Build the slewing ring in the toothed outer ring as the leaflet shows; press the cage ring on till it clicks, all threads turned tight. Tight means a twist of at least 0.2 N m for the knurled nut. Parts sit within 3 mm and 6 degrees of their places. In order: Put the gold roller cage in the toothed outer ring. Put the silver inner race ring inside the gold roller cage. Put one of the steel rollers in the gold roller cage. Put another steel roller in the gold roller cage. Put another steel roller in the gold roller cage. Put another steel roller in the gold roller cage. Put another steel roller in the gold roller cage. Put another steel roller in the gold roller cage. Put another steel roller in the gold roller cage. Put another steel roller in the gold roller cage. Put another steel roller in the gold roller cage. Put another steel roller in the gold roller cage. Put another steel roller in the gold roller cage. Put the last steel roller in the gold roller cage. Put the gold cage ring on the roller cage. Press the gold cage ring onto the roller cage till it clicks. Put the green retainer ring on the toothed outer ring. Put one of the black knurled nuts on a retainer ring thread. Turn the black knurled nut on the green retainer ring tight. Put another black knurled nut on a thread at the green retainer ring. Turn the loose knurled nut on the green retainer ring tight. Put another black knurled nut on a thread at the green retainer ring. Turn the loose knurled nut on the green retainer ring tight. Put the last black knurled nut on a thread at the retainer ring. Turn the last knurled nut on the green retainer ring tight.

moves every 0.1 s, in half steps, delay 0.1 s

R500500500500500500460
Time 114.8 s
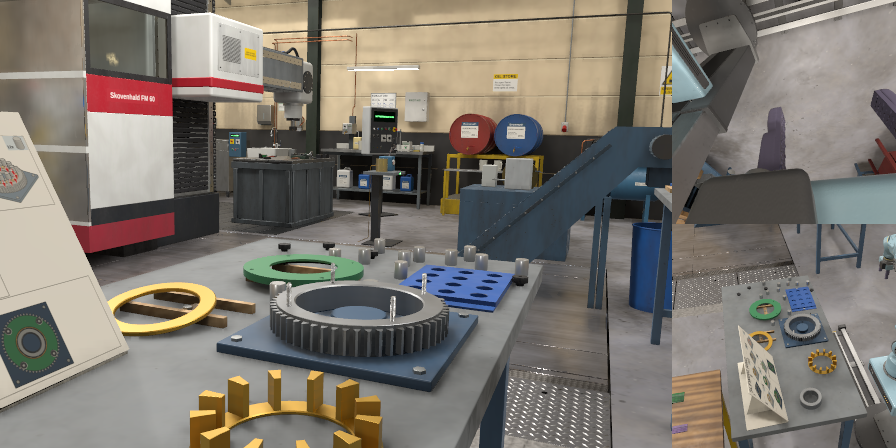C508 R616489387500600500541500591072e565418326

R485506499500502500460
R462516495500504500460
R433528493500506500466
R414536491500508500500
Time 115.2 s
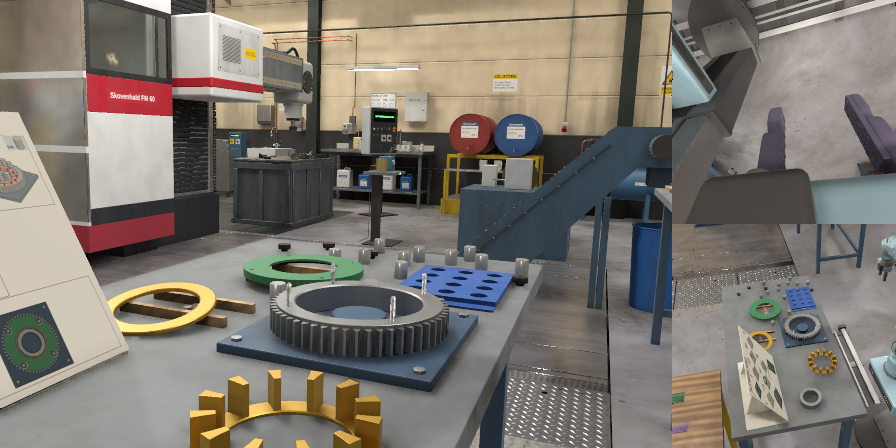C508 R610491386500600500543500590044e564417324

R403540490500510500500
R397542489500510500500
R399542488500510500500
R401542489500510500500
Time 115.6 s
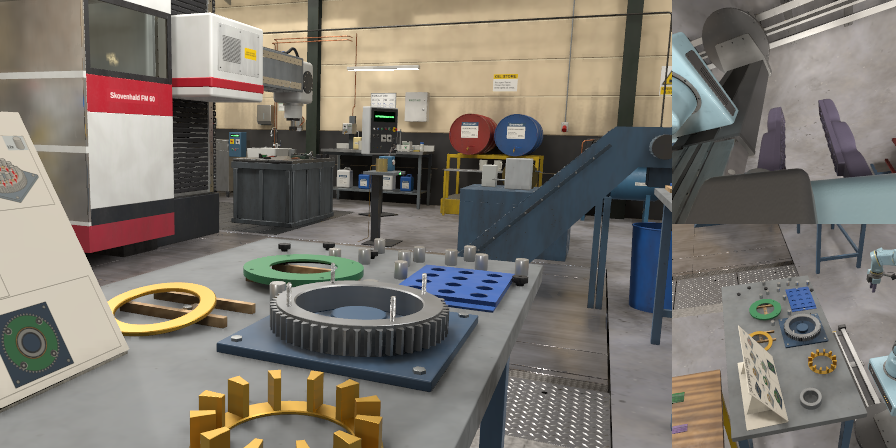C508 R586501384501600500550500587030e563415314

R398542490499510502500
R398542490499510502500
R399542488500510500500
R398542487500510500500
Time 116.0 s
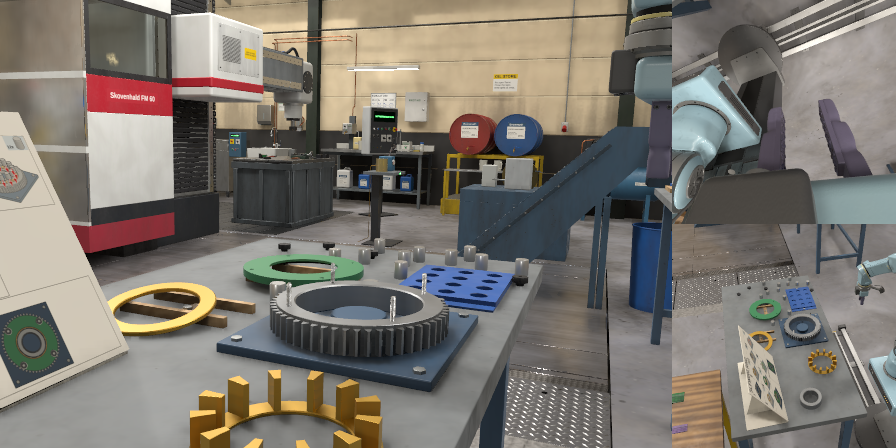C508 R565510382501600499556500583030e560415313

R397542489500512500500
R400542491500512500500
R398542490501510503500
R398542490501510503500
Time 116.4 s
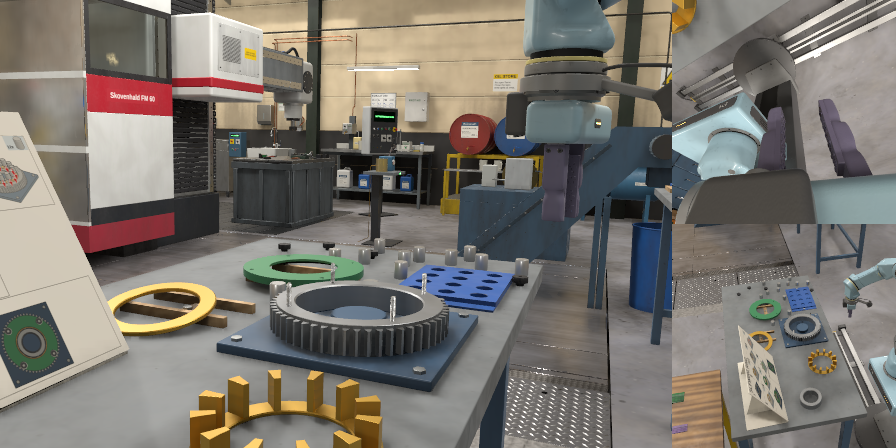C508 R542520379500600500562500578030e552417317

R399542488500510500500
R399542488500510500500
R401544489500510500500
R403548490500510500500
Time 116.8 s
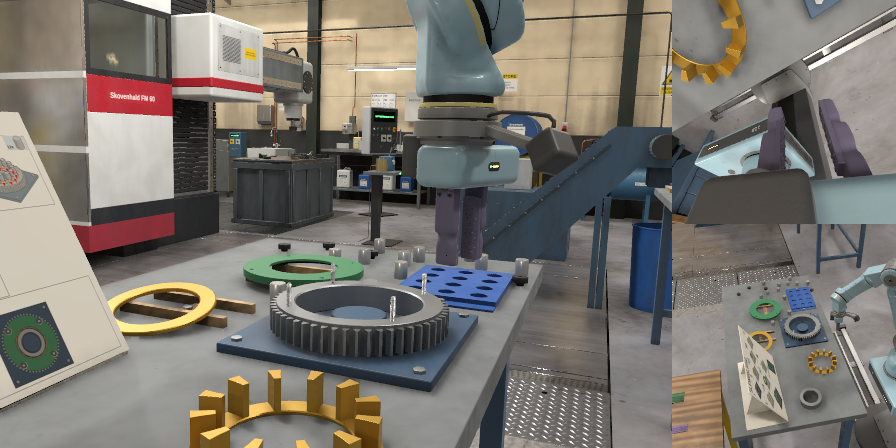C508 R520529377501600500568500573030e538420322

R409558491500508500500
R420570492501508503500
R443570496501506503500e430538528
R471562498e449532527
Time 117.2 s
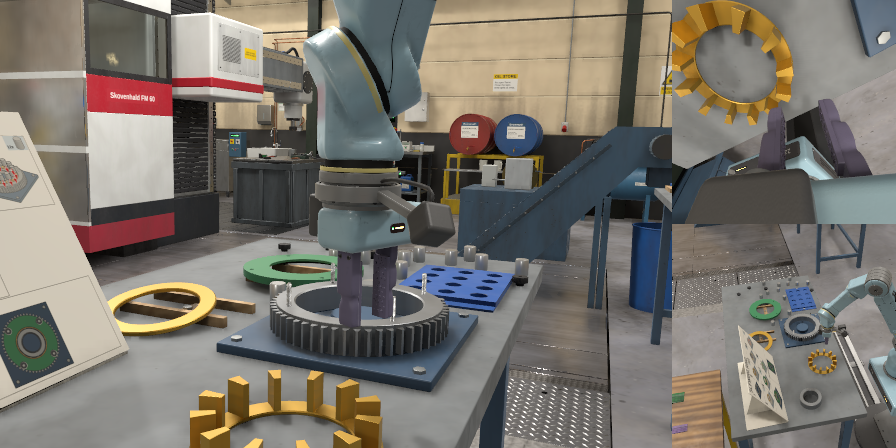C508 R503543376500600500572500569030e522428328

R489540499
R498516499
R501502498
hold
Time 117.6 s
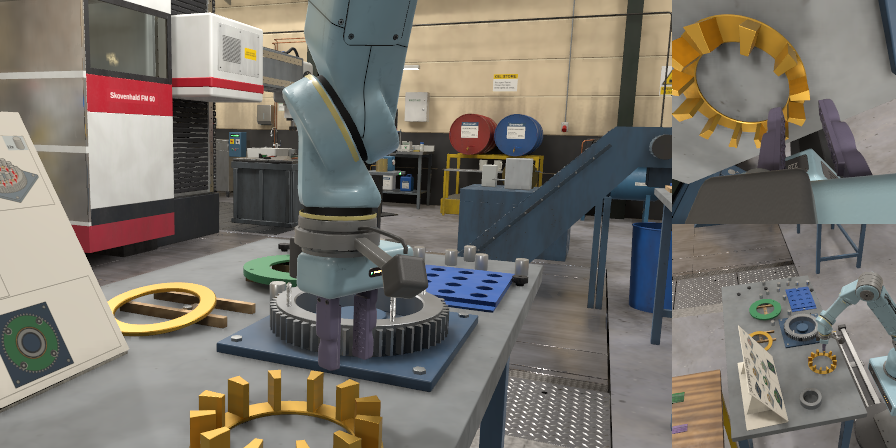C508 R502549375500600500572500569030e518431331

hold
R501512503
R503532506501500498500
R505540507
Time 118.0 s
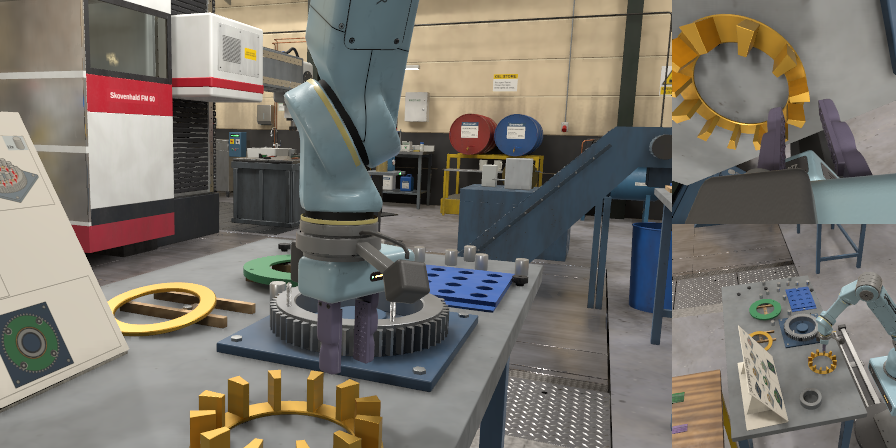C508 R502552376500600500572500569030e517432333

R504534505
R505520503
R504510502500500500471
hold
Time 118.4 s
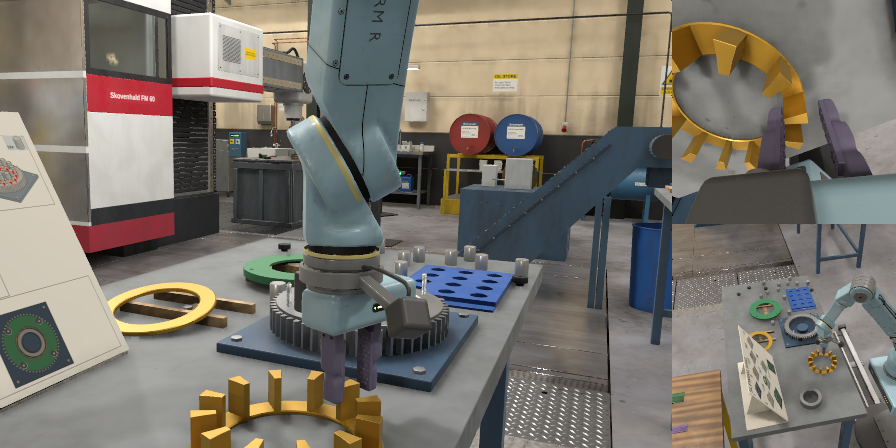C508 R503557376501600500572499569029e515435337

hold
hold
hold
hold
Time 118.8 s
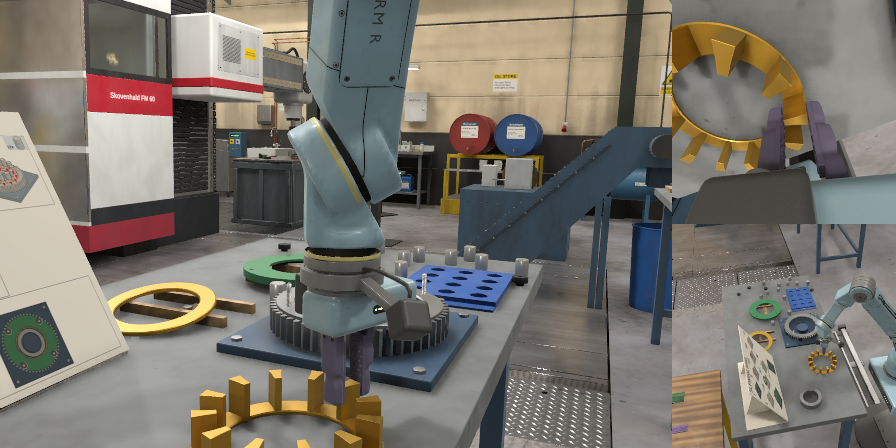C508 R503557376501600500572500569019e515435337

hold
hold
R499486502
R501466503
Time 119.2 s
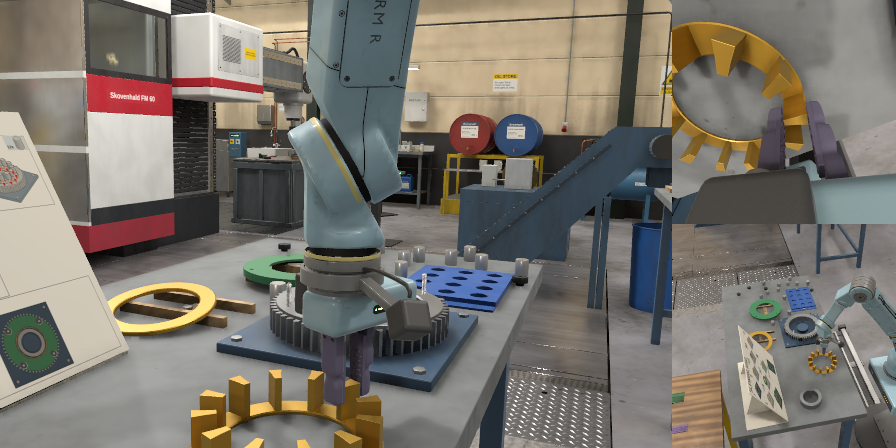C508 R503557377501600500572499569019e515435337

R500440504
R501416510
R505412528498500504500
R509422546498498504500
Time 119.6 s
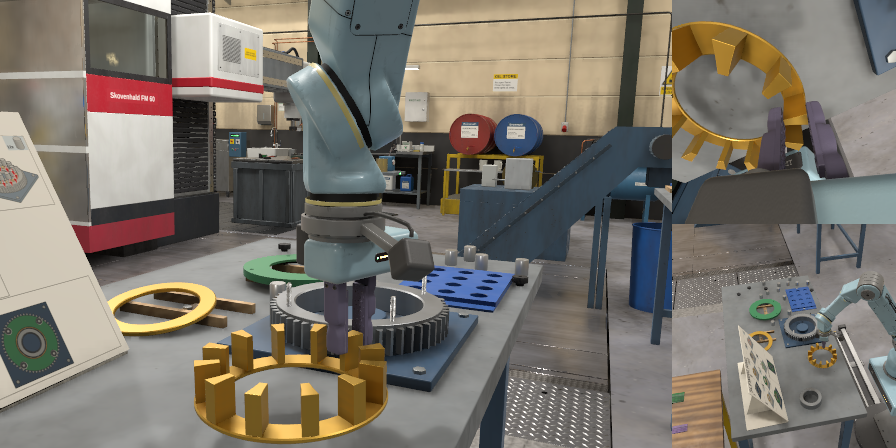C508 R504541380502600501572498569019e521428329

R515440572498496504500
R519456590498496504500
R521476603498496504500
R522490606498494504500
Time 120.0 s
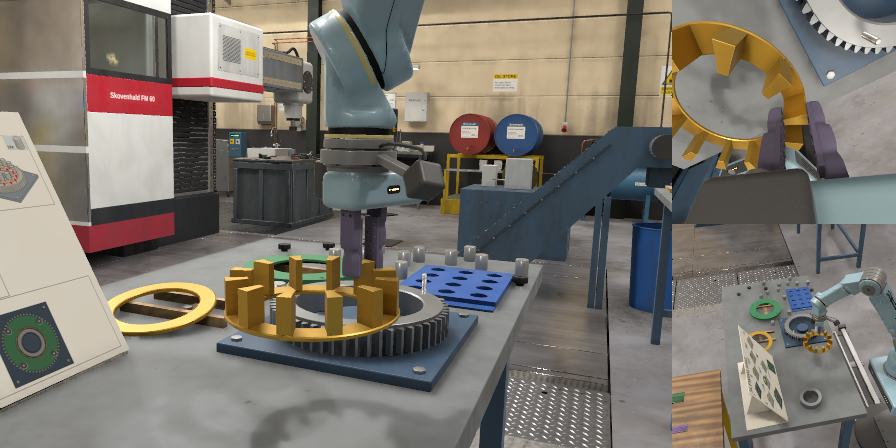C508 R508532398501600500570499572019e525430336

R522494610498494504500
R523496608498494504500
R524496607498494504500
R524498607498494504500
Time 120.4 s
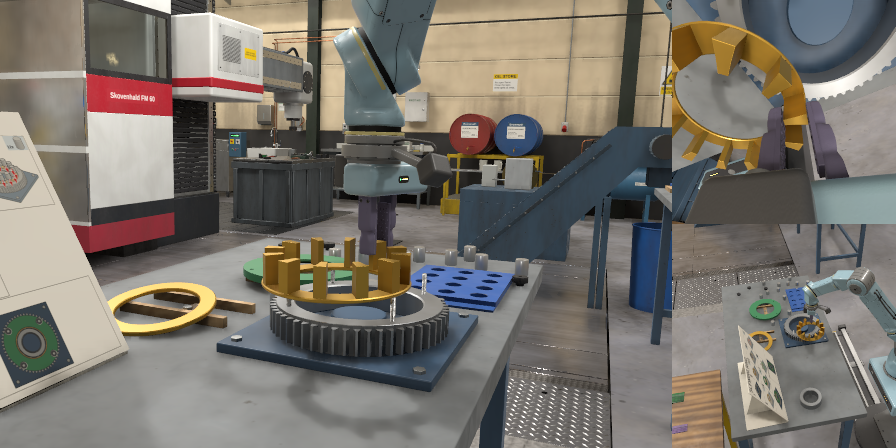C508 R513532422500600499566501575019e525439353

R523502604498494504500
R521510598498496504500
R517524578498496504500
R511534554e502554551
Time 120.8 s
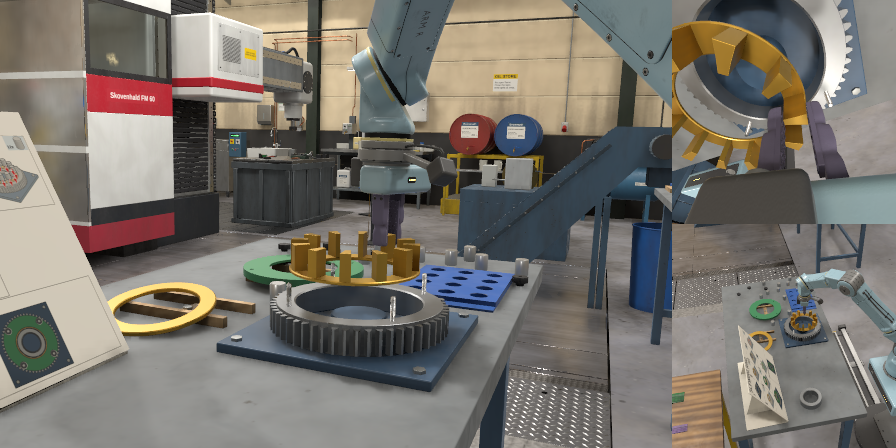C508 R517535441499600499563502577019e527449365

R503532527
R500526509
R501512498
hold
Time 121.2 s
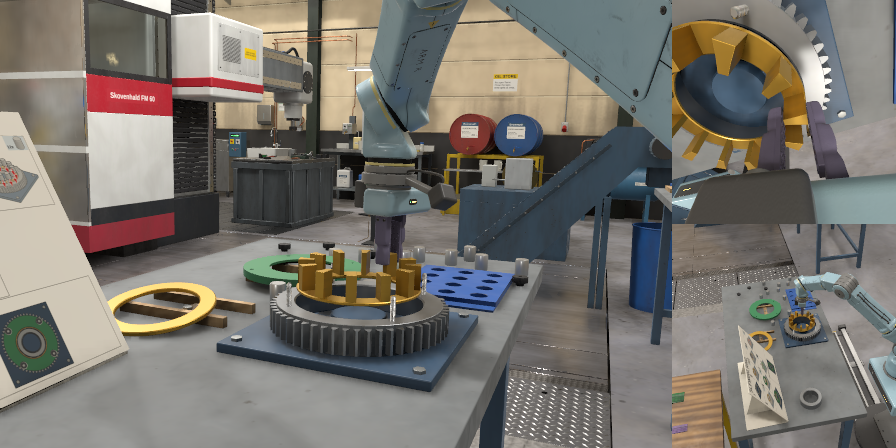C508 R518542447499600499563501578019e527457373

hold
R498492499496500503500
R498494499
R499496497496500503500
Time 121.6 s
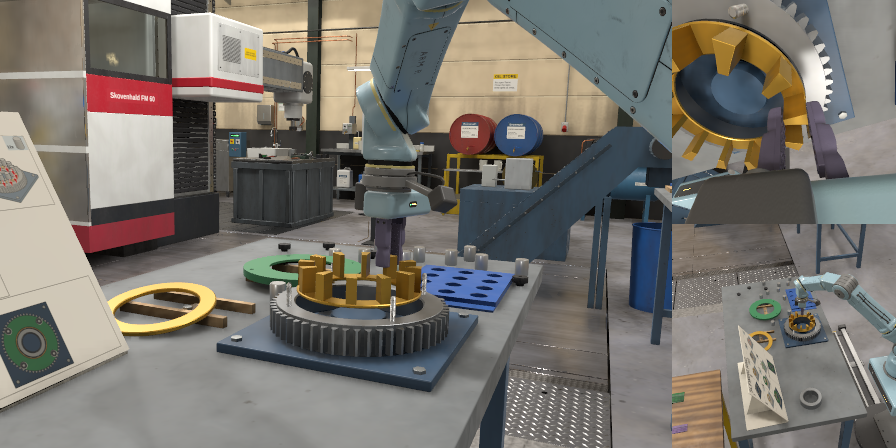C508 R518542447499600498563502578019e527457373

hold
R500496496501498498500
R501498494506498494500
R499500493507500495500
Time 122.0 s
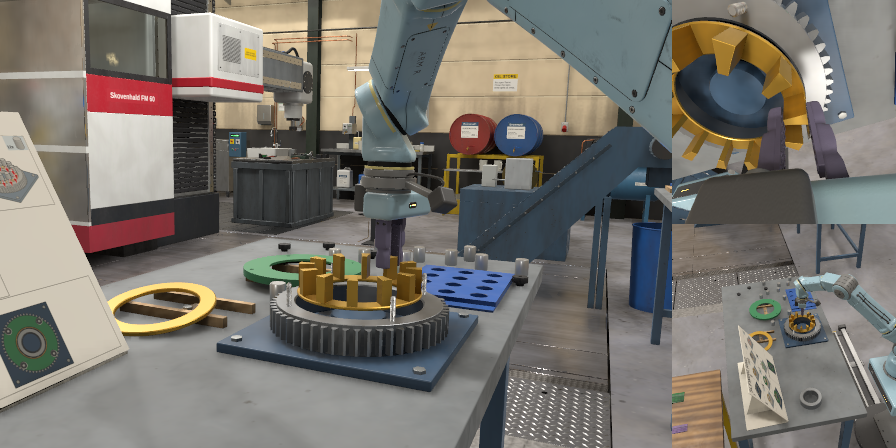C508 R518543446501600500562500579019e526457373

R498502495504500497500
R499504497
R499504497
R501506498
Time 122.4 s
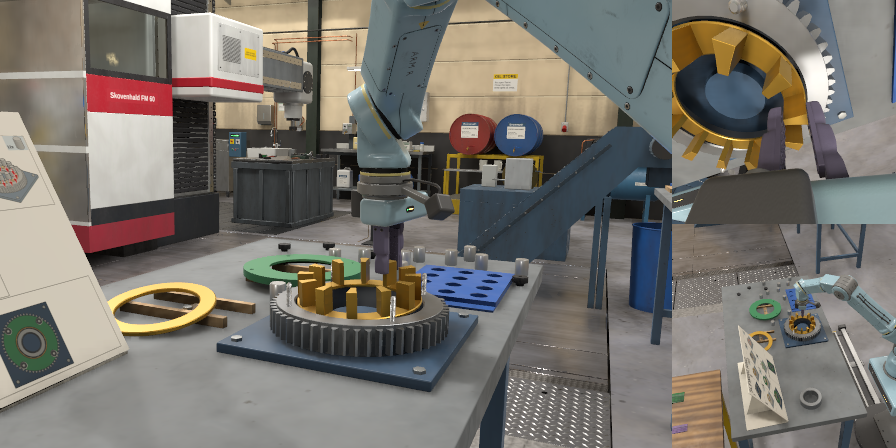C508 R518545446504600504562495578019e524457371

R501506498
R500506500
R498504499
R499504497
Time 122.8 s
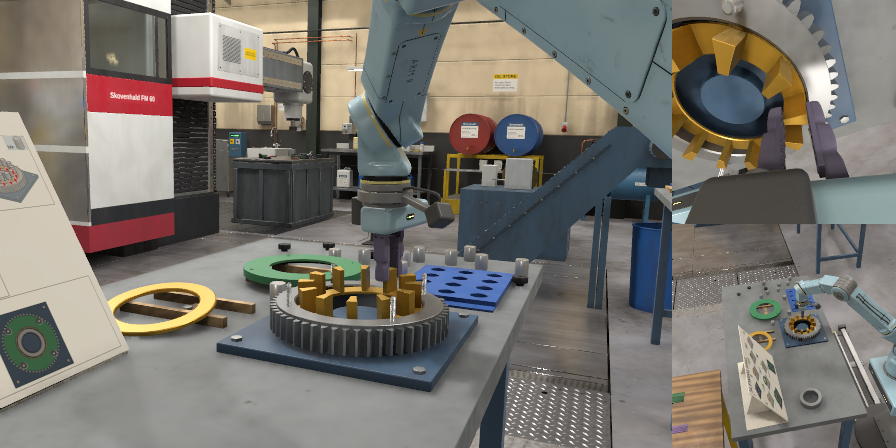C508 R518547446504600504562495578019e524457371

R499504497
R501504498
R500506500
R500506500
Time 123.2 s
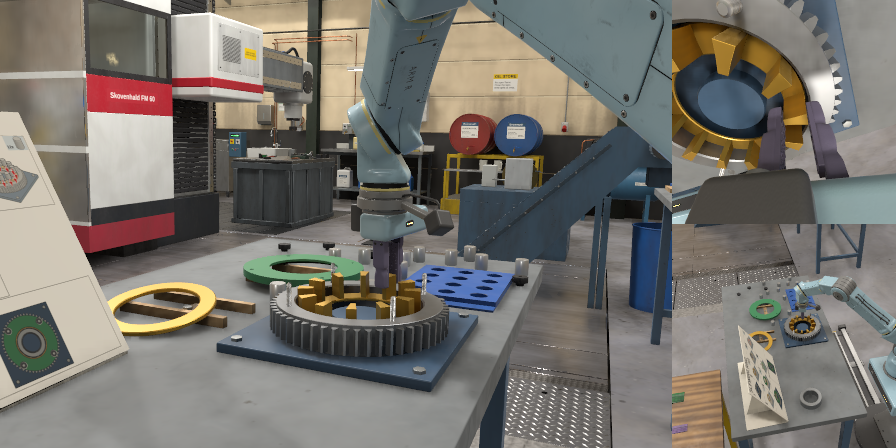C508 R518549446504600504562495578019e523458372

R498504499
hold
hold
hold
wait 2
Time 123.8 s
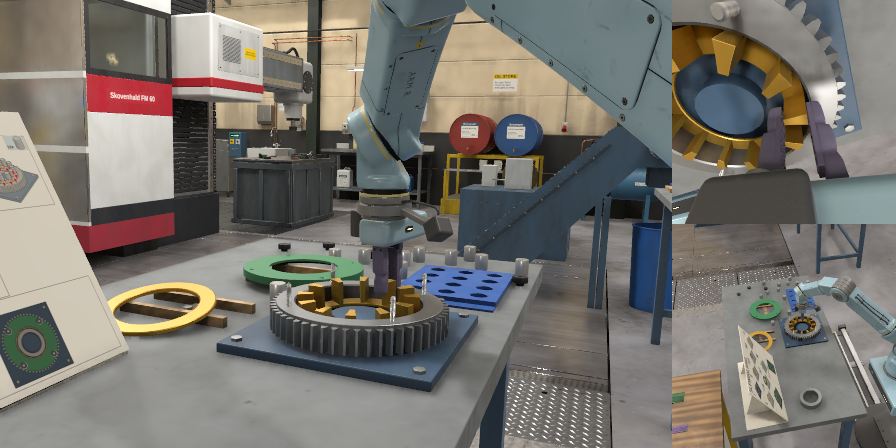C508 R518551446504600504562495578019e523459373

R502494496
hold
R499494497
hold
hold
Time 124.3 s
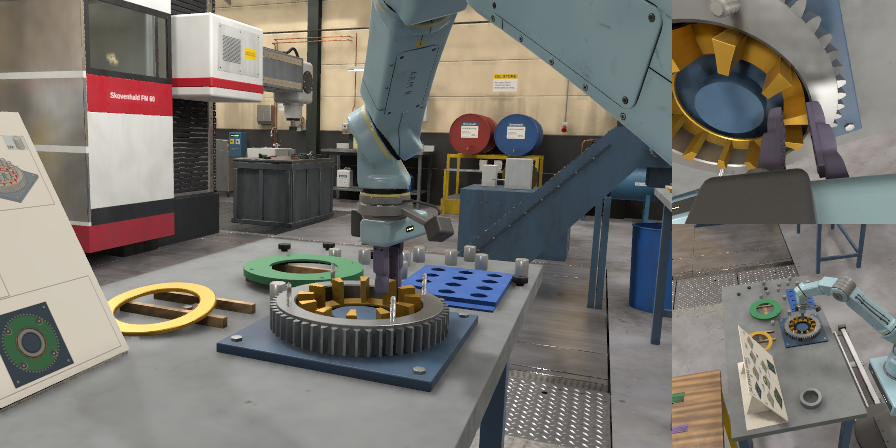C508 R518551445504600504562495578019e523459372

R501500498500500500510
R501500498500500500508
hold
R500502500
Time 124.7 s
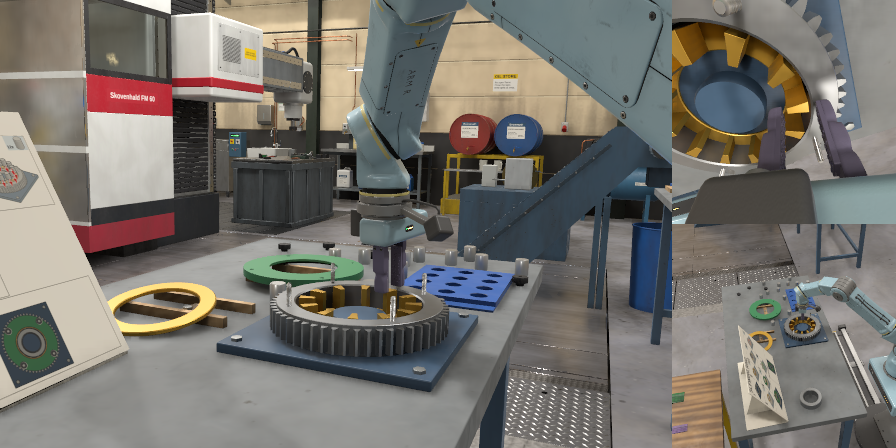C508 R518550445504600504562494578027e523459372

hold
hold
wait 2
R497482494
R488464480500500500503
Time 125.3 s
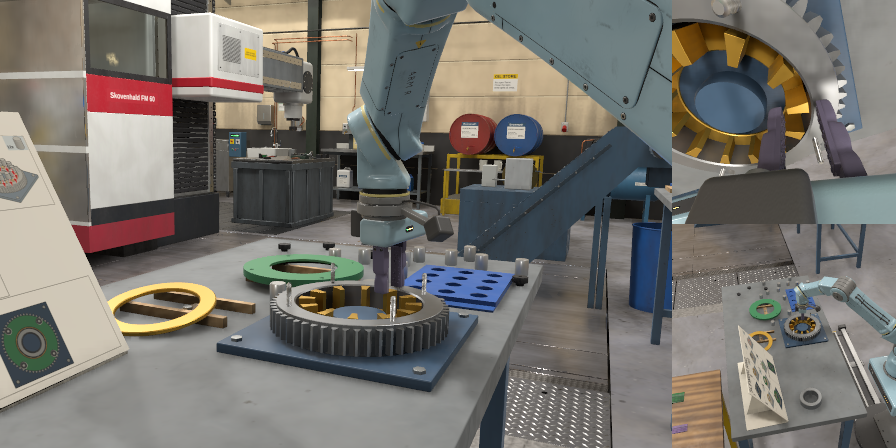C508 R518550445504600504562495578027e523458372

R469462449500502500500
R449476417500506500500
R438488397499508502500
R435496389497508501500
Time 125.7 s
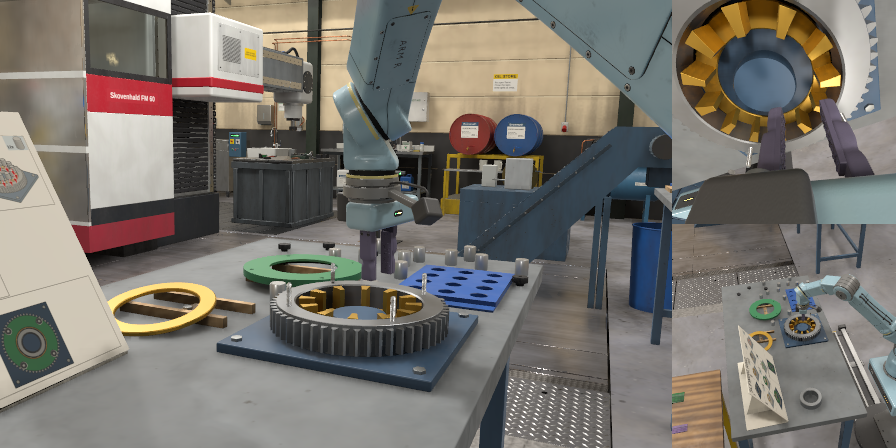C508 R510544432503600504564495577030e519448359

R433500385497508501500
R431500385500508500500e462468420
R433500386499508502500e464474421
R431500385497506501500e472476423
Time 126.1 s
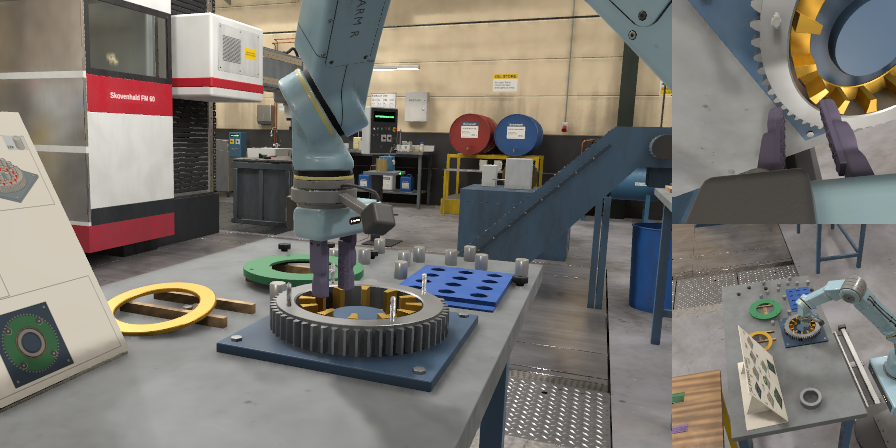C508 R495543407503600503569496572030e511441342

R432500387497506501500
R432500387497508501500
R431500385497508501500
R433500386499508502500
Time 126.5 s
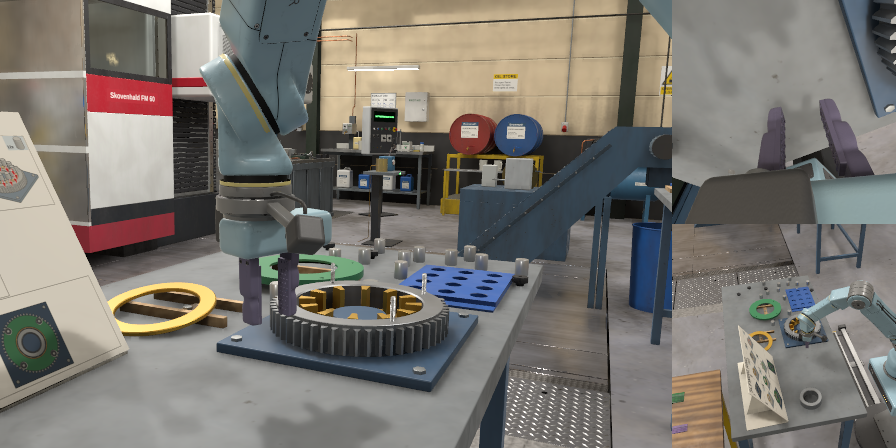C508 R480544382502600502573498568030e506437326

R433500386499508502500
R431500385497508501500
R431500385497508501500
R433500386499508502500e478506424
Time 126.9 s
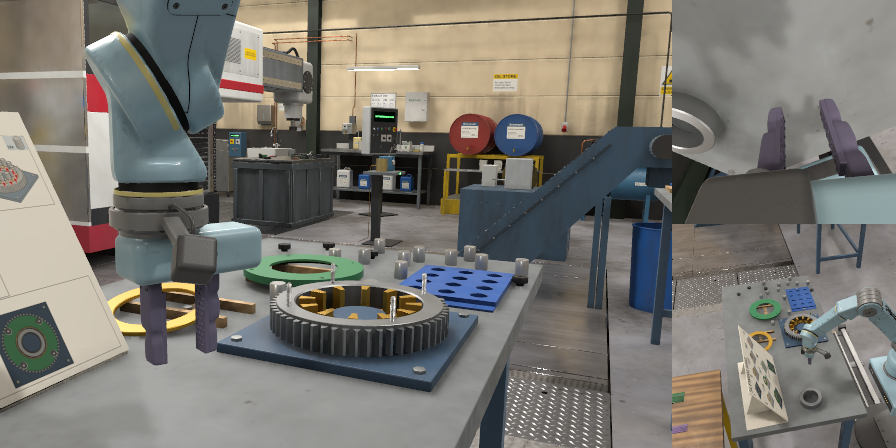C508 R467544361501600501576499565030e504435315

R436502392499506502500
R440508401500506500500
R460518432
R477524462499502502500
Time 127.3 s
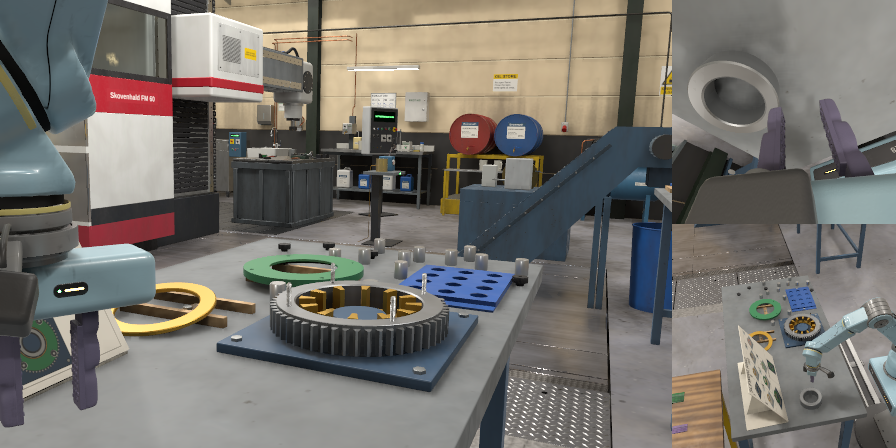C508 R452545335501600501580499560030e498438297

R491516488
hold
hold
hold
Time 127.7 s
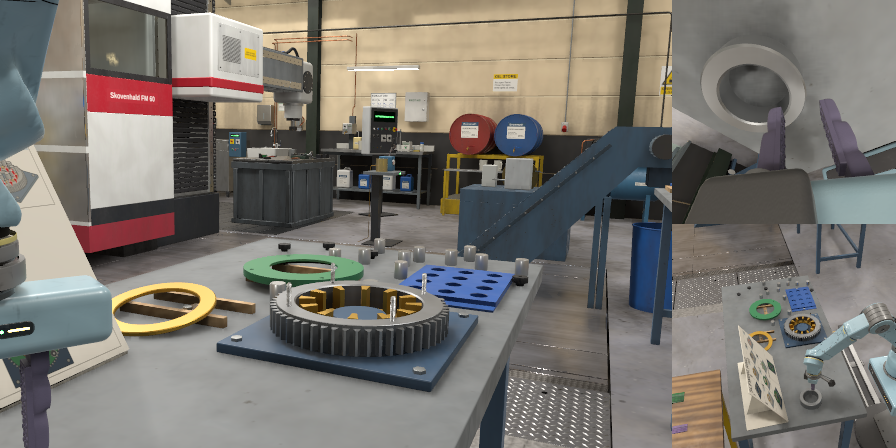C508 R450547332500600500580500559030e497439297

hold
hold
R499502502
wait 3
R501522503501500498500
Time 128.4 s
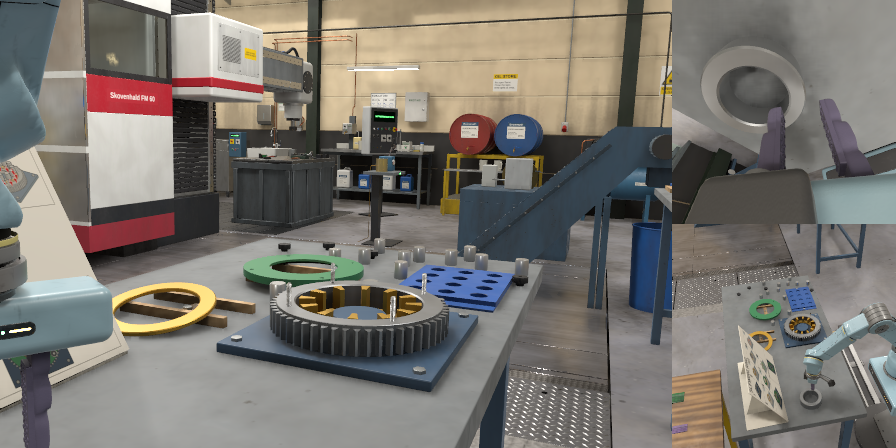C508 R450548333500600500580500559030e497439297

R502544505
R502550505503500499500
R504536505
R504520502
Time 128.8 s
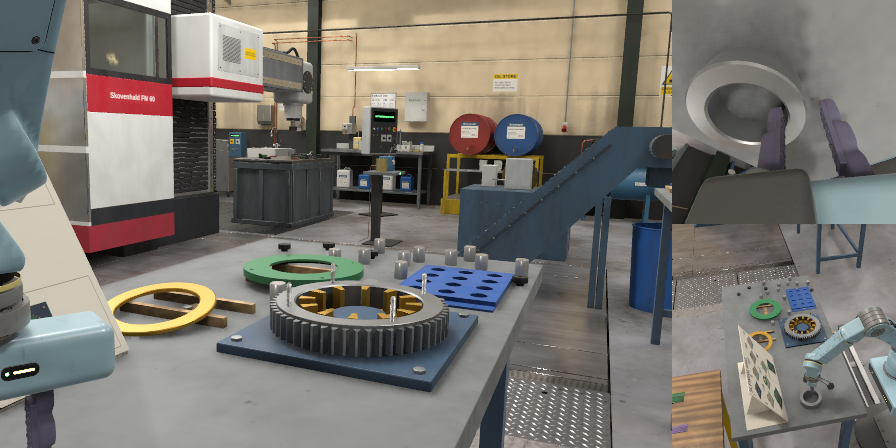C508 R450555333501600501580499560030e493443298

hold
hold
R502500501498500499470
hold
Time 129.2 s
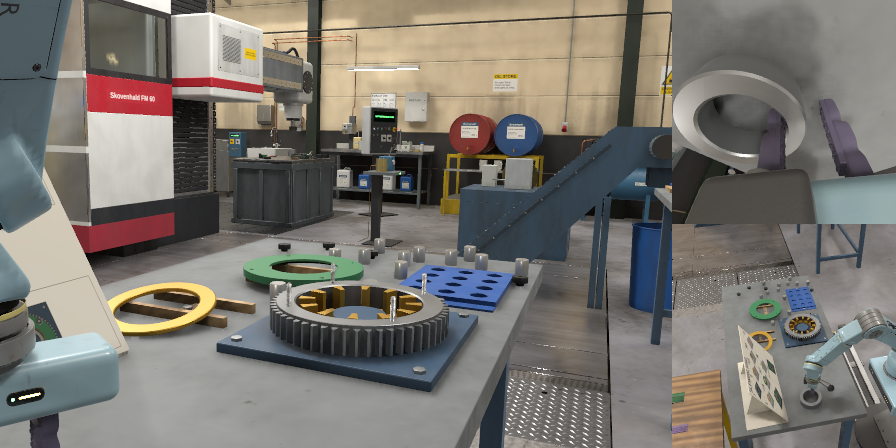C508 R450557334500600502580499560030e491444299

hold
hold
hold
hold
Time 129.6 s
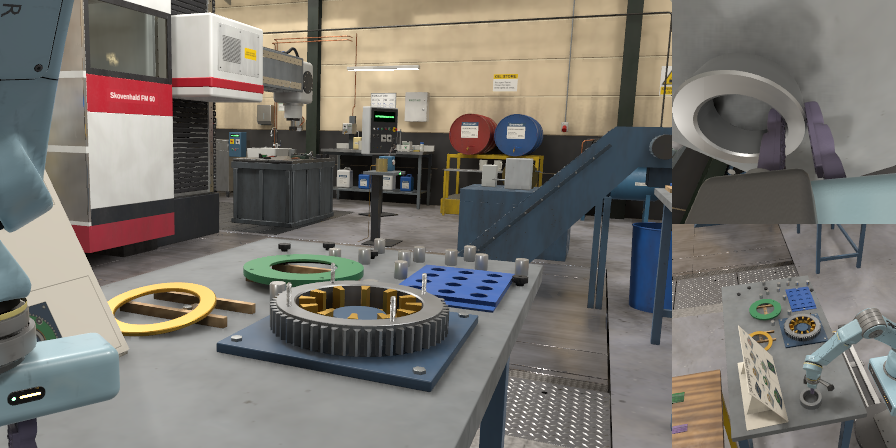C508 R451557334500600501580499560018e492444299

hold
hold
R502486501
R501468503
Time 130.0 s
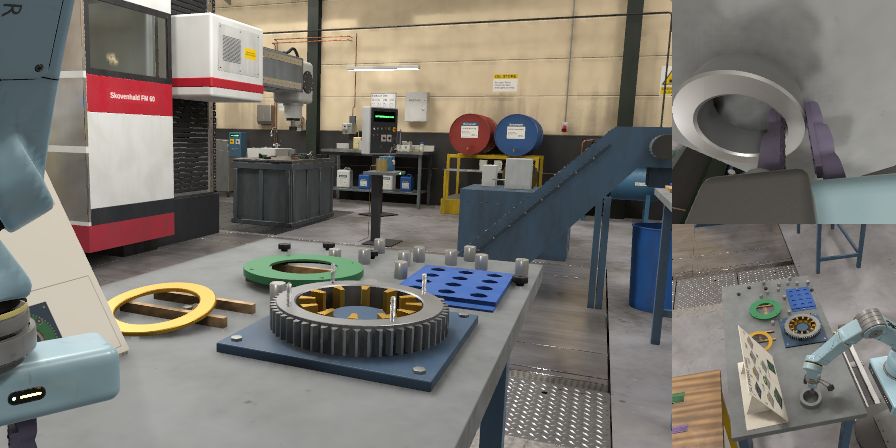C508 R451557334501600501580499560018e492444299

R500438504
R504418509
R515406527
R524412543
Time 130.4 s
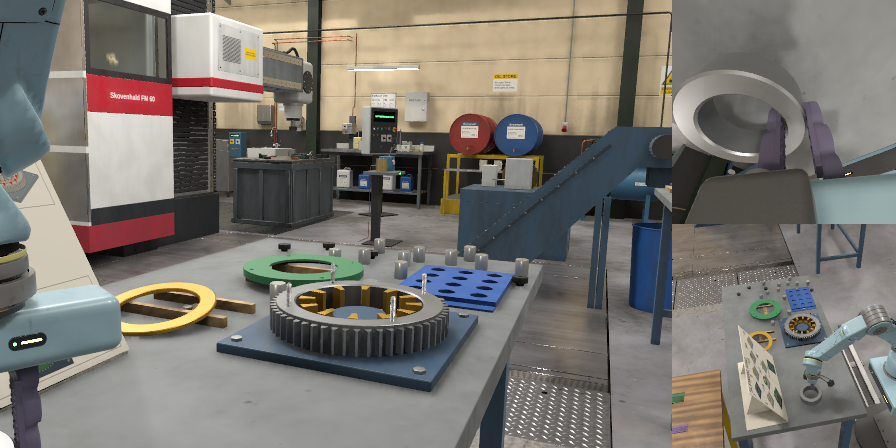C508 R452546335502600502580497560018e499437298

R539432567
R551456585
R561474604
R568486613e518494562
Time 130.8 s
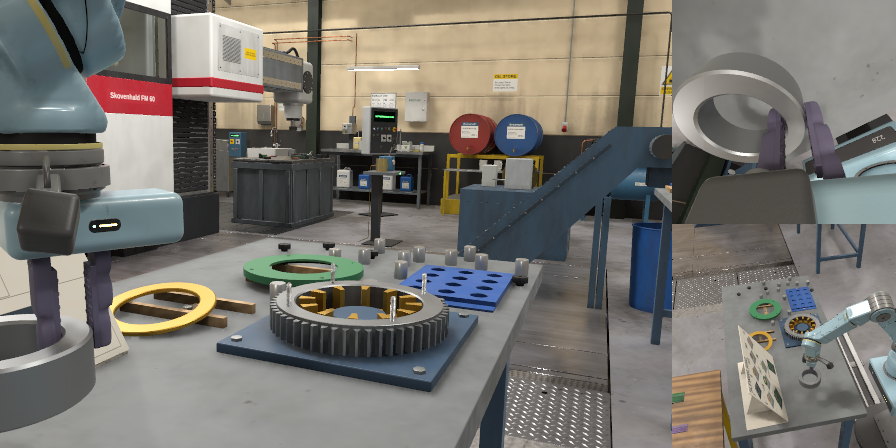C508 R460535348502600502580497560018e506432304

R571492616498500504500e514500565
R570492614e516504570
R572492615
R570492614
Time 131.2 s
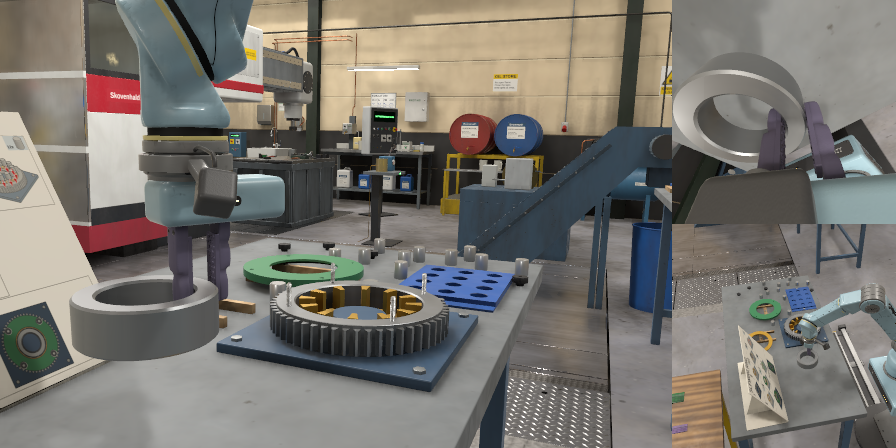C508 R475534373502600501580498560018e509433318

R568492613498502504500
R570492614
R572492615498500504500
R572492615
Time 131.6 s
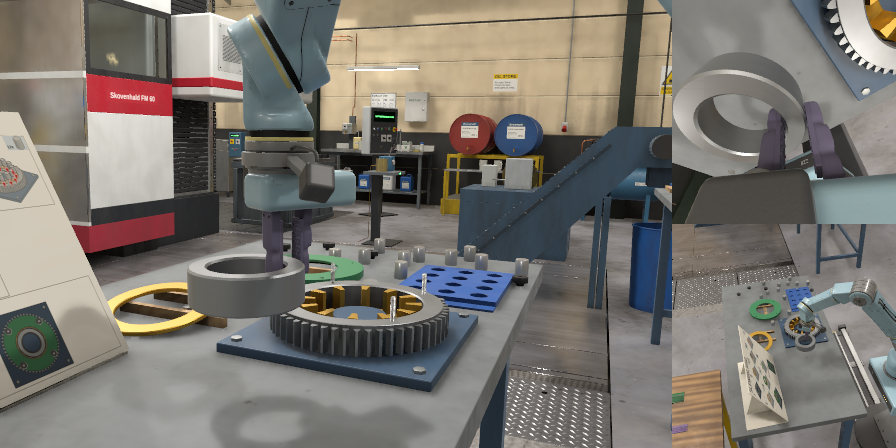C508 R492534401501600500580499560018e513437339

R570492614
R569492611
R564498604
R556508593
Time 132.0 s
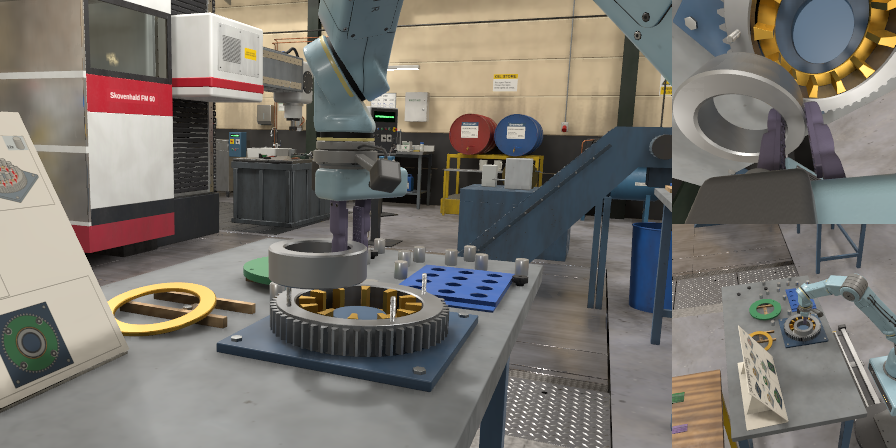C508 R508534426501600500580499560018e519445357

R542522569
R528530545e508540548
R513530523498500504500
R503522506
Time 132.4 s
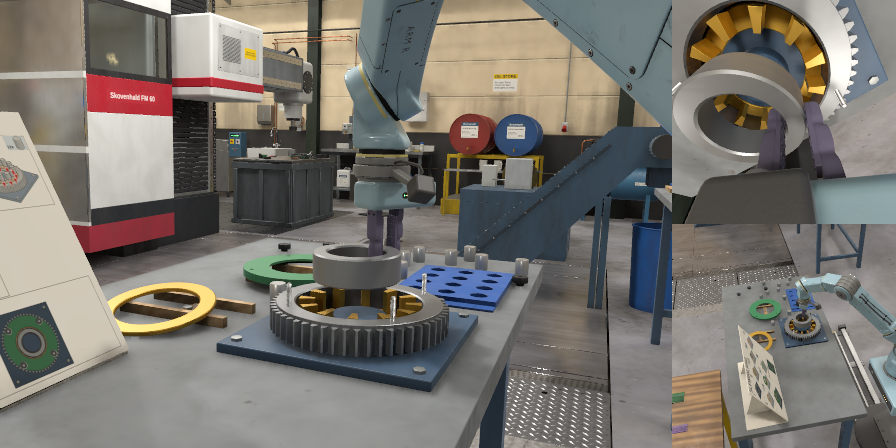C508 R516540439501600500580499560018e521452366

R499508497
hold
hold
hold
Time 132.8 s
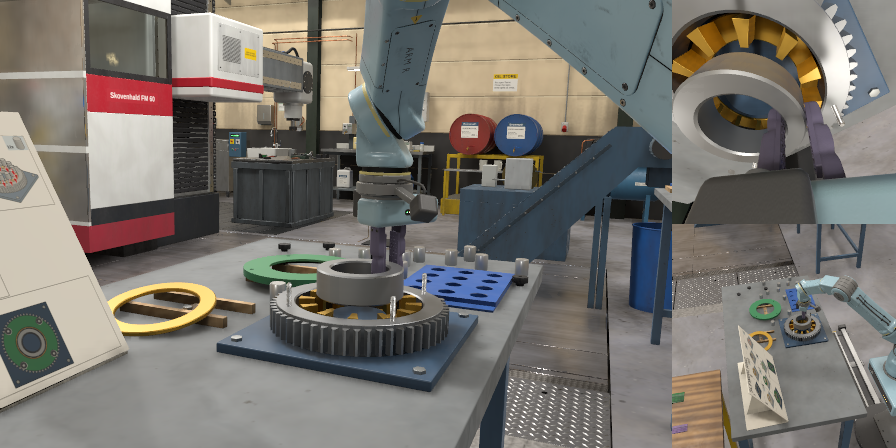C508 R517544440501600500580499560018e521455368

hold
R501492498498500504500
R501494498495500504500
R501498498494500506500
R501502498
R501502498
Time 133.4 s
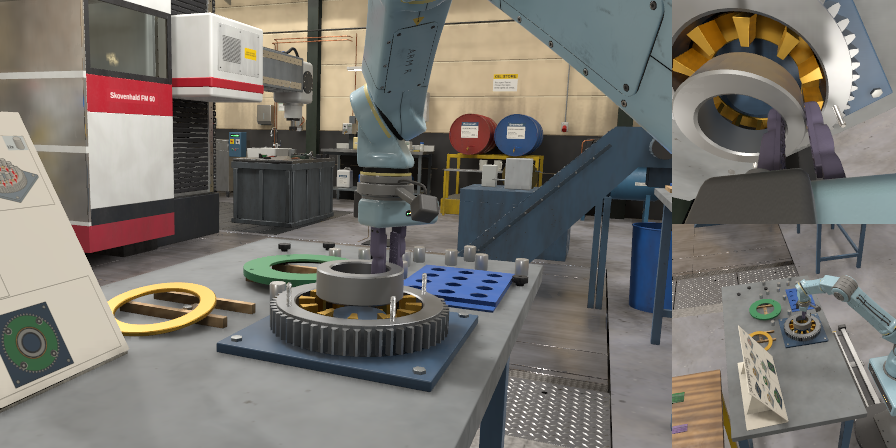C508 R517545440499600498580502560018e522456369

R499502497
R499502497
R501504498
R500504500
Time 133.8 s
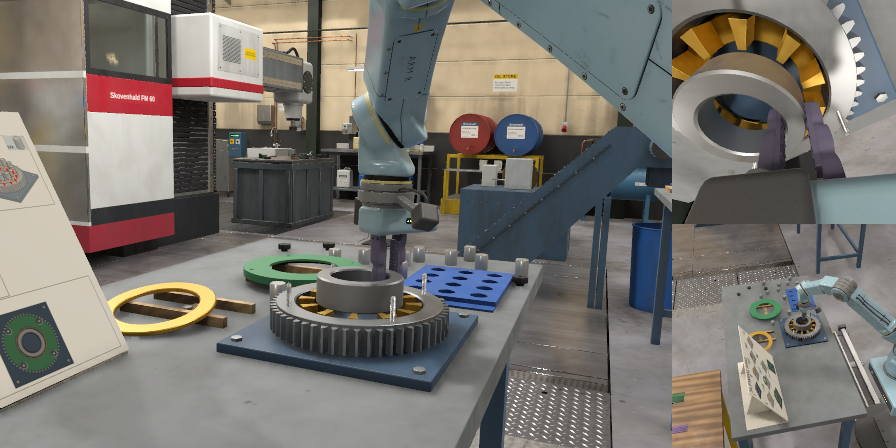C508 R517547440499600498580502560018e521456369

R500502500
R499502497
R499502497
R499502497
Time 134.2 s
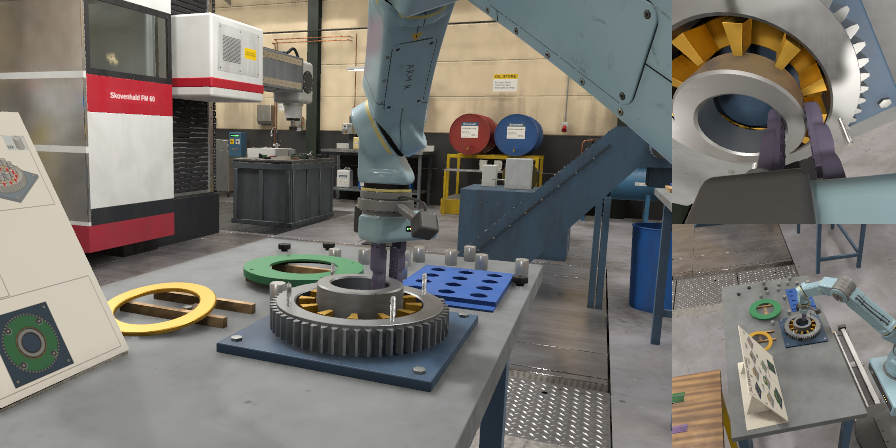C508 R517550440499600498580502560018e521457370

R500502500
R501502498
R500502500
R500502500
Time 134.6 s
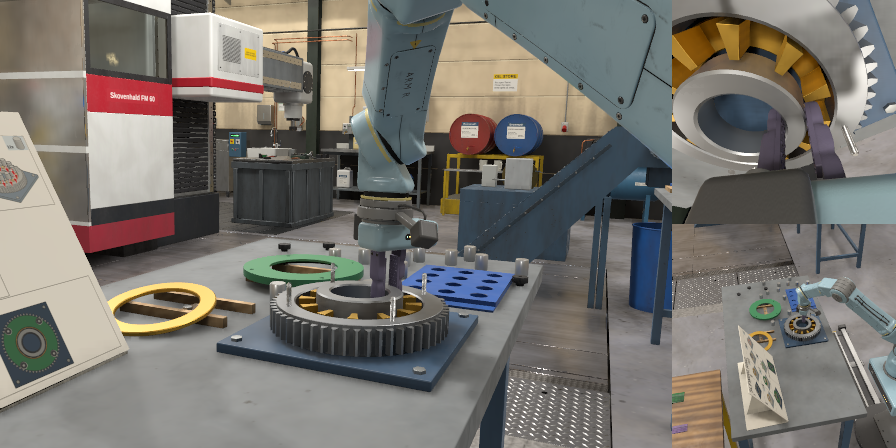C508 R517552440499600498580502560018e521459371

R500502500
R500502500
R500500500
hold
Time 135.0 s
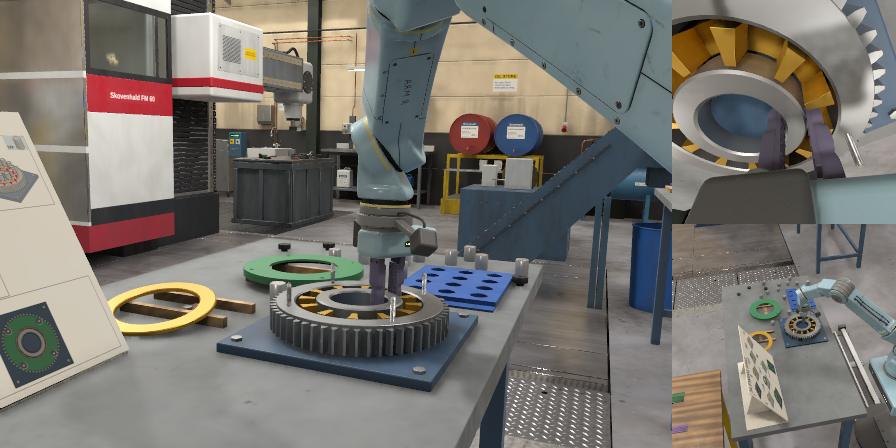C508 R517554440499600498580502560018e521460372

hold
R500492500
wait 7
R500500500500500500510
R500500500500500500506
hold
hold
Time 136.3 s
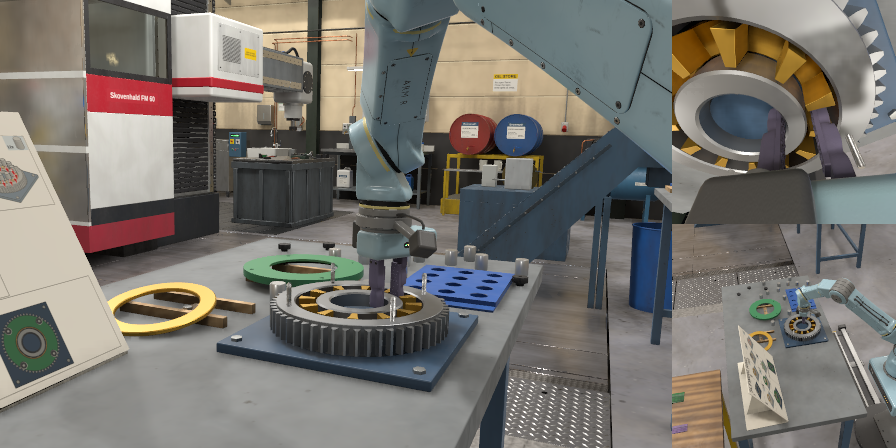C508 R517554440499600499580501560024e520460371

hold
hold
R501486498
R499468497
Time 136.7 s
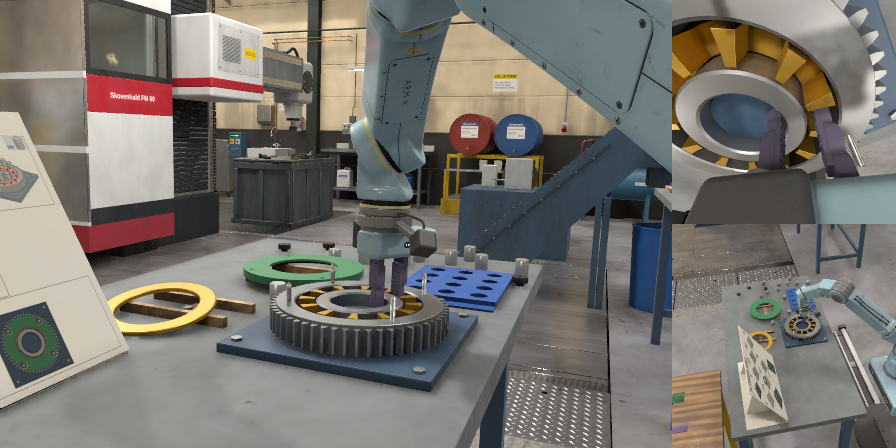C508 R517554440499600498580502560024e521460372

R499444497
R498432499
R498440499
R498460499
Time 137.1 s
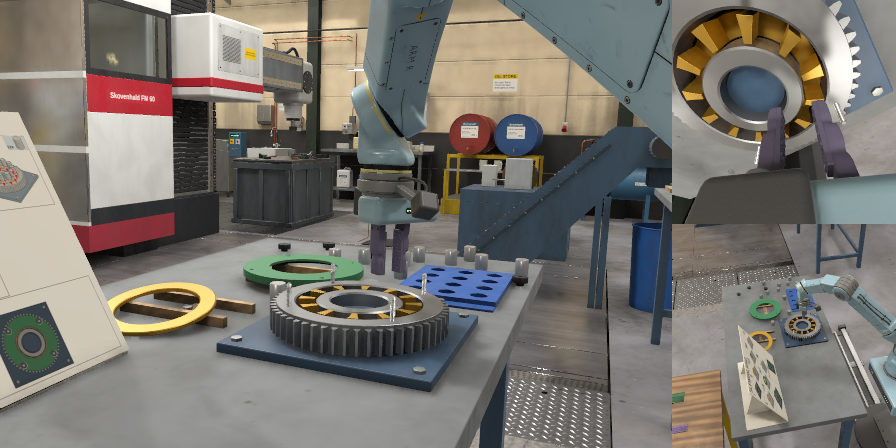C508 R517540440499600498580502560024e523453367

R500480500
hold
hold
hold
R500500500 B500499500
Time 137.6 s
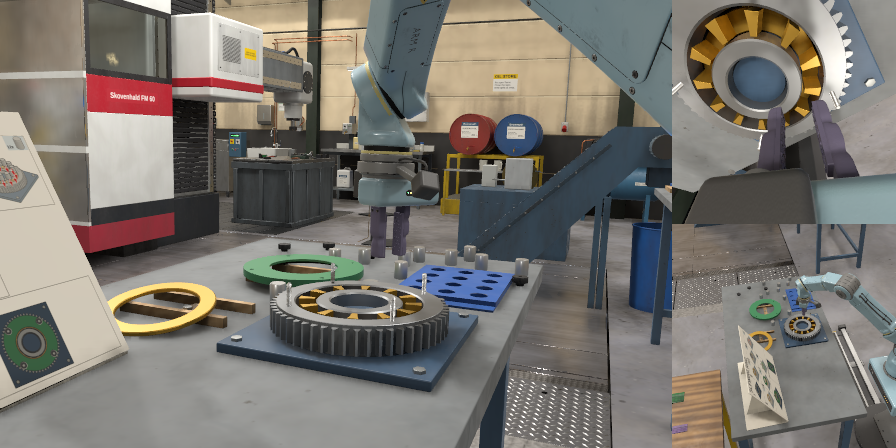C508 R517538440499600498580502560024e523452367

B500494500
B500488500
B500481500
B500475500
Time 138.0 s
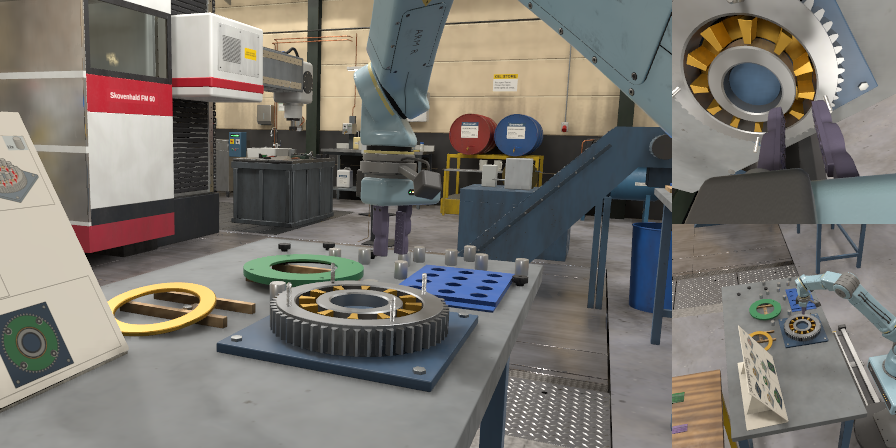C508 R518538443499600498580502560024e524452369

B500469500
B500463499
B500459499
B500454499
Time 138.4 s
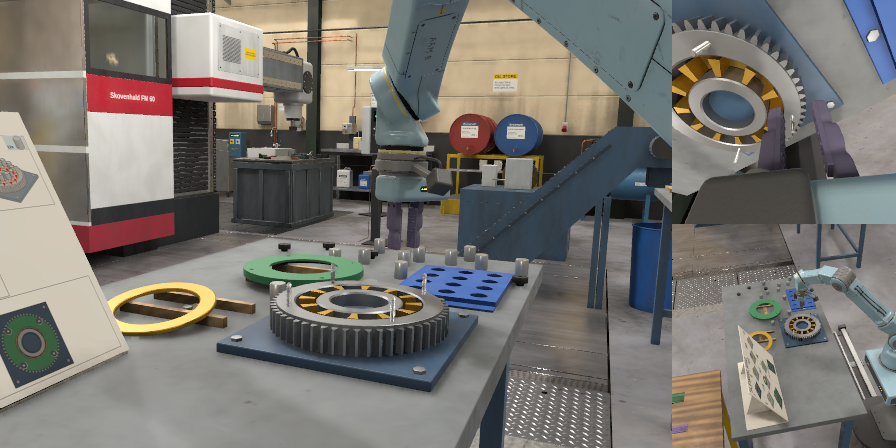C508 R525538458499600498580502560024e531452385

B500449500
B500444500
B501440500
B501437499
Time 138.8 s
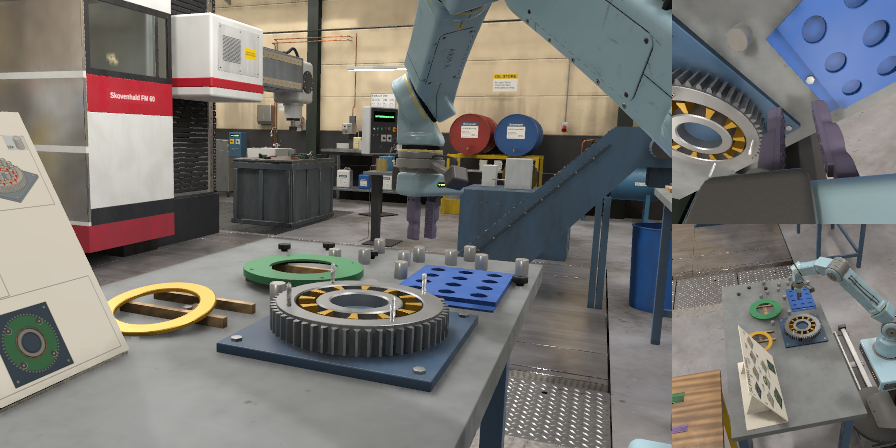C508 R533538477499600498580502560024e538452401

B500436499
B500433499
B500431499
B500429499
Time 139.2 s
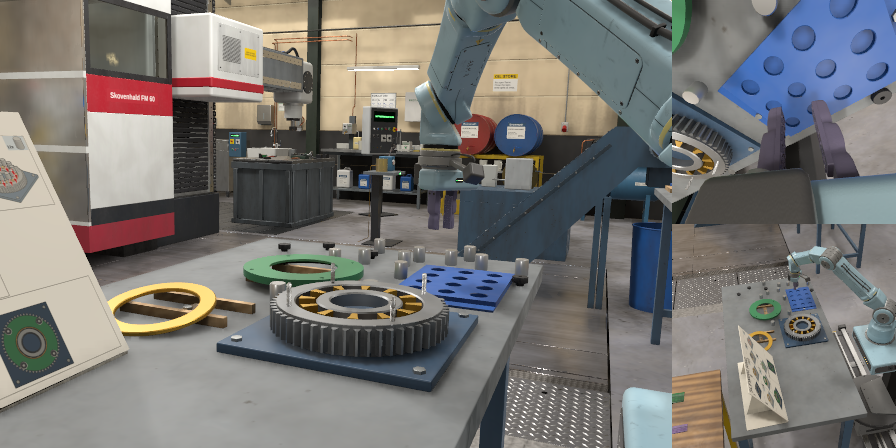C508 R546538507499600498580502559024e553452434

B501429500
B501430500
B500430499
B500431499
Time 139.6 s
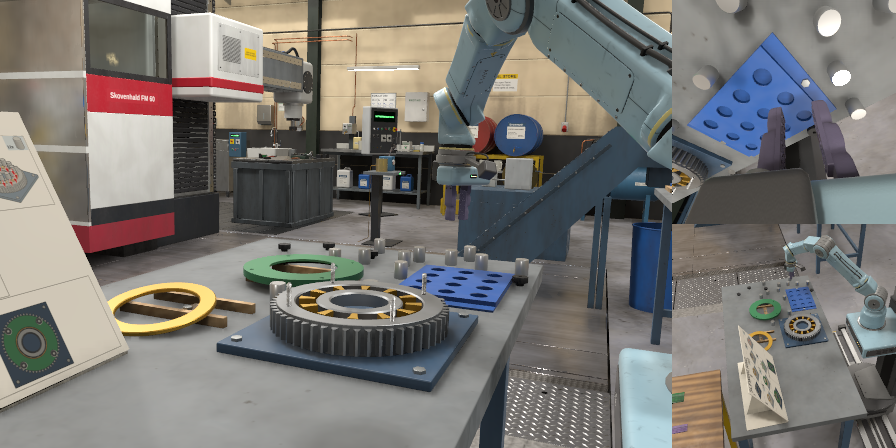C508 R557538532499600498580502559024e562452456

B501432499
B501435499
B500438499
B501442500
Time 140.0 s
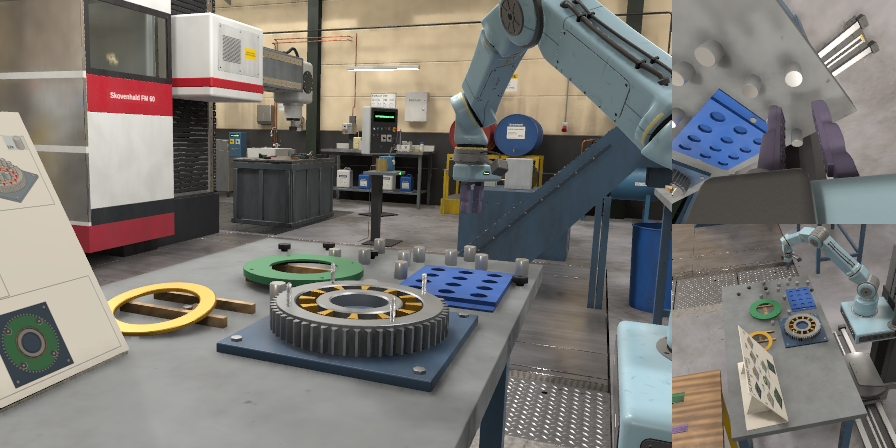C508 R569538559499600498581502559024e574452483

B501445500
B500449500
B501454499
B501460499
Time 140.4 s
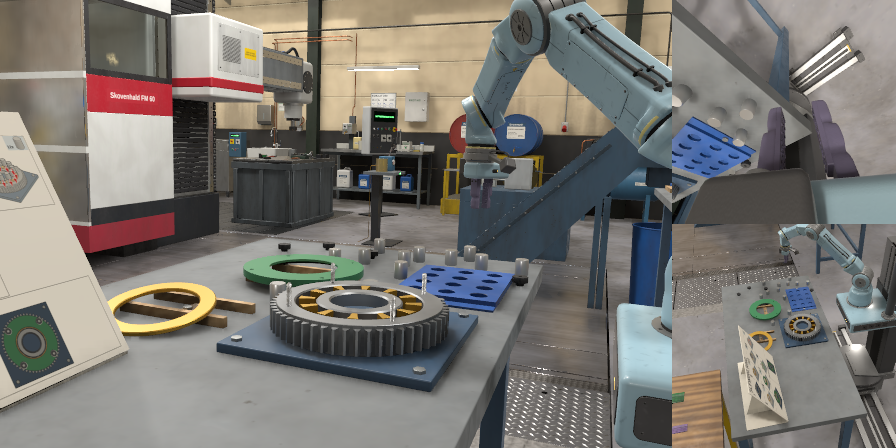C508 R580538583499600498581502559024e585452510

B500466500
B500471500
B500477500
B500483500
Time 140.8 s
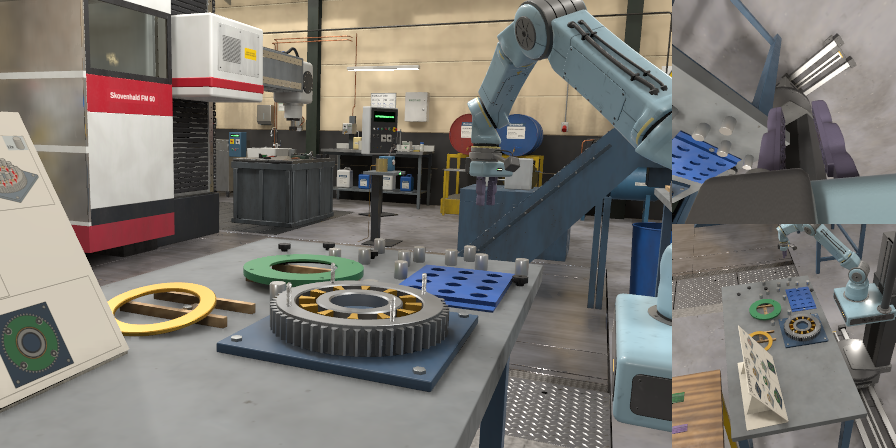C508 R585538595499600498581502559024e591452522

B500489500
hold
hold
hold
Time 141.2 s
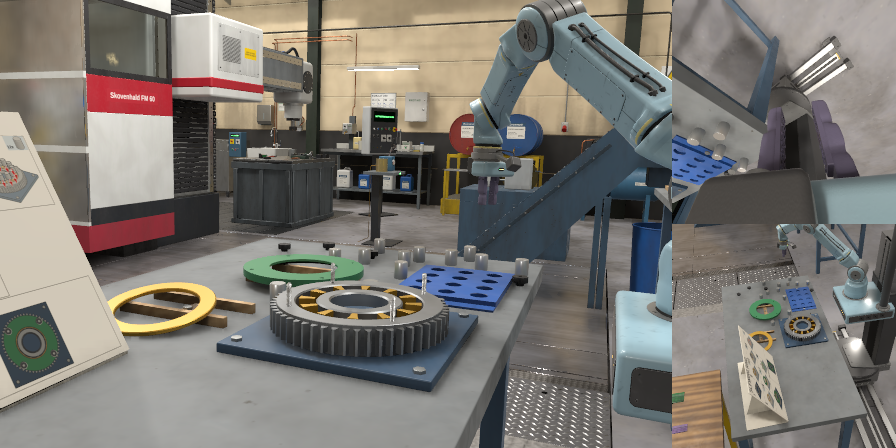C508 R586538597499600498581502559024e592452524

hold
hold
hold
R496488491
R490478476500500500510
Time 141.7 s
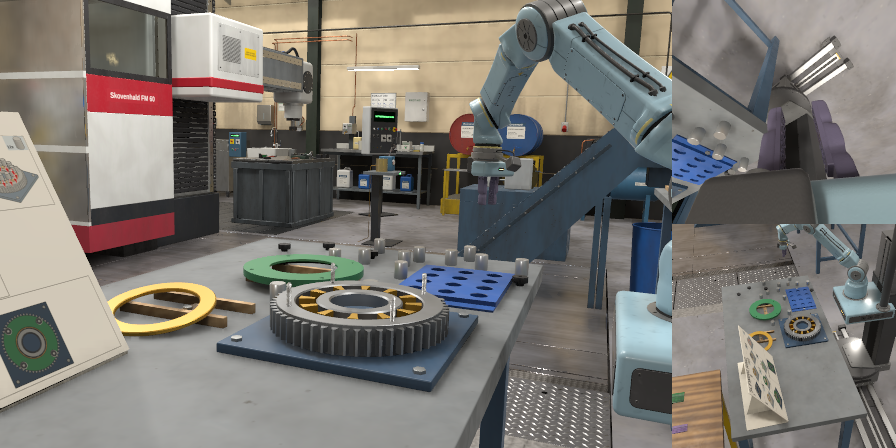C508 R586538597499600498581502559024e592452524

R479482450
R468496424
R461506411501500498500
R460510409
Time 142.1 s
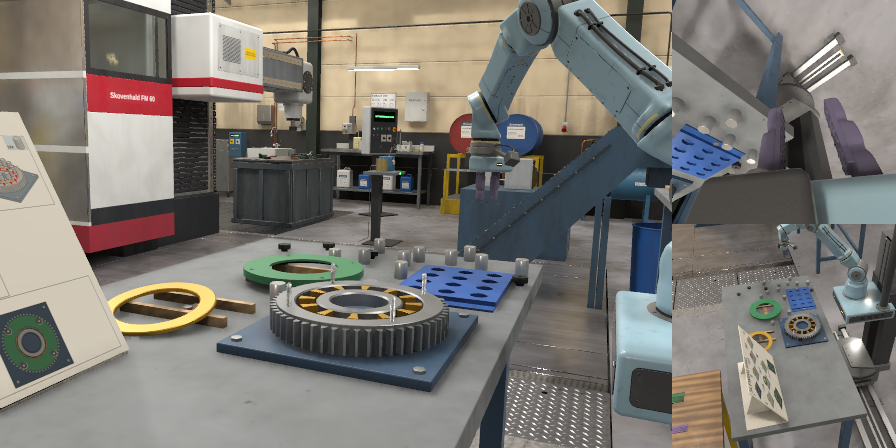C508 R581535585499600499581502559034e589443512

R460514409
R461520407501500498500
R464536415
R468550428
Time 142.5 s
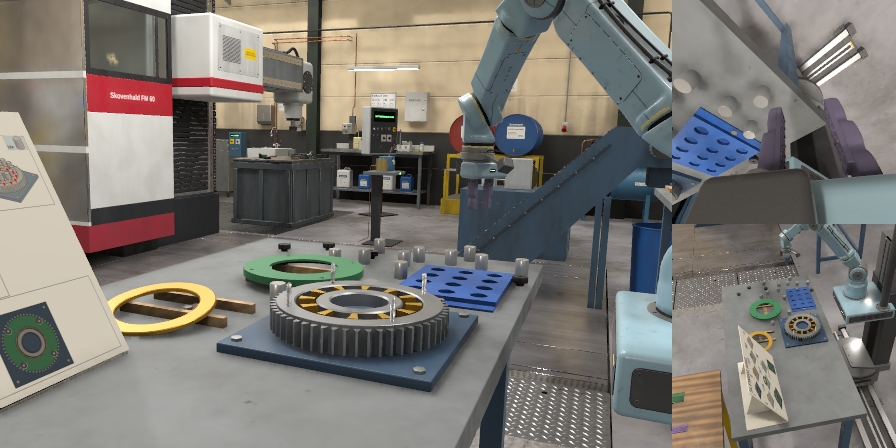C508 R572539565500600500581500559034e585438501

R481554456
R492546480
R498528495
hold
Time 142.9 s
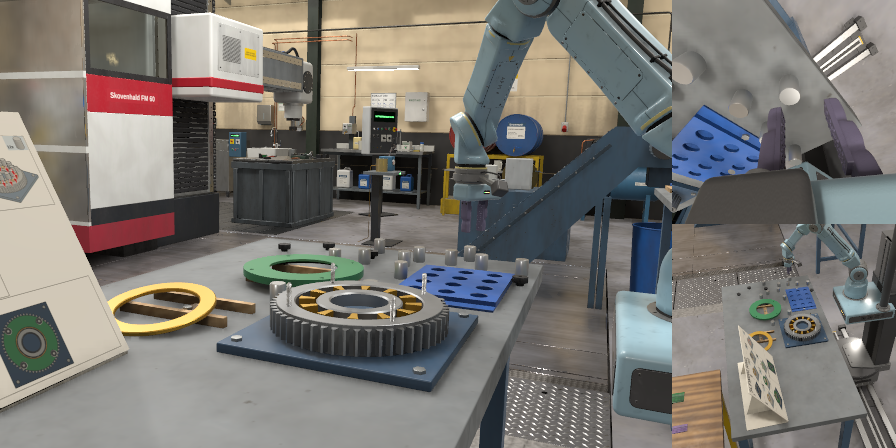C508 R569549557500600500581500559034e582440500

hold
hold
R496512495
R492522489
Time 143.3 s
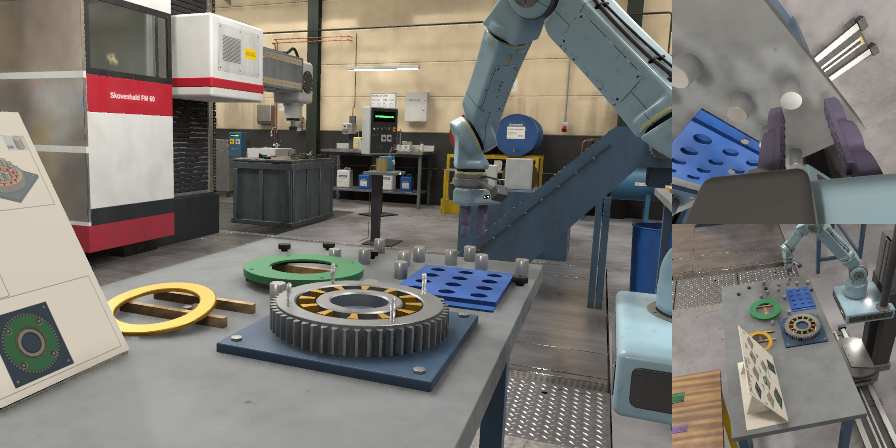C508 R568551556500600500581500559034e581440501

R494526490
R497524496502500501500e486512504
R502520501
R504516502
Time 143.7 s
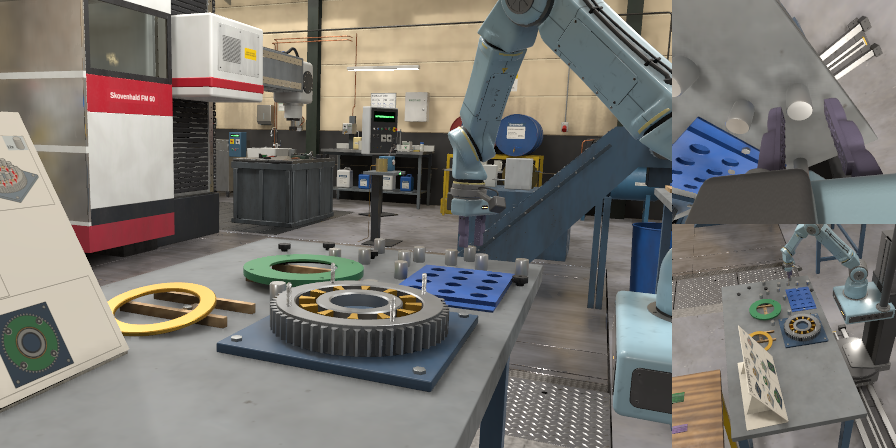C508 R567556555500600500581500559034e579443502

R505508503
hold
hold
R500500500500500500482
hold
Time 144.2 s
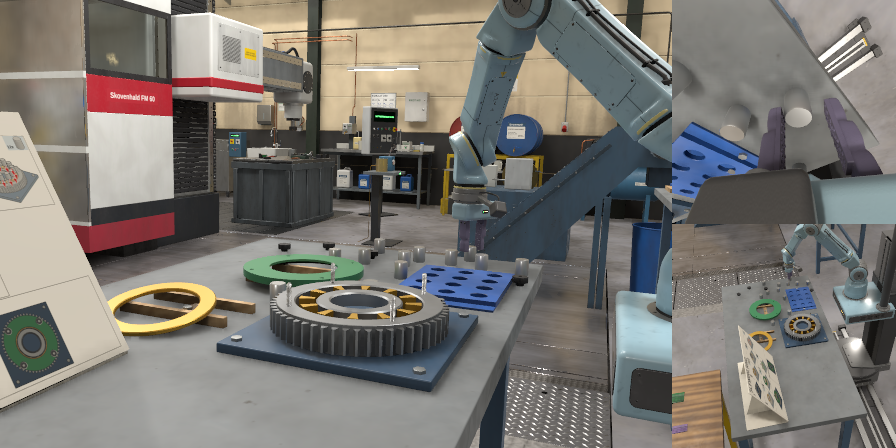C508 R568557555500600500581500559034e579443503

hold
hold
hold
hold
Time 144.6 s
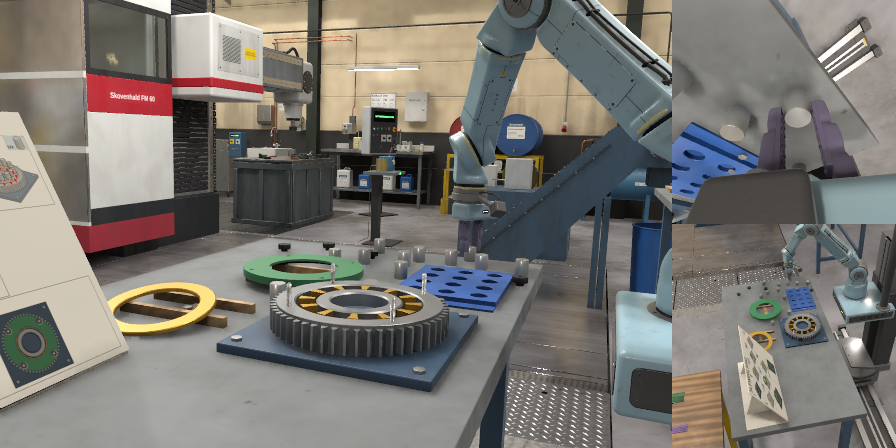C508 R568557555500600500581500559023e579443503

hold
R500500500500500500490
hold
hold
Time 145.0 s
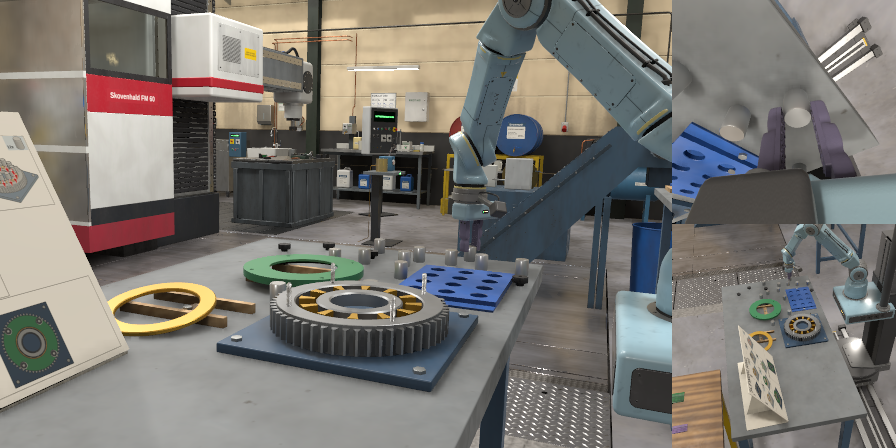C508 R568557555500600500581500559023e579443503

hold
hold
R500476500
R497448496
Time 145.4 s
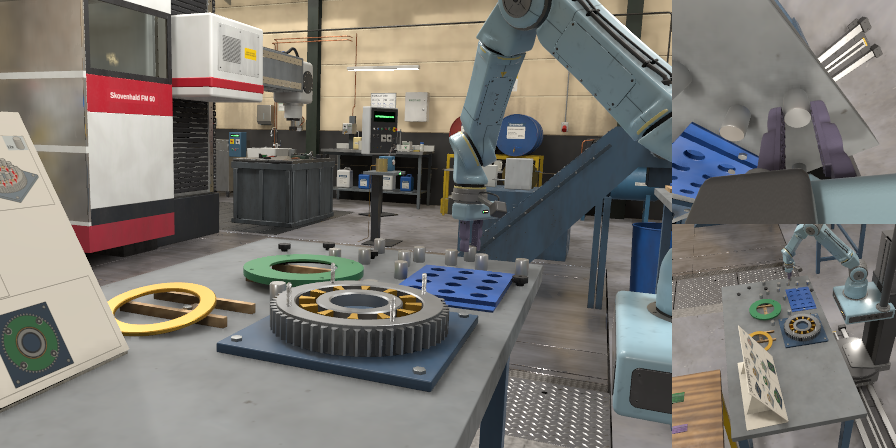C508 R568557555500600500581500559023e579443503

R488418480
R476406460500498500500
R458420430500496500500
R443450406498496499500
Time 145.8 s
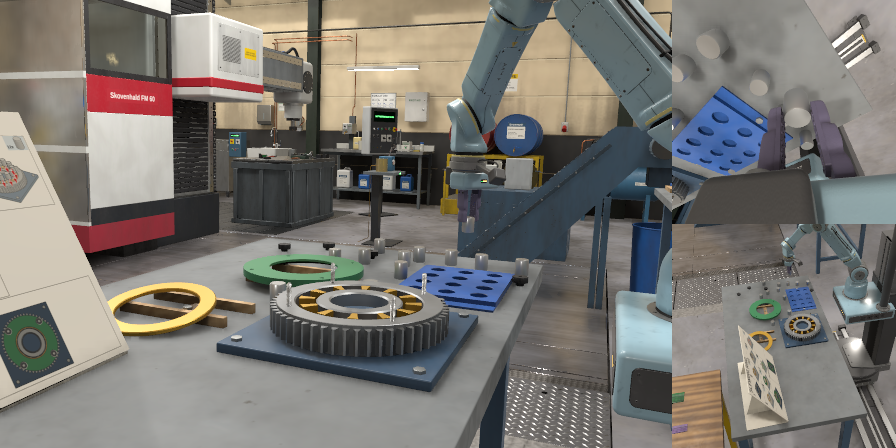C508 R563537546499600501580500560023e584432488

R434478394498496499500
R432492389500496500500
R432498389500494500500
R431500388
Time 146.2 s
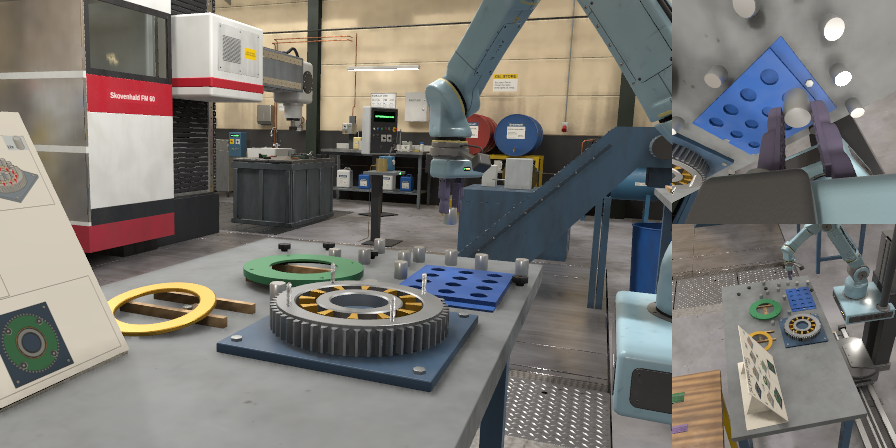C508 R550535526500600500578500562023e583429477

R433502387498496499500e483500434
R433500387500494500500
R431500388500494500500
R432500389
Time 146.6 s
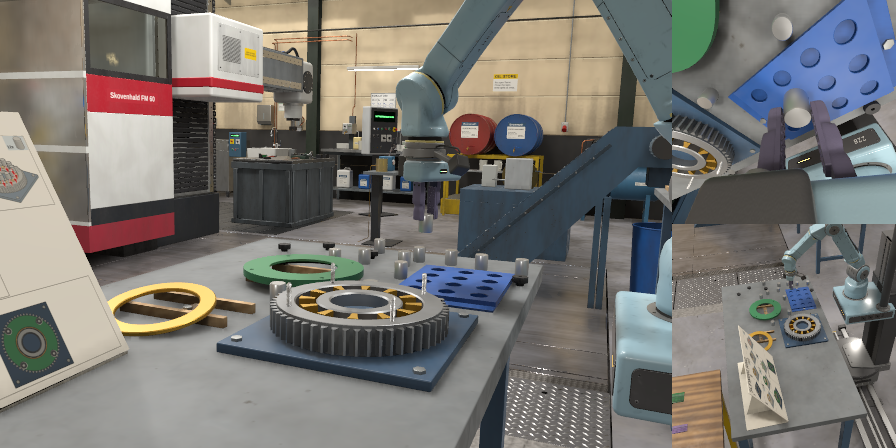C508 R533535499500600501576500565023e580429459

R432500389498496499500
R432498389500494500500
R432500389
R432500389500496500500
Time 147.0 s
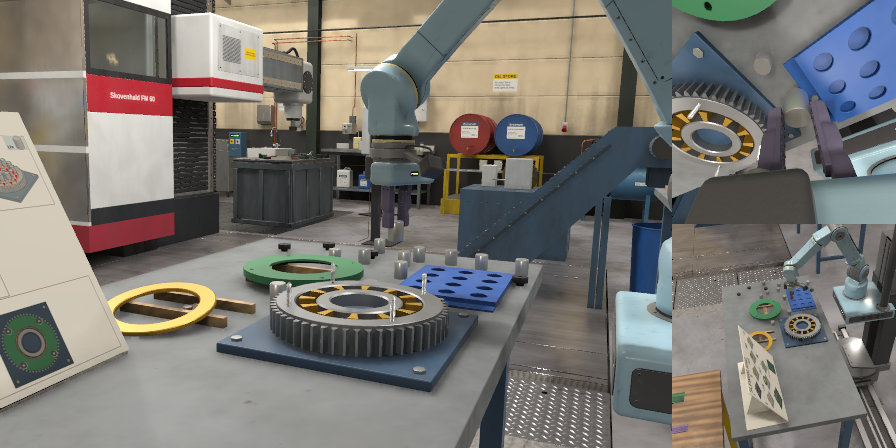C508 R520535477500600500574499567023e577431450

R433500392500494500500
R434500390
R433500387500496500500e470536441
R432504389499494502500e468542442
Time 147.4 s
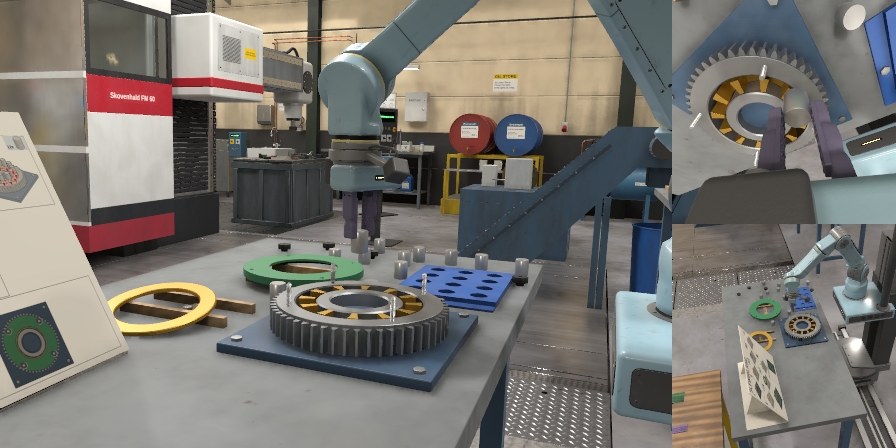C508 R503535450501600501572499570023e570438435

R436518395e462548448
R444534409498496499500e460552456
R465544443
R484544475
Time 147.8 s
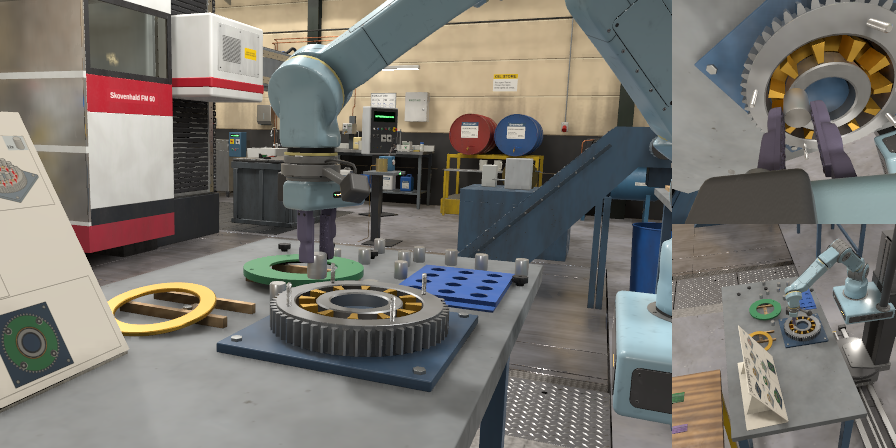C508 R492540432501600500569499572023e563446427

R496526495
hold
hold
R500500500
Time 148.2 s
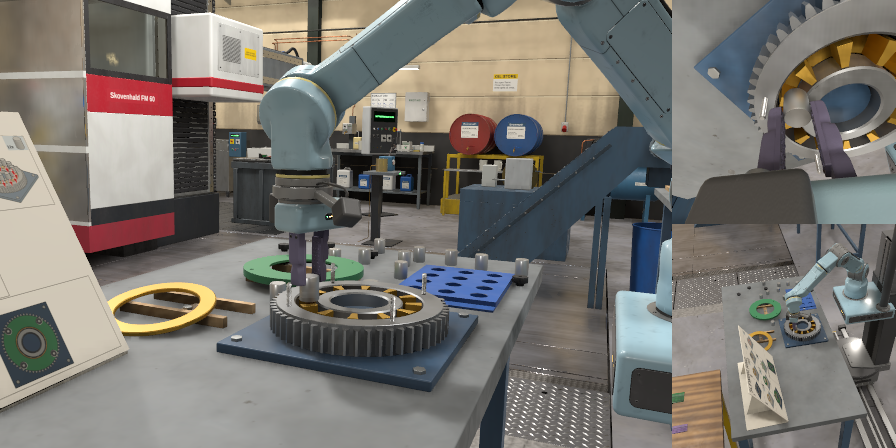C508 R491545431501600500569499572023e560450425

hold
R496500503
R494498508
R494502508502500501500
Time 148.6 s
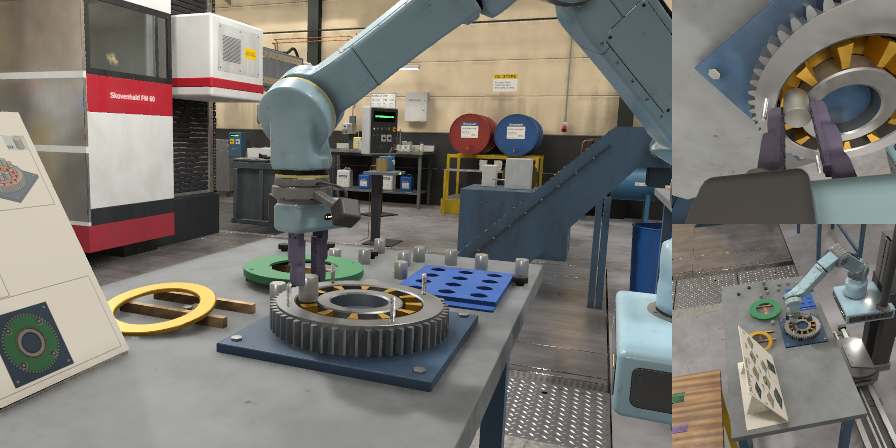C508 R491545431501600500569499572023e560451425

R497506505
R499510502
R500512500
R500512500
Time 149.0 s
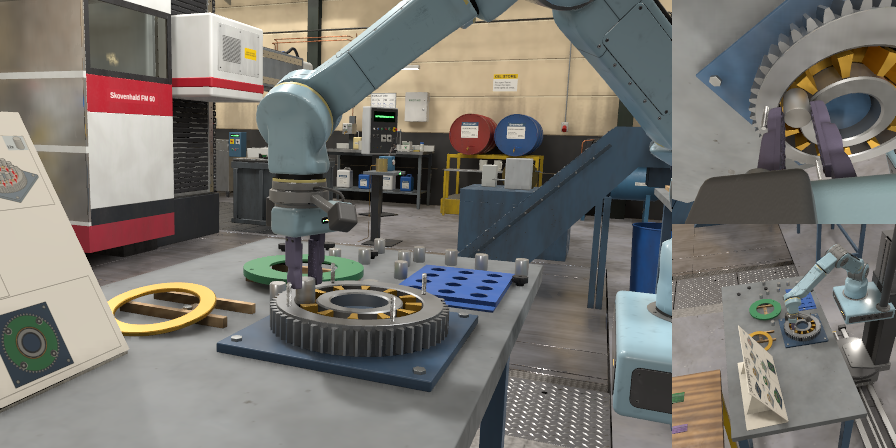C508 R490547432500600501569499572023e559452425

R500510500
R500510500
R500510500
R500510500
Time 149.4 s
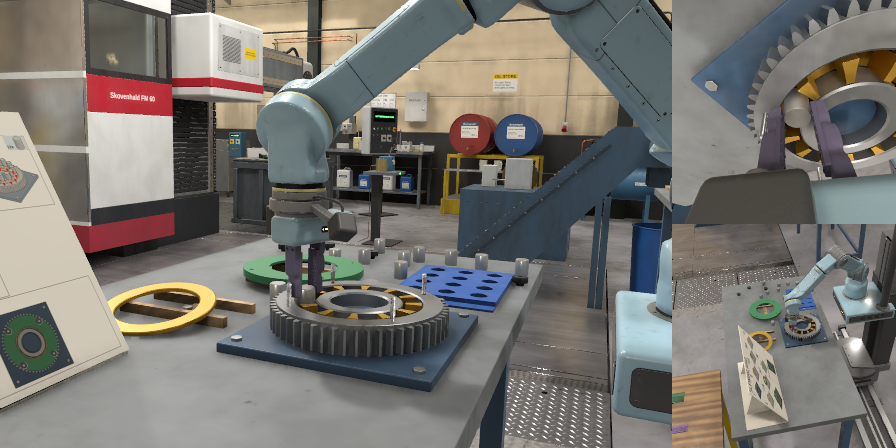C508 R490549432500600501569499572023e558453425

R500508500
hold
R500502500
hold
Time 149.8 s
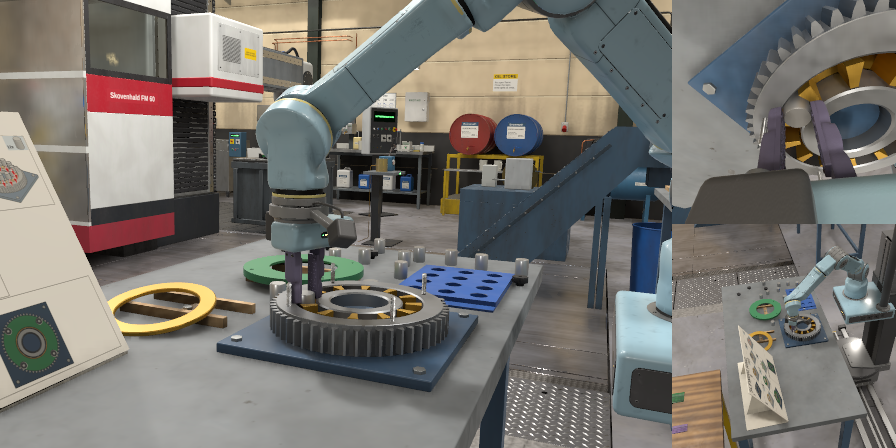C508 R490550432500600501569499572023e557454425

hold
R502500501500500500510
R500500500500500500508
R500500500
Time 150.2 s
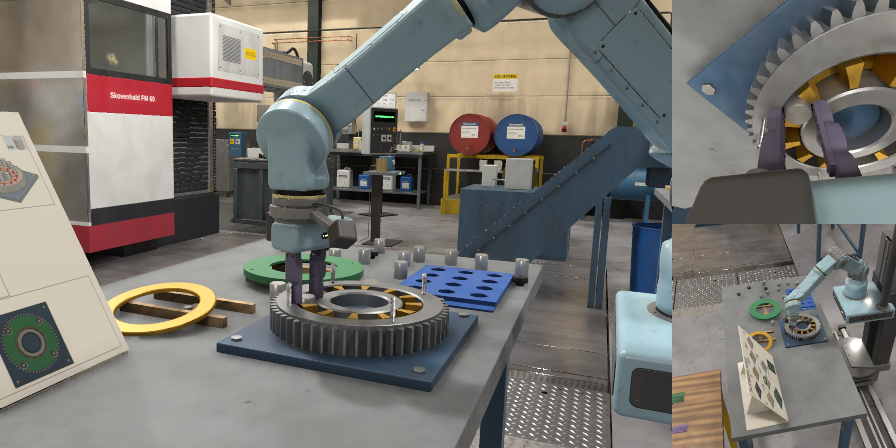C508 R490550432500600501569499572031e557454425

hold
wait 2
R498486504500498500500
R495472509500494500503
R488474535500486500500
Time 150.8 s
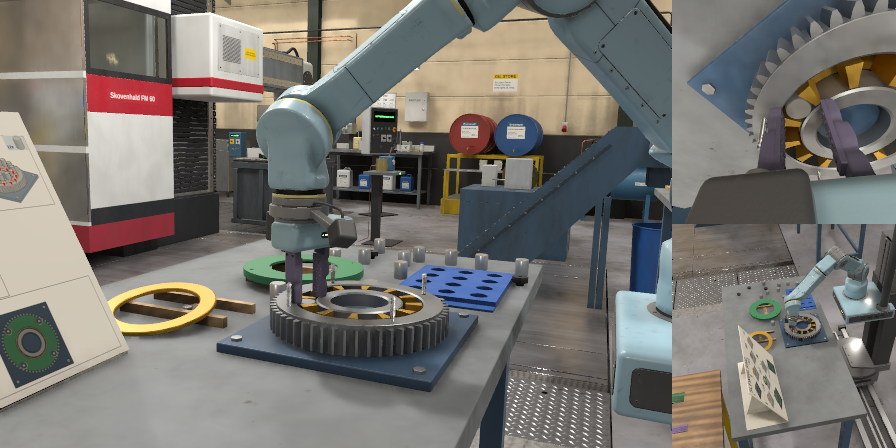C508 R490549432500600501568499573031e558452426

R482484559500476500500
R480492576498468499500
R478496579499466502500
R477500581499468502500
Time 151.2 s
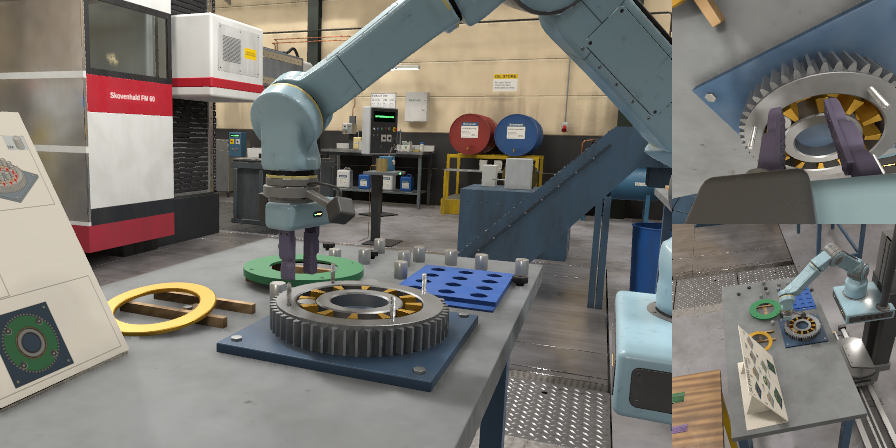C508 R486545445500600500553500585034e555452437

R480502580500468500500
R480508580500468500500
R481514574500468500500
R486524552500478500500
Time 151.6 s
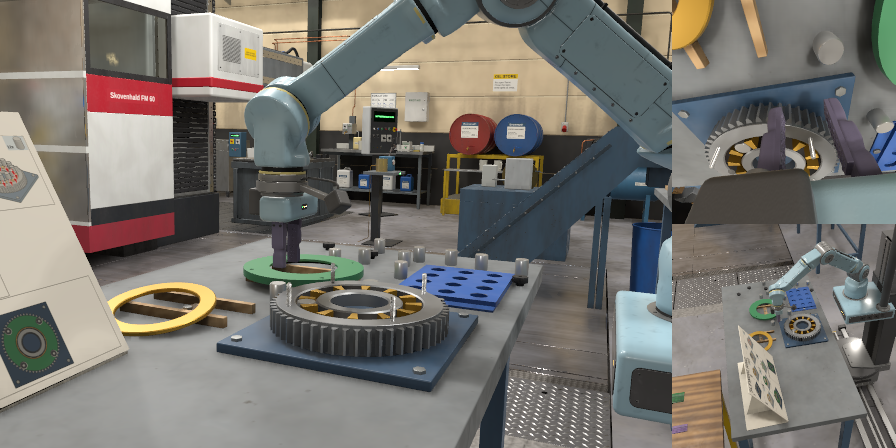C508 R482546463500600500531500595034e550455449

R491528525500490500500
R498520508
hold
R500498500501500503500
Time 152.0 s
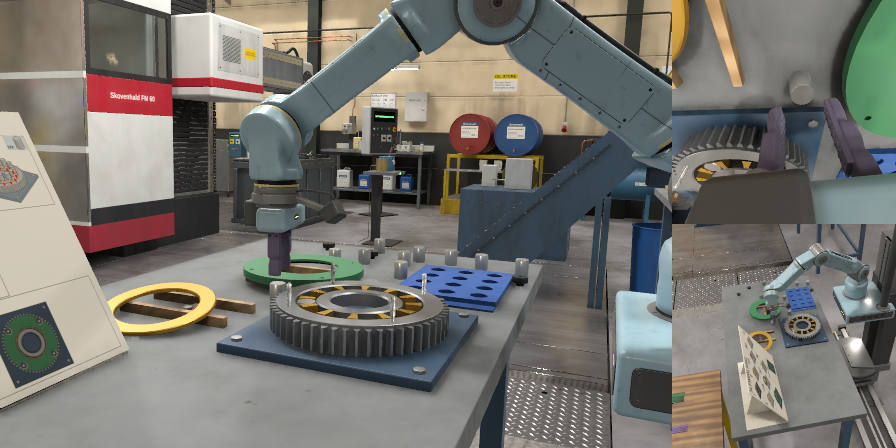C508 R480551468501600500523500597034e548458452

hold
R500500500500500500500
hold
R500504500
R496518503
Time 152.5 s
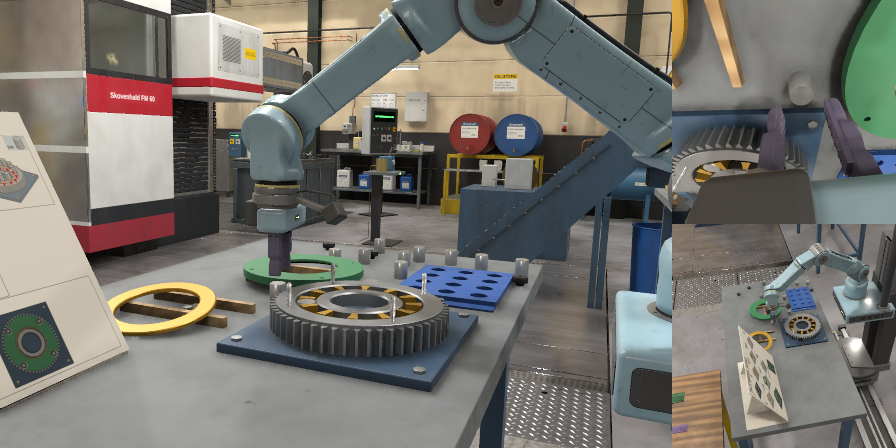C508 R480551468500600500523500597034e548458452

R494530506
R497530510
R500520509
R502510505
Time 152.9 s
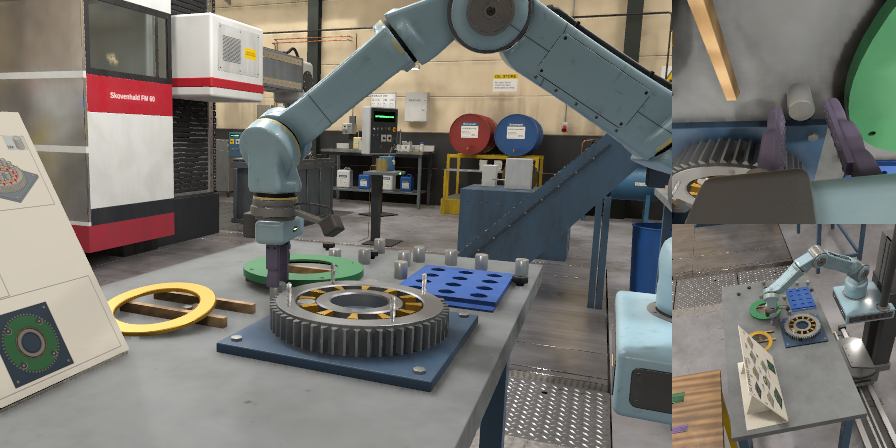C508 R479556469500600500523500597034e546461453

hold
hold
R500500500500500500482
hold
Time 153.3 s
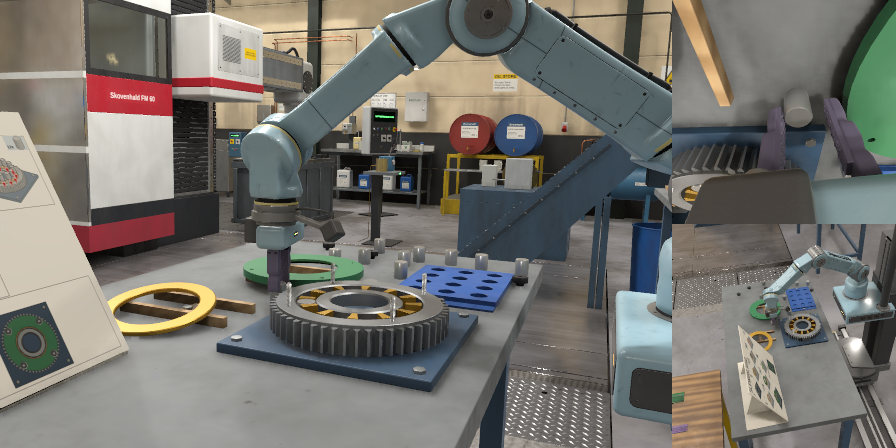C508 R480557470500600500523500597034e546461453

hold
hold
hold
hold
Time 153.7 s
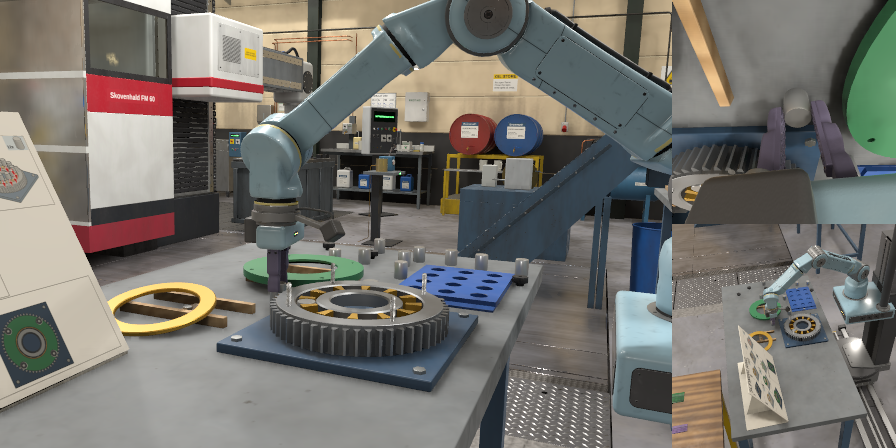C508 R480557470500600500523500597023e546461453

R500500500500500500490
hold
hold
hold
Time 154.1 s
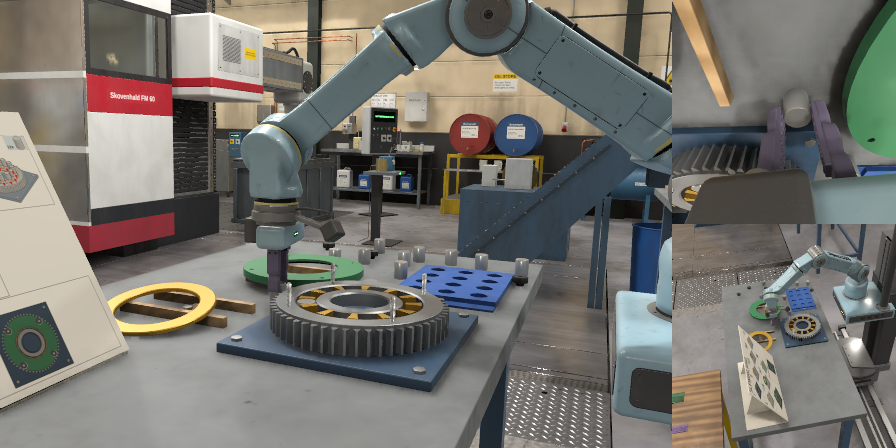C508 R480557470500600500523500597023e546461453

hold
R500480500
R500456496
R508438477
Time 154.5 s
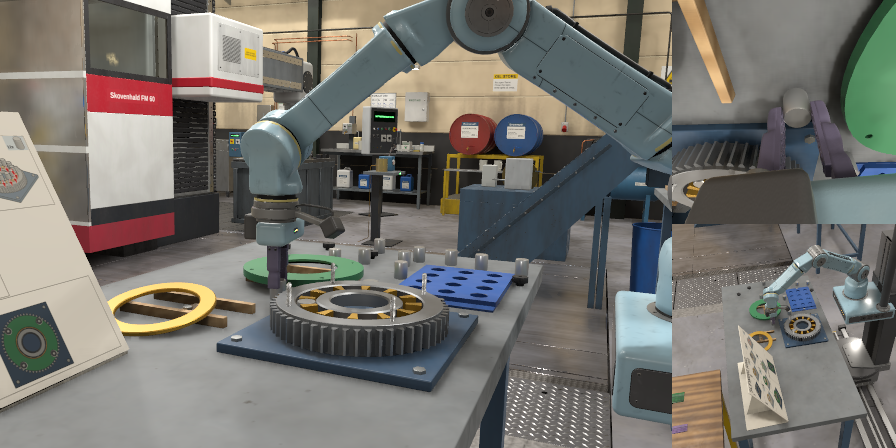C508 R480553470500600500523500597023e548459453

R515436456
R522448433
R527466419501500498500e531470446
R527482410
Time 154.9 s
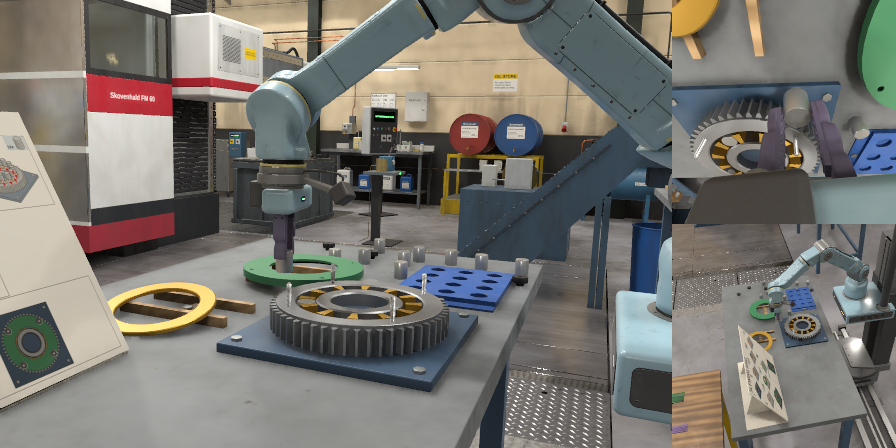C508 R483543459500600500523500597023e553452448

R530490405
R531496408
R531498408
R530500410
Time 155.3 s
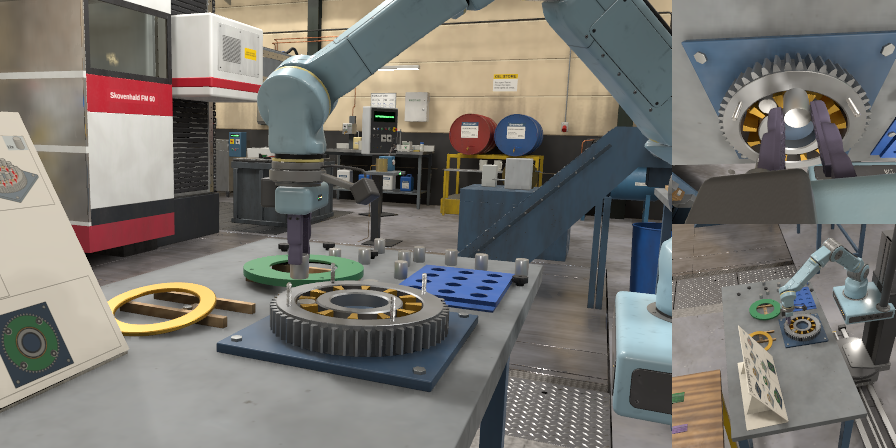C508 R490541436500600501523499597023e560447434

R527504419501500498500
R519514442
R509522471
R501516489
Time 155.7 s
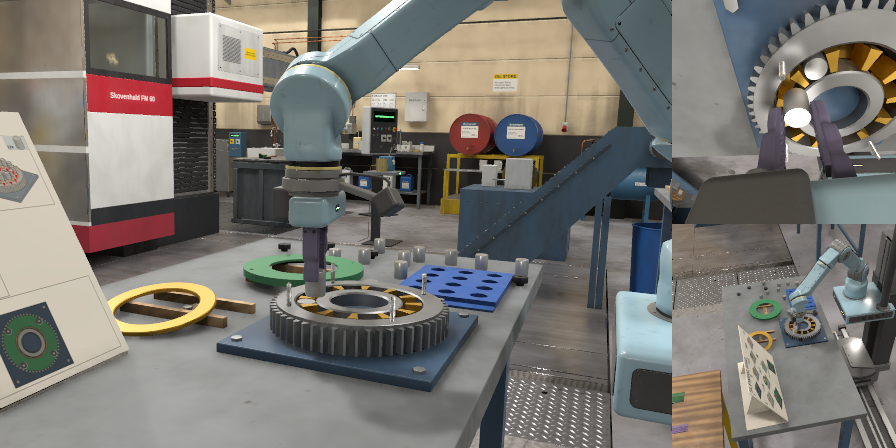C508 R495543424501600501523499597023e563447427

hold
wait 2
R500500500
R500504500
R500508500499500502500
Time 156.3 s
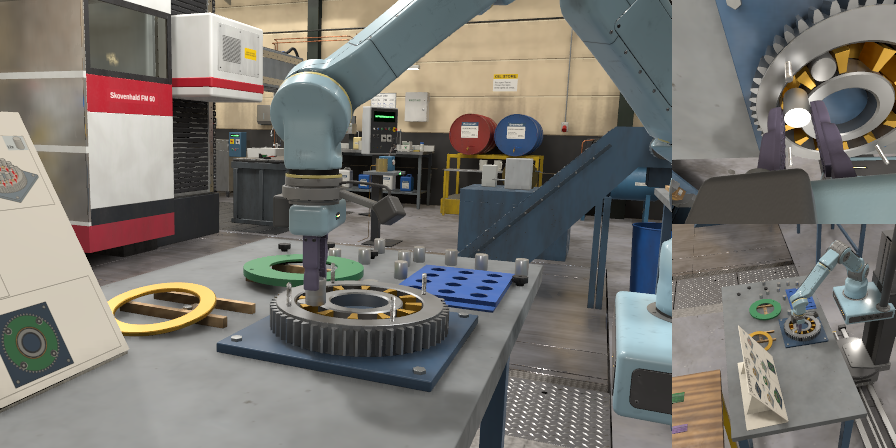C508 R494544423501600501523499597023e562448427

R500510500
R500508500
R500510500
R502510501
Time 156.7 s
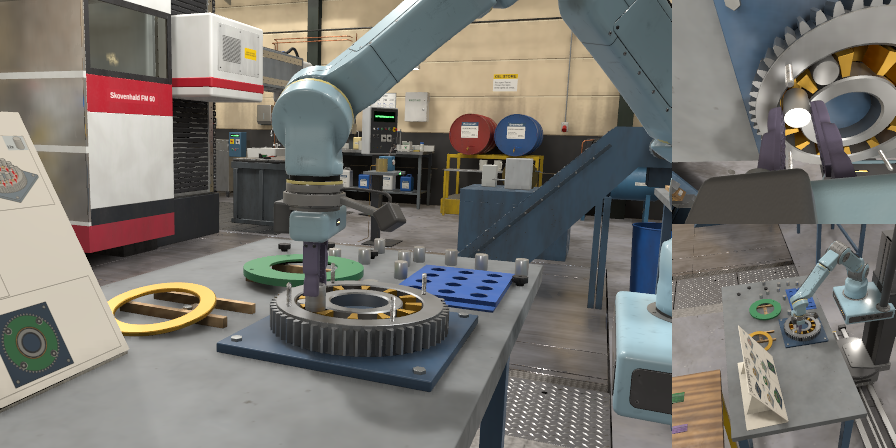C508 R494546423500600501523500597023e561449426

R502510501
R500508500
R500510500
R500510500
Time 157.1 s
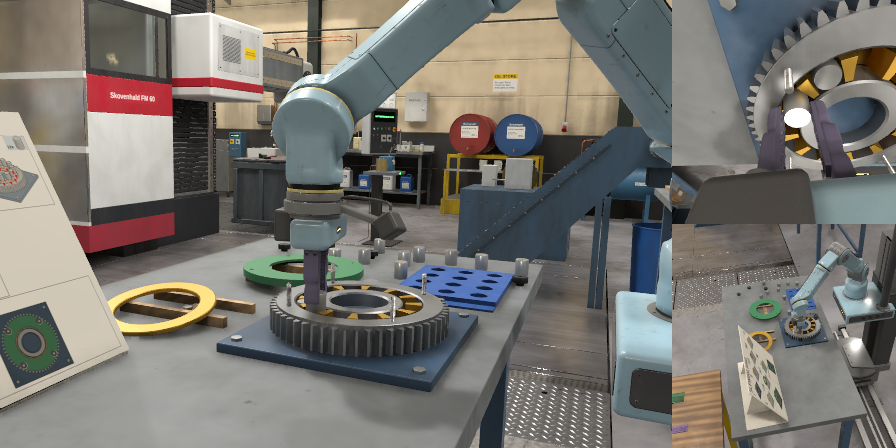C508 R495548423500600500523500597023e561449426

R500510500
R499508502
hold
R500500500
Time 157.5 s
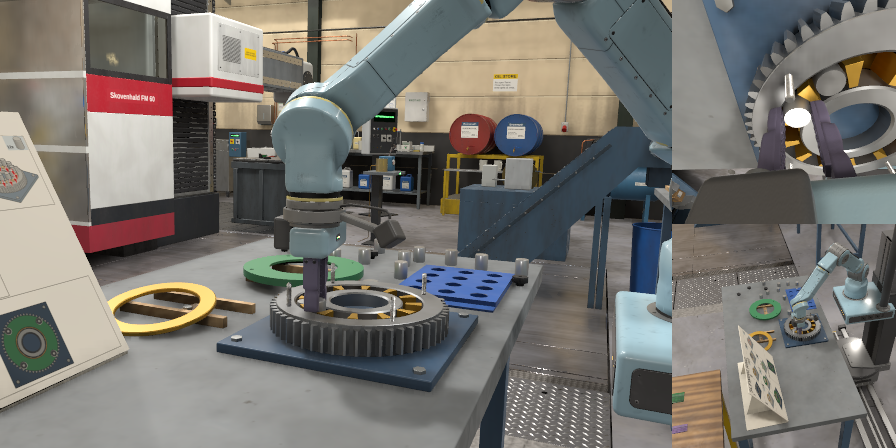C508 R495550423500600500524500597023e560450426

hold
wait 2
R500500500500500500510
R500500500500500500508
hold
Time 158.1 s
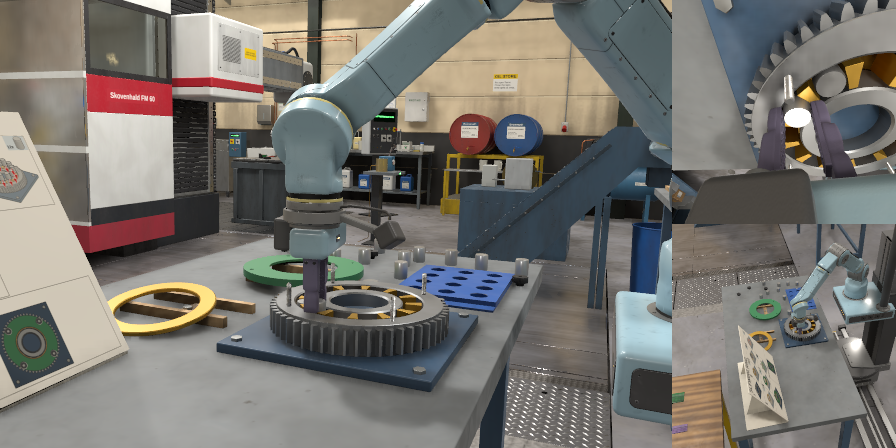C508 R495551423500600500523500597026e560450426

hold
hold
hold
R501484503
R504468509500500500503
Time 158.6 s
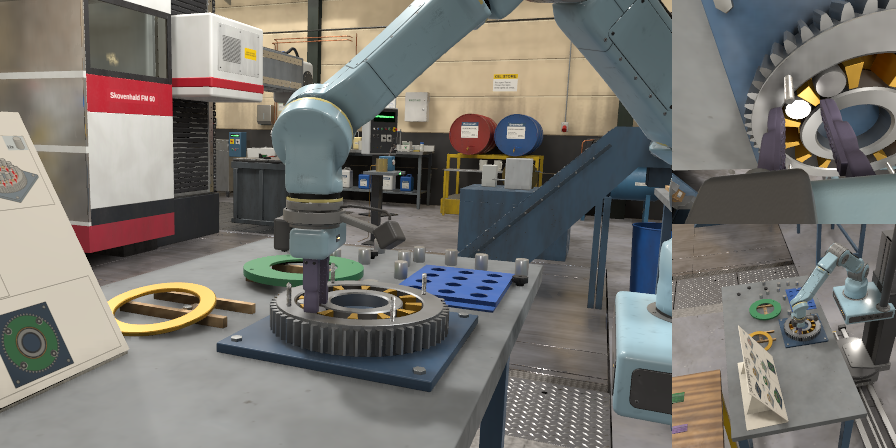C508 R495551423500600500523500597031e560450426

R514464537
R525474568
R533486588
R534496593
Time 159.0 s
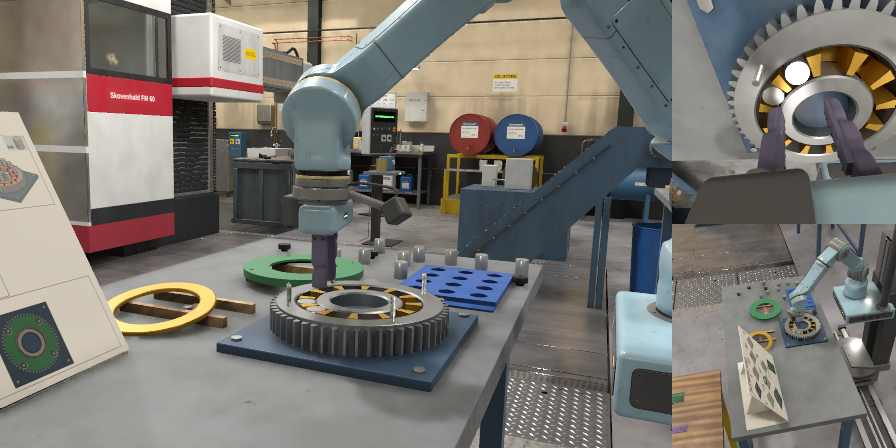C508 R498544433500600500523500597034e565443434

R535500596
R534500593
R536500594e511482542
R534502593
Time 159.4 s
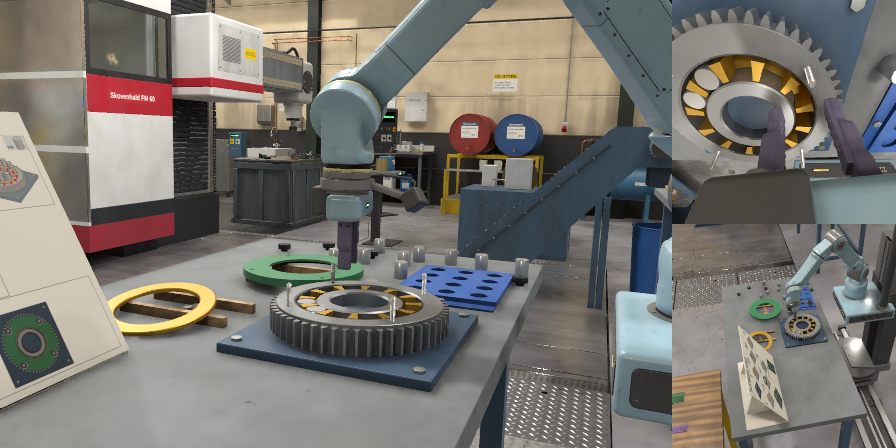C508 R505544451500600500523500597034e567439442

R533510590
R530520584
R522530557
R510534528
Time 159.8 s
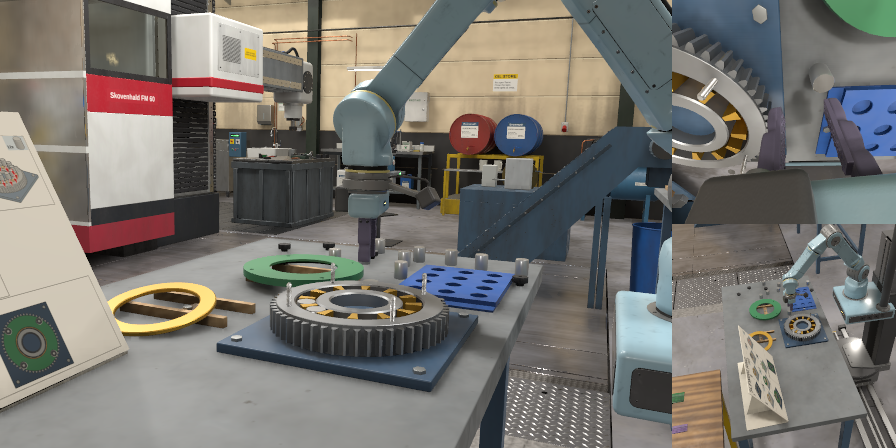C508 R513546471500600500523500597034e568437452

R502522508
hold
hold
hold
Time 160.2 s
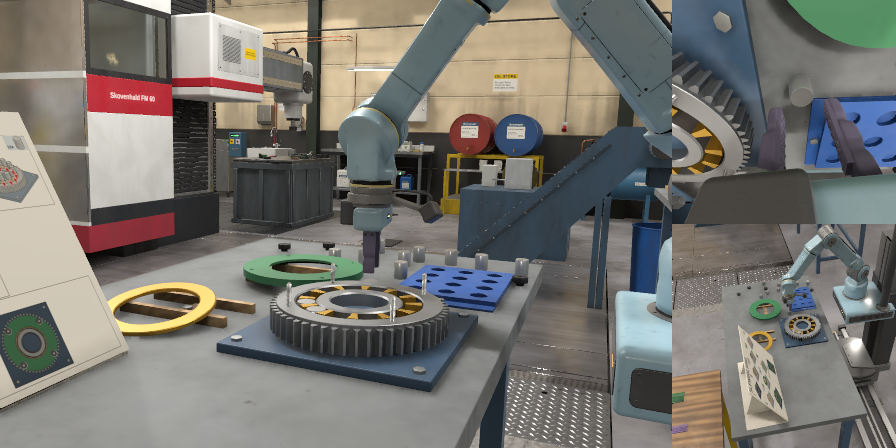C508 R514550474500600500523500597034e565439455

hold
R500500500
R499510502
R499528506
R498534508
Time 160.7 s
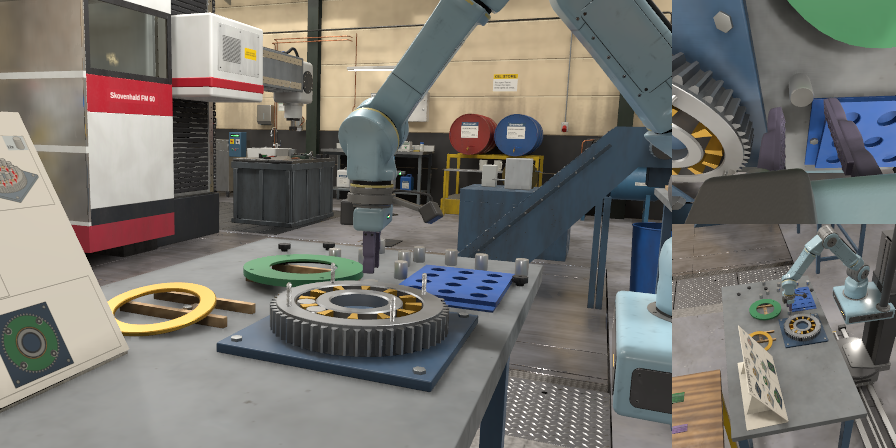C508 R514552475500600500523500597034e564440455

R500528509
R502516505
R501506503
hold
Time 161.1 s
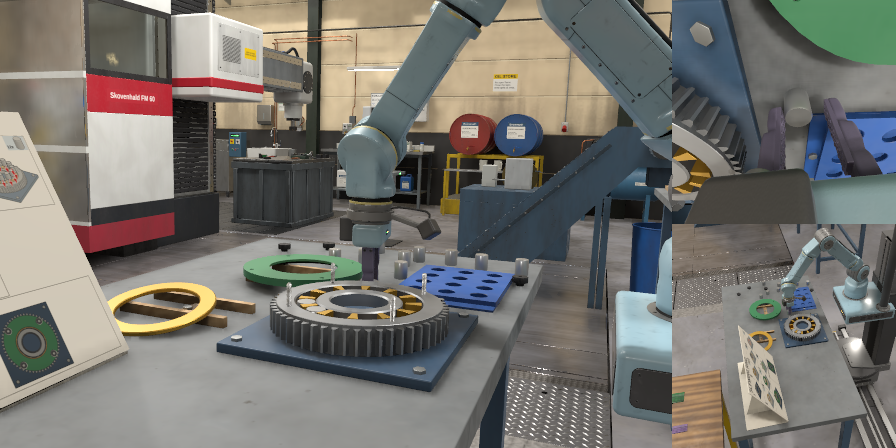C508 R514557476500600500523500597034e562442457

R500500500500500500482
hold
hold
hold
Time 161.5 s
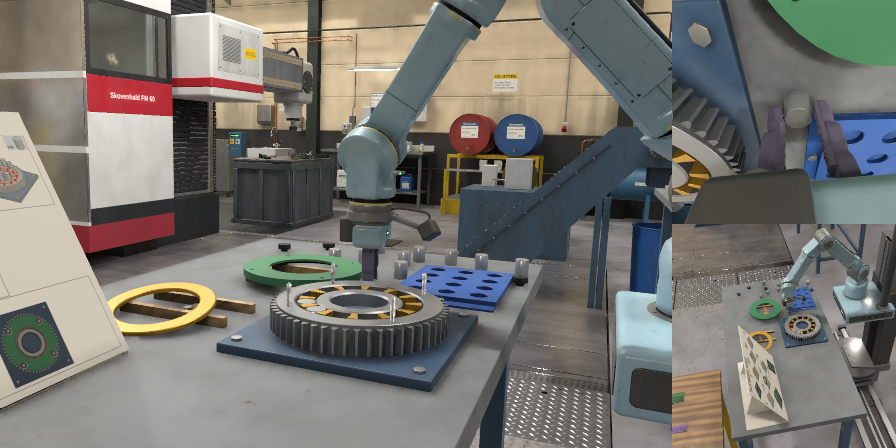C508 R514557476500600500523500597023e562442457

hold
hold
R500500500500500500490
hold
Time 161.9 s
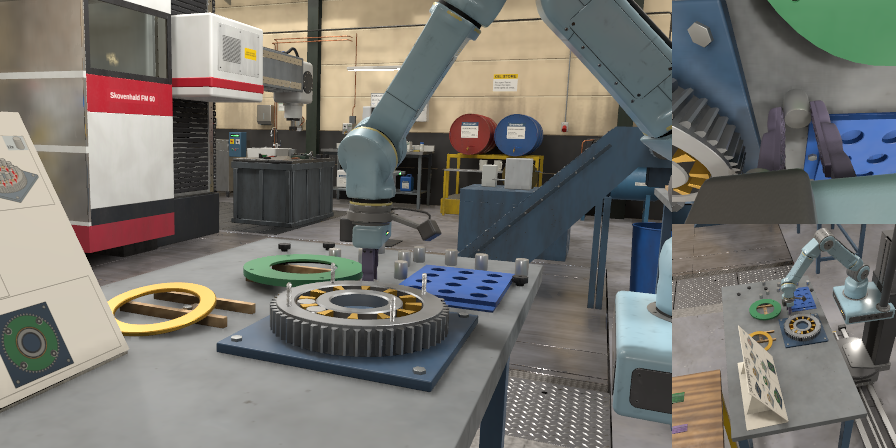C508 R514557476500600500523500597022e562442457

hold
hold
hold
R500480500
R499454497
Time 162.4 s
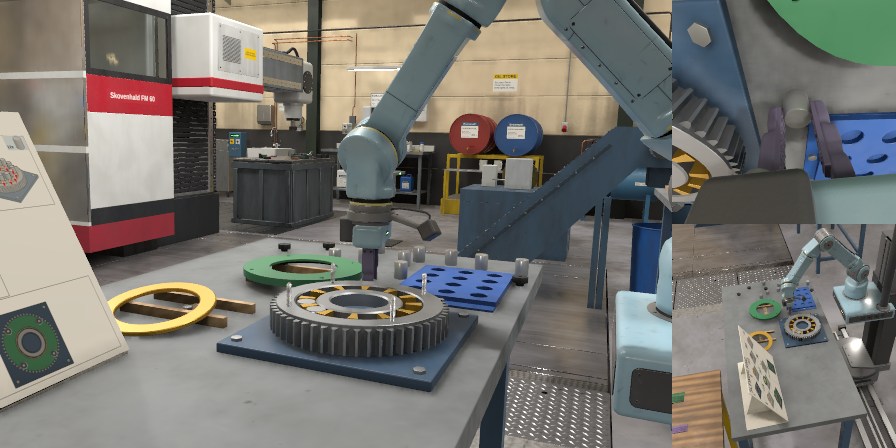C508 R514557476500600500523500597022e562442456

R496428491
R488418480
R476422460
R466438441
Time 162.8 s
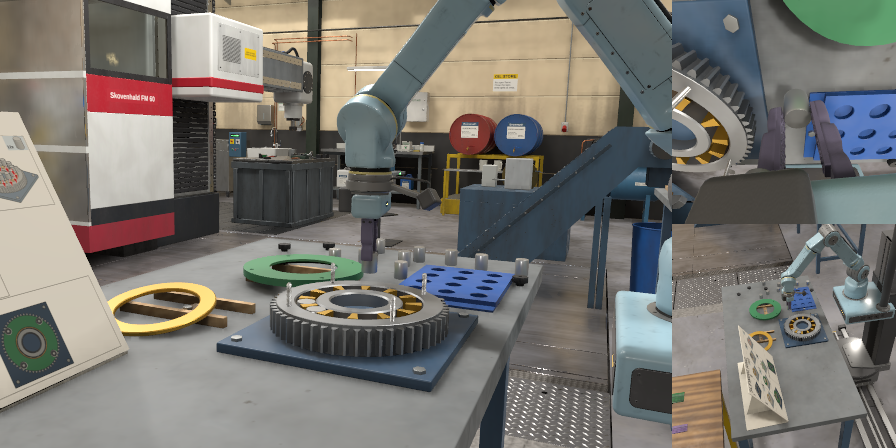C508 R512541473500600500524500597022e570435453

R456460425
R453480418
R450496415
R451506417
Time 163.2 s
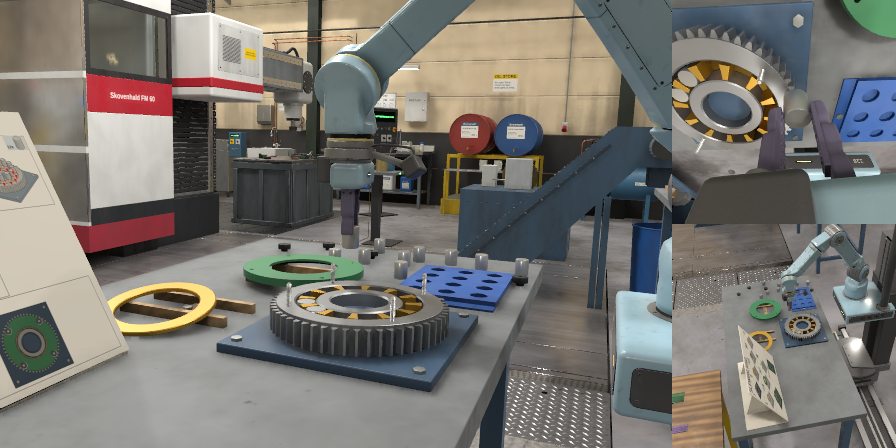C508 R503534457500600501523499597022e568437444

R454520421e469536452
R461534429e465540454
R474542455502500501500e470534471
R488540480
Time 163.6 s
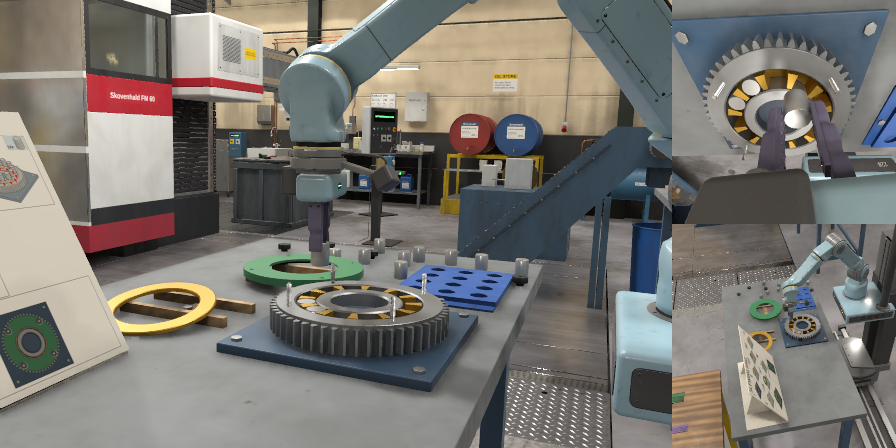C508 R494538442500600501524499597022e563443437

R497526496
hold
hold
R500498500
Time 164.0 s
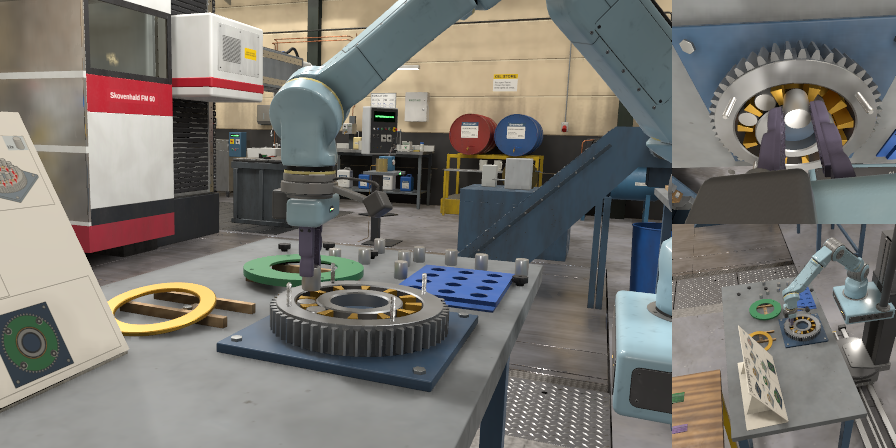C508 R493544440500600501524499597022e560447435

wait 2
R500502500
R500506500
R500508500498500499500
R500510500
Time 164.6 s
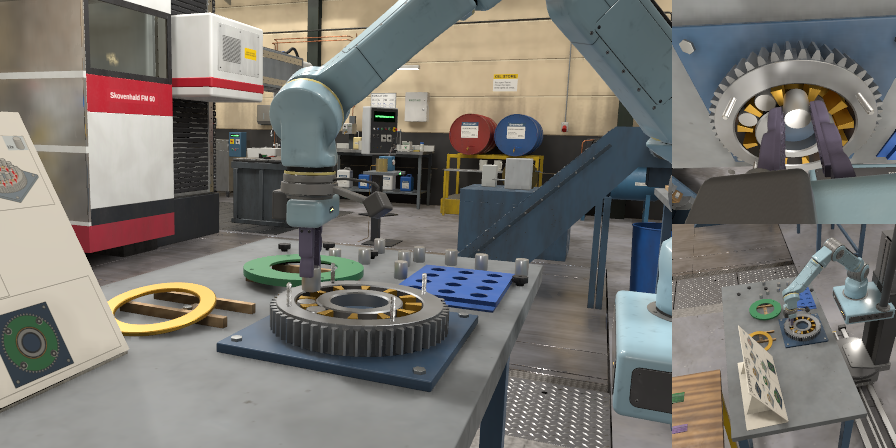C508 R492545439500600501524499597022e560447435

R500510500
R500510500
R500508500
R500508500
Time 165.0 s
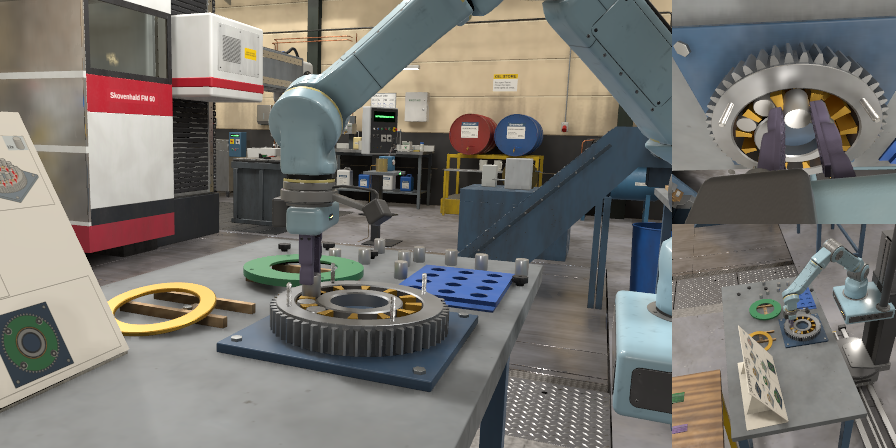C508 R492547439500600501523499597022e559448435

R500508500
R500510500
R500510500
R500510500
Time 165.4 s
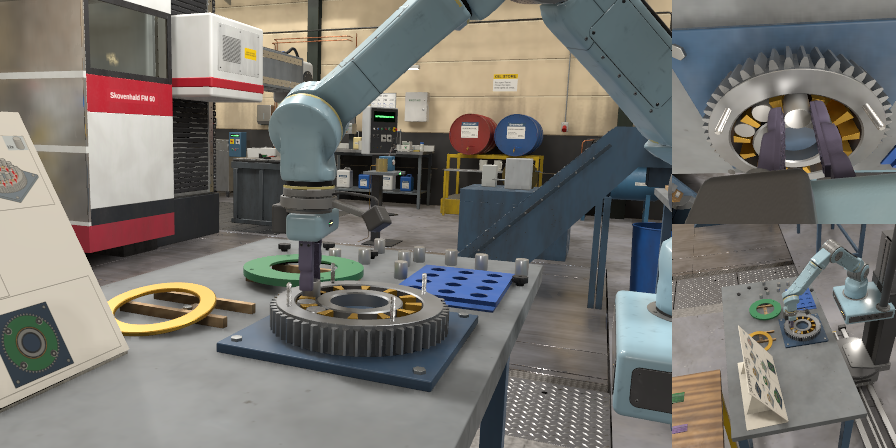C508 R492549440500600500524500597022e558449435

R500506500
R500502500
R500500500
hold
hold
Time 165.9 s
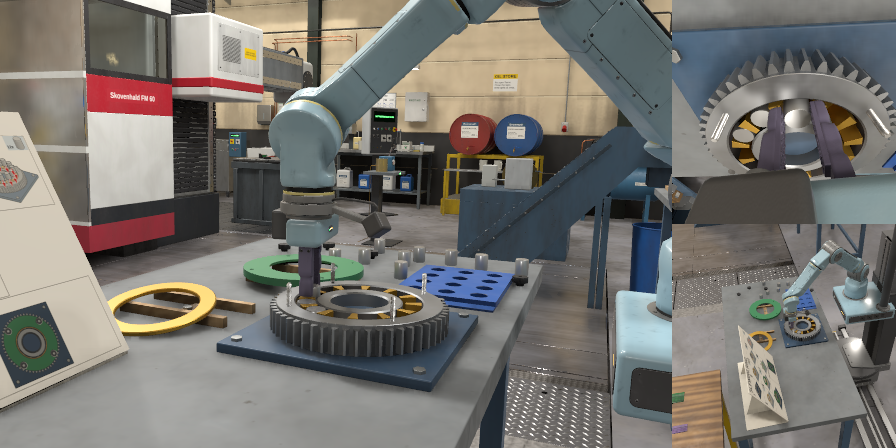C508 R492550440500600500524499597022e557450435

R500500500500500500510
R500500500500500500509
hold
hold
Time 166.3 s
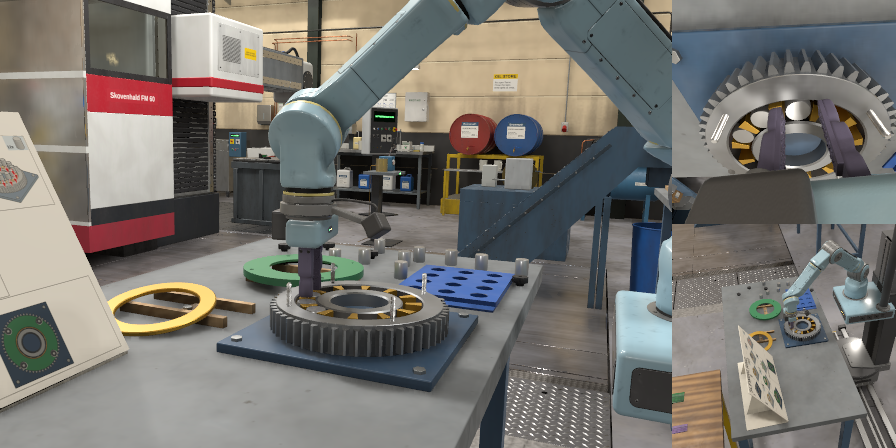C508 R492550440500600500524500597031e557450435

hold
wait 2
R502478501
R506456510500500500503
R520448538
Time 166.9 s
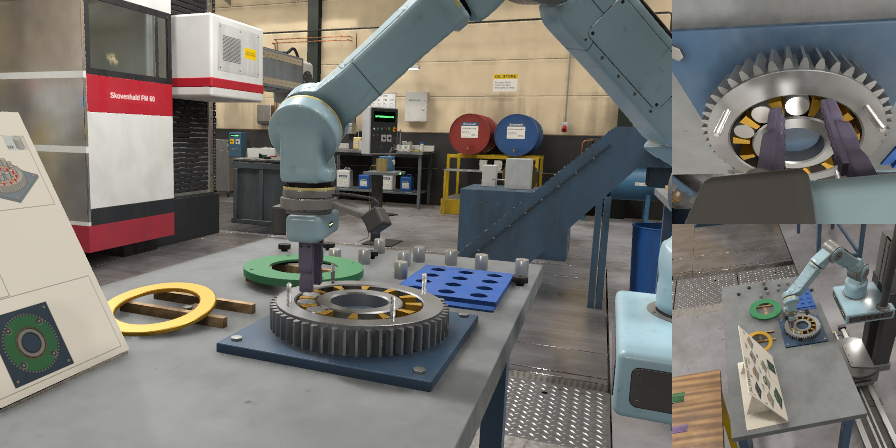C508 R493546440500600501523499597033e559447436

R535458571
R542474591
R547488595
R547496595
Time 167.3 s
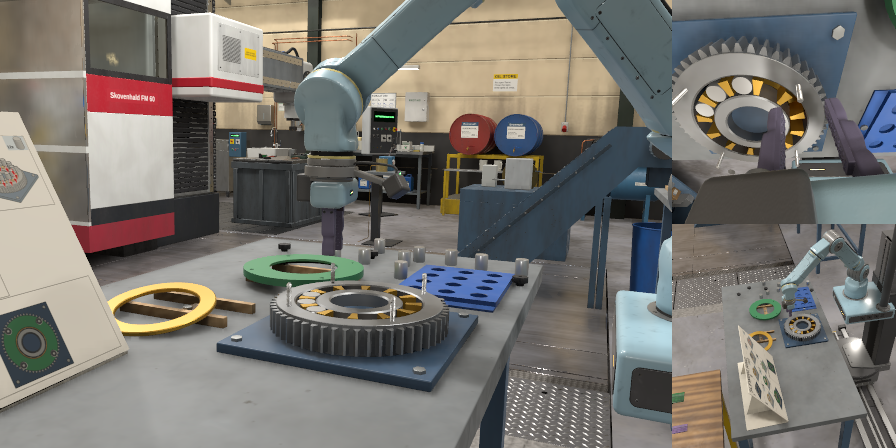C508 R502540458500600500524500597034e566439446

R547498598
R548500596
R548500596
R547500598
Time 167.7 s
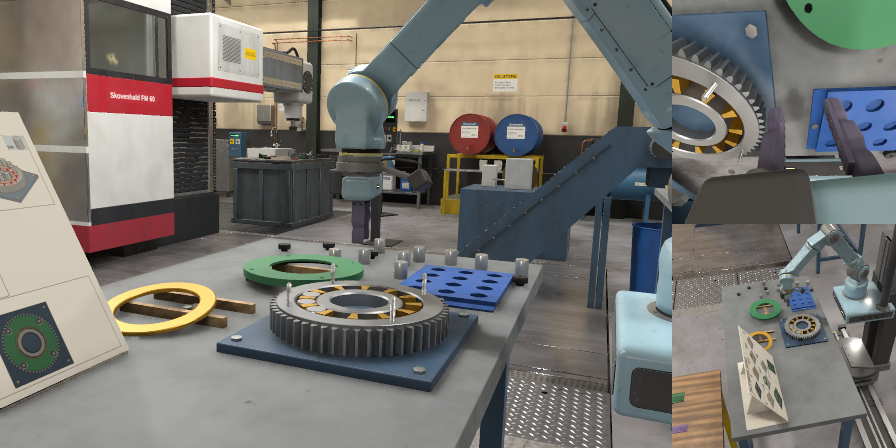C508 R511539476500600500523500597034e569436454

R547500598e517492545
R547502595e515494544
R548508596500500500500e512498550
R547520595
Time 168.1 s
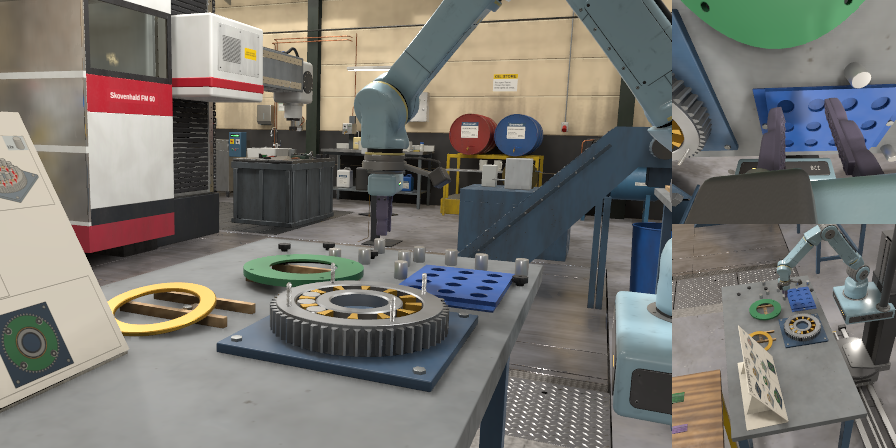C508 R521540497500600500523500597034e573434465

R542534583
R527544555
R513544527
R502528508
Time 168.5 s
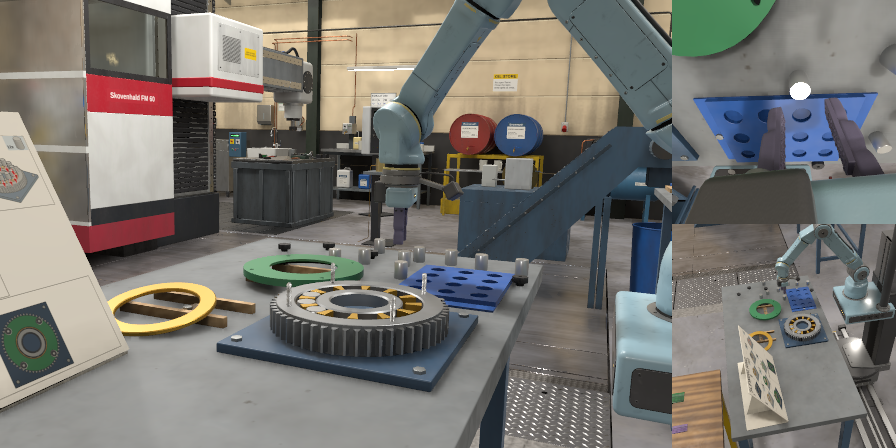C508 R529549513500600500523500597034e571437477

R500510500
hold
hold
R501520498
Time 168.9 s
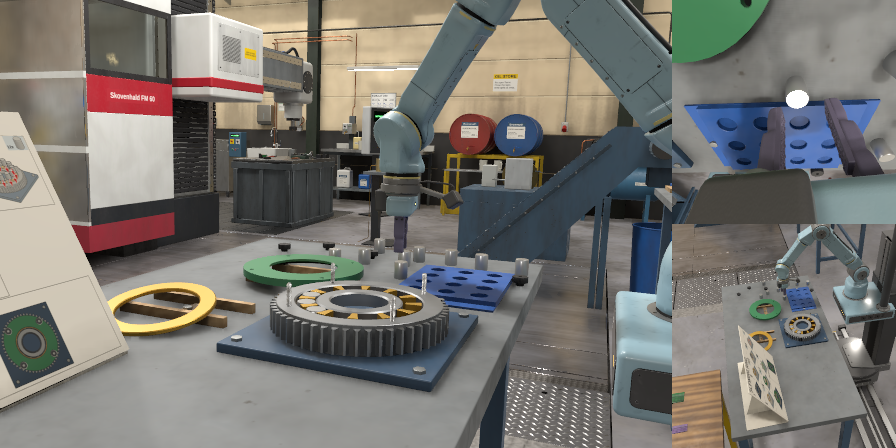C508 R529550513500600500523500597034e571438477

R502538496
R502538501
R502522505
R503510504
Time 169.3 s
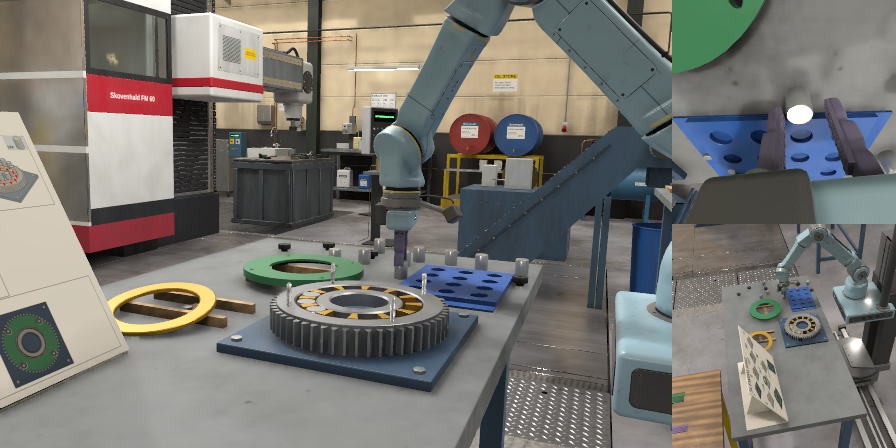C508 R530557513500600500523500597034e567441480

hold
hold
R500500500500500500482
hold
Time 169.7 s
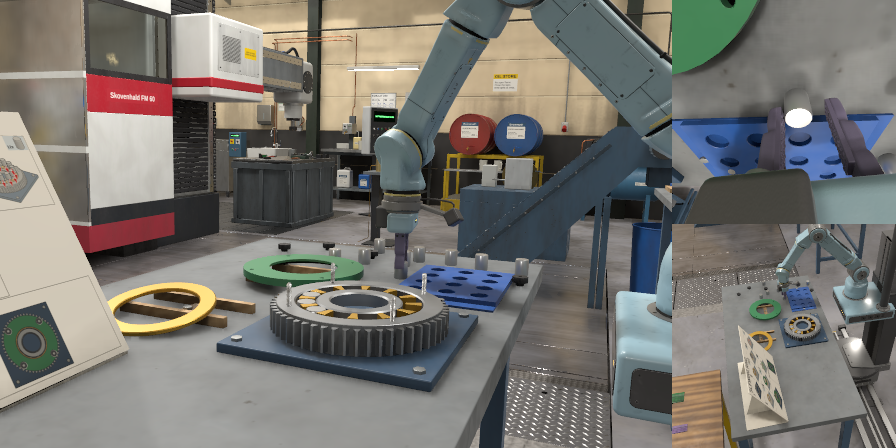C508 R530557513500600500523500597034e567441480

hold
hold
hold
hold
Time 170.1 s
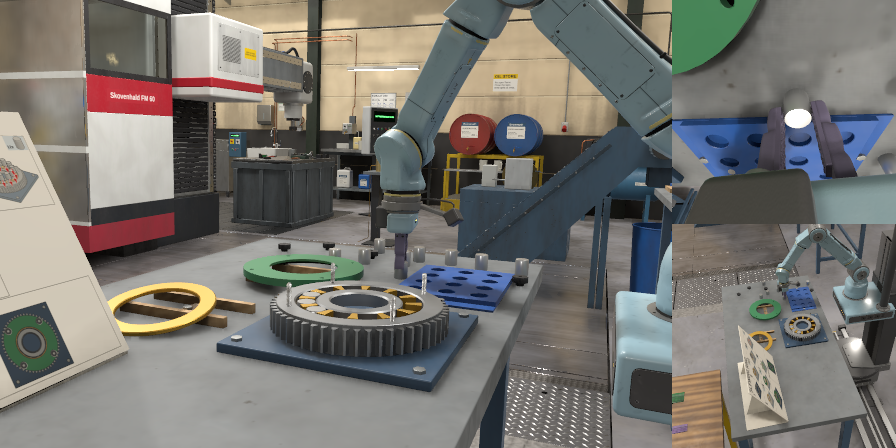C508 R530557513500600500523500597023e567441480

R500500500500500500490
hold
hold
hold
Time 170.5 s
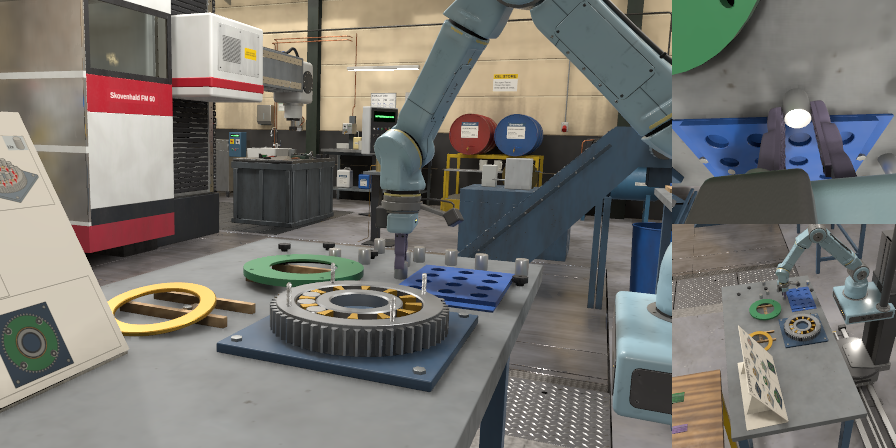C508 R530557513500600500523500597023e567441480

hold
R498474499
R498448492
R490432463
R479434432
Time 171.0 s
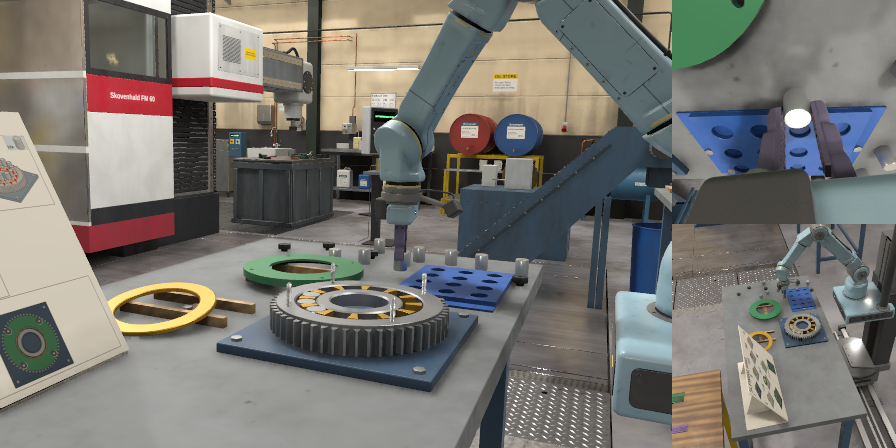C508 R529550511500600500524500597022e572436475

R471452401
R465474379
R462492371500500500500
R463496369e492500426
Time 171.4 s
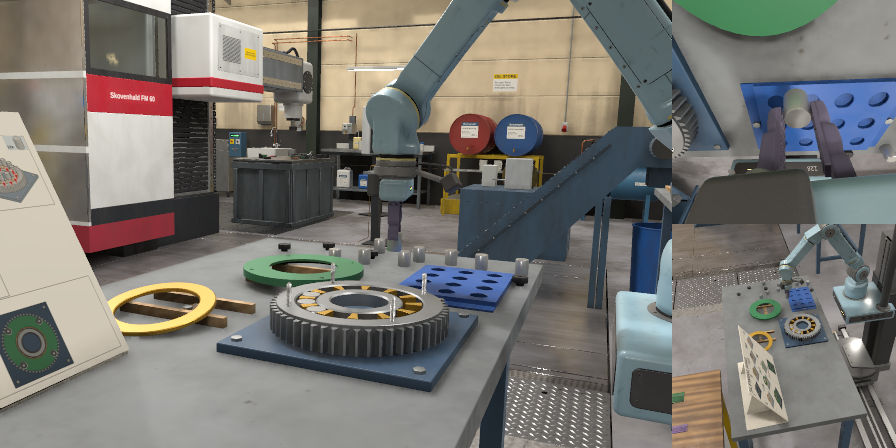C508 R522541489500600500523500597022e574432460

R462498371
R461498373
R462498368
R463498369
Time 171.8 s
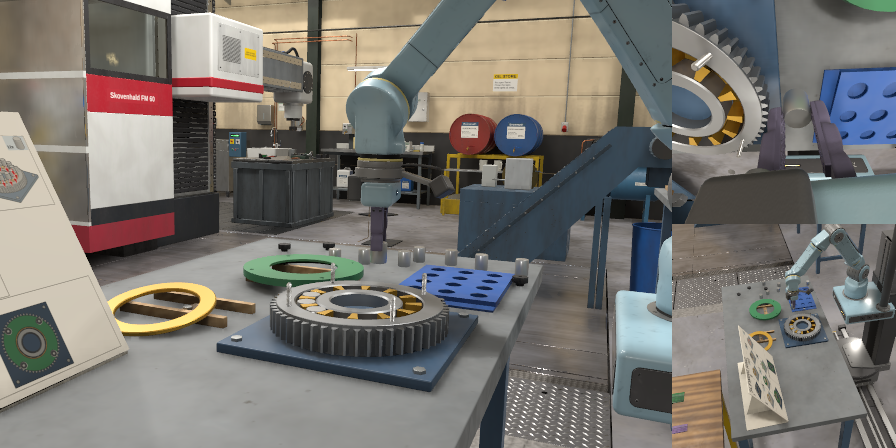C508 R515541464500600501523499597022e572433449

R462498368
R462498371
R464500376500500500500
R466504385
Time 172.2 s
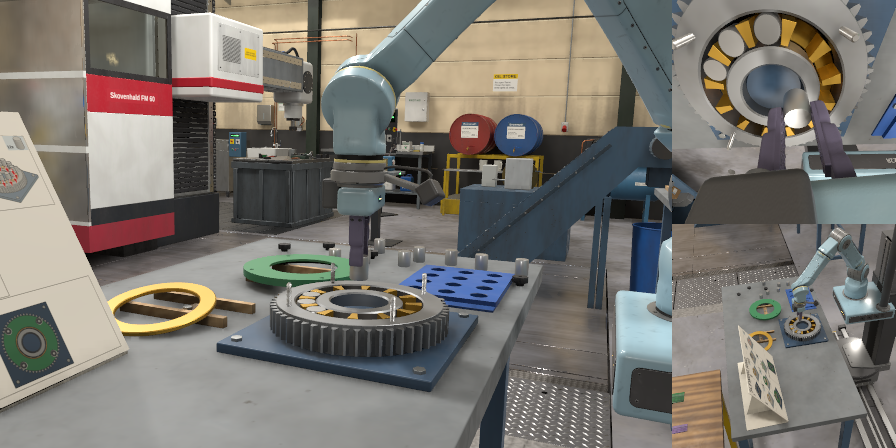C508 R506540433500600501523499597022e569439431

R478514422
R488522459500500500500
R494518486
hold
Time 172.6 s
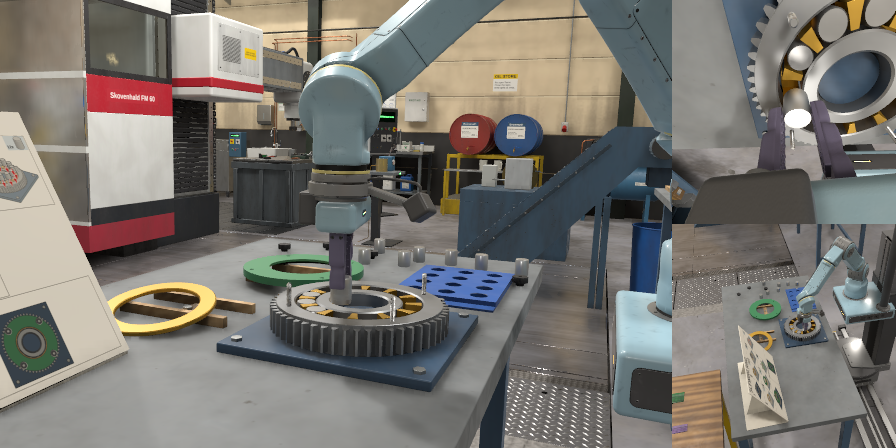C508 R501543418500600501524499597022e567444425

hold
hold
hold
R502502501
R502508501
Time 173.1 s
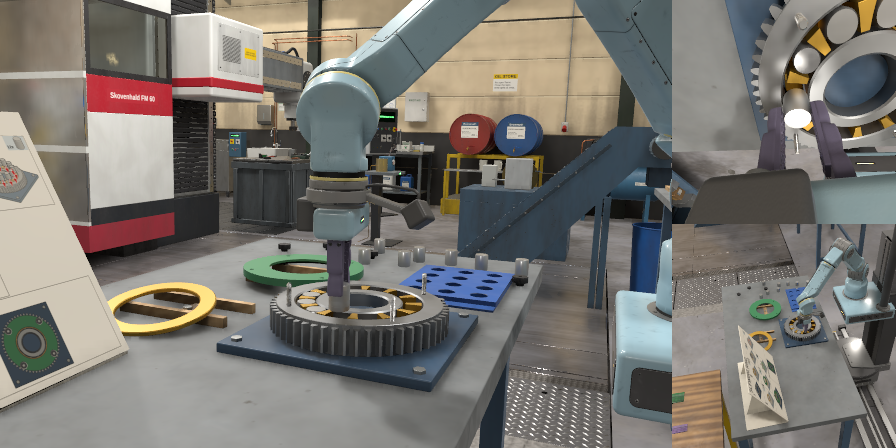C508 R501544418500600501523499597022e566444425

R500510500e499506493
R500510500e499506493
R500508500e497504496
R500508500
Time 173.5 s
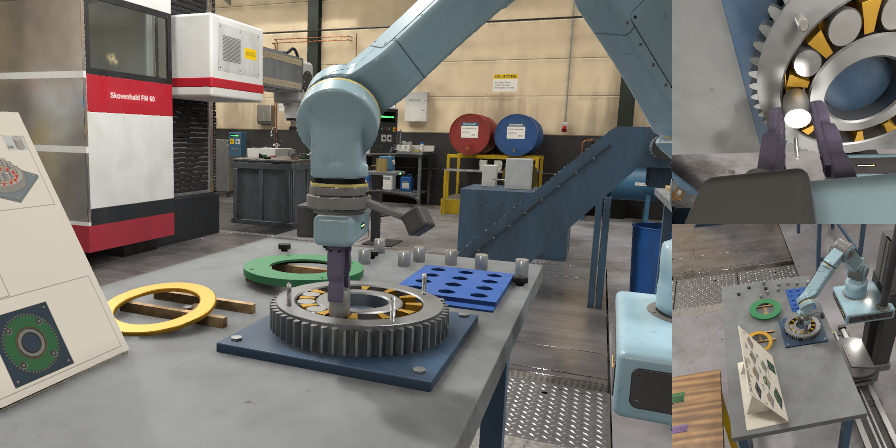C508 R501546418500600501523499597022e566445424

R500510500
R500510500
R499508502
R500508500
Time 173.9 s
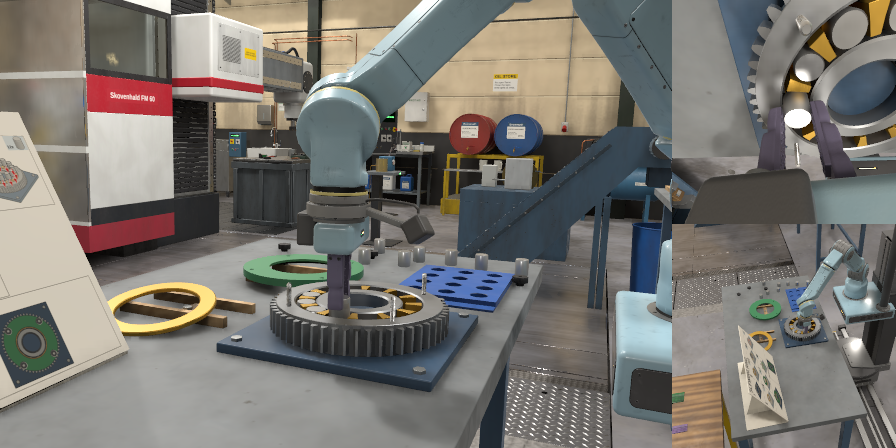C508 R501549418500600501523499597022e565446423

R500508500
R500508500
R502506501
hold
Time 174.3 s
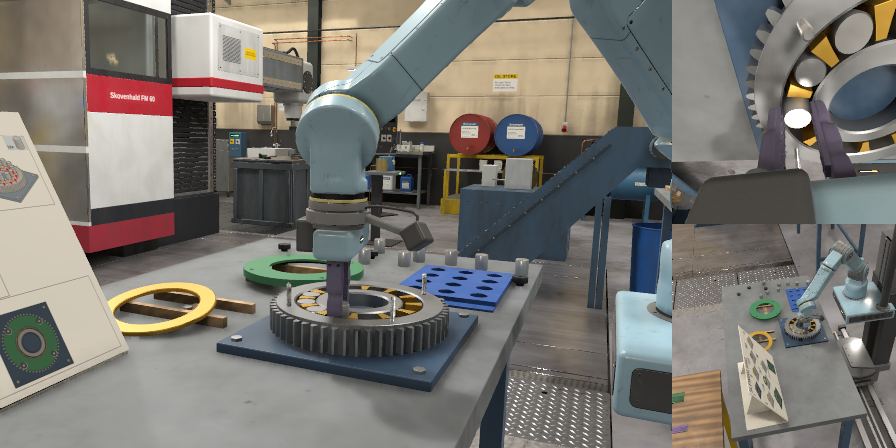C508 R501550418500600501523499597022e564447423

hold
hold
R500500500499500502510
R500500500499500502508
hold
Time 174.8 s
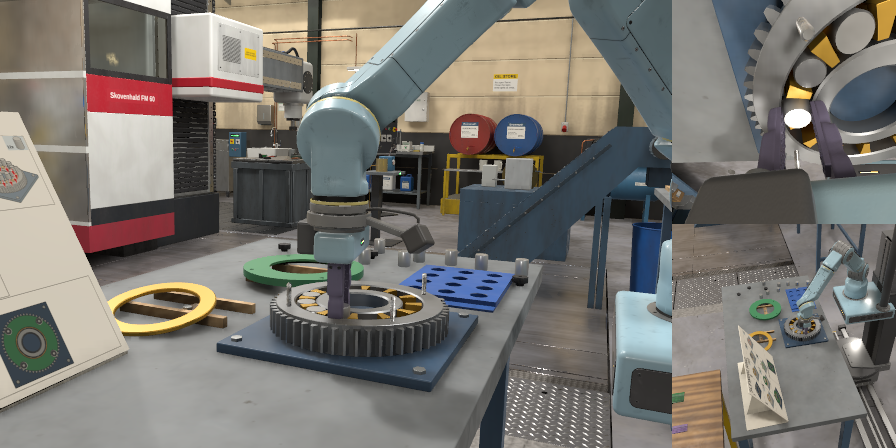C508 R501551418500600501523499597023e564447423

hold
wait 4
R498500499
hold
hold
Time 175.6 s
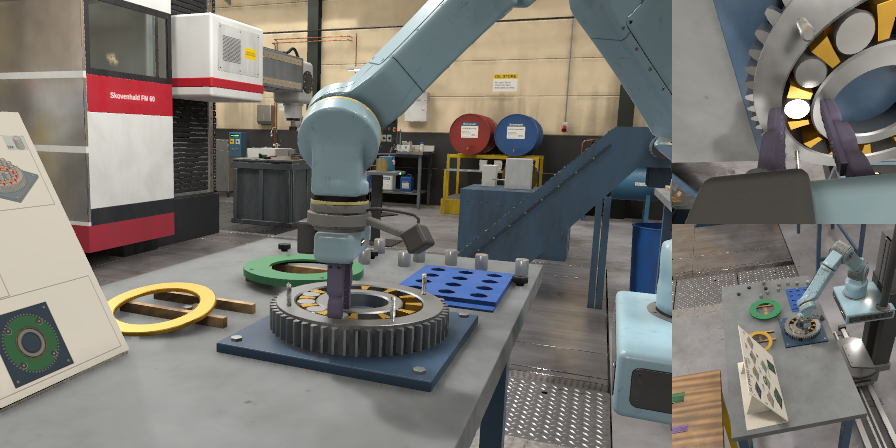C508 R501551418500600500523500597031e564447423

hold
R501476503
R500454513500500500503
R498448546
R497460582
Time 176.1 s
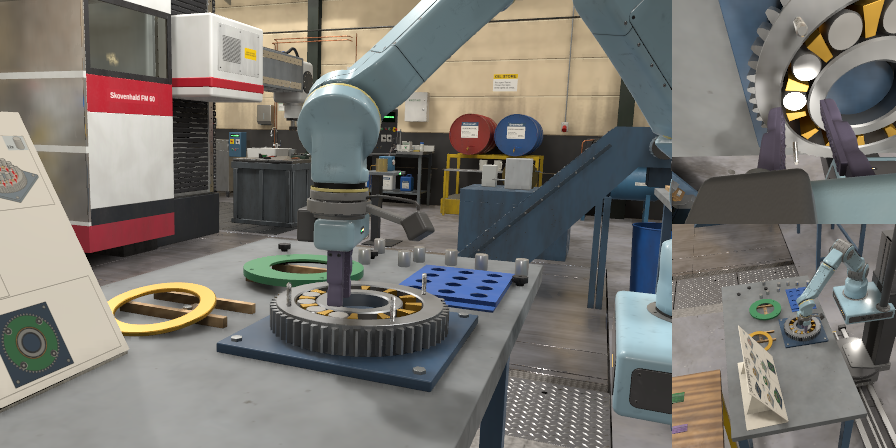C508 R501544420499600500523500597034e567443427

R499474604
R499488608
R498498610
R497500612
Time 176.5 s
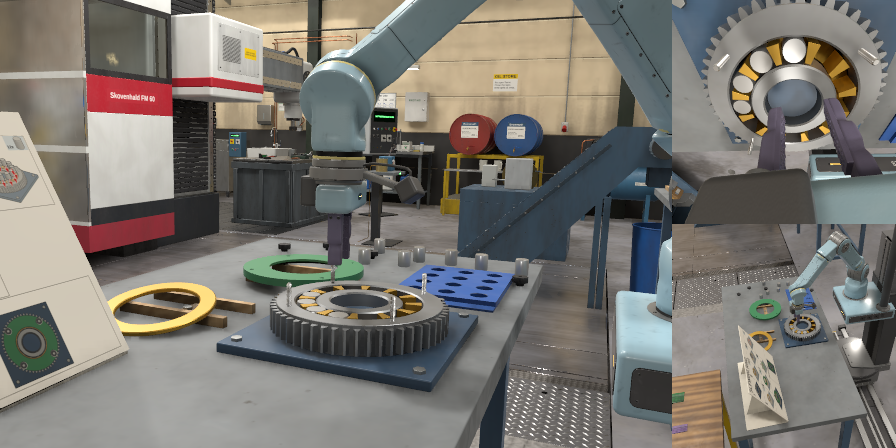C508 R501540442500600500523500597034e567440439

R497500612
R498500610
R500500611
R499500613e489508551
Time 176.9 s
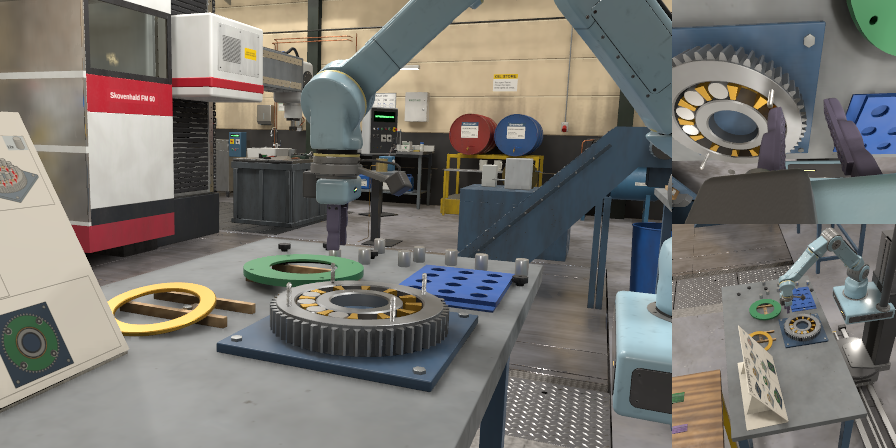C508 R501540463500600500523500597034e565440449

R497500612
R498500610
R500500611
R500500611
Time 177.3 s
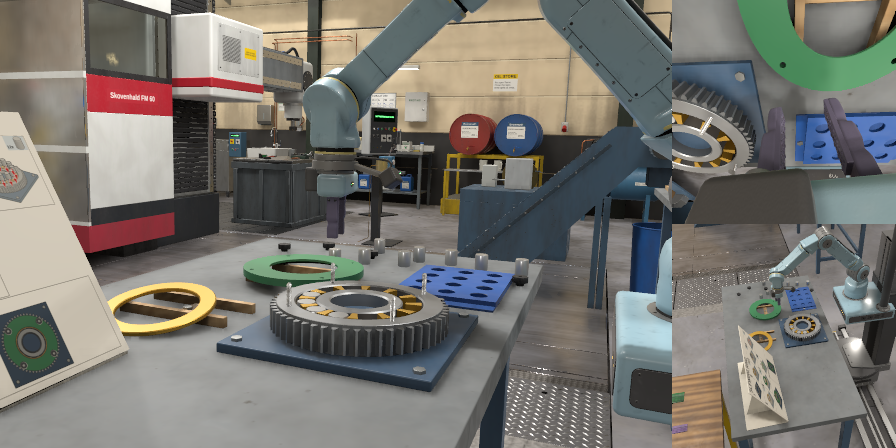C508 R501539491500600500523500597034e562443464

R499500613
R498500610
R498502610
R496506609
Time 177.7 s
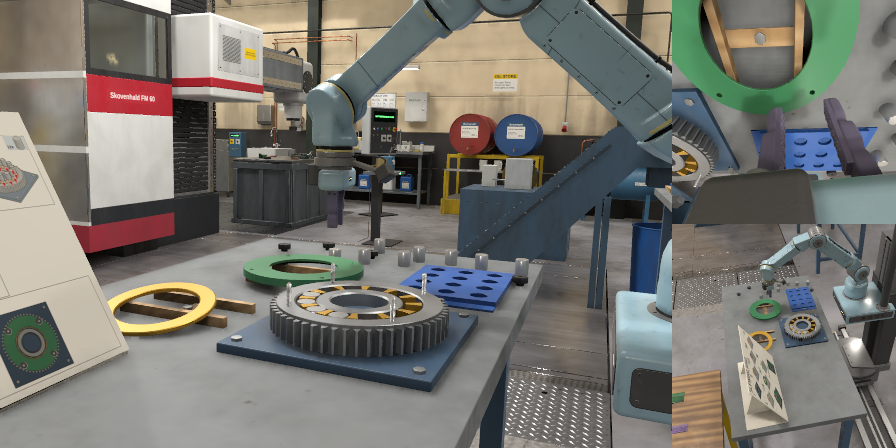C508 R500539512500600500523500597034e560447475

R497520607500500500500
R500534598
R500546564
R500546530
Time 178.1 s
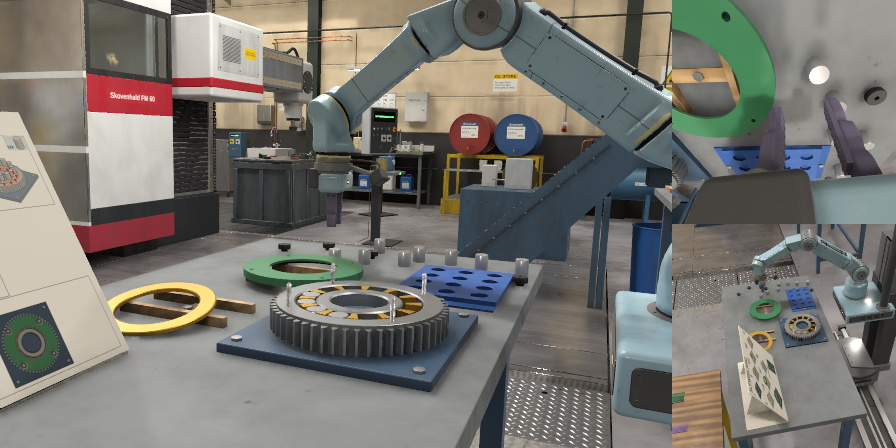C508 R500545537500600500523500597034e556458491

R498530508
hold
hold
hold
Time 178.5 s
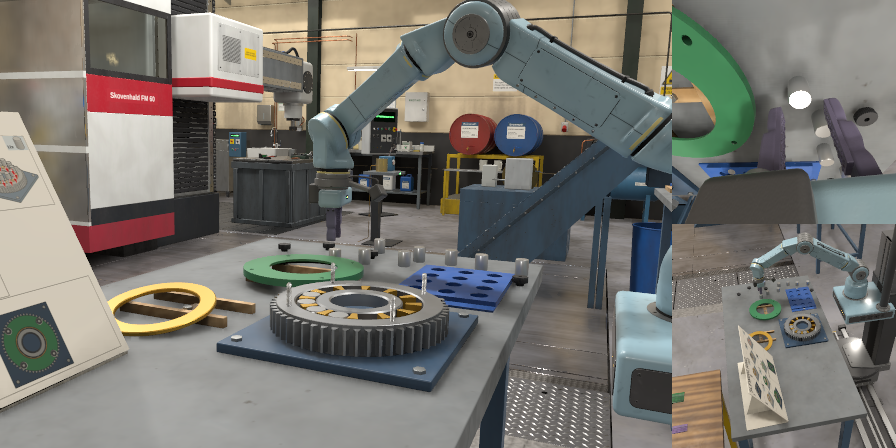C508 R500550539500600500523500597034e555460493

hold
R502520501
R504536502
R504536505
R504522505
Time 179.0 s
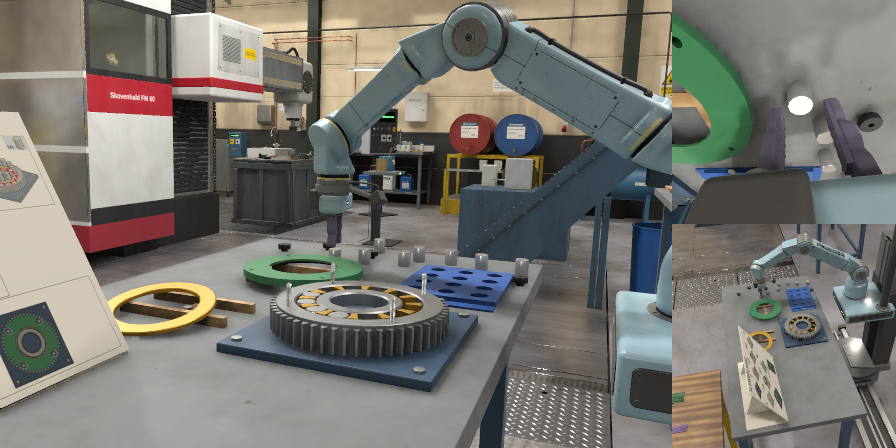C508 R500555539500600500523500597034e554463494

R503512504
hold
hold
R500498500500500500482
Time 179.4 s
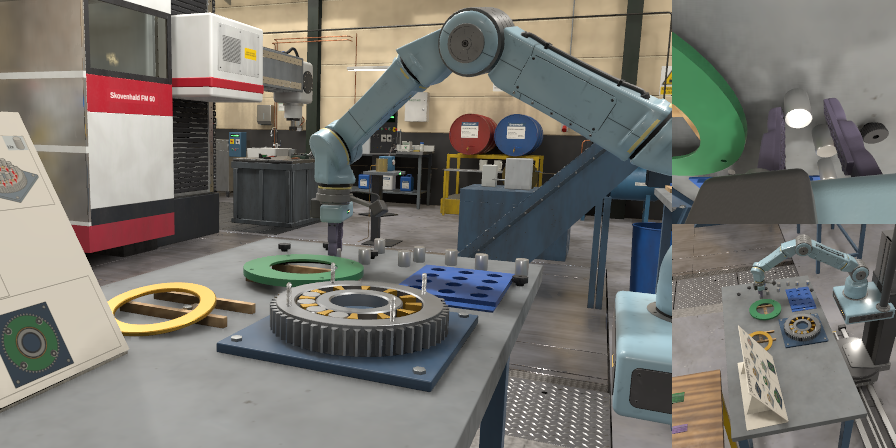C508 R501557540500600500523500597034e554463494

hold
R500500500
hold
hold
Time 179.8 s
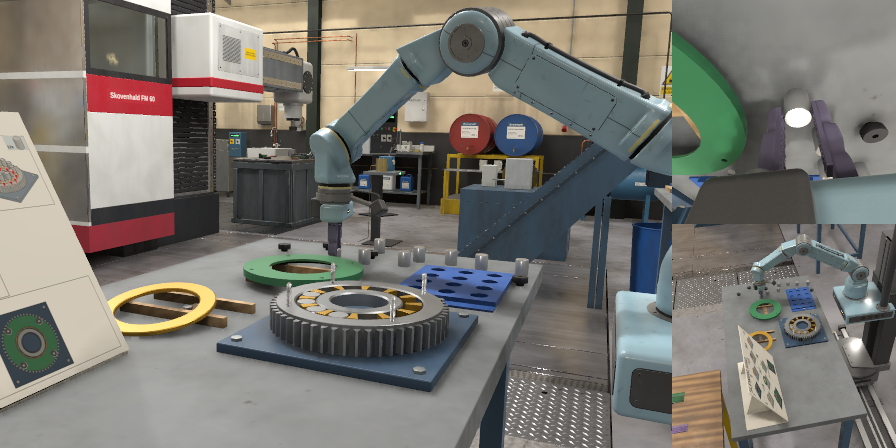C508 R501557540500600500523500597023e554463494

hold
R500500500500500500490
hold
hold
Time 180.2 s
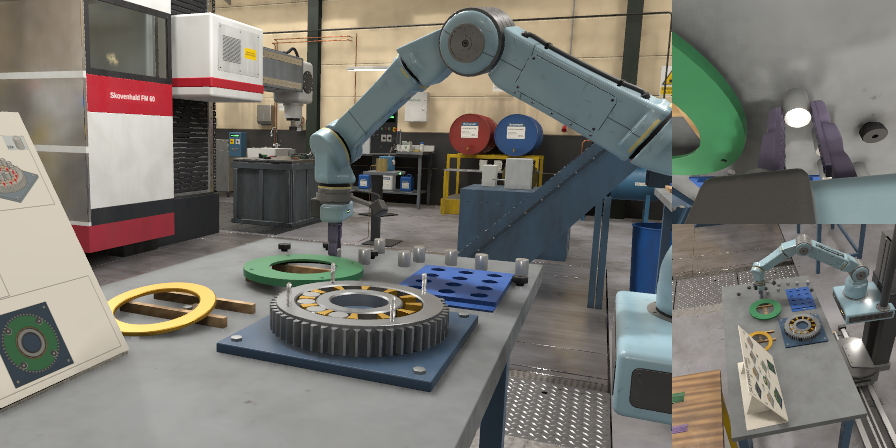C508 R501557540500600500523500597023e554463494

hold
hold
R500476500
R501450494
R504434468
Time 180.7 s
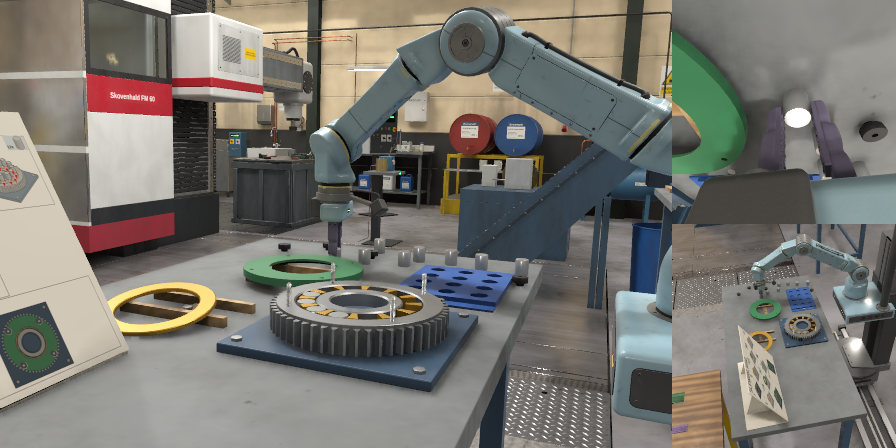C508 R501554540500600500523500597023e555461493

R504436434e517444443
R505450401
R509470378
R511488370
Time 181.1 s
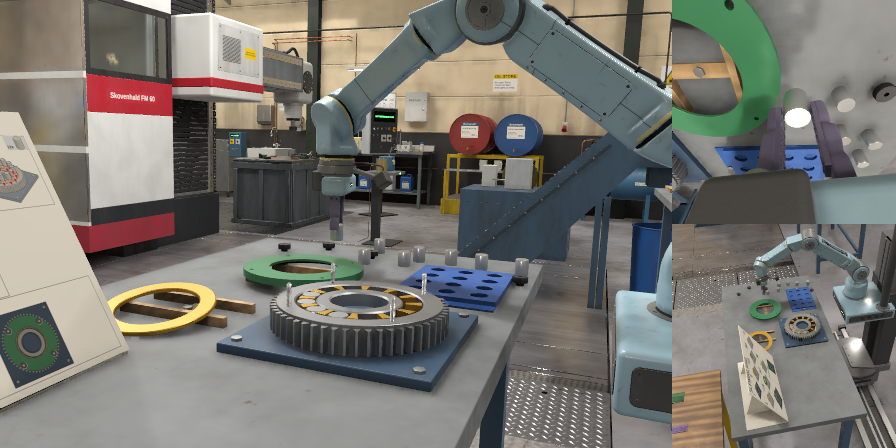C508 R502543527500600500523500597023e558451484

R511496370
R511498370
R512498368
R512498368
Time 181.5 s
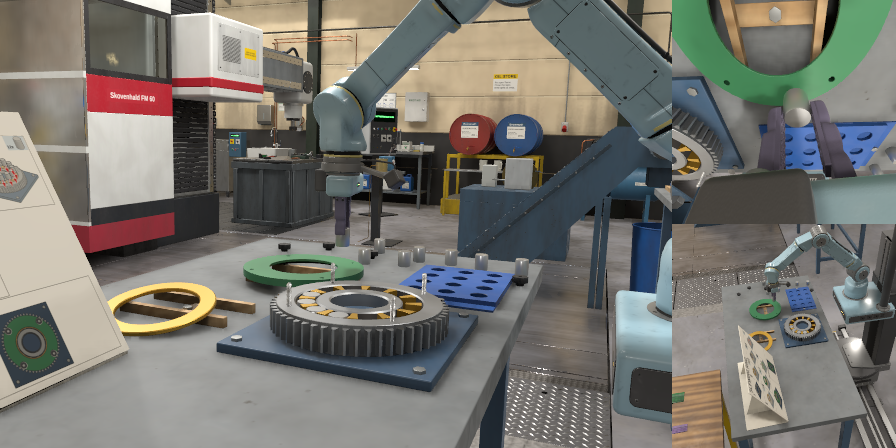C508 R504541495500600500523500597023e564441463

R511498370
R509498369
R510498371
R511498370
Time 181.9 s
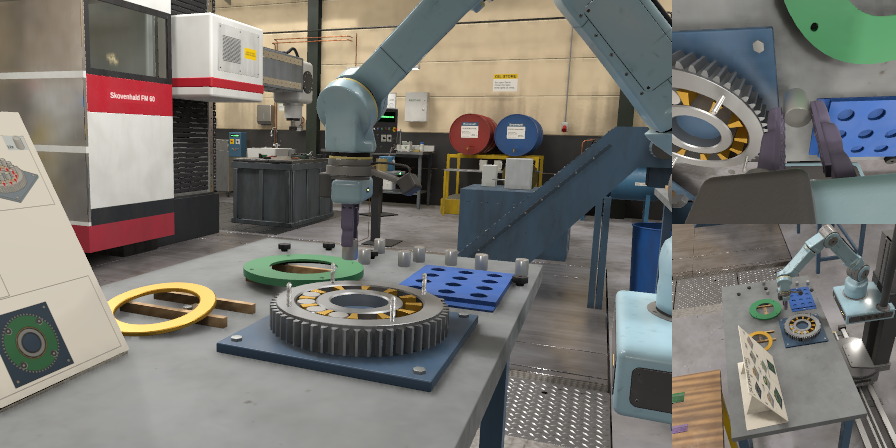C508 R506541470500600500523500597023e567438452

R510498371e517498425
R511498370501500498500e518502424
R511498370
R509500378
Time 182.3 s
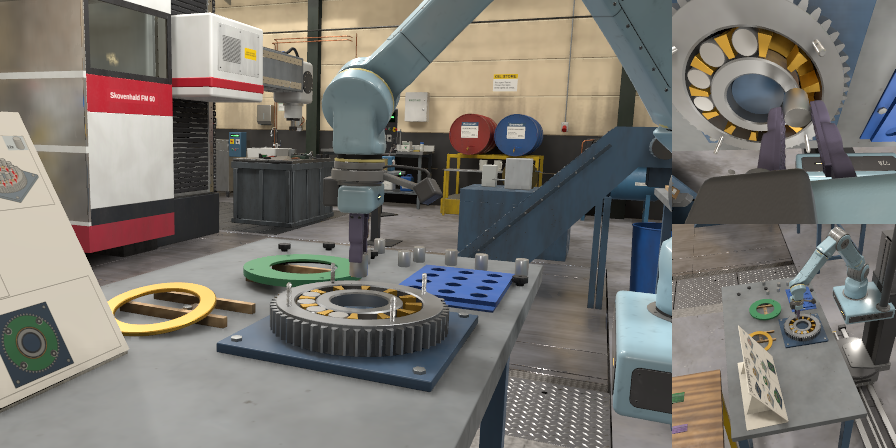C508 R508540441500600501523499597023e571437436

R508504388
R506516421
R504524459
R501516485
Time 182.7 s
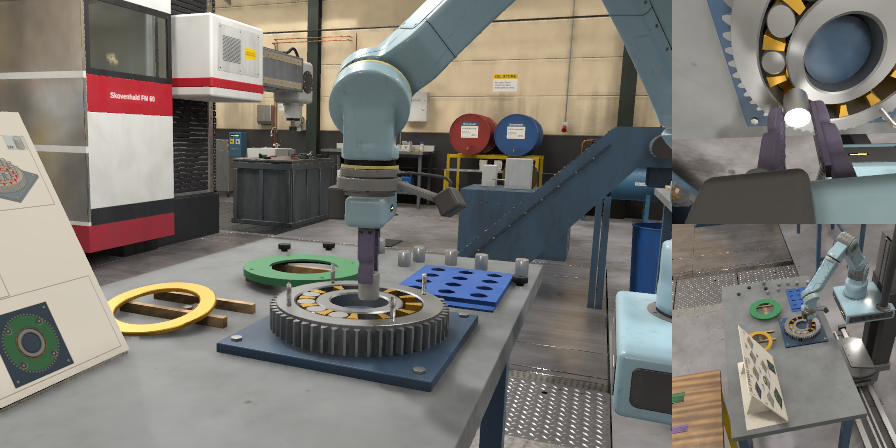C508 R510543418500600501523499597023e572440424

hold
hold
R499500502
hold
R499504502
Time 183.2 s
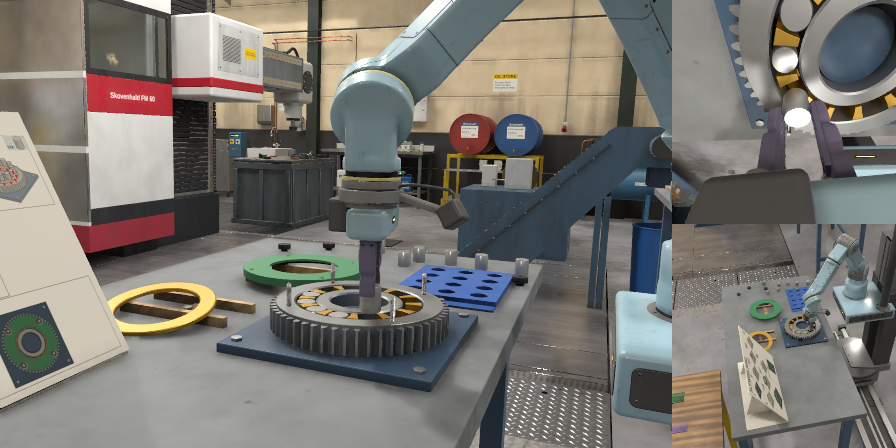C508 R510544417500600501523499597023e572440424

R497508501
R498510499
R500510500
R500510500
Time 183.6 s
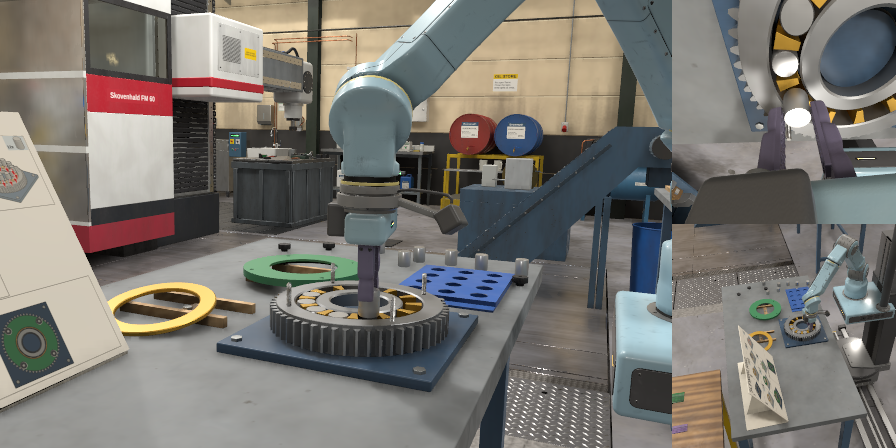C508 R510546417500600501523499597023e571441423

R500508500
R500508500
R500510500
R500510500
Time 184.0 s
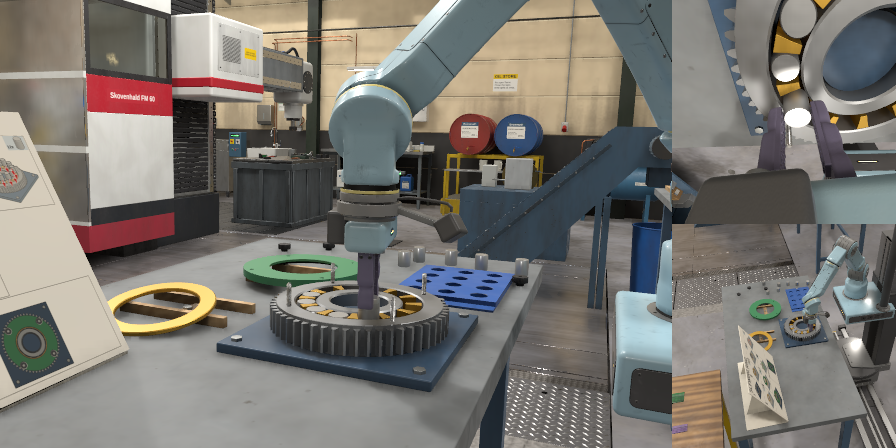C508 R510548417500600501523499597023e570442423

R500510500
R500510500
R500508500
R502504501
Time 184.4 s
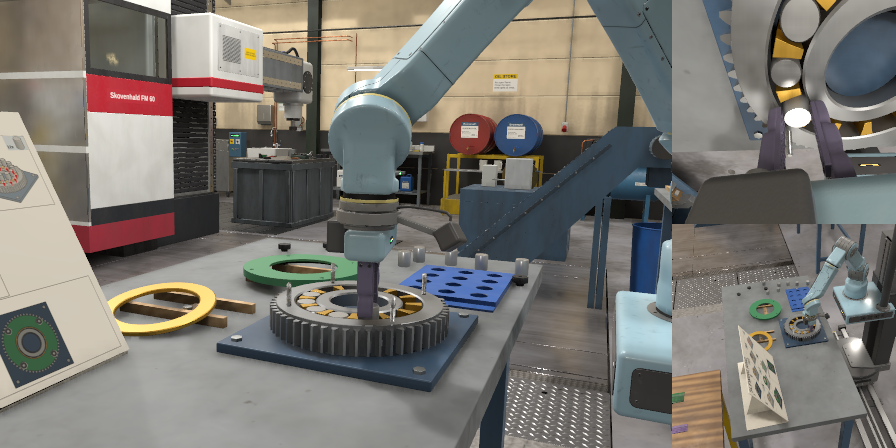C508 R509550417500600501523499597023e569443423

hold
R500500500
hold
R500500500500500500510
R500500500499500502508
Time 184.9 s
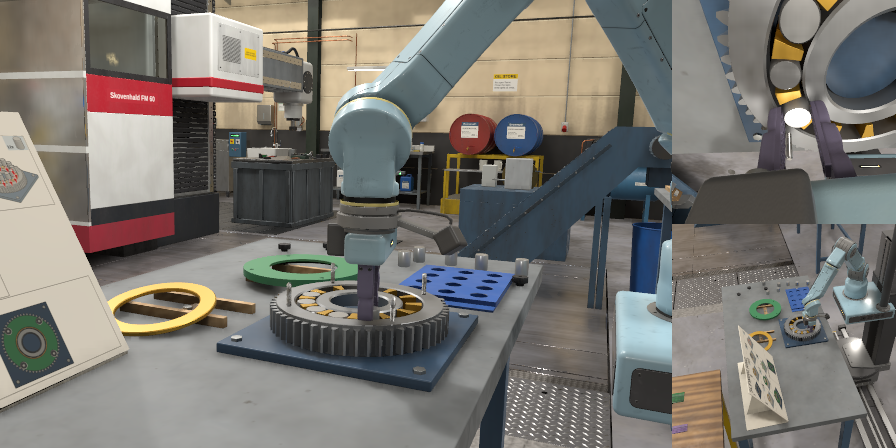C508 R510551417500600501523499597023e569443423

hold
hold
hold
hold
R500484504
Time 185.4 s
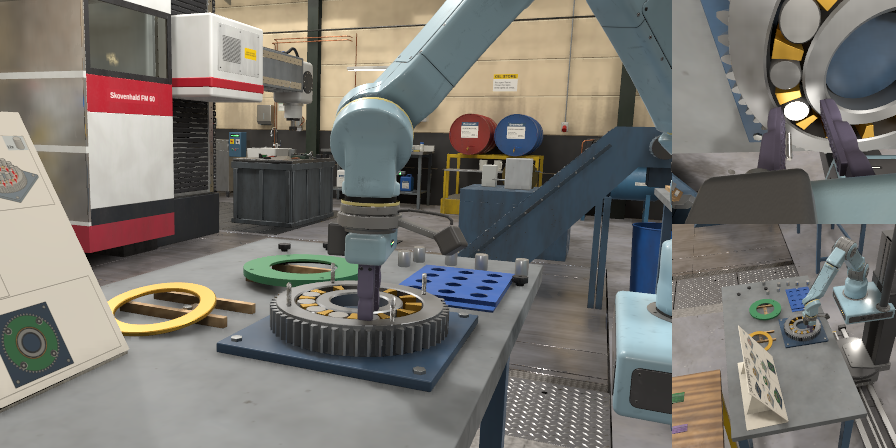C508 R510551417499600500523500597031e569443423

R503472515500500500503
R509474550
R517486584
R519494605
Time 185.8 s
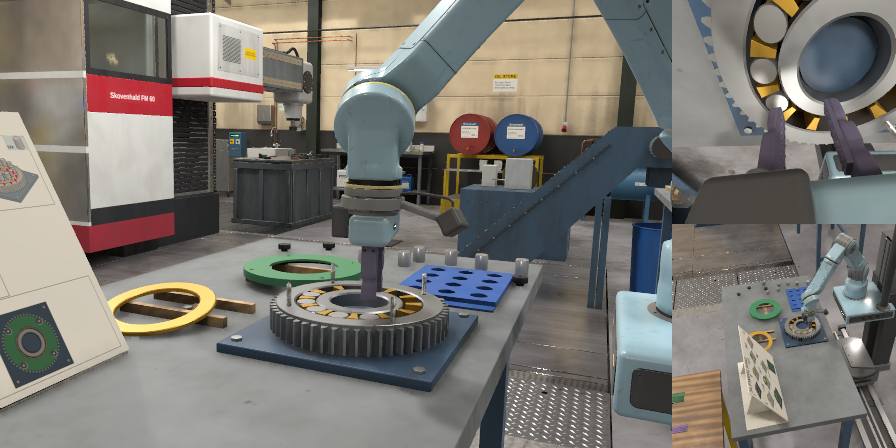C508 R511546424499600501523500597034e571440426

R520498606
R519500608
R521500609
R521500609
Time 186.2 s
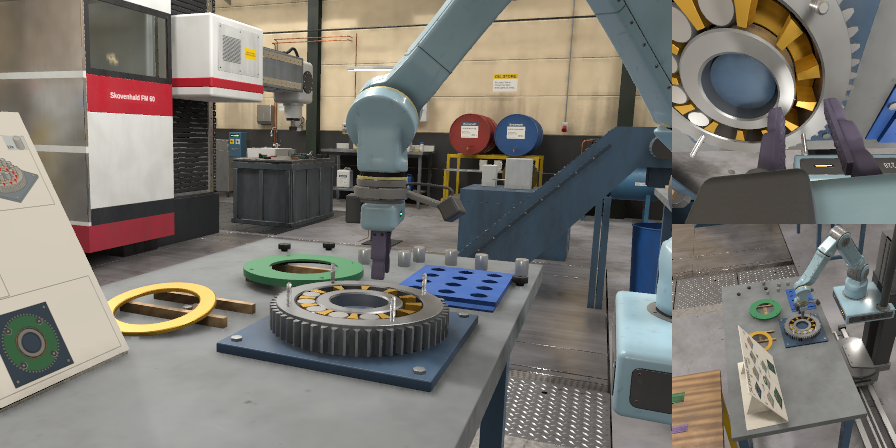C508 R516546447499600500523500597034e572435439

R521500609
R522500607
R521498609
R521500609e500500550
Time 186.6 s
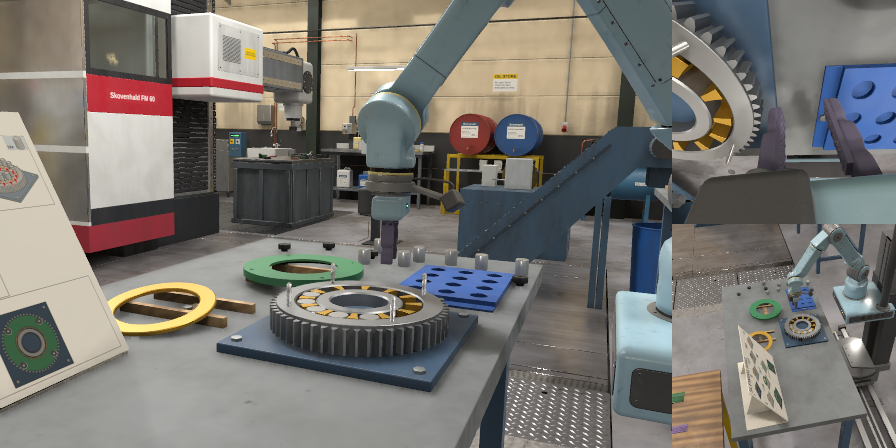C508 R521545474500600500523500597034e573433456

R521500609
R521500609
R519500608
R520500606
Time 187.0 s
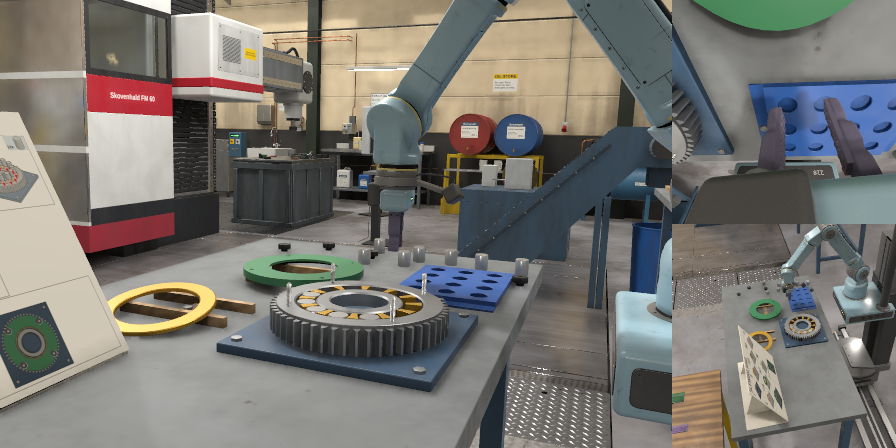C508 R525545495500600500523500597034e573434464

R519500608
R521500609
R521500609
R520502606
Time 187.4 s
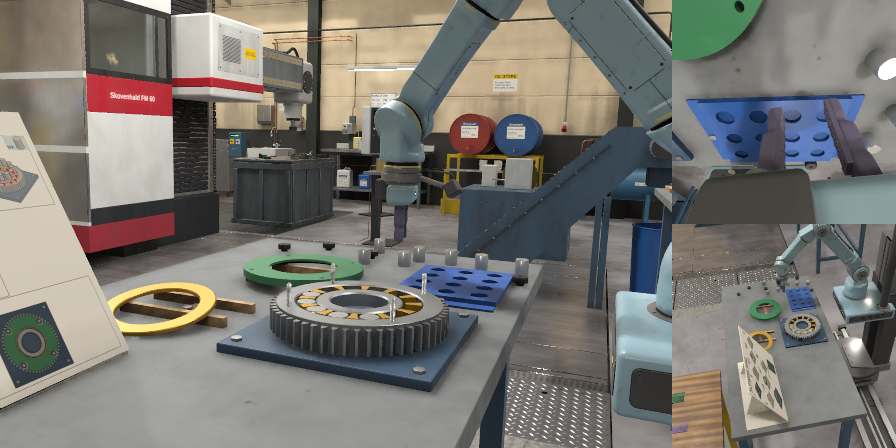C508 R530545518500600500523500597034e573436478

R520506599
R514518571
R508526540
R501518514
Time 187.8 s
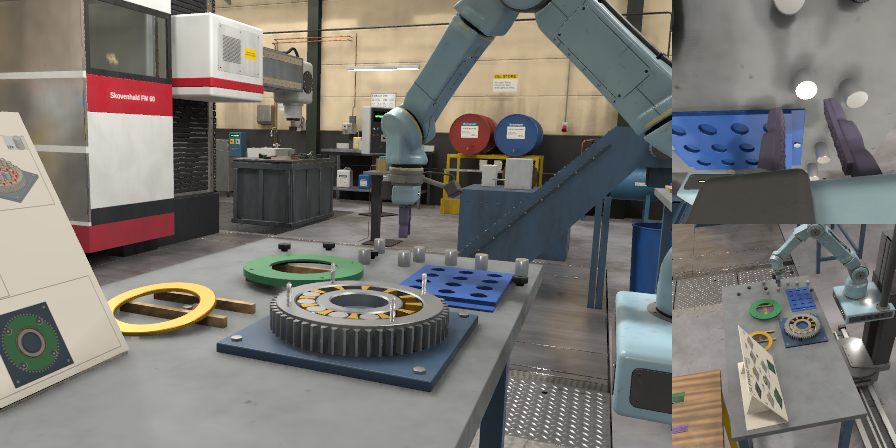C508 R534549537500600500523500597034e573442492

R500506504
hold
hold
R502520501
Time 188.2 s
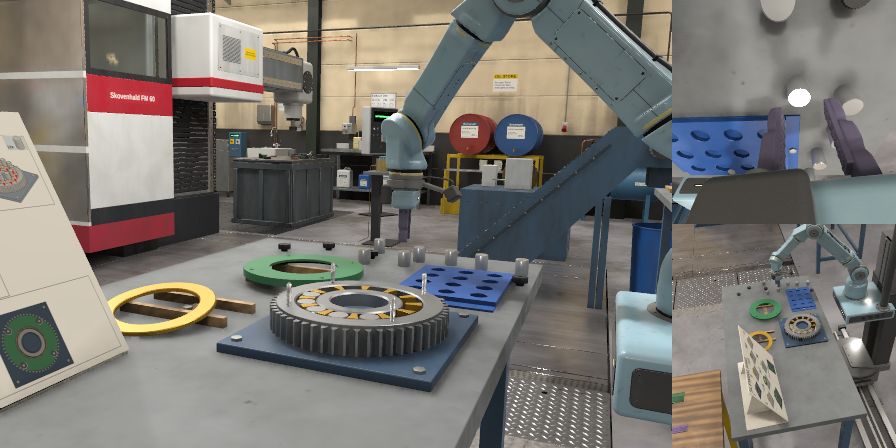C508 R534550537500600500523500597034e573442492

R502538501
R501536503
R502524505
hold
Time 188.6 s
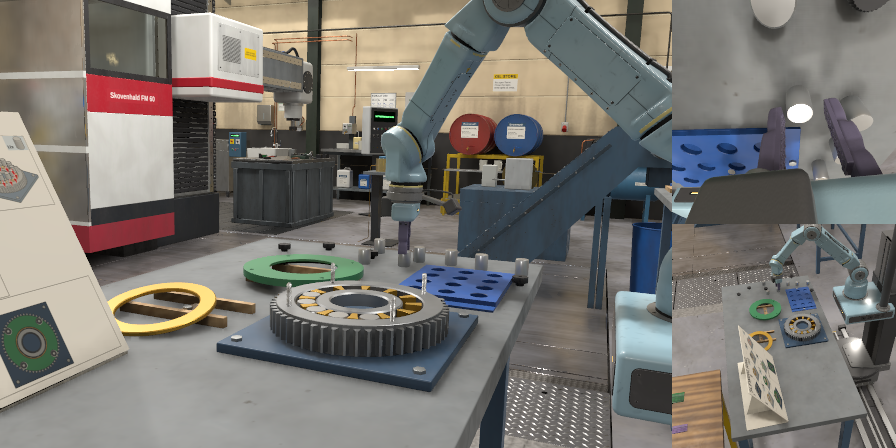C508 R534557538500600500523500597034e570446495

R501504503
hold
R500500500500500500482
hold
hold
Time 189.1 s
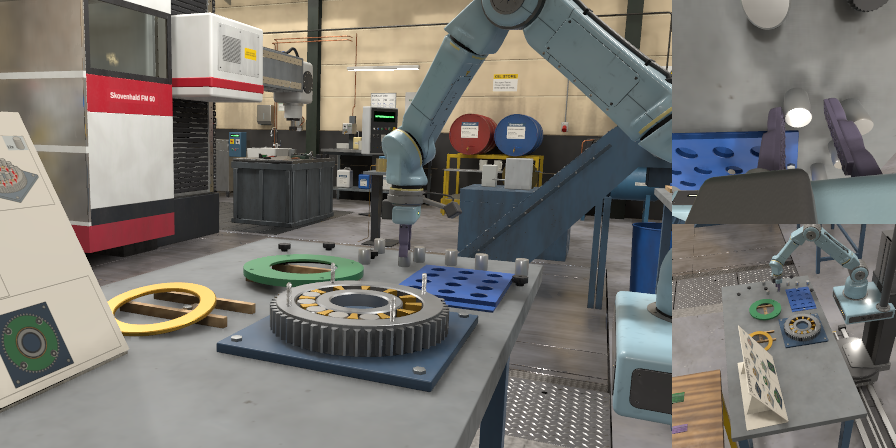C508 R534557538500600500523500597032e570446496

hold
hold
hold
hold
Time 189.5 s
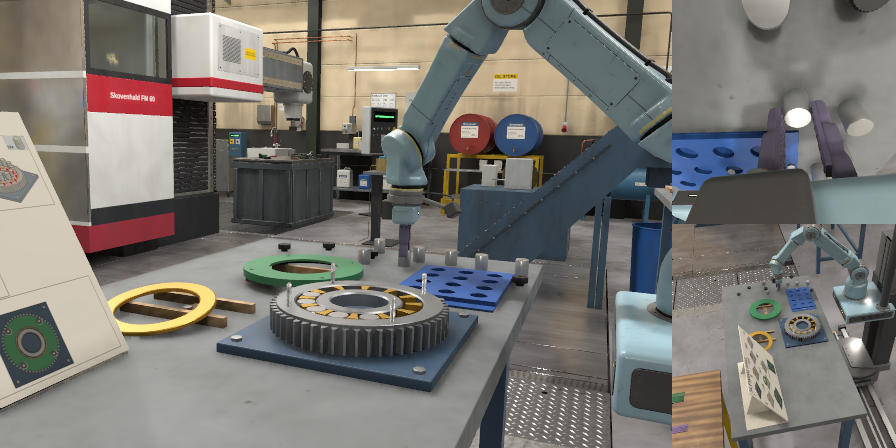C508 R534557538500600500523500597023e570446496

R500500500500500500490
hold
hold
hold
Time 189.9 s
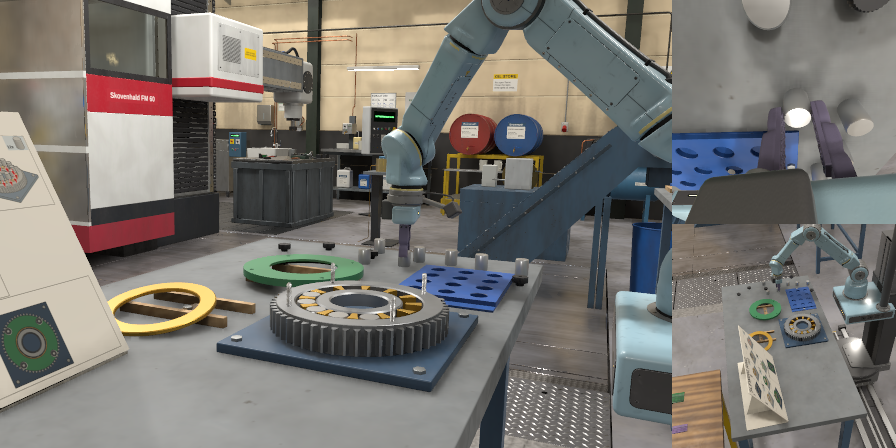C508 R534557538500600500523500597023e570446496

hold
R498474499
R497448494
R492434468
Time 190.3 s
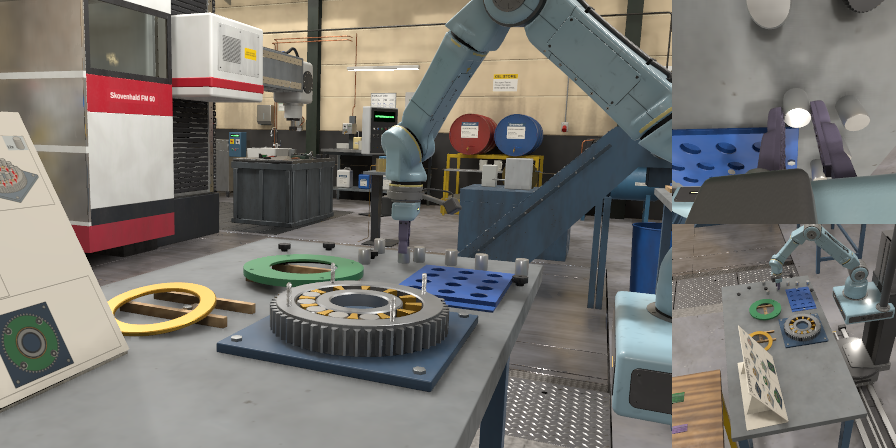C508 R534552538500600500523500597023e572443493

R484436441
R475454419
R469474404e497476433
R466488398
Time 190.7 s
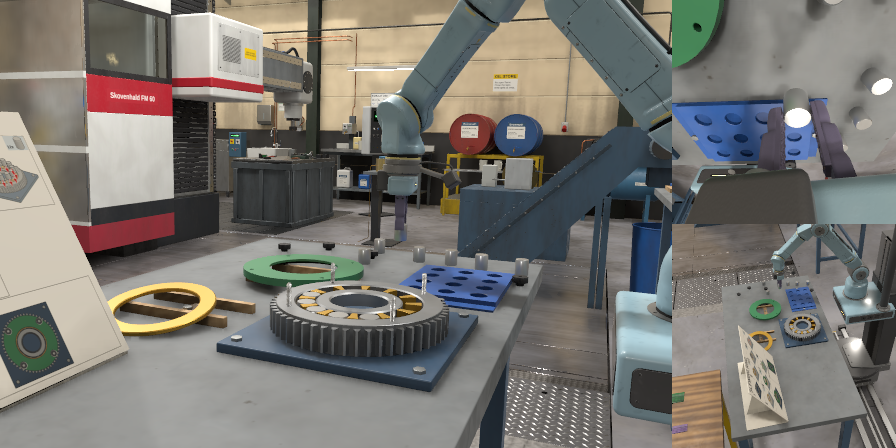C508 R530542524500600500523500597023e575437484

R468494394
R469496397
R467498396
R467498396
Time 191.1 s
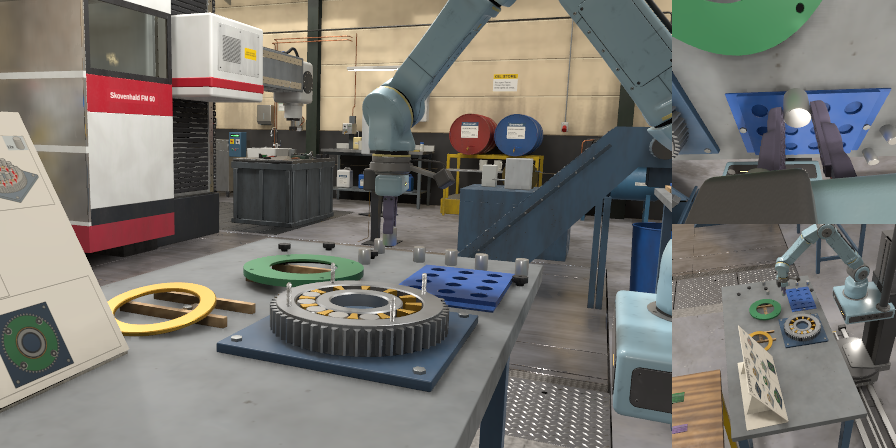C508 R523541502500600500523500597023e573434471

R469498397
R468498394500500500500
R467498396
R467498396
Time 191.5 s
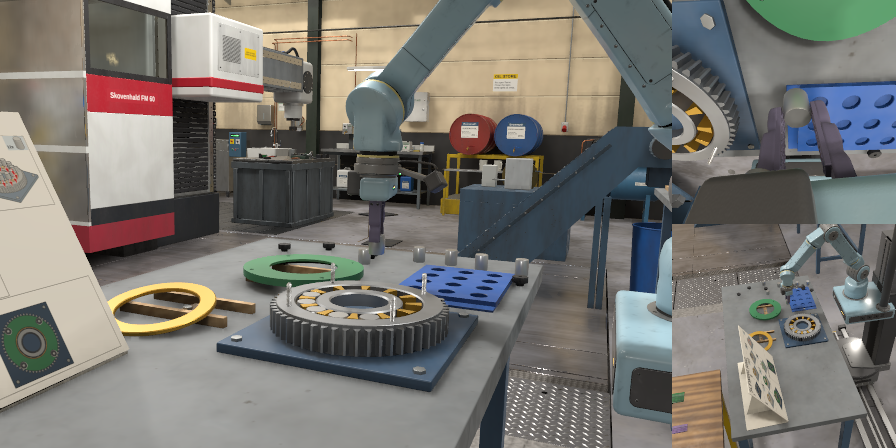C508 R515540479500600501523499597023e572434459

R467498396
R469500397
R471502405
R479514434
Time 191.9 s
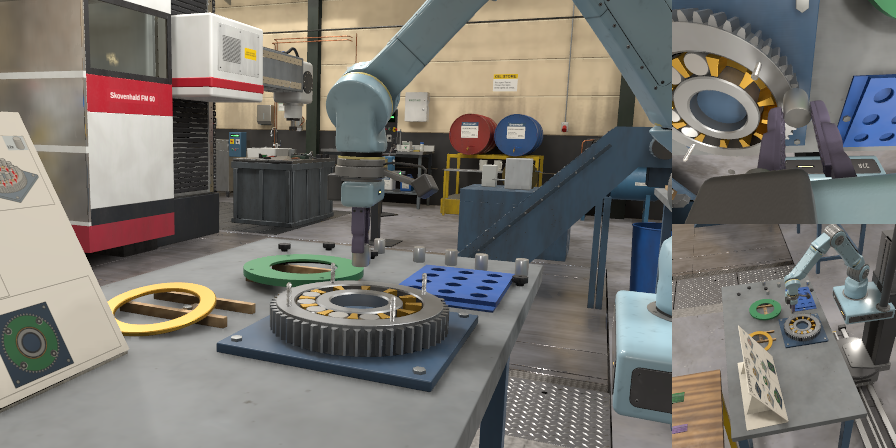C508 R508540457500600501523499597023e570435447

R487524461
R496518486500500500500
R499504497
Re500502491
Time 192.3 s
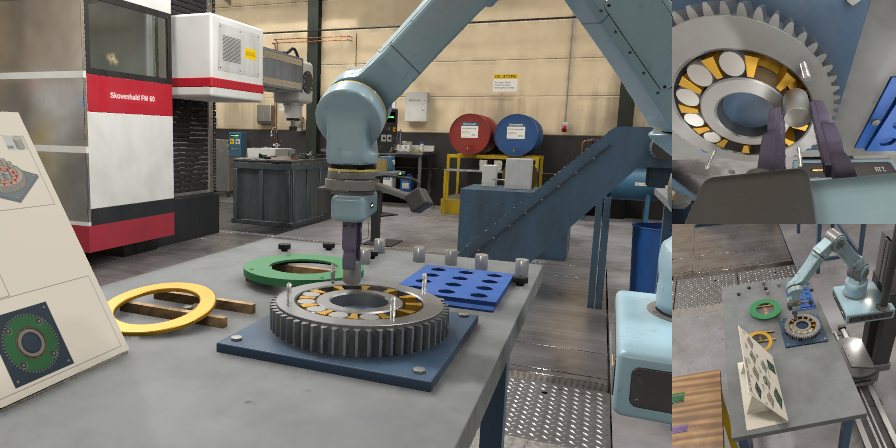C508 R506544449500600501523499597023e567438442

hold
hold
R500500500
R500504500
R501508498
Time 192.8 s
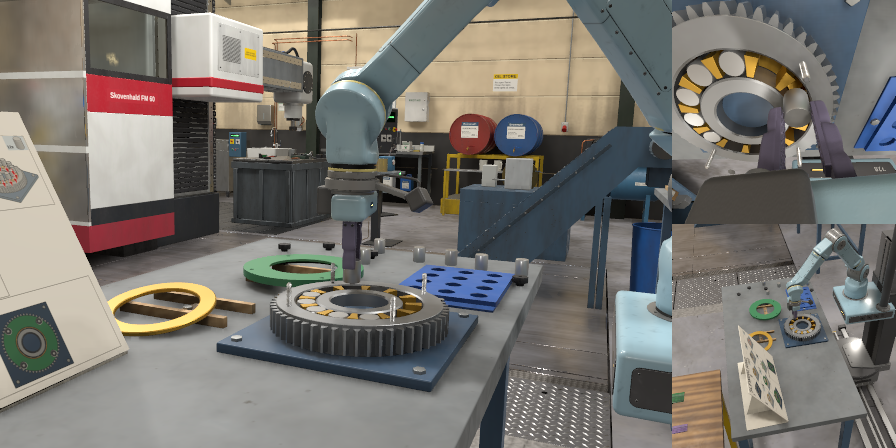C508 R506544449500600501523499597023e567439441

R503510499
R503510499
R500510500
R500510500
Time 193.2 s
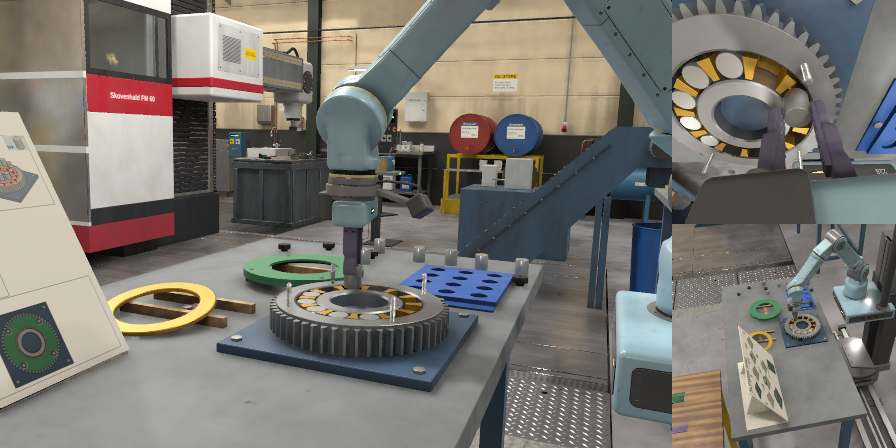C508 R506546449500600501523499597023e566440441

R500510500
R500510500
R500512500
R500510500
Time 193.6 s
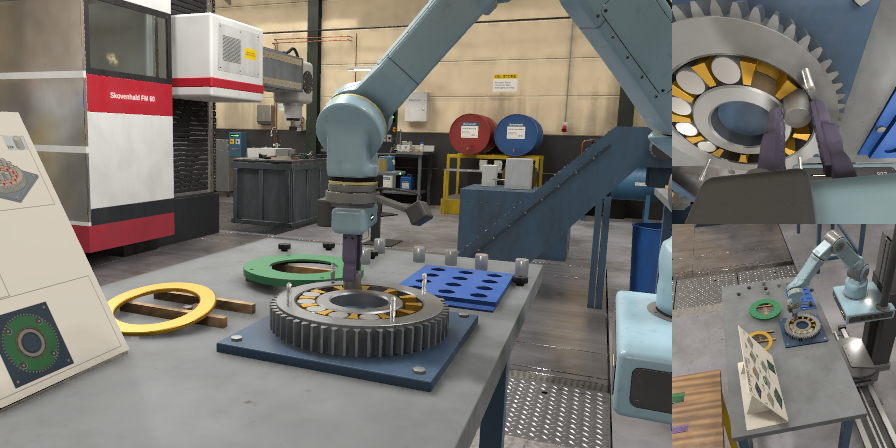C508 R506548449500600501523499597023e565441441

R500510500
R500508500
hold
hold
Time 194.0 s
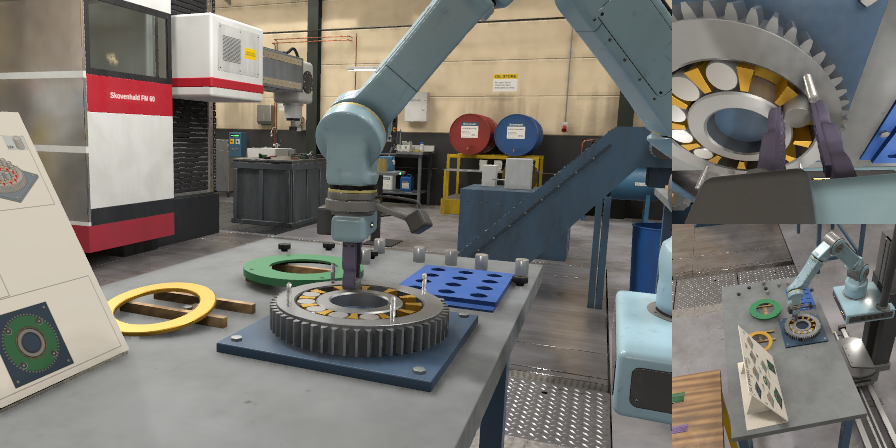C508 R506550449500600501523499597023e564442441

R500500500
hold
R500500500500500500510
R500500500500500500508
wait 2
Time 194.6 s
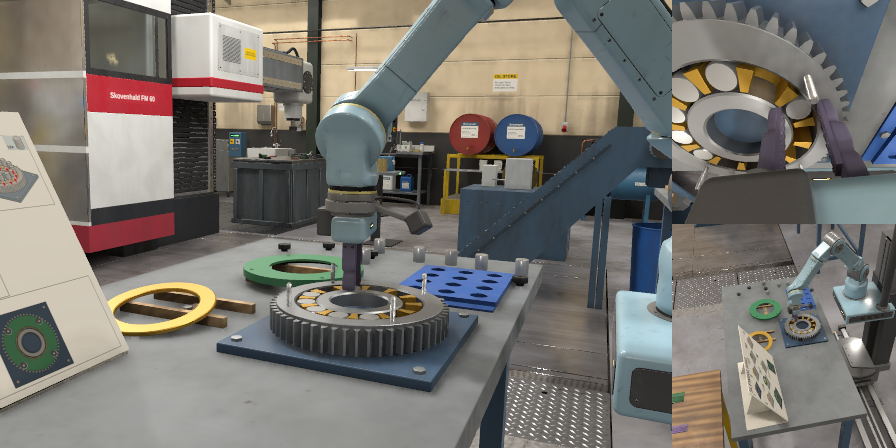C508 R506551449500600501523499597031e564442441

hold
hold
R501486503
R502472513500500500503
R503474545
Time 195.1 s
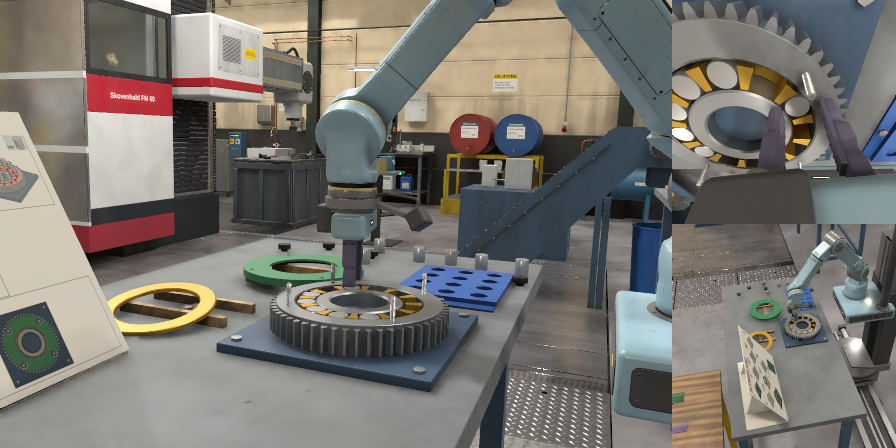C508 R506548450500600501523499597031e565440441

R506486578
R507494597
R509496602
R509500602
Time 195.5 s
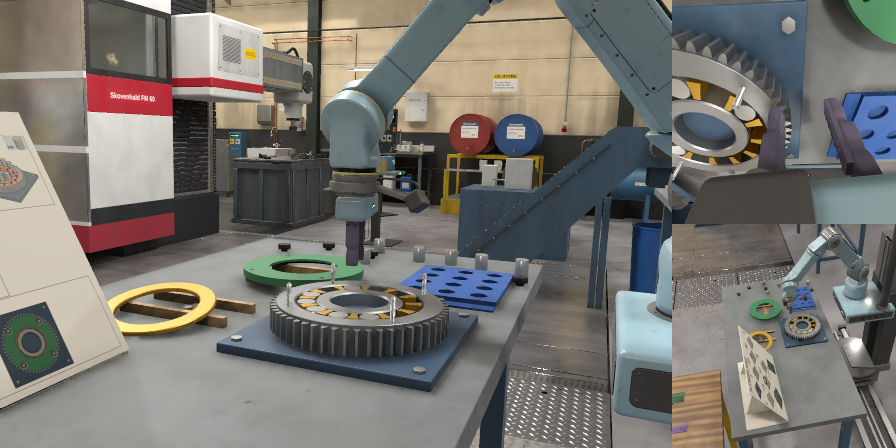C508 R508545469500600501523499597034e566439452

R510500605
R509500602
R508500604
R507500606
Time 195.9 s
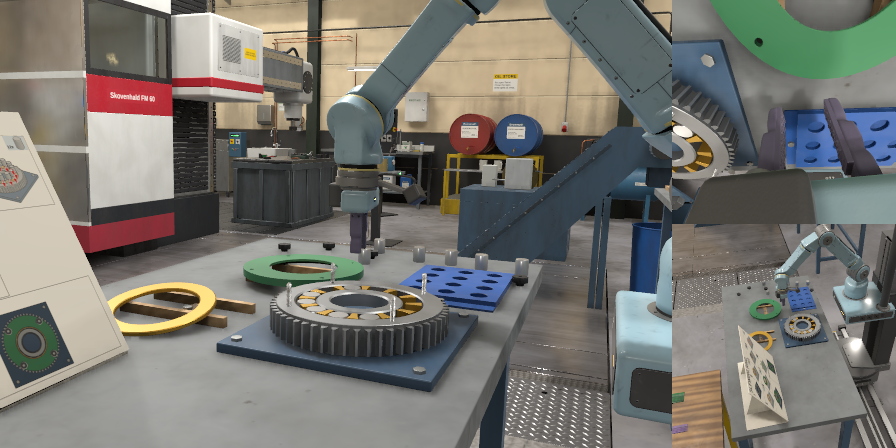C508 R510546489500600501523499597034e565439462

R509500602
R509500602
R509500602
R510500605
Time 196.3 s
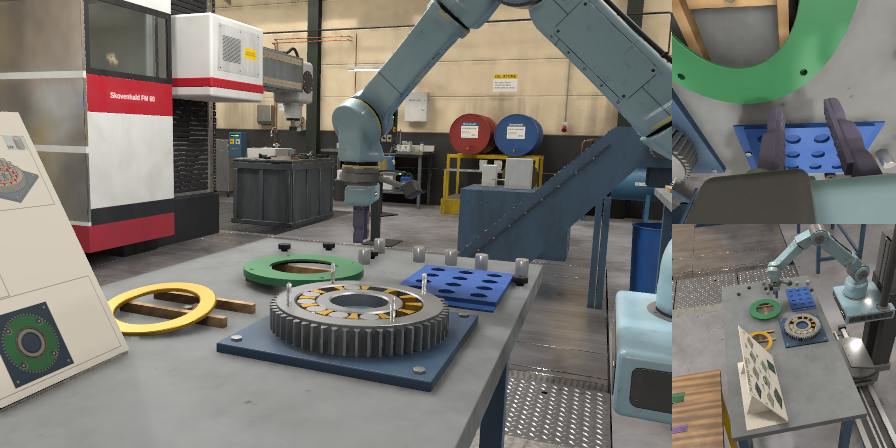C508 R512545512500600501523499597034e565442475

R511500603
R508504600
R508512595e492534553
R505522566
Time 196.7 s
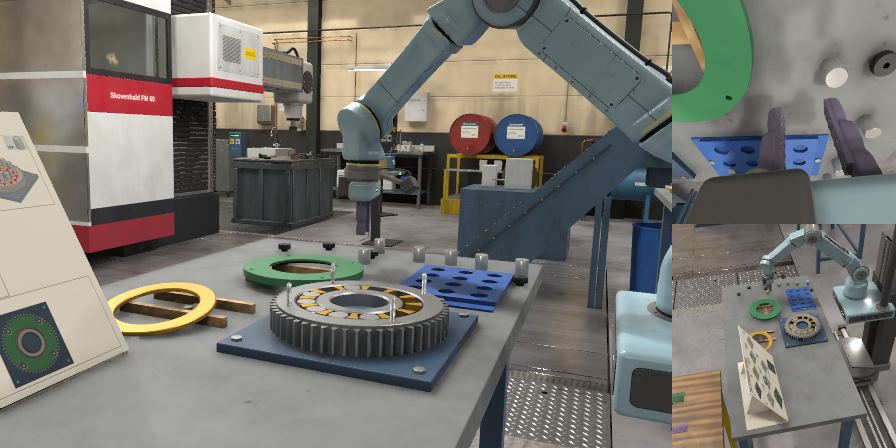C508 R514547536500600500523500597034e564449491

R503528533
R499520511
hold
hold
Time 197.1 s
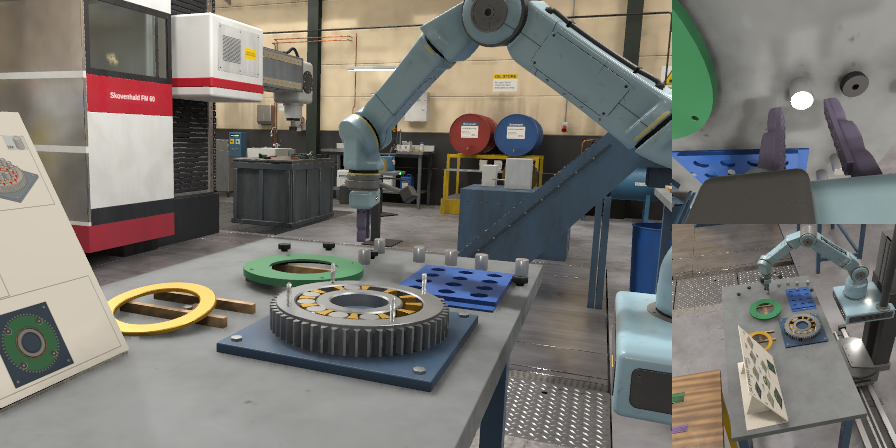C508 R514551541500600500523500597034e562452494

hold
R504518502
R507532504
R506532506
R502520505
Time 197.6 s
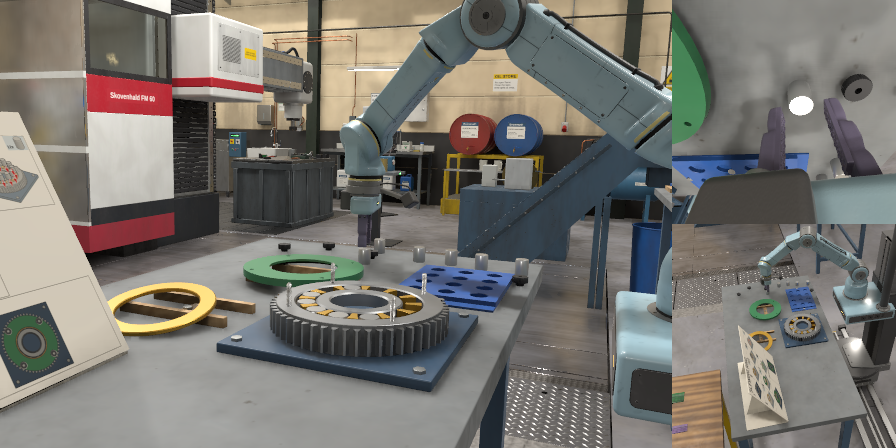C508 R515554541500600501523499597034e562454495

R500512504
hold
hold
R500498500500500500482
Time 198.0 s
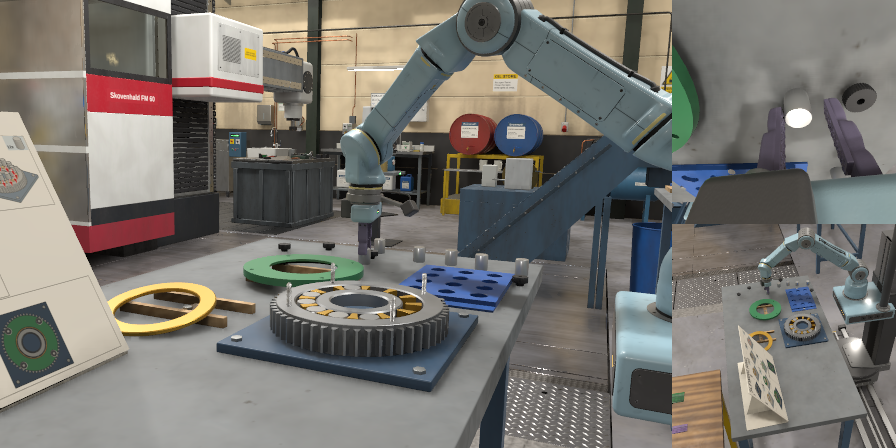C508 R515557542500600501523499597034e561456496

hold
hold
hold
hold
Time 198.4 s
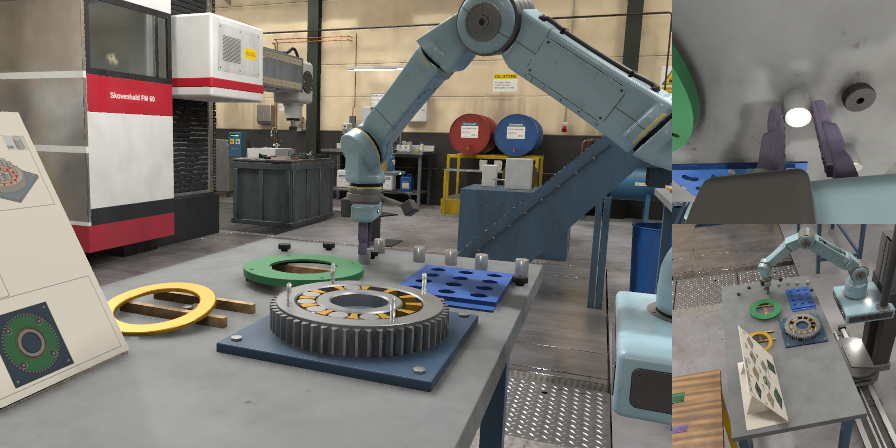C508 R515557542500600501523500597023e561456496

hold
R500500500500500500490
hold
hold
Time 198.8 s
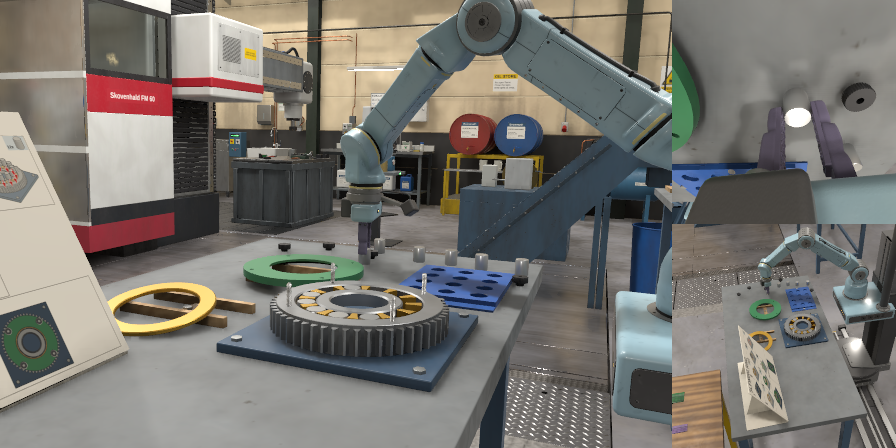C508 R515557542500600501523500597023e561456496

hold
hold
R501476498
R501450494
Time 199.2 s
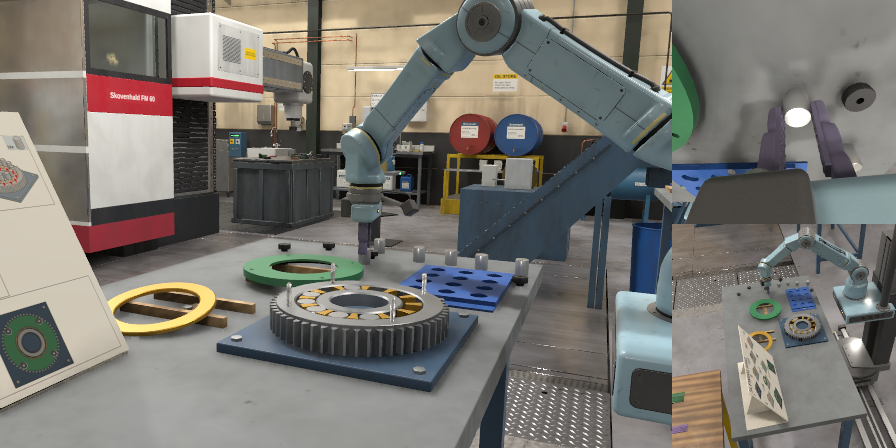C508 R515557542500600500523500597023e561456496

R502434467
R501434435
R503452402
R504474382
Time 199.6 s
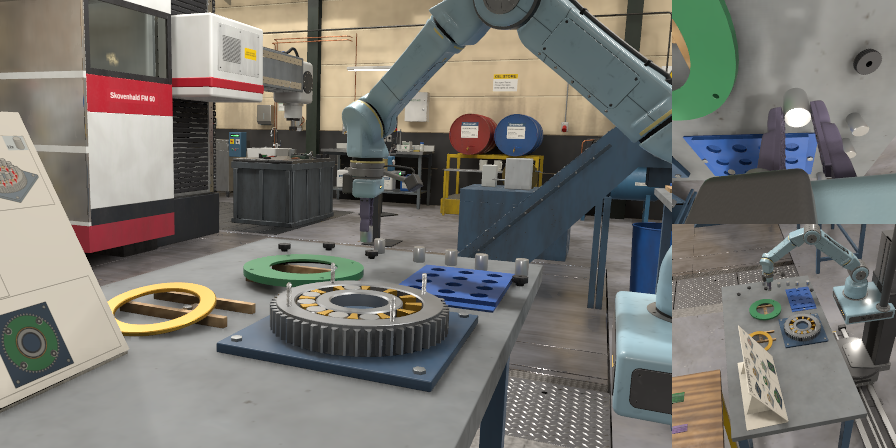C508 R516543532500600501523499597023e565447489

R503490372
R504496370
R504498369
R504498370
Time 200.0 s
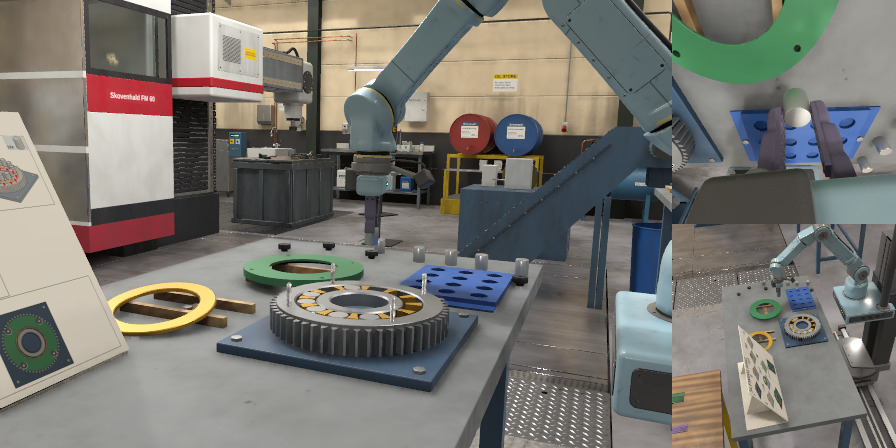C508 R516541505500600501523499597023e569438474

R502498369e512482427
R504498370e512486427
R504498369
R504498370
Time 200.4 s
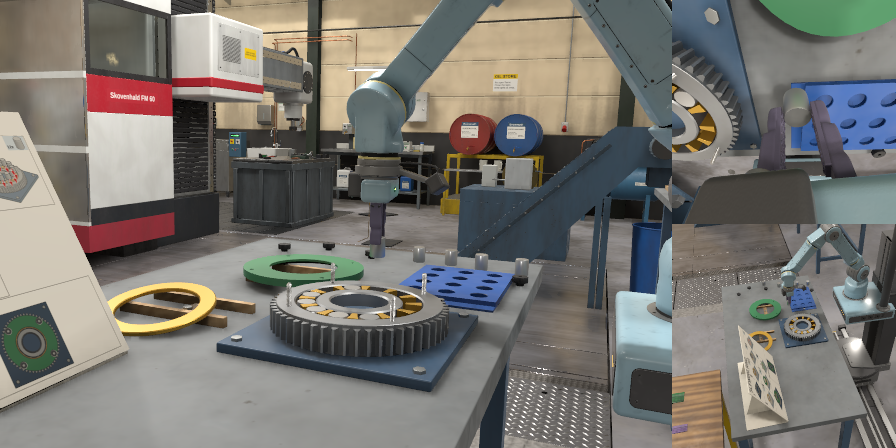C508 R517541473500600501523499597023e573433454

R502498369
R504500370
R505498371
R504498370
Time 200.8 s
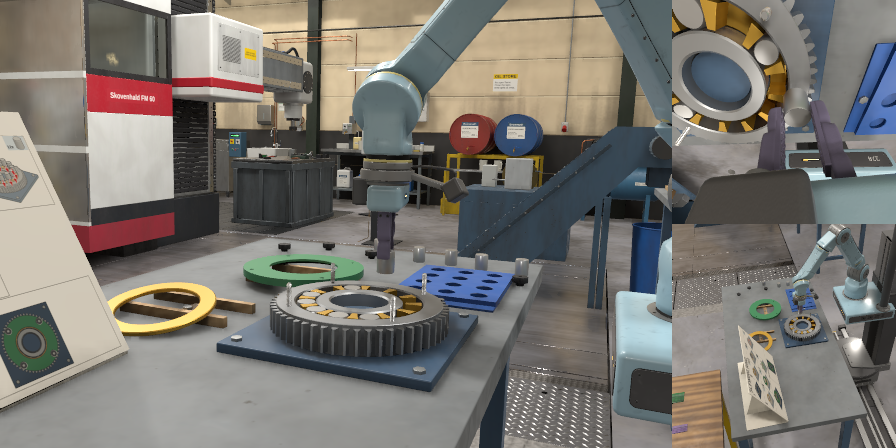C508 R518540444500600501523499597023e576432440

R502500377
R503506388
R503516422
R501522460
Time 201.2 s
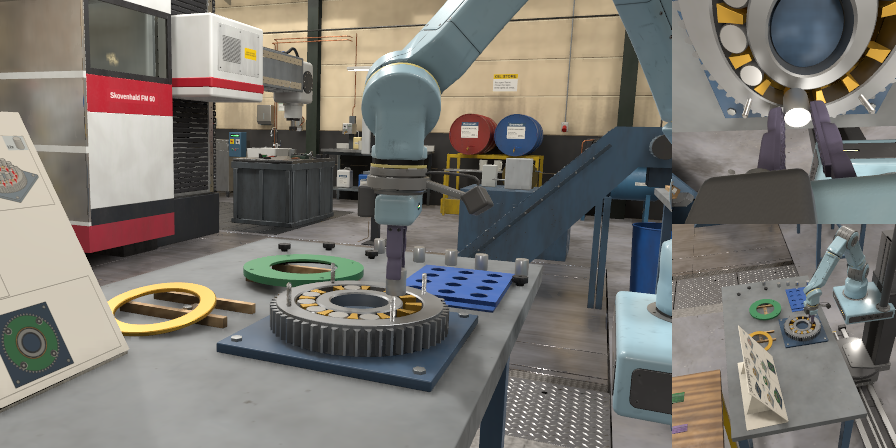C508 R518542421500600501523499597023e577435429

R499516488
R499506497
R500500500
hold
hold
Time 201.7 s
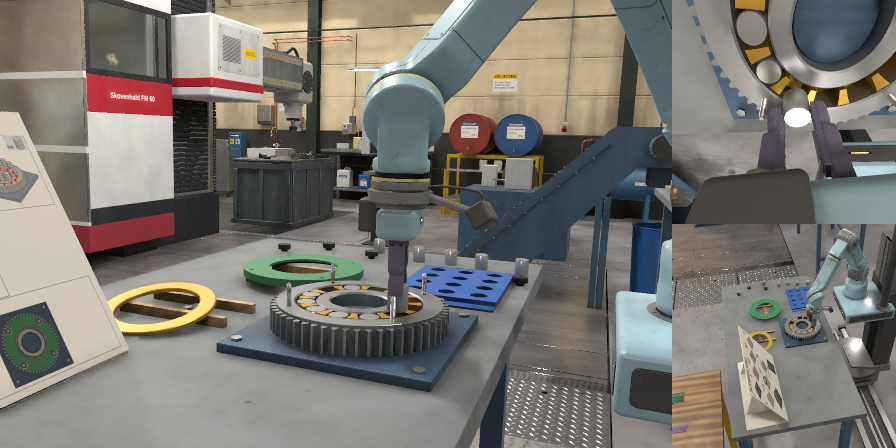C508 R518544419500600501523499597023e576436428

R499502502
R497506501
R497510501
R500510500
R500510500
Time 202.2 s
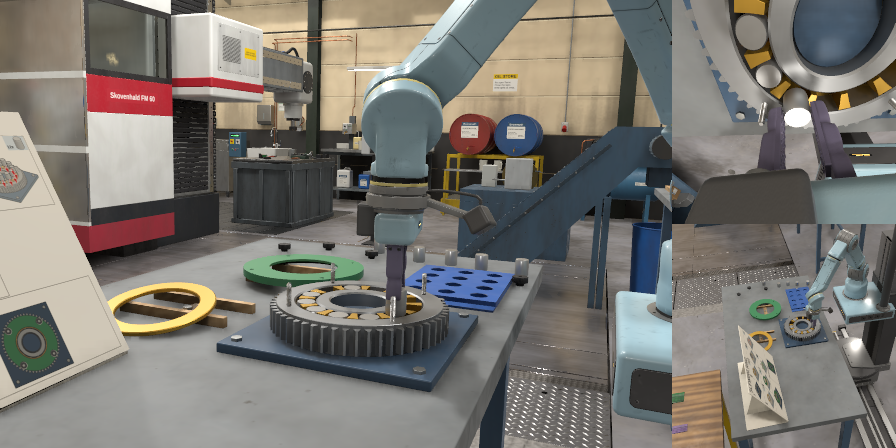C508 R518546420500600501523499597023e575437427

R500510500
R500508500
R500508500
R500510500
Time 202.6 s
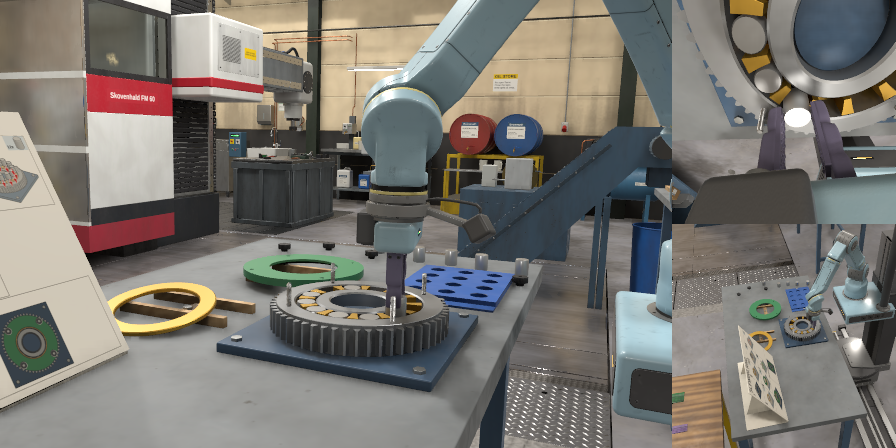C508 R518548420500600501523499597023e573438427

R500510500
R500508500
R500508500
hold
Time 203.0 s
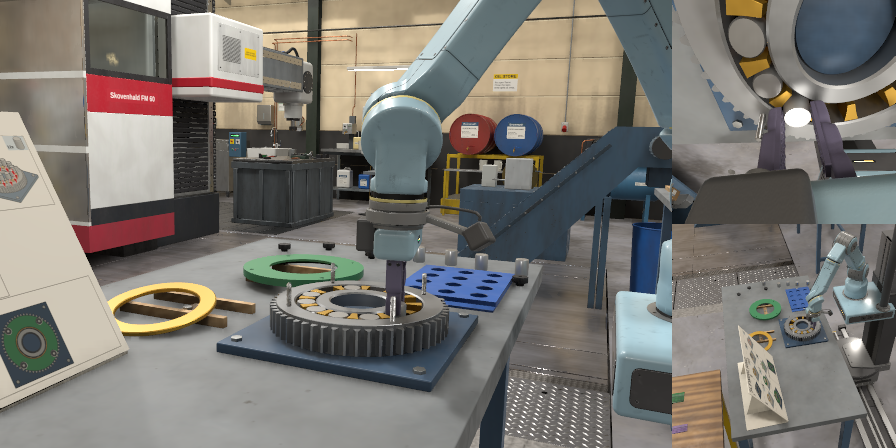C508 R517550420500600501523499597023e572438427

hold
hold
R500500500500500500510
R500500500500500500508
hold
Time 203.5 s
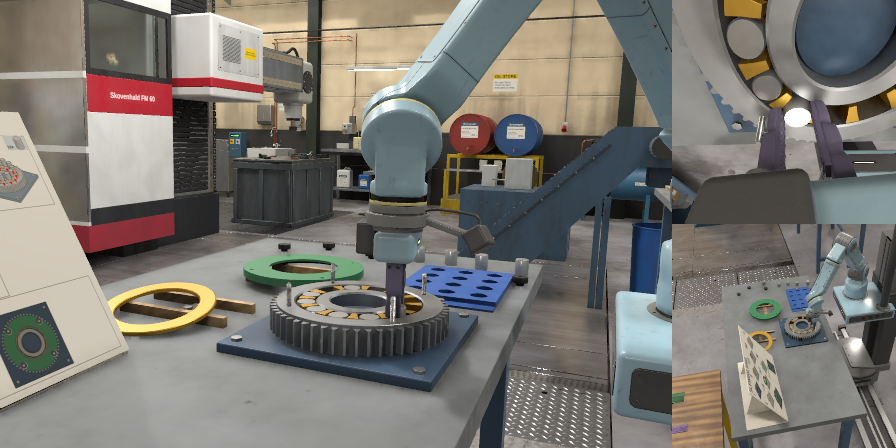C508 R517551420500600501523499597023e572439427

hold
hold
hold
R503478504
R505456512500500500503
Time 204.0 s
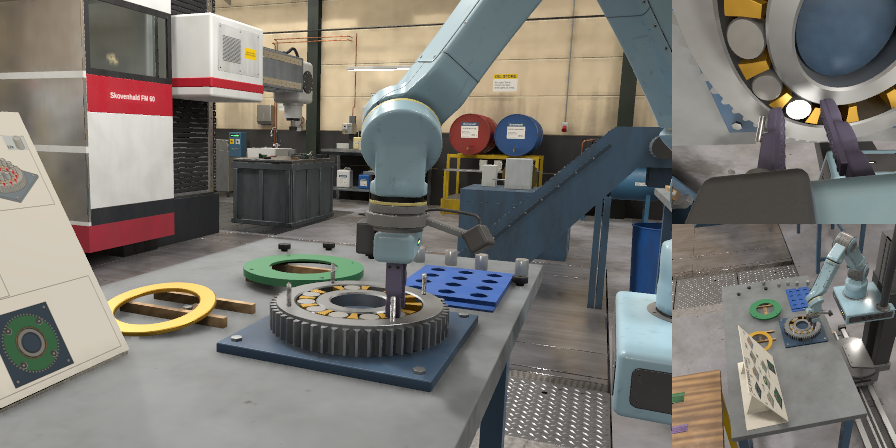C508 R517550420500600501523499597031e572439427

R520450543
R535458578e541460542
R546472604
R554488615
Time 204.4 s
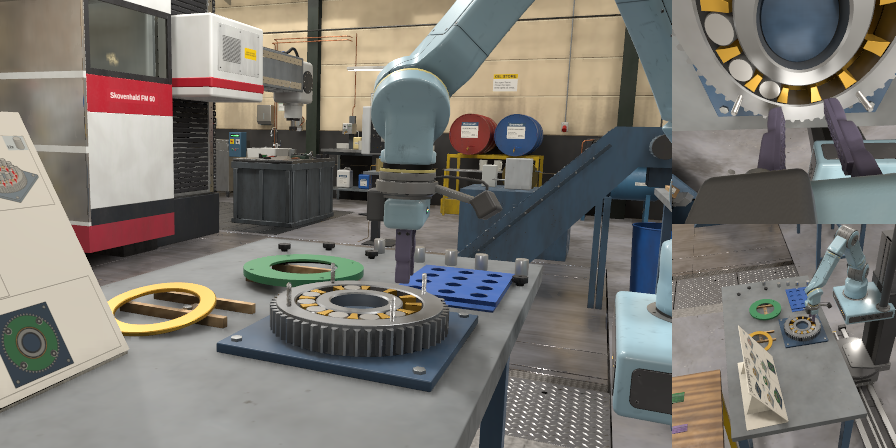C508 R523540432500600501523499597034e581430436

R554498620
R556500621
R555500618
R555500618
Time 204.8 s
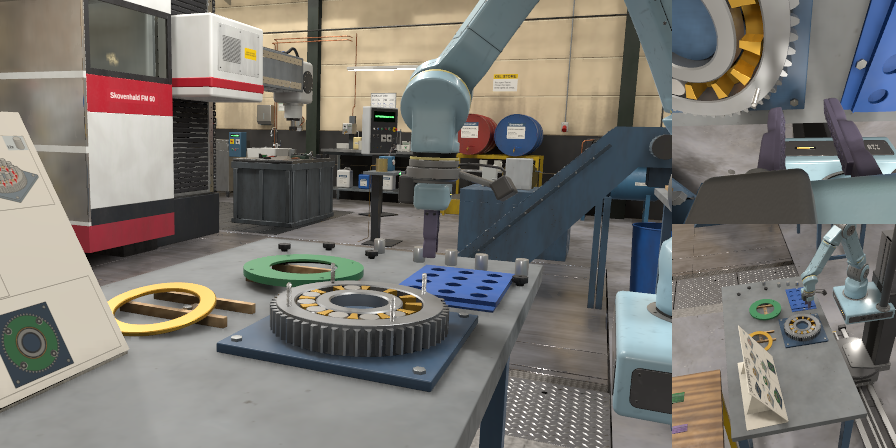C508 R534540454500600500523500597034e586426446

R554500620
R552500619
R554500620
R555500618
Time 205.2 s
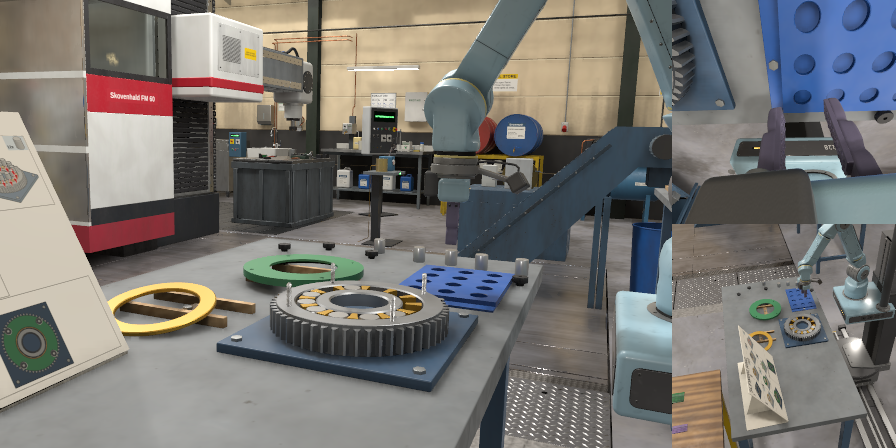C508 R547540483500600500523500597034e591423462

R556500621
R554500620
R554500620
R553506617e499512556
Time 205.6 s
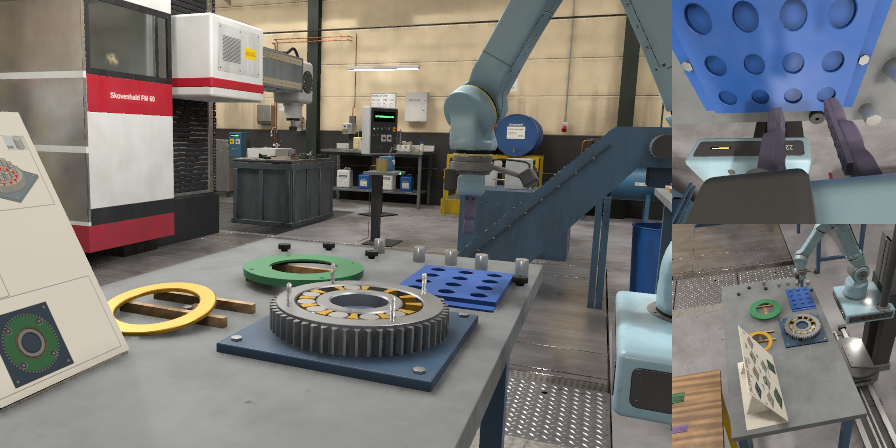C508 R559540509500600500523500597034e594423475

R551522609
R544538596
R528546562
R513546527
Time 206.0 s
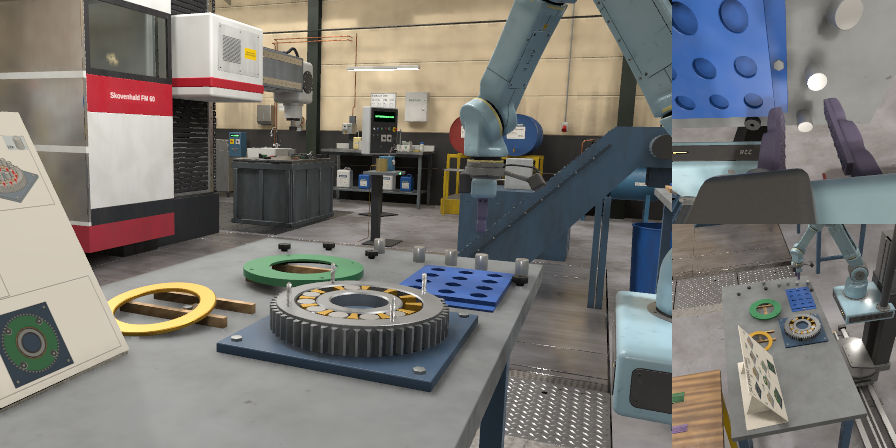C508 R569544529500600500523500597034e593427486

R503528506
R500510500
hold
hold
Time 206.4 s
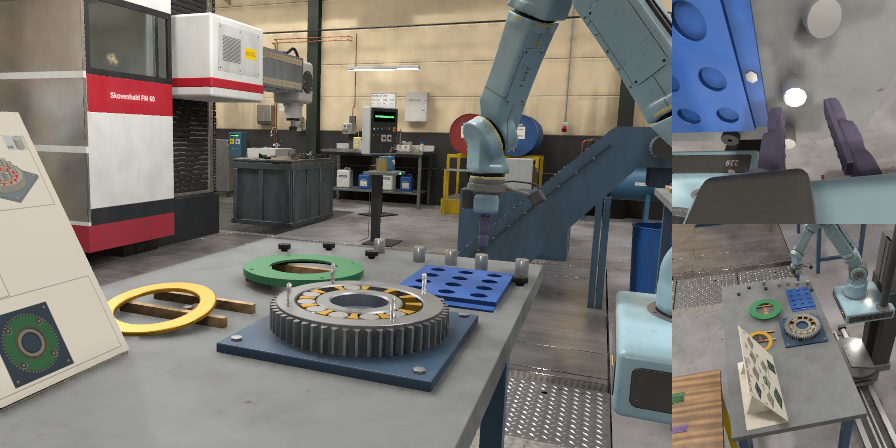C508 R571550533500600500523500597034e590431492

R496516498
R496532495
R497534501
R500522504
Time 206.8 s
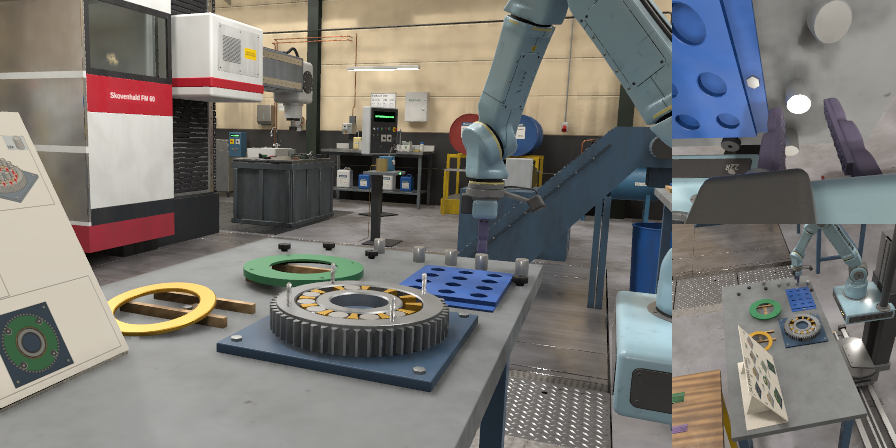C508 R570555532500600500523500597034e588433495

R500510504
hold
hold
R500500500500500500482
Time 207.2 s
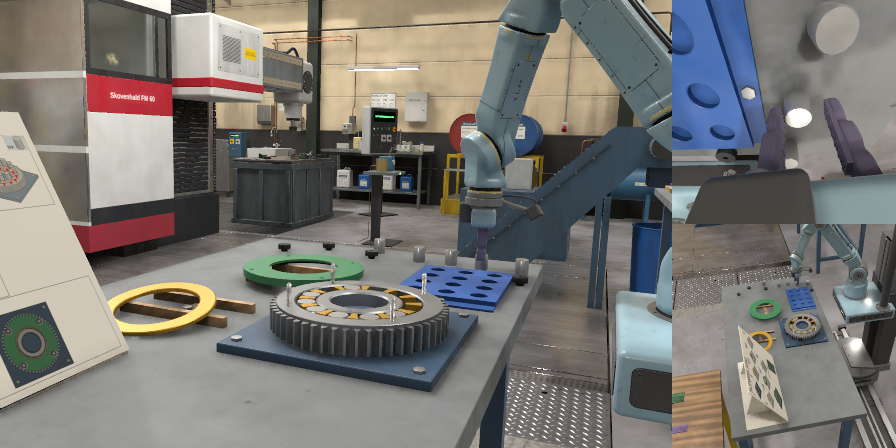C508 R570557533500600500523500597034e587434497

hold
hold
hold
hold
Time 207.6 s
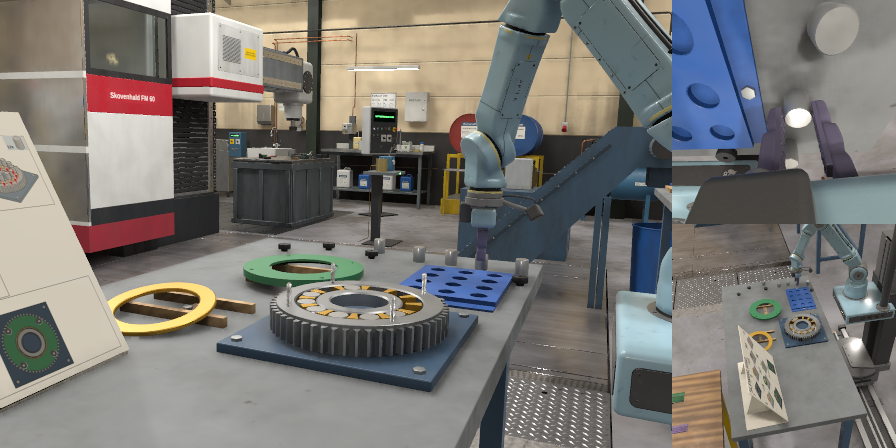C508 R570557533500600500523500597023e587434497

hold
R500500500500500500490
hold
hold
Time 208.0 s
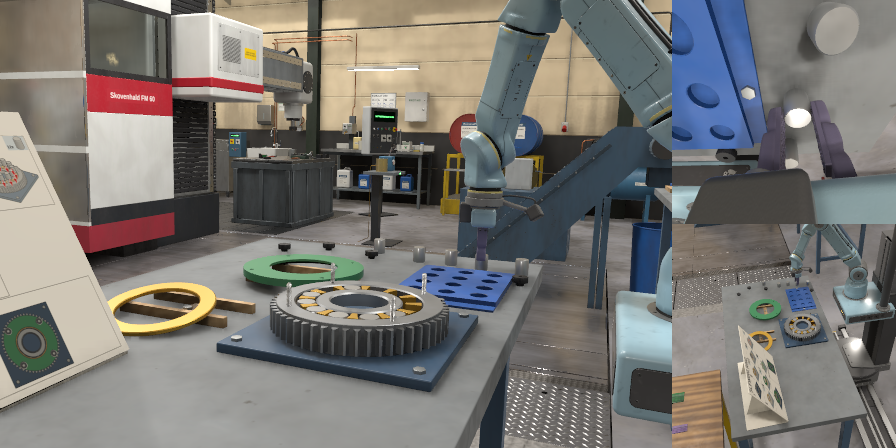C508 R570557533500600500523500597023e587434497

hold
hold
R501474498
R497446494
R479432466
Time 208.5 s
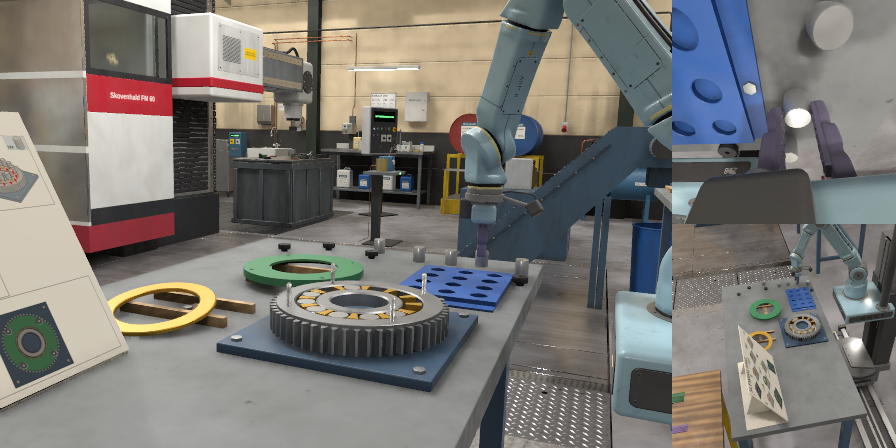C508 R570551532500600500523500597023e589431493

R459434437
R439452406
R430476393
R425492385
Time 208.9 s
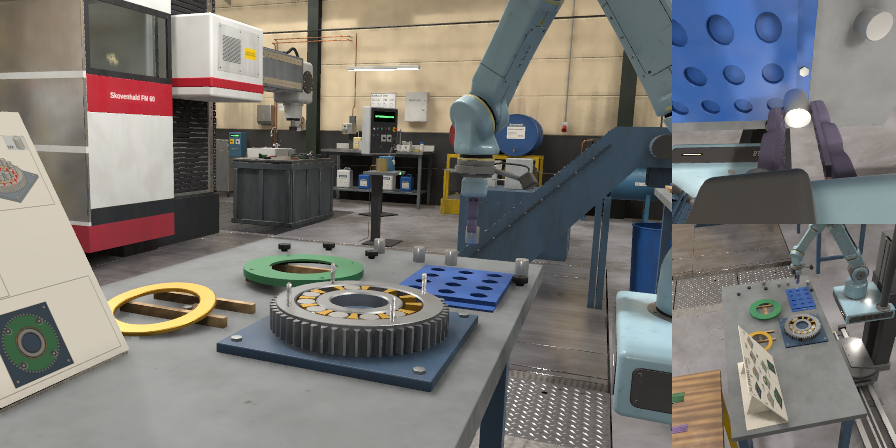C508 R558541514500600501523499597023e591425476

R426496383
R426496383
R424498384e471508435
R423498384
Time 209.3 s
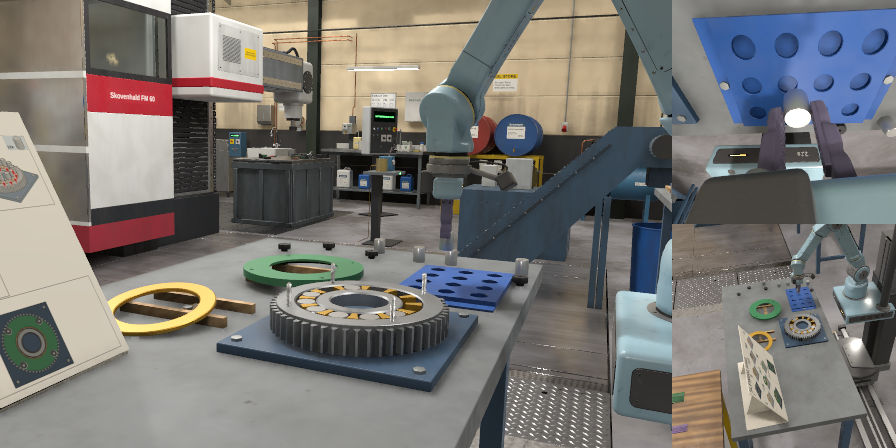C508 R544540493500600501523499597023e587425466

R424498383
R426498383
R425498385500500500500
R427500391
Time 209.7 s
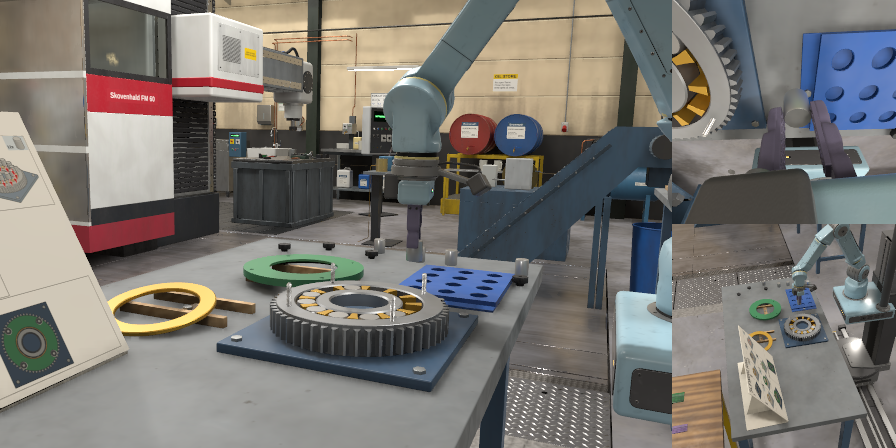C508 R525540464500600501523499597023e579429449

R432502398
R455514431
R475524462
R491518486
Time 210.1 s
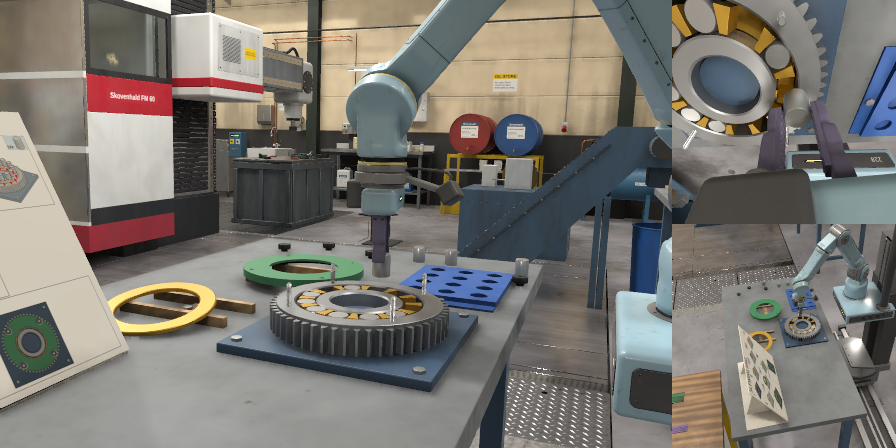C508 R515543448500600501523499597023e573435441

hold
hold
hold
hold
R500504500
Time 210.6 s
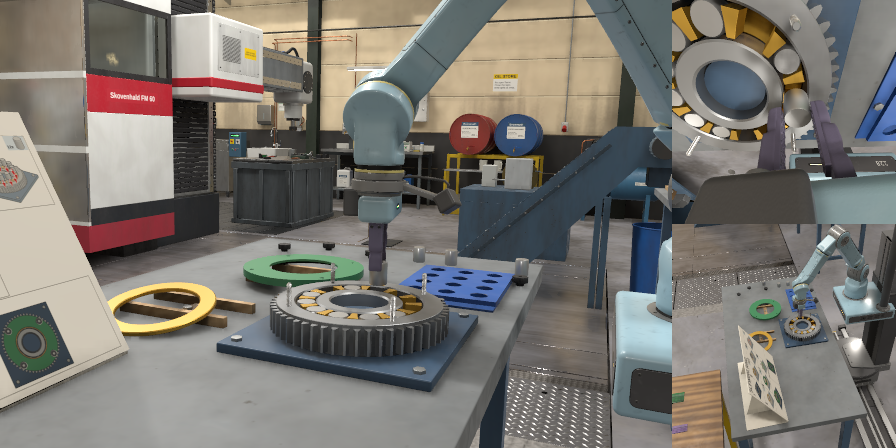C508 R514544448500600501523499597023e572435441

R500508500
R500510500
R499510502
R499510502
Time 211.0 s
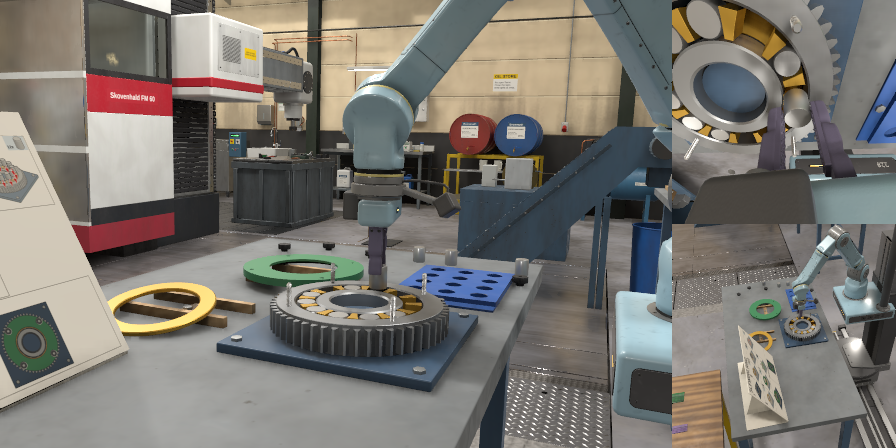C508 R514545448500600501523499597023e571436441

R500510500
R501510498
R500510500
R500510500
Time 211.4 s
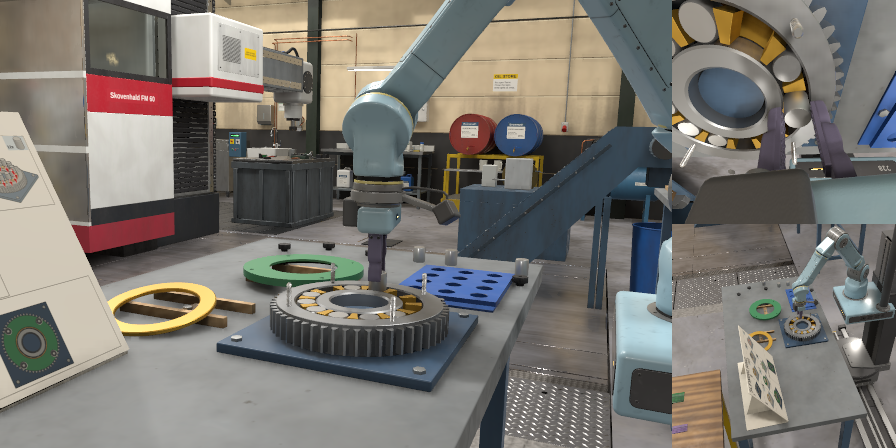C508 R514547448500600501523499597023e570437440

R500508500
R500508500
R502508501
R502506501
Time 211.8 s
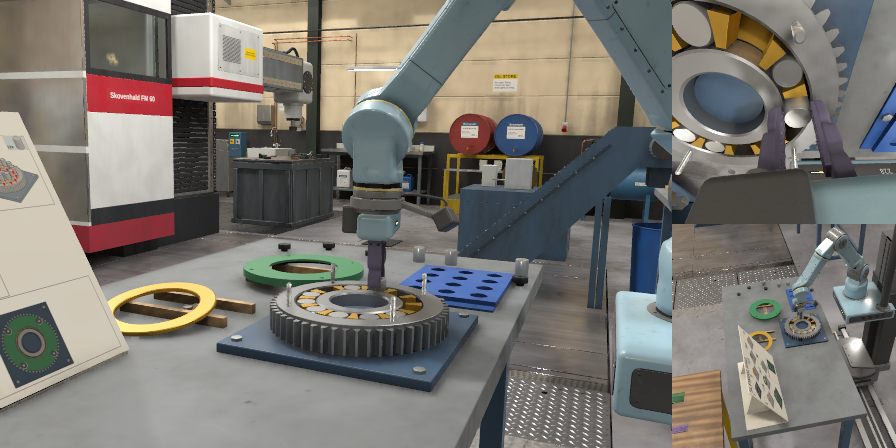C508 R514550448500600501523499597023e568438440

R500502500
hold
hold
R500500500500500500510
R500500500500500500508
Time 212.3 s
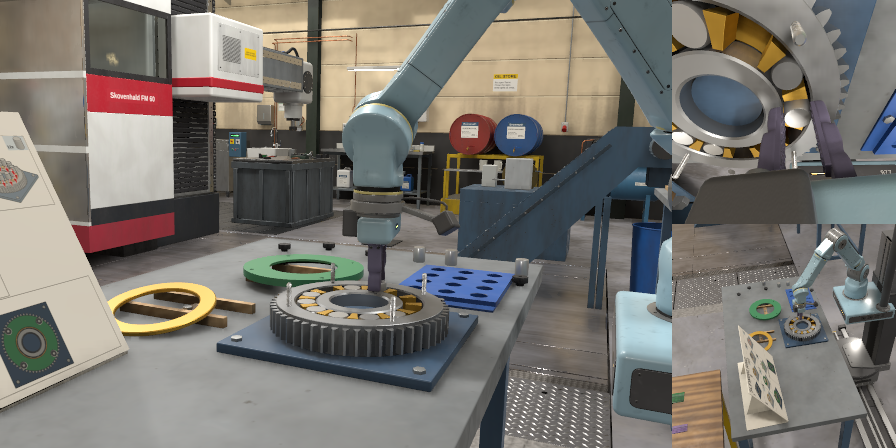C508 R514550448500600501523499597023e568438440

hold
hold
hold
hold
R503484504
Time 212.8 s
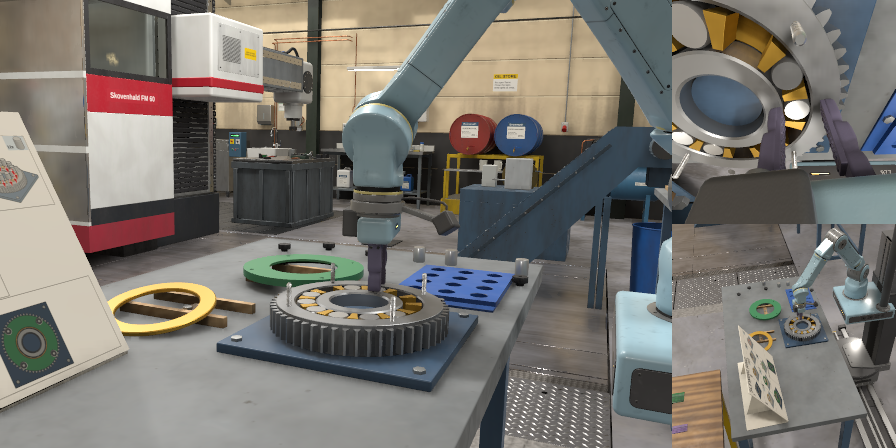C508 R514550448500600501523499597031e568438440

R508470515500500500503
R523472551
R540486587
R551494613e522480557
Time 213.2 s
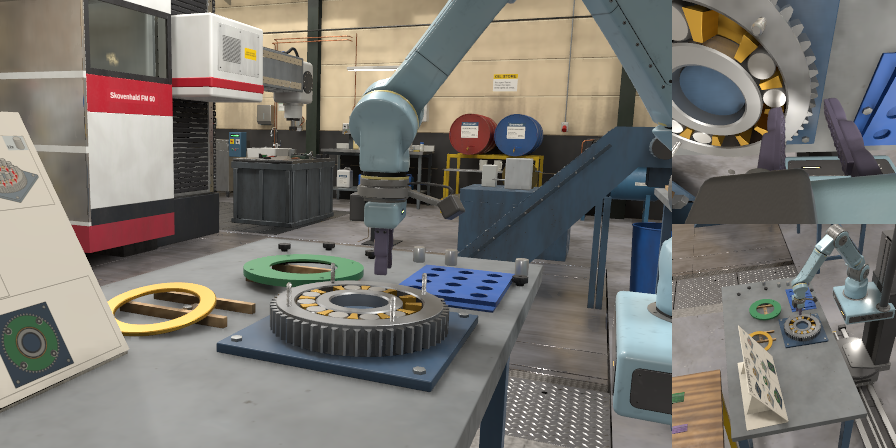C508 R518546455500600501523499597034e571435443

R554498620e517484561
R553500621e516486568
R556500625e517490570
R557500623e520494569
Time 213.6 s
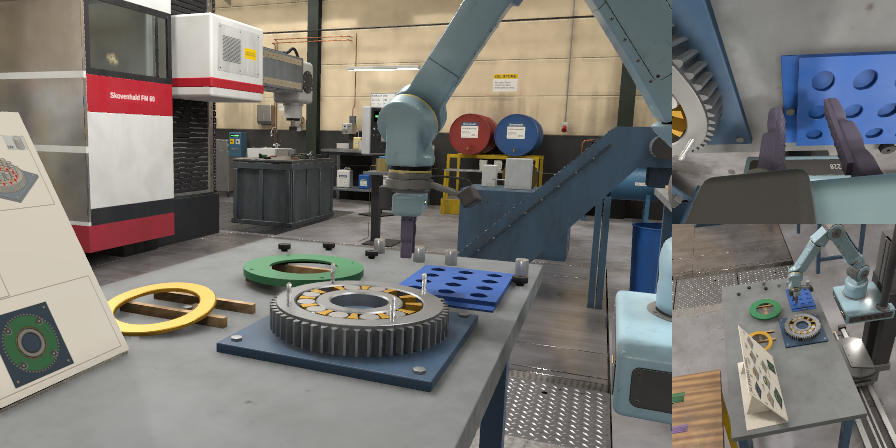C508 R530545481500600500523500597034e576431457

R557500623500500500500e518498568
R553500621
R555500622
R555500622
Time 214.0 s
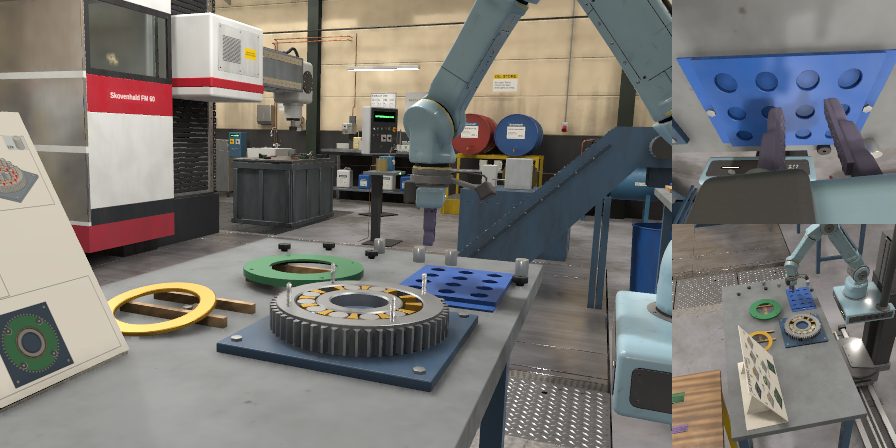C508 R544545512500600500523500597034e581430477

R555500622
R553504617
R549508608
R535518575
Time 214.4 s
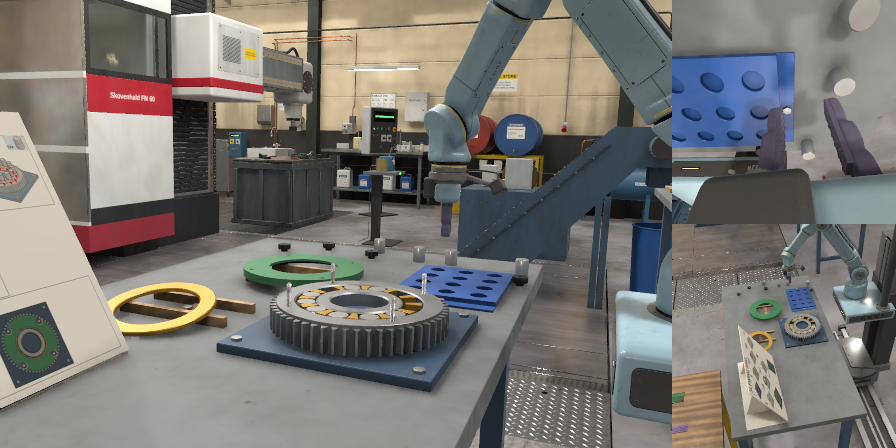C508 R555546537500600500523500597034e585433492

R519526542
R506520514
hold
hold
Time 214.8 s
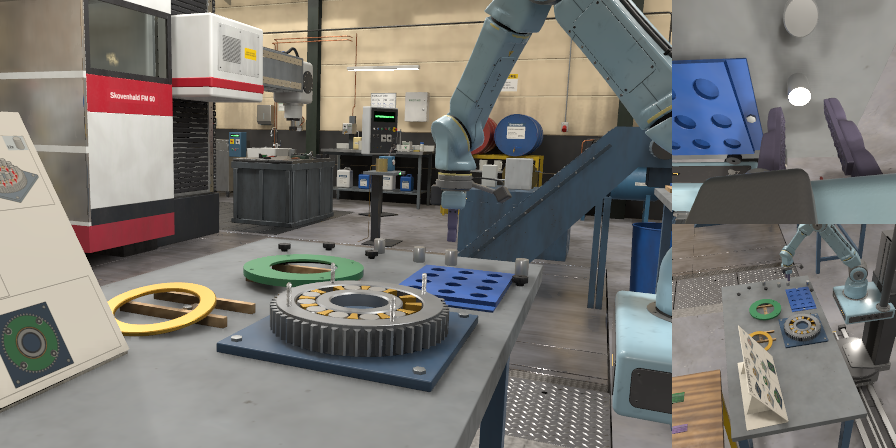C508 R558550542500600500523500597034e584436497

hold
R499520502
R499536502
R500536504
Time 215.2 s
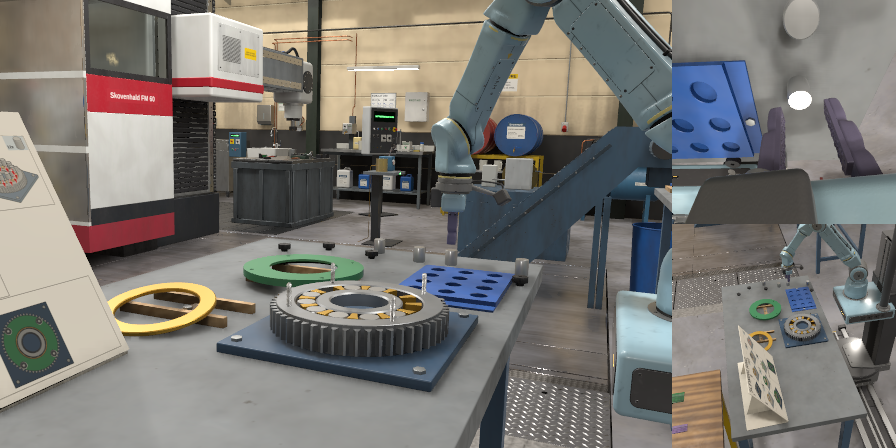C508 R558554543500600500523500597034e583438499

R502522505
R502512505
hold
hold
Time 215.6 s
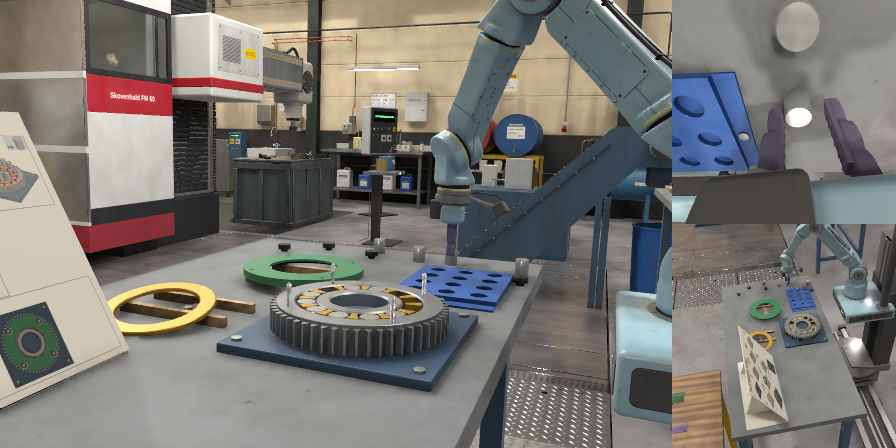C508 R558557544500600500523500597034e582440501

R498500499500500500482
hold
R500500500
hold
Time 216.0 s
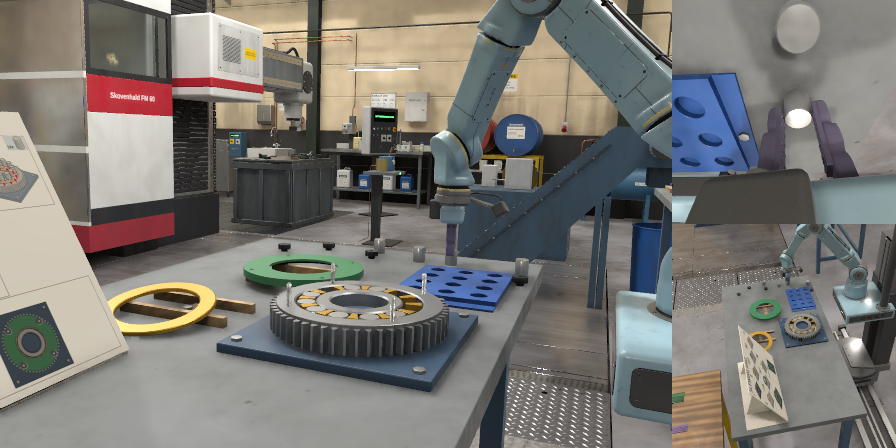C508 R558557543500600500523500597023e582440501

hold
hold
R500500500500500500490
hold
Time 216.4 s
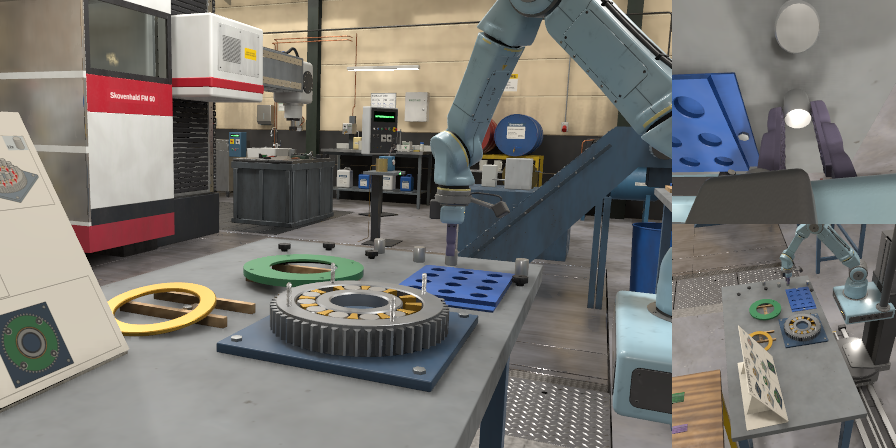C508 R558557544500600500523500597023e582440501

hold
hold
hold
R501474498
R498444495
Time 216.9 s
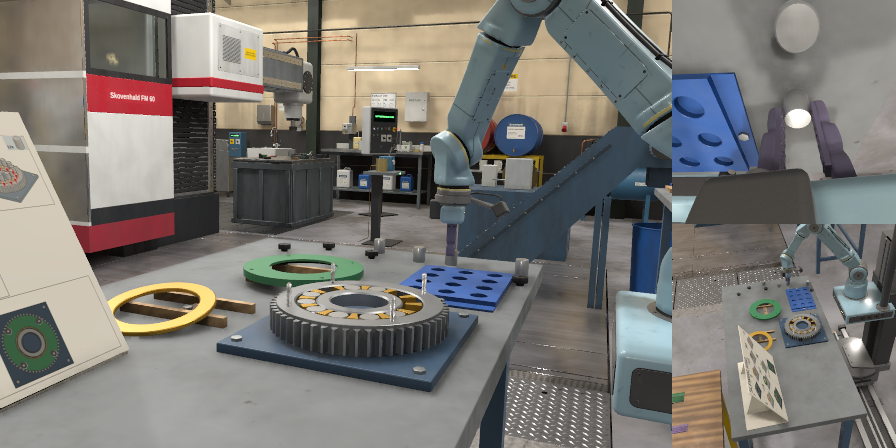C508 R558555544500600500523500597023e582439500

R493414476
R485402451
R476420417
R468448390
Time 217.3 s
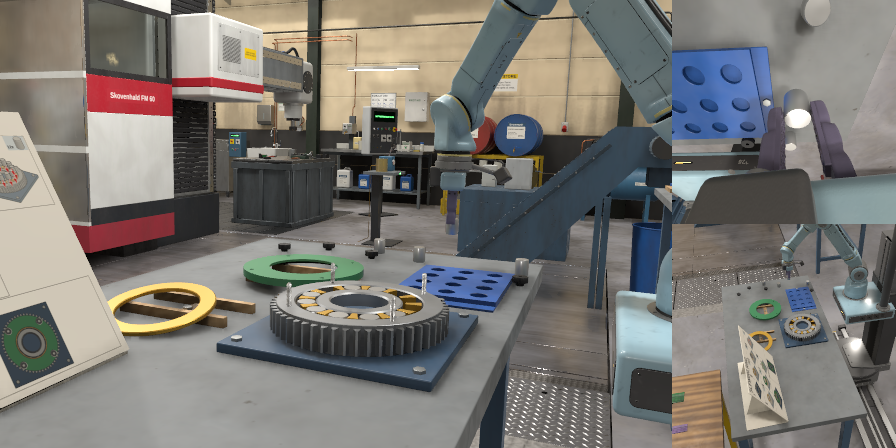C508 R555537533500600501523500597023e589428486

R464478376
R464494372
R462500371e497488433
R462500371
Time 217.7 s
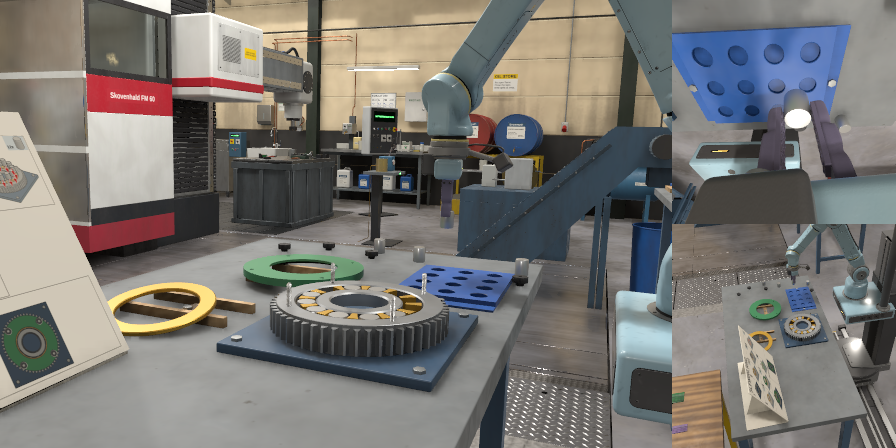C508 R547534506500600501523499597023e591424470

R462500371
R462500371
R461500370
R462500371
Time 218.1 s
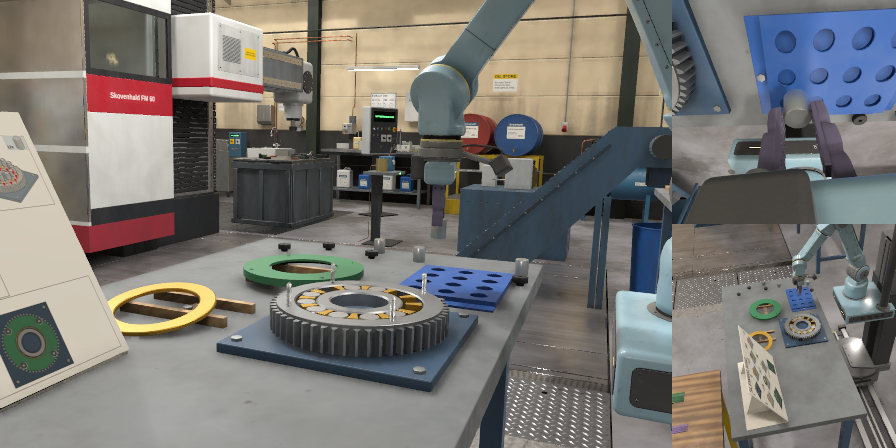C508 R538534478500600501523499597023e590423458

R462498371
R463500374
R462500371
R462504371
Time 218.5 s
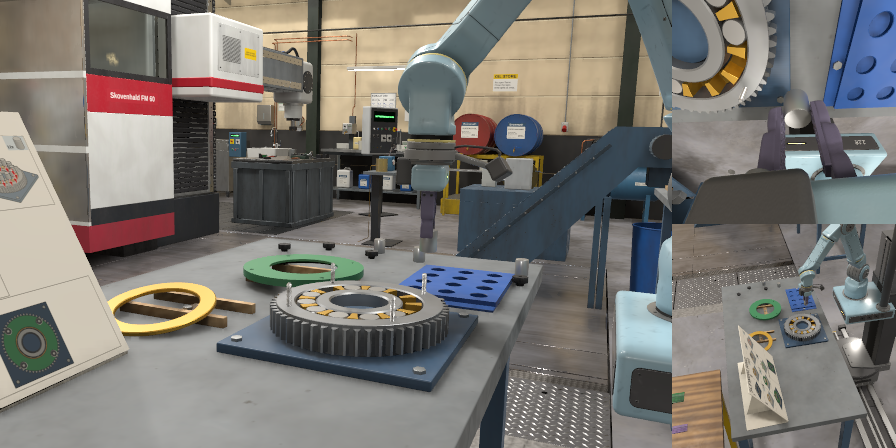C508 R530534450500600501523499597023e587425446

R465518379500500500500
R469532393
R479542430
R491544470
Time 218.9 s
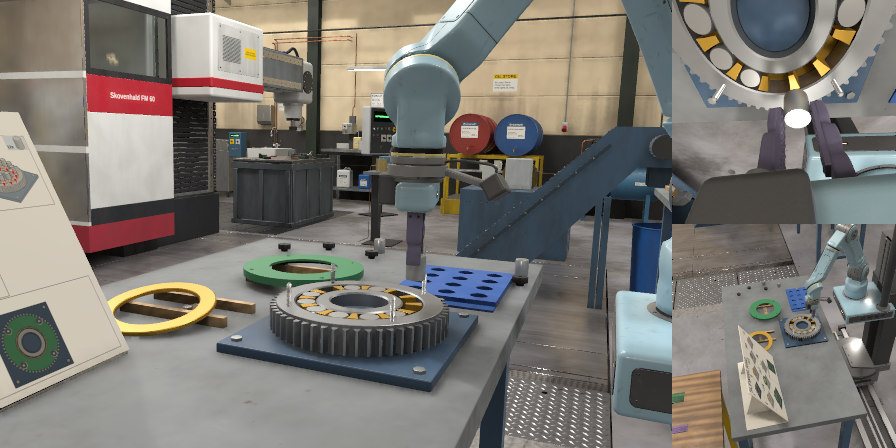C508 R523539428500600501523499597023e582429437

R498530492
hold
hold
hold
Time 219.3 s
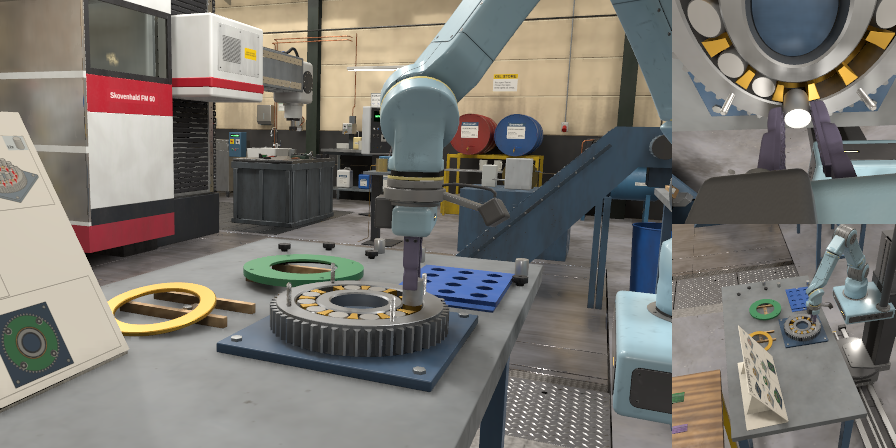C508 R523544426500600501523499597023e577432434

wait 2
R499502502
R497506501
R497508501
R498508499
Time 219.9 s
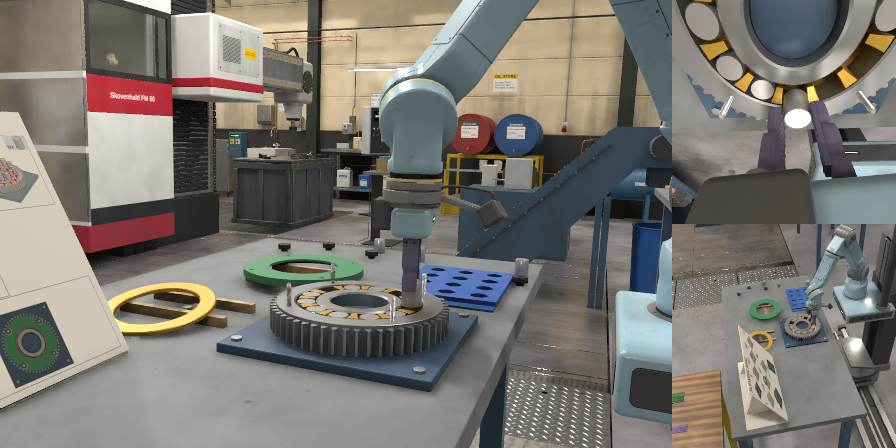C508 R523545426500600501523499597023e577433434

R500508500
R500508500
R500510500
R500510500
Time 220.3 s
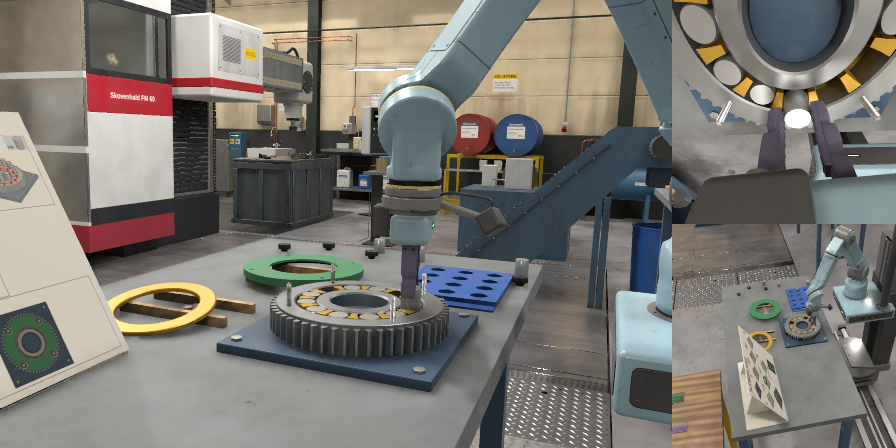C508 R522547426500600501523499597023e576434434

R500510500
R502510501
R500510500
R500508500
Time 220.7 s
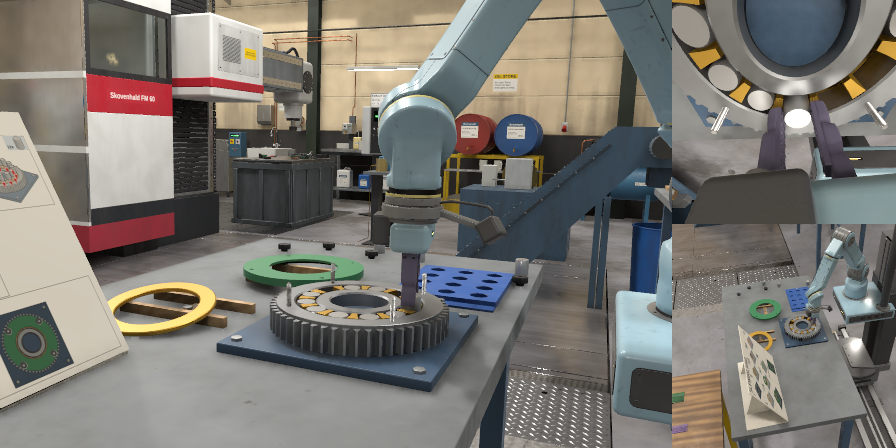C508 R523550426500600501524499597023e574435433

R500506500
hold
hold
hold
R500500500500500500510
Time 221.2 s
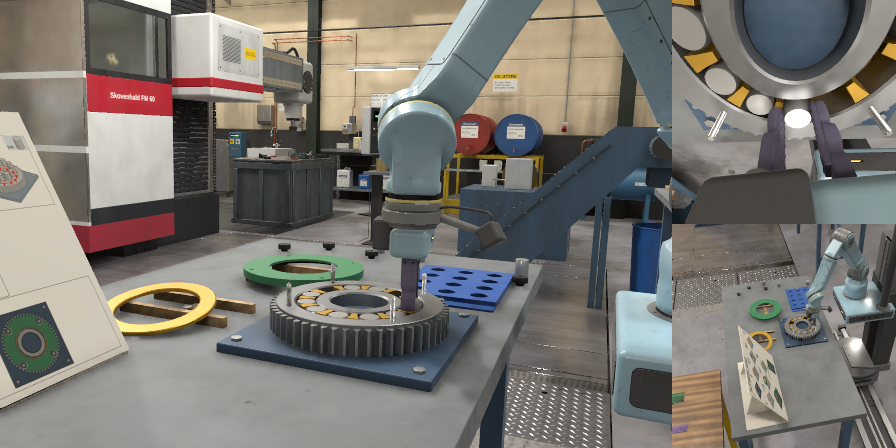C508 R523551426500600501524499597023e573436433

R500500500500500500508
hold
hold
hold
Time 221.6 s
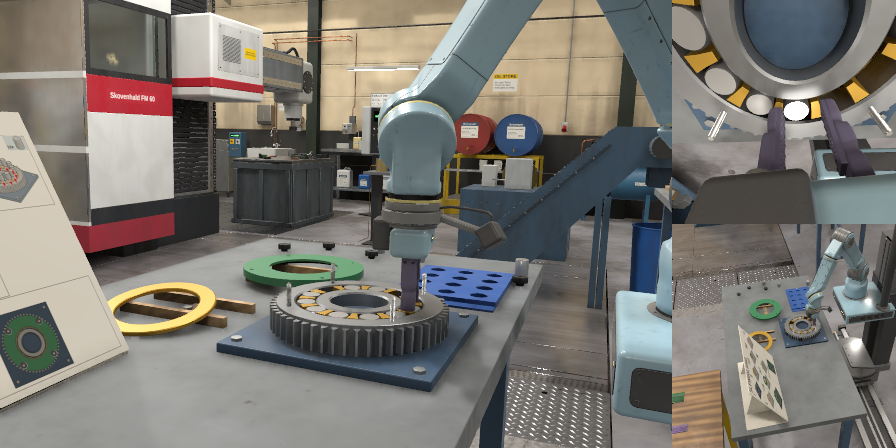C508 R522551426500600501524499597031e573436433

hold
R504476502
R510452512500500500503
R529448543
R551460579
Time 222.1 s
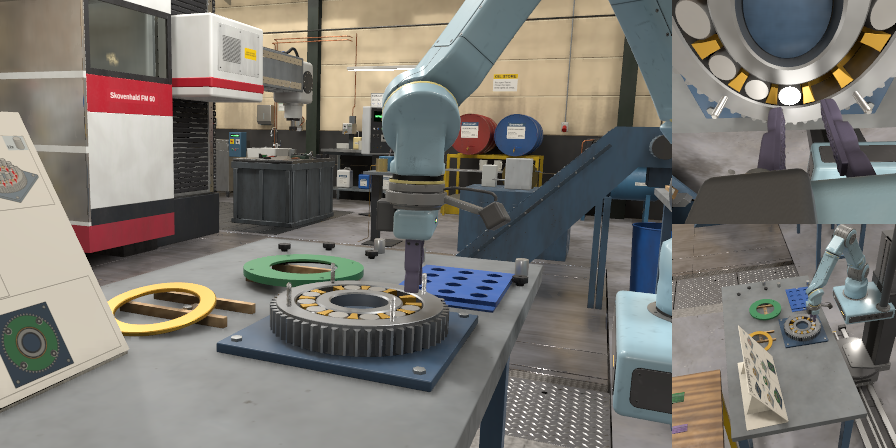C508 R526543430500600501524499597034e580431437

R565474603e552462551
R574488612
R575498615
R575500615
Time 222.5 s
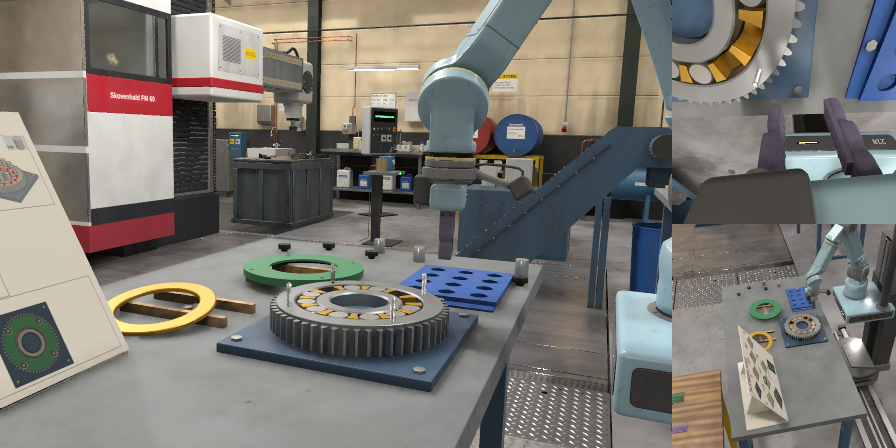C508 R541539454500600500524500597034e590423449

R575500615
R575500615
R575500615
R574500612
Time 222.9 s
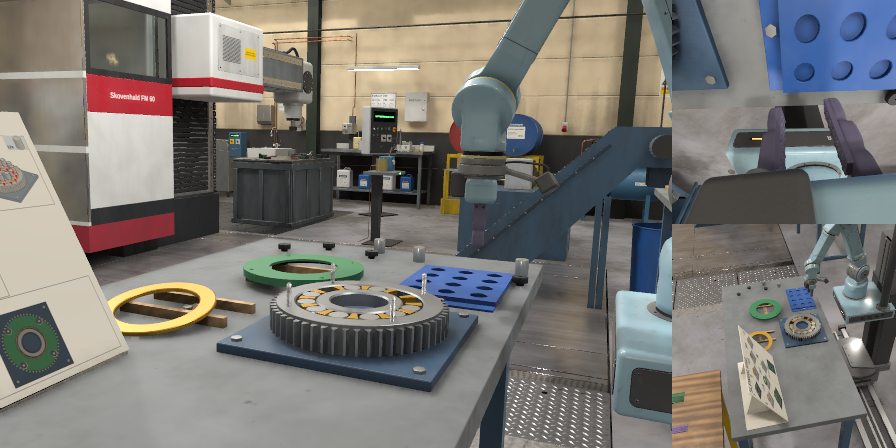C508 R557539478500600500523500597034e598420460

R575500615
R576500617
R575502615
R573506614
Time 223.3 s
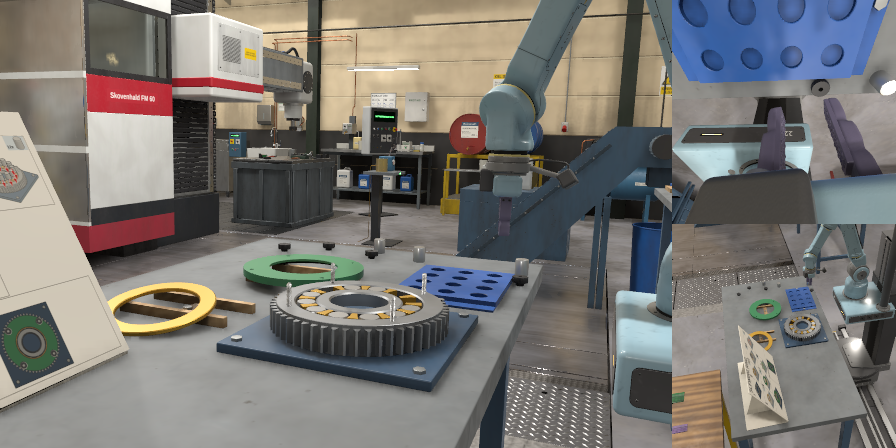C508 R572539500500600500524500597034e603419468

R569520609
R562536597
R539548562
R518548530
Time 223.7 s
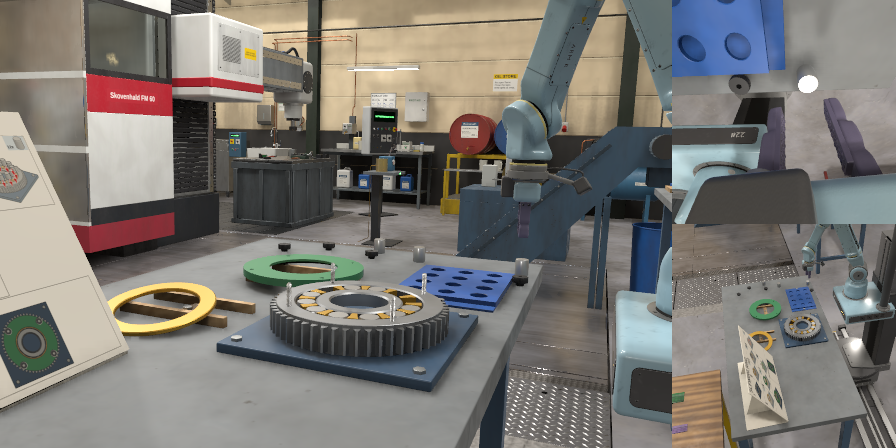C508 R587546522500600500524500597034e603423487

R504532509
hold
hold
hold
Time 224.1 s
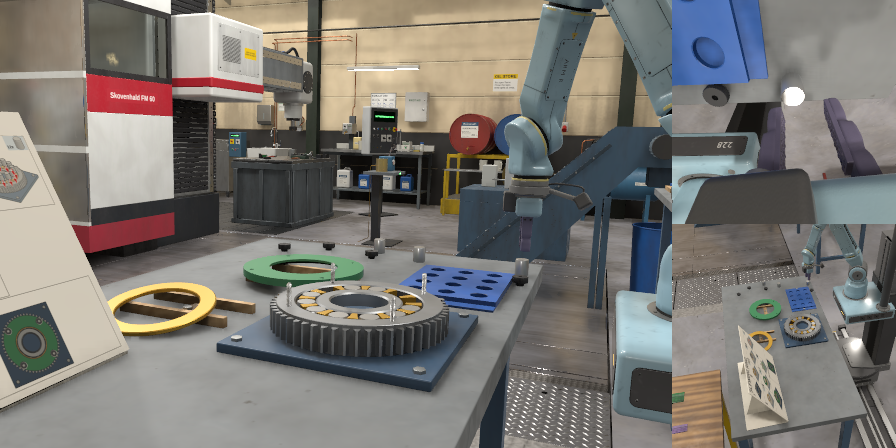C508 R587550524500600500523500597034e601426491

R496518495
R492534494
R494532499
R500520504
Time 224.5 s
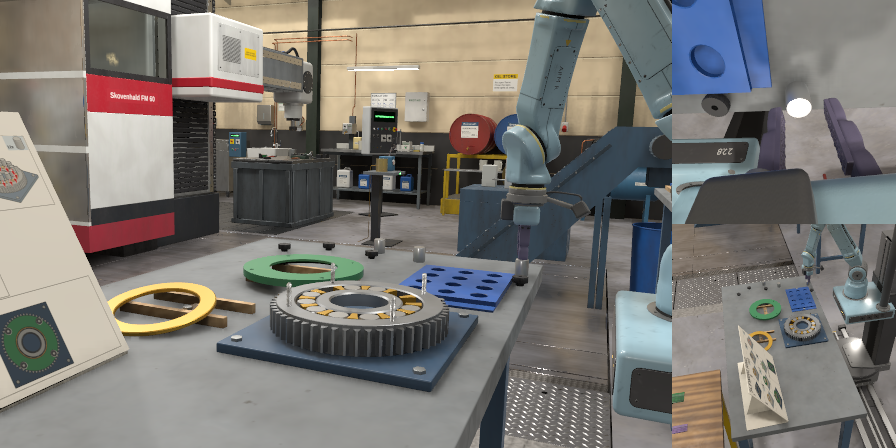C508 R586555523500600500523500597034e598428495

R501510503
hold
hold
R500500500500500500482
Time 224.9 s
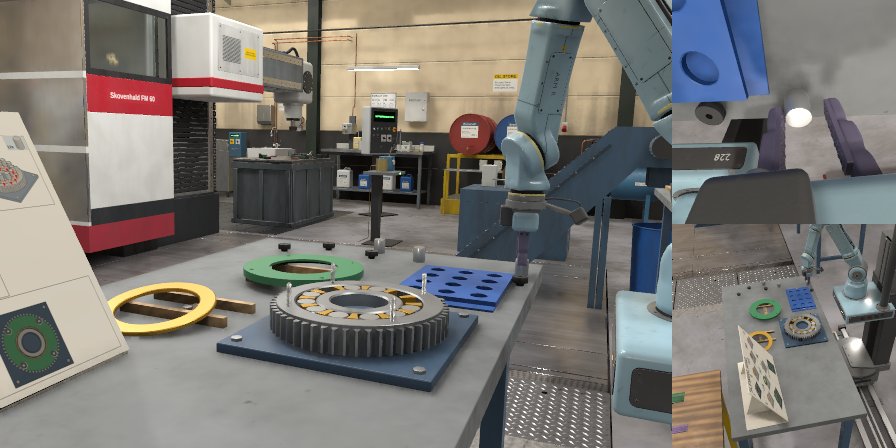C508 R586557523500600500523500597034e597429496

hold
hold
hold
hold
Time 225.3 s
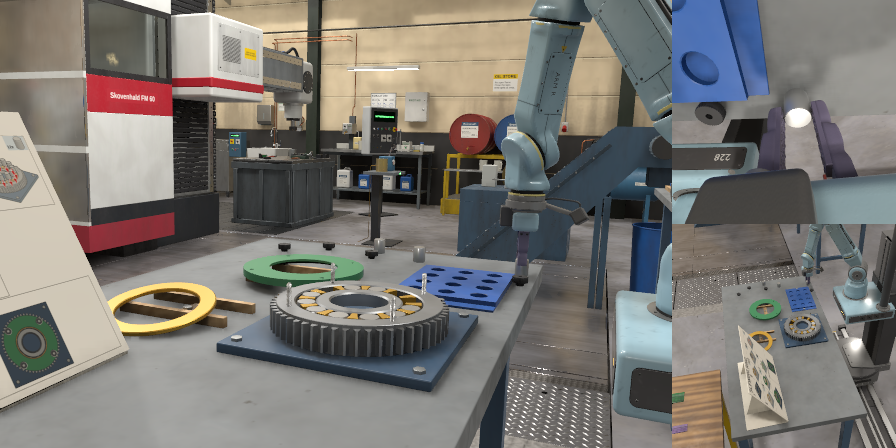C508 R586557523500600500523500597023e597429496

hold
R500500500500500500490
hold
hold
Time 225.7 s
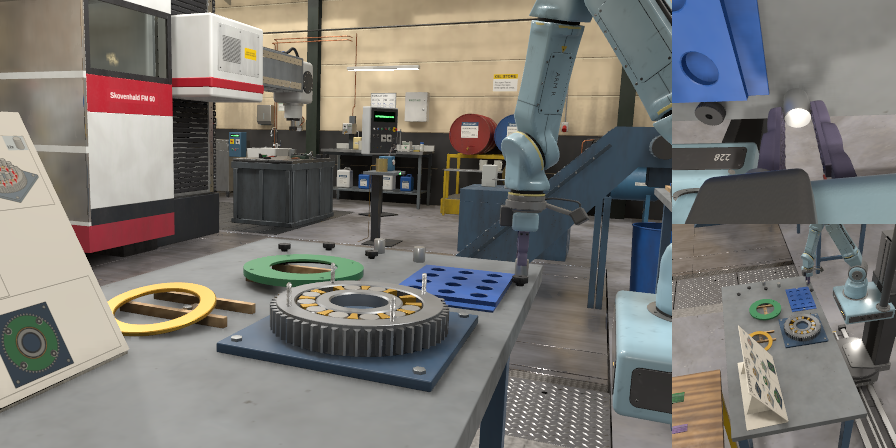C508 R586557523500600500523500597023e597429496

hold
hold
R500474500
R496450495
R482436474
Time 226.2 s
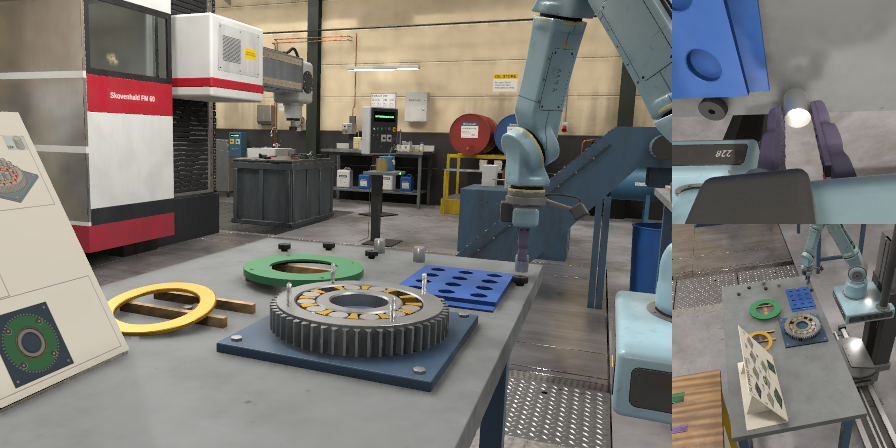C508 R586552523500600500524500597022e599426491

R464436453
R447452433
R438474421
R432490419
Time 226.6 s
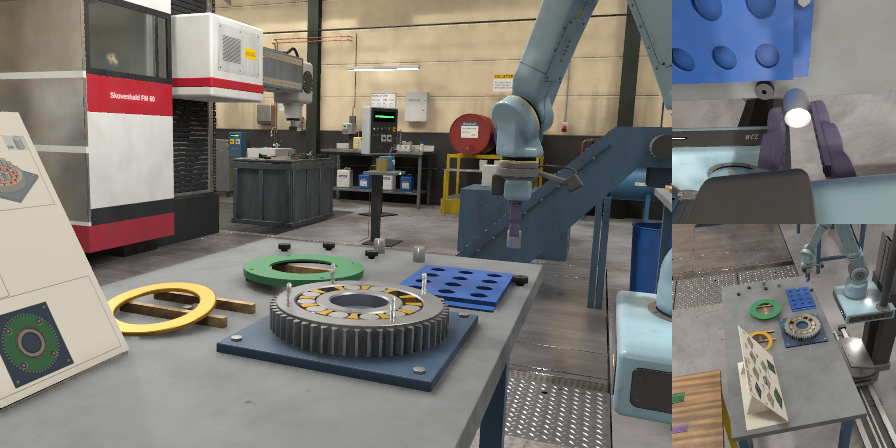C508 R576541510500600501523499597022e601421475

R433494414e477500449
R433498414
R432498416
R433498417
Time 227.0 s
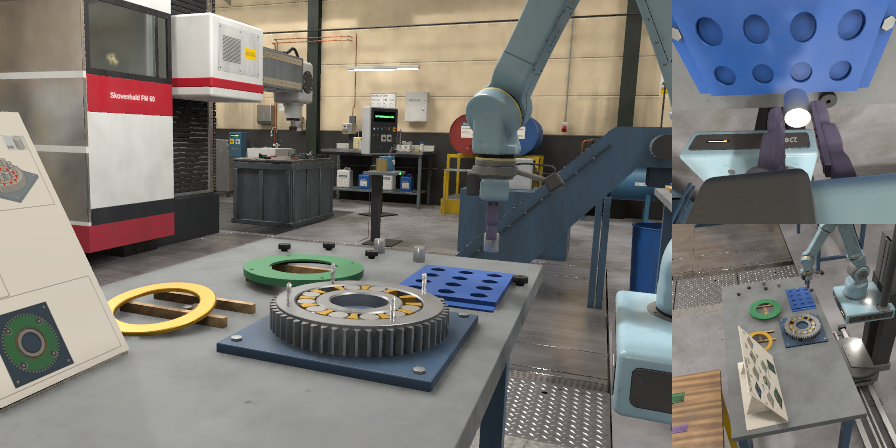C508 R563541494500600501524499597022e598421467

R434498415
R433498417
R432498416
R432498416
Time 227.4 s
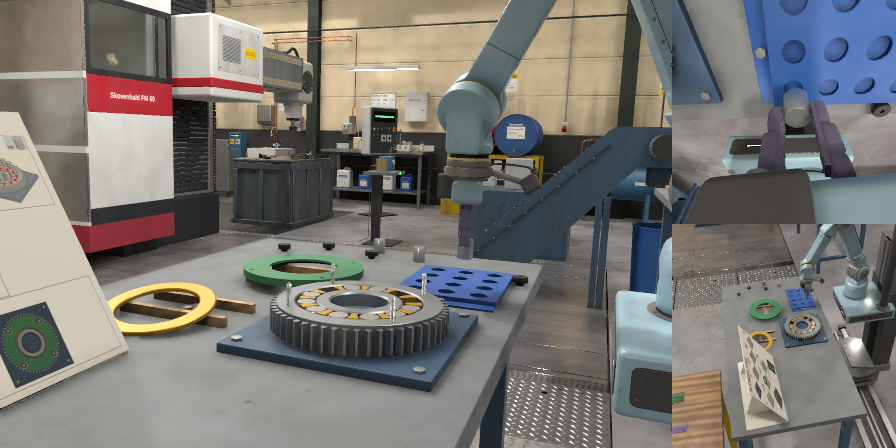C508 R546540474500600501524499597022e591423456

R433498414
R434498415
R433498417
R433500417
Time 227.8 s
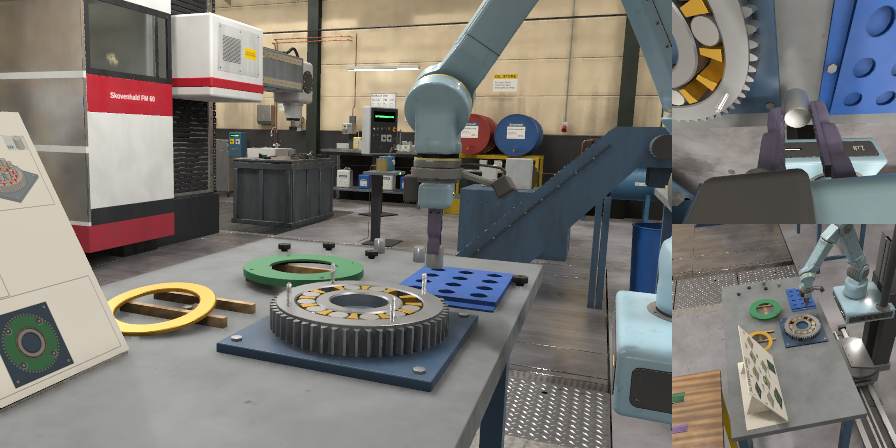C508 R531540455500600501524499597022e583427447

R439504422
R457516445
R475524471
R490516490
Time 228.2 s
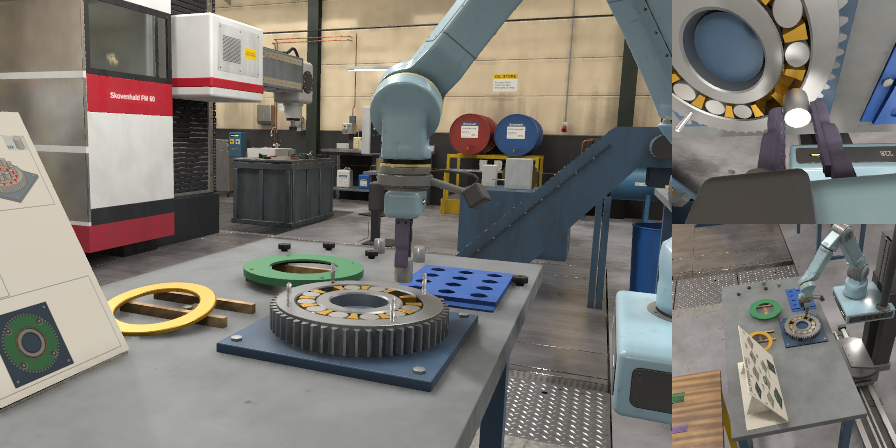C508 R521543443500600501523499597022e576432440

R497504496
hold
hold
hold
R501504503
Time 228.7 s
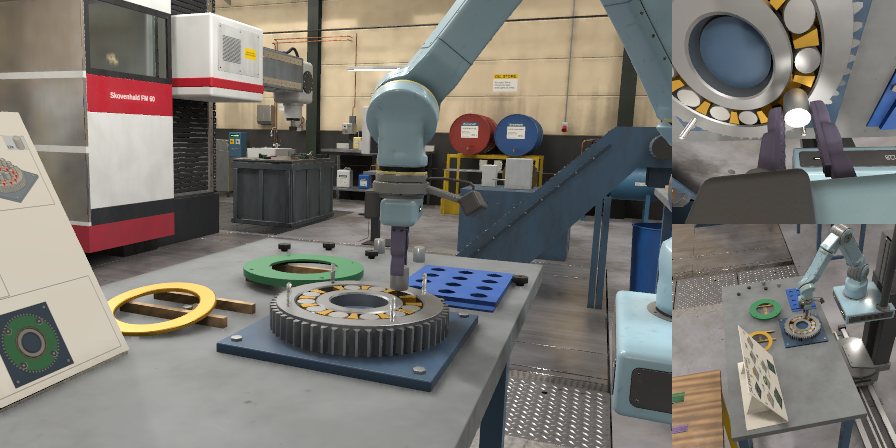C508 R521544442500600501523499597022e576432440

R501508503
R500510500
R500510500
R500510500
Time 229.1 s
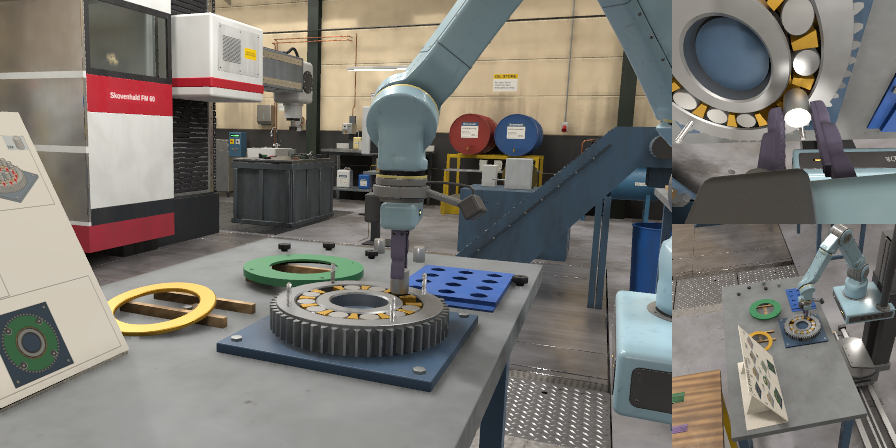C508 R521545443500600501524499597022e575433440

R500510500
R500510500
R500508500
R500508500
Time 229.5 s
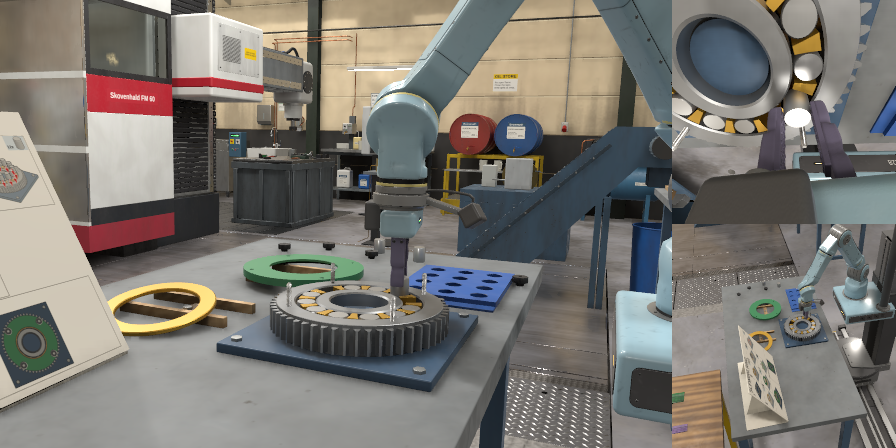C508 R521548443500600501523499597022e574434440

R500510500
R500510500
R500508500
R500506500
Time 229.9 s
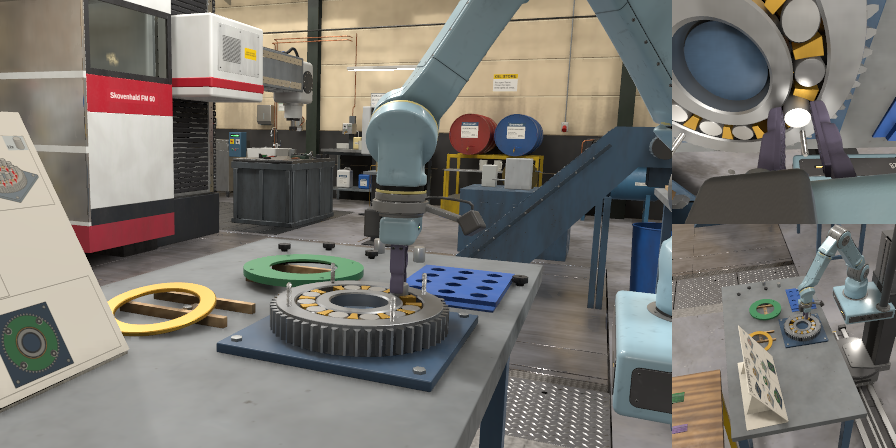C508 R521550443500600501523499597022e572435440

hold
hold
R500500500500500500510
R500500500500500500508
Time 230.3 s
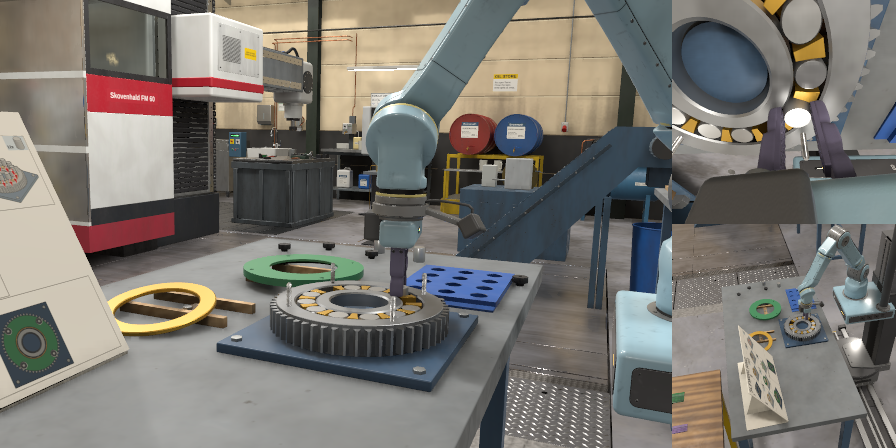C508 R521551443500600501524500597023e572435440

hold
hold
hold
hold
R502484505
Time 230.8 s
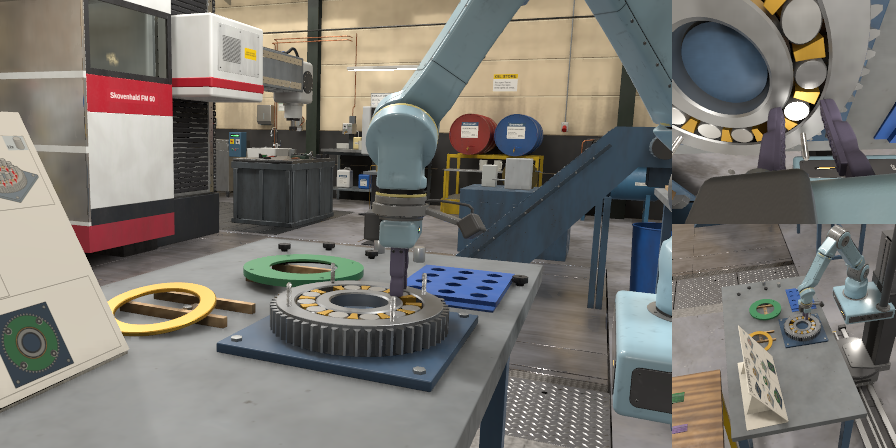C508 R521551443500600501524500597031e572435440

R503472515500500500503
R509474546e519484519
R514486580
R520494599
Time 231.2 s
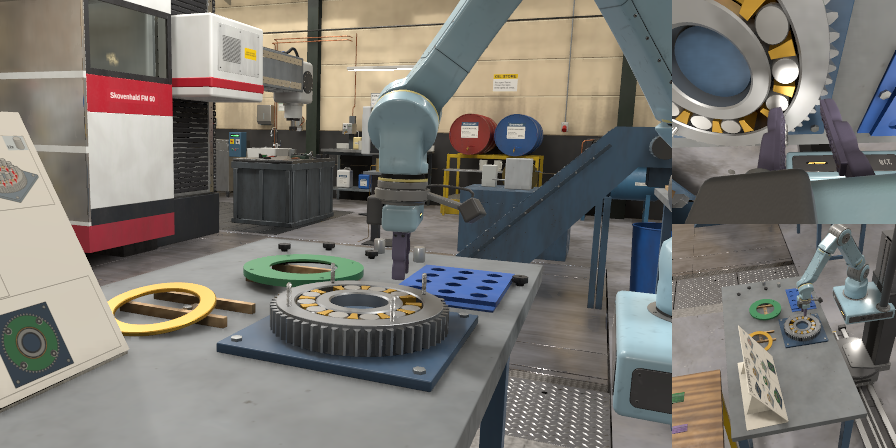C508 R523546452500600501524499597031e575432445

R522498607
R520500606
R520500606
R521500604
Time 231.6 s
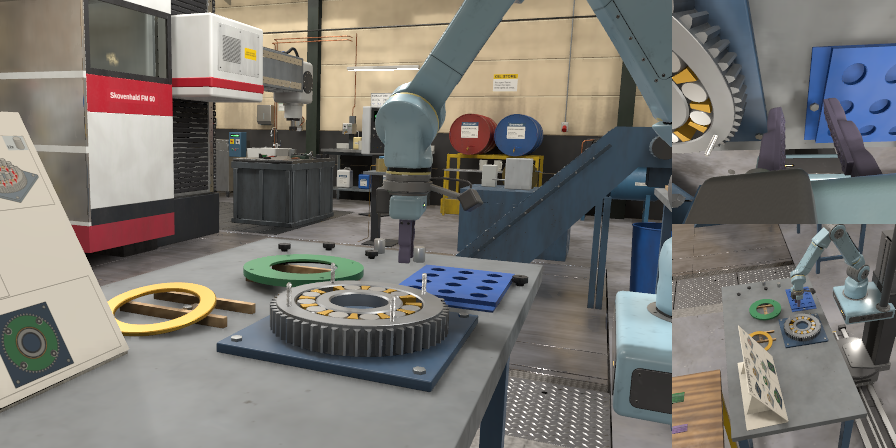C508 R528545475500600500523500597034e576431458

R521500604
R522500607
R520500606
R520500606
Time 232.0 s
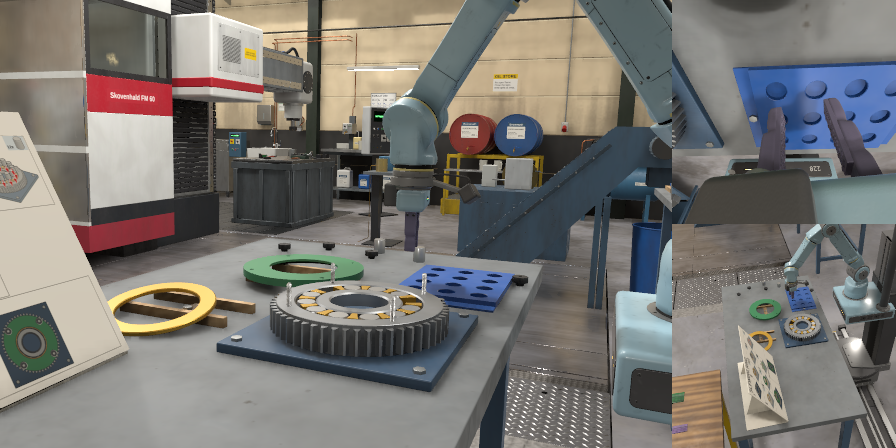C508 R532545498500600500524500597034e577432470

R520500606
R521500604
R520500606
R520500606
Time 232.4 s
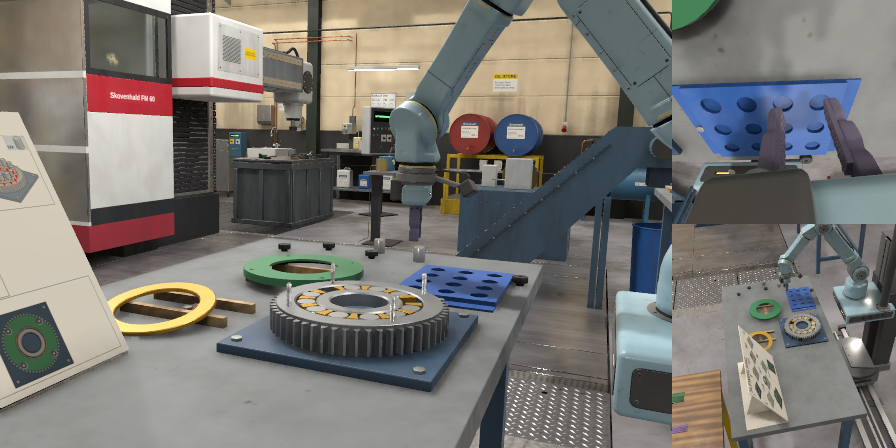C508 R537545521500600500524500597034e578434484

R521500604
R522502603e500524555
R520508599e499528554
R514518571e494526545
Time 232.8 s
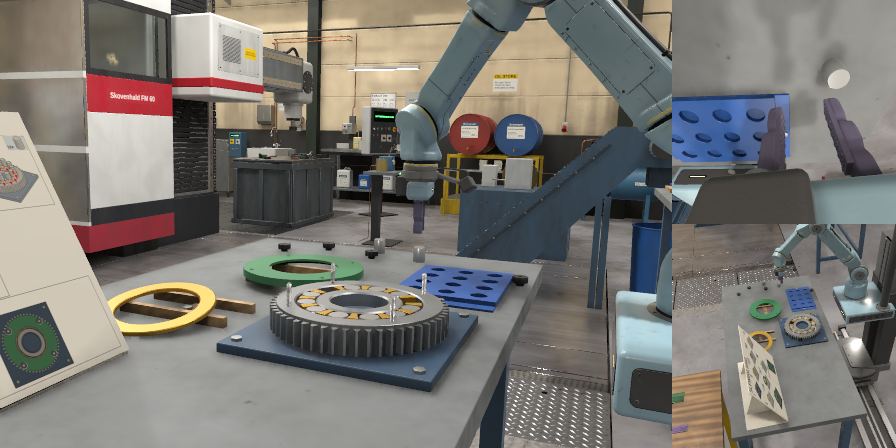C508 R541546541500600500524500597034e578438493

R509526539
R502520513
hold
R500500500
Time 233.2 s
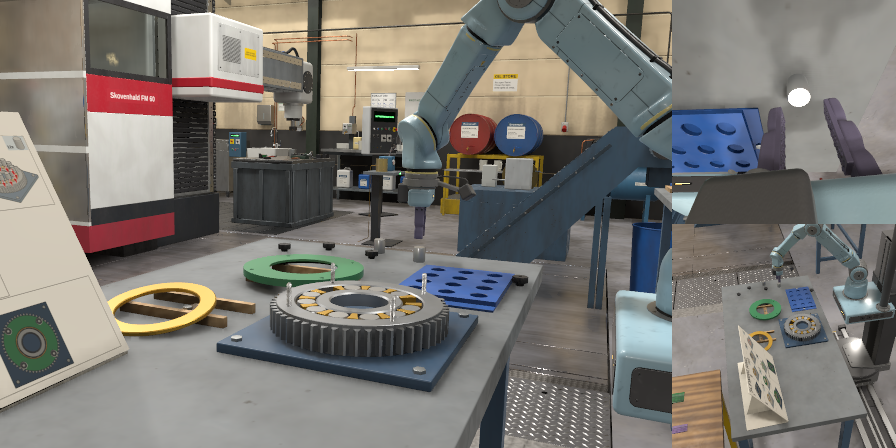C508 R543550549500600500523500597034e577443500

hold
R500504500
R500518500
R502534501
R503534504
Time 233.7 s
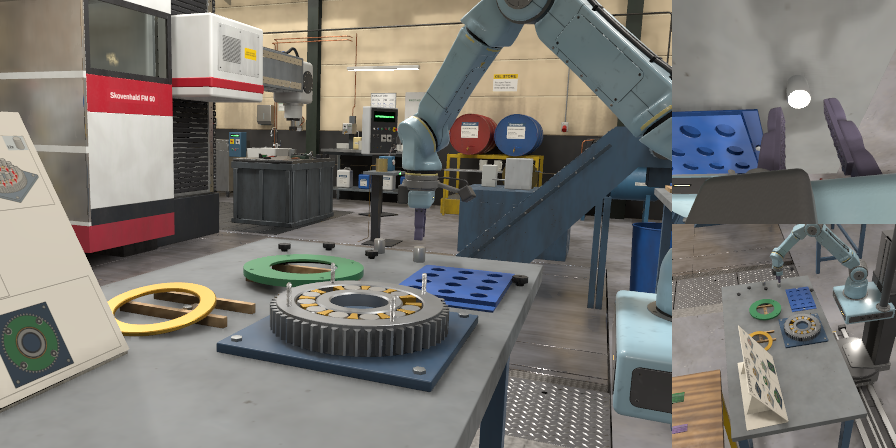C508 R543553549500600500523500597034e576444502

R502524505
R500512504
hold
hold
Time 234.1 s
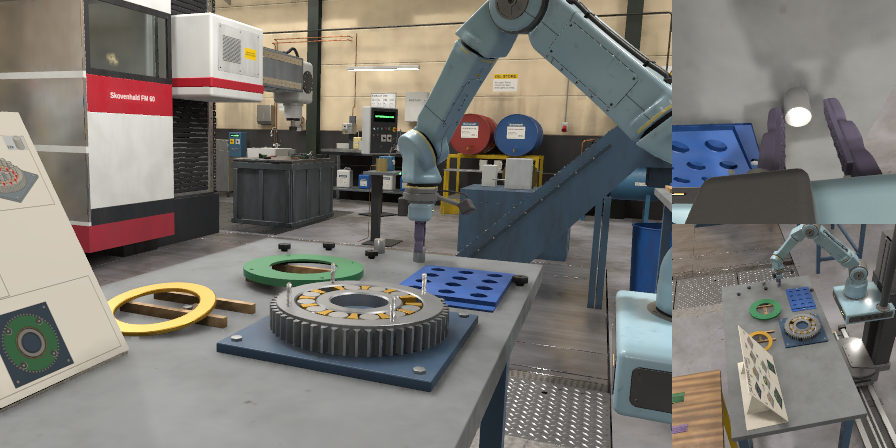C508 R543557550500600500524500597034e575446503

R500500500500500500482
hold
hold
hold
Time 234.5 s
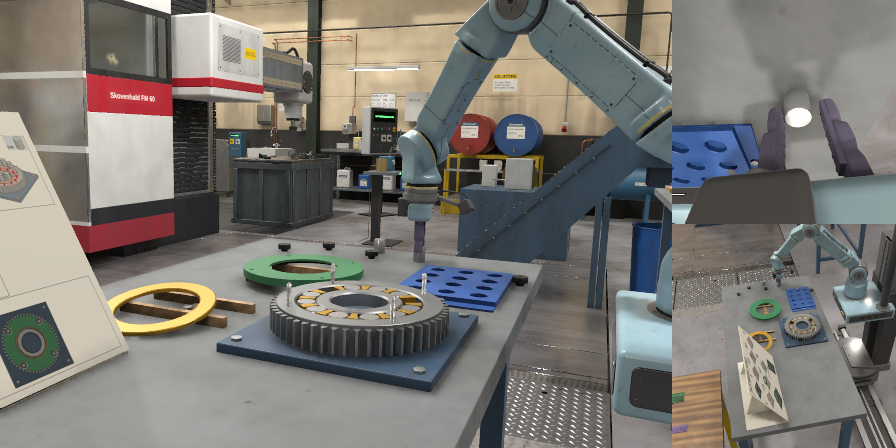C508 R543557550500600500524500597025e575446503

hold
hold
hold
R500500500500500500490
hold
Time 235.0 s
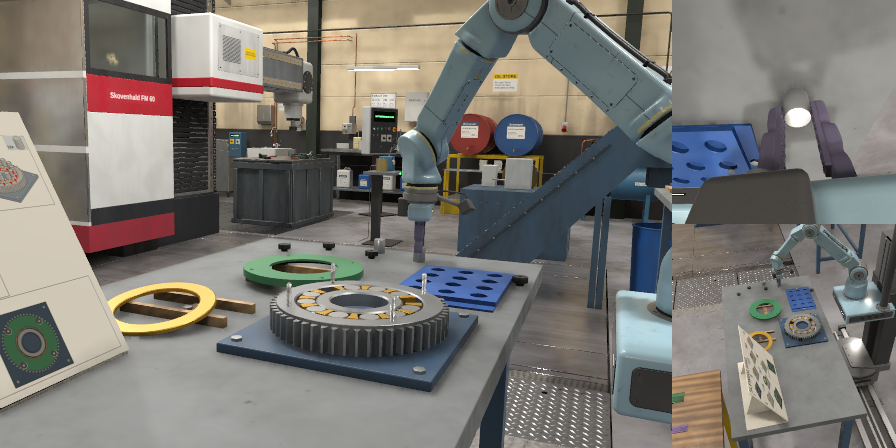C508 R543557550500600500524500597023e575446503

hold
hold
hold
R501472498
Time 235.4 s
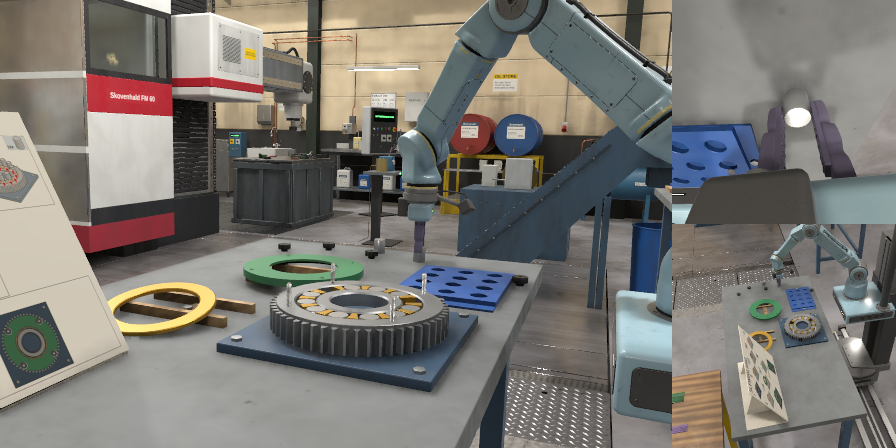C508 R543557550500600500524500597022e575446503

R499442497500498500500
R494416486
R487408468500496500500
R477416442500492500500
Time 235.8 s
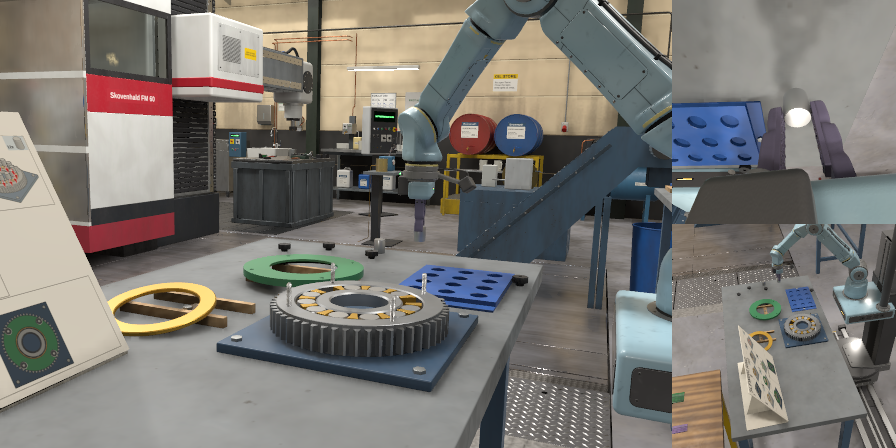C508 R542544548500600500523500597022e579441499

R467436421500488500500
R460466406500486500500
R457484398498484499500
R456494395498484499500
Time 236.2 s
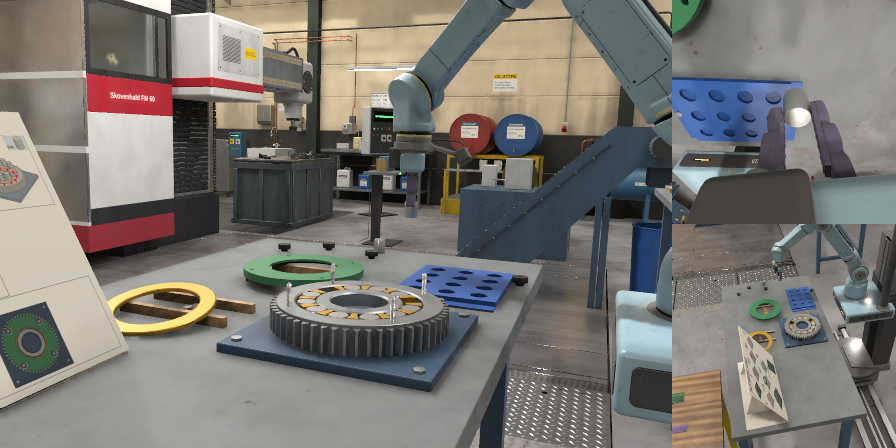C508 R534532527500600500512500599022e582431484

R456500395500486500500
R459500394500486500500
R458500396500484500500
R457500398500484500500
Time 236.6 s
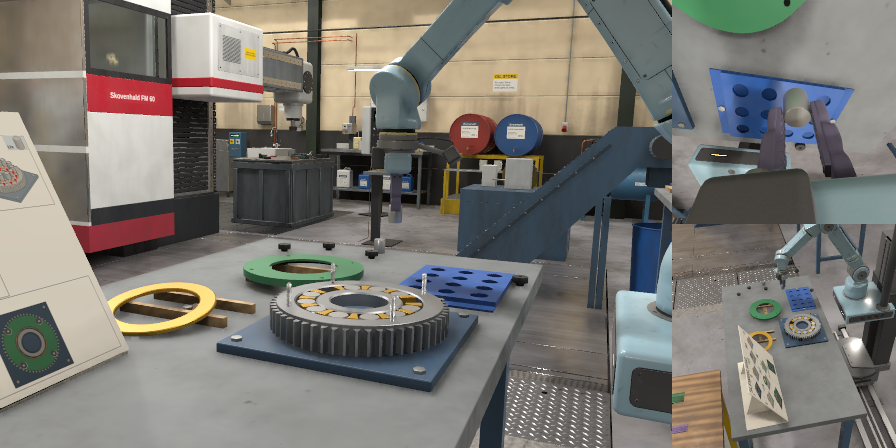C508 R526532507500600500502500600022e581430476

R456500395500484500500
R458500396500486500500
R456500395500486500500
R456500395500484500500e479510450
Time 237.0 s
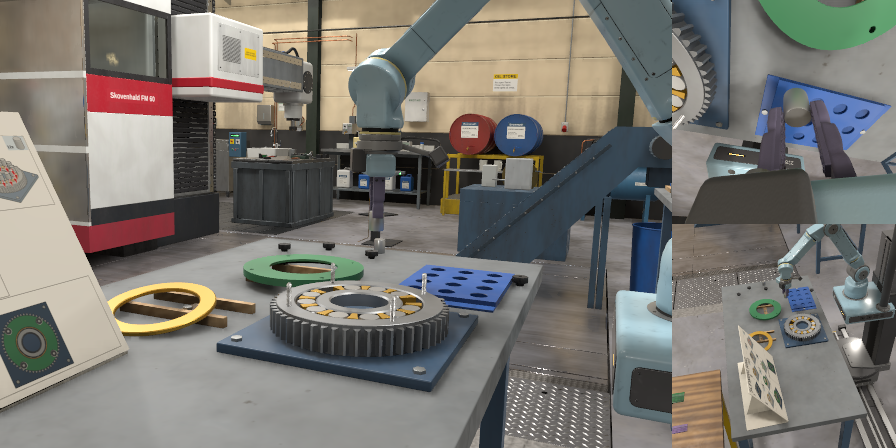C508 R515532482500600501490499599022e577431464

R457500398500484500500
R458502396500486500500
R458508396500486500500
R459524403500486500500
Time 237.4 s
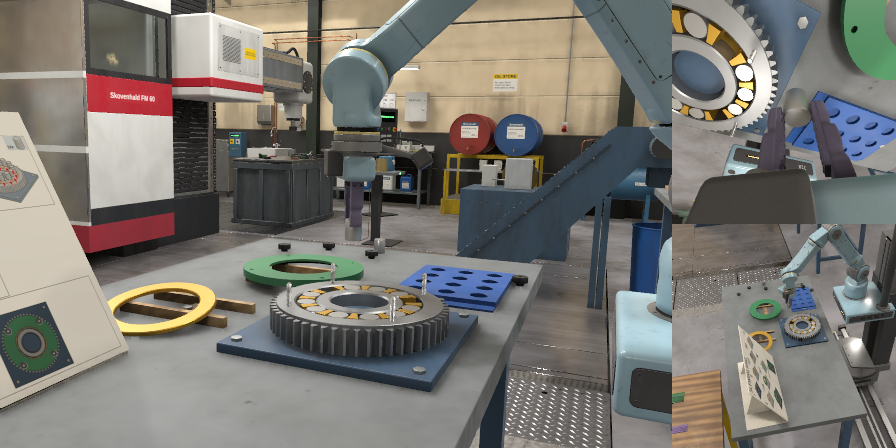C508 R505533459500600501478499598022e571434454

R464540415500486500500
R477550445
R490550472499496502500
R498530492
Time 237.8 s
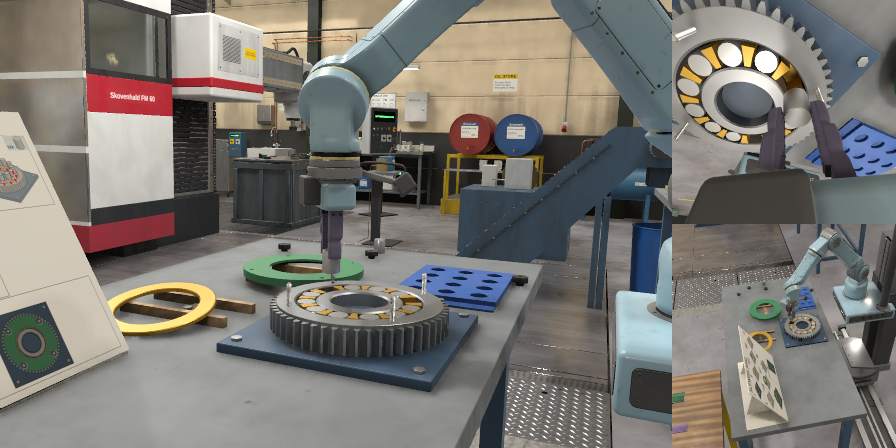C508 R500541447500600501472499596022e565439448

R500510500
hold
hold
R500502500
R497506501
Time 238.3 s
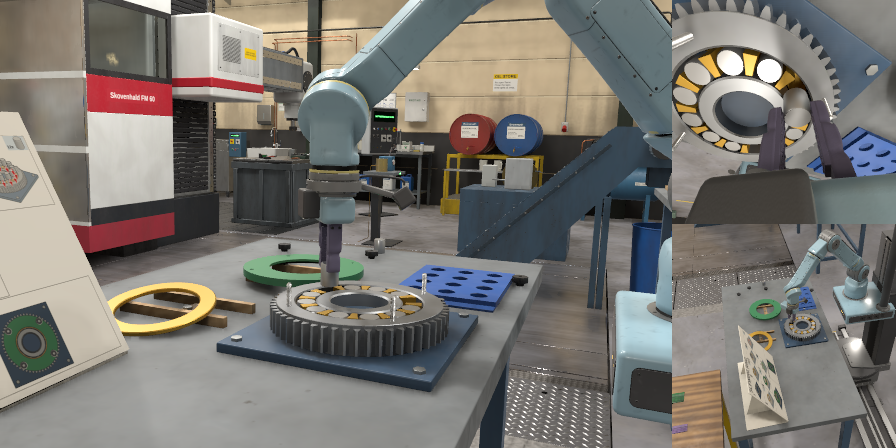C508 R500544446500600501471499596022e563441448

R497508501
R499508502
R500508500
R500510500
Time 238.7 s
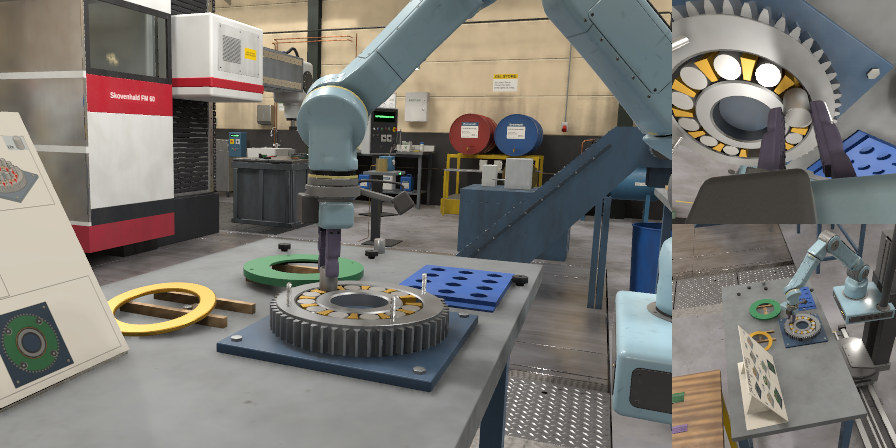C508 R500546446500600501471499596022e562442448

R500510500
R500510500
R500510500
R500510500
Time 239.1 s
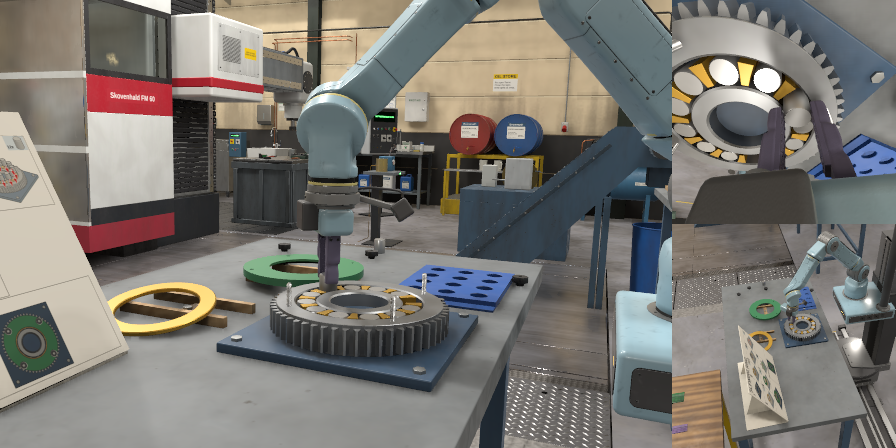C508 R499549446500600501471499596022e561443448

R500508500
R500508500
R501506498
hold
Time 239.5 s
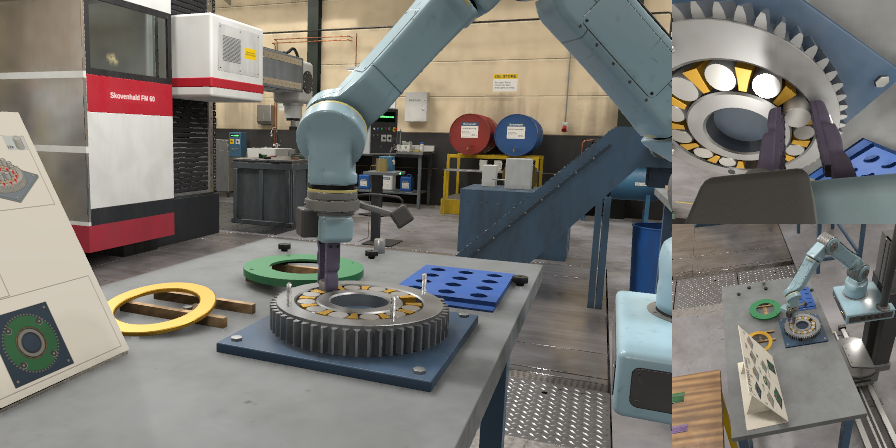C508 R499550446500600501471499596022e560444448

R500500500
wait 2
R500500500500500500510
R500500500500500500508
hold
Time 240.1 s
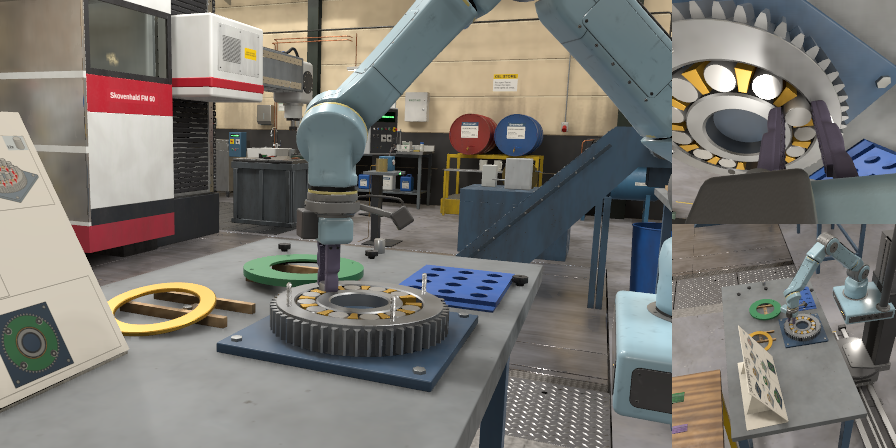C508 R499551446500600501471499596031e560444448

hold
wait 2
R503476504
R505452512
R512440545
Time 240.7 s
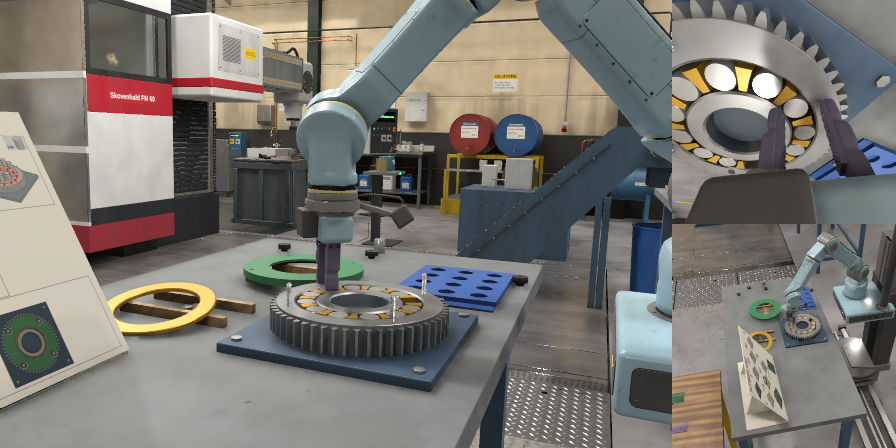C508 R500547447500600501471499596031e563442449

R517448584500500500503
R525464615
R528484626
R526496630
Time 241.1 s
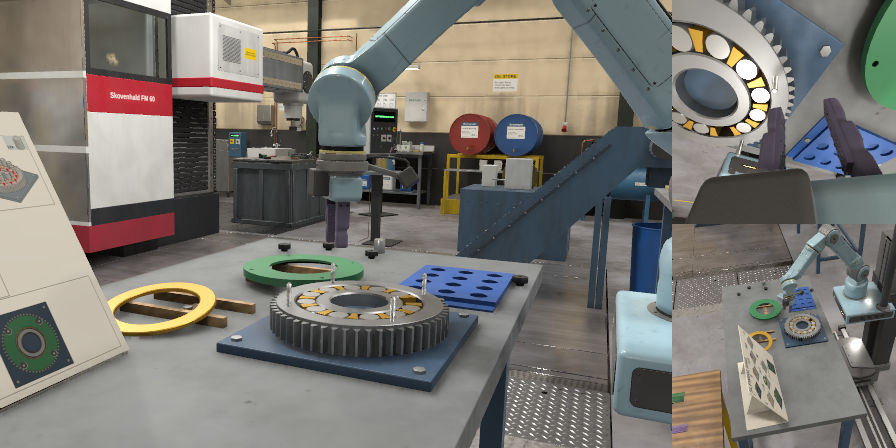C508 R503538462499600501471499596034e568437457

R528500630
R527500632
R527500632
R528500630e507510558
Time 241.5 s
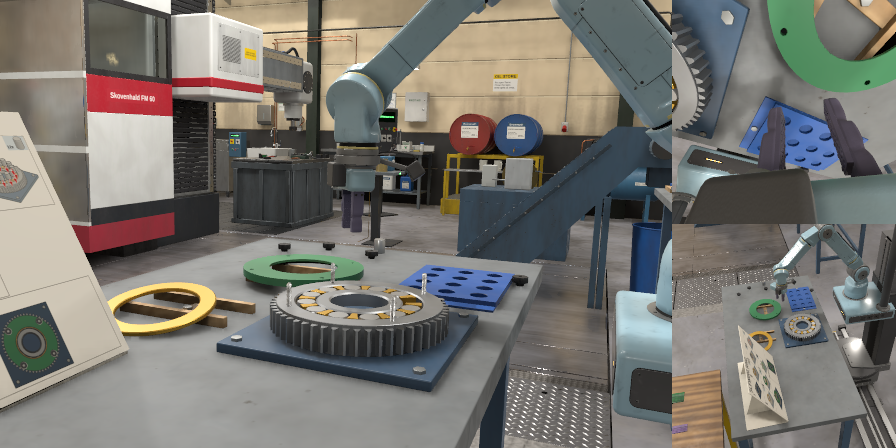C508 R509537491500600501471499596034e571436471

R528500630
R527500632
R527500632
R528500630
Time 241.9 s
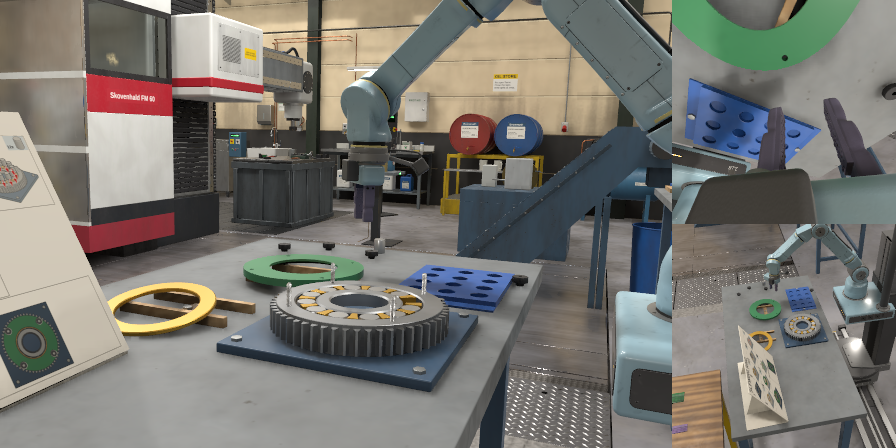C508 R516537523500600500471500596034e573440489

R528500630
R527502632
R527508628
R524526620
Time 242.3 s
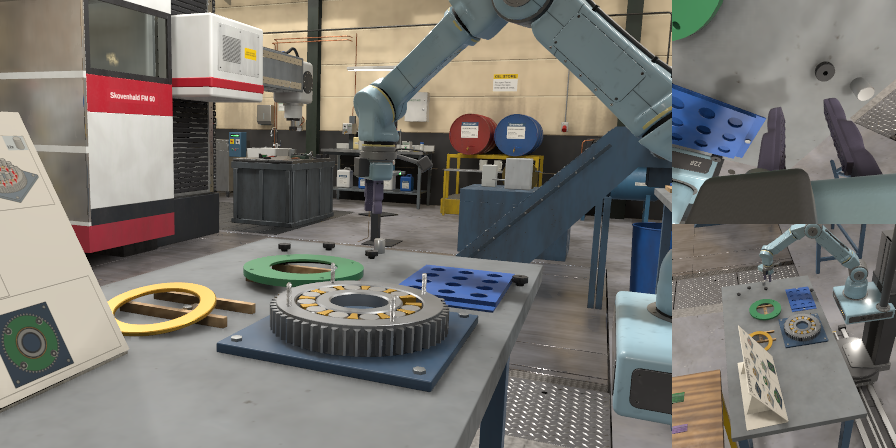C508 R522537547500600500471500596034e574445500

R521544604
R514554567
R506550528500500500500
R500530504
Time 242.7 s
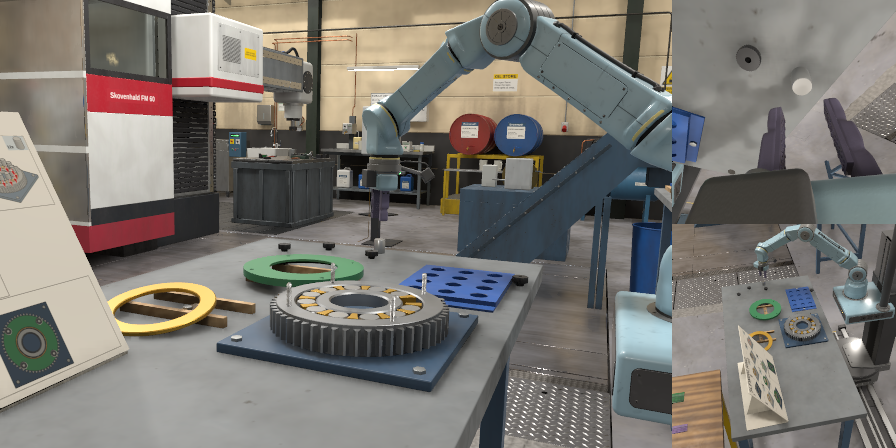C508 R527546569500600500471500596034e574457515

R500512500
hold
hold
R498520499
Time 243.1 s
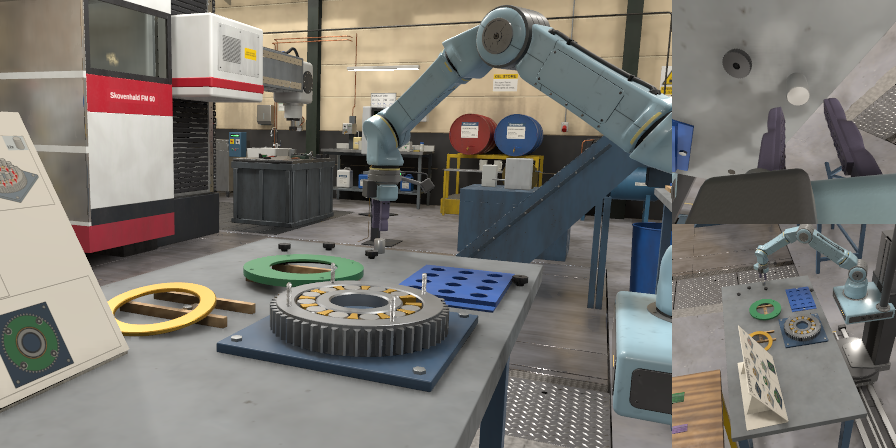C508 R527550570500600500471500596034e574459516

R497538501
R496540503
R497526505
R498512504
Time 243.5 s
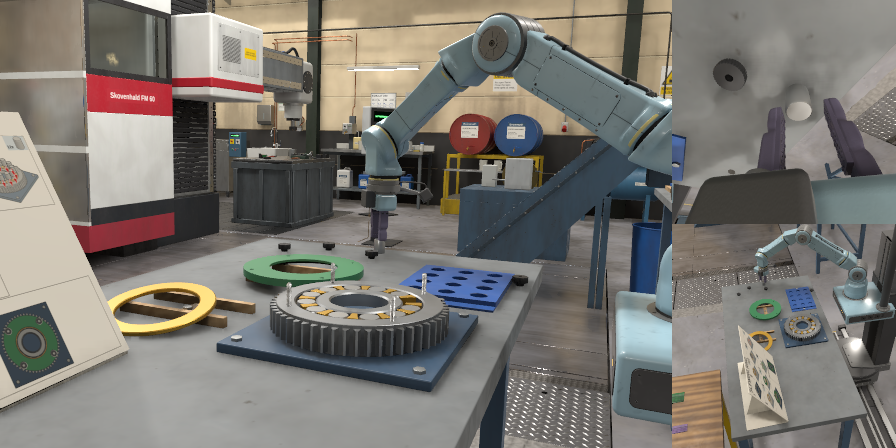C508 R526556570500600500471500596034e572462518

hold
R500500500
R500498500500502500482
hold
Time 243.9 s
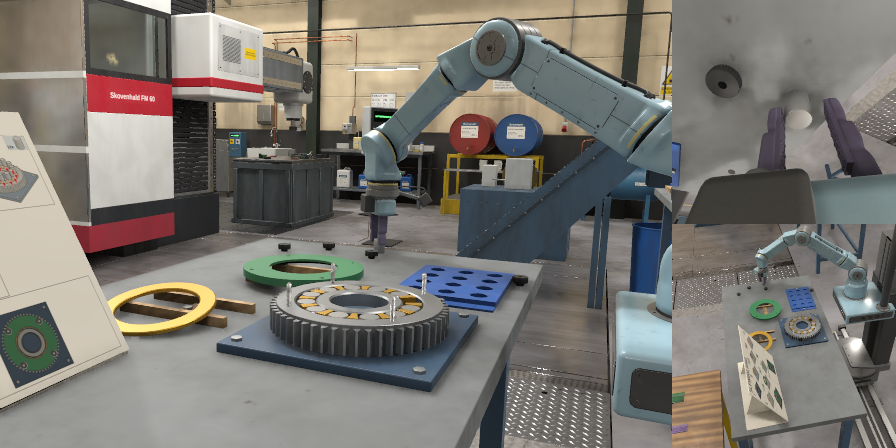C508 R526557571500600500471500596034e572463518

R500500500500500500500
hold
hold
hold
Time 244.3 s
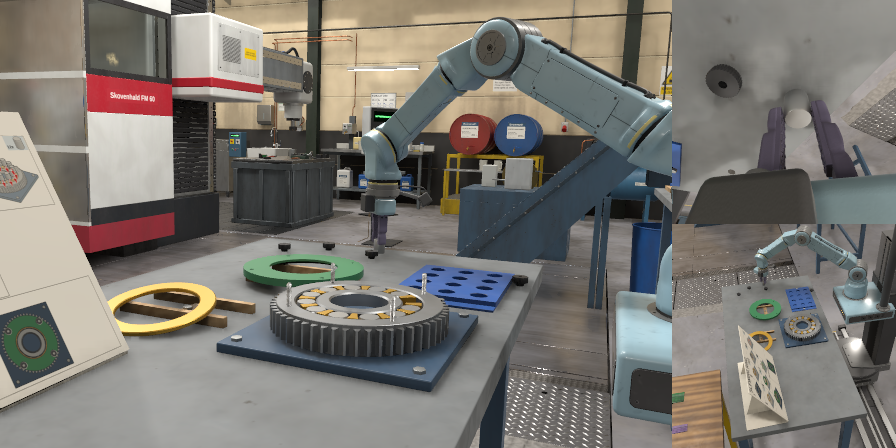C508 R526557571500600500472500596023e572463518

hold
R500500500500500500490
hold
hold
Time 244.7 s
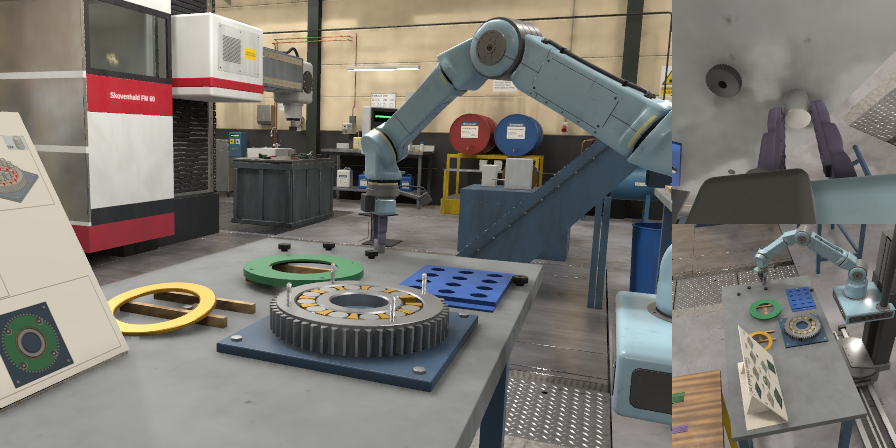C508 R526557571500600500472500596023e572463518

hold
hold
R500474500
R500444496
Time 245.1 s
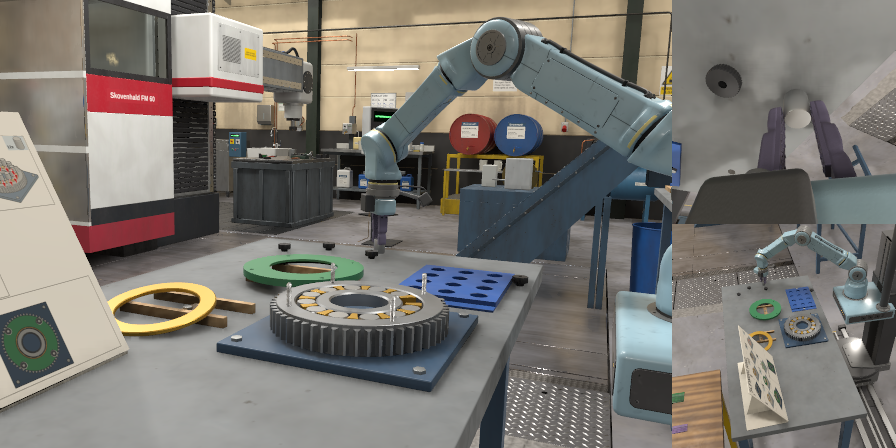C508 R526557571500600500472500596022e572463518

R501410478
R499394454
R499408420
R500440389
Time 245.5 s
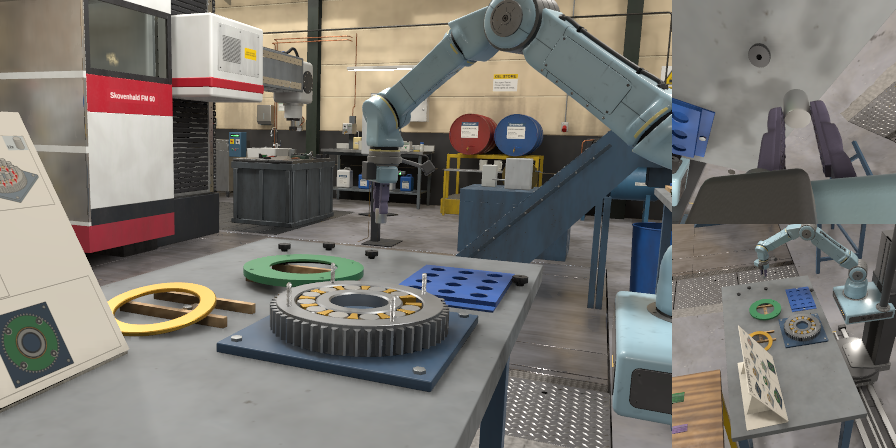C508 R526538564500600501472499596022e576453512

R499470370e512434414
R500490364
R499500366
R502500365
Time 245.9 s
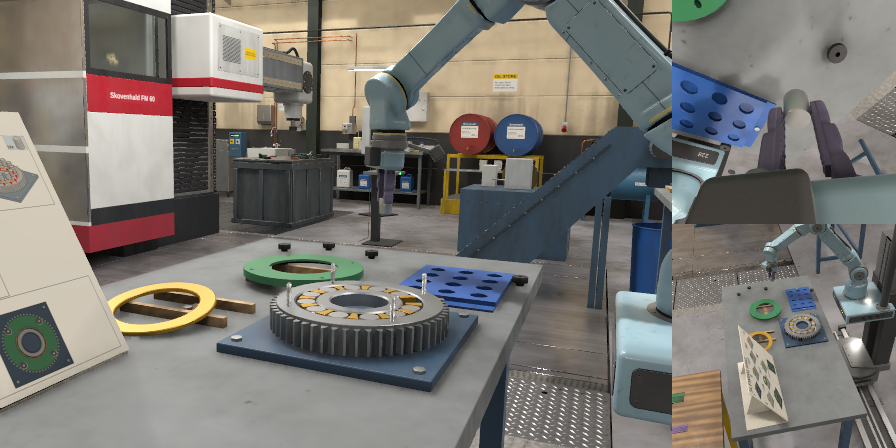C508 R526532536500600500472500596022e579438494

R502500365
R501500362
R498500363
R499500366
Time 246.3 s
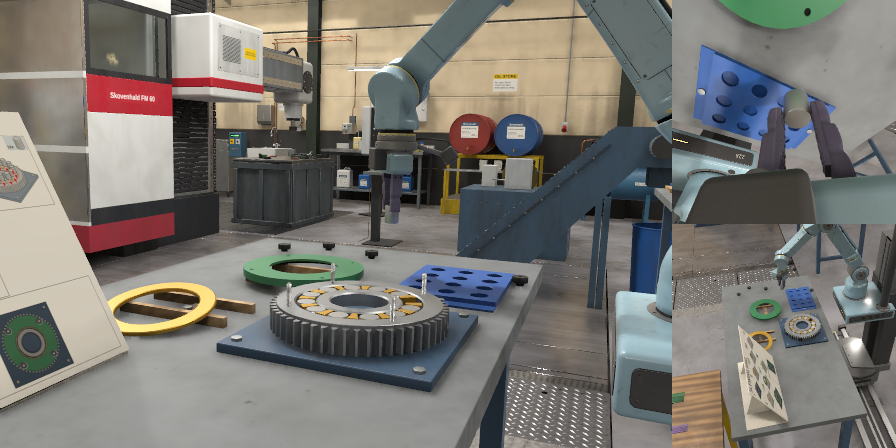C508 R526532503500600500472500596022e583429475

R500500364
R501498367
R500500364
R499500366
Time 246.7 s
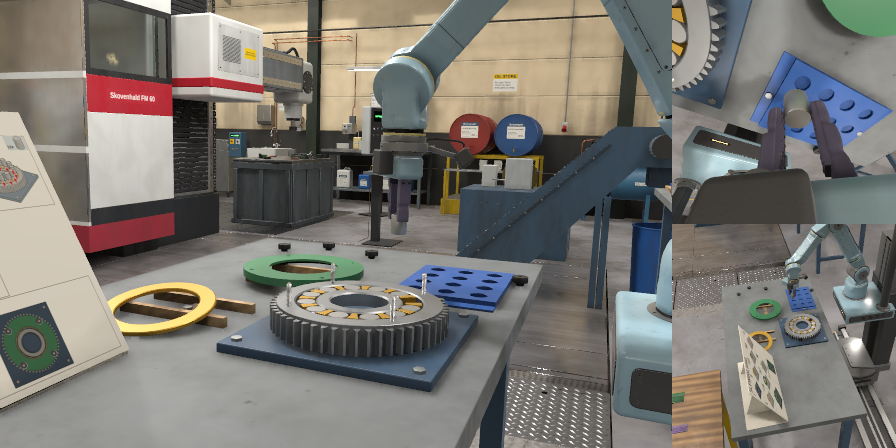C508 R526532473500600500472499596022e585426462

R500502364
R501506367501500498500
R501524376
R499542391
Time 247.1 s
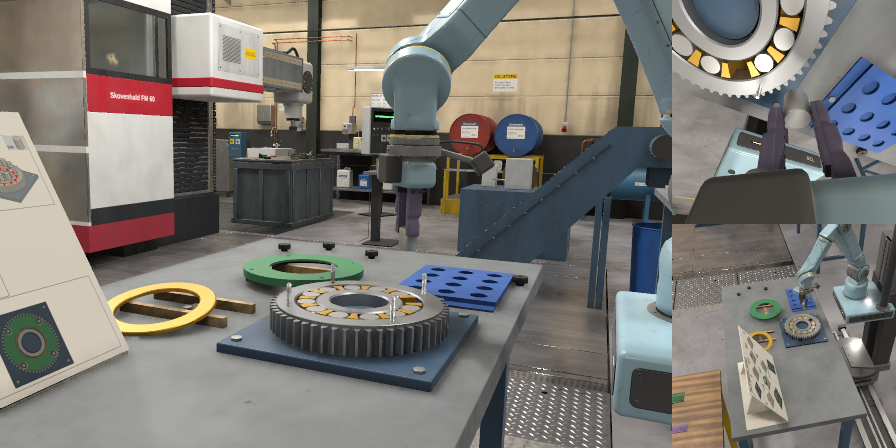C508 R525533448500600501472499596022e585426453

R499552429
R501550469
R500532491
hold
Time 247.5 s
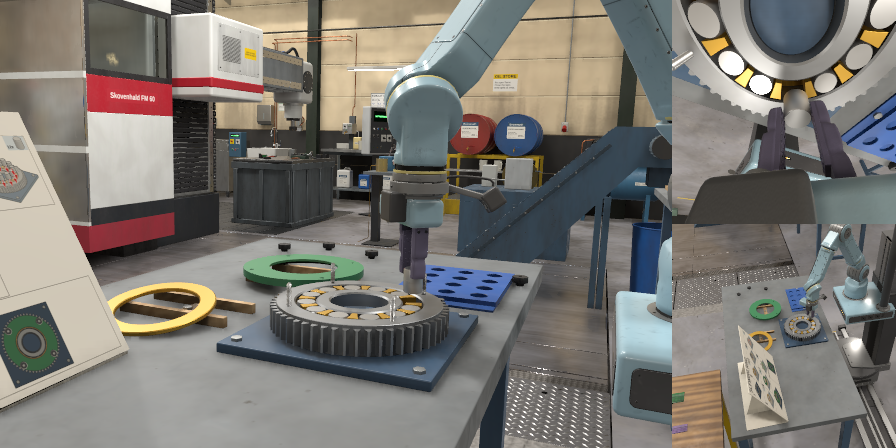C508 R525544435501600501472499596022e577431445

hold
hold
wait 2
R500502500
R500506500499500502500
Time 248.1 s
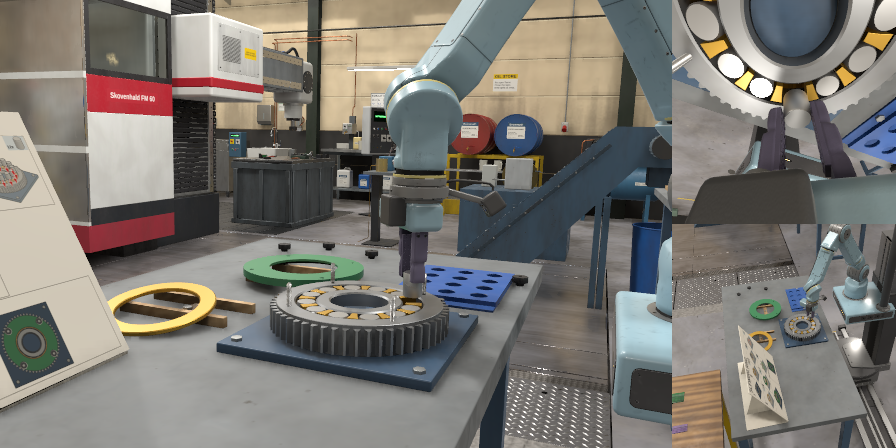C508 R525544435500600501472499596022e577431445

R500508500
R500508500
R500510500
R500510500
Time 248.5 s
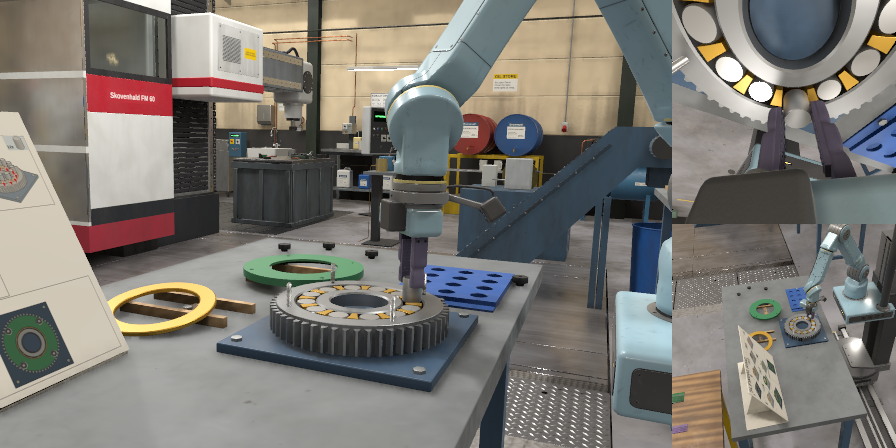C508 R525546435500600500472500596022e576432445

R500508500
R500508500
R500510500
R500510500
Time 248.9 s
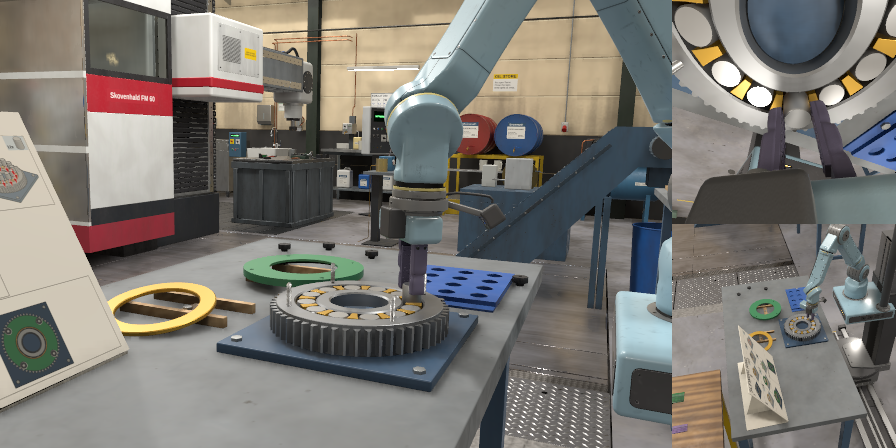C508 R525549435500600500472500596022e574433444

R500508500
R500508500
R500506500
hold
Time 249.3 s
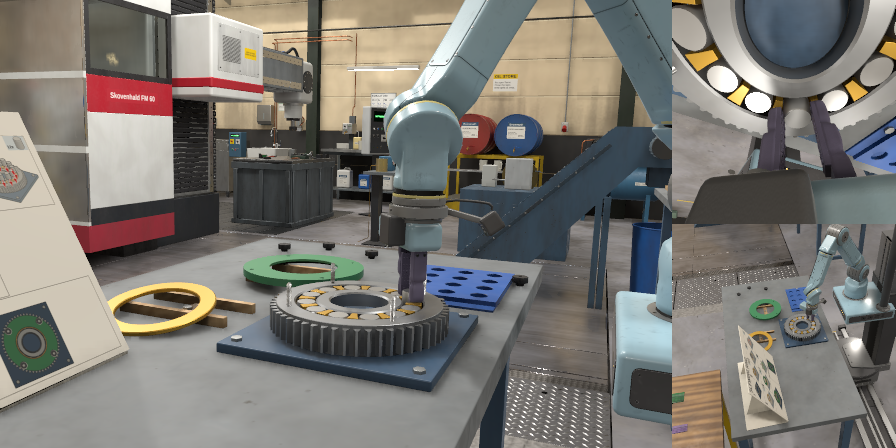C508 R525550435500600500472500596022e573434444

R500500500
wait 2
R500500500502500501510
R500500500502500501508
R500500500500500500500
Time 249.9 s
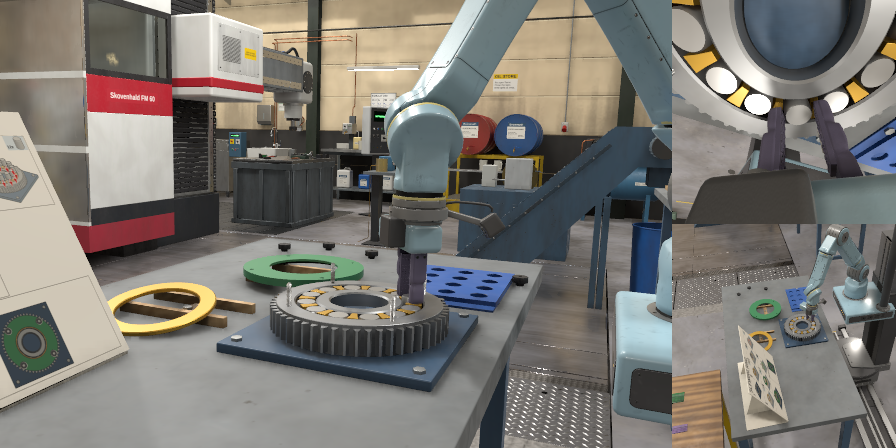C508 R525551435499600501472499596033e573434444

hold
hold
hold
R496484498500498500500
R486472497501496498503
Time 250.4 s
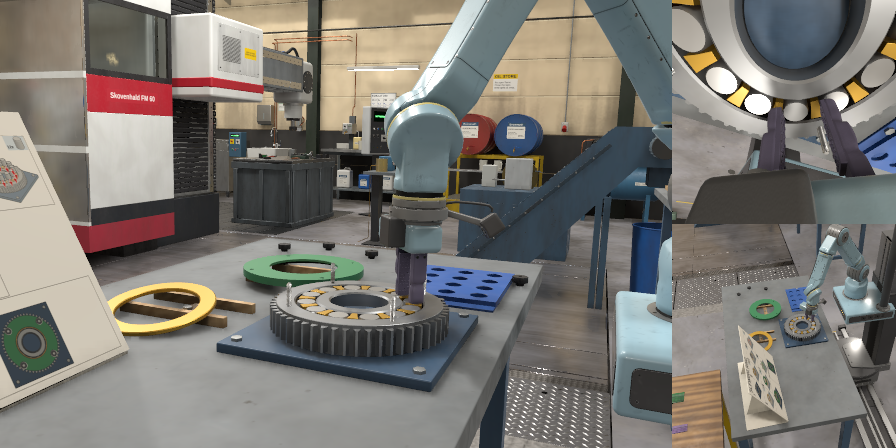C508 R525550435499600501472499596031e574433444

R455474499502490496500
R424486502505484496500
R406496502505480496500
R400498501506478494500e440552493
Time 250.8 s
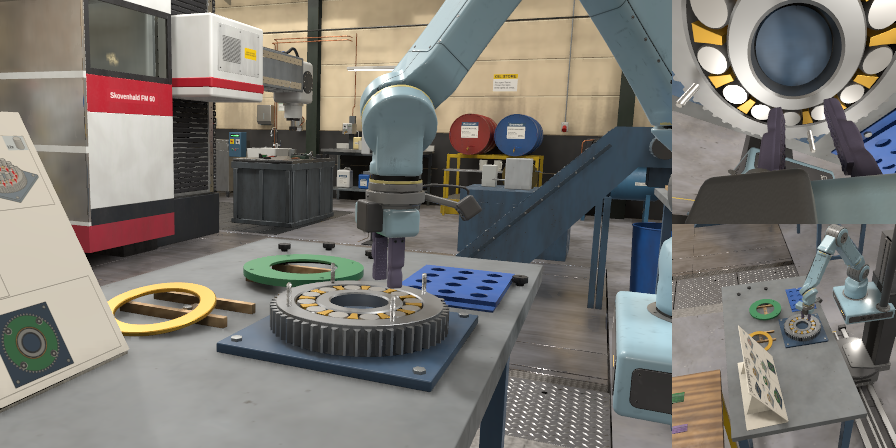C508 R516546435501600503465498594034e571435444

R396500503506478494500e437558491
R397502502506478494500
R399500503505478496500
R396500503506476497500
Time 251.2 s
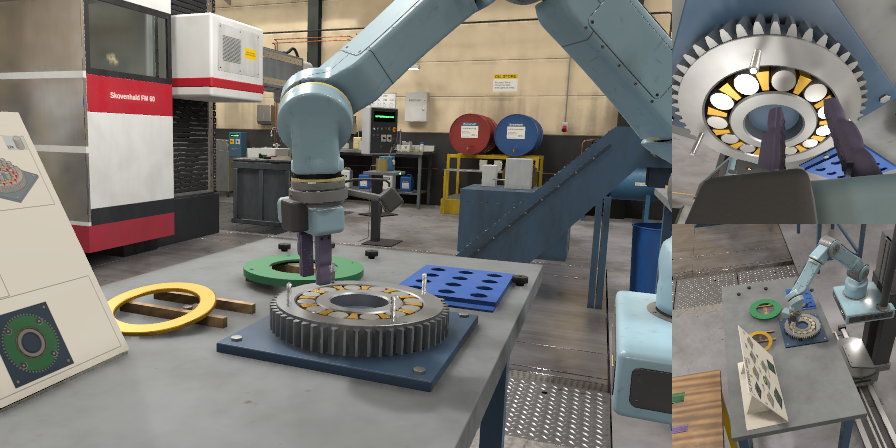C508 R491545435506600508448496585034e554452443

R408500503506478497500
R415502502505482498500
R424504502504484497500
R438508501504486497500
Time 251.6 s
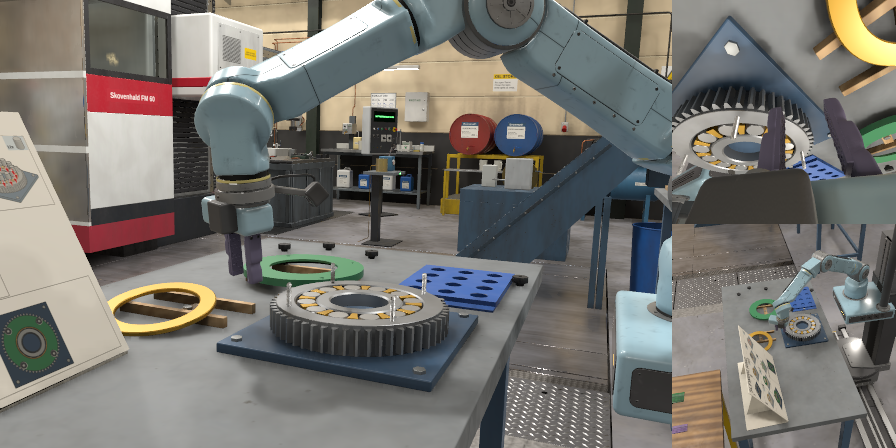C508 R471546436507599513435495576034e542470441

R445514500503488499500
R449516502504490500500
R460522503503492499500
R473534499502494501500
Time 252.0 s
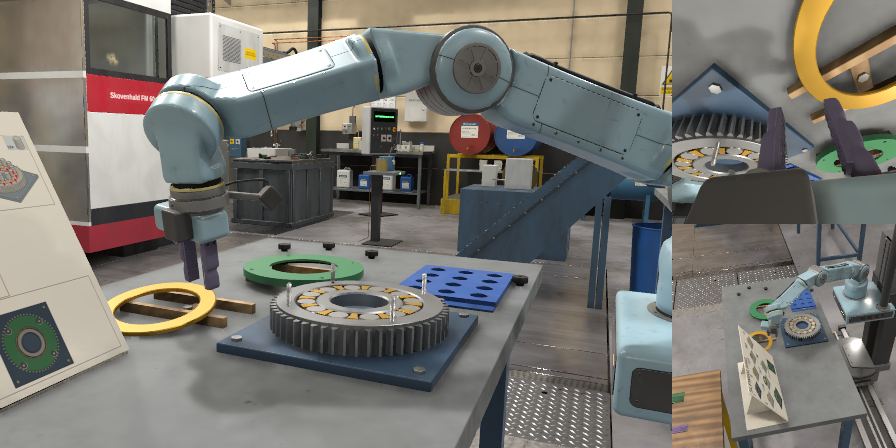C508 R460549437508598517429494570034e535488440

R487530500
R494514499
R497502501500500500500
hold
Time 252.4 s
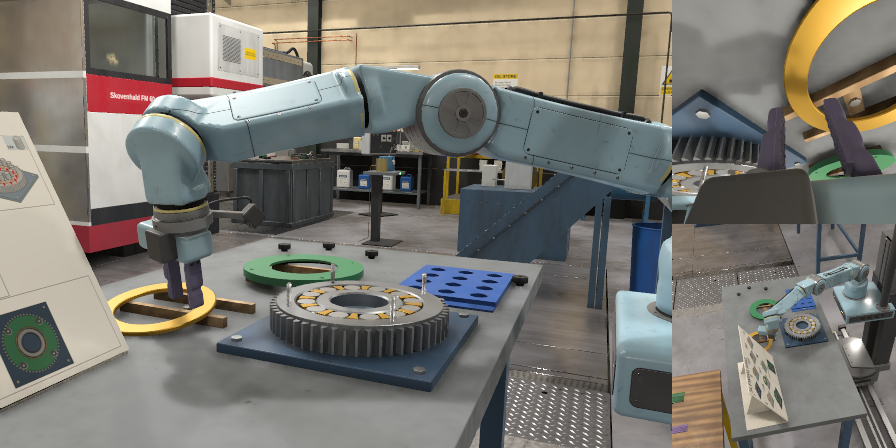C508 R457554436507598517427493568034e534494439

hold
R500502500
R498520499
R497536501499500502500
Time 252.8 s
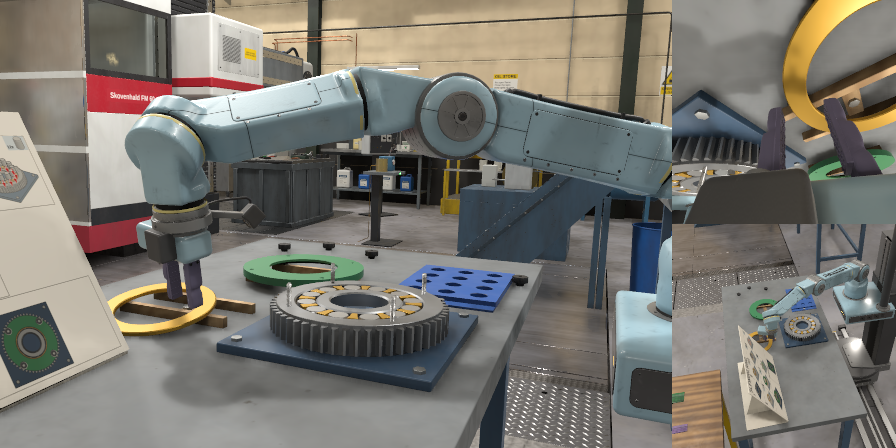C508 R457555436507598517427493568034e534495439

R495536502
R495522504
R495512504
R499504502
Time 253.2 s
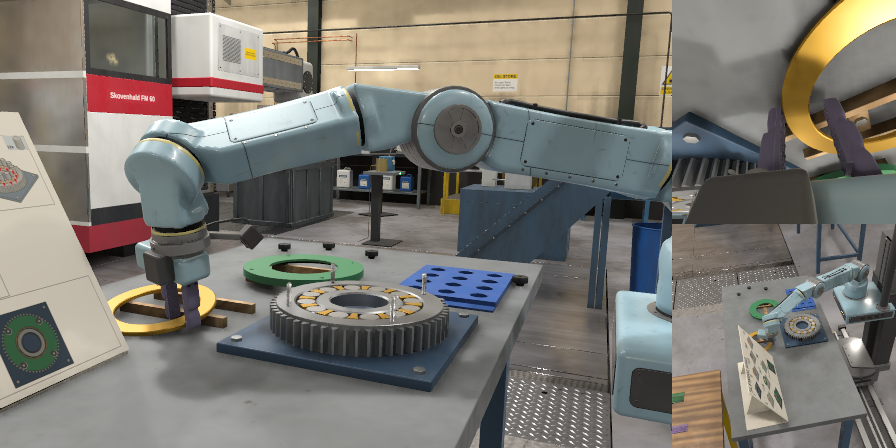C508 R456560437507598517427493568034e533498440

R499502502
R500502500500500500466
hold
hold
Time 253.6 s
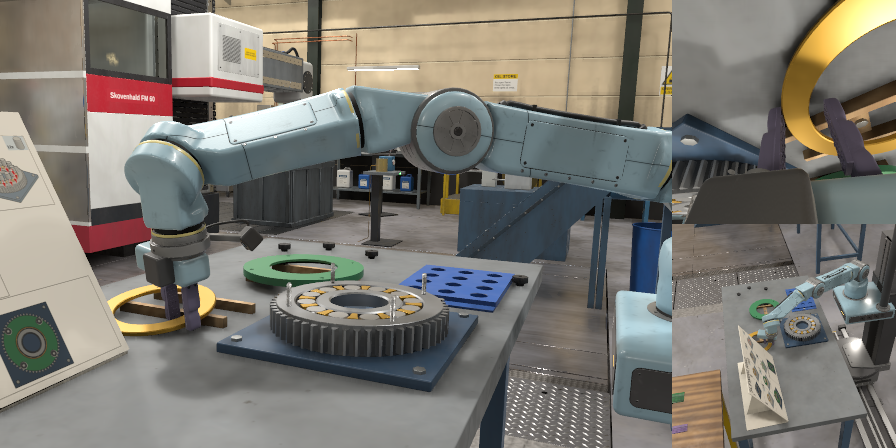C508 R456561437507598517427493568034e533498440

hold
hold
hold
hold
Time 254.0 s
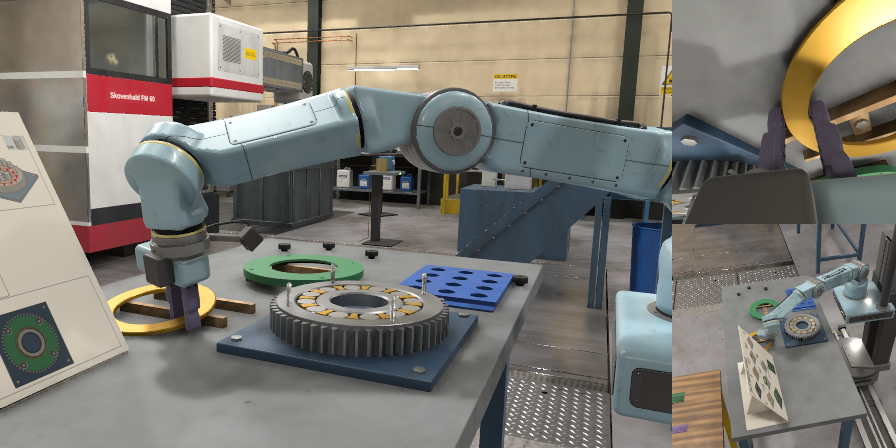C508 R456561437507598517427493568022e533498440

hold
hold
hold
hold
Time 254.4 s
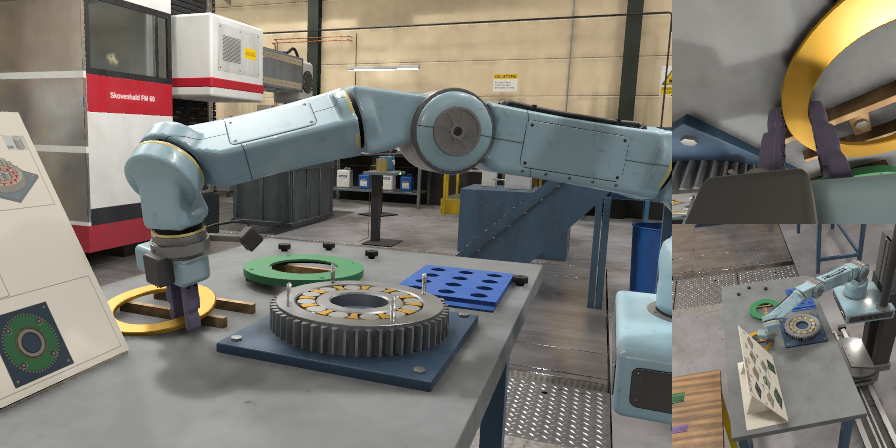C508 R456561437507598517427493568021e533498440

hold
R500476500
R503450499
R509420500
R522408498501500503500
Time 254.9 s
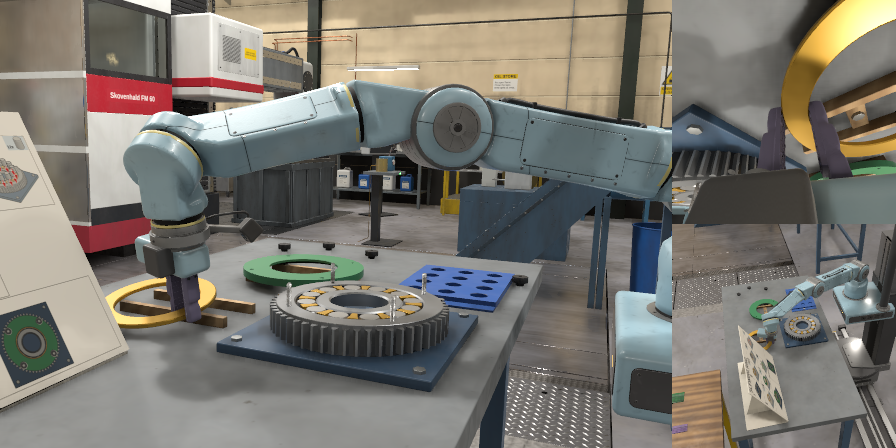C508 R457554437507598516427494569021e534493440

R535424494
R546452491498500504500
R552468487
R564472487498500504500
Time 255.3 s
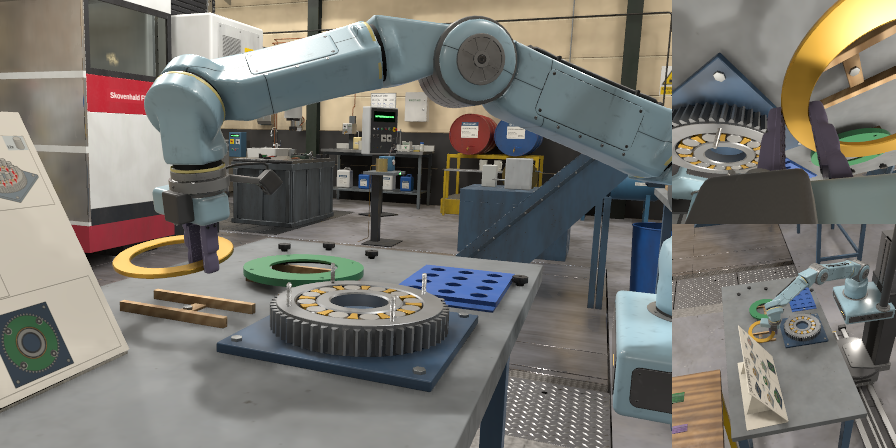C508 R464542436506599515427495569021e540476440

R575482483497500505500
R587488481495500504500
R594492480495500504500
R597496479495500504500
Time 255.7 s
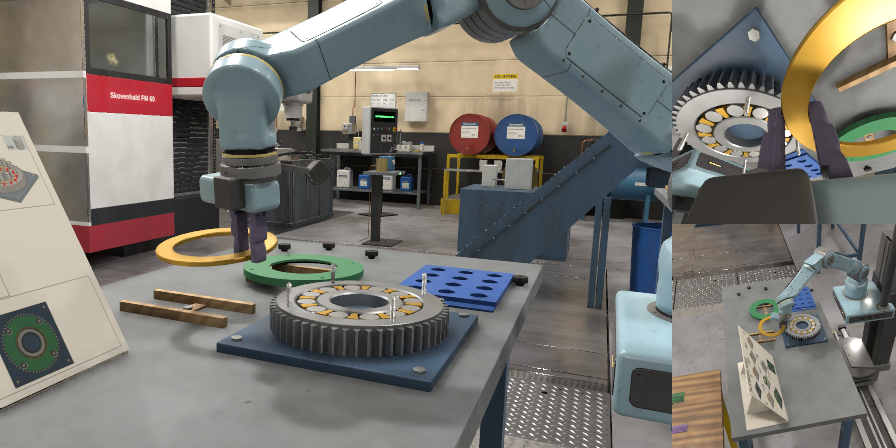C508 R482538431504599510428496569021e555451442

R601498477495500504500
R600498479495500504500
R600500479495500504500
R597508479495498504500
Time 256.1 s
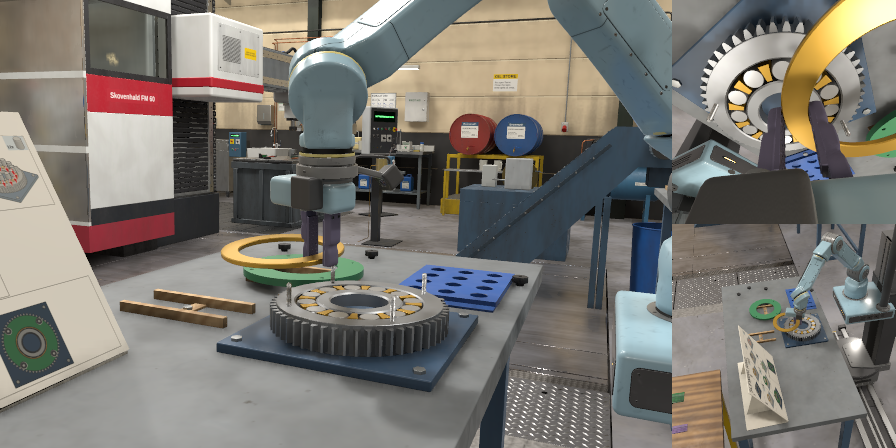C508 R504538427501600505428497569021e568437443

R590524480496498503500
R572536484496500503500
R541542490
R517532498
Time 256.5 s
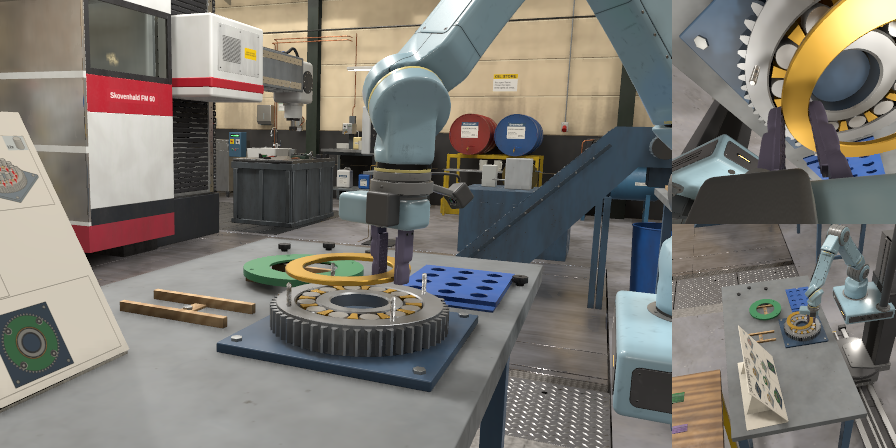C508 R521544423499600501427499569021e573434442

R504516500
hold
hold
R500498500503500504500
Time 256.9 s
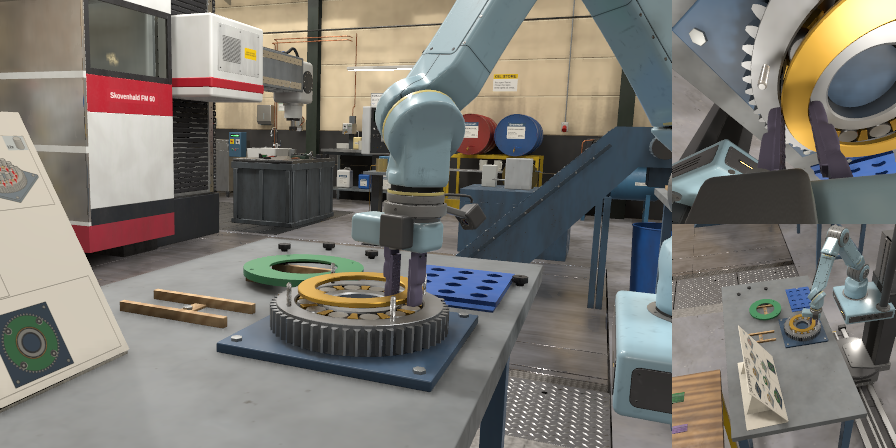C508 R522548422499600501427499569021e572435442

R500500500502500505500
R498504499500500504500
R497506501498500504500
R499506502
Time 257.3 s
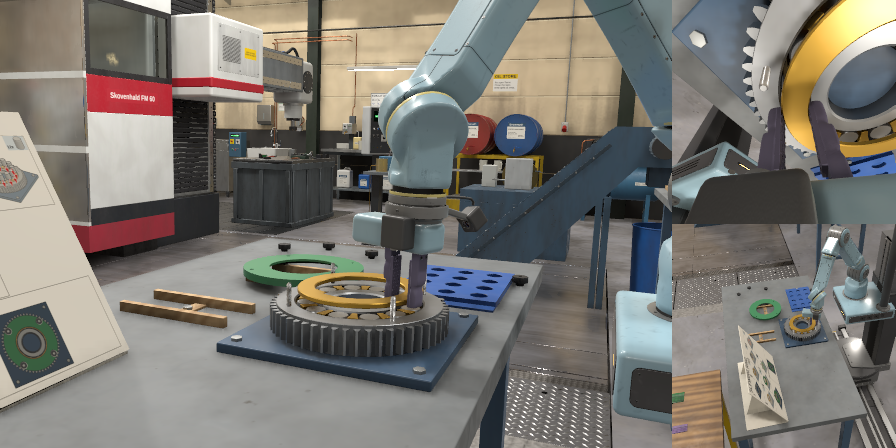C508 R522549422498600501427498569021e572435442

R502504501
R500504500
R500502500
R500500500503500504500
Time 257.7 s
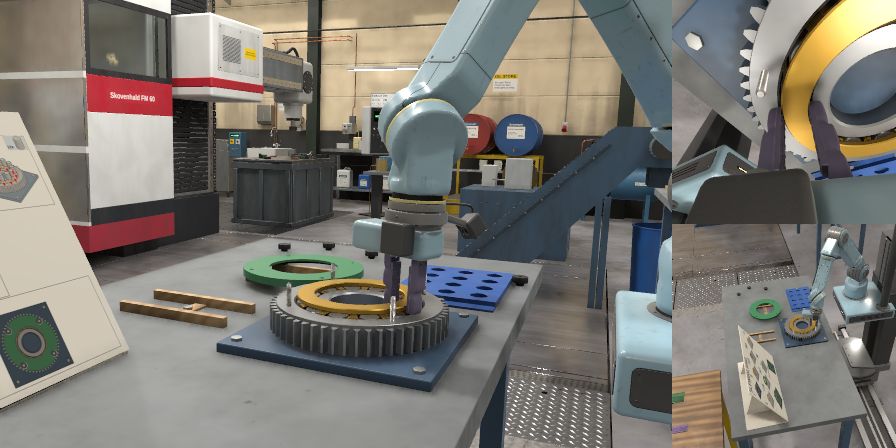C508 R522550422497600500427498569021e571435442

hold
hold
R500498500
hold
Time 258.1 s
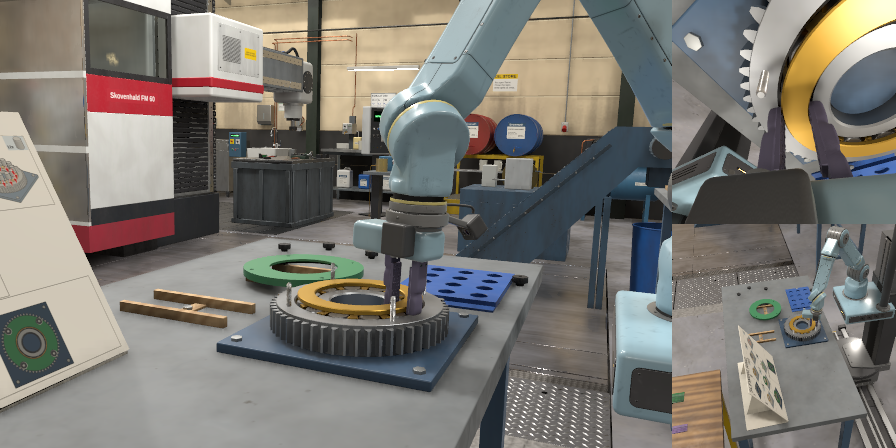C508 R522550422497600500427497569021e571435441

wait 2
R500500500500500500510
R500500500500500500507
hold
R500500500
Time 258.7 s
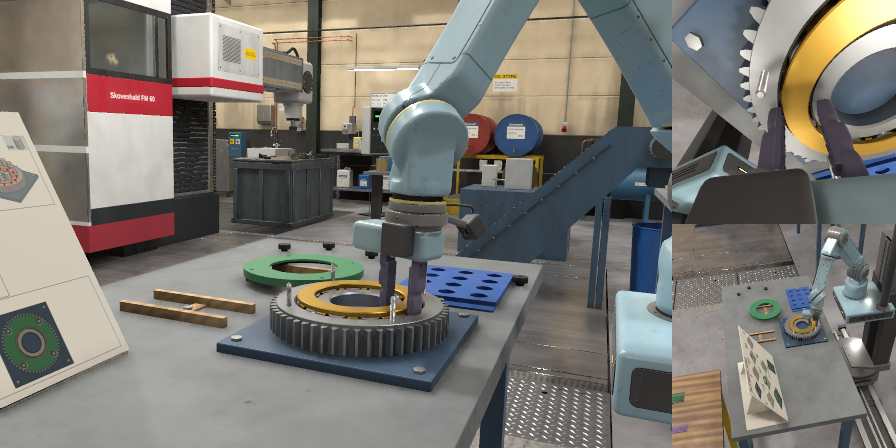C508 R522550422497600500427498569028e571435442

hold
hold
R500484500
R500470504500500500540
R495472531501500498540
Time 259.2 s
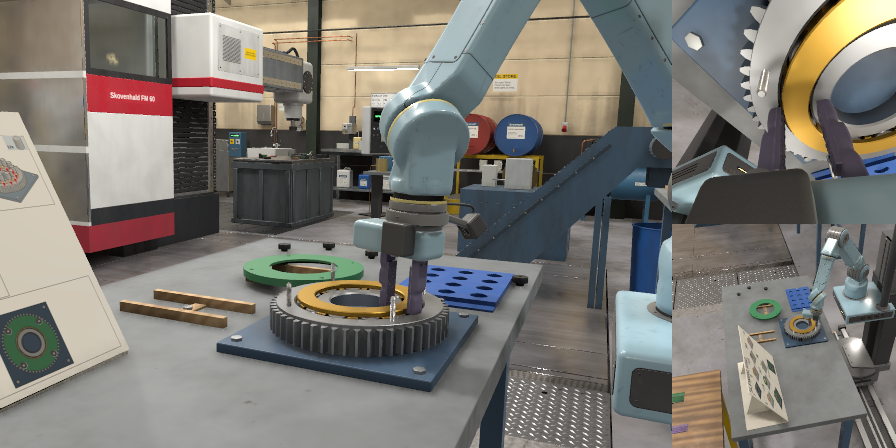C508 R522548422497600500427497569028e573434442

R489488558500500496540
R488500561500500496532
R492508545
R496508525
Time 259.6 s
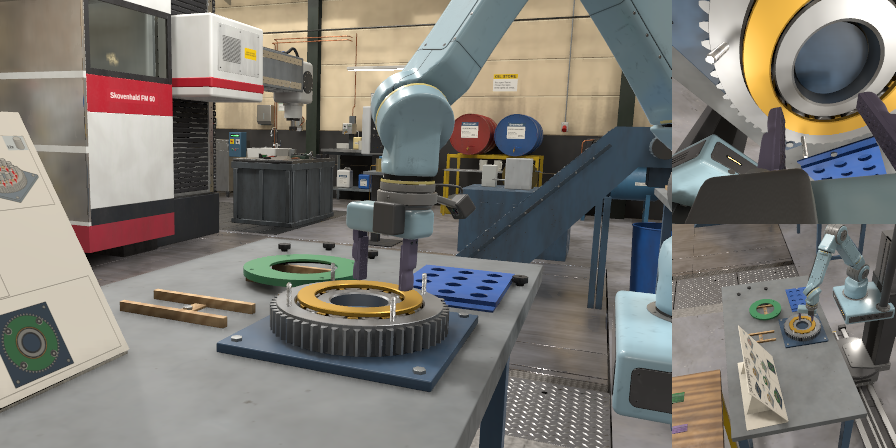C508 R521546433499600501427499569072e572434449

hold
hold
hold
R500508500
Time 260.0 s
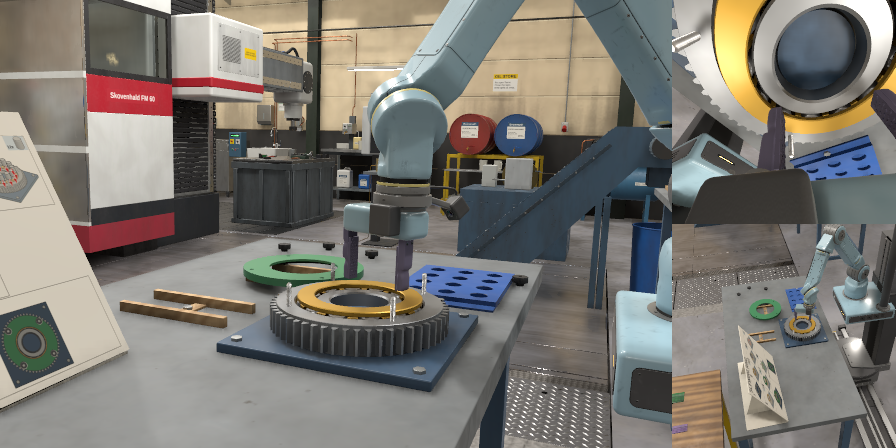C508 R520547435499600501427499569072e572434449

R500516500
R500518500
R500516500
R500518500
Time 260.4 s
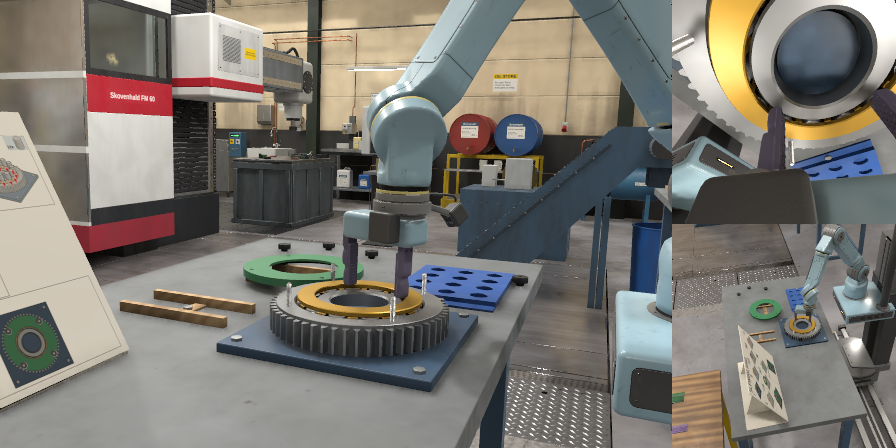C508 R520549435499600501427499569072e571435449

R500524500
R500530500499500497500
R500534500
R500536500
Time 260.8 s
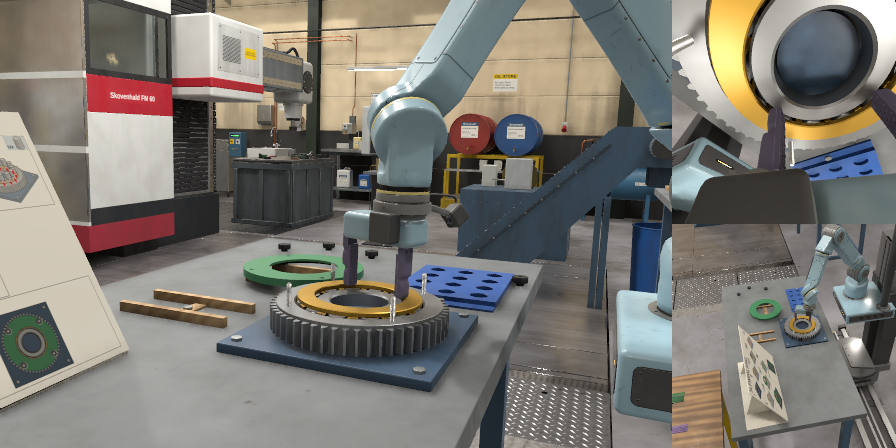C508 R520549435499600501427499569072e570435449

hold
hold
R500538500
R500542500
hold
hold
hold
hold
hold
R500544500
R500548500
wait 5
R501530498
R501514498
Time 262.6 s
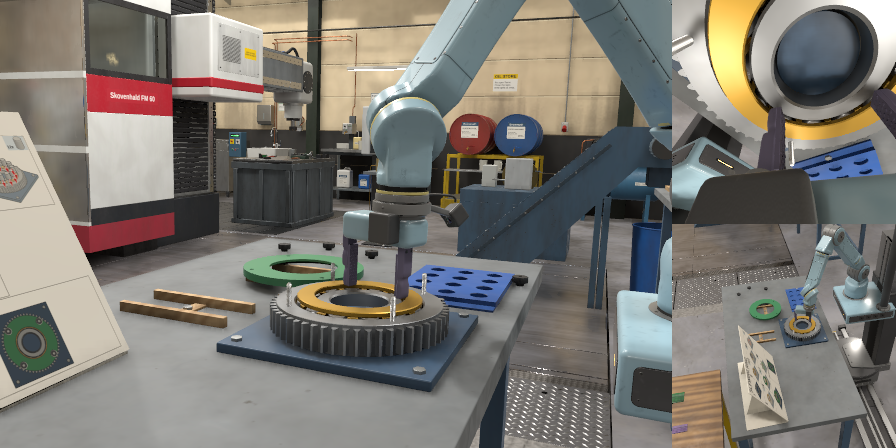C508 R520549435500600501427499569072e570435449

R500498500
R500484500
R500482500
R500492500
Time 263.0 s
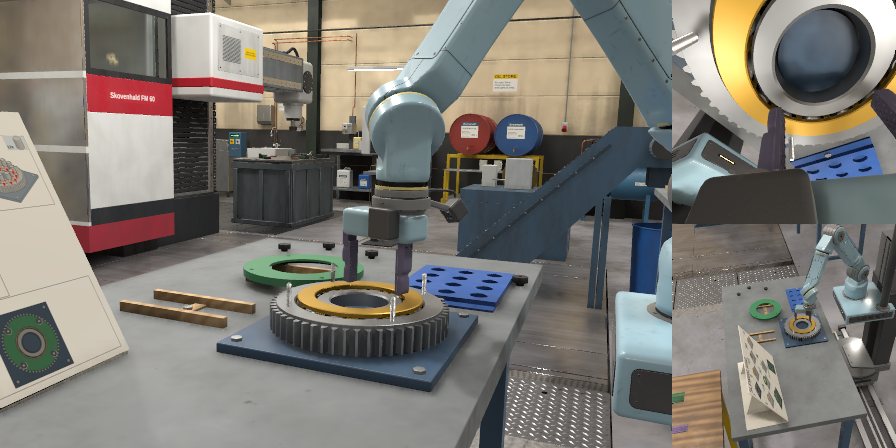C508 R520547435500600500427500569072e571435449

R498500499
hold
R499498502
R496484507
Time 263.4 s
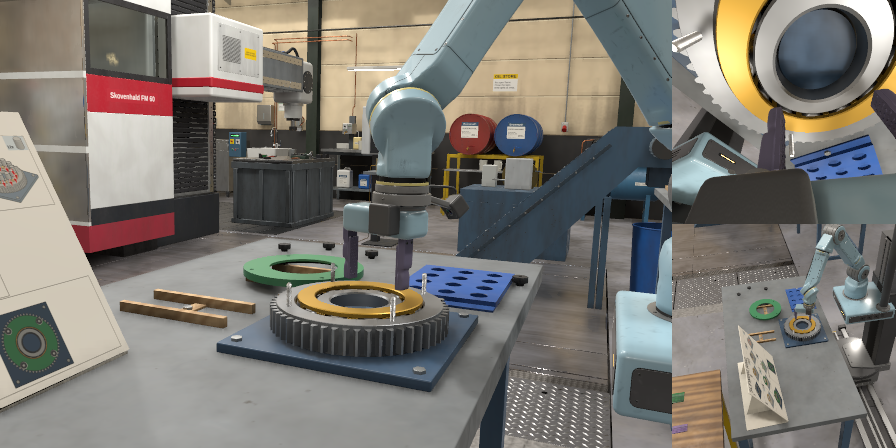C508 R520546435500600500427500569072e572434450

R494472520500502500483
R486472547500506500500
R477482574500508500500
R471492589500508500500
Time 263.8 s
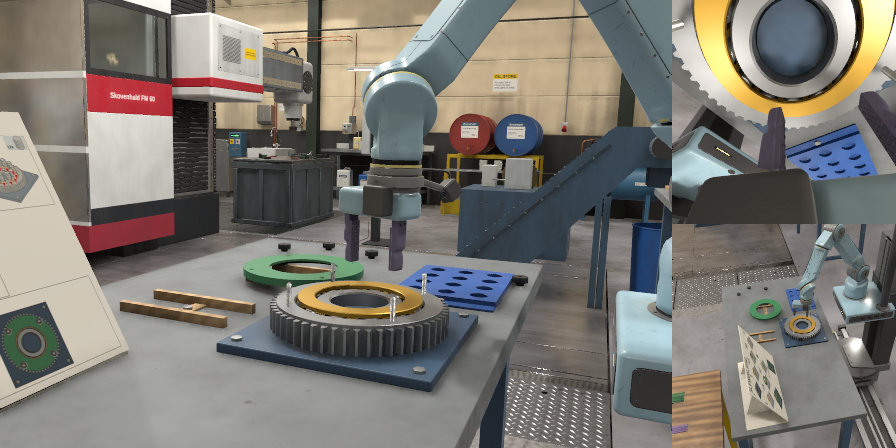C508 R517541444500600500430500571055e574432455

R470498590500508500500
R470502595500510500500
R470502595500510500500
R471504593502510501500
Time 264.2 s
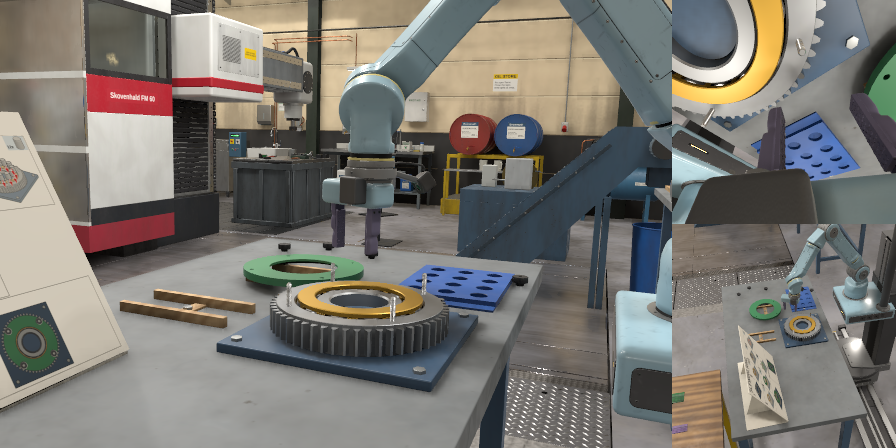C508 R512541462500600500434500575055e572434462

R472510591502508501500
R473524585500508500500
R475536577500508500500
R483544550
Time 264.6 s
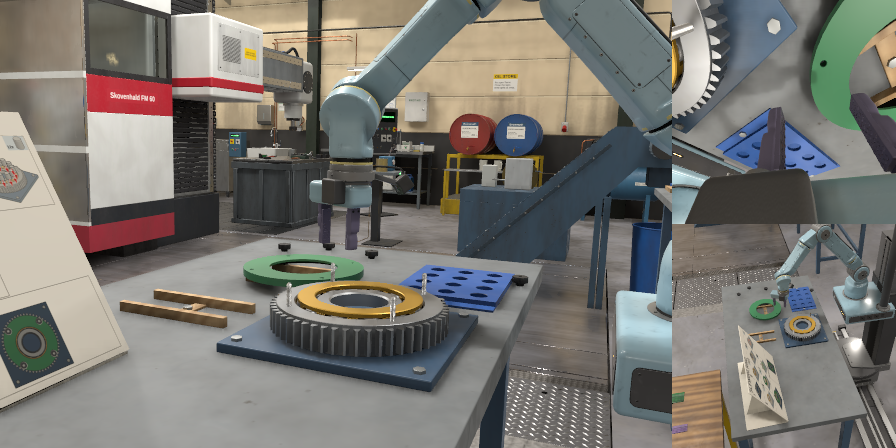C508 R506544481500600500439500579055e568438472

R493542521500502500500
R498524504
R500508500
hold
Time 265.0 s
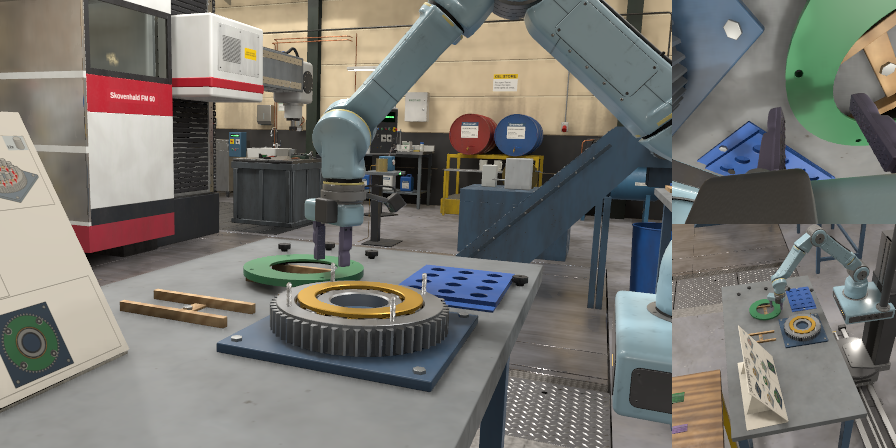C508 R504551486500600500440500580055e563444476

hold
R497520501
R496536500
R495536502
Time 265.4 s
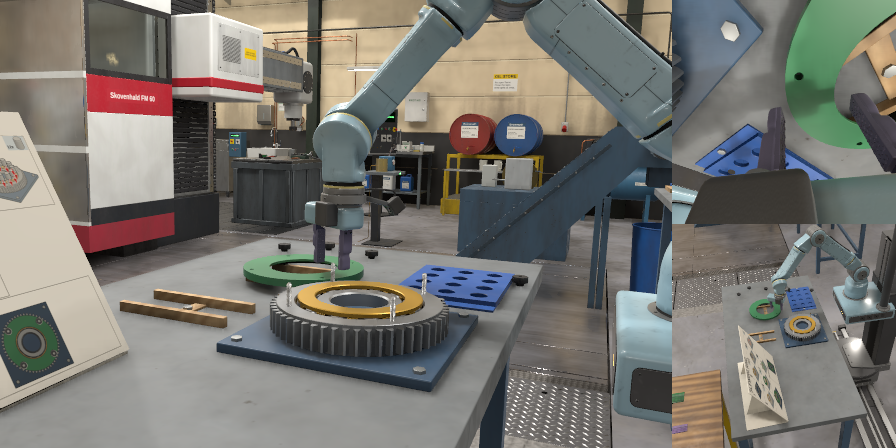C508 R504555486500600500440500580055e561446476

R495522504
R498512504
R499506502
hold
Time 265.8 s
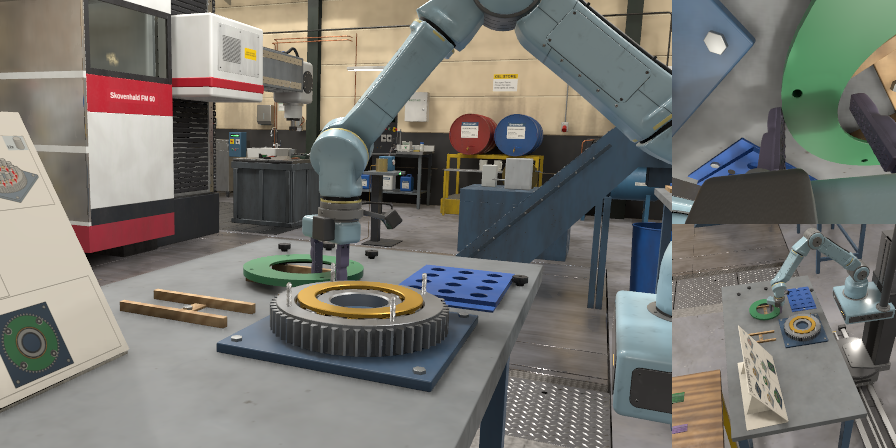C508 R503558487500600500440500580055e559448477

R500500500502500501460
R500500500502500501460
R500500500500500500460
R500500500500500500460
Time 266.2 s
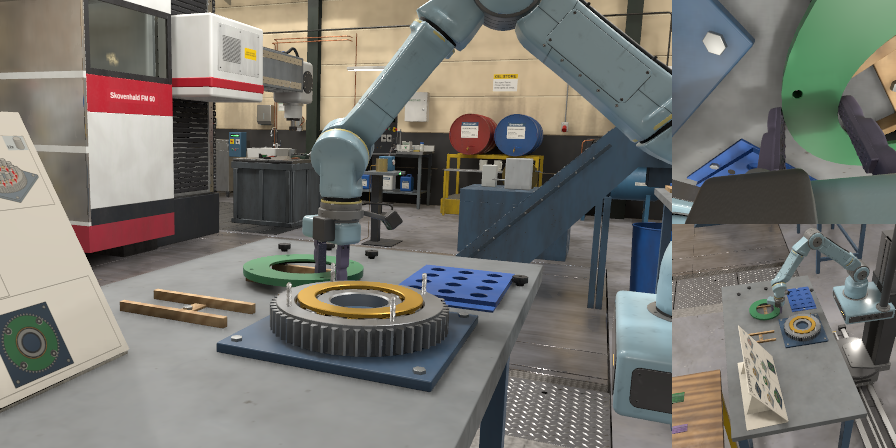C508 R503558487500600501440499580045e559448477

R500500500500500500490
R500500500500500500490
R500500500500500500490
hold
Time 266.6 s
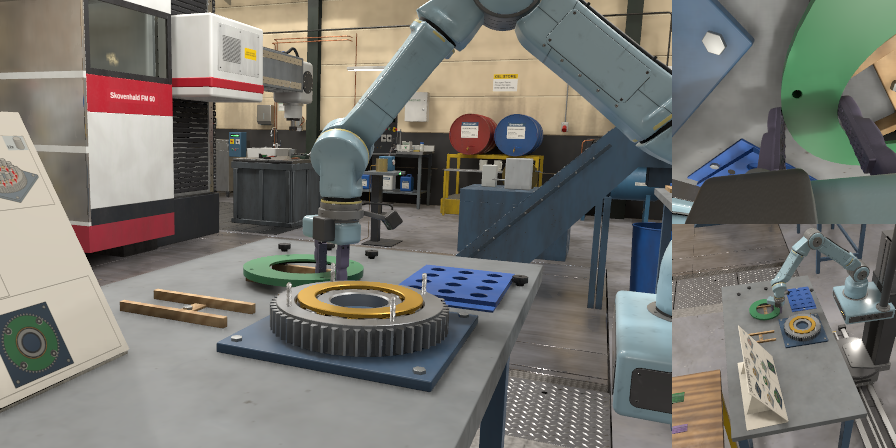C508 R503558487500600501441499581044e559448477

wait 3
R500474500
R502448496
R505420482
R510408460503500504500
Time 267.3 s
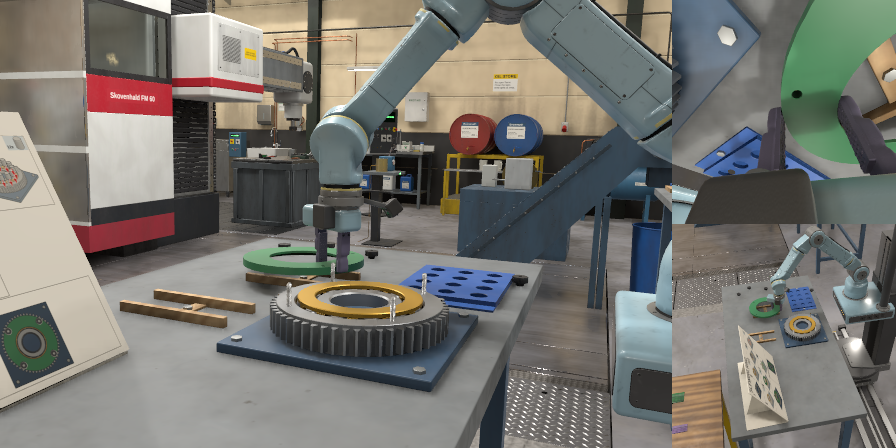C508 R504549485501600500441501581044e564443476

R517422434
R525446416
R529468402
R530480398
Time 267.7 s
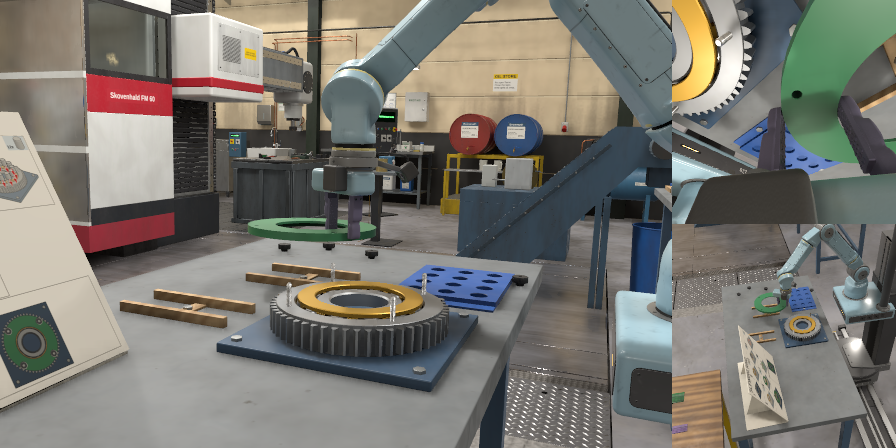C508 R509536468500600500441500581044e572434465

R528488397
R528490397
R530490398
R531488396
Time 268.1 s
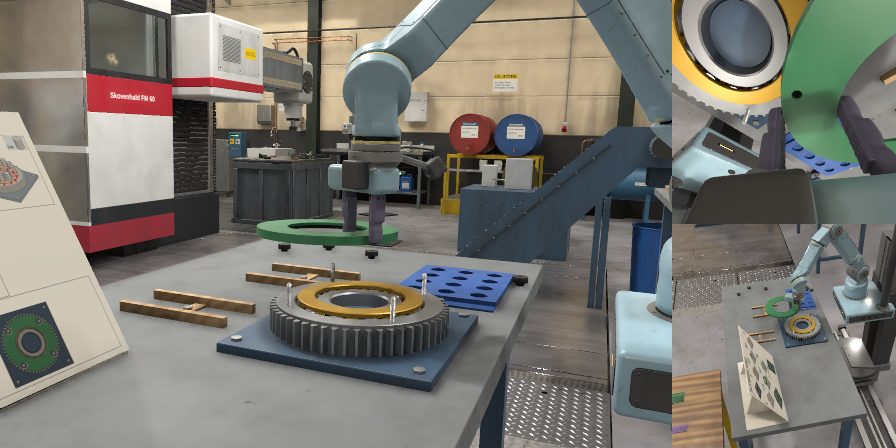C508 R515534445500600500441500581044e576430455

R530488398504498502500
R530492398
R529500404503500504500
R527510412503500504500
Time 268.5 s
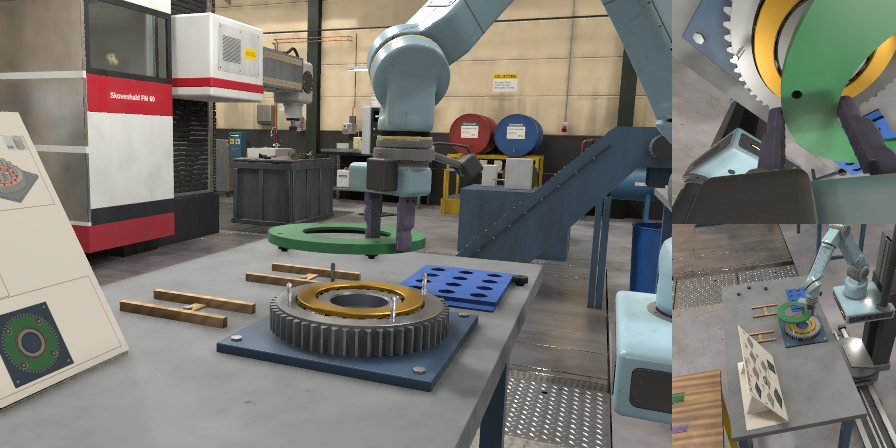C508 R521534423499600501441499580044e579429445

R518522441e496508457
R507530474e489512469
R500520496
hold
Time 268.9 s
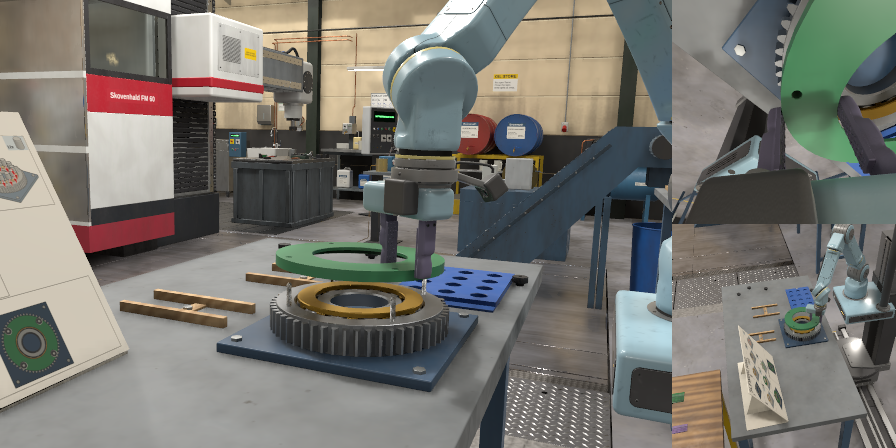C508 R524539415499600500440499580044e578431439

hold
R499496502505500503500
hold
R500500500
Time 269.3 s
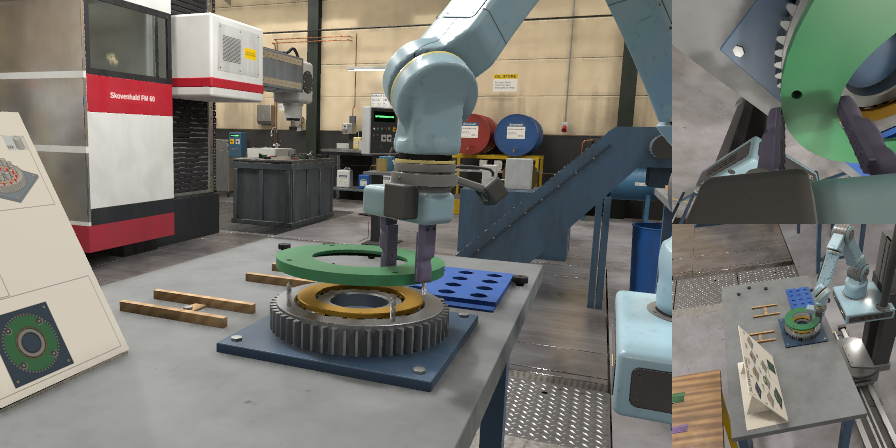C508 R523539415499600501440498580044e578431439

R499504502505502503500
R499506502506502501500
R497506501506502501500
R497508501506502501500
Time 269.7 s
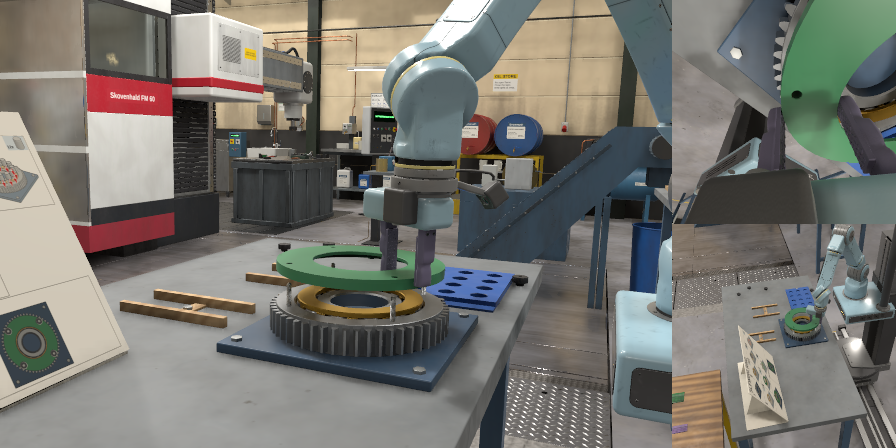C508 R523541415499600503441497581044e577432438

R500508500
R500508500
R499506502
R499506502
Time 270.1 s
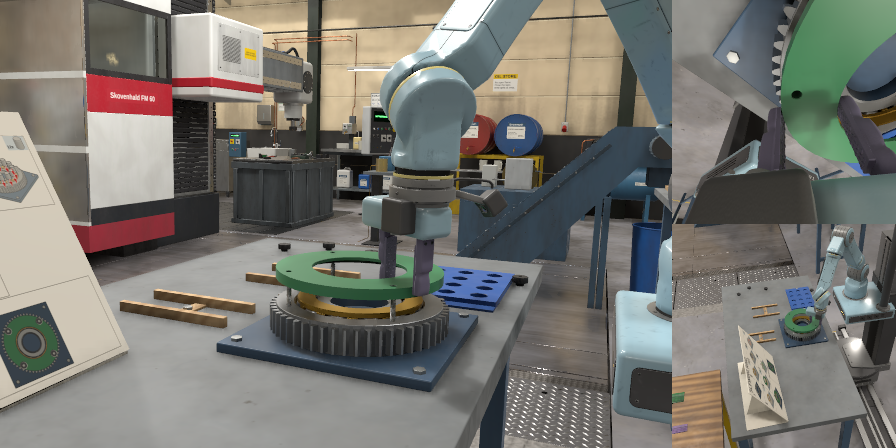C508 R523543415500600504442496581044e575433436

R499508502
R499510502
R499508502
R499506502504500502500
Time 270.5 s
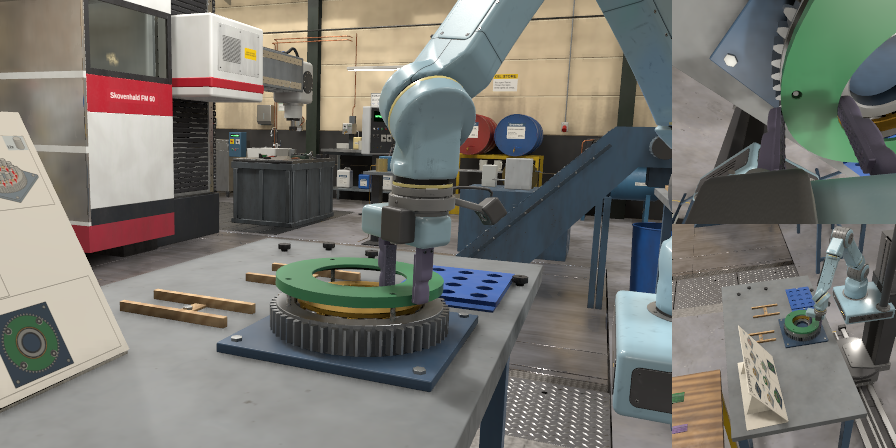C508 R523546415500600504442496581044e574435436

R499506502
R499508502
R499508502
R498508499
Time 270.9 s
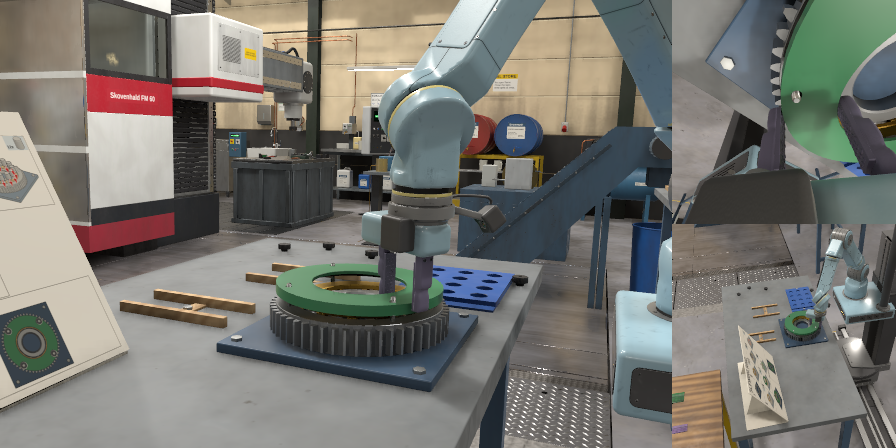C508 R523548415500600505442496581044e573435435

R498506499
R499504502
R499500502
hold
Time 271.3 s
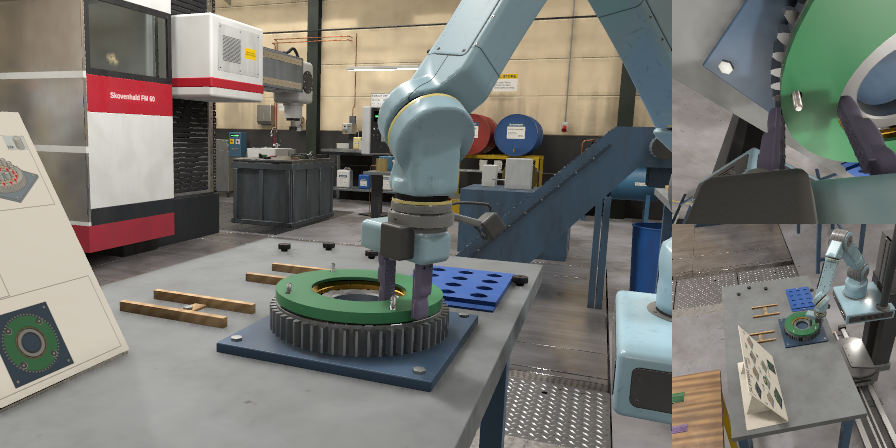C508 R523549415500600504442496581044e572436435

hold
R499500502500500500510
R499500502500500500506
hold
hold
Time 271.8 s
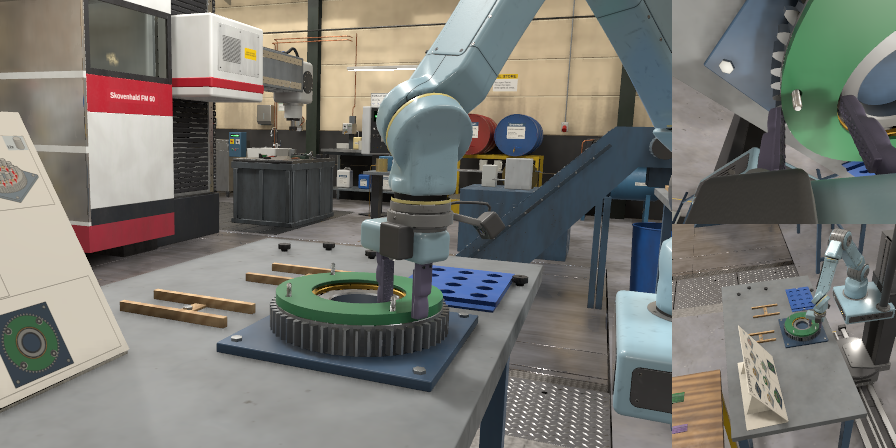C508 R523549415501600503442498582051e571436436

hold
hold
R502482501
R508462506500502500486
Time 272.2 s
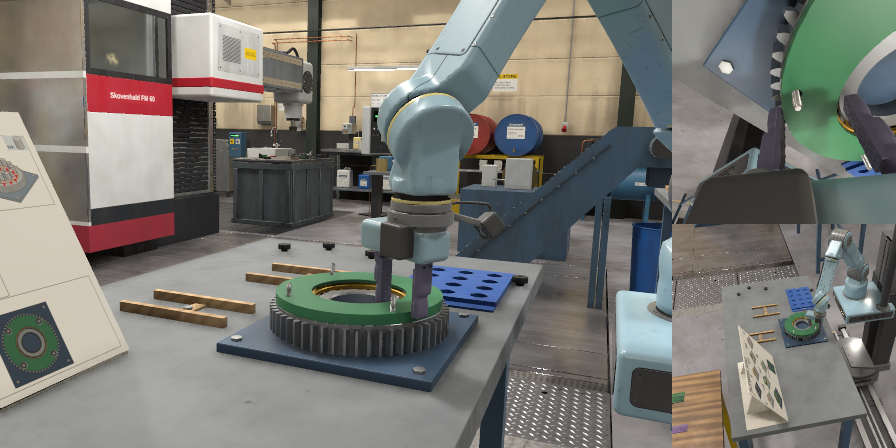C508 R523549415500600504442497581050e572436435

R523460533500512500500
R539472562500522500500
R550484581500526500500
R557494589498530499500
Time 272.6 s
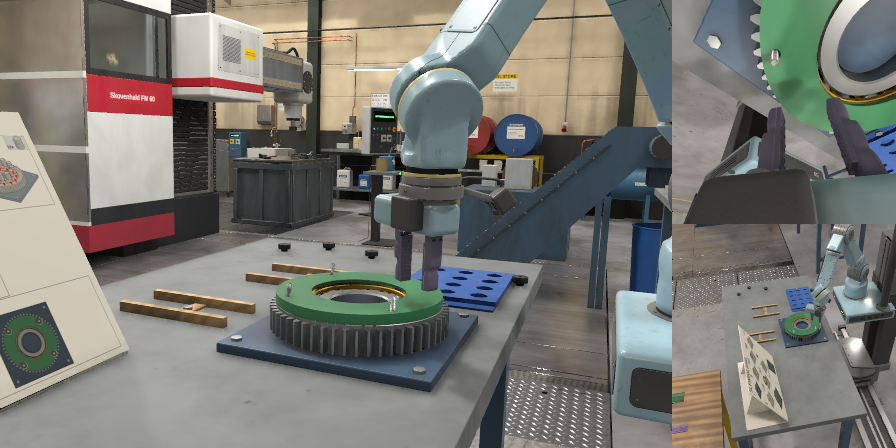C508 R528542422500600504449497586036e579430440

R559500593498532499500
R557500592500532500500
R557500592500530500500
R556500591500530500500
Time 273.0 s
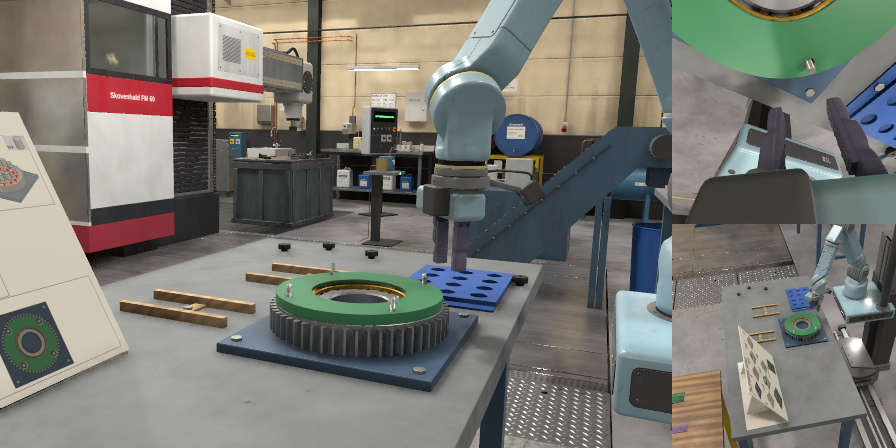C508 R542541444501600503473497596036e590423451

R557500592500530500500
R559500593500530500500
R557500592497530501500
R556498591497530501500
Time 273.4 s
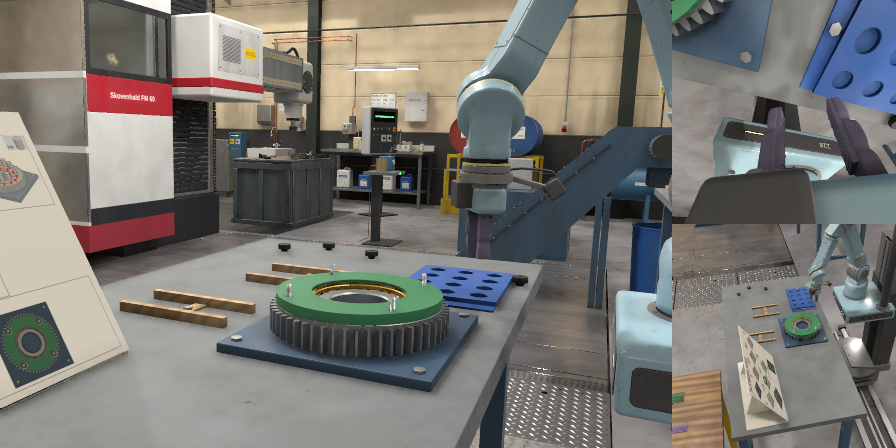C508 R555541464501600502496498600036e597420459

R557498592500530500500
R557500592500532500500
R556506591500530500500
R556512591500530500500
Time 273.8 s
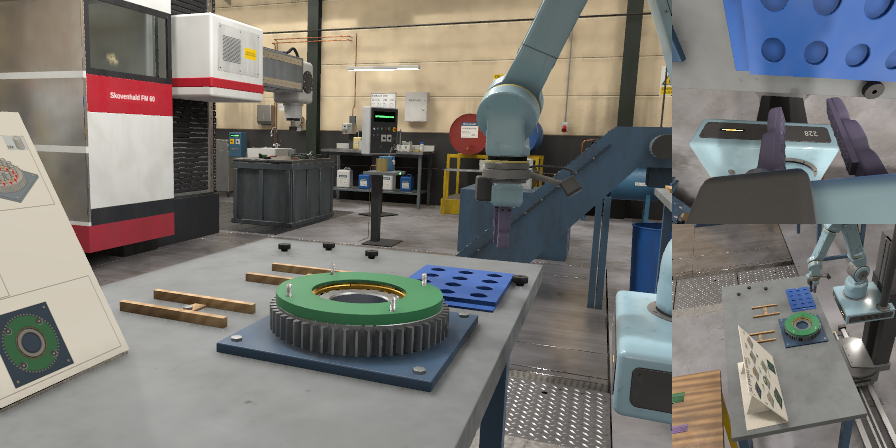C508 R567541484501600500519500598036e603419467

R552526585502528501500
R545542574502524501500
R527548551500516500500
R509530521
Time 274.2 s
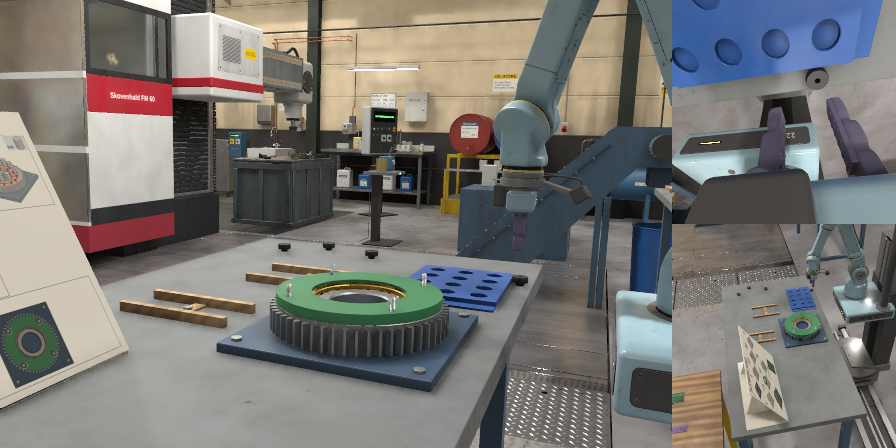C508 R578548501500600500538500592036e599422479

hold
hold
R498500499
hold
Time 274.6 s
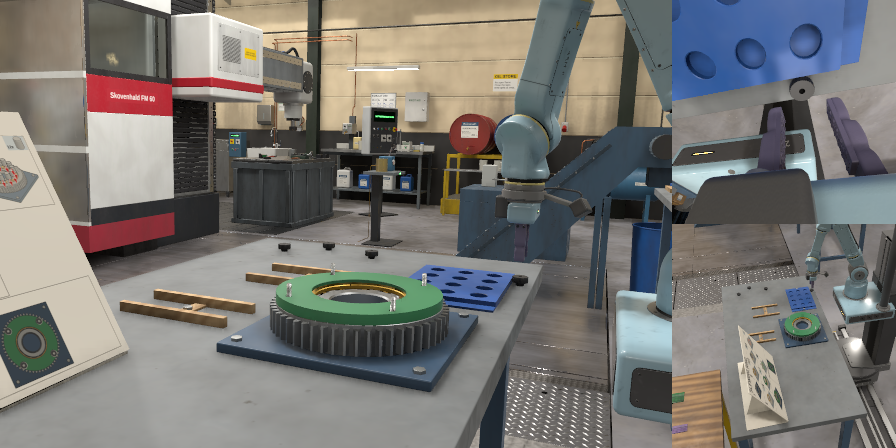C508 R578550502500600500539500592036e598423480

R499502502
R501510503498502499500
R501512503
hold
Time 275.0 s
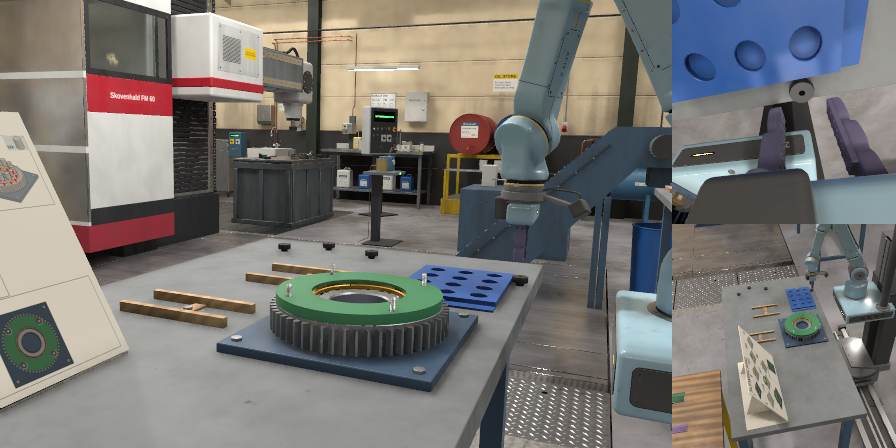C508 R578551502500600500540500592036e597424481

hold
R500500500
hold
R500504500
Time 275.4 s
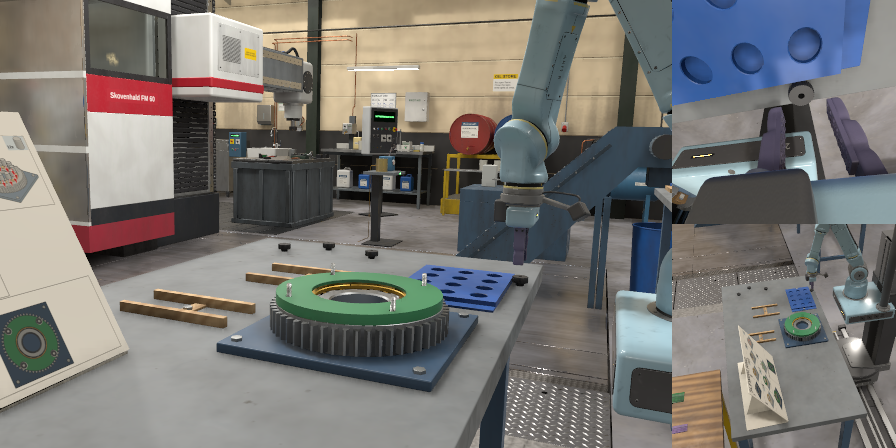C508 R578552503500600499540500592036e596424482

R498518504
R498520504
hold
hold
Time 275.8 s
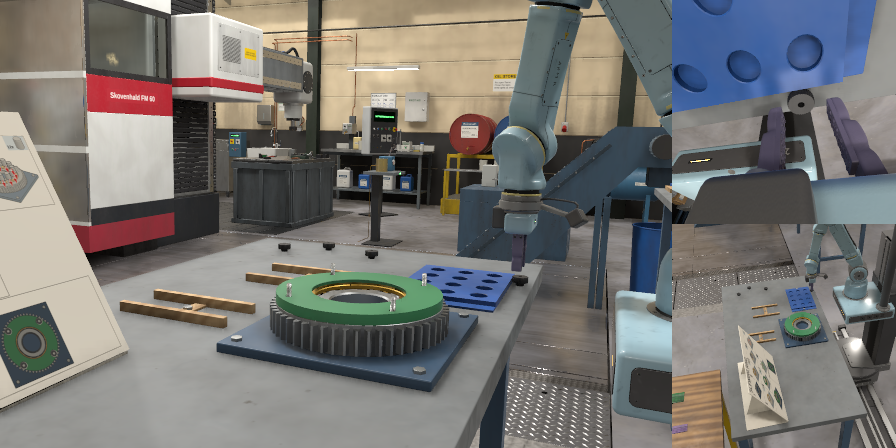C508 R578555503501600499540501592036e594426485

R500500500
hold
R500502500501500498500
R504516500498500490500
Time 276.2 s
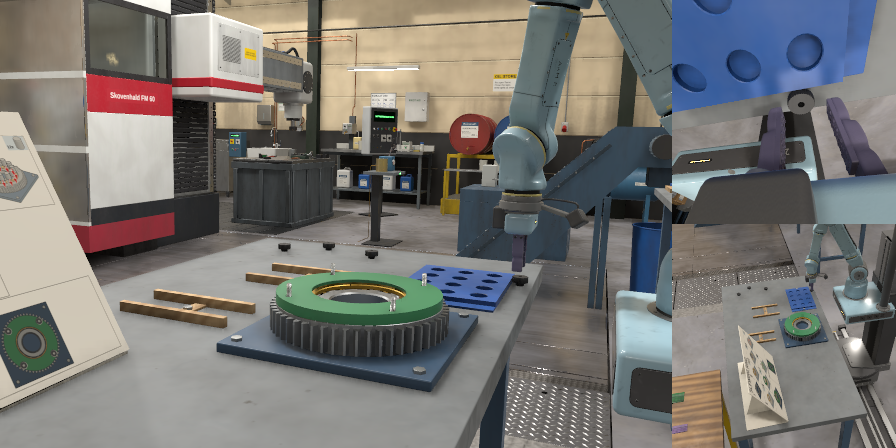C508 R578555503501600500540500592036e593426485

R506530501494500481500
R505532503494500486500
R504522505
R504512505
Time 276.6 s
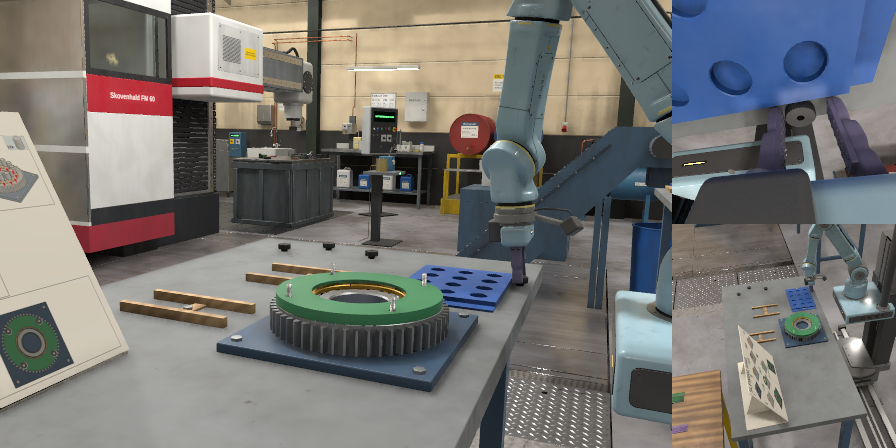C508 R579561503510599496540499592036e585431487

hold
R498500499
R501498498500500500480
hold
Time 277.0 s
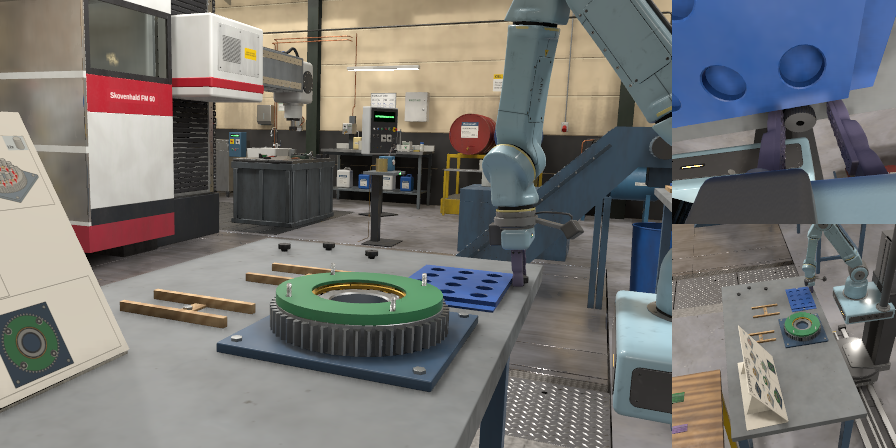C508 R579561504510599496540499592036e585431488

R500500500
hold
hold
hold
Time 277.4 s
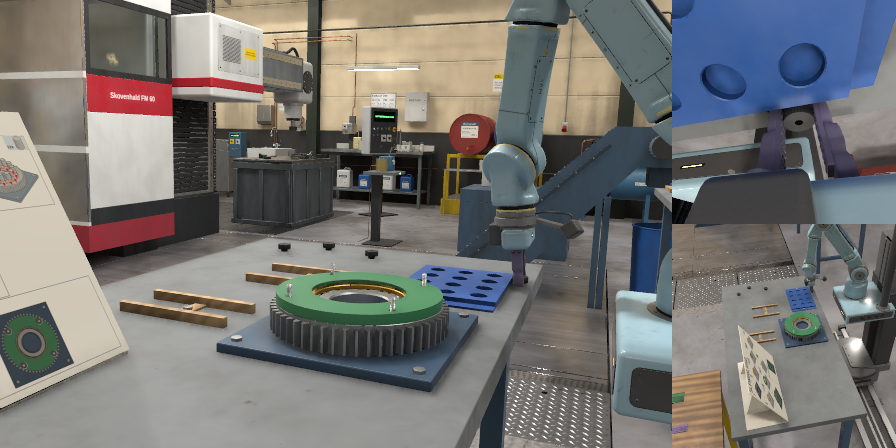C508 R579561504510599496540499592024e585431488

hold
R500500500500500500490
hold
hold
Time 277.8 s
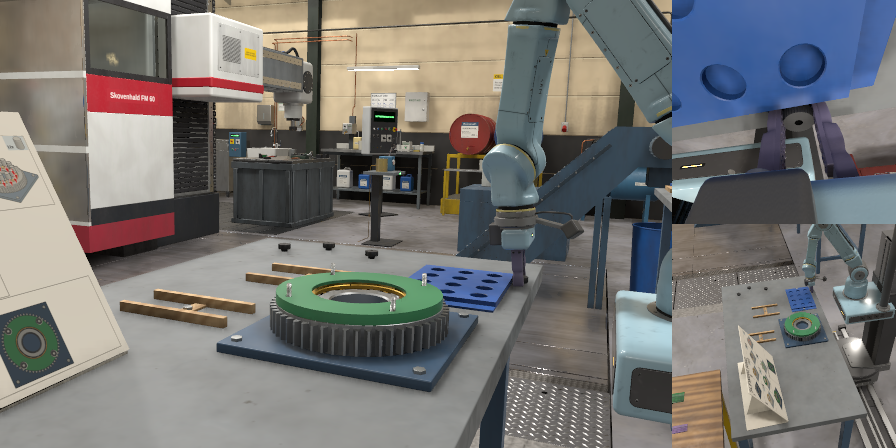C508 R579561504510599496540499592024e585431488

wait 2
R498474499500498500500
R496448495500490500500
R484436478500464500500
R468440462500436500500
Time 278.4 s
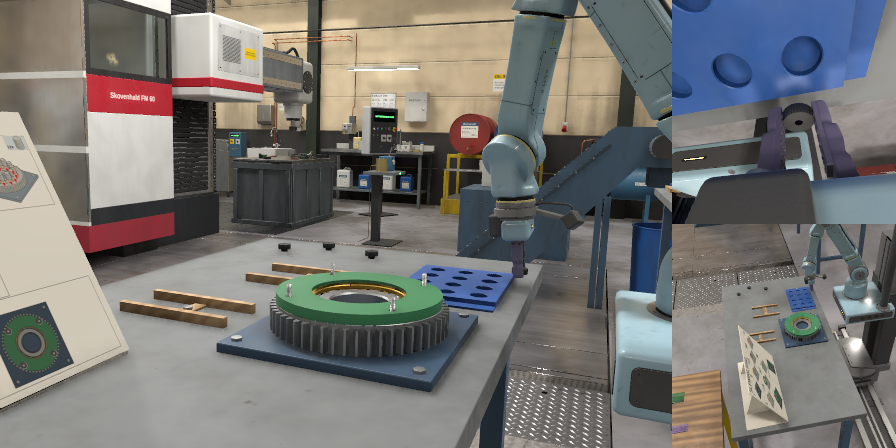C508 R579554503510599497534499594024e592426480

R459454453501418498500
R457468452499412497500
R456480451498410499500
R457486450498410499500
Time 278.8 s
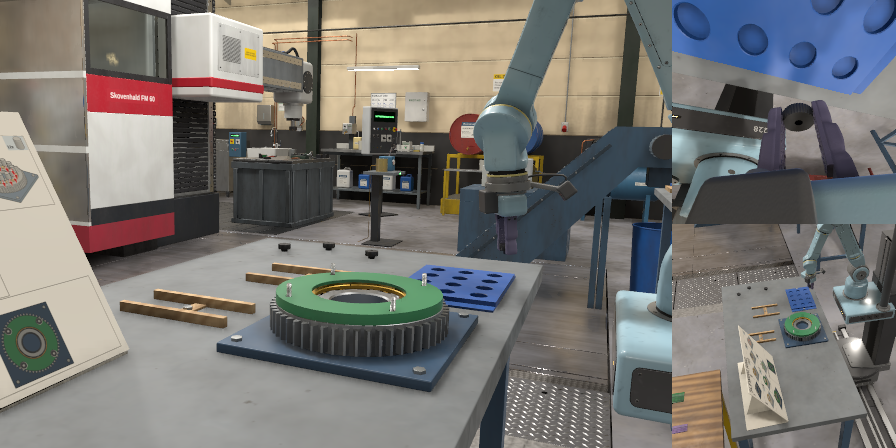C508 R570545493511599504473500596024e596422470

R457492450500412500500
R454492450500412500500
R454492450500410500500
R457492450498410499500
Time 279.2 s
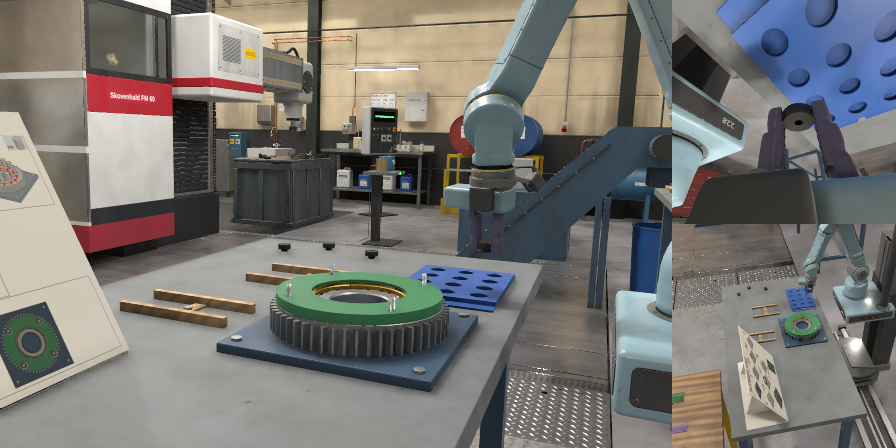C508 R560543482507599510418500557024e596421467

R457494450498410499500e492502485
R455492449500412500500
R453492448500410500500
R454492450500410500500
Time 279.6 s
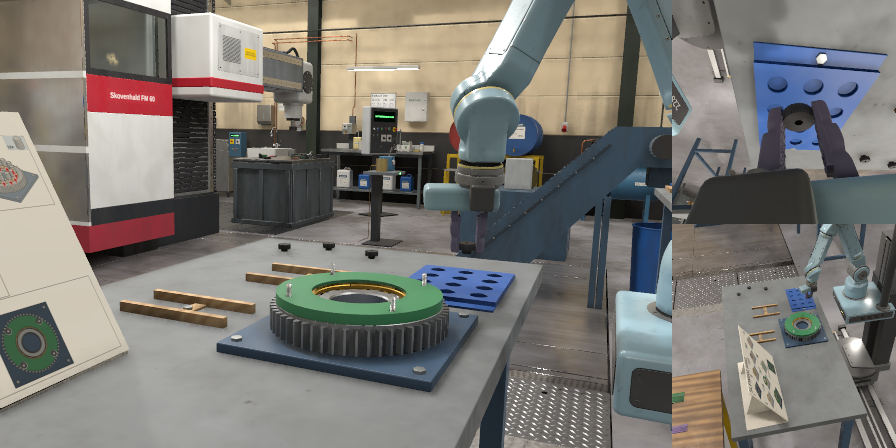C508 R550541471500599512400501493024e594422464

R457492450498410499500
R456492447498412499500
R455492449500412500500
R455494449500410500500
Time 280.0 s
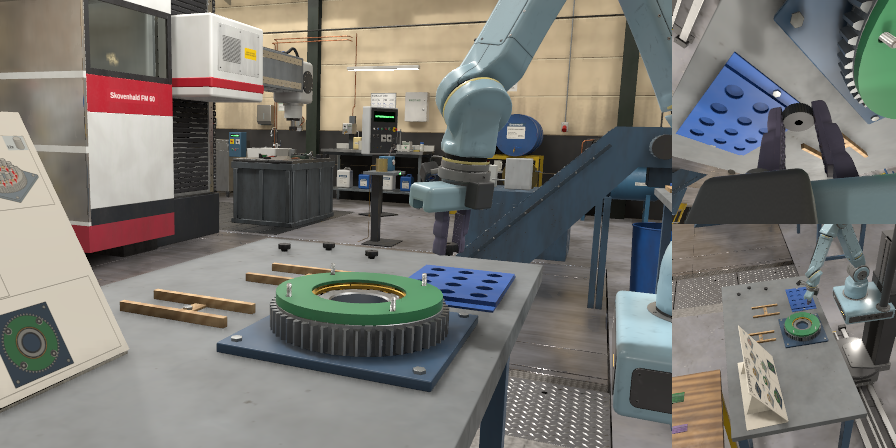C508 R540540460493599509427502432024e590423465

R457496450498412499500
R458500451498414499500
R470510463500438500500
R481520476500462500500
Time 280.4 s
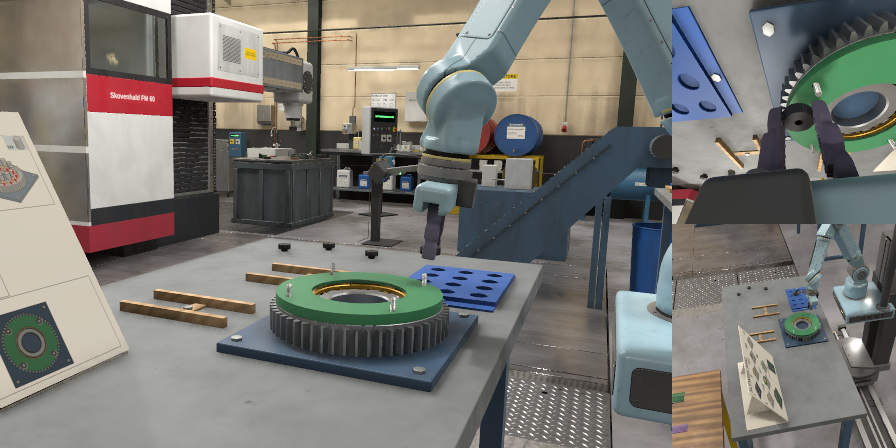C508 R531539449490599503482501402024e584427469

R492516489499482502500
hold
R502500501500500500500
hold
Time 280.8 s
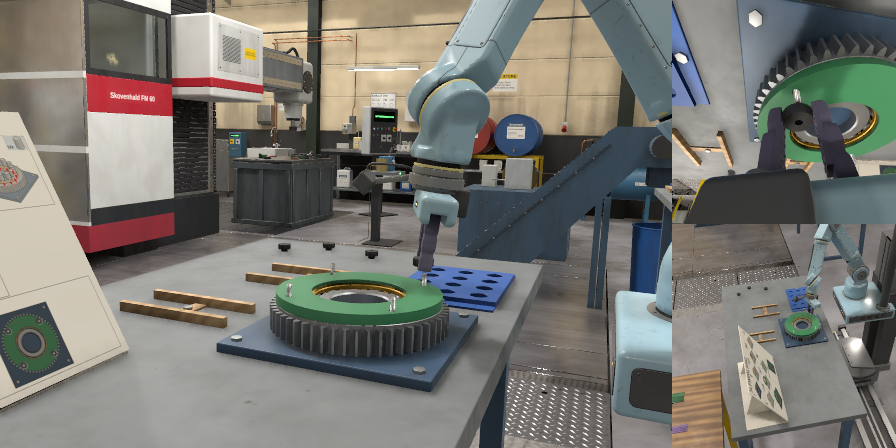C508 R529542447489599502494501400024e582428469

hold
hold
hold
R501502498
R504504497498500499500
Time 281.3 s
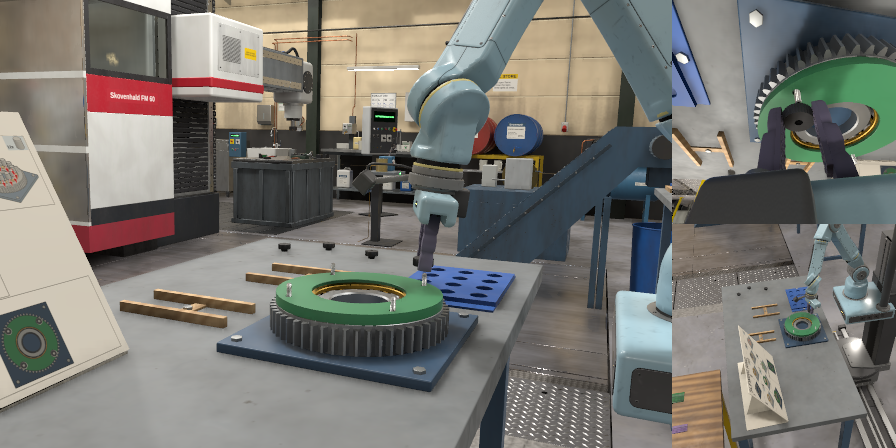C508 R529542447489599502494501400024e582428469

R504508497
R501510498498500499500
R500510500
R500510500
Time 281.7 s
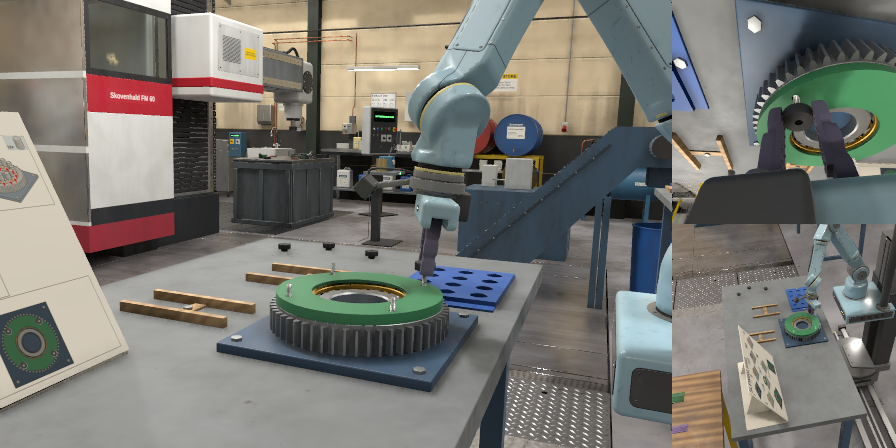C508 R530544446490599501494500400024e580429470

R500510500
R500510500
R500508500
hold
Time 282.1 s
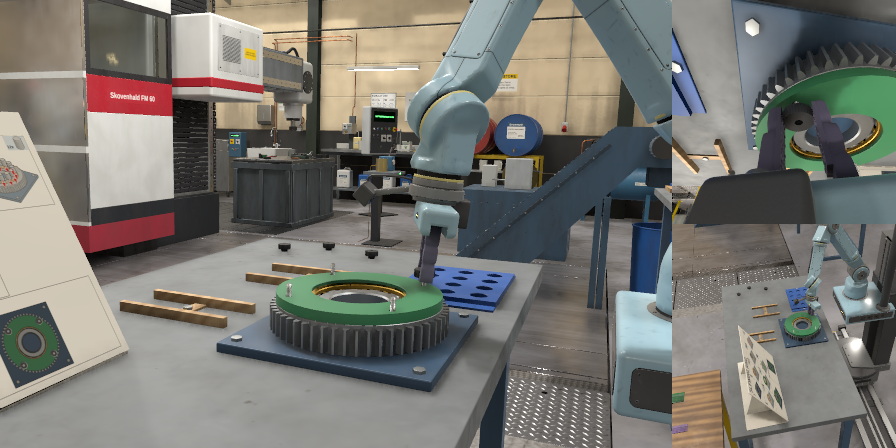C508 R530546447490599501494500400024e579430469

hold
R504502500500544500500
R508502498500588500500
R509502496500606500500
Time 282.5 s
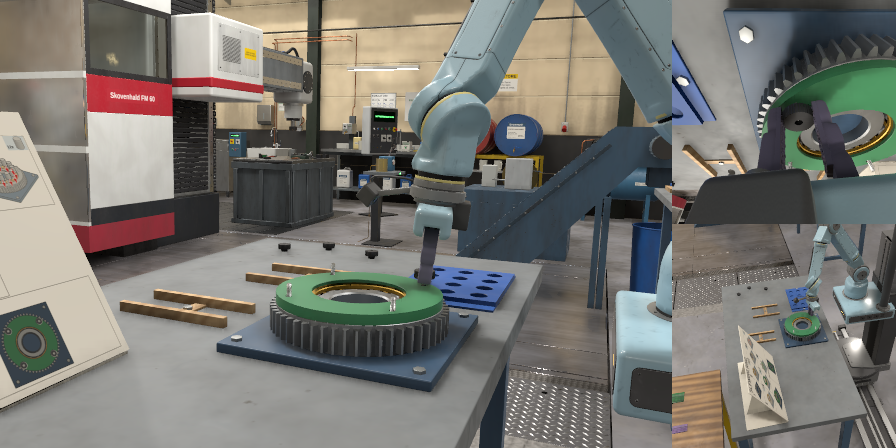C508 R531546446490599504464500407024e579429465

R510502494500612500500
R509502491500614500500
R507502490500618500500
R504502488500618500500e494504452
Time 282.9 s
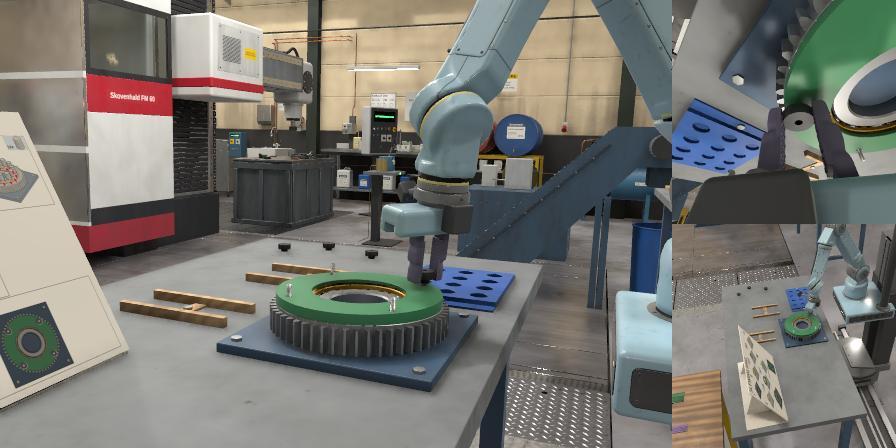C508 R532546445496599510406500466024e579429455

R502502488500622500500
R500502487500622500500
R498502487500620500500
R495502488500618500500
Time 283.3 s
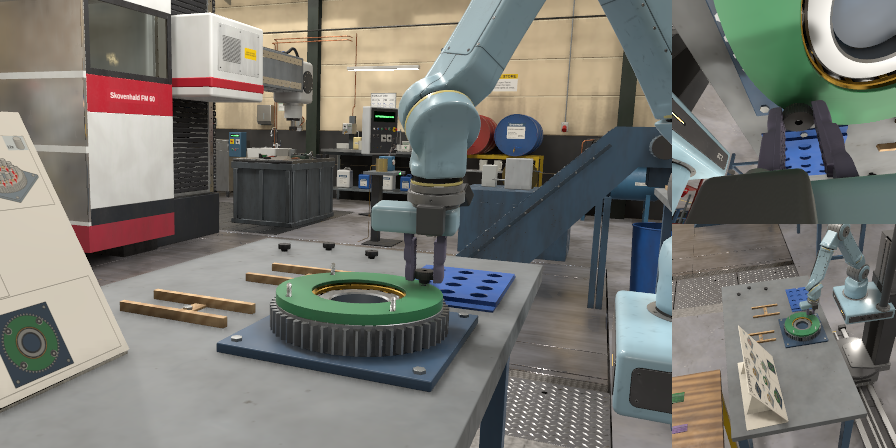C508 R532546442505599509415500553024e578430447

R494502490500618500500
R491502491500620500500
R490502493500618500512
R493502496500590500500
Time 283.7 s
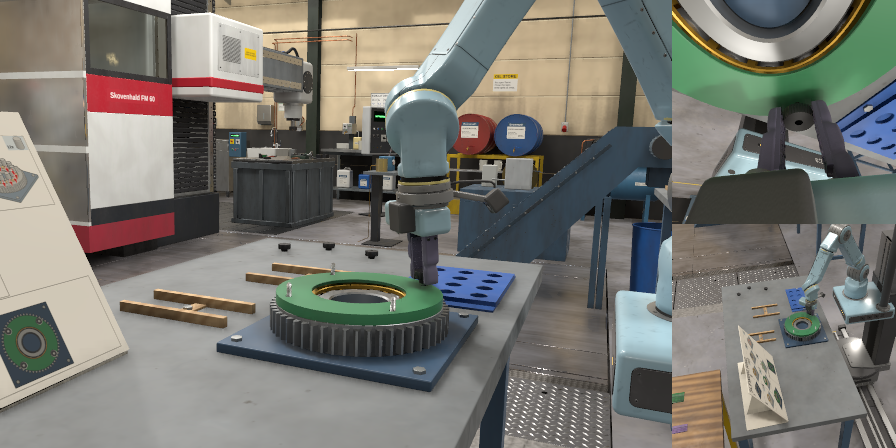C508 R530546441510599503477500597024e577431443

R496502498500540500500
hold
hold
R504500497499474502500
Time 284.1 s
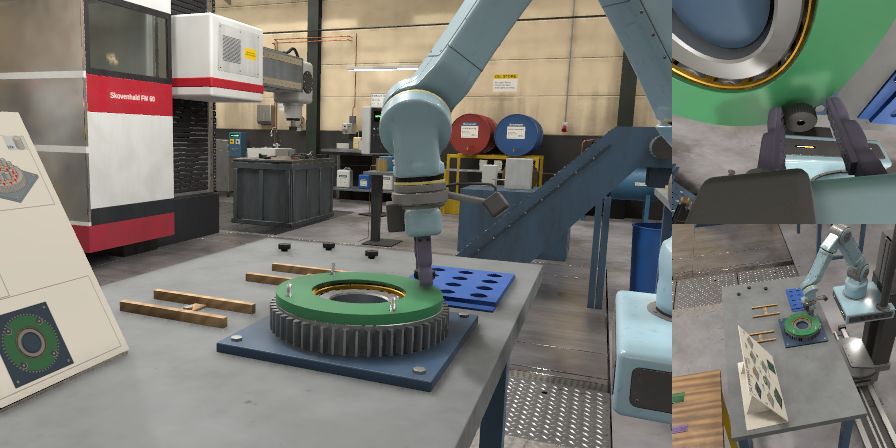C508 R530546440510599500506500600036e576432441

R510502494499432506500
R514502494498406508500
R513500500495400509500
R511500508495400509500
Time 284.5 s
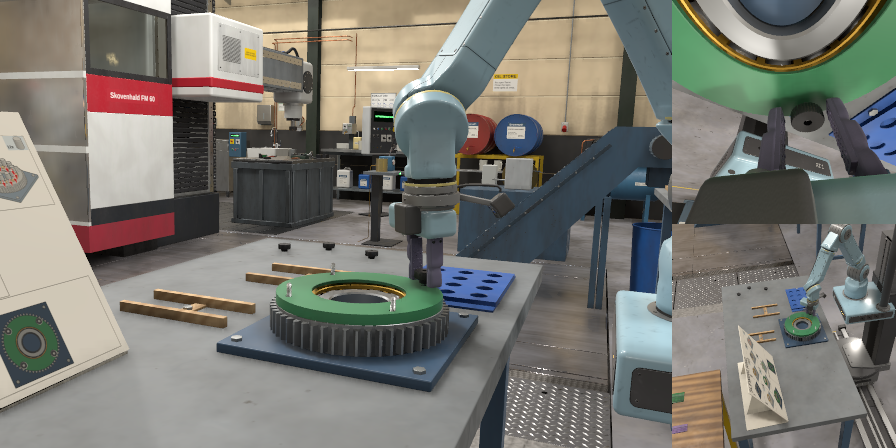C508 R532547439505600502447500585036e578430446

R511500513494400508500
R509500514495398504500
R506500514497398501500e503498538
R503500515498398499500e500500534
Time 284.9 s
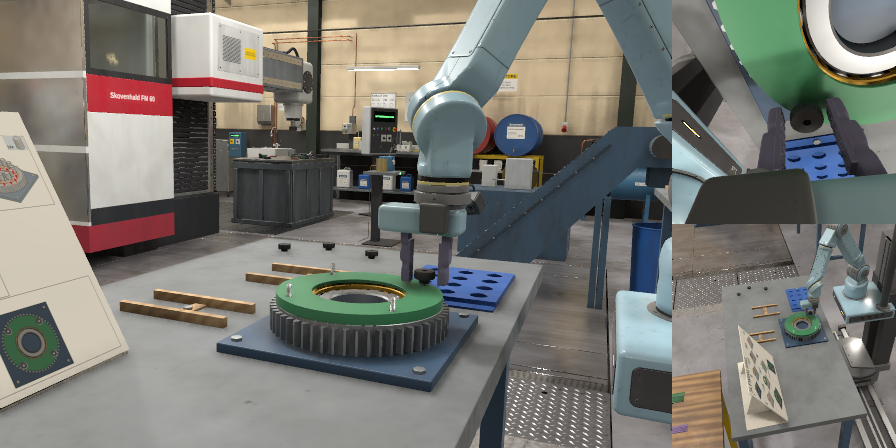C508 R534547442500600500403500525036e579429454

R500500516500398500500e498502538
R498500517500398500500e494504540
R494500515500400500500
R491500513500398500500
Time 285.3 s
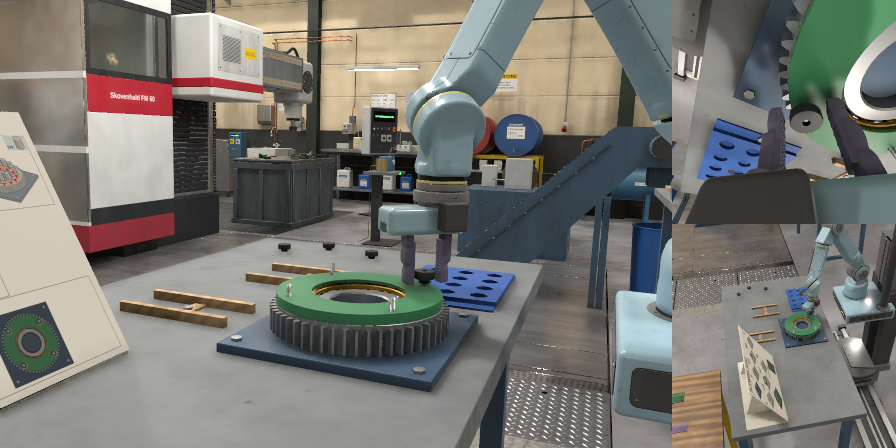C508 R534546446500600500413500450036e578429463

R489500512500400500500
R487500507500400500500
R487500500498400499500
R498500492500424500500
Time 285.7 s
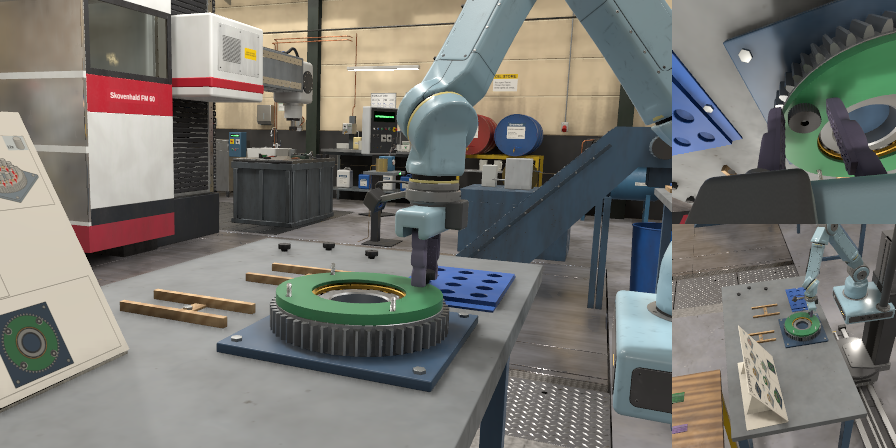C508 R531546447500600500472500404036e576432471

R516502488500468500500
R523500478
R515500467
R500500462
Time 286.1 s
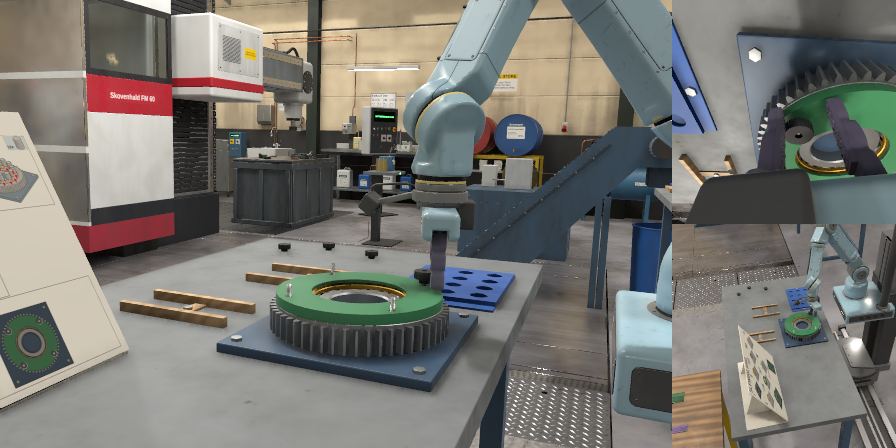C508 R535547444500600500486501401036e577431470

R488500462
R477500474
R468500487
R463500501
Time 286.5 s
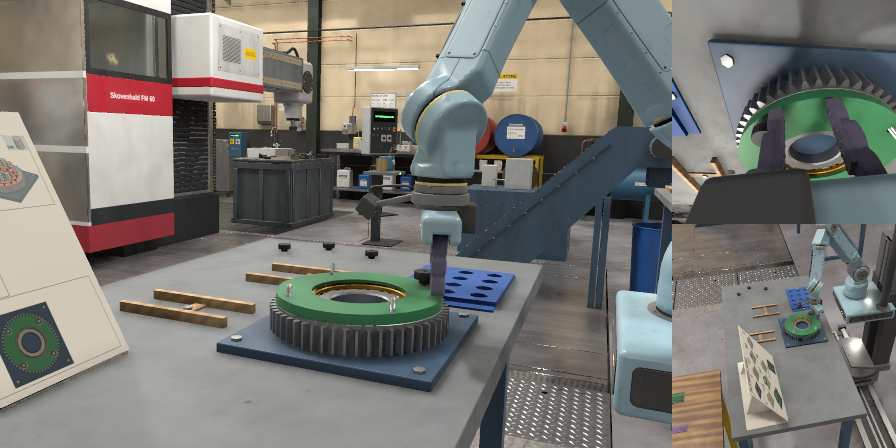C508 R531547438500600500486500401036e574433468

R464500508
R473500517500500500500
R484500530
R498500538
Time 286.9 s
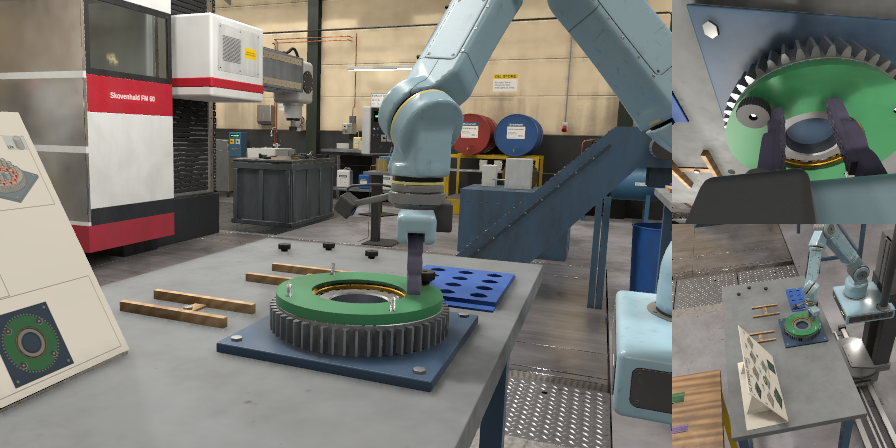C508 R525547440500600500487500401036e571435470

R511500538
R524500527
R536500513
R543500496
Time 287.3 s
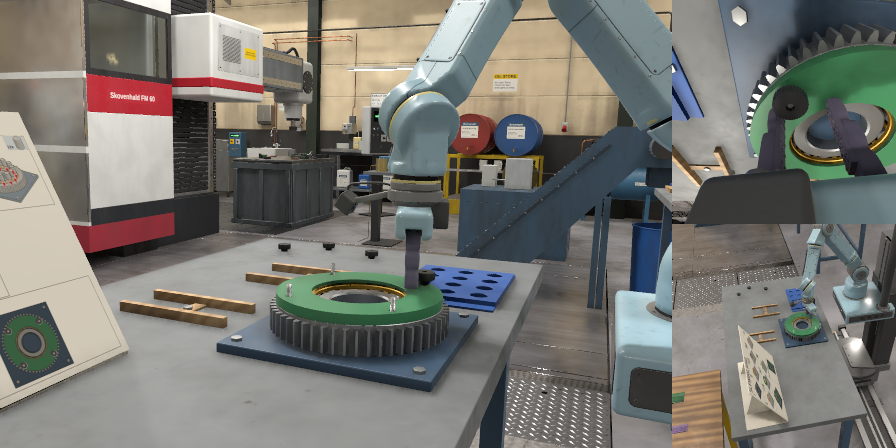C508 R528547447500600500487500401036e574434473

R538500488
R529500479
R518500466
R502500458
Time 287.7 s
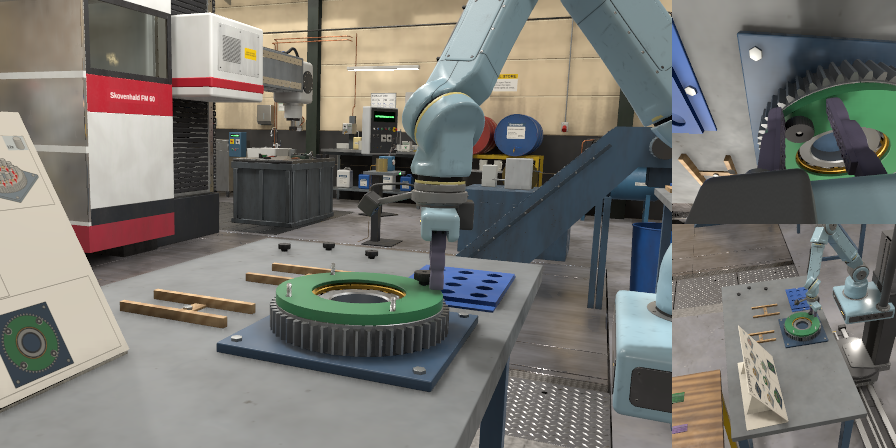C508 R535547444500600500486501401036e577432471

R488500459
R477500474
R470500488
R463500501
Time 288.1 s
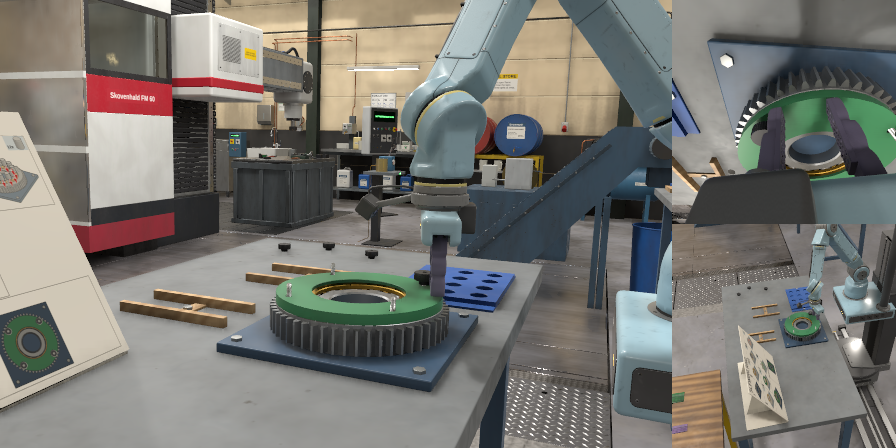C508 R531547438501600500487500401036e573433468

R464500508
R473500517
R484500530
R498500538
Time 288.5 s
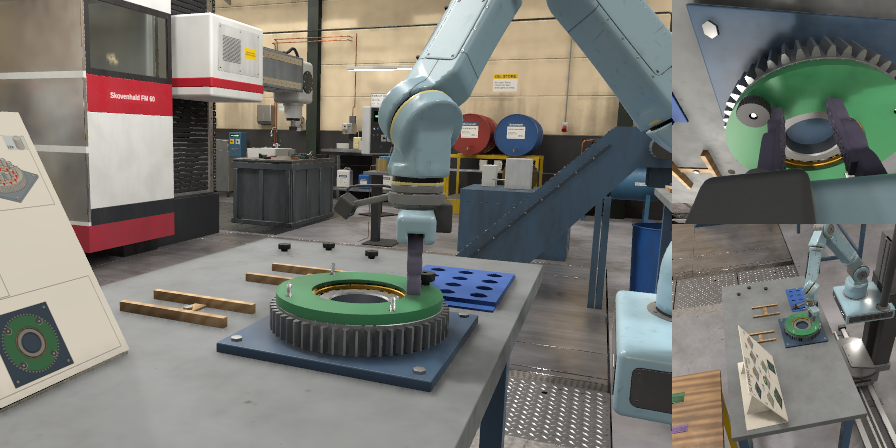C508 R525547440500600500487500401036e571435470

R512500536e514492508
R525500525
R537500511
R534500500
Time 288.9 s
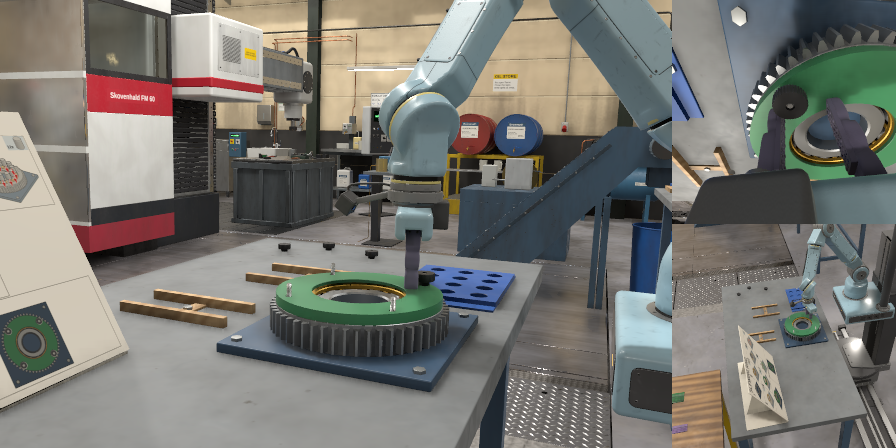C508 R528547447500600500486500401036e574434472

hold
hold
R503500495500510500480
R507500495500550500500
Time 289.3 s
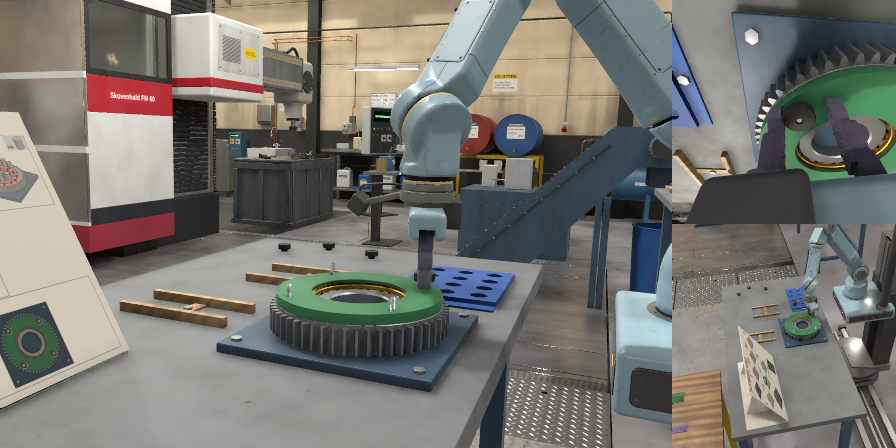C508 R530547447500600500486500401036e575433472

R511500492500594500500
R512500490500616500500
R511500488500622500500
R508500486500622500500
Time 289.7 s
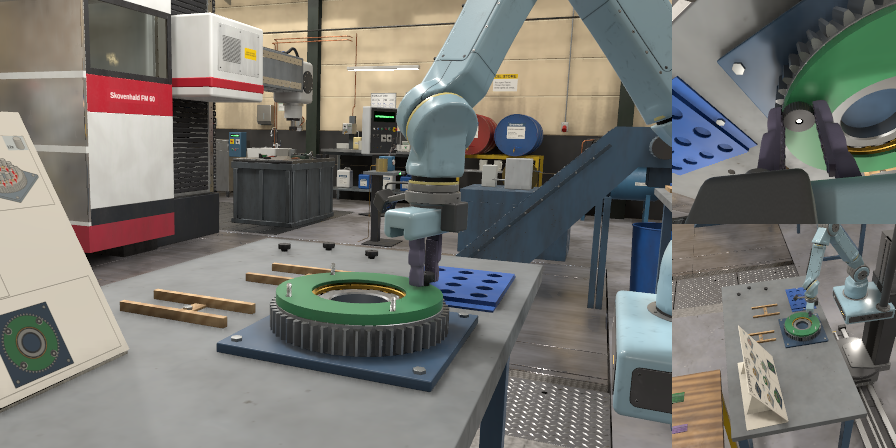C508 R532547446500600501427501432025e577431466

R506500485500622500500
R503500486499620502500
R500500484499620502500
R497500485500622500500
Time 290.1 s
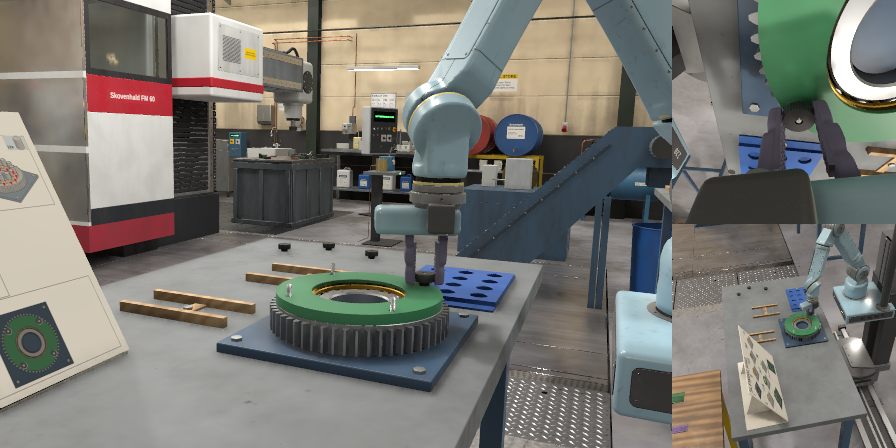C508 R533547443500600500401500514024e578429457

R494500486500622500500
R490500488500622500500e502502449
R490500490500622500500
R488500493500620500500
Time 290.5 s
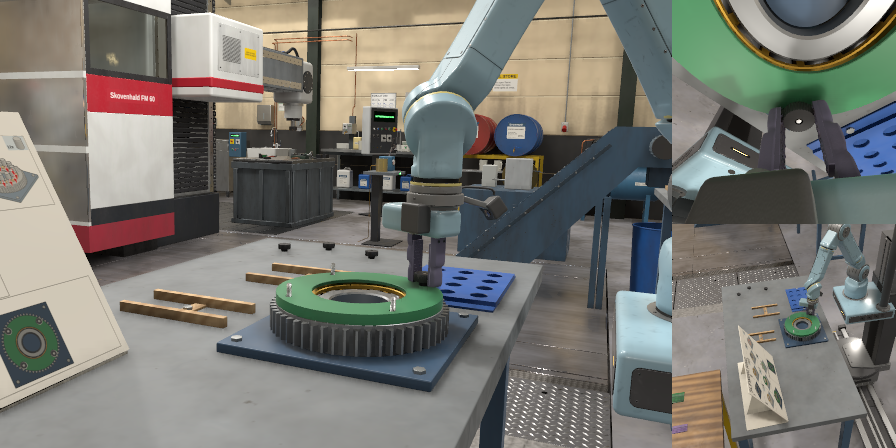C508 R531547441500600500450500587024e579429448

R487500495500620500500
R488500498500620500500
R487500502500620500500
R488500505500622500500
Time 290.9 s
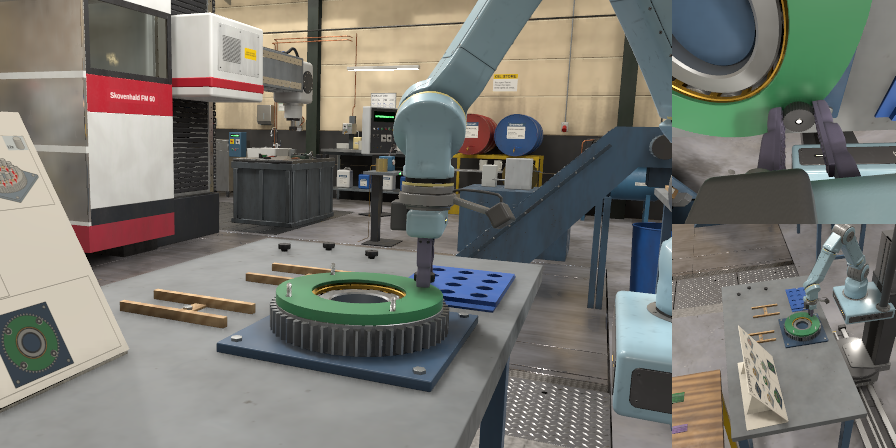C508 R529547441500600500536500593024e578431439

R490500506500622500500
R494500508500620500500
R495500509500614500500e499514454
R501500498500476500500e500498509
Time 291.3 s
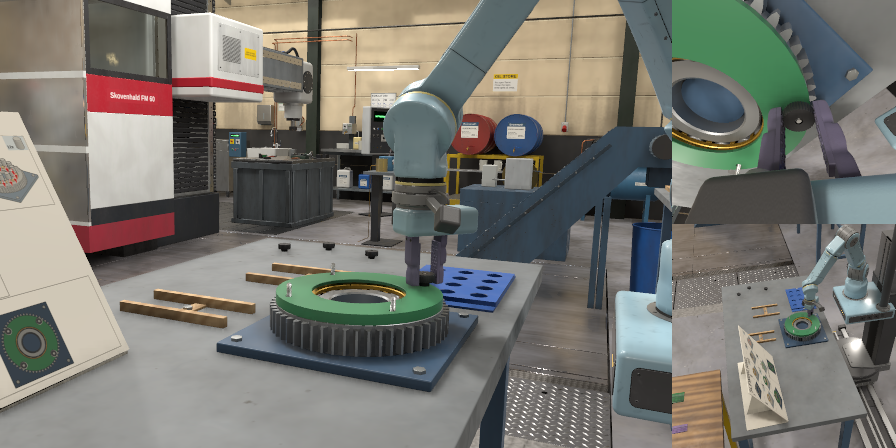C508 R527547443500600500598500521025e578434428

hold
hold
hold
hold
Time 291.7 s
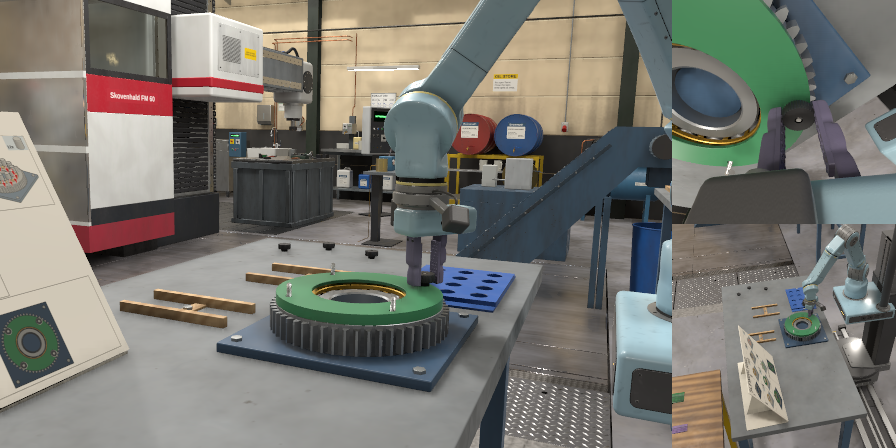C508 R527547442500600500587500550024e578433431

R496500503499514502500
R495498504499530502500
R495498504499536502500
R497498505500538500500
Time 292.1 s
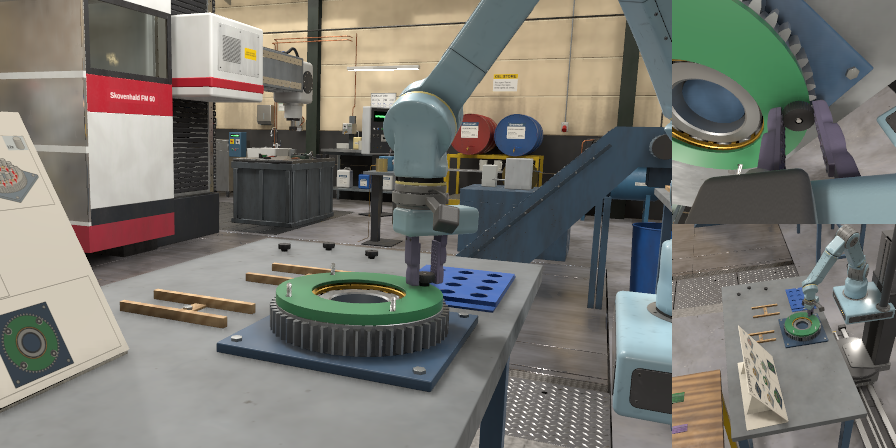C508 R527547442500600500593500536024e578433431

R498498504500538500500
R498498504500540500500
R498498504500540500500
R498498504500536500500
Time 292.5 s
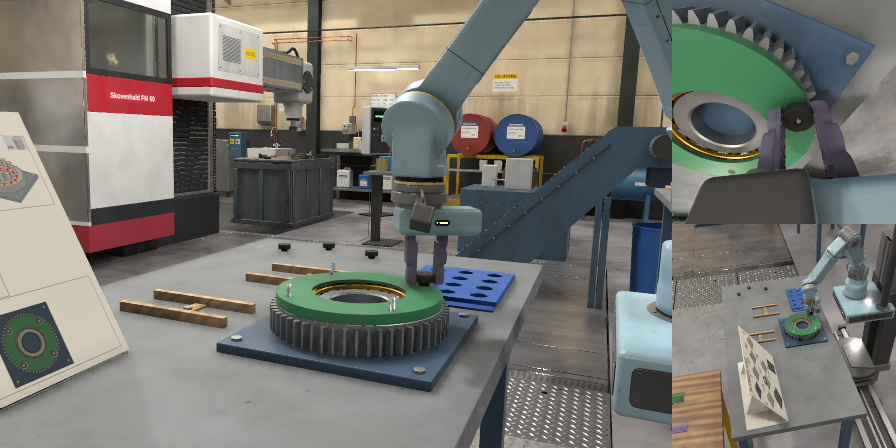C508 R527547443500600500600500505024e578434427

R499498502499524502500
hold
hold
R498498499500504500512
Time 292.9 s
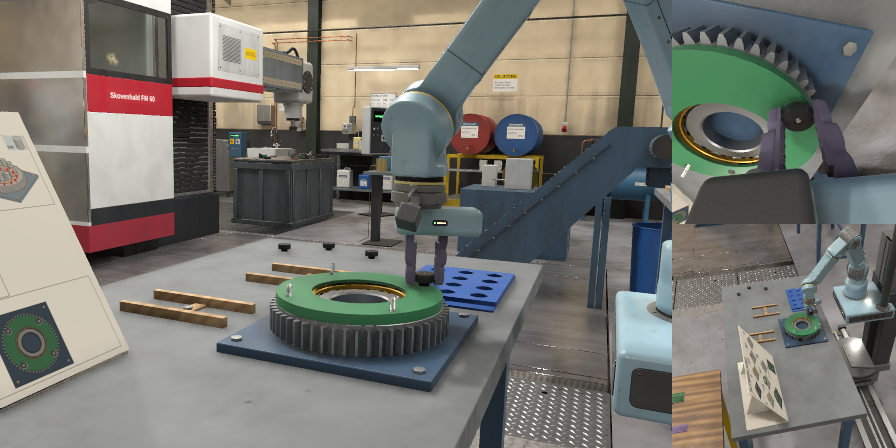C508 R527547444500600500600500496024e578434426

hold
hold
hold
hold
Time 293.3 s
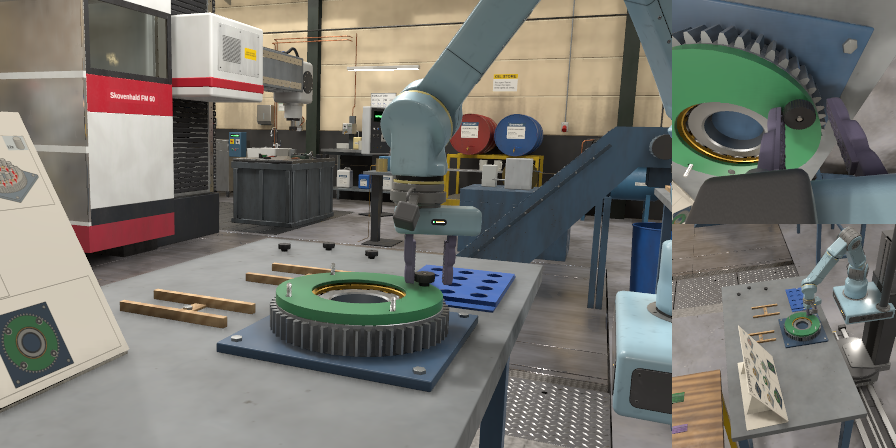C508 R526547444500600500600500494036e578434426

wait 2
R497480501
R494460506500496500500
R496460529500484500500
R495476561500472500500
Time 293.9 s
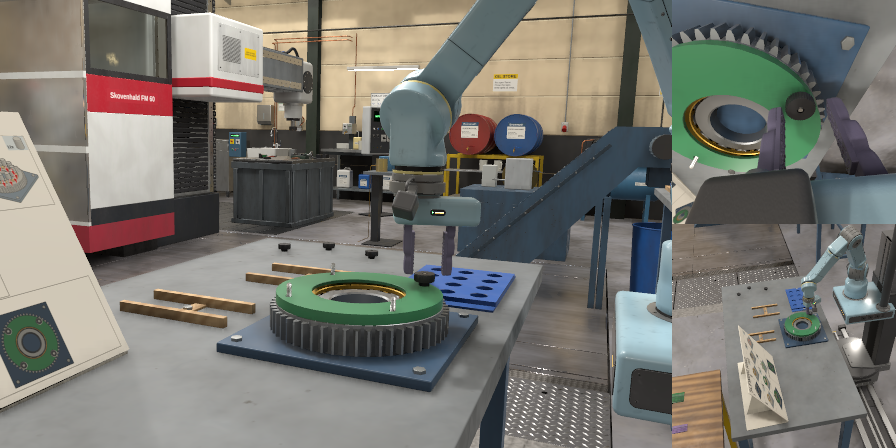C508 R526541445500600500600500497036e581432429

R496490597500454500500
R496500622500440500500
R495504636500434500500
R495504636500432500500
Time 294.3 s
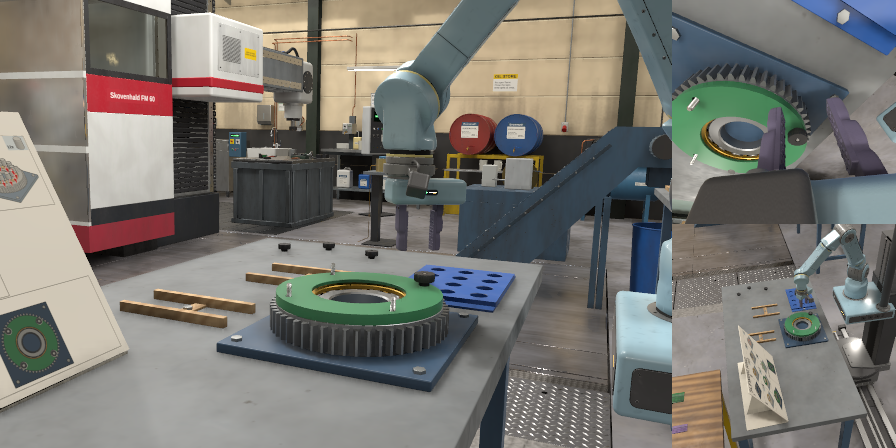C508 R525539467500600500594500533036e577431446

R497502637502432501500
R496504639502432501500
R496504639500432500500
R494504638500432500500
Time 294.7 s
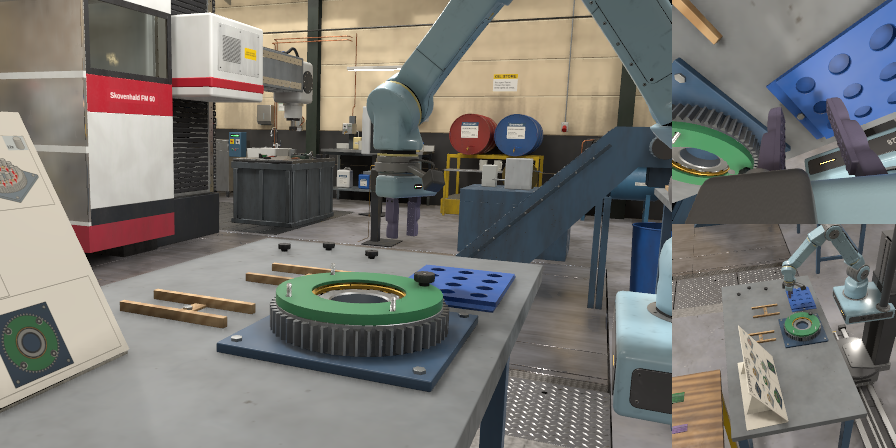C508 R524540497500600500566500575036e573433467

R496504639502432501500
R497504637502432501500e493532589
R497506637502432501500e494538592
R495510633500434500500e497544596
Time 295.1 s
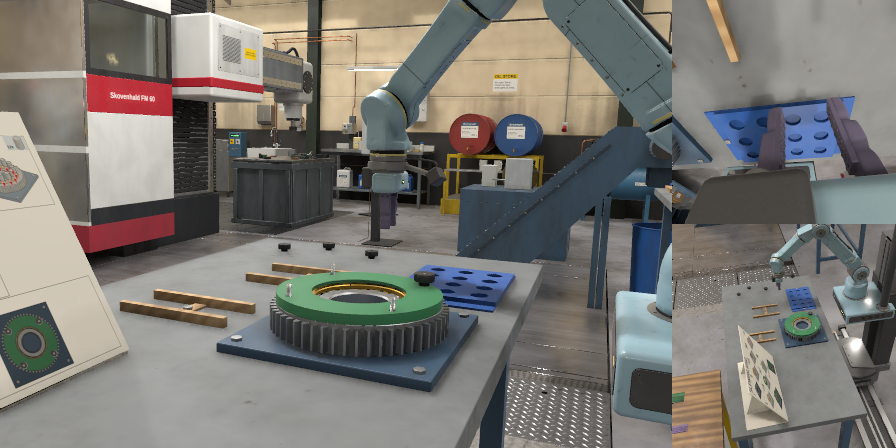C508 R524541527500600500520500598036e572440487

R496528627500436500500e496554597
R497546612501444503500e494560588
R498556572501464503500
R497552530502484501500
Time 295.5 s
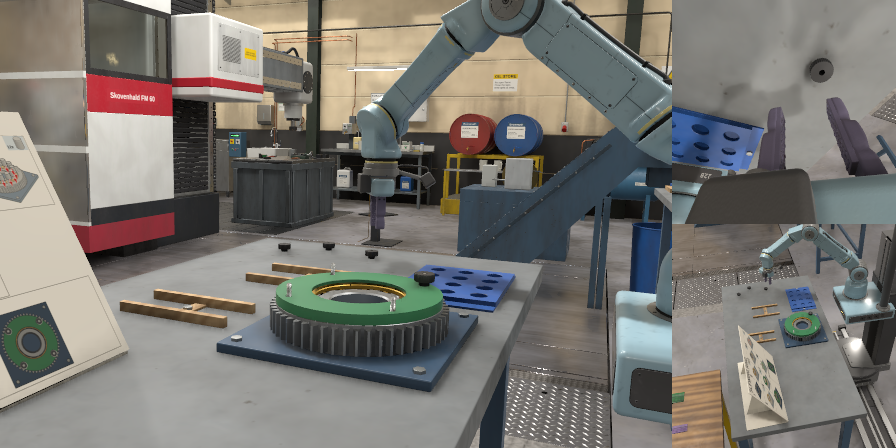C508 R523548553500600499477501597036e571452506

R497530505
R498510499
R501502498500500500500
hold
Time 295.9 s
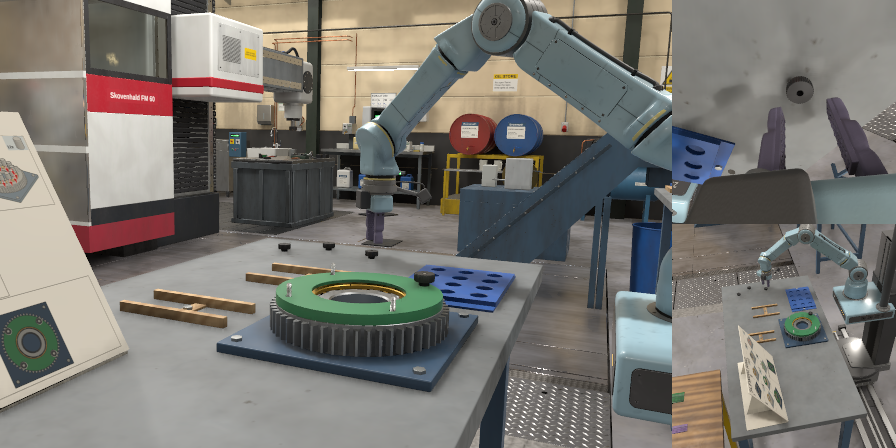C508 R523554554500600500473500596036e569455507

R498504499
R494518499
R489534499500498500500
R491538504
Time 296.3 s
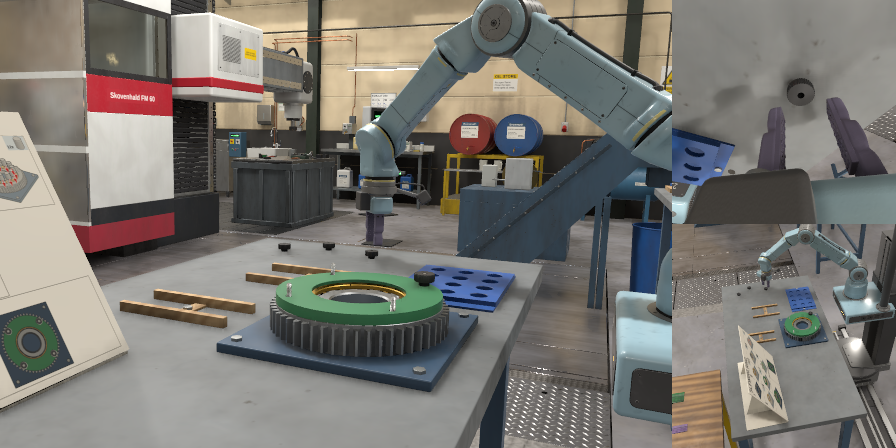C508 R522557554500600500473500596036e568457508

R496528507
R498516504
hold
R500500500
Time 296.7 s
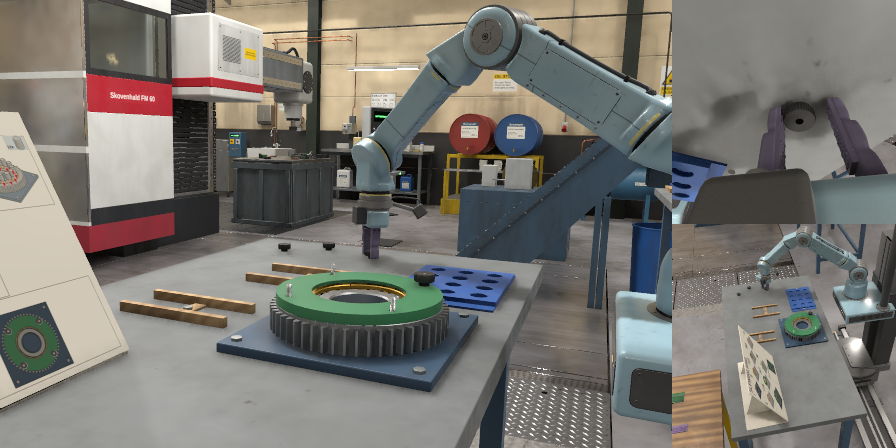C508 R521562555500600500472500596036e567460510

R502500501500500500480
hold
hold
hold
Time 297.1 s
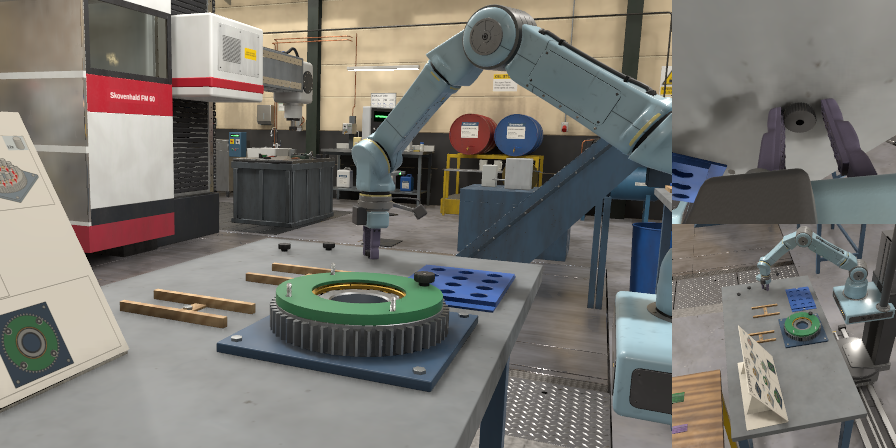C508 R521562555500600500472500596026e567460510

hold
hold
hold
R500500500500500500490
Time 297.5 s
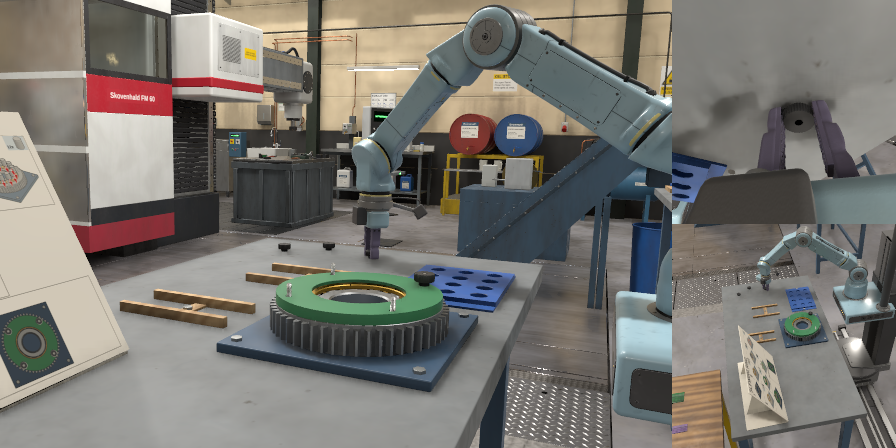C508 R521562555500600500472500596024e567460510

hold
hold
hold
hold
R498476499
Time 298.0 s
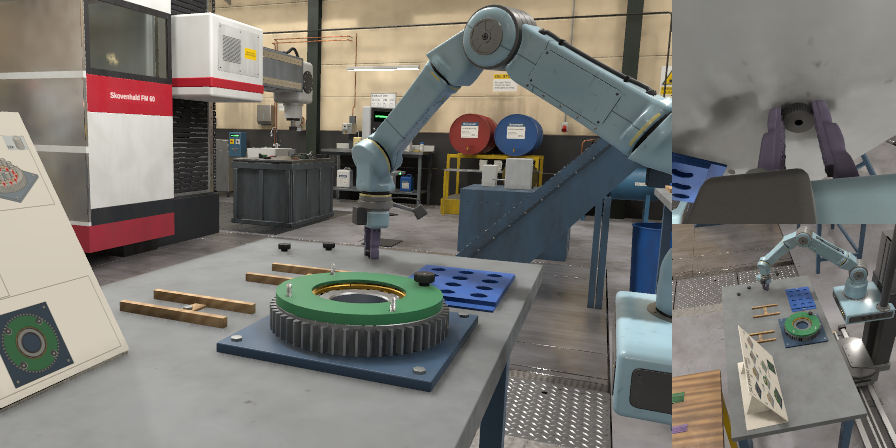C508 R521562555500600500472500596024e567460510

R498452495500494500500
R495434470500478500500
R488432442500458500500
R482446411500438500500
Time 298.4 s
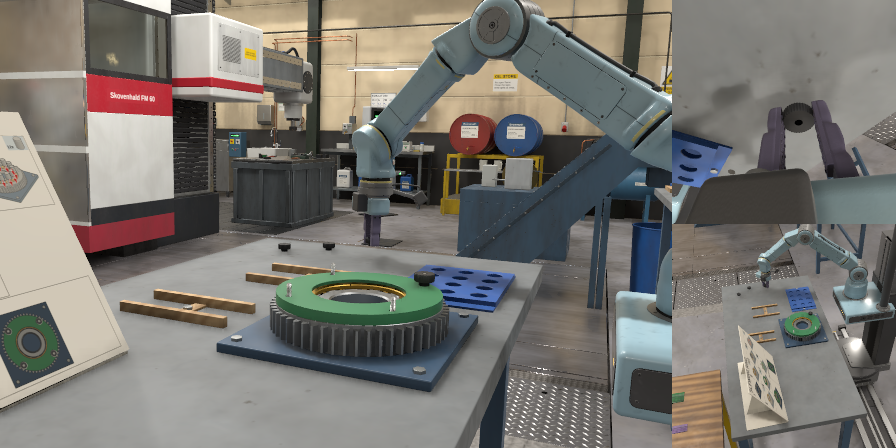C508 R520551551500600500461500592024e570451504

R478466393500424500500
R476478383500416500500
R477484381500416500500
R478488384500418500500
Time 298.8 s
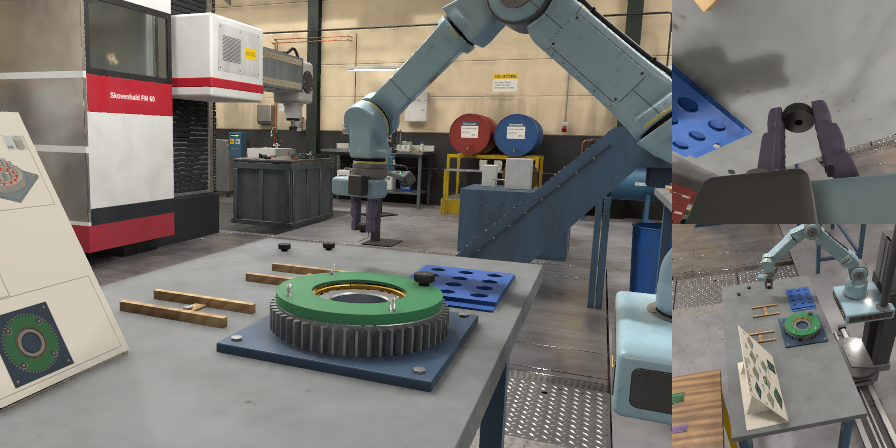C508 R516544531500600500422500562024e573445497

R476490383498416499500
R477488386500416500500
R478488384499418502500
R478488384500418500500
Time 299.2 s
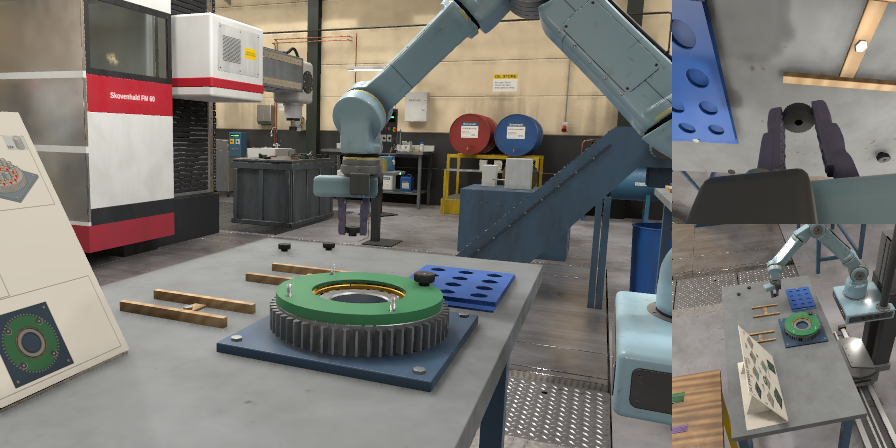C508 R510541502500600500400500495024e573439488

R476488383500416500500
R476488383498416499500
R478490384498418499500
R480494394499426502500e479504466
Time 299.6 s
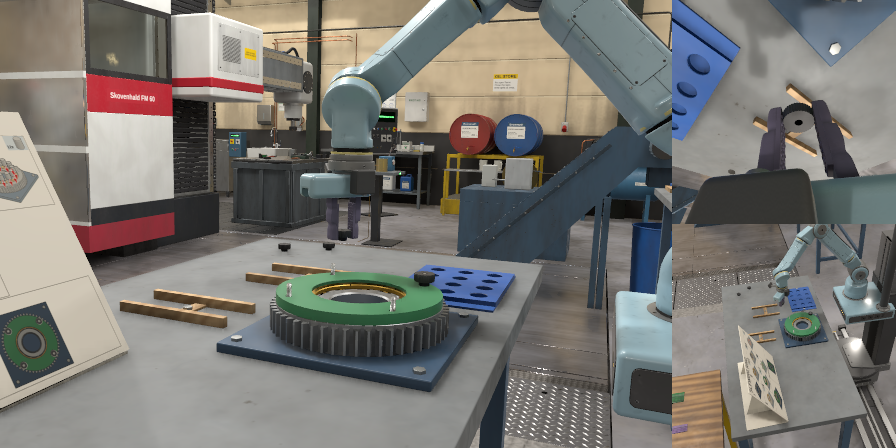C508 R506539480500600500418500443024e571439483

R482498406499434502500
R487510439500454500500
R493520471500478500500
R497514489500492500500
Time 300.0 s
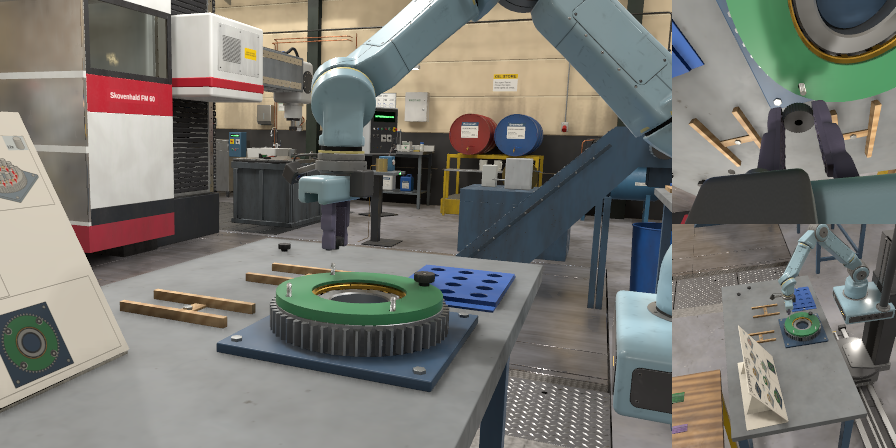C508 R502540460500600500455500411024e566442477

hold
R500502500
hold
hold
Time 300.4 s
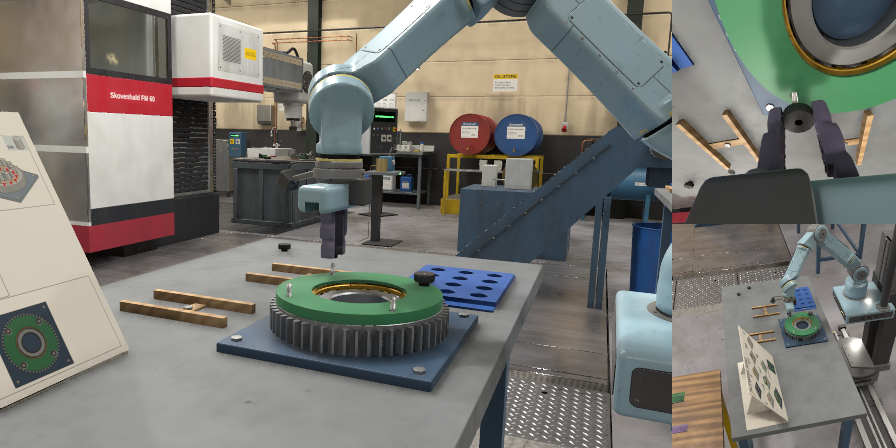C508 R502541459500600500457500410024e565442477

R501502503
R501506503
R499510502
R500510500
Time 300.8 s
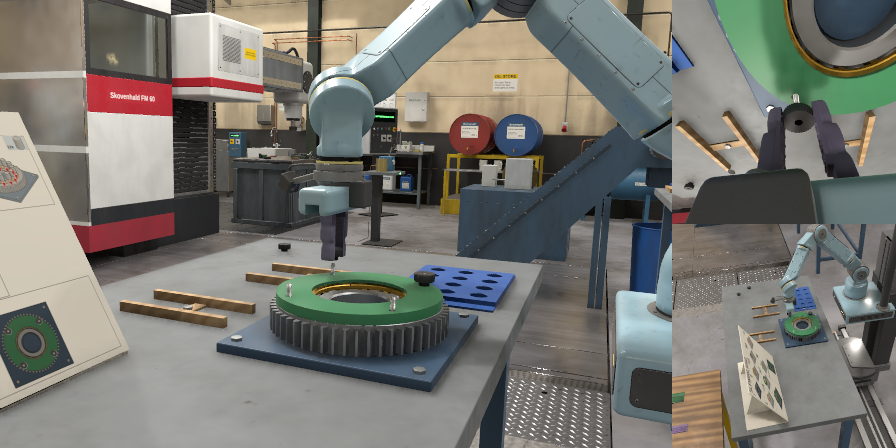C508 R502543459500600500457500410024e564443477

R500508500
R500508500
R500510500
R500510500
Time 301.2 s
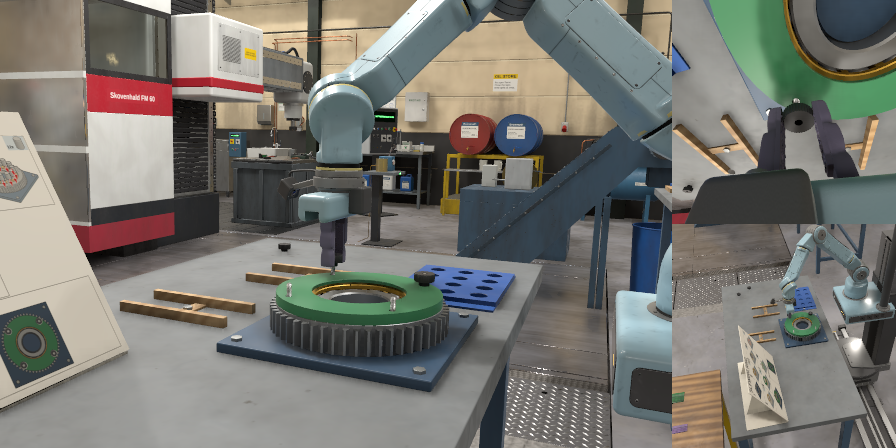C508 R502545459500600500457500410024e564444477

R500508500
R500508500
hold
hold
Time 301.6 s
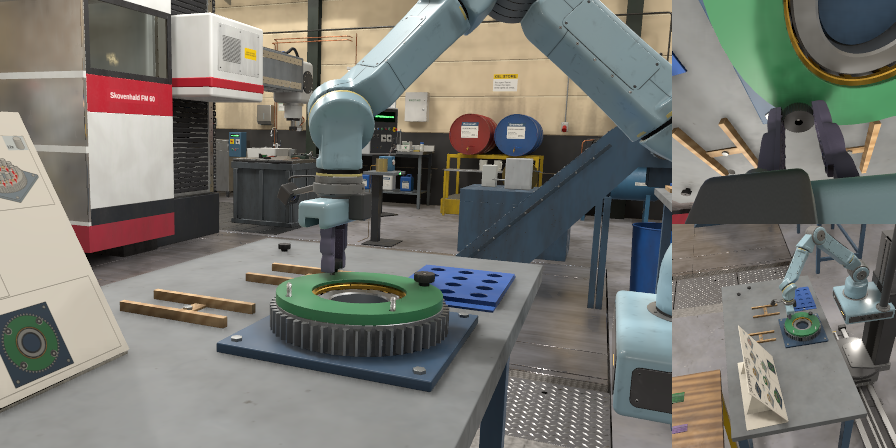C508 R502546459500600500457500410024e563444477

hold
hold
R504500497498546499500
R506502492498590499500
R507502490500610500500
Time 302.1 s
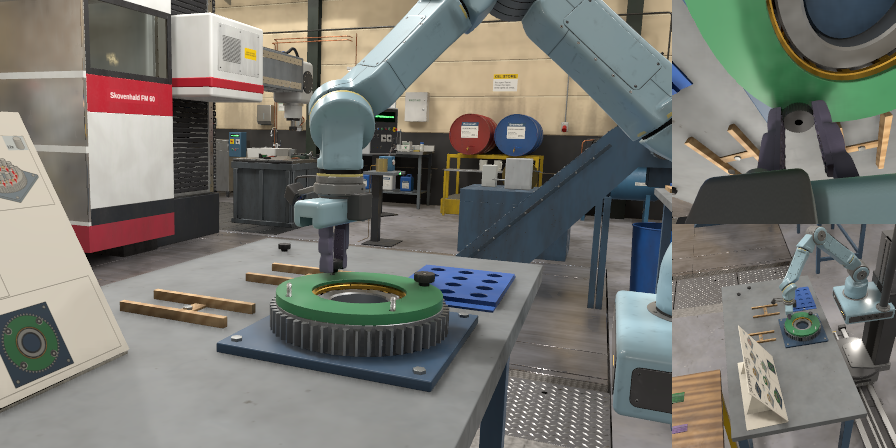C508 R503546459500600499430500428024e563443474

R506502489500614500500
R504500488500614500500
R500500487500616500500
R499500486498618499500
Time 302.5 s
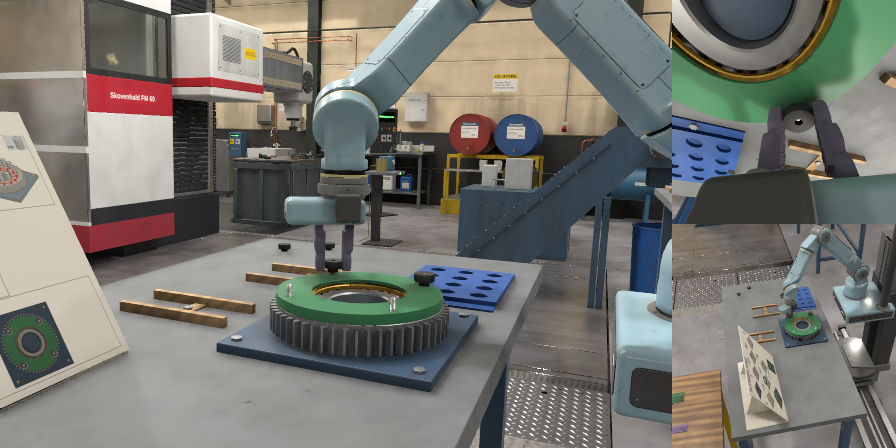C508 R503546456500600500400500495024e564441467

R496500486498620499500
R493500487499620497500e495502445
R492500489499618497500
R491502491499618497500
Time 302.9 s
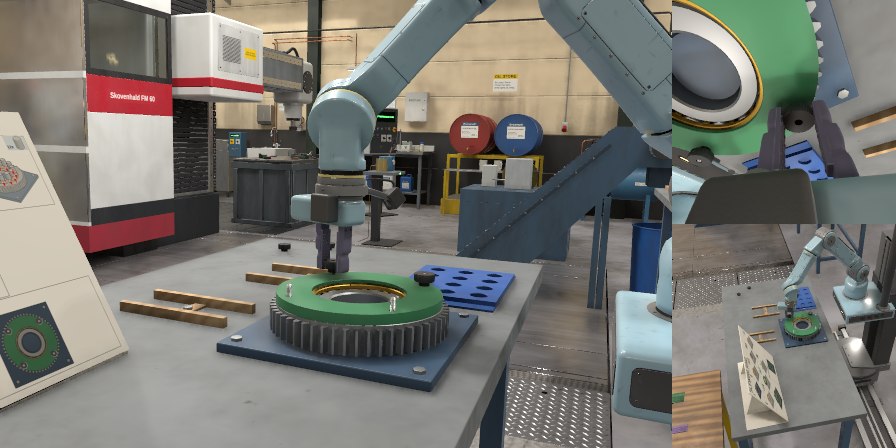C508 R502546454499600500443500582024e563441454

R490502493499620497500
R488502496499618497500
R489502499499618497512
R492502498498582499500
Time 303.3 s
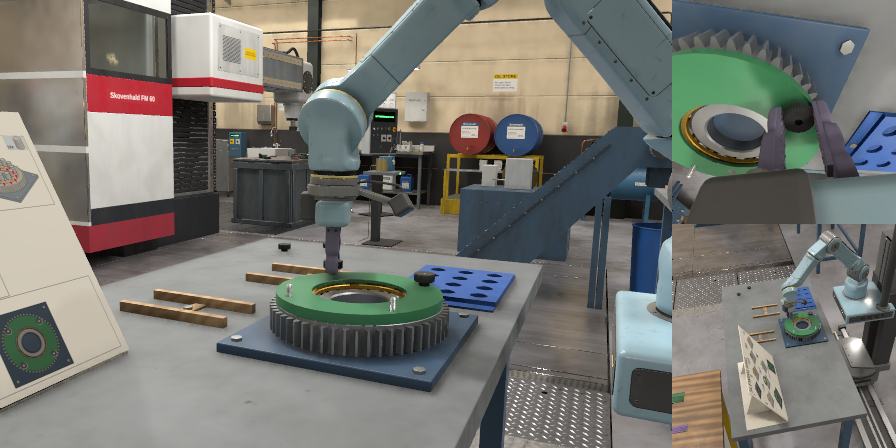C508 R500546454500600500518500598024e562442447

R496500498498536499500
hold
R500500500500498500500
R503500495500466500500
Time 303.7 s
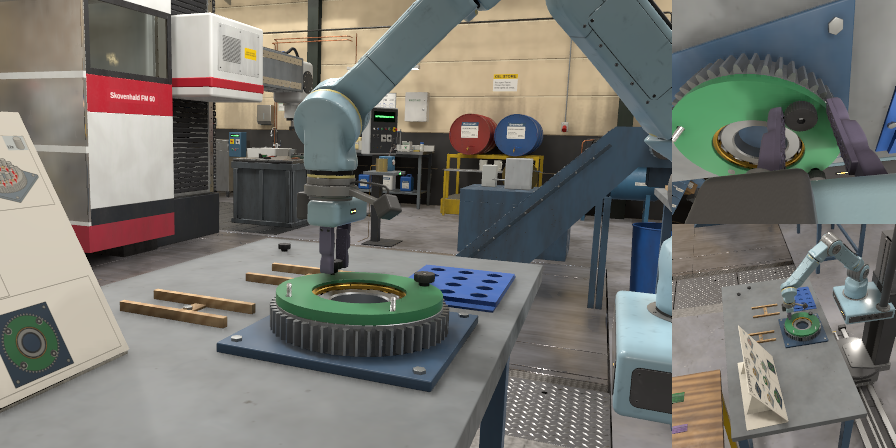C508 R499546453500600500544500590036e562443443

R507500490500426500500
R513500493500402500500
R515500497500394500500
R514500503499396502500
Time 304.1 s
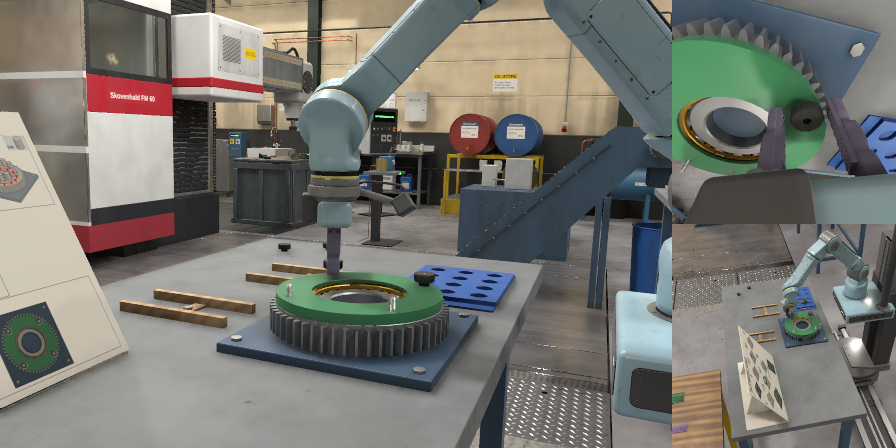C508 R501546452501600500479501598036e563441450

R514500508499398502500
R513500509502398501500e506494535
R512500511502396501500e506496535
R509500514499394502500e505498541
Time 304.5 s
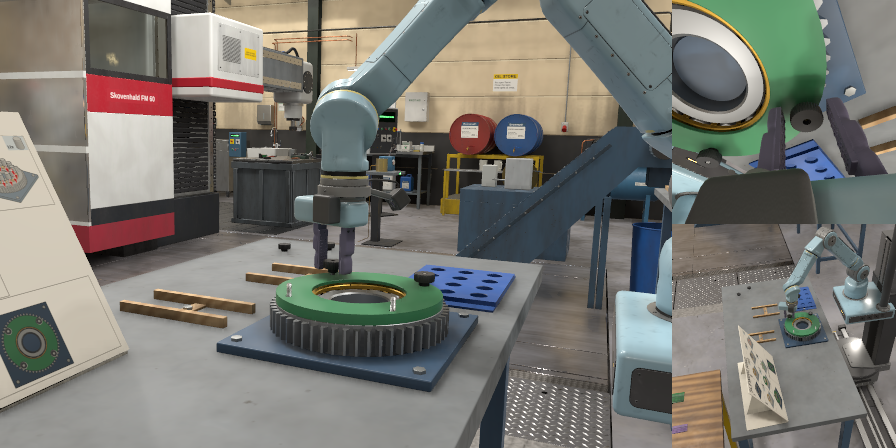C508 R504546453500600500422500563036e564440456

R507500517499394502500
R502500517500396500500
R499500515500396500500
R494500515500398500500
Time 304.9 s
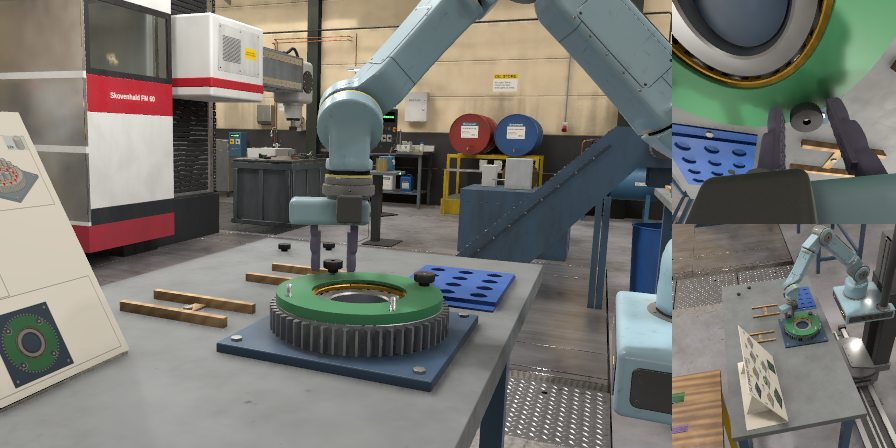C508 R505546457500600500401500489036e565440465

R492500514500396500500
R490500510499396502500
R486502504499398502500
R497500494500428500500
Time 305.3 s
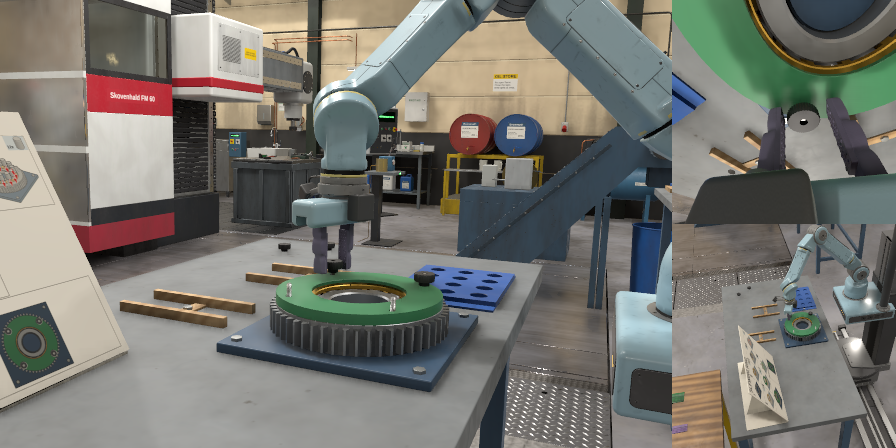C508 R503546459500600499438499422036e564443475

R512500482500470500500
R515500472
R505500462
R488500459
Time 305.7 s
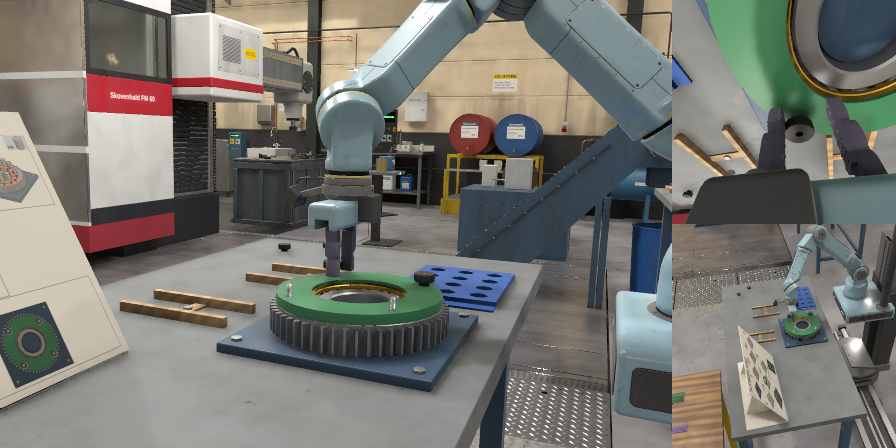C508 R505546456500600500457500410036e564443477

R475500466
R472500485
R467500498
R467500512
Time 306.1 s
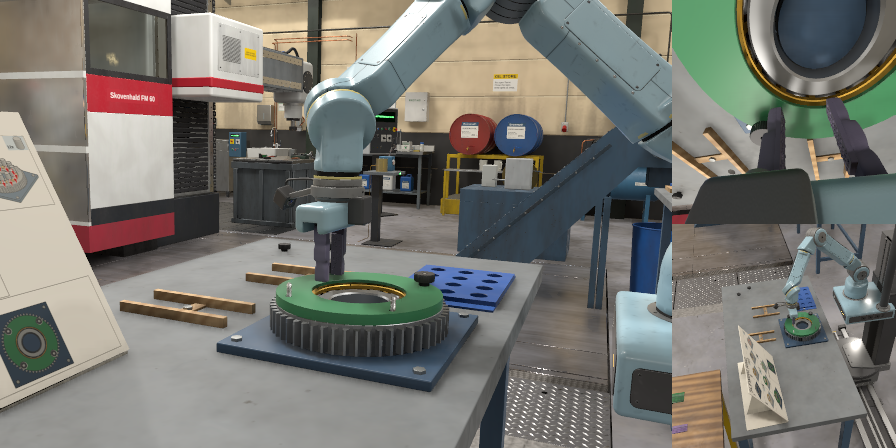C508 R499546450500600499457499409036e560446473

R469500520
R482502525
R496502532
R511502535
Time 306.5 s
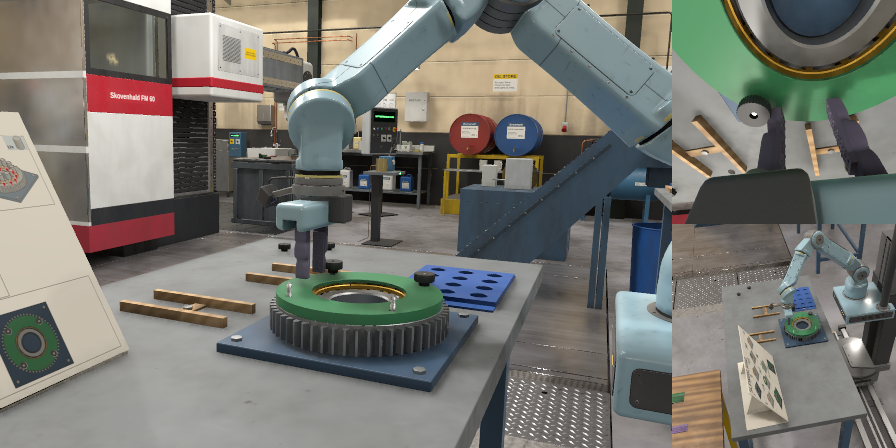C508 R495546455499600499457499410036e559448476

R521502532
R533502515
R539502498
R539500482
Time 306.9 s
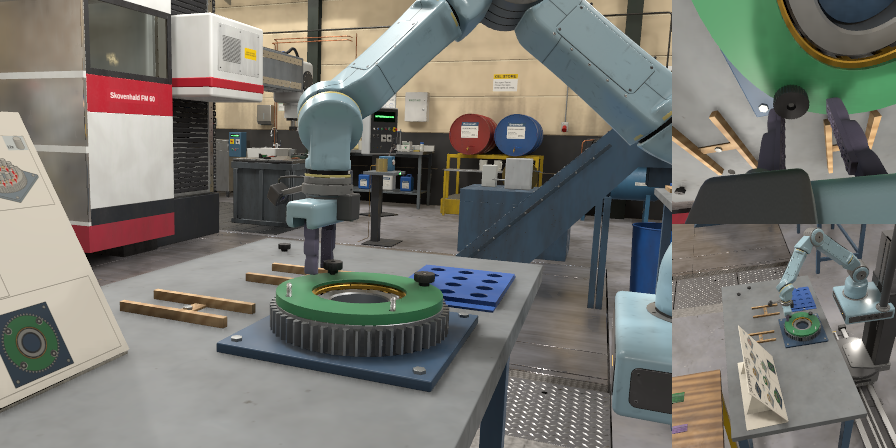C508 R499546460499600500457499410036e561447478

R534500475
R520500470
R506500460
R489500458
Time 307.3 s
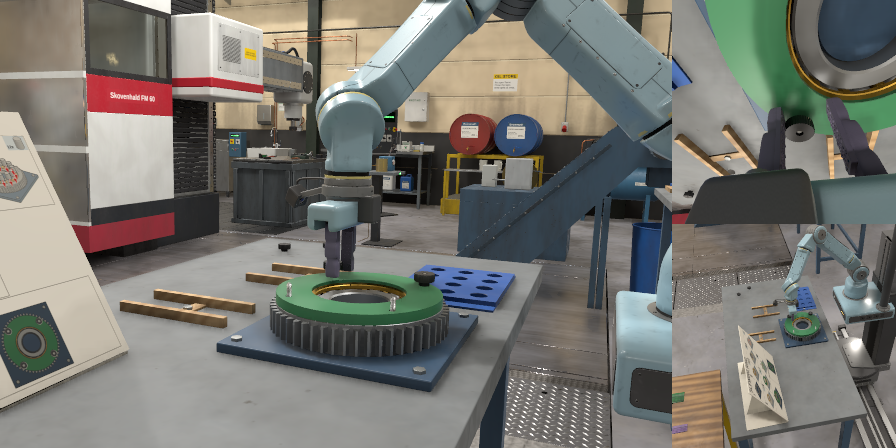C508 R505547455500600500457500410036e564443476

R474500464
R473500483
R467500498
R467500512
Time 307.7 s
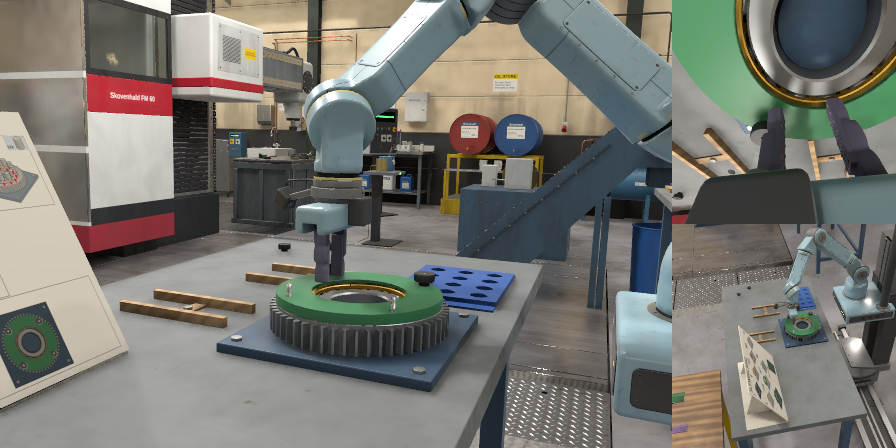C508 R500547450500600499457500410036e561445474

R469500520500500500500
R482500525
R496500532
R512500533
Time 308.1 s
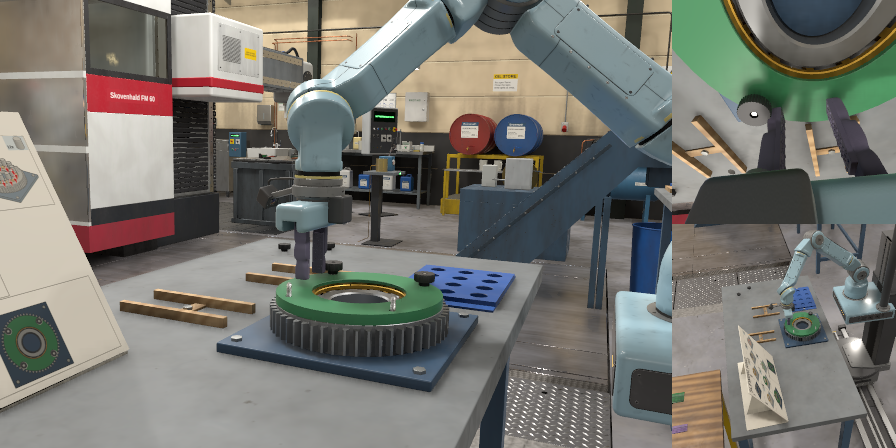C508 R495547454500600499457499410036e558448475

R522500530
R533500515
R539500498
R529500488
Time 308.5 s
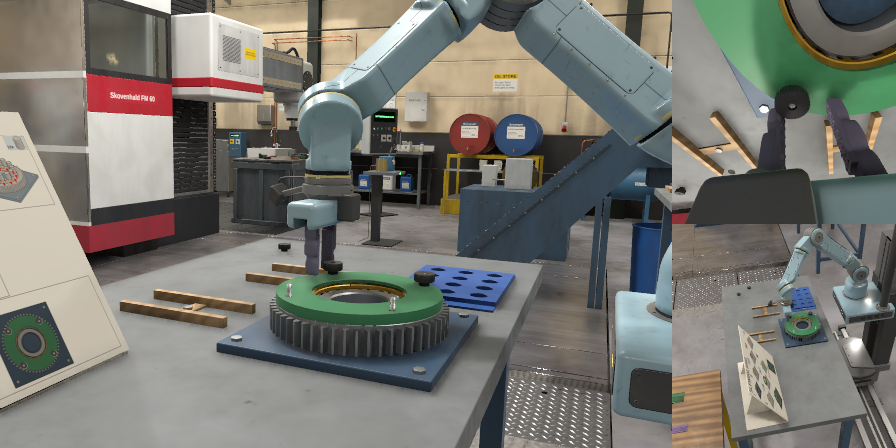C508 R499547460500600500457499410036e561447479

R513500489
hold
hold
hold
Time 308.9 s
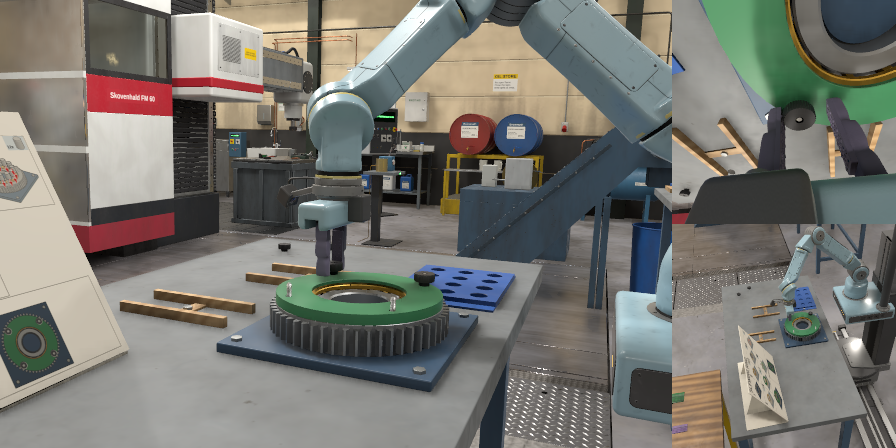C508 R502547459500600500457500410036e563445478

R505500491498548499480e502490476
R510500490498594499500
R509500487500610500500
R506500485500614500500
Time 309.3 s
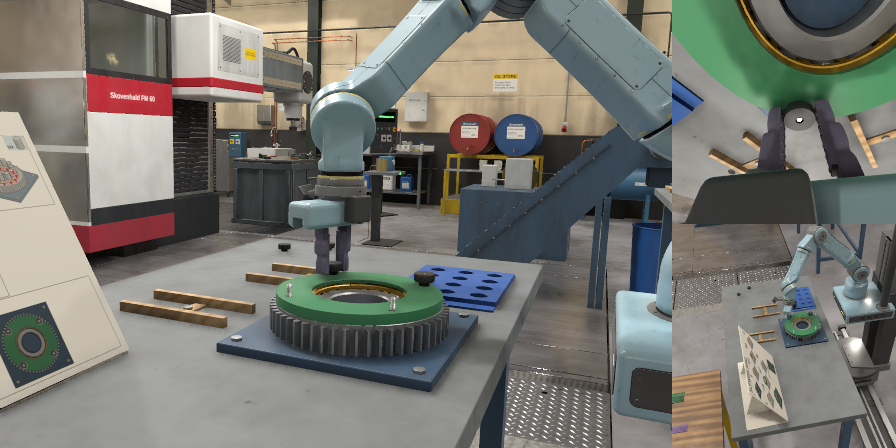C508 R503547458500600500417500445025e563443472

R504500484500618500500
R502500483498620499500
R498500483498622499500
R495500484501620498500
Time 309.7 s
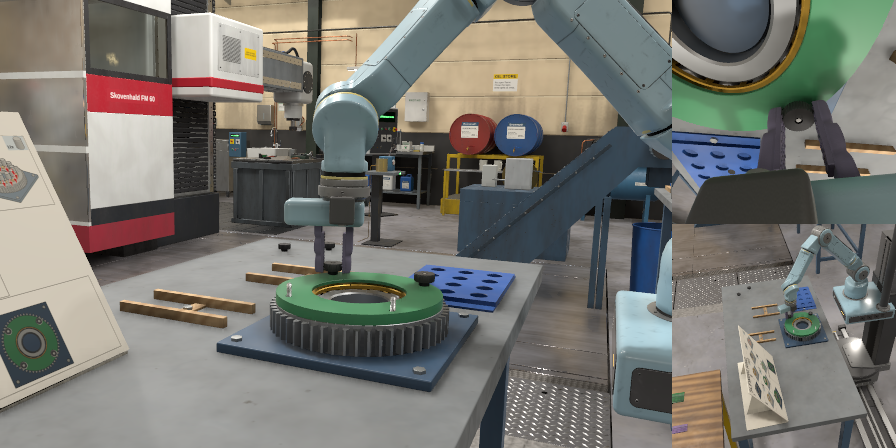C508 R503547456500600499402500519024e564441465

R494500486501618498500
R491500486499620497500
R490500490498620499500
R488500493498620499500e494508447
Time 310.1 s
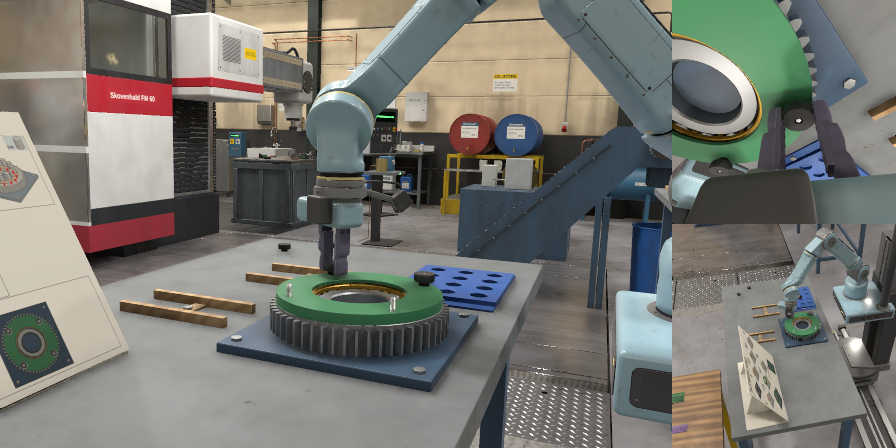C508 R502547454500600500453500588024e563441455

R487500495498620499500
R486500497499620497500
R488500501499620497500
R489500503500618500500
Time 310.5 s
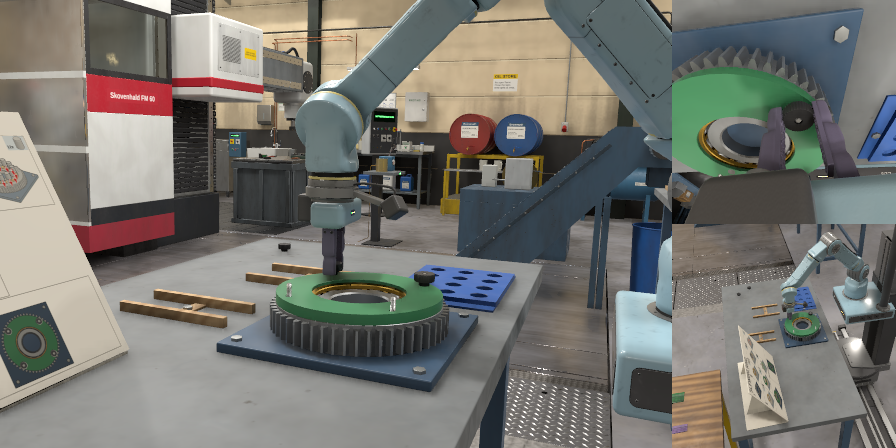C508 R499547454500600499541500591024e562443444

R490500506500618500500
R492500507498616499500
R494500506498592499500
R498500504500560500500
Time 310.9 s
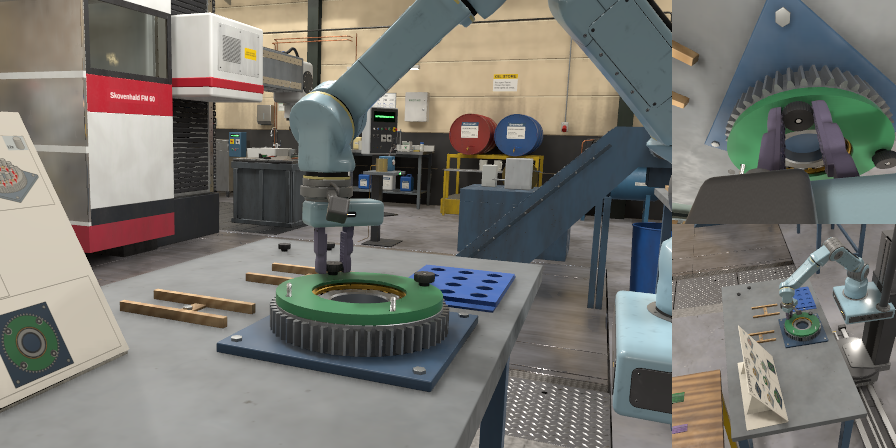C508 R498547456500600499597500523024e560447434

R499500502500542500500
R499500502500540500500
R499500502500538500500
R499500502500540500500
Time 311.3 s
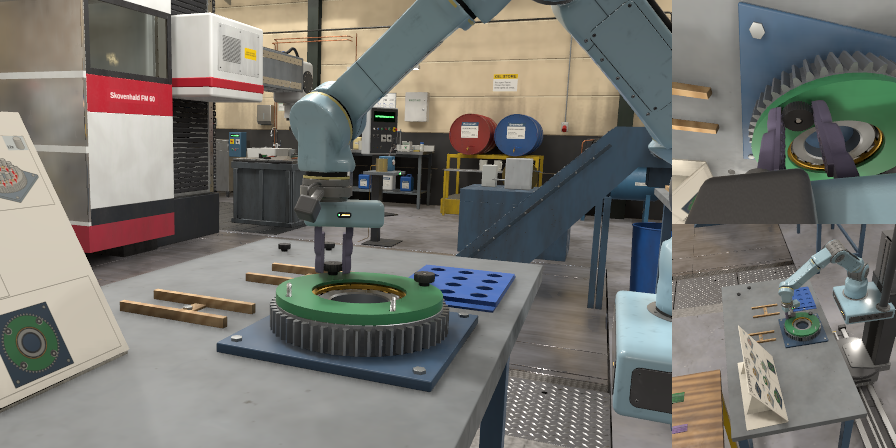C508 R497547457500600500600500491024e559449431

R501500503498566499500
R503502506499598497500e495524459
R505502507499612497500
R508502506499616497500
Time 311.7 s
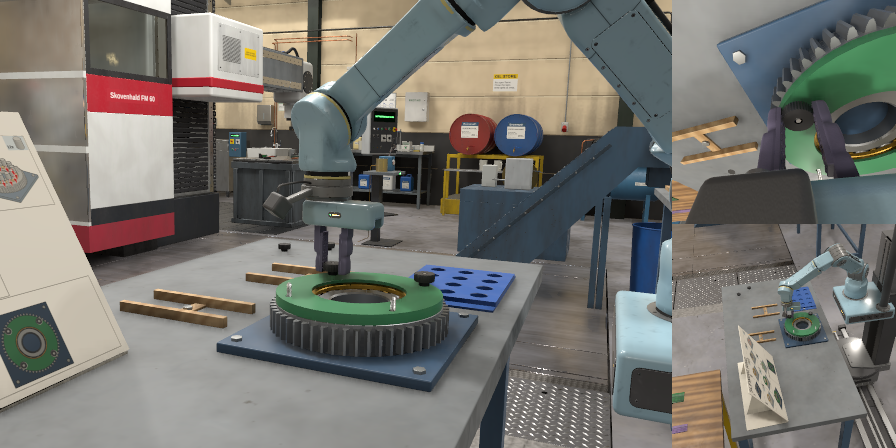C508 R498547459500600500574500433024e559453423

R507502504498592499500
R504500500500562500500
R504500497500544500500
R504500497498540499500
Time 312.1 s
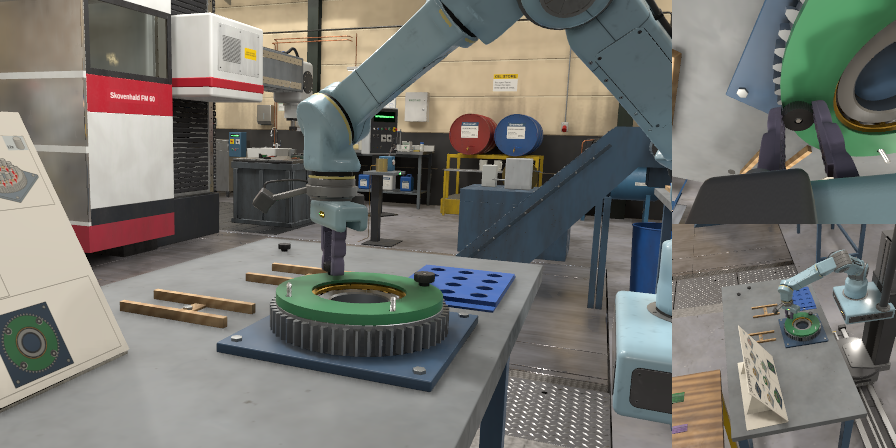C508 R499547459500600500533500406024e558456418

R504500497498540499500
R504500497498538499500
R504500497500526500500
R500500500500492500500
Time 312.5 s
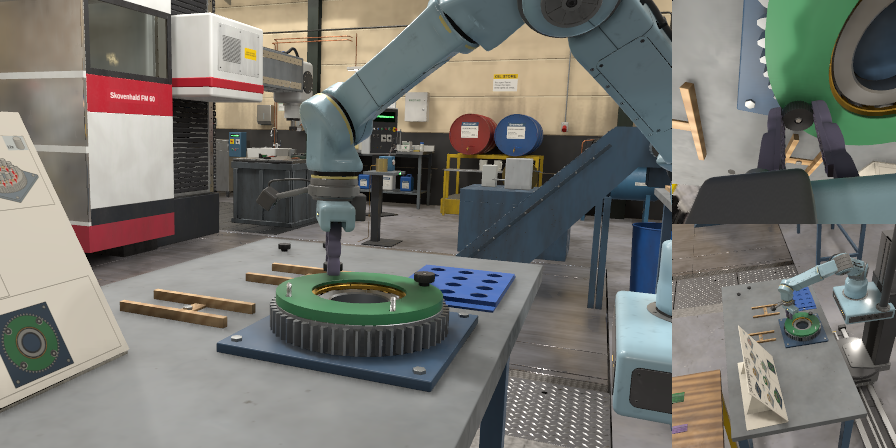C508 R500547460500600500504500400024e558459414

R498500499
hold
hold
R500500500500498500490
R501500498500502500500
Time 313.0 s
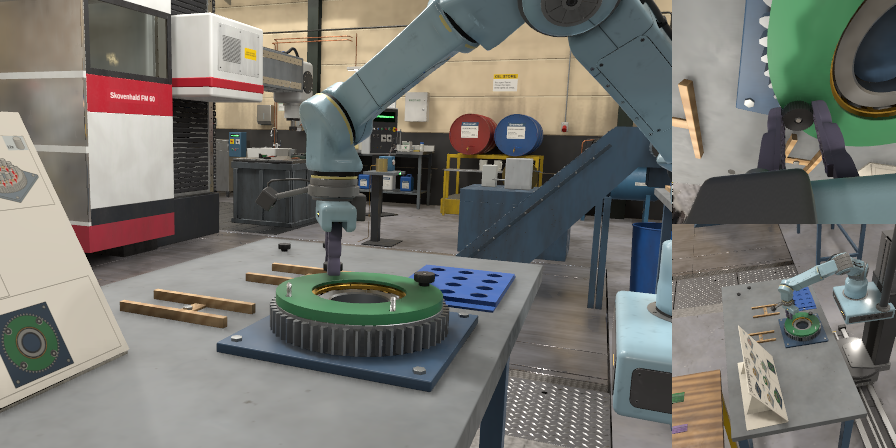C508 R500547460500600500510500401024e558458415

R503500499500516500500
R504500497498532499500
R505500496498540499500
R505500496498542499500
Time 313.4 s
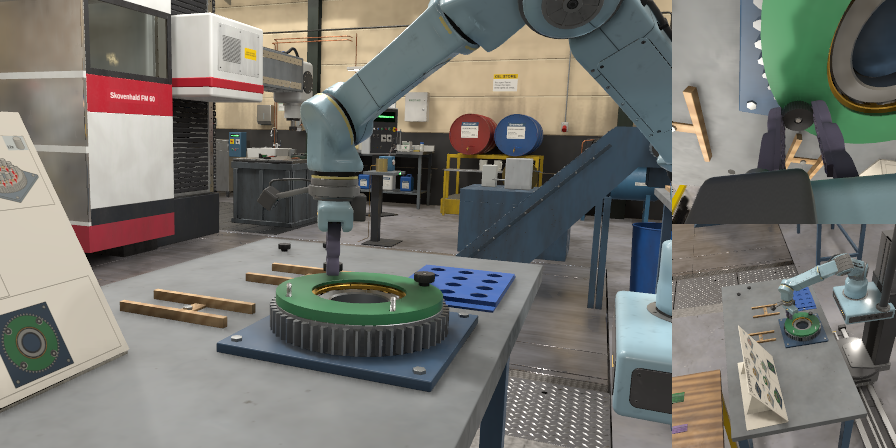C508 R500547460500600500496500400024e558460413

R505500496498540499500
R505500496498542499500
R505500496500542500500
R505500496500538500500
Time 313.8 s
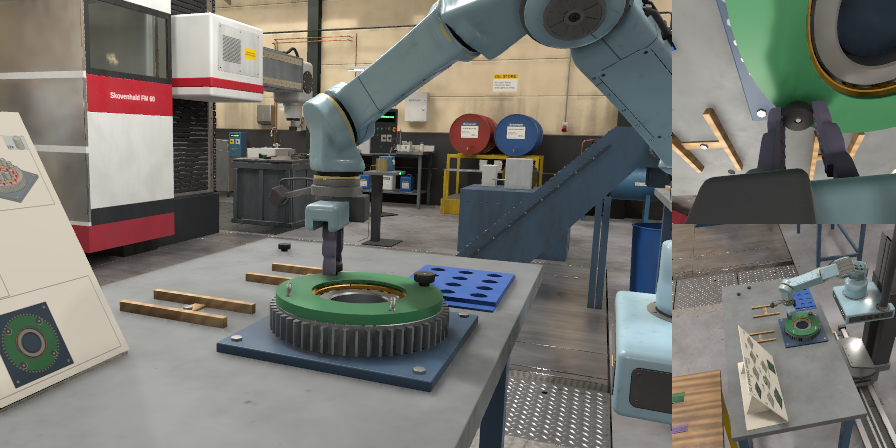C508 R501547460500600500467500405024e558463409

R503500495498526499500
hold
hold
R500500500500500500500
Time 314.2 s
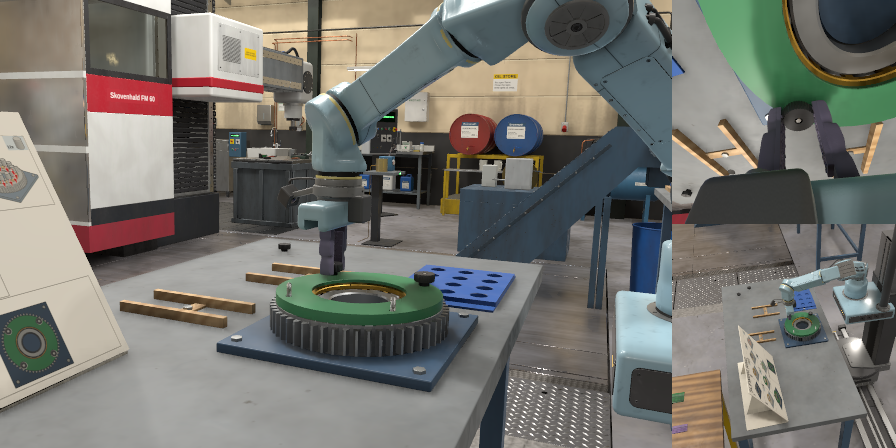C508 R502547459500600500456500410024e558464408

hold
hold
hold
R500500500500500500512
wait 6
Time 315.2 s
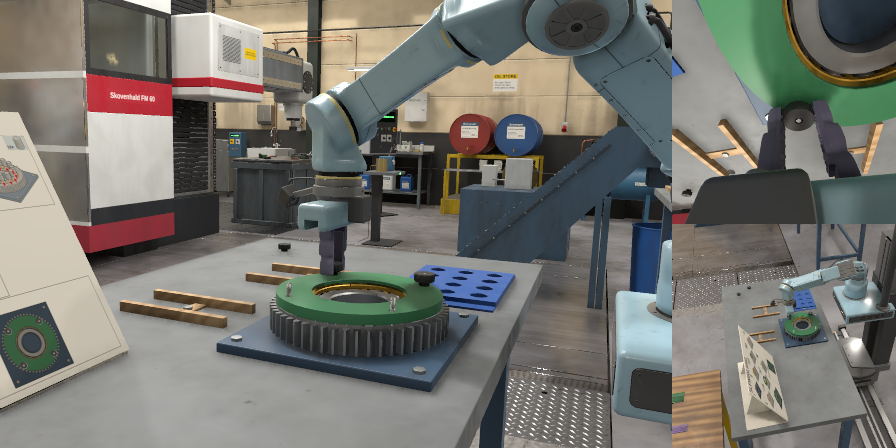C508 R502547460500600500456500410034e558464408

hold
hold
hold
R503480499498504499500
R503462504498502499500
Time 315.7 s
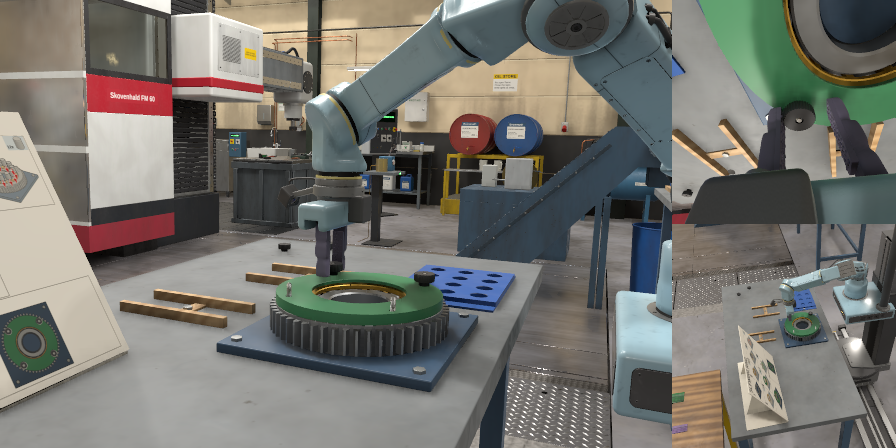C508 R502545460500600500454500411036e558463409

R498460521498484499500
R488474544499466497500
R479488573498444495500
R474496595499424493500
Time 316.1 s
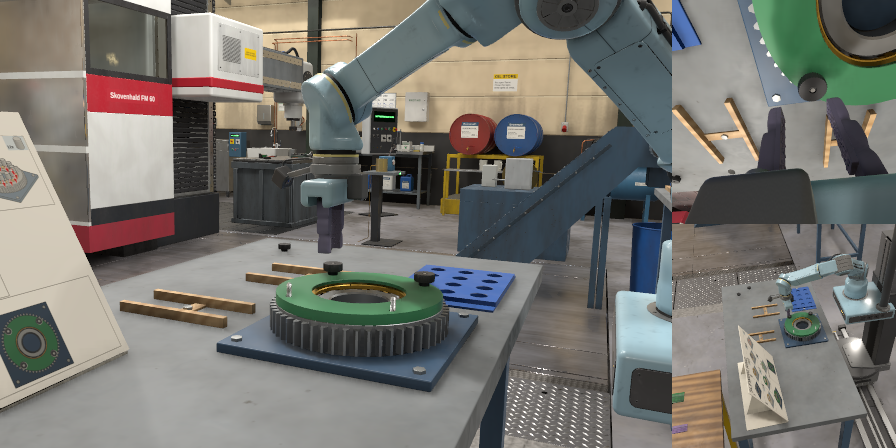C508 R500539468503600499478500402036e556458419

R473500606500418491500
R474502608502414492500
R473502610502412492500
R470502611504412493500
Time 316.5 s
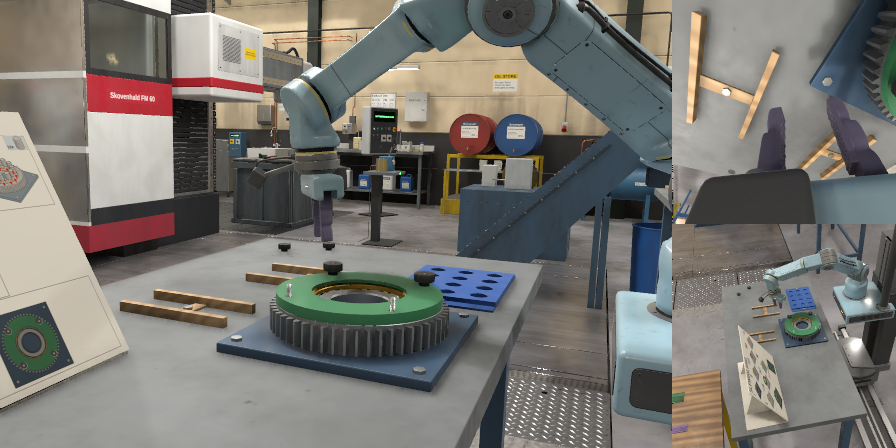C508 R495540489508600503532500405036e550458436

R468504610506414494500
R469504608507414495500
R470502611507414495500
R470502611508414498500
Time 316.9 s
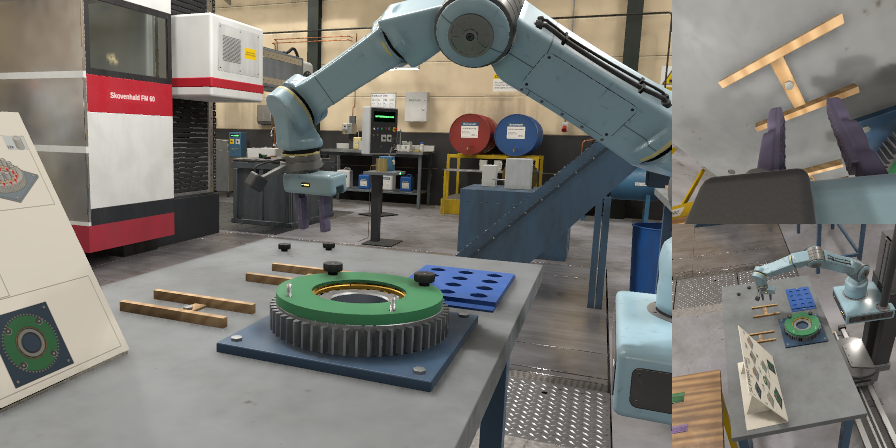C508 R488540516508599514588499452036e545464461

R470504607510414498500
R468502607510414498500
R466502606509416500500
R466504606510414503500
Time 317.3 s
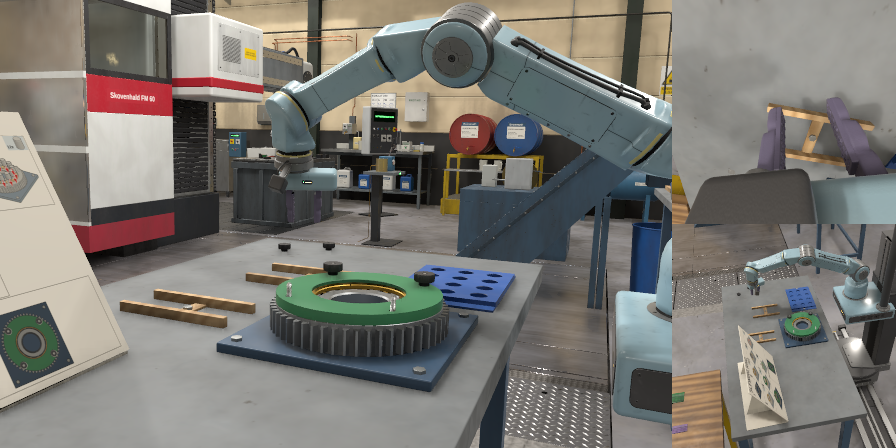C508 R481541539498598522599499514036e545470480

R466506606509412505500
R466512602508416506500
R471522584506430506500
R476532566504444505500
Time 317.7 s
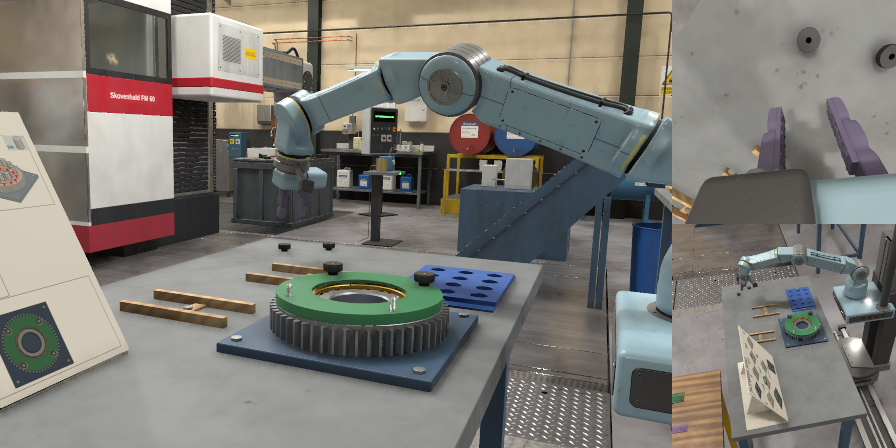C508 R474543561482596521574499568036e548482501

R479540552503454506500
R487546536502470505500
R494544515501486503500
R496528500500494500500
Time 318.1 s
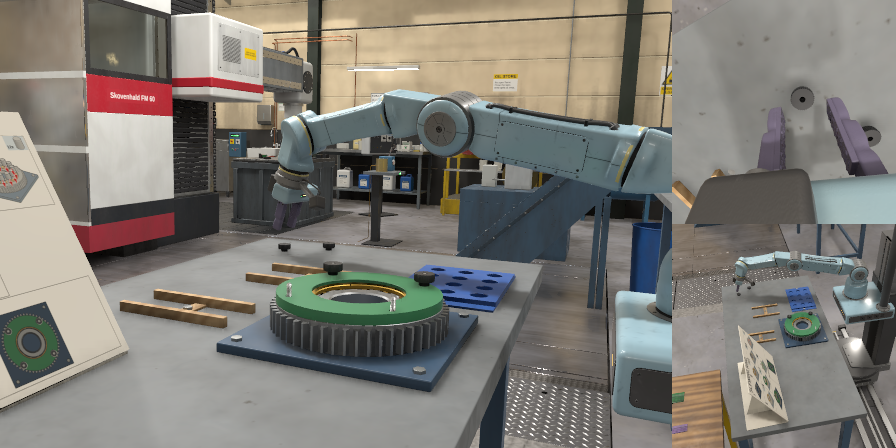C508 R472552570474595517555500583036e549496511

hold
hold
hold
R503520499
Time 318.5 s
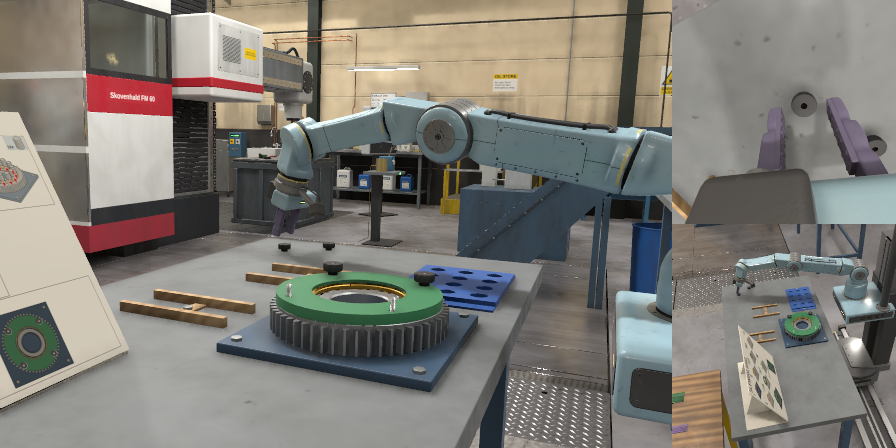C508 R471553569475595517555500584036e549497511

R506538501
R505538503
R504528505
R503516504
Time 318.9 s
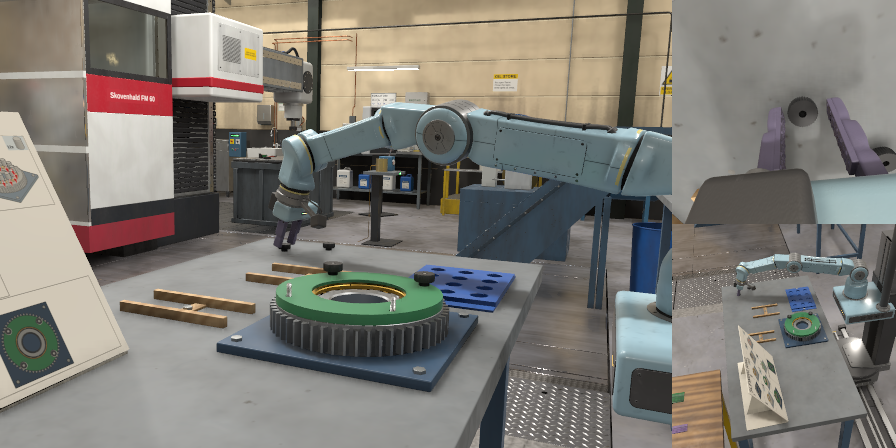C508 R473561570475595517555500584036e549498511

R501506503
hold
R500500500500500500480
hold
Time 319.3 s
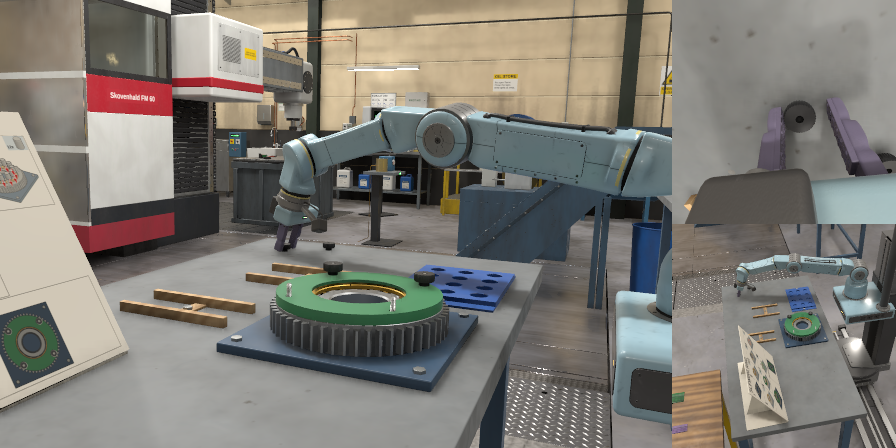C508 R473561570475595517555500584036e549499512

hold
hold
hold
hold
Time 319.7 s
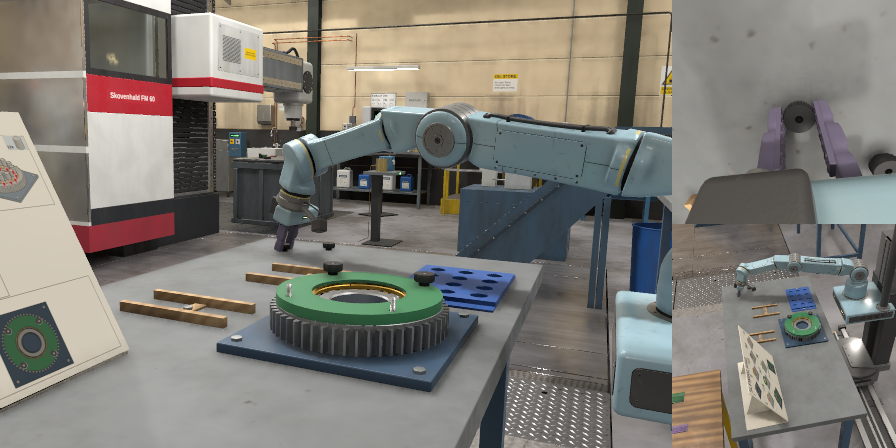C508 R473561570475595517555500584025e549499512

hold
hold
R501474498
R500446491500496500500
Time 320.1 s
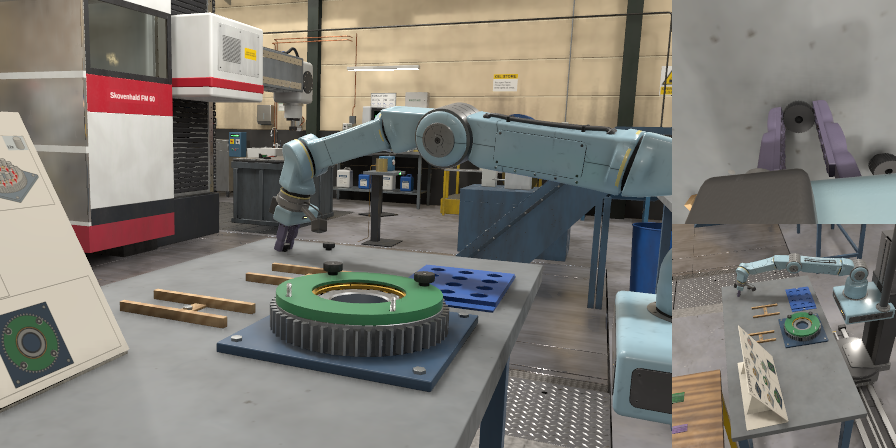C508 R473561570475595516555500584025e549499512

R502434467502478501500
R505442439500458500500
R509452412500440500500
R510468388500424500500
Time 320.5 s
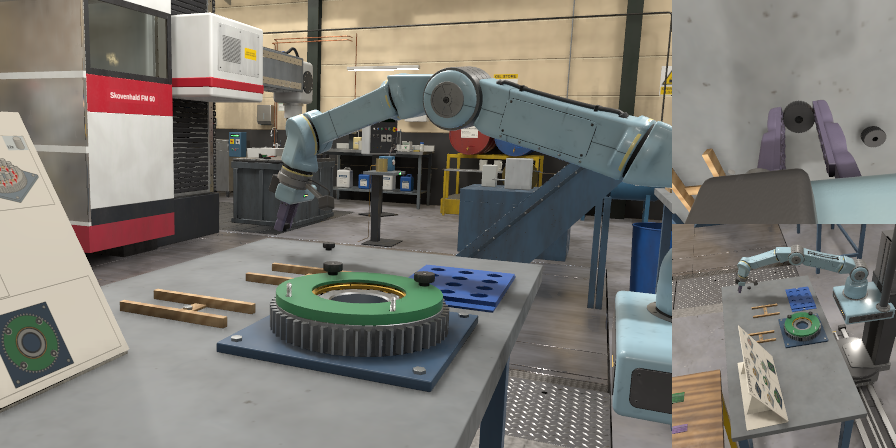C508 R474547558470595509528500596025e552478507

R512480371500414500500
R514486363500408500500
R515490365500408500500
R514492364498408499500e514466482
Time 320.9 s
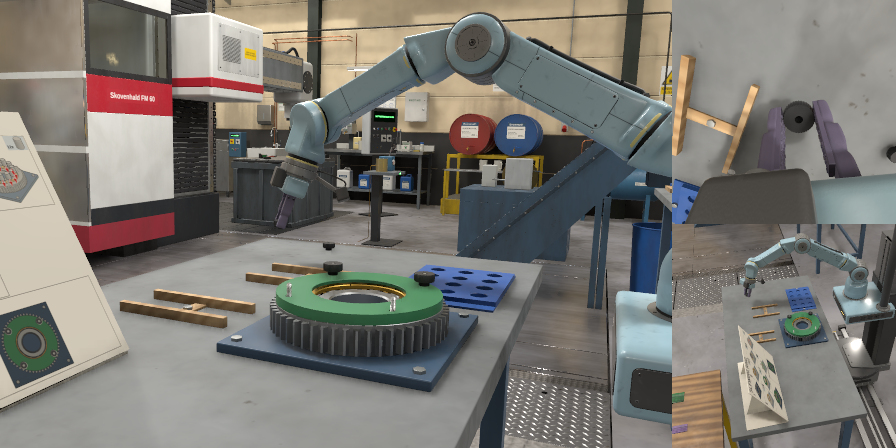C508 R476544533470595491471499596025e558465503

R517492366498408499500e506476480
R517492366500408500500
R518492369500410500500
R517492366498408499500
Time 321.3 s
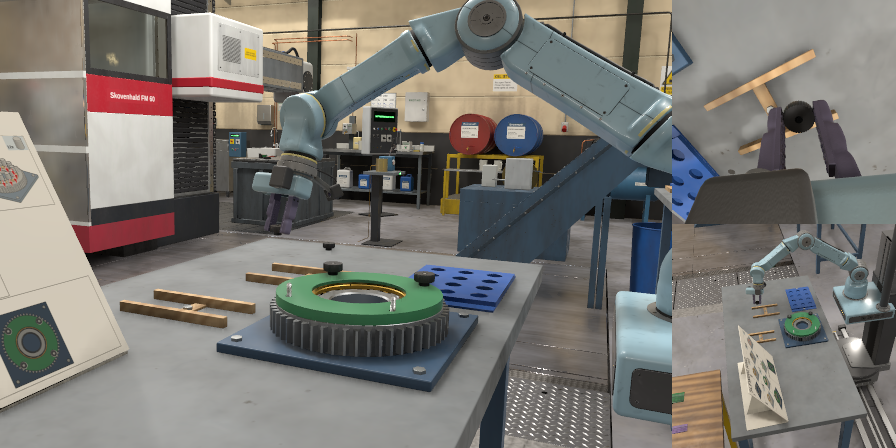C508 R480542499485595473412499547025e559458497

R517492371498410499500
R518492369500408500500
R520492370500408500500
R519492372500410500500
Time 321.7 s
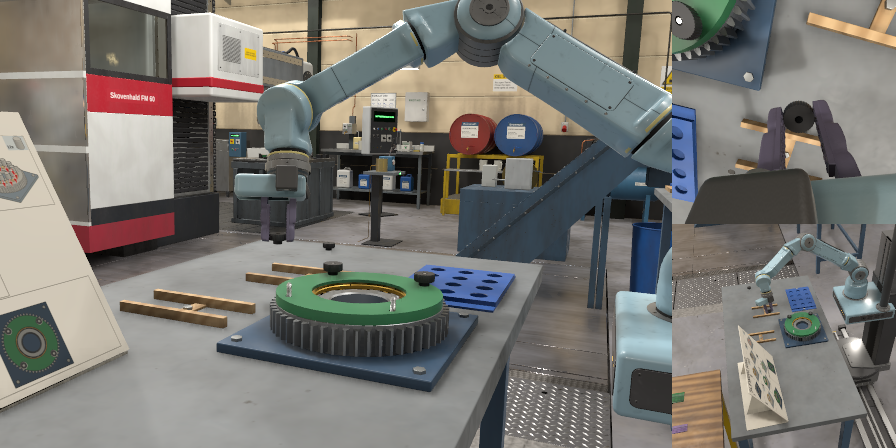C508 R483540474503595469401500488025e557458492

R518494373500410500500
R517492375500410500500
R517494380498412499500
R517496384498414499500
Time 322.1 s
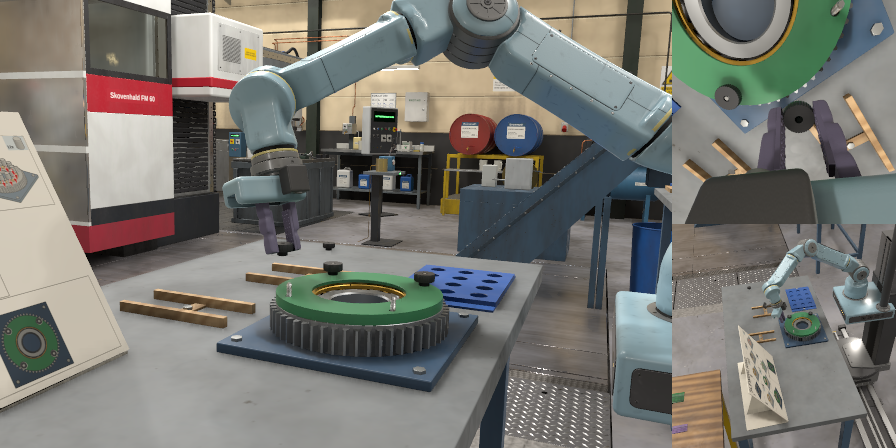C508 R487538447522595478431500428025e550460479

R511504411500434500500
R506518446500460500500
R504520475500482500500
hold
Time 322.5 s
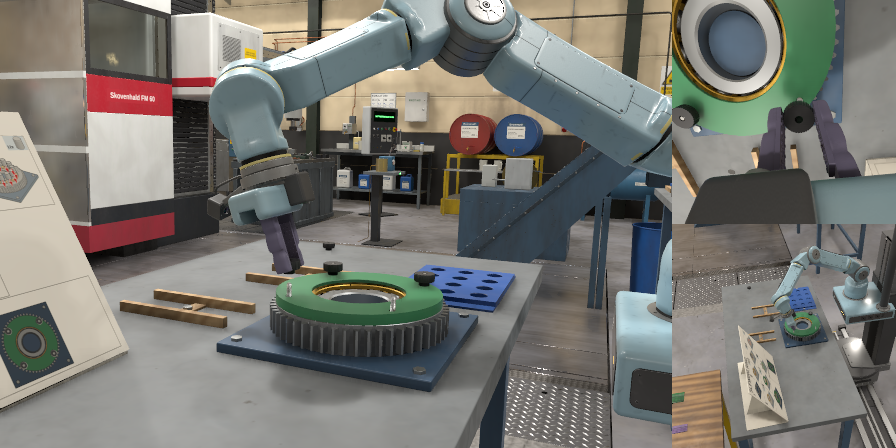C508 R489541430530595490468500405025e544465465

R501500498
hold
hold
R499502502
R497508501
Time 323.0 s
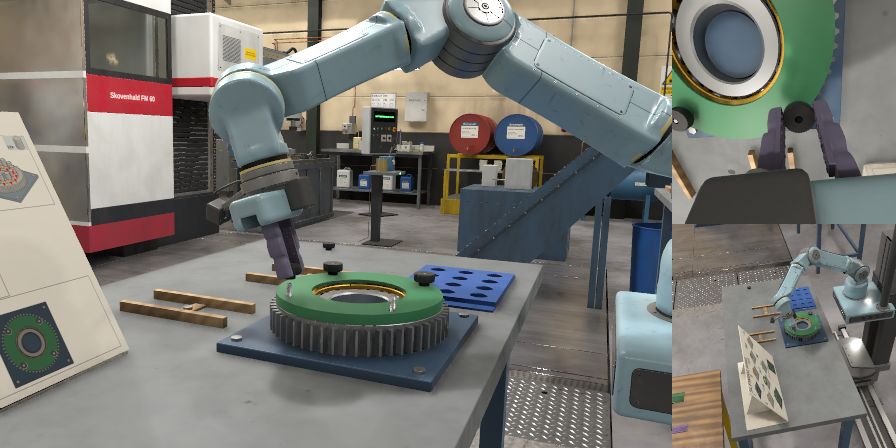C508 R489541430529595490468500405025e544465465

R497510501
R500510500
R500510500
R500512500
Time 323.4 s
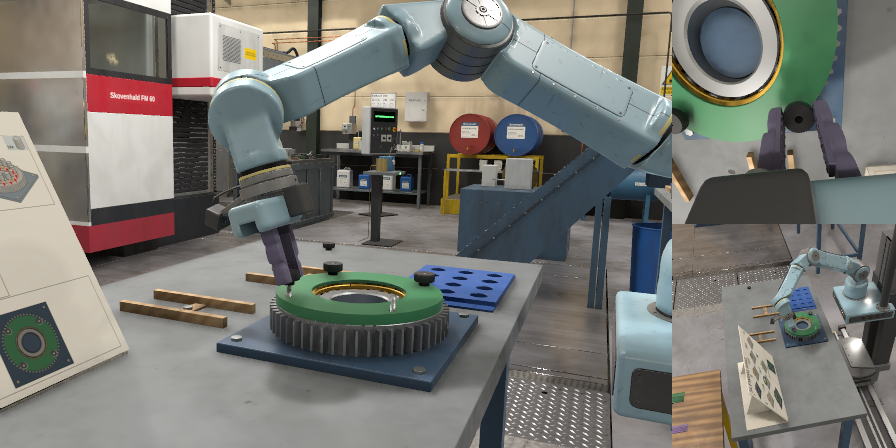C508 R489544430529595490468500405025e544466465

R500510500
R500510500
R500508500
hold
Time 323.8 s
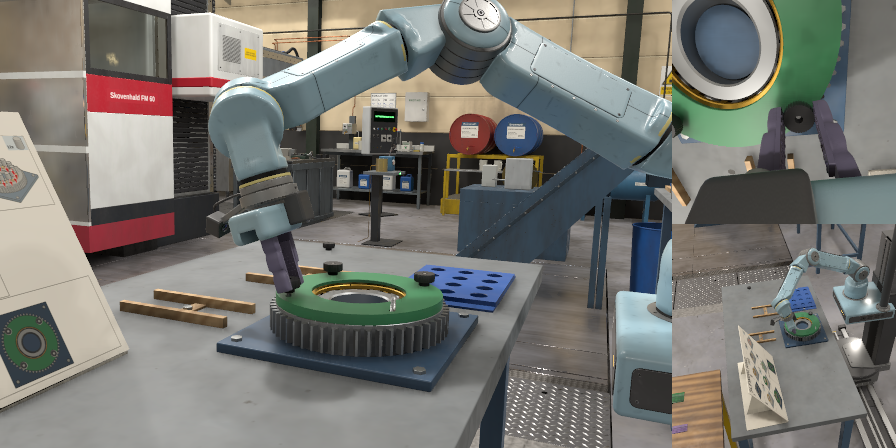C508 R489546430530595490468500405025e543467466

hold
R498502499500498500510
R498502499500498500509
hold
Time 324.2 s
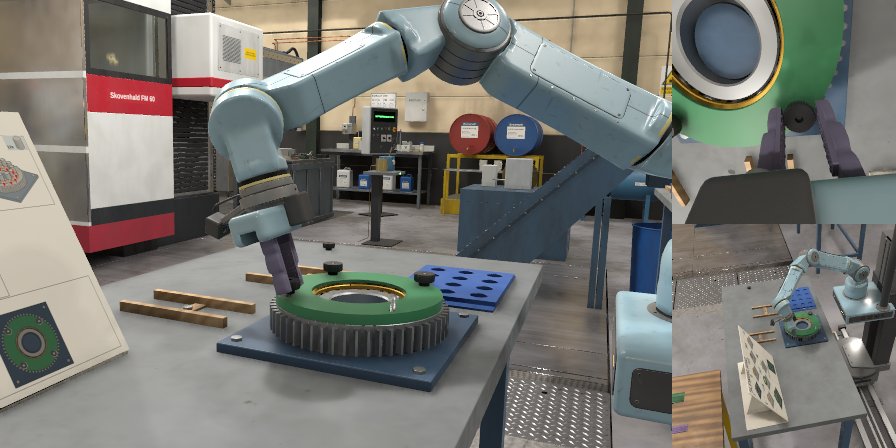C508 R489546430530595490468500405031e543467465

hold
R500500500502500505500
R501498503504498514500
R502498505506496523500
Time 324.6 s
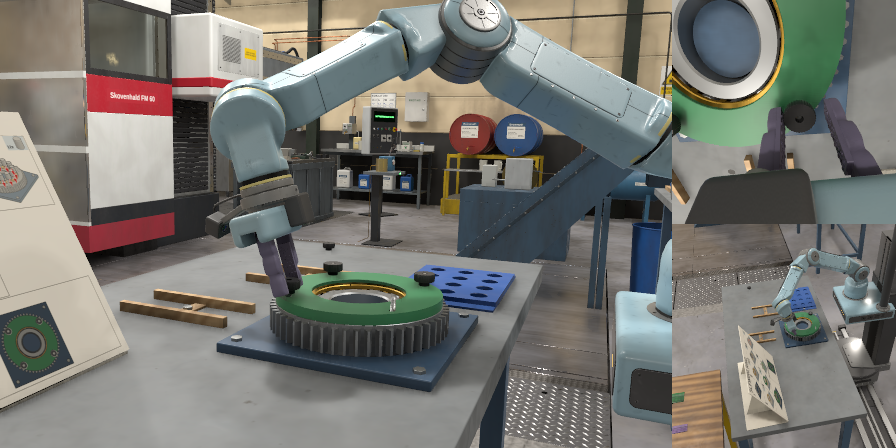C508 R489546430527596491469500405034e544467466

R500500504508494532500
R497502501510494532500
R496502495508496527500
R497502494504498518500
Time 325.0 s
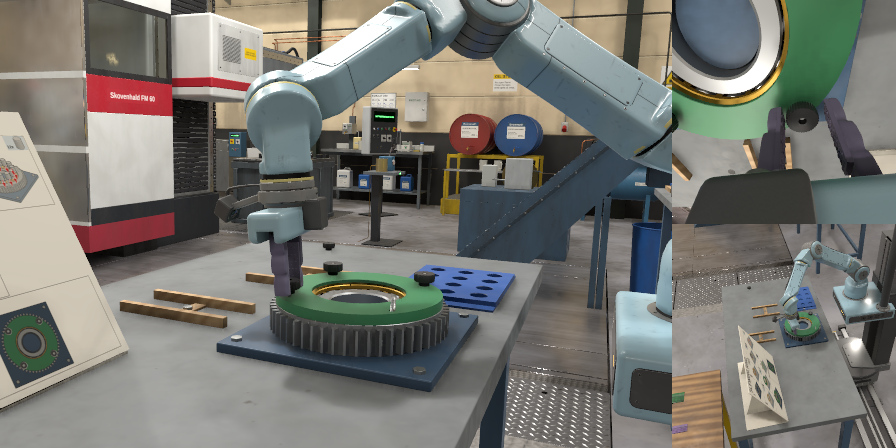C508 R488546430504600499473500404034e550457465

R499500497502498508500
hold
hold
R499500497500500500482
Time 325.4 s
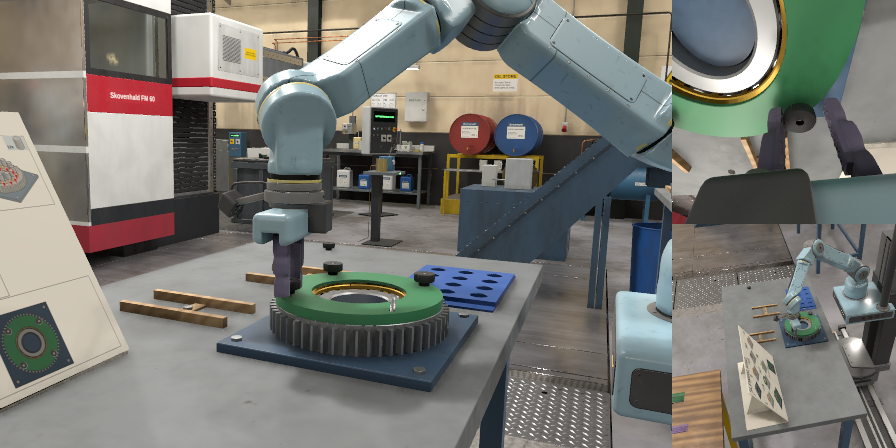C508 R488546430500600500474500404034e551456465

hold
hold
hold
hold
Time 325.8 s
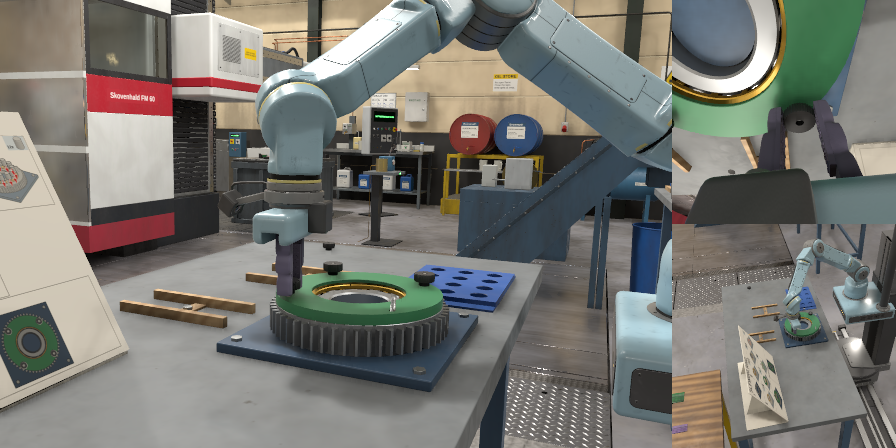C508 R488546430500600500473500404025e551456465

hold
hold
hold
R504500497498544499500
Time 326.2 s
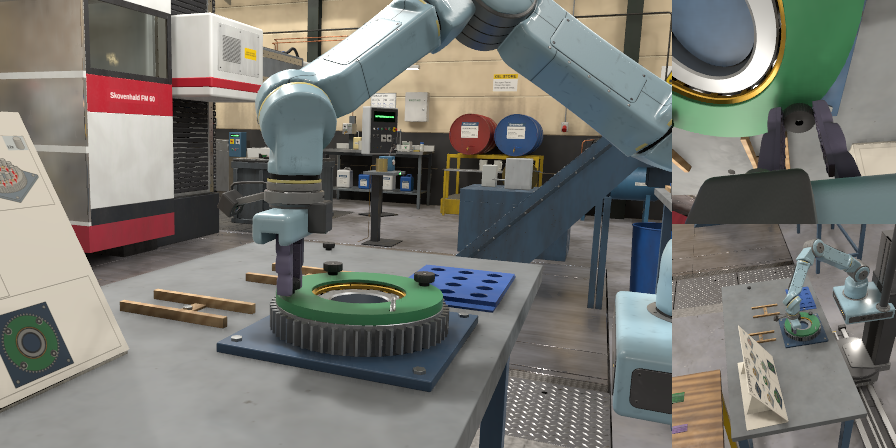C508 R488546430500600500473500404024e551456465

R507500495498586499500
R508500493500604500500
R507500490500606500500
R506500489500608500500
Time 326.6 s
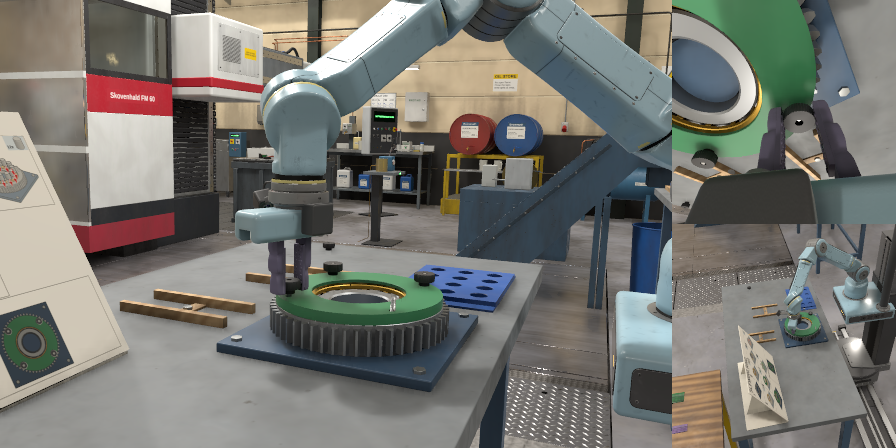C508 R490546429500600500417500445024e553452459

R504500488501608498500
R502500488501610498500
R499500488500612500500
R498500487498614499500
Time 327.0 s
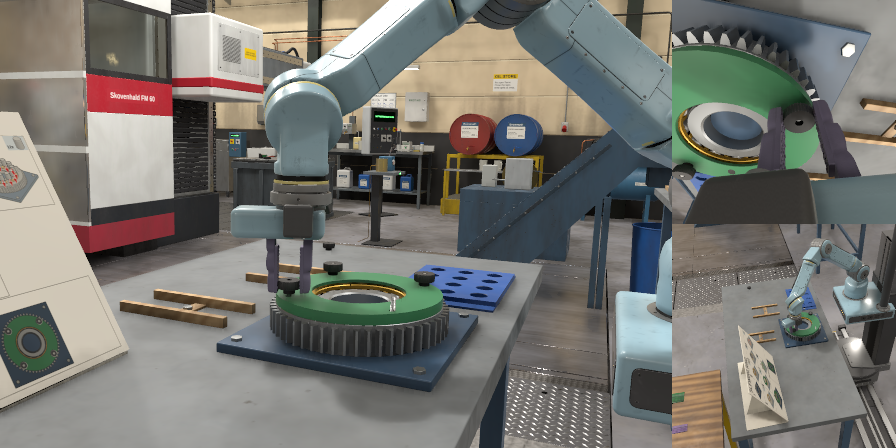C508 R490546427500600500401500513024e554451453

R495500488499616497500
R494500490499618497500
R491500491499620497500
R489500494499620497500
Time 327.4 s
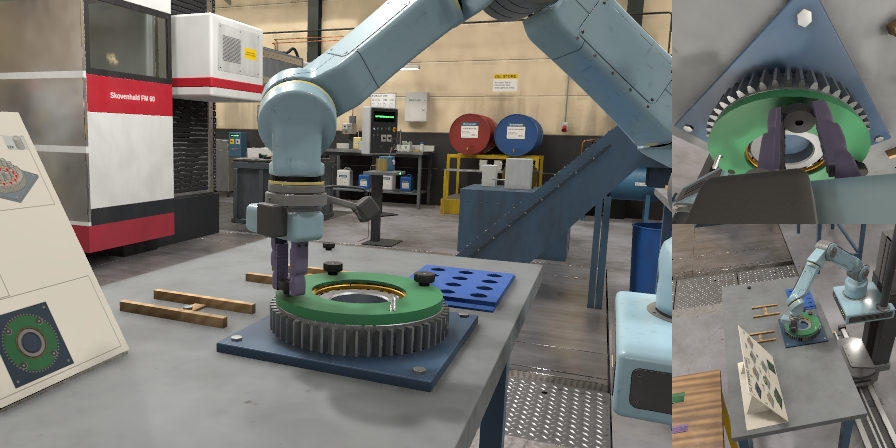C508 R489546424500600500457500590024e555451442

R490500497499618497500
R492500498498604499511
R496500498498560499500
hold
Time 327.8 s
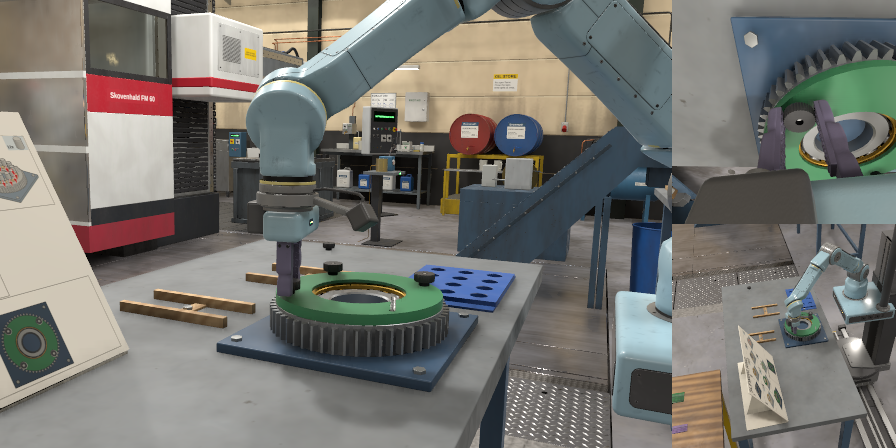C508 R487546424500600500523500597029e555452436

R499502502501502498500
R501500498500486500500
R508500493500440500500
R513500493500400500500
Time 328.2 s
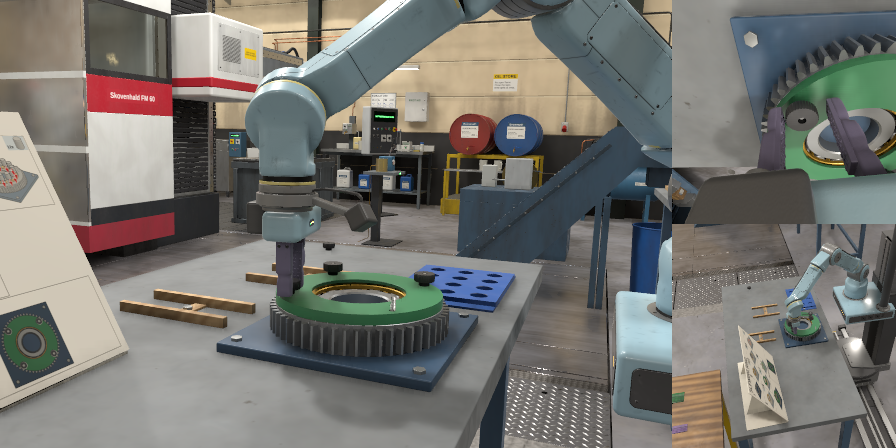C508 R487546423500600500507500600036e555452437

R514500499500384500500
R515500506499382502500
R515500510499382502500e503490538
R513500514500382500500
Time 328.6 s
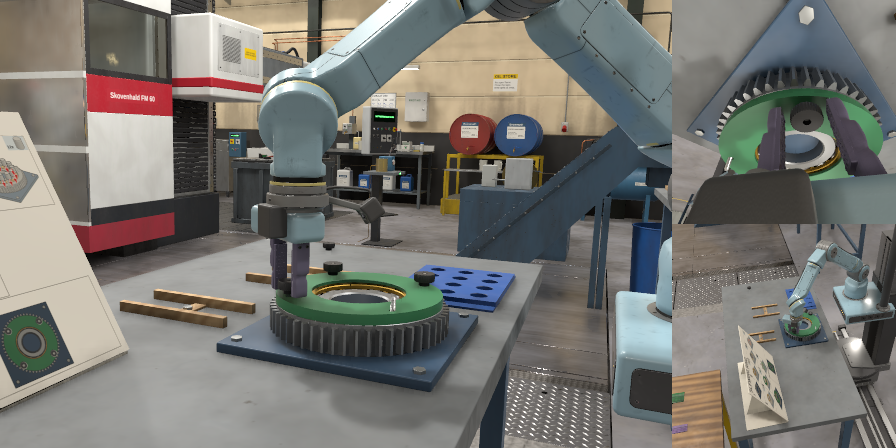C508 R491546424500600499427500569036e555450445

R508500515500384500500
R504500518499388502500
R502500517499388502500
R499500515500392500500
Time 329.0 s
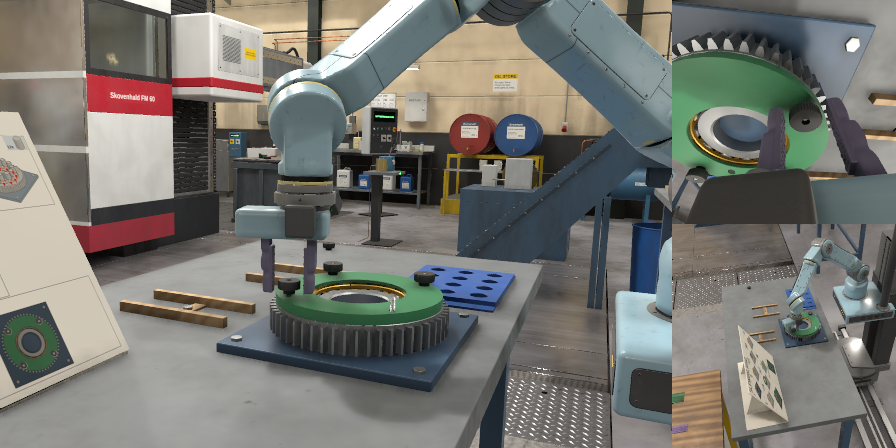C508 R492546427500600500401500490036e554450455

R494500515500394500500
R492500516499394502500
R490500510499396502500
R486502504500396500500
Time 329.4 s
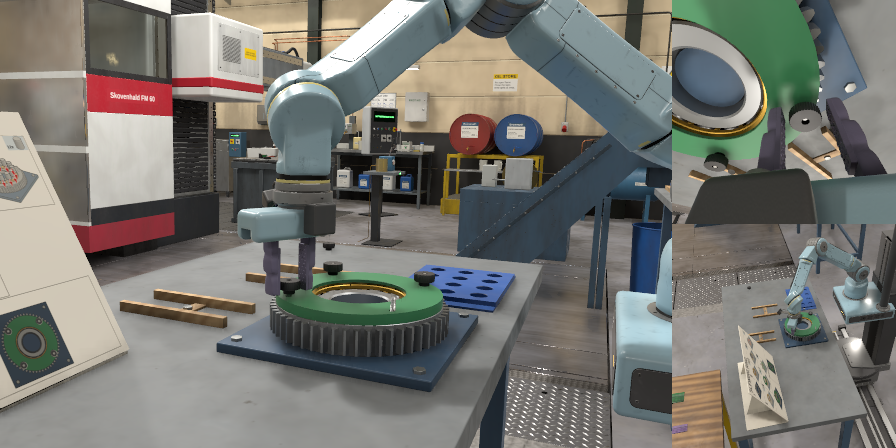C508 R491546430500600500430500428036e553452461

R491500495500412500500
R508500489500454500500
R519500481
R515500467
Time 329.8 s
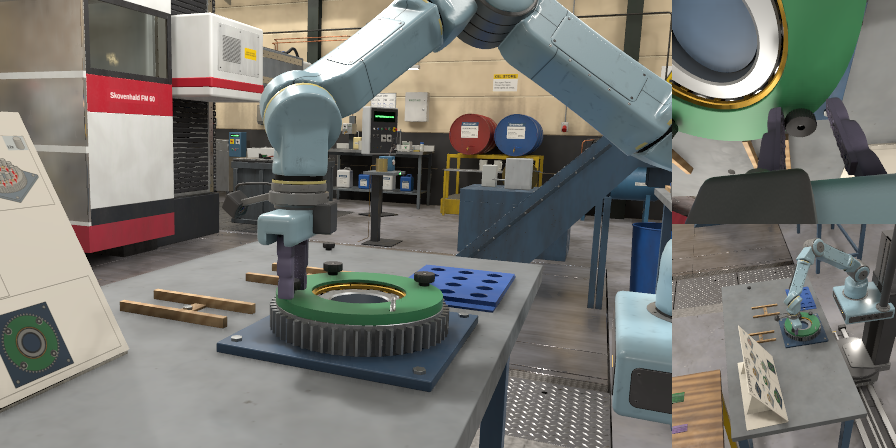C508 R491546429500600500474500404036e552454465

R501500460
R488500459
R478500473
R470500488
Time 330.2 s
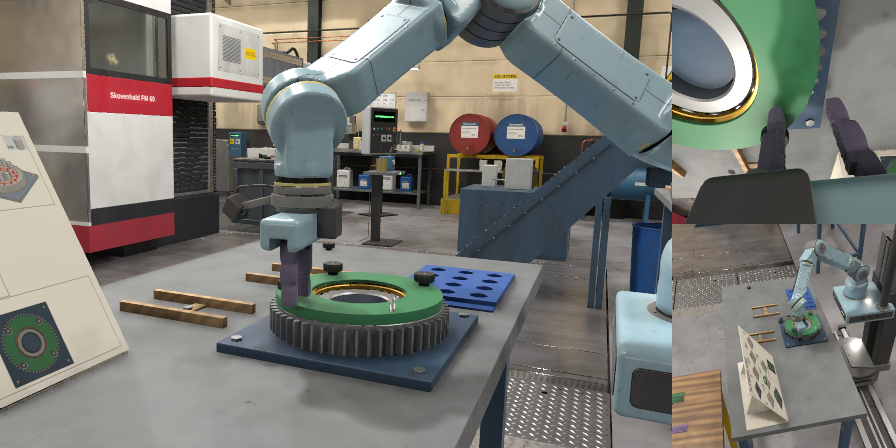C508 R491546422500600500474500404036e551455461

R463500501
R464500512
R472500519
R485500528
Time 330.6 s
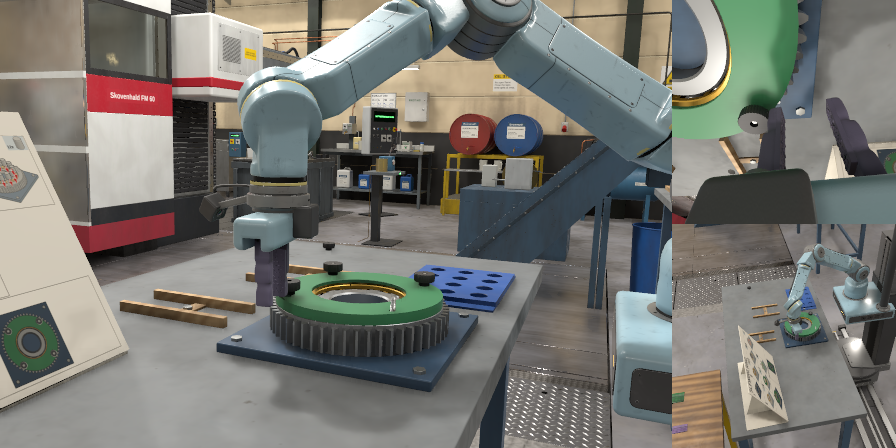C508 R484546422500600500474500404036e547459459

R499500536
R513500539
R523500528
R536500510
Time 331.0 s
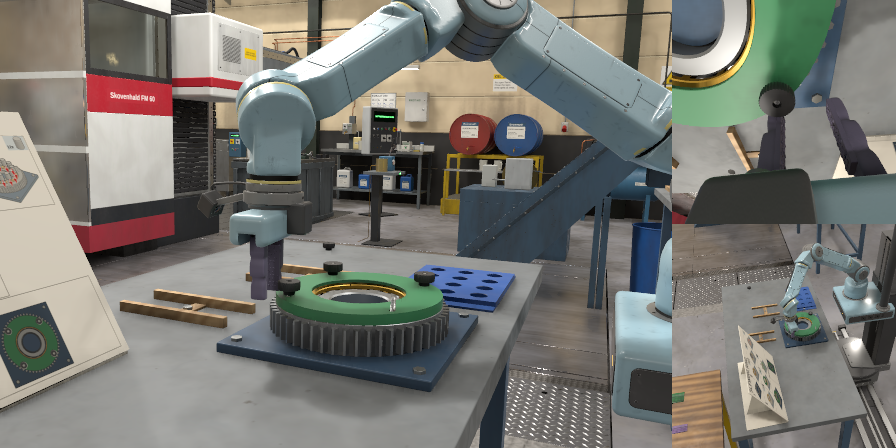C508 R484546430499600500473500404036e548458464

R540500494
R538500484
R530500478
R520500467
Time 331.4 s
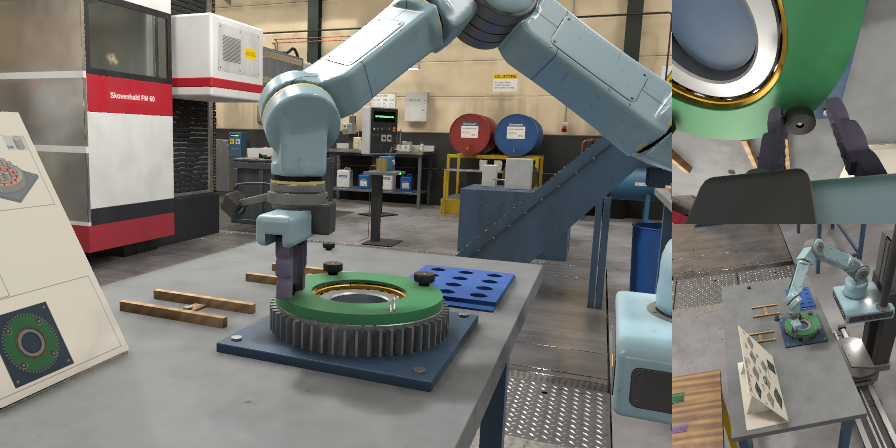C508 R491547429500600500473500404036e551454465

R504500459
R488500455
R477500472
R470500488
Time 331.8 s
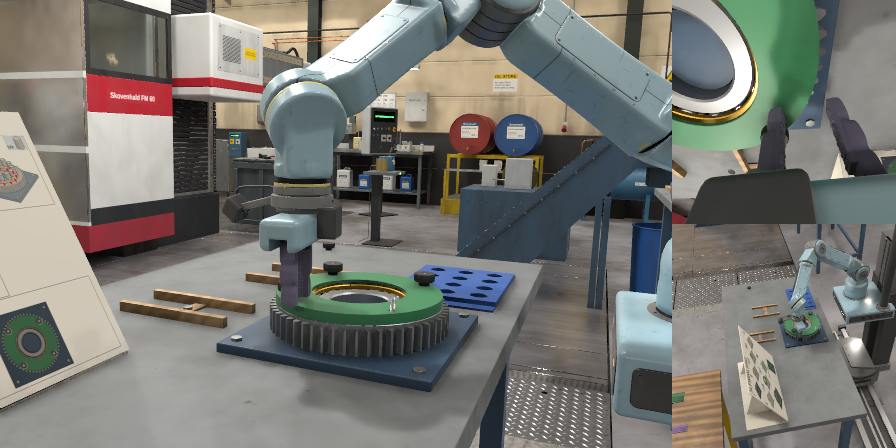C508 R490546422500600500474500404036e550456460

R465500502
R467500512
R473500517
R485502528
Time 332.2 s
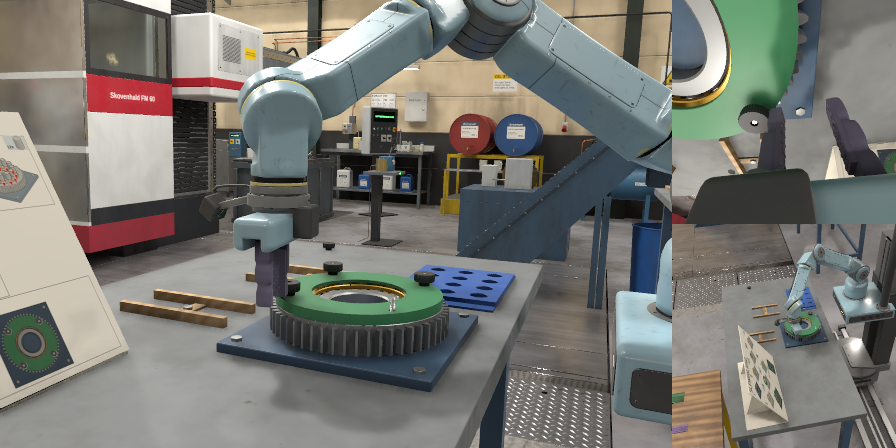C508 R484546422500600500474500404036e547459459

R497502535
R512502536
R523502528
R535502512
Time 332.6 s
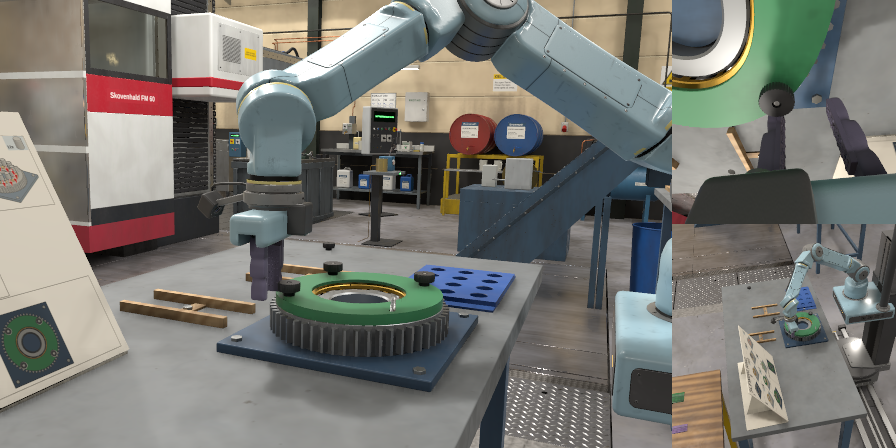C508 R483547430499600500473500404036e548458464

R536500496
R523500492
hold
hold
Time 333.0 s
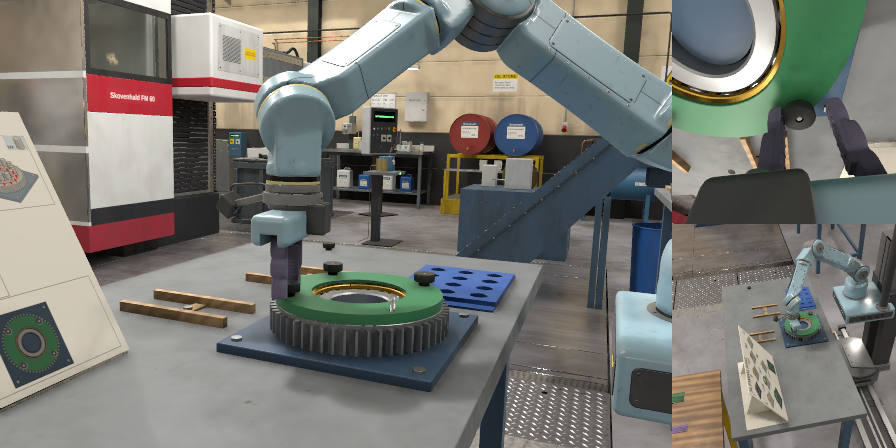C508 R488547430500600500473500404036e550456465

R506500494498542499480
R511500492498586499500
R512500490501604498500
R510500490501608498500
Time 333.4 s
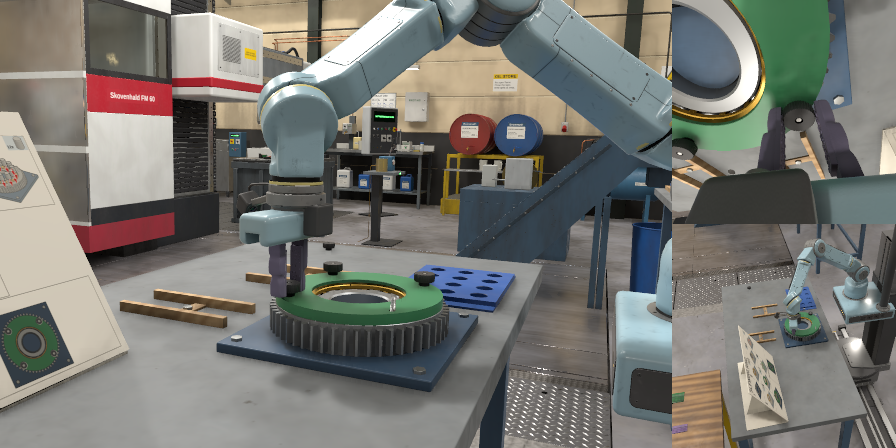C508 R489547430500600500430500429024e552454461

R508500486500608500500
R506500485500610500500
R503500486500612500500
R501500485500612500500
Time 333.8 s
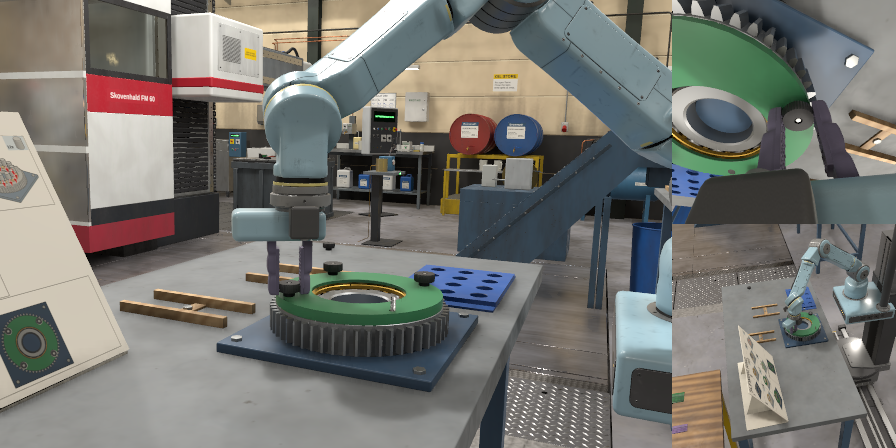C508 R490547428500600500400500492024e553452455

R499500486500614500500
R496500486501616498500
R493500487499618497500
R490500488498618499500
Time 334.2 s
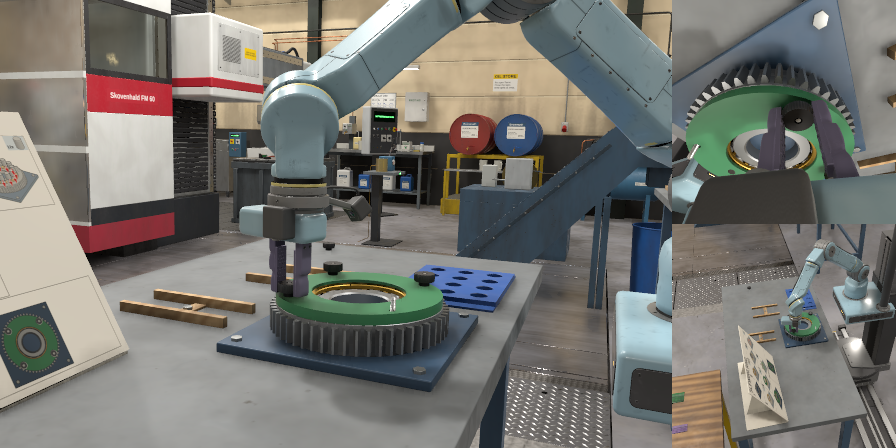C508 R490547425500600500429500570024e554450447

R489500492498620499500
R488500493498620499500
R486500497498620499500
R487500500499620497500
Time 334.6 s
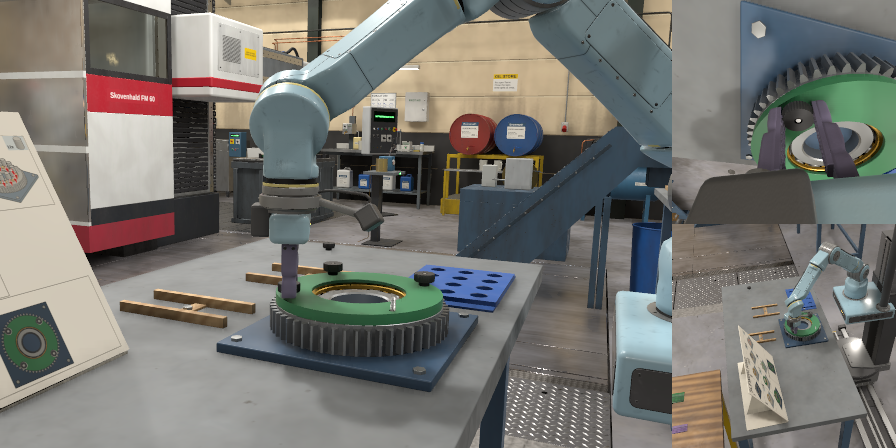C508 R487547424500600500510500599024e555451438

R487500502498618499500
R490500506500620500500
R491500509500620500500
R494500511500618500500
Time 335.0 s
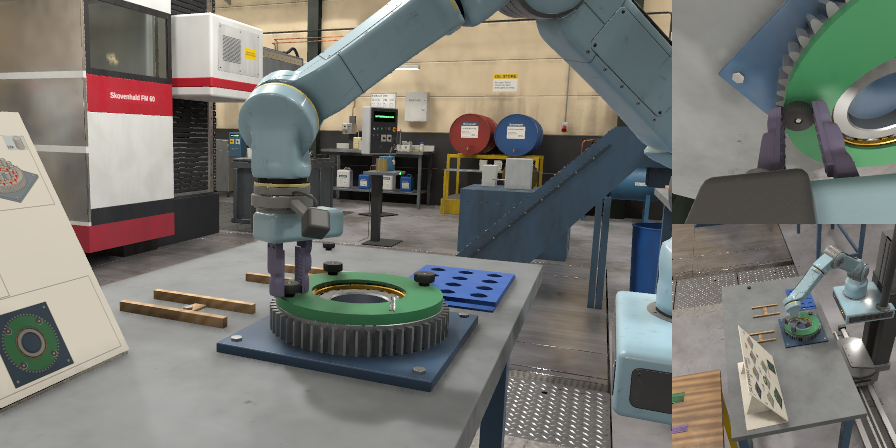C508 R485547426500600500590500544024e556455428

R497500510498618499500
R501500512498620499500
R502500510499608497500
R503500506499580497500
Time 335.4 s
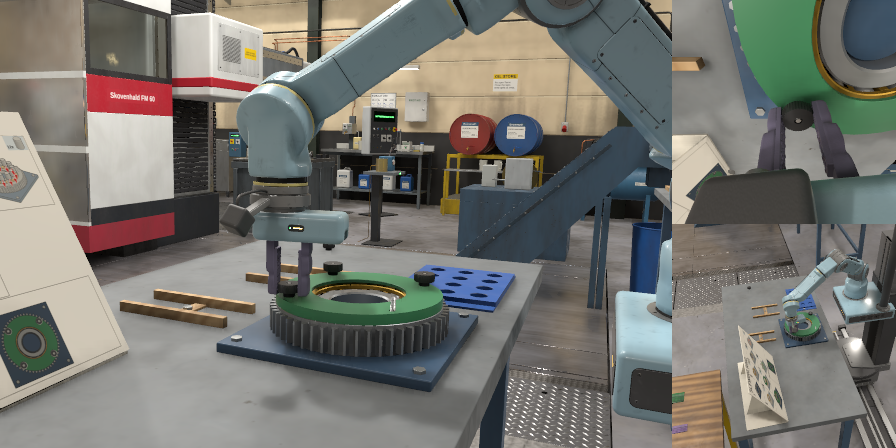C508 R485547428500600500592500461024e556457420

R503500504500554500500
R500500500500492500500
hold
hold
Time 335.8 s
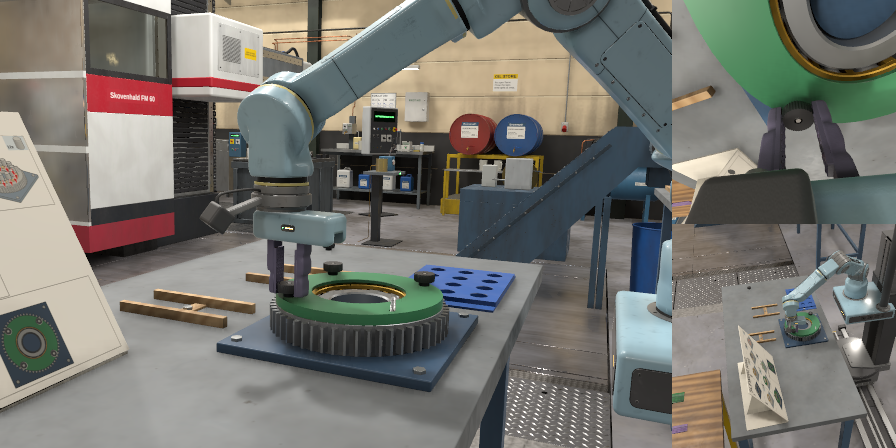C508 R485547429500600500588500452024e557457420

R500500500
hold
R500500500500500500500
R502500501500514500500
R504498502500530500500
R504498502500540500500
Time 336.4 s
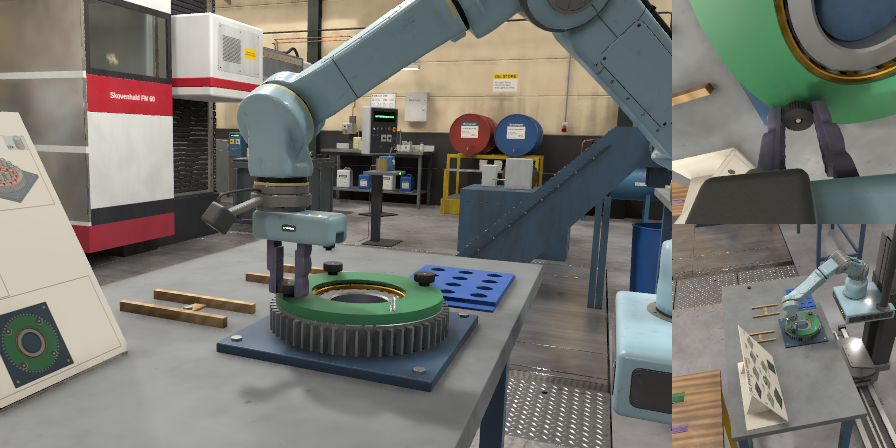C508 R485547429500600500585500447024e557458419

R504498502500542500500
R505498503500542500500
R505498503498542499500
R505498503499544497500
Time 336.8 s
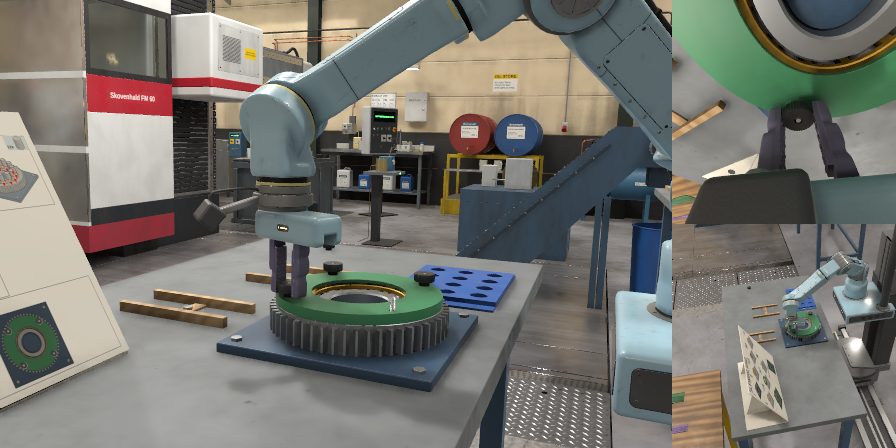C508 R485547430499600500567500426024e558459416

R506498501501542498500
R503498499500526500500
hold
hold
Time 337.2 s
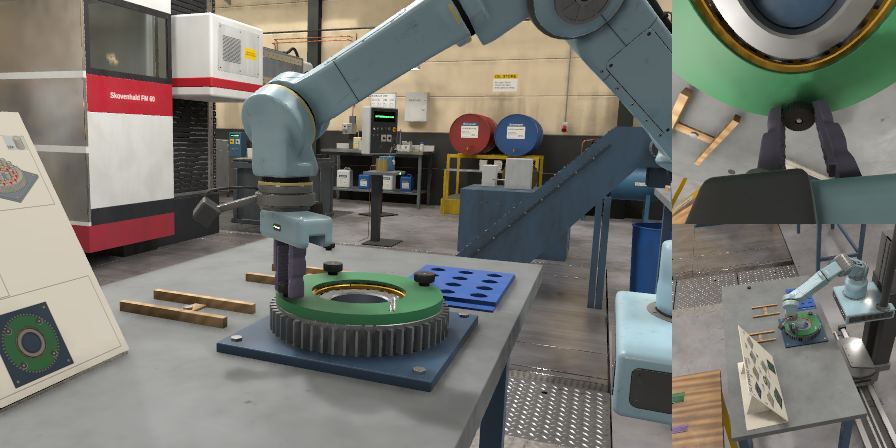C508 R486547430500600500550500413025e558460414

R501498498500502500511
hold
hold
hold
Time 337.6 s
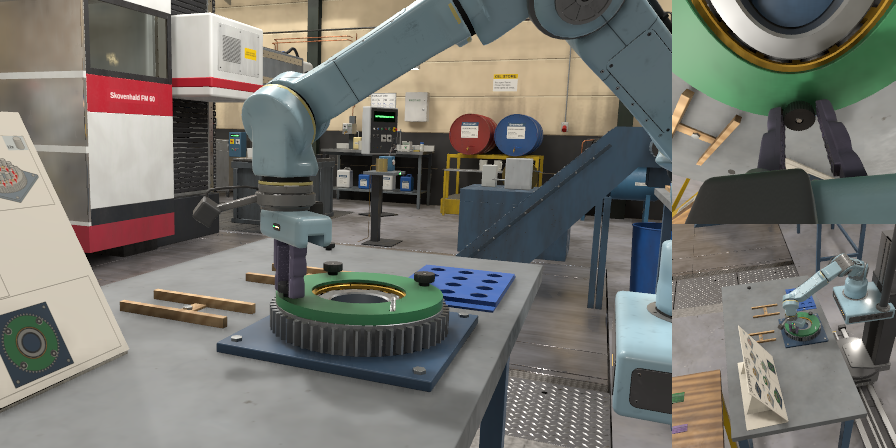C508 R486547430500600500549500413032e558460414

R502500496
hold
hold
R500480500498500499500
R499462506
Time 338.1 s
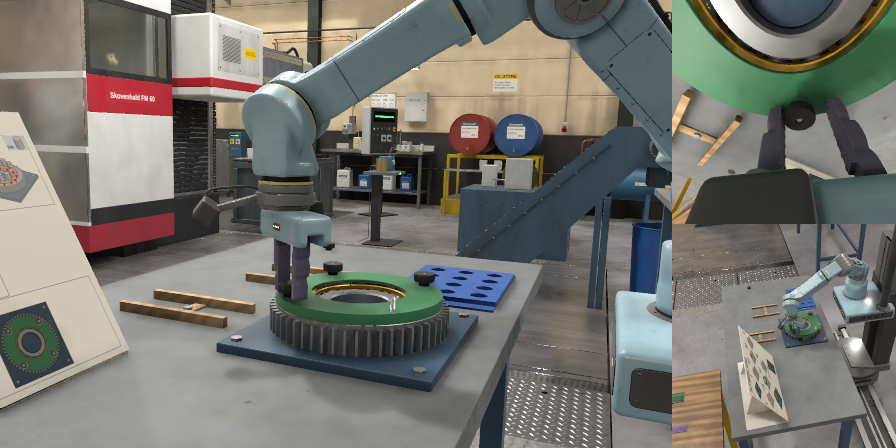C508 R486546430500600500548500412036e558460414

R501458528500490500500
R501474553500478500500
R504486586500466500500
R506496612500454500500
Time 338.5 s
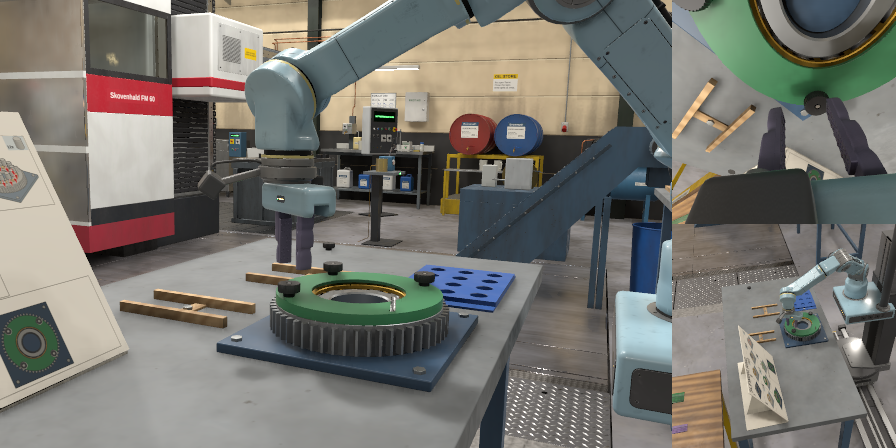C508 R486539441500600500561500421036e558454422

R506502628500448500500
R505504630500448500500
R508502629500448500500
R507502631502446501500
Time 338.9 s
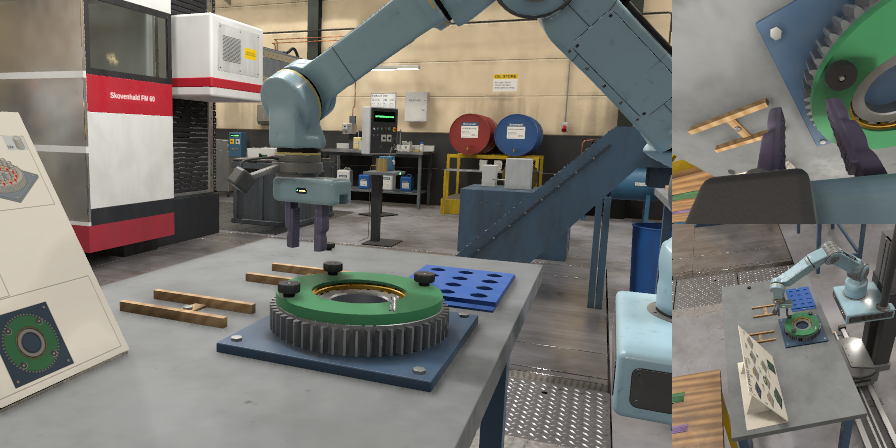C508 R488539469500600500587499450036e555451441

R507502631502446501500
R507502631500446500500
R506502628500448500500
R506502628500446500500
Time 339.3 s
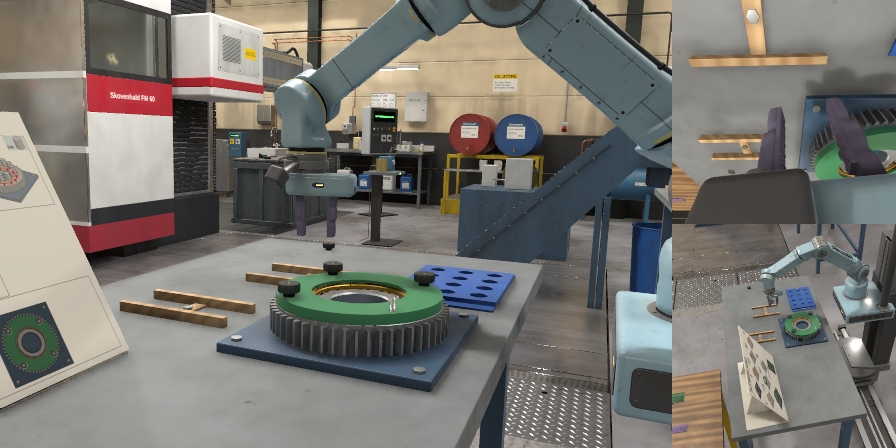C508 R490540497500600500599500488036e553452462

R508502629500446500500
R506502628502448501500
R507502631502446501500
R507504631500446500500
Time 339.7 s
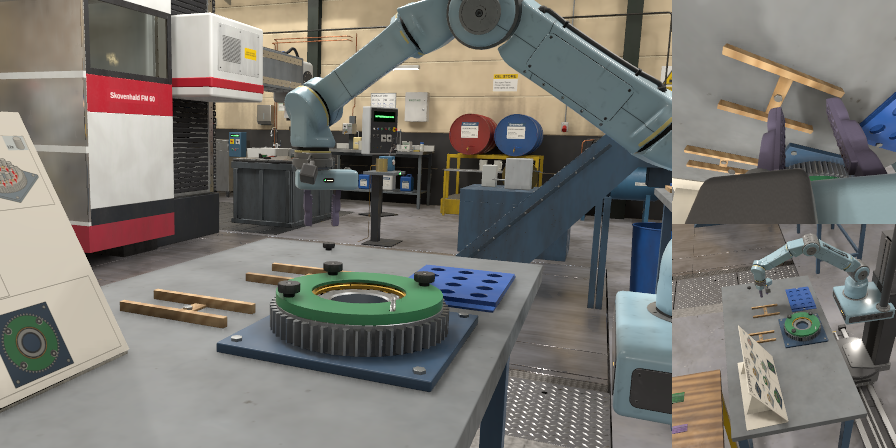C508 R491540525500600500596500528036e553457482

R506504628500448500500
R507504626502448501500
R506504624501450503500
R507508615499452502500
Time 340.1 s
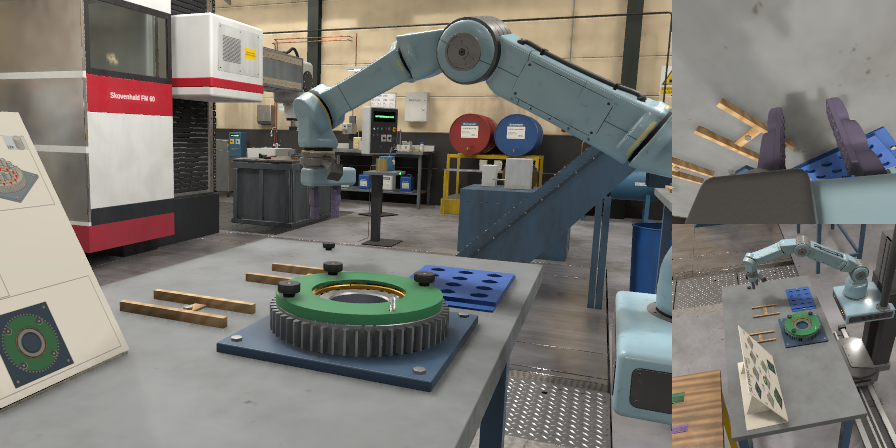C508 R493541553500600500578500562036e554470502

R505514593500460500500
R502520564502474501500
R501524548502480501500
R501524546500482500500
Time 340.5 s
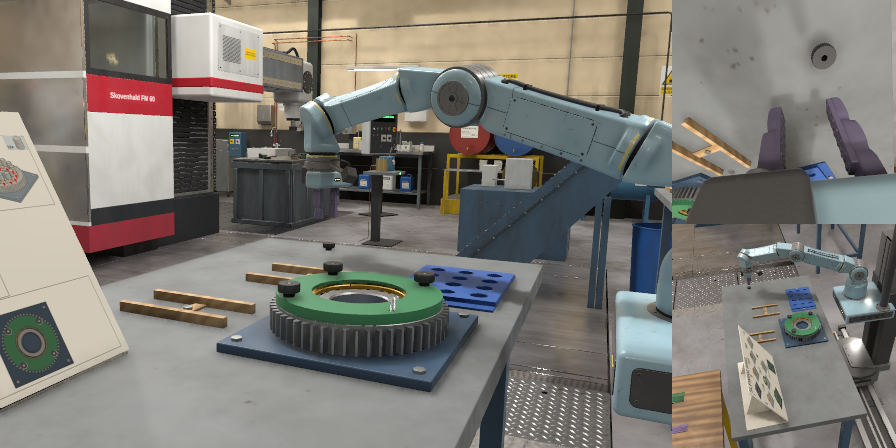C508 R494545569500600500562500579036e555486515

R501530541500484500500
R500540525500488500500
R500540513
R497524505
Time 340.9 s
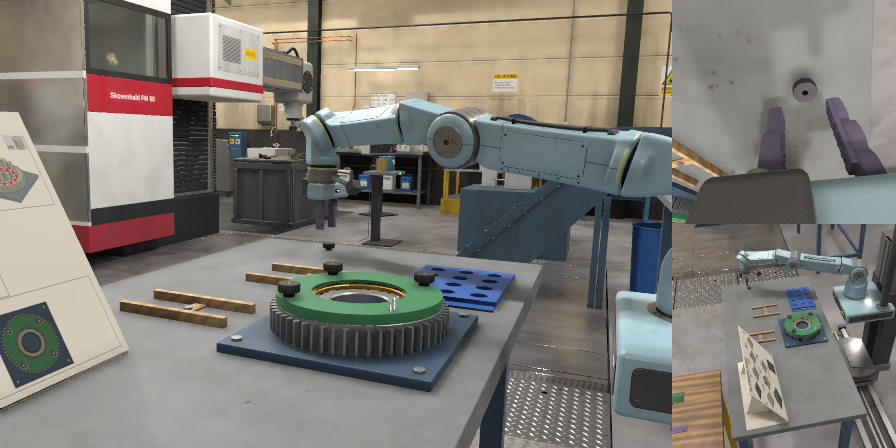C508 R494553575500600500554500584036e555504521

R499506502
hold
hold
R506518501
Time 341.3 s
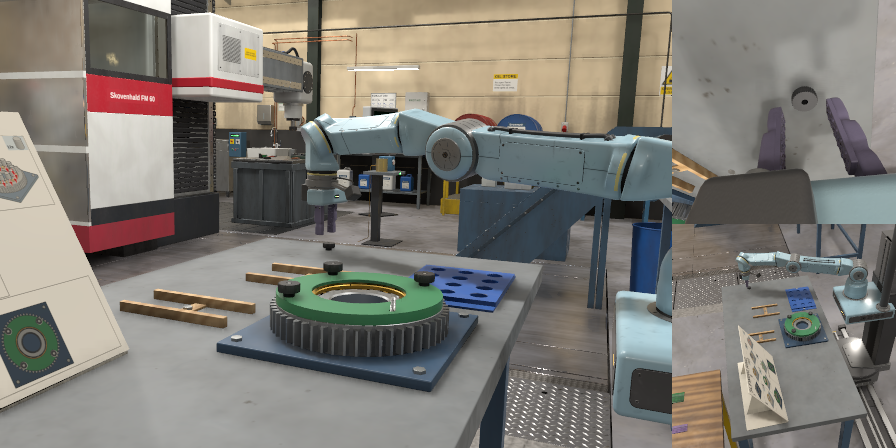C508 R494554575500600500554500584036e555505521

R513536500501502503500
R512538502
R507530504
R503520504
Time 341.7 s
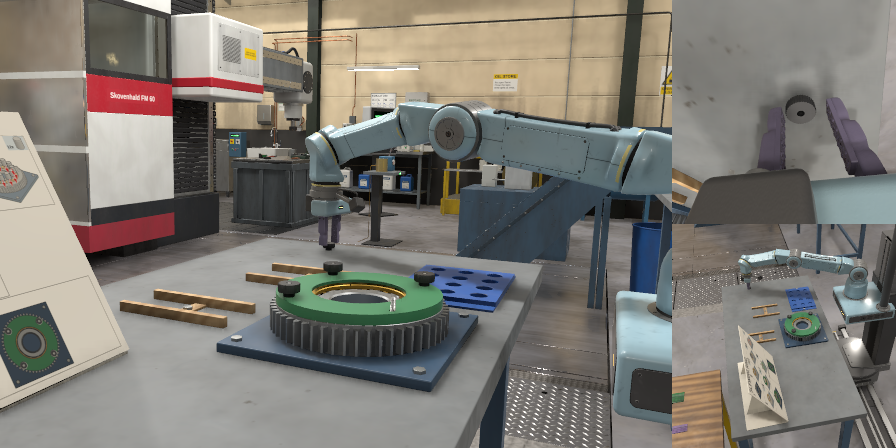C508 R497561576499600500555500583036e556498520

R502506501
hold
R499500502500500500480
hold
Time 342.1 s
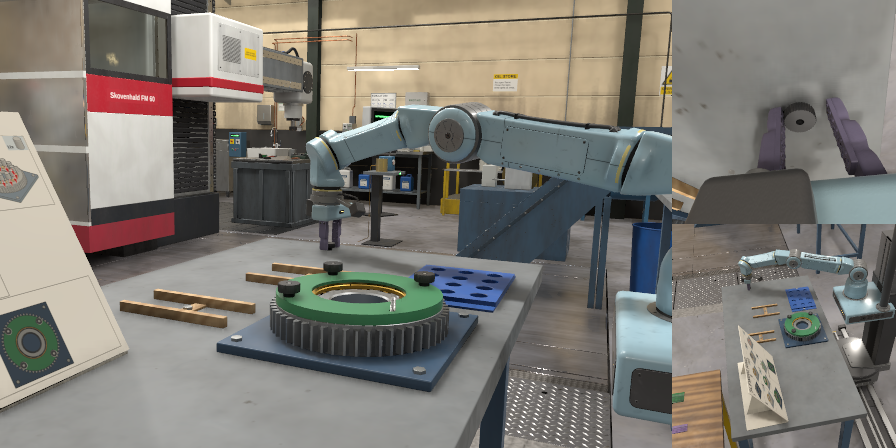C508 R497562576499600500555500583033e556498520

hold
hold
hold
hold
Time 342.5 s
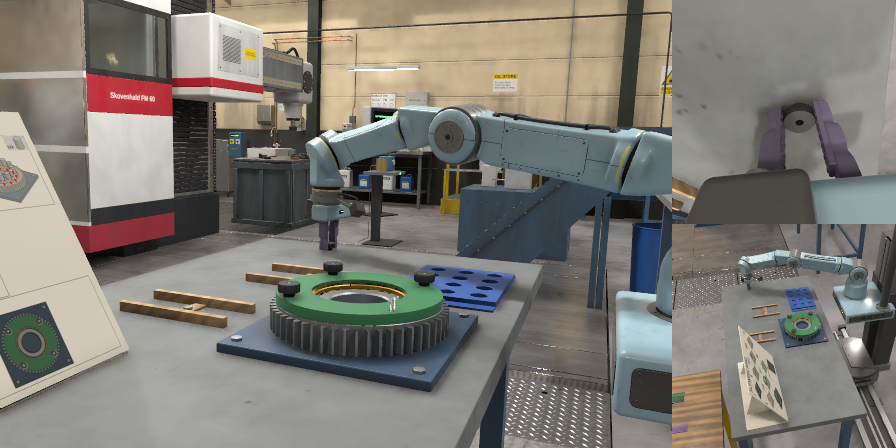C508 R497562576499600500555500583025e556499520

hold
hold
R501474498
R503448495500496500500
R506430476500484500500
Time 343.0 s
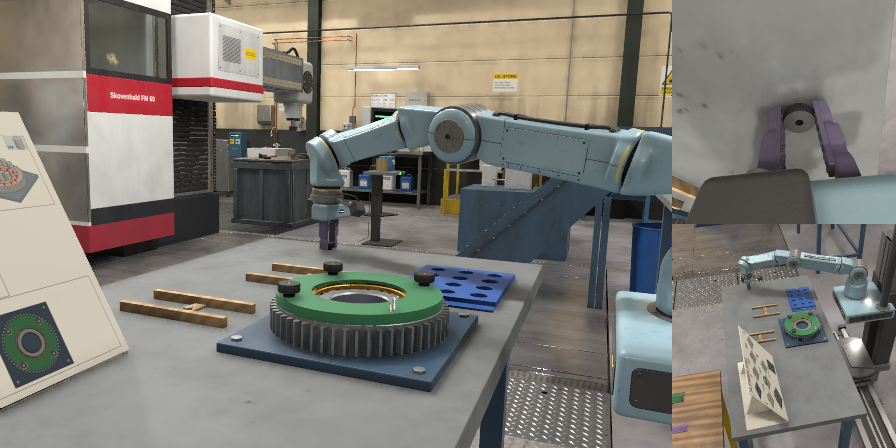C508 R497558576499600500555500584025e556495520

R507430456501470498500
R508434438501458498500
R510456422500448500500
R510474413500440500500
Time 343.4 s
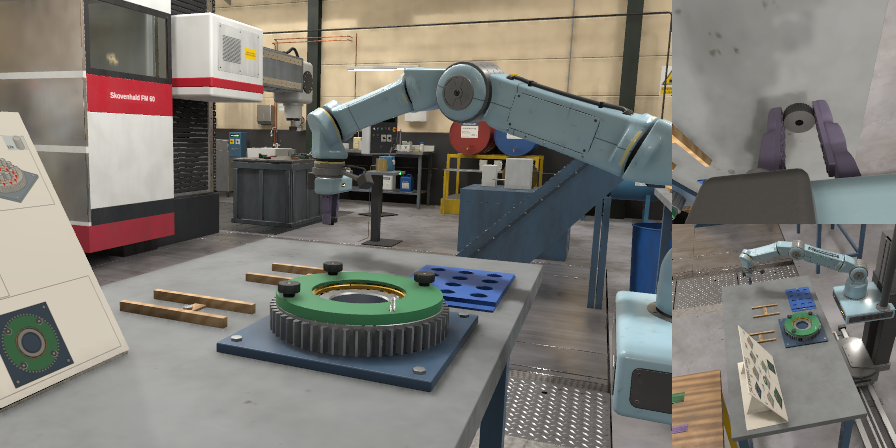C508 R498544566500600500532500595025e559472511

R513484400500432500500
R515490383500420500500
R517492375501414498500
R517494375501412498500
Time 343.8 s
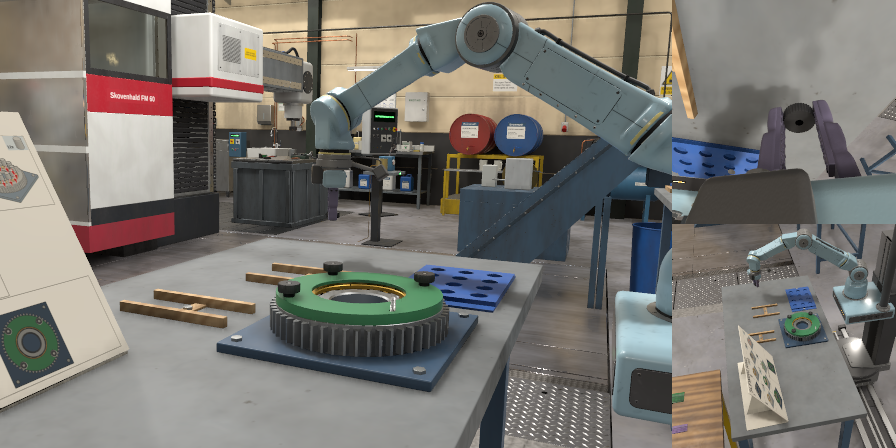C508 R501541546499600500486500599025e563458504

R517496375500414500500
R520494374500414500500
R517494375500414500500
R515496374500412500500
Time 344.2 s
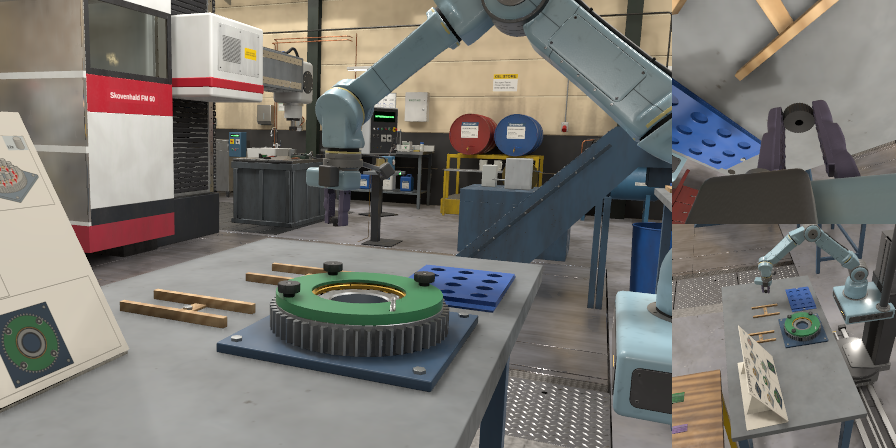C508 R505540515499600500422499563024e571443492

R517494375500412500500
R516494377500414500500
R517494375500414500500
R517494375501414498500
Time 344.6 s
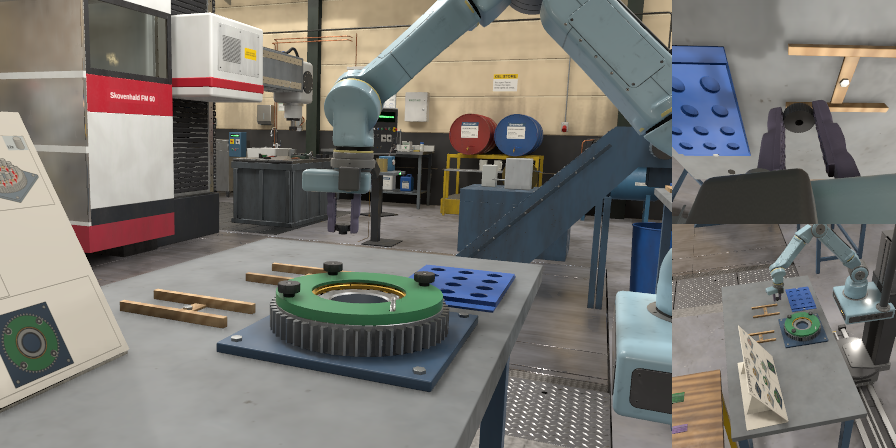C508 R508539491499600500400499509024e573439486

R518494373501412498500
R516496377498414499500
R517494375498414499500
R516494377500414500500
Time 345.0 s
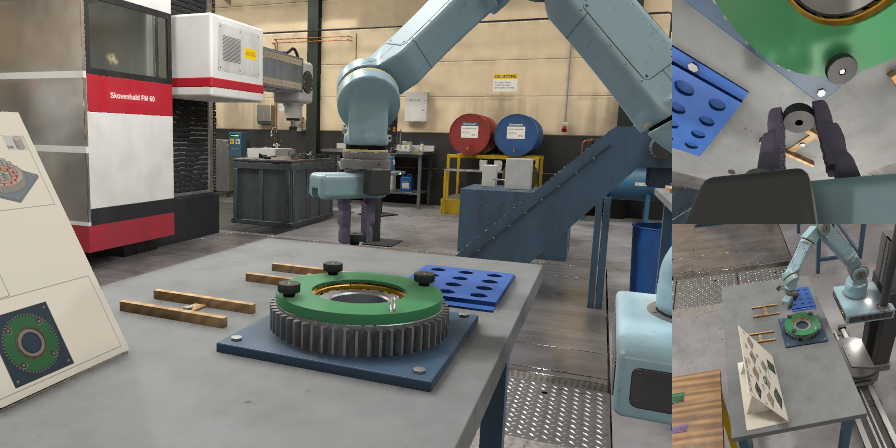C508 R511538463500600500416500445024e573436479

R515494374500414500500
R516496377500414500500
R515500379500418500500
R514506389498424499500
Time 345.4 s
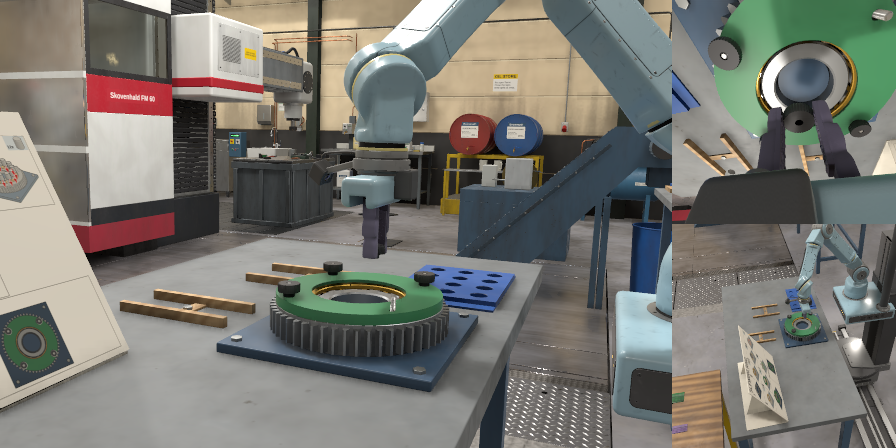C508 R515537433499600500475500403024e568438469

R511518420498444499500
R507530458500470500500
R502526483500488500500
hold
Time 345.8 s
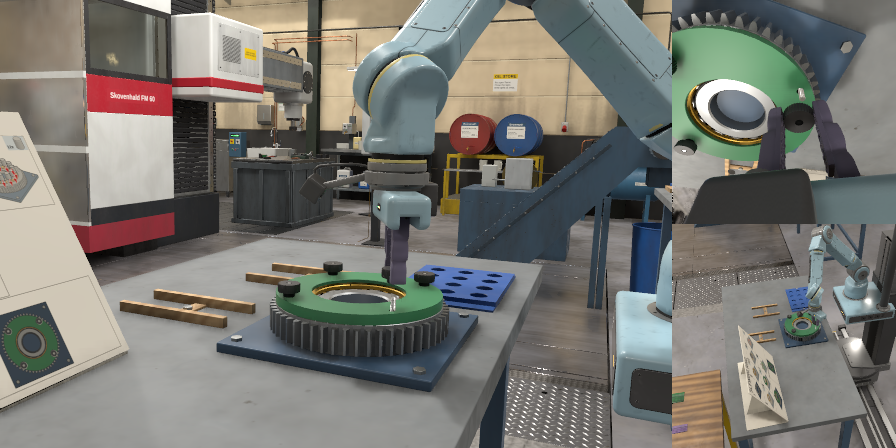C508 R517541418500600500511500401024e563442464

hold
hold
hold
hold
hold
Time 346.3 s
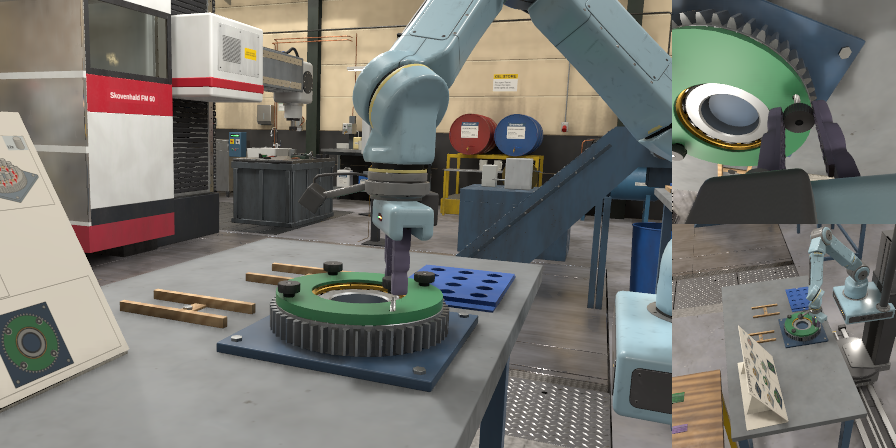C508 R517542418500600500511500401024e563442464

R499500502
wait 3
R500502500
R501506498
R501510498
R500510500
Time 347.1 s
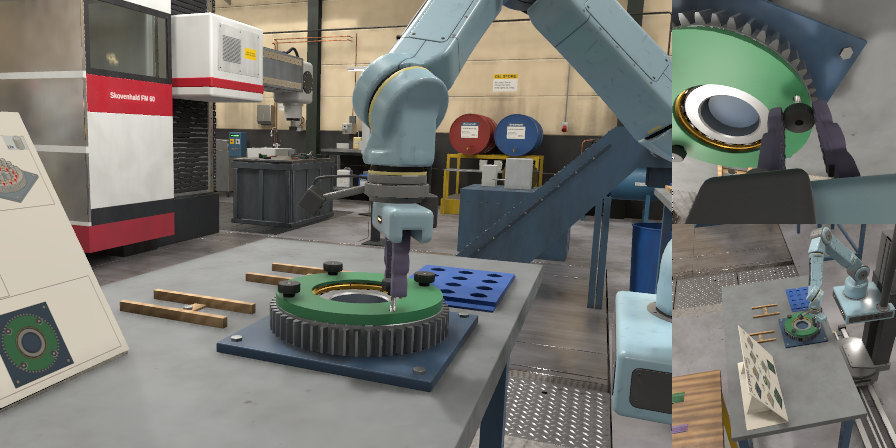C508 R517543418500600500511500401024e562442464

R500510500
R500510500
R500510500
R500510500
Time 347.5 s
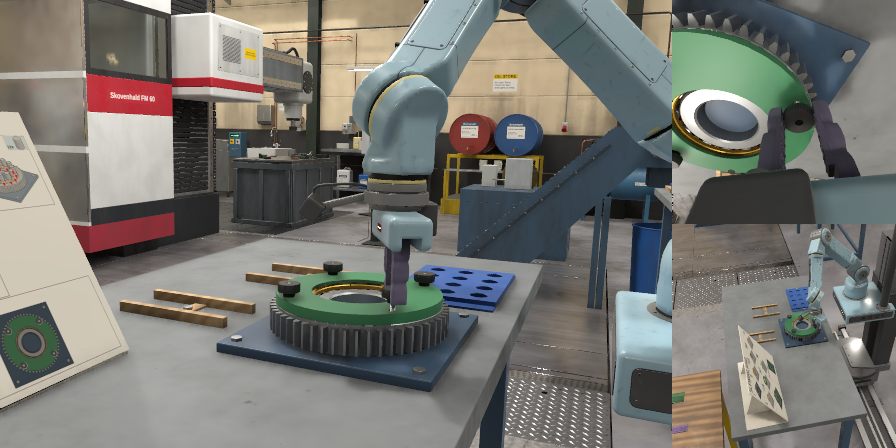C508 R517545418500600500511500401024e561443464

R500508500
hold
hold
R504502500500544500500
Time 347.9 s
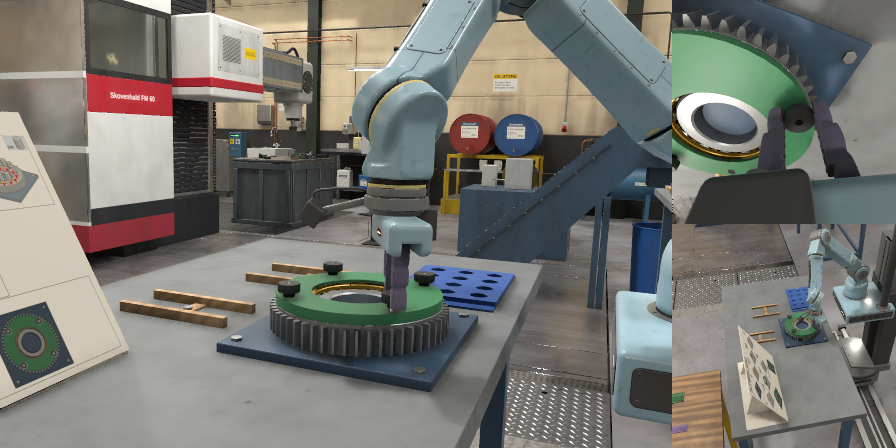C508 R517546417500600500511500401024e561444464

R510502498500590500500
R511502497500608500500
R511502497500610500500e520480458
R510502494500612500500e519482456
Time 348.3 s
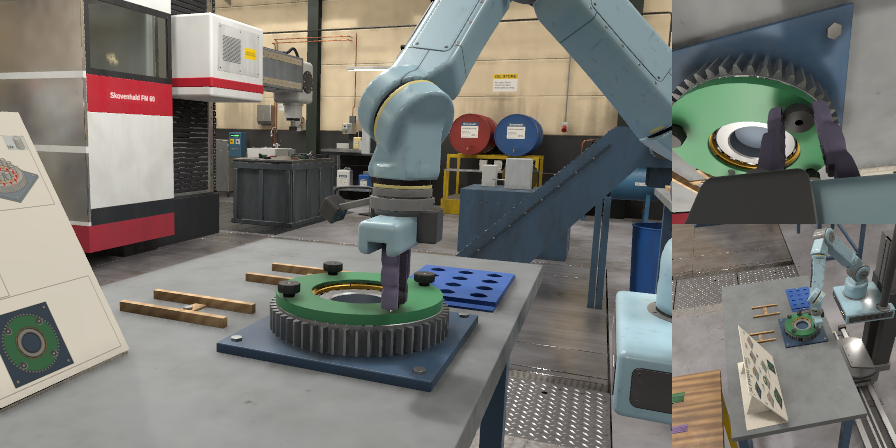C508 R518546417500600500450500413024e563441459

R508502493500612500500e518486458
R506502492498612499500e515490458
R505502491498616499500e515492458
R503502490501618498500e514494457
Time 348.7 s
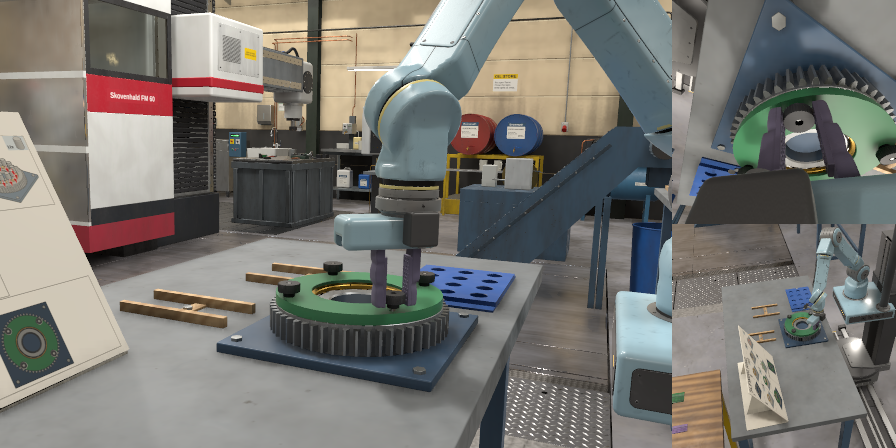C508 R520546415499600499402499479024e567438450

R500502491501618498500e512496456
R500502491501618498500
R498502492499620497500
R497502494499620497500
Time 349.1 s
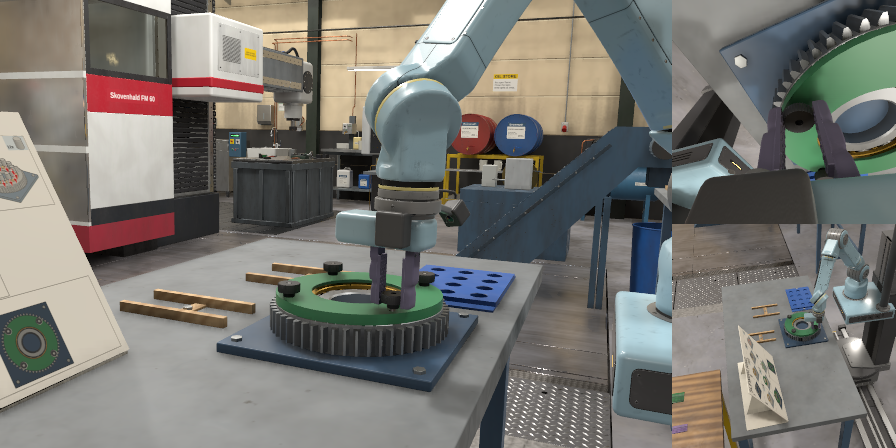C508 R519546412499600500429500571024e570437438

R494502494499620497500
R495502497499598497512
R499502497499552497500
hold
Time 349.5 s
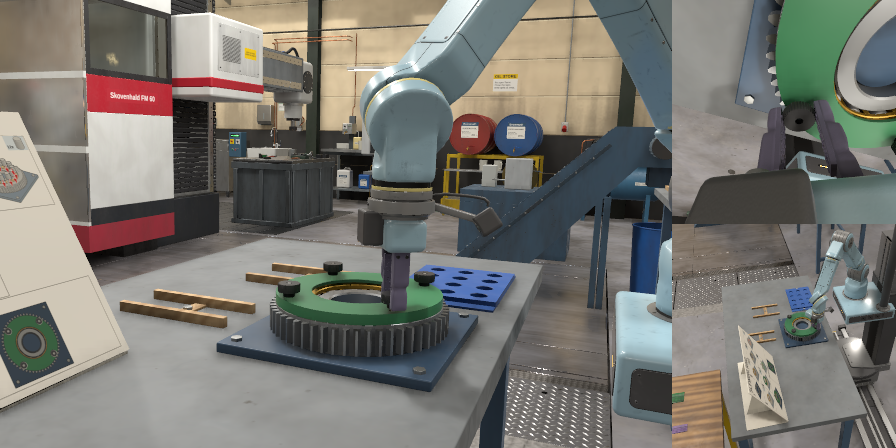C508 R517546411500600500489500599035e572437432

hold
R503500499500476500500
R511500497502430501500
R516500500502394501500
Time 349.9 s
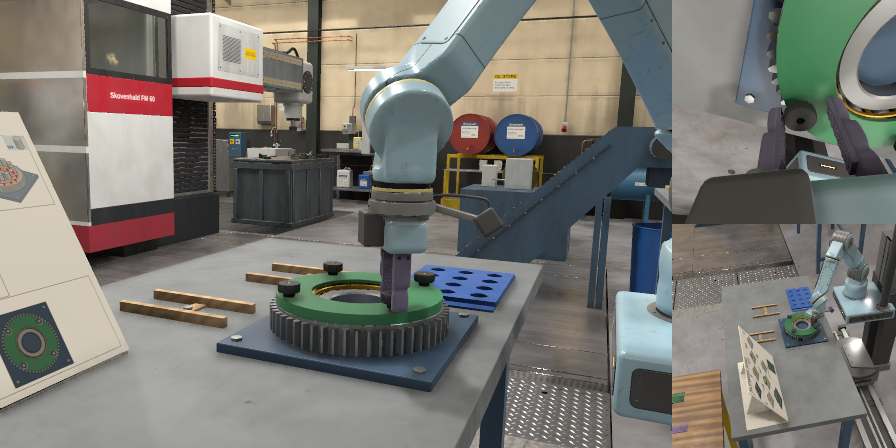C508 R518546411500600500466500594036e571437434

R516500504500382500500
R514500512500378500500
R509500516500380500500
R506500519500382500500
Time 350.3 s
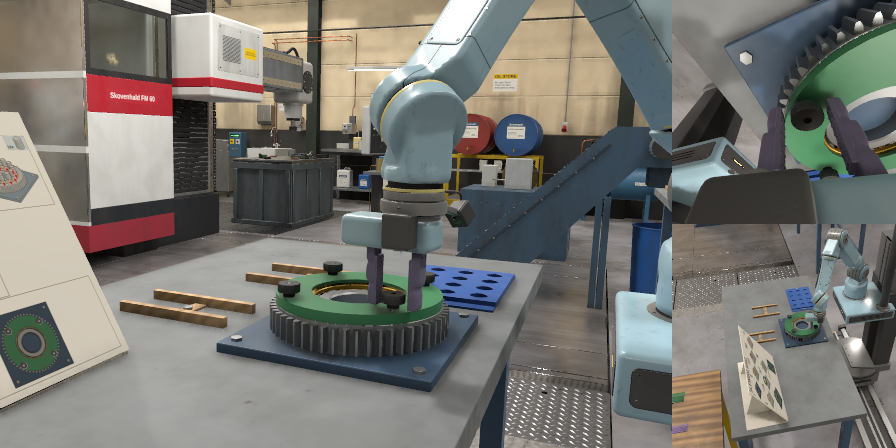C508 R521546412500600500409500543036e570437440

R500500518500384500500
R498500517500386500500
R494500515500386500500
R490500515500388500500
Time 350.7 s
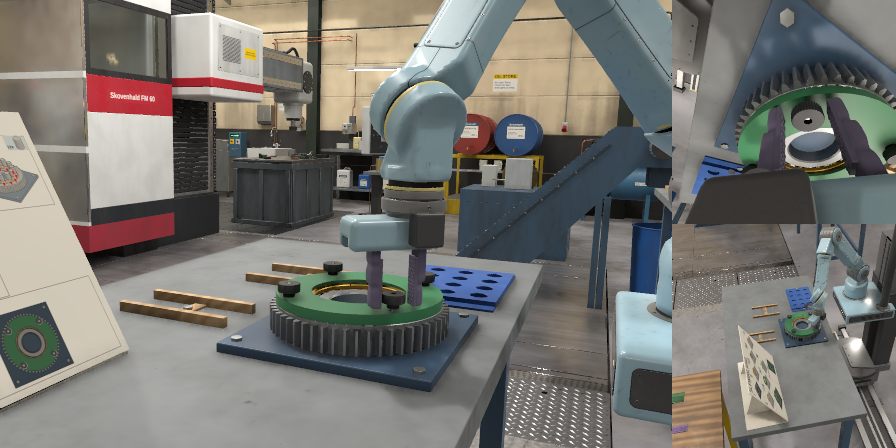C508 R521546417500600500414500449036e566438453

R488500514500388500500
R486500509498392499500
R486502501498394499500
R484502496500394500500
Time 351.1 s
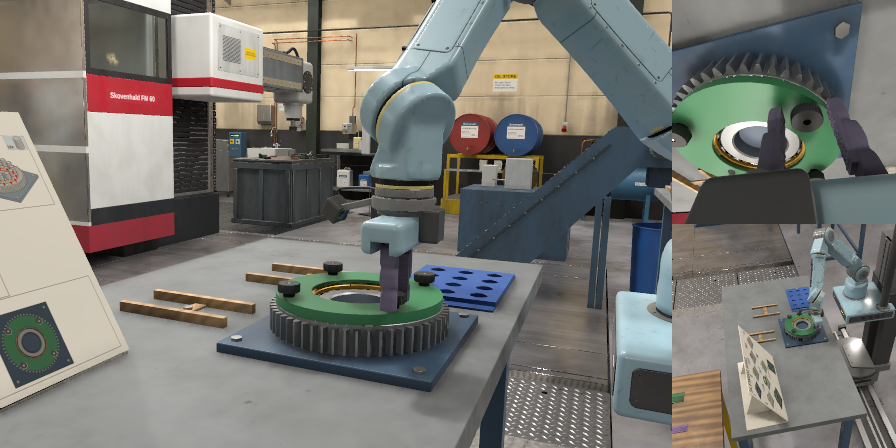C508 R518546418500600500480500402036e562442462

R502500492500428500500
R521500491500472500500
R526500485
R522500471500500500500
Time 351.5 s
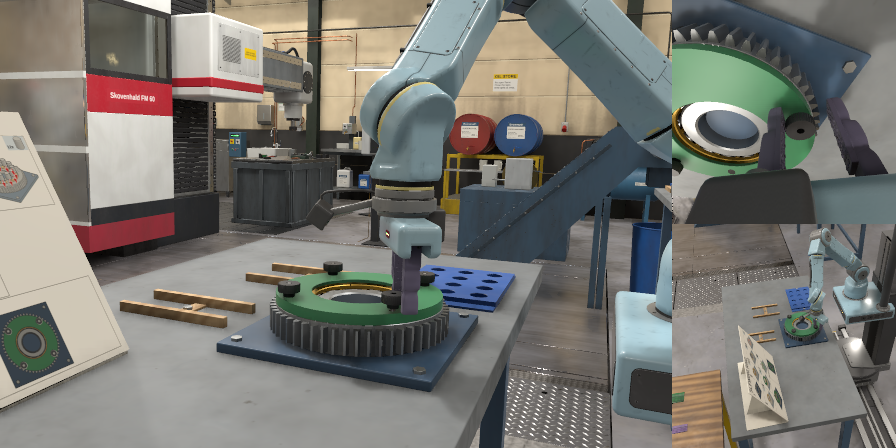C508 R521546417500600500512500401036e562443463

R509500462
R497500462
R485500474
R471500482
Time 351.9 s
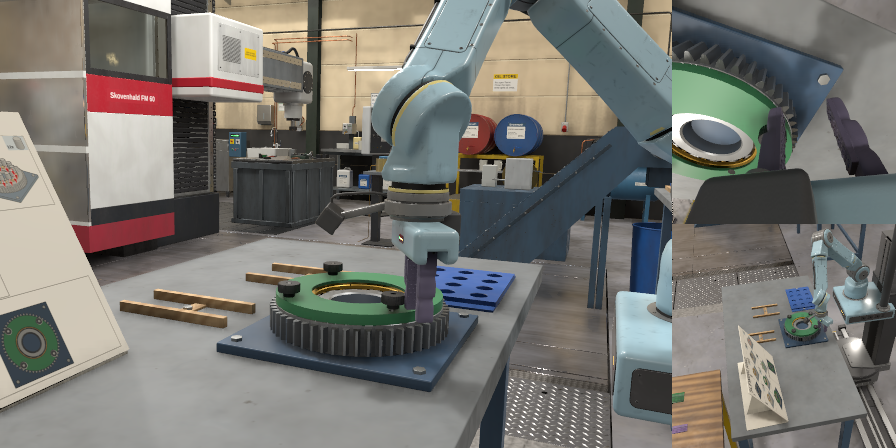C508 R521546410500600500512500401036e561443460

R463500494
R462500503
R472500514
R479500527
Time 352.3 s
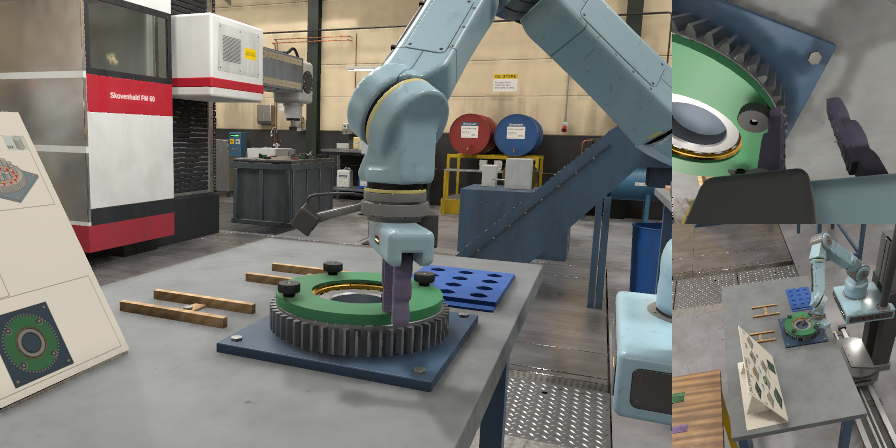C508 R515546408500600500512500401036e558447458

R490500540
R504500543
R522500532
R538500518
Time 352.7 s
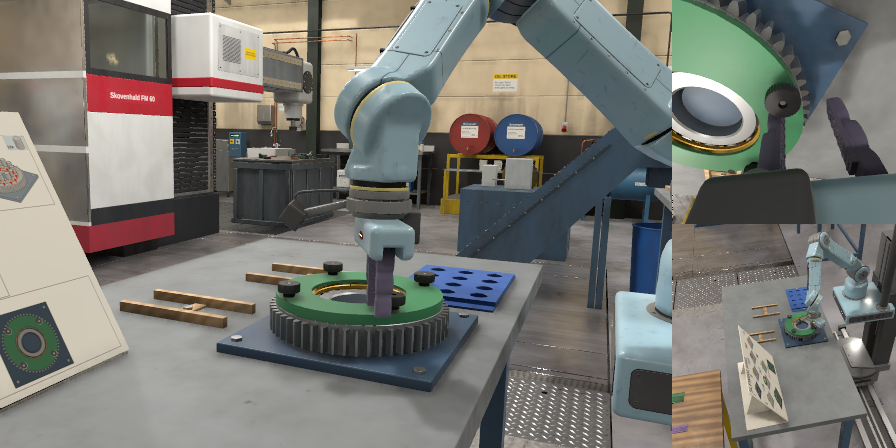C508 R512546416499600500512500401036e558447462

R541500504
R538500497
R531500485
R525500470
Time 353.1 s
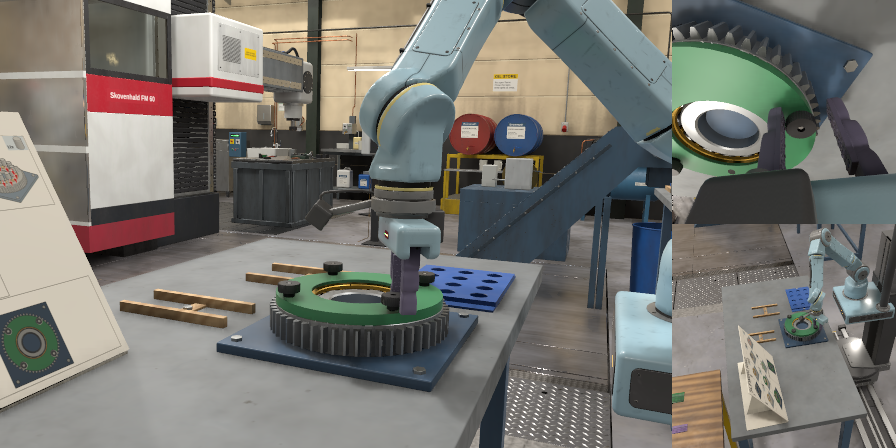C508 R520546418500600500512500401036e561443464

R510500460
R497500462
R485500474
R471500482
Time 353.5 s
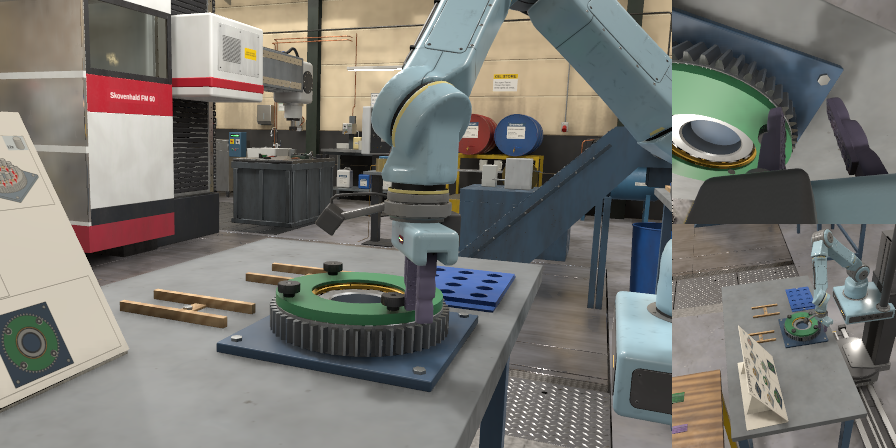C508 R521547410500600500512500401036e560444459

R464500495
R464500503
R472500514
R478500529
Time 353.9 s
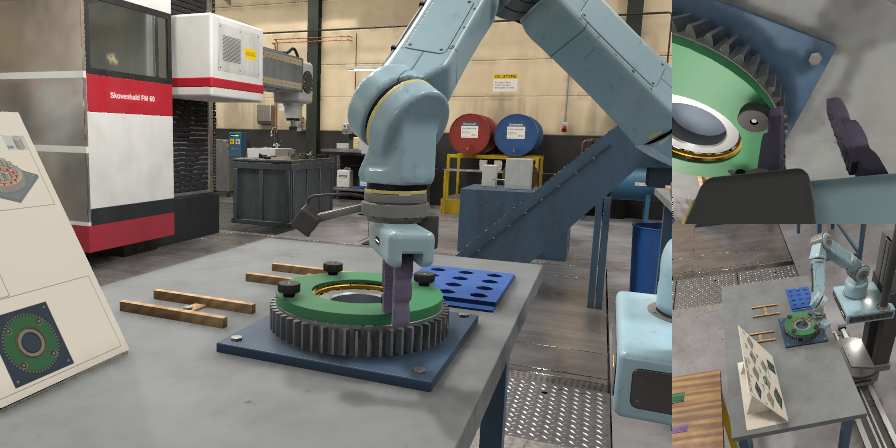C508 R515547408500600500512500401036e558447458

R490500540
R505500541
R522500532
R537500520
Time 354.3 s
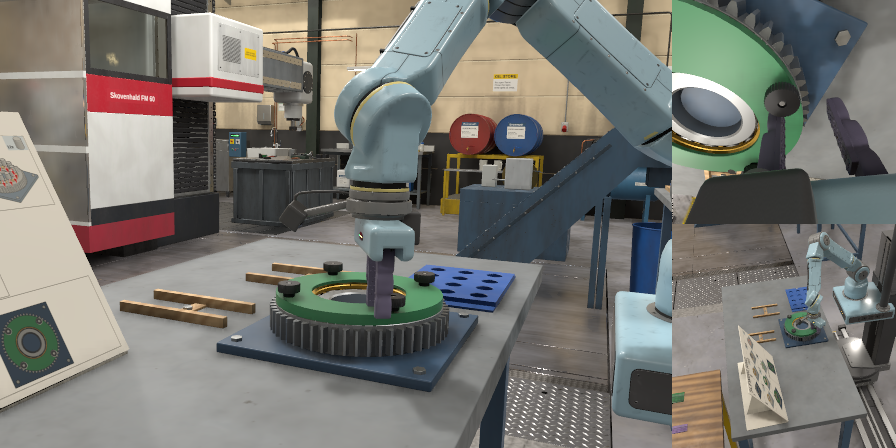C508 R512547416499600500512500401036e558447462

R531500505
hold
hold
R508500498500546500480
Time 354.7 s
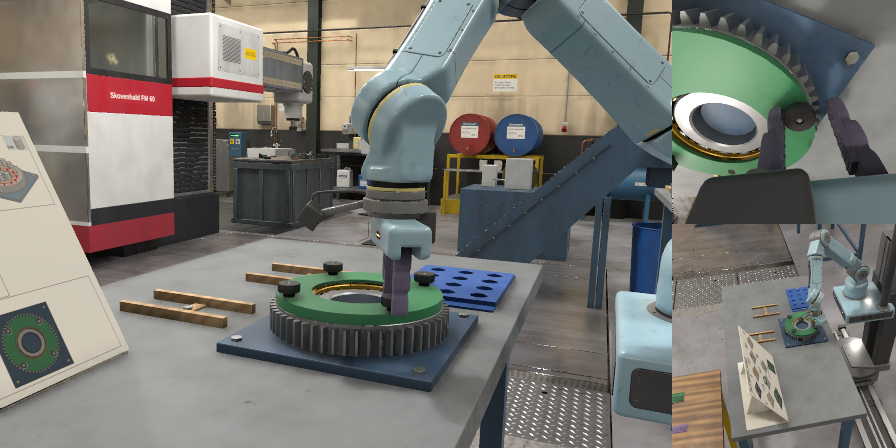C508 R516547417500600500512500401036e560444464

R513500498498590499500
R514500496498606499500
R512500495500610500500
R511500492500612500500e519480456
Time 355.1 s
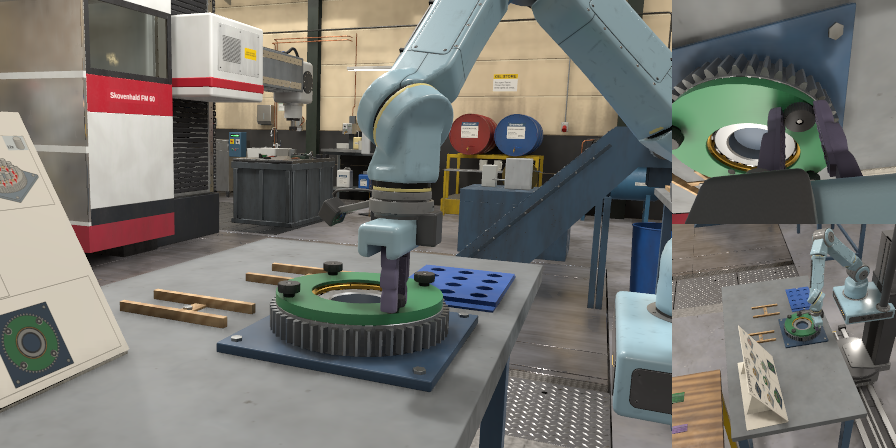C508 R518547417500600500451500413025e563442459

R509500491498612499500e519484456
R507500490500612500500
R506500489501614498500
R503500490501614498500
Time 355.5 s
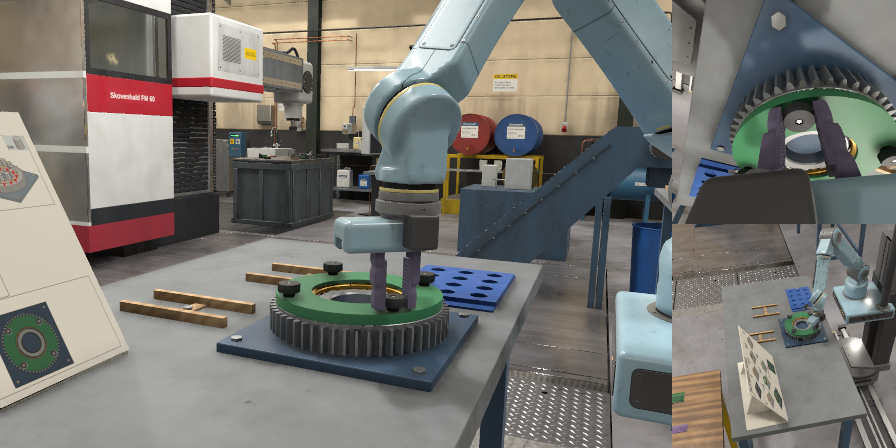C508 R520547414500600500401500489025e567438448

R501500489501618498500
R498500490499620497500
R496500491498620499500
R497500494499604497500
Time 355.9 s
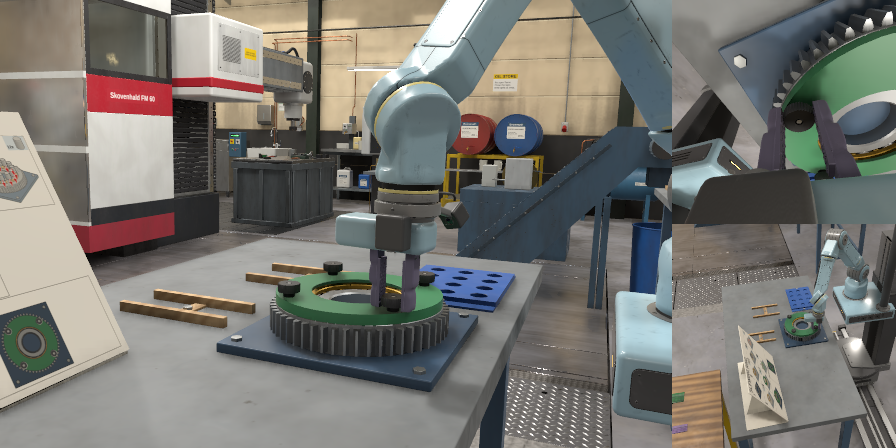C508 R519547412499600500428500569025e570437439

R497500496499574497500
R501500498501550498500
R500500500501542498500
R500500500501542498500
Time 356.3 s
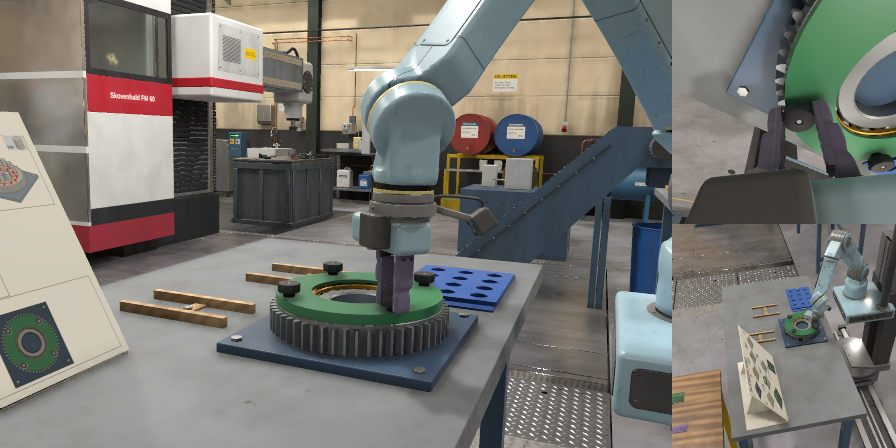C508 R518547411499600500462500592025e571437435

R500500500498540499500
R501500498498540499500
R500500500499540497500
R500500500499540497500
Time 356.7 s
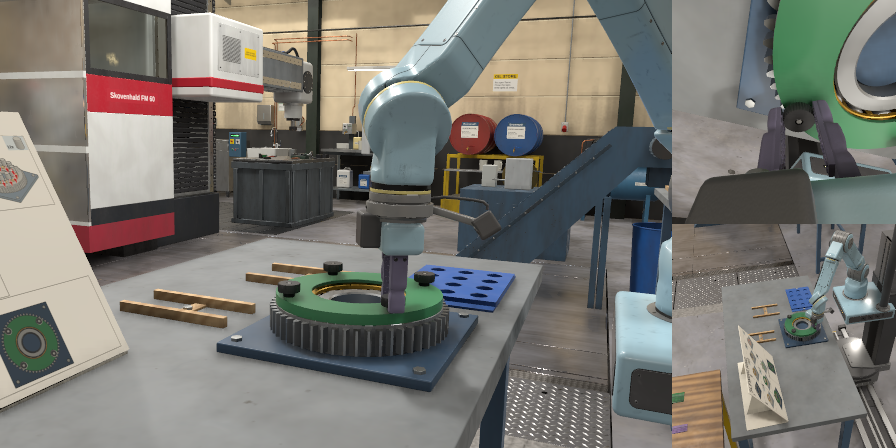C508 R517547411499600500491500600025e571438432

R500500500498540499500
R500500500500540500500
R500500500498540499500
R499500502498556499500
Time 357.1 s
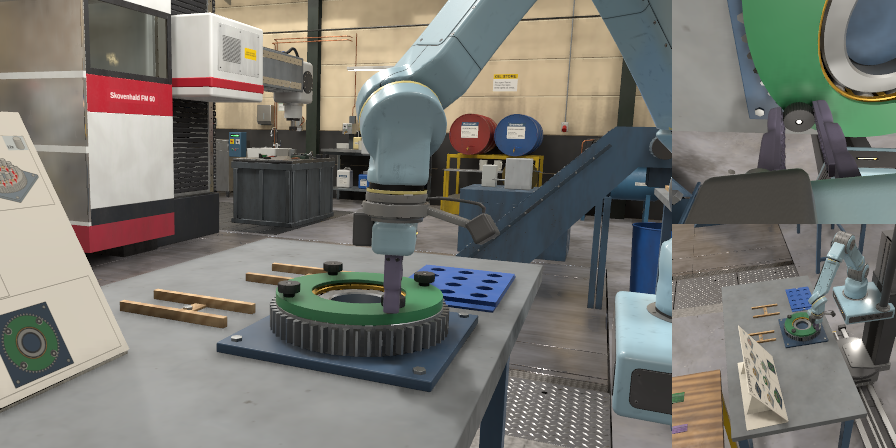C508 R516547412499600500524500597025e572438429

R496500503499586497500
R495500504499610497500
R496500507498620499500
R501500498500494500500
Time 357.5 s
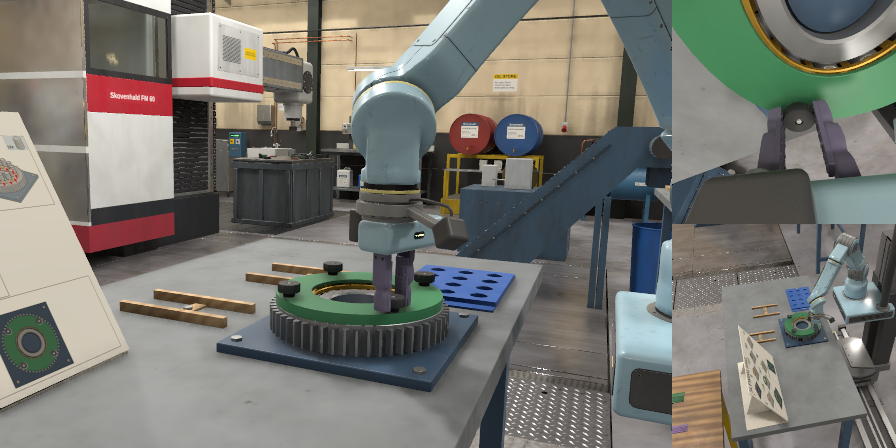C508 R514547413500600500583500556025e573440422

hold
R500500500500472500500
hold
hold
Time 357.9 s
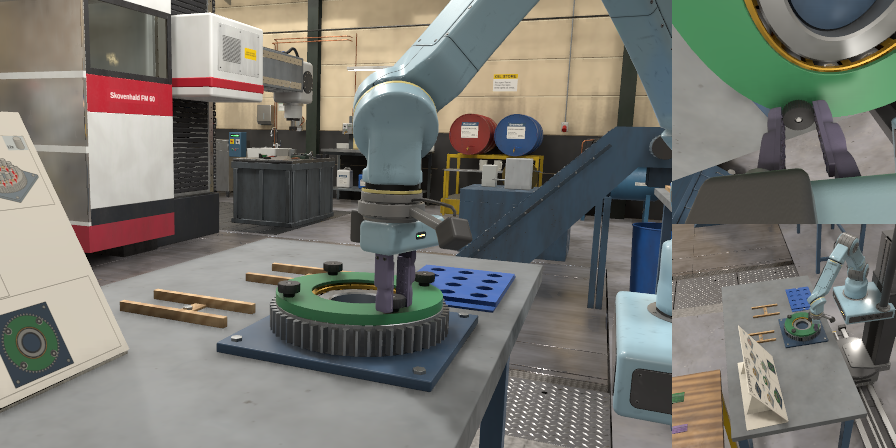C508 R515547412500600500567500574024e573439424

R496498503500516500500
R495498504500532500500
R494498506500538500500
R494498506500540500500
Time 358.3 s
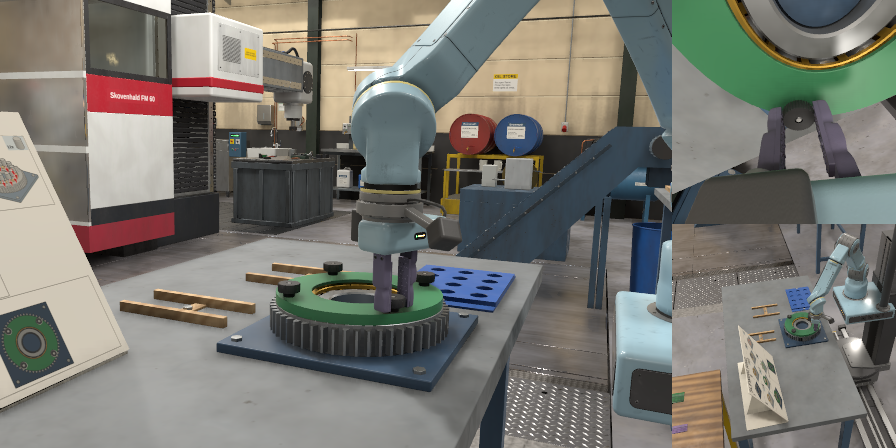C508 R514547413500600500580500560024e573440423

R495498504500540500500
R496498503500538500500
R496498503500540500490
R496498503500538500500
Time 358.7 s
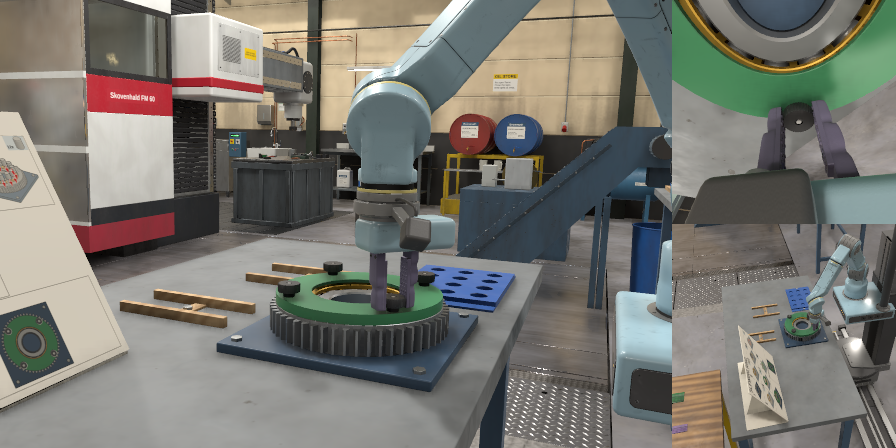C508 R514547414500600500592500539024e573440421

R497498501500524500500
hold
hold
hold
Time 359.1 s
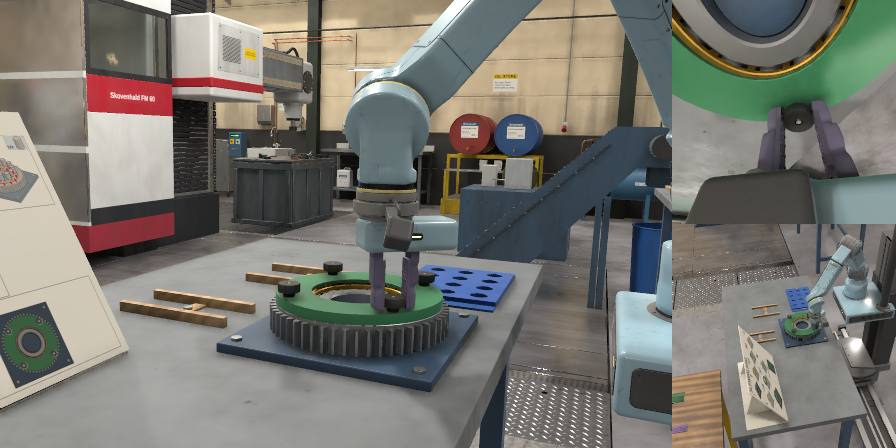C508 R514547414500600500597500526024e574441419

hold
R500500500500500500500
hold
hold
hold
R500500500500500500512
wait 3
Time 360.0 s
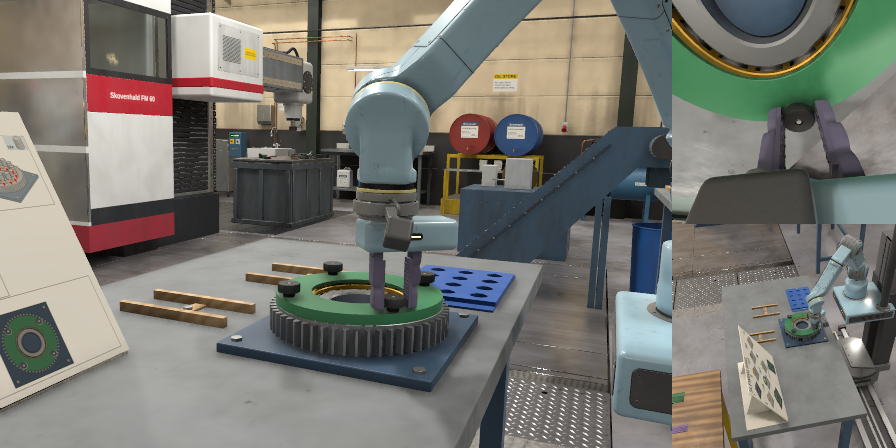C508 R514547414500600500597500526031e574440419

hold
hold
R496480498500502500500
R492454498
R490428502
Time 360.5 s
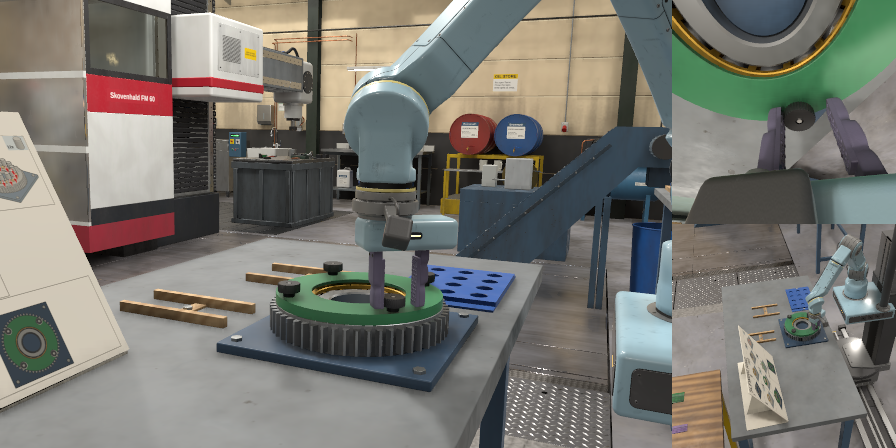C508 R513544414500600500597500525036e576439420

R488414510500500500536
R486408518
R482410522
R479420523
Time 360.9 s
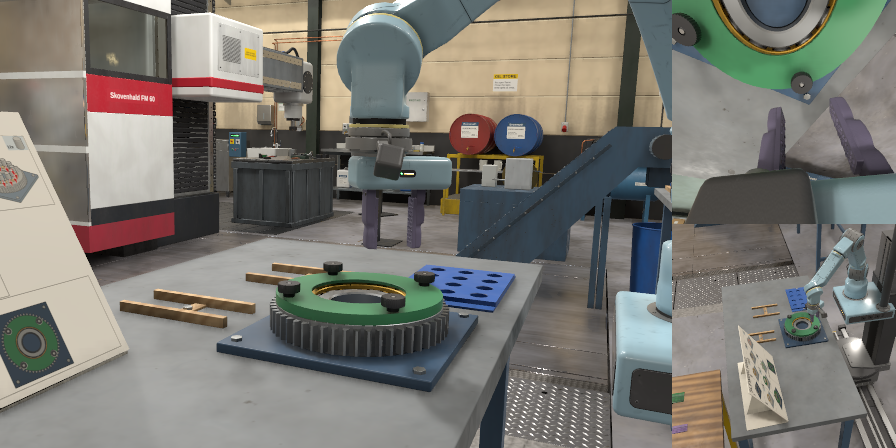C508 R511528416500600500597500525043e580434423

R482438517
R487466511
R494492506
hold
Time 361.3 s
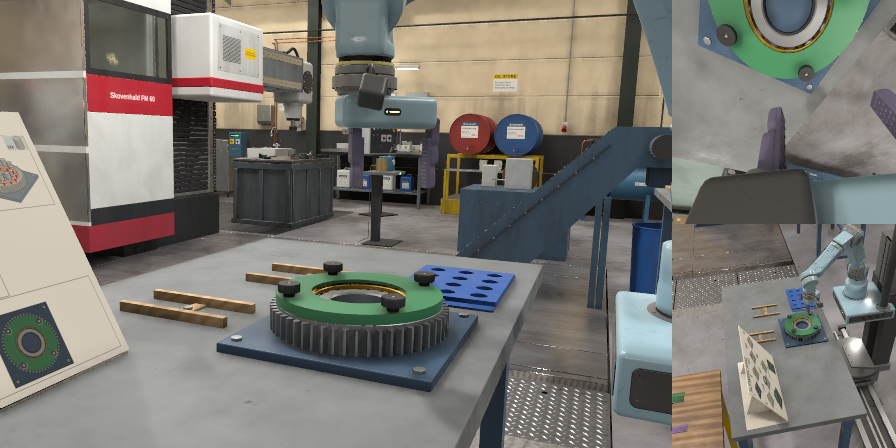C508 R507514420500600500597500525072e582432427

R500502500
hold
hold
hold
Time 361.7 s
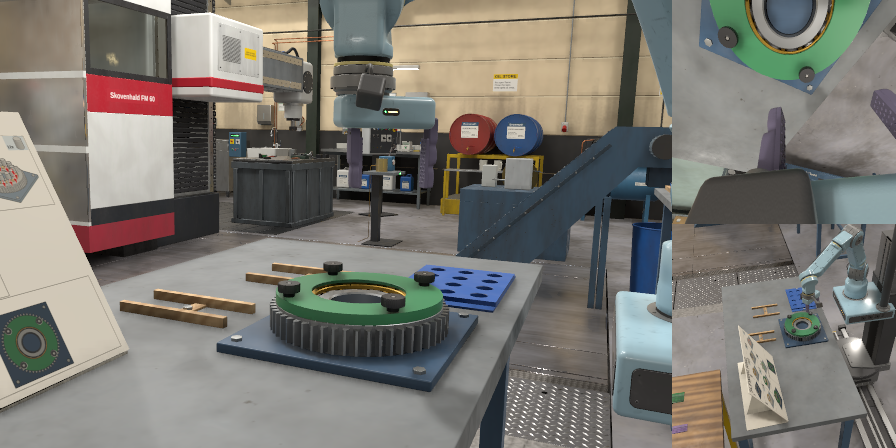C508 R507515420500600500597500525072e582432427

hold
hold
hold
hold
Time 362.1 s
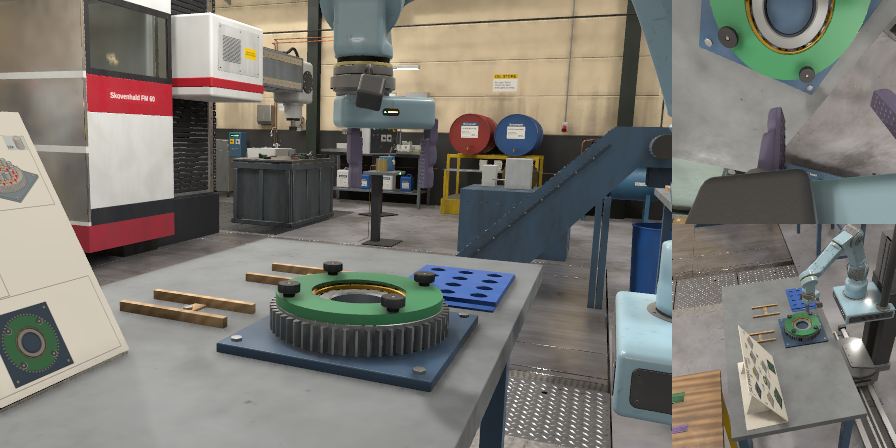C508 R507515420500600500597500525072e582432427

hold
hold
hold
hold
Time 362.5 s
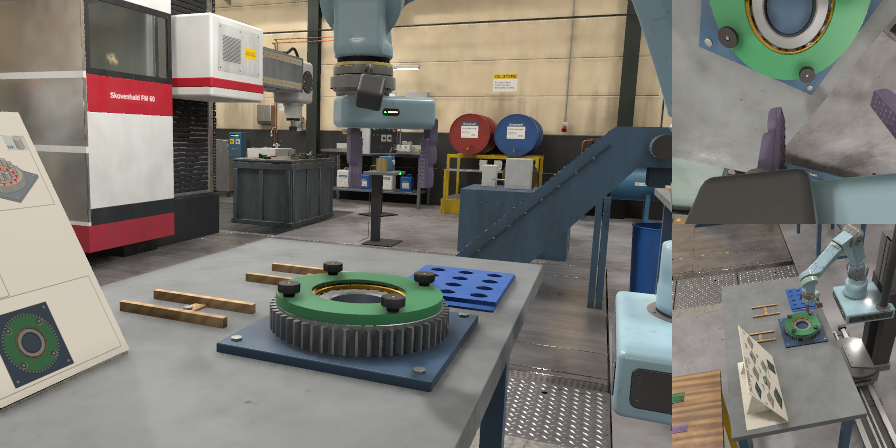C508 R507515420500600500597500525072e582432427

done
